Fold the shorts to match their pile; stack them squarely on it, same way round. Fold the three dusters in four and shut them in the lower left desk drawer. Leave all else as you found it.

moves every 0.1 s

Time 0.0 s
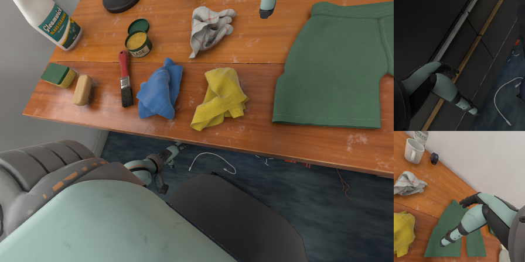C569 R518530301500600500552500585081t513490603i518589604m503590605e573487247 L449646272500600500448500415081t513510603i518411604m503411605e395572199 E534552

R500498499 L500499499
E491497
E468491
R501499498 E436481
E403472
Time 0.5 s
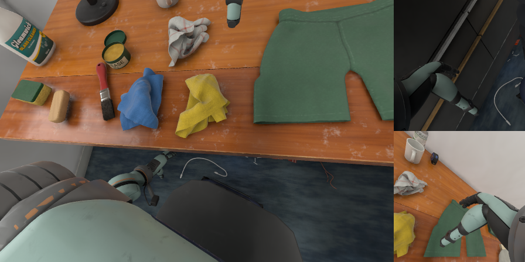C570 R507529301500600499538500592081t513490603i518589604m503590605e569487257 L443646262500600500462500408081t513510603i518411604m503411605e401572182 E525550

E377464
E363460
E362459
E375463
E400471
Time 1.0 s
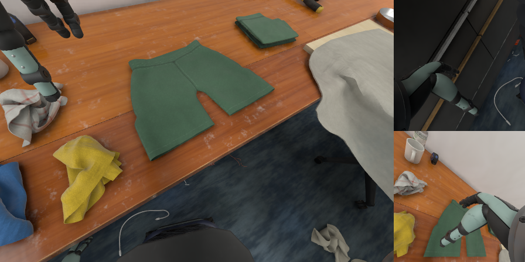C561 R464531286501600500475500597081t513490603i518589604m503590605e540489288 L436647216500600500525500403081t513510603i518411604m503411605e451574127 E485538

E435481
hold
hold
hold
hold
hold
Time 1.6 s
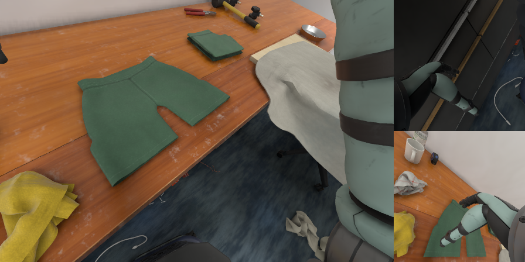C556 R455532278501600500460500592081t513490603i518589604m503590605e531490293 L439649205500600500540500408081t513510603i518411604m503411605e468575119 E475535

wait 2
E511498
E530494
E547491
E547491
hold
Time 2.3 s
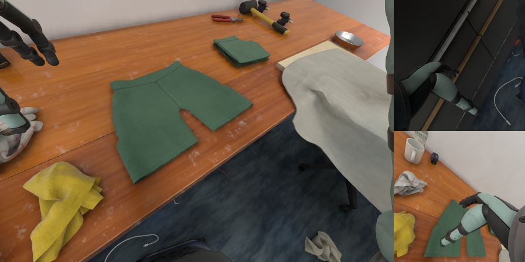C557 R463532284501600500473500596081t513490603i518589604m503590605e540490287 L437649214500600500526500404081t513510603i518411604m503411605e453575125 E484533

hold
hold
hold
hold
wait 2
B499498500
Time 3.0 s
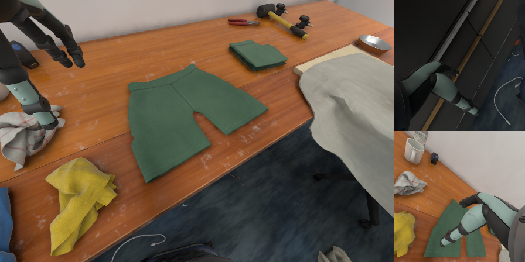C556 R466533286501600500478500598081t513490603i518589604m503590605e543490285 L436649217500600500522500402081t513510603i518411604m503411605e448575127 E487533

B494492500
B486481500
B477470500
B471462501
B467456501
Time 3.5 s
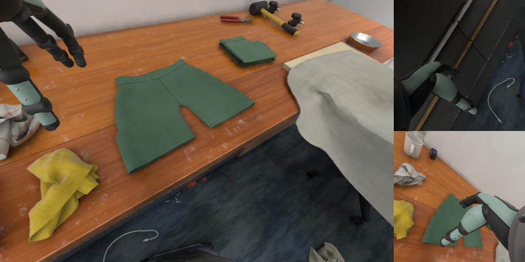C557 R467532286501600500478500598081t513490603i518589604m503590605e544490285 L437649217500600500522500402081t513510603i518411604m503411605e449574127 E487533

B464453500
B464453500
B466455500
B470460500
B475467500
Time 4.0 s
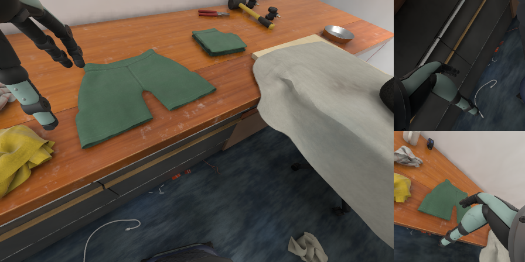C556 R466532286500600500478500598081t513490603i518589604m503590605e542490286 L436649217500600500522500402081t513510603i518411604m503411605e447575128 E487533

B483477501
B491489500
hold
L498500500
hold
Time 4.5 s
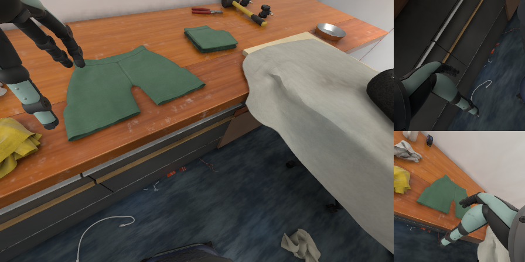C556 R466533286501600500478501598081t513490603i518589604m503590605e543490285 L436649217500600500522500402081t513510603i518411604m503411605e448575127 E487533

hold
hold
hold
hold
hold
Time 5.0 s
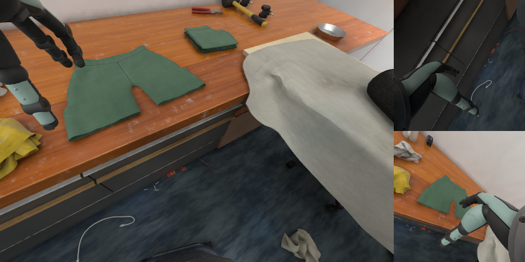C556 R466533286501600500478500598081t513490603i518589604m503590605e543490285 L436649217500600500522500402081t513510603i518411604m503411605e448575127 E487533

R501495498e501496498 L501496500
R502489497501500500500e503485492 L501490500e500497499
R502482497e504474487 L500484500501500500500e500493498
R502476496e505468485 L500478500e499489497
R501472497e504466484 L501474499e499487497
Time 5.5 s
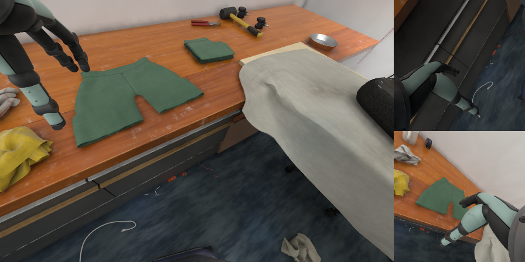C554 R465534289501600501478499597081t513490603i518589604m503590605e543488284 L435651222500600501522501403081t513510603i518411604m503411605e448580131 E487533

R501470499501500501500e504467484 L501471499500500501500e499485496
R501474500e503471487 L500474500e499487497
R501479501e502475490 L500478500500500500500e499488498
R501480501e501476491 L501479500e500488499
R501479499e501476491 L501479499e500488499
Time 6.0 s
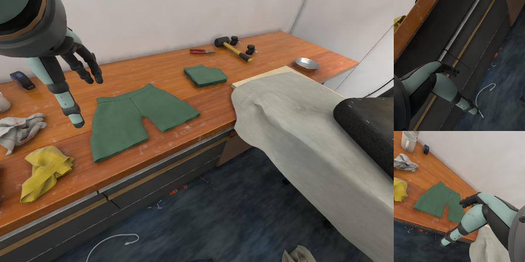C549 R462539299500600501477499597081t513490603i518589604m503590605e542490287 L433656232500600501523501403081t513510603i518411604m503411605e446590138 E487533

R502479499500500500500e501477491 L501479499e500488499
R502480500e501479492 L501480499e499488499
R501481501e501479493 L501480500e499488500
R501482501e500479493 L501480500e499487500
R501481500e500478492 L501480499e500487500
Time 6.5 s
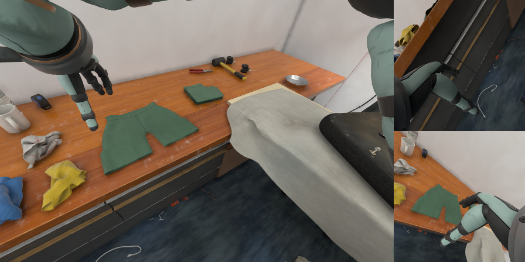C546 R460543308500600501476499597081t513490603i518589604m503590605e540492291 L431660240500600501524501403081t513510603i518411604m503411605e444598146 E487533

R501481500499500500500e500479492 L501481498499500500500e500487500
R501483500e499480493 L501483499e499487500
R501488501e499482495 L501487499e499488501
R501495501e499489497 Le500493501
R501499501e499497499
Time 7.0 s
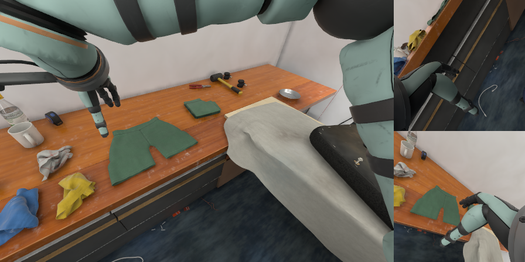C542 R458549315501600500476500597081t513490603i518589604m503590605e538495295 L430666246500600501524501403081t513510603i518411604m503411605e443604152 E487533

L500498500499500500500
R501497500500500500500
hold
hold
R501498497499500501500 L501498499
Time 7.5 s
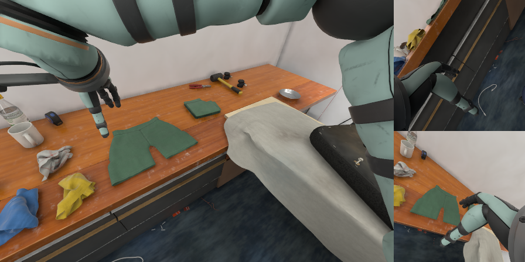C543 R458549315501600500476500597081t513490603i518589604m503590605e538495294 L430665245500600500524500403081t513510603i518411604m503411605e443604152 E487533

R499502495497500503500
R495506490493500505500e500503503
R490510484487501508500e498505504
R486513477481502512500e500508507
R482513470476503515500e501511510
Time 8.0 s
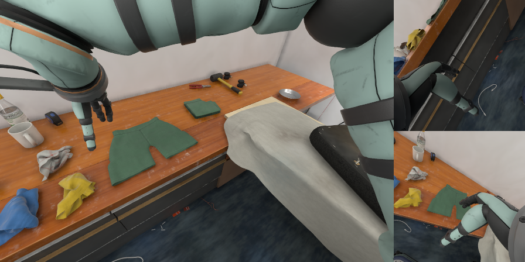C543 R453554308489597481477516596081t513490603i518589604m503590605e538497297 L430665245500600500524500403081t513510603i518411604m503411605e443604152 E487533

R479510464471506517500e501514512
R476506459465509520500e501517514
R474499457459513521500e503519515
R472489458452518522500e502522516
R471478464446522522500e504523516
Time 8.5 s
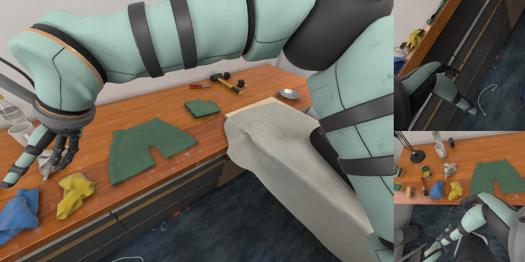C543 R438555284450554432480569570081t513490603i518589604m503590605e538506303 L430666246500600500524500403081t513510603i518411604m503411605e443604152 E487533

R472468475441527520500e504527517
R474461491436531517500e506529517
R478460509432533514500e505531516
R484466528428535510500e507533516
R493479541426535506500
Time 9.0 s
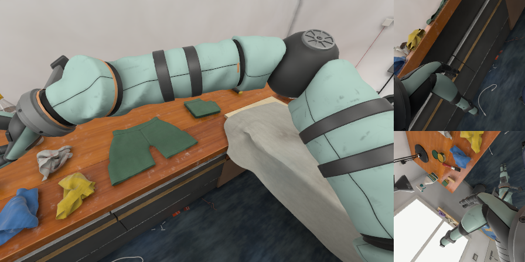C543 R422534285412463472470592473081t513490603i518589604m503590605e541520311 L430665245500600500524500403081t513510603i518411604m503411605e443604152 E487533

R502495546425534501500
R509513547425533498500
R515529543427531495500e511535510
R521543536430530492500e510535508
R526552525434529489500e511532506
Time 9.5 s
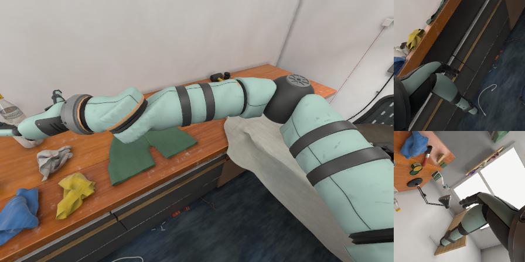C543 R427546312424504565435510424081t513490603i518589604m503590605e546538317 L430665245500600500524500403081t513510603i518411604m503411605e443604152 E487533

R531556513439527487500e511529504
R534557501444525485500e512527503
R535553491450522484500e510524501
R534546483456520483500e509522500
R533539479462517483500e507519499
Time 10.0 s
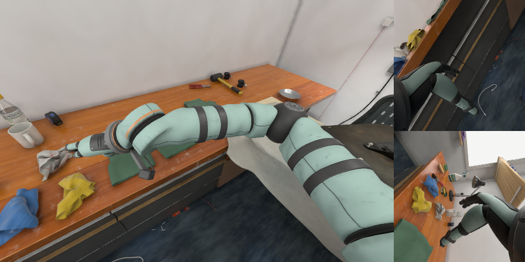C543 R446578311468584544406478474081t513490603i518589604m503590605e552553318 L429665245500600500524500403081t513510603i518411604m503411605e443604152 E487533

R531531477468514484500e507517499
R528523478474511486500e506514499
R523516481480508488500e504511499
R518511485485506490500e503508499
R512506489490504493500e502505499
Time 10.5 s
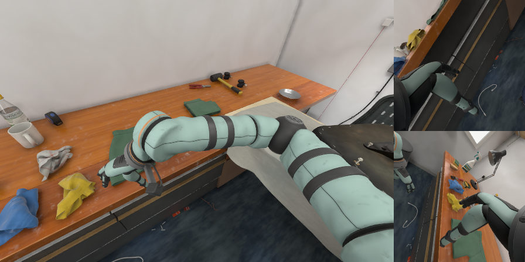C543 R461592300496600505400496500081t513490603i518589604m503590605e556561318 L429665245500600500524500403081t513510603i518411604m503411605e443604152 E487533

R507502493495502496500e501502500
R503500497
hold
hold
hold
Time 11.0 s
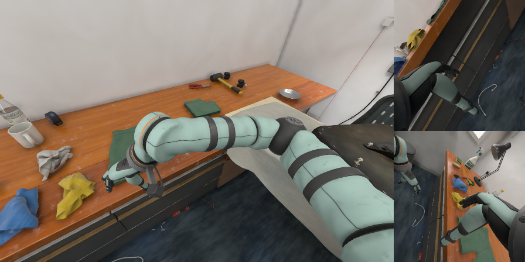C543 R463593298500600500400500502081t513490603i518589604m503590605e556561318 L430665245500600500524500403081t513510603i518411604m503411605e443604152 E487533

hold
hold
R501498499
R501497498
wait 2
L498497499
L481489498500503500500
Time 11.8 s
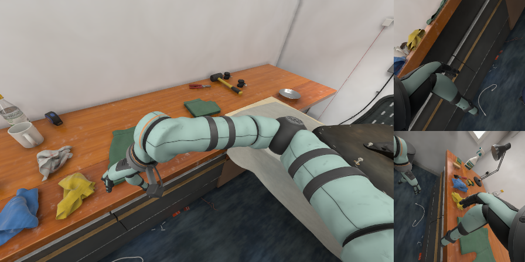C543 R463592298500600500400500502081t513490603i518589604m503590605e556561318 L429665245500600500524500403081t513510603i518411604m503411605e442604152 E487533

L464480497500506500500
L458476498501506500500
L459474499501506500500
L463473501500506500500
L466472502500507500500
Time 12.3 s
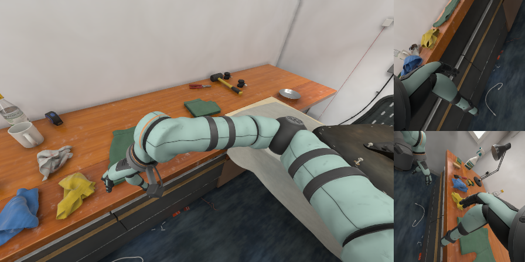C543 R463592298500600500400500502081t513490603i518589604m503590605e556561318 L408653245501600500513500401081t513510603i518411604m503411605e414590151 E487533

L470471504500507501500
L474470507500506501500
L478469510501506500500
L482468512501506500500
L486465514500508500500e473465517
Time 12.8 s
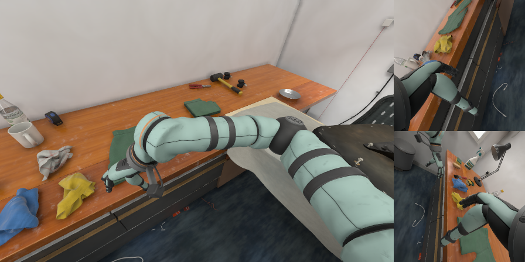C543 R463592298500600500400500502081t513490603i518589604m503590605e557561318 L394637249500600500500500400081t513510603i518411604m503411605e393570156 E487533

L490462515500510500500
L492459517500511501500
L494457518500511501500e484471518
L496456518501511500500e491489513
L497458518501512500500e491495515
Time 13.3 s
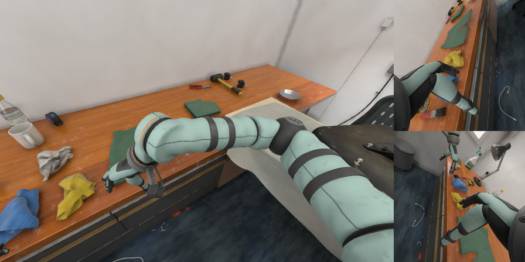C543 R463592298500600500400500502081t513490603i518589604m503590605e557561318 L389615259500600500480500402081t513510603i518411604m503411605e383554165 E487533

L496463520500512500500
L496468522500511500500
L497477524500509500500
L497481527500508500500
L499484530501507500500
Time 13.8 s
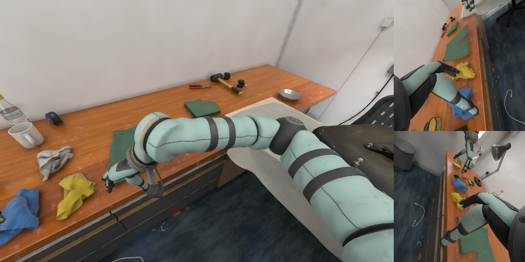C543 R463592298500600500400500502081t513490603i518589604m503590605e557561318 L387600272500600500461500408081t513510603i518411604m503411605e376547179 E487533

L501486534501507500500
L504487537500507500500
L505487540500507500500
L506489542501507500500e510447559
L506490544501506501500e518452562
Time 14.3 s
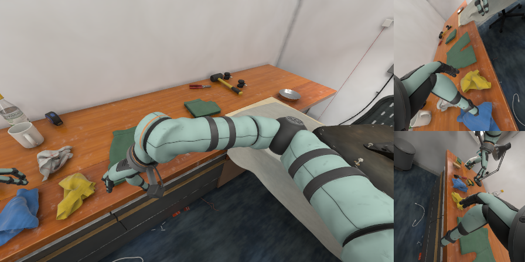C543 R464592298500600500400500502081t513490603i518589604m503590605e557561318 L388594293501600500448500414081t513510603i518411604m503410605e375527205 E487533

L508493548501506501500e518473562
L509495547501506500500e513496555
L507499528501504500500e506506532
L503500508501501500500
hold
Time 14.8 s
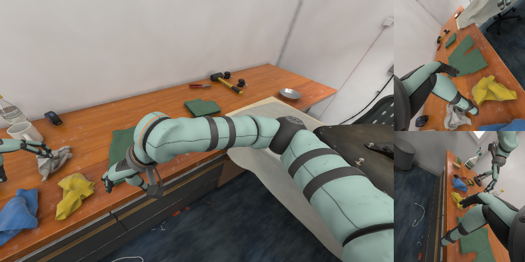C543 R463592297500600500400500502081t513490603i518589604m503590605e556561317 L390592311500600500441500419081t513510603i518411604m503410605e380521226 E487533

hold
hold
hold
L502498499
L503497498
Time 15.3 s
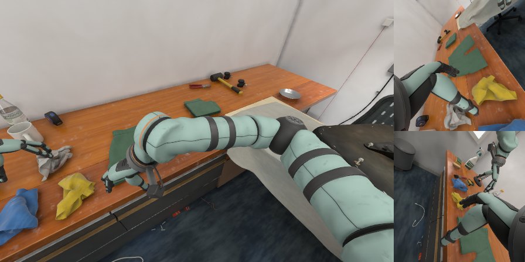C543 R463592298500600500400500502081t513490603i518589604m503590605e557561317 L391592311500600500441500419081t513510603i518411604m503410605e380521226 E487533

hold
hold
hold
hold
E506500
E525502
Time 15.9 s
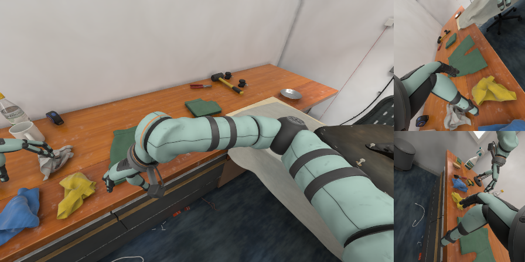C543 R464592298500600500400500503081t513490603i518589604m503590605e558561317 L392592313500600500440500420081t513510603i518411604m503410605e380521227 E488533

E555504
E588507
E617509
E637511
E646511
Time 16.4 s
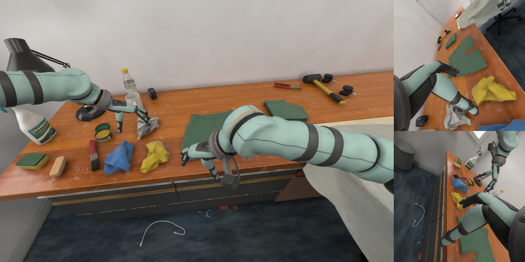C545 R506592308500600500416500554081t513490603i518589604m503590605e595560276 L451591358500600500408500462081t513510603i518411604m503410605e397520291 E519535

E644511
E629510
E604508
E570506
hold
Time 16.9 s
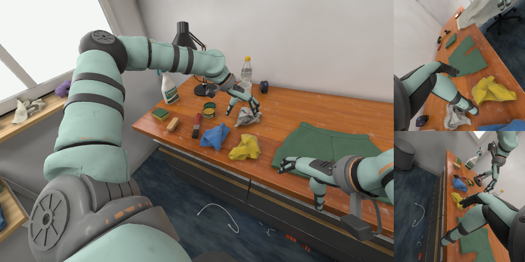C544 R550592293500600500460500592081t513490603i518589604m503590605e606561216 L532592365500600500402500520081t513510603i518411604m503410605e450521339 E553538

hold
hold
hold
hold
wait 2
B503500500
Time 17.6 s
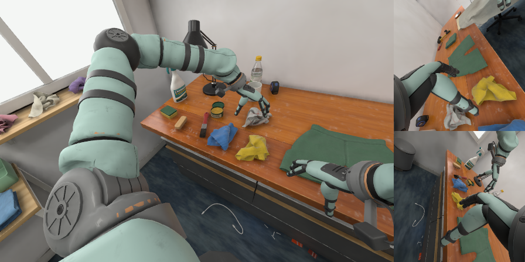C544 R552592292500600500463500593081t513490603i518589604m503590605e605561213 L537592364500600500403500523081t513510603i518411604m503410605e454521341 E555538

B511499499
B523498497
B534497496
B544497495
B551497494
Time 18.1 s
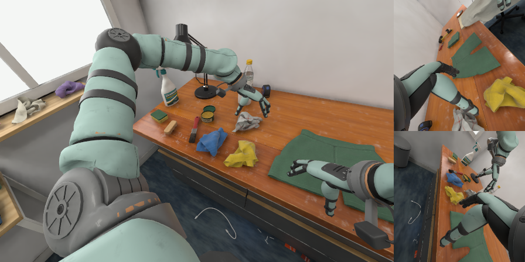C544 R552592292500600500463500593081t513490603i518589604m503590605e604561212 L537592364500600500403500523081t513510603i518411604m503410605e452521340 E555538

B556496493
B558495493
B558496494
B554496494
B548496494
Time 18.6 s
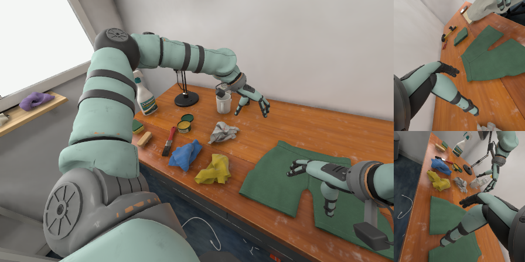C544 R551592291500600500463500593081t513490603i518589604m503590605e602561211 L536592364500600500403500523081t513510603i518411604m503410605e450521339 E555538

R498498497500500500500 B540497495
B530498497
B518499498
hold
hold
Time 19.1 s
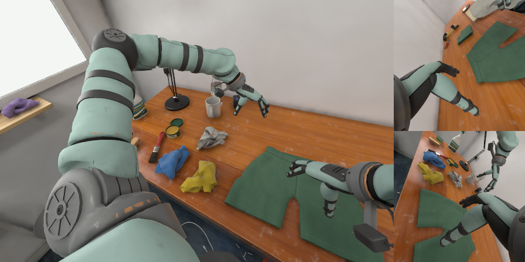C544 R551592291500600500463500593081t513490603i518589604m503590605e604560212 L536592363500600500403500523081t513510603i518411604m503410605e451521340 E555538

hold
hold
R503500501
hold
hold
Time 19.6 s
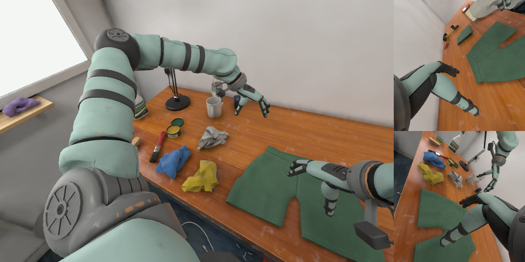C544 R552592292500600500463500593081t513490603i518589604m503590605e605561213 L537592364500600500403500523081t513510603i518411604m503410605e453521341 E555538

hold
hold
L498497499
L496495504501499500500
L489491511503497500500
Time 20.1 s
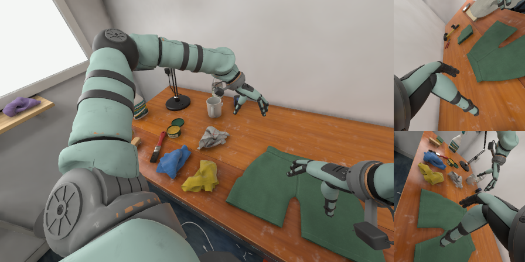C544 R552592292500600500463500593081t513490603i518589604m503590605e605561213 L535591366500600501402500522081t513510603i518411604m503410605e453521341 E555538

L481486518504496500500
L472482524505494500500e479499496
L465481527506492499500e473501495
L460484528505491499500e469508496
L458489528503490499500e468515496
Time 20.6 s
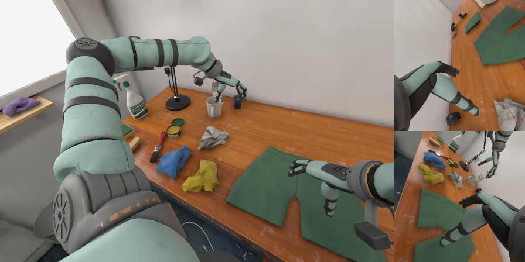C544 R552592292500600500463500593081t513490603i518589604m503590605e606561213 L518583380501600510400501508081t513510603i518411604m503410605e438523339 E555538

L458498525501490499500e469523497
L464509518499491499500e472532499
L474520511497493498500e479540502
L489529503495496498500e489546505
L504536495494499499500e500551509
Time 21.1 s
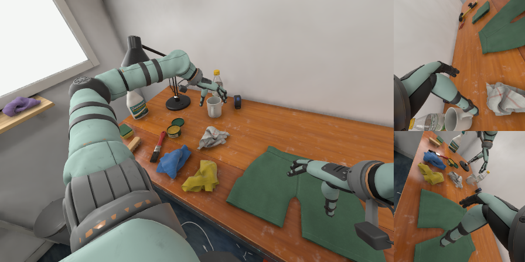C544 R552592292500600500463500593081t513490603i518589604m503590605e606561213 L505593388504600504400504495081t513510603i518411604m503410605e425543339 E555538

L522537487494502500500e512553510
L538535479494505500500e525551512
L550530473495508500500e535547512
L557521469498510500500e543538512
L558515466500511501500e546531510
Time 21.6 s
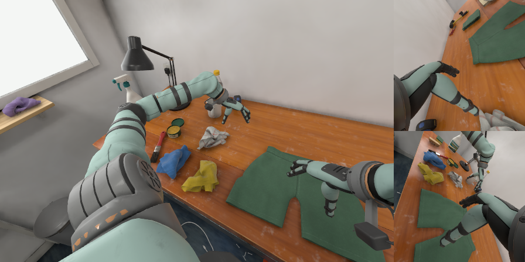C544 R552592291500600500463500593081t513490603i518589604m503590605e606561213 L529611375503600495400503509081t513510603i518411604m503410605e439568345 E555538

L556507465501512501500
L550501467502511501500
L541498471503509500500
L530496477503507500500
L519496484502505500500
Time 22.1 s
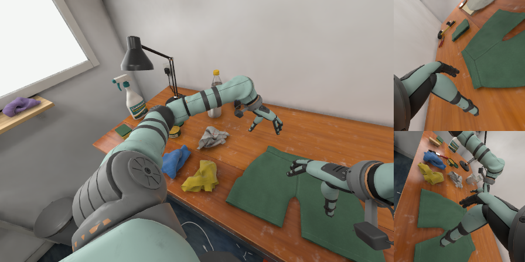C544 R551592292500600500463500593081t513490603i518589604m503590605e605561213 L552612361499600499403500526081t513510603i518411604m503410605e460575348 E555538

L509497492
L503498497
hold
hold
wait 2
L499498499501500500500
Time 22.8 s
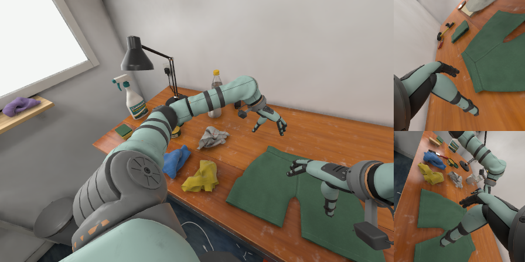C544 R552592292500600500463500593081t513490603i518589604m503590605e605561213 L553612360500600500404500527081t513510603i518411604m503410605e462576348 E555538

L499497499
hold
hold
hold
E493502
E471508
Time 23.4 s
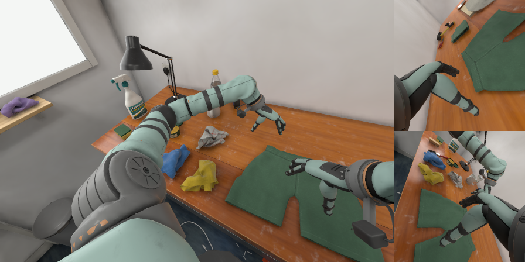C544 R551592292500600500462500592081t513490603i518589604m503590605e606561215 L551612361500600500403500525081t513510603i518411604m503410605e460575347 E554538

E439517
E407526
E385532
E380533
E393530
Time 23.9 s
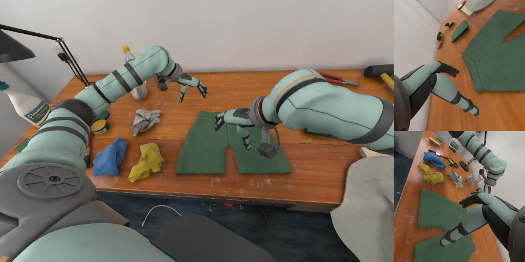C556 R513588310500600500421500561081t513490603i518589604m503590605e599557270 L479608370500600500403500474081t513510603i518411604m503410605e407572313 E524547

E422522
hold
hold
hold
hold
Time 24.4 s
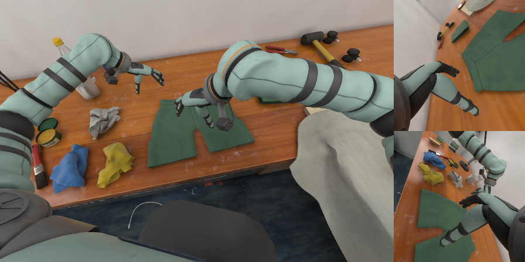C560 R497587312500600500410500544081t513490603i518589604m503590605e589556290 L452607363500600500411500455081t513510603i518411604m503410605e392570293 E512550

hold
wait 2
R479507493500495500500t500501500i500499500 L502501500500501500500t500499500i500501500
R458516488500490500500t500508502i500495501m500497500 L504505501500502500500t500492502i500505501m500503500
R452519487500488500500t500502501i500499501m500498500 L504507501t500499500i500501500m500502500
R454520487500488501500t500505501i500495501m500495500 L504507501500502500500t500495501i500505501m500505500
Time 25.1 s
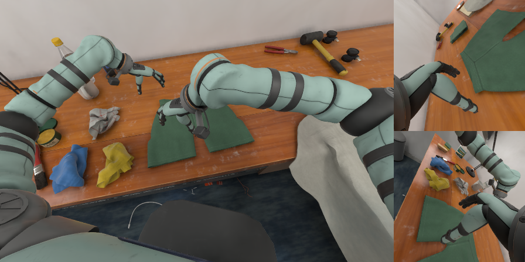C560 R482593308501600499406501533080t513494604i518586605m503588605e577560294 L453609364500600500410500456080t513506604i518414605m503412605e394572293 E512550

R458520487501488501500t500503500m500495500 L505508501500502500500t500497500m500505500
R464520488501489501500t500505500i500494500m500495500 L505508500501502500500t500494500i500506500m500505500
R469521490501489501500t500504500i500496500m500495500 L504509500501502500500i500504500m500505500
R473522491500488501500t500503500i500499500m500498500 L504509500500502500500t500496500i500501500m500502500
R479522493500489500500t500515501i500492501m500494500 L504510500t500485501i500509501m500506500
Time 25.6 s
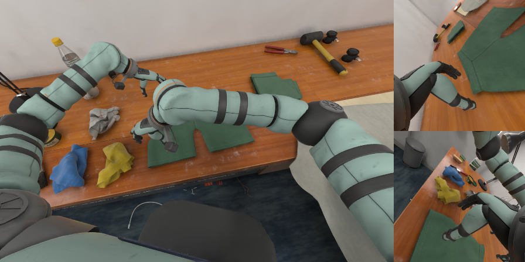C560 R463605303500600500401500511068t513499605i518580606m503581605e559568293 L455615365500600500408500460068t513500604i518420605m504419605e397575294 E512550

R484522493500491500500t500504500i500496500 L504511500500501500500t500496500i500505500
R488522494501494501500m500495500 L503511500m500505500
R490522495501497501500t500498499i500499499m500496500 L503511500500501500500t500497500i500500499
R492524495500498500500t500504500i500498500m500498500 L503513500t501485499i500507500m500505500
R493525497500497500500t500515499i500492500m500495500 L503514500501501500500t500499500i500503500m500504500
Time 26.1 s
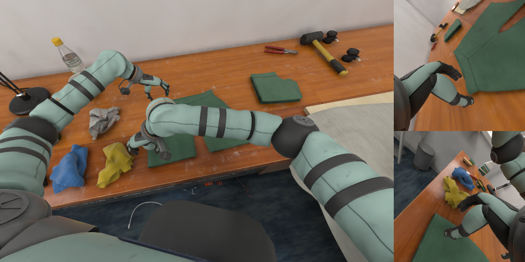C560 R456619300500600500400500501056t513506605i518574605m504574605e551576289 L456622365500600499408500462050t513490605i518427605m504426605e400579295 E512550

R495525497t499500500i500499500m500499500 L503515499t500497500i500505500m500504500
R498523497501498500500t500508499i500493499m500495499 L502514499t499507500i500498500m500501500
R500513498t500494500i500502500m500499500 L502509499i500498500
Ri500502500
hold
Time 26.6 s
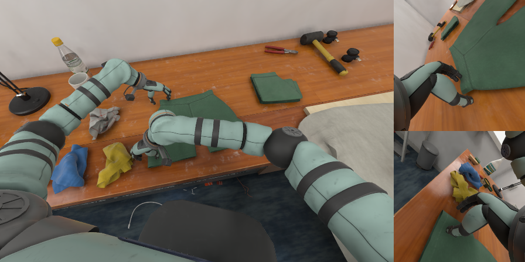C560 R454628300500600500400500497049t513510605i518571605m504571605e549581286 L457629366501600500407501462051t513492605i518429605m504429605e402582294 E512550

R500498499m500501500
hold
hold
R501500499 L500499499
L501501499
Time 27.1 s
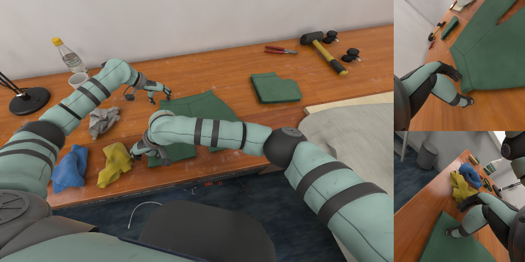C560 R454629300500600500400500497052t513507605i518572605m504572605e548581286 L457629366500600500407501462052t512493605i518428605m504429605e402582294 E512550

R501501498 L501502498
R501501499 L501501498
R501501499 L501501499
R501501499 L500501499
R501501499 L500501499
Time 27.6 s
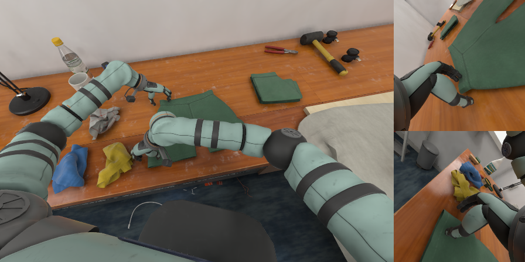C560 R454630300500600500400500497052t513507605i518572605m504572605e548582286 L457631366500600500407500462052t512493605i518428605m504429605e402583294 E512550

R500501499 L501501499
R500501499 L501501499
R501501499 L501501499
L501502499
R501500499 L501502499
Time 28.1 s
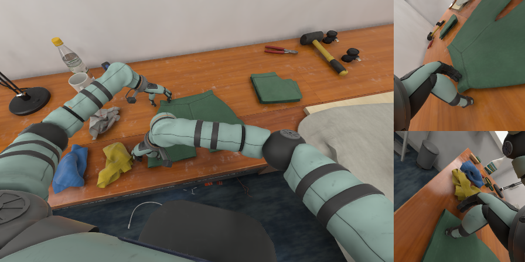C560 R454631300500600500400500497052t513507605i518572605m504572605e548582286 L457632366501600500407501462052t512493605i518429605m504429605e403584294 E512550

R501501499 L500502499
R501501499 L500502499
hold
R500499499 L500502499
hold
Lm500499500
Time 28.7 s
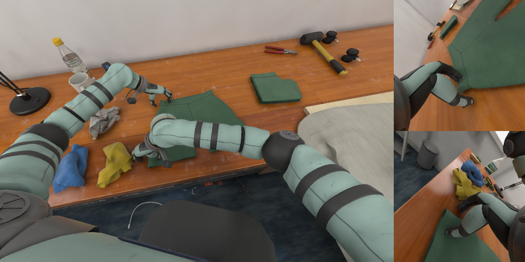C560 R454632300500600500400500497052t513507605i518572605m504572605e548583286 L457633366501600501407502462051t512493605i518429605m504429605e403585294 E512550

hold
R501500500 Li500499500
R501501500
R501501499
R501501499
Li501498500m499499500
R501501500
hold
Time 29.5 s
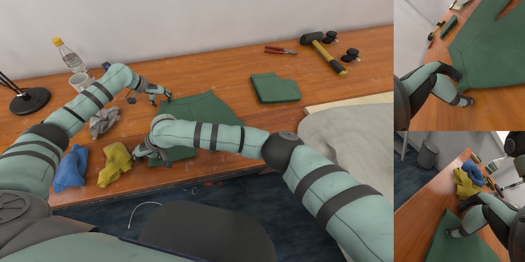C560 R454633300501600500400501497052t513507604i518572605m504572605e548583286 L457633366501600501407502462052t512493605i518428605m503428605e403585294 E512550

Rt500503500i500497500m500497500 Lt500498500i500502500m500502500
Rt500507500i500496500m500498500 Lt500496500i500503500m500501500
R501502499t500502500i500498500m500498500 Lt501487499i500509500m501504500
Rt500508500i500496500m500498500 Lt500498500i500503500m501501500
R500501499t501517498i500491499m500495499 Lt501491499i500509500m500505500
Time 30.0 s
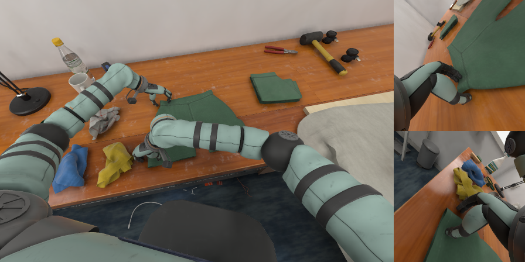C560 R454633300501600500400501497047t512509604i518567605m504569605e547583286 L457633366501600501407502462042t513486604i518431605m504431605e403585294 E512550

Rt500504500i500498500m500497500 Lt500503500i500502500m500503500
Rt501510499i500494499m500496499 Li500503500m500503500
Rt500497501i500503501m500500501
R501501500t501500500i500501500m500498500 Lt500499500i500503500m500503500
Rt501502500i500499500m500500501 Lt500496500m500501500
Rt501500500i500499500m500499500 Lt501487498i500508499m500503499
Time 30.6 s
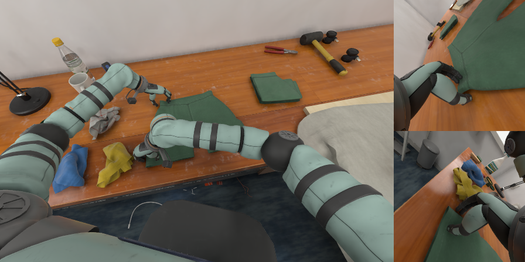C560 R454633300501600500400501497037t513515604i518564605m504565605e547583286 L457633366501600501407502462040t513486604i518432605m503434605e403585294 E512550

R501502499m500499500 Lt499500500i500501500m500501500
Rt500502500i500499500m500497500 Lt500493499i500506500m500504500
Rt500504500i500497500m500499500 Lt499503501i500501501m500501501
R501501499t501513498i500491498m500496499 Lt500498500i500502500m500501500
Rt501501500i500499500m500499500 Lt501489498i500509499m500504499
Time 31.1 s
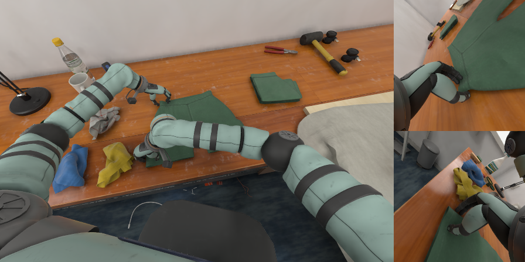C560 R454633300501600500400501497031t512517604i518559605m504562605e547583286 L457633366501600501407501462032t513481604i518435605m503437605e403585294 E512550

Rt501509499i500495499m500496499 Lt502479494i500515497m500507498
R500501500t502514497i500492498m500494499 Lt501483495
Rt502516496i500490497m500493498 Lm500505499
Rt502519494i500488497m500492498 Lt500499500i500504500m500503500
Rt501509497i500494499m500495499 L500501498500501501500t499504502i500501501m500501501
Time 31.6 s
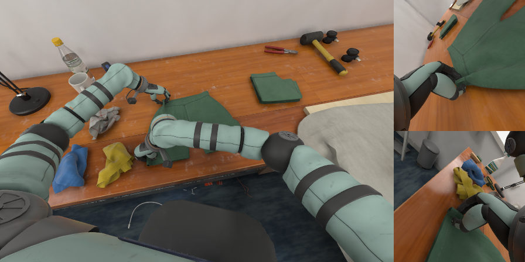C560 R454633300500600500400500497005t514534600i518548602m504554603e547583285 L457633366501600500407501462005t514463600i518447603m504445603e403585294 E512550

R501500498t500501501i500499501m500498501 Lt499506503i500499501
R501501499t500498502 Lt499505503i500499501
Rt500496502i500500501 Lt500504502i500498501
Rt500495502 Lt500503501m500500501
R501502499t500494502i500501501m500500501
Lt500502500i500498501
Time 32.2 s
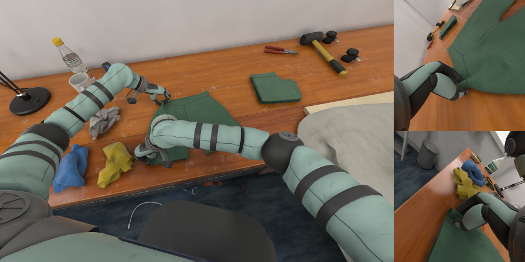C560 R454633300500600500400500497005t513533602i518549604m504552604e548583285 L457633366501600501407501463013t513472604i518447604m503445605e403585294 E512550

Rt500493502i500503501m500501501 Lt500502500
Rt500492503i500505501m500503501 L499502499t500504501m500499501
R501502500t500491503i500507501m500504501 Lt500505501
R501501500t500490503i500507501 Li500497502
Rt500489503i500506501m500503501 L500502499m500499500
Rt500494502i500502500m500501500 Lt500498500i500498501m500501500
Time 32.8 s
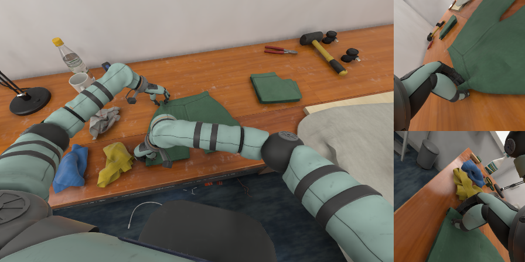C560 R454633300500600500400500497014t513529603i518556605m504556605e547583286 L457633366501600501407501463019t513477604i517447605m503445605e403585295 E512550

Rt500500501i500497499m500498499 L500502499t500495499i501500500
Rt501506499i500493499m500496499 Lt501487497i500505499m500504499
Rt501510497i500490498m500495499 L500501499t502482494i500510497m500506498
Rt501513495i499490497m500495498 Lt502481492i499511496m500507497
R500501499t502519491i499487495m500492497 L499501499t502480490i499514494m500508497
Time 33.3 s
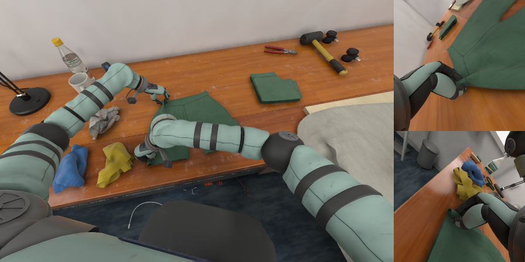C560 R454633300500600500400500497004t513534602i518549604m504551604e547583285 L457633366501600500407501463002t514465601i518451604m503450604e403585294 E512550

Rt502516493i499489496m500494498 L499501499t502483492i499513495
Rt502514494i500491497m500496499 L499502499
Rt502513495 Lt502485493i500512495
Rt502511496i500493497m500497499 Lt502488495i500511497m501504499
R501501500t502507498i500495499m500498500 Lt501491497i500508497m501503499
Rt501504499i500496499m500499500 Lt501494498i500507498
R501502499t501506498i500495499m500498500 L499502499t501492498i500507498
Rt502514494i499489496m500495498 Lt502484493i500513495m500506498
R501501500t503520490i499485494m500492497 Lt503479489i499516493m500508497
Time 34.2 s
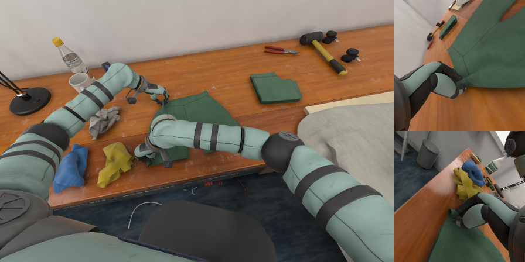C560 R454633300500600500400500497001t512535602i518548604m503549604e548583285 L457633366501600500407501463001t514464602i518451604m504452604e403585294 E512550

Rt504523488i499483492m500491496 Lt503477488i499518492m500509496
Rt504524487 Lt503477487
Ri499483492 Li501519492
Lt504477487
Rt505524487i500482492 Lm501509496
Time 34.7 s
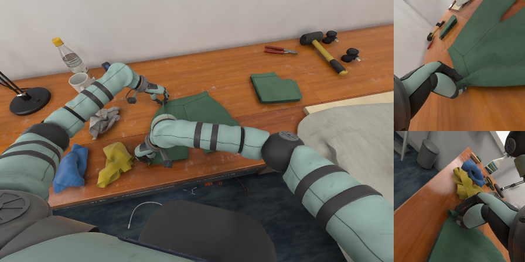C560 R454633300500600500400500497000t512537602i521547604m502548604e548583285 L457633366501600500407501463000t514464602i518451605m504453604e403584294 E512550

R500501499m502491496 Lt503476487
L500503498i498519491
Rt504523487
Rm500491496 Li498520491m499509496
hold
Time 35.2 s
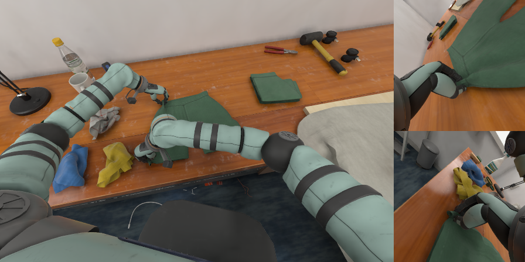C560 R454633300500600501400500497000t512537602i520546604m504548604e547583286 L457633366501600500407501463000t514464602i517451605m504454604e403585295 E512550

R502500499 L500502500
R505490500499499501500t504524487 L502497500499499502500t503474487
R509479502499499502500 L504491500499499503500t503474486
R512473502500499503500 L507486501499500503500
R514474501500499503500i496483492m501490495 L508484500499500502500i498521490m501509496
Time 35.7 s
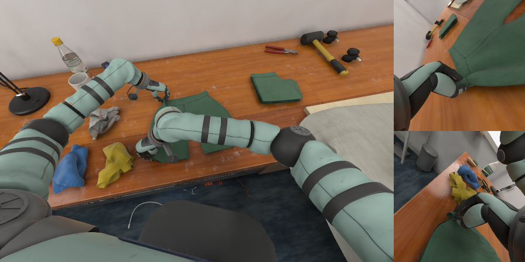C560 R458625301497600500400497496000t512538602i520546604m503548605e553581287 L459629366498600499407497462000t514464603i518451605m503454604e404582296 E512550

R515475502500499503500 L509484500499499502500
R516475503499500502500 L508486500t503474485
R517476504499500502500 L509486501500500501500m501509495
R518478503500499503500 L510487502500500502500i497521490
R520479503500499503500 L511487502499500502500
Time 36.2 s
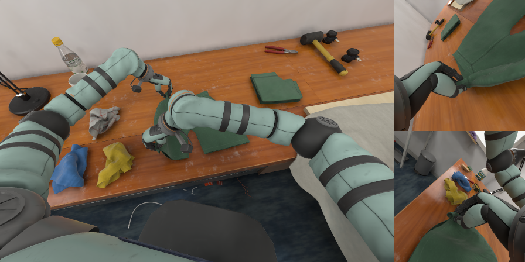C560 R467612303492600499400492495000t511538602i519546605m504549605e563576290 L464622367494600498408494462000t513464603i519452605m502455604e405579299 E512550

R521481504500500502500 L512488501t503473485
R522482505500500502500 L512489502500500501500
R523483504499500502500 L512490502500500502500
R524484504499499503500 L513491502499499502500
R525486505500499503500m500489495 L514491502499499502500
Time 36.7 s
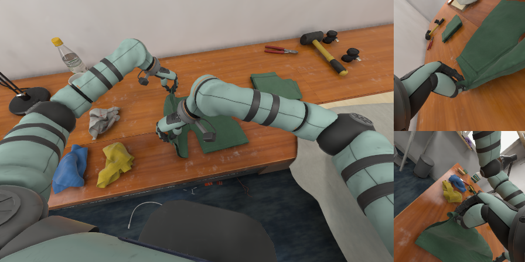C560 R479603306487599499401487495000t511538602i519546605m504549605e575573290 L470617369491600496408490461000t512463602i520453605m502455604e410576304 E512550

R526488506500500502500 L514492502
R526491506500500502500i498482491 L514493502500500501500
R527494506500500502500t506524487 L514495503500500502500
R528496505500499502500 L515496503
R528497506499499503500 L515497502500500502500
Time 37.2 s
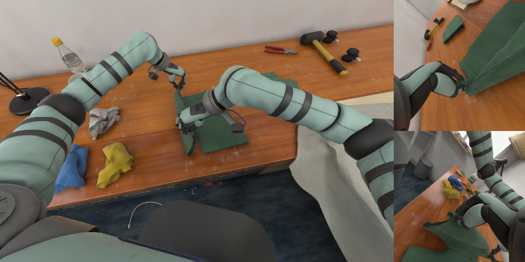C560 R493600310482598499402482494000t510538602i517547605m503548605e588572286 L478615371489599495409488461000t512463602i520453605m502455604e416574308 E512550

R527498506499500503500 L515498502499500502500
R527500505500500502500 L515498503
R527503505500500502500 L514500502500499502500
R527506506500500503500 L514502502500499502500
R527508506500499503500 L514503502500500501500
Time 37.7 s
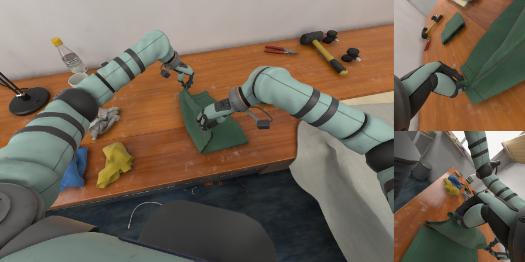C560 R508602314477597498403477494000t510538602i517547605m503548605e599575279 L485616373486599493410484460000t512463602i520453605m502455604e424573311 E512550

R525509505500499502500 L513503502500500502500
R524511505500500502500 L513505502
R523514504500500502500 L512506502499500501500
R522516504500500502500 L511507502499500502500
R521517504500500502500 L511508501
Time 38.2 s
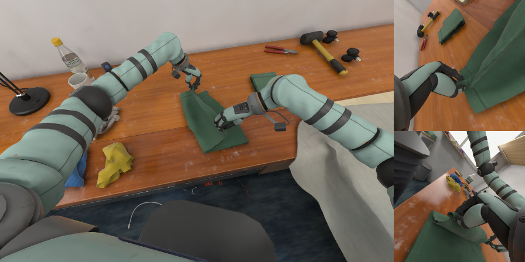C560 R520610317473596498404472494000t510538602i517547605m503549605e605580271 L492620375482598492410480461000t512463602i520453605m502455604e433573313 E512550

R520518504500500502500 L510508501500499501500
R518519504500500502500 L509509501500499502500
R515519503500499502500 L508509501
R509512501 L505505500500500501500
R503503499500500500500
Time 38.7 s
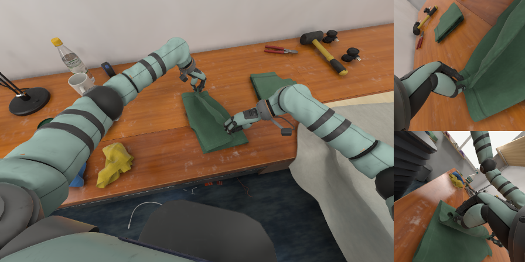C560 R528619319469595497405469493000t510538602i517547605m503549605e606585266 L496625376480598491411478460000t512463602i520453605m502455604e439574314 E512550

hold
R499498499
hold
hold
R503503499500500501500 L501501499
R507508499500500502500 L502503499
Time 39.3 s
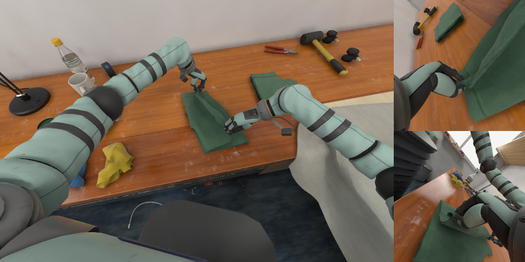C560 R528620319469595497405469493000t510538602i517547605m503549605e606586266 L496625376480598491411478460000t512463602i520453605m502455604e440574314 E512550

R508511500500500503500 L503503499500500501500
R508511500500500503500 L503503499
R508511499500500502500 L503503499499501501500
R507510499500499502500t507525486 L503504499
R507510500500499502500 L503504499
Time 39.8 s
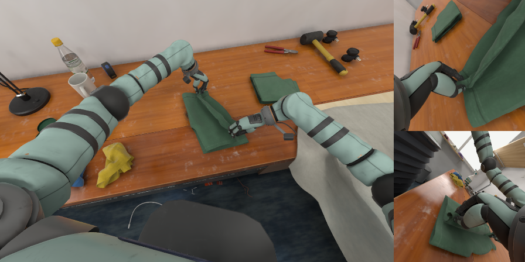C560 R532626320464593497407464493000t510538602i517547605m503549605e605589263 L498628376479597490411476461000t512463602i520453605m502455604e444574314 E512550

R507509500500500502500 L502503499
R504505499 L501501498500500501500
R501501498 L500499498
hold
R500499499
hold
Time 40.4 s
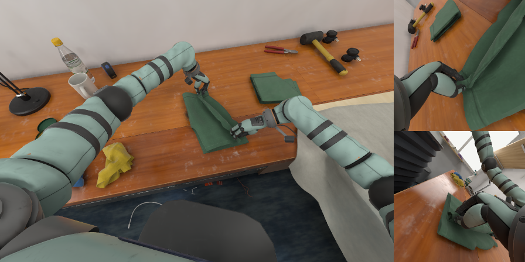C560 R534630320462593497408462493000t510538602i517547605m503549605e605591262 L499630376478597490411476461000t512463602i520453605m502455604e445574314 E512550

hold
hold
L498499499
hold
L499498498
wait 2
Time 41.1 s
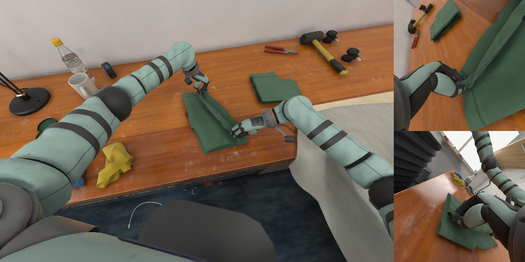C560 R534630320462593497408462493000t510538602i517547605m503549605e605591262 L498630376478597490411476461000t512463602i520453605m502455604e445574314 E512550

Rt506522488i500483492m501489495 Lt504477488i497518492m502508496
Rt505510495i500490496m500494497 Lt503489495i497510496m501503498
Rt503496501i501499500m500499499 Lt501503500i499501499m501497500
Rt503491503i501503501m500501500 Lt501508502i500498500m500495501
Rt504491503 Lt501509502i500498500m500495501
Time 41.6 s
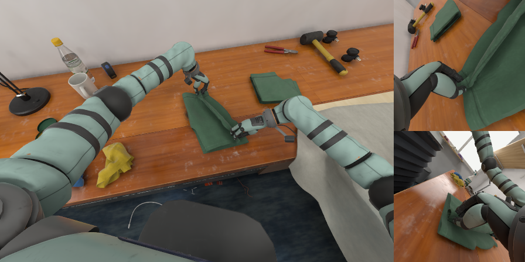C560 R534630320462593497408462493005t511532604i517548605m503549605e605591262 L498630376478597490411476461004t512468604i518451605m504452605e445574314 E512550

Rt503493502i501503501 Lt501508502i500498500
Rt502491500i500505500m500504500 Lt500508501i500495500m500493501
Rt500495500 Lt500504500i500494500m500495500
Rt499498500 Li500497500m500498500
Rt499501500
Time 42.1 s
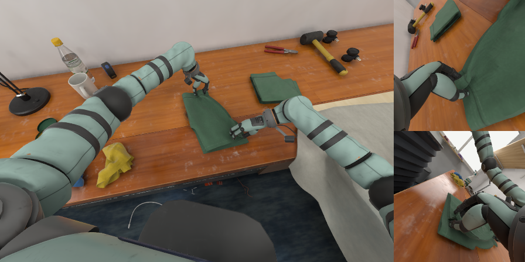C560 R534630320462593497408462493017t513524605i517554605m503553605e605591262 L498630376478597490411476461017t513475605i518445605m503446606e445574314 E512550

Rt500497500i500504500m500505500 Lt500504500i500497500m500497500
Ri500504500
hold
hold
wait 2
R501498499i500501500 L500498499501499499500t500501500i500499500m500499500
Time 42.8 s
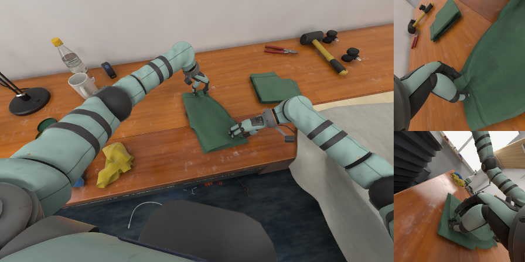C560 R534630320462593497408462493025t513521605i517558605m503558605e605591262 L498630376478597490411476461024t512479605i518442605m503443606e445574314 E512550

R504498500 L503498499501498497500
R508498501 L507498500502497496500
R513497502 L511497501502497496500
R517497503 L514496501502497496500
R519496503 L515495502503497496500
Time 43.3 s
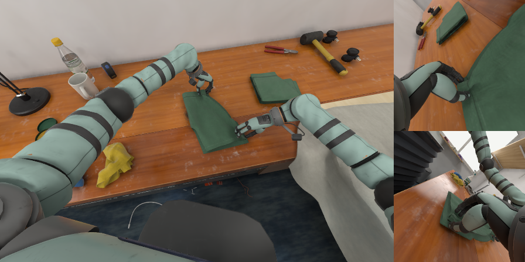C560 R541629322462593497408462493025t513521605i518558605m503558605e607590261 L504629378485599492412483455026t512480605i518441605m503442606e446575313 E512550

R519494503500502498500 L514494502503496495500
R518491502501506495500 L511491501503495494500
R515487501501509492500 L508486500504495493500
R511483501500510491500 L506482500504495494500
R507480501499512491500 L502481498503493495500
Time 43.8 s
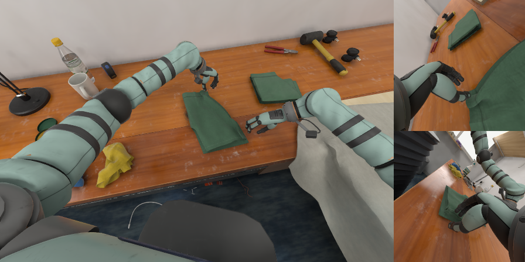C560 R550623323474596502404474506025t513521605i518558605m503558605e613584258 L510623379496600498416495447026t512480605i518441605m503442606e444576313 E512550

R504479501499513492500 L497480496502491497500
R502478501499514493500 L492478492501490498500
R500476501498514493500 L487476488501489498500
R499474502498514493500 L482474484501489499500
R498472502498514493500 L478473482500489499500
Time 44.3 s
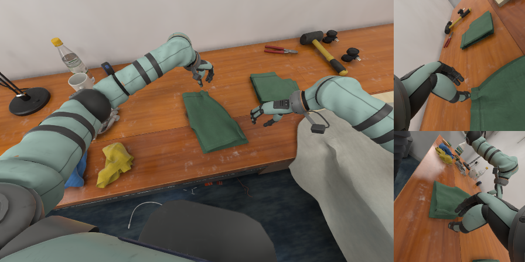C560 R551611325488599504406488532025t513521605i518558605m503558605e620573258 L504611373499600500428500431026t512480605i518441605m503442606e431575312 E512550

R498477501499511495500 L481478485500492499500
R499489500500506498500 L491489492
R500497500
hold
hold
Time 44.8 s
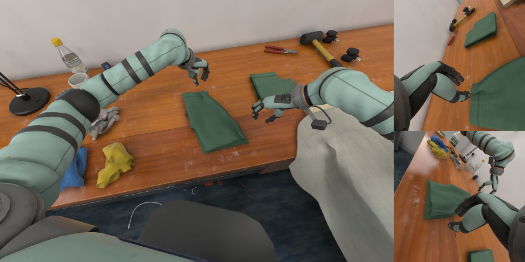C560 R551607325492600504409491540025t513521605i518558605m503558605e621568259 L500607371500600500432500427026t512480605i518441605m503442606e424573311 E512550

hold
hold
R499498498
hold
R499499499
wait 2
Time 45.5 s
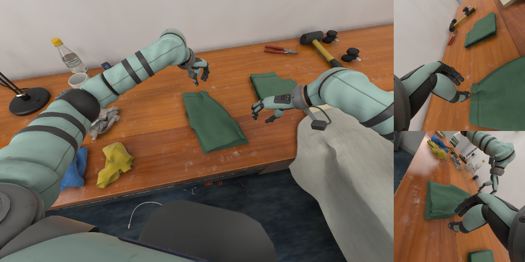C560 R551607325492600504409491539025t513521605i518558605m503558605e621568259 L501607371500600500431500427026t512480605i518441605m503442606e425573311 E512550

R490499509498505500500t500498500i500501500m500502500 L492499486499493498500t500502500i500498500m500498500
R480500518495510501500 L486500474498487496500
R476501521495512501500t500493500i500507500m500507500 L484501472498485496500t500506500i500494500m500493500
R477502520496512501500t500499500i500501500m500501500 L485503473498485496500t500502500i500498500m500498500
R479504518496512501500t500494500i500505500m500505500 L488504475498485496500t500506500i500494500m500494500
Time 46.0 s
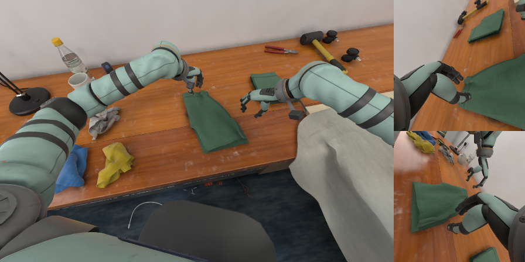C560 R542608334491600498416493554034t513516605i518563606m503563606e614569268 L495608359506600498449502414034t512484605i518437605m503437606e415576306 E512550

R481505516495513501500t500499500i500501500m500501500 L491505476497485496500t500502500i500499500m500499500
R482506515495513501500t500493500i500506500m500506500 L493506478497486496500t501507500i500494500m500494500
R483508514496512501500t500499500i500501500m500501500 L495507480498486496500t501502500i500499500m500499500
R483508512496512501500t500494500i500506500m500505500 L497508482498485496500t500506500i500494500m500494500
R484509511496512501500t500499500i500501500m500501500 L499509484497485497500t500502500i500499500m500498500
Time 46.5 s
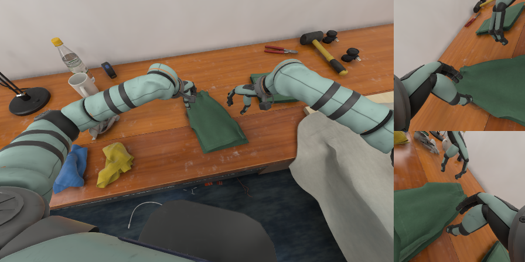C560 R532613342488599490431499573042t513512605i518567606m503567606e605571277 L492612348515599498475502403044t513489605i518432605m503432606e410582301 E512550

R486510510497512501500t500493500i500506500m500506500 L501511486498487497500t500507500i500493500m500493500
R487513507498511502500t500492500i500507500m500507500 L502514488499489497500t500506500i500494500m500494500
R487516506499510503500 L504517489500489497500
R489520506499509503500t500496499 L505519490500489497500e508516492
R489523505499509503500 L507523492500489497500e510516492
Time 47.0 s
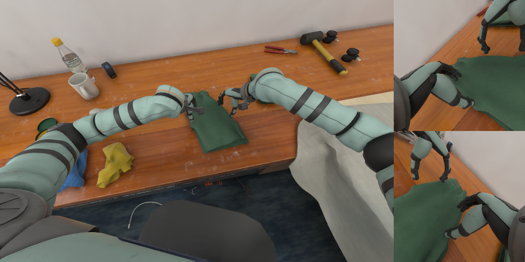C560 R524622347482598488447500585059t513503605i518575606m503575606e597576280 L493621342522598500497500400059t512496605i518425605m503425606e412590297 E512550

R490523503499509502500 L507523494500490497500
R494514500 L505514495500494498500
R498503499500502501500
L500499499
R501498499
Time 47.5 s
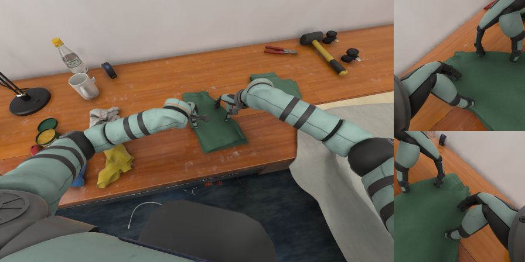C560 R521629348478597488455500589060t512503604i518575606m503575606e593580279 L496628341525597502507500400059t512497605i518425605m503425606e415595294 E512550

hold
R500500499 L501499499
R499502499 L501501499
R499502498 L501502499
R499502498 L501502499
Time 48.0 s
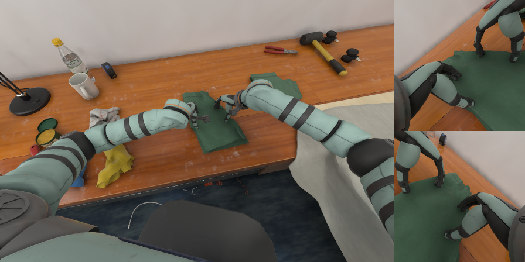C560 R521630348478597488455500589060t512503604i518575606m503575606e593581279 L496629341524597502507500400059t512497605i518425605m503425606e415595294 E512550

R499502498 L501501499
R500502499 L501501499
R500502499 L501501499
R499502499 L501501499
R499502498 L501501499
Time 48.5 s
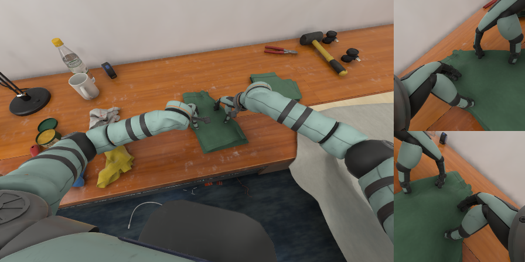C560 R521632348478597489455500589060t512503604i518575606m503575605e592582279 L496631341524597502507500400059t512497605i518425605m503424606e416596294 E512550

R499502498m501501500 L501502499
R499502498
L500501500
R499502499m500501500 L500502500m501500500
hold
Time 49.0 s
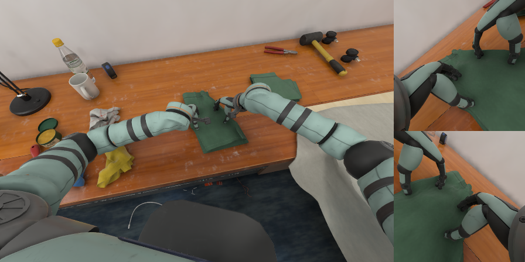C560 R521632348478597489455500589060t512503604i518575606m504575605e592582279 L497632342524597502507501400059t512497605i518425605m503425605e416596294 E512550

hold
R499502498t500503501i500499500m500499501 Lt500498500i500502500m500502500
Rt500506501 L501501499t500494500i500504500
Rt501515500i500493500m500496501 Lt501482499i499511500m500506500
Rt501523498i500487500m500493500 Lt502472496i499518498m500511499
Rt502529494i500482498m500489499 L500501500t502475495i499517498m500513499
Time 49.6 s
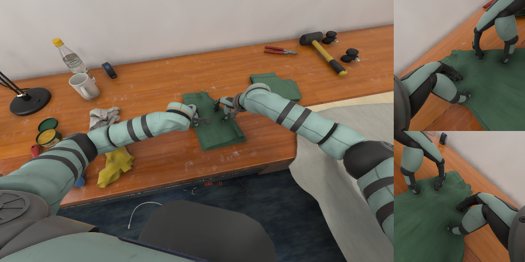C560 R521632348478597489455499589037t513519604i518566606m504572604e592582279 L497632341524597502507501400029t514477603i517439605m504430604e416596294 E512550

R500503499t502523494i500484497m500486499 Lt501487497i500511498m500513499
Rt501510497i500491498m500487500 L500501499t499498499m500510500
Rt499499501i500498500 Lt499504502i500501501
Rt499495502i500501501 Lt499505502i500499501m499504501
Rt498495502i500502501 L501502499t499505502i500498501
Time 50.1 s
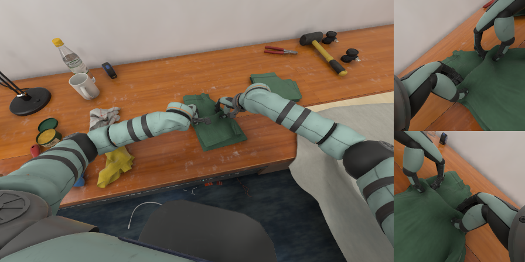C560 R521632348478597489455499589016t514529602i518556604m504560604e592582279 L497632342524597502507501400018t514474603i517445604m504441604e417596294 E512550

Rt499495502i500502501m499496501
Rt499496501 L500502498t499503501
Rt499496501i500502500 Lm500502501
R501503498t499494501i500503500m500501501 Lt500505501i500496501m500499502
Rt499489501i500508500m500506501 Lt500510501i500491501m500495501
Rt499486501i500510501m500509501 Lt499513501i500489501m500491501
Rt499487500m499509501 L500502499t499512500i500491500m500491501
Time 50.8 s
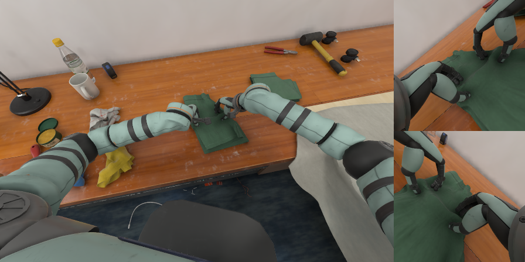C560 R521632348478597489455499589032t513518604i518564605m504561604e592583280 L497632342524597502507501400032t513482605i517437606m504439604e417596294 E512550

Rt500490500i500504500m499510502 Lt499510500m499490502
R500502499t500492500i500502500m499510502 Lt499508500i501497500m499491502
Rm499510502 Lm499491502
Ri500501500 Lm499491502
Rm499509502 Lm499490502
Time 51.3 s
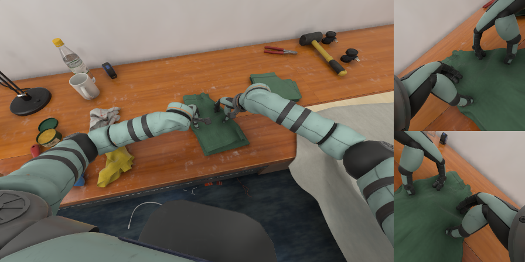C560 R521632348478597489455500589047t513508604i518568606m504566604e592583280 L497632342524597502507501400046t513492605i518431606m503434604e417597294 E512550

R500503500t500503500i500497500m500503502 Lt500498500i500503500m500496502
Rt500508500i500496499m500500501 Lt500493499i499504499m500500501
Rt501520497i500489498m500496500 Lt501480497i499512498m500505500
R499503499t502530493i499482496m500491499 L500503500t502470493i499518496m500509499
Rt502529492i499482496m500489499 Lt502472492i500518496m500511498
Rt501516495m500490499 Lt501485496i500510498m500509499
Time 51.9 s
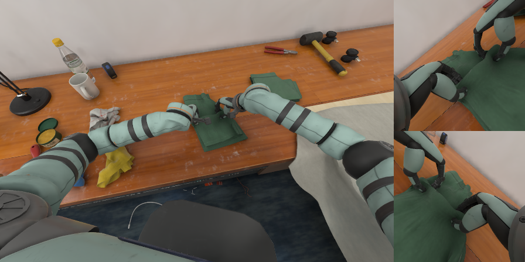C560 R520633348478597489455500589010t515533600i517552602m504559603e592583279 L497633342524597502507501400009t514466600i517448603m504441603e417597294 E512550

Rt500505499i500495499m500493500 Lt500497500i500504500
R501503498t499500501i500499501m500497501 Lt499502501i500501500m500502501
Rt498491503i501505502m499502502 L500502499t499510503i500495501m500498502
Rt498485503i501509502m499504502 Lt498516504i500492502m499496503
Rt498485503i501509502m499505502 Lt499515504i500491502m499495503
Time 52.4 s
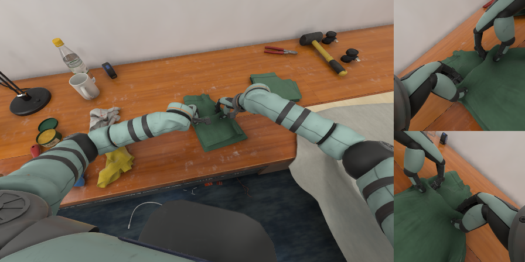C560 R520633348478597489455499589017t514527603i518555604m504557603e592583279 L497633342524597502507501400017t514473603i517444604m504443603e417597294 E512550

Rt498487502 Lt499512502i500495501m499495503
Rt499491501i500502500m500505503 Lt499509501m499494503
Rt499493501m499505503 Lt499507500
Rt499500501i500498500m500502503 Lt499500500m500496502
R500503499t500508499i500496499m500502501 Lt500492499i500504499m500499501
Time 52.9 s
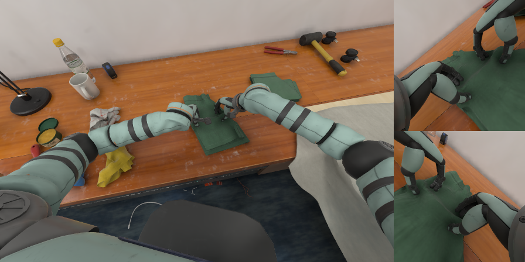C560 R521632348478597489455500589030t513516605i518560605m504558604e592583280 L497632342524597502507501400030t513484605i518440605m503443604e417597294 E512550

Rt501518496i499490498m500499500 Lt500484497i500508498m500501500
Rt502525493i499486496m500495499 Lt501478494i500512497m500504500
Rt502522492i499488496m500494499 Lt502477492i500513496m500506499
R501502498t502519492i500488496m500493499 Lt502480491i499513496m500507499
R501502498t501516493i500488496m500493499 L500503498t502484493i499512496m500507499
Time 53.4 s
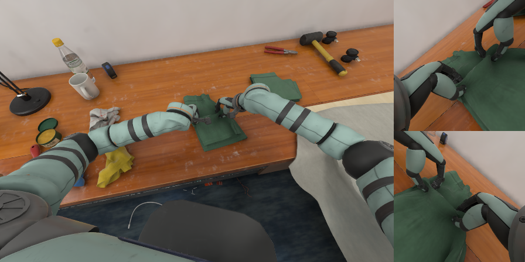C560 R520633348478597489455500589005t515534601i517550603m504555603e592583279 L497633342524597502507501400004t514465600i518449603m504446603e417596294 E512550

Rt501518491i500487495m500492498 Lt502483492i499513495m500508498
Rt501519490i499485494m500492498 Lt502482491i500514494m500508498
Rt501520490m500492498 Lt502481491i500515494m500509498
Ri499484494m500492498 L500503498i500516494
R501503498t502521489m500492498 Lt502481490m500509498
Ri500483493m500491498 Lt502480490i499517493m500510498
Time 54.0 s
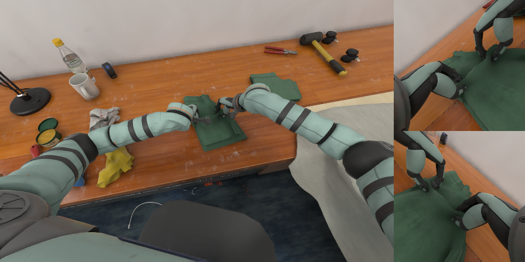C560 R521633348478597489455500589003t515535602i518549604m504552603e592583279 L497633342524597503507501400002t515464601i518449604m503448603e417597294 E512550

Rt502522489 Li499517493
Rm500491497
Rt501524488m500490497 Lt502479489i499518492m501510497
R500503499
Ri492487494
R501503498t501525487 L500503498
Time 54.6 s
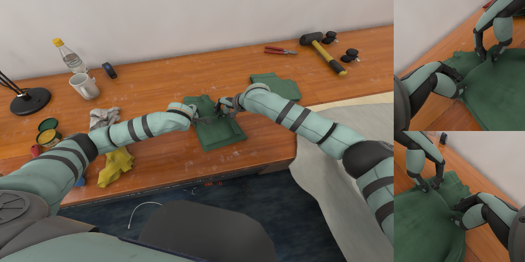C560 R520632348478597489455500589003t515534603i522547604m504551604e592583280 L497632342524597503507501400002t516464602i520450604m504449604e417597294 E512550

Ri494485493
Ri499483492m500490496
L500503499t501478488i497518492
hold
hold
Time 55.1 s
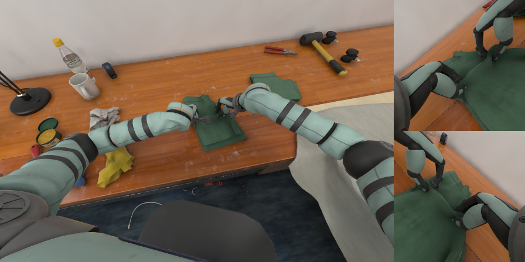C560 R521632348478597489455500589002t514534603i519547604m504551604e592582279 L497632342524597502507501400002t514464602i515450604m504449604e417597294 E512550

Rt503525487
R500502499 L500502499
R501497499 L500497498
R501491499500500499500 L500491498
R500485499500500499500 L499485499499500500500m500510496
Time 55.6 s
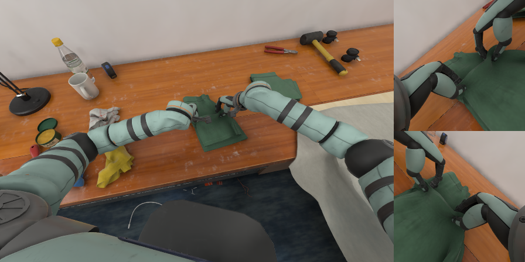C560 R521630347479597489455500589002t514534603i520547604m504550604e592581279 L497630341525597502507500400001t514464602i514450604m504450604e417596293 E512550

R500481499m500490496 L499481499i503519492
R501479498501500500500i497483492 L500479499500500501500
R502478498502500500500t503526486 L500479499502500501500t503477488
R502478499504500501500 L500478499504500501500
R502477499506501502500i498482492 L500476499506500502500m500509496
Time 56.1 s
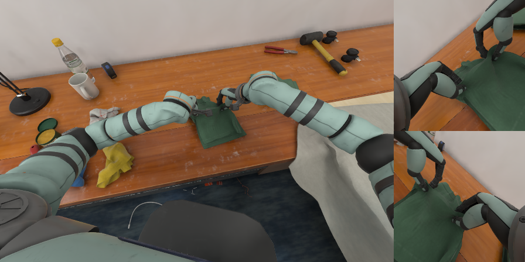C560 R521619348478597493455496589002t513534603i518548604m504550605e595577280 L497619341523597505506504400001t514464602i513450605m504451604e417594296 E512550

R502475499507501502500 L500475499508501502500e502493507
R502473499508500502500 L500474499508501502500t503477487i503520491e502492508
R502472500508500502500t503527486i498482491m500490495 L500472500508500502500e504493508
R502471500508501502500 L500470500508500502500e505493508
R502469500508501502500m500489495 L501469500508501502500t501476487m501509496e506492508
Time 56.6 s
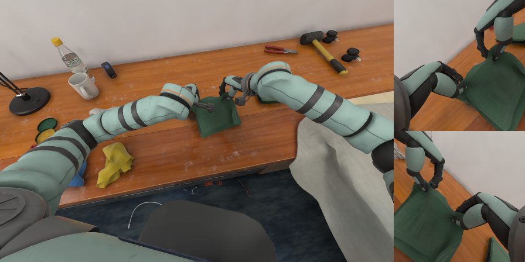C560 R521604348474596508457481588002t513534603i517547604m504550605e600574278 L497604342520596519505519402000t516464602i518450605m503452604e419590300 E512550

R502468500508500502500i499481491 L501468500507501503500e507491508
R503466500508500502500 L501466501508500502500e508490509
R502467500507501501500 L501468500507500502500i498521491
R501479499504501501500 L500479500504500501500
Lm501510495
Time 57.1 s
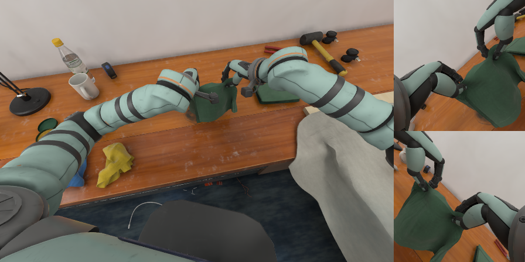C560 R522590349471594518458470586002t514534603i519547605m504550605e603570278 L498591343517594529503529404000t516464602i517450605m503452605e422586304 E512550

Rt503527485 L499498499501500500500i499521490
Lt501475486
hold
R501499499
L500499499
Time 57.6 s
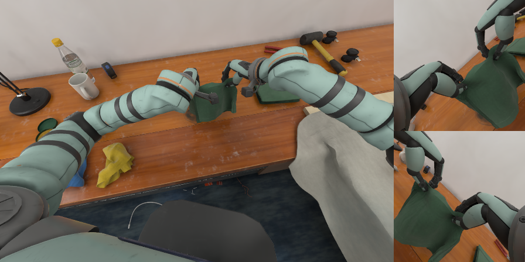C560 R522591349471594518458470586002t514534603i519547605m504550605e604570278 L497591343517594530503530405000t517464603i518450605m504452605e422586304 E512550

hold
hold
hold
hold
hold
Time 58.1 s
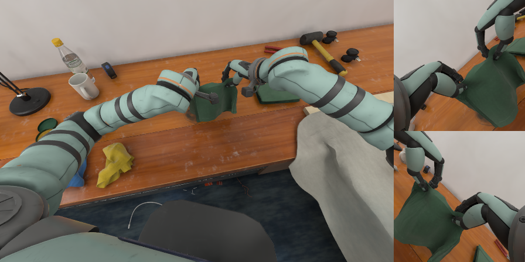C560 R522591349471594518458471586002t514534603i519547605m504550605e604570278 L498591343517594530503530405000t517464603i518450605m504452605e422586304 E512550

hold
hold
hold
hold
hold
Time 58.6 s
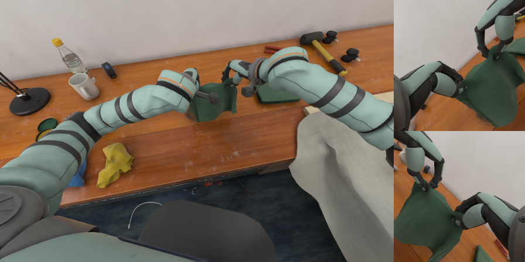C560 R522591349471594518458471586002t514534603i519547605m504550605e604570278 L498591343517594530503530405000t517464603i518450605m504452605e422586304 E512550

hold
hold
hold
hold
hold
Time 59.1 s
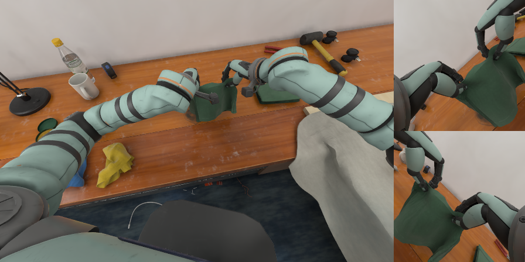C560 R522591349471594518458471586002t514534603i519547605m504550605e604570278 L498591343517594530503530405000t517464603i518450605m504452605e422586304 E512550

hold
hold
hold
hold
R504494507505500501500 L503494506504501501500
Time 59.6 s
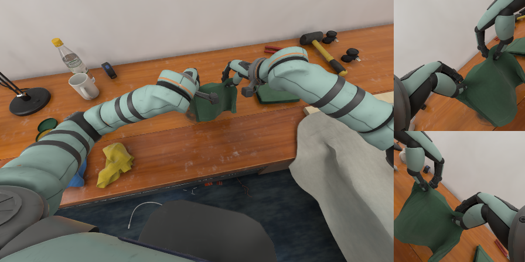C560 R522590350471594519458470586002t514534603i519547605m504550605e604570278 L498590344517594530503530405000t517464603i518450605m504452605e422586304 E512550

R508489515509500502500 L507489515509501502500
R510488518510500502500 L509488518511500503500
R511488518511501502500 L509488518511501503500
R511487518511501502500 L509487518510501502500
R510487518511501503500 L508487518511501502500e504485509
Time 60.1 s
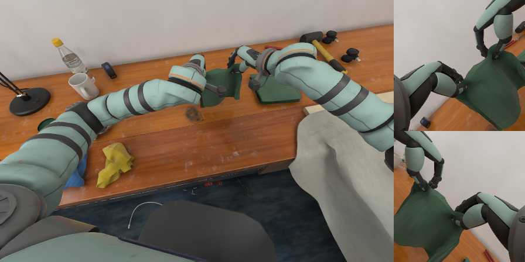C560 R527584360467587537460452578002t514534603i519547605m504550605e604571277 L503585355513587547500547412000t517463602i518450606m504452605e425581308 E512550

R510488518511501503500 L508487518511501502500e503485509
R509489517510500502500 L507488517510501502500e504487508
R506492510506500501500 L504492510507500501500
L501496503
hold
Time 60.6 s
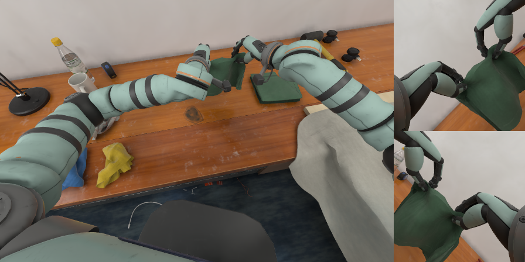C560 R530581366465582546462443573002t514534603i519548605m504550605e604572276 L505581361511581557498558418000t517463602i518450606m504452605e427576311 E512550

R500497499
hold
hold
hold
hold
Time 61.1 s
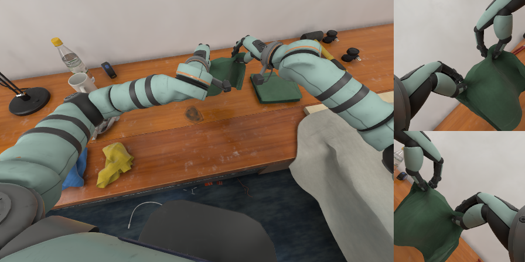C560 R530581367465582546462443573002t514534603i519548605m504550605e604572276 L505581361511581557498558418000t517463602i518450606m504452605e427576311 E512550

B506494495
B515483487
B524471480
B530465475
R508501501 B531464474
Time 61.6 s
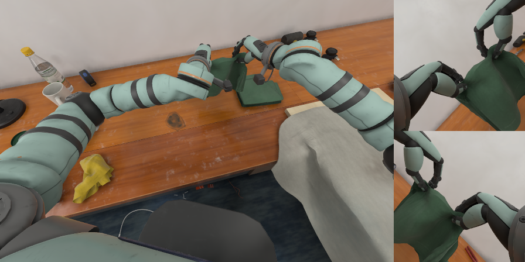C560 R531581367465582546462443573002t514534603i519548605m504550605e601572276 L506581361511581557498557418000t517463602i518450606m504452605e424576309 E512550

B526470478
B517481486
hold
R491494495501500499500
hold
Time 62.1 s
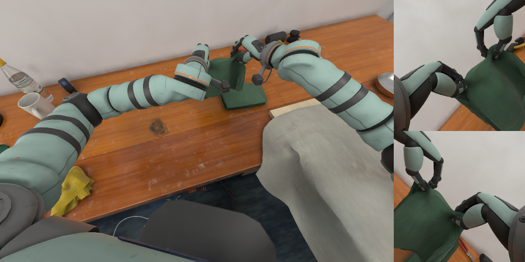C560 R530580366465581546462442572002t514534603i519548605m504550605e604573277 L505580360511581557498558419000t517463602i518450606m504452605e427576311 E512550

hold
hold
R505500501
hold
hold
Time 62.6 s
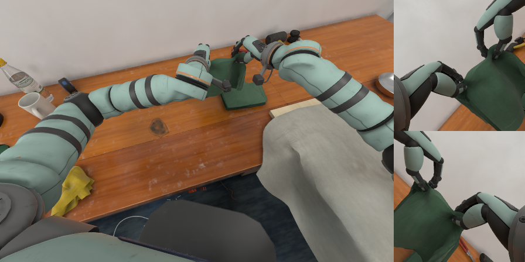C560 R530581367465581546462443573002t514534603i519548605m504550605e603572276 L505581361511581557498558418000t517463602i518450606m504452605e426576310 E512550

hold
hold
R500499499 L500499499
hold
L500498499
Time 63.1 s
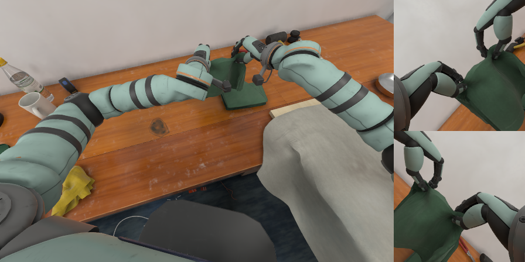C560 R530581367465581546462443573002t514534603i519548605m504550605e603573276 L505581361511581557498558418000t517463602i518450606m504452605e427576311 E512550

hold
hold
hold
R500498499
hold
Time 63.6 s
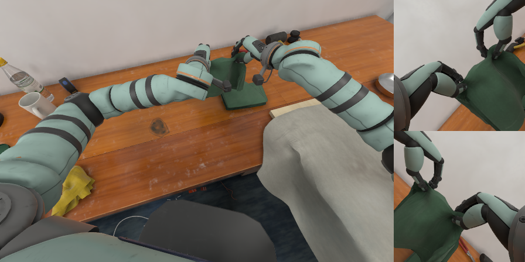C560 R530581367465581546462443573002t514534603i519548605m504550605e603573276 L505581361511581557498558418000t517463602i518450606m504452605e427576311 E512550

hold
hold
hold
hold
hold
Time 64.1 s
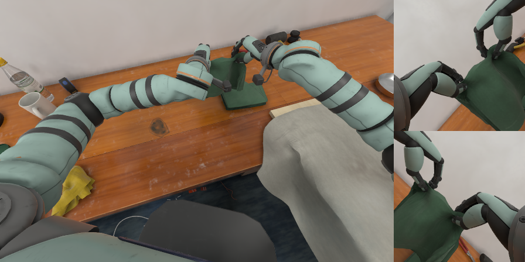C560 R530581367465581546462443573002t514534603i519548605m504550605e603573276 L505581361511581557498558418000t517463602i518450606m504452605e427576311 E512550

hold
hold
hold
hold
hold
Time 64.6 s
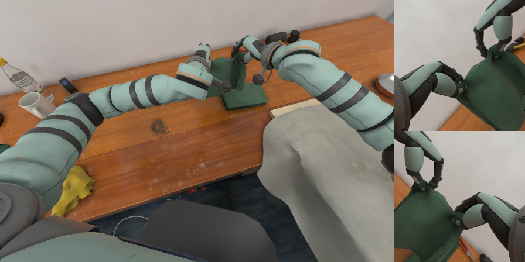C560 R530581367465581546462443573002t514534603i519548605m504550605e603573276 L505581361511581557498558418000t517463602i518450606m504452605e427576311 E512550

hold
hold
hold
hold
hold
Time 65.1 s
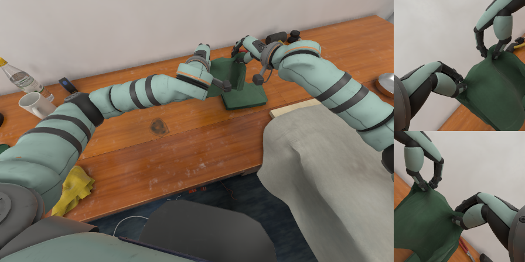C560 R530581367465581546462443573002t514534603i519548605m504550605e603573276 L505581361511581557498558418000t517463602i518450606m504452605e427576311 E512550

hold
hold
R512498509502500500500 L510498509502500500500
R523499520505500501500 L521499520505500501500
R526500524506500502500 L525500525506500502500
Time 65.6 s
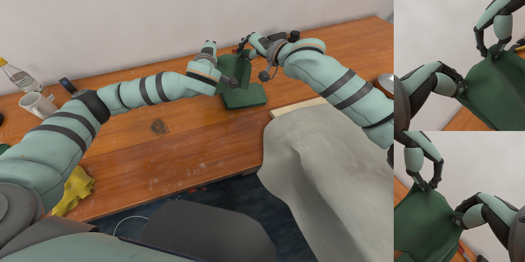C560 R536581373464579550463439570002t514534603i519548605m504550605e605571277 L511581367510579561497561421000t517463602i518450606m504452605e432575312 E512550

R525501524505501501500 L523499525505500501500e521488508
R522500525505501501500 L520499525506501500500e520487507
R518500524506500501500 L517499524506501501500e519489505
R517499525506501501500e490484512 L515499524506500501500e520490504
R517499527506502500500e479513511 L515501525505500501500e521491504
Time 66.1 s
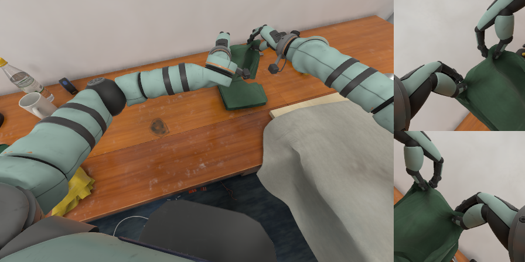C560 R547581388463573557465432564002t514534603i519548605m504550605e603562281 L522582382509573568496568427000t517463602i518450606m504452605e443570316 E512550

R516502530506501500500e462535513 L513505529505501501500e522491503
R515508533506500501500i497480490 L512509533506501501500e524492501
R512514528505501502500 L508511530506500501500i498522490e524496499
R507518519505501501500 L504513522505500501500e521500497
R502518507 L501515510504500500500e514505497
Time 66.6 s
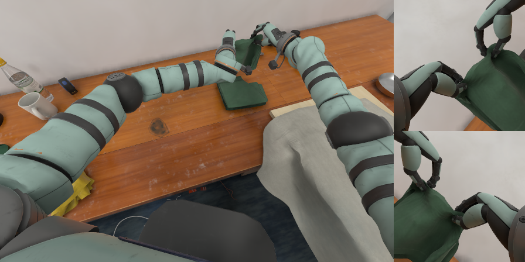C560 R552588403461566564466425557001t514535603i519548605m504550605e579571289 L527588397508567574494575434000t517463602i517449606m504452605e455567315 E512550

R499518496 L499514499502500500500
R501516492 L500515493
R502515490500500500500 L500516491m500510495
R502514488 L500515490499500500500
R502513486499500500500 L500514489
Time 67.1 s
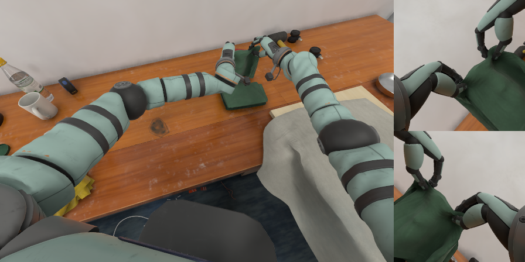C560 R553597400461566564467425557001t514535603i519548605m504550605e577576288 L528597394508567574494574434000t517463602i517449606m504452605e456571314 E512550

R502512485498500500500 L500513488499500499500
R503511485498500500500 L501512487498500499500
R503511484498500499500 L501512486
R502511484498500499500 L501512486498499500500e502506497
R503511485498500500500 L501512486497499500500e502506497
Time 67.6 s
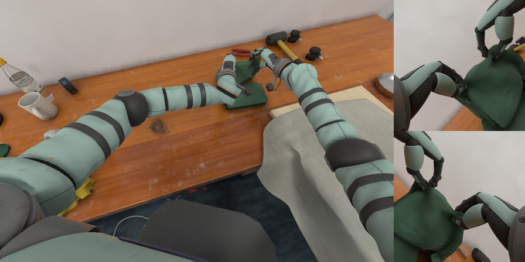C560 R555605393462569562466428560001t514535603i519548605m504550605e584584281 L529604387508569572495572431000t517463602i517449606m504452605e456576312 E512550

R503511485498500500500 L501511486498500500500e501507496
R503510484498500499500 L501511485498500499500
R502510484498500499500 L501511485498500499500
R503510484498500500500 L501510485498500500500
R503509484497499500500 L501510485498500500500
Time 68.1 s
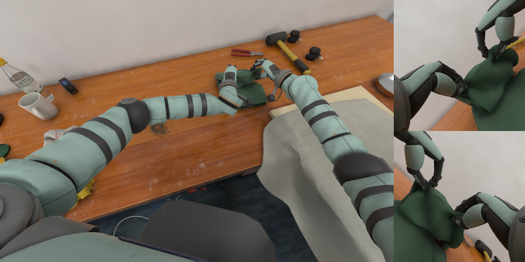C560 R556611386463572559466430563001t514535603i519548605m504550605e590589275 L531611380509572569495570428000t517463602i517449606m504452605e456581310 E512550

R503509484 L501510485498500499500
R503510484498500499500 L501510485498500499500
R503508484497500499500 L501510484497499500500
R503507483e512501490 L501508483497499500500
R504507482498500500500 L502507483498500500500
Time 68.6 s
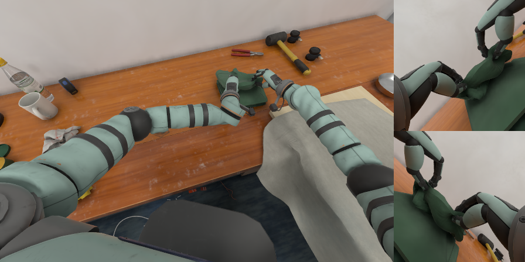C560 R558617378463574556465433566001t514535603i519548605m504550605e596592268 L533617372510575566496566425000t517463602i517449606m504452605e456586307 E512550

R504507482498500500500 L502507483498500499500
R503506483498500499500 L501507483498500499500e501506496
R503505482497500499500 L501506483498500500500e501505497
R503504482 L501505483498500500500
R503503482498499500500 L502504482498500500500
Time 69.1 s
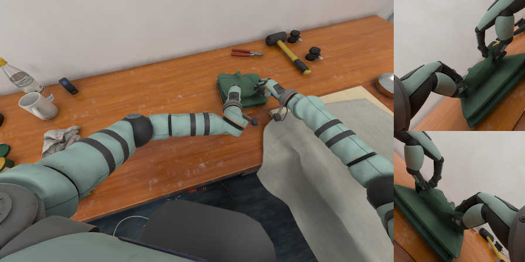C560 R560621369464577553465436568001t514535603i519548605m504550605e604591262 L535621363510577563496564423000t517463602i517450606m504452605e456590304 E512550

R502501487 L500502488
L499500494
L498499498
hold
hold
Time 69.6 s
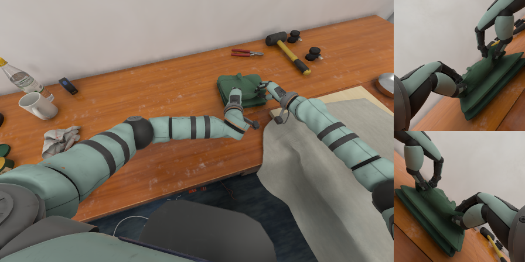C560 R560622367464577552464437569001t514535603i519548605m504550605e606591260 L535622361510577563496563423000t517463602i517450606m504452605e456591303 E512550

R499500499 L497501499500499499500
R499502499501500500500 L496504500501499500500
R499503499502501500500 L496505500502499500500
R499503500502501500500 L496504500
R499502500 L496503500501500500500
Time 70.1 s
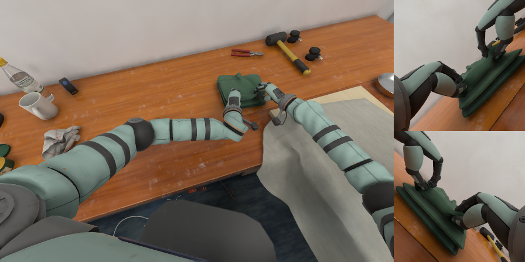C560 R560624368464576554465435567001t514535603i519548605m504550605e603595259 L535624362510576564497565424000t517463602i517450606m504452605e457592302 E512550

hold
hold
hold
R499498499 L499498499500500500500
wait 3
L499498499
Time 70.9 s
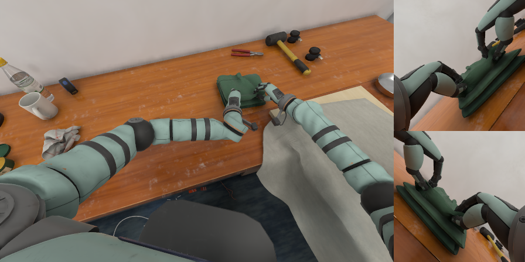C560 R560624368464576554465435567001t514535603i519548605m504550605e603595259 L535624362510575565497565424000t517463602i517450606m504452605e457592302 E512550

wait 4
Rt502524487i497482491m500489495 Lt500478489i499521491m500509496
Rt501513495i498489496m500494498 Lt498489495i500513495m500505498
Rt499496500i498502499m500502499 Lt496506501i500501499m499496500
Rt499490501i499506500m500504500 Lt495512502i499496500m499494500
Rt499489501i499507500m500505500 Lt495513502i499496500m499494500
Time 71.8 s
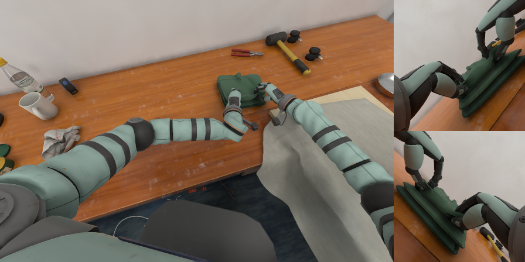C560 R560624368464576554465435567007t513531603i518550605m504551605e603595259 L535624362510575565497565424007t515468604i518449605m503449605e457592302 E512550

Rt499491501m500503500 Lt496511501i499496500m500496500
Rt499496501i500502500m500501500 Lt499504500m500499500
Rt500500501 Lt500499500i500500499
Rt500497500i500503500m500504500 Lt501502500i500496500m500496500
hold
Lt500503500
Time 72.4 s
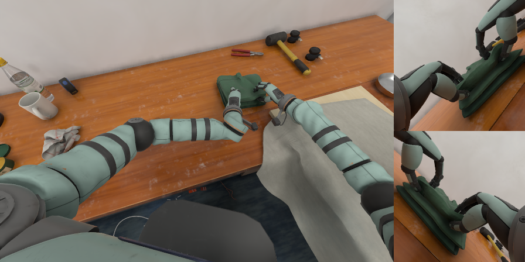C560 R560624368464576554465435567022t512522605i518557605m504557605e603595259 L535624362510575565497565424022t513478605i517443605m503443605e457592302 E512550

hold
Rt500497500i500502500m500502500 L498499499t500502500i500498500m500498500
R500498497 L497500498499499500500
R501498493499500499500 L498500495498499500500
R502497489498499499500t500498500 L500498490498500500500
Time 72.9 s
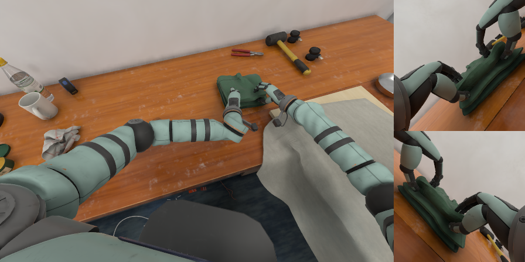C560 R561624366464577553464436568027t512519604i518559605m504560605e604594258 L534624360510577563497564423027t513480605i517440605m503440605e456593302 E512550

R502496485497499499500 L502497485497500500500t500502500
R503496483497500499500 L503496483497500499500
R503495483497500499500t501500500 L502496483497500499500t500501500
R501494484496499499500t500501500 L502495484496500499500
R498491486495499499500 L501492485495500499500e500502498
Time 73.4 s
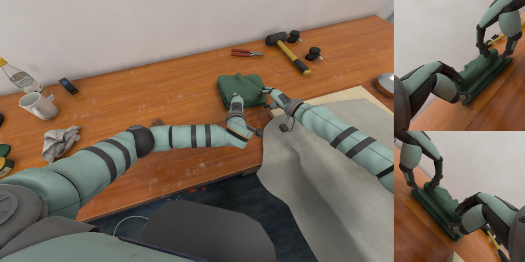C560 R562623358465581548463441572028t513519604i518559605m504560605e615584256 L536623352511581558498558419028t513481605i517440605m503440605e456596299 E512550

R497487486494499499500 L499488485494500499500e499501499
R499483485493500498500 L497484485493500499500e498502498
R500481484492500498500 L496482486493500498500e498503498
R500480484492500498500 L493481487493500498500
R497480483492498498500 L490480488494501499500
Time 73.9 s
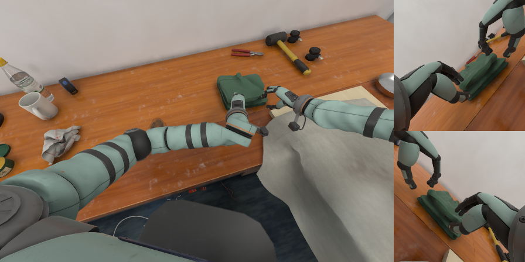C560 R563614350468587538461452579028t512519604i518559605m504560605e622551264 L534614344514587547499547412028t513481605i517440605m503440605e454598297 E512550

R496479483493497498500 L486480489494502499500
R494479482493497497500 L481480488493502499500
R493478480493497497500 L475478487493502499500e483504498
R492477479493497498500 L470477486494502499500
R491476478493497498500 L466476485494502500500
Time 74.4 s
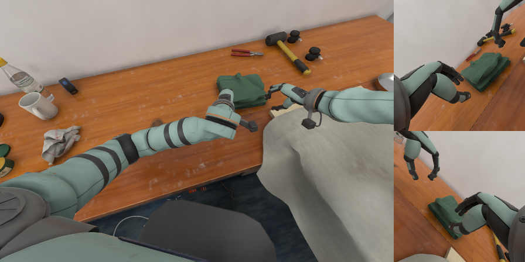C560 R561604339470592525456463582028t512519604i518559605m504560605e621531263 L522603337517592535496536407028t513481605i517440605m503440605e446601295 E512550

R489475477493497498500 L463475485493502500500
R488474477493498498500 L459475485493502499500e483509489
R487473476493497497500 L455474485493502499500e486510488
R490478481494497498500 L463479488495501500500e493509489
R495489490497499499500 L482490494
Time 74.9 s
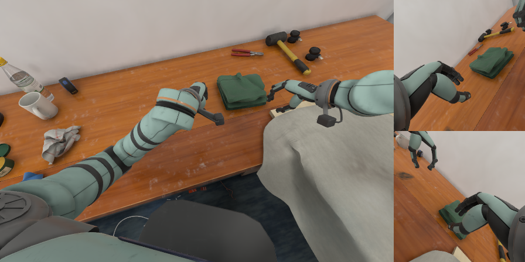C560 R557592328472595513452474584028t512519604i518559605m504560605e617511259 L503592329520595524493526404028t513481605i517440605m503440605e439607289 E512550

hold
L501499500
R499499500
B499502504
B495509514
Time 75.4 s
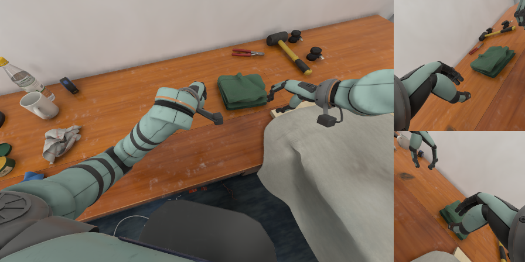C560 R556592327472595513452474584028t512519604i518559605m504560605e616510259 L502592329519595524493526404028t513481605i517440605m503440605e439607288 E512550

B489518528
B484526542
B479532554
B475538564
B473542569
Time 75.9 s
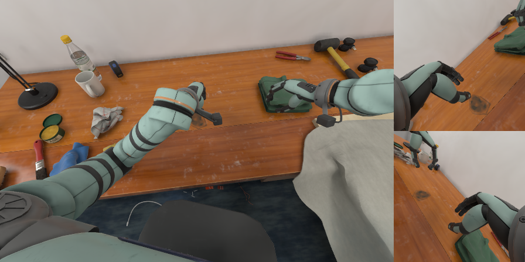C560 R556592327472595513452474584028t512519604i518559605m504560605e619509257 L502592329519595524493526404028t513481605i517440605m503440605e443608290 E512550

B472543571
B472542570
B475539565
B478534557
B482528547
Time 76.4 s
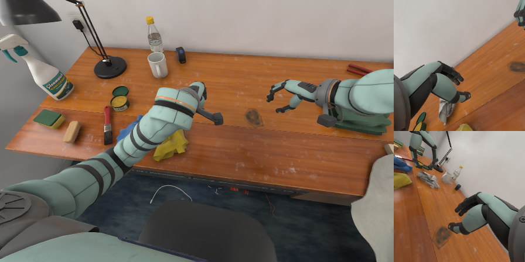C560 R556592327473595513451475584028t512519604i518559605m504560605e620510258 L503592329520595524493526404028t513481605i517440605m503440605e443607290 E512550

B487520534
B493511519
hold
hold
hold
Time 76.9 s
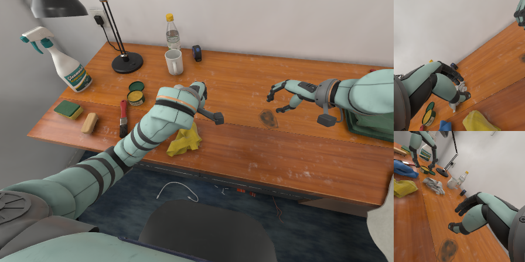C560 R556592328472595513452474584028t512519604i518559605m504560605e616510259 L502592329519595524493526404028t513481605i517440605m503440605e438607288 E512550

hold
hold
hold
L497501499499501500500
L493508500495503500500
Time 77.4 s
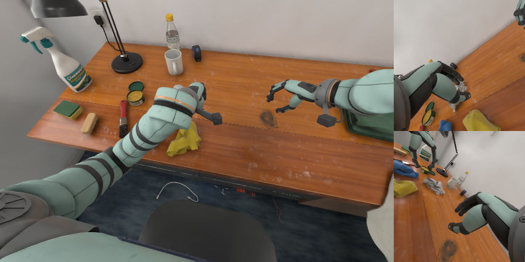C560 R556592328472595513452474584028t512519604i518559605m504560605e616510259 L502593329520596522492524403028t513481605i517440605m503440605e438607288 E512550

L486517500490506499500e471497499
L477523498485510498500e455493497
L468523493481512495500e444489492
L460518488478513492500e435483487
L452509486479512491500e430475481
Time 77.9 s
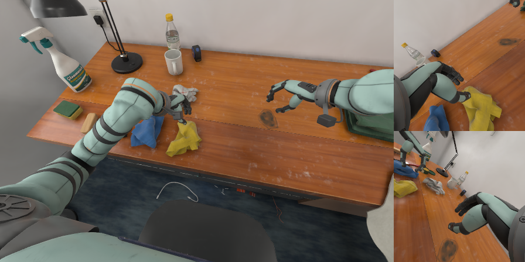C560 R556592327472595513452474584028t512519604i518559605m504560605e616510259 L486604325529595486473494404028t513481605i517440605m503440605e413603284 E512550

L445497486483511490500e428465475
L445483487488509489500e431454471
L450471489493508490500e439446471
L447469500504509497500e450442470
L439479514517510510500e463447471
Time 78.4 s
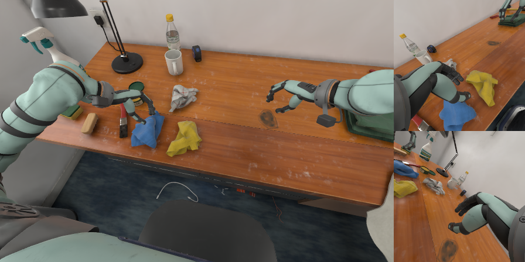C560 R556592328472595513452474584028t512519604i518559605m504560605e617510260 L457594321535590473455491411028t513481605i517440605m503440605e379578268 E512550

L437486521524511521500e475456476
L446488519522511523500e484465483
L461489514516510520500e490471490
L475492509510507514500e495479496
L488494504505504508500
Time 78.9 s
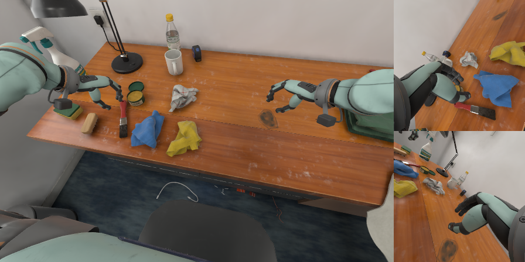C560 R556592328472595513452474584028t512519604i518559605m504560605e617510259 L433589330502600499442500419028t513481605i517440605m503440605e370560258 E512550

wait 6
L501499498
hold
hold
L500498499
hold
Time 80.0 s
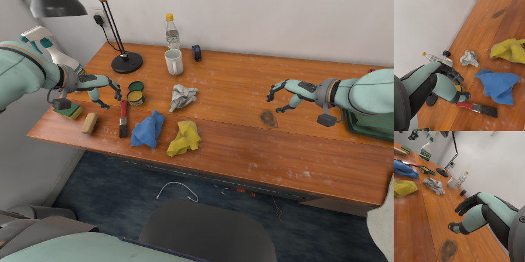C560 R556592328472595513452474584028t512519604i518559605m504560605e617510259 L433589330500600499441500419028t513481605i517440605m503440605e370559259 E512550

R498499498500499500500
R492501495498497501500
R485502490497495503500
R478503486495492505500
R472504482494489506500
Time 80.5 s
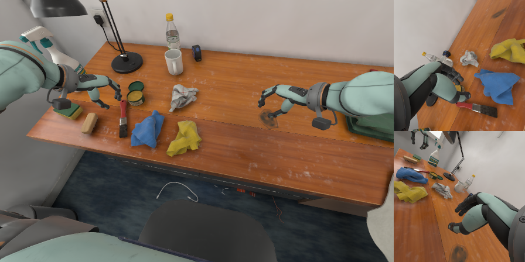C560 R548593323467594504445477580028t512519604i518559605m504560605e617513261 L433589330500600499441500419028t513481605i517440605m503440605e370559259 E512550

R468504477493487506500
R467502473493485507500e507529507
R467500471493484507500e510536504 Le500498501
R471498470493485506500e509539503
R477496470494486505500e510542499
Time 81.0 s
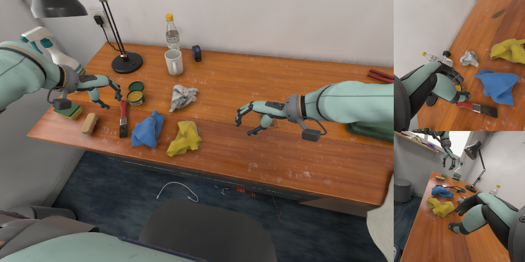C560 R531594307459589481427480565028t512519604i518559605m504560605e621528264 L433589330500600500441500419028t513481605i517440605m503440605e370558259 E512550

R484494472496487504500e510544495
R492494477497489502500e511546491
R501494482499493500500e510546486
R510495489501498498500e510544481
R519497495503502495500e509541477
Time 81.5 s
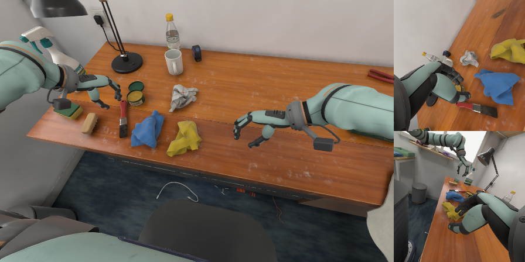C560 R531592298463589474419482555028t512519604i518559605m504560605e627550258 L433589330500600499441500419028t513481605i517440605m503440605e370558258 E512550

R527499500504507493500e507539473
R535500504505511491500e506535469
R543502506504515490500e506530467
R550503507504519488500e505526466
R554502505503521487500e503522465
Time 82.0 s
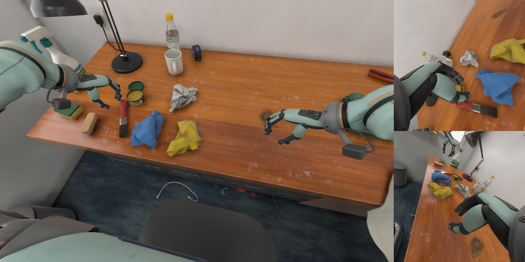C560 R554594302476596490434491575028t512519604i518559605m504560605e630568240 L433589330500600499441500419028t513481605i517440605m503440605e370558259 E512550

R556501503503522487500e502517466
R554501499503522488500e501513468
R551500496502520488500e500510472
R546498495501518489500e499506477
R539497494501516491500e500504481
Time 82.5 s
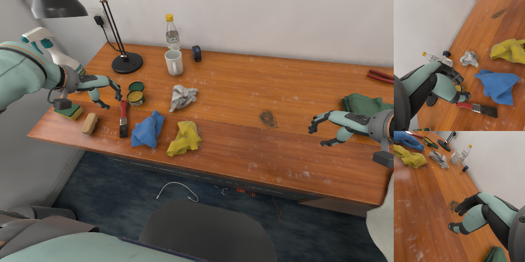C560 R582595302494600499466499594028t512519604i518559605m504560605e631575223 L433589330500600500441500419028t513481605i517440605m503440605e370558259 E512550

R530497494501512493500e500502486
R519497495500508495500e500501491
R509497497500504497500
hold
R500499499
hold
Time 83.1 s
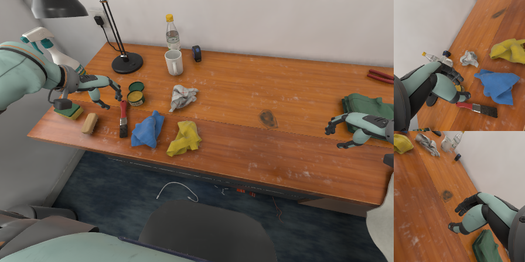C560 R590594300500600500476500597028t512519604i518559605m504560605e631576218 L433589330500600499441500419028t513481605i517440605m503440605e370558259 E512550

hold
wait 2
E494503
E485507
E481509
hold
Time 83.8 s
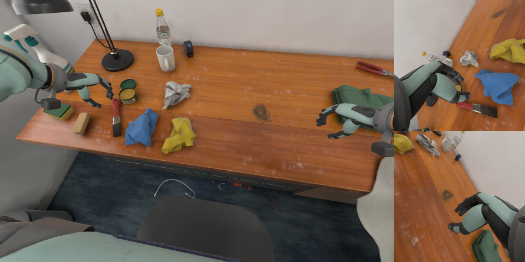C562 R586594305500600500470500596028t512519604i518559605m504560605e631575226 L428589327500600499446500416028t513481605i517440605m503440605e369558252 E509552

hold
hold
hold
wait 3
R500497499e503492499 L500497499501500500500
R500491498e509467495 L500490498e498479498
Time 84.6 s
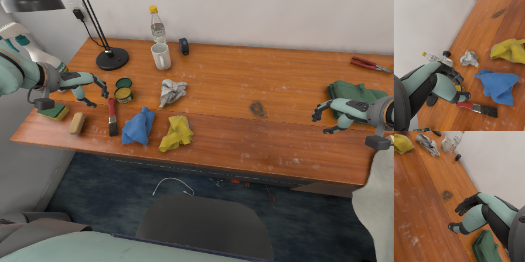C562 R585593307500600500469500595028t512519604i518559605m504560605e632574227 L426589326500600500447500415028t513481605i517440605m503440605e369558250 E508552

R500482498501500500500e511445493 L500482498e497457496
R500475498e509436494 L500475497e498448497
R500472498e505437497 L499472497e500448498
R500474499e502450498 L499475499e501453499
R500476500e500459499 L500477500e502455500
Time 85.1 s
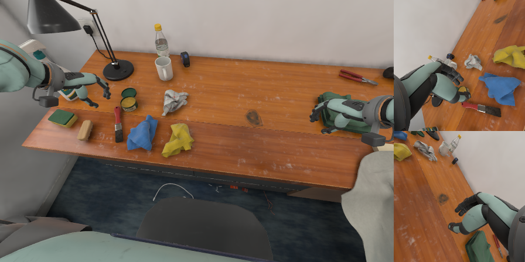C559 R586593312500600501469499595028t512519604i518559605m504560605e637554231 L427588332500600500447500415028t513481605i517440605m503440605e369544255 E508552

R500480500e499465500 L500479500e502458500
R501483499e499469500 L500482500e502462500
R501487499e499475500 L500487499e502472501
R500494499499500500500e499484502 L500494499e501484502
Re500493502 Le501494502
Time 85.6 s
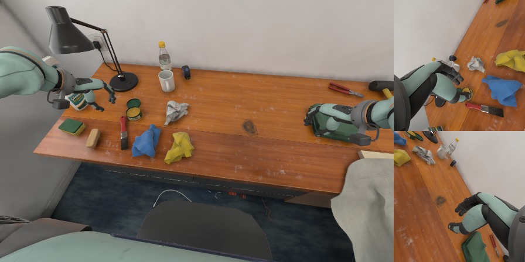C557 R586597317500600500469500595028t512519604i518559605m504560605e637550236 L428592337500600500447500415028t513481605i517440605m503440605e370538260 E508552

hold
hold
R500497500
L503499497
L518507489502502498500
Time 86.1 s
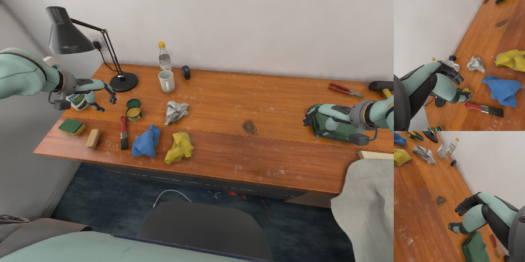C557 R586596317500600500469501595028t512519604i518559605m504560605e637549236 L428592336500600500447500415028t513481605i517440605m503440605e370537260 E508552

L535516482504504496500
L542519480505504495500
L542520481505504495500
L540520482505505495500
L539520483505505495500t500501500
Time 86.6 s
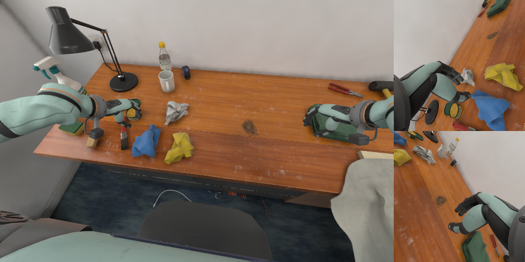C557 R586596317500600500469500595028t512519604i518559605m504560605e637549236 L450603328508599508441512420028t513481605i517440605m503440605e371557264 E508552

L536520484505505496500
L533520485505505496500i500499500m500499500
L531520486505504495500
L529520487505504495500
L527520488505505495500
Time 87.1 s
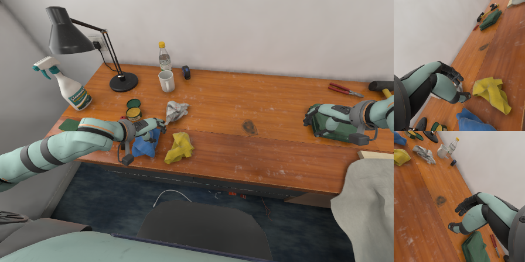C557 R586596317500600500469500595028t512519604i518559605m504560605e637549236 L468615321517597517436524427030t513482605i517439605m503439605e379583264 E508552

L524521490505505495500
L521521491505505496500
L519521492505505496500t500501500i500499500m500499500
L516522493505504495500
L514522494505504495500
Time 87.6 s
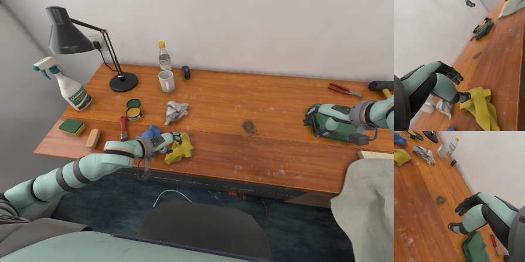C557 R586596317500600500469500595028t512519604i518559605m504560605e637549236 L480627317527593524432536436031t512482605i517439605m503438605e387598257 E508552

L510521496505504495500
L507521497505504496500
L506523499504503497500
L504525500502502497500
L503525502502502497500
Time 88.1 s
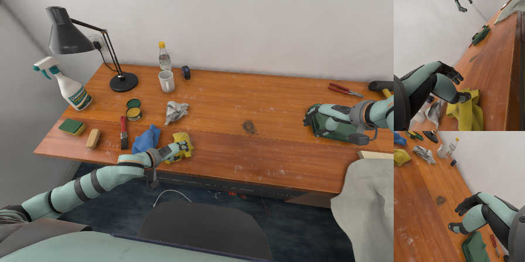C557 R586596317500600500469500595028t512519604i518559605m504560605e637549236 L485640316535589529432546443032t512483605i517438605m503438605e392604252 E508552

L503524503502502498500
L504520503502501498500
L504515504502501498500
L504510504
L505506504
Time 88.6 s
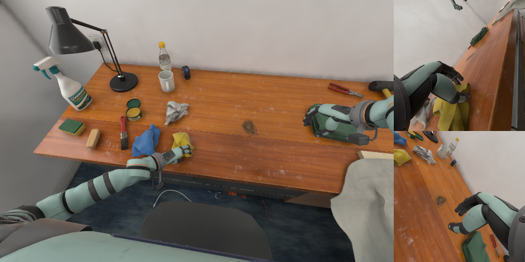C557 R586596317500600500469500595028t512519604i518559605m504560605e637549236 L488651319539587531432550447032t512483605i517438605m503438605e396607253 E508552

L506503504
L506501504
L503500502
hold
hold
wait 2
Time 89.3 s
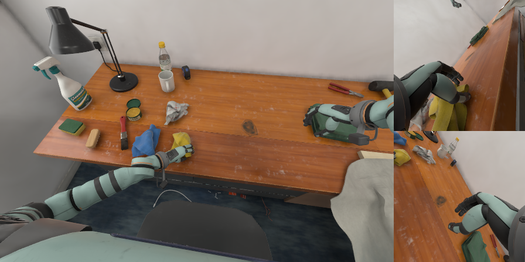C557 R586596317500600500469500595028t512519604i518559605m504560605e637549236 L490652321539587531432550446032t512483605i517438605m503438605e398609255 E508552

L499499500
hold
L499498500
L499498500
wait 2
Lt500498500i500502500m500501500
Lt501492499i500506499m500503499
L500500499t500496500i500504500m500505500
Lt501491498i500506499m500503499
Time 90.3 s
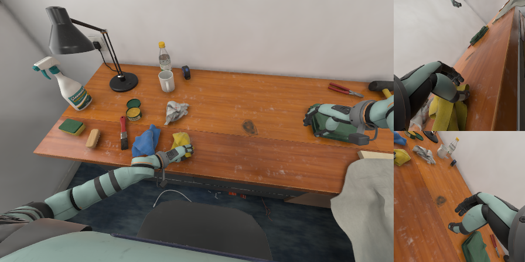C557 R586596317500600500469500595028t512519604i518559605m504560605e637549236 L490652321539587531432550446023t513478604i517443605m503442605e398609255 E508552

Lt500501500i500501500m500501500
Lt500497500i500502500m500501500
Lt500495499i500504499m500502500
Lt500491498i500505499m500503500
Lt501486495i500509497m500506498
L500499500500500499500t501487495i500509497m500506498
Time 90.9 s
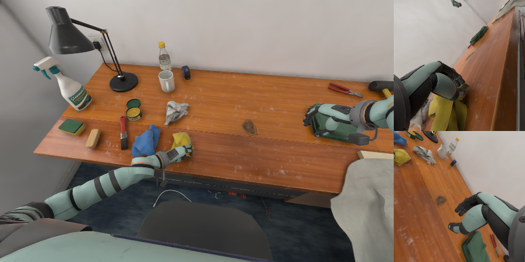C557 R586596317500600500469500595028t512519604i518559605m504560605e637549236 L490652321539587531432550446003t514465601i517452603m503447604e398609255 E508552

Lt502483492i500512495m501508497
Lt502486494i500510496
Lt501489496i499509497m500504499
Lt502486493i499512495m500505499
Lt502486493m500506499
Lt502484492i499514494m500507498
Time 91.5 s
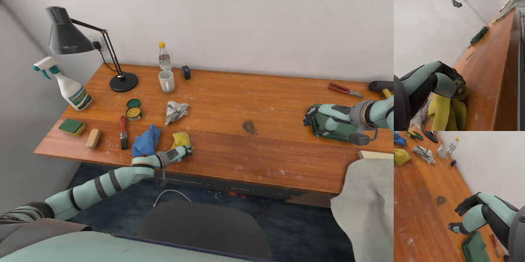C557 R586596317500600500469500595028t512519604i518559605m504560605e637549236 L490653321540586531432550446000t514459599i519454603m504453603e398609255 E508552

Lt502485492i498514494m500506498
L499500499t502484492i496515494m500506498
Lt502483491m501506497
Lm501506498
Lt504482490i498516492
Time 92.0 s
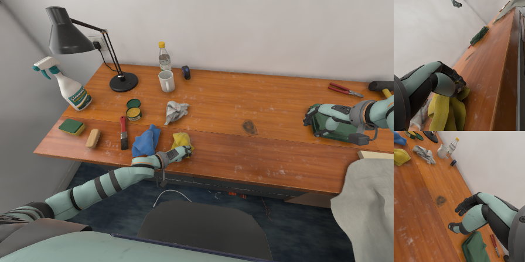C557 R586596317500600500469500595028t512519604i518559605m504560605e637549236 L490653321540586531432550446000t511458600i517455604m504455603e398609255 E508552

Lm500506498
Li499517491m500507497
Lt505481489
Li499517491
hold
hold
hold
Li499518491
hold
hold
Lt505481489m501508496
hold
hold
hold
hold
hold
hold
hold
hold
Lm501509496
hold
hold
Lt505480489
Lt505480488i498518490
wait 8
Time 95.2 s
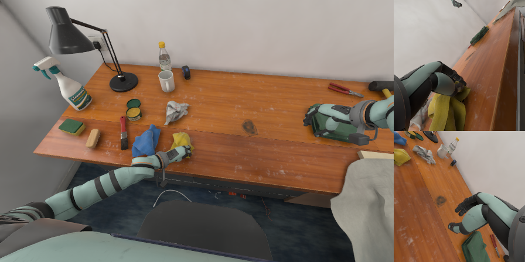C557 R586596317500600500469500595028t512519604i518559605m504560605e637549236 L490653321540586531432550446000t511457601i518456604m502454605e398609255 E508552

hold
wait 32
L505487501501501500500
L510475502501502499500
L512471503501502499500
L513470503501502499500
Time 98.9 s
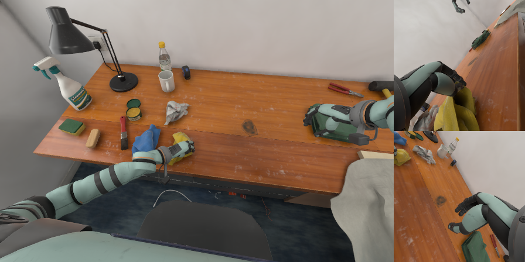C557 R586596317500600500469500595028t512519604i518559605m504560605e637549236 L495643322541586531431552449000t511457601i518456605m502454605e398608259 E508552

L514469504501502499500i498519490
L515468505501502499500
L515467506501502499500
L516466507501503498500
L518465509501503498500
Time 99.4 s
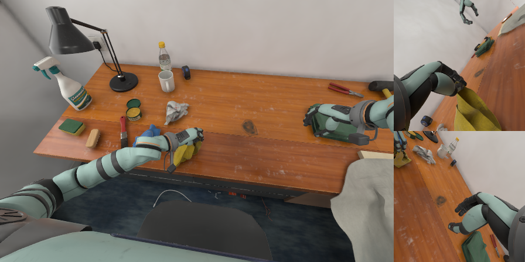C557 R586596317500600500469500595028t512519604i518559605m504560605e637549236 L503626326544584530430554453000t511457601i518457605m502454605e401606269 E508552

L520463511502503497500m502510495
L522461513502503497500
L523460514502504497500
L523460514502504497500
L522460514501503498500
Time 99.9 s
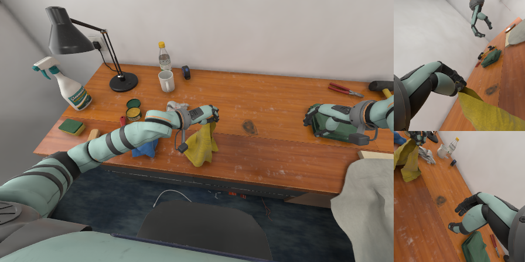C557 R586596317500600500469500595028t512519604i518559605m504560605e637549235 L516605334550581530430558459000t511457601i518456605m502454605e409600286 E508552

L520460514501503498500t505480488
R499498499501499500500t500499500 L517461513502503497500
R499498498502497501500 L512464511502503497500
R499499498503495502500t500498500i500502500m500501500 L509466509502503497500
R499501499504491504500t500499500 L507468508501502497500
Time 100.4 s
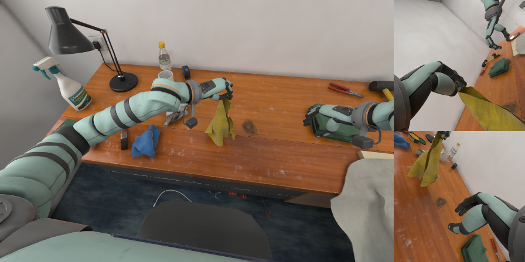C557 R586597317498600503463497593030t512518604i518560605m504560605e637549234 L524585341555578529430562464000t511457601i518457605m502454605e416589301 E508552

R499503500506487505500t500498500i500502500m500502500 L505469508501502497500
R498505501508486506500 L505469508502502497500
R498507502508486506500t500498500i500502500m500502500 L505470508
R498509504507486505500 L504471507501501498500
R498511505507486505500t500498500i500502500m500502500 L503471506501502497500
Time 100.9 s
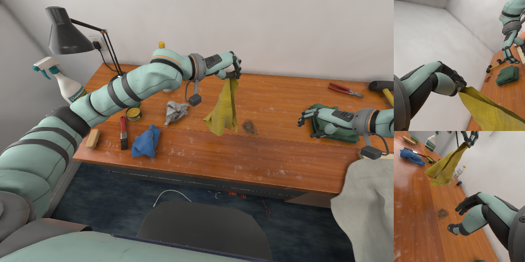C557 R585601319485598514442480579034t512516604i518563605m503563605e637555230 L528570345560575528432566468000t511457601i518457605m502454605e419579308 E508552

R497513505507486505500 L503472506501502497500
R496514505508486505500t501498500i500501500m500502500 L502473505501502498500
R496515506508486505500i500501500m500501500 L501474504501502498500
R496516507507486505500t500498500i500502500m500502500 L501475503502502497500
R496517507507486505500m500501500 L501476503502501497500
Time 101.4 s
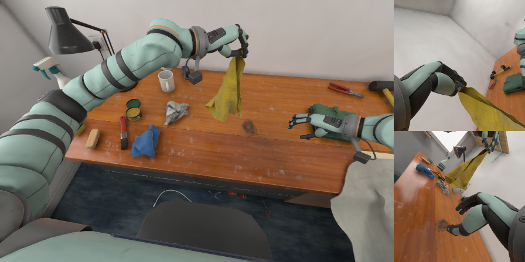C557 R583610323470593521427463557039t513514604i518565605m503565605e632575232 L529556348564572528434570472000t511457601i518457605m502454605e420570313 E508552

R496516507507487505500 L500478502501501497500
R497509504505492503500 L499486500
hold
L498498499
hold
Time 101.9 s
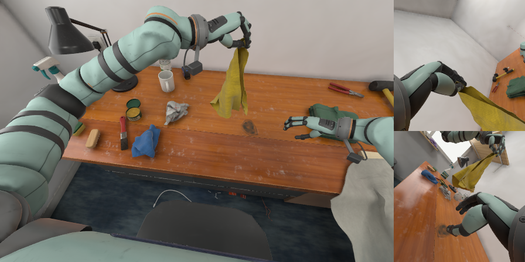C557 R582614325464590523423457548040t513513604i518566605m503565605e628583235 L529551349565570528435571473000t511457601i518457605m502454605e420567314 E508552

Lm502511494
hold
hold
hold
hold
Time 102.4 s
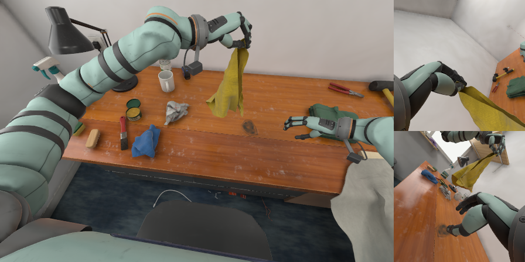C557 R582614325464591523423457548040t513513604i518566605m503565605e628583234 L530552349565570528435571473000t512457601i519456605m505454606e420567314 E508552

hold
hold
hold
hold
hold
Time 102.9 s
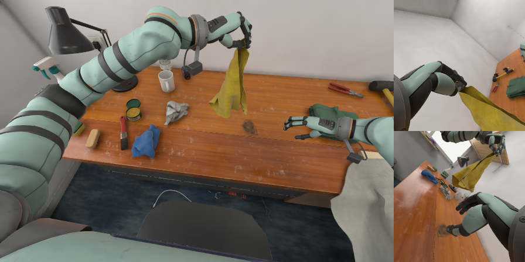C557 R582614325464591523423457548040t513513604i518566605m503565605e628583235 L530552349565570528435571473000t512457601i519456605m505454606e420567314 E508552

hold
hold
hold
hold
hold
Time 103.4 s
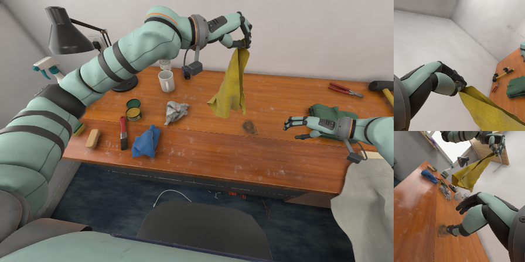C557 R582614325464591523423457548040t513513604i518566605m503565605e629583235 L530552349565570528435571473000t512457601i519456605m505454606e420567314 E508552

hold
hold
hold
hold
hold
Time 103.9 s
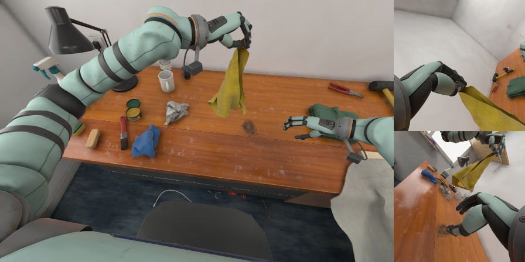C557 R582614325464591523423457548040t513513604i518566605m503565605e629583235 L530552349565570528435571473000t512457601i519456605m505454606e420567314 E508552

hold
hold
hold
hold
hold
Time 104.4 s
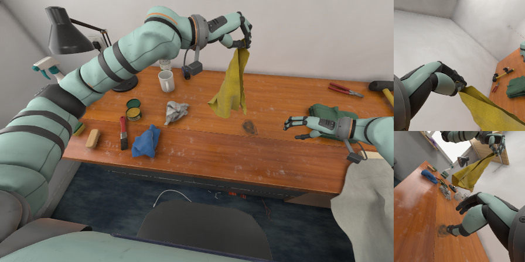C557 R582614325464591523423457548040t513513604i518566605m503565605e629583235 L530552349565570528435571473000t512457601i519456605m505454606e420567314 E508552

hold
hold
hold
hold
hold
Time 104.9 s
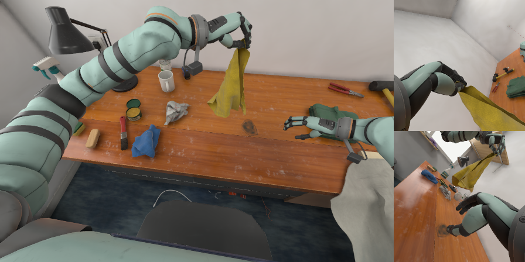C557 R582614325464591523423457548040t513513604i518566605m503565605e628583235 L530552349565570528435571473000t512457601i519456605m505453606e420567314 E508552

hold
hold
hold
hold
hold
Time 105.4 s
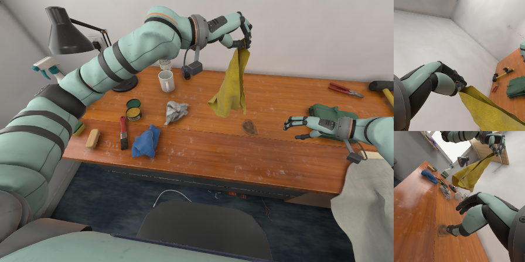C557 R582614325464591523423457548040t513513604i518566605m503565605e629583235 L530552349565570528435571473000t512457601i519456605m505453606e420567314 E508552

hold
hold
hold
hold
hold
hold
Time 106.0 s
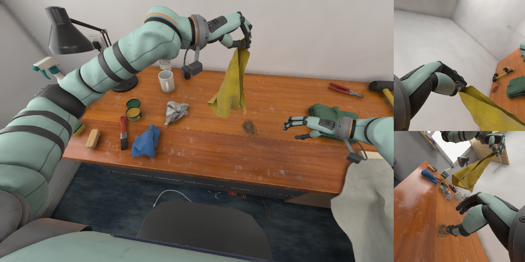C557 R582614325464591523423457548040t513513604i518566605m503565605e629583235 L530552349565570528435571473000t512457601i519456605m505453606e420567314 E508552

hold
hold
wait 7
R496498500497505504500 L498499498497497500500
R494498501495510509500t500501500 L496499498494494500500
R494497501494512510500i500499500 L496500497493493500500
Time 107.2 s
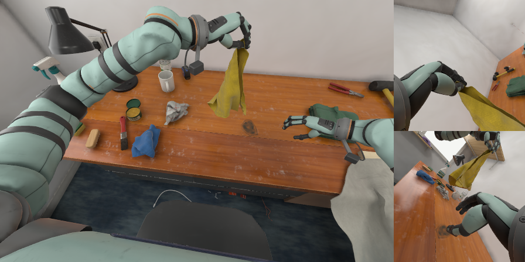C557 R581614325460589522430455555040t513513604i518566605m503565605e628584233 L529552349564572528436570467000t512457601i519456605m505453606e421567314 E508552

R494497500493512510500 L496500497493492500500
R494497500493511510500 L496500497493492500500
R494497501494511510500 L496500498493493500500
R494497501494512510500m500499500 L496500498493493500500
R494497501494512510500 L496500498493492500500
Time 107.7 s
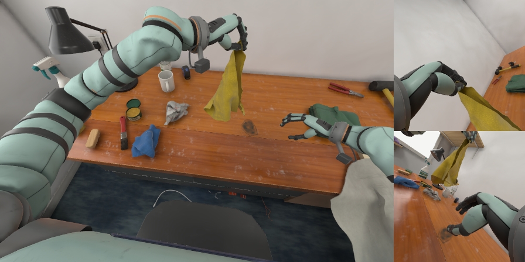C557 R578613326448583521453452574039t513514604i518565605m503565605e628584230 L527553348560575526442564449000t512457601i519456605m505454606e423569314 E508552

R494497500494512510500t500505500i500497500m500498500 L496500497493492500500
R493497500494511510500t500500501i499500500m500499500 L496500497493492500500
R493497500494511510500t500500501i500499500 L497500498493493500500
R494497500494512510500t500499500 L497500498493493500500
R494498501493512510500 L496500498493492500500
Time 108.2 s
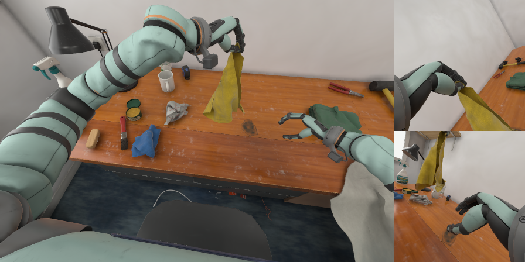C557 R575612327438574524481456588036t513515605i518564605m503564605e630582228 L526554347557579524451556433000t512457601i519456605m505454606e425569314 E508552

R493498501493511510500e508482505 L495500498493492500500
R492497501494511510500e510474510 L496500498493493499500
R491497500494511510500m500499500 L496499498493493499500
R491497500494511511500 L496500498492492500500
R494496500494512511500t500501500 L496500498492492500500
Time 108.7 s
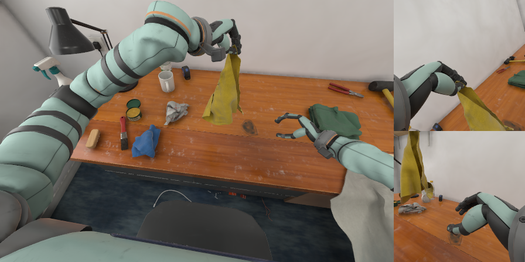C557 R570611328429564529508466594036t513515605i518563605m503563605e635564236 L524555347554581521463546419000t513456601i519455605m505454606e427568316 E508552

R497497500493512510500i500499500 L496500498493493500500
R495499499493512509500i499500500 L496500497493493500500
R494498499493512509500i500499500m500499500 L496500497493492500500
R493498500493511510500 L496500498493492500500
R493498500493511510500 L496500498493493500500
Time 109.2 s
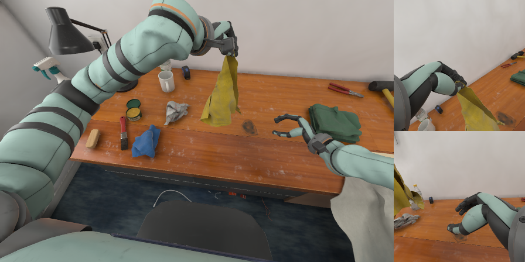C557 R568610329425555538534483592034t513516605i518562605m503562605e635556243 L523556346552584517475534409000t513456601i519455605m505454606e429565317 E508552

R493497500493512510500 L496500498493493500500
R492497500494512510500t500501500i500499500 L496500498493492500500
R493498500494510509500 L496500498493493500500
R495498499496506505500 L497499498496496500500
hold
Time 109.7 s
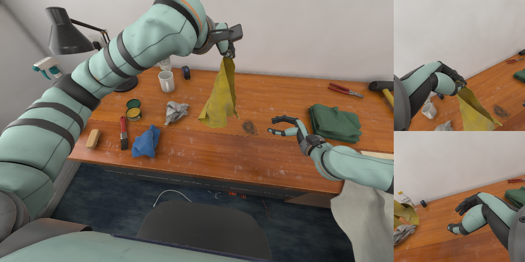C557 R565610329425547546553500585033t513517605i518561605m503562605e634557246 L521557345550585513486523404000t513456601i519455605m505454606e431562318 E508552

hold
R499499499500500500500
hold
hold
R499498500
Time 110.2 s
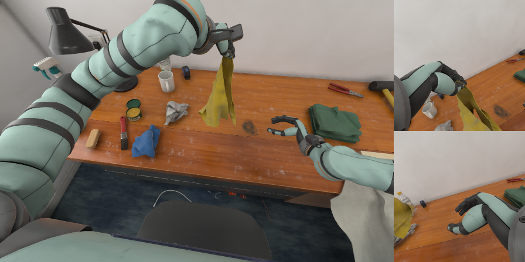C557 R565610329425547547553500585033t513517605i518561605m503562605e634557246 L521557345550585513486523404000t513456601i519455605m505454606e431562318 E508552

hold
hold
hold
hold
hold
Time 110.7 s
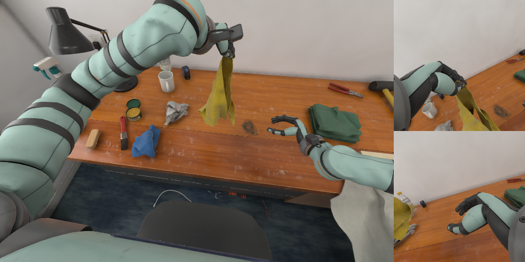C557 R565610330425547547553500585033t513517605i518561605m503562605e634557246 L521557345550585513486523404000t513456601i519455605m505454606e431562318 E508552

hold
hold
hold
hold
hold
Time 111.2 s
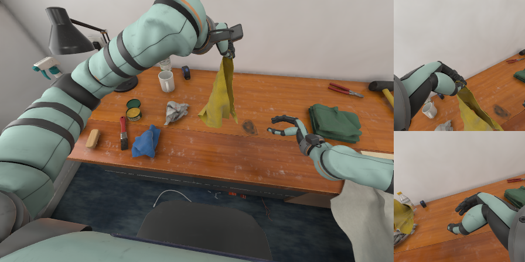C557 R565610330425547547553500585033t513517605i518561605m503562605e634557246 L521557345550585513486523404000t513456601i519455605m505454606e431562318 E508552

hold
hold
hold
R491499495507501500500
R483499490514502501500
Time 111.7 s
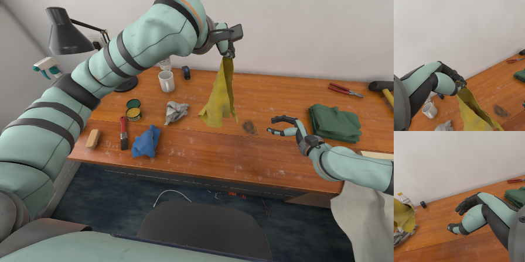C557 R564610329426546549553497585033t513517605i518561605m503562605e634559246 L521557345550585513486523404000t513456601i519455605m505454606e431562318 E508552

R481498489516503501500
R481498491516504501500
R481499494516503501500
R482499496516503501500
R483499497516503500500
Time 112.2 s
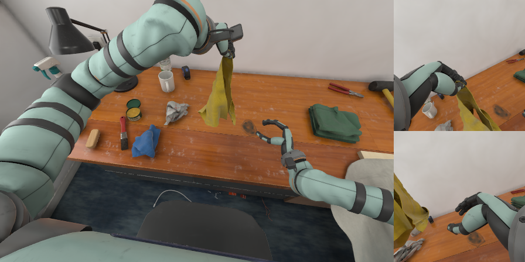C557 R555609326428527564558474577032t513517605i518561605m503562605e629578244 L521557345550585513486523404000t513456601i519455605m505454606e431562318 E508552

R483499497517503501500
R483499498517503501500
R484499499516503501500
R484500500515503500500
R484500501513502500500
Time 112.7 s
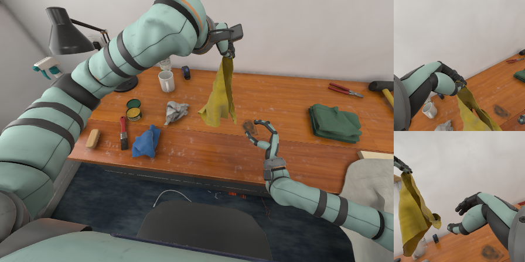C557 R546609326432505573563453562032t513517605i518561605m503562605e618596242 L521557345550585513486523404000t513456601i519455605m505454606e431562318 E508552

R485499504508501500500
R486499506
R487499510
R487498513
R488498516
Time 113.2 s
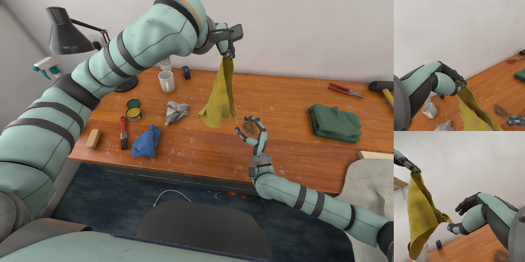C557 R539609331433500574564449558032t513517605i518561605m503562605e611603247 L521557345550585513486523404000t513456601i519455605m505454606e431562318 E508552

R489498516
R493498509
R498499502
hold
hold
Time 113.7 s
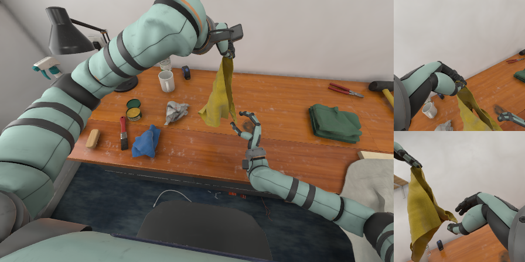C557 R536609335433500574564449558032t513517605i518561605m503562605e608604250 L521557345550585513486523404000t513456601i519455605m505454606e431562318 E508552

hold
hold
Rt500501500
R499499499t500508498i500495499m500497499
Rt500502500i500498500m500498500
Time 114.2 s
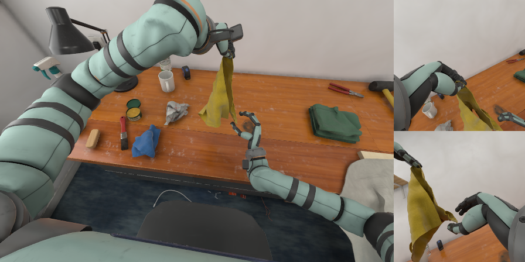C557 R536609335433500574564449558030t513519604i518560605m503561605e608604250 L521557345550585513486523404000t513456601i519455605m505454606e431562318 E508552

R498499498t500504500i500496500m500495500
Ri500497501
Rt500503500i500496500m500495500
R499499499t500503500i500495500m500495500
Rt500504500i500495500m500495500
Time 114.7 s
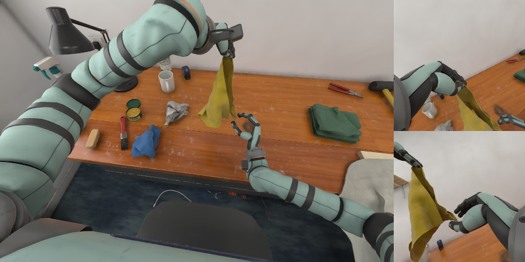C557 R535609335433500574564449558019t513523604i518555605m504555605e608604250 L521557345550585513486523404000t513456601i519455605m505454606e431562318 E508552

hold
Rt500503500m500498500
Rt500506498i500495498m500497499
Rt500501500i500499500m500499500
R499499499t500503499i500497499
Rt501511497i499493498m500497499
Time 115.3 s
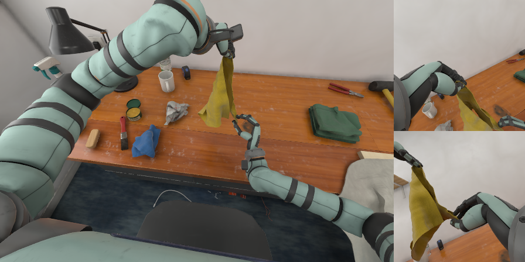C557 R535609335433500574564449558007t513529603i518548605m504550605e608604250 L521557345550585513486523404000t513456601i519455605m505454606e431562318 E508552

Rt500502501i500499501m500498501
Rt500504499i500498499m500498499
Rt501515494i500490496m500494498
Rt502521490i499485493m500491496
Rt502521490i499484493
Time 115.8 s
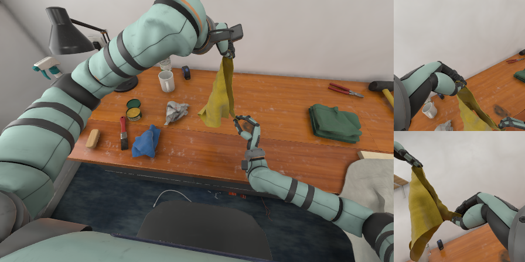C557 R535609335433500574564449558000t513534603i516546604m503543603e608604250 L521557345550585513486523404000t513456601i519455605m505454606e431562318 E508552

Rt503524487i499482491m501494497
Rt504525487i501481491m501494498
Rt504525486m501494497
Ri499480490
Rt504526486m500494497
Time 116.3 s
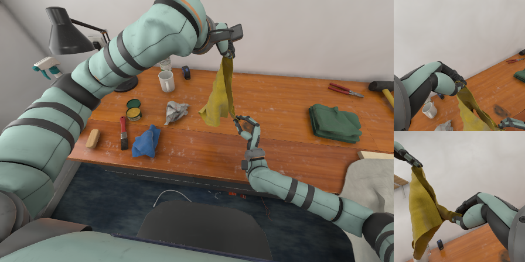C557 R535609335433500574564449558000t513535603i518546605m505542603e608604250 L521557345550585513486523404000t513456601i519455605m505454606e431562318 E508552

hold
hold
Ri497479490
Rm499493497
hold
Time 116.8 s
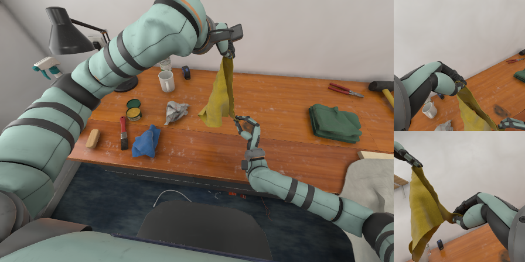C557 R535609335433500574564449558000t512536603i519546605m503542603e608604250 L521557345550585513486523404000t513456601i519455605m505454606e431562318 E508552

Rt504526486
Rt505526486i497479489
hold
R503498499499500499500m502492496 L500499500
R515495501495498494500t506523487e520480503 L500502502500501501500
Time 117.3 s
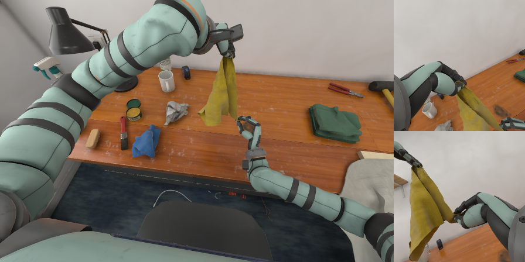C557 R537609335432502574563449559000t511539602i519542604m502542604e608604250 L521557346550586513486523404000t512456600i519455605m505454606e431562318 E508552

R527492503493496489500 L501505504501502502500e503507499
R531490504492495488500i497482490 L503506505501502502500
R531489505492495488500 L504507505501502502500
R530488505492496487500i497481490m502492495 L503507504501502502500
R528488505492496487500 L503508504501502502500
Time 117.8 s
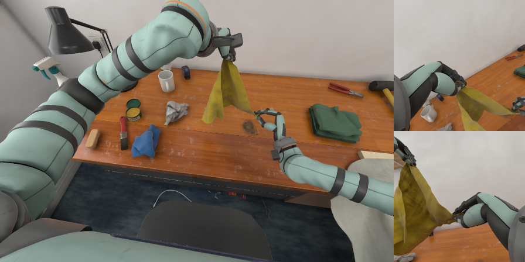C557 R553605338430529565544446572000t511540601i518542605m503542604e625582250 L523561349547587513481524405000t512456600i519456605m505453606e432565317 E508552

R527487505491496487500 L503509504
R527486506491496487500 L504510504501502501500
R527486506492495487500m500490495 L505511504501502502500
R526486506492495487500 L506511504501502502500
R525485506491496487500 L507511503501502502500
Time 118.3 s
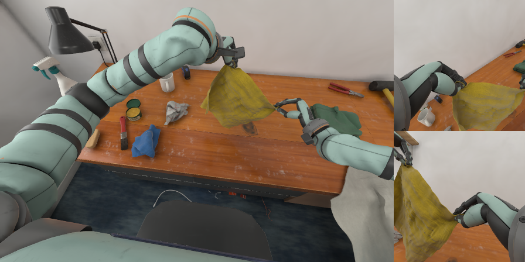C557 R568599341436556553525450583000t510541601i518542605m502542604e633558248 L526568351544589512477524406000t512456600i519456605m505452606e434568316 E508552

R524485507491496487500 L507511503501502502500
R523484507492495487500 L507512503501502502500
R522484507492495487500 L508513503501502502500
R522484507491496487500 L509513503501502502500
R520483507491496487500 L510513503501502502500
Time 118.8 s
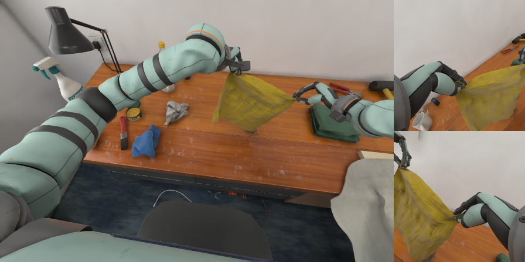C557 R582592345448577537506461592000t510541601i518541605m501542604e634539248 L531576354541590512472525407000t512456600i519456605m505452606e438571316 E508552

R519483507491495487500 L511513502501502501500
R519482508492495487500 L511514502501502501500
R519481508492496487500t506521488 L512514502501502502500
R516483507492497488500 L512512501501502502500
R509489503495499492500i497481490e490481509 L506506500
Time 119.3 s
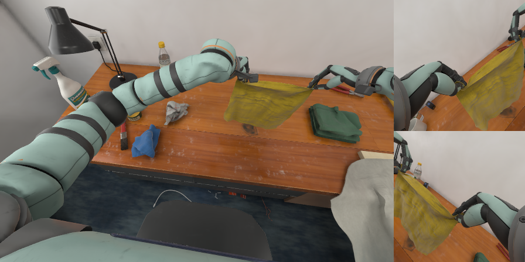C557 R592585349464591521492474596000t510542601i518542605m501542605e627517254 L539584355538592511468525409000t512456600i519457605m505452606e444574315 E508552

R503495500e498496502
R500498499500500499500e499500503 L498498499
hold
Ri497480489
hold
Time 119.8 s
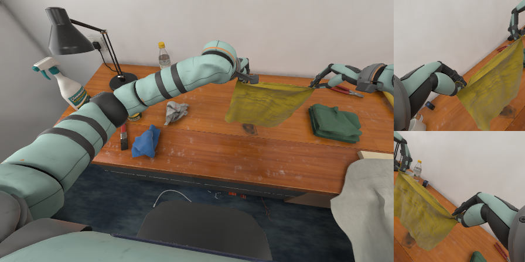C557 R592585349465592520491475596000t510542601i518542605m501543605e626516255 L539584355539592512468525409000t512456600i519457605m505452606e444574315 E508552

hold
Rm503490494
hold
hold
Rt506521487
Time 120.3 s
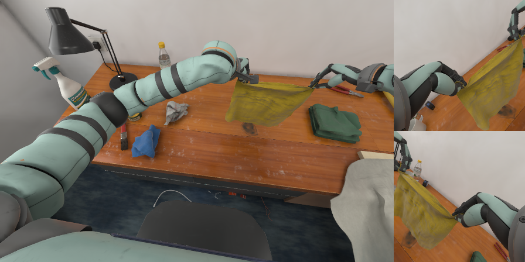C557 R592585349465592520491475596000t511542601i518542605m503544605e626516255 L539584355539592512468525409000t512456600i519457605m505452606e444574315 E508552

hold
hold
hold
hold
hold
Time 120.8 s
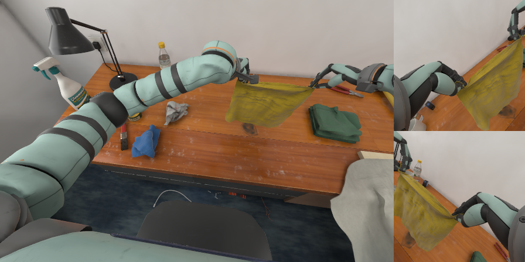C557 R592585349465592520491475596000t511542601i518542605m503544605e626516255 L539584355539592512468525409000t512456600i519457605m505452606e444574315 E508552

hold
hold
hold
hold
hold
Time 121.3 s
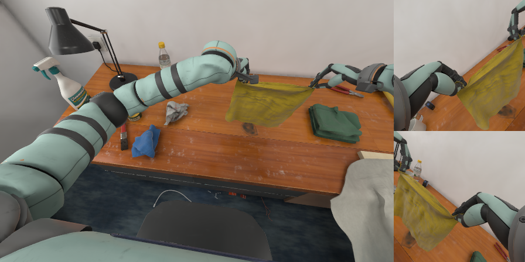C557 R592585349465592520491475596000t510542601i518542605m503544605e626516255 L539584355539592512468525409000t512456600i519457605m505452606e444574315 E508552

hold
hold
hold
hold
hold
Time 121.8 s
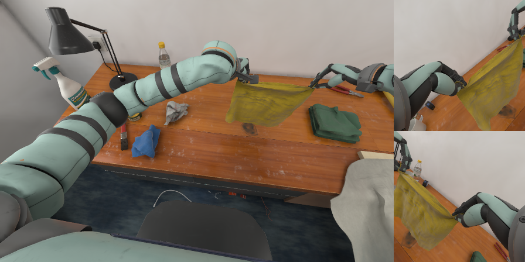C557 R592585349465592520491475596000t510542601i518542605m503544605e626516255 L539584355539592512468525409000t512456600i519457605m505452606e444574315 E508552

hold
hold
hold
hold
hold
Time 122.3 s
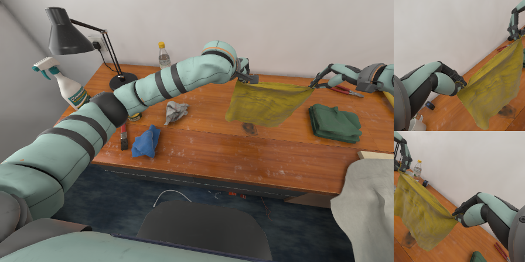C557 R592585349465592520491475596000t510542601i518542605m503544605e626516255 L539584355539592512468525409000t512456600i519457605m505452606e444574315 E508552

R497499476499500500500 L496499477498500500500
R496501455497500500500 L495500456497500501500
R496501452497500501500e507497467 L494500453497500501500
R496502458496499501500e511510466 L495502458497500501500
R496505462496499500500e512518465 L496505462496500501500
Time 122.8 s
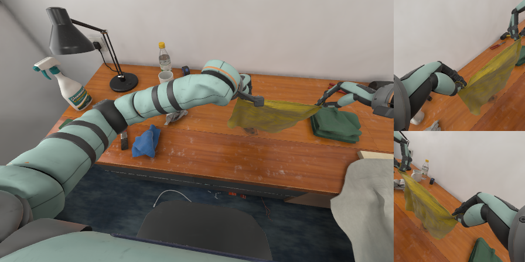C557 R592587329465592515491480598000t511542601i518542605m503544605e629514242 L538586336538592507468520408000t512456600i519457605m505452606e444579314 E508552

R496508461496500500500e511523462 L495508462496500501500
R494510460496500500500e509526461 L494511461495500501500
R493511460495500500500e505523465 L493512461495500501500
R493517462494499501500e502516473 L493517463494500501500
R493526465493499501500e499507487 L493527466493500502500
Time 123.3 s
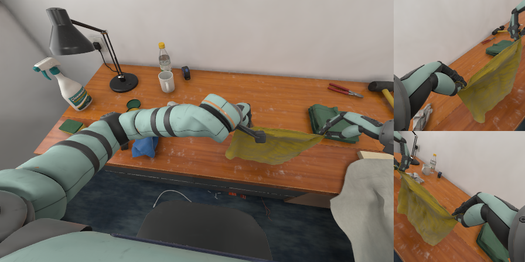C557 R590595309464593507491489599000t511542601i518542605m503544605e633527222 L536595315537593498468511406000t512456600i519456605m505452606e445586310 E508552

R495531475492500501500 L494531476492500502500
R497528490493500501500 L496527491493500501500
R499523503495499501500e502495528 L498523504495500501500
R499519510496499500500e501500530 L499520511496500501500
R500518514497500500500e501503530 L499518514497500501500
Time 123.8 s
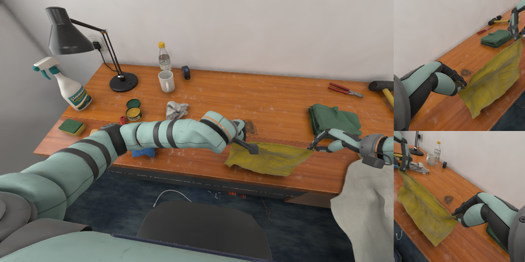C557 R589609307463593497491500600000t510542601i518542605m503544605e633525230 L536609313535593489468501405000t512456600i519456605m505452606e442593304 E508552

R501516516e500505530 L499516517
R501516518e500508529 L500516519
R502515521e499511528 L501516522
R502515524e500513526 L501515524
R502514525e500517525 L500514525
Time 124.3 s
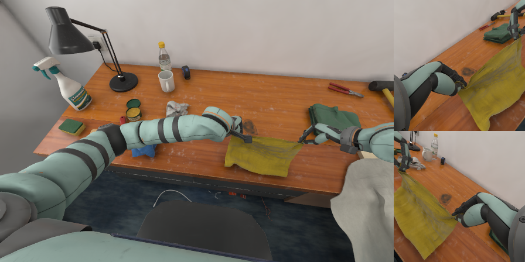C557 R591619319463593496491501600000t510542601i518542605m503544605e633529246 L537618325535593488467500405000t512456600i519457605m505452606e440593304 E508552

R502513525 L500513526
R502512523 L501513525
R502511524 L501511525
R503511524 L501510525
R503511525 L501510525e505493505
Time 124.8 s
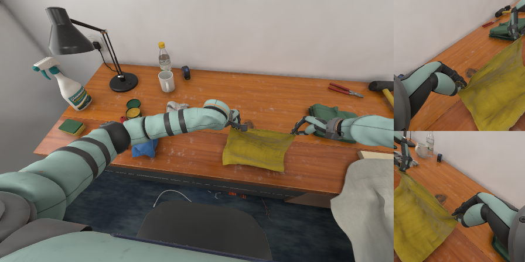C557 R592626332463593496491501600000t510542601i518542605m503544605e632540256 L539626339535593488467500405000t512456600i519457605m505452606e442592305 E508552

R502511525 L501510526
R502510525 L501510526
R503510525 L501510526
R503510525 L501509526
R503510525 L501509526
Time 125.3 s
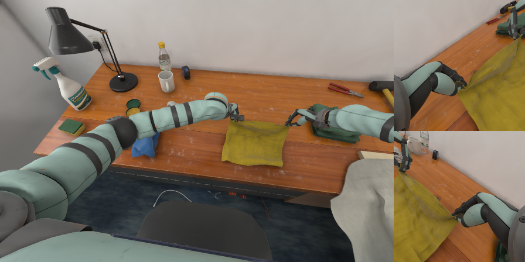C557 R594633347463593496491501600000t510542601i518542605m503544605e628552264 L540633353535593488467500406000t512456600i519457605m505452606e447589307 E508552

R503509525 L500508526
R502509525 L501508526
R502507520 L500506522
R501503509 L499501511
hold
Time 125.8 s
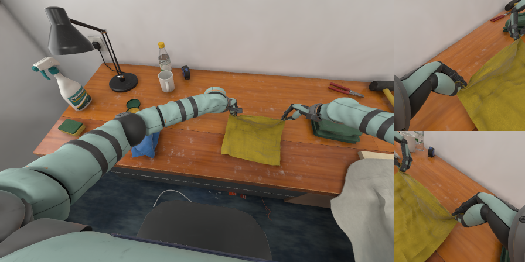C557 R595637356463593496491500600000t510542601i518542605m503544605e622561270 L541637363535593488467500406000t512456600i519457605m505452606e454586308 E508552

hold
hold
L498498500
hold
R498496495501501500500 L496496497501500499500
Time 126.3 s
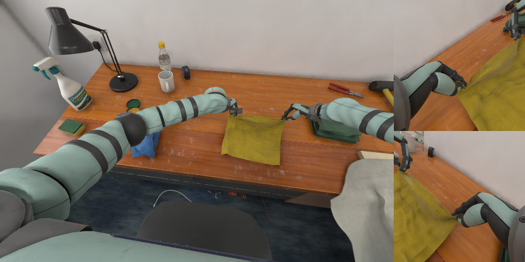C557 R595637356463593497491500600000t510542601i518542605m503544605e623561271 L541636363535593488467500405000t512456600i519457605m505452606e454586308 E508552

R493492485504502500500e508485492 L491492489503501499500
R489490477506502499500 L488491482505502499500
R489491474506502499500 L487492479506502499500
R489494474506502500500 L488494479506502499500e479508496
R489496474506502500500 L490497480505502499500
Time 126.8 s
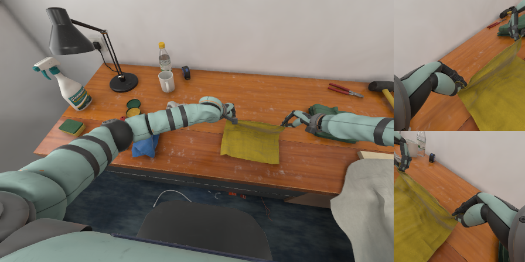C557 R591634345464593508495490599000t510542601i518542605m503544605e627549268 L537634354537593496464511407000t512456600i519457605m505452606e444590307 E508552

R491499473506502500500 L491500480505502499500
R493502473506502499500 L492503479506502499500
R493505473506502499500 L493506477506502499500
R494508473506502499500e506507491 L493508476506501499500
R494510473506502499500e509514486 L493510477506501499500
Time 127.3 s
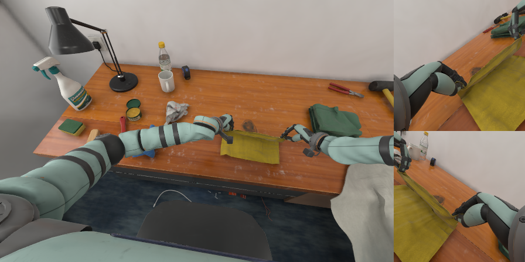C557 R588637332466592519498479598000t510542601i518542605m503544605e626540268 L534637342539592505462521410000t512456600i519457605m505452606e437598299 E508552

R494512475506501499500e509518485 L494511478506501499500
R494513477506500499500e507519487 L494512479505501499500
R494516477505500499500 L494515479505500499500
R495516479505501499500 L494516481505500499500
R495515482505501500500 L494516484505500499500
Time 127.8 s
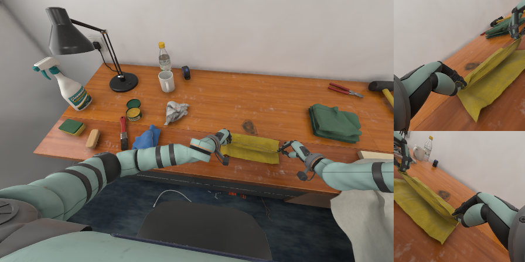C557 R585646321469591528499470595000t510542601i518542605m503544605e629550263 L532646332540591514461530413000t512456600i519457605m505452606e433608289 E508552

R496514485505500500500 L495514486504500499500
R497513487504500499500 L495513488503500499500e497507489
R497512489503501499500 L496512490503500499500
R497511491503501499500 L496512492503500499500
R497508493 L497509494503500500500
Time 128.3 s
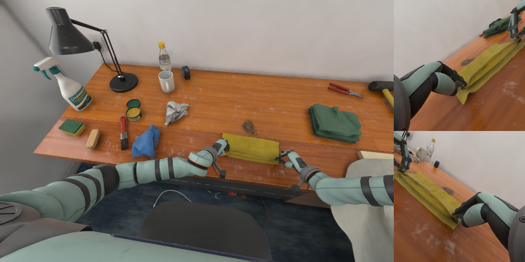C557 R584653316470589534498464593000t510542601i518542605m503544605e629559262 L531653326542589519462536415000t512456600i519457605m505452606e432612282 E508552

R499503496501500500500
R500500498501500500500
L498499500
hold
Rt506519489i497482490m501489494 Lt504483490i497517491m499512493
Rt504508496i498491495m501495497 L498497500t503494497i498509496m499507496
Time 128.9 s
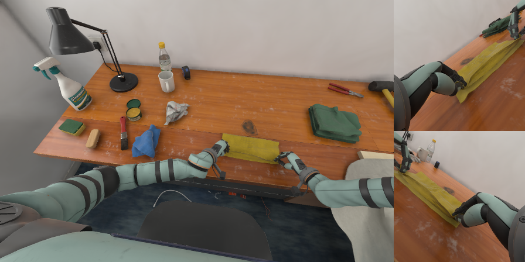C557 R584654315469589535498463593000t510542601i519542605m503544605e629560262 L531654326541589520462537415000t512456600i519457605m505452606e432613281 E508552

R500498499t503494502i499502499m500502499 Lt501509502i499498499m498500498
Rt502483504i499512501m500509500 L498497500t501519504i499490501m498495499
R500497499t503485504i500507500m500505500 Lt502517505i500492501m499498499
Rt504480503i499511500m500509500 Lt503523504i499487501m500493499
R500497498499500500500t501493501i500503500m500503500 L498497498t501509501i500495500m500497500
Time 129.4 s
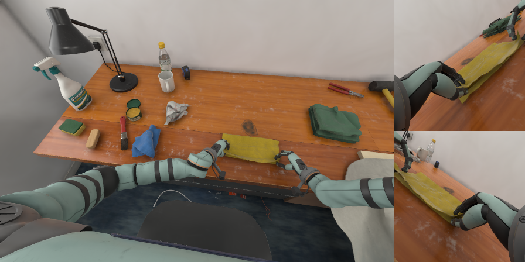C557 R584653315470589535498463593013t513527605i518552605m503552605e629560261 L531653326541589520462537415014t513474605i518447605m503448605e431613281 E508552

R500498494498500500500t500494500i500506500m500506500 L496497495498501500500t500506500i500495500m500495500
R501498490497500500500 L493498491497501500500t500501500m500497500
R502498486497500501500 L490498488497500500500
R503497483497500501500 L488498487497500501500
R505497484497500500500 L488498488497500501500
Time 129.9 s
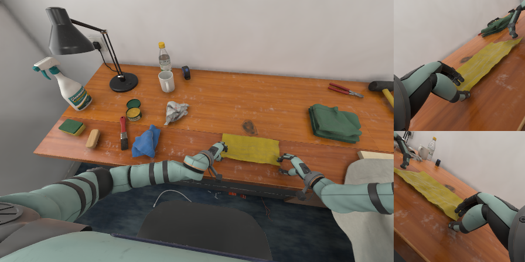C557 R586653309469590530499468595024t513521605i518558605m503558605e630557258 L527653322541590515461532414024t513479605i518442605m503442605e427613279 E508552

R506493486495500501500 L488494490495500501500e488496502
R508485489494500502500 L488485494494500501500e488491509
R509477492493499501500e508475481 L487477498493501502500
R509471496492496500500 L485471500493502503500
R509467503493492498500 L482468504494505504500
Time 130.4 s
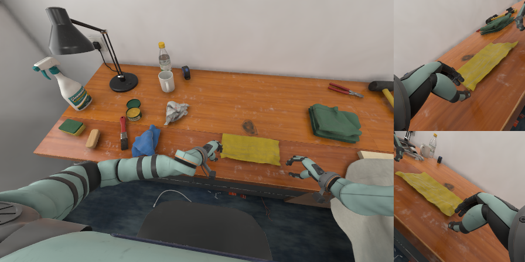C557 R590644304467593519497479598024t513521605i518558605m503558605e634546250 L520644318538592504459521411024t513479605i518442605m503442605e420608284 E508552

R509464512494489497500 L479468510495508506500
R508467517495488496500 L479472513497508506500
R506476515496491497500 L484479512498506504500
R503483512497494498500 L488485509498505503500
R503485512498495498500e499494503 L490487508499504502500e495487508
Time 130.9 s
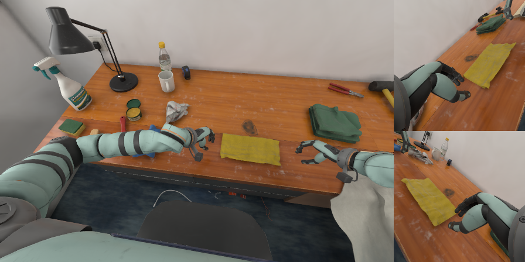C557 R595630311470595505479488597024t513521605i518558605m503558605e635536244 L511632324530595495447512416024t513479605i518442605m503442605e411593295 E508552

R503486512499495498500e495486515 L489487508499503502500e492479512
R502485512498495499500e490479525 L489487508499504502500
R502487509498496499500 L491490506499503502500
R501492503499498499500 L495494503
hold
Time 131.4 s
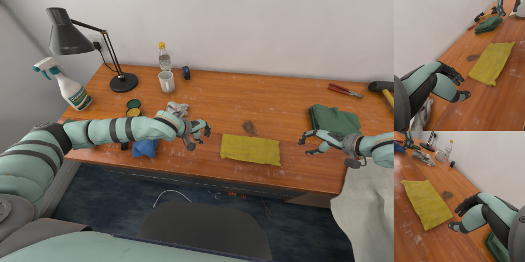C557 R597625316473596501471491595024t513521605i518558605m503558605e632528251 L506627327526596492442509419024t513479605i518442605m503442605e408585299 E508552

hold
R499499499
hold
hold
hold
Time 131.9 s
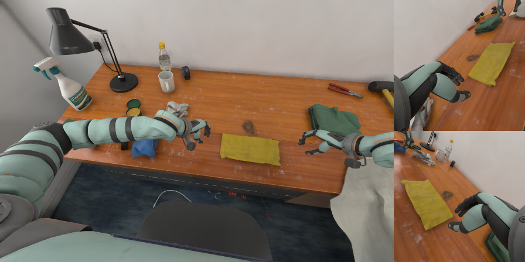C557 R596625316473596500471491595024t513521605i518558605m503558605e631528252 L506627327526596492442509419024t513479605i518442605m503442605e407585299 E508552

L486499504503506502500
L473499509506512504500
L469499511508513504500
L470500511508513504500t500501500i500499500m500499500
L471500511507513505500
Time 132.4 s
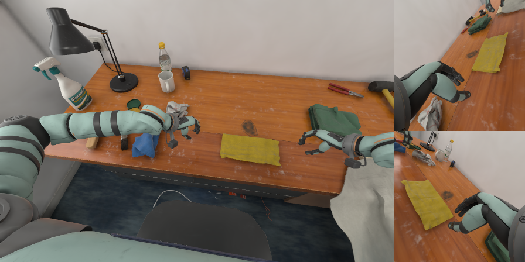C557 R596625316473596500471491595024t513521605i518558605m503558605e632528251 L494627332519598498427513432025t513479605i518442605m503442605e398575298 E508552

L473500511507513505500
L475501511507514505500
L476501511507514505500
L477501511508513505500
L479502510508513505500
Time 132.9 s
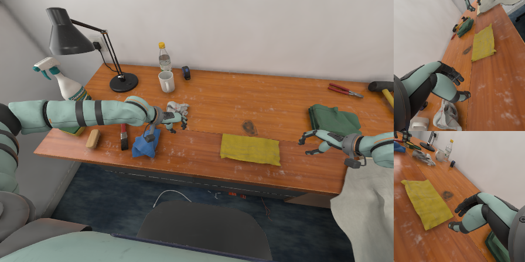C557 R596625316473596500471491595024t513521605i518558605m503558605e631528251 L480629339510599508412513455026t513480605i518441606m503441605e392563297 E508552

L480502510507514505500
L481502510507514505500
L483503511508513505500
L485504510508513504500
L486504510508514504500
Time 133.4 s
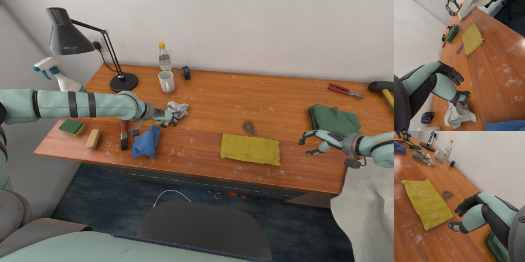C557 R596625316473596500471491595024t513521605i518558605m503558605e631528251 L470631345505598520402509480026t513480605i518441606m503441605e391555298 E508552

L487503510508514505500t500501500i500499500m500499500
L488504509508514505500
L490506509508514505500
L492507509508513504500
L493510509507511502500
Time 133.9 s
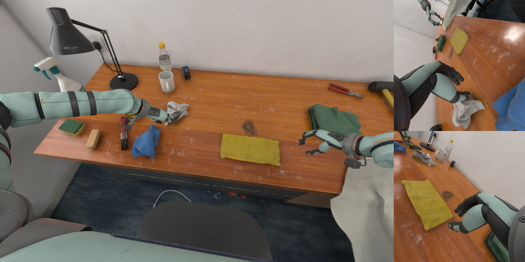C557 R597625316473596500471491595024t513521605i518558605m503558605e632528251 L465634351504594533400502507028t513481605i518441606m503440605e391559298 E508552

L493516510507510501500
L494523510507510500500
L495526510507509499500
L496526509506508499500
L498521509505507499500
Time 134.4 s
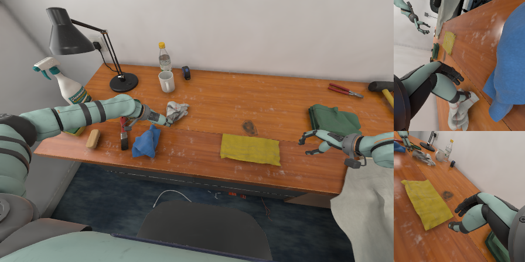C557 R597625316473596500471491595024t513521605i518558605m503558605e632528251 L462647357511590542403501525028t513481605i518441606m503440605e395574296 E508552

L500516509504505499500
L501511509e512511505
L501508509
L502506509
L503504507
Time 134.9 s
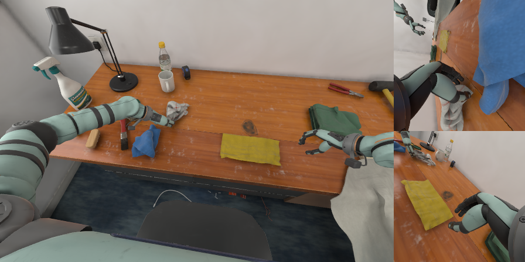C557 R596624316473596501471491595024t513521605i518558605m503558605e631528251 L462653363514589544404501529028t513481605i518441606m503440605e401581297 E508552

L502501504
hold
L500498499
hold
Lt500498500i500502500m500502500
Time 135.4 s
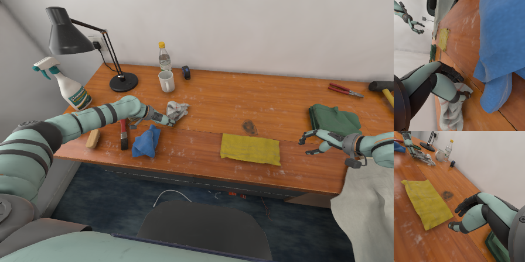C557 R596624316473596500471491595024t513521605i518558605m503558605e632528251 L463654364514588545404500529028t513481605i518441606m503440605e403581298 E508552

Lt500495499i500504499m500501500
Lt500497500i500503500m500502500
L500498500501501500500t500496500i500503500
Lt501488497i500507498m500504499
Lt500497500i500503500m500504500
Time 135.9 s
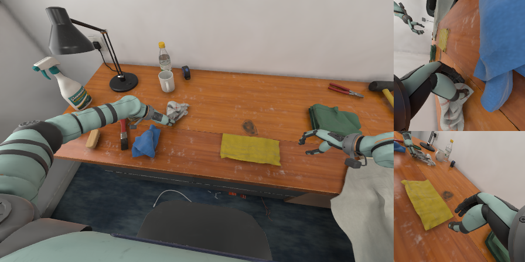C557 R596624316473596500471491595024t513521605i518558605m503558605e631528251 L463654364514588545404500530013t513472603i518448604m503444605e403581298 E508552

Lt500496499i500503500m500502500
Lt501488496i499509498m500505499
Lt503476489i499517493m500509497
Lt503476488i499517492m500510496
L500498500t502480490i499515493
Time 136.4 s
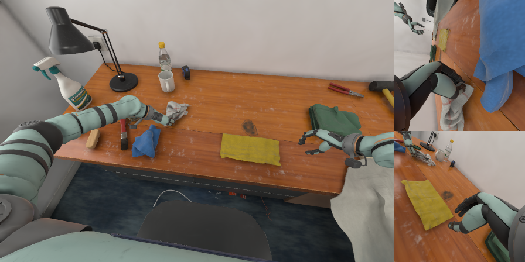C557 R596624316473596500471491595024t513521605i518558605m503558605e631528251 L463654364514588545404500530000t513462600i515453603m503453602e403581298 E508552

Li500516493
Li502517493m501504499
L499498499t503481489i501518492m501505498
Lt502480489i498518492
Li498519491m500505498
hold
Lt503480489m500506498
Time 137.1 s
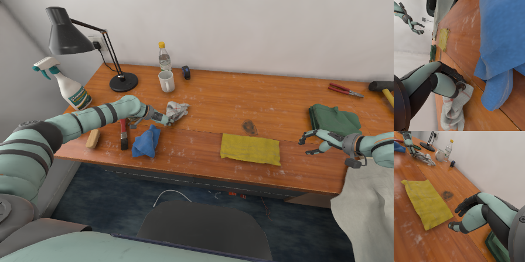C557 R596624316473596500471491595024t513521605i518558605m503558605e631528251 L463654365514588545404500530000t513460601i520453605m503455603e403581298 E508552

Lt503480489
Li497519491
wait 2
Lt504480489i498521490m501505498
L500496499
L502486497497498499500
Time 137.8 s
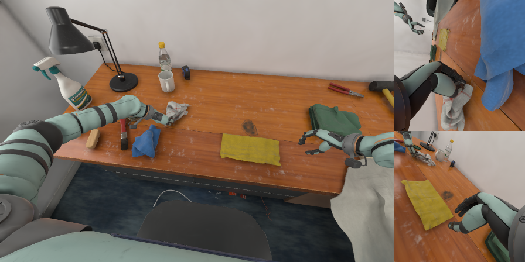C557 R596624316473596500471491595024t513521605i518558605m503558605e631528251 L463653365514588545404500530000t513460601i519453605m504455603e403581298 E508552

L504475496494497497500t503479488m500506497
L506469495493497496500t503479488
L506467495493497496500
L507465495493496496500e494479505
L509465495493496496500e495478505
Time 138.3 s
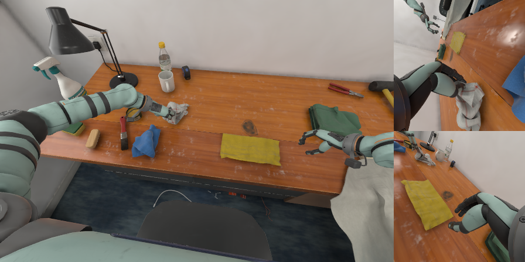C557 R596624316473596500471491595024t513521605i518558605m503558605e632528251 L467638362517592535403509523000t513460601i519453605m503455603e398572300 E508552

L510463496492494495500
L511460496491492494500
L512457495490491493500
L514456495490491492500
L515455495490491492500e498479503
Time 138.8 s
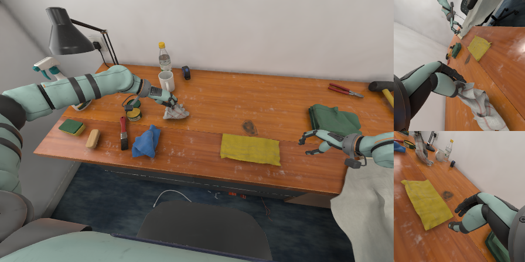C557 R596624316473596500471491595024t513521605i518558605m503558605e632528251 L474616360524595522403523505000t513460601i519453605m503456603e395560301 E508552

L516454495490490492500e499476504
L516456496490490492500e499479502
L515458496490490492500e500481502
R500498499500502502500 L513462496491491492500e500482501
R499498499500504505500t500499500i500501500 L512466495493491493500
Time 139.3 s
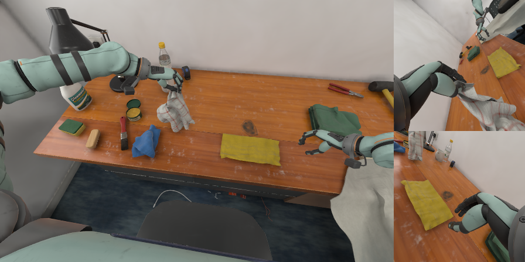C557 R596625316472596501473491596024t513521605i518558605m503558605e632528251 L482594358534593510408536482000t513459601i519453605m503456603e394548301 E508552

R496497500499507508500e504510493 L511468495496492495500
R493497500499510511500m500501500e505513491 L510470495497492496500m501506497
R490495501500511513500e505513490 L510471495498492496500
R486493503500511513500t500499500i500501500m500501500 L510471496498493496500
R482493503500511512500m500501500 L509472496498493495500
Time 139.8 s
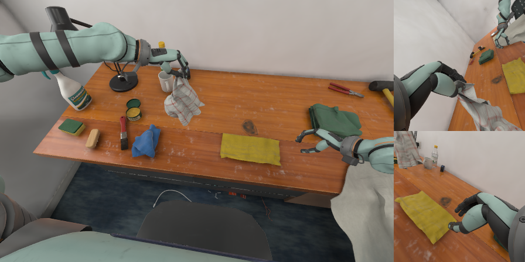C557 R591622317453588506492489599026t513520605i518559605m503559605e634534246 L489577356540591510416541466000t513459601i519453605m504456603e394536301 E508552

R479491504500511512500t500498500i500501500m500501500 L509472496498492495500
R475489504500510513500 L509474495498492496500
R471489505499511513500i500501500m500501500 L508475496498492496500
R469489507499511513500 L507477497498492496500e509467496
R467488508500511513500t500499500i500501500m500501500 L508479496498492497500e512462495
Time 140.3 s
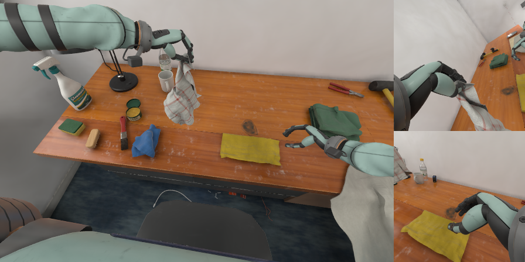C557 R577617321436575516514492599029t513518605i518560605m503560605e634537248 L494564354546588513426546452000t513459601i519453605m504456603e396521299 E508552

R465486507500511512500 L508480496498492497500e516460494
R464486507499511512500t500499500i500501500m500501500e493504523 L507481495497493496500
R462486507499511513500t500499500 L506483495497493496500i497522489
R463486507499510512500 L505485497498492497500e530453487
R477491504500506507500 L501490499i497522489e519473492
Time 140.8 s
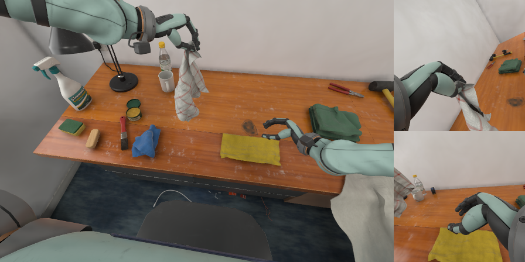C557 R557610325425559529536500593031t513517605i518561605m503561605e630539261 L498555353550585516437549440000t513459601i518452606m504456603e408498293 E508552

L499496499500498500500e507492498
hold
L499499499
hold
hold
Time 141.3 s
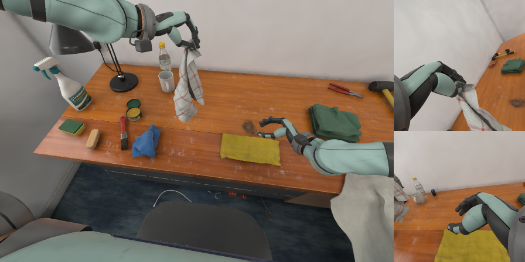C557 R555610326424558530537500593032t513517605i518561605m503561605e629540263 L498554353550585517438549438000t513459601i518453606m504456603e409496292 E508552

hold
hold
hold
hold
hold
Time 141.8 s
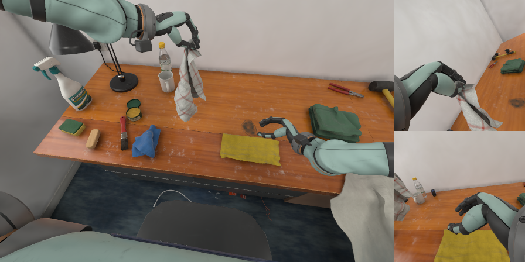C557 R555610326424558530537500593032t513517605i518561605m503561605e629540263 L498554353550585517438548438000t513459601i518453606m504456603e409496292 E508552

hold
hold
hold
hold
hold
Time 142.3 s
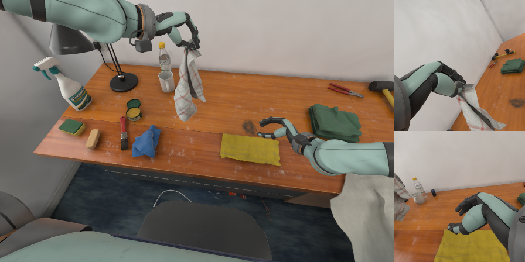C557 R555610326424558530537500593032t513517605i518561605m503561605e629540263 L498554353550585517438548438000t513459601i518453606m504456603e409496292 E508552

hold
hold
R484495502506502498500
R470492506512503495500
R465491507514504494500
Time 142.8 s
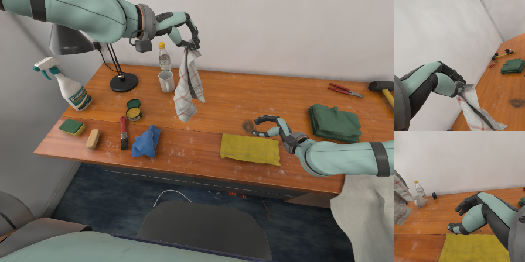C557 R549608328427557537539490592032t513517605i518561605m503561605e626543269 L498554353550585517438548438000t513459601i518453606m504456603e409496293 E508552

R466492508514504495500
R468493508514504495500
R470494508515504495500
R472494508515504495500
R473495509515504495500
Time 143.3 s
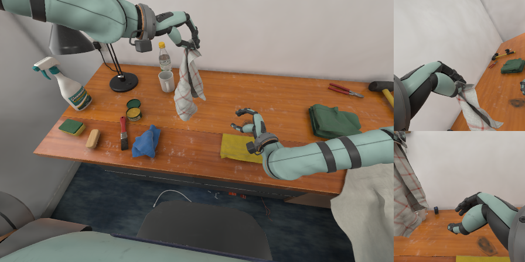C557 R532605333436551557543463582032t513517605i518561605m503561605e613556284 L498554353550585517438548438000t513459601i518453606m504456603e410496292 E508552

R475495510515504494500
R477496510514504494500e473520516
R478497509514503495500e473519514
R479497509514503495500
R481498509514504495500
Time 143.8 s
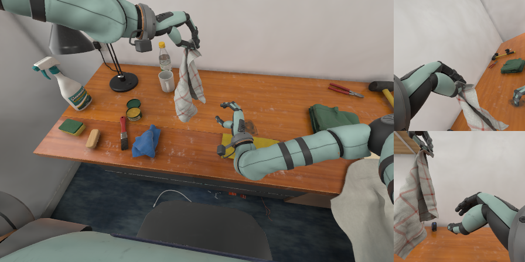C557 R520603339445540573543438566032t513517605i518561605m503561605e599568292 L498554353550585517438548438000t513459601i518453606m504456603e410496292 E508552

R483498510514504495500
R485499510512503495500
R487499510509502497500
R488499512505501499500
R489499513
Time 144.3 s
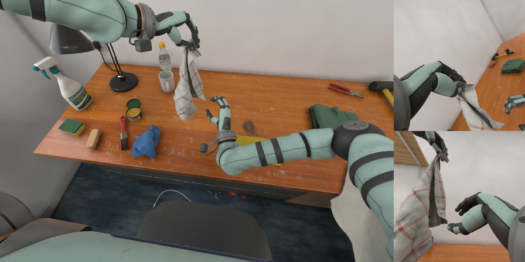C557 R512603346451528583541424550032t513517605i518561605m503561605e588576294 L498554353550585517438548438000t513459601i518453606m504456603e410496292 E508552

R491500513e486496507
R493500514
R493501515
R495501514
R498500508
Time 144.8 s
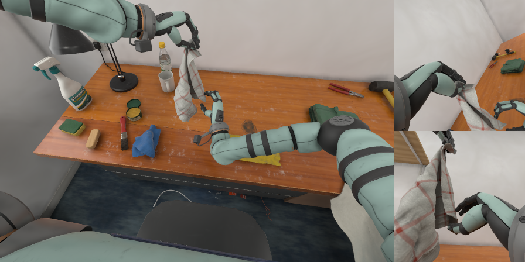C557 R507604355451528583541424550032t513517605i518561605m503561605e582575297 L498554353550585517438549438000t513459601i518453606m504456603e410496292 E508552

hold
hold
hold
hold
hold
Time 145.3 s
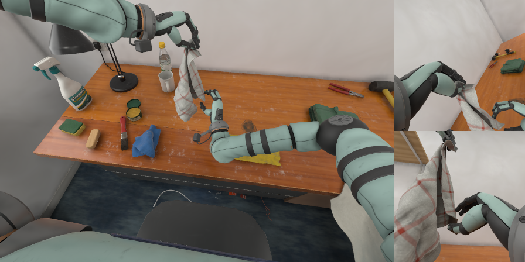C557 R507604355451528583541424550032t513517605i518561605m503561605e582575297 L498554353550585517438549438000t513459601i518453606m504456603e410496292 E508552

R501498498
hold
hold
hold
R501499499
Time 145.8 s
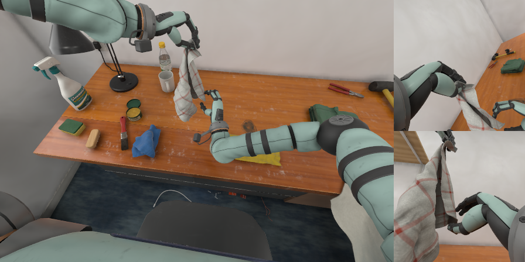C557 R507604355451528583541424550032t513517605i518561605m503561605e582575297 L498554353550585517438549438000t513459601i518453606m504456603e410496292 E508552

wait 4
R500498498t500502500i500499500m500499500
Rt500508499i500496499m500497499
R499499498t500503500i500498500m500497500
R499499498t500505500i500496500m500495500
R499498498501500499500m500495500
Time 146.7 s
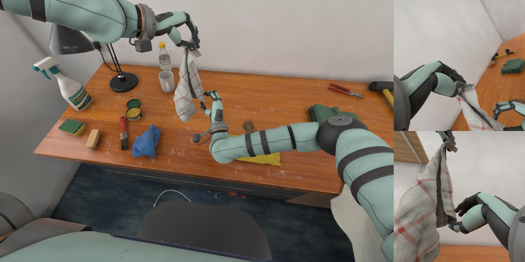C557 R507604355451528583541424550024t513522604i518558605m503558605e582575297 L498554353550585517438549438000t513459601i518453606m504456603e410496292 E508552

Rt500504500i500496500m500495500
R500499498500500500500t500504500i500496500m500495500
R500499498t500504500i500496500m500495500
Rt500504500i500496500m500495500
Rt500504500i500496500m500495500
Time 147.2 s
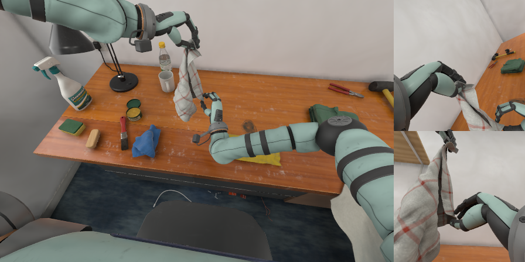C557 R507604355452528583541423550011t513528604i518552605m503550605e581575297 L498554353550585517438549438000t513459601i518453606m504456603e410496292 E508552

R500499498t500504500i500496500m500495500
Rt500504500i500495500m500495500
R500498499t500505500i500495500m500495500
R500498499t500505500i500495500m500494500
Rt500505500i500495500m500494500
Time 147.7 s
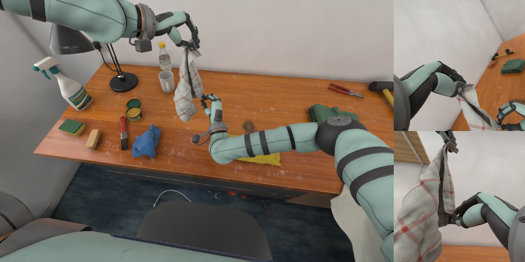C557 R506604355452528583541423550000t513533605i518546606m503543606e581575297 L498554353550585517438549438000t513459601i518453606m504456603e410496292 E508552

Rt500506499i500494499
Rt500505499i500493498
hold
Rt501516494i498490496m501494497
Rt503528487i497483492m501491494
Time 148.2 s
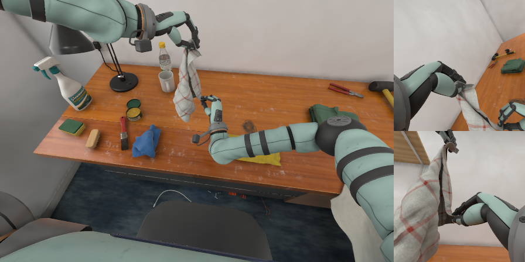C557 R506604355452528583541423550000t513535605i518543606m503538606e581575297 L498554353550585517438549438000t513459601i518453606m504456603e410496292 E508552

Rt504534481i497479489m501489493
Rt504531482
hold
hold
hold
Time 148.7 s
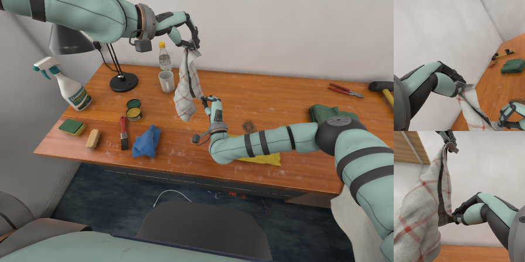C557 R506604355452528583541423550000t512540604i519543606m504536604e581575297 L498554353550585517438549438000t513459601i518453606m504456603e410496292 E508552

hold
hold
hold
hold
hold
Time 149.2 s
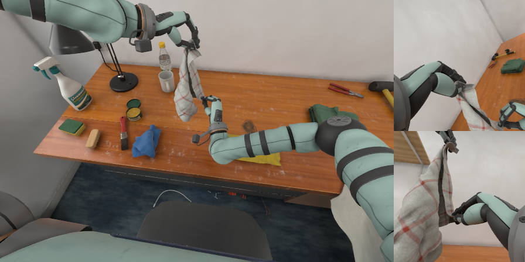C557 R506604355452528583541423550000t512540604i519542606m504536604e581575297 L498554353550585517438549438000t513459601i518453606m504456603e410496292 E508552

hold
hold
hold
R506497499495498497500 L490502501498497500500
R512495500490496493500 L479505503497494501500
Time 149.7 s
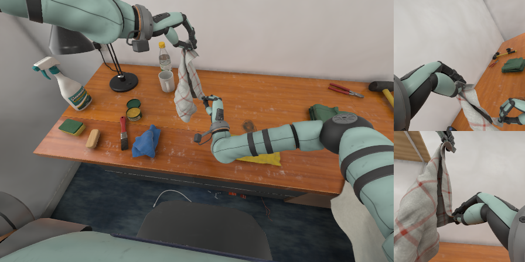C557 R508604355451534580537425555000t512540604i519543606m504536604e583574297 L494555354549585516440547436000t513459601i518452606m504456603e409496291 E508552

R514493500488495492500e520468504 L476507503496493501500
R513491500488495492500 L476509504496493501500
R511490500487495492500 L477511505496493501500
R511489500487495493500 L478512505496493501500
R510487500488495493500 L479513504496493502500
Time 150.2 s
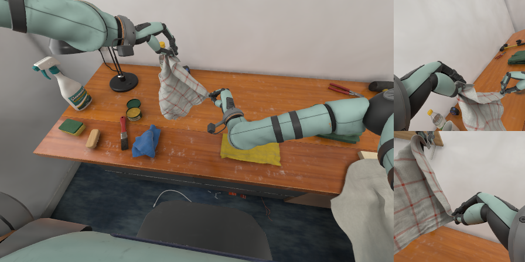C557 R514601355451558565520436574000t512540603i519543606m504536604e593556298 L481562357546587516448541425000t513459601i518452606m504457603e404497288 E508552

R509486500488495492500 L480514504496493502500
R508485501487495492500 L481516504496493501500
R506484501488496492500 L483516504496493501500e498505504
R504486500490496494500 L486514503496495502500e497507504
R498490498492496496500e494471500 L490510502497496501500e499505504
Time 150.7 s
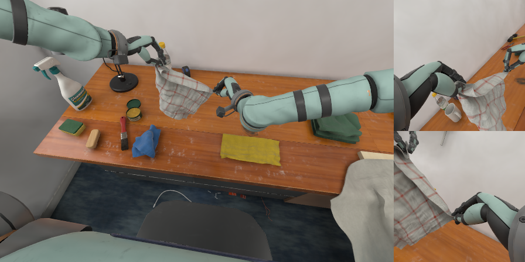C557 R517595355455576546506451587000t512541603i519543606m504536604e598539296 L472571359542590514456534417000t513459601i518452606m504457603e403498289 E508552

R487496493492494498500e458439509 L493509501498496501500e500505504
R497493497493496496500e419403503 L493509501498496501500e500505504
R510483505492499492500e404402485 L489514502497495501500e500507506
R510475507490499491500e423430475 L487518503497494501500e501508508
R503476504488497491500e456459477 L489520503497493501500e503508510
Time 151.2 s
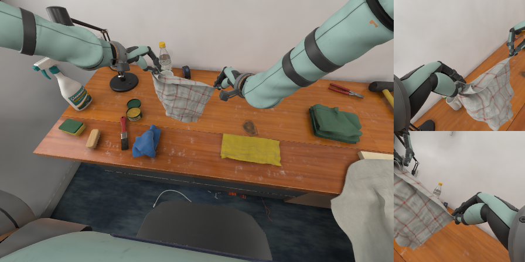C557 R518588355460587530495465594000t512542603i519543606m504535604e565499292 L467580361540591513464529411000t513459601i518452606m504457603e403501291 E508552

R501481503488495492500e482477484 L494520503496493501500e504508510
R502489501493496496500e495490492 L499512502e504505507
Rt504524485e499498498 Lm500505497e502502503
R501498499m500497498 L500498499
hold
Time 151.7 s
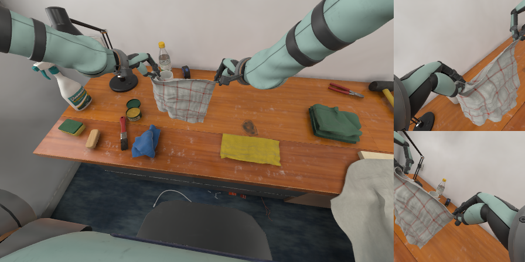C557 R517584356464591521490474596000t511543602i519543606m504531601e559493287 L465584362539591512468526409000t513459601i518452606m504457603e403503293 E508552

hold
L500498498
hold
hold
hold
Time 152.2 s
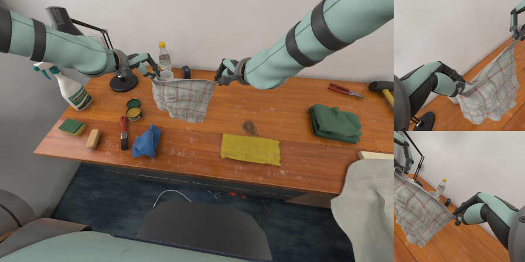C557 R517584356464591521490474596000t511543602i519543606m504531601e560493287 L465584362539591512468526409000t513459601i518452606m504457603e403503293 E508552

hold
hold
hold
hold
hold
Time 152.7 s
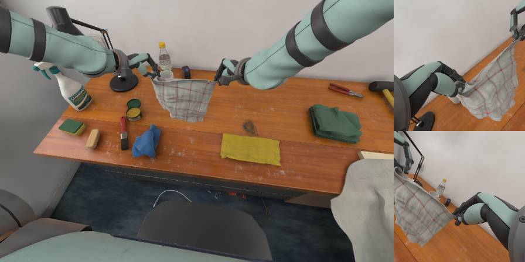C557 R517584356464591521490474596000t511543602i519543606m504531601e560493287 L465584362539591512468526409000t513459601i518452606m504457603e403503293 E508552

hold
hold
hold
hold
hold
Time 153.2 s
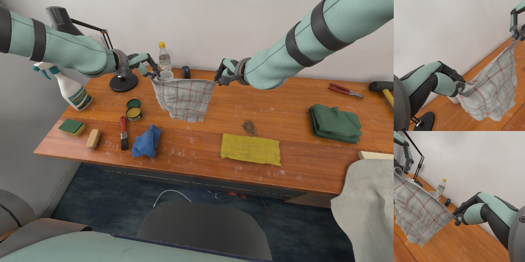C557 R517584356464591521490474596000t511543602i519543606m504531601e560493287 L465584362539591512468526409000t513459601i518452606m504457603e403503293 E508552

hold
hold
hold
hold
hold
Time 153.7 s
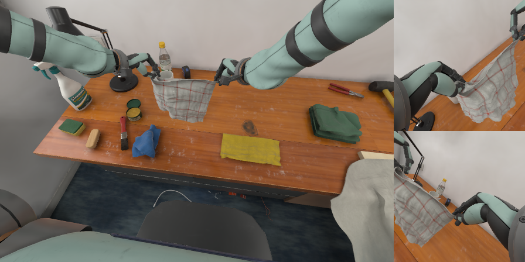C557 R517584356464591521490474596000t511543602i519543606m504531601e560493287 L465584362539591512468526409000t513459601i518452606m504457603e403503293 E508552

hold
hold
hold
hold
hold
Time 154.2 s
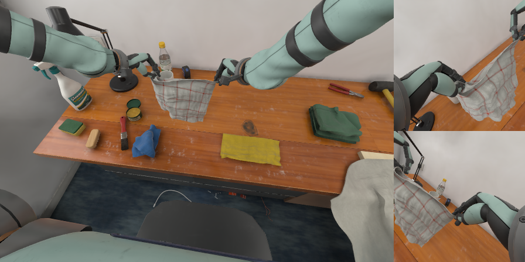C557 R517584356464591521490474596000t511543602i519543606m504531601e560493287 L465584362539591512468526409000t513459601i518452606m504457603e403503293 E508552

hold
hold
hold
hold
hold
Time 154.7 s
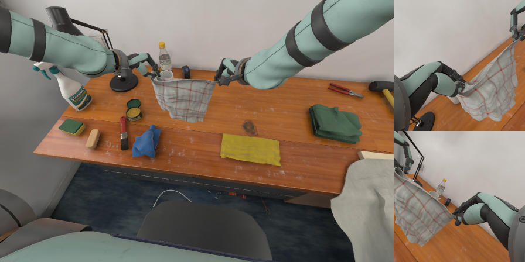C557 R517584356464591521490474596000t511543602i519543606m504531601e560493287 L465584362539591512468526409000t513459601i518452606m504457603e403503293 E508552

hold
hold
Le499503501
Le496506501
Le495506500
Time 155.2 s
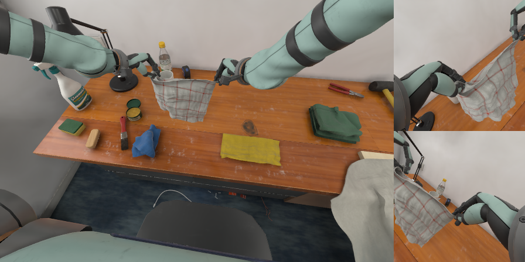C557 R517584356464591521490474596000t511543602i519543606m504531601e560493287 L465584362539591512468526409000t513459601i518452606m504457603e402504293 E508552

hold
hold
hold
hold
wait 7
R501501480499501503500 L500506482498501496500
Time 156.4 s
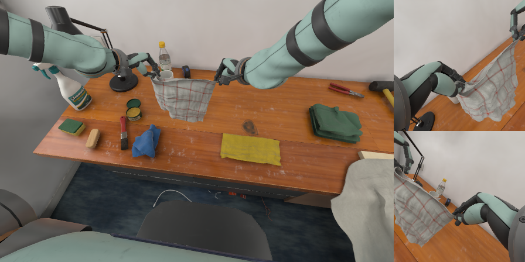C557 R517584355464591521490474596000t511543602i519543606m504531601e559492287 L465584361540591512468526409000t513459601i518452606m504457603e402504293 E508552

R501505463498500507500 L500515464497502492500
R501509457499498509500 L499518458497503491500
R501513458499498510500 L499520459496503490500
R499515460498498510500 L498523460496503491500
R498517462498498508500 L496524462497502493500
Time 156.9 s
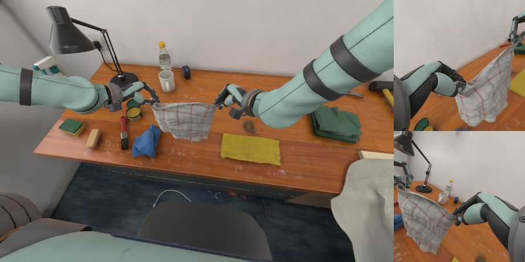C557 R517591333449584518492475597000t511543602i519543606m504531601e568494288 L465596340554584504468525409000t513459601i518452606m504457603e387519286 E508552

R497521465 L496526465
R497524470 L497527469
R499523483 L499525483
R501521498e507524514 L501522498m500506497
R503520507e517527513 L502519507e503518511
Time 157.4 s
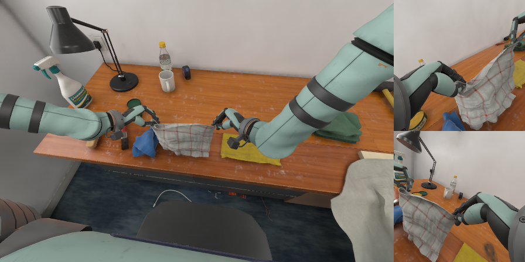C557 R516604325447583517492476597000t511543602i519543606m504531601e568505296 L464610331556583503468525409000t513459601i518452606m504457603e383530286 E508552

R504519510e520527511 L503517510e504517510
R505517513e520526508 L502516512e506514512
R504515516e520526506 L502515514500500500500e507514513
R504514519e519525505 L502513517e508514513
R505514522 L503513519e509514513
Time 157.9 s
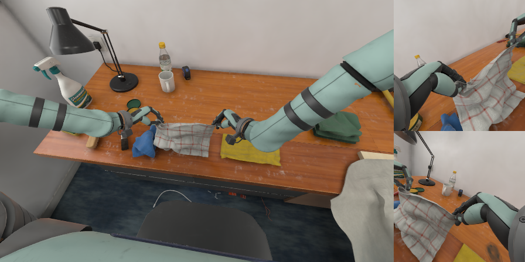C557 R517614334447583516492476597000t511543602i519543606m504531601e578520300 L465620340556582503468525409000t513459601i518452606m504457603e386538292 E508552

R506513524 L503513520e511514514
R505512525 L503512522
R505511525 L503511522
R506512524 L503510521
R505511523 L503509521
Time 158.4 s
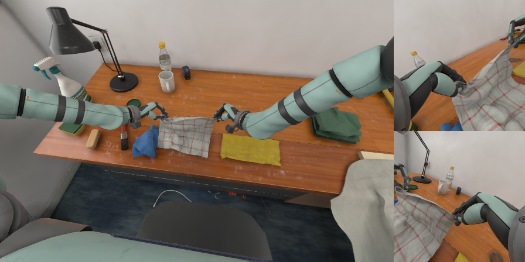C557 R519622347447583516492476597000t511543602i519543606m504531601e580529302 L466627352556582502468525409000t513459601i518452606m504457603e391546298 E508552

R505510523 L503510521
R505509524 L503510522e510518508
R505509525 L503509523e511518508
R505508525 L503508523e512517508
R505507525 L503507522
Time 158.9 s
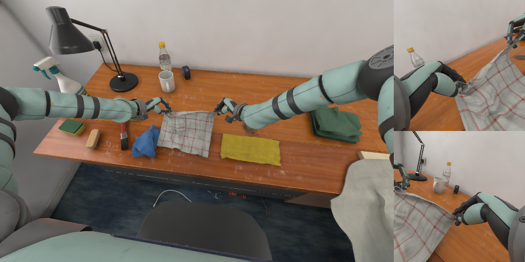C557 R521628361447583516492476597000t511543602i519543606m504531601e580539303 L468633365556582503468525408000t513459601i518452606m504457603e396555302 E508552

R505506525502501498500 L503505523503499502500
R505505524504502496500 L503504523505498504500
R505504525505502494500 L504504523506498505500
R504504525505502493500 L504504523506498505500
R504504525505502493500 L504504523507498506500t503480488
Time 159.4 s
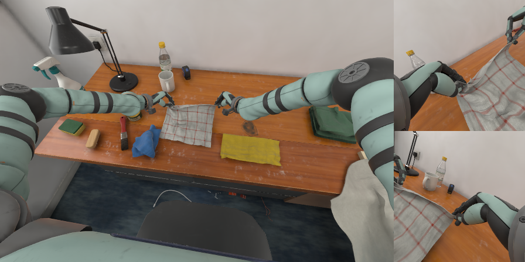C557 R523632375456587523492470595000t511543602i519543606m504531601e575546304 L469637378550586511468530410000t513459601i518452606m504457603e404561306 E508552

R504503526505502493500 L504503524507497506500
R504502526505503493500 L504502524507497506500
R504500524505502493500 L504501522507498505500
R503499515504501496500e493514499 L502499513504499503500
Re499508499 L500498504502499502500
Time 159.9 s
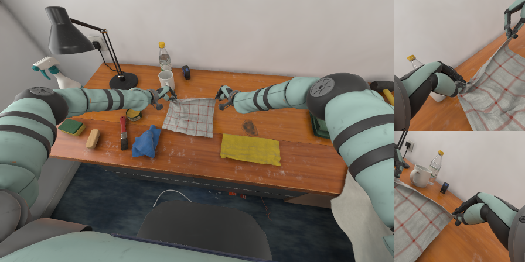C557 R525635386465589530491464593000t511543602i519543606m504531601e567553304 L471638389543588521468536412000t513459601i518452606m504457603e412566309 E508552

hold
hold
hold
hold
R499494489500501500500 L498498496499501500500
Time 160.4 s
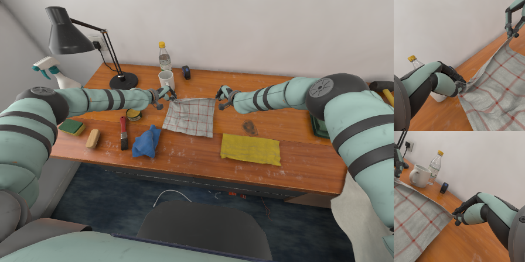C557 R525634386465588531491464593000t511543602i519543606m504531601e567554305 L470639389543588521468536412000t513459601i518452606m504457603e412566310 E508552

R497491479499502501500e502480501 L496498495498503500500e499498500
R497491476498503501500e506482501 L495498493498503501500e500494502
R497494476498503501500e504486500 L495498490498503501500
R497496476499502500500e504490500 L496499488499503500500
R497499476499502500500e507495499 L496500487
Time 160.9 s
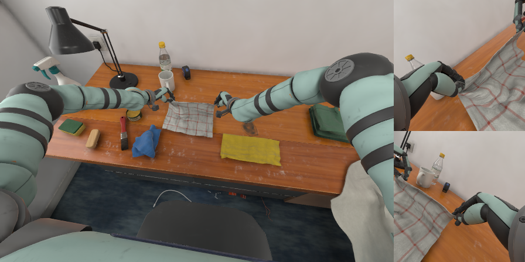C557 R522633374466589531496466594000t511543602i519543606m504531601e568544305 L468639386543589516463534413000t513459601i518452606m504457604e411563310 E508552

R497503477e508502499 L496503483499501500500
R496505477500501500500e508506499 L495504481500502500500
R496507477500501500500e509510499 L495506480500502501500
R497509478500501500500e510513498 L496506481
R497511479500501500500e511516497 L497507482500501500500
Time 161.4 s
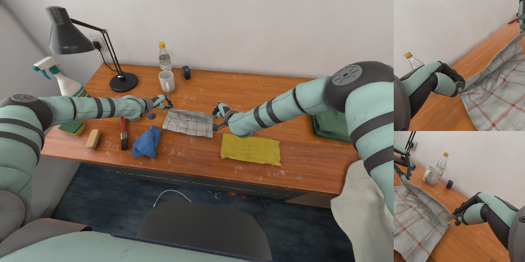C557 R520638362467589531498466594000t511543602i519543606m504531601e573548305 L466643377543589515461533414000t513459601i518452606m504457604e404567305 E508552

R497513480e509519497 L497508482
R498514481e505518498 L497510483
R498514482500501501500e505518497 L497510485
R498513484e506520496 L497509486
R499512487e504517496 L498507488
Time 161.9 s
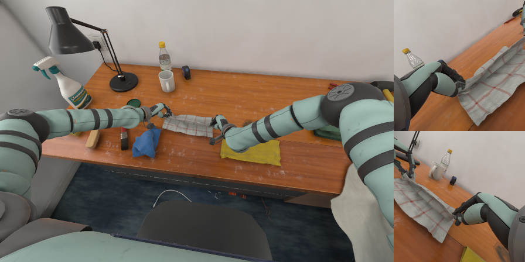C557 R518646353466589531500467594000t511543602i519543606m504531601e576557303 L465649370544589514461533414000t513459601i518452606m504457604e400573299 E508552

R499511488e501513497 L499506490e499507495
R500510489e499511498 L499506490e499506496
R499509491e501512497 L499506491e500505497
R500508493e503513497 L499505494e501504499
R501504496e502508498 L500502496e501502500
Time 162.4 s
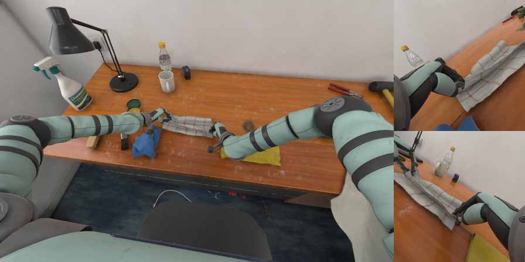C557 R517652349466589531500467594000t511543602i519543606m504531601e577564301 L464653367544589514461533414000t513459601i518452606m504457604e399576297 E508552

L500499497500501501500e501501500
hold
hold
hold
hold
R501497498 L499498494
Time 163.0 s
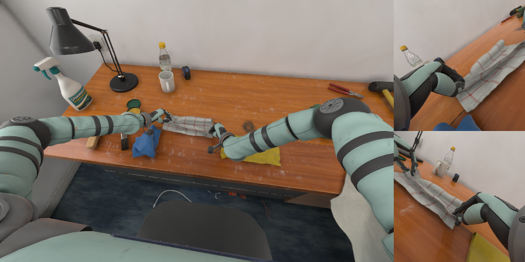C557 R517653349466589531500467594000t511543602i519543606m504531601e577565301 L464654367544589514460533414000t513459601i518452606m504457604e399577297 E508552

R501497497 L499498490
R501498497t504516491i497484492m500502500 L499497492t502487493i498517492m500504498
Rt503503499i498493497m499508503 L499496495t501501500i499507497m500498500
Rt502487502i499505499m499515504 Lt499513503i499497499m499492501
R502497499t502482502i499511500m499520505 Lt499516504i498496500m499492501
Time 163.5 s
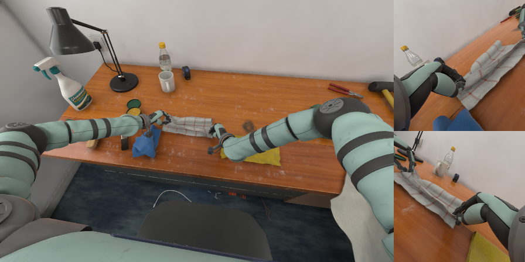C557 R517653348466589531500467594000t511544602i519545606m504533600e577565301 L463654365543589514460533414000t514461601i519451605m504453604e397579294 E508552

Rt502478503i498510499m499518505 Lt499516504i498496500m499493501
Rt500478503i498506499 Lt499508502m500497501
Rt499493501i499501499 L502497498t500502500i500499500m501500500
Rt499498500i500502500m500505500 Lt500501500i501498500m500499500
R500498499m500505501 Lt500502500i501497500m500497500
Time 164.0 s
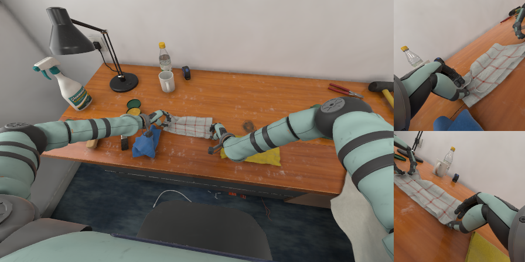C557 R517652348466589531500467594018t513523604i517554605m503552605e577565301 L463653365543589514460533414015t513475605i517447605m504447605e397579294 E508552

Ri501501501 L501497498t500502500
hold
Rt500498500i500502500m500502500 Lt500502500i500498500m500498500
R501498498i500502500 Lt500503500i500497500m500498500
R501498497 L500497497i500498500
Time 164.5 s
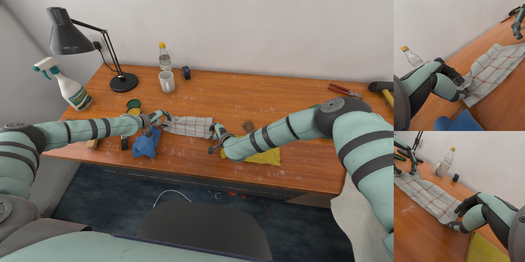C557 R517652348466589531500467594023t512522604i518557605m503557605e577565301 L463653365543589514460533414022t512478605i518443605m503443605e397579294 E508552

R502498493 L497497492e494505492
R503498488 L494498488e490507487
R504499485e510504497 L492498485e489505486
R506498484e515508494 L490497485
R506497486e513505494 L492496488
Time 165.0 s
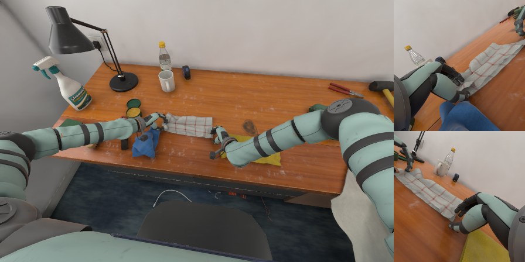C557 R518652342466589531500467594024t512521604i518557605m503557605e581565300 L459653359543589514460533414024t512479605i518443605m503443605e392580288 E508552

R506495488 L496493491500500499500e493506486
R507487490 L498484493e493518475
R508478492 L496476496e491517473
R509472493500499500500 L492470498500500501500e490501484
R511470495498497501500 L493466496499502500500e488484496
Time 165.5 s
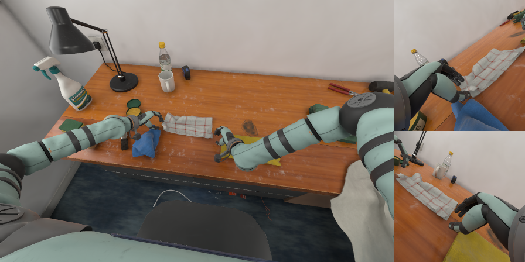C557 R522644337466589531499467594024t512521604i518557605m503557605e587559300 L455644357544589514460533414024t512479605i518443605m503443605e386584277 E508552

R516470497496495503500 L490466493497504500500
R521471498495493504500 L485466489495506500500
R525470498494492505500 L479465485494507500500
R525471497494492505500 L478465483494507500500
R516481497 L486477487496505500500
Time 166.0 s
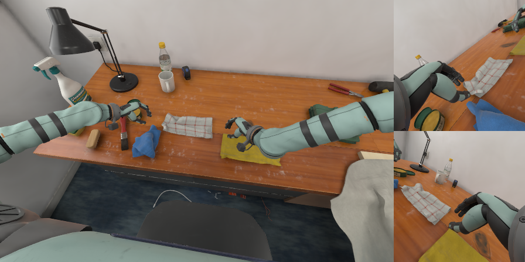C557 R533628336457588518489475596024t512521604i518557605m503557605e604543293 L446626350544590501451525416024t512479605i518443605m503443605e377569273 E508552

R506493498
hold
hold
hold
hold
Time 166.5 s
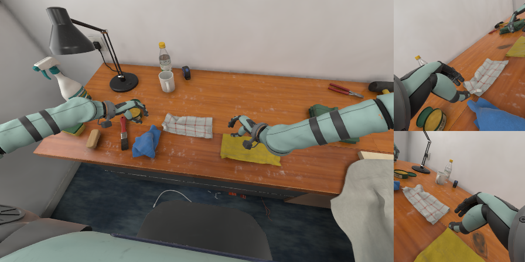C557 R534627336456588517489476596024t512521604i518557605m503557605e605541291 L444624349544590499450524417024t512479605i518443605m503443605e377568272 E508552

L501497498
hold
hold
L501499499
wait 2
L491500491504505500500
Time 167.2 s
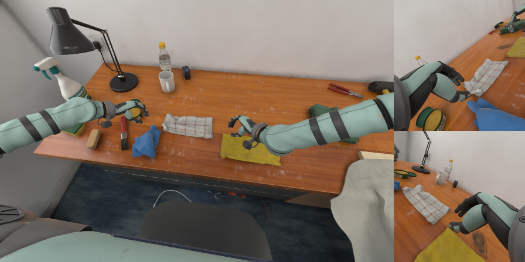C557 R534627336456588517489476596024t512521604i518557605m503557605e605541292 L445624349544590499450524417024t512479605i518443605m503443605e376568272 E508552

L482501483508511500500t500501500i500499500m500499500
L479503481509513500500
L480504482509513500500m500499500
L483506483509513500500
L486508484510513500500t500501500i500499500m500499500
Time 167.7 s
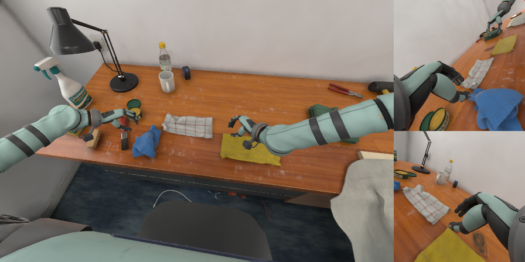C557 R534627336456588517489476596024t512521604i518557605m503557605e605541292 L434627340544590504433536435026t512480605i518442605m503441605e375577260 E508552

L488510486510513500500
L490511487509513500500m500499500
L492511489509513500500
L494512490509513500500t500501500i500499500
L496513491508512501500
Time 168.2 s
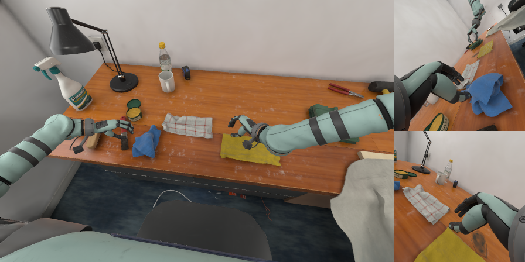C557 R534627336456588517489476596024t512521604i518557605m503557605e605541292 L429634334547588509420546461028t512481605i518441605m503440606e379586255 E508552

L498514492507511500500e511517502
L501518493506509499500e513520502
L503522493504507499500
L504521495504506499500
L504519496503506498500
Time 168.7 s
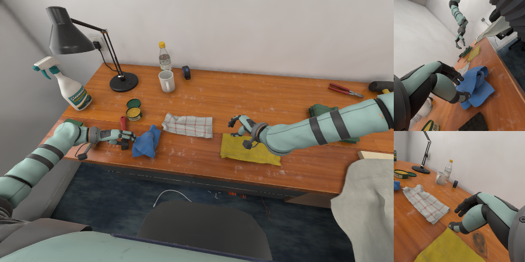C557 R534626336456588517489476596024t512521604i518557605m503557605e605541292 L429644331550586511416551480028t512481605i518440606m503440606e385595256 E508552

L505514497502504499500
L507508499
L508504500
L508502501
hold
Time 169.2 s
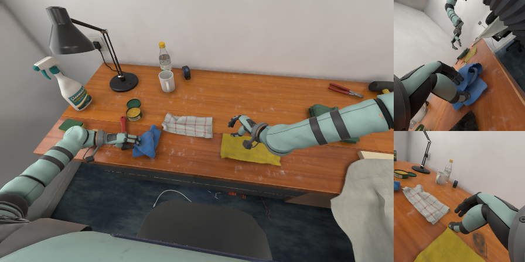C557 R534626336456588517489476596024t512521604i518557605m503557605e605541292 L432650331551585510416552484028t512481605i518440606m503440606e388598258 E508552

L502499500
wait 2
Lt501499500i500501500m500501500
Lt501493499i499505499m500503499
Lt501487497i499508498m500505498
L500499499t501485496i499510497m500505498
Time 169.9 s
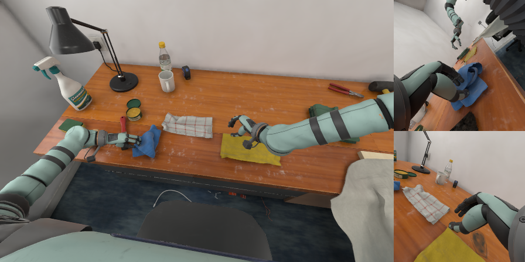C557 R534626336456588517489476596024t512521604i518557605m503557605e605541292 L433650331551586510416552484015t513473603i517446604m503444604e389599258 E508552

Lt500501501i500500501m500501501
Lt500499500i500501500m500500501
Lt501491497i500506498m500504499
Lt501486495i500510497m500506498
Lt501488496
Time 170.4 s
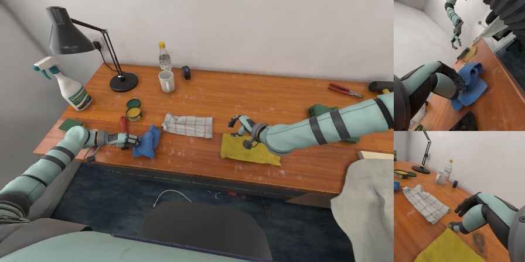C557 R534626336456588517489476596024t512521604i518557605m503557605e605541292 L433650331551586510416552484000t514464601i517452603m503449603e389599258 E508552

Lt501492497i500506498m500504499
L501499500t501489496i500509497m500504499
Lt502485493i499512495m500505498
Lt502487494i499512496m500504499
Lt503485493i499514495m501505499
Lt503482490i500516493m501506498
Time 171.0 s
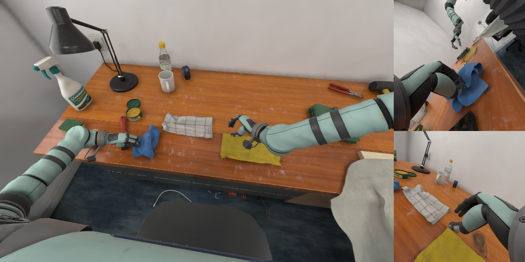C557 R534626336456588517489476596024t512521604i518557605m503557605e605541292 L433650331551586510416552484000t512461601i516453604m504454603e389599259 E508552

Lt504481490i500517493m501506498
Lt504480489i501517492m500506498
Li500517492
Lt502479488i498517491m500507497
Li498518491
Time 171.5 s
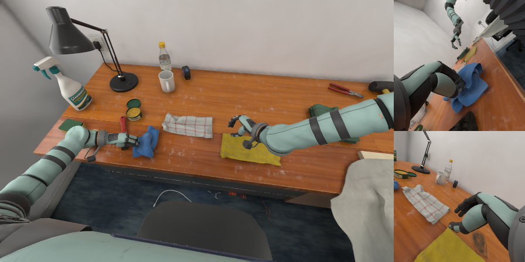C557 R534626336456588517489476596024t512521604i518557605m503557605e605541292 L433650331551586510416552484000t513461601i517454604m504456603e389599259 E508552

hold
Li499518491
Lt503479488
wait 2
L501486499500499500500t503478488
L502473499
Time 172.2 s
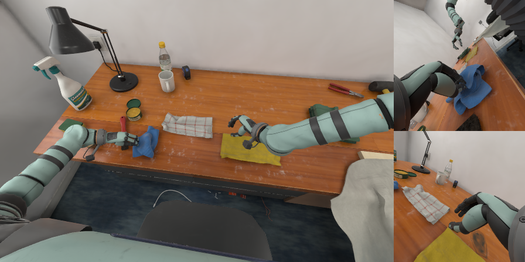C557 R534626336456588517489476596024t512521604i518557605m503557605e605541292 L433647331551586511416552483000t514461601i518454604m504456603e388598258 E508552

L504468499499499500500i498518491
L505467499499498500500i498519491m500507497
L506466500
L506466500500499500500
L507465500500498500500t504477487i499520490m501507497
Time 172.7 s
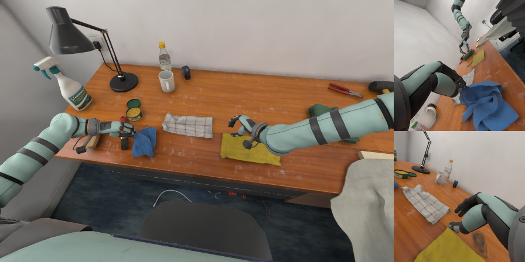C557 R534626336456588517489476596024t512521604i518557605m503557605e605541292 L435629332549586511416551480000t513461602i517454605m503456603e381590255 E508552

L509463501499497499500e489482500
L511461502498496498500e490481502
L514460503498495498500m500507496e491482504
L517459505498495498500
L519458506498495498500
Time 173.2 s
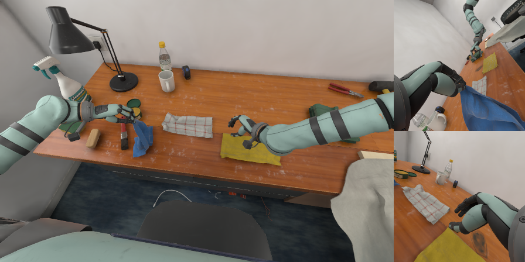C557 R534626336456588517489476596024t512521604i518557605m503557605e605541292 L443608334550586512419552471000t513461602i517454605m502457603e376580256 E508552

L520458508498495498500
L521460508498495498500
R501499499500500501500 L522462507499494498500
R501498499499501502500t500499500i500501500m500501500 L523464507499494499500
R503497499498504506500 L524467508498495499500e501476521
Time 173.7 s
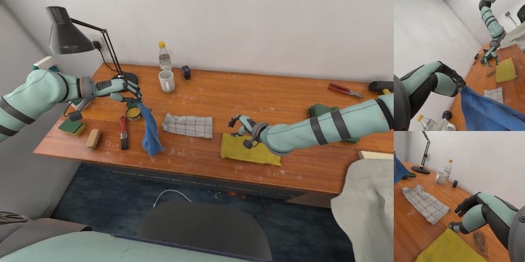C557 R534626336454587516490477597025t512521604i518558605m503558605e606541291 L454588339551585514424552461000t513461602i517454605m502457603e374568264 E508552

R506495498498507509500i500501500m500502500 L525468508498495498500e503476522
R509494498498509510500t500499500i500501500 L527468509498494498500
R512492498498509511500t500498500i500502500 L528469510498494498500
R515489497498508511500i500501500 L529471510498495498500
R517487496498508511500i500501500m500501500 L530471510498495498500
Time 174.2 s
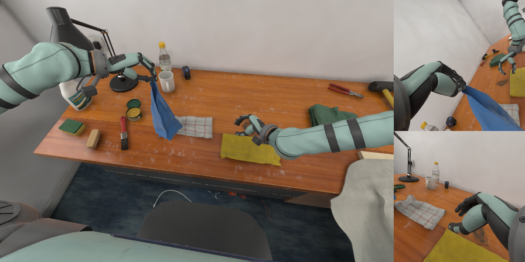C557 R540622336441578521510481598028t512519604i518560605m503559605e614545285 L469572345552584515430552451000t513460602i517454605m502457603e376556277 E508552

R519486496497508511500 L532472511498494499500
R520485496497509511500t501499500i500501500m500501500 L534473512498494499500
R522483496498509511500 L535474513498494498500
R524482496498508511500t500498500i500502500m500502500 L536476513499494498500m502507497
R525480495497508510500i500501500 L537477514499494499500
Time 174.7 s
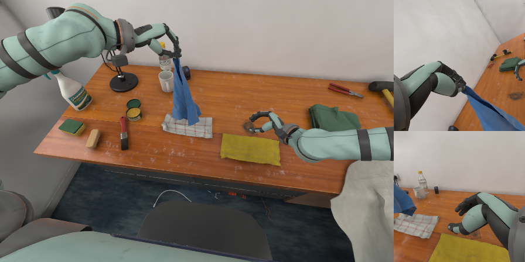C557 R551613334430566528529491595031t513518604i518561606m503561606e624543272 L488559353552583518437552442000t513460602i517454605m503457603e387548294 E508552

R524482495497508510500 L536480513498494499500
R514488497499505506500 L522487507
L507495502
hold
R498498499500500500500
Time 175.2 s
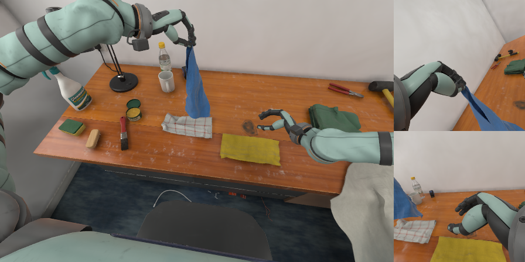C557 R556609333427561531535495593032t513517604i518561606m503562606e628540265 L496554356552583519440551439000t513461602i517454605m504457604e395548302 E508552

hold
R500499499
L500499499
R500499500 L499500499
R499499500
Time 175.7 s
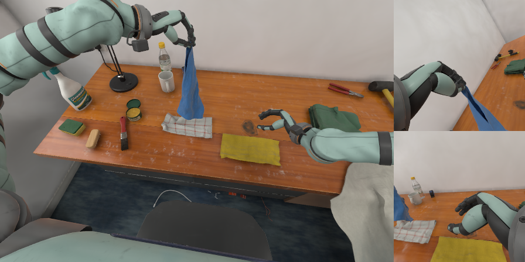C557 R556610334427561531535495593032t513517604i518561606m503562606e628541265 L495555357552583519440551439000t513461602i517454605m504457604e394548302 E508552

hold
hold
hold
hold
hold
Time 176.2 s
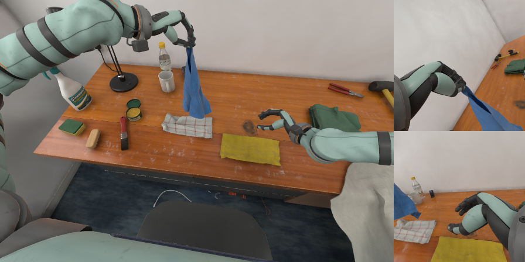C557 R556610334427561531535495593032t513517604i518561606m503562606e628541265 L495555357552583519440551439000t513461602i517454605m504457604e395548302 E508552

hold
hold
hold
hold
hold
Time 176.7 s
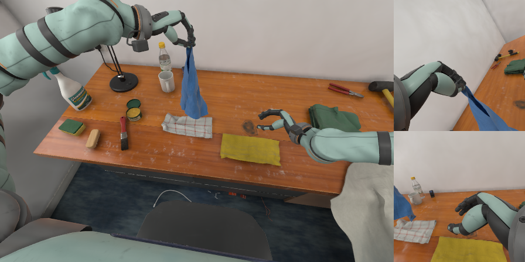C557 R556610334427561531535495593032t513517604i518561606m503562606e628541265 L495555357552583519440551439000t513461602i517454605m504457604e395548302 E508552

hold
hold
hold
hold
B498503500
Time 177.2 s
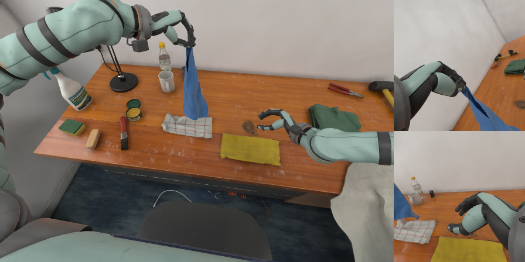C557 R556610334427561531535495593032t513517604i518561606m503562606e628541265 L495555357552583519440551439000t513461602i517454605m504457604e395548302 E508552

B491512500
B483523501
B475533501
B470542501
B466547500
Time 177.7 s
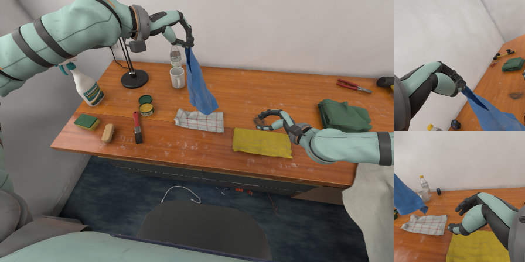C557 R555609333427561531535495593032t513517604i518561606m503562606e630540267 L494555356552583519440551439000t513461602i517454605m504457604e396548302 E508552

B465548501
B466546501
B469542501
B475534500
B482524500
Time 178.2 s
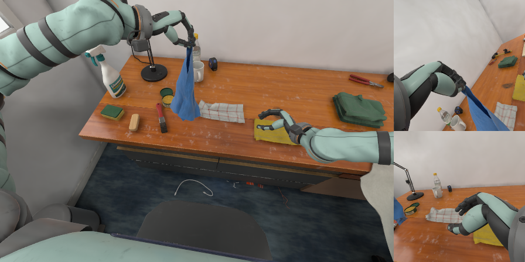C557 R557609334428562531535495593032t513517604i518561606m503562606e631541267 L496555357553583519440552439000t513461602i517454605m504457604e398548304 E508552

B490513500
hold
hold
hold
hold
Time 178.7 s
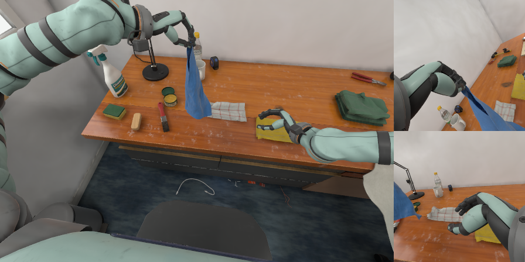C557 R556610334427561531535495593032t513517604i518561606m503562606e627541265 L495555357552584518440551439000t513461602i517454605m504457604e394548301 E508552

hold
hold
hold
hold
hold
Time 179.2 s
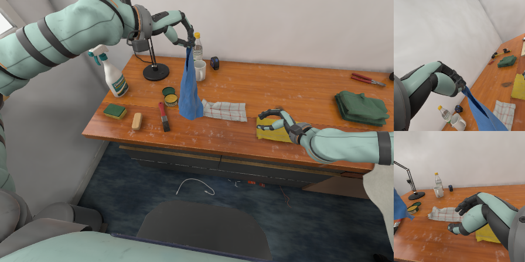C557 R556610334427561531535495593032t513517604i518561606m503562606e628541266 L495555357552583519440551439000t513461602i517454605m504457604e395548302 E508552

hold
hold
hold
hold
hold
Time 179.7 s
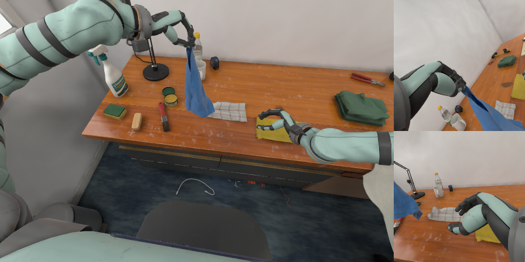C557 R556610334427561531535495593032t513517604i518561606m503562606e628541266 L495555357552583519440551439000t513461602i517454605m504457604e395548302 E508552

hold
hold
hold
hold
hold
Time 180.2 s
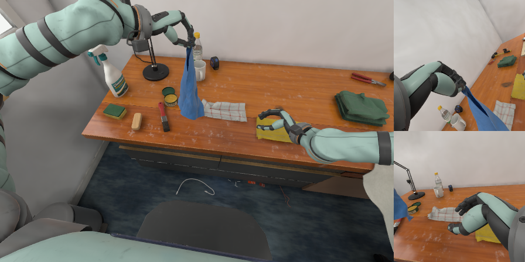C557 R556610334427561531535495593032t513517604i518561606m503562606e628541265 L495555357552583519440551439000t513461602i517454605m504457604e395548302 E508552

hold
hold
hold
hold
hold
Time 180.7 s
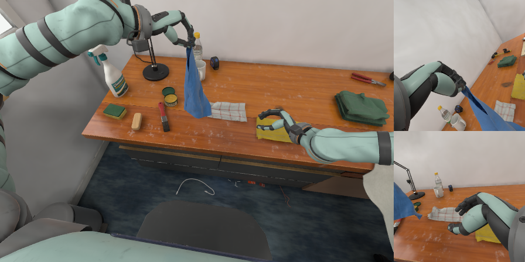C557 R556610334427561531535495593032t513517604i518561606m503562606e628541265 L495555357552583519440551439000t513461602i517454605m504457604e395548302 E508552

hold
hold
hold
hold
hold
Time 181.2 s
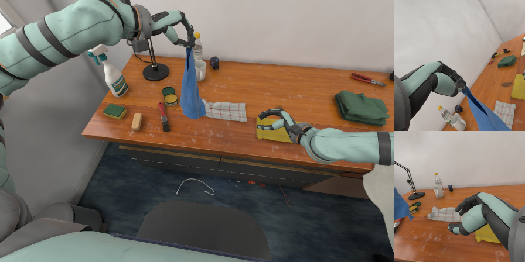C557 R556610334427561531535495593032t513517604i518561606m503562606e628541265 L495555357552583519440551439000t513461602i517454605m504457604e395548302 E508552

hold
hold
hold
hold
hold
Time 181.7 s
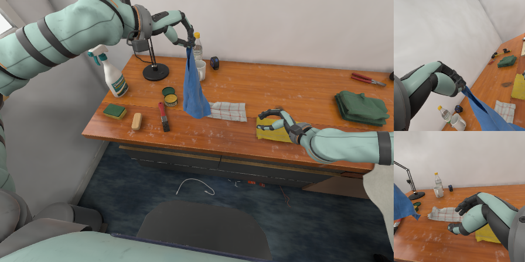C557 R556610334427561531535495593032t513517604i518561606m503562606e628541265 L495555357552583519440551439000t513461602i517454605m504457604e395548302 E508552

hold
hold
hold
hold
hold
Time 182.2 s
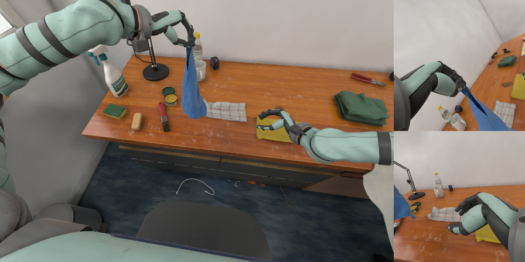C557 R556610334427561531535495593032t513517604i518561606m503562606e628541265 L495555357552583519440551439000t513461602i517454605m504457604e395548302 E508552

hold
hold
hold
hold
hold
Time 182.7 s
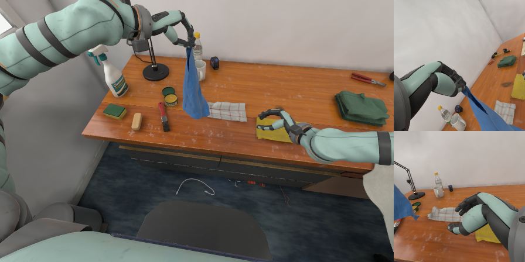C557 R556610334427561531535495593032t513517604i518561606m503562606e628541265 L495555357552583519440551439000t513461602i517454605m504457604e395548302 E508552

hold
hold
hold
hold
hold
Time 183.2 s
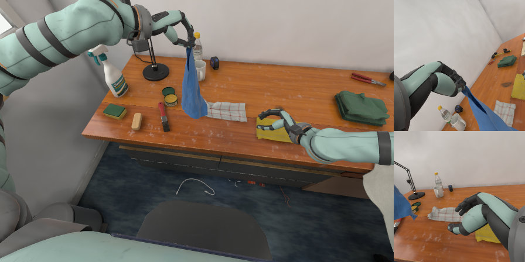C557 R556610334427561531535495593032t513517604i518561606m503562606e628541265 L495555357552583519440551439000t513461602i517454605m504457604e395548302 E508552

hold
hold
hold
hold
hold
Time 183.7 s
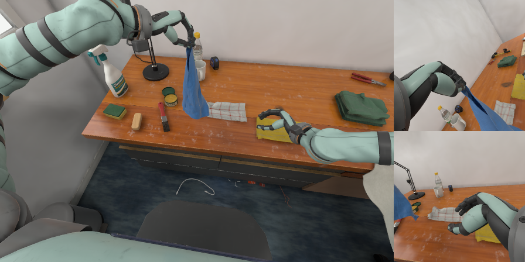C557 R556610334427561531535495593032t513517604i518561606m503562606e628541265 L495555357552583519440551439000t513461602i517454605m504457604e395548302 E508552

hold
hold
hold
hold
hold
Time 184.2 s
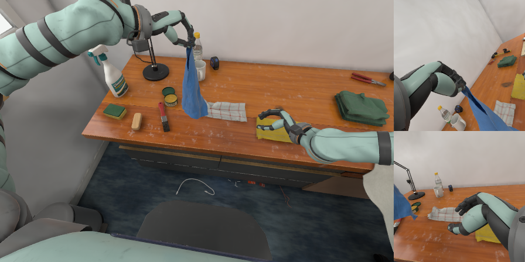C557 R556610334427561531535495593032t513517604i518561606m503562606e628541265 L495555357552583519440551439000t513461602i517454605m504457604e395548302 E508552

hold
hold
hold
hold
hold
hold
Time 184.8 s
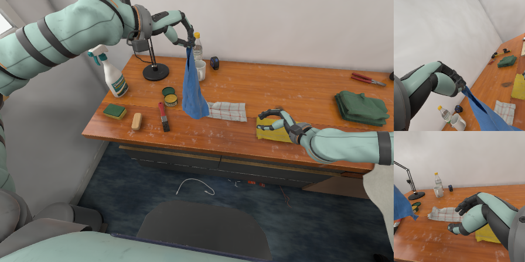C557 R556610334427561531535495593032t513517604i518561606m503562606e628541265 L495555357552583519440551439000t513461602i517454605m504457604e395548302 E508552

Le503512502
Le508530504
L501499499e515542506
Le521546506
Le526546505
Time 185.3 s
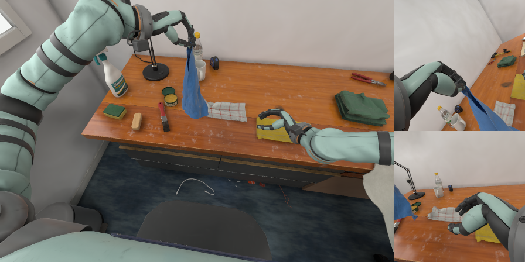C557 R556610334427561531535495593032t513517604i518561606m503562606e628541265 L496555357552583518440551439000t513461602i517454605m504457604e400564304 E508552

Le531544504
Le536542502
L500498498e541539501
Le546535500
R499499499 L499499499500498500500e543527499
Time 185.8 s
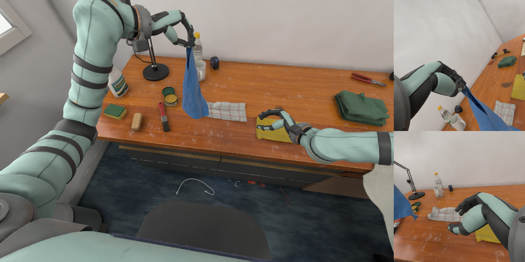C557 R556610334427561531535495593032t513517604i518561606m503562606e628541265 L495555357552583519440551438000t513461602i517454605m504457604e420586305 E508552

R495500499502501501500 L498499500500493500500e525515498
R492500499503502501500 L497498500501488500500
R490500498503502501500 L495497499501487500500
R490500498503502502500 L495498499500486501500
R491501499503502502500 L495499500500486500500
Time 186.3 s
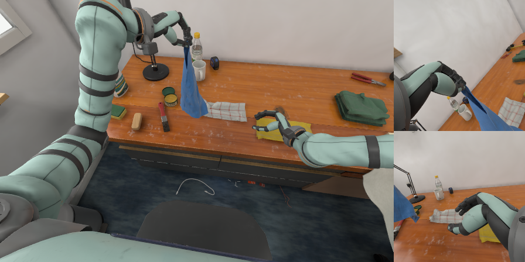C557 R552610334427558536539492592032t513517604i518561606m503562606e627544268 L493555358547583530455551427000t513461602i517454605m504458603e426590304 E508552

R491501499503502501500 L496498501500487500500
R491501499504502501500 L496498501500487500500
R491501498504502501500 L496498500500486500500e508502501
R491501498503502501500 L496498500500486500500
R491501498503502501500 L496498500500486500500
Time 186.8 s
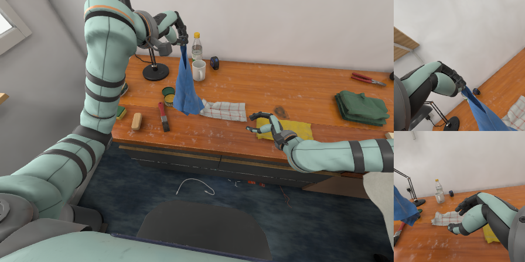C557 R547612333427554542542487590032t513517604i518561606m503562606e625550271 L491555359538583541476551418000t512461602i518454605m504458603e429591304 E508552

R491500499503502502500 L496498500500487501500t504476486
R491501499503502502500 L496498500500487501500
R492501499504502501500 L496498501500486500500
R491501499504501501500 L496498501500486500500
R491501499503502501500 L496498500500486500500
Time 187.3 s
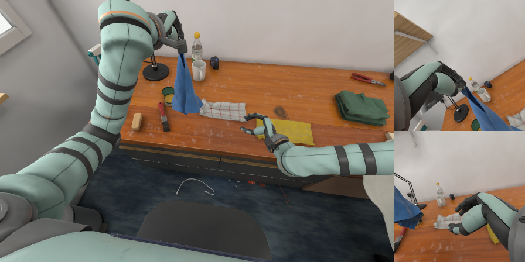C557 R543613334427549548546482587032t513517604i518561606m503562606e622556274 L488554360526583549498551414000t512460602i518454605m504458603e435590306 E508552

R491500499503502501500 L496498500501486500500
R491501498503502501500 L495498500501487500500
R491501498503502502500 L495499501500487500500
R491501499503502502500 L496499501499486501500
R491501499503502501500 L497498501500486501500
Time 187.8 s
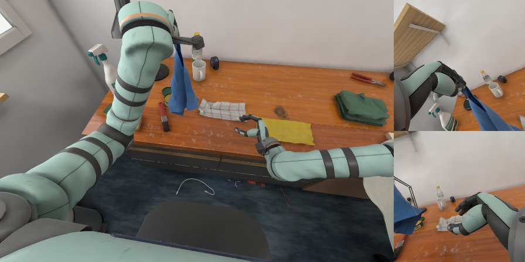C557 R538614334428544553550479584032t513517604i518561606m503562606e619562276 L486554361513584554519551416000t512460602i518455605m504458603e444591306 E508552

R491501499504502501500 L497498501500486500500
R491501499504502501500 L496498501500486500500
R491500498503502501500 L495498501500487500500
R491500498503502501500 L495499501500487500500
R490501499503502502500 L496498501501486500500
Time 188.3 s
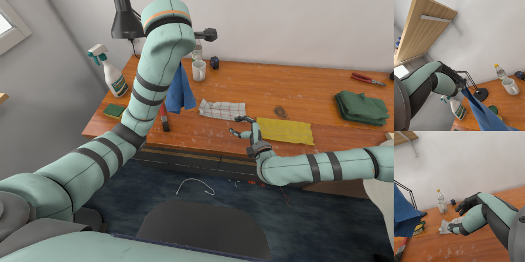C557 R534615334429539559553475581032t513517604i518561606m503562606e615569278 L483554363499584555540551424000t512460602i518455605m504458603e453591305 E508552

R490501499503501501500 L496498501501486500500
R491501499503501501500 L496499501500486500500e511495500
R491501499504502502500 L496499501500486500500
R491501499504502501500 L496498501500487500500
R491501498503502501500 L495498502500487500500
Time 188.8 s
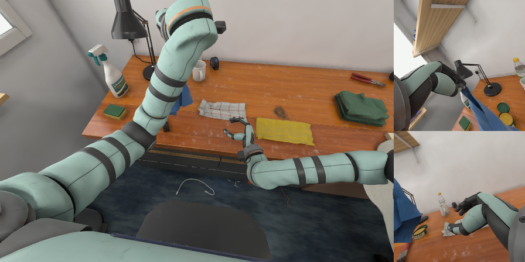C557 R529616334430534563556471578032t513517604i518561606m503562606e610576279 L481554364485583553558551437000t512460602i518455605m504458603e461589305 E508552

R491500498503502501500e490510504 L495498502500486500500
R492500499503502501500e491508504 L496498501500488500500i498520490
R495500499 L498499500500493500500
hold
Lm500507496
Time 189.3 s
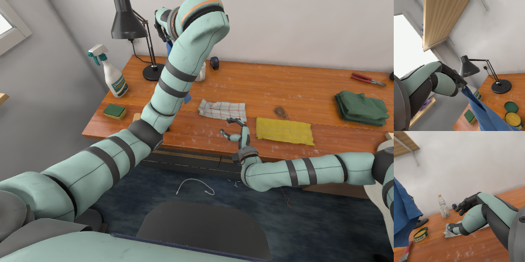C557 R527617333431531566559470575032t513517604i518561606m503562606e607580280 L480554364477584550567551446000t513461602i519455605m504458604e466587304 E508552

hold
hold
hold
L498498499
L498498499
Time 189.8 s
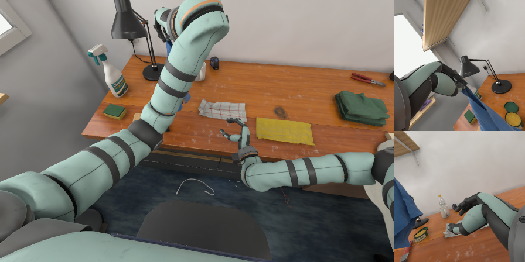C557 R527617334431531566558470575032t513517604i518561606m503562606e607580280 L480554364477584550567551446000t513461602i519455605m503458603e466587304 E508552

hold
hold
hold
hold
hold
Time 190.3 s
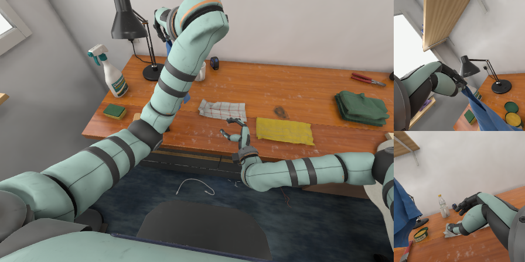C557 R527617334431531566558470575032t513517604i518561606m503562606e607580280 L480554365477584550567551446000t513461602i519455605m503458603e466587304 E508552

hold
hold
hold
hold
hold
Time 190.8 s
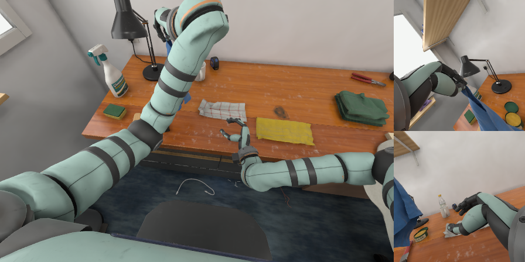C557 R527617334431531566558470575032t513517604i518561606m503562606e607580280 L480554365477584550567551446000t513461602i519455605m503458603e466587305 E508552

hold
hold
hold
hold
hold
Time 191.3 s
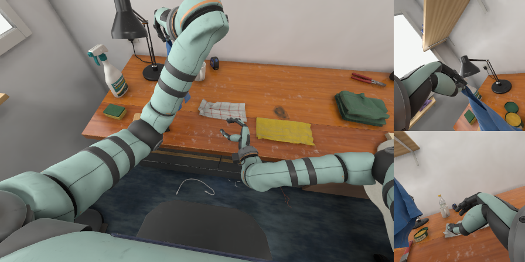C557 R527617334431531566558470575032t513517604i518561606m503562606e607580280 L480554365477584550567551446000t513461602i519455605m503458603e466587304 E508552

hold
R494496502505502499500 L501495499
R489494505510505497500 L502492499
R488493507512506496500 L502491499
R488493506512506497500m500499500 L503491498
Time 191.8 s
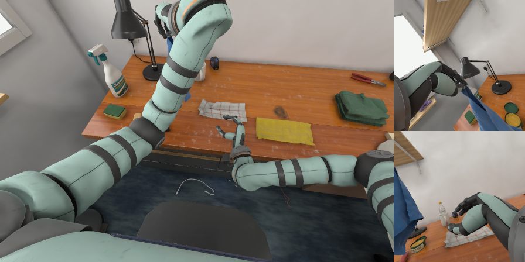C557 R523615336437524574562458566032t513517604i518561606m503562606e602585280 L481551365477584550567551446000t513461602i519455605m503458603e467585305 E508552

R487492506512506497500 L503491498
R487493506512506496500 L503491498
R488493507512506496500t500501500 L503491498
R488493506512506497500 L503491498
R488493506512506497500e478511503 L503491498
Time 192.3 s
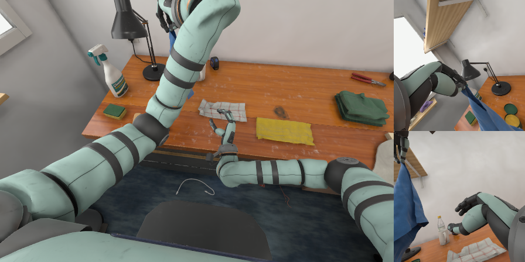C557 R517611341447509584565441547031t513517604i518561606m503561606e592594280 L483547364478584550567551446000t513461602i519455605m503458603e471582306 E508552

R488493506512506497500 L502491498e500493505
R487493507512506497500 L503491499e499492505
R487493507512506496500 L503491499e501492504
R488493506512505496500 L503491498e502493503
R488493506511505497500 L503491498e502493503
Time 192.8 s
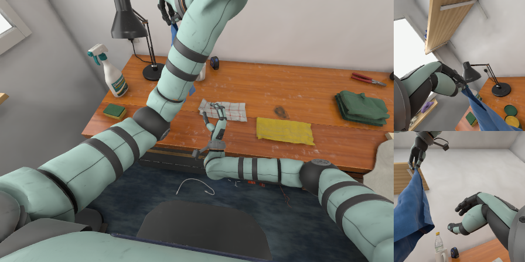C557 R510607345457492590565428525031t513518604i518561606m503561606e579600281 L485543364477584550567551446000t513461602i519455605m503458603e472578307 E508552

R488493507511506497500 L503491498e502493502
R488493507512506497500i500499500m500499500 L503491498e502493502
R488493506512506496500 L503491498
R489494506511505496500 L503492498
R494496504506503498500 L502494498
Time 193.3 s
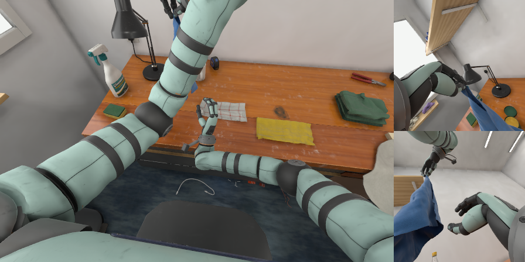C557 R505604349465475590562421502030t513518604i518561605m503560605e565602281 L487539364477584550567551446000t513461602i519455605m503458603e474575308 E508552

hold
R500498499
hold
hold
hold
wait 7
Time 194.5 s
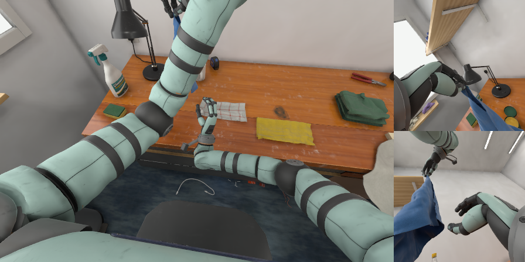C557 R504604349466475590562421502030t513518604i518561605m503560605e564602281 L487539363478584550567551446000t513461602i519455605m503458603e475574308 E508552

R494496504
R489493510
R488492511
R490493510
R492493509
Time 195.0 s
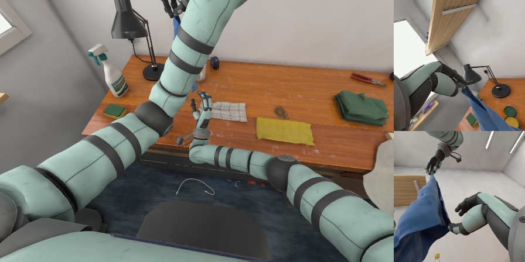C557 R500601355466475590562421502030t513518604i518560605m503560605e558600283 L487539363478584550567551446000t513461602i519455605m503458603e475574308 E508552

R494492507
R496493505
R497494505
R497494504
R498494503
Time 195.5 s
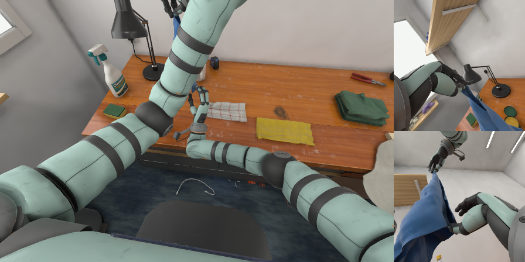C557 R497598358466475590562422502030t513518604i518560605m503560605e554597285 L487539363478584550567551446000t513461602i519455605m503458603e475574308 E508552

hold
hold
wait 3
R501498498
hold
hold
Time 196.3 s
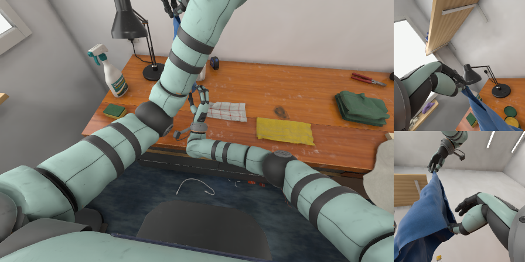C557 R497598358466475591562421502030t513518604i518560605m503560605e555597285 L487539363478584550567551446000t513461602i519455605m503458603e475574308 E508552

hold
hold
R498497500i500499500m500499500
R497496501t500507499i500495499m500497499
R497496501t500502500i500497500m500497500
R499497501500501501500t500504500i500497500m500496500
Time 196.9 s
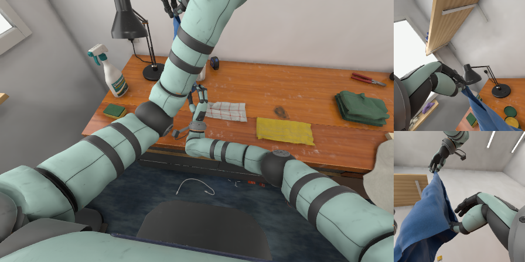C557 R496597359466475591562421502024t513521604i518557605m503558605e553597286 L487539363478584550567551446000t513461602i519455605m503458603e475574308 E508552

R500497500t501506499i500496499m500498499
Rt502519495i499488497m501494498
Rt503527489i499482493m501491496
Rt503524489i499483493m500490497
Rt502516493i500488495m500493498
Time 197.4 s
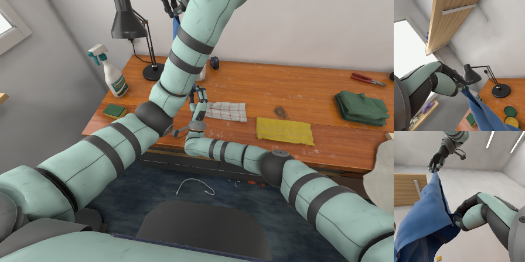C557 R496597359467475591563422501000t514536600i516547603m504547602e553596286 L487539363478584550567551446000t513461602i519455605m503458603e475574308 E508552

hold
Rt502517491i500485494m500497499
Rt502518491i499484494m500496500
Rt502519490i499483493m500495499
Ri499483493
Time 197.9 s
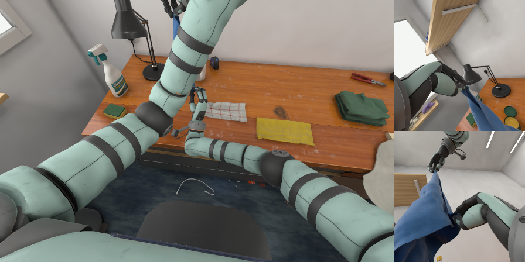C557 R496597359467475591563422501000t514537601i516547604m504543602e553596286 L487539363478584550567551446000t513461602i519455605m503458603e475574308 E508552

Rt502521489i499482492m500495498
hold
Rt503522488i501481491
Ri499481491m501495498
Rt502523488
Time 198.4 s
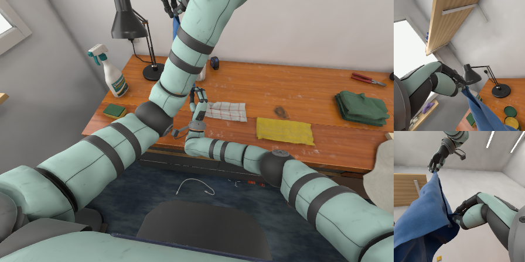C557 R496597359467475591563422501000t514537602i518546604m504542602e553596286 L487539363478584550567551446000t513461602i519455605m503458603e475574308 E508552

Ri499481491
Ri498481491 Lt504475486
Rt502523487m500495498
Ri498480490
Rt503524487i499479490m500495498 Lt504475485i497520489
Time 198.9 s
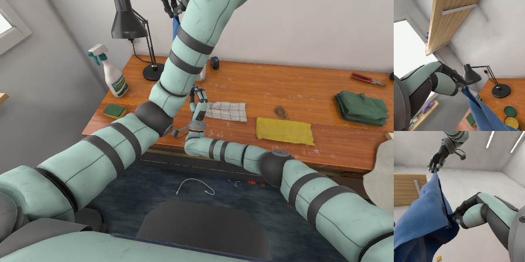C557 R496597359467475591563422501000t514537602i518546605m504541602e553596286 L487539363478584550567551446000t513460603i519455605m503458604e475574308 E508552

hold
Rm501495497 Li497521489m501508496
Ri499479489m501494497
Rt503525485
hold
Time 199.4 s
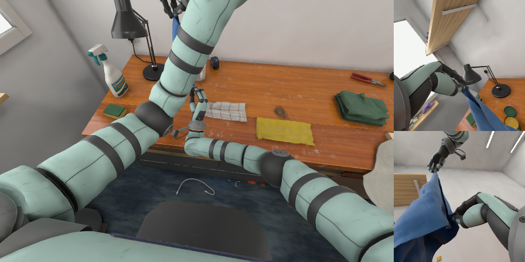C557 R496597359467475591563422501000t514537603i517546605m505541603e553596286 L487539363478584550567551446000t512460603i518455605m502459604e475574308 E508552

hold
Rt502525486
hold
hold
Ri499478489
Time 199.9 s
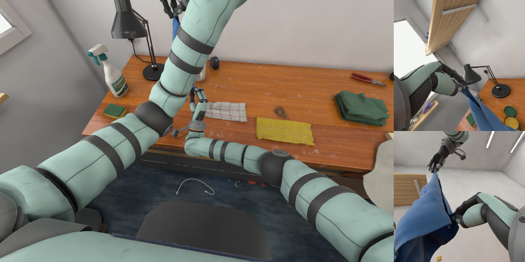C557 R496597359467475591563422501000t515537603i517546605m505541603e553596286 L487539363478584550567551446000t512460603i518455605m502459604e475574308 E508552

hold
hold
hold
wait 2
R511498496495497497500e526497505 L497503497499506499500
R521498493490494495500 L494508496497512498500
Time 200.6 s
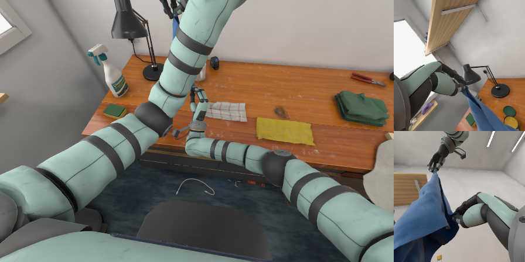C557 R498597359465478591561421505000t515537603i517546605m505541603e558596286 L487540363480584550565550443000t512460603i518455605m502459604e474575308 E508552

R525497492487493494500 L495510495497514498500
R525497492487493494500 L495510495497514497500e490516496
R524496492488493494500 L494511495496514497500
R523495493488493494500 L494512495496514498500
R522494494488493494500 L495512496497513498500
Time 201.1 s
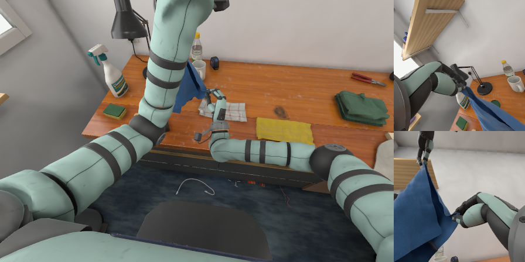C557 R511597355452505587549419532000t515537603i517546605m505541603e585589287 L484547361497588548549543424000t512460603i518455605m502458604e467584306 E508552

R521494494488494494500e536472501 L495513496497513497500
R521494493487494494500 L496514495496514497500
R520493494487493494500 L497514495496514497500t505475485e481513497
R519492494487493494500 L497515495497513497500
R518492494487494494500 L497516495497513497500
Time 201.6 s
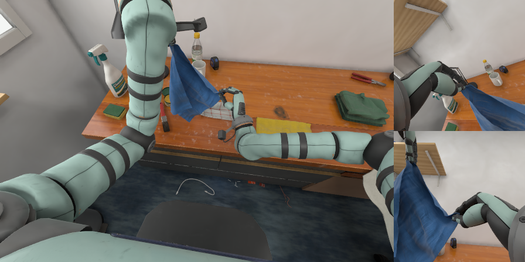C557 R522595352444532576535425557000t515538603i517546605m505541603e604572286 L483556359513590541530536412000t512460603i518456605m502458604e459592303 E508552

R518492494487493494500 L498516496496514497500e476512497
R518491495487493494500 L498516496496514497500e468509499
R517490495487493494500 L498517495497514497500e464508498
R516490495487493494500 L499517494497514497500e469508494
R515490495487494494500 L500517494496514497500e476509492
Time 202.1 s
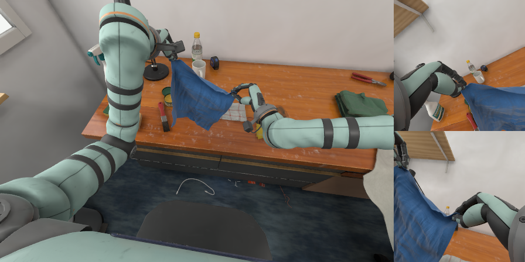C557 R532592349440555558518439577000t515538603i517546605m505540603e617552281 L483566357528591530507529405000t512460602i518456605m502458604e444597301 E508552

R515490496487494494500 L502517495496514497500e481510490
R515490496487493493500 L502518495497514497500
R514489496487493493500 L503519495497514497500t505475485
R512490495487493494500e502461491 L504520495497514497500
R511490496487493494500e492454496 L504519495497514497500
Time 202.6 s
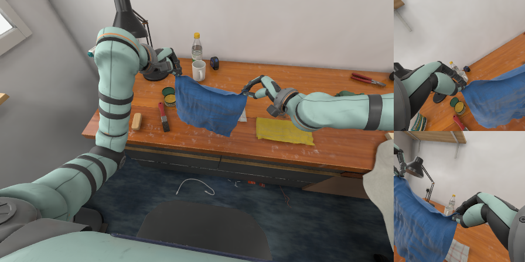C557 R540588346442573535501458591000t515538603i517546605m505541603e621532275 L486577354539591515483523404000t512460602i518456605m501458604e435603295 E508552

R510489496487493494500e483445499 L504519495497514497500
R510489496487494494500e480449499 L505518495497513497500
R507492498492497495500e486469499 L503511496498508498500
R502496499497499498500e493488501
hold
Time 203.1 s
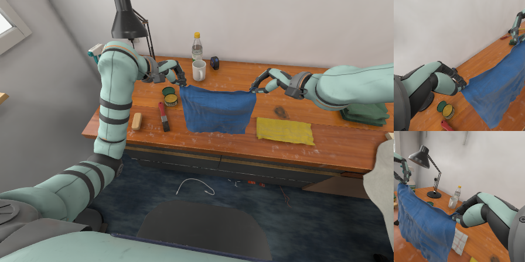C557 R545584345445582517491474596000t515538603i517546605m505540603e615513273 L488584352544590504467521408000t512459602i518456605m501458605e434607290 E508552

hold
hold
hold
R498498499
R498498499
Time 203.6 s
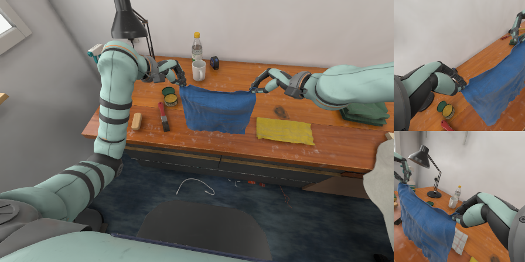C557 R545584345445582517491474596000t515538603i517546605m505540603e614512274 L488584352544590505467521408000t512459602i518456605m501458605e434607290 E508552

hold
hold
hold
hold
hold
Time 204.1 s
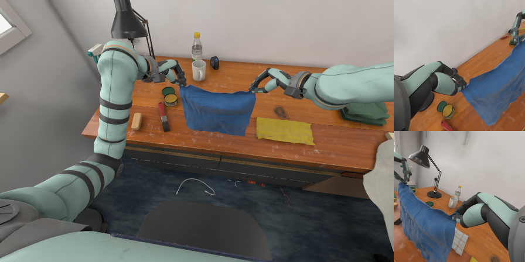C557 R544584345445582517491474596000t515538603i517546605m505540603e614512274 L488584352544590505467521408000t512459602i518456605m501458605e434607290 E508552

hold
hold
hold
hold
hold
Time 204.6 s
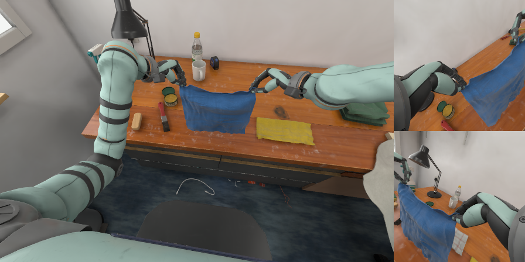C557 R544584345445582517491474596000t515538603i517546605m505540603e614512274 L488584352544590505467521408000t512459602i518456605m501458605e434607290 E508552

hold
hold
hold
hold
R499501477500499501500e505498492 L495501478498500501500
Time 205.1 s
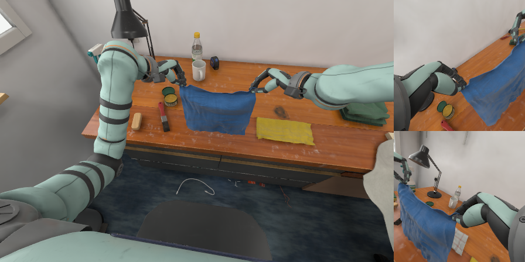C557 R544584345445582517491474596000t515538603i517546605m505540603e614512274 L488584352544590505467521408000t512459602i518456605m501458605e434607290 E508552

R498504457500499502500 L491504458496500501500
R497507453500499503500 L491507454496500500500e485512479
R497512459499499503500 L492512460496501500500e489513477
R497523468499499502500 L494522469496501501500e494516469
R497532476 L496531477e500519461
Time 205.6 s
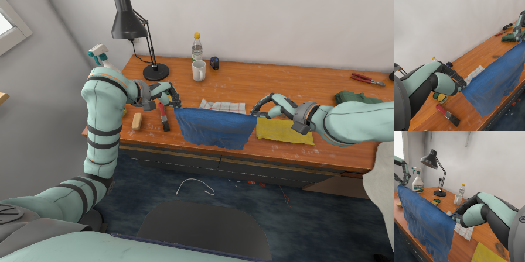C557 R544591325442580516491474596000t515538603i517546605m505540603e621517268 L484591332543590499467515407000t512459602i518456605m501458605e428614278 E508552

R498532487 L498533487e504518462
R499528496 L499529496e505513471
R500521505 L500521505
R501515512 L501515512
R502512517 L501513517
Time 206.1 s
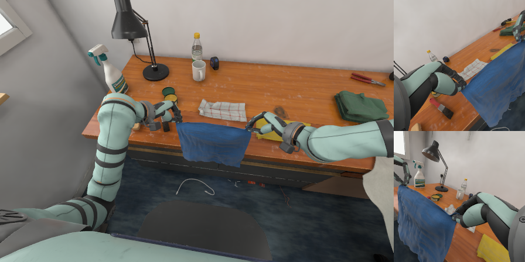C557 R543606324441580515491475596000t515538603i517546605m505540603e621528273 L484606331543590498467513407000t512459602i518456605m501458605e430620265 E508552

R502512519 L501512519
R502512520 L502512520
R503512520 L502512520
R503511521 L503512521e500497510
R503511523 L503511523e494494514
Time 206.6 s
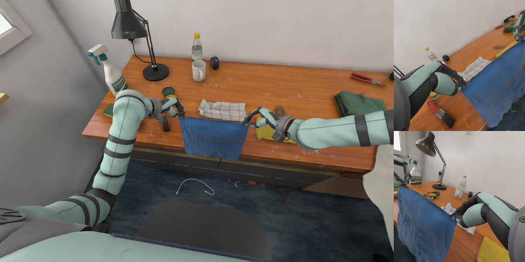C557 R545613335441580515491475596000t515538603i517546605m505540603e618535278 L486613343542590497467513407000t512459602i518456605m501458605e431619268 E508552

R503511524 L502511524e496494514
R503511524 L502511524
R503511523 L503511522
R503511522 L503511522
R504511522 L503511522
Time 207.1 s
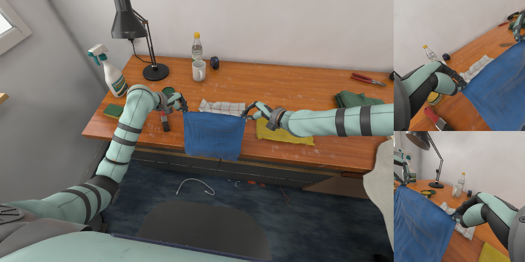C557 R546620349441580515491475596000t515538603i517546605m505540603e615544283 L487620356543590497467513407000t512459602i518456605m501458605e432616276 E508552

R503511522 L503511522
R502510523 L502510523
R503509523 L502510523
R503509523 L502509523
R502508523 L503508523
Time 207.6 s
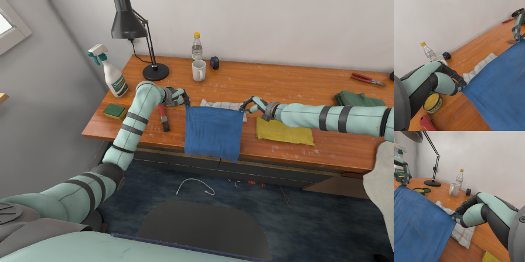C557 R548627362441580515490475596000t515538603i517546605m505540603e612557284 L489627369543590497467513407000t512459602i518456605m501458605e435611284 E508552

R503507524 L503507523
R504507524 L503507524
R504507524 L503506524
R504506522 L502505523
R502503513 L501502514
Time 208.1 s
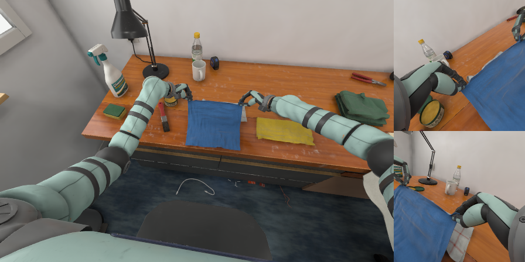C557 R550631375441580515490475596000t515538603i517546605m505540603e604578283 L491632383543590497467513407000t512459602i518456605m501458605e439604294 E508552

hold
hold
hold
hold
hold
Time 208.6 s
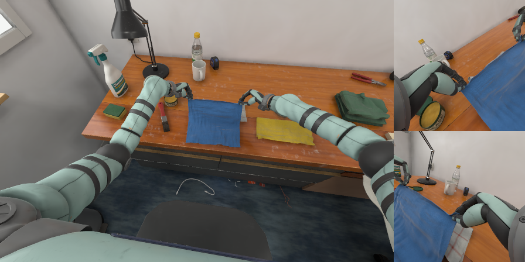C557 R550632377441580515491475596000t515538603i517546605m505540603e603579283 L491632384543590498467513407000t512459602i518456605m501458605e440603295 E508552

hold
hold
hold
R499497494501501496500 L500499492503499500500
R494497488503501494500 L500499485506499500500
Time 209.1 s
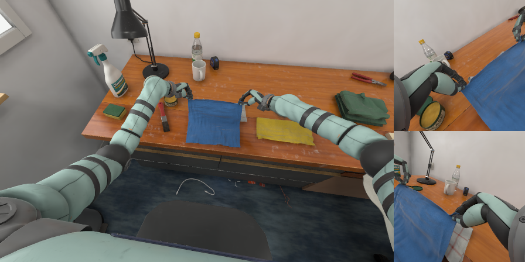C557 R550632376443581516491474596000t515538603i517546605m505540603e604577284 L491632383542591500467515407000t512459602i518456605m501458605e440605293 E508552

R494498484504501493500e502447520 L501499482507499500500
R497498480504501492500e490433528 L501500479508499500500
R504499477504503489500 L500501476510499500500e488517474
R504501475503503488500 L499502474510499499500e486516473
R501502475503502490500 L499502473508499499500
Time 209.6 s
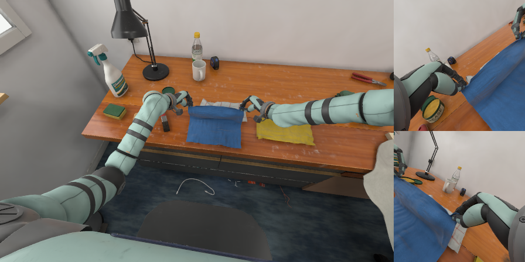C557 R550632366458587526490467594000t515538603i517546605m505540603e601548294 L491633372542589515470530410000t512459602i518456605m501458605e435614279 E508552

R499505475502501494500 L499504474
R498507475 L498506475501500500500
R497509475 L498508476
R497510476 L498510477500500500500
R497512477m499494497e509514494 L497511478e494505480
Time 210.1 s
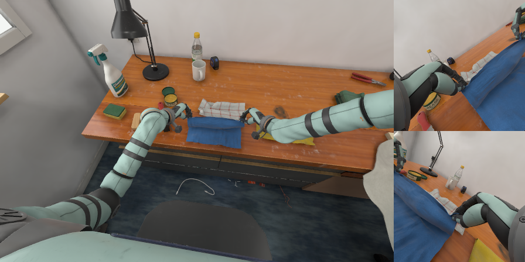C557 R549637353462588528489466593000t515538603i517546605m505540603e601546294 L491637359542589519470533411000t512459602i518456605m501458605e433620265 E508552

R497513478e510517493 L497513478e491504481
R497515479499499500500 L498515479500500500500e493504481
R498516480 L498516481e496504482
R498515483t502525485e504517495 L498515483e497503484
R498514485e506520492 L498514485e498502486
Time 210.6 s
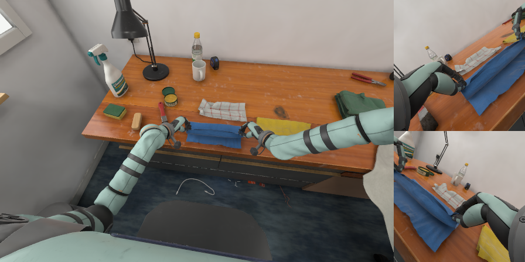C557 R548645343462589527488467594000t515538603i517546606m504539602e605554291 L490646349542589519471534411000t512459602i518456605m501458605e430622255 E508552

R498513487e505518493 L498513487e498501488
R499511489 L499512488e498501490
R499510490 L499510490e499501492
R499510492 L498510492e499501494
R499506495 L499506495e499500497
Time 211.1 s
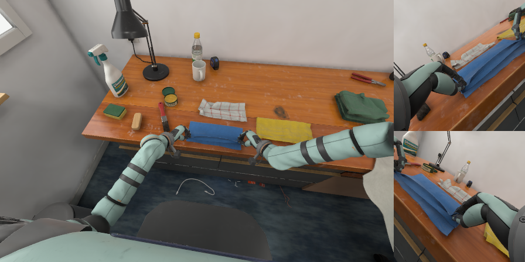C557 R548653338462589527488467594000t515538603i517546606m504539602e606562289 L489653343542589519470533411000t512459602i518456605m501458605e429623249 E508552

R499502497
hold
L499499499
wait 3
R500498500
hold
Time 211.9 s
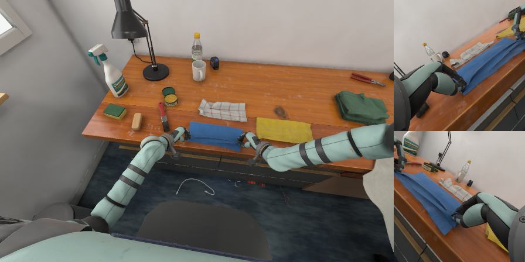C557 R548653337462589527488467594000t515538603i517546605m504538602e606563289 L489654343542589519470533411000t512459602i518456605m501458605e429623249 E508552

hold
R500498494
R499498489
R499499489
R499499491t502525486 Lt505476486
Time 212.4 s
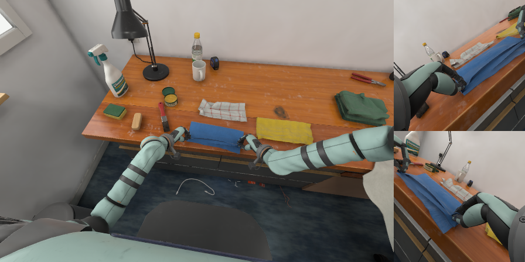C557 R547653334462589527488467594000t515538603i517546606m504538602e607563288 L489654343542589519470533411000t512459602i518456605m501458605e429623249 E508552

R499499494t501518491i499483492m500499499 Lt504484491i498515492m502506496
Rt499504498i500494497m500505501 Lt502499499i499505498m502500499
Rt498494502i500501500m500509503 Lt501509502i500497500m501495500
Rt498492502i500502500m500509503 Lt501512503i500496501m501494501
Rt498492502m500508502 Lt500512503i499497500m501494501
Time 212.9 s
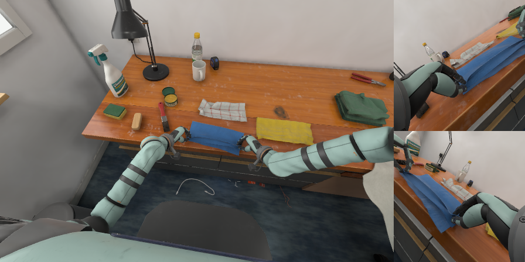C557 R547654333462589527488467594003t513532604i518548606m504547605e607563288 L489654343542589519470533411002t513467604i519452606m503453605e429623249 E508552

R500498499t499495501i500502500m500504501 Lt500510502i499498500
Rt500495500i500504500m500504500 L500498499t500506500i499496499m501496500
Lt500503500
Lm500498500
hold
Lt500499500
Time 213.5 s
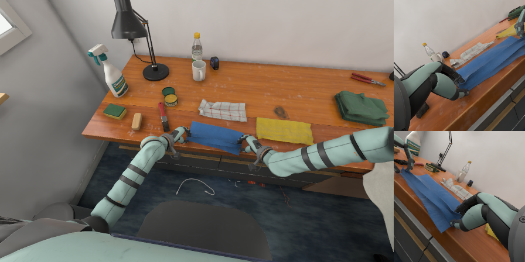C557 R547653333462589527488467594013t513526605i518552606m504552605e607563288 L489654343542589519470533411014t513474605i517448605m504448605e429623249 E508552

Rt500498500i500502500m500502500 Lt500502500i500498501m500497500
Rt500496500i500504500m500504500 L500498500t500503500i500496501m500496500
R500498499
Rt500498500 L500498499
hold
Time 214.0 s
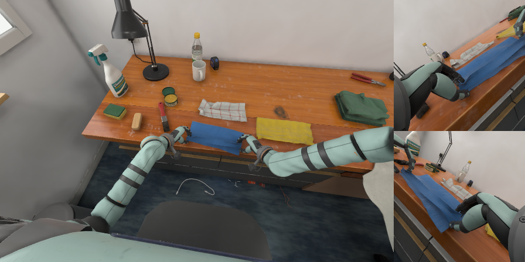C557 R548653333462589527488467594020t513523605i518556606m504556605e607563288 L489653343542589519470533411020t513477605i517444606m504444605e429623249 E508552

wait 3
Rt500498500i500502500m500502500 Lt500501500m500499500
R500498498 L498498498t500502500i500498500m500498500
R501498496 L497498496
R503499491 L494498491
R504499486 L492498486
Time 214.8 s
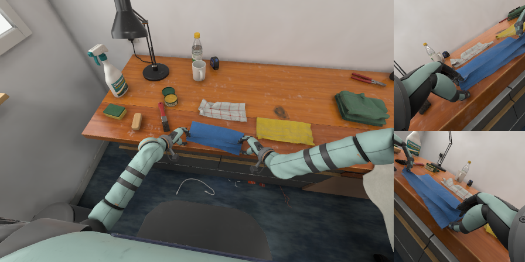C557 R549653330463589526488467594024t513521605i518558606m504558605e608563287 L487653340542589519470533411024t513479605i517442606m503442605e428623247 E508552

R505498484 L490498485
R507497485 L490497487
R508493489e511498490 L492492491
R507486492e515494487 L494484495
R508477494 L495475496
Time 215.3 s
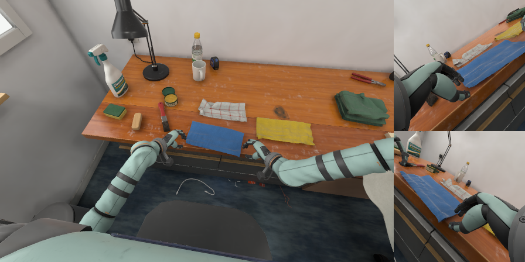C557 R553649324463589527488467594024t513521605i518558606m504558605e614561282 L483648335542589519470533411024t513479605i517442606m503442605e424622241 E508552

R509470493t500498500i500501500m500501500 L494469496t500501500i500499500m500499500
R511469489501500500500 L489470492t500502500
R514472483i500502500m500501500 L483473486
R516474476t500498500i500502500m500502500e522481471 L474475477t500503500i500498500m500498500
R517476473e524485463 L470478472
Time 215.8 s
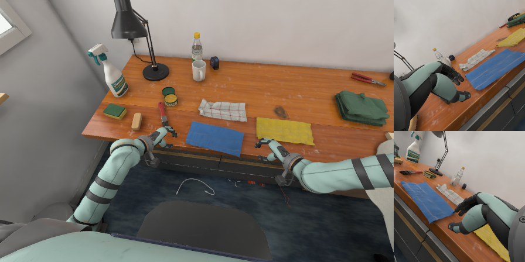C557 R560634315463589527488466593028t512519604i518560606m503560605e625549271 L474634327542589519470533411028t512481605i517440606m503440605e416620236 E508552

R511485481 L480486480
hold
R500499500
hold
hold
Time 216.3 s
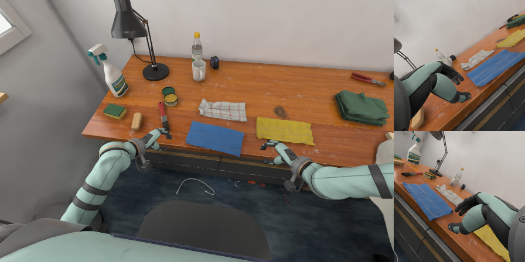C557 R562632313463589527488467594030t512518604i518560606m503561605e628546265 L470632324542589519470533410030t512482605i517439606m503440605e412617232 E508552

hold
L499498497
R500498498
hold
hold
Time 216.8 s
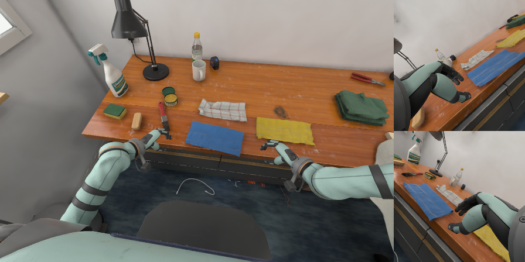C557 R563632312463589527488466593030t512518604i518560606m503561605e629546265 L470631324542589519470533411030t512482605i517439606m503440605e411617232 E508552

hold
hold
B496500500
B483500500
B468500500
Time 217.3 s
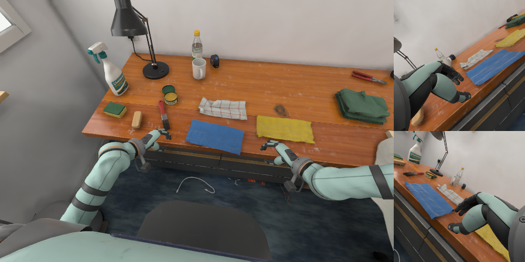C558 R562632311463589526488467594030t512518604i518560606m503561605e628546263 L470632322542589518470533410030t512482605i517439606m503440605e411617230 E508552

B459500500
B460500500
B471500500
B488500500
hold
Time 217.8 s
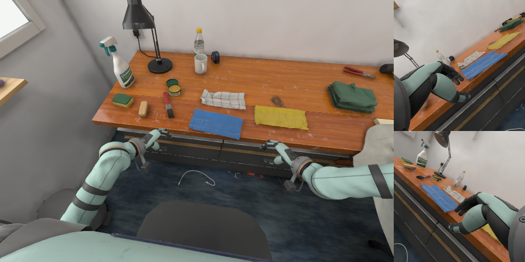C557 R563631315463588528489465593030t512518604i518560606m503561605e629547269 L471631326542588520470534411030t512482605i517439606m503440605e412618236 E508552

hold
hold
hold
hold
hold
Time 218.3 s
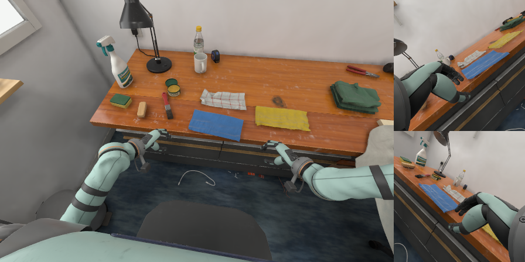C557 R563631312463589528488466593030t512518604i518560606m503561605e629546265 L470631324542589520470534411030t512482605i517439606m503440605e411617232 E508552

hold
hold
hold
R500499499 L500499499
R499502498e502506498 L499502498e496502502
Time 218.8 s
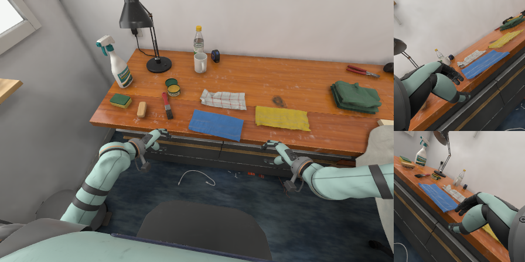C557 R563632312463589527488466593030t512518604i518560606m503561605e629546264 L470632324542589519470533411030t512482605i517439606m503440605e411617231 E508552

R499508498e503513497 L499508498e491505504
R500514499e504519497 L499514499e490511505
R500519500e505524497 L500519500e491516505
R499523500499500500500e505529498 L500524500499500500500e492518504
R500525499e504530499 L500525500e493518503
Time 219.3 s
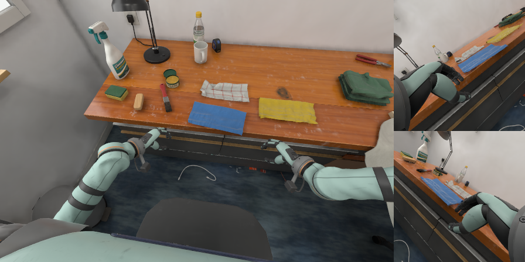C559 R562632308463589526488468594030t512518604i518560606m503561605e630547259 L470633319542589518470532410030t512482605i517439606m503440605e406613229 E508552

R500523499e504528500 L500522499e494517502
R499519499e504525500 L499519498e495518502
R499519499e504525501 L499519499e496519502
R500519499e504524501 L500519499e496519503
R500518499e504523501 L500519499e496519503
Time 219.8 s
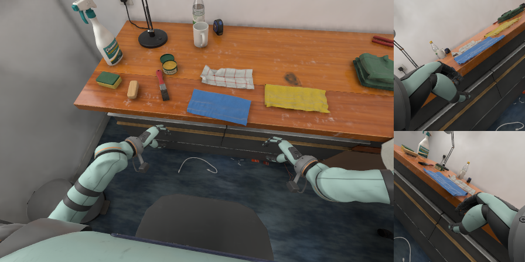C563 R561631301463589526488468594030t512518604i518560606m503561605e631548252 L469631312542589518470532410030t512482605i517439606m503440605e403610223 E508552

R500519499e504525501 L500520499e497520503
R499520499e504526501 L499520499e497520503
R499519499e504525501 L499519500e497520503
R500520499e504526501 L500520500e497520503
R499519500e504525501 L500519499e497520503
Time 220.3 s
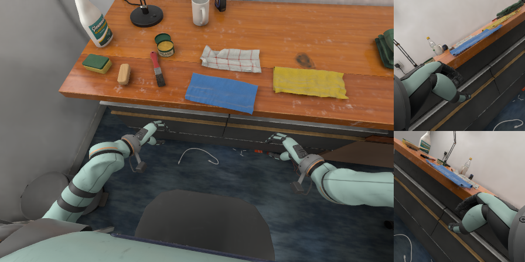C566 R560628293463589526488468594030t512518604i518560606m503561605e632547245 L468628304542589518470532410030t512482605i517439606m503440605e400605216 E508552

R500519500e504524501 L500518499e497520503
R500519499e504525500 L499519499e497520503
R500518499e504525500 L499519499e497520503
R499517499e504524500 L500517499e498521503
R500513500501500500500e504520501 L500514500e506525499
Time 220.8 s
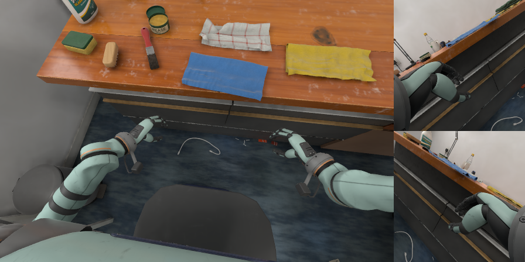C571 R559623284463589526488468594030t512518604i518560606m503561605e634544236 L467622295542589518471532410030t512482605i517439606m503440605e397600208 E508552

R499509500e503514503 L500510500e512525496
R499505499 L500505499e508514497
Le502504499
hold
hold
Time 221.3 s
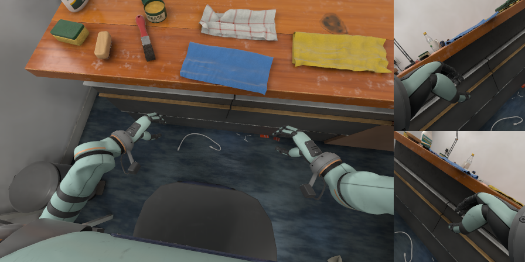C572 R558619281463589527488467594030t512518604i518560606m503561605e634543234 L466619292542589519471533410030t512482605i517439606m503440605e400602204 E508552

hold
L498505502503503506500
L497510503507506513500m500499500
L496512503508506516500
L496512503508506516500
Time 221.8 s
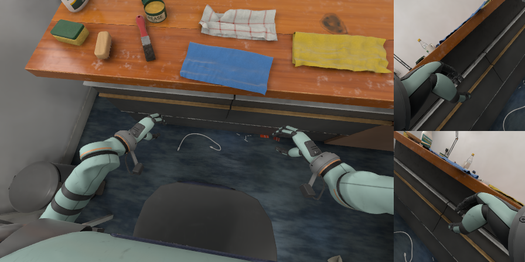C572 R558619281463589527488467594030t512518604i518560606m503561605e634543234 L464624294526593525458534416031t512482605i517439606m503439605e399602205 E508552

L497511504508506515500
L497512504508507515500i500499500
L496512504508507515500
L497511504508506515500
L497511504507507516500
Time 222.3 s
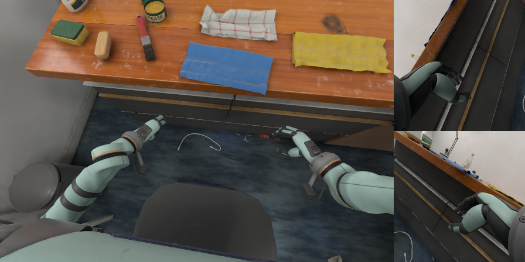C572 R558619281463589527488467594030t512518604i518560606m503561605e634543234 L462630297503593537438531428031t512482605i518439606m503439605e399602208 E508552

L496511504507508516500
L496512504506508515500
L497512505506507515500
L497512505506507516500
L497511505506508516500
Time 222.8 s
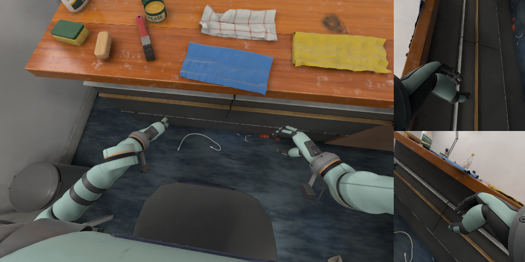C572 R558619281463589527488467594030t512518604i518560606m503561605e634543234 L460637300482585549421517441031t512482605i518439606m503439605e397603213 E508552

L496511505505508516500
L497511506505508515500
L497512506506508515500
L496512506505508515500
L496511506504509515500
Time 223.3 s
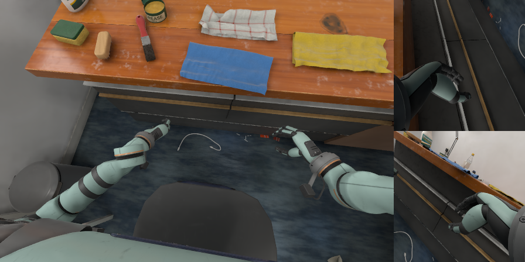C572 R558619281463589527488467594030t512518604i518560606m503561605e634543234 L457644304467572561411497455031t512482605i518439606m503439605e396603219 E508552

L497511506504509515500
L497511507504509516500
L496511508504509516500
L496511508504509515500
L497511507504509515500
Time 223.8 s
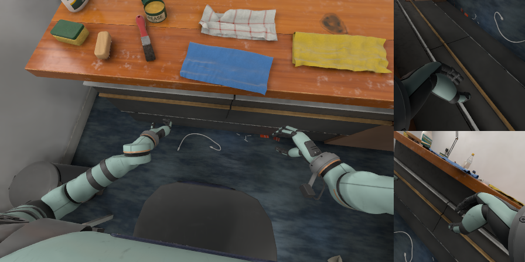C572 R558619281463589527488467594030t512518604i518560606m503561605e634543234 L455650309459556573409473470031t512482605i518439606m503439605e395603227 E508552

L496511507504509515500
L496511508504509515500
L496511509503510515500
L496511509503510515500
L496511509503510515500
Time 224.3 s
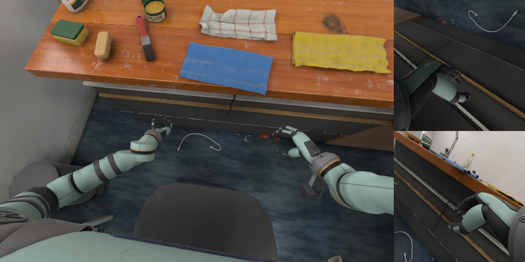C572 R558619281463589527488467594030t512518604i518560606m503561605e634543234 L453656315460538583416448483031t512482605i518439606m503439605e395603235 E508552

L496511509502510515500
L496510510503510515500
L496510510503510515500
L496510510502510515500
L496510510502510515500
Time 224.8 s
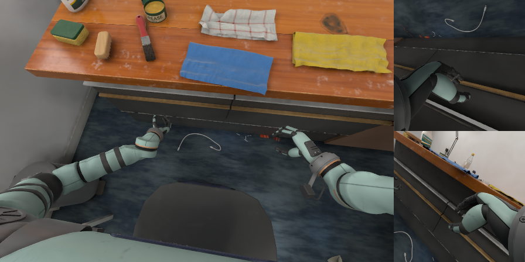C572 R558619281463589527488467594030t512518604i518560606m503561605e634543234 L451662321468523592433426495031t512482605i518438606m503439605e396602244 E508552

L496510510502510515500
L495510511503510515500
L495510511502511514500
L496510511501511514500
L496510511502511515500
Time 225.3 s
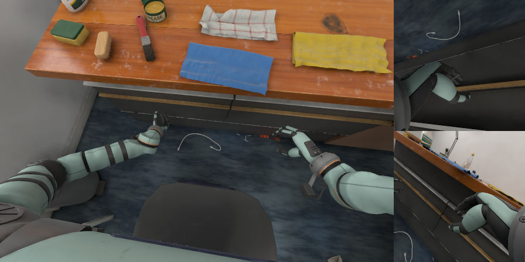C572 R558619281463589527488467594030t512518604i518560606m503561605e634543234 L450668327483512598456410503031t512482605i518438606m503439605e398600252 E508552

L496510511502511515500
L495509511501511514500
L495509511501510514500
L496509511502510515500
L496509512502511515500
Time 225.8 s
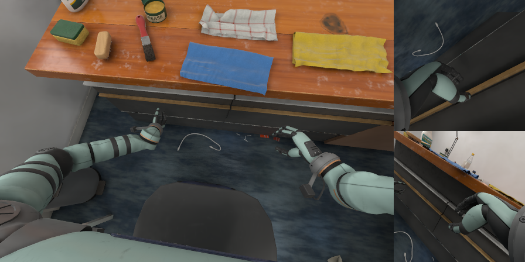C572 R558619281463589527488467594030t512518604i518560606m503561605e634543234 L448674334501506600484401506031t512482605i518438606m503439605e401599260 E508552

L495509512501511514500
L496508511501510513500
L497504507501506508500
L499500502500502503500
hold
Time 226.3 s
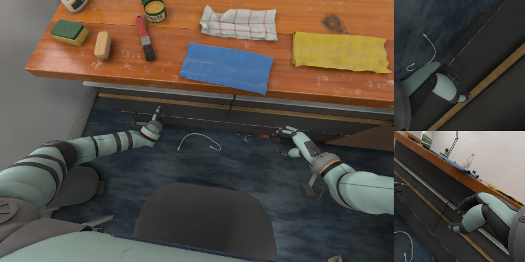C572 R558619281463589527488467594030t512518604i518560606m503561605e634543234 L447677338512505599501400505031t512482605i518438606m503439605e404599265 E508552

hold
L500494505
L500490511
L501491513
L501493512
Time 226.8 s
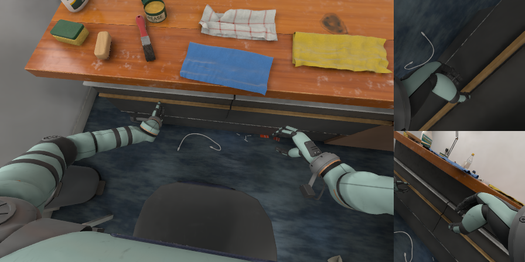C572 R558619281463589527488467594030t512518604i518560606m503561605e634543234 L447674343512505599500400505031t512482605i518438606m503439605e404597268 E508552

L501496510
L501497509t500499500i500501500m500501500
L501498507
L500499504
hold
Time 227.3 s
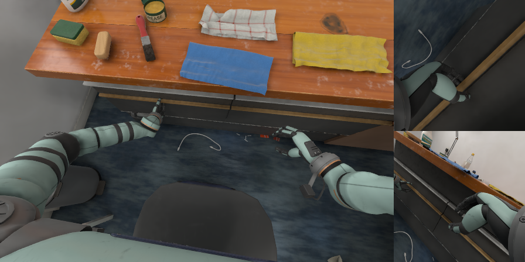C572 R558619281463589527488467594030t512518604i518560606m503561605e634543234 L447674347512506599500400505030t512482605i517439606m503439605e406597270 E508552

L500498500
Lt500497500i500503500m500503500
Lt501495499i500505499m500502500
Lt501489498i500508498m500503499
Lt502482495i500513497m500506498
Lt502477491i499517494m500508497
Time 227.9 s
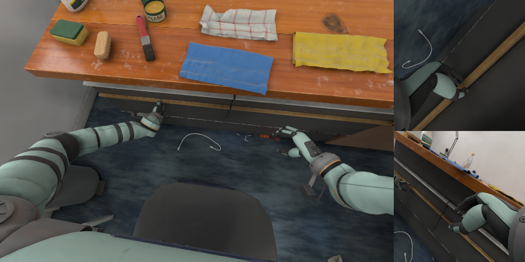C572 R558619281463589527488467594030t512518604i518560606m503561605e634543233 L447674346512506599500400506011t514467602i518444605m503443605e406596270 E508552

L500497499501500500500t502483493i499516495
Lt500495498i500512496m500506498
Lt499502502i500509498m500504500
Li500510497m500504499
Lt500499500m500505499
Lt500501500i500509497m500504499
Lt501496498i500512496m500505498
Li500512495m500506498
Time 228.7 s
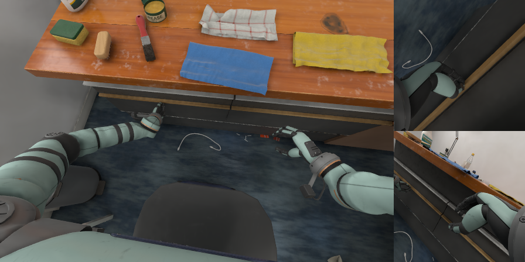C572 R558619281463589527488467594030t512518604i518560606m503561605e634543233 L448674346512506599500400506000t514457598i517448605m503446604e406597269 E508552

Lt501495498i500513495
Lt500496498i500513495
Lt500496498i500514495m500506498
Lt500503501i499509497m500504499
L500495502t499510504i499504499m500501500
Lt499517506i500499500m500498501
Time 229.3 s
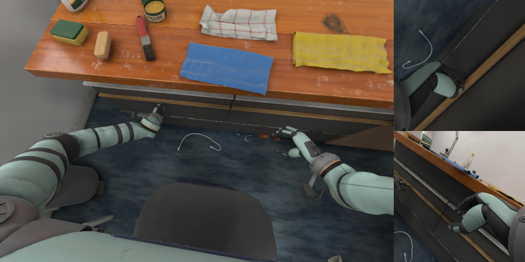C572 R558619281463589527488467594030t512518604i518560606m503561605e634543233 L448674346512506599500400506002t514461600i517448605m503445604e406597270 E508552

Lt499507503i500505499m501502500
Lt501492496i500512495m501506498
Lt503479490i499518493m501509497
Lt502482490i499518492
Lt501491495m500508497
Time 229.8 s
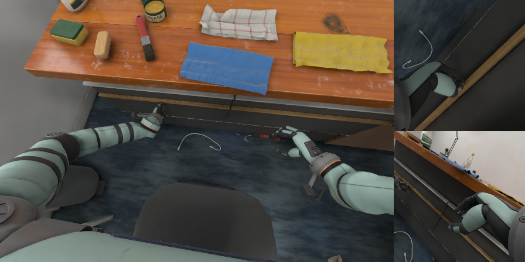C572 R558619281463589526488467594030t512518604i518560606m503561605e634543233 L448675345512506599500400506000t515454596i518449604m504447604e406597269 E508552

Lt500501500i499512495m500505498
Lt499508504i499507498m500502500
Lt499514506i500501500m500499501
Lt499517506i500499500m500498501
Lt500504501i500505498m500502499
Lt501489495i499512495m500506498
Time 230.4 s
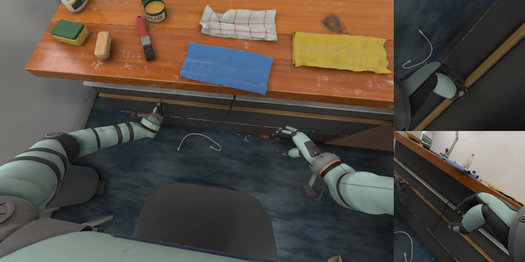C572 R558619281463589527488467594030t512518604i518560606m503561605e634543234 L448674346512506599500400506011t513469602i518447605m504444604e406597270 E508552

Lt503478490i499518493m500509497
Li499518493m500509497
Lt501491495
Lt500501500i500512496m500505499
Lt500507503i501507498m500502500
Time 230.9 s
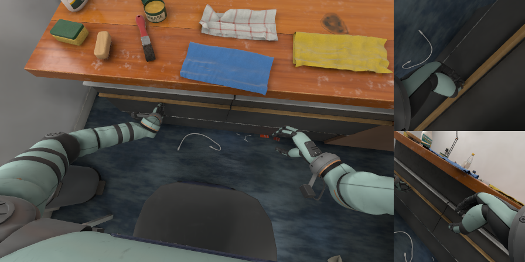C572 R558619281463589527488467594030t512518604i518560606m503561605e634543233 L447675346512506599501400506000t514455597i516449605m503446604e406597269 E508552

Lt499514505i501502499m500499500
Lt499517506i501499500m500498501
Lt500504502i500505498m500502500
Lt501488495i500512495m500506498
Lt503477489i500518493m500510497
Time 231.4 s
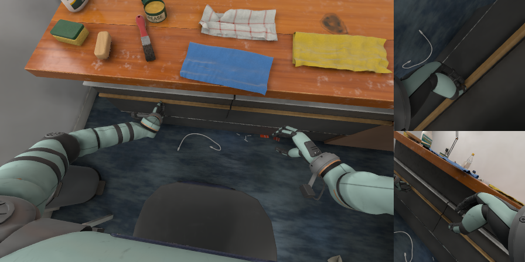C572 R558620281463589526488467594030t512518604i518560606m503561605e634543233 L448674346512506599500400506001t514461600i517448604m503446604e406597270 E508552

Lt502482491i500518493
Lt501491495
Lt500501500i499511495m500504498
Lt499508503i498507497m500502499
Lt499514506i499501500m500499501
Lt499517506i499499500m500498501
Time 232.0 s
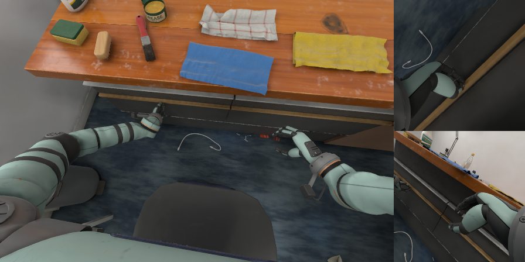C572 R558619281463589527488467594030t512518604i518560606m503561605e634543233 L447674346512506599500400506001t514460600i518448604m503446604e406597270 E508552

Lt500503501i499506498m500502499
Lt502486494i499514495m501507498
Lt503478489i499519493m501510497
hold
Lt501492495
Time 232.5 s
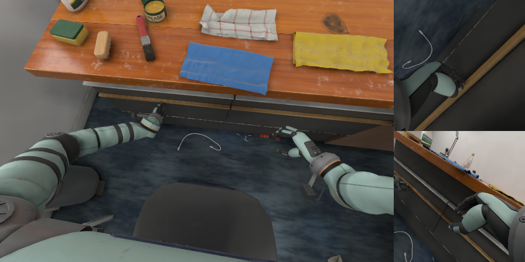C573 R558619281463589526488467594030t512518604i518560606m503561605e634543233 L447675345512506599500400506000t515454597i517449604m504447604e406597269 E508552

Lt500500501i500511495m500504498
Lt499507503i501507497m500502499
Lt499514505i501501499m500499500
Lt499517506i501499501m500498501
Lt500503501i500506498m500502499
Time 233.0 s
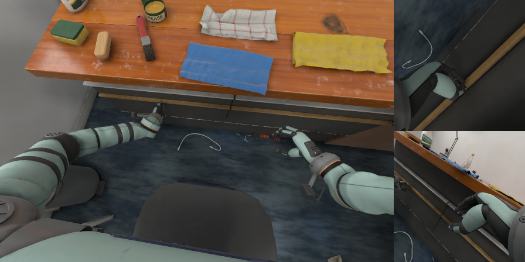C572 R558619281463589527488467594030t512518604i518560606m503561605e634543234 L448674346512506599500400506010t513468602i518447605m504444604e406597270 E508552

Lt502486494i499514495m500507498
Lt503478489i499519492m500510497
Lt502484491
Lt501492496i500516493
Lt500500501i500511496m500504499
Lt499507504i500507498m500502500
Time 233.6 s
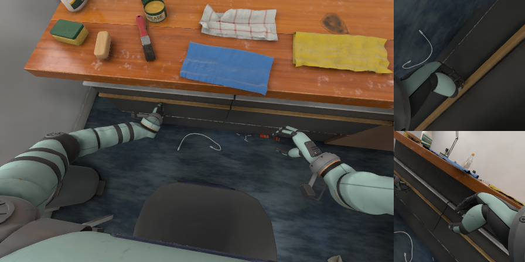C572 R558619281463589527488467594030t512518604i518560606m503561605e634543233 L448675345512506599500400506000t515455597i517449604m504447604e406597269 E508552

Lt499514505i500501499m500499500
Lt499517505i501499500m500498500
Lt499508502i501502499m500501500
Lt501491497i500511497m500505499
Lt503477489i499518493m500509497
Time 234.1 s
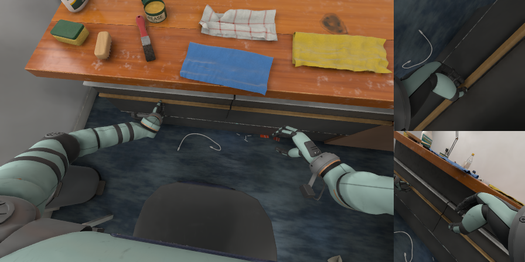C572 R558620281463589527488467594030t512518604i518560606m503561605e634543234 L447674346512506599500400506008t513467602i518447604m504445604e406597270 E508552

Li499518493m500509497
Lt501489494
Lt500500501i501511495m500504498
Lt500507504i501507498m500502500
Lt499514505i501501500m500499500
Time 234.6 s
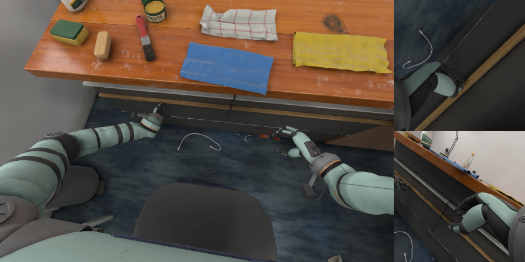C572 R558619281463589527488467594030t512518604i518560606m503561605e634543233 L448675346512506599500400506000t514458599i517448604m504446604e406597270 E508552

Lt499517506i500499501m500498501
Lt499508502i500502499m500501500
Lt501491496i500511496m500505498
Lt503477488i500518492m500510496
Lt503480490m500509497
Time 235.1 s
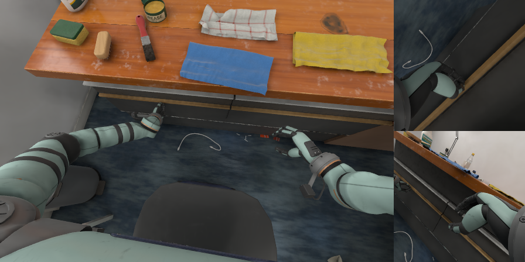C572 R558619281463589526488467594030t512518604i518560606m503561605e634543233 L448675345512506599500400506000t515455597i518449604m504447604e406597269 E508552

Lt501489494
Lt500498499i498514495m500505498
Lt499504502i498509497m500503499
Lt499511505i499504499m500501500
Lt499517507i500499501m500498501
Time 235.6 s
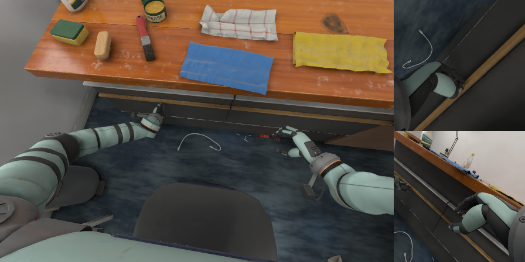C572 R558619281463589527488467594030t512518604i518560606m503561605e634543233 L448674346512506599500400506001t514460599i518448604m503446604e406597270 E508552

Lt499511504i500502499m500500501
Lt501494497i500510496m500505498
Lt503479489i499518492m500509496
hold
Lt501489494
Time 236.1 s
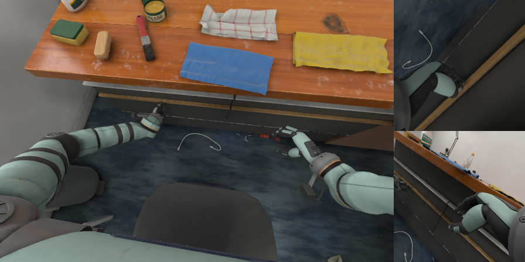C572 R558619281463589526488467594030t512518604i518560606m503561605e634543233 L447675345512506599500400506000t514454596i517449604m503447604e406597269 E508552

Lt500500501i500511496m501504499
Lt500507504i501507498m501502500
Lt499514506i501502500m500499501
Lt499517506i500499501m500498501
Lt500503501i500506498m500502499
Lt502486493i499514494m500507497
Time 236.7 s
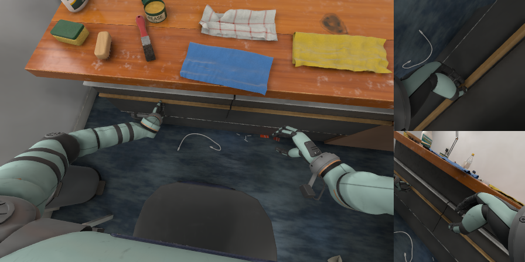C572 R558619281463589527488467594030t512518604i518560606m503561605e634543234 L447674346512506599500400506010t513468603i517447605m504444605e406597270 E508552

Lt503478488i499519492m500510496
Lt501486493i500516494m500507497
Lt500495498i500514495m500506498
Lt500503502i500509497m500503499
Lt499510505i500504499m500501500
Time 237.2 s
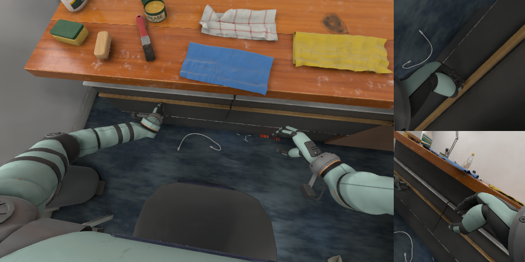C572 R558619281463589527488467594030t512518604i518560606m503561605e634543233 L447675345512506599500400506000t515455597i517449604m503446604e406597269 E508552

Lt499517506i501499500m500498501
Lt499511504i500502499m501500500
Lt501494497i500510496m500505498
Lt503479489i499518493m500509497
Lm500509497
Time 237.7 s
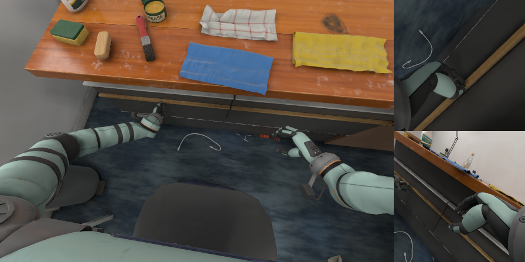C572 R558620281463589526488467594030t512518604i518560606m503561605e634543233 L447675346512506599500400506000t515459599i517448604m503446604e406597270 E508552

Lt501489494
Lt500500501i501511496m500504499
Lt499507504i501507498m500502499
Lt499514506i501502500m500499500
Lt498517506i501499501m500498501
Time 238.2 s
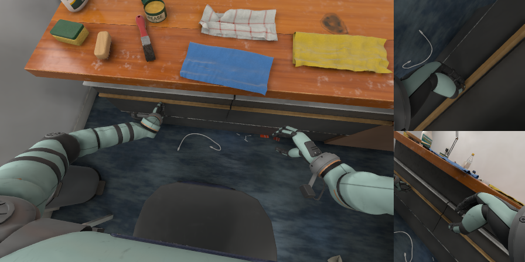C572 R558619281463589527488467594030t512518604i518560606m503561605e634543233 L448674346512506599500400506004t514463601i517448605m503445604e406597270 E508552

Lt500502500i500506498m500502499
Lt502485493i500514495m500507498
Lt503478488i499518492m500510496
Lt502484492
Lt501493496m501507497
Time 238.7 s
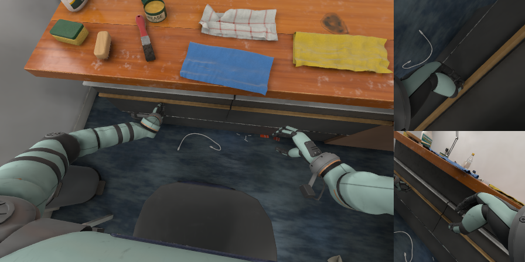C572 R558619281463589526488467594030t512518604i518560606m503561605e634543233 L447675345512506599500400506000t514454597i516449604m503447604e406597269 E508552

Lt501500501i501511496m501504499
Lt500507503i501506498m501502499
Lt499515505i501501500m500499500
Lt499518506i501498501m499498501
Lt499508503i500502499m499500500
Lt501490496i500511496m500505498
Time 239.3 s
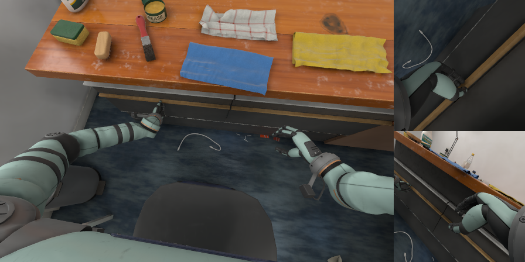C572 R558619281463589527488467594030t512518604i518560606m503561605e634543234 L448674346512506599500400506012t513470603i517447605m503444605e406597270 E508552

Lt503476488i500518492m500510496
Lt503479490i500518493
Lt502490494
Lt501498499i498514495m500505498
Lt500504502i498509497m500503499
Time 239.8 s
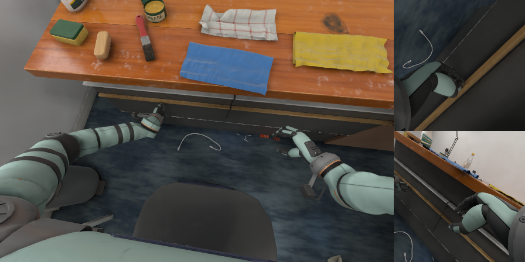C572 R558619281463589527488467594030t512518604i518560606m503561605e634543233 L448675345512506599500400506000t515454596i518449604m503447604e406597269 E508552

Lt499511505i499504499m501501500
Lt499517507i500499501m501498501
Lt499511504i500502499m501500500
Lt501494497i500510496m500505498
Lt503479489i500518492m500509496
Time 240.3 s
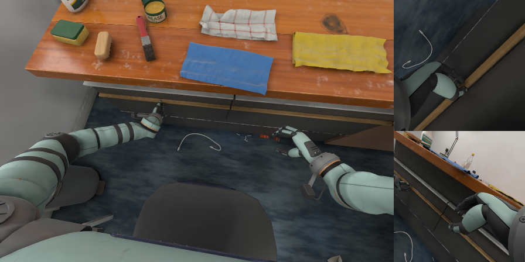C572 R558620281463589527488467594030t512518604i518560606m503561605e634543234 L448674346512506599500400506008t514466602i517447604m504445605e406597270 E508552

hold
Lt501489494
Lt500497499i498514495m500505498
Lt499504502i498509497m500503499
Lt499511505i499504499m500501500
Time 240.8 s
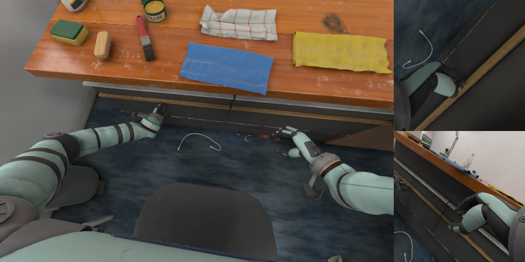C572 R558619281463589527488467594030t512518604i518560606m503561605e634543233 L448675345512506599500400506000t514455597i517449604m504446604e406597269 E508552

Lt499517507i500499501m500498501
Lt499511504i500502499m500500501
Lt501494497i500510496m500505498
Lt503479489i499518492m500509496
hold
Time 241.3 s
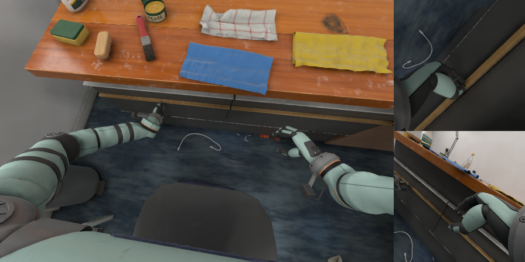C572 R558620281463589526488467594030t512518604i518560606m503561605e634543233 L447675346512506599500400506000t515459599i517448604m503446604e406597270 E508552

Lt501489494
Lt500500501i501511496m501504498
Lt499507504i502507499m501502500
Lt499514506i502502501m500499501
Lt499517506i501499501m500498501
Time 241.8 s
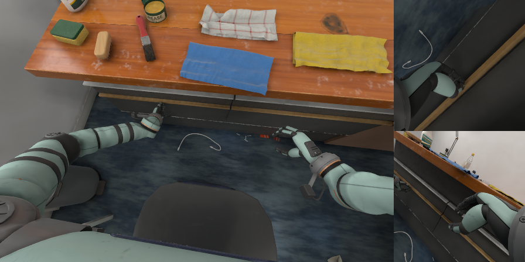C572 R558619281463589527488467594030t512518604i518560606m503561605e634543233 L448674346512506599500400506001t514460600i517448605m504446605e406597270 E508552

Lt500502501i500506498m500502499
Lt502485493i499514494m500507497
Lt503477488i499518492m500509496
Lt502484491
Lt501495498i500514495m500506498
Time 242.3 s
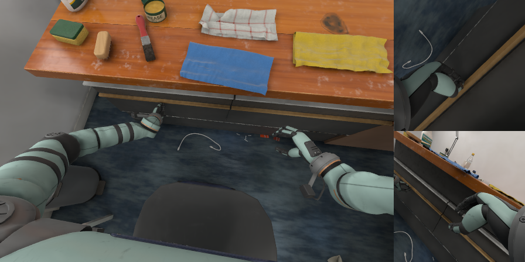C572 R558619281463589526488467594030t512518604i518560606m503561605e634543233 L448675345512506599500400506000t514454597i516449604m504447604e406597269 E508552

Lt500504502i501509497m500503499
Lt499511504i501504499m500501500
Lt498518506i501499501m500498501
Lt499510504i500502500m500499500
Lt501493497i500510496m500505498
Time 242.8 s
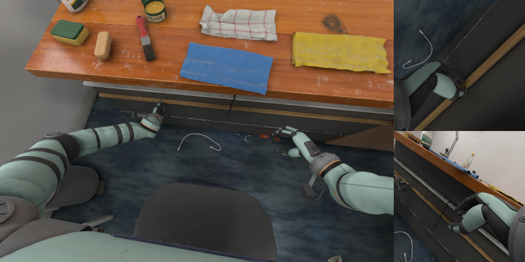C572 R558619281463589527488467594030t512518604i518560606m503561605e634543234 L448674346512506599500400506010t513468602i517447605m504444605e406597270 E508552

Lt503478489i499518492m500509496
hold
Lt502490494
Lt501498499i501513495m500505498
Lt500505502i501509497m500503499
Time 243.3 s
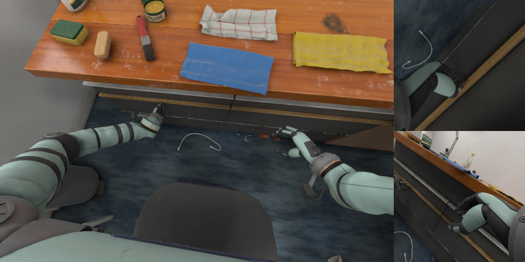C572 R558619281463589527488467594030t512518604i518560606m503561605e634543233 L448675345512506599500400506000t514455597i517449604m503447604e406597269 E508552

Lt499511505i501504499m501500500
Lt499517507i501498501m500498501
Lt499511504i501501500m500499500
Lt501494498i500510497m500504499
Lt503479489i499518493m500509497
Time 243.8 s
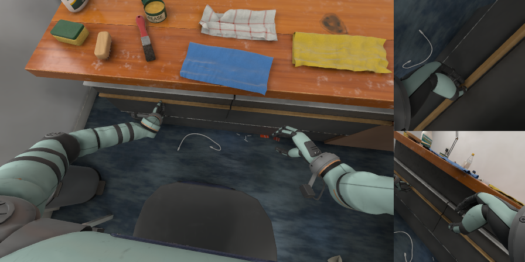C572 R558620281463589527488467594030t512518604i518560606m503561605e634543234 L448674346512506599500400506005t514464601i517448605m503445604e406597270 E508552

Lt503479489i499518492m500509496
Lt502488493i500517493m500508497
Lt500499500i501512495m501505498
Lt499506503i500507498m500502499
Lt498513506i500502500m500499501
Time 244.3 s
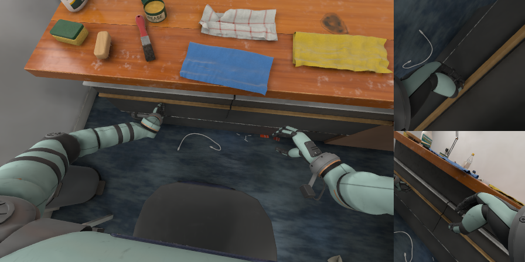C572 R558619281463589527488467594030t512518604i518560606m503561605e634543233 L448675345512506599500400506000t514457598i517449604m503446604e406597269 E508552

Lt498517506i500499501m500498501
Lt500506502i500505498m500501499
Lt502488494i500513495m500506497
Lt503478489i499519492m500510496
Li499518493
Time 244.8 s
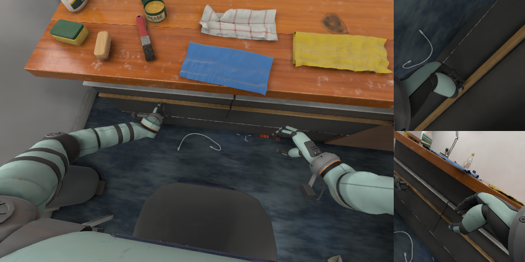C572 R558619281463589526488467594030t512518604i518560606m503561605e634543233 L447675345512506599500400506000t515455597i517449604m503447604e406597269 E508552

Lt501492495m501507497
Lt501499500i501512495m501505498
Lt500506503i501508497m501502499
Lt499513505i501502499m500499500
Lt498517507i500498501m499498501
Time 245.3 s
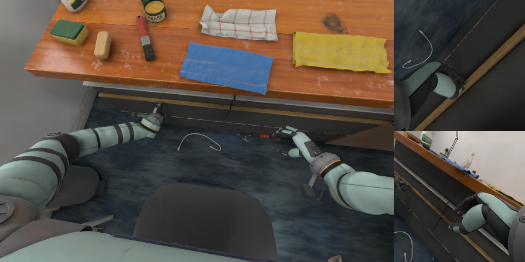C572 R558619281463589527488467594030t512518604i518560606m503561605e634543233 L448674346512506599500400506003t514462600i518448604m504445604e406597270 E508552

Lt500506503i500505499m500501500
Lt502489495i499513496m500506498
Lt503477488i499519492m500510496
Lt502482490
Lt501493496i500515493m500507497
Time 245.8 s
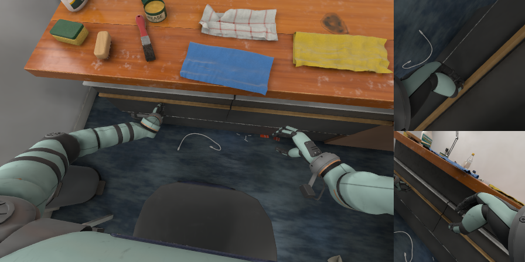C572 R558619281463589526488467594030t512518604i518560606m503561605e634543233 L447675345512506599500400506000t514454597i516449604m503447604e406597269 E508552

Lt500502502i501510497m500503499
Lt499509504i501505499m500501500
Lt499516506i501499501m500498501
Li501500500
Lt501497499i500509497m500504499
Lt502481491i500517493m500509497
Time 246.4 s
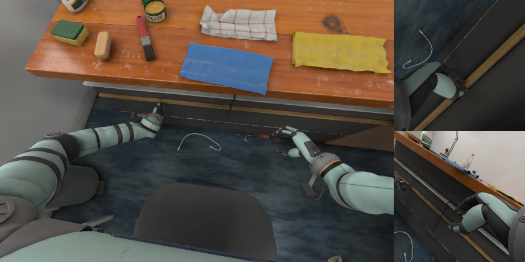C572 R558620281463589527488467594030t512518604i518560606m503561605e634543234 L448674346512506599500400506009t514467602i517447605m503445605e406597270 E508552

Lt503479489i500518492m500509496
Lt502487493
Lt500499499i499512495m501505498
Lt499506503i498507498m500502499
Lt499513505i498502499m500499500
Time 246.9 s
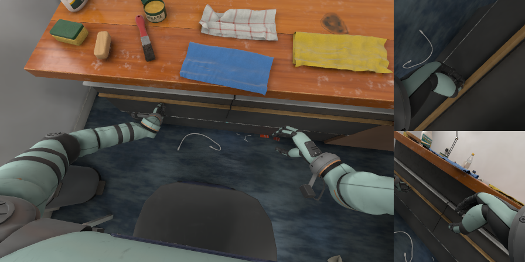C572 R558619281463589527488467594030t512518604i518560606m503561605e634543233 L448675345512506599500400506000t514456597i518449604m503447604e406597269 E508552

Lt499517506i499498500m500498500
Lt500506503i500505499m500501500
Lt501489495i500513496m501506498
Lt503478489i499519493m501510497
Lt502482490
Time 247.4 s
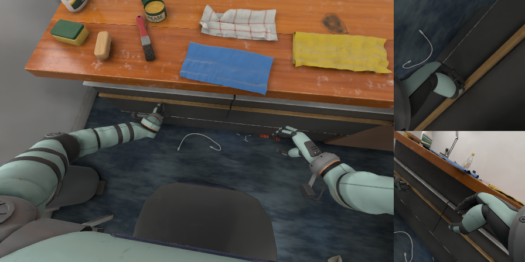C572 R558620281463589526488467594030t512518604i518560606m503561605e634543233 L448675346512506599500400506000t515457598i517449604m504447604e406597270 E508552

Lt501491495m500507497
Lt500499500i500512495m500505498
Lt500506503i501507497m500502499
Lt499513505i501502499m500499500
Lt499517506i501498500m500498500
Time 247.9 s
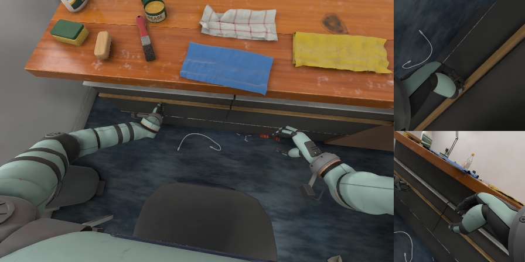C572 R558619281463589527488467594030t512518604i518560606m503561605e634543233 L447674346512506599500400506003t514462600i517448604m504445604e406597270 E508552

Lt500507503i500504499m500501500
Lt502490495i500512496m500506498
Lt502481491i500516494m500508497
L500497502
L500497502t501493497
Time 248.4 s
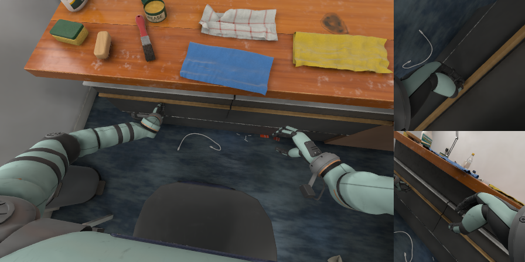C572 R558619281463589526488467594030t512518604i518560606m503561605e634543233 L448675345512506599500400506000t514455597i518449604m504447604e406597269 E508552

Lt500504502i500508497m500503499
L500497501t499508504i500505499m500501500
L500498501t499510504i500503499m499500500
L500499501t499514505i500499501m499498501
L499499501t499516504i500494501m500496501
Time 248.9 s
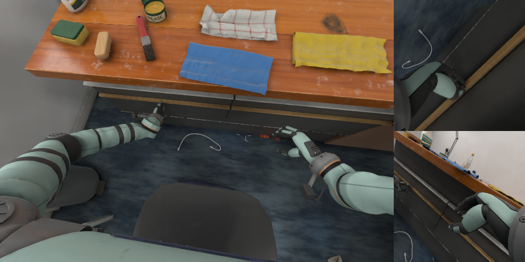C572 R558620281463589527488467594030t512518604i518560606m503561605e634543234 L448675346512505599500400505006t513467602i518450604m503447604e407597270 E508552

L499500500t499512503i500494502m500497501
L499501500t500511502i500488502m500495501
Lt500507501
L500499499i500496500
hold
Li500501500m500499500
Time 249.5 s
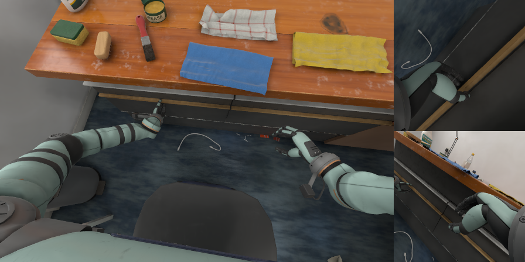C572 R558620281463589527488467594030t512518604i518560606m503561605e634543234 L447676346512505599500400505028t513481605i518440606m503441605e407598269 E508552

Li500501500
hold
L500499501
L500499503
L501499504
L501499504
L500499504
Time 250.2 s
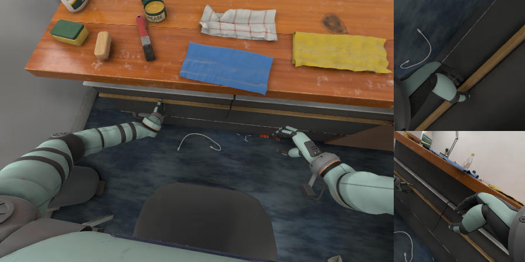C572 R558620281463589527488467594030t512518604i518560606m503561605e634543234 L448677348512505599500400505028t513481605i518440605m503440605e409598270 E508552

L500499504
hold
L500498501
hold
hold
Lt500495500i500506500m500505500
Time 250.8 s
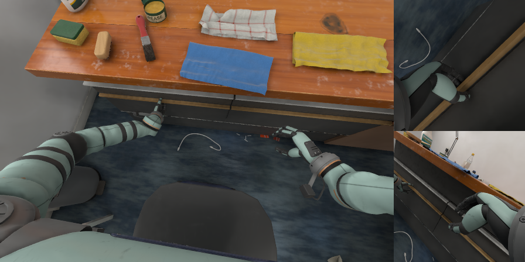C572 R558619281463589527488467594030t512518604i518560606m503561605e634543234 L448677349512505599500400505028t513481605i518440605m503440605e410598271 E508552

hold
Lt500495500i500506500m500505500
Lt500495500i500506500m500505500
Lt500495500i500506500m500505500
Lt500495500i500506500m500505500
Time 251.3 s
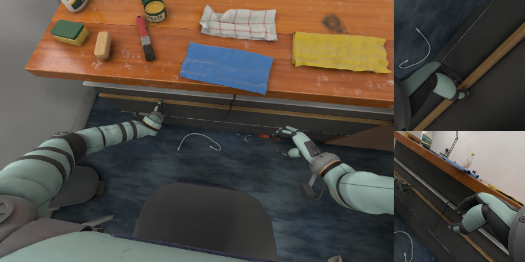C572 R558619281463589527488467594030t512518604i518560606m503561605e634543234 L448677349512505599500400505012t513474605i518450606m503449605e410598271 E508552

Lt500494500i500506500m500505500
Lt500494500i500507500m500505500
Lt500494500m500506500
Lt500499499i500502499m500506500
Lt501488495i499510496m500503498
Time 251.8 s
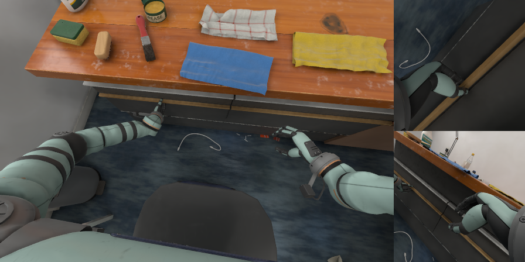C572 R558619281463589527488467594030t512518604i518560606m503561605e634543234 L448677349512505599500400505003t513471605i518454606m503456606e410598271 E508552

Lt503476489i498517492m501505496
Lt504467483i497523488m501508494
Lt504469484
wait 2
L500499498
L499499497
L499499495
L499499492
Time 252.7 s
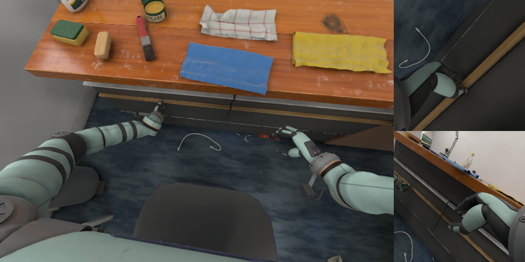C572 R558620281463589527488467594030t512518604i518560606m503561605e634543233 L448677349512504599500400504000t513468604i518456606m504456604e409598271 E508552

L499499490
L498499487
L498499484
L498499482
L498499481
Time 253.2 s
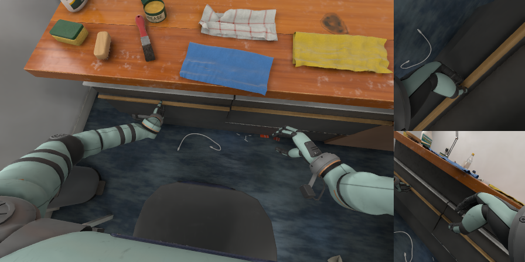C572 R558619280463589526488467594030t512518604i518560606m503561605e634543233 L447676345512504599500400504000t513468604i519455606m504456605e407598268 E508552

L497499479
L497499477
L497499475
L497499474
L497499473
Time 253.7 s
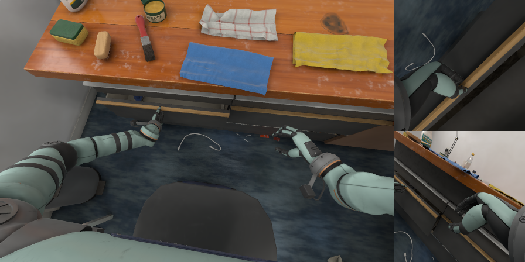C572 R558619280463589526488467594030t512518604i518560606m503561605e634543233 L446676337512504599500400504000t513468604i519455606m504456605e403599263 E508552

L496499472
L496499471
L497499471
L497499471
L497499472
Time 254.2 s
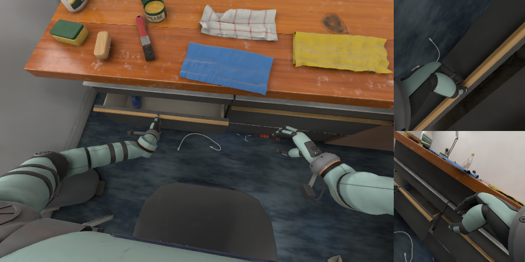C572 R558619281463589527488467594030t512518604i518560606m503561605e634543233 L445676326512504599500400504000t513468604i519455606m504456605e399599256 E508552

L497499472
L497499472
L497499471
L497499471
L497499471
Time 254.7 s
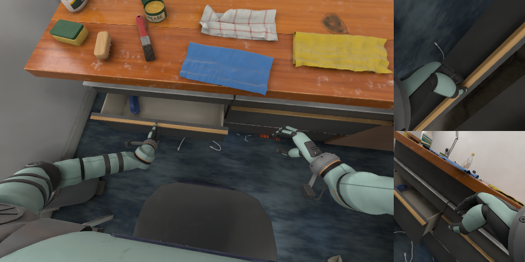C572 R558619281463589527488467594030t512518604i518560606m503561605e634543233 L444676315512504599500400504000t513468604i519455606m504456605e395599250 E508552

L497499471
L497499471
L497499471
L497498471
L497498471
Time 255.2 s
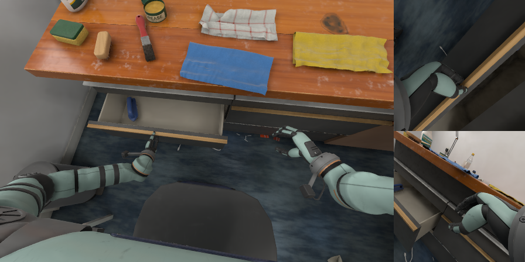C572 R558619281463589526488467594030t512518604i518560606m503561605e634543233 L442676303512504599500400504000t513468604i519455606m504455605e392599243 E508552

L497499471
L497499471
L497498471
L498498472499500501500
L498499473
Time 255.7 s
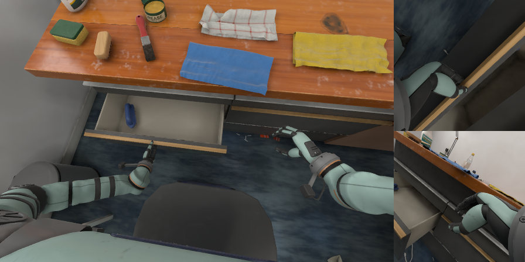C572 R558619281463589526488467594030t512518604i518560606m503561605e634543233 L441676292512505599501400505000t513468604i519455606m504455605e390598236 E508552

L498499475
L498498477
L498498478
L499498480
L499498482
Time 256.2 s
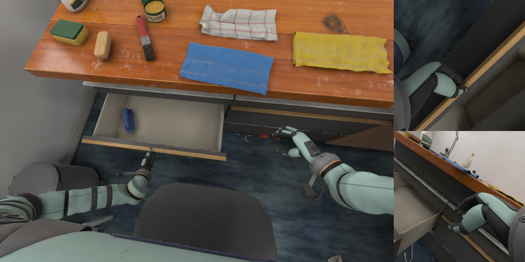C572 R558619281463589526488467594030t512518604i518560606m503561605e634543233 L440676285512505599501400505000t513467604i519455606m504455605e389598231 E508552

L499498484
L499498486
L500499489
hold
hold
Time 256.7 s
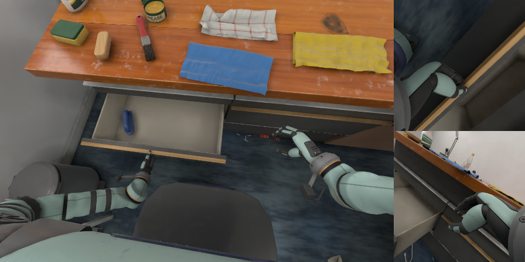C572 R558619281463589527488467594030t512518604i518560606m503561605e634543233 L440676282512505599501400505000t513468604i519455606m504455605e389598229 E508552

L500498491
L500498488
L500498486
L500498486
L500498486
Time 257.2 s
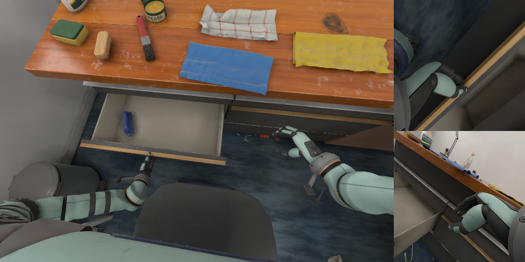C572 R558619281463589527488467594030t512518604i518560606m503561605e634543233 L439676280512505599501400505000t513467604i519455606m504455605e389597228 E508552

L500498486
L500498486
L500498486
L500498486
L500498486
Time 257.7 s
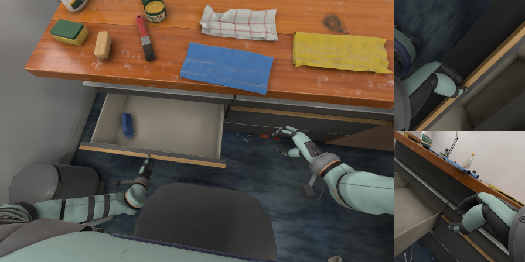C572 R558619281463589526488467594030t512518604i518560606m503561605e634543233 L439676277512505599501400505000t513467604i519455606m504455605e389597226 E508552

L500498485
L500498485
L500498486
L500498486
L500498486
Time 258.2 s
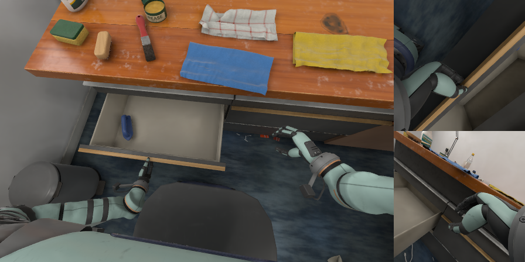C572 R558619281463589526488467594030t512518604i518560606m503561605e634543233 L439676274512505599501400505000t514467604i519455606m504455605e388597224 E508552

L500498486
L500498486
L500498486
L500498487
L500498489
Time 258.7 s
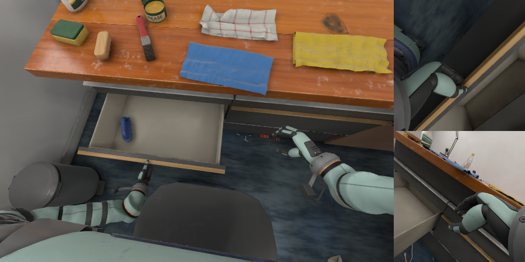C572 R558619281463589527488467594030t512518604i518560606m503561605e634543233 L438676271512505599501400505000t514467604i519455606m504455605e388597223 E508552

hold
hold
Re499498506 L500498499500500500500
hold
hold
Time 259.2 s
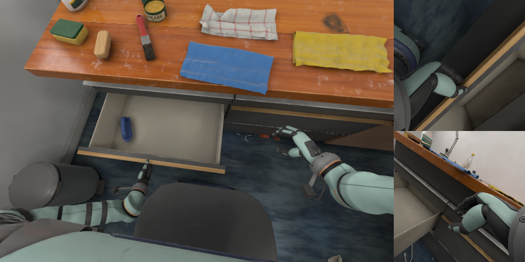C572 R558619281463589527488467594030t512518604i518560606m503561605e634542235 L438676271512504599501400504000t513467604i519455606m504455605e388597223 E508552

hold
L500499500500500500500
hold
L500498499
hold
hold
L500499500
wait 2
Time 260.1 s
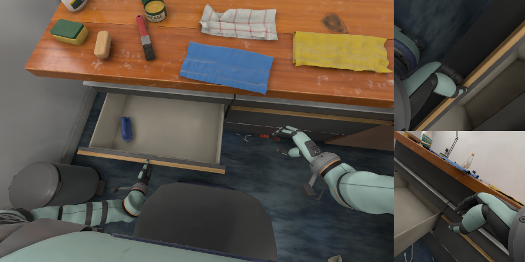C572 R558619281463589527488467594030t512518604i518560606m503561605e634542235 L438676272512504599501400504000t513468604i519455606m504456604e388597224 E508552

hold
Lt502481492i498514494m500505498
Lt500497499i500502499m500501500
Lt500501500i500499500m500499500
Lt500501500i499499500m500498500
Lt500501500i499498500m500498500
Lt500501500m500498500
hold
Li500498500m500500499
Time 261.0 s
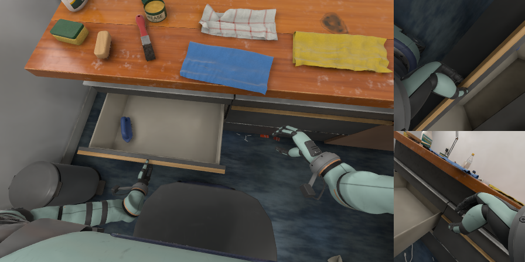C572 R558619281463589527488467594030t512518604i518560606m503561605e634542235 L438676272512505599501400504006t513471605i518453606m504452605e388597224 E508552

Lt500504500i500494500m500497500
Li500492499m500496501
Lt500502500
Lm499498500
Lt500503500i499497500m499495500
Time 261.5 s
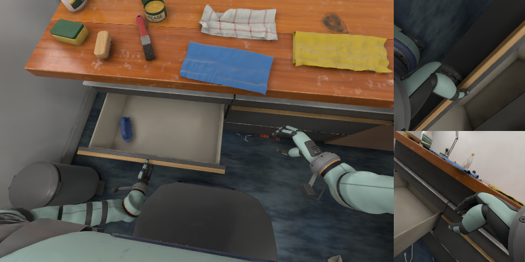C572 R558619281463589527488467594030t512518604i518560606m503561605e634542235 L438676272512505599501400504014t513474605i518445605m504449605e388597224 E508552

Li499499500m499495500
hold
hold
Lt500504500i500497500m500496500
hold
hold
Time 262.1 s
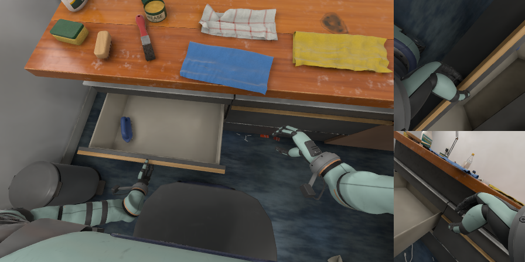C572 R558619281463589527488467594030t512518604i518560606m503561605e634542235 L438676272512505599501400504025t513479605i517442605m503442605e388597224 E508552

hold
L500498497t500503500i500498500m500498500
L500498491t500502500
L499498486499500500500t500502500i500498500
L498498483
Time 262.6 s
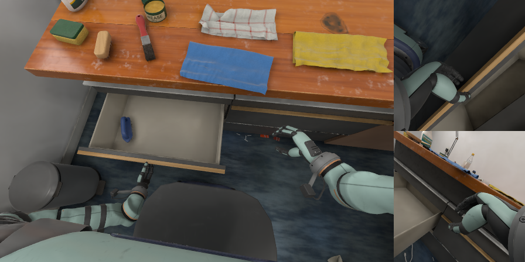C572 R558619281463589527488467594030t512518604i518560606m503561605e634542235 L438676268512506599501400505030t513482605i517439605m503439605e388596222 E508552

L497497485t500502500i500498500m500498500
L496496489
L495490494t500504500i500496500m500496500
L494477499t500504500
L494469502t500504500i500497500m500497500
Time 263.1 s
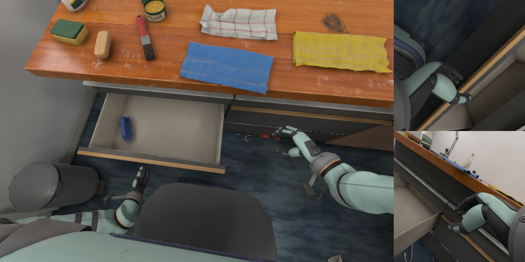C572 R558619281463589527488467594030t512518604i518560606m503561605e634542235 L435669264512506599501400506038t512486605i517435605m503435605e384592219 E508552

L496469503500498499500t500504500i500497500m500497500
L498473504500494497500
L502480507499490495500
L506485510498487493500
L509487513498485492500e506508498
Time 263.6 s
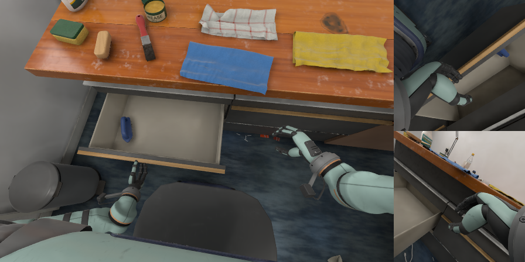C572 R558619281463589527488467594030t512518604i518560606m503561605e634542235 L436658268496509600491401508044t512489605i518433605m503433605e381587217 E508552

L510488516498485492500
L511489519498485492500
L513490521498485492500
L514491521497486493500
L514491521497486493500
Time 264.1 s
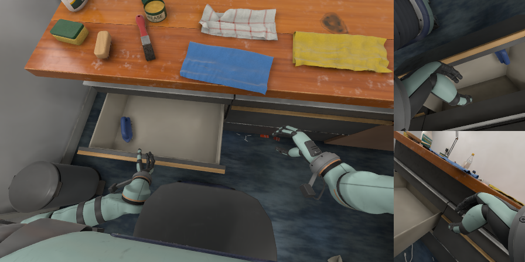C572 R558619281463589527488467594030t512518604i518560606m503561605e634542235 L442653279470516594475404509044t512489605i518433605m503432605e388595216 E508552

L515491522498485492500
L515490521498485492500
L515489518497486492500
L515488516497487492500
L514487514495489490500
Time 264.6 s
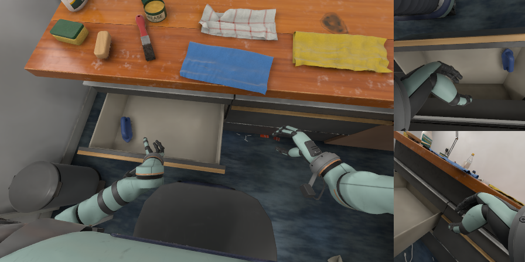C572 R558619281463589527488467594030t512518604i518560606m503561605e634542235 L449648289450528582458409505044t512489605i518433605m503432605e402607216 E508552

L514485513494491488500
L515485512493493487500
L516485511493493487500
L517485511493493487500
L518484511493493487500
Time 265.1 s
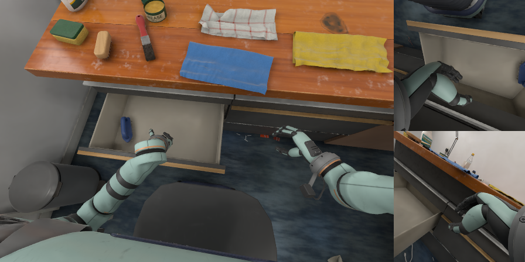C572 R558619281463589527488467594030t512518604i518560606m503561605e634542235 L458642296449551569436424509044t512489605i518433605m503432605e416614218 E508552

L519483510493493487500
L520483509492493486500e533509514
L521482508492493486500e528507519
L521481508493493487500e524505522
L520481507493493487500e520503524
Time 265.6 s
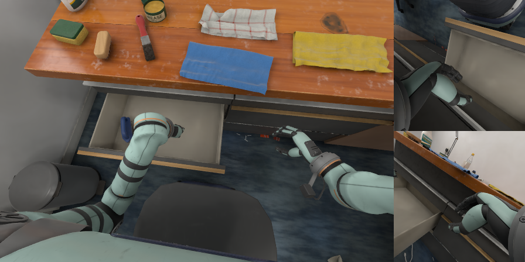C572 R558619281463589527488467594030t512518604i518560606m503561605e634542235 L470633300456572554418444509044t512489605i518433605m503432605e433618226 E508552

L521480506492494487500e517501525
L521478504492497487500e514500527
L522476503492500487500e510498530
L523474502491502487500e505496535
L525470501490503486500e496492543
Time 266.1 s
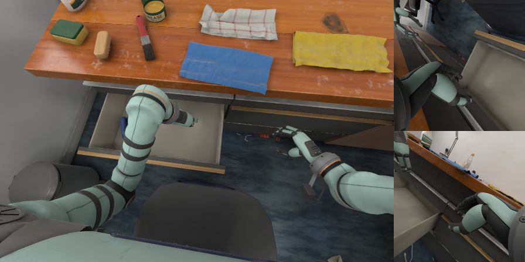C572 R558619281462589527488467594030t512518604i518560606m503561605e633542235 L483621302475588539406468514044t512489605i518433605m503432605e439618242 E508552

L525468500490504486500e485487550
L526467500490504487500e487484548
L526467500489504487500e499484540
L525465501490504487500e508485534
L524464503492504489500e511485532
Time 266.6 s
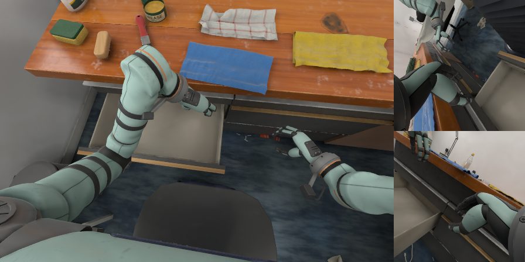C572 R558619281462589527488467594030t512518604i518560606m503561605e634542235 L498603302500597523403494525044t512489605i518433605m503432605e437610265 E508552

L524462505495503492500e513481534
L525458509497501495500e515473539
L525457513e518468541
L524460516e520468536
L520469520e521473526
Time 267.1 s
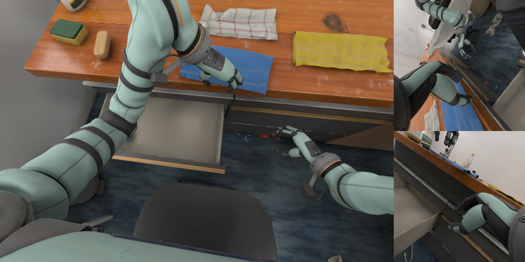C573 R558619281462589527488467594030t512518604i518560606m503561605e633542234 L512582309505598519404500527044t512489605i518433605m503432605e445594287 E508552

L516481525e520482514
L513491529e514485510
L512496536501500500500e509483512
L511498543e509480513
L509499549
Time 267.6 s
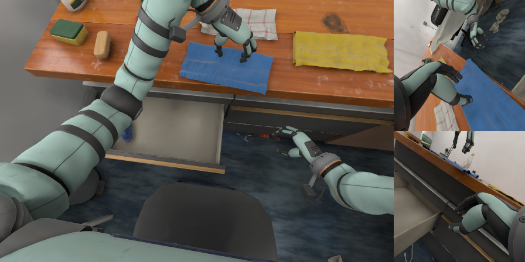C572 R558619281463589527488467594030t512518604i518560606m503561605e633542235 L520579329505598518404500527044t512489605i518433605m503432605e452583295 E508552

L506499544
L503500523e507489505
L500499506
hold
L498499499
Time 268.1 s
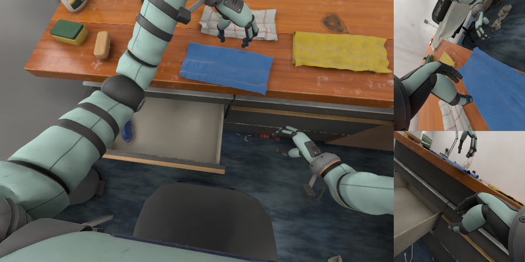C572 R558619281463589527488467594030t512518604i518560606m503561605e633542235 L521579338505598519404500527044t512489605i518433605m503432605e455577298 E508552

hold
hold
L498499499
L498499499
hold
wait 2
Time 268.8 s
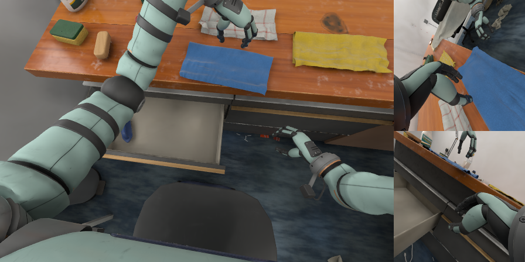C572 R558619281462589527488467594030t512518604i518560606m503561605e633542234 L521579338505598519404500527044t512489605i518433605m503432605e455578298 E508552

R494497501501498501500
R484494503502493503500
R473489505503487506500
R463485506505482508500e496510513
R455482505506477508500e495514516
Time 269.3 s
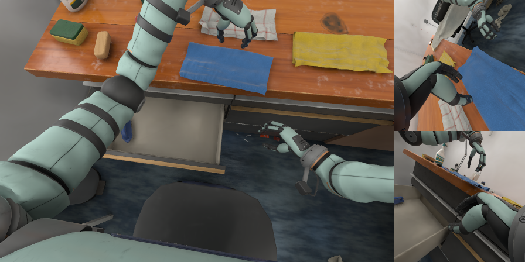C572 R544614283449583522471460587030t512518604i518560606m503561605e632545238 L521579338505598519404500527044t512489605i518433605m503432605e455577298 E508552

R449479502507472508500e493515520
R446476498507468507500e490516524
R447476494507465505500e488518526 L499498499
R451478491508464501500e485520527
R458480493510465495500e482520528
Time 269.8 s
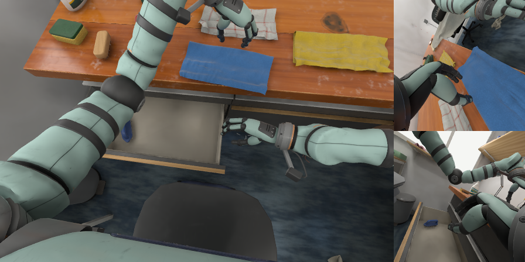C573 R517603280437578495430447548030t512518604i518560606m503561605e627553251 L521579338505598519404500527044t512489605i518433605m503432605e455578298 E508552

R465483496511468490500e479521528
R473487503512473486500e477522527
R480488513514479483500e475520526
R487487522515486480500e474518526
R493484531516493479500e473516524
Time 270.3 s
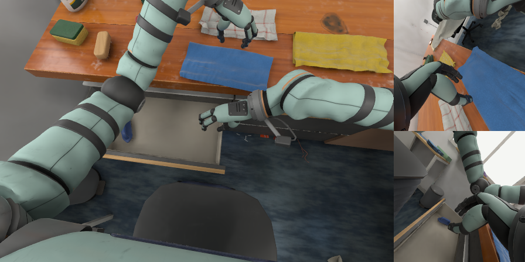C573 R507597287467594496406467504030t512518604i518560606m503561605e614562266 L521579338505598519404500527044t512489605i518433605m503432605e455577298 E508552

R499482538517500480500e474514521
R503478541516505482500e475511518
R506475541515509484500e476509516
R508474538514512487500e477508514
R510475533512513490500e480507511
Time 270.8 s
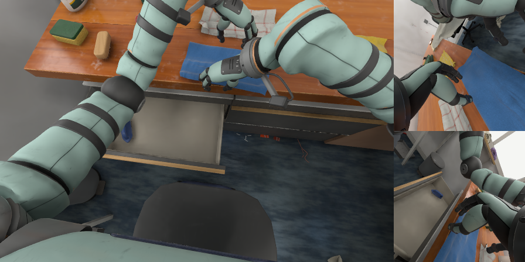C573 R511585310497597524401494513030t512518604i518560606m503561605e600568276 L521579338505598519404500527044t512489605i518433605m503432605e455577297 E508552

R511478527509512492500e483506509
R510481521507510494500e486504507
R507486514505508495500e490503505
R504491508503505497500e494502502
R502496502e497502500
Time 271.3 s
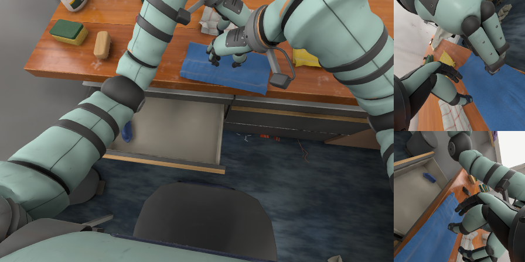C572 R515577319509594532404500527030t512518604i518560606m503561605e594570279 L521579338505598519404500527044t512489605i518433605m503432605e455578297 E508552

hold
hold
R499498499501500500500
R499499499t500499500i500501500m500501500 L499499499
R500504501t500498500i500502500m500502500 L499503500
R501510503m500501500 L500508502
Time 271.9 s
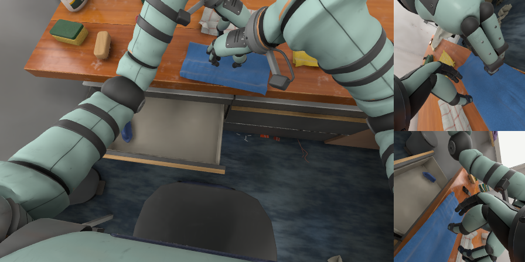C572 R516578320509594533404500527031t512518604i518561606m503562606e594571279 L521580338505598519404500527044t512489605i518433605m503432605e455578297 E508552

R501513504t500497500i500503500m500503500 L500511503
R501514504t500499500i500501500m500501500 L500512504e498504498
R501513504t500496500i500503500m500503500 L500511503
R500513504t501498500i500501500m500501500 L499511503501500499500
R500513504t501496500i500504500m500504500 L500511503
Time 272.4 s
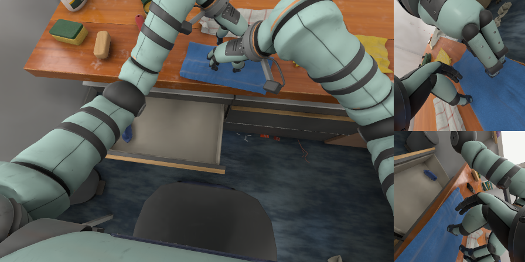C573 R516586323509594533404500527038t512514604i518564606m503565606e594576276 L521587341506598520404500527044t512489605i518433605m503432605e455581296 E508552

R501513504501500499500 L500510503e498502499
R501507503 L499506502
Rt500499500
hold
L500498498
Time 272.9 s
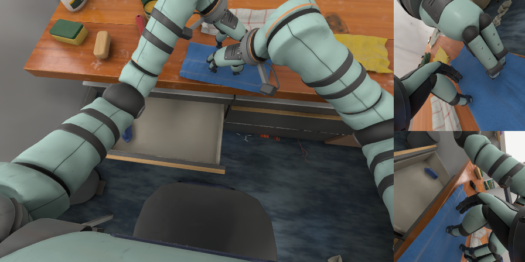C573 R517590324510594534404500527043t513512604i518567606m503568606e593579274 L521590342506598520404501527044t512489605i518433605m503432605e454581295 E508552

hold
hold
L500498499
L500497499
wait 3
R500499499
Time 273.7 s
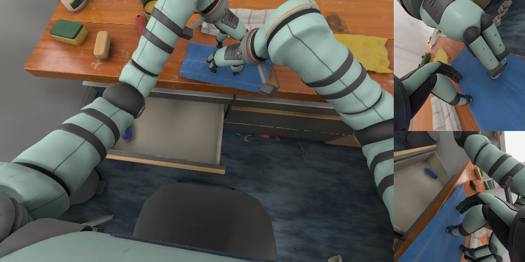C573 R517590324510594534404500527044t513511604i518567606m503568606e593579274 L522590342506598520404501527044t512489605i518433605m503432605e454581295 E508552

R500500499 L500500499
R500501500 L500501499
R500501500 L500501499
R499501500 L499501500
R499501500 L499501500
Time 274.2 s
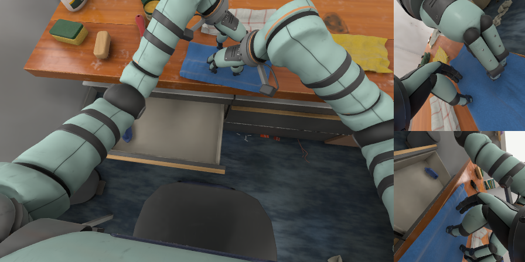C573 R517591324510594534404500527044t513511604i518567606m503568606e593579274 L522591342506598520404501527044t512489605i518433605m503432605e454582295 E508552

R500501500 L499501500
R500501500 L500501499
R500501500 L500501499
R500501500 L500501499
R500501500 L499501500
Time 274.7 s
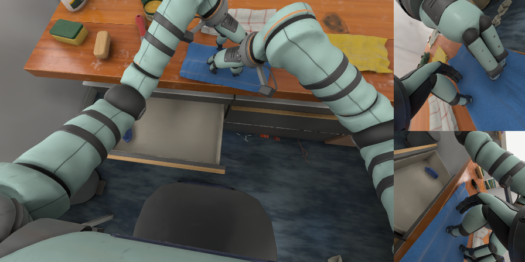C573 R517593325510594534404500527044t513511604i518567606m503568606e593580273 L522593342506598520404501527044t512489605i518433605m503432605e454582295 E508552

R500501500 L499501500
R500501500 L500501500
R500501500 L500501499
Rt500503500i500498500m500499500 L499501499t501496500i500501500m500501500
R500501500t500508499i500495499m500497499 L499501500t501489499i500506500m500503500
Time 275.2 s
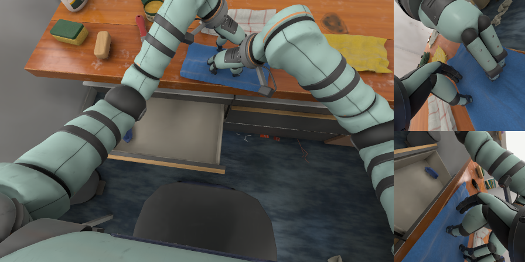C572 R517594326509594534404500527043t513512605i518567606m503568606e593581273 L522594343506598520404501527043t512489605i517433605m503433605e454583295 E508552

Rt500503500i500498500m500499500 Lt501482497i500510499m501505499
R500501500t500499500m500499500 L500501500t501483497i500512499m501506499
R500501500 Lt501492498i500508499
L499501500t500499500m500503500
Lt500503501i501501500
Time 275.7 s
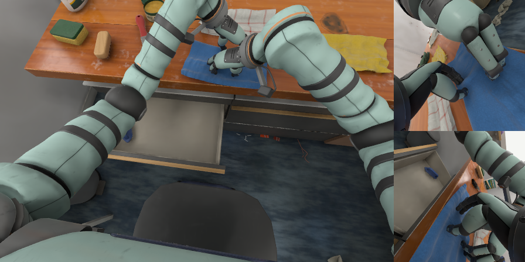C572 R517594326509594534404500527039t513514604i518566605m503566605e593581273 L522594343507598520404501527018t513472602i517443604m504440604e455583295 E508552

L499501500t499504502i501499501
L499502500t500504502m500501501
hold
Rt500503500i500498500m500499500 Lt500503501
Rt501512498i500492499m500496499 Lt500505501i500497501m500498501
Rt501520496i500486497m500493498 L499502499t500508501i500494501m500496500
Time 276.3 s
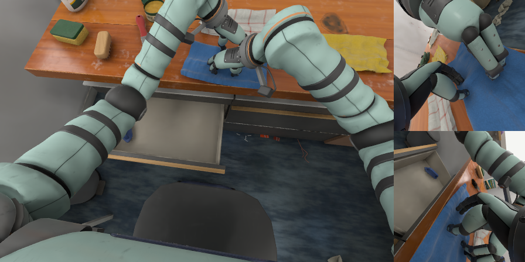C572 R517594326509594534404500527035t513517604i517564605m503564605e593581273 L522594343507598520404501527021t513475604i517443604m504441605e455583295 E508552

Rt501519495i500486497m500492498 Lt500509501
R501501500t500508499i500492499 Lt500509500i501493501m500497500
Rt500499501i500499501m500497501 Lt500508500i501493501
R500500500t499495502 L499501500t501507500i501492501
R500501500t499487503i501508502m500503502 Lt501506500
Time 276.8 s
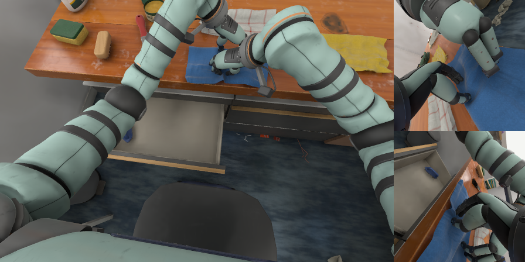C572 R517594326509594534404500527011t513530602i517552603m503557604e593581273 L522594343507598520404501527034t512485604i517439605m504437605e455583295 E508552

Rt499485502i501514502m500507501 Lt501504500i501493501m499499500
R500499500500500500500i501516502 L500499500500500500500
Ri501516502 Lt500501500
Ri501512501m500501500 Lt500498500i501496500
Ri501509501 Lt500497500
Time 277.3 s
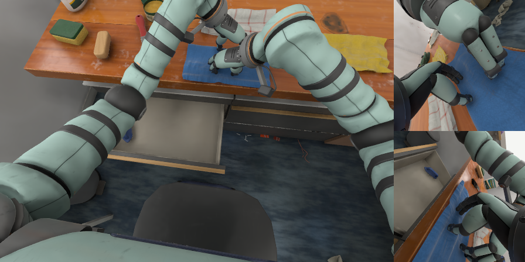C572 R517594326509594534404499527036t512516604i518566605m503563605e593581273 L522594343507598520404501527040t513488604i518435606m503436605e455583295 E508552

hold
Ri501503501 Lt500497500i500501500m501501500
Ri501501500 Lt500491499i499507499m501503499
Ri501500500 Lt501484497i499512498m500506499
Ri501499500 Lt501484497i499512498m500506499
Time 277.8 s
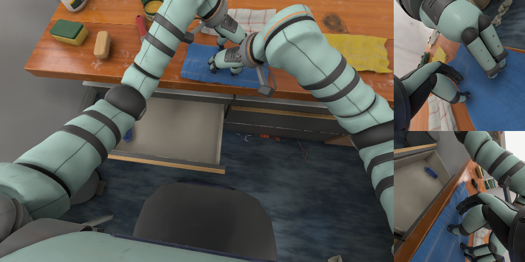C572 R517594326509594534404499527038t512515604i518568606m503563605e593581273 L522594343507598520404501527026t513478603i517440604m504439604e454583295 E508552

Ri501498500 L499499499t500492498i500507499
Ri501497500 Lt500500501i500502500m500503500
Ri501497500 Lt499504502i500499501
Ri501496500 Lt499505502
Ri501495500 Lm500501501
Lm500502501
Ri500495500
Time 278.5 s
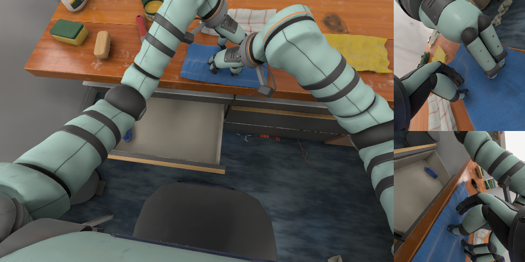C572 R517594326509594534404499527037t512515604i518565606m503563605e593581273 L522594343507598520404501527017t513475604i517445604m503445605e455583295 E508552

hold
Ri500495499
Lt500501501i501499501
Lt500502501m500499500
Lt500505501i500495501m500496500
R500501499 Lt500509500i500492500m500491500
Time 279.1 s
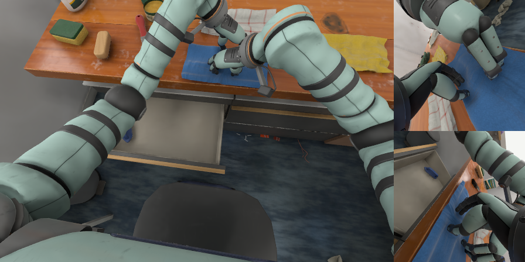C572 R517594326509594534404499527035t512515604i518562605m503563605e593581273 L522594343507598520404501527021t513478605i517444605m503444605e455583295 E508552

Ri501499500 Lt500509500i500490500m500491500
R500502500i501500501 Lt500508500i500492500
Lt500506500i500493501m500496500
Ri501501501 Lt500505500
R501502499 Li501496500m500499500
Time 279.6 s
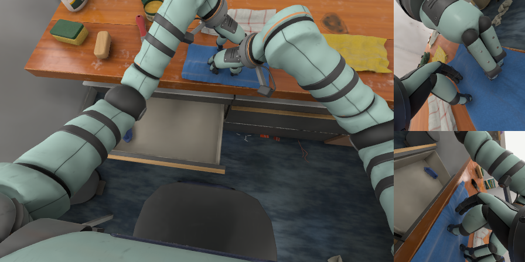C572 R517594326509594534404499527035t512515604i518561605m503563605e593581273 L522594343507598520404501527040t513487605i517435605m503435605e455583295 E508552

Ri501502500 Lt500501500
Ri501502500 L500501500t500499500
Ri501502500 L500502500t500498500
Ri501502501 Lt500496500i500500501m500501500
Rt500502500i500499500m500499499 Lt501488499i500506500m500504500
Rt501510499i500494499m500496499 Lt502478495i499514498m500507498
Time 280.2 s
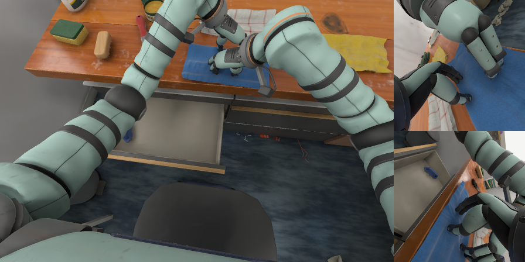C572 R517594326509594534404499527035t512516604i517562605m503563605e593581273 L522594343507598520404501527036t512484604i518435605m503436605e455583295 E508552

Rt502518497i500489498m500494499 Lt503472491i499519495m500510497
Rt502518496i500488498m500493499 L499502500t502483495i500514497m500508498
R500501500t501516495i500488497m500493498 Lt500494499i500506499m500504500
Rt500506498i500494499m500495499 Lt499504502i501499501m500499501
Rt499499501i500498500m500497500 L499501499t499511504i501496502m500497502
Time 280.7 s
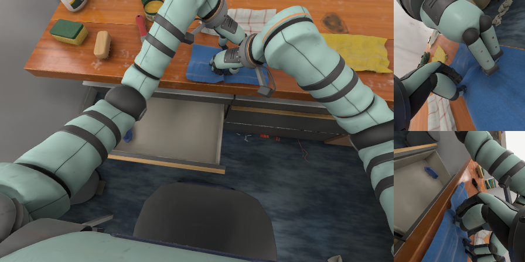C572 R517594326509594534404500527003t514536600i517549602m503554603e593581273 L522594343507598520404501527007t514466601i517448603m503445603e455583295 E508552

R500500500t499495503i500501502m500499501 Lt499513504i501494503m500496502
R500501500t499494503i500502502 Lt499511502i501493502
Lt500509501i501492502
Rt500496502m500499501 Lt500507501i500492502
Rt500497501 L500502500t500506501i500492502
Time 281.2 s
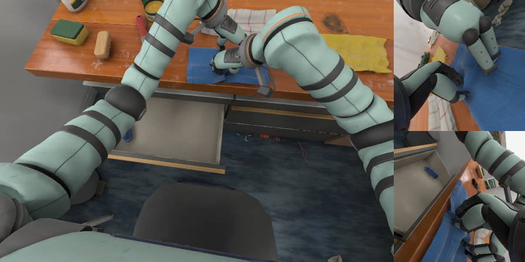C572 R517594326509594534404500527008t513530603i517548603m503553604e593581273 L522594344507598520404501527023t512479604i518445604m503442605e455583295 E508552

Ri501503502 Lt500499500i500497501m500501500
Rt500497500i501505501m500501500 L500502500t501491498i500502499m500503499
Rt500495501i501507502m500503500 Lt501485496i500507498m500505498
Rt500495501 L500501500t502483495i500509497m500505498
Rt500495501i500508502 Li500507499
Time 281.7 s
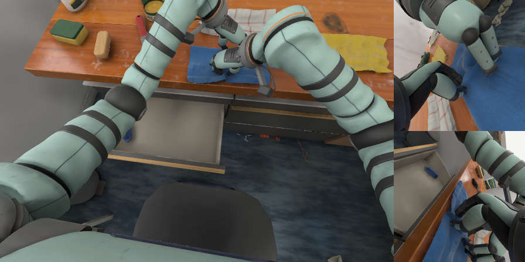C572 R517594326509594534404499527014t512526604i517549603m503555605e593581273 L522594343507598520404501527007t513467601i517449603m503447603e455583295 E508552

Ri501509502m500501500 Lt501495499i500503500
Rt500496500i501510502 L499501499t500499500i500502500m500500501
Ri501511503 Lt500501501i500501500
Rt501502500i500505502 L499501500t501498500i500503500m500501501
Rt501510498i500499500m500498499 Lt501498500i500502500
R499501500t502518495i500494498m500495498 Lt500499500i500501500
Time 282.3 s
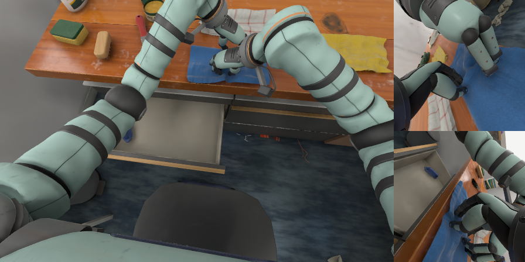C572 R517594326509594534404499527015t513526604i517551604m503555605e593581273 L522594343507598520404501527007t513468602i517450604m503448604e455583295 E508552

R500501500t502521493i500491497m500493498 L499502500t500500501
Rt503521490i500487495m500492497 Lt501497500i500503500m500501500
R500501499t502516492 Lt501491497i500506499m500503499
R500502500t502513494i499490497m500496499 L499501500
Rt501510496i499492498m500498500 Lt501494498i500505499
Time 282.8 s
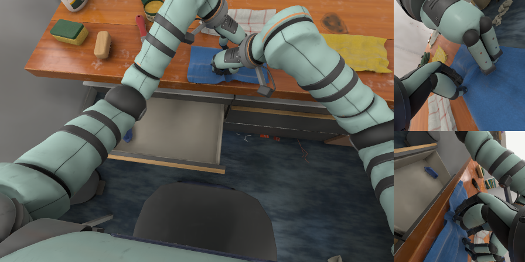C572 R517594326509594534404500527000t514537601i517548603m503548603e593581273 L522594343507598520404501527004t512467603i517450604m504450604e455583295 E508552

Rt501514493i499489496m501496499 Lt502489496i500508497m500503499
R500501500t501514494i500489496 Lt503483493i500513495m500505498
Rt502519490i500485494m501494498 Lt504477489i499517493m500506498
R500502500t502521489 Lt504478488i499517492m500507497
Rt502522488i497484493m500493497 Lt504477488
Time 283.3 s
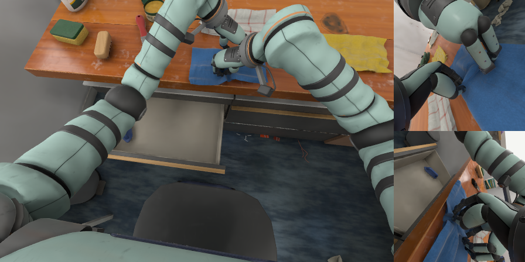C572 R517594326509594534404499527000t514539601i522544603m504547603e593581273 L522594343507598520404501527000t512464602i517451604m503452603e455583295 E508552

R500503499i495487494m500492497 Li501518492m501507497
R500501499
Rt504516491i496494497m500493497 Lt504477487m501507497
R500501499 Li501519491
Ri496493497 Lt505476487
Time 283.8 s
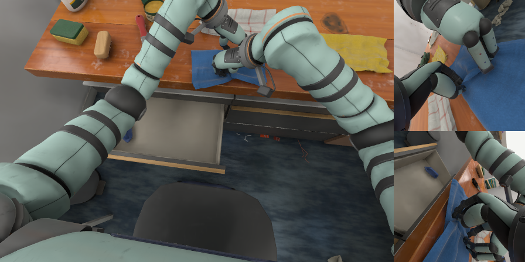C572 R517594326509594534404500527000t512544599i519539601m503545603e593581273 L522594343507598520404501527000t512464602i515451604m504453603e455583295 E508552

R500501500t505517490i497491496m501493497
Rt505517490
Ri499491495m501492497 Lm500507497
hold
Rt501489505i501511505m500502502 L500499499
Rt501493505i501507505m499498501
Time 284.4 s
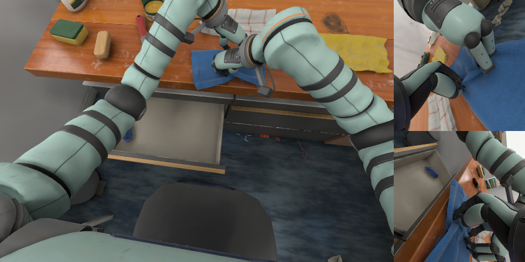C572 R517595326509594534404500527000t511545600i517536600m504546604e593581273 L522594343507598520404501527000t512464602i515451604m504453603e455583295 E508552

Rm500497501
Rt502494504i500505504m500496501
Rt503498502i500503502m500495500
R499501500i500502502m500494500 L499499500
Rm501493499
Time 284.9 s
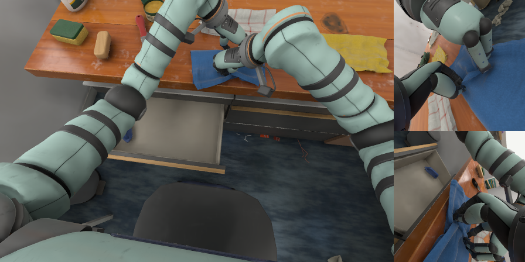C572 R517594326509594534404500527000t510542603i517537603m503544607e593581273 L522594343507598520404501527000t512464602i515451604m504453603e455583295 E508552

Rt503499501i501501501
Rt504508497i500498499m501493496
Rt505521490i498490494m501488493
Rt507531483i497483490m502484491
hold
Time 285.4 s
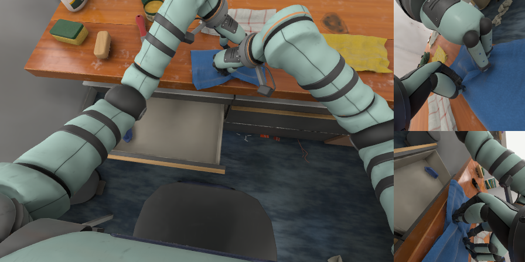C572 R517594326509594534404500527000t511542603i518536603m503542607e593581273 L522594343507598520404501527000t512464602i515451604m504453603e455582295 E508552

hold
Rm502486491
Rt507529483
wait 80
R500499499
hold
hold
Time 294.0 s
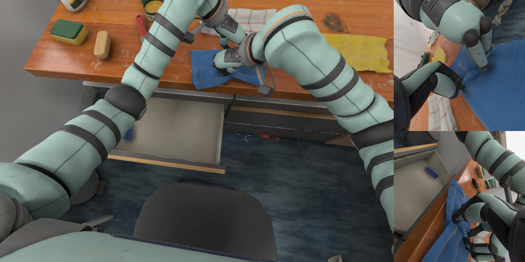C573 R517594326509594534404500527000t511543603i518536603m503541606e593581273 L522594343507598520404501527000t512464602i515451604m504453603e455582295 E508552

hold
R500498499
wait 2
R499499499
hold
R500500499t506526486i498486492m502488493
R500501500t504511494i499496497m501496496
R500501500499500501500t502498500i500504501m501500498
Rt503487501i501514503m501508500
R500501500499500500500t503491502i501510503m501502499
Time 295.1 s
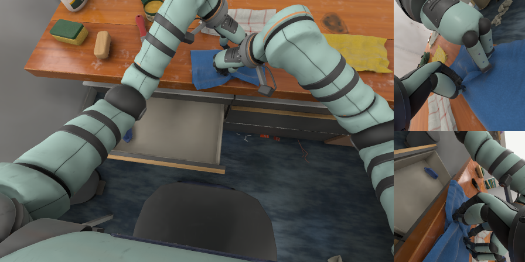C572 R517594326508594533404499527000t510542602i517538603m503545606e593581273 L522594343507598520404501527000t512464602i515451604m504453603e455583295 E508552

R499501500499500500500t503486502i500517503m500507499
R499500500499500501500t503488503i501516504m501504499
R499500500499500501500t503483503i501523504m501510500
R500500500498500501500t503489502i500520503m501505500
R500501500498499501500t502488500i500523501m500507500
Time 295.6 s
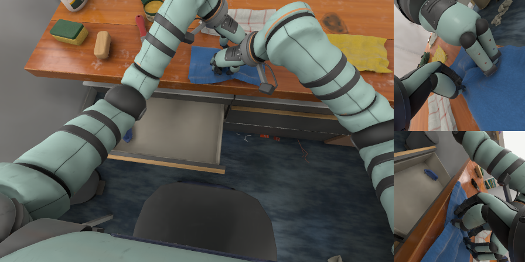C572 R517594326507595531404498527013t512528604i517553604m504554605e593581273 L522594343507598520404501527000t512464602i515451604m504453603e454583295 E508552

R499501500498499501500t501492500i500517501m499502500
R499501499497500501500t501486500i500519500m499507500
R499501499497500502500i500514500m500504501
R499501500t501485500i501515499m500507500
R499501500498499501500t501486500m500506500
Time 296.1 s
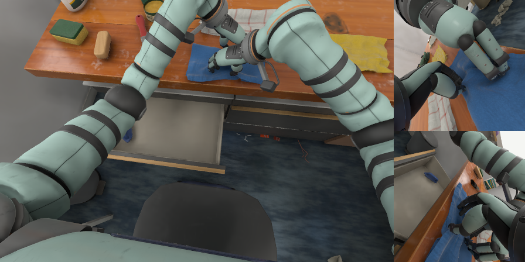C572 R517594326504596527403497526040t512516603i517575604m503562605e593580273 L522594343507598520404501527000t512464602i515451604m504453603e455583295 E508552

R500501500497499502500t501485501i501504500m500506500
Rt502488501i500495501
Rt502496501i500496501m500499500
Rt502511500i500491501m500495499
Rt503524497i500486500m500492499
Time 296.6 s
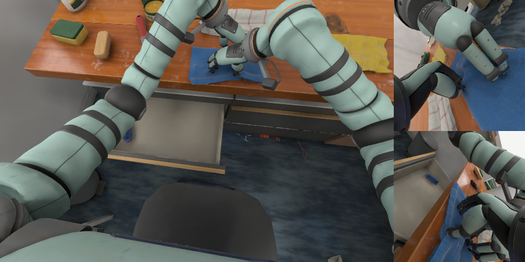C572 R517594326503597525403496525043t511511604i518570605m503563605e593580274 L522594343507598520404501527000t512464602i515451604m504453603e455583295 E508552

Rt504531493i500482498m500491498
Rt503522495m500493499
Rt501507499i500493499m500494500
R500500499t500497502i500499500 Lm500507497
Rt499494503i500501501
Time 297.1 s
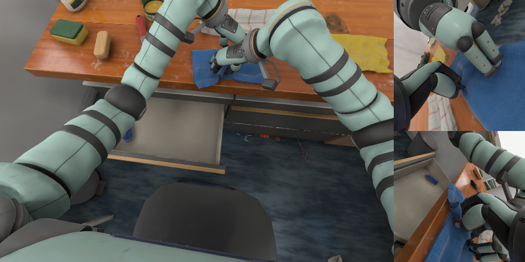C573 R516594326502597525403495525010t514533601i517556604m503554604e593580273 L522594343507598520404501527000t512464602i515451604m504453603e455582295 E508552

Rt499495502i500502501m500498500
Rt500495502 Li501519491
Rt500496502i500502501m500499501
Rt500496502i500503501
hold
Rt500496501i500502501
Rt500494501i500502500m500502500 Lt502481491i498515494m500505498
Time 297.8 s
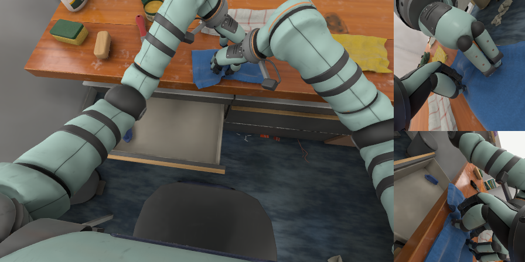C572 R516594326502597525403495525013t513529603i517558605m503552605e593580273 L522594343507598520404501527000t514464602i518452604m504453603e455582295 E508552

Rt500488501i501505500m500508500 Lt500494498i499507498m500501500e497498502
Rt500485501i501507500m500513500 Lt500504502i500501501m500498502
R500500500t500485501i500507501m500511500 Lt500506502i502500501
Rt501487501i500505501 Lt500506502m500498502
Rt502489500i500504500 Lt500505501i501499500
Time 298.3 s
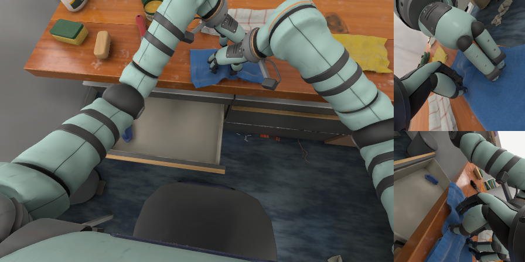C572 R516594326502597525403496525037t511516604i518566606m503565605e593580274 L522594343507598520404501527004t513469604i518452605m503452605e454582295 E508552

Rt503491500 Lt500504501m500499500
Ri500501500 Lt500504500i500497500m500498499
Rt503495501i500499500 Lt500505500i500495500m500496499
R500499499t502504501i500498500m500499500 Lt500504500m500498500
Rt502514499i500492499m500496499 L500499499t500507500i500491501m500495501
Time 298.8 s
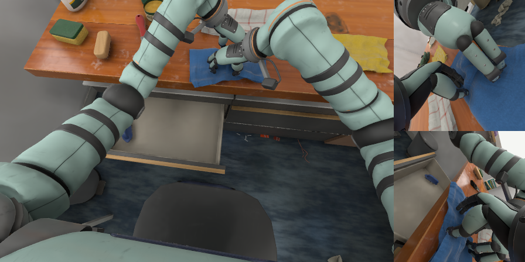C573 R516594326502597525403496525043t512510604i518567605m503566605e593580274 L522594343507598520404501527013t512474605i518450605m503448605e454582295 E508552

R500498499t503524495i500486497m500493498 L500498499t501505500i500492501m500497501
R500496499t503530491i499483496m500490497 Lt501509499i500489500m500494500
R500494500t500494501i500503501m500501501 L500497498t500501500i500492500m500498500
R500491499t499484504i500509503 L500492498t500501500i500492500m500497500
R500487499t499481505m500504502 L499486499t500499500i500498500m500498500
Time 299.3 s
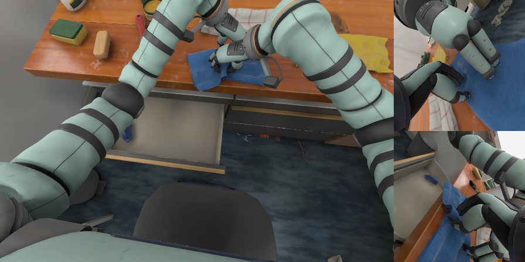C573 R517592326502597525403496525024t513523603i517559605m503561605e594578274 L522592343507598520404501527027t513481604i518438605m503443605e453581295 E508552

R502484499t499493502i500503501 L498483499i500503500
R504484499t500499500i500499500m500499500 L496482499
R509489500500498502500t500502500 L491487496499499497500i500504500
R516495501501494505500t500503500i500497500m500498500 L485495491499497494500
R524499504501493506500t500502500e512511485 L478499486499495492500
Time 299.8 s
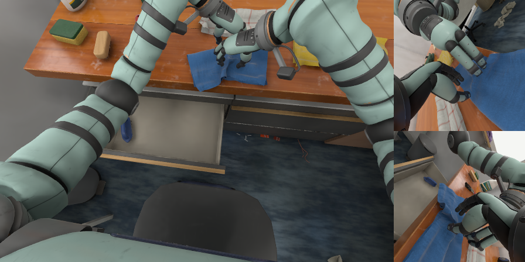C573 R521586327498597525403492521031t513518605i517561606m503561605e597576273 L519586341510598520403505525026t513480604i518441605m503442605e449581296 E508552

R529500506501492507500t500502500i500498500m500498500 L472499482498495492500
R529501507501492507500 L471499481497496492500
R526501507501493506500 L474500483498496492500
R517503505501495504500 L482503488499498494500
R509506502 L490506493499499497500
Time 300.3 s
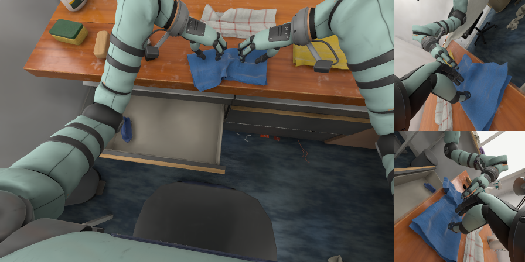C573 R534587330483595526402480508027t513519605i517559606m503559605e603580266 L506587333523596518403520517026t513480604i518442605m503442605e436592288 E508552

R504510501 L495509496
R502512500500500500500 L497512497e503509492
R501508499 L498508498
R500502499
L500499499
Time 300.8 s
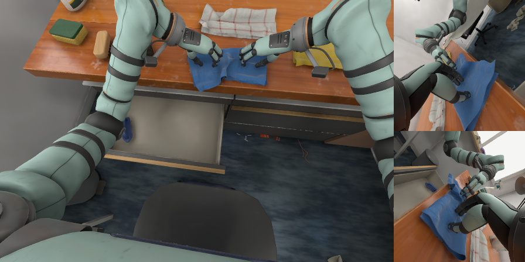C573 R536592331482595526402480507027t513519605i517559606m503559605e603582264 L504591332524596518404521516026t513480604i518442605m503442605e435596284 E508552

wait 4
R499499499
R499500499 L500499499
hold
R500500500
hold
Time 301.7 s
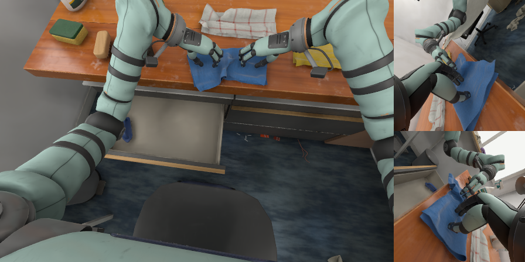C573 R535592331482595526402480507027t513519605i517559606m503559605e603582264 L505592332524596518404521516026t513480604i518442605m503442605e435596284 E508552

R499500499 L500499500
R499500499
L499499499
R499500500
R500500500t500501500 L499499500
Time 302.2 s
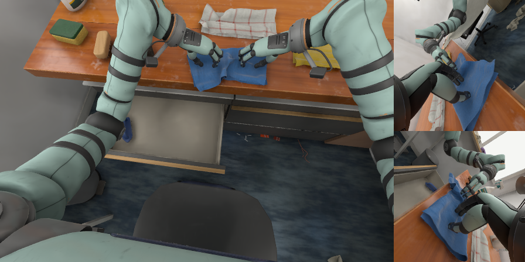C573 R535593331482595526402480507027t513520605i517559606m503559605e603583265 L505592332524596518404521516026t513480604i518442605m503442605e435596284 E508552

R502500499 L498500501
R503500499 L496500502
R503500499t500499500 L495500502
R504500499 L496499502
R504500499t500497500 L496499502
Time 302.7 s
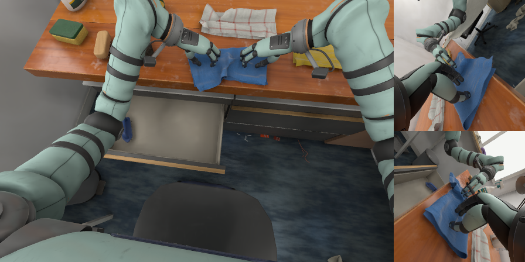C573 R537593331482595526402480507024t512523604i517559606m503559605e604583264 L503592333524596518404521516026t513480604i518442605m503442605e435596284 E508552

R504500499t501496500 L496500502
R504500499t501495500 L496501502
R504500499t501494501 L495500502
R504501499 L495500503
R503501499 L497500502
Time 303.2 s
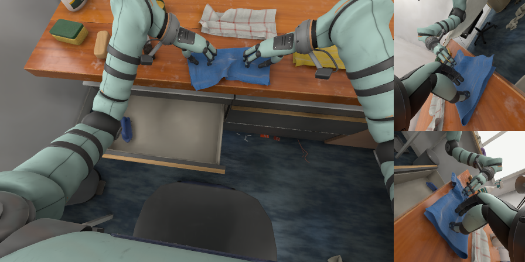C572 R539593331482595526402480507025t512522604i517559606m503559605e605583263 L501593335524596518404521516024t513479604i518442605m503442605e433595285 E508552

Rt502494501
Lt499503501
Rt502493502
Rt502492502
Lt500504501
R501501500 L500500500
Rt503492501 L499500500t500504501
R503501499t503491501 L497500501t500505501
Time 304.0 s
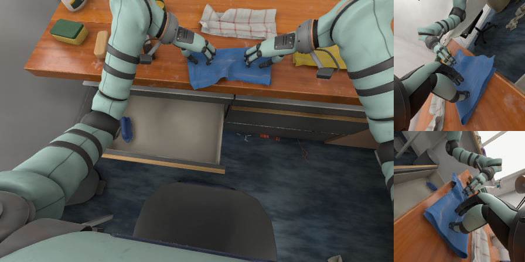C572 R539593331483595526402480507026t512521604i517559606m503559605e605582263 L500593336523596518404521516024t512478604i518442605m503442605e433595285 E508552

R504501499 L496500502
R504502499 L496500502t501505501
R504502499 L496500502t501505501
R504502499 L496500502t501505501
R504502499 L496500503t501506501
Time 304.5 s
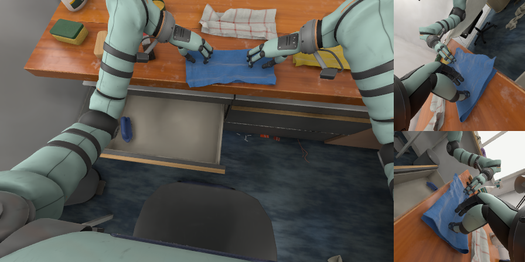C572 R541593331482595526402480507026t512521604i517559606m503559605e606582262 L498593337524596518404521516024t513478605i518442605m503442605e432595285 E508552

R504501499 L496500503
R504501499 L496500502
Rt503491501 Lt500508501
hold
R501501500t503490501 Lt500509501
hold
R501499500t502489502 L499498500t500510500
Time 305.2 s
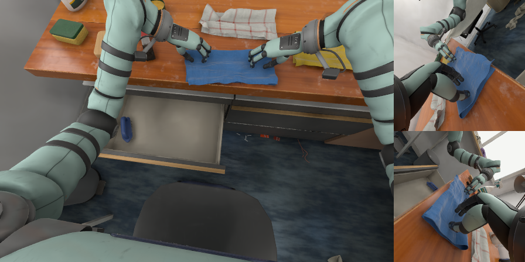C572 R542593331482595526402480507025t513521604i517559606m503559605e606582262 L497593338524596518404521516024t513478605i518442605m503442605e431594285 E508552

R502495499 L500493500
R502490499t502489501 L500489499
R502486499t501494500 L501487498t500501500
R503483498t499503499 L501489498500500501500t500496500i500499500m500499500
R505481497t498507499 L503491498499499502500t500495500
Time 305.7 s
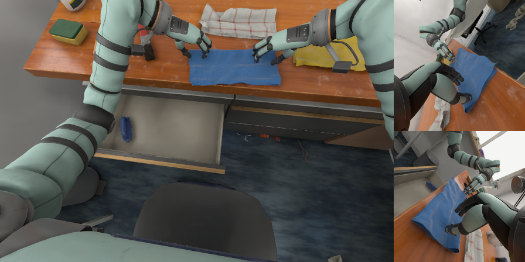C573 R544587330483595526402480507034t515513605i517559606m503559605e608579262 L497588337522596518403520516030t513484605i518441605m503441605e430591287 E508552

R509478496t498505499i500503500m500503500 L508493497499498503500t500498500i500497500m500497500
R516475494 L516495494498497504500
R523473490t499499500i500504500m500504500 L523496491498497505500t500502500i500496500m500496500e517495507
R528471488 L527496490498497505500e521494507
R530471487t500497500i500503500m500503500 L528496491497497505500t500504500i500496500m500496500e520492507
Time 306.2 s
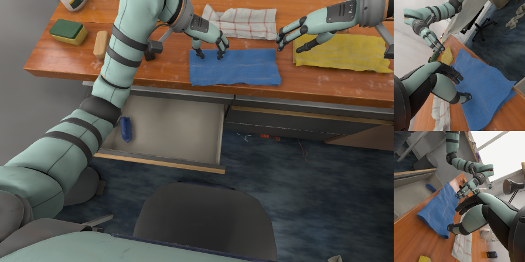C573 R555573326482595526402480507035t513516605i517563606m503563605e616570260 L508586334513598515401512510035t513484605i518437605m503437605e436588291 E508552

R530473486 L525497492497497505500e519492507
R528476487t500498500 L521498493498497504500
R526479488m500501500 L516500495499498503500t500501500
R525481489 L512502496499499502500
R525482489 L510505497499499502500
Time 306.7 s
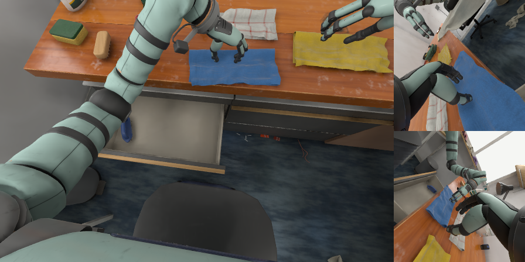C573 R570561320482595526402480507039t513513605i517565606m503565605e624560252 L518587331506599511400505506040t513487605i518435605m503434606e444585294 E508552

R525483488 L509507498499498502500
R525485488 L507508498499498502500
R519488490e505493492 L504507498
R509494495e501499499 L501503499
R501497498 L499500499
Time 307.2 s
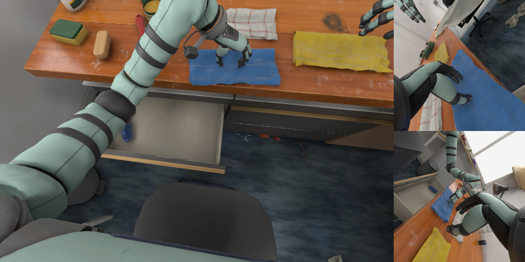C573 R580556316482595526402480507039t513513605i517565606m503566605e629555245 L521591331503599510400503504040t513487605i518435605m503434606e446585294 E508552

hold
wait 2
R499499499
hold
R498499500
hold
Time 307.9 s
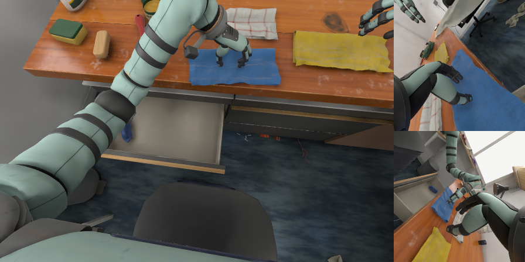C573 R580556316482595526402480507039t513513605i517565606m503566605e629555245 L521591331503599510400503504040t513487605i518435605m503434606e446586293 E508552

hold
hold
L501499499
L504500500
L505500500
L504499499
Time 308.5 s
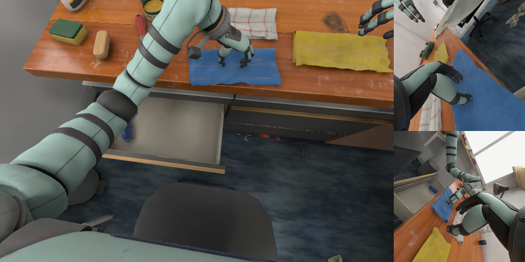C573 R580556316482595526402480507039t513513605i517565606m503566605e629555245 L523591331503599510400502504040t513487605i518435605m503434606e448585293 E508552

L502499499
hold
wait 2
L499499499
L499500499
L499501499
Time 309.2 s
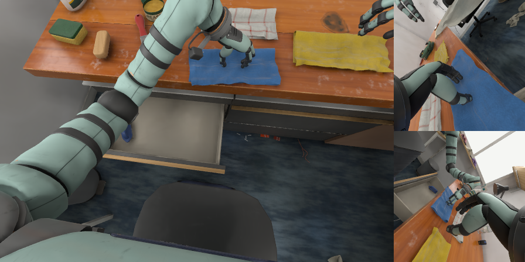C573 R580556316482595526402480507039t513513605i517565606m503566605e629555245 L523592331503599510400503504040t513487605i518435605m503434606e448586293 E508552

L499502500
L499502500
L499502499
L499502499
L499502500
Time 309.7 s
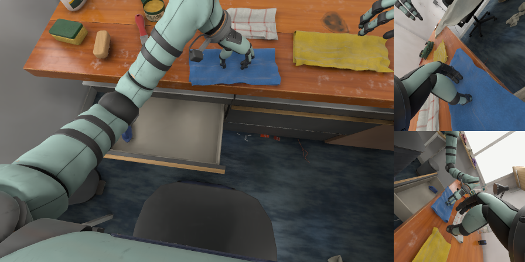C573 R580556316482595526402480507039t513513605i517565606m503566605e629555246 L523593331503599510400503504040t512487605i518435605m503434606e448586293 E508552

R499499499
hold
L499502500500500500500t500496500i500502500m500502500
Lt501488498i500507499m500504499
Lt501481496i500512498m500507498
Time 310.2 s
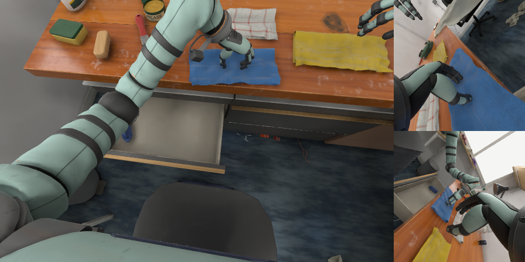C573 R580556316482595526402480507039t513513605i517565606m503566605e629555246 L523594331502599510400502504036t512485604i518437605m503436605e448586293 E508552

Lt502480496i499512498m500507498
Lt502485496i499510498m500507499
L498501499t501495499i500504500
L498501499t500502502i500500501m500502501
Lt499505503
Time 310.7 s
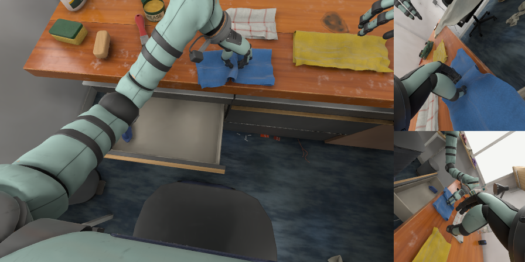C573 R580556316482595526402480507039t513513605i517565606m503566605e629555246 L523594331503599510400503504009t514468602i517448603m503445604e448587293 E508552

Lt499505502i500498501
L499502500m500501500
L499503500t499505501i501497501
Lt499507502i501495502m500498501
L498502500t499510502i501493502m500496501
Lt499511502i500492502m500495501
Lt500511502i500492501m500497500
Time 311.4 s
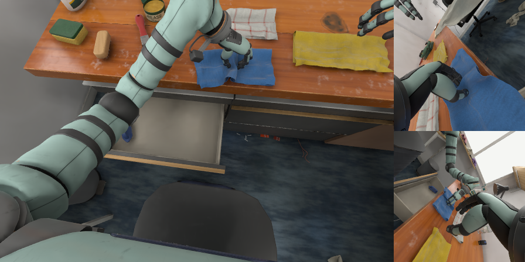C573 R580556316482595526402480507039t513513605i517565606m503566605e629555246 L524594332503599510400503504019t512475603i517445604m503441605e448587293 E508552

Lt500510502i500492501
Lt501510502i500492501
Lt501510501
L498503500t501501501i500499501
Lt501494499i500504499m500502499
Lt502487497i500509498m500504499
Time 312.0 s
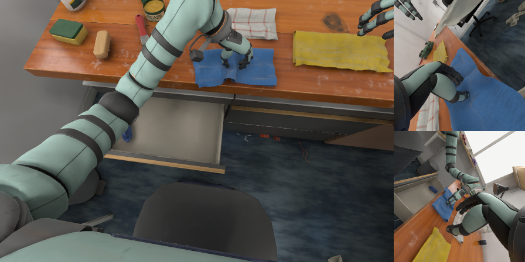C573 R580556316482595526402480507039t513513605i517565606m503566605e629555246 L524594332503599511400503504025t512478604i517440605m503441605e448586293 E508552

L498503499t502481494i500513497m500506498
L499502499t503477491i500515496m500508498
Lt503482492i500512496m500507498
Lt502484493i500512496m501506498
L498502499t502486493m501506498
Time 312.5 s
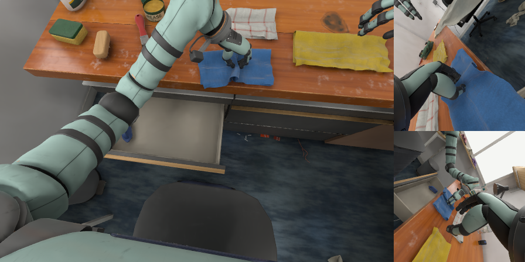C573 R580556316482595526402480507039t513513605i517565606m503566605e628555246 L524594331503599510400503504001t514462600i518449603m503448603e448587293 E508552

Lt501488495i499510497m500505499
Lt501492497i499508498m500504499
L498503500t501490496i499510497m500505499
hold
Lt502482492i499514495m500507498
Lt502480490i499516494m500508497
hold
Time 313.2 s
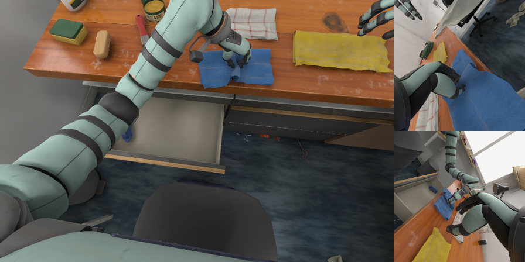C572 R580556316482595526402480507039t513513605i517565606m503566605e629555246 L524594331503599510400503504000t513462601i516449604m503450604e448587293 E508552

Lt503480489i501517493m501509496
L499503500
Lt503479489
L498503499i498517493
hold
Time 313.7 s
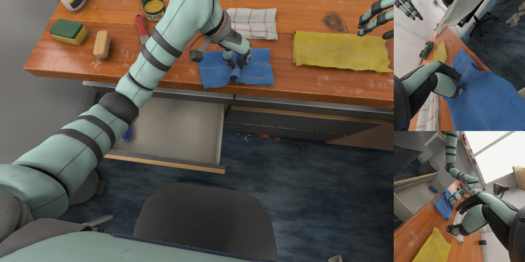C573 R580556316482595526402480507039t513513605i517565606m503566605e629555246 L524594331503599510400503504000t514463601i518450604m504450604e448587293 E508552

hold
L499502500i499518493
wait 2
L498502500t504478488m500509496
Li503518492
hold
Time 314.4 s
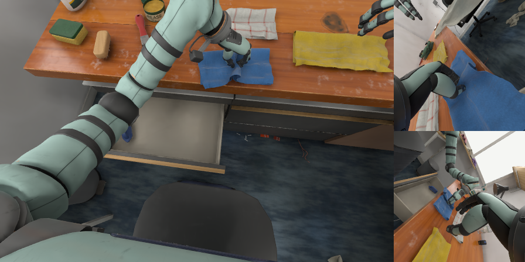C573 R580556316482595526402480507039t513513605i517565606m503566605e629555246 L524594331503599510400503504000t512463602i514450604m504450604e448587293 E508552

L499497500
L499494499
L498491499
L498487499
L499484499
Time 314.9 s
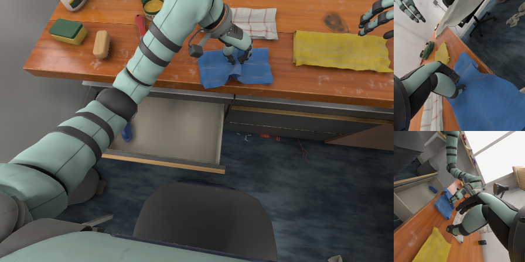C573 R580556315482595526402480507039t513513605i517565606m503566605e629555245 L523590331503599510400502504000t513463602i515450604m504450604e448584294 E508552

L499482499
L499481499
L498479498
L497477498
L497476497
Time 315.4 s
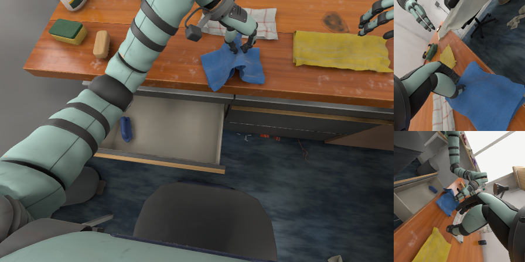C573 R580556316482595526402480507039t513513605i517565606m503566605e629555245 L523579331503599510400502504000t513463602i515450604m504450604e447578298 E508552

L496475497500499500500e502487507
L496474497499497500500
L495474496498495501500
L493474494497493501500
L492473493496491501500
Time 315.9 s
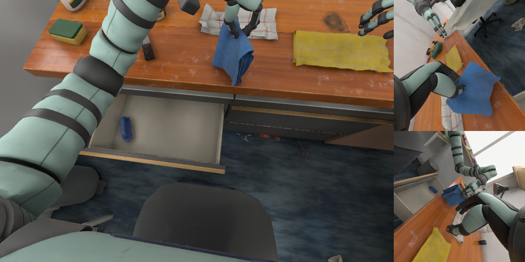C573 R580556315482595526402480507039t513513605i517565606m503566605e629555245 L520566329501600507400501494000t513463602i515450604m504451604e446568303 E508552

L490472492496490501500
L491478493497492501500
L495489496
hold
hold
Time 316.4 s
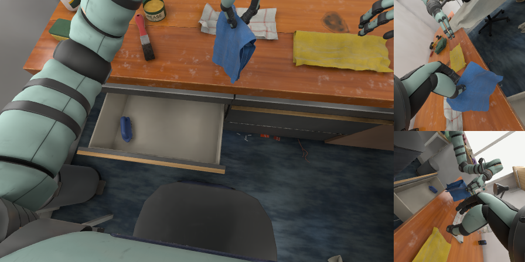C573 R580556316482595526402480507039t513513605i517565606m503566605e629555245 L518559326499600504401499486000t513463602i515450604m504450604e442561306 E508552

Lm500509496
hold
hold
Lt504477488
L498499499
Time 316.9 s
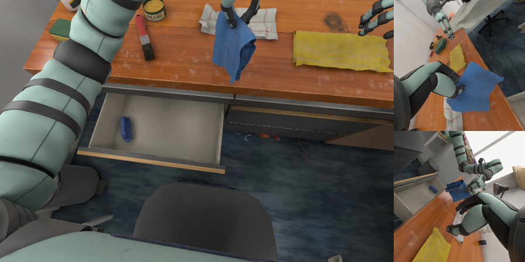C573 R580556315482595526402480507039t513513605i517565606m503566605e629555245 L518559326499600504401499486000t513463602i515450604m504451605e442561306 E508552

hold
Lt504477487
Li502519491m500510495
hold
Li503519492
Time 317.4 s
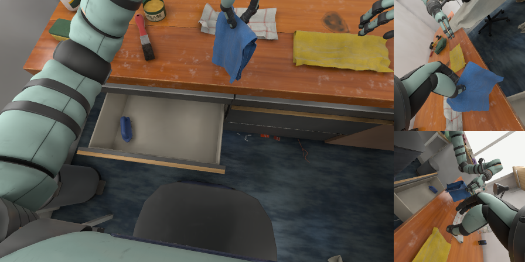C573 R580556315482595526402480507039t513513605i517565606m503566605e629555245 L518559326499600504401499486000t512462602i513450604m503451605e442561306 E508552

hold
hold
hold
hold
hold
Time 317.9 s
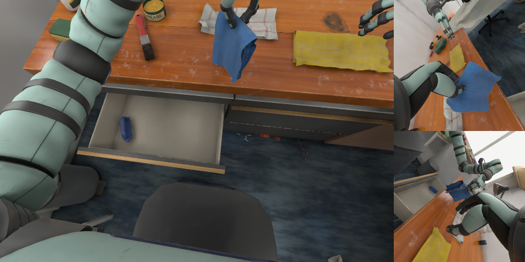C573 R580556315482595526402480507039t513513605i517565606m503566605e629555245 L518559326499600504401499486000t512463602i513450604m503451605e442561306 E508552

hold
hold
hold
hold
hold
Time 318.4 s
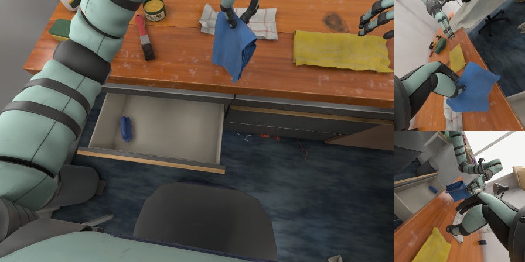C573 R580556315482595526402480507039t513513605i517565606m503566605e629555245 L518559326499600504401499486000t512463602i514450604m503451605e442561306 E508552

hold
hold
hold
hold
hold
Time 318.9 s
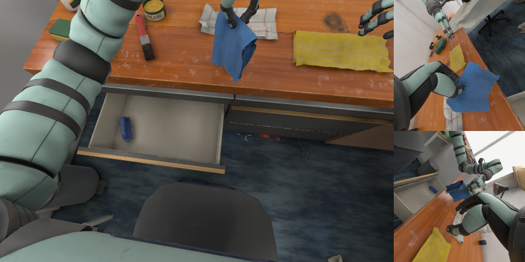C573 R580556315482595526402480507039t513513605i517565606m503566605e629555245 L518559326499600504401499486000t512463602i514450604m503451605e442561306 E508552

hold
hold
hold
L492499479499498500500e492506498
L485500460499495499500e481507497
L482501455499494499500e476505497
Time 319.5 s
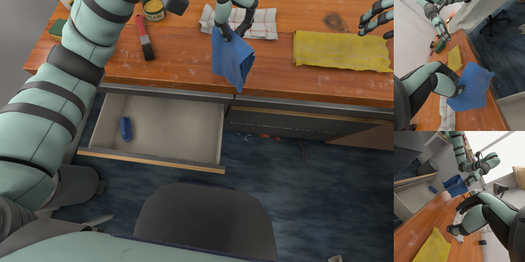C573 R580556315482595526402480507039t513513605i517565606m503566605e629555245 L514559316500600503402500481000t512463602i514450604m503451605e438562305 E508552

L482503460498494500500e477503497
L482505468497494500500e479503496
L483507475497494500500
L483514481498493501500
L482522485499492501500
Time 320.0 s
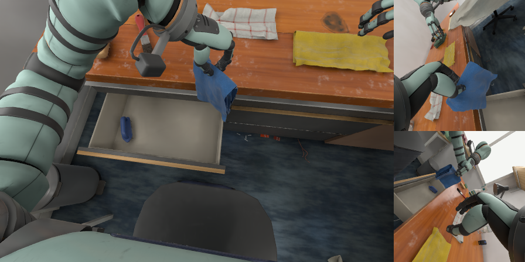C573 R580556316482595526402480507039t513513605i517565606m503566605e629555245 L505565302499600500405499468000t512463602i514450604m503451605e426564303 E508552

L482530488499491501500e481523486
L482537490499491502500e482530481
L481541492499491502500e481534476
L480541493499491502500e480535472
L479539495499491502500e480532470
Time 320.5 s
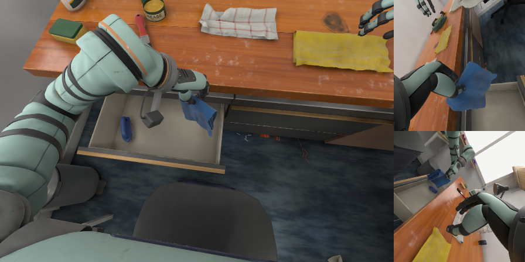C573 R580556316482595526402480507039t513513605i517565606m503566605e629555245 L495587297497600498412496453000t512463602i514450604m503451605e415580291 E508552

L479535498499490502500e480527469
L477531500499489502500e480522469
L474529501498488502500e479518469
L471528501498487503500e478514468
L470527502498487503500e478511466
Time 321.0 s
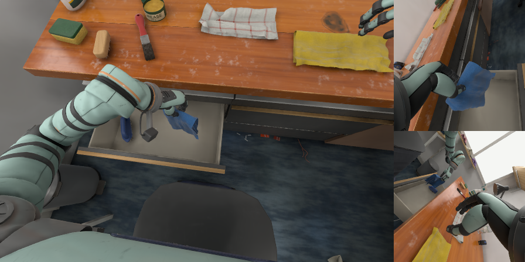C573 R580556316482595526402480507039t513513605i517565606m503566605e629555246 L481605298494600493425491435000t512463602i514450604m503451605e403591274 E508552

L468526503498488502500e479509465
L467525503499488502500
L466524503499487503500
L466521503498487503500
L466520503498487502500
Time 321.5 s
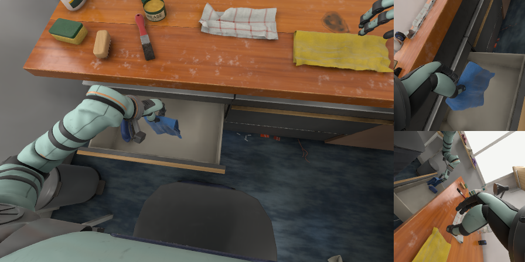C573 R580556316482595526402480507039t513513605i517565606m503566605e629555246 L463618299492599487443485419000t511463602i514450604m503451605e391593255 E508552

L465519503498487502500e487498471
L464518503498487502500i503519492e489498473
L464516503498487502500e489496476
L464516503497487501500e490494479
L463515504497487501500e491493480
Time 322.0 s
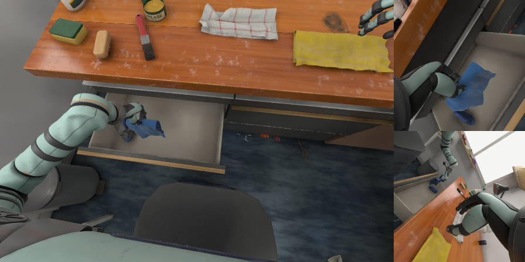C573 R580556316482595526402480507039t513513605i517565606m503566605e629555246 L443629301494598480465479409000t512463602i516450605m504451605e384591240 E508552

L461514503498487502500i501519491e492494482
L461512503498487502500e493494484
L461511503497487502500e494494487
L463509503497488501500t505476487
L476505502499492501500
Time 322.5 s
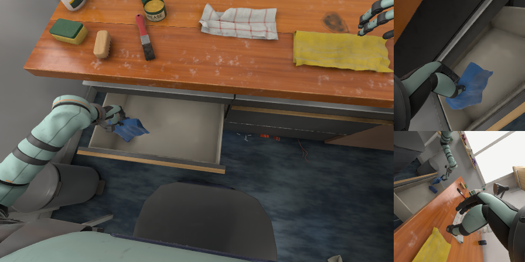C573 R580556316482595526402480507039t513513605i517565606m503566605e629555246 L423635303498597474487474404000t511463602i514450604m504451605e380587230 E508552

hold
hold
hold
L500499499
hold
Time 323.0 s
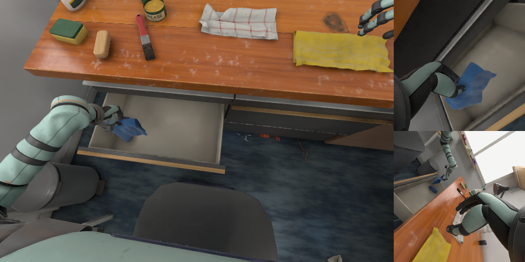C573 R580556316482595526402480507039t513513605i517565606m503566605e629555246 L422635303497597474488474404000t511463602i514450604m504451605e379586230 E508552

hold
hold
R500499499
R500505500499500500500e501502501 L500504499e496498507
R500514500e504507501 L500513499499500500500e490497511
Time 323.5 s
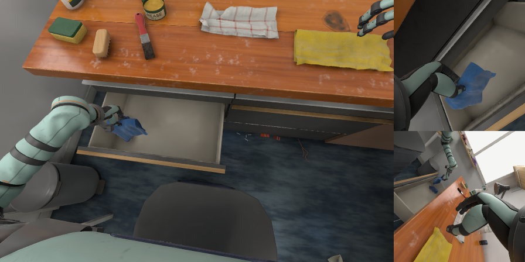C573 R580557315483595525402480507039t513513605i517565606m503566605e629554245 L422636302497597474488474404000t511463602i514450604m504451605e379584230 E508552

R500522501499500500500e506514501 L500521499e488501514
R500526501e506519501 L500526499499500500500e489505514
R500525500e506521501 L500525499e491507513
R500519499500500501500e505520502 L500519499e492507511
R500516498e505519503 L499516499e493507511
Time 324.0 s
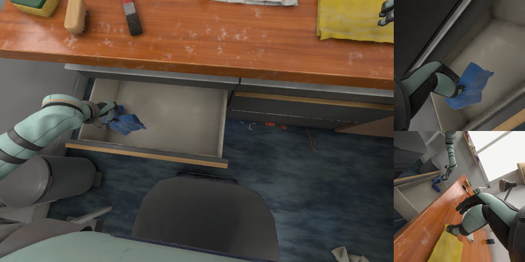C578 R579553307482595524402480508039t513513605i517565606m503566605e631546236 L421632292497596473489473405000t511463602i514450604m504451605e372569225 E508552

R500516498e505519503 L499516500e493506512
R500516498e505519503 L500516500e493505513
R500511497501500500500e504517503 L500512500501500500500e493501513
R500503496e503511503 Le494495511
R499497496501499500500e501503502 L500497500501500499500e496493508
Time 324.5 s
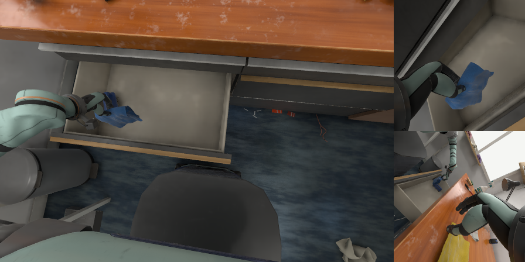C583 R577543297482595525402480507039t513513605i517565606m503566605e633538227 L420622283497596474489474404000t511463602i514450604m504451605e367553221 E508552

R500496497 Le499496504
hold
hold
hold
hold
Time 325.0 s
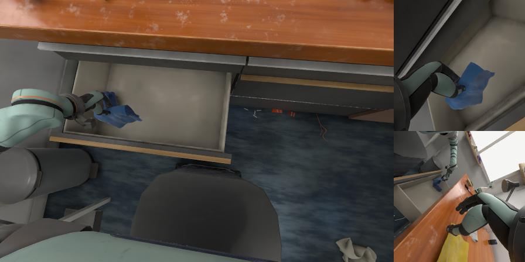C583 R577542297482595525402480506039t513513605i517565606m503566605e633537228 L420622283498597474489474404000t511463602i514450604m504451605e366552222 E508552

L500499499
hold
hold
L497517495501503501500
L495535490501506502500
L495540490500507502500
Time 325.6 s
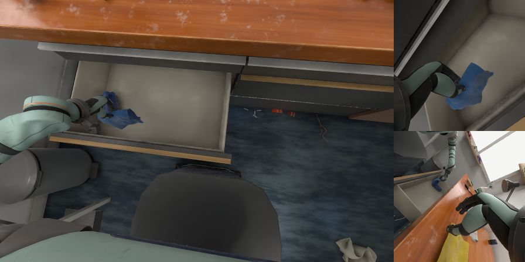C583 R577542297482595525402480506039t513513605i517565606m503566605e633537228 L418629281495597475485474405000t511463602i514450604m504451605e367557219 E508552

L495538492500508502500
L496535494501508502500
L496532496501508503500
L497529497500507503500
L498527498500507502500
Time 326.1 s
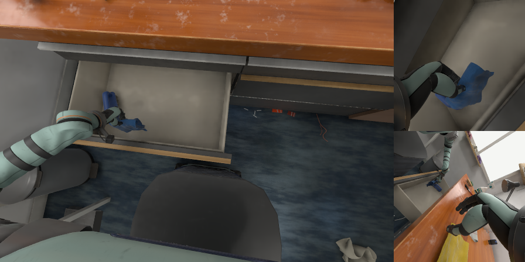C583 R577542297482595525402480506039t513513605i517565606m503566605e633537228 L416649279487596476472473408000t511463602i514450604m504451605e371568217 E508552

L499525499500506501500
L500522501499505501500
L501519506498503501500
L501517511497501501500
L501515513497500501500
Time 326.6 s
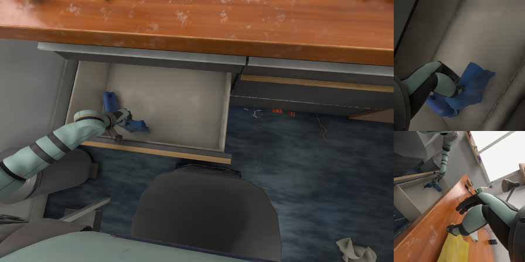C583 R577542297482595525402480506039t513513605i517565606m503566605e633537228 L416662281483595474466470411000t511463602i514450604m504451605e375575222 E508552

L501514515497500500500
L502514515496500500500
L502513514496500500500
L501512514496499499500
L501511514496499499500
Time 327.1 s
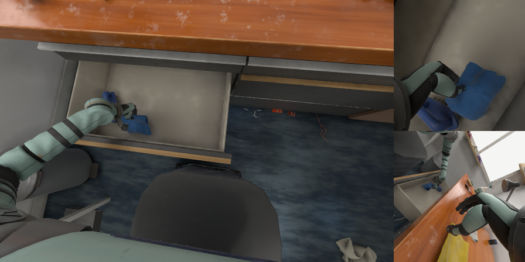C583 R577542297482595525402480506039t513513605i517565606m503566605e633537228 L417670289484593467466463413000t511463602i514450604m504451605e380582231 E508552

L501511514496500500500
L502511515496500500500
L502510515496499499500
L501510516497499499500
L502510516497499499500
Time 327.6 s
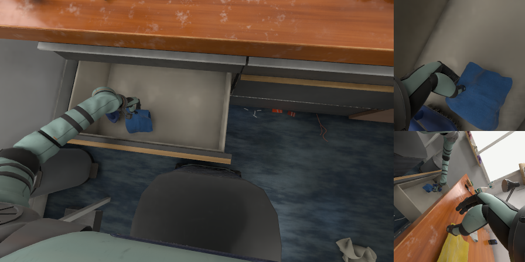C583 R577542297482595525402480506039t513513605i517565606m503566605e633537227 L418677297485590460467457416000t511463602i514450604m504451605e387586241 E508552

L502510516497499499500
L501509516497499499500
L501507515497499499500
L501505514498499499500
L502505514499500499500
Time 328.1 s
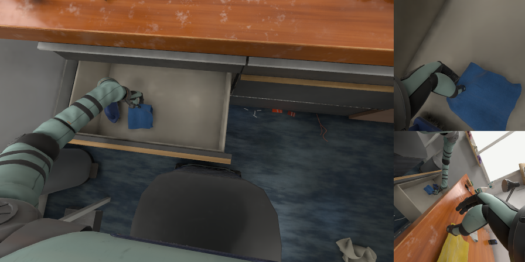C583 R577542297482595525402480506039t513513605i517565606m503566605e633537227 L418682306488588454467453418000t511463602i514450604m504451605e395590250 E508552

L502504514499500499500
L502503513
L501502512500499500500
L501501511499499499500
L501500507
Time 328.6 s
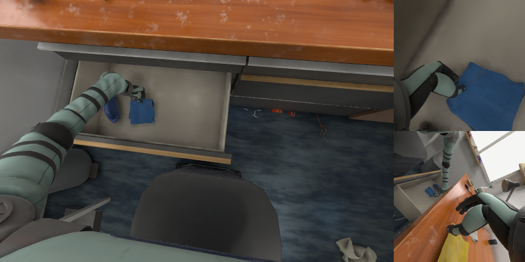C583 R577542297482595525402480506039t513513605i517565606m503566605e633537227 L419685313490587452467451419000t511463602i514450604m504451605e403592258 E508552

hold
hold
hold
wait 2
L500497499
hold
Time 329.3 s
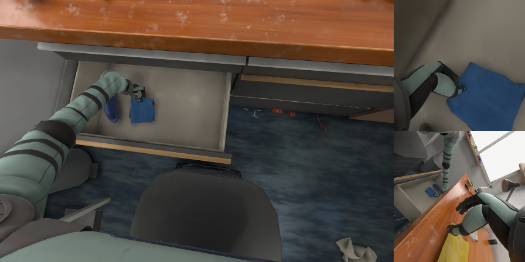C583 R577542297482595525402480506039t513513605i517565606m503566605e633537227 L419685313490587452467451419000t511463602i514450604m504451605e403592258 E508552

hold
hold
Lt504482491i503515494m500508497
Lt504487494i503512496m500506498
L501497500t503488495i502511496m500505498
Lt501496498i501506498m500502498
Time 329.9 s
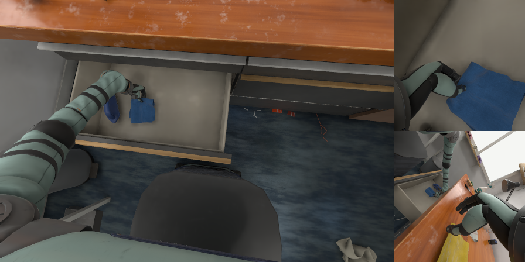C583 R577542297482595525402480506039t513513605i517565606m503566605e633537227 L420684314490587452467451419000t513464603i517450605m503451605e403592258 E508552

Lt500505501i501500500m500499500
Lt500509502i501498501m500498501
Lt500509502
Lt500506501m500499500
Lt500505500i500497500m500497500
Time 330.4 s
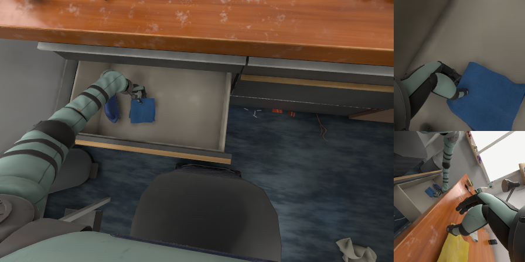C583 R577542297482595525402480506039t513513605i517565606m503566605e633537227 L420684314490587452467451419012t513473605i518449606m503449605e403592258 E508552

L500497499
Lt500502500
hold
L500498500t500503500i500497500m500497500
hold
hold
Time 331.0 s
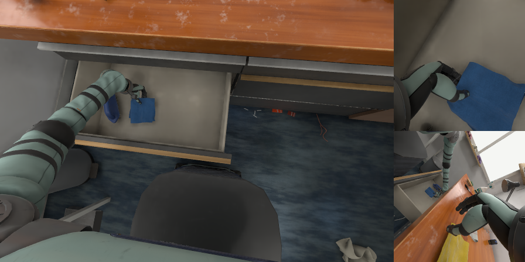C583 R577542297482595525402480506039t513513605i517565606m503566605e633537227 L420684314490587452467451419020t512477604i518444606m503444606e403592258 E508552

hold
L500497500501500500500t500502500i500498500m500497500
L500497501502500500500
L500498503503500500500
L501498508504500499500
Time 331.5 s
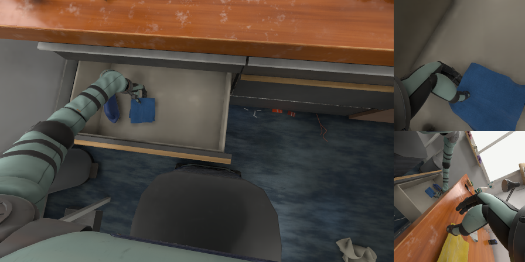C583 R577542297482595525402480506039t513513605i517565606m503566605e633537227 L420684315490589455467454418025t512479604i518442606m503441606e402592258 E508552

L502497512505500499500
L502497513505500499500
L501497512506500499500
L501497510506500499500
L501495505506500499500
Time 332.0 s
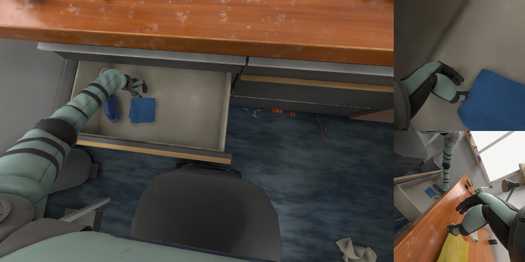C583 R577542297482595525402480506039t513513605i517565606m503566605e633537227 L420683322492593464466463413026t512480604i518442606m503441606e404592259 E508552

L501490501506500499500
L500484499506500499500
L499478498506500499500
L500475496506501499500t500501500i500499500
L501474496505502499500
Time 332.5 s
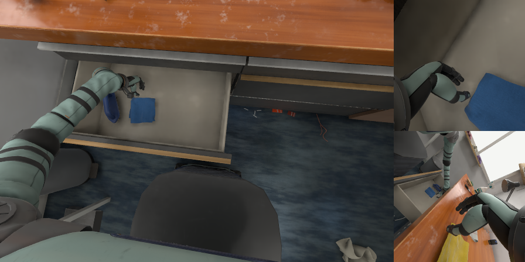C583 R577542297482595525402480506039t513513605i517565606m503566605e633537227 L421674322493596475464474410026t512480604i518441606m503441606e395589252 E508552

L501475494504503498500t500502500i500498500m500499500
L503475490503505498500
L506474486502506497500t501503500i500498500m500497500
L509474482502506497500
L511473478502506497500t500503500i500497500m500497500
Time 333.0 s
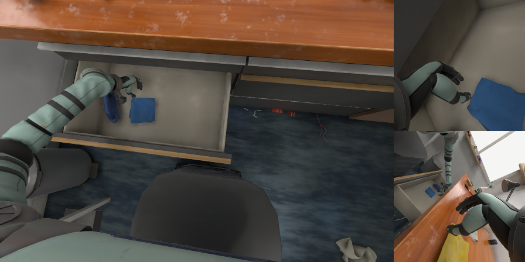C583 R577542297482595525402480506039t513513605i517565606m503566605e633537227 L424660315495598481455481413032t513483604i518439606m503438606e385582245 E508552

L513472474502507497500t500502500
L515471470502507497500t500502501i500497500m500498500
L516470467502506497500t500502500
L518469465502506497500t500503500i500498500m501498500
L520469462502507498500t500502500
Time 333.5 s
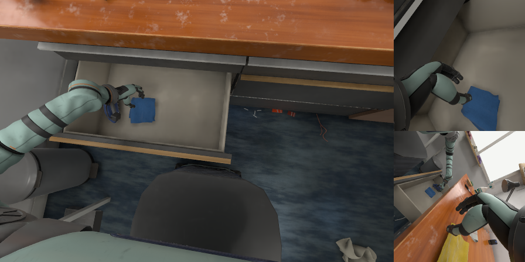C583 R577542297482595525402480506039t513513605i517565606m503566605e633537228 L433644298497599486444487418038t513486605i518435606m503435606e376573235 E508552

L516475469501505498500
L507488485
hold
hold
hold
L500498499
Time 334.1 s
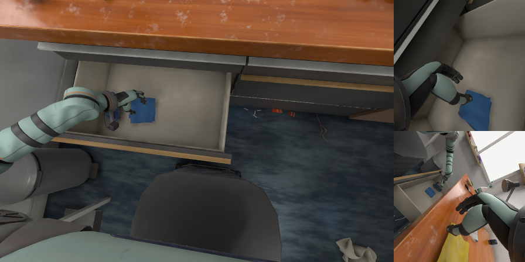C583 R577542297482595525402480506039t513513605i517565606m503566605e633537228 L436640292498599486441488420040t512487605i518435606m504435606e373569231 E508552

R500497498 L500497499
R500491497501500500500e499494500 L500491500501501500500e500490505
R500481496502500500500e498484497 L500481501e500478507
R500473496e497476497 L500473501501500500500e501471506
R499472497e496475500 L500473499e502470504
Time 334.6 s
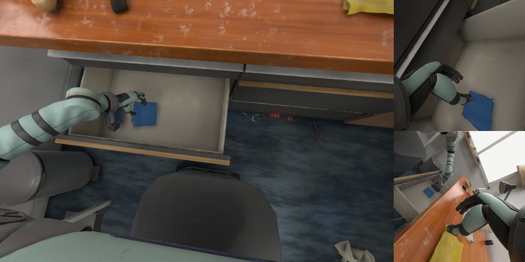C580 R578543300482595527402480506039t513513605i517565606m503566605e633538230 L437640297498599488440489421040t512487605i518435606m504435606e373568237 E508552

R500475499e495477501 L499475499e503472503
R500481501e495480501 L499480499e504476502
R500490502499501500500e495485501 L500489498499500500500e506482502
R500498501e496494501 L500497498e506491503
R500502500 L500500499499500500500
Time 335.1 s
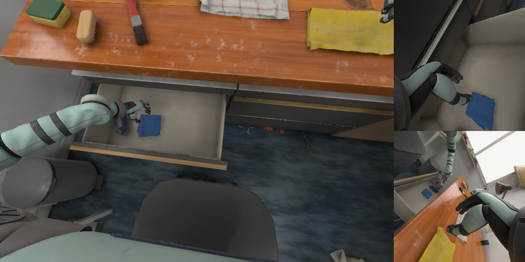C575 R579552310482595526402480507039t513513605i517565606m503566605e632546238 L438650307498599487440489421040t512487605i518435606m504435606e376574248 E508552

L500500499
L500498500
hold
R500496498 E499498
E494484
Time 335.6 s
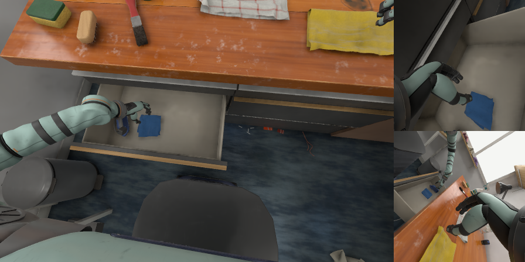C576 R579552310482595526402480507039t513513605i517565606m503566605e632546238 L438650306498599486440488421040t512487605i518435606m504435606e376573247 E508552

E485464
E480451
E482457
hold
hold
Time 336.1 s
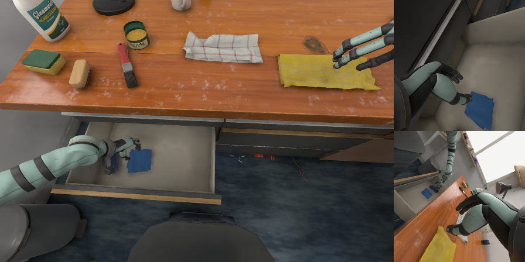C565 R573555312480595525402480500039t513513605i517565606m503566605e631548244 L432652297499599486446488417040t512487605i518435606m504435606e375575234 E503541

hold
hold
hold
hold
L503496498501501500500
L518487493502506500500
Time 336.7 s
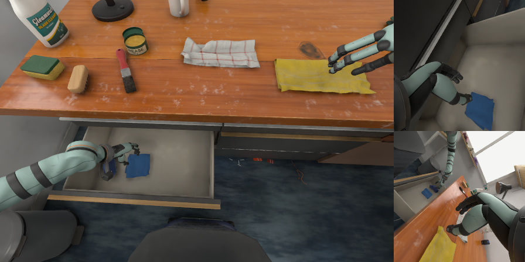C564 R573555312480595524402480499039t513513605i517565606m503566605e631548244 L434651296499599487445489417040t512487605i518435606m504435606e375576233 E503540

L534478487504511500500
L541473486505513501500
L542471487505514501500
L541469488505514500500
L538468490505514499500
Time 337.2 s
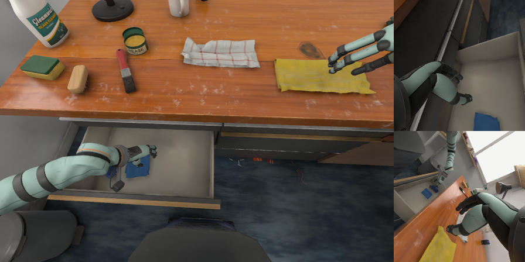C564 R572555312480595524402480499039t513513605i517565606m503566605e631548244 L455636290495600498426495433040t512487605i518435606m504435606e377578237 E503540

L537468491505514500500
L537467493505514500500
L535466494505514500500
L534465495505514500500
L533464497504514500500
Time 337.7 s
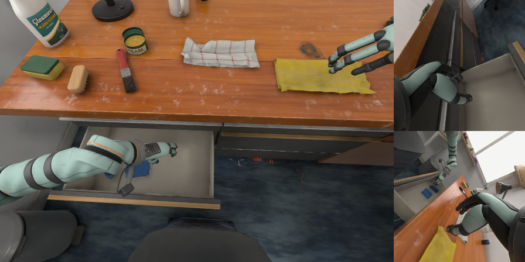C564 R572555312480595524402480499039t513513605i517565606m503566605e631548244 L475618288495600509411500454040t512487605i518435606m504435606e384581251 E503540

L533462499504513500500
L532460501504512499500
L531458501504513499500
L529457503504513500500
L527457504504513500500
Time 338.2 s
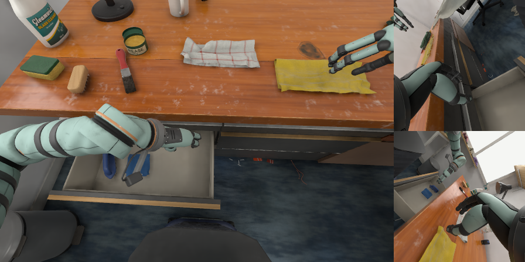C564 R572555312480595524402480499039t513513605i517565606m503566605e631548244 L492596289498598517403502477040t513487605i518435606m504435606e398574273 E503540

L525458506504513499500e526479530
L522459508504512499500e524479525
L519457513503510499500e521476521
L516456520503508499500e519475518
L514458527504507499500
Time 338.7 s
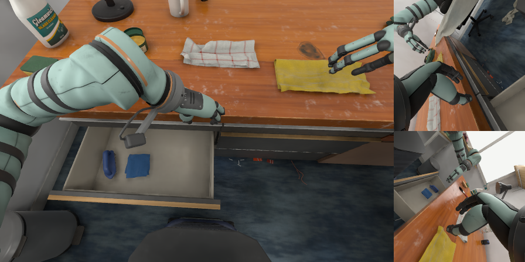C564 R572555312480595525402480499039t513513605i517565606m503566605e631548244 L503574298502597524400503497040t513487605i518435606m504435606e410560287 E503540

L513463532504507498500
L512473535504506498500
L512484537504504499500
L512490539
L511493542503500500500
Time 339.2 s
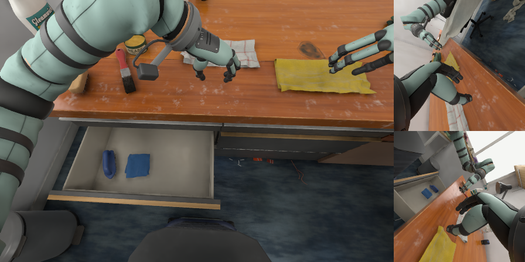C564 R572555312480595525402480499039t513513605i517565606m503566605e631548244 L510563319506596528400504506040t513487605i518435606m504435606e420553293 E503540

L511496545504500499500e524504506
L510497548504499499500e527504506
L509498551504499500500
L509498549504499500500
L505499530
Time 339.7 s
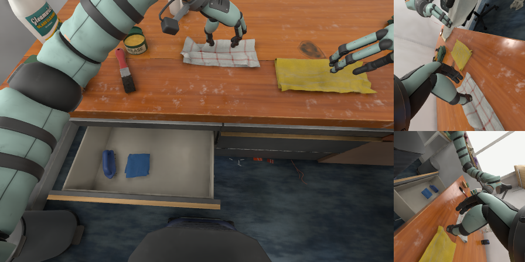C564 R572554312480595524402480499039t513513605i517565606m503566605e631548244 L516561344506594533400505506040t513487605i518435606m504435606e435551296 E503540

hold
R499498498
L498499499
L499501502i500499500m500499500
L497508511500501500500
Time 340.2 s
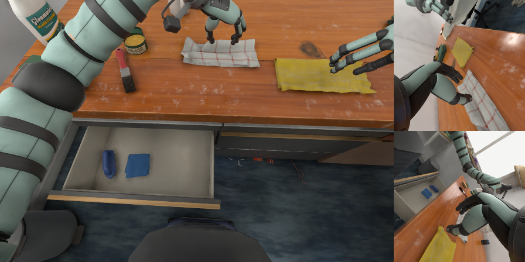C564 R572554312480595525402480499039t513513605i517565606m503566605e631548244 L516562347506594534400505505040t513487605i518434606m504434606e436551296 E503540

L495515521500502499500t500501500
L494517524500502499500
L495516523500502500500i500499500m500499500
L496515519500503500500t500501500
L498515515
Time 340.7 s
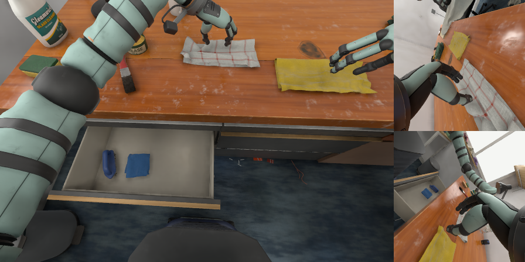C564 R572554312480595525402480499039t513513605i517565606m503566605e631548244 L514572359509594532401505510042t512488605i518433606m504433606e442553296 E503540

L499514512
L499512511
L499512509
L499511507
L500510505
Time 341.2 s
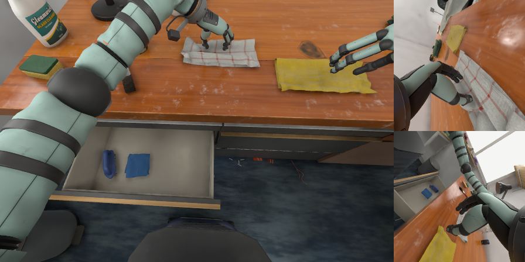C564 R572554312480595525402480499039t513513605i517565606m503566605e631548244 L514580365509594532401505510043t512488605i518433606m504433606e448554296 E503540

L499509503
hold
L499500498
hold
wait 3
L498498498
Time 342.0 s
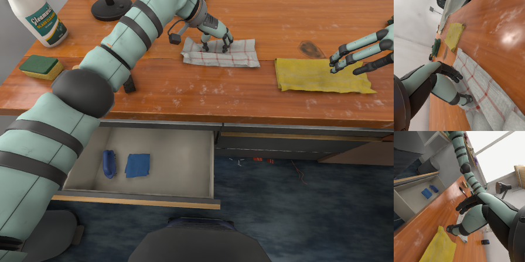C564 R572554312480595524402480499039t513513605i517565606m503566605e631548244 L514582366508594533401505510043t512488605i518433606m504433606e449555296 E503540

hold
hold
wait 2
L499500499
L499502499
L499502499
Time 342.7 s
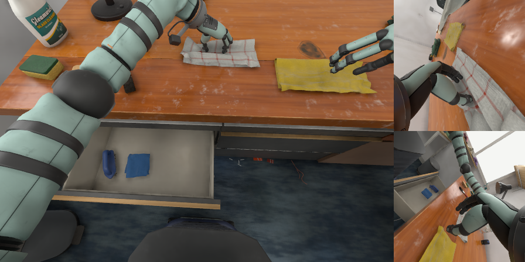C564 R572554312480595525402480499039t513513605i517565606m503566605e631548244 L514583366508594533401505510043t512488605i518433606m504433606e449555296 E503540

L499501499
L499501499
L499502500
L499502500
L499501499
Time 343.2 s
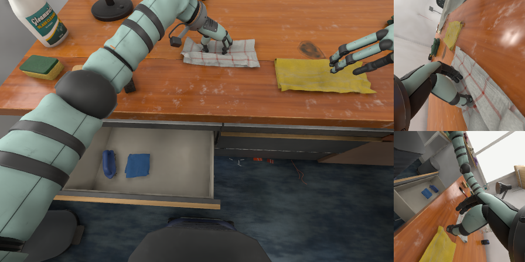C564 R572554312480595525402480499039t513513605i517565606m503566605e631548244 L514585367508594533401505510043t512488605i518433606m504433606e450555296 E503540

L499502499
Lt501500500
hold
L499502500500501499500t501497500i500502500m500502500
Lt501491499i500506499m500504499
Lt502486498i500509499m500505499
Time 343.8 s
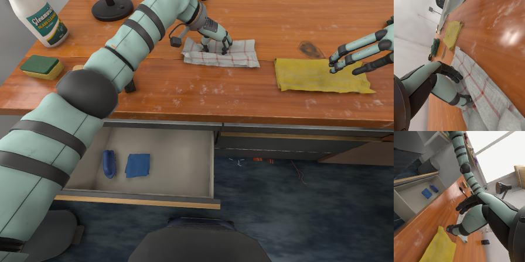C564 R572555312480595525402480499039t513513605i517565606m503566605e631548244 L514585367509594533401505511040t511487604i518435605m504435606e451555296 E503540

L499501499t502486498i500508499m500505499
L499501498t503486498i500509499m500506499
Lt502494499i500506499
L498501499t501498500
Lt500502501i500502500m500502500
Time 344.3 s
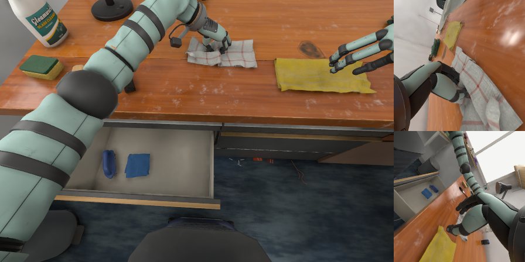C564 R572554312480595525402480499039t513513605i517565606m503566605e631548244 L514585367509594533401506511016t513472602i517444604m504442604e451555296 E503540

L498502499t500504502i500501501
Li500500501
Lm500500501
Lm500501501
Lt500504501
Lt500505501i500499500m500499500
L498502499t500507501i500497500m499497500
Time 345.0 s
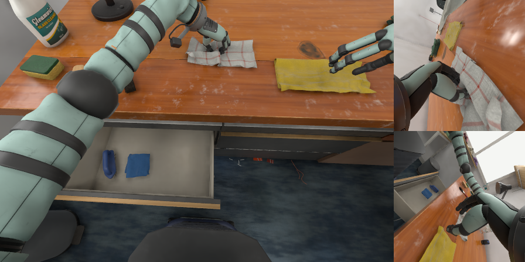C564 R572555312480595525402480499039t513513605i517565606m503566605e631548244 L514585367510594533401506511017t512473603i517444605m504444605e451555296 E503540

Lt500507501
Lt501508501i501496501m500498500
Lt501508501i501496501
Lt501504501i501499501m500502500
Lt502498500m500501499
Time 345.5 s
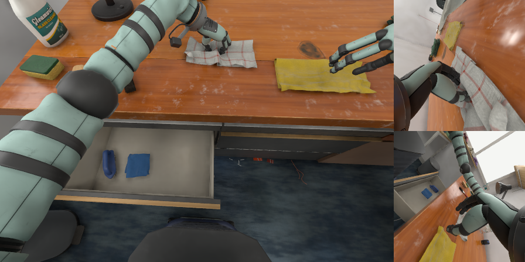C564 R572554312480595525402480499039t513513605i517565606m503566605e631548244 L514585367509594533401506511024t511478604i518443605m504441605e451555296 E503540

Lt502491498i500504499m500503499
Lt502486497i500507498m500504499
Lt503479493i500513496m500506498
Lt503480492i500514496m500507498
L498502499t503482492i500513496m500508498
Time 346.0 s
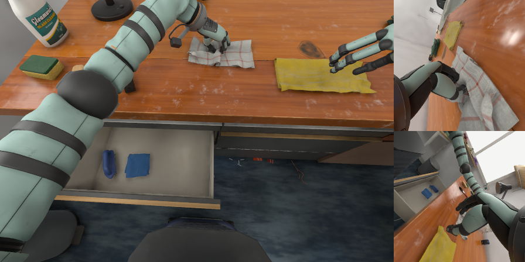C564 R572554312480595525402480499039t513513605i517565606m503566605e631548244 L514585367509594533401506511002t514463600i518449603m503447603e451555296 E503540

Lt502485493
Lt502483492i499514495m500507498
Li499515495
Lt502481490i499516494m501507497
Li499517493m501508497
Lt502480489
hold
L498502498t502479489i499517493m500508497
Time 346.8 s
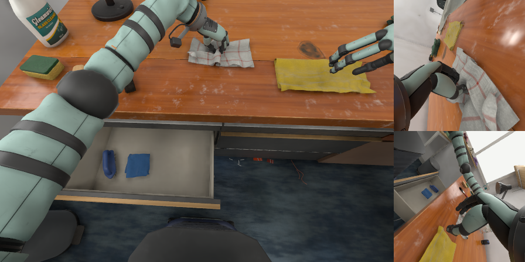C564 R572554312480595525402480499039t513513605i517565606m503566605e631548244 L514585367510594533401506511001t514463601i518450604m504450604e451555296 E503540

hold
Lt502479489i498518493
Li496517493m501509496
L498504499t502478488
L498504499i492514494
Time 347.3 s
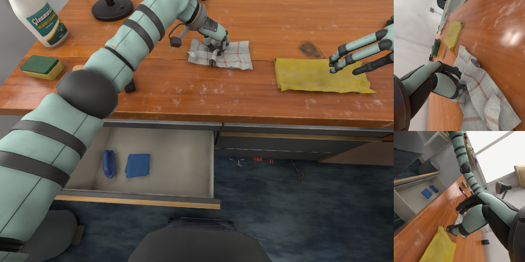C564 R572554312480595525402480499039t513513605i517565606m503566605e631548244 L514585367510594533401506511000t514463601i524454603m504452604e451555296 E503540

Li492513494
Li495515494
Lt505479489i499518492
hold
Lm500509496
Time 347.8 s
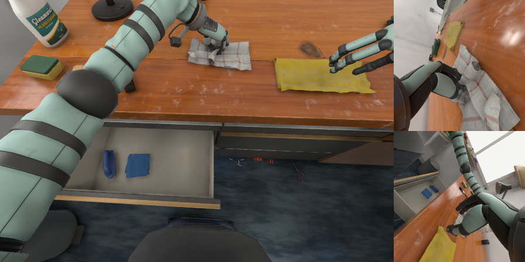C564 R572554312480595525402480499039t513513605i517565606m503566605e631548244 L514585367510594533401506511000t512462601i521453604m504452604e451555296 E503540

Lt504478488
L499503499
L499498499
L499495499t505478488
L499491498
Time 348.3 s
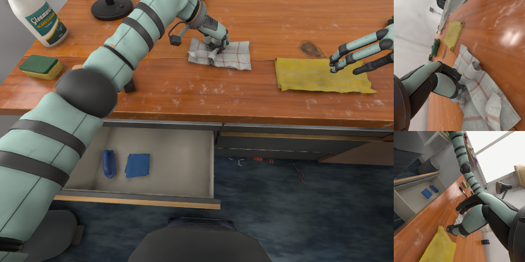C564 R572554312480595524402480499039t513513605i517565606m503566605e631548244 L514584367509594532401506511000t512462601i520452605m504451604e451554296 E503540

L499486496
L498483495
L498482495
L498481495
L499479492
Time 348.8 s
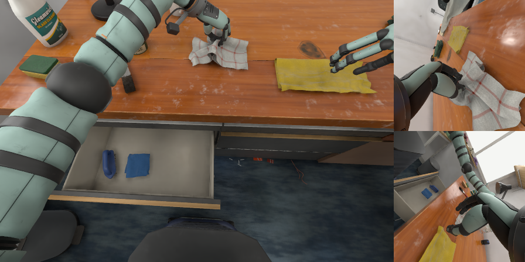C564 R572554311480595525402480499039t513513605i517565606m503566605e631547244 L514575365509594533401506511000t512462601i520452605m504451604e449552296 E503540

L498477489
L496476488
L496476486
L497476484
L497478483498498500500
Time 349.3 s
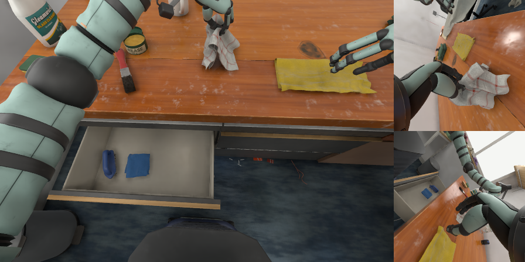C564 R572554311480595525402480499039t513513605i517565606m503566605e631548244 L513562358509594533401506510000t512462601i520452605m504451604e444549297 E503540

L496479482496496501500
L495481479495494502500
L494482476495493502500
L494482473494492502500
L493482471494491502500
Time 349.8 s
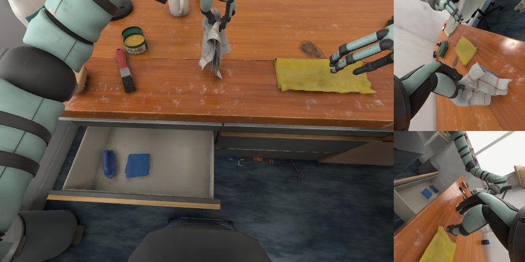C564 R572554312480595525402480499039t513513605i517565606m503566605e631548244 L511553346502597525400503497000t512462601i520452605m504451604e437545297 E503540

L493483468494492502500
L492484466493492502500
L493488472494494502500
L496494486497497501500
hold
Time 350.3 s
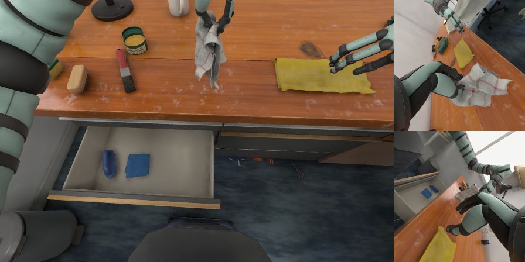C564 R573554312480595525402480499039t513513605i517565606m503566605e631548244 L508548333497598517401499486000t512461601i520452605m504451604e429539296 E503540

hold
hold
hold
hold
hold
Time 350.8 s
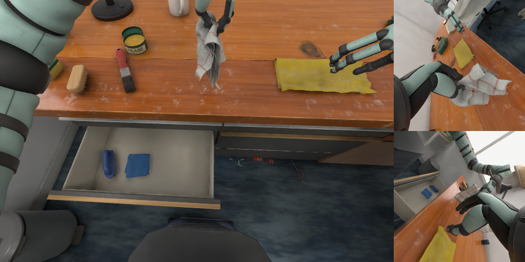C564 R572554312480595525402480499039t513513605i517565606m503566605e631548244 L508548333497599517401499486000t512461601i520452605m504451604e429539296 E503540

hold
hold
hold
hold
hold
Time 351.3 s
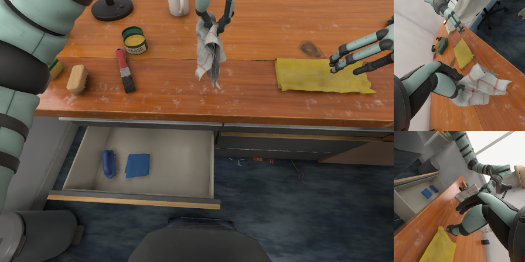C564 R572554312480595525402480499039t513513605i517565606m503566605e631548244 L508548333497599517401499486000t512461601i520452605m504451604e429539296 E503540

L499498499
hold
hold
hold
R510505512498500498500
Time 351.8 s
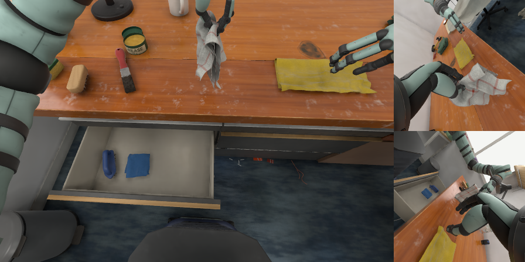C564 R573555312480595524402480499039t513513605i517565606m503566605e631548244 L508548333497599517401499486000t512461601i520452605m504451604e430539296 E503540

R522511526497501496500
R524513530498502495500
R522514528498502494500
R520514524498503494500
R517513521498503494500
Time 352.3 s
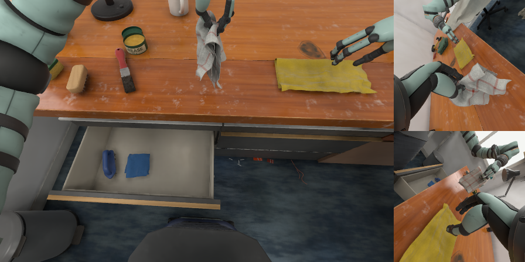C564 R586563327489598519401489504039t513513605i517565606m503566605e626549253 L508548333497599517401499486000t512461601i520452605m504451604e429539296 E503540

R513514518498502495500
R510515516498502496500
R509515513498501497500
R507515511499501497500
R505515510499501498500
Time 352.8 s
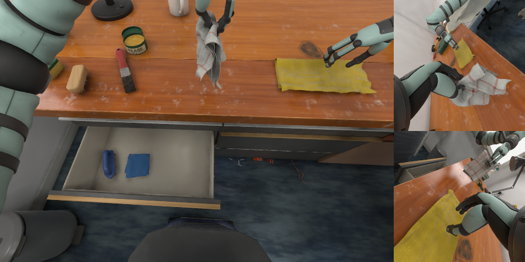C564 R591572336496599516400495506039t513513605i517565606m503566605e621551260 L508548333497599517401499486000t512461601i520452605m504451604e429539296 E503540

R504516508499501498500
R503516506499501498500
R502514504499501498500
R500508502
hold
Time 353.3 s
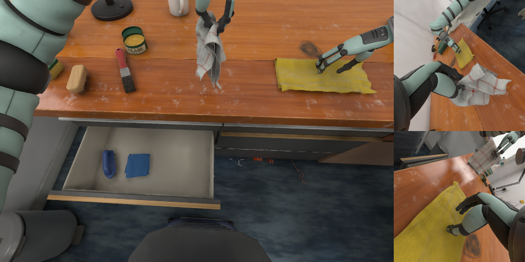C564 R593580339498599514400497507039t513513605i517565606m503566605e618554263 L508548333497599517401499486000t512461601i520452605m504451604e429539296 E503540

hold
hold
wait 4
R498500500
R497502501
R496504502
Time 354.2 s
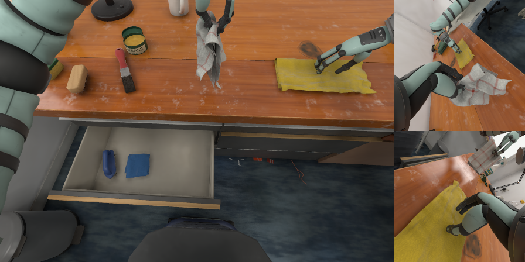C564 R593581339498599514400497507039t513513605i517565606m503566605e618555264 L508548333497599517401499486000t512461601i520452605m504451604e429539296 E503540

R496504502
hold
R499498499501500500500
hold
R499498499
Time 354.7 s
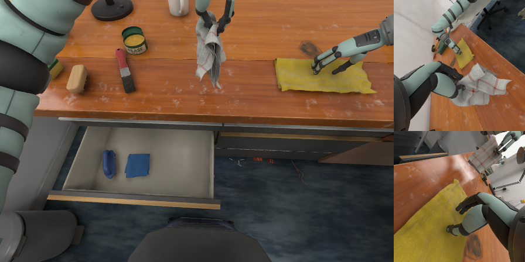C564 R592582340498599514400497507039t513513605i517565606m503566605e617555264 L508548333497599517401499486000t512461601i520452605m504451604e429539296 E503540

R499499499
R499500499
R499501499
R499502499
R499502499
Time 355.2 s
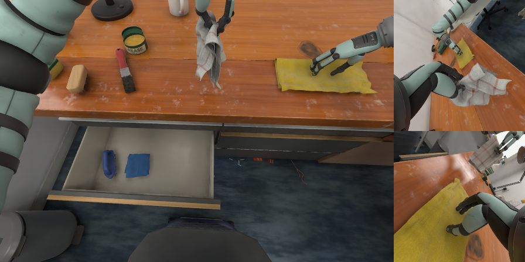C564 R592584340498599514400497507039t513513605i517565606m503566605e617556264 L508548333497599517401499486000t512461601i520452605m504451604e429539296 E503540

R499502499
R499502499
R499502499
R499502500
R499502500
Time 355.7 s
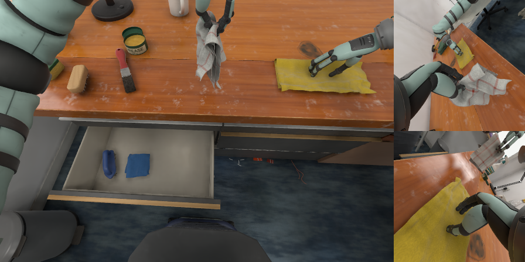C564 R592585341498599515400497508040t513513605i517565606m503566605e617557265 L508548333497599517401499486000t512461601i520452605m504451604e430539297 E503540

Rt500502500i500499500m500498500
Rt500506499i500496499
R499503500t501512498i500492498m500497499
Rt501515497i500490498m500496499
R499502499t502515498i500491499m500495499
Rt502513497i500492498m500495499
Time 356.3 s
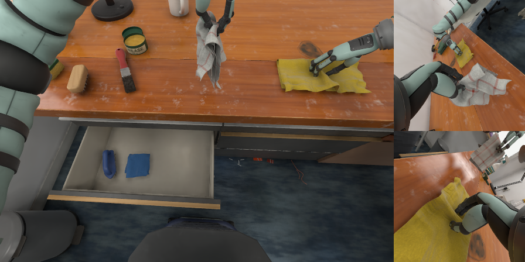C564 R592585341498599515400497507020t513526602i517556604m503561604e617557265 L508548333497599517401499486000t512461601i520452605m504451604e430539296 E503540

Rt501510498i500493499m500495499
Rt500504500i500496500m500496500
Rt500498502i500499501m500498501
R500501499t500497502
R500502499t500497501
Rt500495501i500501501
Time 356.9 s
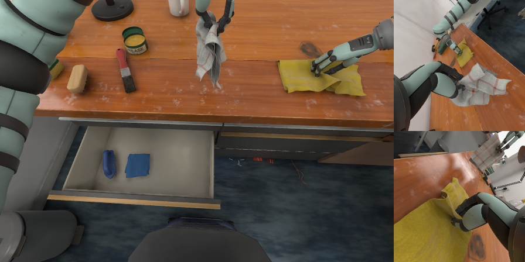C564 R592585341498599515400497507011t513531603i517552604m503556605e617557265 L508548333497599517401499486000t512461601i520452605m504451604e430539297 E503540

Rt500492501i500504501m500501500
Rt500491502i501506502m500502501
Rt500491502
Rt500492502i501507502
Rt500494502i500505501m500498500
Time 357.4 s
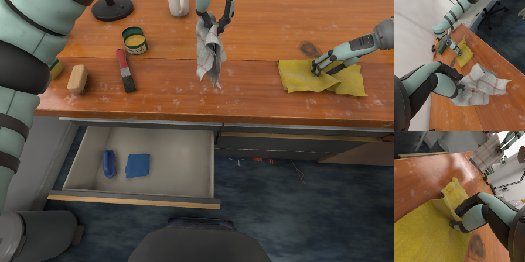C564 R592585341498599515400497508019t512524604i518554605m503557606e617557265 L508548333497599517401499486000t512461601i520452605m504451604e430539297 E503540

Rm500498500
R500502499t500499501i500500501m500497500
Rt501504499i500497499m500498499
Rt502514496i500490497m500495498
Rt502520493i500486495m500494497
Rt502518493i500488496m500494498
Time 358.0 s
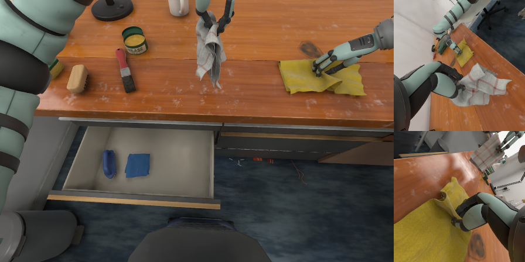C564 R592585341498599515400497508006t512532602i518550604m503551604e617557265 L508548333497599517401499486000t512461601i520452605m504451604e430539296 E503540

Rt503519491i499487495m500494498
Rt503516493
R499502499t503514494i499489496
Rt503511495i500491497m500496499
Rt503508497i500493498m500497499
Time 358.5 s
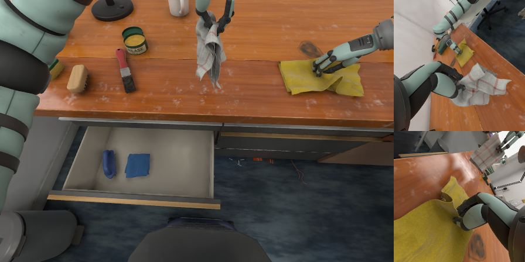C564 R592585341498599515400497508001t511535602i517548603m503550604e617557265 L508548333497599517401499486000t512461601i520452605m504451604e430539297 E503540

Rt503509497
Rt503512495i499491497m501496499
Rt504516493i499489496m501495498
R500502499t505522488i499485493m501492497
Rt505523488i500484493
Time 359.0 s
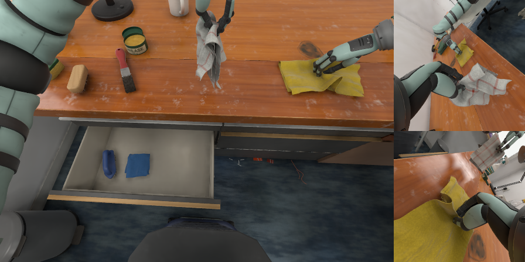C564 R592585341498599515400497507000t510535602i514547603m504548603e617557265 L508548333497599517401499486000t512461601i520452605m504451604e430539297 E503540

Rt506524488
hold
R499503499i503483493m500492497
Rt506525487
R500502499i502483492
Rm500492496
Rt505526486i500482491m500491496
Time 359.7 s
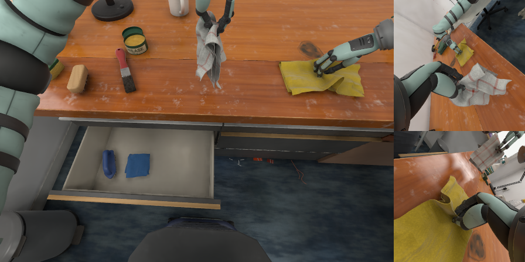C564 R592585341498599515400497508000t512534603i519546604m504548604e617557265 L508548333497599517401499486000t512461601i520452605m504451604e430539296 E503540

R499503499i498483492
Rt504526486
hold
hold
R500503500i499483491
R499499499
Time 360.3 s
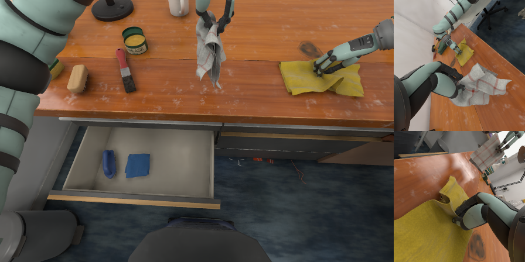C564 R592585341498599515400497507000t512534603i518546604m503548604e617557265 L508548334497599517401499486000t512461601i520452605m504451604e430539297 E503540

R499497499
R500494499
R500489499
R499485498
R498484498
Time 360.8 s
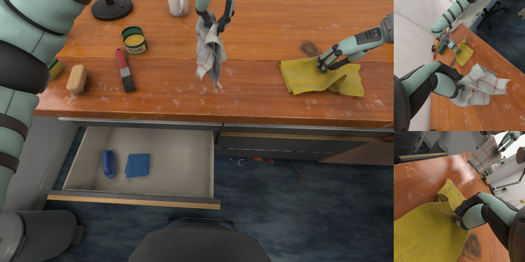C564 R592581341498599514400497507000t512534603i518546604m503548605e617555265 L508547333497599517401499486000t512461601i520452605m504451604e429539296 E503540

R498483498
R498480497
R497477496
R495476494
R494475492
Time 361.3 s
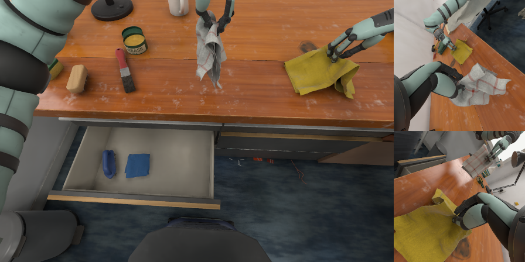C564 R590570339498599515400497507000t512534603i518546604m503548605e618550265 L508548333497599517401499486000t512461601i520452605m504451604e429539296 E503540

R492475492
R492476491
R490478490499503500500
R489480489498506500500
R485481487498508500500
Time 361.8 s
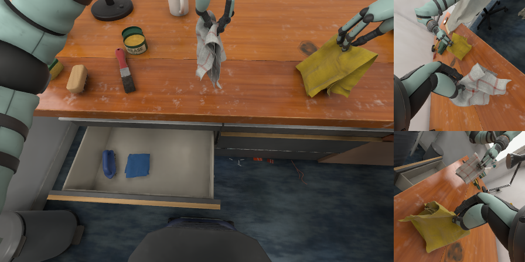C564 R585558334499599513401498514000t512534603i518546604m503548605e620544263 L508548333497599517401499486000t512461601i520452605m504451604e429539296 E503540

R481482484498509499500
R477483482498509499500
R475484480498509500500
R473485478498510500500
R473486479498509500500
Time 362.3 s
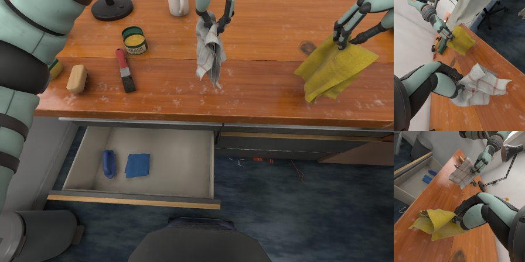C564 R573550323503600509405500531000t512534603i519546604m503548605e624539257 L508548333497599517401499486000t512461601i520452605m504451604e430539296 E503540

R483491486498505500500
hold
R499499499500500501500
hold
R499498499
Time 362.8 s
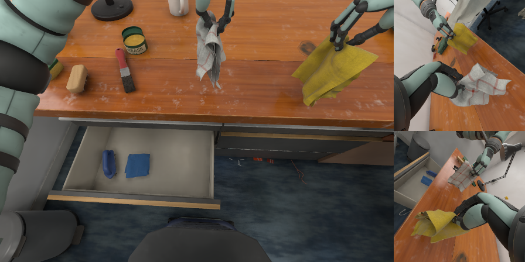C564 R570549321503600508406500534000t512534603i519546604m503548605e625537256 L508548333497599517401499486000t512461601i520452605m504451604e430539296 E503540

hold
hold
hold
hold
hold
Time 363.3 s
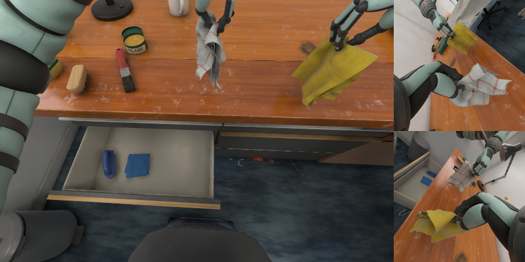C564 R570549321503600508406500534000t512534603i519546604m503548605e625537256 L508548333497599517401499486000t512461601i520452605m504451604e430539296 E503540

hold
hold
hold
hold
hold
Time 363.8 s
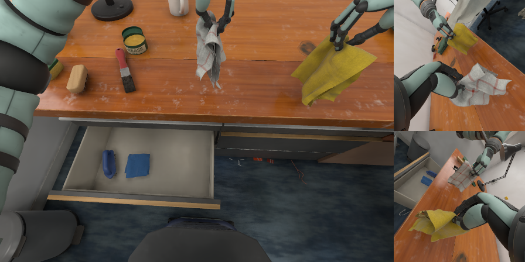C564 R570549321503600508406500534000t512534603i519546604m503548605e625537256 L508548333497599517401499486000t512461601i520452605m504451604e430539296 E503540

hold
B500501500
B500509500
B500523501
B500538501
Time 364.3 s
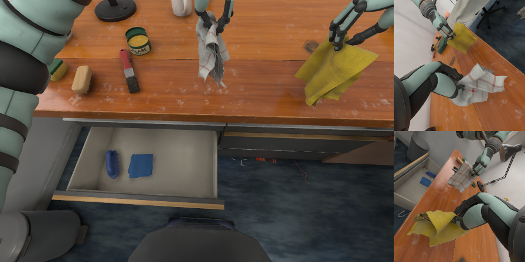C564 R569549321502600508406499534000t512534603i519546604m503548605e624537256 L507548333496599517401498486000t512461601i520452605m504451604e429539296 E503540

B500549501
B500553502
B500549502
B500540501
B500526501
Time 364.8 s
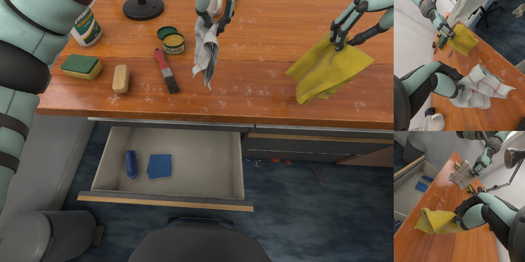C564 R570549321504600508406501534000t512534603i519546604m503548605e628537256 L508548333497599517401500486000t512461601i520452605m504451604e433539296 E503540

hold
hold
B500500500
hold
hold
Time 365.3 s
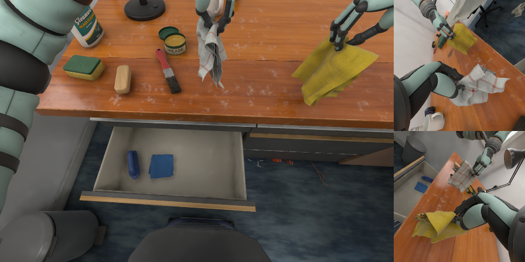C564 R570549321503600508406500534000t512534603i519546604m503548605e624537256 L508548333497599517401499486000t512461601i520452605m504451604e429539296 E503540

hold
hold
hold
hold
hold
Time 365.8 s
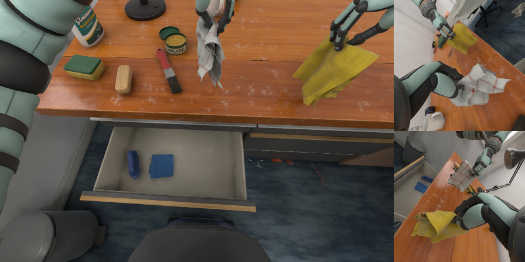C564 R570549321503600508406500534000t512534603i519546604m503548605e625537256 L508548333497599517401499486000t512461601i520452605m504451604e429539296 E503540

hold
hold
hold
hold
hold
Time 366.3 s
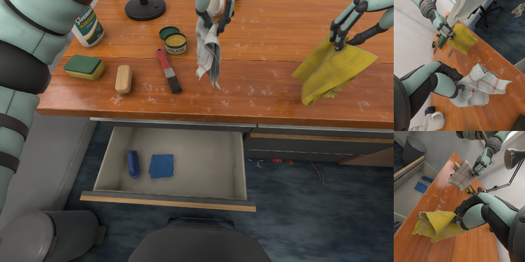C564 R570549321503600508406500534000t512534603i519546604m503548605e625537256 L508548333497599517401499486000t512461601i520452605m504451604e430539296 E503540

hold
hold
hold
hold
hold
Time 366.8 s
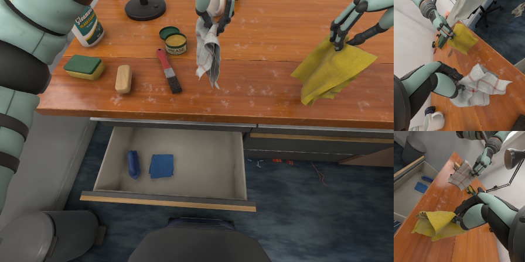C564 R570549321503600508406500534000t512534603i519546604m503548605e625537256 L508548333497599517401499486000t512461601i520452605m504451604e430539296 E503540

hold
hold
hold
hold
hold
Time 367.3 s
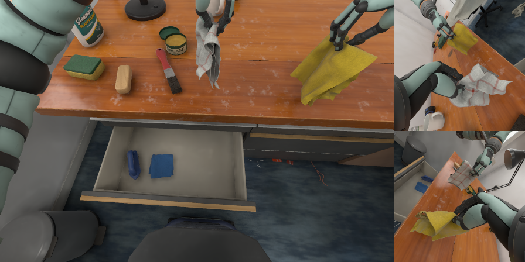C564 R570549321503600508406500534000t512534603i519546604m503548605e625537256 L508548333497599517401499486000t512461601i520452605m504451604e430539296 E503540

hold
hold
hold
hold
hold
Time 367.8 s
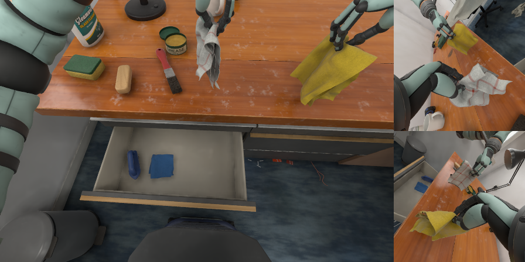C564 R570549321503600508406500534000t512534603i519546604m503548605e625537256 L508548333497599517401499486000t512461601i520452605m504451604e430539296 E503540

hold
hold
hold
hold
hold
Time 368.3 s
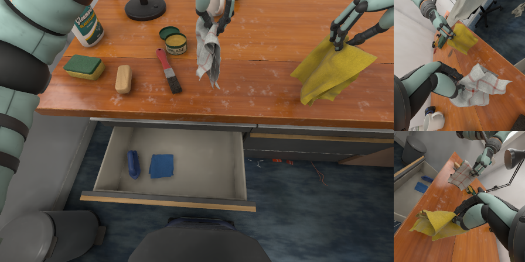C564 R570549321503600508406500534000t512534603i519546604m503548605e625537256 L508548333497599517401499486000t512461601i520452605m504451604e430539296 E503540

hold
hold
hold
hold
hold
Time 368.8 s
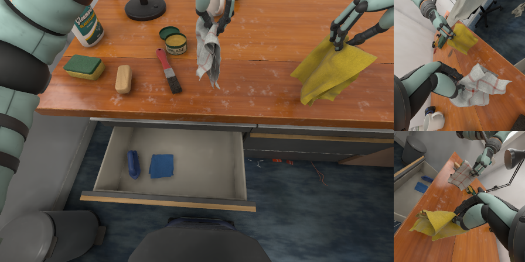C564 R570549321503600508406500534000t512534603i519546604m503548605e625537256 L508548333497599517401499486000t512461601i520452605m504451604e430539296 E503540

hold
hold
R496498484499501500500 L499499478499498499500
R493499469 L499499457497495499500
R491499464499501501500 L498498451496495499500
R490500466498502501500 L498499453496495499500
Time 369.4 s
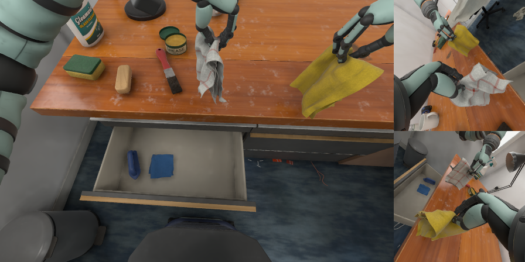C564 R568549311503600507406500535000t512534603i519546604m503548605e629535249 L508548319497599513402500481000t512461601i520452605m504451604e424538295 E503540

R490502470498502501500 L497502458496494499500
R490503472498501501500 L497503462495494499500
R489504474498501501500 L498503466495495499500
R489505476498501501500 L497504471496495500500e496500499
R488510479498502501500 L496510474496493500500
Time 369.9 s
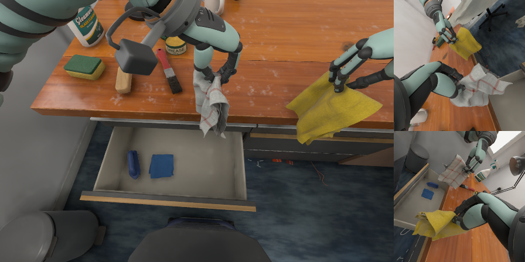C564 R562552297501600504408500538000t512534603i519546604m503548605e632529238 L507550299498600506404500470000t512461601i520452605m504451605e419535293 E503540

R486517480498502501500 L496517477497491500500
R484525481499502501500 L494526479497490501500
R483533482499502501500 L493535480497489501500
R483538484499502501500 L492540482497489501500
R483540487499502501500i498483492 L491542485498490501500e494526497
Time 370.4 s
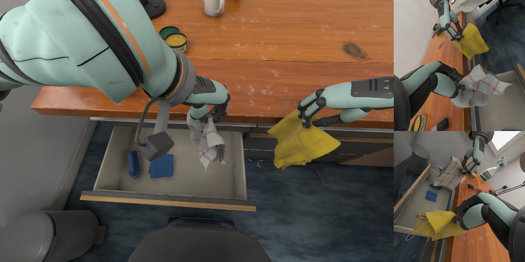C564 R554568287500600501409500542000t512534603i519546604m503548605e633530234 L504567288496600500412497452000t512461601i520452605m504451605e415539292 E503540

R484538490499503501500 L491540489498490501500
R486535492 L491537493497490501500
R489531495500502500500t505527486i499483491 L491534495498488501500
R490527497500503500500 L491530497498487502500
R491525497500503500500m501490495 L491527498498487502500
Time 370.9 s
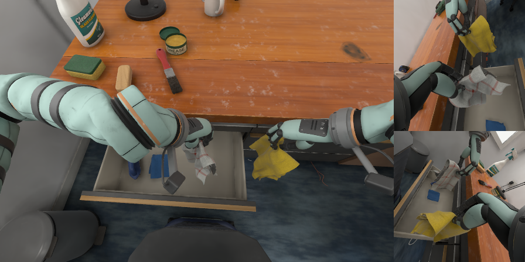C564 R547588284499600500411499546000t511534603i518545604m503548605e633544239 L500588285494600495425492435000t511461601i520452605m504451605e413551290 E503540

R491525498500503500500 L490526499498487502500
R492524499500503500500 L489525499498487502500
R493523499500503500500i498482491 L489525499498487502500
R493523499500503499500 L489525499498487502500
R493522499501503499500 L490525499498487502500
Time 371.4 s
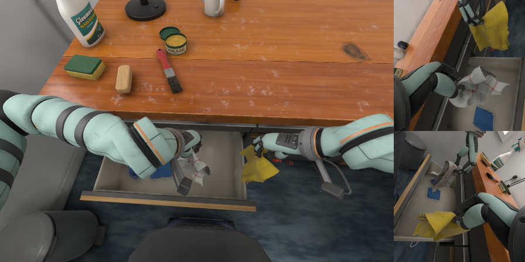C564 R543602283499600499414500551000t512534603i519545605m505548605e630558242 L494603285493599489443487419000t511461601i520452604m504451605e411559288 E503540

R494522498501503500500m499489495 L491526499498487502500
R495522498500503500500 L491526499498487502500e499521492
R496521498499502499500 L492527499498487502500
R496521498499502498500t505528485 L493528499498487501500
R496521498499503498500 L493528498497487501500
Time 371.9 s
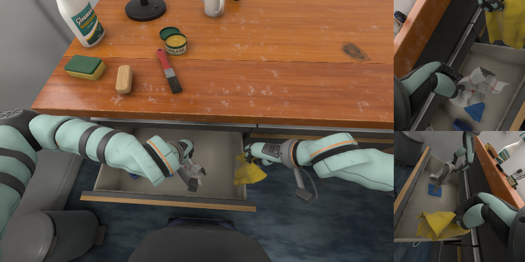C564 R541615283501600499417501555000t511534603i519545605m503548605e627569241 L490618284493598483466482408000t511461601i520452604m504451605e411570284 E503540

R496520498499503498500 L493527498497488501500
R496519499499503498500 L494527498497488501500
R496519498499503498500 L494528499497487501500
R497519498499503498500 L494529499497487501500
R498517498499502498500 L495526499498488500500
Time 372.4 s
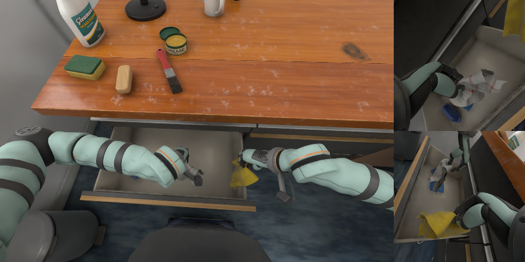C564 R539627282504600496420506560000t511534603i519545605m503548605e623579240 L487635284497597475489475404000t511461601i520452604m504451605e411579279 E503540

R499509499 L498515498499492500500
L499504499m500510495
hold
hold
hold
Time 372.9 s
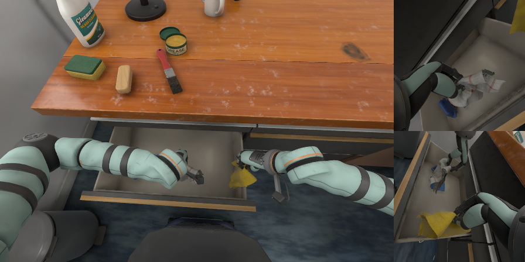C564 R539629282505600496421507560000t511534603i519545605m503548605e622581240 L486639284498597474496474404000t511461601i520453604m503451605e411582277 E503540

hold
hold
R500499499 L501499500
hold
hold
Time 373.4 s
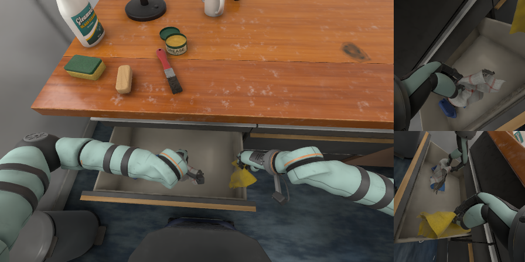C564 R539629282505600496421506560000t511534603i519545605m503548605e622581240 L486639284498597474496474404000t511461601i520453604m503451605e412582277 E503540

hold
hold
hold
hold
R500501500 L500501499e499505499
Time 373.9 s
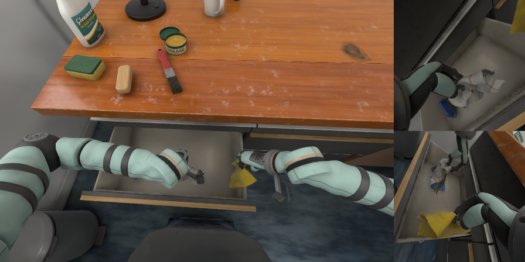C564 R539629282505600496421506560000t511534603i519545605m503548605e622581240 L486639284498597474496474404000t511461601i520453604m503451605e412582277 E503540

R500509499499501500500e500512504 L500509499499500500500e498524494
R499519499e502521508 L499519498e498545490
R499525500499500500500e503525511 L499525499e498555489
R500524500e504525511 L500525500500500500500e500555488
R500520499e504524510 L500520499e502552488
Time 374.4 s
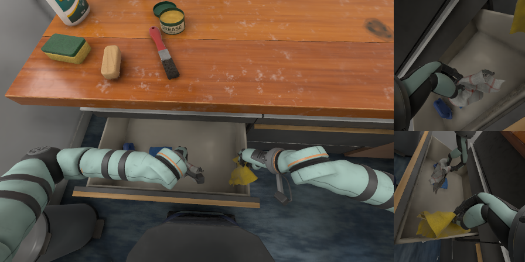C568 R539627274505600494421508561000t511534603i519545605m503548605e623577235 L486637276498596472496472404000t511461601i520453604m503451605e411591264 E503540

R499513499501500500500e504522511 L500513499501500500500e504550489
R500504500502500500500e504515512 L500505500502500500500e506543487
R500498500 L500498500e506525488
Le503507493
hold
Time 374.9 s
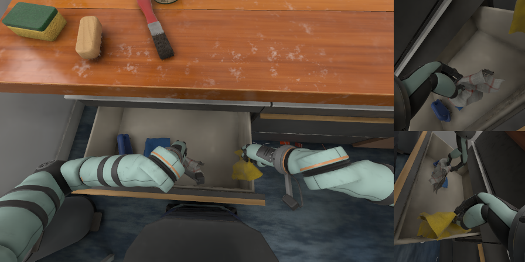C572 R538619269505600496421506561000t511534603i519545605m503548605e625572233 L486628270499597474496474404000t511461601i520453604m503451605e413597252 E503540

R499500499 L500500499
hold
hold
hold
hold
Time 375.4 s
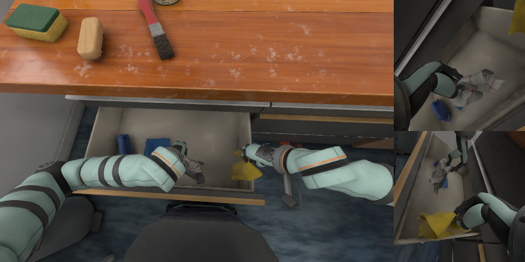C572 R538619269505600496421506561000t511534603i519545605m503548605e625572233 L486629270498597474496474404000t511461601i520453604m503451605e413597253 E503540

hold
hold
hold
hold
hold
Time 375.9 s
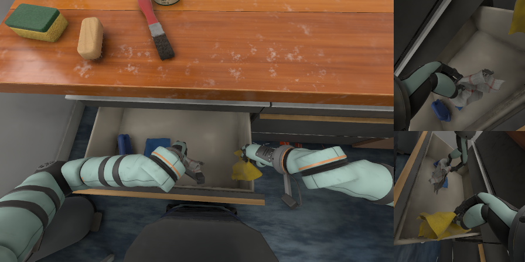C572 R538619269505600496421507561000t511534603i519545605m503548605e625572233 L486629270498597474496474404000t511461601i520453604m503451605e413597253 E503540

hold
hold
hold
hold
hold
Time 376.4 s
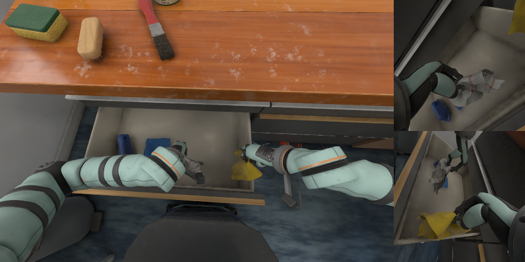C572 R538619269505600496421507561000t511534603i519545605m503548605e625572233 L486629270498597474496474404000t511461601i520453604m503451605e413597253 E503540

hold
hold
hold
hold
hold
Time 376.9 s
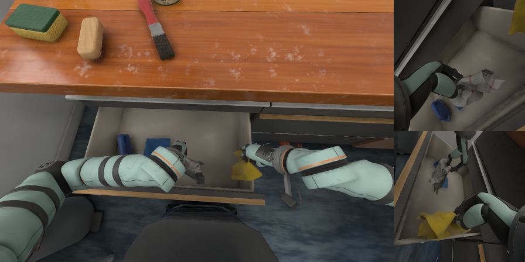C572 R538619269505600496421507561000t511534603i519545605m503548605e625572233 L486629270498597474496474404000t511461601i520453604m503451605e413597253 E503540

hold
hold
hold
L500517496500501503500
L500535494500503505500
L500538494500503505500
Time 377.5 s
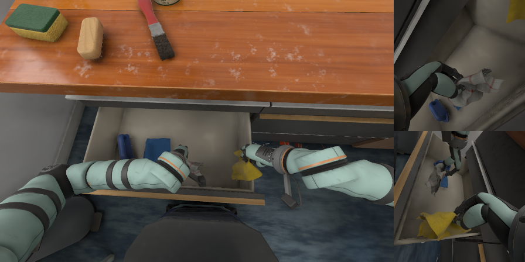C572 R538619269505600495421507561000t511534603i519545605m503548605e625572233 L486639269493596474495473404000t511461601i520453604m503451605e413599251 E503540

L501536496501503506500e505503500
L501534497501503506500e508502502
L501531498500503505500e508502502
L501528498500503505500e509503502
L500525499500502505500e511503502
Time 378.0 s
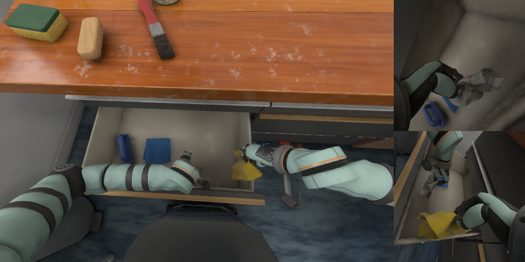C572 R538619269505600495421507561000t511534603i519545605m503548605e625572233 L486657268481595475493473404000t511461601i520453604m503451605e418601251 E503540

L500522502499502504500
R500498499 L501519505497501502500
L500517510497500501500
L500515514497500500500
L501514515496500499500
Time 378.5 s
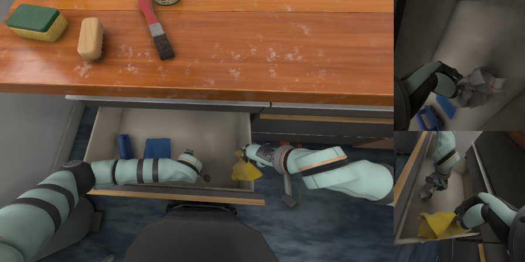C572 R538619269505600495421507561000t511534603i519545605m503548605e625572233 L486668273477593470493467406000t511461601i520453604m503451605e422601253 E503540

L501513515496500499500
L500512514496500500500
L500511514497500500500
L500511514497500500500e510496510
L500511514496500500500
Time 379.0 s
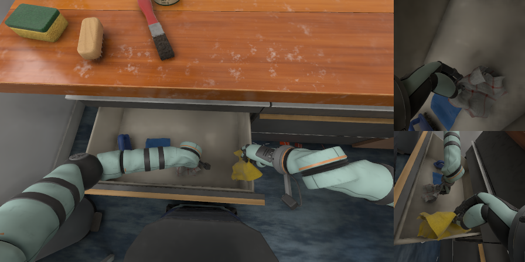C572 R538619269505600495421507561000t511534603i519545605m503548605e625572233 L486676281477590463493460408000t511461601i520453604m503451605e426599257 E503540

L501511515496500500500
L501511515496500500500i496517492
L500511515496500500500
L500511515496500500500
L501510515496500500500t505478488
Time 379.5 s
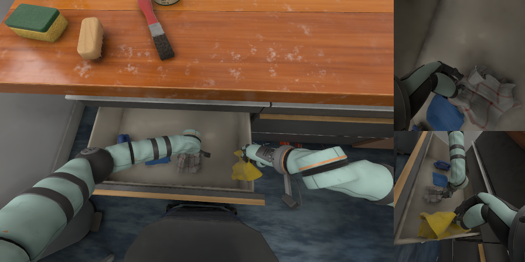C572 R538619269505600495421507561000t511534603i519545605m503548605e625572233 L487683289476586455493452412000t512461601i522454604m503451605e434598261 E503540

L501508514496500499500
L500506514
L500505513499500500500m501511495
L500505513499500500500
L501504513499500500500
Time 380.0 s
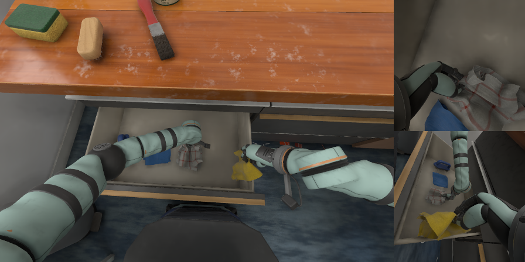C572 R538619269505600495421507561000t511534603i519545605m503548605e625572233 L487687297477584451493448415000t512460601i523454604m503451605e442597263 E503540

L500502512499500500500
L500501511499500500500
L500499506
hold
hold
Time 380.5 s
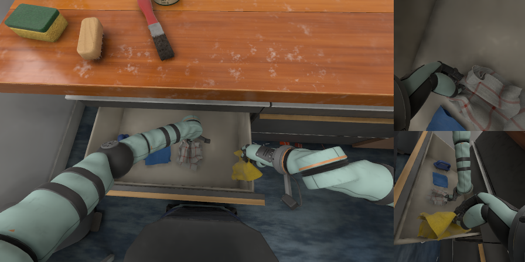C572 R538619269505600495421507561000t511534603i519545605m503548605e625572233 L487688300477583450493447415000t512460601i523454604m503451605e448595264 E503540

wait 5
Lt504481490i494515493m501510496
L499497499t503492497i495508497m500505498
Lt502507502i496499500m500499500
L500497499t502511503i497497501m500499500
L500496500t503517503i498491501m501494500
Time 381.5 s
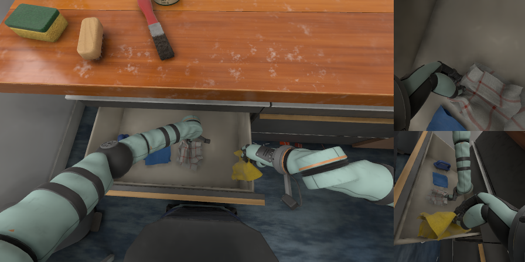C572 R538619269505600495421507561000t511534603i519545605m503548605e625572233 L487688300477583450493447415003t512466603i519452605m503450605e447595264 E503540

Lt502511502i498495500m500497500
L499497500t500509500i499493500m500494500
L499497501i500495500m500495500
L500497504503500500500
L500497507506500499500
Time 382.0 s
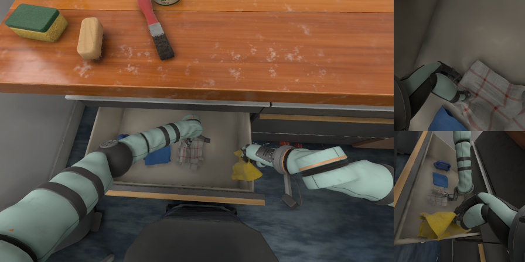C572 R538619269505600495421507561000t511534603i519545605m503548605e625572233 L487687302477584451493449414024t513479604i518442606m504442605e447595265 E503540

L500497512508500499500
L500497515508500500500
L500497513508500500500
L500495509508500499500
L500490503508500499500e489498503
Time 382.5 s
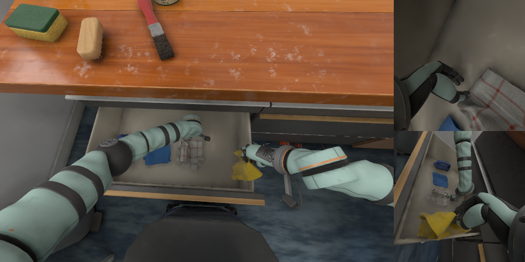C572 R538619269505600495421507561000t511534603i519545605m503548605e625572233 L488686309477591464492462408025t513480604i518442606m504442605e446595265 E503540

L499483499507500499500
L499476498507500500500
L499472496507500499500t500501500i500499500m500499500
L497471492505503497500
L493471487502507495500m500499500
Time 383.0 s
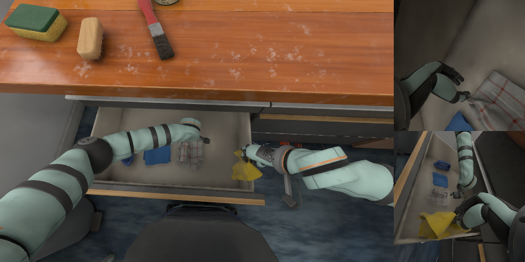C572 R538619269505600495421506561000t511534603i519545605m503548605e625572233 L487675308479595477490474404026t513480604i518441606m504441605e433593266 E503540

L487471479501509493500t500501500e457490498
L481471470500510492500t500502500i500499500m500499500
L477470464499510492500
L474470463500510492500i500499500m500499500
L473470467500511493500
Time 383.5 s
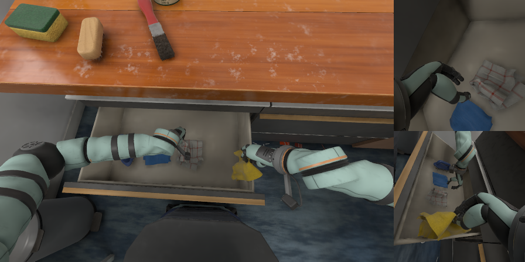C572 R538619269505600495421506561000t511534603i519545605m503548605e625572233 L478659292489598482469479407029t513482604i518440606m504440605e406586261 E503540

L473470471501512493500e456471488
L472470475502513493500
L471470478502514494500
L469470481502514495500
L469472484503513495500
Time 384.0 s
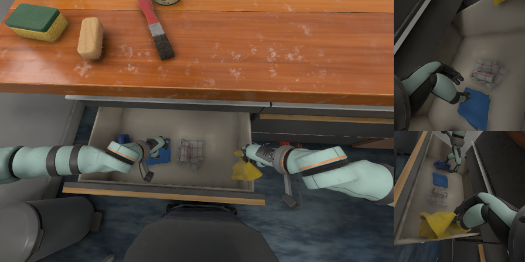C572 R538619269505600495421507561000t511534603i519545605m503548605e625572233 L463643279497599488445488417030t513482604i518440606m504440605e383568252 E503540

L481483491502508496500
L493494497
hold
hold
hold
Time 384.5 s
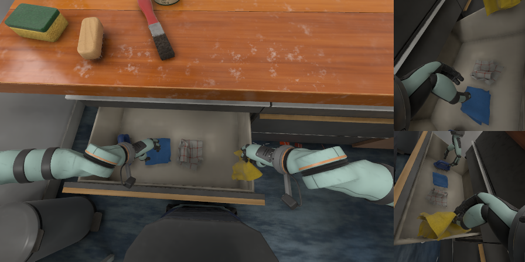C572 R538619269505600495421507561000t511534603i519545605m503548605e625572233 L458639277500599490439492421030t513482604i518440606m504440605e378560249 E503540

L500498499
hold
R498501499499503500500
R495505499498508500500
R493508499497511501500
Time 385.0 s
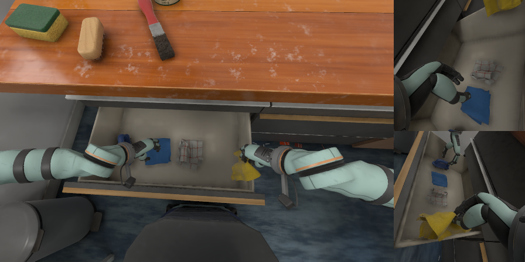C572 R537620269505600494424508565000t511534603i519545605m503548605e623575233 L458639277500599490439492421030t513482604i518440606m504440605e378560249 E503540

R493510499496512501500
R493510499496512500500
R493510499496512500500
R494511499496512501500
R494512498497512501500
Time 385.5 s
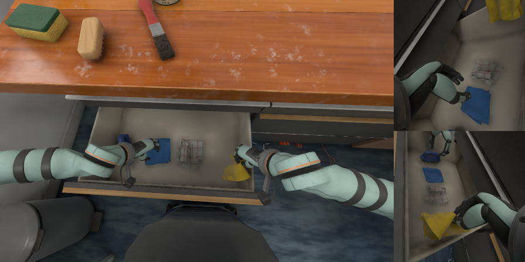C572 R534627268501599485441513580000t511534603i519545605m503548605e617584232 L458639277500599490439492421030t513482604i518440606m504440605e378560249 E503540

R494512498497512499500
R494513499497512498500
R494513499498512498500
R495514498498512498500
R495514499497512497500
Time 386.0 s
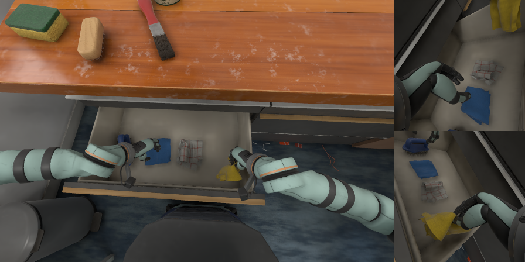C572 R530635267499598479461519590000t510534603i519545604m502548605e609594229 L458639277500599490439492421030t513482604i518440606m504440605e378560249 E503540

R495515499497512497500
R494516498498512497500
R495516499498512498500
R496512499498510498500
hold
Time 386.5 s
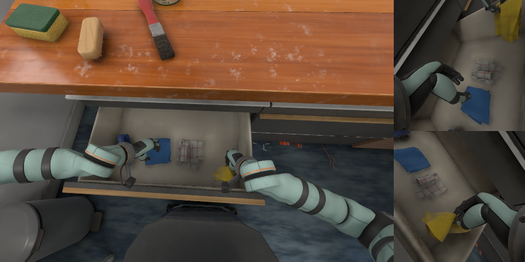C572 R528644267499597474483525595000t510534603i519545604m502548605e600602225 L458639277500599490439492421030t513482604i518440606m504440605e378560249 E503540

hold
hold
hold
hold
hold
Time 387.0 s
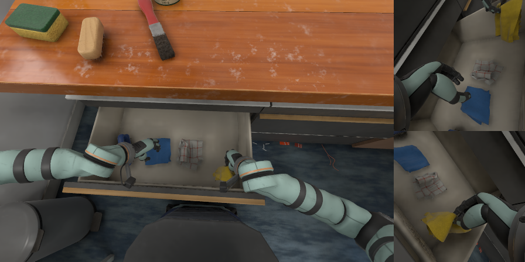C572 R527644267499597474483525595000t510534603i519545604m502548605e600602225 L458639277500599490439492421030t513482604i518440606m504440605e378560249 E503540

hold
R501499496500506499500
R501500493500511498500e490508492
R500501492500512497500e487509491
R500503493499513496500e484510489
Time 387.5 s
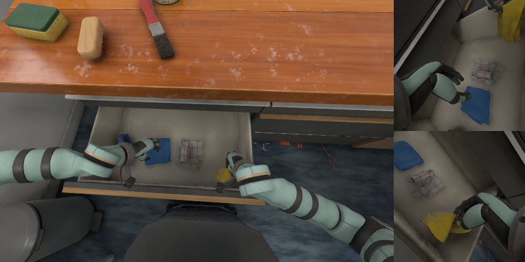C572 R528645265499597474496526597000t510534603i519545604m502548605e597605221 L458639277500599490439492421030t513482604i518440606m504440605e378560249 E503540

R500504494499513496500
R500505495500513496500
R500506496500512496500
R501506497500512497500
R501507497500513497500
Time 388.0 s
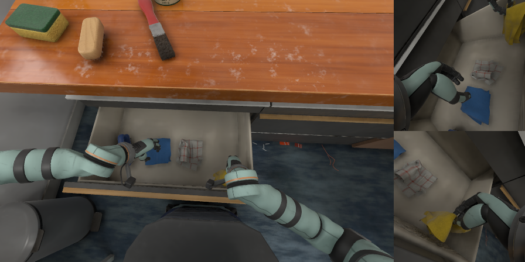C572 R528648263499596473522526594000t509534603i519544604m502548605e587610214 L458639277500599490439492421030t513482604i518440606m504440605e378560249 E503540

R500508498500513496500
R500509499500513496500e483506494
R500509498499513497500e485505495
R501509499499512497500
R501509500500511497500
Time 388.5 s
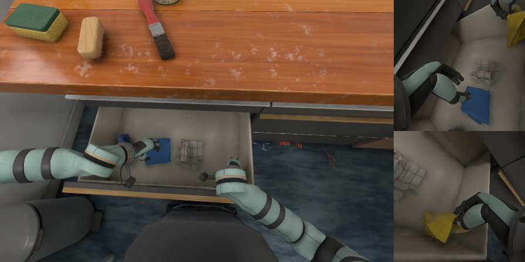C572 R528654262498596472546525585000t509534603i519544604m502548605e578613209 L458639277500599490439492421030t513482604i518440606m504440605e378560249 E503540

R500511502499508497500
R500513505498505498500
R501515509497502500500
R501516513496501501500
R501516515496500501500
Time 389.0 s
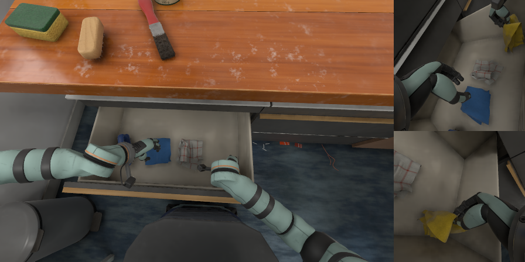C572 R528662266498595468554528579000t509534603i519544604m502548605e574614213 L458639277500599490439492421030t513482604i518440606m504440605e378560249 E503540

R501515516497500500500e501497523
R501514515497500500500
R501512514497500501500
R501511514496500501500
R501511515496500501500
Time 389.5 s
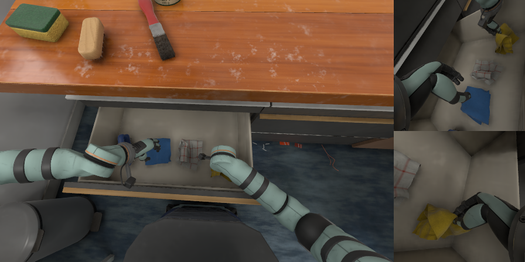C572 R528671274498592461554534577000t509534603i519544604m502548605e573612223 L458639277500599490439492421030t513482604i518440606m504440605e378560249 E503540

R501511514497500501500
R501512514497500500500
R501513515497500500500
R501513515497500500500
R501513514497500501500
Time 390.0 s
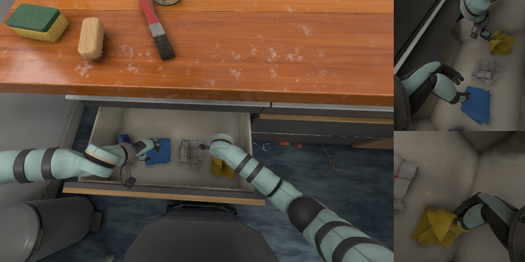C572 R529678282498589454554539575000t509534603i519544604m502548605e569610233 L458639277500599490439492421030t513482604i518440606m504440605e379560249 E503540

R501512514497500501500
R501510514498500500500
R502509514498499500500
R502507514498499501500
R501504513499500501500
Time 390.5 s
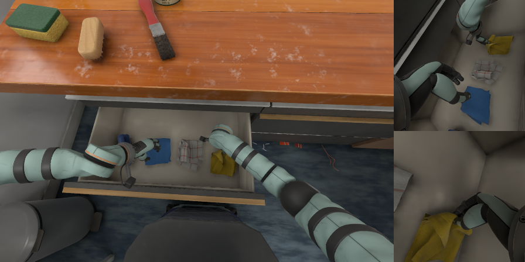C572 R529685290498586449553544573000t509534603i519544604m502548605e564607243 L458639277500599490439492421030t513482604i518440606m504440605e378560249 E503540

R500503513499500500500
R501503513499500500500
R501502512499500500500
R501501511499500500500
R501499507
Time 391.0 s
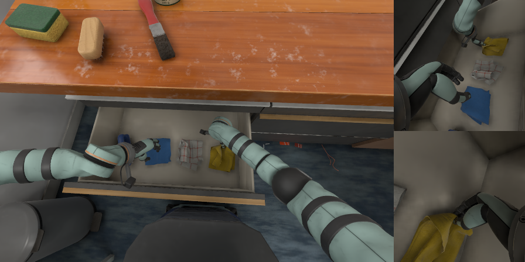C572 R529687297498585447553546571000t509534603i519544604m502548605e558603250 L458639277500599490439492421030t513482604i518440606m504440605e379560249 E503540

hold
hold
hold
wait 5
R501497499t507526487i498485492
Rt505515495i498493497m501494498
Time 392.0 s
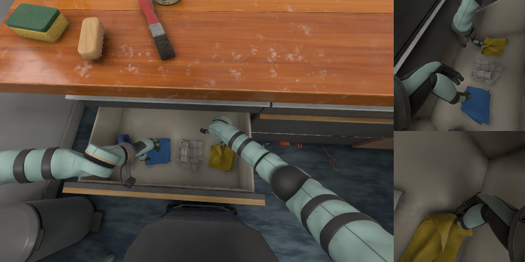C572 R530687298498585447553546571000t509534603i518544604m502548605e558602251 L458639277500599490439492421030t513482604i518440606m504440605e379560249 E503540

Rt504499500i499504500m501502499
R500497500t504495501i500506501m501501500
R500496500t505488501i501512501m501507500
Rt503493501i501506501m500503500
R501497500t501492500i500507500m500507500
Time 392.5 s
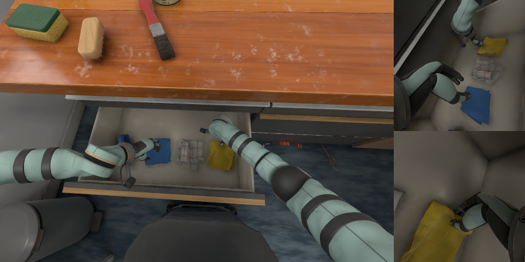C572 R529687298498585447553546571015t513526604i518554605m504553605e558602251 L458639277500599490439492421030t513482604i518440606m504440605e379560249 E503540

R501497501t500495500i500505500m500505500
R502497504503500500500i500504500
R502497508507500500500m500502500
R502497512509500500500
R502497514509500500500
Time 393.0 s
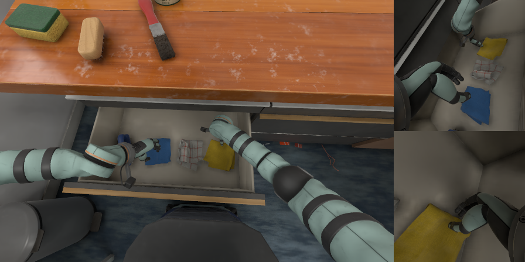C572 R530686302498589454553540575025t513521604i518558605m504558605e559602251 L458639277500599490439492421030t513482604i518440606m504440605e378560249 E503540

R503496510509500501500e507499503
R503493504508498501500e514502498
R503486499507496501500
R502479496507494502500
R502474493507494502500
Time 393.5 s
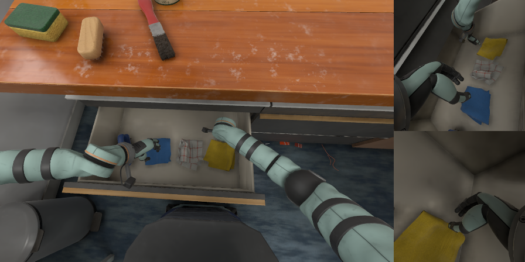C572 R531681305498595468548529583025t513521604i518558605m504558605e568604247 L458639277500599490439492421030t513482604i518440606m504440605e378560248 E503540

R502473491506493502500
R503476488505491503500
R504479484504488503500
R504481478504486503500
R503484475504486503500e529496486
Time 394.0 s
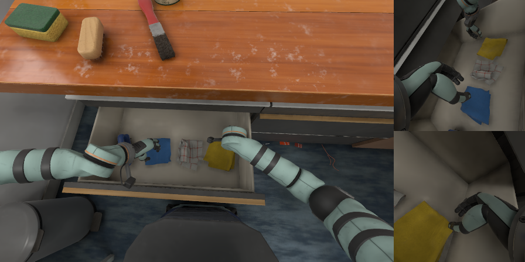C572 R533669298499597478530522593025t513521604i518558605m504558605e583606238 L458639277500599490439492421030t513482604i518440606m504440605e378560249 E503540

R502490483502491502500
hold
hold
hold
hold
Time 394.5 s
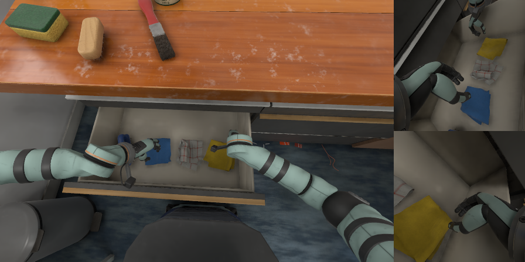C572 R533667294499598479522521595025t513521604i518558605m504558605e588605236 L458639277500599490439492421030t513482604i518440606m504440605e378560249 E503540

hold
R500499500
hold
R500499500
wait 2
R506482489502494501500t500499500i500501500m500501500 L508502500502507500500t500502501i500497500m500498500
R511466479503489502500 L516505501504514499500m500497500
R513462476503487502500m500501500 L520507501504516499500t500504500i500496500m500496500
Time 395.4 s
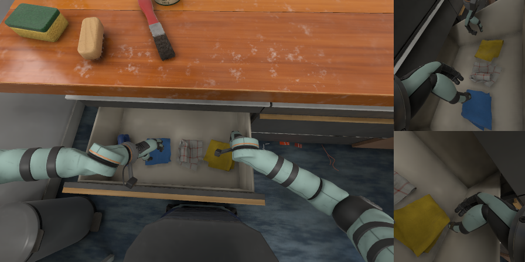C572 R535660290499598482514518597026t513520604i518559605m504559605e595603232 L461640278500600492432494427033t513483605i518438606m504438605e380562250 E503540

R513464477503487501500t500498500i500501500m500501500e533484490 L520508501504515499500t500501500i500499500m500498500
R513466479503487501500e532481493 L521509501505515499500t500505500i500496500m500496500
R513467480503487502500i500501500m500501500e531478493 L521509501505516499500t500502500i500499500m500499500
R513469482503487502500 L522510500505516499500t500505500i500495500m500495500
R514472485502487502500 L522510499504516499500t500501500i500498500m500499500
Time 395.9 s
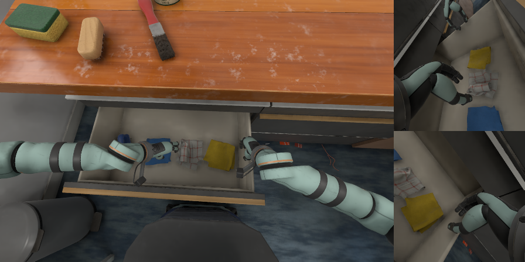C572 R542642279499599488489512599029t513519604i518560605m503560605e612592227 L473646279500600501413501451041t512488605i518434606m503434606e387569257 E503540

R515475488502489501500 L522511499503516498500t500504500i500496500m500496500
R515477490503491501500 L523512499503515497500
R515479491503492500500 L526514499502515496500
R515480491502493500500 L528515499502516495500
R516481492502493500500 L528516499501515495500
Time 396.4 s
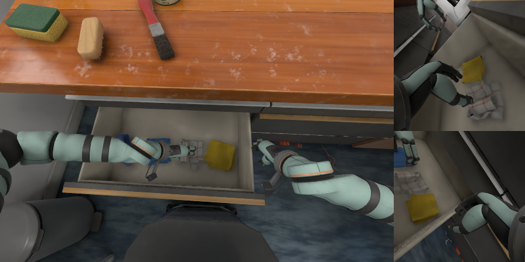C572 R550631274500600493472507596029t513519604i518560605m503560605e625577223 L487654279507600505403508479049t512491605i518430606m503430606e399573266 E503540

R516482493503493500500 L528518498501515496500
R515483494503493501500 L529518498501516496500
R514484494502494501500e509487478 L527518499501515496500
R510488496502495500500e497516462 L521514499501512496500
R507491498502496500500e485538455 L514510498501509497500
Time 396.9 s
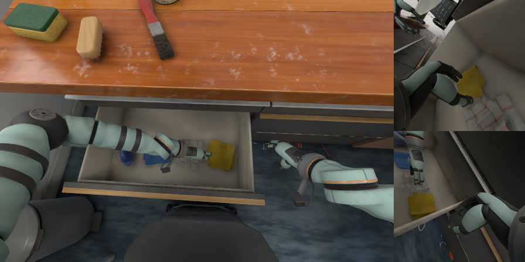C572 R558622271499600497460502592029t513519604i518560605m503560605e631568213 L501665278516599504402516506049t512491605i518430606m503430606e418575277 E503540

R504491501502496500500e461566446 L511508499501508498500
R509493498501497499500e435580440 L511510499501508498500
R515494495501497499500e461539462 L512512500501509498500
R514493495501496499500e511486493 L513516499500510497500
R512491498501496499500e536459510 L514518499500508498500
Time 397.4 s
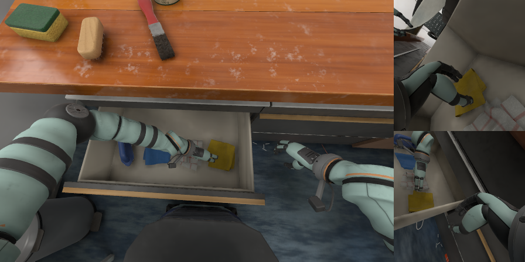C572 R564619270500600500453500588029t513519604i518560605m503560605e618587191 L508672278522598501405521523049t512491605i518430606m503430606e433576281 E503540

R510490499501496500500e535454514 L512517499500506499500
R509491498500497500500e523465509 L511517498500505499500
R508491498500497500500 L509517498500505499500
R508492498500497500500 L507517499500505499500
R508494499500497500500 L505516500500505499500
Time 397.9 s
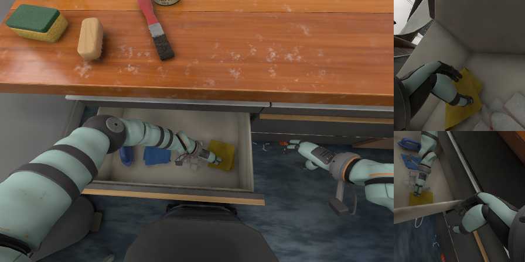C571 R569615270500600500448500585029t513519604i518560605m503560605e629570194 L514683278524597498409523533049t512491605i518430606m503430606e448583276 E503540

L503509499500503499500
hold
hold
R500498499
hold
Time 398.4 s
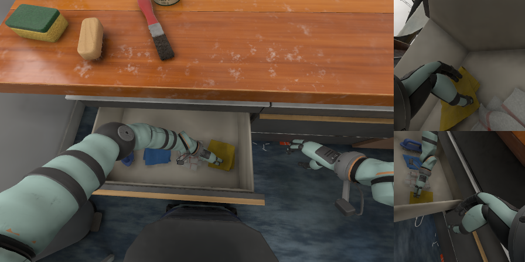C572 R570614270500600500447500585029t513519604i518560605m503560605e630568194 L515686278525597498410524536049t512491605i518430606m503430606e451586274 E503540

L499499500
L498501500
L497503500
L498503500
L499501500
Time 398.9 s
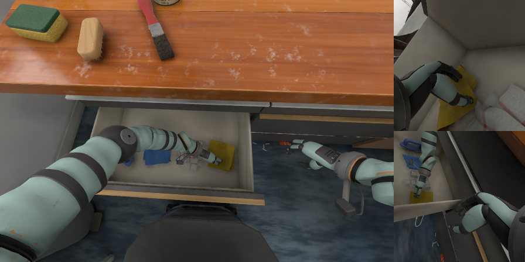C572 R570614270500600500447500585029t513519604i518560605m503560605e630568193 L514688278525597498410524536049t512491605i518430606m503430606e452587272 E503540

L500499499
L500499499
hold
L500499499
L500500499
Lt501501500
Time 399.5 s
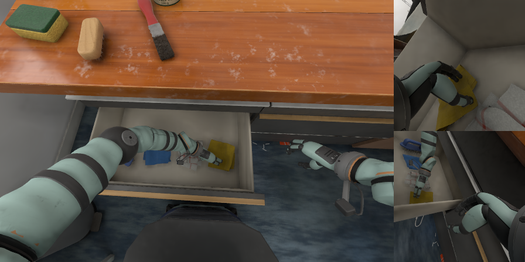C571 R570614270500600500447500585029t513519604i518560605m503560605e630568194 L514688278524597498410524536049t512492605i518430606m503430606e453588272 E503540

hold
hold
L500500497
L500499495
L500499493t501501500
L501499494
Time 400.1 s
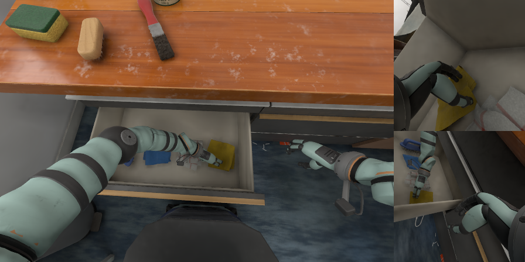C571 R570614270500600500447500585029t513519604i518560605m503560605e630568194 L515688277524597498410523536050t511492605i518430606m503430606e452588272 E503540

L501499493t502500500
L500499493
L500499494t503500500
L500498494
L500499494
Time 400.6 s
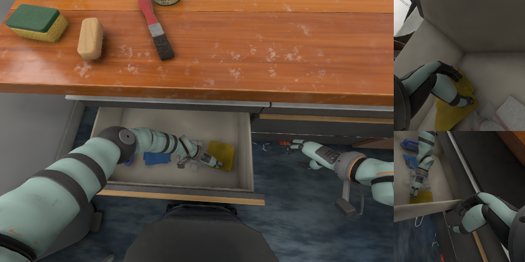C572 R570614270500600500447500585029t513519604i518560605m503560605e630568194 L515688274524597498410523536050t513492604i518430606m503430606e451588272 E503540

L501499494
L501500493
L501500493t501499500
L500500494t502499500
L500499494
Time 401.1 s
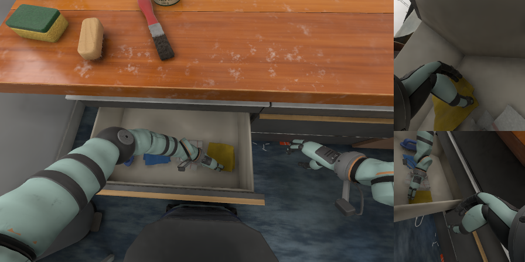C571 R570614270500600500447500585029t513519604i518560605m503560605e630568194 L516688272524597498410523536050t513492604i518430606m503430606e450588272 E503540

L500499495
hold
hold
L499491500
L499484501
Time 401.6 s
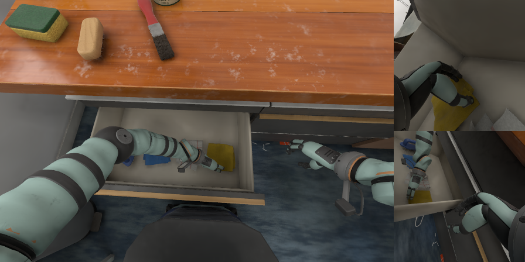C572 R570614270500600500447500585029t513519604i518560605m503560605e630568194 L516687271524597498410523536049t514492604i518430606m503430606e449587273 E503540

L498483502500499500500t499500500
L498484502499496501500t498498500i500501500m500501500
L496485503497492503500t499495500i500502500m500502500
L495487505496488505500t499497500
L493488507496486505500t500495500i500502500m500502500
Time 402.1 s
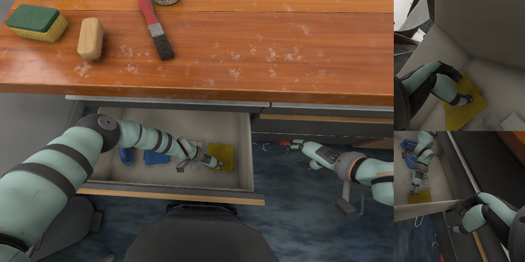C572 R570614270500600500447500585029t513519604i518560605m503560605e630568193 L514679273520598497405520524045t513489604i518431606m503431606e442582278 E503540

L491488508496486505500t500489499i500507499m500505499
L490488509496486506500t500498500i500501500m500501500
L490489510496486506500t500493499i500505499m500504499
L490490510496487505500t500503500i499500500m500501500
L489491510497487505500t500502500i500502500m500502500
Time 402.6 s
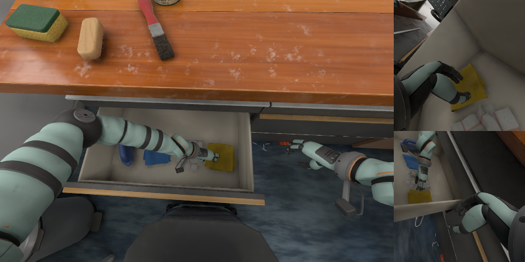C572 R570614270500600500447500585029t513519604i518560605m503560605e630568193 L509674278511599493401510497033t513482604i518437605m503436605e433578279 E503540

L489492510497486506500t500503501
L490492509496486506500t500500501i500502500m500502500
L491494507496486505500t500497500i500502500m500501500
L492495505497486505500t501489498i500506499m500503499
L494496503497486505500t500498500i500501500m500501500
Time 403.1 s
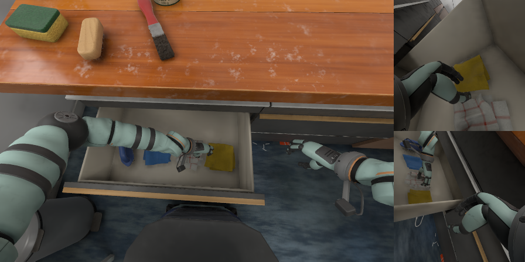C572 R570614270500600500447500585029t513519604i518560605m503560605e630568193 L504671282502599488405499470030t513481604i518439605m504437605e425579277 E503540

L496498501497486505500t500493499i500505499m500503500
L497499500498485504500t499504501i500498501m500501501
L497499500498485503500
L497499500498485503500
L497499500499485503500
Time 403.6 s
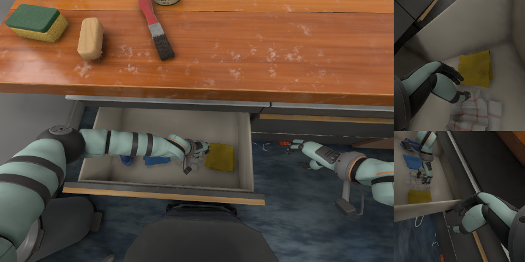C572 R570614270500600500447500585029t513519604i518560605m503560605e630568193 L502671283499599483417489445029t512481605i518439606m504439605e421586270 E503540

L498499500499485503500
L498499500499485503500
L498499499499485503500
L499500499499485503500
L499500500499485503500
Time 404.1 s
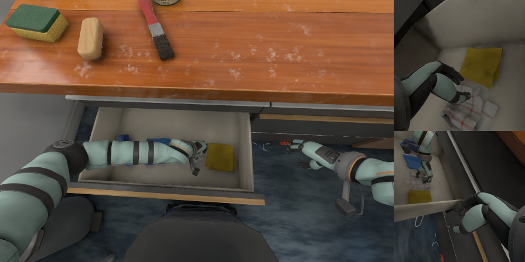C572 R570614270500600500447500585029t513519604i518560605m503560605e630568194 L501671283498598480437483424030t512482605i518439606m504439605e420592264 E503540

L498501500499485503500
L499501499499485503500
L499501499499485503500e508508493
L499502499499485503500
L499502500499486503500
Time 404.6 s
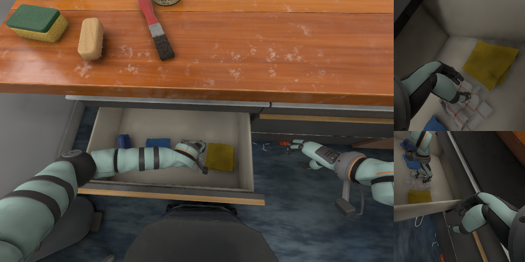C571 R570614270500600500447500585029t513519604i518560605m503560605e630568194 L500673283499597477462478410030t512482605i518439606m504439605e423597259 E503540

L500501500499491502500
hold
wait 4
L500499500
hold
hold
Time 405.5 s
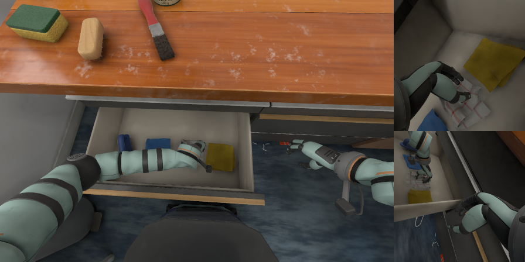C571 R570614270500600500447500585029t513519604i518560605m503560605e630568194 L500674283499597476470476408030t512482605i518439606m504439605e425599257 E503540

L501507496501498500500t500499500i500502500m500501500
L502515493501496501500t501493499i500505499m500502499
L502516493501495501500t500497500i500504500m500503500
L502515494502495501500t501494499i500505499m500503500
L501513496502496501500t501485496i500511497m500506499
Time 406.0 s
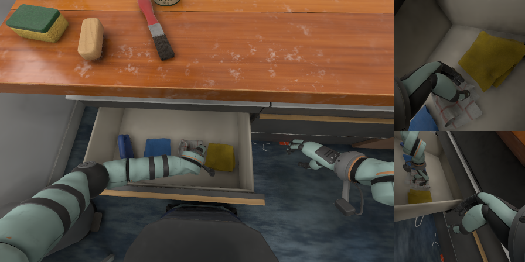C571 R570614270500600500447500585029t513519604i518560605m503560605e630568194 L502682281499597478477478405020t513476604i518445605m504443605e429603253 E503540

L500510497t500499500i500502500m500501500
L500508498t499504501i500497501e506500502
L500508498t499508502m500499501e506500502
L500506499
L500504499
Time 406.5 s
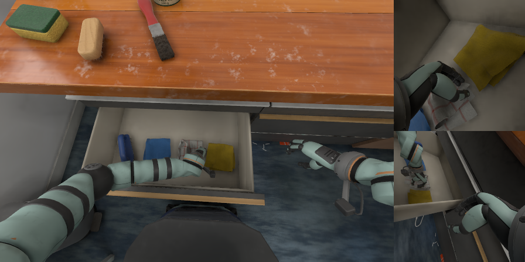C571 R570614270500600500447500585029t513519604i518560605m503560605e630568194 L502687280499598478478478405020t512477604i518445605m504444606e432604252 E503540

Li500499500
hold
hold
L499500499
L498501499499500500500
L498501499
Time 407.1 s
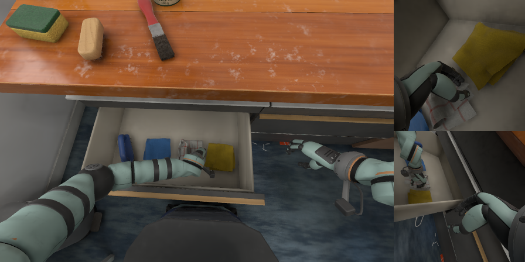C571 R570614270500600500447500585029t513519604i518560605m503560605e630568194 L501688280499597477478477405021t512478605i518444605m504444606e432604251 E503540

hold
hold
Lt500497500i500503500m500503500
L500499500t501494499i500503499m500503499
L499500500t500498500i500502500
Lm500501500
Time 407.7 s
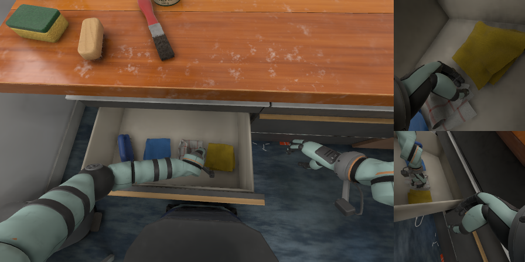C571 R570614270500600500447500585029t513519604i518560605m503560605e630568194 L501688280499597477478477405015t513474604i518446605m504447605e433604251 E503540

hold
Lt500498500i500502500m500502500
Lt500496499m500501499
Lt501488497i500508498m500504499
L500499500t500498500i500501500m500501500
Lt501493498i500505498m500503499
Lt499503502i500499501m500501501
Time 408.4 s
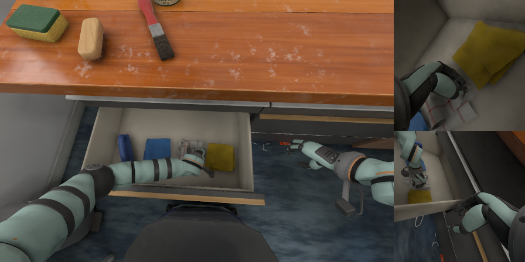C571 R570614270500600500447500585029t513519604i518560605m503560605e630568194 L501689280499597477478477405003t513467603i518452604m504450604e433604251 E503540

Lt500498500i500502500m500501500
Lt501488495i499508497m500505498
Lt500499500i500502500m500504500
Lt499501502i500501502
Lm500502501
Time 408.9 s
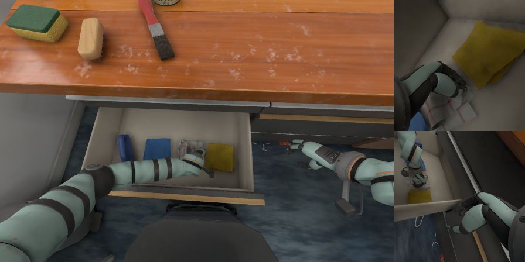C571 R570614270500600500447500585029t513519604i518560605m503560605e630568194 L501689280499597477478477405000t512466604i518454606m504454605e433604251 E503540

Lt500499501i500504500m500504500
Lt500495500i500507498m500504500
Lt500495500m500504501
Lt500494499i500505499m500504500
Lm500505500
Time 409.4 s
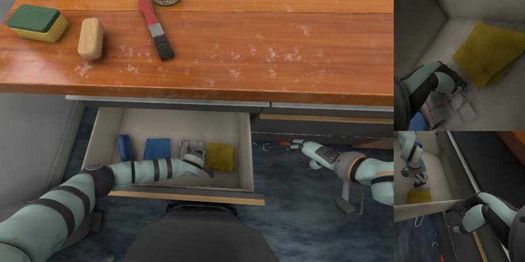C571 R570614270500600500447500585029t513519604i518560605m503560605e630568194 L501689280499597477478477405000t512464605i518457606m503459606e433604251 E503540

Lt501494499m500503499
Lt502485495i499507497m500504497
Lt503474489i498514494m501508495
Lt505464481i497521489m501511493
Lt506466481i497522488m501512493
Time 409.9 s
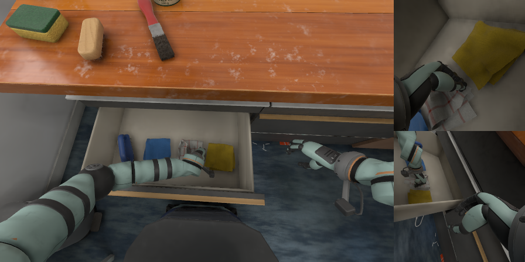C571 R570614270500600500447500585029t513519604i518560605m503560605e630568194 L501689280499597477478477405000t512459604i518458605m504460605e433604251 E503540

hold
hold
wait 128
Lt506469483
L499492500t505474486i498516492m501509495
L499485501t503486493i498509496m501504497
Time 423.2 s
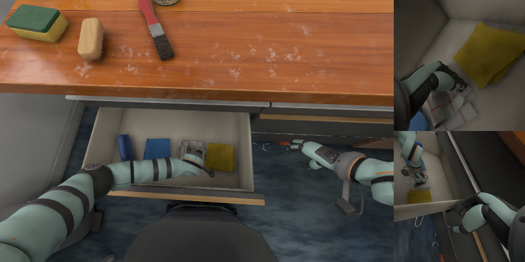C571 R570614270500600500447500585029t513519604i518560605m503560605e630568194 L501687280499597477478477405000t511459604i518459605m503460605e432604252 E503540

L498485501500501500500t501508501i500496500m500494500
L497488500501504499500t502505501i501498501m500498500
L498491500501510498500t503509501i501494501m500494500
L497492500501514497500t502505500i500499499m500498500
L497493499501516497500t501508500i500496499m500493500e489488515
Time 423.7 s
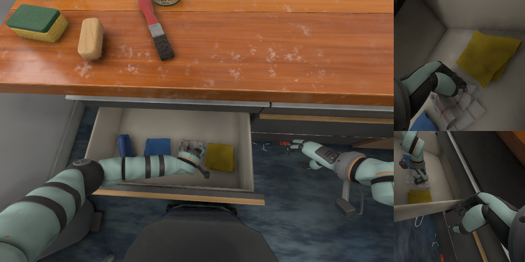C571 R570614270500600500447500585029t513519604i518560605m503560605e630568194 L500682280499598479462480410000t513467605i517456606m504454605e426601254 E503540

L497493499502517497500t500501500i501496500m500499500
L496494499502517497500t500505500i501493499m500495500
L495494499501517496500t500502500i500497499m500499500
L496495499501517496500t500507500i500493500m500493500
L496496499501517497500t500502500i500498500m500498500
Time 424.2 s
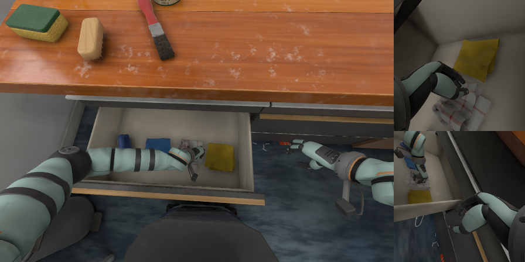C571 R570614270500600500447500585029t513519604i518560605m503560605e630568194 L498679280498598483434486426013t513473605i518448605m503448605e421595261 E503540

L496496500501517497500t500506500i500494500m500494500
L496496499501517496500t500502500i500498500m500498500
L496497499501517496500t500505500i500496500m500496500
L497497498501517497500t500502500i500498500m500498500
L497498498502517497500t500503500i500498500m500498500
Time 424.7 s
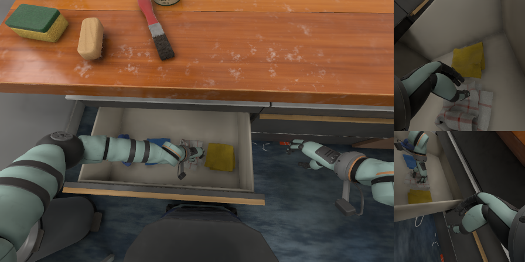C572 R570614270500600500447500585029t513519604i518560605m503560605e630568194 L496678280499599486413492451022t513478605i518443605m503443605e419587268 E503540

L498498498503517497500
L499498497503517498500m500499500
L498499496503517499500
L498500494503517499500
L498500493503517498500
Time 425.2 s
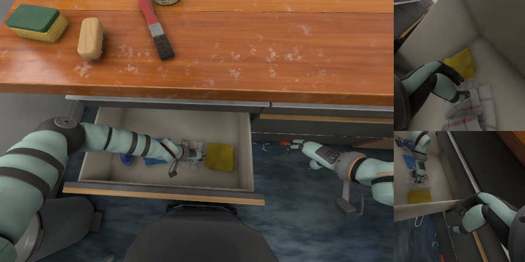C572 R570614270500600500447500585029t513519604i518560605m503560605e630568193 L496679278499600493402498481024t512479605i518443605m503442605e423581275 E503540

L498500493503517498500
L499501492504517498500
L499501492504517499500
L498502492503517499500
L498502492503517498500
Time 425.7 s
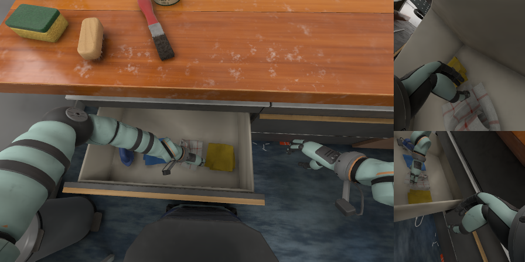C572 R570614270500600500447500585029t513519604i518560605m503560605e630568193 L495680274501600500401501514024t512479605i518443605m503442605e429577279 E503540

L499503492503517498500
L500504493503516499500
L500506494502515499500
L501511494500514499500
L501514494499513499500
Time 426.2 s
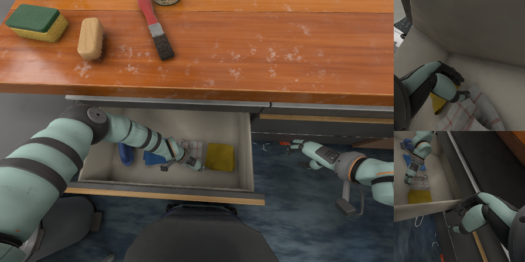C572 R570614270500600500447500585029t513519604i518560605m503560605e630568193 L495685271504600502409503542024t512479605i518443605m503442605e438577281 E503540

L501508496500508499500
hold
hold
hold
L498501498
L497503496
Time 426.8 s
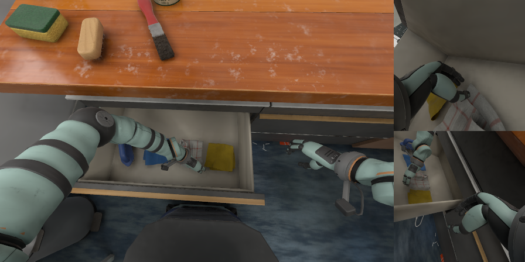C572 R570614270500600500447500585029t513519604i518560605m503560605e630568193 L495687270505600502411503546024t512479605i518443605m503442605e441579280 E503540

L497503496
L497502497
hold
L499499498
hold
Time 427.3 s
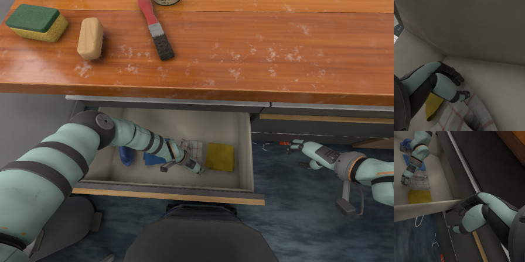C572 R570614270500600500447500585029t513519604i518560605m503560605e630568193 L494689268505600502411503546024t512479605i518443605m503442605e441580279 E503540

hold
hold
L500499500
L500500500
L500501499
L500501499
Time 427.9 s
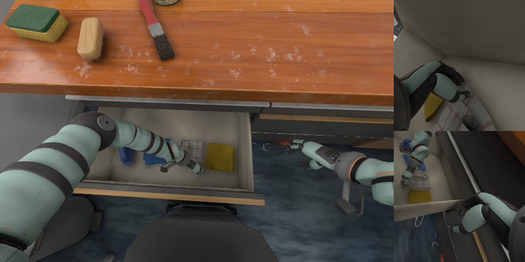C572 R570614270500600500447500585029t513519604i518560605m503560605e630568193 L494690268505600502411503546024t512479605i518443605m503442605e441581278 E503540

L500501500500500500500
L499501500
L499501500
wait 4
Lt500499500i500502500m500502500
Lt500495499i500503499
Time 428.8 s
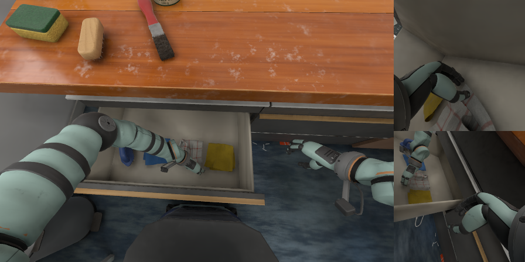C571 R570614270500600500447500585029t513519604i518560605m503560605e630568194 L494690269504600502411503546023t513479604i518444605m503443605e442581278 E503540

L500500500t500498500i500502500m500502500
Lt500495499i500503499
Lt501486496i499509497m500505498
Lt500500501i500499500m500501500
Lt501493498i500504499m500503499
L500499499t500506502i500496502m500499501
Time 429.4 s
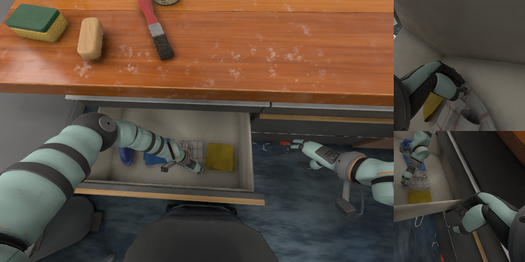C572 R570614270500600500447500585029t513519604i518560605m503560605e630568194 L494690269505600502411503546009t513469603i518449604m503447604e442581278 E503540

L499500499t500500501i500500501m500501500
L499500499t501494498i500503499m500503499
Lt501492498i500506498m500504499
Lt501496499i500503499
Li500501500
Lt500495499i500503500m500503500
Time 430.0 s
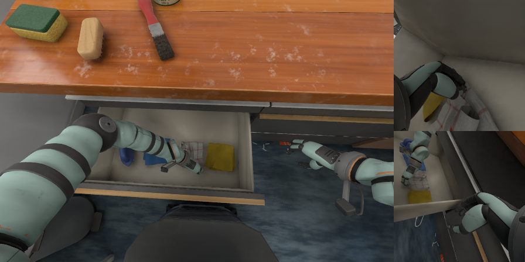C572 R570614270500600500447500585029t513519604i518560605m503560605e630568194 L494690268505600502411503546001t514465602i517453603m503450604e442582278 E503540

L500500500t500496499i500502500m500502500
L500501500t500498500
Lt500501501i500500501
Lt500503501i500498501m500500501
Lt500502501i500499501
Lm500501500
L499500500t500499500i500501500
Lt501492497i500505498m500503499
Lt502485493i499510496m500506498
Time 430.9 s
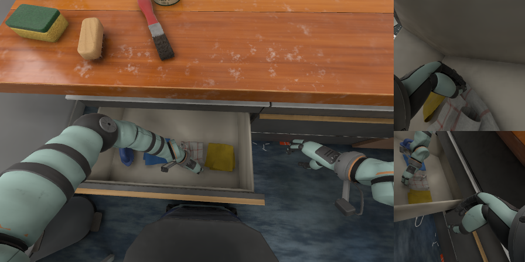C571 R570614270500600500447500585029t513519604i518560605m503560605e630568194 L495690269505600501411504546000t513463602i518455603m503453604e442582278 E503540

L499501499t503479488i499514493m501508496
Lt504479489i499515493m501507497
L499500500
Lm500506497
L500499499t501506504i500500502m499501502
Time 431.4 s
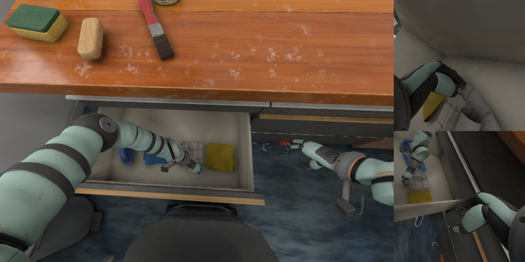C571 R570614270500600500447500585029t513519604i518560605m503560605e630568194 L495690268505600501411504546000t512458601i517456604m504456603e442582278 E503540

Lt501505504
Lt501502503i500502501m500502501
L499500500t501498501i500504500m500504500
Lt501496500i500505499m500505500
L499500500t501502500i500498499m500497499
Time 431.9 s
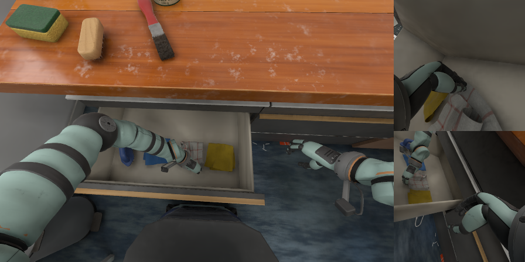C571 R570614270500600500447500585029t513519604i518560605m503560605e630568194 L495690269505600501411504546000t512462605i518456606m503458606e442581278 E503540

L499496499t501510499i500492500m500491500
L499492499t502505499i500500499m500498499
L499491500t501507500i500497500m500497500
L499492500500499500500m500498499
L498494500499497500500t500508500i500493500m500492500
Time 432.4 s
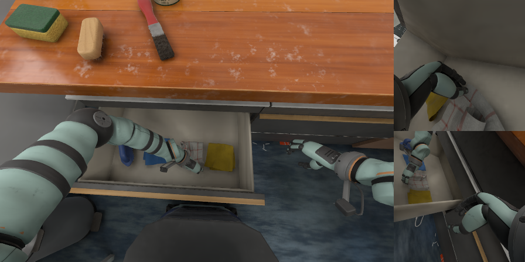C572 R570614270500600500447500585029t513519604i518560605m503560605e630568193 L494687268505600501411503545006t513470604i518451605m503452605e440579280 E503540

L497496501499494500500t500503500i500497500m500496500
L495498502499493500500t500507500i500493500m500493500
L494498501499493500500t500503500i500497500m500497500
L494498502499493500500t500507500i500493500m500493500
L494498502499493500500t500502500i500497500m500498500
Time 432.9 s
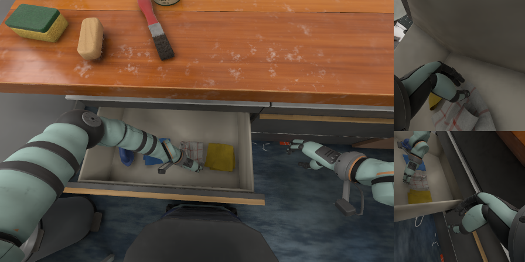C572 R570614270500600500447500585029t513519604i518560605m503560605e630568193 L492686270504600500406504533023t513478604i518443605m503443605e435579279 E503540

L493498502499493500500t500506500i500494500m500494500
L493498501499493500500t500503500i500498500m500498500
L493499501500495500500t500505500i500495500m500495500
L495501500500497500500i500497500
L495504499
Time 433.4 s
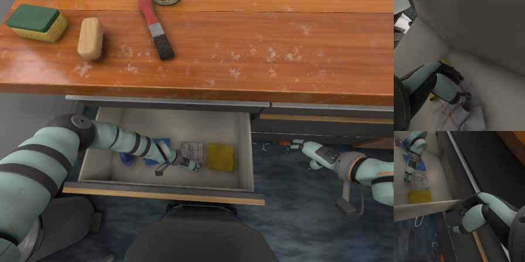C572 R570614270500600500447500585029t513519604i518560605m503560605e630568193 L489687270504600499403504524034t513483604i518437606m503437605e429581277 E503540

L496505499500499500500
L498503500
hold
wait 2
L499499499
L499500499
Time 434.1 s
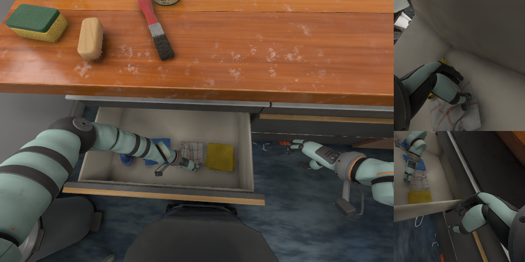C572 R570614270500600500447500585029t513519604i518560605m503560605e630568193 L488689270504600499403504523035t513484604i518437606m503437605e429582276 E503540

L500500500
L500500500
L500501500
L500501499
L500500499
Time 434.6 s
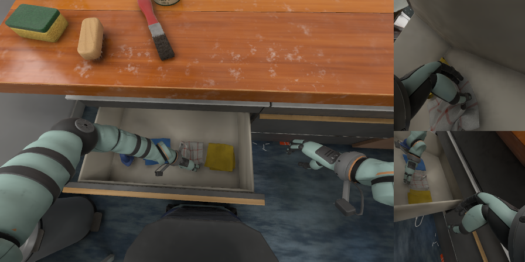C572 R570614270500600500447500585029t513519604i518560605m503560605e630568193 L488690270504600499403504523035t513484604i518437606m503437605e429583275 E503540

L500500499t500499500i500501500
Lt500496500i500503500m501501500
Lt501488498i500508498m501503499
L500501500t502481496i499511497m500506499
Lt502482496i499510498m500506499
Lt501492498i500505499
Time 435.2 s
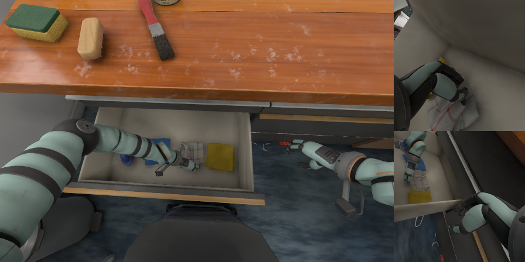C572 R570614270500600500447500585029t513519604i518560605m503560605e630568194 L488690270503600499403504523011t514469601i517448603m503442604e430583275 E503540

Lt500500501i500501501
L499500499t499505502i500498501
Lt499506502i500498501m500501501
hold
L500501500t499505502i500498501
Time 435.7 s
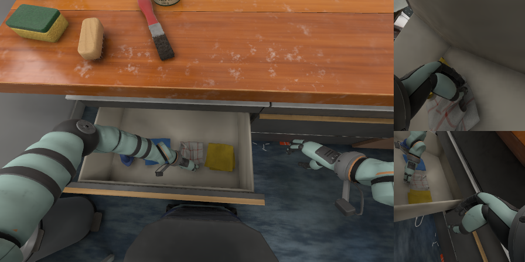C571 R570614270500600500447500585029t513519604i518560605m503560605e630568194 L488690270504600499403504523011t513470602i517448604m504444604e430583275 E503540

Lt499505502i500498501
hold
Lt499506502i500497501
Lt499508502i500496501m500498501
L499501500t499510502i501494501m500497501
hold
Lt499511501i500495500m500497500
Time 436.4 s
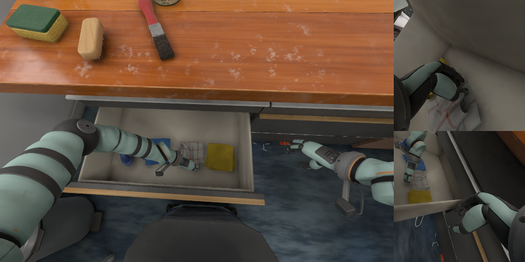C571 R570614270500600500447500585029t513519604i518560605m503560605e630568194 L488690271504600499403504523017t513473603i518443605m504442605e430583275 E503540

L498501499t499511501i500496500
Lt499512501
Lt500509502
Lt500503501
Lt501491498i500507498m500503499
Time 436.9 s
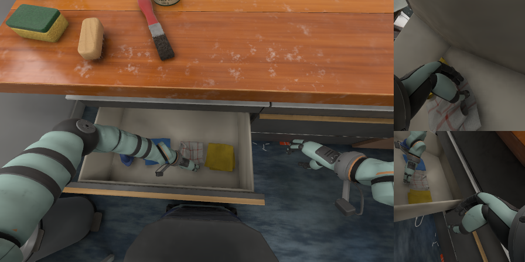C571 R570614270500600500447500585029t513519604i518560605m503560605e630568194 L488690270503600499403503523024t512477604i518440605m504441605e430583275 E503540

Lt502479494i499515496m500507498
Lt503473489i499519494m500510497
Lt503478490i500514495m500509497
L500499500t502486493i500511496
L500500500t502489495i500509497m500503500
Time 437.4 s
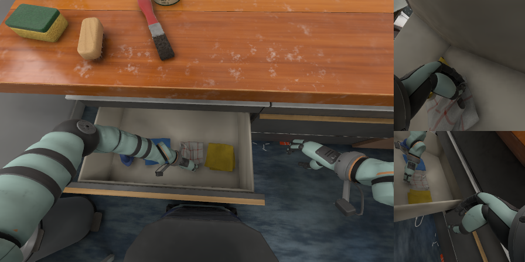C572 R570614270500600500447500585029t513519604i518560605m503560605e630568194 L488691270504600499403504523000t514462600i518451603m504452601e430584275 E503540

Lt501493498i499507499m500500502
Lt500497500i499504500m500499502
L500501499t500500501i500502500
Lt500501501i500502500m500499501
Lt500503502i500500501
Lt500503502m500498501
Lt500507503i500495502m500497502
Lt500505502i500496501m500498501
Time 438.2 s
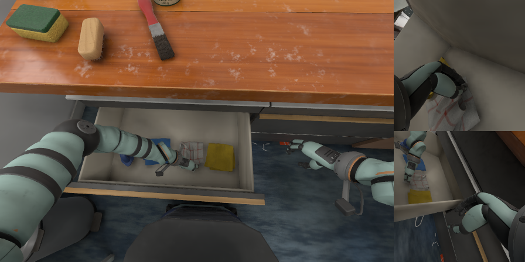C571 R570614270500600500447500585029t513519604i518560605m503560605e630568194 L488691271504600499403504523001t513465602i517452604m504450604e430584275 E503540

Lt501500500i501500500m500500501
L498501499t501496499i500503499m500502500
hold
Lt501489495i499508497m500504498
L499501500t502483492i499512495m500506498
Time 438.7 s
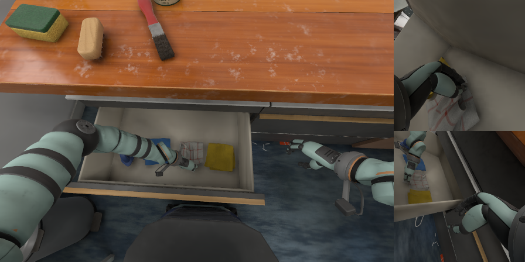C571 R570614270500600500447500585029t513519604i518560605m503560605e630568194 L488690270504600499403504523000t513463602i517452604m504453604e430583275 E503540

Lt503478488i499516493m500507497
Lt504477487
Li501517492m500506497
Lt505477487i502518492m501506497
hold
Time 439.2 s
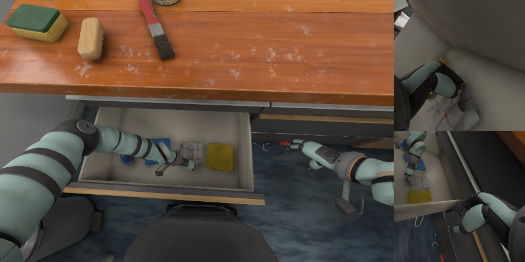C571 R570614270500600500447500585029t513519604i518560605m503560605e630568194 L488691271504600499403504523000t512463602i517452604m503454604e430584275 E503540

L499502499
Lt504477487m500507497
hold
Li496515493
hold
L500499500t504477487i496515493
L499497500m501507497
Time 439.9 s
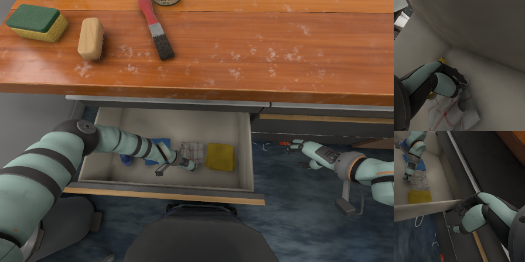C571 R570614270500600500447500585029t513519604i518560605m503560605e630568194 L488690271504600499403504523000t513462602i520455604m503454604e430583275 E503540

L499494499t504477487i496515493
L499490500t505477487i498517492
L499486500m500508496
L498483501i496515492
L499481502500499500500t504477487i497515492m500509496
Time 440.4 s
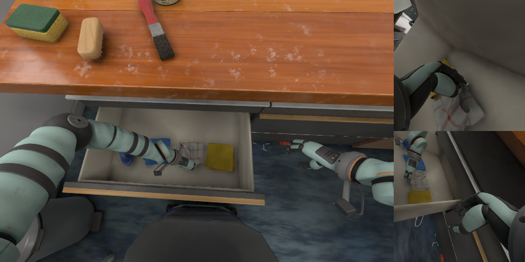C572 R570614270500600500447500585029t513519604i518560605m503560605e630568193 L488685271504600499403504523000t512461602i519456604m503454604e427579278 E503540

L498480503500497500500
L498477503500495500500
L498474504500495501500t505476487i498516492
L498471505500495501500
L499469505500495500500
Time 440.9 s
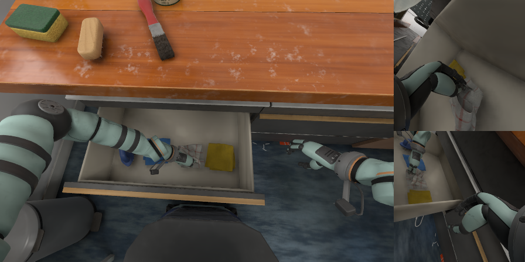C572 R570614270500600500447500585029t513519604i518560605m503560605e630568193 L487672273502600500401502515000t512461602i519455604m503454604e420570281 E503540

L499468504500495500500t504476486i497517491
L499468502500494501500t504476486m501510495
L499467501500491501500
L500466500500488500500
L500465499500487500500
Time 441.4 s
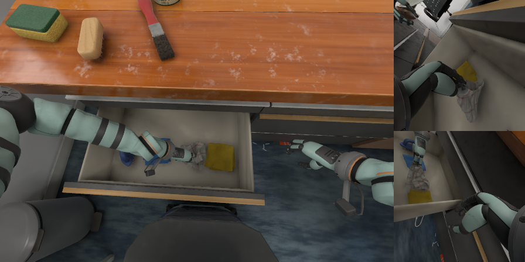C572 R570614270500600500447500585029t513519604i518560605m503560605e630568193 L486654275501600500400501500000t512460602i518455604m502454604e410560280 E503540

L499465499500486500500
L500464499500485500500i498518491
L500462499499485500500
L500461499500485500500
L500460499500485500500e491487497
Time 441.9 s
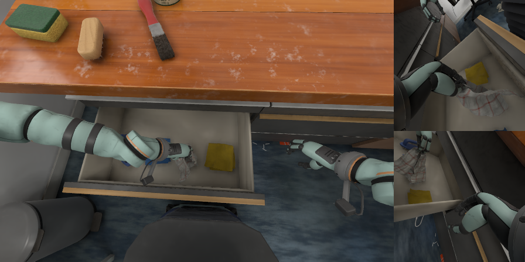C572 R570614270500600500447500585029t513519604i518560605m503560605e630568193 L486634275500600500404500472000t511460602i518455604m502455604e399556275 E503540

L500460499500485500500
L500469499500489500500
L500486500
hold
L500499499
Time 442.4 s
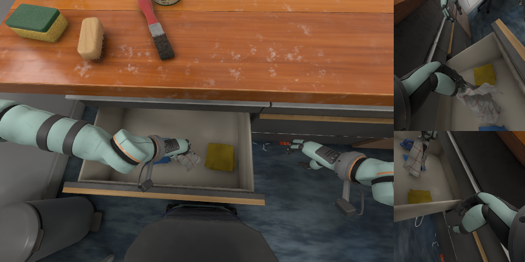C572 R570614270500600500447500585029t513519604i518560605m503560605e630568194 L486622275500600500410500457000t512460602i518455605m502455604e397551275 E503540

hold
hold
hold
hold
hold
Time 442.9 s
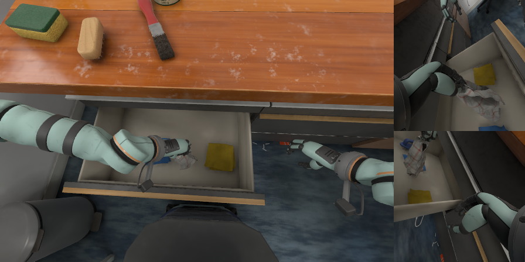C572 R570614270500600500447500585029t513519604i518560605m503560605e630568193 L486622275500600500409500457000t512460602i518455605m502455604e397551275 E503540

hold
hold
hold
hold
hold
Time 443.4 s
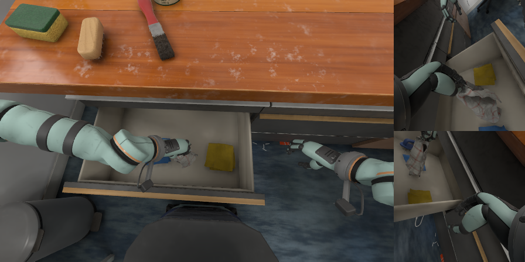C572 R570614270500600500447500585029t513519604i518560605m503560605e630568193 L486622275500600500409500458000t512460602i518455605m502455604e397551275 E503540

hold
hold
hold
hold
hold
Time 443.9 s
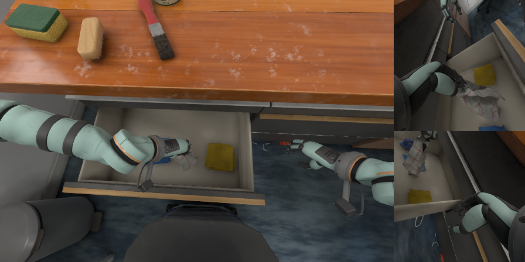C572 R570614270500600500447500585029t513519604i518560605m503560605e630568193 L486622275500600500409500458000t512460602i518455605m502455604e397551275 E503540

hold
hold
hold
hold
hold
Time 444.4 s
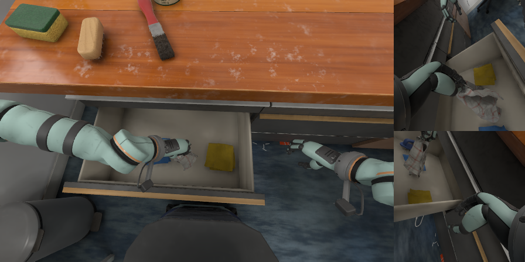C572 R570614270500600500447500585029t513519604i518560605m503560605e630568193 L486622275500600500409500458000t512460602i518455605m502455604e397551275 E503540

hold
hold
hold
hold
hold
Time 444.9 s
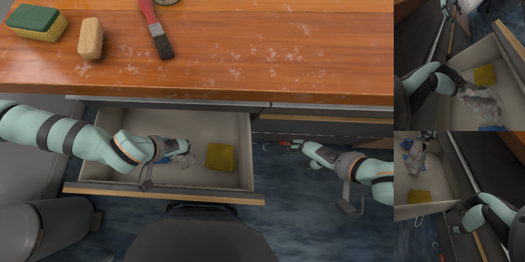C572 R570614270500600500447500585029t513519604i518560605m503560605e630568193 L486622275500600500409500458000t512460602i518455605m502455604e397551275 E503540

hold
hold
hold
hold
hold
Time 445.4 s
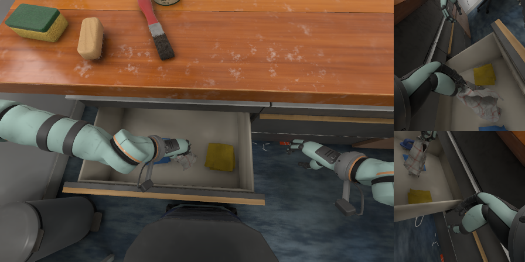C572 R570614270500600500447500585029t513519604i518560605m503560605e630568193 L486622275500600500409500458000t512460602i518455605m502455604e397551275 E503540

hold
hold
hold
R500495499 L500496500
R500490499e503486505 L500491500e499496494
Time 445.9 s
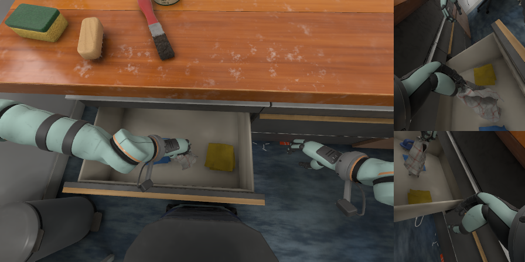C571 R570614270500600500447500585029t513519604i518560605m503560605e630568194 L486622275500600500409500458000t512460602i518455605m502455604e397551275 E503540

R499485500501500500500e504478505 L500485500501500500500e498492489
R499481499e502475504 L500481499e499485488
R500479498e502474504 L499480498e500482487
R500476499500500500500e502471504 L499476500e500477487
R500473500e502469505 L500472500501500500500e500475488
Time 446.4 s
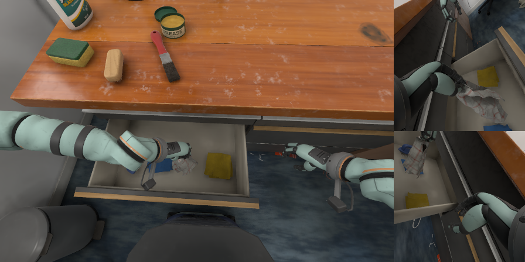C566 R571619279500600501447499585029t513519604i518560605m503560605e632570204 L487627284500600501409501458000t512460602i518455605m502455604e396559278 E503540

R500474500e501471504 L500474499e501475489
R500476499e500474502 L500477499e502476490
R500477499e499477501 L499478500e502476490
R499479499501500500500e498480500 L499479499e503477491
R499480499e498480501 L500479499e503477492
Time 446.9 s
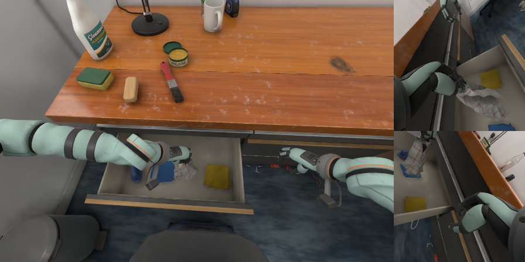C561 R571624289500600502447498585029t513519604i518560605m503560605e632573214 L487632294500600502409501458000t512460602i518455605m502455604e397563282 E503540

R500480499e498480501 L500480499e503478492
R500480500e497480501 L499481499e503478492
R500480499e497481501 L499481499e504478492
R500480499e497481500 L500480499e504478492
R499478499e497480501 L500479499e504477492
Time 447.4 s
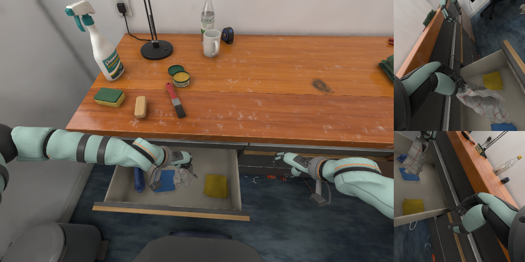C557 R572630298500600502447498585029t513519604i518560605m503560605e632577222 L488638303500600502409501458000t512460602i518455605m502455604e399566286 E503540

R500479499e497480501 L500479500e504476493
R500480499e497481501 L499480499e504477493
R499480499e497481501 L499480499e504478493
R499479499499500500500e497480501 L499479499e504477493
R500478499e497479501 L500478499e504477494
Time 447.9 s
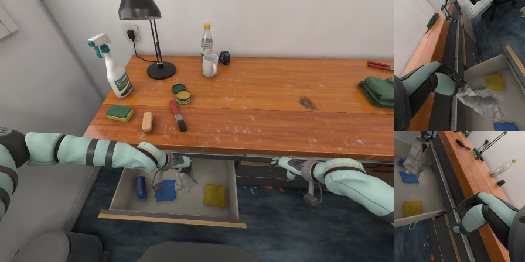C553 R572634306500600501447499585029t513519604i518560605m503560605e631581230 L488642311500600502409501458000t512460602i518455605m502455604e401568290 E503540

R500479499e497480500 L500480499e504478494
R499480499e497480500 L499480499e504478494
R499479500e497479501 L499480499e504478494
R500478499e498478501 L499479499e504477495
R500480499e498480500 L500479499499499500500e504478495
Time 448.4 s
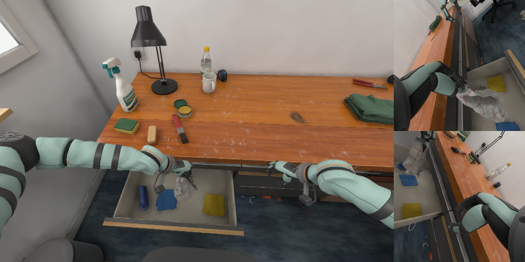C549 R572637314500600501447499585029t513519604i518560605m503560605e630583237 L488646319500600501409501458000t512460602i518455605m502455604e402570294 E503540

R499481499e497481501 L500480499e504479495
R499479499e498479501 L500480499500500500500e504479495
R500480499e498479501 L499481499e504480495
R500480499e498479501 L499480499e503480495
R500482499499500500500e497480501 L500482499e504481495
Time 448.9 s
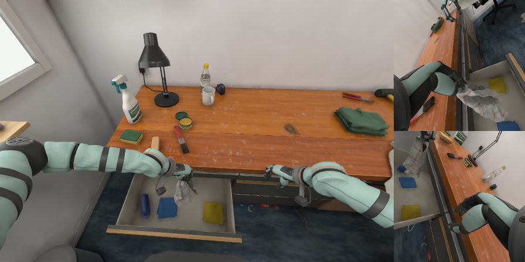C546 R573640320500600501447499585029t513519604i518560605m503560605e629584243 L488648325500600501410500457000t512460602i518455605m502455604e404572298 E503540

R499485499e496482501 L500485499e505483495
R499489499e497487502 L499490499499500500500e503489496
Re499492502 L499495499e501497498
hold
hold
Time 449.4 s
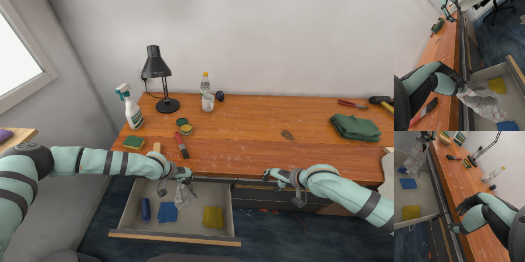C545 R572644323500600500447500585029t513519604i518560605m503560605e629584246 L488652328500600500409500458000t512460602i518455605m502455604e406573298 E503540

hold
hold
hold
hold
hold
hold
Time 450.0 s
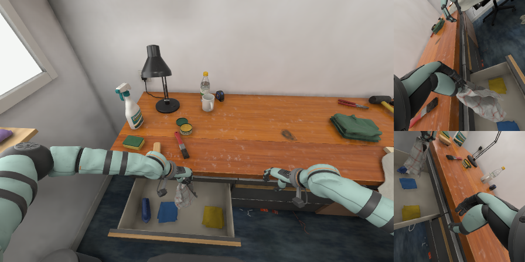C545 R573643323500600500447500585029t513519604i518560605m503560605e629584246 L488651328500600500409500458000t512460602i518455605m502455604e406573298 E503540

R500496497501502506500 L501480499501500498500
R500494494502505512500 L502461499501500496500
R501493493502506515500 L502456498501501495500
R501494494502506515500 L502457498500501494500
R501494496502506515500 L502458500500501494500
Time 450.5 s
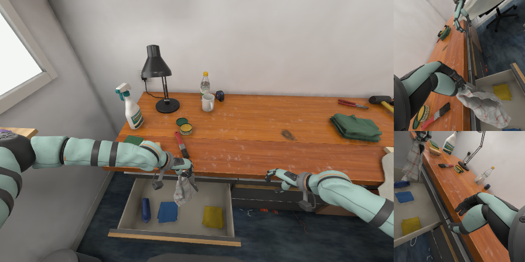C545 R572641321479598503455487589029t513519604i518560605m503560605e631582240 L490634328507600501409507458000t512460602i518455605m502455604e401563298 E503540

R501493497502506515500 L503460501501501495500
R500493497503506515500 L504461501501501495500
R500493497503505514500 L503462500500501494500
R500492498502505514500 L503464500500501494500
R500492499502506515500 L503465501500500495500
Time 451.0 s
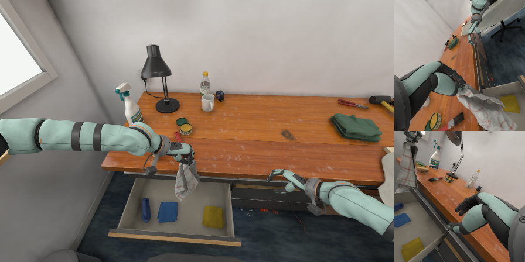C545 R572638320454588510470474592029t513519604i518560605m503560605e632580234 L492614329517598502410517460000t512460602i518455605m502455604e397551297 E503540

R499492500502506515500 L504467502500500495500
R498492501503506515500 L504467502500501495500
R497492502503506515500 L504468503500501495500
R496491503502506515500 L505469505500500495500
R496491504502506515500 L505470506500500495500
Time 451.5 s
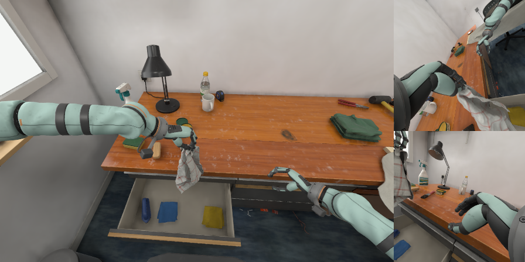C545 R571634322433571520490465593029t513519604i518560605m503560605e626593225 L495597331526597502412525461000t512460602i518455605m502455604e396543296 E503540

R495491505503506515500 L505470507500500495500
R494490505503506514500 L505471507500500494500
R493489506502506514500 L505471507500500494500
R493490506502506515500 L505473508500501495500
R492490507502506515500 L506474509500501495500
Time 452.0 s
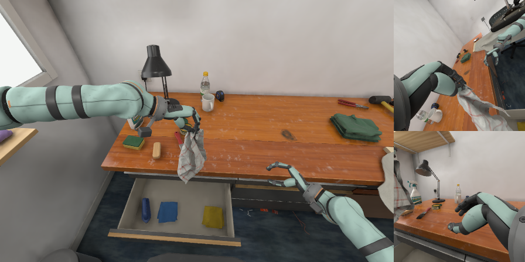C545 R567628325418549531511461592029t513519604i518560605m503560605e615606221 L498581335535594502414533461000t511460602i518455605m502455604e397540296 E503540

R491488508503506515500 L506475510500500495500e505496503
R490488509503506514500 L506476510500500496500
R488488510502506514500 L506476512500500497500
R486487512502506515500 L507476514500501497500
R483486515502506515500 L508477516
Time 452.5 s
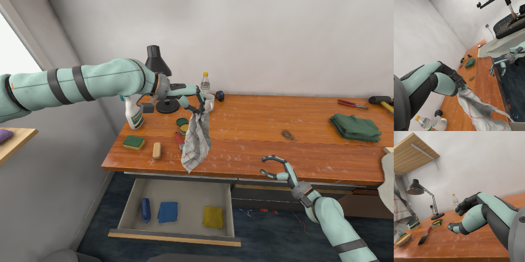C545 R561622332412524542532464588029t513519604i518560605m503560605e603616222 L502568343542591501416539462000t511460602i518455605m502455604e401539299 E503540

R481486517502506515500 L508479518500500498500
R479485518503506515500 L508479520500500497500
R477484519503506514500 L508479521501501497500
R475483521502506514500 L508480522501501498500
R476484520502506514500 L508482521500500498500
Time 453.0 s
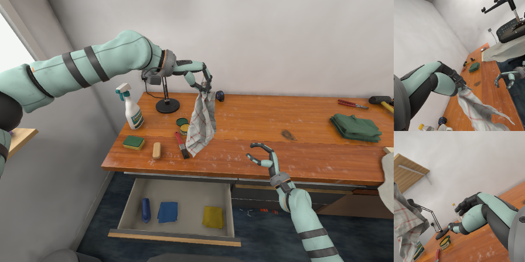C545 R550613343414497552550472582029t513519604i518560605m503560605e585625229 L507558354545589500417542463000t511460602i518455605m502455604e410539304 E503540

R486490512501503509500 L505489512
R495496503 L502496502
hold
hold
hold
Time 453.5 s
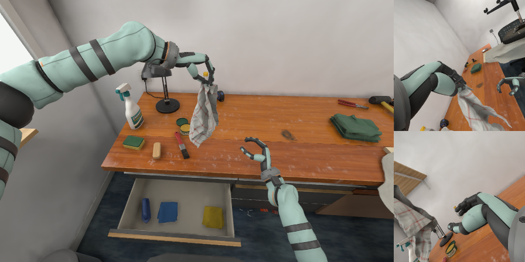C545 R546611346416490554554476580029t513519604i518560605m503560605e578626232 L509555358546589500418543463000t511460602i518455605m502455604e413539306 E503540

hold
hold
hold
L500498499
hold
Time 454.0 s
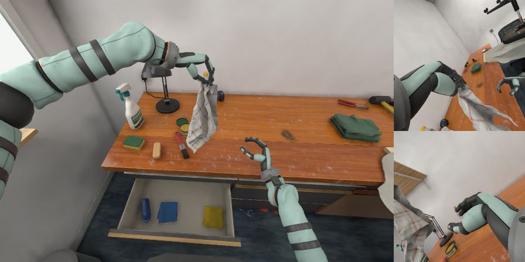C545 R546611346416490554554476580029t513519604i518560605m503560605e579626232 L508555358546589500418543463000t511460602i518455605m502455604e413539305 E503540

hold
hold
hold
R500498499
hold
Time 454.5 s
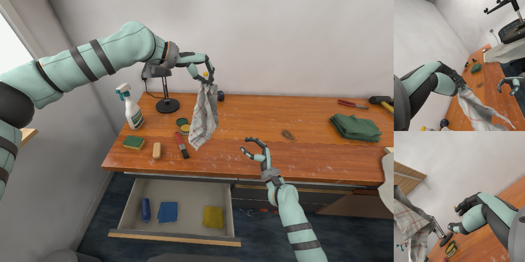C545 R546611346416490554554476580029t513519604i518560605m503560605e579626232 L509555358546589500418543463000t511460602i518455605m502455604e413539306 E503540

hold
hold
hold
hold
hold
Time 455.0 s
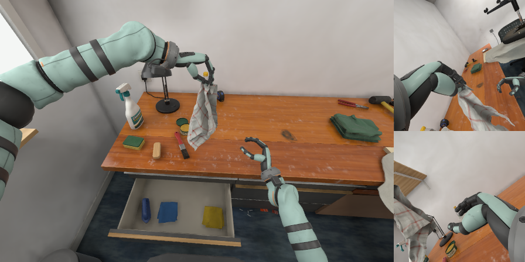C545 R546611346416490554554476580029t513519604i518560605m503560605e579626232 L509555358546589500418543463000t511460602i518455605m502455604e413539306 E503540

hold
hold
hold
hold
hold
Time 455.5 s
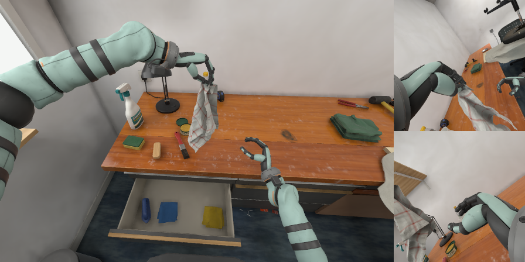C545 R546611346416490554554476580029t513519604i518560605m503560605e579626232 L509555358546589500418543463000t511460602i518455605m502455604e413539306 E503540

hold
hold
hold
hold
hold
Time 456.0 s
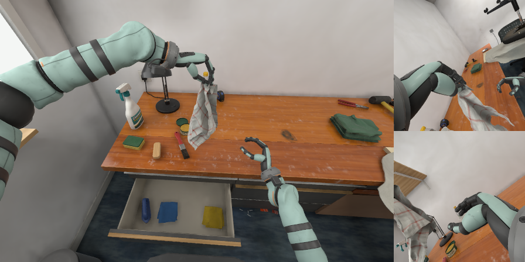C545 R546611346416490554554476580029t513519604i518560605m503560605e579626232 L509555358546589500418543463000t511460602i518455605m502455604e413539306 E503540

hold
hold
hold
hold
hold
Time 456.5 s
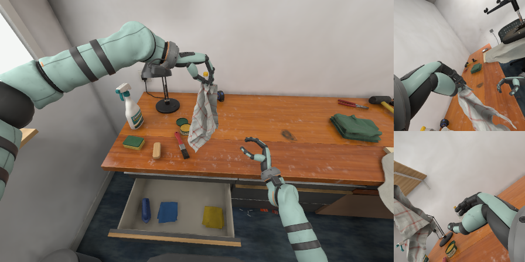C545 R546611346416490554554476580029t513519604i518560605m503560605e579626232 L509555358546589500418543463000t511460602i518455605m502455604e413539306 E503540

hold
hold
hold
hold
hold
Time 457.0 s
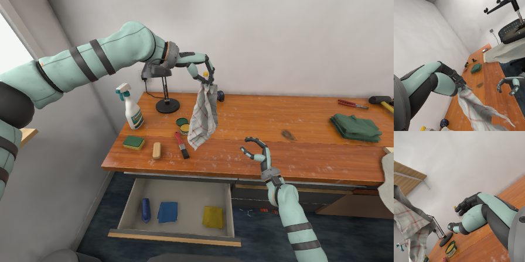C545 R546611346416490554554476580029t513519604i518560605m503560605e579626232 L509555358546589500418543463000t511460602i518455605m502455604e413539306 E503540

hold
hold
hold
hold
hold
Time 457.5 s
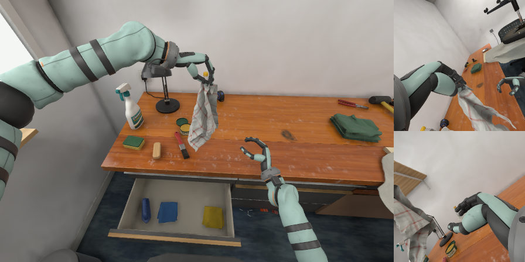C545 R546611346416490554554476580029t513519604i518560605m503560605e579626232 L509555358546589500418543463000t511460602i518455605m502455604e413539306 E503540

hold
hold
hold
R500498500500502501500 L502498499500496499500
R500497500500503502500 L504498500500491499500
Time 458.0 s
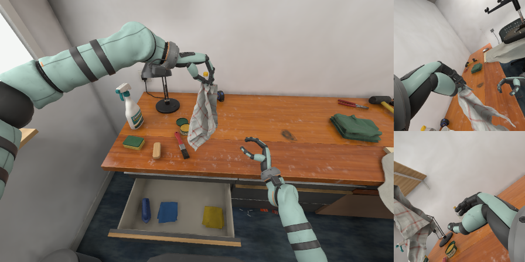C545 R546611346417490555556476580029t513519604i518560605m503560605e578627232 L509555358547588501419543461000t511460602i518455605m502455604e413539305 E503540

R500497500500502502500 L505497501500489500500
R500497501499502502500 L505497501500489500500e502478497
R501496501499502503500 L506498501500489500500e503476496
R501496501500503503500e497501501 L506498501501488501500
R500497501500503502500e496502501 L506498501501489501500
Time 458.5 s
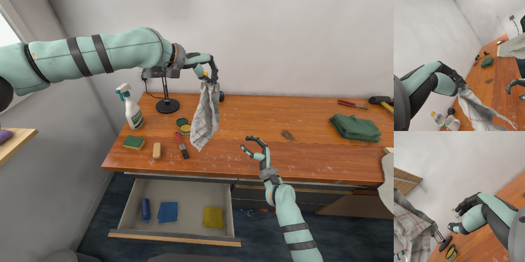C545 R546610347420487559560480577029t513519604i518560605m503560605e576627232 L512555360545589511429543444000t512460602i518455605m502455604e414527303 E503540

R499497500499502502500e495502501 L505498500500489500500
R499496500499502502500e495501501 L505497501500489500500
R500496501499502503500e495501501 L506497500500489500500
R500497501500502503500e494501502 L506498500500489500500
R500497501500503502500e494501501 L505498501500489500500
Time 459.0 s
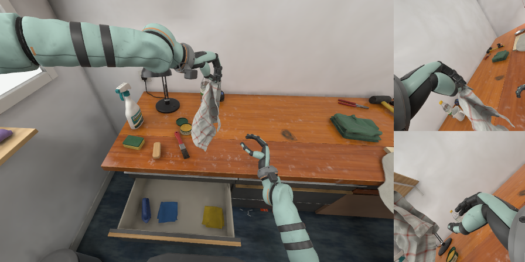C545 R546608348423484562564484575029t513519604i518560605m503560605e573627232 L515554361542589520441543431000t512460602i518455605m502455604e419515301 E503540

R500497501499503502500e494500501 L505498502500489500500
R499496501499502502500 L506497501500488500500
R500496500500502502500 L506497501500488500500
R500497500500502502500 L506498501500489499500
R500497501499503503500 L505498501500489499500
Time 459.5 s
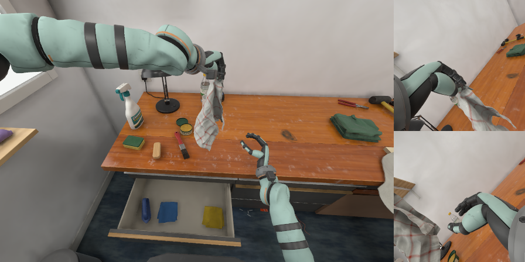C545 R546607349427482566568487572029t513519604i518560605m503560605e570628232 L518554363537588528458543420000t512460602i518455605m502455604e424516303 E503540

R500497501499503503500 L505498501500489500500
R500497501500502502500 L506497501501489501500
R500496501500502502500 L506498501501489500500
R500496501499502502500 L506498501500489500500
R500497500499503503500 L506498501500489500500
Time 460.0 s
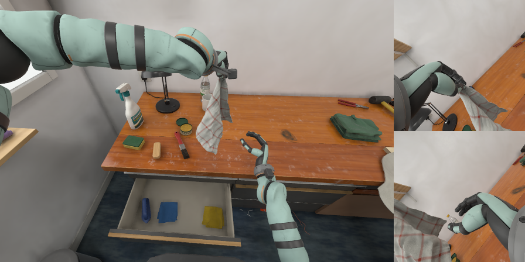C545 R547606351431479569572492569029t513519604i518560605m503560605e567628233 L521554364530588535475543413000t512460602i518455605m502455604e432515304 E503540

R500497500 L506498501500489500500
R499496501499502502500 L505498501500489500500e521493499
R499496501499503503500 L505497501500489500500e521493498
R500497500 L506497501500489500500
R500497500500502502500 L506498501500489501500
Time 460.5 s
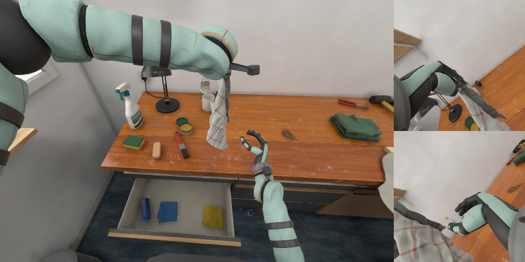C545 R547605351435477572575496566029t513519604i518560605m503560605e564628233 L524553366523589540494543410000t512460602i518455605m502455604e442511304 E503540

R499496501500503503500 L506497501501489501500
R499496501499503503500 L505498501501489500500
R499497501499502502500 L505498501500490500500
L503498500500494500500
R500498499
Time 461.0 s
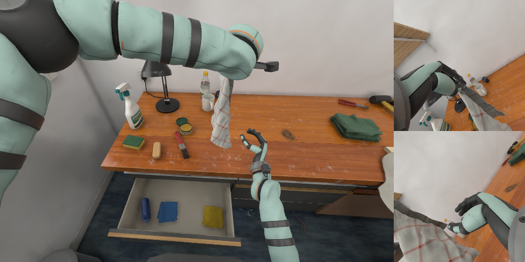C545 R547604352439476575578500563029t513519604i518560605m503560605e560628233 L526553367515589544509543410000t512460602i518455605m502455604e452510303 E503540

hold
hold
hold
hold
hold
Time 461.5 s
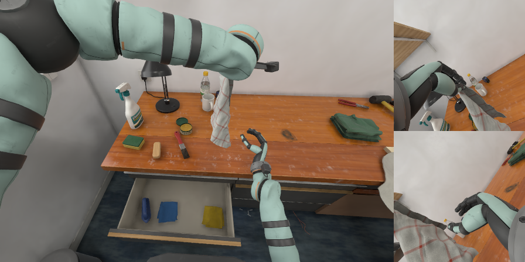C545 R547604352439476575578500563029t513519604i518560605m503560605e560628233 L526553367515589544510543410000t512460602i518455605m502455604e452510303 E503540

R499499498 L499499498
hold
R499498499
L499498499
hold
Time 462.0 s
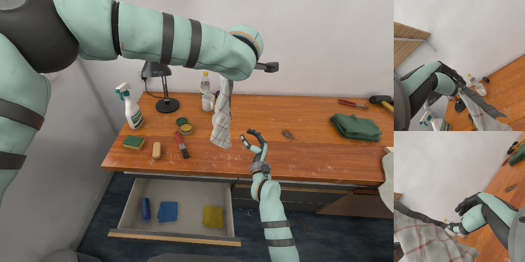C545 R546604352439476575578500563029t513519604i518560605m503560605e560628233 L526553367515589544510543410000t512460602i518455605m502455604e452510303 E503540

hold
hold
hold
hold
hold
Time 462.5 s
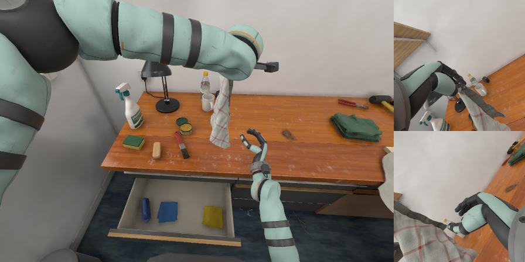C545 R546604352439476575578500563029t513519604i518560605m503560605e560628233 L526553367515589544510543410000t512460602i518455605m502455604e452510303 E503540

hold
hold
hold
hold
hold
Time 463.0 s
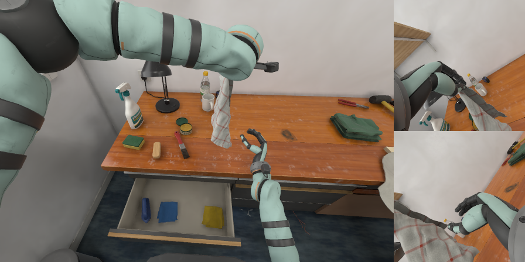C545 R546604352439476575578500563029t513519604i518560605m503560605e560628233 L526553367515589544510543410000t512460602i518455605m502455604e452510303 E503540

hold
hold
hold
R500504515501494501500
R502509531501487501500t500501500
R502508534501484502500i500499500m500499500
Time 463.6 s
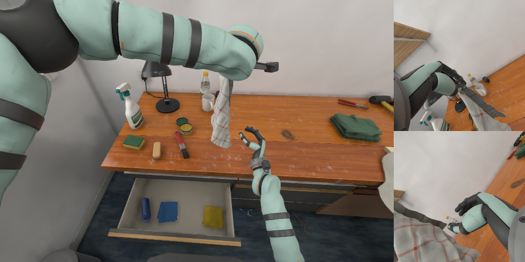C545 R547606359432474569571500570029t513519604i518560605m503560605e565627241 L526553367515588544510543410000t512460602i518455605m502455604e452510303 E503540

R502505529500485502500i499500500m500501500
R499501523500489501500t500504500i500497500m500499500
R495497517500492500500t499500500i500499500m500501500
R487495513500495500500m500499500
R481494511500496500500t500499500m500499500
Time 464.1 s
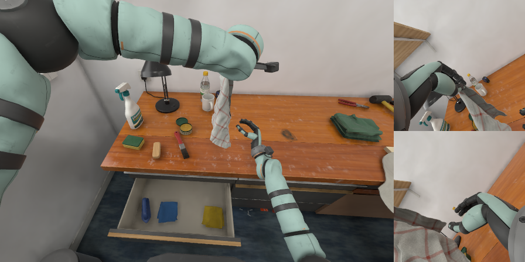C545 R544607370421472554556501583027t513520604i518559605m503560605e572623255 L526553367515589544509543410000t512460602i518455605m502455604e452510303 E503540

R480493510500497500500
R483493509500498500500m500499500
R486494508
R487494506500499500500
R489494505
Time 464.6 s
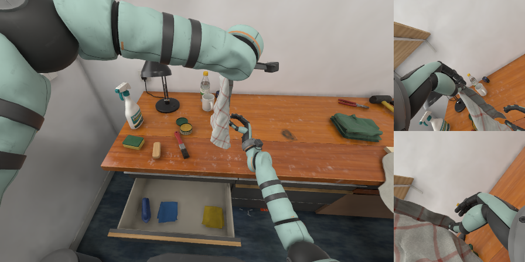C545 R535605375419471551553501585026t513520604i518559605m504559605e568621261 L526553367515589544510543410000t512460602i518455605m502455604e452510303 E503540

R491495504
R494497502
hold
hold
hold
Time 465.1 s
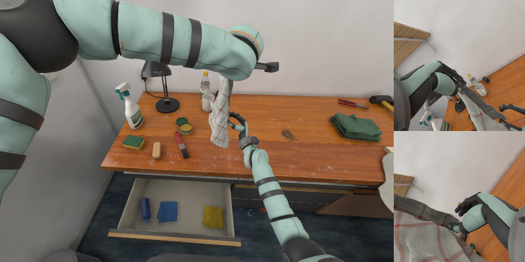C545 R533604377419472551553501585026t513520604i518559605m504559605e566620263 L526553367515589544509543410000t512460602i518455605m502455604e452510303 E503540

hold
hold
hold
hold
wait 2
R499498498
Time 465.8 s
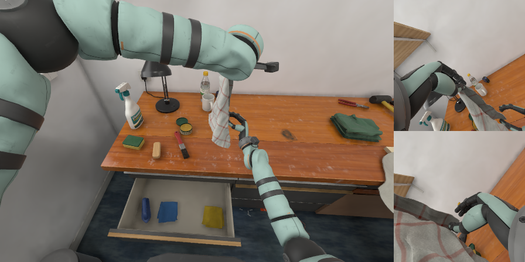C545 R533604377419472551553501585026t513520604i518559605m504559605e566620263 L526553367515589544510543410000t512460602i518455605m502455604e452510303 E503540

Rt500507499i500496499m500498500
R498498497t500502500i500498500
Rt500504500i500496500m500495500
R498498498t500503500i500497500m500495500
Rt500503500i500496500m500495500
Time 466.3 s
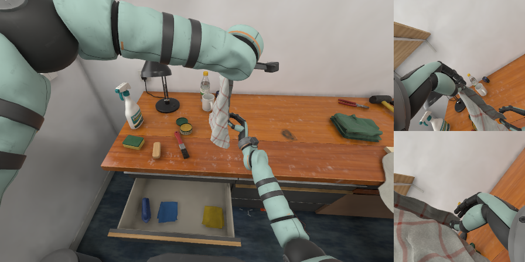C545 R532604376419472551553501585016t513525604i518554605m504553605e566620262 L526553367515589544509543410000t512460602i518455605m502455604e452510303 E503540

R499498498t500503500i500496500m500496500
Rt500503500i500496500
R499498498t500507498i500496499m500497499
Rt500501500i500499500m500499500
Rt500505499i500497499m500498499
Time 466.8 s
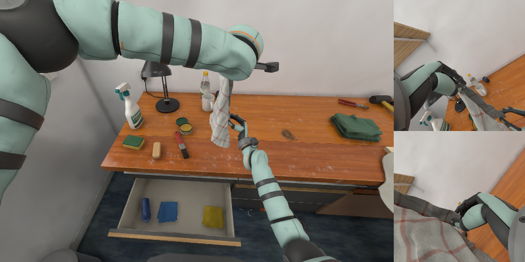C545 R532604376419472551553501585007t513530604i518550605m504550605e566620262 L526553367515589544509543410000t512460602i518455605m502455604e452510303 E503540

Rt501511496i500492497m500496498
Rt500501501i500499501m500499501
Rt500504499i500498500m500499500
Rt502516493i499490496m500494498
R499498498t503525486i499483491m500490495
Rt503525486i499483491
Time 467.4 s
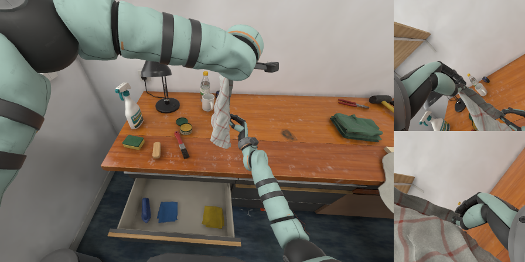C545 R532604376419472551553501585000t513535603i517547604m503546604e566620262 L526553367515589544509543410000t512460602i518455605m502455604e452510303 E503540

Ri499482491
Rm501493497
Rt503524487i499481491
hold
Rm501496498
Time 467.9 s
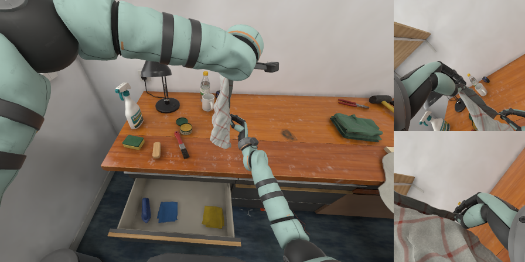C545 R532604376419472551553501585000t512542600i519544604m503541602e566620262 L526553367515589544510543410000t512460602i518455605m502455604e452510303 E503540

Rm501495498
Ri497483491
Rt504519489
hold
hold
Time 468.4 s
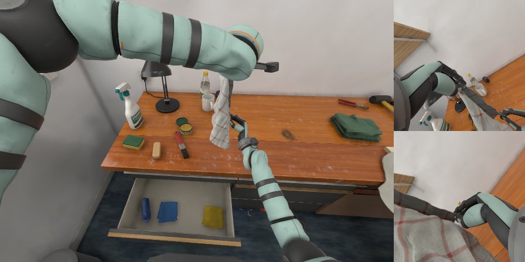C545 R532604376419472551553501585000t512542600i519545604m504541602e566620262 L526553367515589544509543410000t512460602i518455605m502455604e452510303 E503540

Ri497482491
hold
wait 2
R507497498500498494500t504520489 L495501499499501498500
R514496497500496488500 L490503499498503497500
R517495496500495486500m500494497 L489504499497505497500
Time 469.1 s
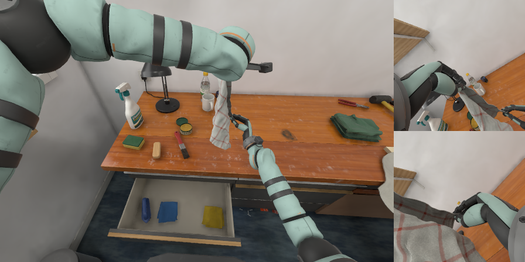C545 R536604375414481548550495587000t513542601i519545605m504541603e575619263 L524554367518589542508541409000t512460602i518455605m502455604e449511303 E503540

R516495496500495487500t504520488i497481490 L490505498497505496500
R516495496499496487500 L490506498497505496500
R515494496499495486500 L490506499497505496500
R514493496500495486500i498481490 L490506499497505496500
R514492496500495487500 L491507499497505497500
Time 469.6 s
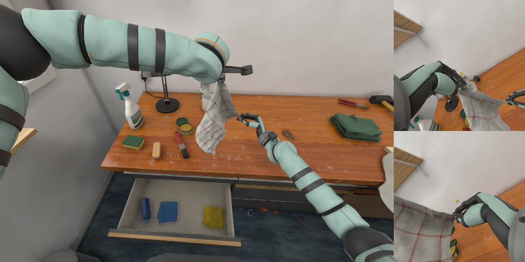C545 R544602373409504541539484590000t511543600i518544605m502540603e598608266 L519558366529589535502536407000t512460602i518455605m502455604e438514305 E503540

R514491495499495487500 L491508500497505497500
R513491495499495486500 L491508499497505496500
R512491496500495486500 L492509499497505496500
R512490496500495486500 L492509499498505496500
R511490496499495486500 L492510499498505496500
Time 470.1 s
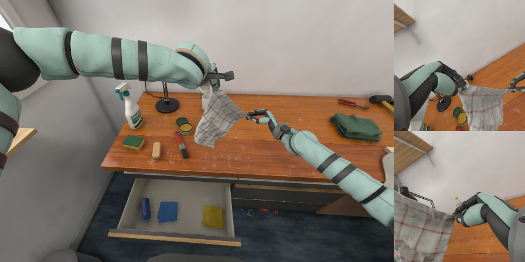C545 R552599371409528532526476594000t511544600i518543605m502540603e614590269 L516564366538589527495531405000t512460602i518455605m502455604e430519306 E503540

R510490495499495487500m502494497 L492510500497505496500e490508501
R510489495499495487500 L494511500497505496500
R510488495500495486500 L494511500497505496500
R509488495500495486500 L495512500497505496500
R508488495499495486500e508463505 L495512500498505497500
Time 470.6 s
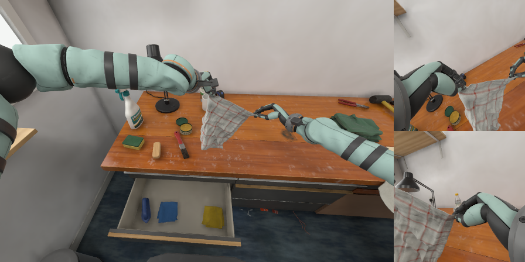C545 R558595369417550524511472595000t512543601i518543604m504541603e623572271 L514571367546587518488527404000t512460602i518455605m502455604e424525306 E503540

R507488496499496486500e506462505 L496512500498505497500
R506488495499495487500e503467505 L497512500497505496500
R506488495499495487500e502471503 L497513500497504496500
R506487495500495486500 L497513500497504496500
R505487495500495486500 L498514500497505496500
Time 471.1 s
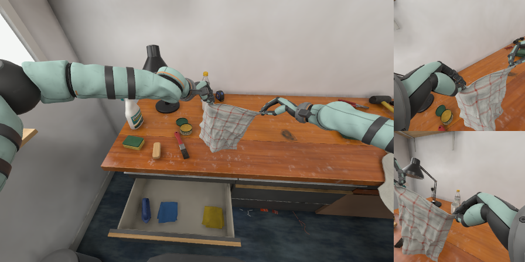C545 R562590367430570517496472596000t512543601i518543604m504541603e625554272 L513579367553584509481522404000t512460602i518455605m502455604e420531307 E503540

R504486495499495486500 L499514500498505496500
R503486495499496486500 L500514500498505497500
R502487496500496487500 L500513499498505497500
R501491497500497492500 L500507499
L499501499499501499500
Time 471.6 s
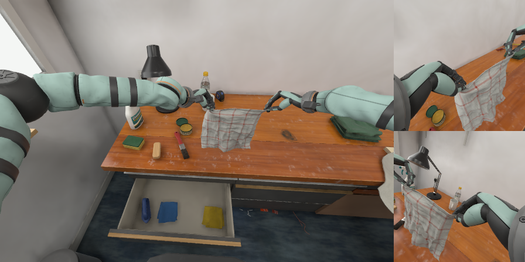C545 R565585365445582513484474595000t512544600i518544605m504541603e625542272 L514586367558582502475520405000t512460602i518455605m502455604e420537308 E503540

hold
hold
hold
hold
hold
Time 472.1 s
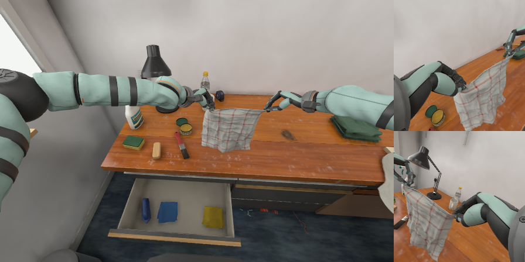C545 R564585365445582513484475595000t512544600i518544605m504541603e624542273 L513585368558581502475520405000t512460602i518455605m502455604e420536308 E503540

hold
hold
hold
hold
hold
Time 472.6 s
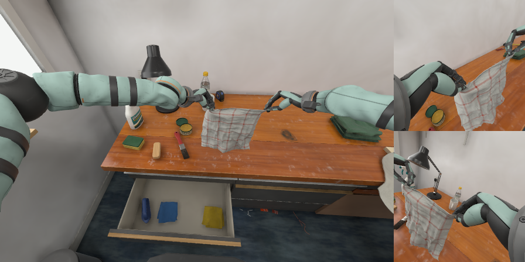C545 R564585365445582513484475595000t512544600i518544605m504541603e624542273 L513585368558581502475520405000t512460602i518455605m502455604e420536308 E503540

hold
hold
hold
hold
hold
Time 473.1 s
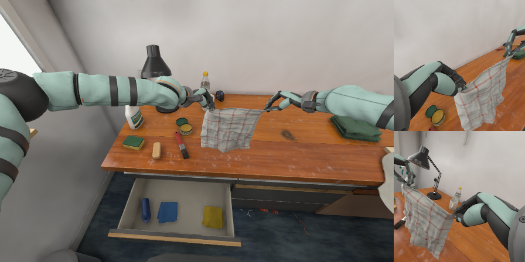C545 R564585365445582513484475595000t512544600i518544605m504541603e624542273 L513585368558581502475520405000t512460602i518455605m502455604e420536308 E503540

hold
hold
hold
hold
hold
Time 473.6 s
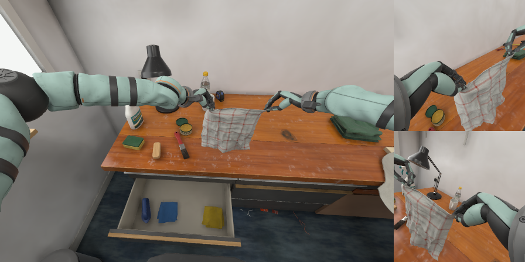C545 R564585365445582513484475595000t512544600i518544605m504541603e624542273 L513585368558581502475520405000t512460602i518455605m502455604e420536308 E503540

hold
hold
R500498488 L500499488
R502498477 L502499477500500501500
R502497473 L502498473
R502497473 L502498473500500501500
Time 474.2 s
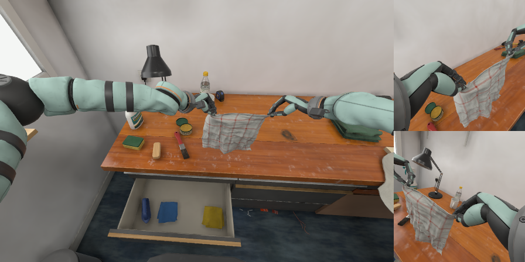C545 R566585357445582513484474595000t512544600i518544605m504541603e627540267 L515586359557582502475520405000t512460602i518455605m502455604e417538307 E503540

R502498474 L502498474500500501500
R502499474e506491483 L502499475500500501500e497499499
R501499474 L502500475500500501500
R501498474 L502499475
R502498474 L502498474499500501500
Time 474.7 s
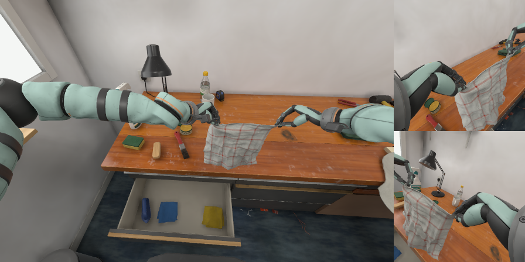C545 R568585343445582513484474595000t512544600i518544605m504541603e631535256 L517585346556583503475520405000t512460602i518455605m502455604e415539306 E503540

R501498475499499500500 L502499476
R500498484 L500498485500500501500
hold
hold
hold
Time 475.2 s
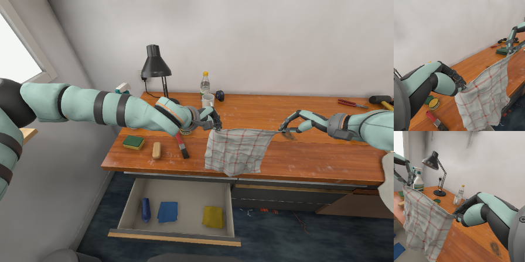C545 R568585338444582512484475595000t512544600i518544605m504541603e632533251 L517585341555584502475519405000t512460602i518455605m502455604e415539306 E503540

L499499499
hold
hold
hold
R499503499e501507502 L499503500e499513502
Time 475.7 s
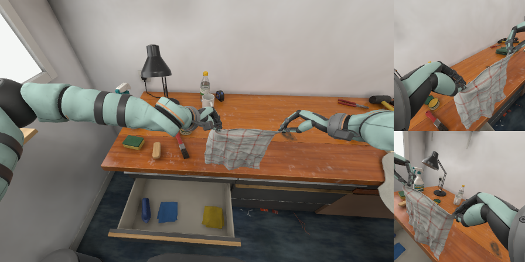C545 R568585338444582512483475595000t512544600i518544605m504541603e632533251 L517585341555584502475519405000t512460602i518455605m502455604e415539307 E503540

R499511500e502519502 L499511500e496533504
R499519500e503528501 L498520500499500500500e495548505
R499524500e503531502 L498525500e496554505
R499524500500500500500e503529502 L499524500e498550505
R499521499e502526502 L499522499e499544505
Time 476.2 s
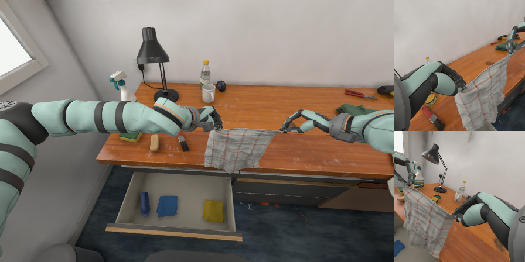C548 R568587334445582511483476596000t512544600i518544605m504541603e634535246 L517587336555584501475518405000t512460602i518455605m502455604e413551304 E503540

R499518498e502523502 L499518498e499538505
R498517498500500500500e501522502 L498517498e500536505
R498517498e501522502 L498517498e500536506
R499517499e501523501 L499518499e501539506
R499514499e501520500 L499515499e502539506
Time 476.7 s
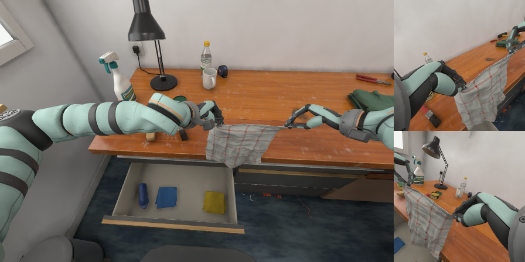C551 R568584327445583511484476596000t512544600i518544605m504541603e634533240 L517584329555584501475518405000t512460602i518455605m502455604e413559300 E503540

R499508498e500515499 L499508498501500500500e503533507
R498500497501500500500e500508499 L498501497e503520503
L499497497e502508500
hold
hold
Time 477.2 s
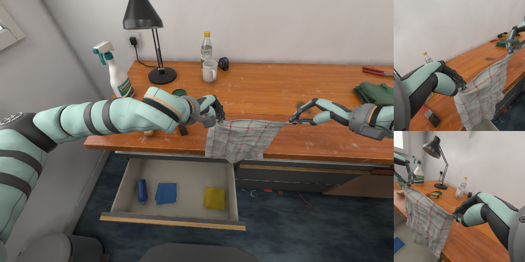C552 R568580324445582512484475595000t512544600i518544605m504541603e634532236 L517580326555584502475519405000t512460602i518455605m502455604e414563299 E503540

hold
hold
hold
hold
hold
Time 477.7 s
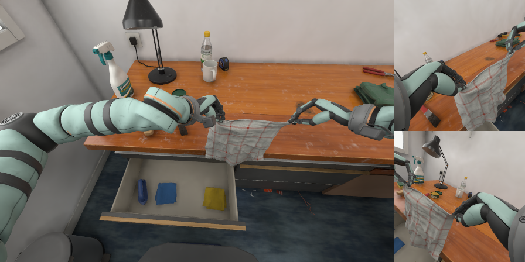C552 R568580324445582512484475595000t512544600i518544605m504541603e634532236 L517581326555584502475519405000t512460602i518455605m502455604e414563299 E503540

hold
hold
hold
hold
hold
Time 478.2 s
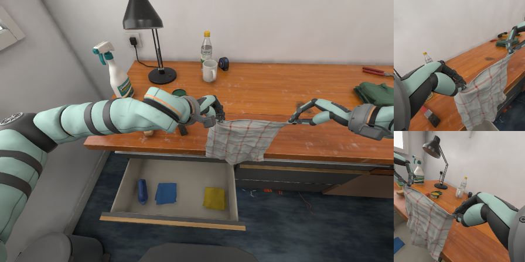C552 R568581324445582512484475595000t512544600i518544605m504541603e634532236 L517581326555584502475519405000t512460602i518455605m502455604e414563299 E503540

hold
hold
hold
hold
hold
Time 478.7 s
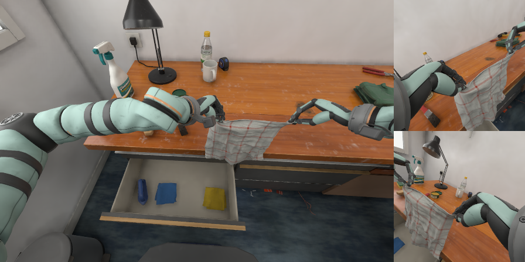C552 R568581324445582512484475595000t512544600i518544605m504541603e634532236 L517581326555584502475519405000t512460602i518455605m502455604e414564299 E503540

hold
hold
hold
hold
hold
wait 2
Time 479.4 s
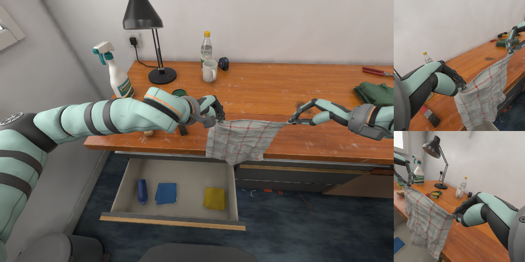C552 R568581324445582512484475595000t512544600i518544605m504541603e634532236 L517581326555584502475519405000t512460602i518455605m502455604e414564299 E503540

R500501504 L498501505
R501504510 L498504511
R501506514 L499506514
R501506515 L499506515
R500506515 L499506515
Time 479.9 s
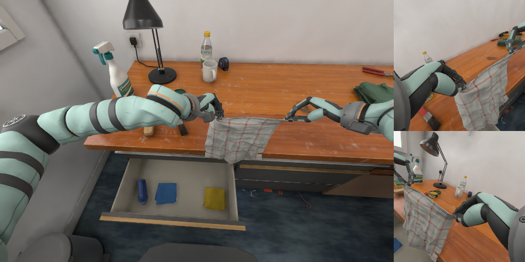C552 R568584329444582512484475595000t512544600i518544605m504541603e634538241 L517583332555584502475518405000t512460602i518455605m502455604e414565299 E503540

R500507516 L499507516
R501508518 L499508518
R501508519 L499509520
R501509520 L500510521
R501509521 L500510522
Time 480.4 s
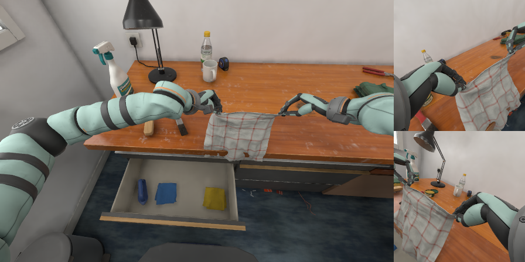C552 R568589340444582512483475595000t512544600i518544605m504541603e633548249 L517589343555584502475518405000t512460602i518455605m502455604e416567299 E503540

R501509522 L499510522
R500509521 L499509521
R500509521501500500500 L500509521
R501509521 L500509521
R501509520 L500509521
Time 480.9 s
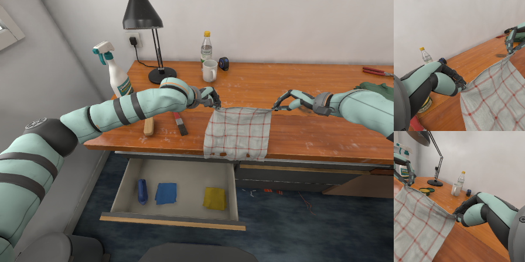C552 R569595352444582512483475595000t512544600i518544605m504541603e628558259 L518595355555584502475518405000t512460602i518455605m502455604e420569300 E503540

R501509520 L499509521
R501508520 L499509520
R501507521 L500509520
R501506521 L500508521e514496505
R501506521 L499507522
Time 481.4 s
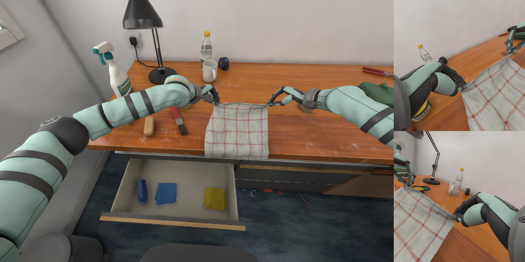C552 R570600364444582512483475595000t512544600i518544605m504541603e622566267 L518600366555584502475518405000t512460602i518455605m502455604e427568302 E503540

R501506521 L499506522
R501505521 L500505522
R501505522 L500505522
R501504522 L499505522
R501504522 L499504522
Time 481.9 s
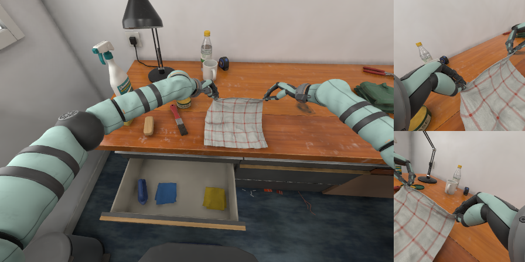C552 R570604377444582512483475595000t512544600i518544605m504541603e611571277 L519604379555584502475518405000t512460602i518455605m502455604e436567303 E503540

R500503520 L500503521
R500500512 L499501512
hold
R499497498
R499497497500500500500 L498497498
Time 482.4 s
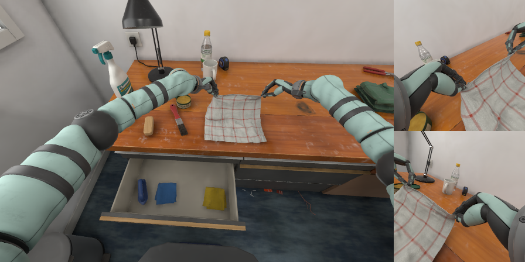C552 R570606383444582512483475595000t512544600i518544605m504541603e605572282 L519606385555584502475519405000t512460602i518455605m502455604e444567304 E503540

R500498498
hold
R499498497 L498498497
R497497489501500498500 L496498487502500501500
R495497481502501497500e518496486 L494498477504500502500
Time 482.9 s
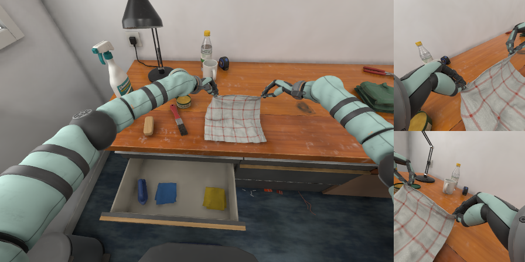C552 R570606381445582512483475595000t512544600i518544605m504541603e607572280 L519606383554584503475519405000t512460602i518454605m502455604e441567303 E503540

R494496476502501497500 L493498472504500502500e472500497
R496497475502500496500 L494499472503499502500e476503496
R497499476502500496500 L496501472503499502500i498519490e481509495
R497502476502500497500 L497502474503499502500e485512494
R498503475502500498500 L498504474503500502500
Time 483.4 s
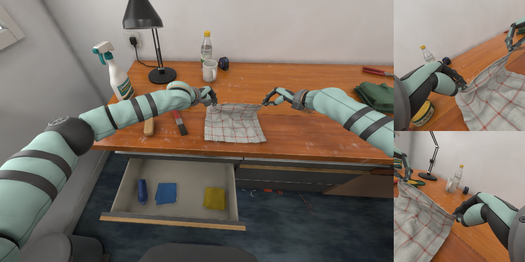C552 R568607369451585517483472594000t512544600i518544605m504541603e618567271 L517607370551586510476525406000t512460602i519455605m502455604e428571301 E503540

R498506474502500497500 L498507474503500502500
R498508475502500497500 L498509475503499502500
R498510476501500497500 L498511476502499502500
R498512477501500497500 L498513477502500502500
R497514478501500498500 L498515478502500502500
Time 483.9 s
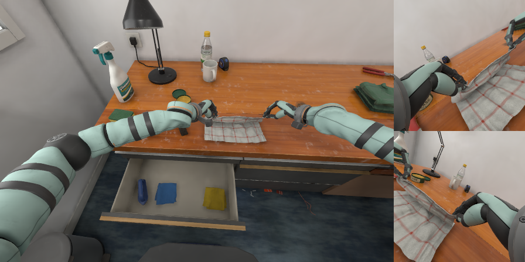C552 R568613357455587520482469593000t512544600i518544605m504541603e625565263 L516613358548587515476529407000t512460602i519455605m502455604e423580296 E503540

R497514479502500498500 L498515479502499502500
R498514480502501498500 L498515481502499501500
R498514482501501498500 L498515483502500501500
R498513484501500498500 L498514485502500502500e499510493
R498511487501500498500 L498512487
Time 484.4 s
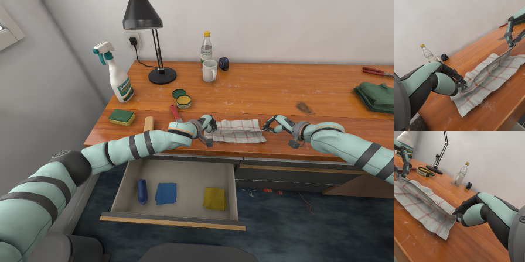C552 R568621348459588523482467593000t512544600i518544605m504541603e627572255 L516622349545587519476532408000t512460602i519455605m502455604e422589291 E503540

R498511489 L498511489502500501500
R499510490501501498500 L498511491
R499508491 L499509492501499501500
R499504494 L499505495
hold
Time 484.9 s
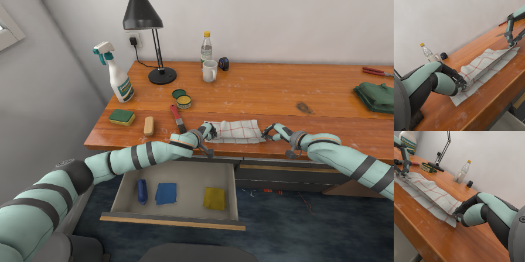C552 R568627344461589524482467593000t512544600i518544605m504541603e626578251 L516627345544587521477534409000t512460602i519455605m502455604e422594287 E503540

hold
R500490507499499501500 L499490507499501500500
R501481514498498502500 L500480515499501499500
R501477517498498503500 L501477519498500499500
R502478518498499503500 L501478519498500499500
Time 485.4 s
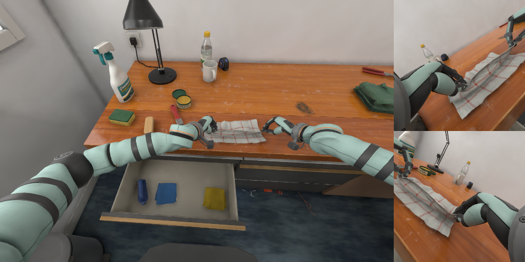C552 R568621350458588521481468593000t512544600i518544605m504541603e626569257 L517621350545587519476532408000t512460602i519455605m502455604e423589291 E503540

R502479519498499503500 L501478519498501498500e504477515
R502479519498499503500 L501479521498501498500
R502479522498499502500 L501480524498501498500
R502481525499499502500 L501480526
R503482526499500502500 L502480527499500498500
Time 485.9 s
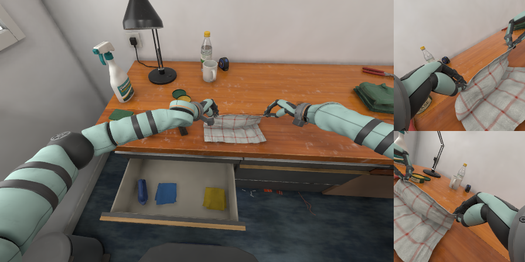C552 R569611362453587517481471594000t512544600i518544605m504541603e623564267 L518611363548587515476529408000t512460602i519455605m502455604e426577298 E503540

R503482525499500502500 L502481526498500497500
R502484522499499502500 L501483523498501497500
R501488517499499502500 L500487518499501498500
R501493508500500501500 L499492510
R500497499502501500500 L499497501502500500500
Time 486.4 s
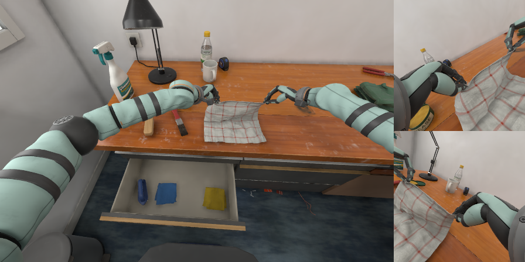C552 R570605372450585515481472594000t512544600i518544605m504541603e617566273 L519605374551585512476527407000t512460602i519455605m502455604e431569302 E503540

R499502489504501499500 L499503491504500500500
R498507481505501498500e511498487 L498508483505499500500
R498510476505501498500 L498512479505499501500
R498512474505500498500 L498513479505500501500
R498513475505500497500 L498514480505500501500e494519489
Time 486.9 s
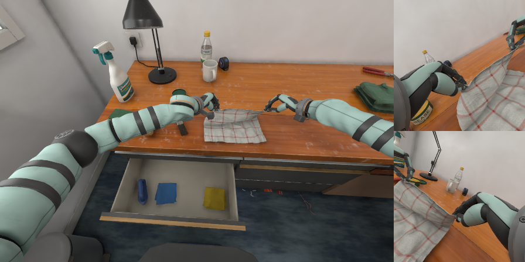C552 R570610364452585523482465592000t512544600i518544605m504541603e623564266 L519610366550584519476535409000t512460602i519455605m502455604e427579298 E503540

R497513477506501497500e508497488 L497514481506499502500e495519489
R496513478506501497500e506507486 L497514481506499502500
R496513478506500498500 L498515481506499501500
R496513479506500498500 L498514482506500501500
R497514481506501498500 L498513483506500502500
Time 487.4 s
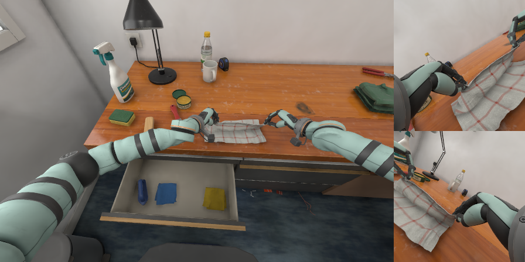C552 R570618354457584533481456588000t512544600i518544605m504541603e626572256 L518619357547583529476544413000t512460602i519455605m502455604e425591290 E503540

R498513484506501498500 L498512484506499502500
R498512485506501497500 L498512485505499501500
R498511486506501498500 L498511486506499501500
R499509488506501498500 L498510488506499502500
R499505493 L498505492
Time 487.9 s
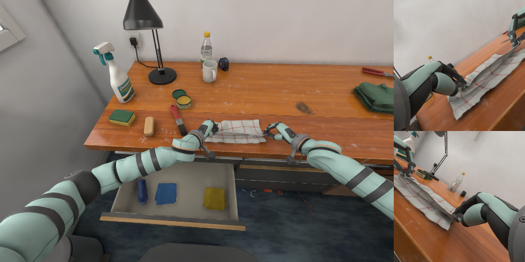C552 R569625347461582543481447583000t512544600i518544605m504541603e623588244 L518625350544581539476553418000t512460602i519455605m502456604e425601282 E503540

hold
hold
hold
R499499496501500500500 L498500495501500500500
R499500492502501500500 L498501491503500500500
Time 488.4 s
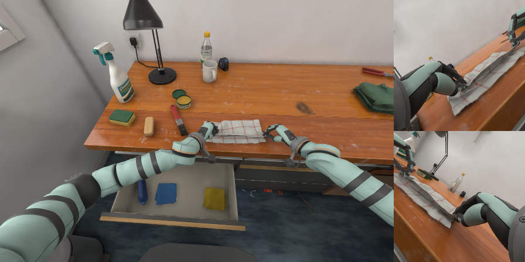C552 R569626346462581544481446582000t512544600i518544605m504541603e623590243 L518626348544580540476554419000t512460602i519455605m502456604e425602281 E503540

R499500492503501500500 L498501490503499500500e498506494
R499500493 L498501490
R499500495 L497501491501500500500t504476486
R499499496 L497501492
R499499496 L497501492
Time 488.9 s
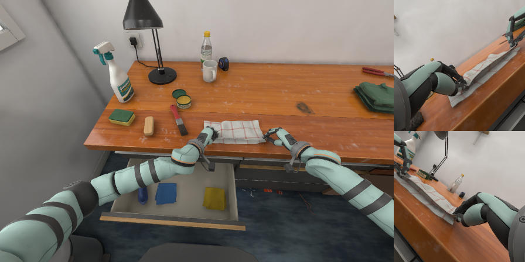C552 R569627343462580546482444581000t512544600i518544605m504541603e622593239 L517627344544579543477556421000t512460602i519455605m502456604e424605277 E503540

R499499496 L497500492
hold
R499498498
hold
hold
R499496499 L498498499i497518491
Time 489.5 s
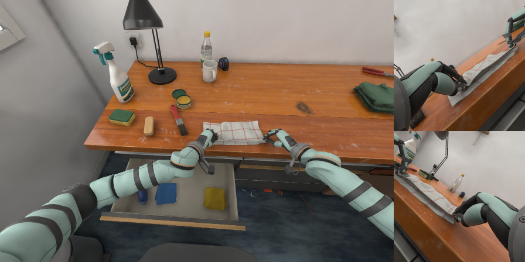C552 R569628342462580546482444581000t512544600i518544605m504541603e622594238 L517627342544579543477556421000t512460602i519455605m502455604e423606276 E503540

R499495499t503511494i498486493m500496498 L498496499t503483491i498514494m501506497
R500495499t502494501i499500498m500506501 L498496500t501501499i498501499m501497500
R500495499t501488504i499503500m500506502 L499496500t500508502i498498501m501497501
Rt501480505i499510501m500512502 L499496500t499516502i495490501m501491501
R499496499t501479506i499508501m500506502 L499496499t501511502i497495500m501497500
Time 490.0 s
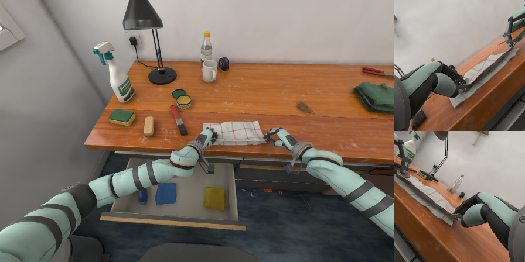C552 R569626342462580546482444581000t512544599i518545604m504544603e622593238 L517626342544579543477556421003t513467604i518452606m503451605e423606276 E503540

R500497497t502470506i499514501m500511502 L498497496t500511501i499492500m500493500
R501498495t501480502i499511500m500509501 L496497493t500507500i500493500m500494500
R504498491t500494500i500505500 L493497489i501495500
R506498488t499502499 L491498486m500497500
R507498487m500501500 L491498487e489499496
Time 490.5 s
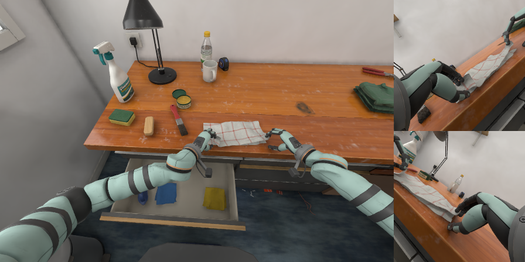C552 R571626339462580546482444581028t513518605i518559605m504558605e624591235 L514625337544579543477556421023t513479604i518443605m504443605e420607273 E503540

R509497487499500500500i500499500 L492496489499502501500t500502500i500498500m500498500e489495501
R511492488496500501500 L493489492496505503500m500498500e487486510
R514486490493500501500t500501500 L494481494494507505500t500502500i500498500m500498500
R517479490492500500500 L495475496493508506500t500502500i500498500m500498500
R518476490492500500500 L496472497492509506500t500503500i500498500m500498500
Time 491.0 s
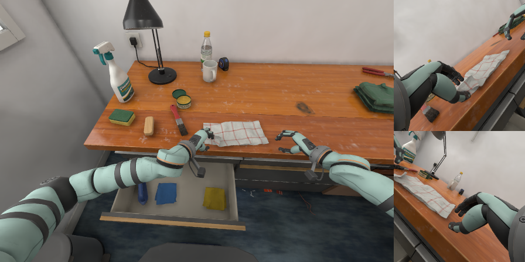C552 R579621333461583539482452586025t513521604i518558605m504558605e631578232 L511619333542585533466548419028t513481604i518440605m504440605e413598280 E503540

R517476490492500500500 L498475498493510506500i500498500m500497500
R517478491493499499500 L500480499495511507500t500502500i500498500
R516480491495499499500 L502484500496513508500t500502500i500498500m500498500e498459525
R515482491495499499500 L505486500496513509500t500502500i500498500m500498500
R515483492496498498500 L507487500497513508500t500502500i500498500m500498500
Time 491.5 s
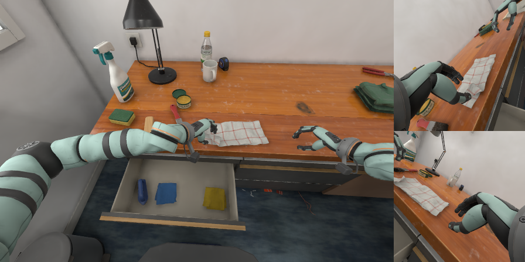C552 R588610328462588528481462591024t513521604i518558605m504558605e636547235 L512609333534593516443534425034t512484604i518437605m503437605e410577293 E503540

R517483492497499498500 L508489501497512508500i500499500m500499500
R516484491496499498500 L510492500497512508500t500503500i500498500m500498500
R515485490495499498500 L512493500497513509500
R511490492496499499500 L509495500498510506500
L503496499499504502500
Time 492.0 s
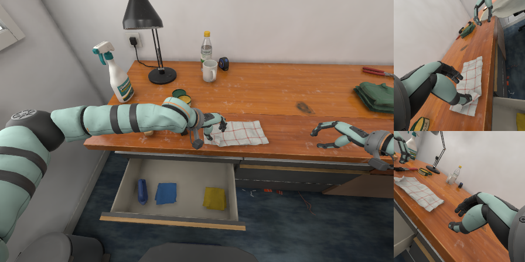C552 R597603324464591522478469592024t513521604i518558605m504558605e634530235 L517606333523597505424521439040t512487604i518435605m503434605e417563300 E503540

L500498499
R498499499
L499499499500500500500t500499500i500501500m500501500
L503500503498500504500
L508501510496499508500t500498500
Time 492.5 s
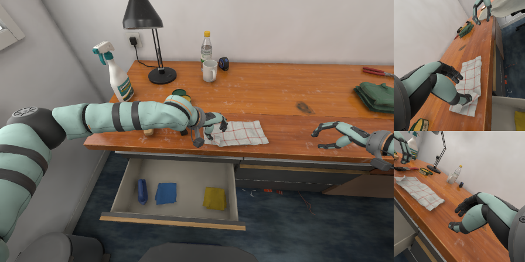C552 R598603324464591522478469593024t513521604i518558605m504558605e634529235 L518606334520598503423518439039t512487604i518435605m503435605e419561301 E503540

L510503514495499511500t501497500i500502500m500501500
L510503513494499511500t500499500i500501500
L509504511494499511500t500497500i500502500m500501500
L507505510494499511500t501490499i500506499m500504499
L506505508494499511500t500498500i500502500m500503500
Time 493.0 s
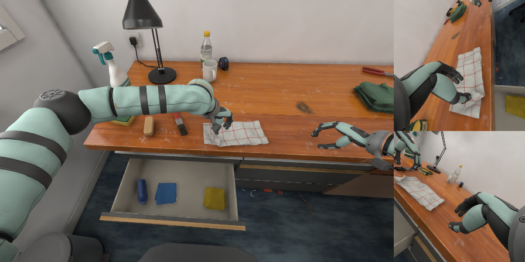C552 R597603324464591522478469593024t513521604i518558605m504558605e634529235 L522609340500600491423494437032t513482604i518439605m503437605e434554306 E503540

L505506507495499512500t500494499i500505499m500503499
L504507506495499512500t500502500i500499500m500500501
L503507504495499511500t500499500i500501500m500501500
L502508502495499509500t500495499i500503500m500502500
L501508501496499507500t500501501i500499501m500501500
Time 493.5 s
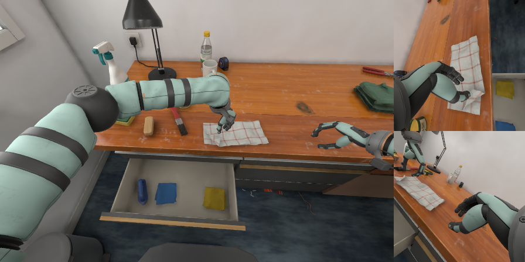C552 R597603324464591522478469593024t513521604i518558605m504558605e633529235 L524614343479596480427471437025t513478604i518442605m504440605e450553306 E503540

L499509499498499505500i500499500m500501500
L497509497500500502500
L495511496
L494512495
L493513494
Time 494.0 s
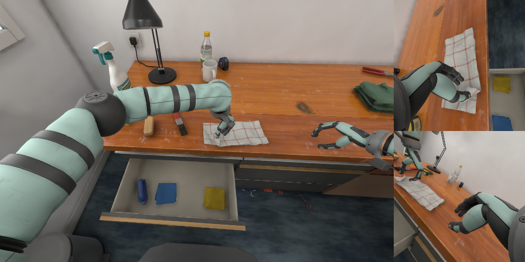C552 R597603324464591522478469593024t513521604i518558605m504558605e634529235 L523620342475594478429467438027t513480605i518441605m504440605e451556306 E503540

L493514493
L495509494
L497503497
hold
hold
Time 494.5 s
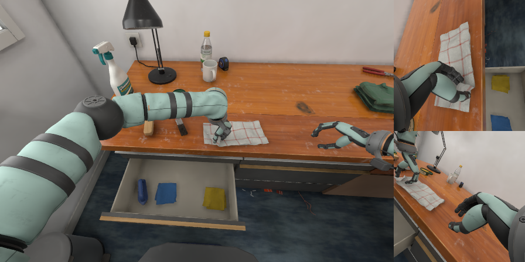C552 R597603324464591522478469593024t513521604i518558605m504558605e634529235 L521625341475594478429467438026t513479604i518441605m504441605e449559306 E503540

Lt500497499m500501500
Lm500501500
Lt501490498i500504500m500502500
Lt500499500i500502500m500503500
L499498499t500496499i500503499
Lt499504501i500499500m500501500
Lt500499500i500501500m500501500
L499498499t500503501i500497501
Lt500499500i500503500m500502500
Lt500494498m500502499
L499498499t500501500i500499500m500501500
Lt500501500i500499500
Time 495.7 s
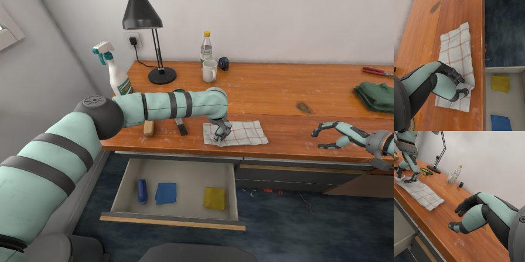C552 R597603324464591522478469593024t513521604i518558605m504558605e634529235 L521625341475594478429467438016t513474604i518444605m504446605e449558306 E503540

Lt501492498i499506498m500503499
Lt502481494i499514496m500506498
Lt502479491i499514495m500507497
Lt499509502i501496502m500498501
Lt499512504i501492503m500497502
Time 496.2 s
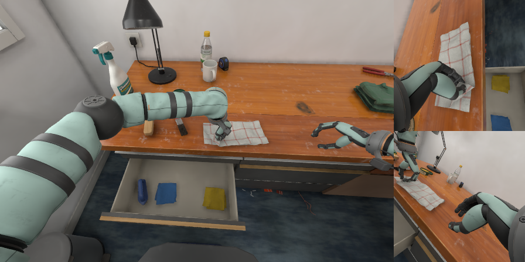C552 R597603324464591522478469593024t513521604i518558605m504558605e634529235 L521625341475594478429467438005t513467602i517450604m504449604e449558306 E503540

Lt500505502i500497501m500498501
L499498500t501487496i500508497m500504499
Lt500501501i500499501m500499501
Lt500502501i500498501m500499501
Lt500495499i500503500m500502500
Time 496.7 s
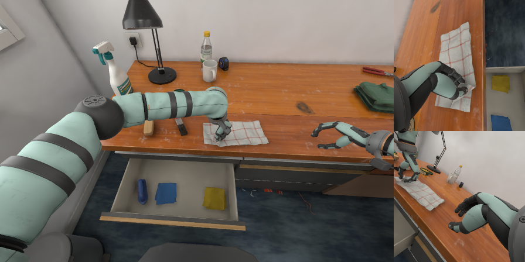C552 R597603324464591522478469593024t513521604i518558605m504558605e634529235 L521625341475594478429467438008t513469603i518448605m504449605e449558306 E503540

Lt499503501i500500501m500501500
Lt500503501i500499500
Lt500497499i500503499m500502500
Lt500502501i500501500m500500501
Lt501494498i500505499m500502499
Lt501487495i499510497m500504498
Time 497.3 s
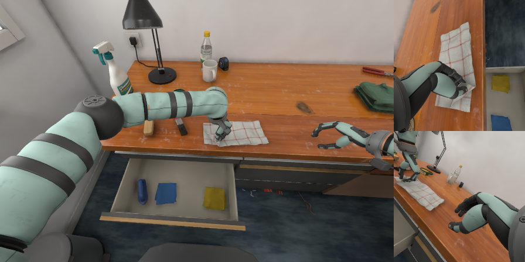C552 R597603324464591522478469593024t513521604i518558605m504558605e634529235 L521625341475594478429467438001t513466603i518453604m504452605e449558306 E503540

Lt500501501i500501501m500502500
Lt499506502i500497501m500503501
hold
Lm500504501
Lm500505500
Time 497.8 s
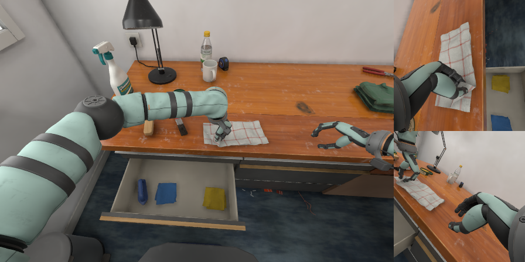C552 R597603324464591522478469593024t513521604i518558605m504558605e634529235 L521625341475594478429467438004t512470604i518451605m504456606e449558306 E503540

Lm500505500
Lt501498500i500501500m500502500
Lt502486495i500509497m500504497
Lt503474489i499517493m501507495
Lt504471484i499519490m501510493
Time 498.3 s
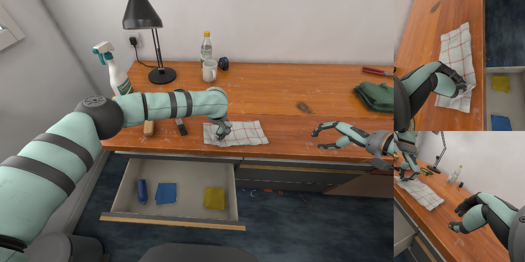C552 R597603324464591522478469593024t513521604i518558605m504558605e634529235 L521625341475594478429467438000t514464603i517456604m505460605e449558306 E503540

Li499516491m500509494
Lt503475486i499516492
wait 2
Lm499509495
hold
L497495498503499496500
L493491498506498490500i498516492m500509495e476496502
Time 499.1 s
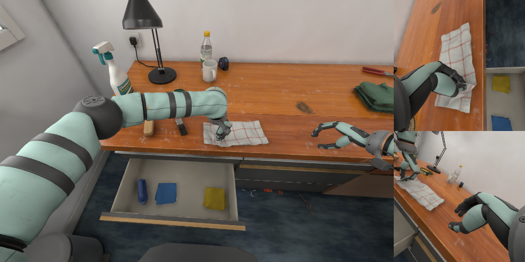C552 R597603324464591522478469593024t513521604i518558605m504558605e633529235 L521624341477595480429470437000t515462602i518456604m504461604e447558306 E503540

L491490497507497487500t502476486
L490491496507497486500
L491493497508497486500t503475486
L491496497508497487500i499517491
L491499497508496487500
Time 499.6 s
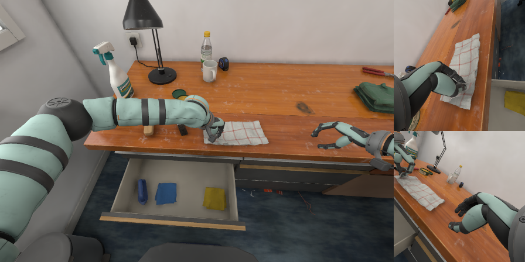C552 R598603324464591522478469593024t513521604i518558605m504558605e634530235 L517621340503600494428498430000t514462603i517456604m503463603e430560305 E503540

L491500498508495487500
L491502498508495488500
L491503498508495488500
L492504498508495488500
L493504498508495488500
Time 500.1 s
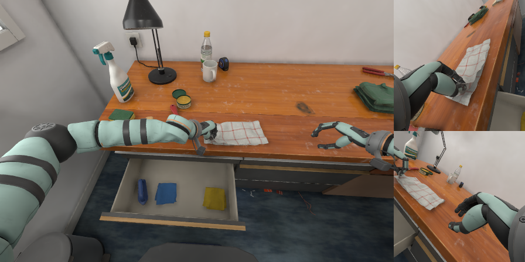C552 R598603324464591522478469593024t513521604i518558605m504558605e634530235 L514623340525596510438524426000t514462603i517456604m503463603e418573297 E503540

L493505497509494489500
L494507496509494490500
L495508496508494490500
L495509496508494491500
L496506497506496494500
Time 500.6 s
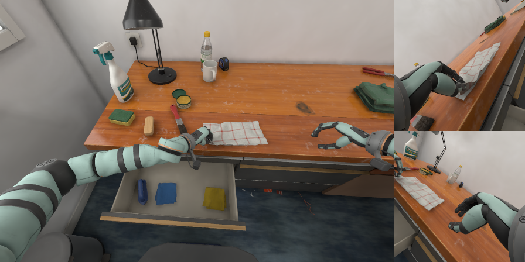C552 R598603324464591522478469593024t513521604i518558605m504558605e634530235 L511626339540587528453546425000t514462603i517456604m503463603e413593284 E503540

L498502498503498497500
hold
hold
hold
hold
L499497499
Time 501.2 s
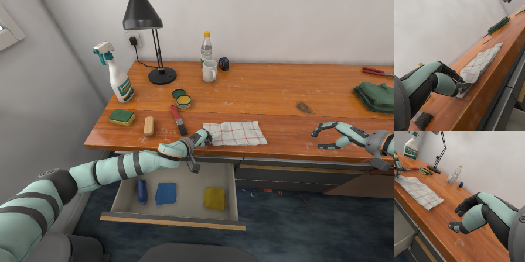C552 R598603324464591522478469593024t513521604i518558605m504558605e634530235 L511627339542585531455549425000t514462603i517456604m503463603e413596282 E503540

Lt502479489i499515493m501505497
L500496500t501494497i500504498m500495500
Lt499504501i500499500m500492501
L499497499t498513502i500492501m500485502
Lt499520502i499486501m501484501
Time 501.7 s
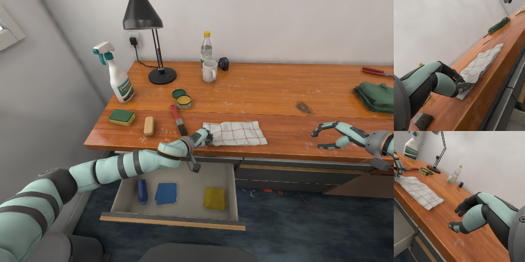C552 R598603324464591522478469593024t513521604i518558605m504558605e634530235 L511626339542585531455549425000t513466603i518452605m503454604e413595282 E503540

Lt499517501m501486501
L499498499t500508500i499494500m500493500
Lt500501500i500499500m500498500
hold
L498498498499500501500
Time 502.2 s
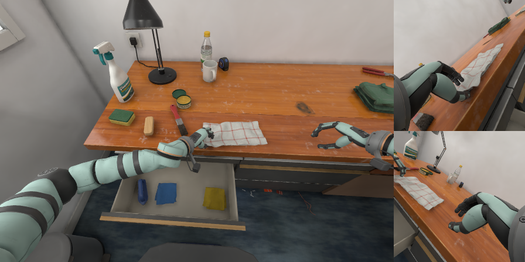C552 R598603324464591522478469593024t513521604i518558605m504558605e634530235 L511626339542585531455549425025t513480604i518442605m504442605e413595282 E503540

L497499496498501502500
L494499493497501503500
L492499490496501503500
L491499488496501503500
L491500487496501503500
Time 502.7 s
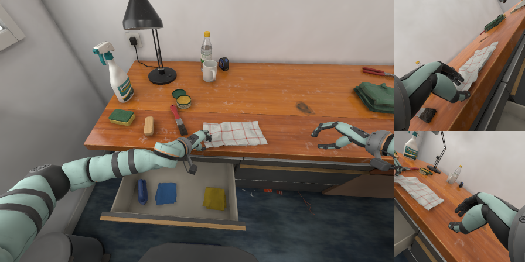C552 R598603324464591522478469593024t513521604i518558605m504558605e634530235 L508627335538589525452542423024t513479605i518442605m504442605e409592283 E503540

L491500489496501503500e492490503
L493498491496501503500t500502500i500499500m500498500e494488505
L494490493497504504500e494480511
L496482494497508506500t500502500i500498500m500498500e494470516
L497475496497510507500t500503500i500497500m500498500e496462519
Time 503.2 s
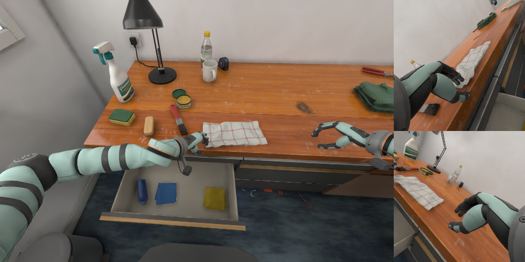C552 R598603324464591522478469593024t513521604i518558605m504558605e634530235 L505623330532593517444533424027t513481604i518441605m504440605e406583287 E503540

L499472497497510506500m500498500e499459519
L502476499498511507500t500503500i500497500m500497500
L505481500499513507500
L510485502500514507500t500503500i500498500m500497500
L515486504500514507500i500498500
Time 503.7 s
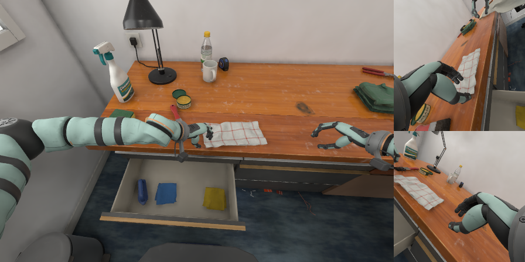C552 R598603324464591522478469593024t513521604i518558605m504558605e634530235 L507613330522597509424523439035t512484604i518437606m504437605e408563296 E503540

L521487506500515507500t500502500i500498500m500498500
L525489507500515507500t500502500i500498500m500498500
L529492508500514507500t500503500i500498500m500498500
L530494509501513507500i500498500
L519496505501508504500
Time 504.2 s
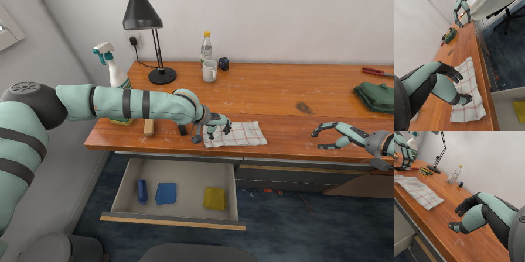C552 R598603324464591522478469593024t513521604i518558605m504558605e634530235 L521609335510599504408511461041t512488604i518434605m504434605e426549305 E503540

L505497500500503501500
L498498499
hold
L501500501500501500500
L511506510501505501500
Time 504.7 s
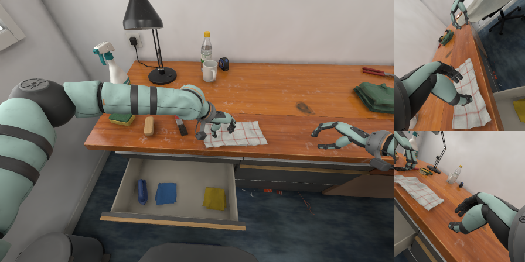C552 R598603324464591522478469593024t513521604i518558605m504558605e634530235 L523608336509599504407510465042t512488604i518433605m504434605e429549306 E503540

L520513521501510502500
L522516524502512503500
L520515521502513502500
L516514517502512502500
L512515513502511502500
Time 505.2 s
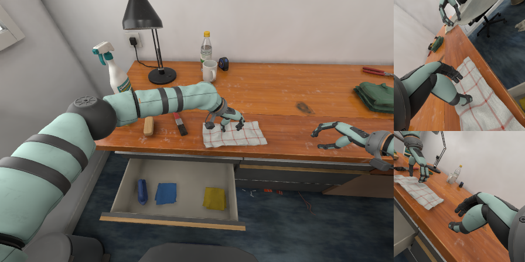C552 R597603324464591522478469593024t513521604i518558605m504558605e633530235 L533617347506600504401506486042t512488604i518433605m504434605e447560305 E503540

L509515510502508501500
L507514507501505501500
L504515505501504501500
L502513503502503501500
L501507501502502500500
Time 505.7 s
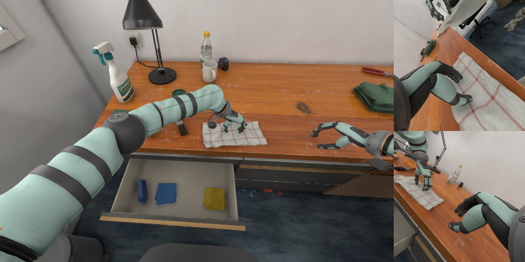C552 R597603324464591522478469593024t513521604i518558605m504558605e633530235 L537626352504600505400504497042t512488604i518433605m504434605e460567302 E503540

hold
L498498499
hold
hold
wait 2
L498497498
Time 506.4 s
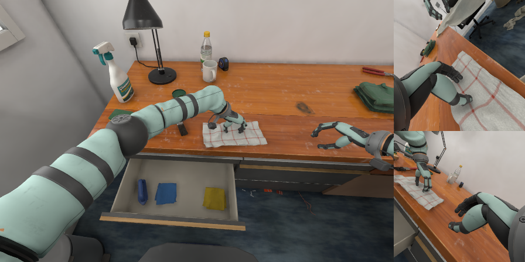C552 R597603324464591522478469593024t513521604i518558605m504558605e633530235 L537626352504600506400504498042t512488604i518433605m504434605e461568302 E503540

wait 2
L499498498
hold
L499499498
L499501498
L499502498
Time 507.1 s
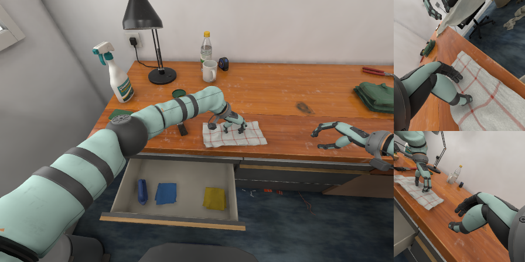C552 R597603324464591522478469593024t513521604i518558605m504558605e633530235 L537627352504600506400504498042t512488604i518433605m504434605e461568301 E503540

L498501499
L499501499
L499502498
L499502498
L499502499
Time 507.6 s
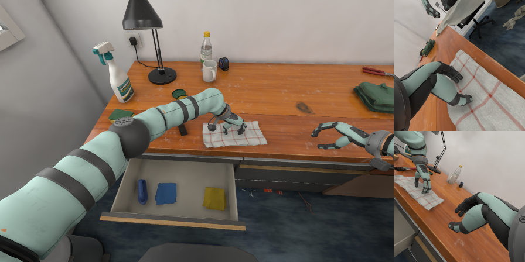C552 R597603324464591522478469593024t513521604i518558605m504558605e634530235 L537629352504600506400504498042t512489604i518433605m504434605e462569301 E503540

L499502499
L498503499t501500500
hold
hold
L499502498t501497500i500502500m500501500
Lt501491499i500506499m500503499
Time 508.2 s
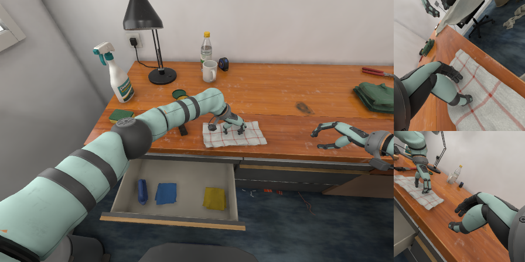C552 R597603324464591522478469593024t513521604i518558605m504558605e634530236 L537629353503600506400503498042t512488604i518434605m504434605e464569301 E503540

Lt501484498i500510498m500505499
Lt501483498i500509499
L499501499t502482496i500510498m500506499
Lt501491498i500506499
L499500498t501497500m500504500
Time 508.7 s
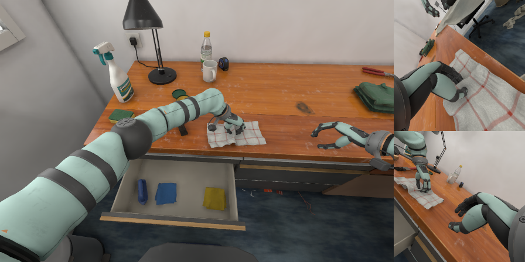C552 R597603324464591522478469593024t513521604i518558605m504558605e633530235 L537630353504600506400504498013t514469601i518447603m504441604e463570301 E503540

L498500498t500503502i500500501m500502501
Lt500505502i500498501
L498501498i500498501m500501501
L498502498t500505502
Lt499506502i500498501
hold
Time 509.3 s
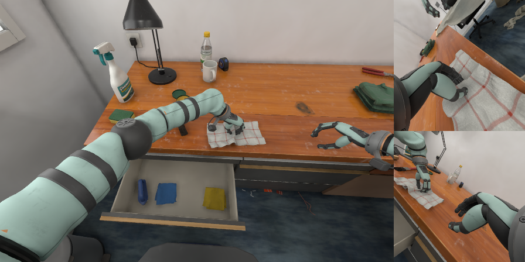C552 R597603324464591522478469593024t513521604i518558605m504558605e634530235 L538629353504600506400504498013t513471602i518447604m504443605e463570301 E503540

Lt500508502i500496501m500499500
Lt500510502i500494501m500498500
L498502498
L498501498t500511502i500494501m500498500
Lt500512502i500495501
Lt500507502i500499501m500501500
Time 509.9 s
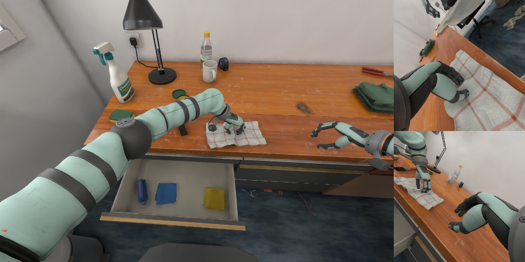C552 R597603324464591522478469593024t513521604i518558605m504558605e633530235 L538629353504600506400504498023t512477603i517441605m504441605e463570301 E503540

Lt500500501i500501500m500501500
Lt501493499i500506499m500503500
Lt502487497i500510498m500504499
Lt502480493i500514496m500507498
Lt502483494i500512496m500507498
Lt502485493i499511496m500507498
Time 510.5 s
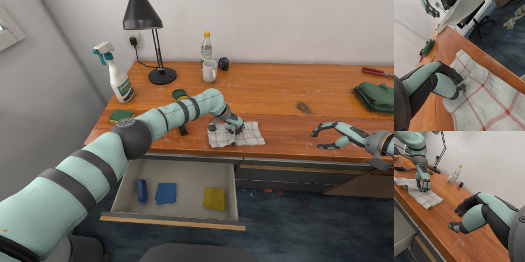C552 R597603324464591522478469593024t513521604i518558605m504558605e634530235 L537630352504600506400504498002t514463601i518450603m504448603e463570301 E503540

Lt501488495i499510497
L498501498t502483492i499513495m500506498
Lt502484492
Lt502486494i500512496m500505499
L499502499t501489496i500510497m500503500
Lt502485493i500514495m500505498
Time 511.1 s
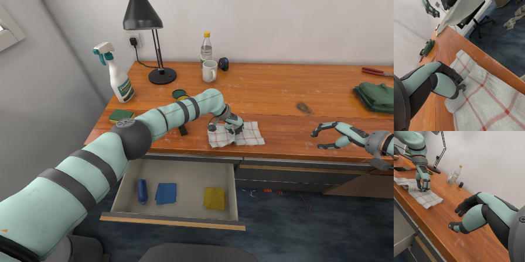C552 R597603324464591522478469593024t513521604i518558605m504558605e634530235 L538629353504600506400504498000t514463601i517450604m503450604e464570301 E503540

Lm501506498
L498502498t502480490i500517493m501507497
Lt503479489i500518493m501508497
Li499518492
L498502498t501478488m500509496
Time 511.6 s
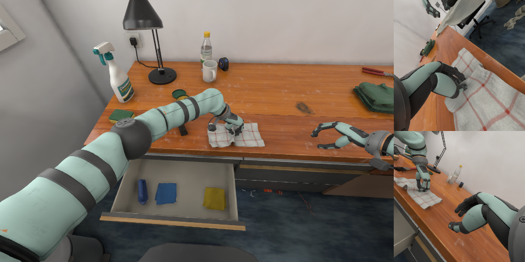C552 R597603324464591522478469593024t513521604i518558605m504558605e634530235 L537629353504600506400505498000t517463602i524452604m504450605e463570301 E503540

Li492516493
L499502498
Li495518492
L498501499t503478488i501520491
hold
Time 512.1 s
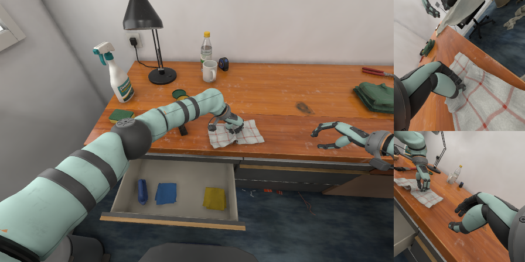C552 R597603324464591522478469593024t513521604i518558605m504558605e634530235 L537629353504600506400504498000t513462601i513450605m504453603e463570301 E503540

hold
Lm500507497
hold
Lt502478488
L499496498
L499493498
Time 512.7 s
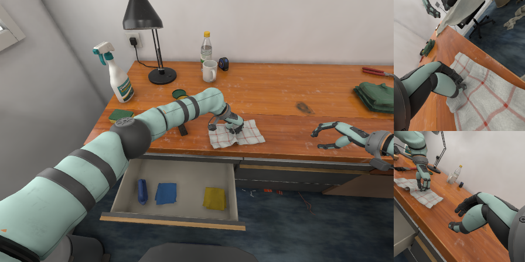C552 R597603324464591522478469593024t513521604i518558605m504558605e634530235 L537628353504600506400504498000t515462602i517450605m503452604e463569301 E503540

L498490497m501508497
L498486497
L498483497m500508496
L498482497t502477487
L499481498
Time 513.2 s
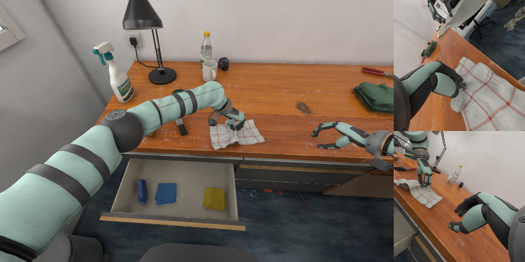C552 R597603324464591522478469593024t513521604i518558605m504558605e634530235 L537621352504600506400504498000t515462602i517450605m503453604e459566303 E503540

L499478498
L498476497
L497476496i500521490
L497474496499499500500
L497474496499497501500
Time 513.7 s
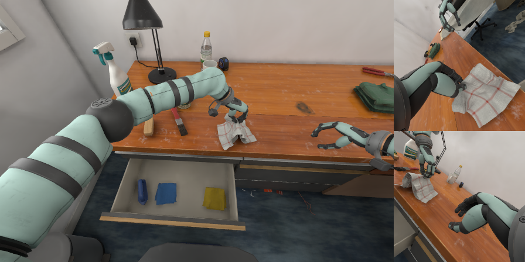C552 R597603324464591522478469593024t513521604i518558605m504558605e634530235 L537608351504600505400504496000t515462602i516450605m503453604e455559305 E503540

L496474494499495501500e492480504
L494474492499493501500
L492473489499492502500
L490473487498491502500
L492479489498493502500
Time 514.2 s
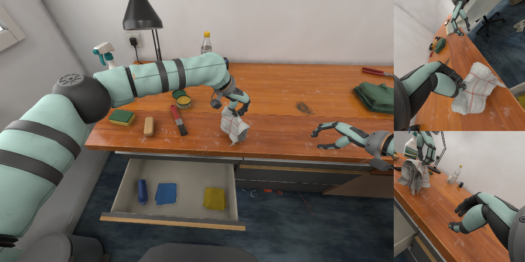C552 R597603324464591522478469593024t513521604i518558605m504558605e634530235 L533595346500600504402500482000t515462602i516450605m503453604e447547307 E503540

L496489495499497501500
L498497498500499500500
L499499499
hold
hold
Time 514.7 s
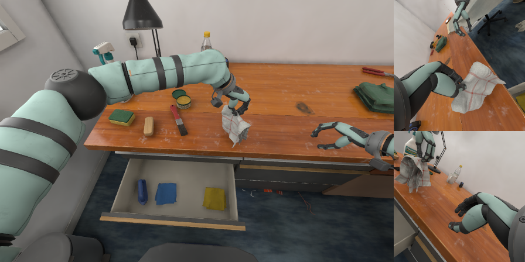C552 R597603324464591522478469593024t513521604i518558605m504558605e634530235 L533594346499600503402500480000t515462602i516450605m503453604e445545307 E503540

hold
hold
hold
hold
hold
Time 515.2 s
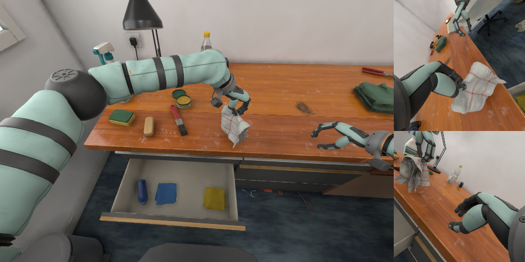C552 R597603324464591522478469593024t513521604i518558605m504558605e634530235 L533594346499600503402500480000t515462602i516450605m503453604e445545307 E503540

hold
hold
hold
hold
hold
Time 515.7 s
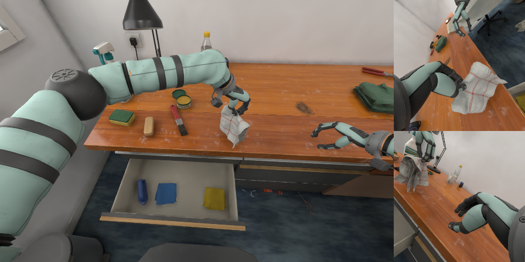C552 R597603324464591522478469593024t513521604i518558605m504558605e634530235 L533594346499600503402500480000t515462602i516450605m503453604e445545307 E503540

hold
hold
hold
hold
hold
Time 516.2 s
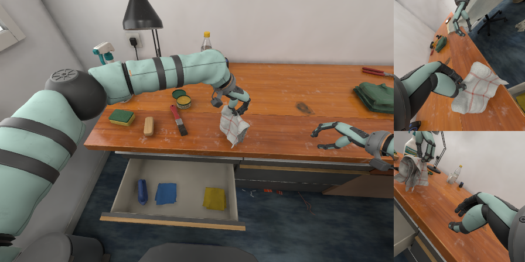C552 R597603324464591522478469593024t513521604i518558605m504558605e634530235 L533594346499600503402500480000t515462602i516450605m503453604e445545307 E503540

hold
hold
hold
hold
hold
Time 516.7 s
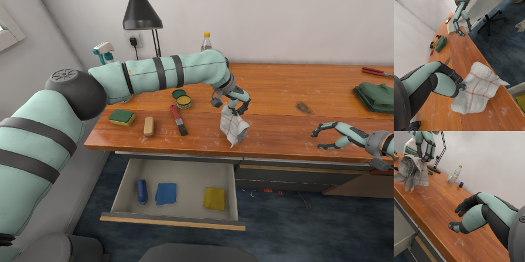C552 R597603324464591522478469593024t513521604i518558605m504558605e634530235 L533594346499600503402500480000t515462602i516450605m503453604e445545307 E503540

hold
hold
hold
hold
hold
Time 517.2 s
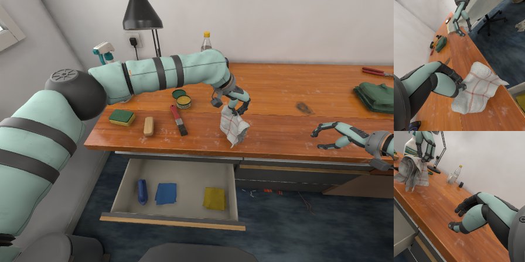C552 R597603324464591522478469593024t513521604i518558605m504558605e634530235 L533594346499600503402500480000t515462602i516450605m503453604e445545307 E503540

hold
hold
hold
hold
hold
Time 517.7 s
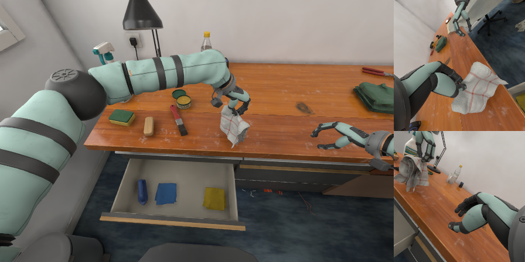C552 R597603324464591522478469593024t513521604i518558605m504558605e634530235 L533594346499600503402500480000t515462602i516450605m503453604e445545307 E503540

hold
hold
hold
hold
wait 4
R495498492499498497500t500499500 L488493484500497500500
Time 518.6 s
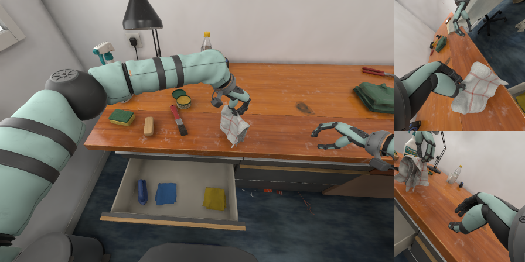C552 R597603324464591521477470593024t513521604i518558605m504558605e633530235 L532594345499600503402500480000t515462602i516450605m503453604e445545307 E503540

R492498484498497495500i500501500m500501500 L477488470500494500500
R490497481497496494500 L472488466500494500500
R490498482497495494500t500498500i500502500m500502500 L472492467500494500500e470480495
R491499484497496494500 L474495470499493500500
R492499486497496494500t500499500 L478497474499494500500
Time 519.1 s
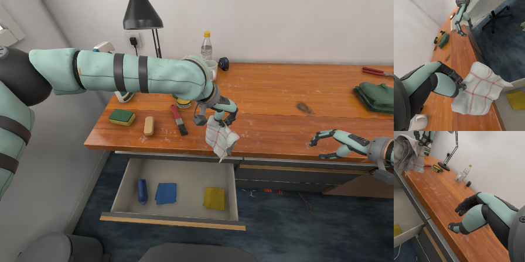C552 R593603315473595514467477592028t512519604i518560605m503560605e634527230 L519590328499600504405500468000t515462602i516450605m503453604e428534305 E503540

R495498492 L486498484
L494499494499499500500
hold
hold
L499498498
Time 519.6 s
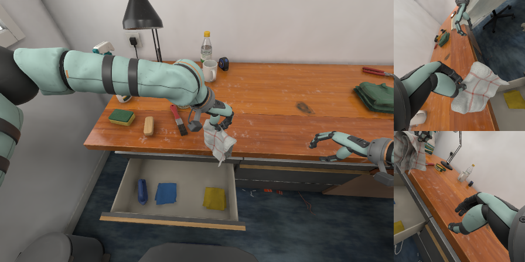C552 R592603313475596513466479592029t512519604i518560605m503560605e633527229 L517590325499600503406500466000t515462602i516450605m503453604e424532303 E503540

hold
hold
hold
hold
hold
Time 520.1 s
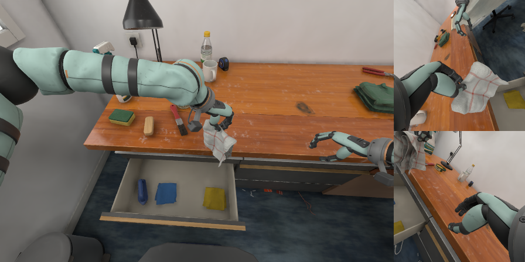C552 R593603313475596513466479592029t512519604i518560605m503560605e633527229 L517590325499600503406500466000t515462602i516450605m503453604e424532303 E503540

hold
hold
hold
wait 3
Re497497503
Re500500502
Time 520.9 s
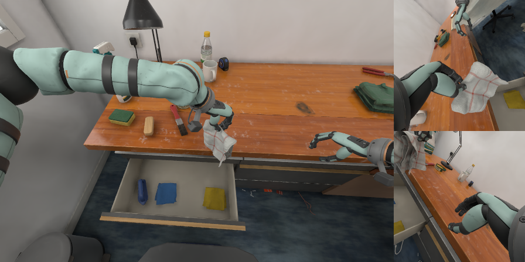C552 R593604314475596513466479592029t512519604i518560605m503560605e633527229 L517590326499600503406500466000t515462602i516450605m503453604e424532303 E503540

Re500501502
Re500501502
R497498497500499498500e500499501 L496498496500498500500
R493499492499498496500e500499500 L487500488500495501500
R490501488498497495500e499500499 L480504481500492501500
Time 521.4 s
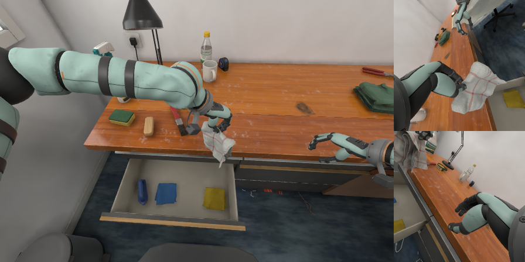C552 R592604312478597512464481591029t512519604i518560605m503560605e633527228 L514590323498600503407499463000t515462602i516450605m503453604e422531302 E503540

R488506486498497495500e500500503 L478513478499490500500
R488513486498497495500e500501507 L479522478498489501500
R488518488498497494500 L480529481497489502500
R488521490498498493500e479470539 L481533484497489501500e490521499
R487522492498499493500e476464548 L481534487498489501500
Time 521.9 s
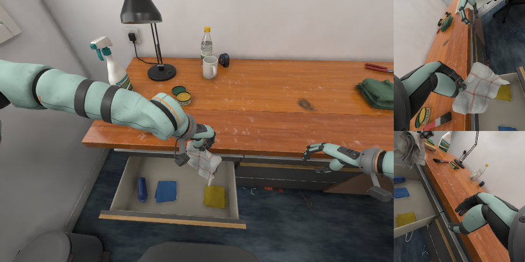C553 R586609304482598505454487588029t512519604i518560605m503560605e633527229 L503602312497600498417496445000t515462602i516450605m503453604e414535300 E503540

R490522491500500490500e493482539 L481531489499489501500
R486529488500501490500e493497540 L482535492497489502500
R482533490500500489500 L483530496498489502500
R478543490499499488500e486497562 L484530498498489502500
R483540494498502485500e489506551 L484532500498490502500
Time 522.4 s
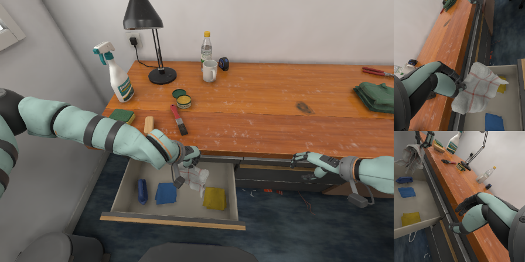C552 R581619305483598505449487585029t512519604i518560605m503560605e630525245 L494622310495600494430492429000t515462602i516450605m503453604e410550300 E503540

R489537492496501485500e493517537 L484532499498490502500
R491531492495499490500e497522525 L484532499498489502500
R490521497498498495500e500524515 L486532499498489502500
R491516498499498498500 L488527499498491502500
R496508499500499499500 L493514499499495501500
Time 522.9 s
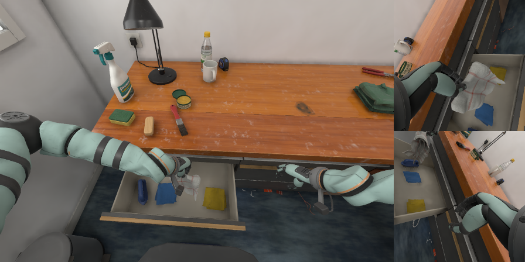C552 R576635302500600499447500585029t512519604i518560605m503560605e629535257 L487640309493599488445486417000t515462602i516450605m503453604e409562297 E503540

Re449467530
R499498499e450465529
Re450465529
Re449465529
Re449465529
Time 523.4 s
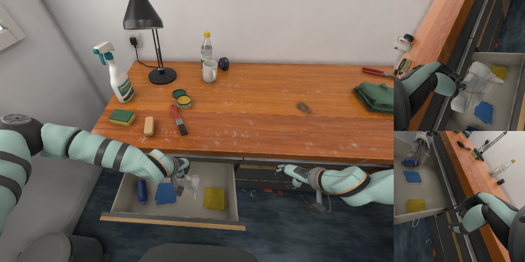C552 R576636303500600500447500584029t512519604i518560605m503560605e629535258 L486641309493599488446486417000t515462602i516450605m503453604e409563297 E503540

Re449465529
Re449465529
Re449465529
Re449465529 L500499500
Re449465529
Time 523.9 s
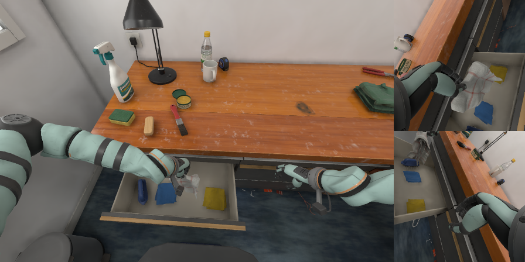C552 R576636303500600500447500585029t512519604i518560605m503560605e629535257 L486641310493599488446486417000t515462602i516450605m503453604e409563297 E503540

Re449465529
Re449465529
Re449465529
Re449465529
Re449465529
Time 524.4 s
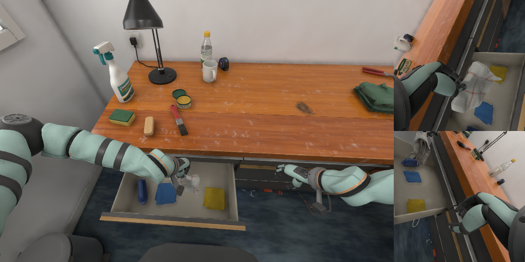C552 R576636303500600500447500585029t512519604i518560605m503560605e629535257 L486641310493599488446486417000t515462602i516450605m503453604e409563297 E503540

Re449465529
hold
hold
hold
hold
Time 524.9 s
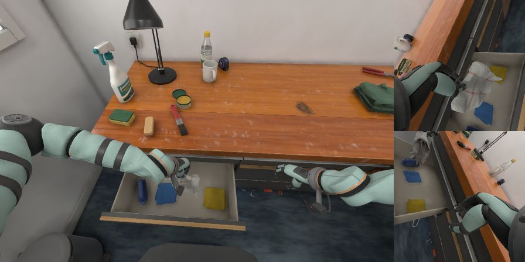C552 R576636303500600500447500585029t512519604i518560605m503560605e629535258 L486641310493599488446486417000t515462602i516450605m503453604e409563297 E503540

hold
hold
R500501499 L500501499e500506500
R500506499e503512498 L500506499e497518498
R499512499499500500500e506521495 L500512499e494529498
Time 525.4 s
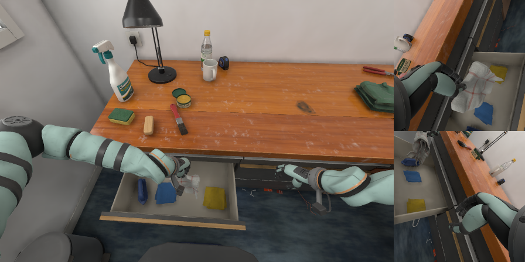C552 R576636302500600500447500585029t512519604i518560605m503560605e629536256 L487641309493599488446486417000t515462602i516450605m503453604e408565296 E503540

R499517500e506528495 L499518499499500500500e493536499
R499522500e506532497 L499523499e494541500
R499526499500500500500e506534498 L500526499e495544500
R500525499e505532499 L500524499e496542501
R500521499e504527499 L500521499e496537503
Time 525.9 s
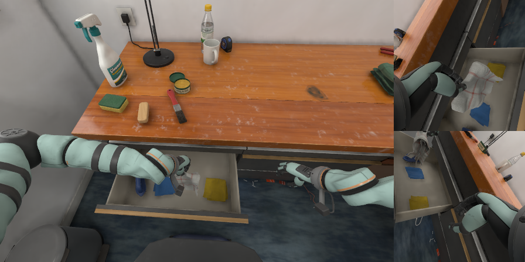C556 R576635293500600498447502585029t512519604i518560605m503560605e632538246 L486640300492599487446485417000t515462602i516450605m503453604e405572287 E503540

R499518499e504525500 L499519499e497534504
R499519499500500500500e503525500 L499519499500500500500e497534504
R500520499e503525501 L499520499e498535504
R500519499e503524501 L500520499e498536504
R499517499e502523501 L500518499e499534505
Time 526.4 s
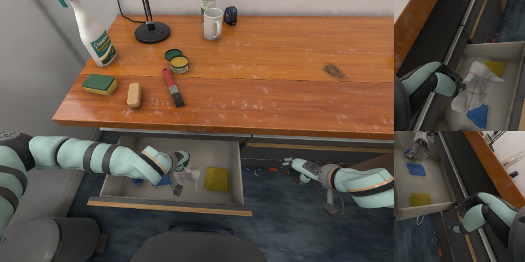C561 R576630284500600498447502585029t512519604i518560605m503560605e634535237 L486635291493599487446485417000t515462602i516450605m503453604e402575280 E503540

R499517499e502522502 L500517499e499533506
R500518499e501522503 L500517499e499534506
R500519499e501522503 L499519499e499536505
R499519499e501522504 L499519500e499537505
R499524499499500500500e500525508 L500517500e500537505
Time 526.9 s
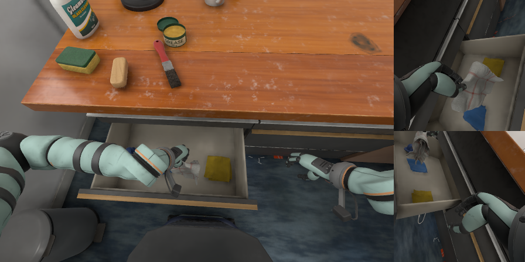C566 R575623274500600498446502584029t512519604i518560605m503560605e634528227 L485628281493599487446485417000t515462602i516450605m503453604e401576272 E503540

R500531498497500500500e501529512 L500516499e501537505
R499533497495500500500e500530513 L500515499e501538505
R499527497496500500500e500525511 L500511500501500500500e502536507
R500516497498500500500e500516506 L500505500e502527505
R500506498 L499499499501500500500e502514500
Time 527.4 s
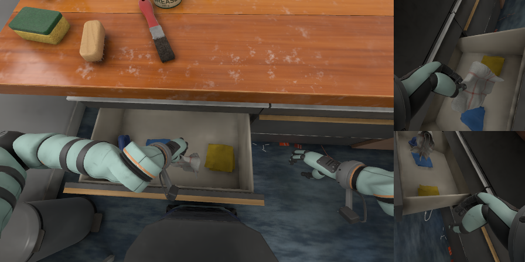C572 R574620263500600492446507584029t512519604i518560605m503560605e634522222 L485617271493599487447485417000t515462602i516450605m503453604e401577265 E503540

hold
L500499498
hold
L500501500500500500500
hold
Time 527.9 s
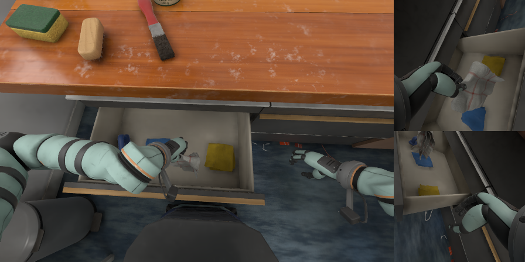C572 R575620263500600492446507584029t512519604i518560605m503560605e634523222 L485617272493599488447486417000t515462602i516450605m503453604e401578265 E503540

hold
hold
hold
hold
hold
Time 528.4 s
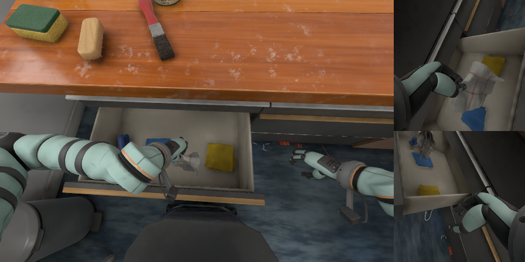C572 R575620263500600492446507584029t512519604i518560605m503560605e634523223 L485617272493599488446486417000t515462602i516450605m503453604e402578265 E503540

hold
hold
hold
hold
hold
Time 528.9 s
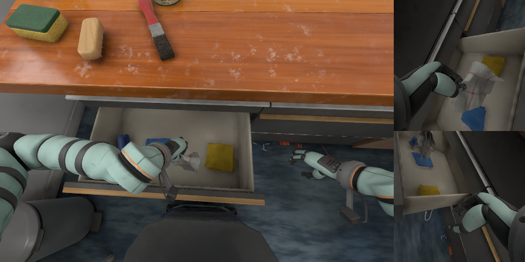C572 R575620263500600492446507584029t512519604i518560605m503560605e634523223 L485617272493599488446486417000t515462602i516450605m503453604e402578265 E503540

hold
hold
hold
hold
hold
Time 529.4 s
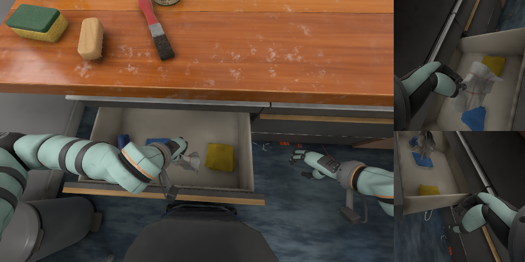C571 R575620263500600492446507584029t512519604i518560605m503560605e634523223 L485617272493599488446486417000t515462602i516450605m503453604e402578265 E503540

hold
hold
L498517497500499500500
L497535496499498499500
L497539496499498498500
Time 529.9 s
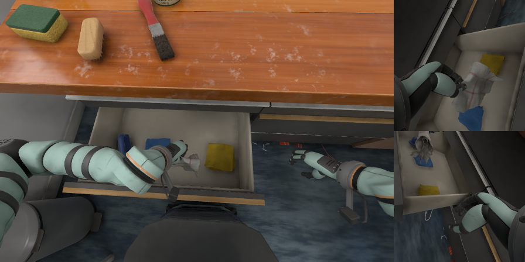C571 R575620263500600492446507584029t512519604i518560605m503560605e634523223 L484625271493599487448485416000t515462602i516450605m503453604e400582261 E503540

L497537497499498498500
L497535498499498498500
L497533498499497498500e498507490
L498530499499497498500
L499528499498498499500
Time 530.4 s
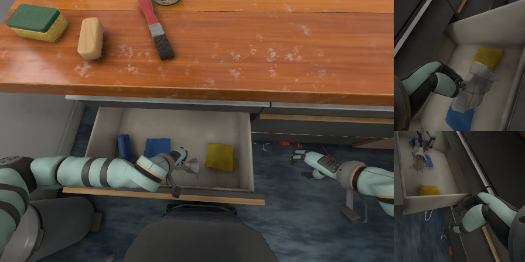C572 R575620263500600492446507584029t512519604i518560605m503560605e634523223 L483644270497599484451485414000t515462602i516450605m503453604e399587253 E503540

L499525500498498499500
L499523501498498499500
L499521504497499499500
L500518508496500499500
L500516510495500500500
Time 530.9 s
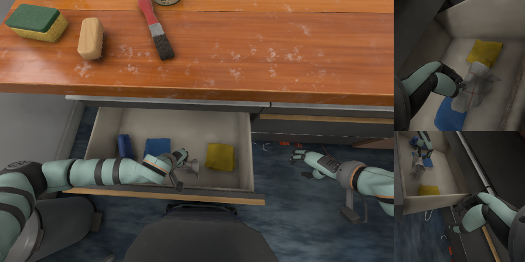C572 R575620263500600492446507584029t512519604i518560605m503560605e634523223 L483657272499598479453481414000t515462602i516450605m503453604e401590252 E503540

L500515511495500500500
L500513513495500500500e509497512
L500512513496500500500e510497513
L501511514496500500500
L501511515496500500500
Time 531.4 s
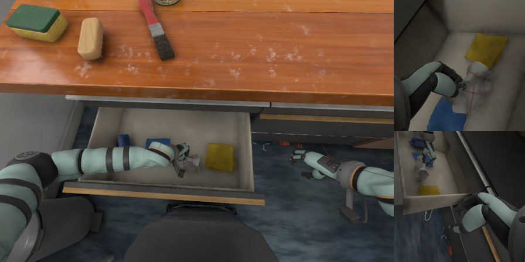C572 R575620263500600492446507584029t512519604i518560605m503560605e634523223 L484666279499595470452473416000t515462602i516450605m503453604e405589257 E503540

L500511515496500500500
L500511515496500500500
L500512514497500500500
L501512513498500500500
L501513513498500500500
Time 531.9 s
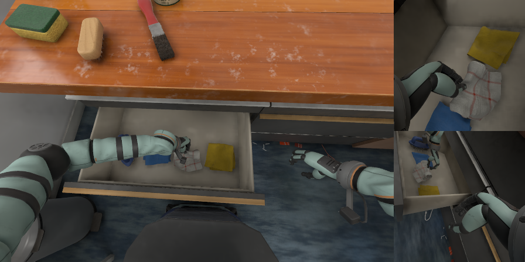C572 R575620263500600492446507584029t512519604i518560605m503560605e634523222 L484673286498593463452467419000t515462602i516450605m503453604e411589262 E503540

L500513514498500500500
L500513513498499500500
L500512513498499501500
L500511513498500501500
L500510512498500500500
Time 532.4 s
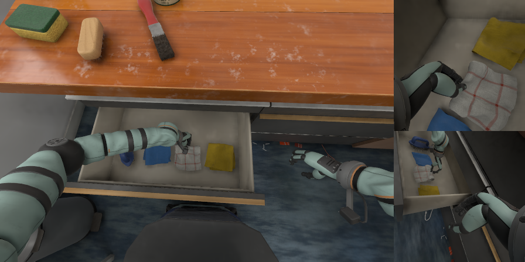C572 R575620263500600492446507584029t512519604i518560605m503560605e634523222 L484681294498591459453462420000t515462602i516450605m503453604e419590265 E503540

L500509512
L500508512499500500500
L501507511
L500506511499500500500
L500505511499500500500
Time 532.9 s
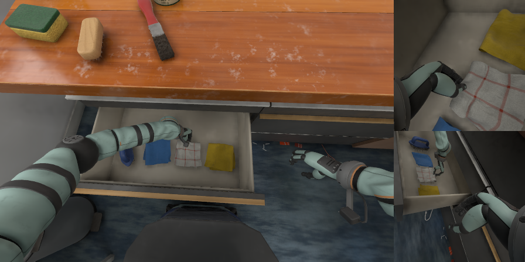C572 R575620263500600492446507584029t512519604i518560605m503560605e634523222 L484686301498590456453460421000t515462602i516450605m503453604e427591267 E503540

L501504510499500500500
hold
L499499501
L499498499500500500500
hold
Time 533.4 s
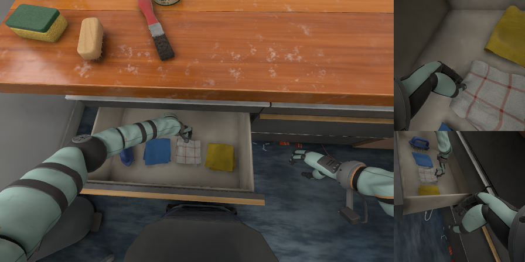C572 R575620263500600492446507584029t512519604i518560605m503560605e634523222 L484688304498589455453459422000t515462602i516450605m503453604e431592268 E503540

hold
Lt502478488i500521491
Lt501484493i501516494m501505498
L499497499t498499499i500506498m501500500
Lt497510502i499499500m500496501
L500497500t496511502
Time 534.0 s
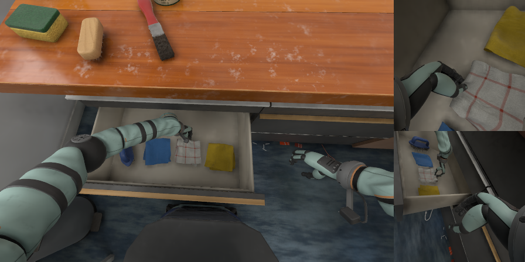C572 R575620263500600492446507584029t512519604i518560605m503560605e634523222 L484687303498589455453459422001t515465603i518451605m504451605e431592268 E503540

L500497500t497515502i500493500m500492501
L500496500t499506501i500497500m500497500
Lt500507500i500493500m500494500
L500497500t500502500i500498500m500498500
L500497503503500500500t500504500i500496500m500496500
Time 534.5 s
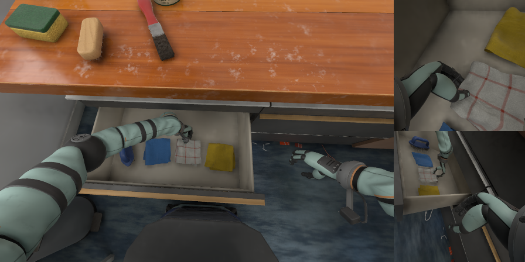C572 R575620263500600492446507584029t512519604i518560605m503560605e634523222 L485687304498589455453459422021t513478604i518444605m503444605e431592268 E503540

L501496507506500500500
L503496511508500499500
L503497514509500499500e507498503
L502497512508500500500e505498503
L502494508508500500500
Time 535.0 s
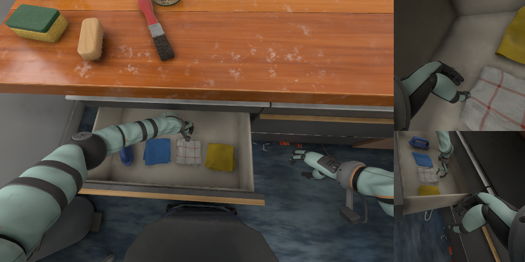C572 R575620263500600492446507584029t512519604i518560605m503560605e634523222 L486686311498594467453470417026t512480604i518442605m503442605e432591269 E503540

L500490502507500499500
L498484497505500499500
L498477494504500500500
L497473494505501500500t500499500m500501500
L496473493505502499500
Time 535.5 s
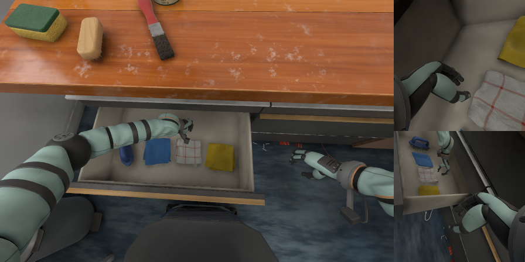C572 R575620263500600492446507584029t512519604i518560605m503560605e634523222 L485677310498597478452480415026t512480604i518442605m503442605e421589267 E503540

L494474491504502499500t500498500i500502500m500502500
L491475489504503499500t500495499i500503499
L488475487505504499500t500498500i500502500m500502500
L485475485505505499500t500497500i500502500
L482475482504505499500t501491498i500505499m500503499e472485492
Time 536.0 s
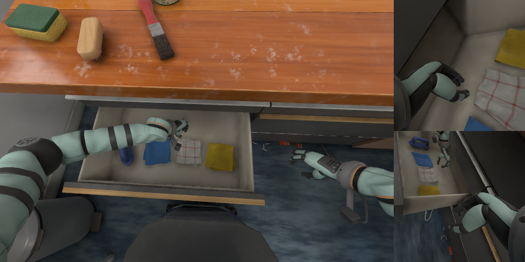C572 R575620263500600492446507584029t512519604i518560605m503560605e634523222 L480663305499599487447489416020t513476604i518444605m503444605e407585263 E503540

L478475480504505499500t500499500i500501500m500501500e470483490
L476475477504504499500t501494498i500504499m500503499e468483486
L474475476504504499500t500503501i500499501m500501501
L474476477504504499500t500497500i500502500m500501500
L484484485503503500500t501490497i500506498m500503499
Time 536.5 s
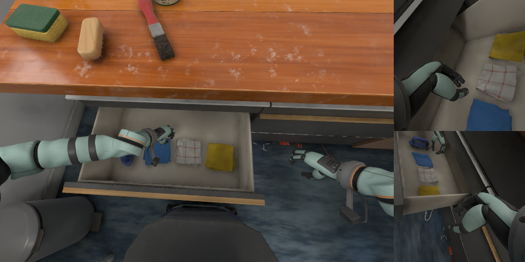C572 R575620263500600492446507584029t512519604i518560605m503560605e634523223 L467650293500600496440497420013t513472604i518447605m503447605e389575255 E503540

L494494494t499502501i500500501m500501500
Li500498501m500499500
hold
L500499499
hold
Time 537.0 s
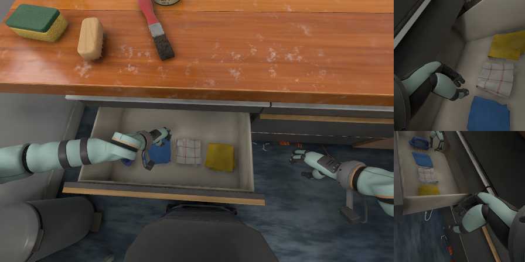C572 R575620263500600492446507584029t512519604i518560605m503560605e634523223 L466649292499600497439497421014t512474605i518447605m503447605e387574253 E503540

R500495499 L500495500e501500497
R500487499501500500500e501493497 L500486501e502498488
R500477499e501487493 L500477501501500500500e504493480
R500472499501500500500e502484490 L500472500e505488478
R500472499e502485489 L500471499e506486480
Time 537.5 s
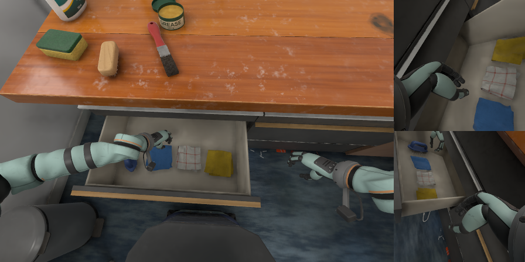C568 R575623270500600493446506584029t512519604i518560605m503560605e634529226 L466651300499600498439498421014t512474605i518447605m503446605e388583253 E503540

R500476499e502488490 L499477499e507486483
R500480499e502492491 L499481499e508486485
R499485499499500500500e502497492 L500485498e510488485
R499492498e501504493 L500493497499500500500e512492485
R500498498499500500500e501507495 L500500497e509500490
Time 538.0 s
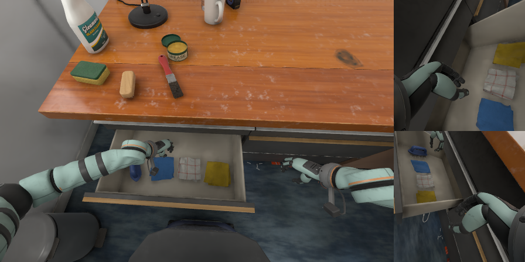C563 R575632280500600492446507584029t512519604i518560605m503560605e636542230 L467661309500600497439497421014t512474605i518447605m503446605e393593254 E503540

R500501499
hold
hold
hold
L497492486506505501500t500498500m500499501
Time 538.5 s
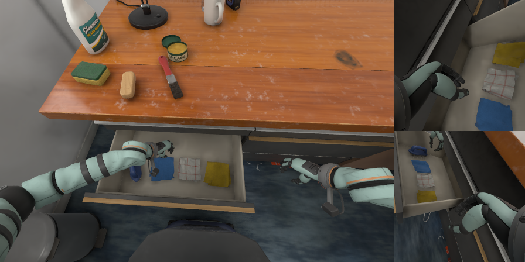C563 R575632279500600491447507584029t512519604i518560605m503560605e636543229 L466661307499600498438498421014t512474605i518447605m503446605e394593252 E503540

L494488473511509502500t501493498i500504499m500501500
L493488467512511502500t500497500i500502500
L494491465512511502500t500497500i500504500m500505500
L494493464513511502500
L494495463513511503500t500496500i500505500m500504500
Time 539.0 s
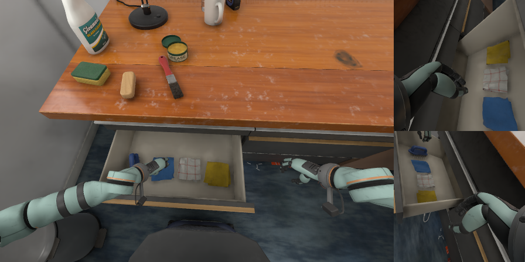C563 R575632279500600491447507584029t512519604i518560605m503560605e636543229 L463656290497598522423511437005t513469604i518452605m503450605e385592236 E503540

L494496462512511503500t500496500i500505500m500505500
L494498460512511502500t500496500i500505500m500505500
L495500456512511502500t500496500i500504500m500505500
L495502451512511502500t500498499i500502499m500501499
L494504449512510502500t501487495i499509496m500504498e500492445
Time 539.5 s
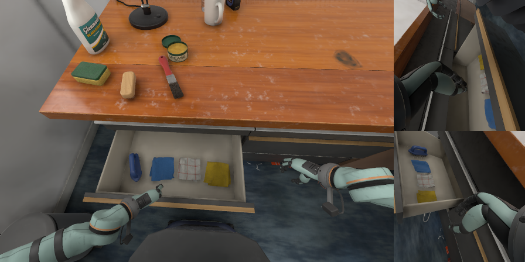C563 R575632279500600491447507584029t512519604i518560605m503560605e636543229 L460657267499590544412520458000t513465604i518457605m503456605e381590211 E503540

L495506450512510502500t503477489i498517492m501507496
L496508459512510502500t502484493i499512495m500505498
L497511470510508502500t502494498i499506498m500501500
L498520480506505502500t501500500i499501500m500499501
L500498499501500500500 B500500500
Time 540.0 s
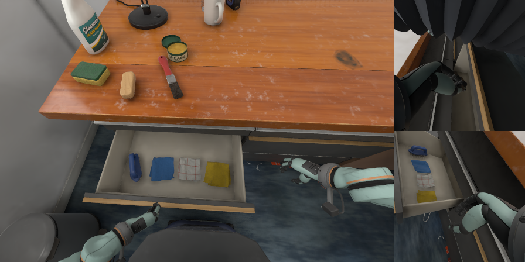C563 R575632279500600491447507584029t512519604i518560605m503560605e636542229 L460659255502584554408522469000t512463604i518457606m504457605e385587190 E503540

Lt501499499
L500498498500500500500
Lm500501500
hold
Li500502499
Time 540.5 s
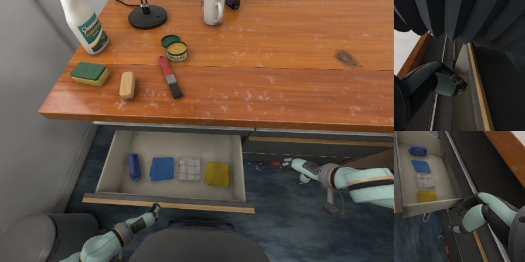C563 R575632279500600491447507584029t512519604i518560605m503560605e636542228 L459658254502584554408522469000t512464603i518457606m504457605e385587189 E503540

Le497500508
hold
Le496500510
hold
hold
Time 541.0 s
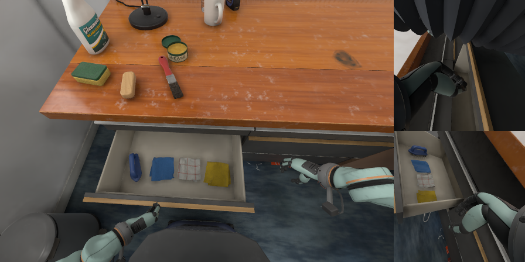C563 R575632280500600491447507584029t512519604i518560605m503560605e636543229 L459659255502584554408522469000t512464603i518457605m504457605e384587193 E503540

hold
hold
E505500
E523503
E552506
E584511
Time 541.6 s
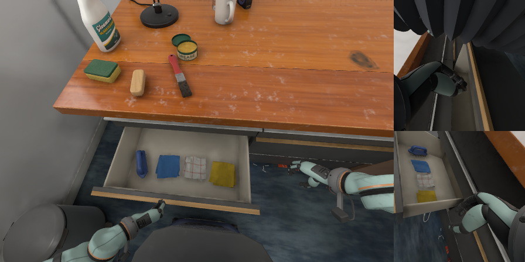C563 R579632274499600491453507588029t512519604i518560605m503560605e635543219 L462659258506584554405522477000t512464603i518457605m504457605e381587203 E508541

E613515
E635518
E649519
E652520
E645519
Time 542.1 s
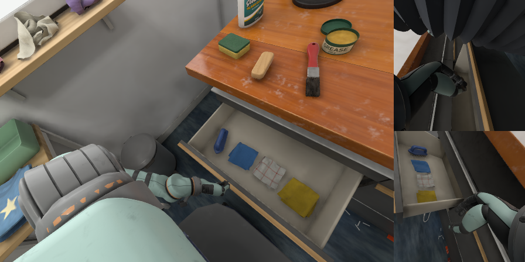C558 R590634217494600494519507598029t512519604i518560605m503560605e599544138 L489660279539584538412522541000t512464603i518457605m504457605e392588287 E549546

E628517
E603513
E570509
hold
hold
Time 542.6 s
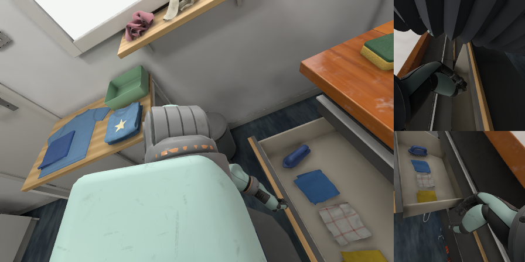C550 R569636174492600498568507573029t512519604i518560605m503560605e536547103 L516663280553584512446522581000t512464603i518457605m504457605e437591337 E579550

hold
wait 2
L499499500
hold
B500497500
B500486500
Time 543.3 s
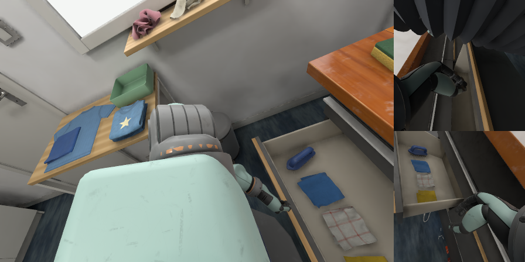C550 R568636173492600498569507572029t512519604i518560605m503560605e534547102 L517663279553584511448522582000t512464603i518457605m504457605e439591338 E580550

B500470500
B500456501
B499449501
B499448500
B500454500
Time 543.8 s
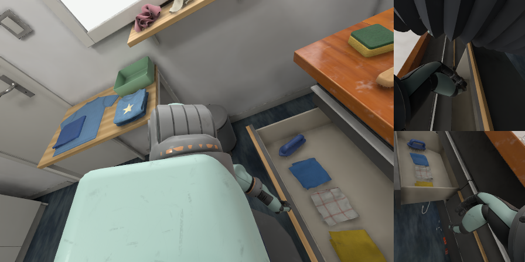C549 R568637173491600498569507572029t512519604i518560605m503560605e533547103 L516663280553584511448522583000t512464603i518457605m504457605e438591339 E580550

B500466500
B500482500
hold
hold
hold
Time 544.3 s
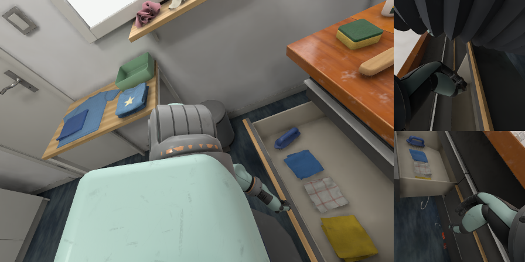C550 R568636173492600498569507572029t512519604i518560605m503560605e534547102 L516663280553584511448522582000t512464603i518457605m504457605e438591338 E580550

hold
hold
hold
hold
hold
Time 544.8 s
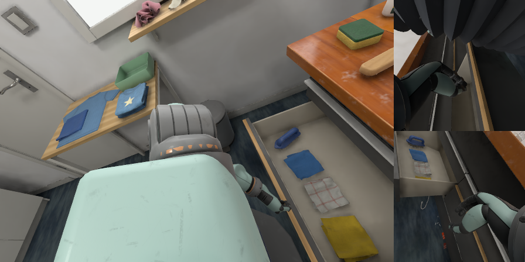C550 R568636173492600498569507572029t512519604i518560605m503560605e533547102 L516663280553584511448522582000t512464603i518457605m504457605e439591338 E580550

E492499
E470498
E439495
E406493
E378491
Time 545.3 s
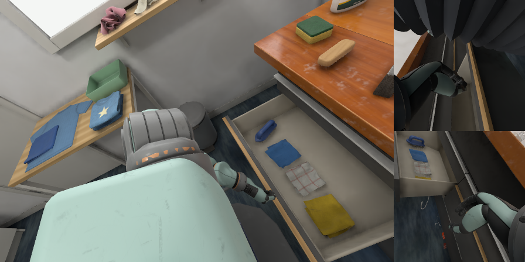C553 R580635189492600496551507586029t512519604i518560605m503560605e562546112 L506662281549584522431522569000t512464603i518457605m504457605e417590321 E568549

Li499503499 E360490
E353489
E358490
E375491
E403493
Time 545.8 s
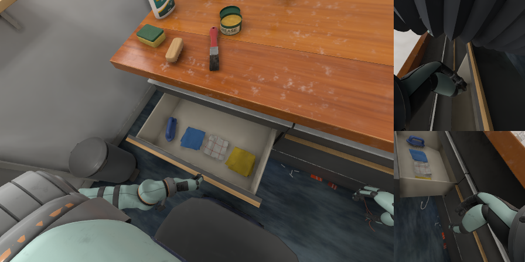C566 R589632253497600492479507597029t512519604i518560605m503560605e628542185 L471658270521584550403522503000t512464603i518457605m504457605e379586238 E524546

Li500502499 E438495
hold
hold
hold
hold
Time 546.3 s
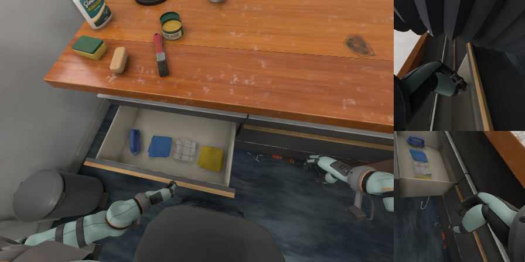C567 R582631270499600491459507591029t512519604i518560605m503560605e635542211 L464658262510584553404522483000t512464603i518457605m504457605e380586212 E512545

hold
hold
L492504494500501500500
L485509490501502501500
L484512490501503502500
L485515492
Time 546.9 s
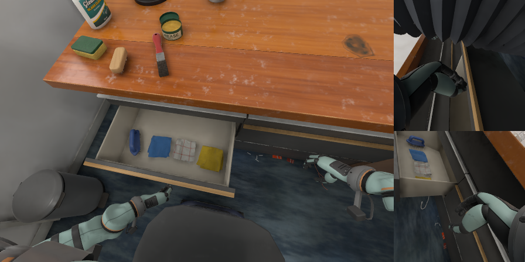C567 R582631270499600491459507591029t512519604i518560605m503560605e635542211 L458662259510584553403521486000t512464603i518457605m504457605e382585204 E512545

L486518494
L487520496
L491520498
L495520499
L499520502
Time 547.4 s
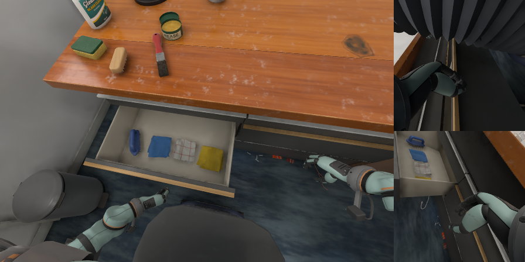C567 R582631270499600491459507591029t512519604i518560605m503560605e634542211 L454674258510584554403521486000t512464603i518457605m504457605e394590190 E512545

L501519505
L501519509
L502517510
L502509507
L500502502
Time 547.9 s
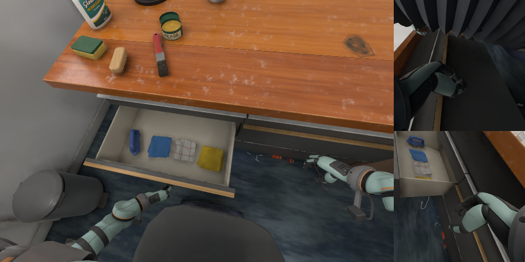C567 R582631270499600491459507591029t512519604i518560605m503560605e634542211 L454682262510584554403521486000t512464603i518457605m504457605e400598193 E512545

hold
hold
L500499502
L501499504
L501499505
L501499506
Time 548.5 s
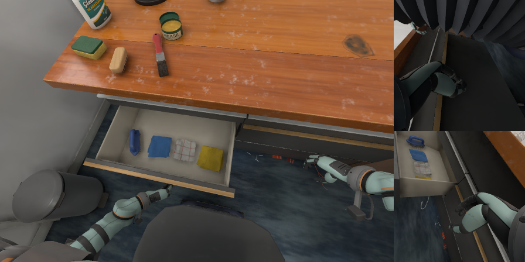C567 R582631270499600491459507591029t512519604i518560605m503560605e634542211 L455682264510584553403520486000t512464603i518457605m504457605e400598195 E512545

L501499505
L501498505
L501498507
L501498510500500500500
L502498513
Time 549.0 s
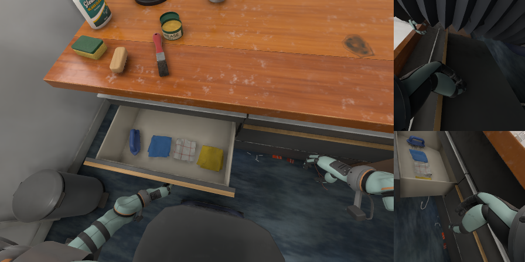C567 R582631270499600492459507591029t512519604i518560605m503560605e635542212 L455682266511583554403520488000t512464603i518457605m504459605e399599197 E512545

L502499515
L503499517
L503499518
L503499521
L504499523m499498500
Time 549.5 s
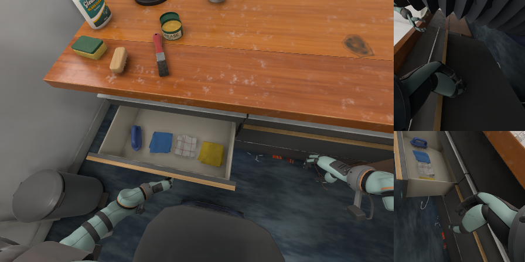C567 R582631270499600491459507591029t512519604i518560605m503560605e635542212 L457682273511583555403521488000t512464604i518457605m504459605e398601204 E512545

L504498525
L504498527e494504531
L505498528
L505498527
L505498527
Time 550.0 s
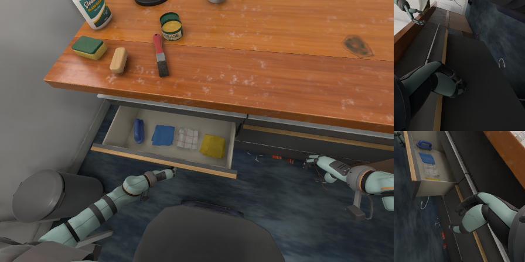C567 R582632270499600491459507591029t512519604i518560605m503560605e635542211 L459683285511583555403520488000t512464603i518457605m504459604e396604216 E512545

L505498528
L505498528
L504498527
L504498527
L505498528
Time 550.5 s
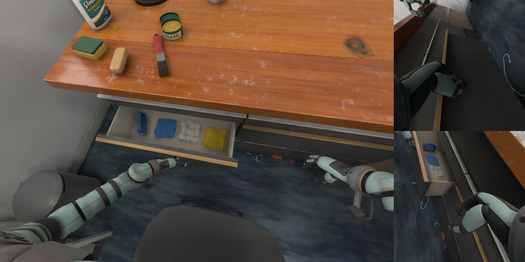C567 R582632270499600491459507591029t512519604i518560605m503560605e635542211 L461683297511583555403520488000t512464603i518457605m504459604e396605228 E512545

L505498528
L505498528
L504498528
L505498528
L505498528
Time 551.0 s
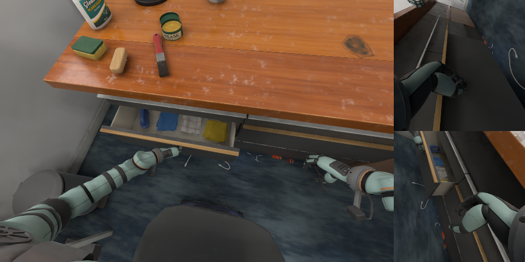C567 R582632270499600491459507591029t512519604i518560605m503560605e635542211 L464683309511583555403520488000t512464603i518457605m504459604e399606240 E512545

L505498528
L505498528
L505498528
L504498527
L504498526
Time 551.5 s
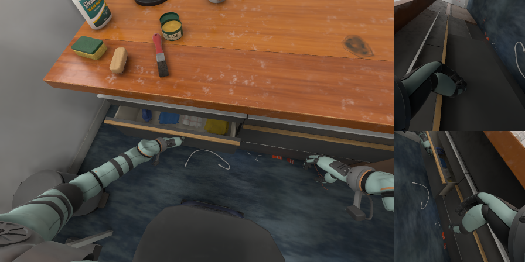C567 R582632270499600491459507591029t512519604i518560605m503560605e635542211 L466683321511583555403521488000t512464603i518457605m504459604e404607249 E512545

L504497525
L504497523
L504497521
L503497519
L503497517
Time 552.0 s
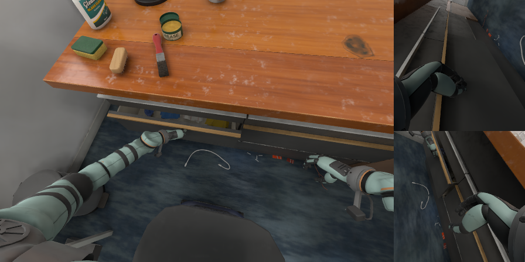C567 R582632270499600491459507591029t512519604i518560605m503560605e635542211 L468683330511583555403520488000t512464603i518457605m504458604e409607256 E512545

L502497515
L502497513
L501497511
L501497509
hold
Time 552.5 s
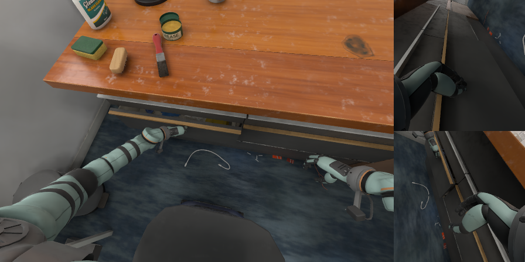C567 R582632270499600491459507591029t512519604i518560605m503560605e635542211 L469683334511583555403520488000t512464603i518457605m504458604e411607258 E512545

hold
hold
L500497506
L501497507
L501497509
L501497509
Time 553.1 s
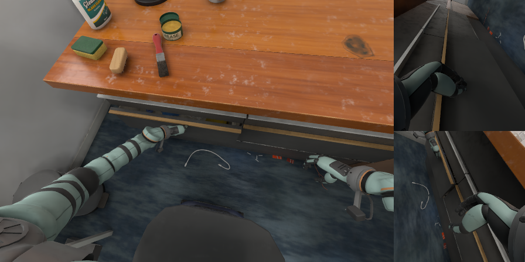C567 R582632270499600491459507591029t512519604i518560605m503560605e635542211 L469683335511583555403520488000t512464603i518457605m504458604e412607259 E512545

L501497509
L501497509
L501497509
L501497509
L501497509
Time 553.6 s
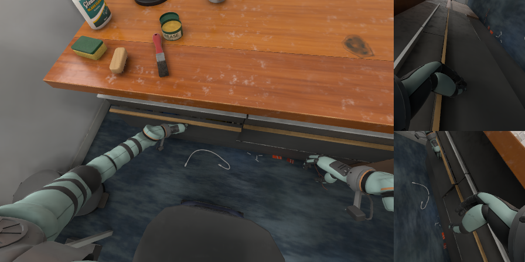C567 R582632270499600491459507591029t512519604i518560605m503560605e635542211 L469683337511583555403520488000t512464603i518457605m504458604e413607260 E512545

L501497509
L501497509
L501497509
L501497509
L501497509
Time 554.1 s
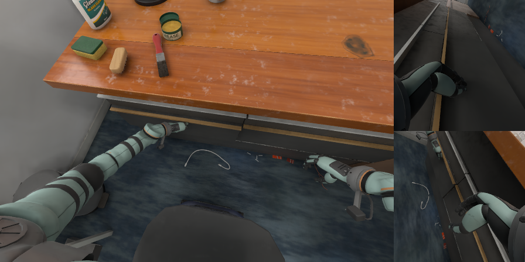C567 R582632270499600491459507591029t512519604i518560605m503560605e634542211 L470683339511583555403520488000t512464603i518457605m504458604e415607262 E512545

L501497509
L501497509
L501497509
L501496509
L500496509
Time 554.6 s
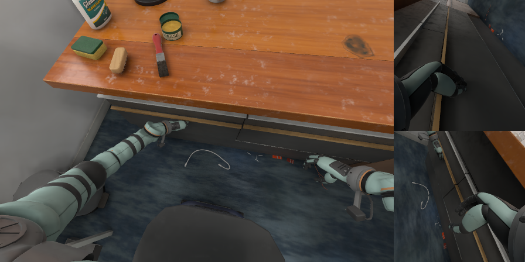C567 R582632270499600491459507591029t512519604i518560605m503560605e634542211 L470683341511583555403520488000t512464603i518457605m504458604e416607263 E512545

L501497509
L501497509
L501496508
L500496508
L501496510
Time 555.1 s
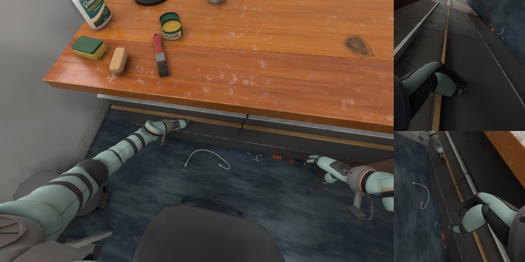C567 R582632270499600491459507591029t512519604i518560605m503560605e635542211 L470683342511583555403520489000t512464603i518457605m504458604e418607265 E512545

L500498499500500500500
L500497499499499500500
L500497500
hold
hold
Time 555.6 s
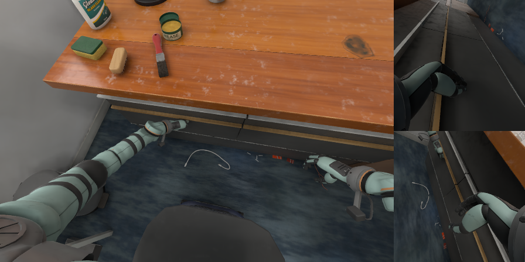C567 R582632270499600491459507591029t512519604i518560605m503560605e634542211 L470683342510583555403520489000t512464603i518457605m504458605e417607264 E512545

hold
L498496493498498499500
L496495484
L495496479
Rt500497500i500503500m500503500 L495496478499500500500
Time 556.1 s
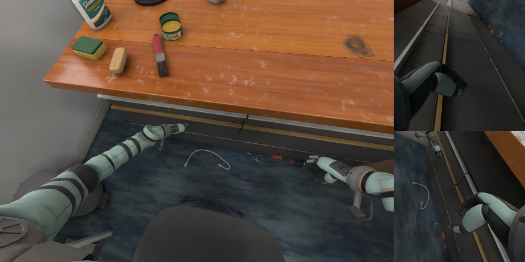C567 R582632270499600491459507591029t512519604i518560605m503560605e634542211 L469682335510584554403520486000t512464603i518457605m503457605e411606261 E512545

L496495480498499500500t501500500i500499500m500499500
Ri500502500 L497494481497498499500t500504500i500496500m500497500
Rt500495500i500504500m500504500 L497493481496498499500t500511501i501489501m500491501
Rt500497500i500502500m500502500 L496491482496497499500t500506501i500495501m500496501
Rt500493500i500506500m500506500 L496489483496497499500t500508500i500493500m500493500
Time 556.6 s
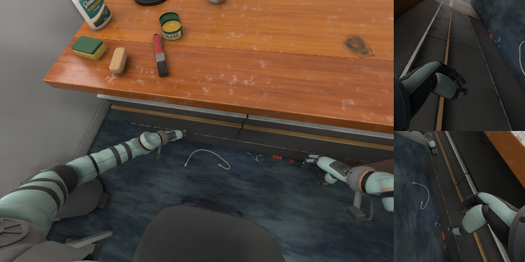C567 R582632270499600491459507591039t512514604i518565605m503565606e634542211 L467679325508587549404520481009t512472604i519449606m503451606e401600260 E512545

Rt500498500i500502500m500502500 L497488483495497499500t500503500i499498500m500497500
Rt501494500i500507500m500507500 L497487482495497499500t501507500i500493499m500492500
Rt501498500i500502500m500502500 L495486483496497499500t501502500i499498499m500497500
Rt500493500i500507500m500506500 L495484483496497499500t501506501i500494500m500493500
Rt500498500i500501500m500501500 L496483484495497499500t500502500i500498500m500498500
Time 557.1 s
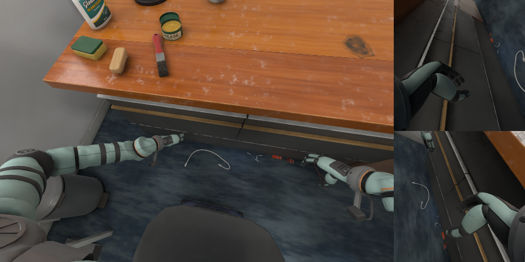C567 R582632270499600491459507591053t513507605i518572605m503572606e635542211 L465672315507591542406520473023t513478604i518443605m503442605e392588266 E512545

Rt500493500i500506500m500506500 L496482484495497499500t500507500i500493500m500493500
Rt500498500i500502500m500502500 L496480484496497499500t500502500i500498500m500499500
Rt500493500i500507500m500507500 L496479485496497499500t500506500i500494500m500494500
Rt500497500i500502500m500503500 L495478485495497499500t500502500i500498500m500498500e491479506
Rt500493500i500507500m500507500 L495478485495497499500t500507500i500493500m500493500e491478506
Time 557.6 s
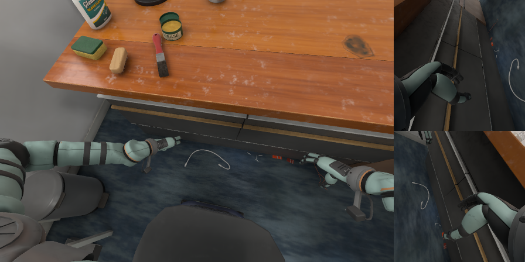C567 R582632270499600491459507591065t513500605i518578605m503578606e635542211 L462662306506594534408519465034t512484604i518437605m503437605e386577269 E512545

Rt500497500i500503500m500503500 L496476486496497499500t500502500i500498500m500499500
Rt500493500i500507500m500508500 L496475486496497499500t500507500i500494500m500494500
Rt500492499i500507499m500509500 L496476488496497499500t500511500i500490500m500490500
Ri500506499 L497485492t500515500i500485500m500485500
L499494497t501516500i500483500m500483500
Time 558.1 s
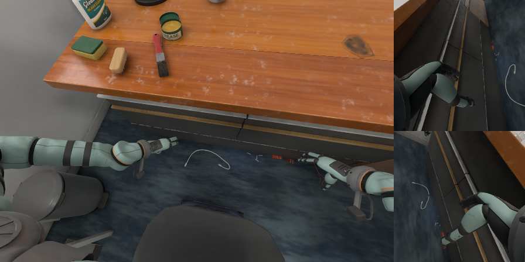C567 R582632270499600491459507591081t512490603i518588605m503589606e635542211 L460652301506596529410517460064t512498605i518422606m503422606e381566270 E512545

Lt501515499m500485500
Li500492499
hold
hold
E498499
E481488
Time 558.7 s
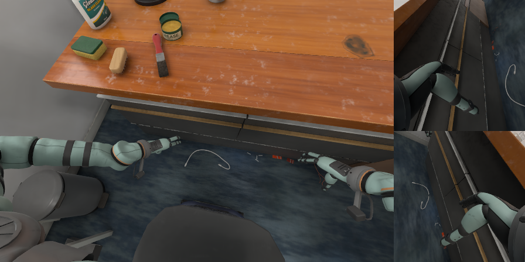C567 R582632270499600491459507591081t512490603i518588605m503590606e635542211 L460652301506596529410518460081t513510603i518413605m503410606e381566269 E512545

E452468
E419445
E395429
E389425
E403434
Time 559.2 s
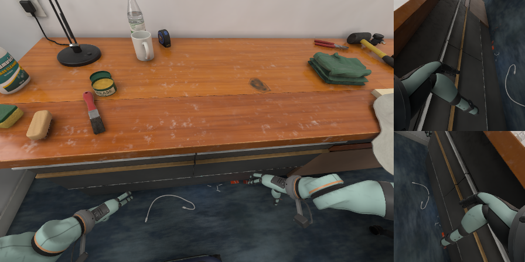C551 R561636292502600492428507569081t512490603i518588605m503590606e632546258 L437656275495596529432518429081t513510603i518413605m503410606e375570216 E488529

E434455
hold
hold
hold
hold
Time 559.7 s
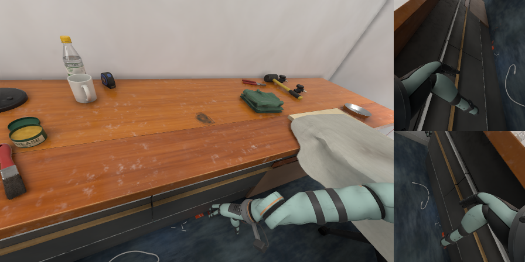C540 R546639302504600492415507552081t512490603i518588605m503590606e623549283 L429659258488596527449518416081t513510603i518413605m503410606e381574187 E475520

hold
hold
hold
hold
hold
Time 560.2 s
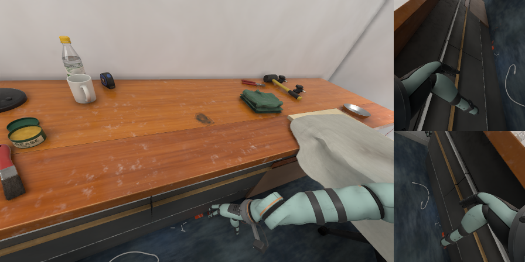C540 R546639302504600492415507552081t512490603i518588605m503590606e623549283 L429659258488596527449518416081t513510603i518413605m503410606e381574187 E475520

hold
hold
hold
hold
hold
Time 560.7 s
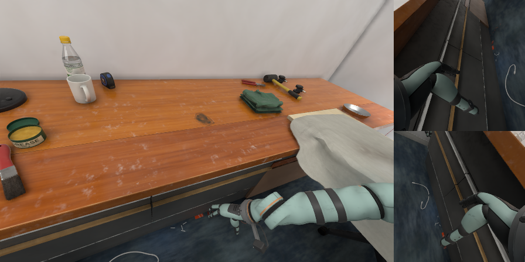C540 R546639302504600492415507552081t512490603i518588605m503590606e623549283 L429659258488596527449518416081t513510603i518413605m503410606e381574187 E475520

done
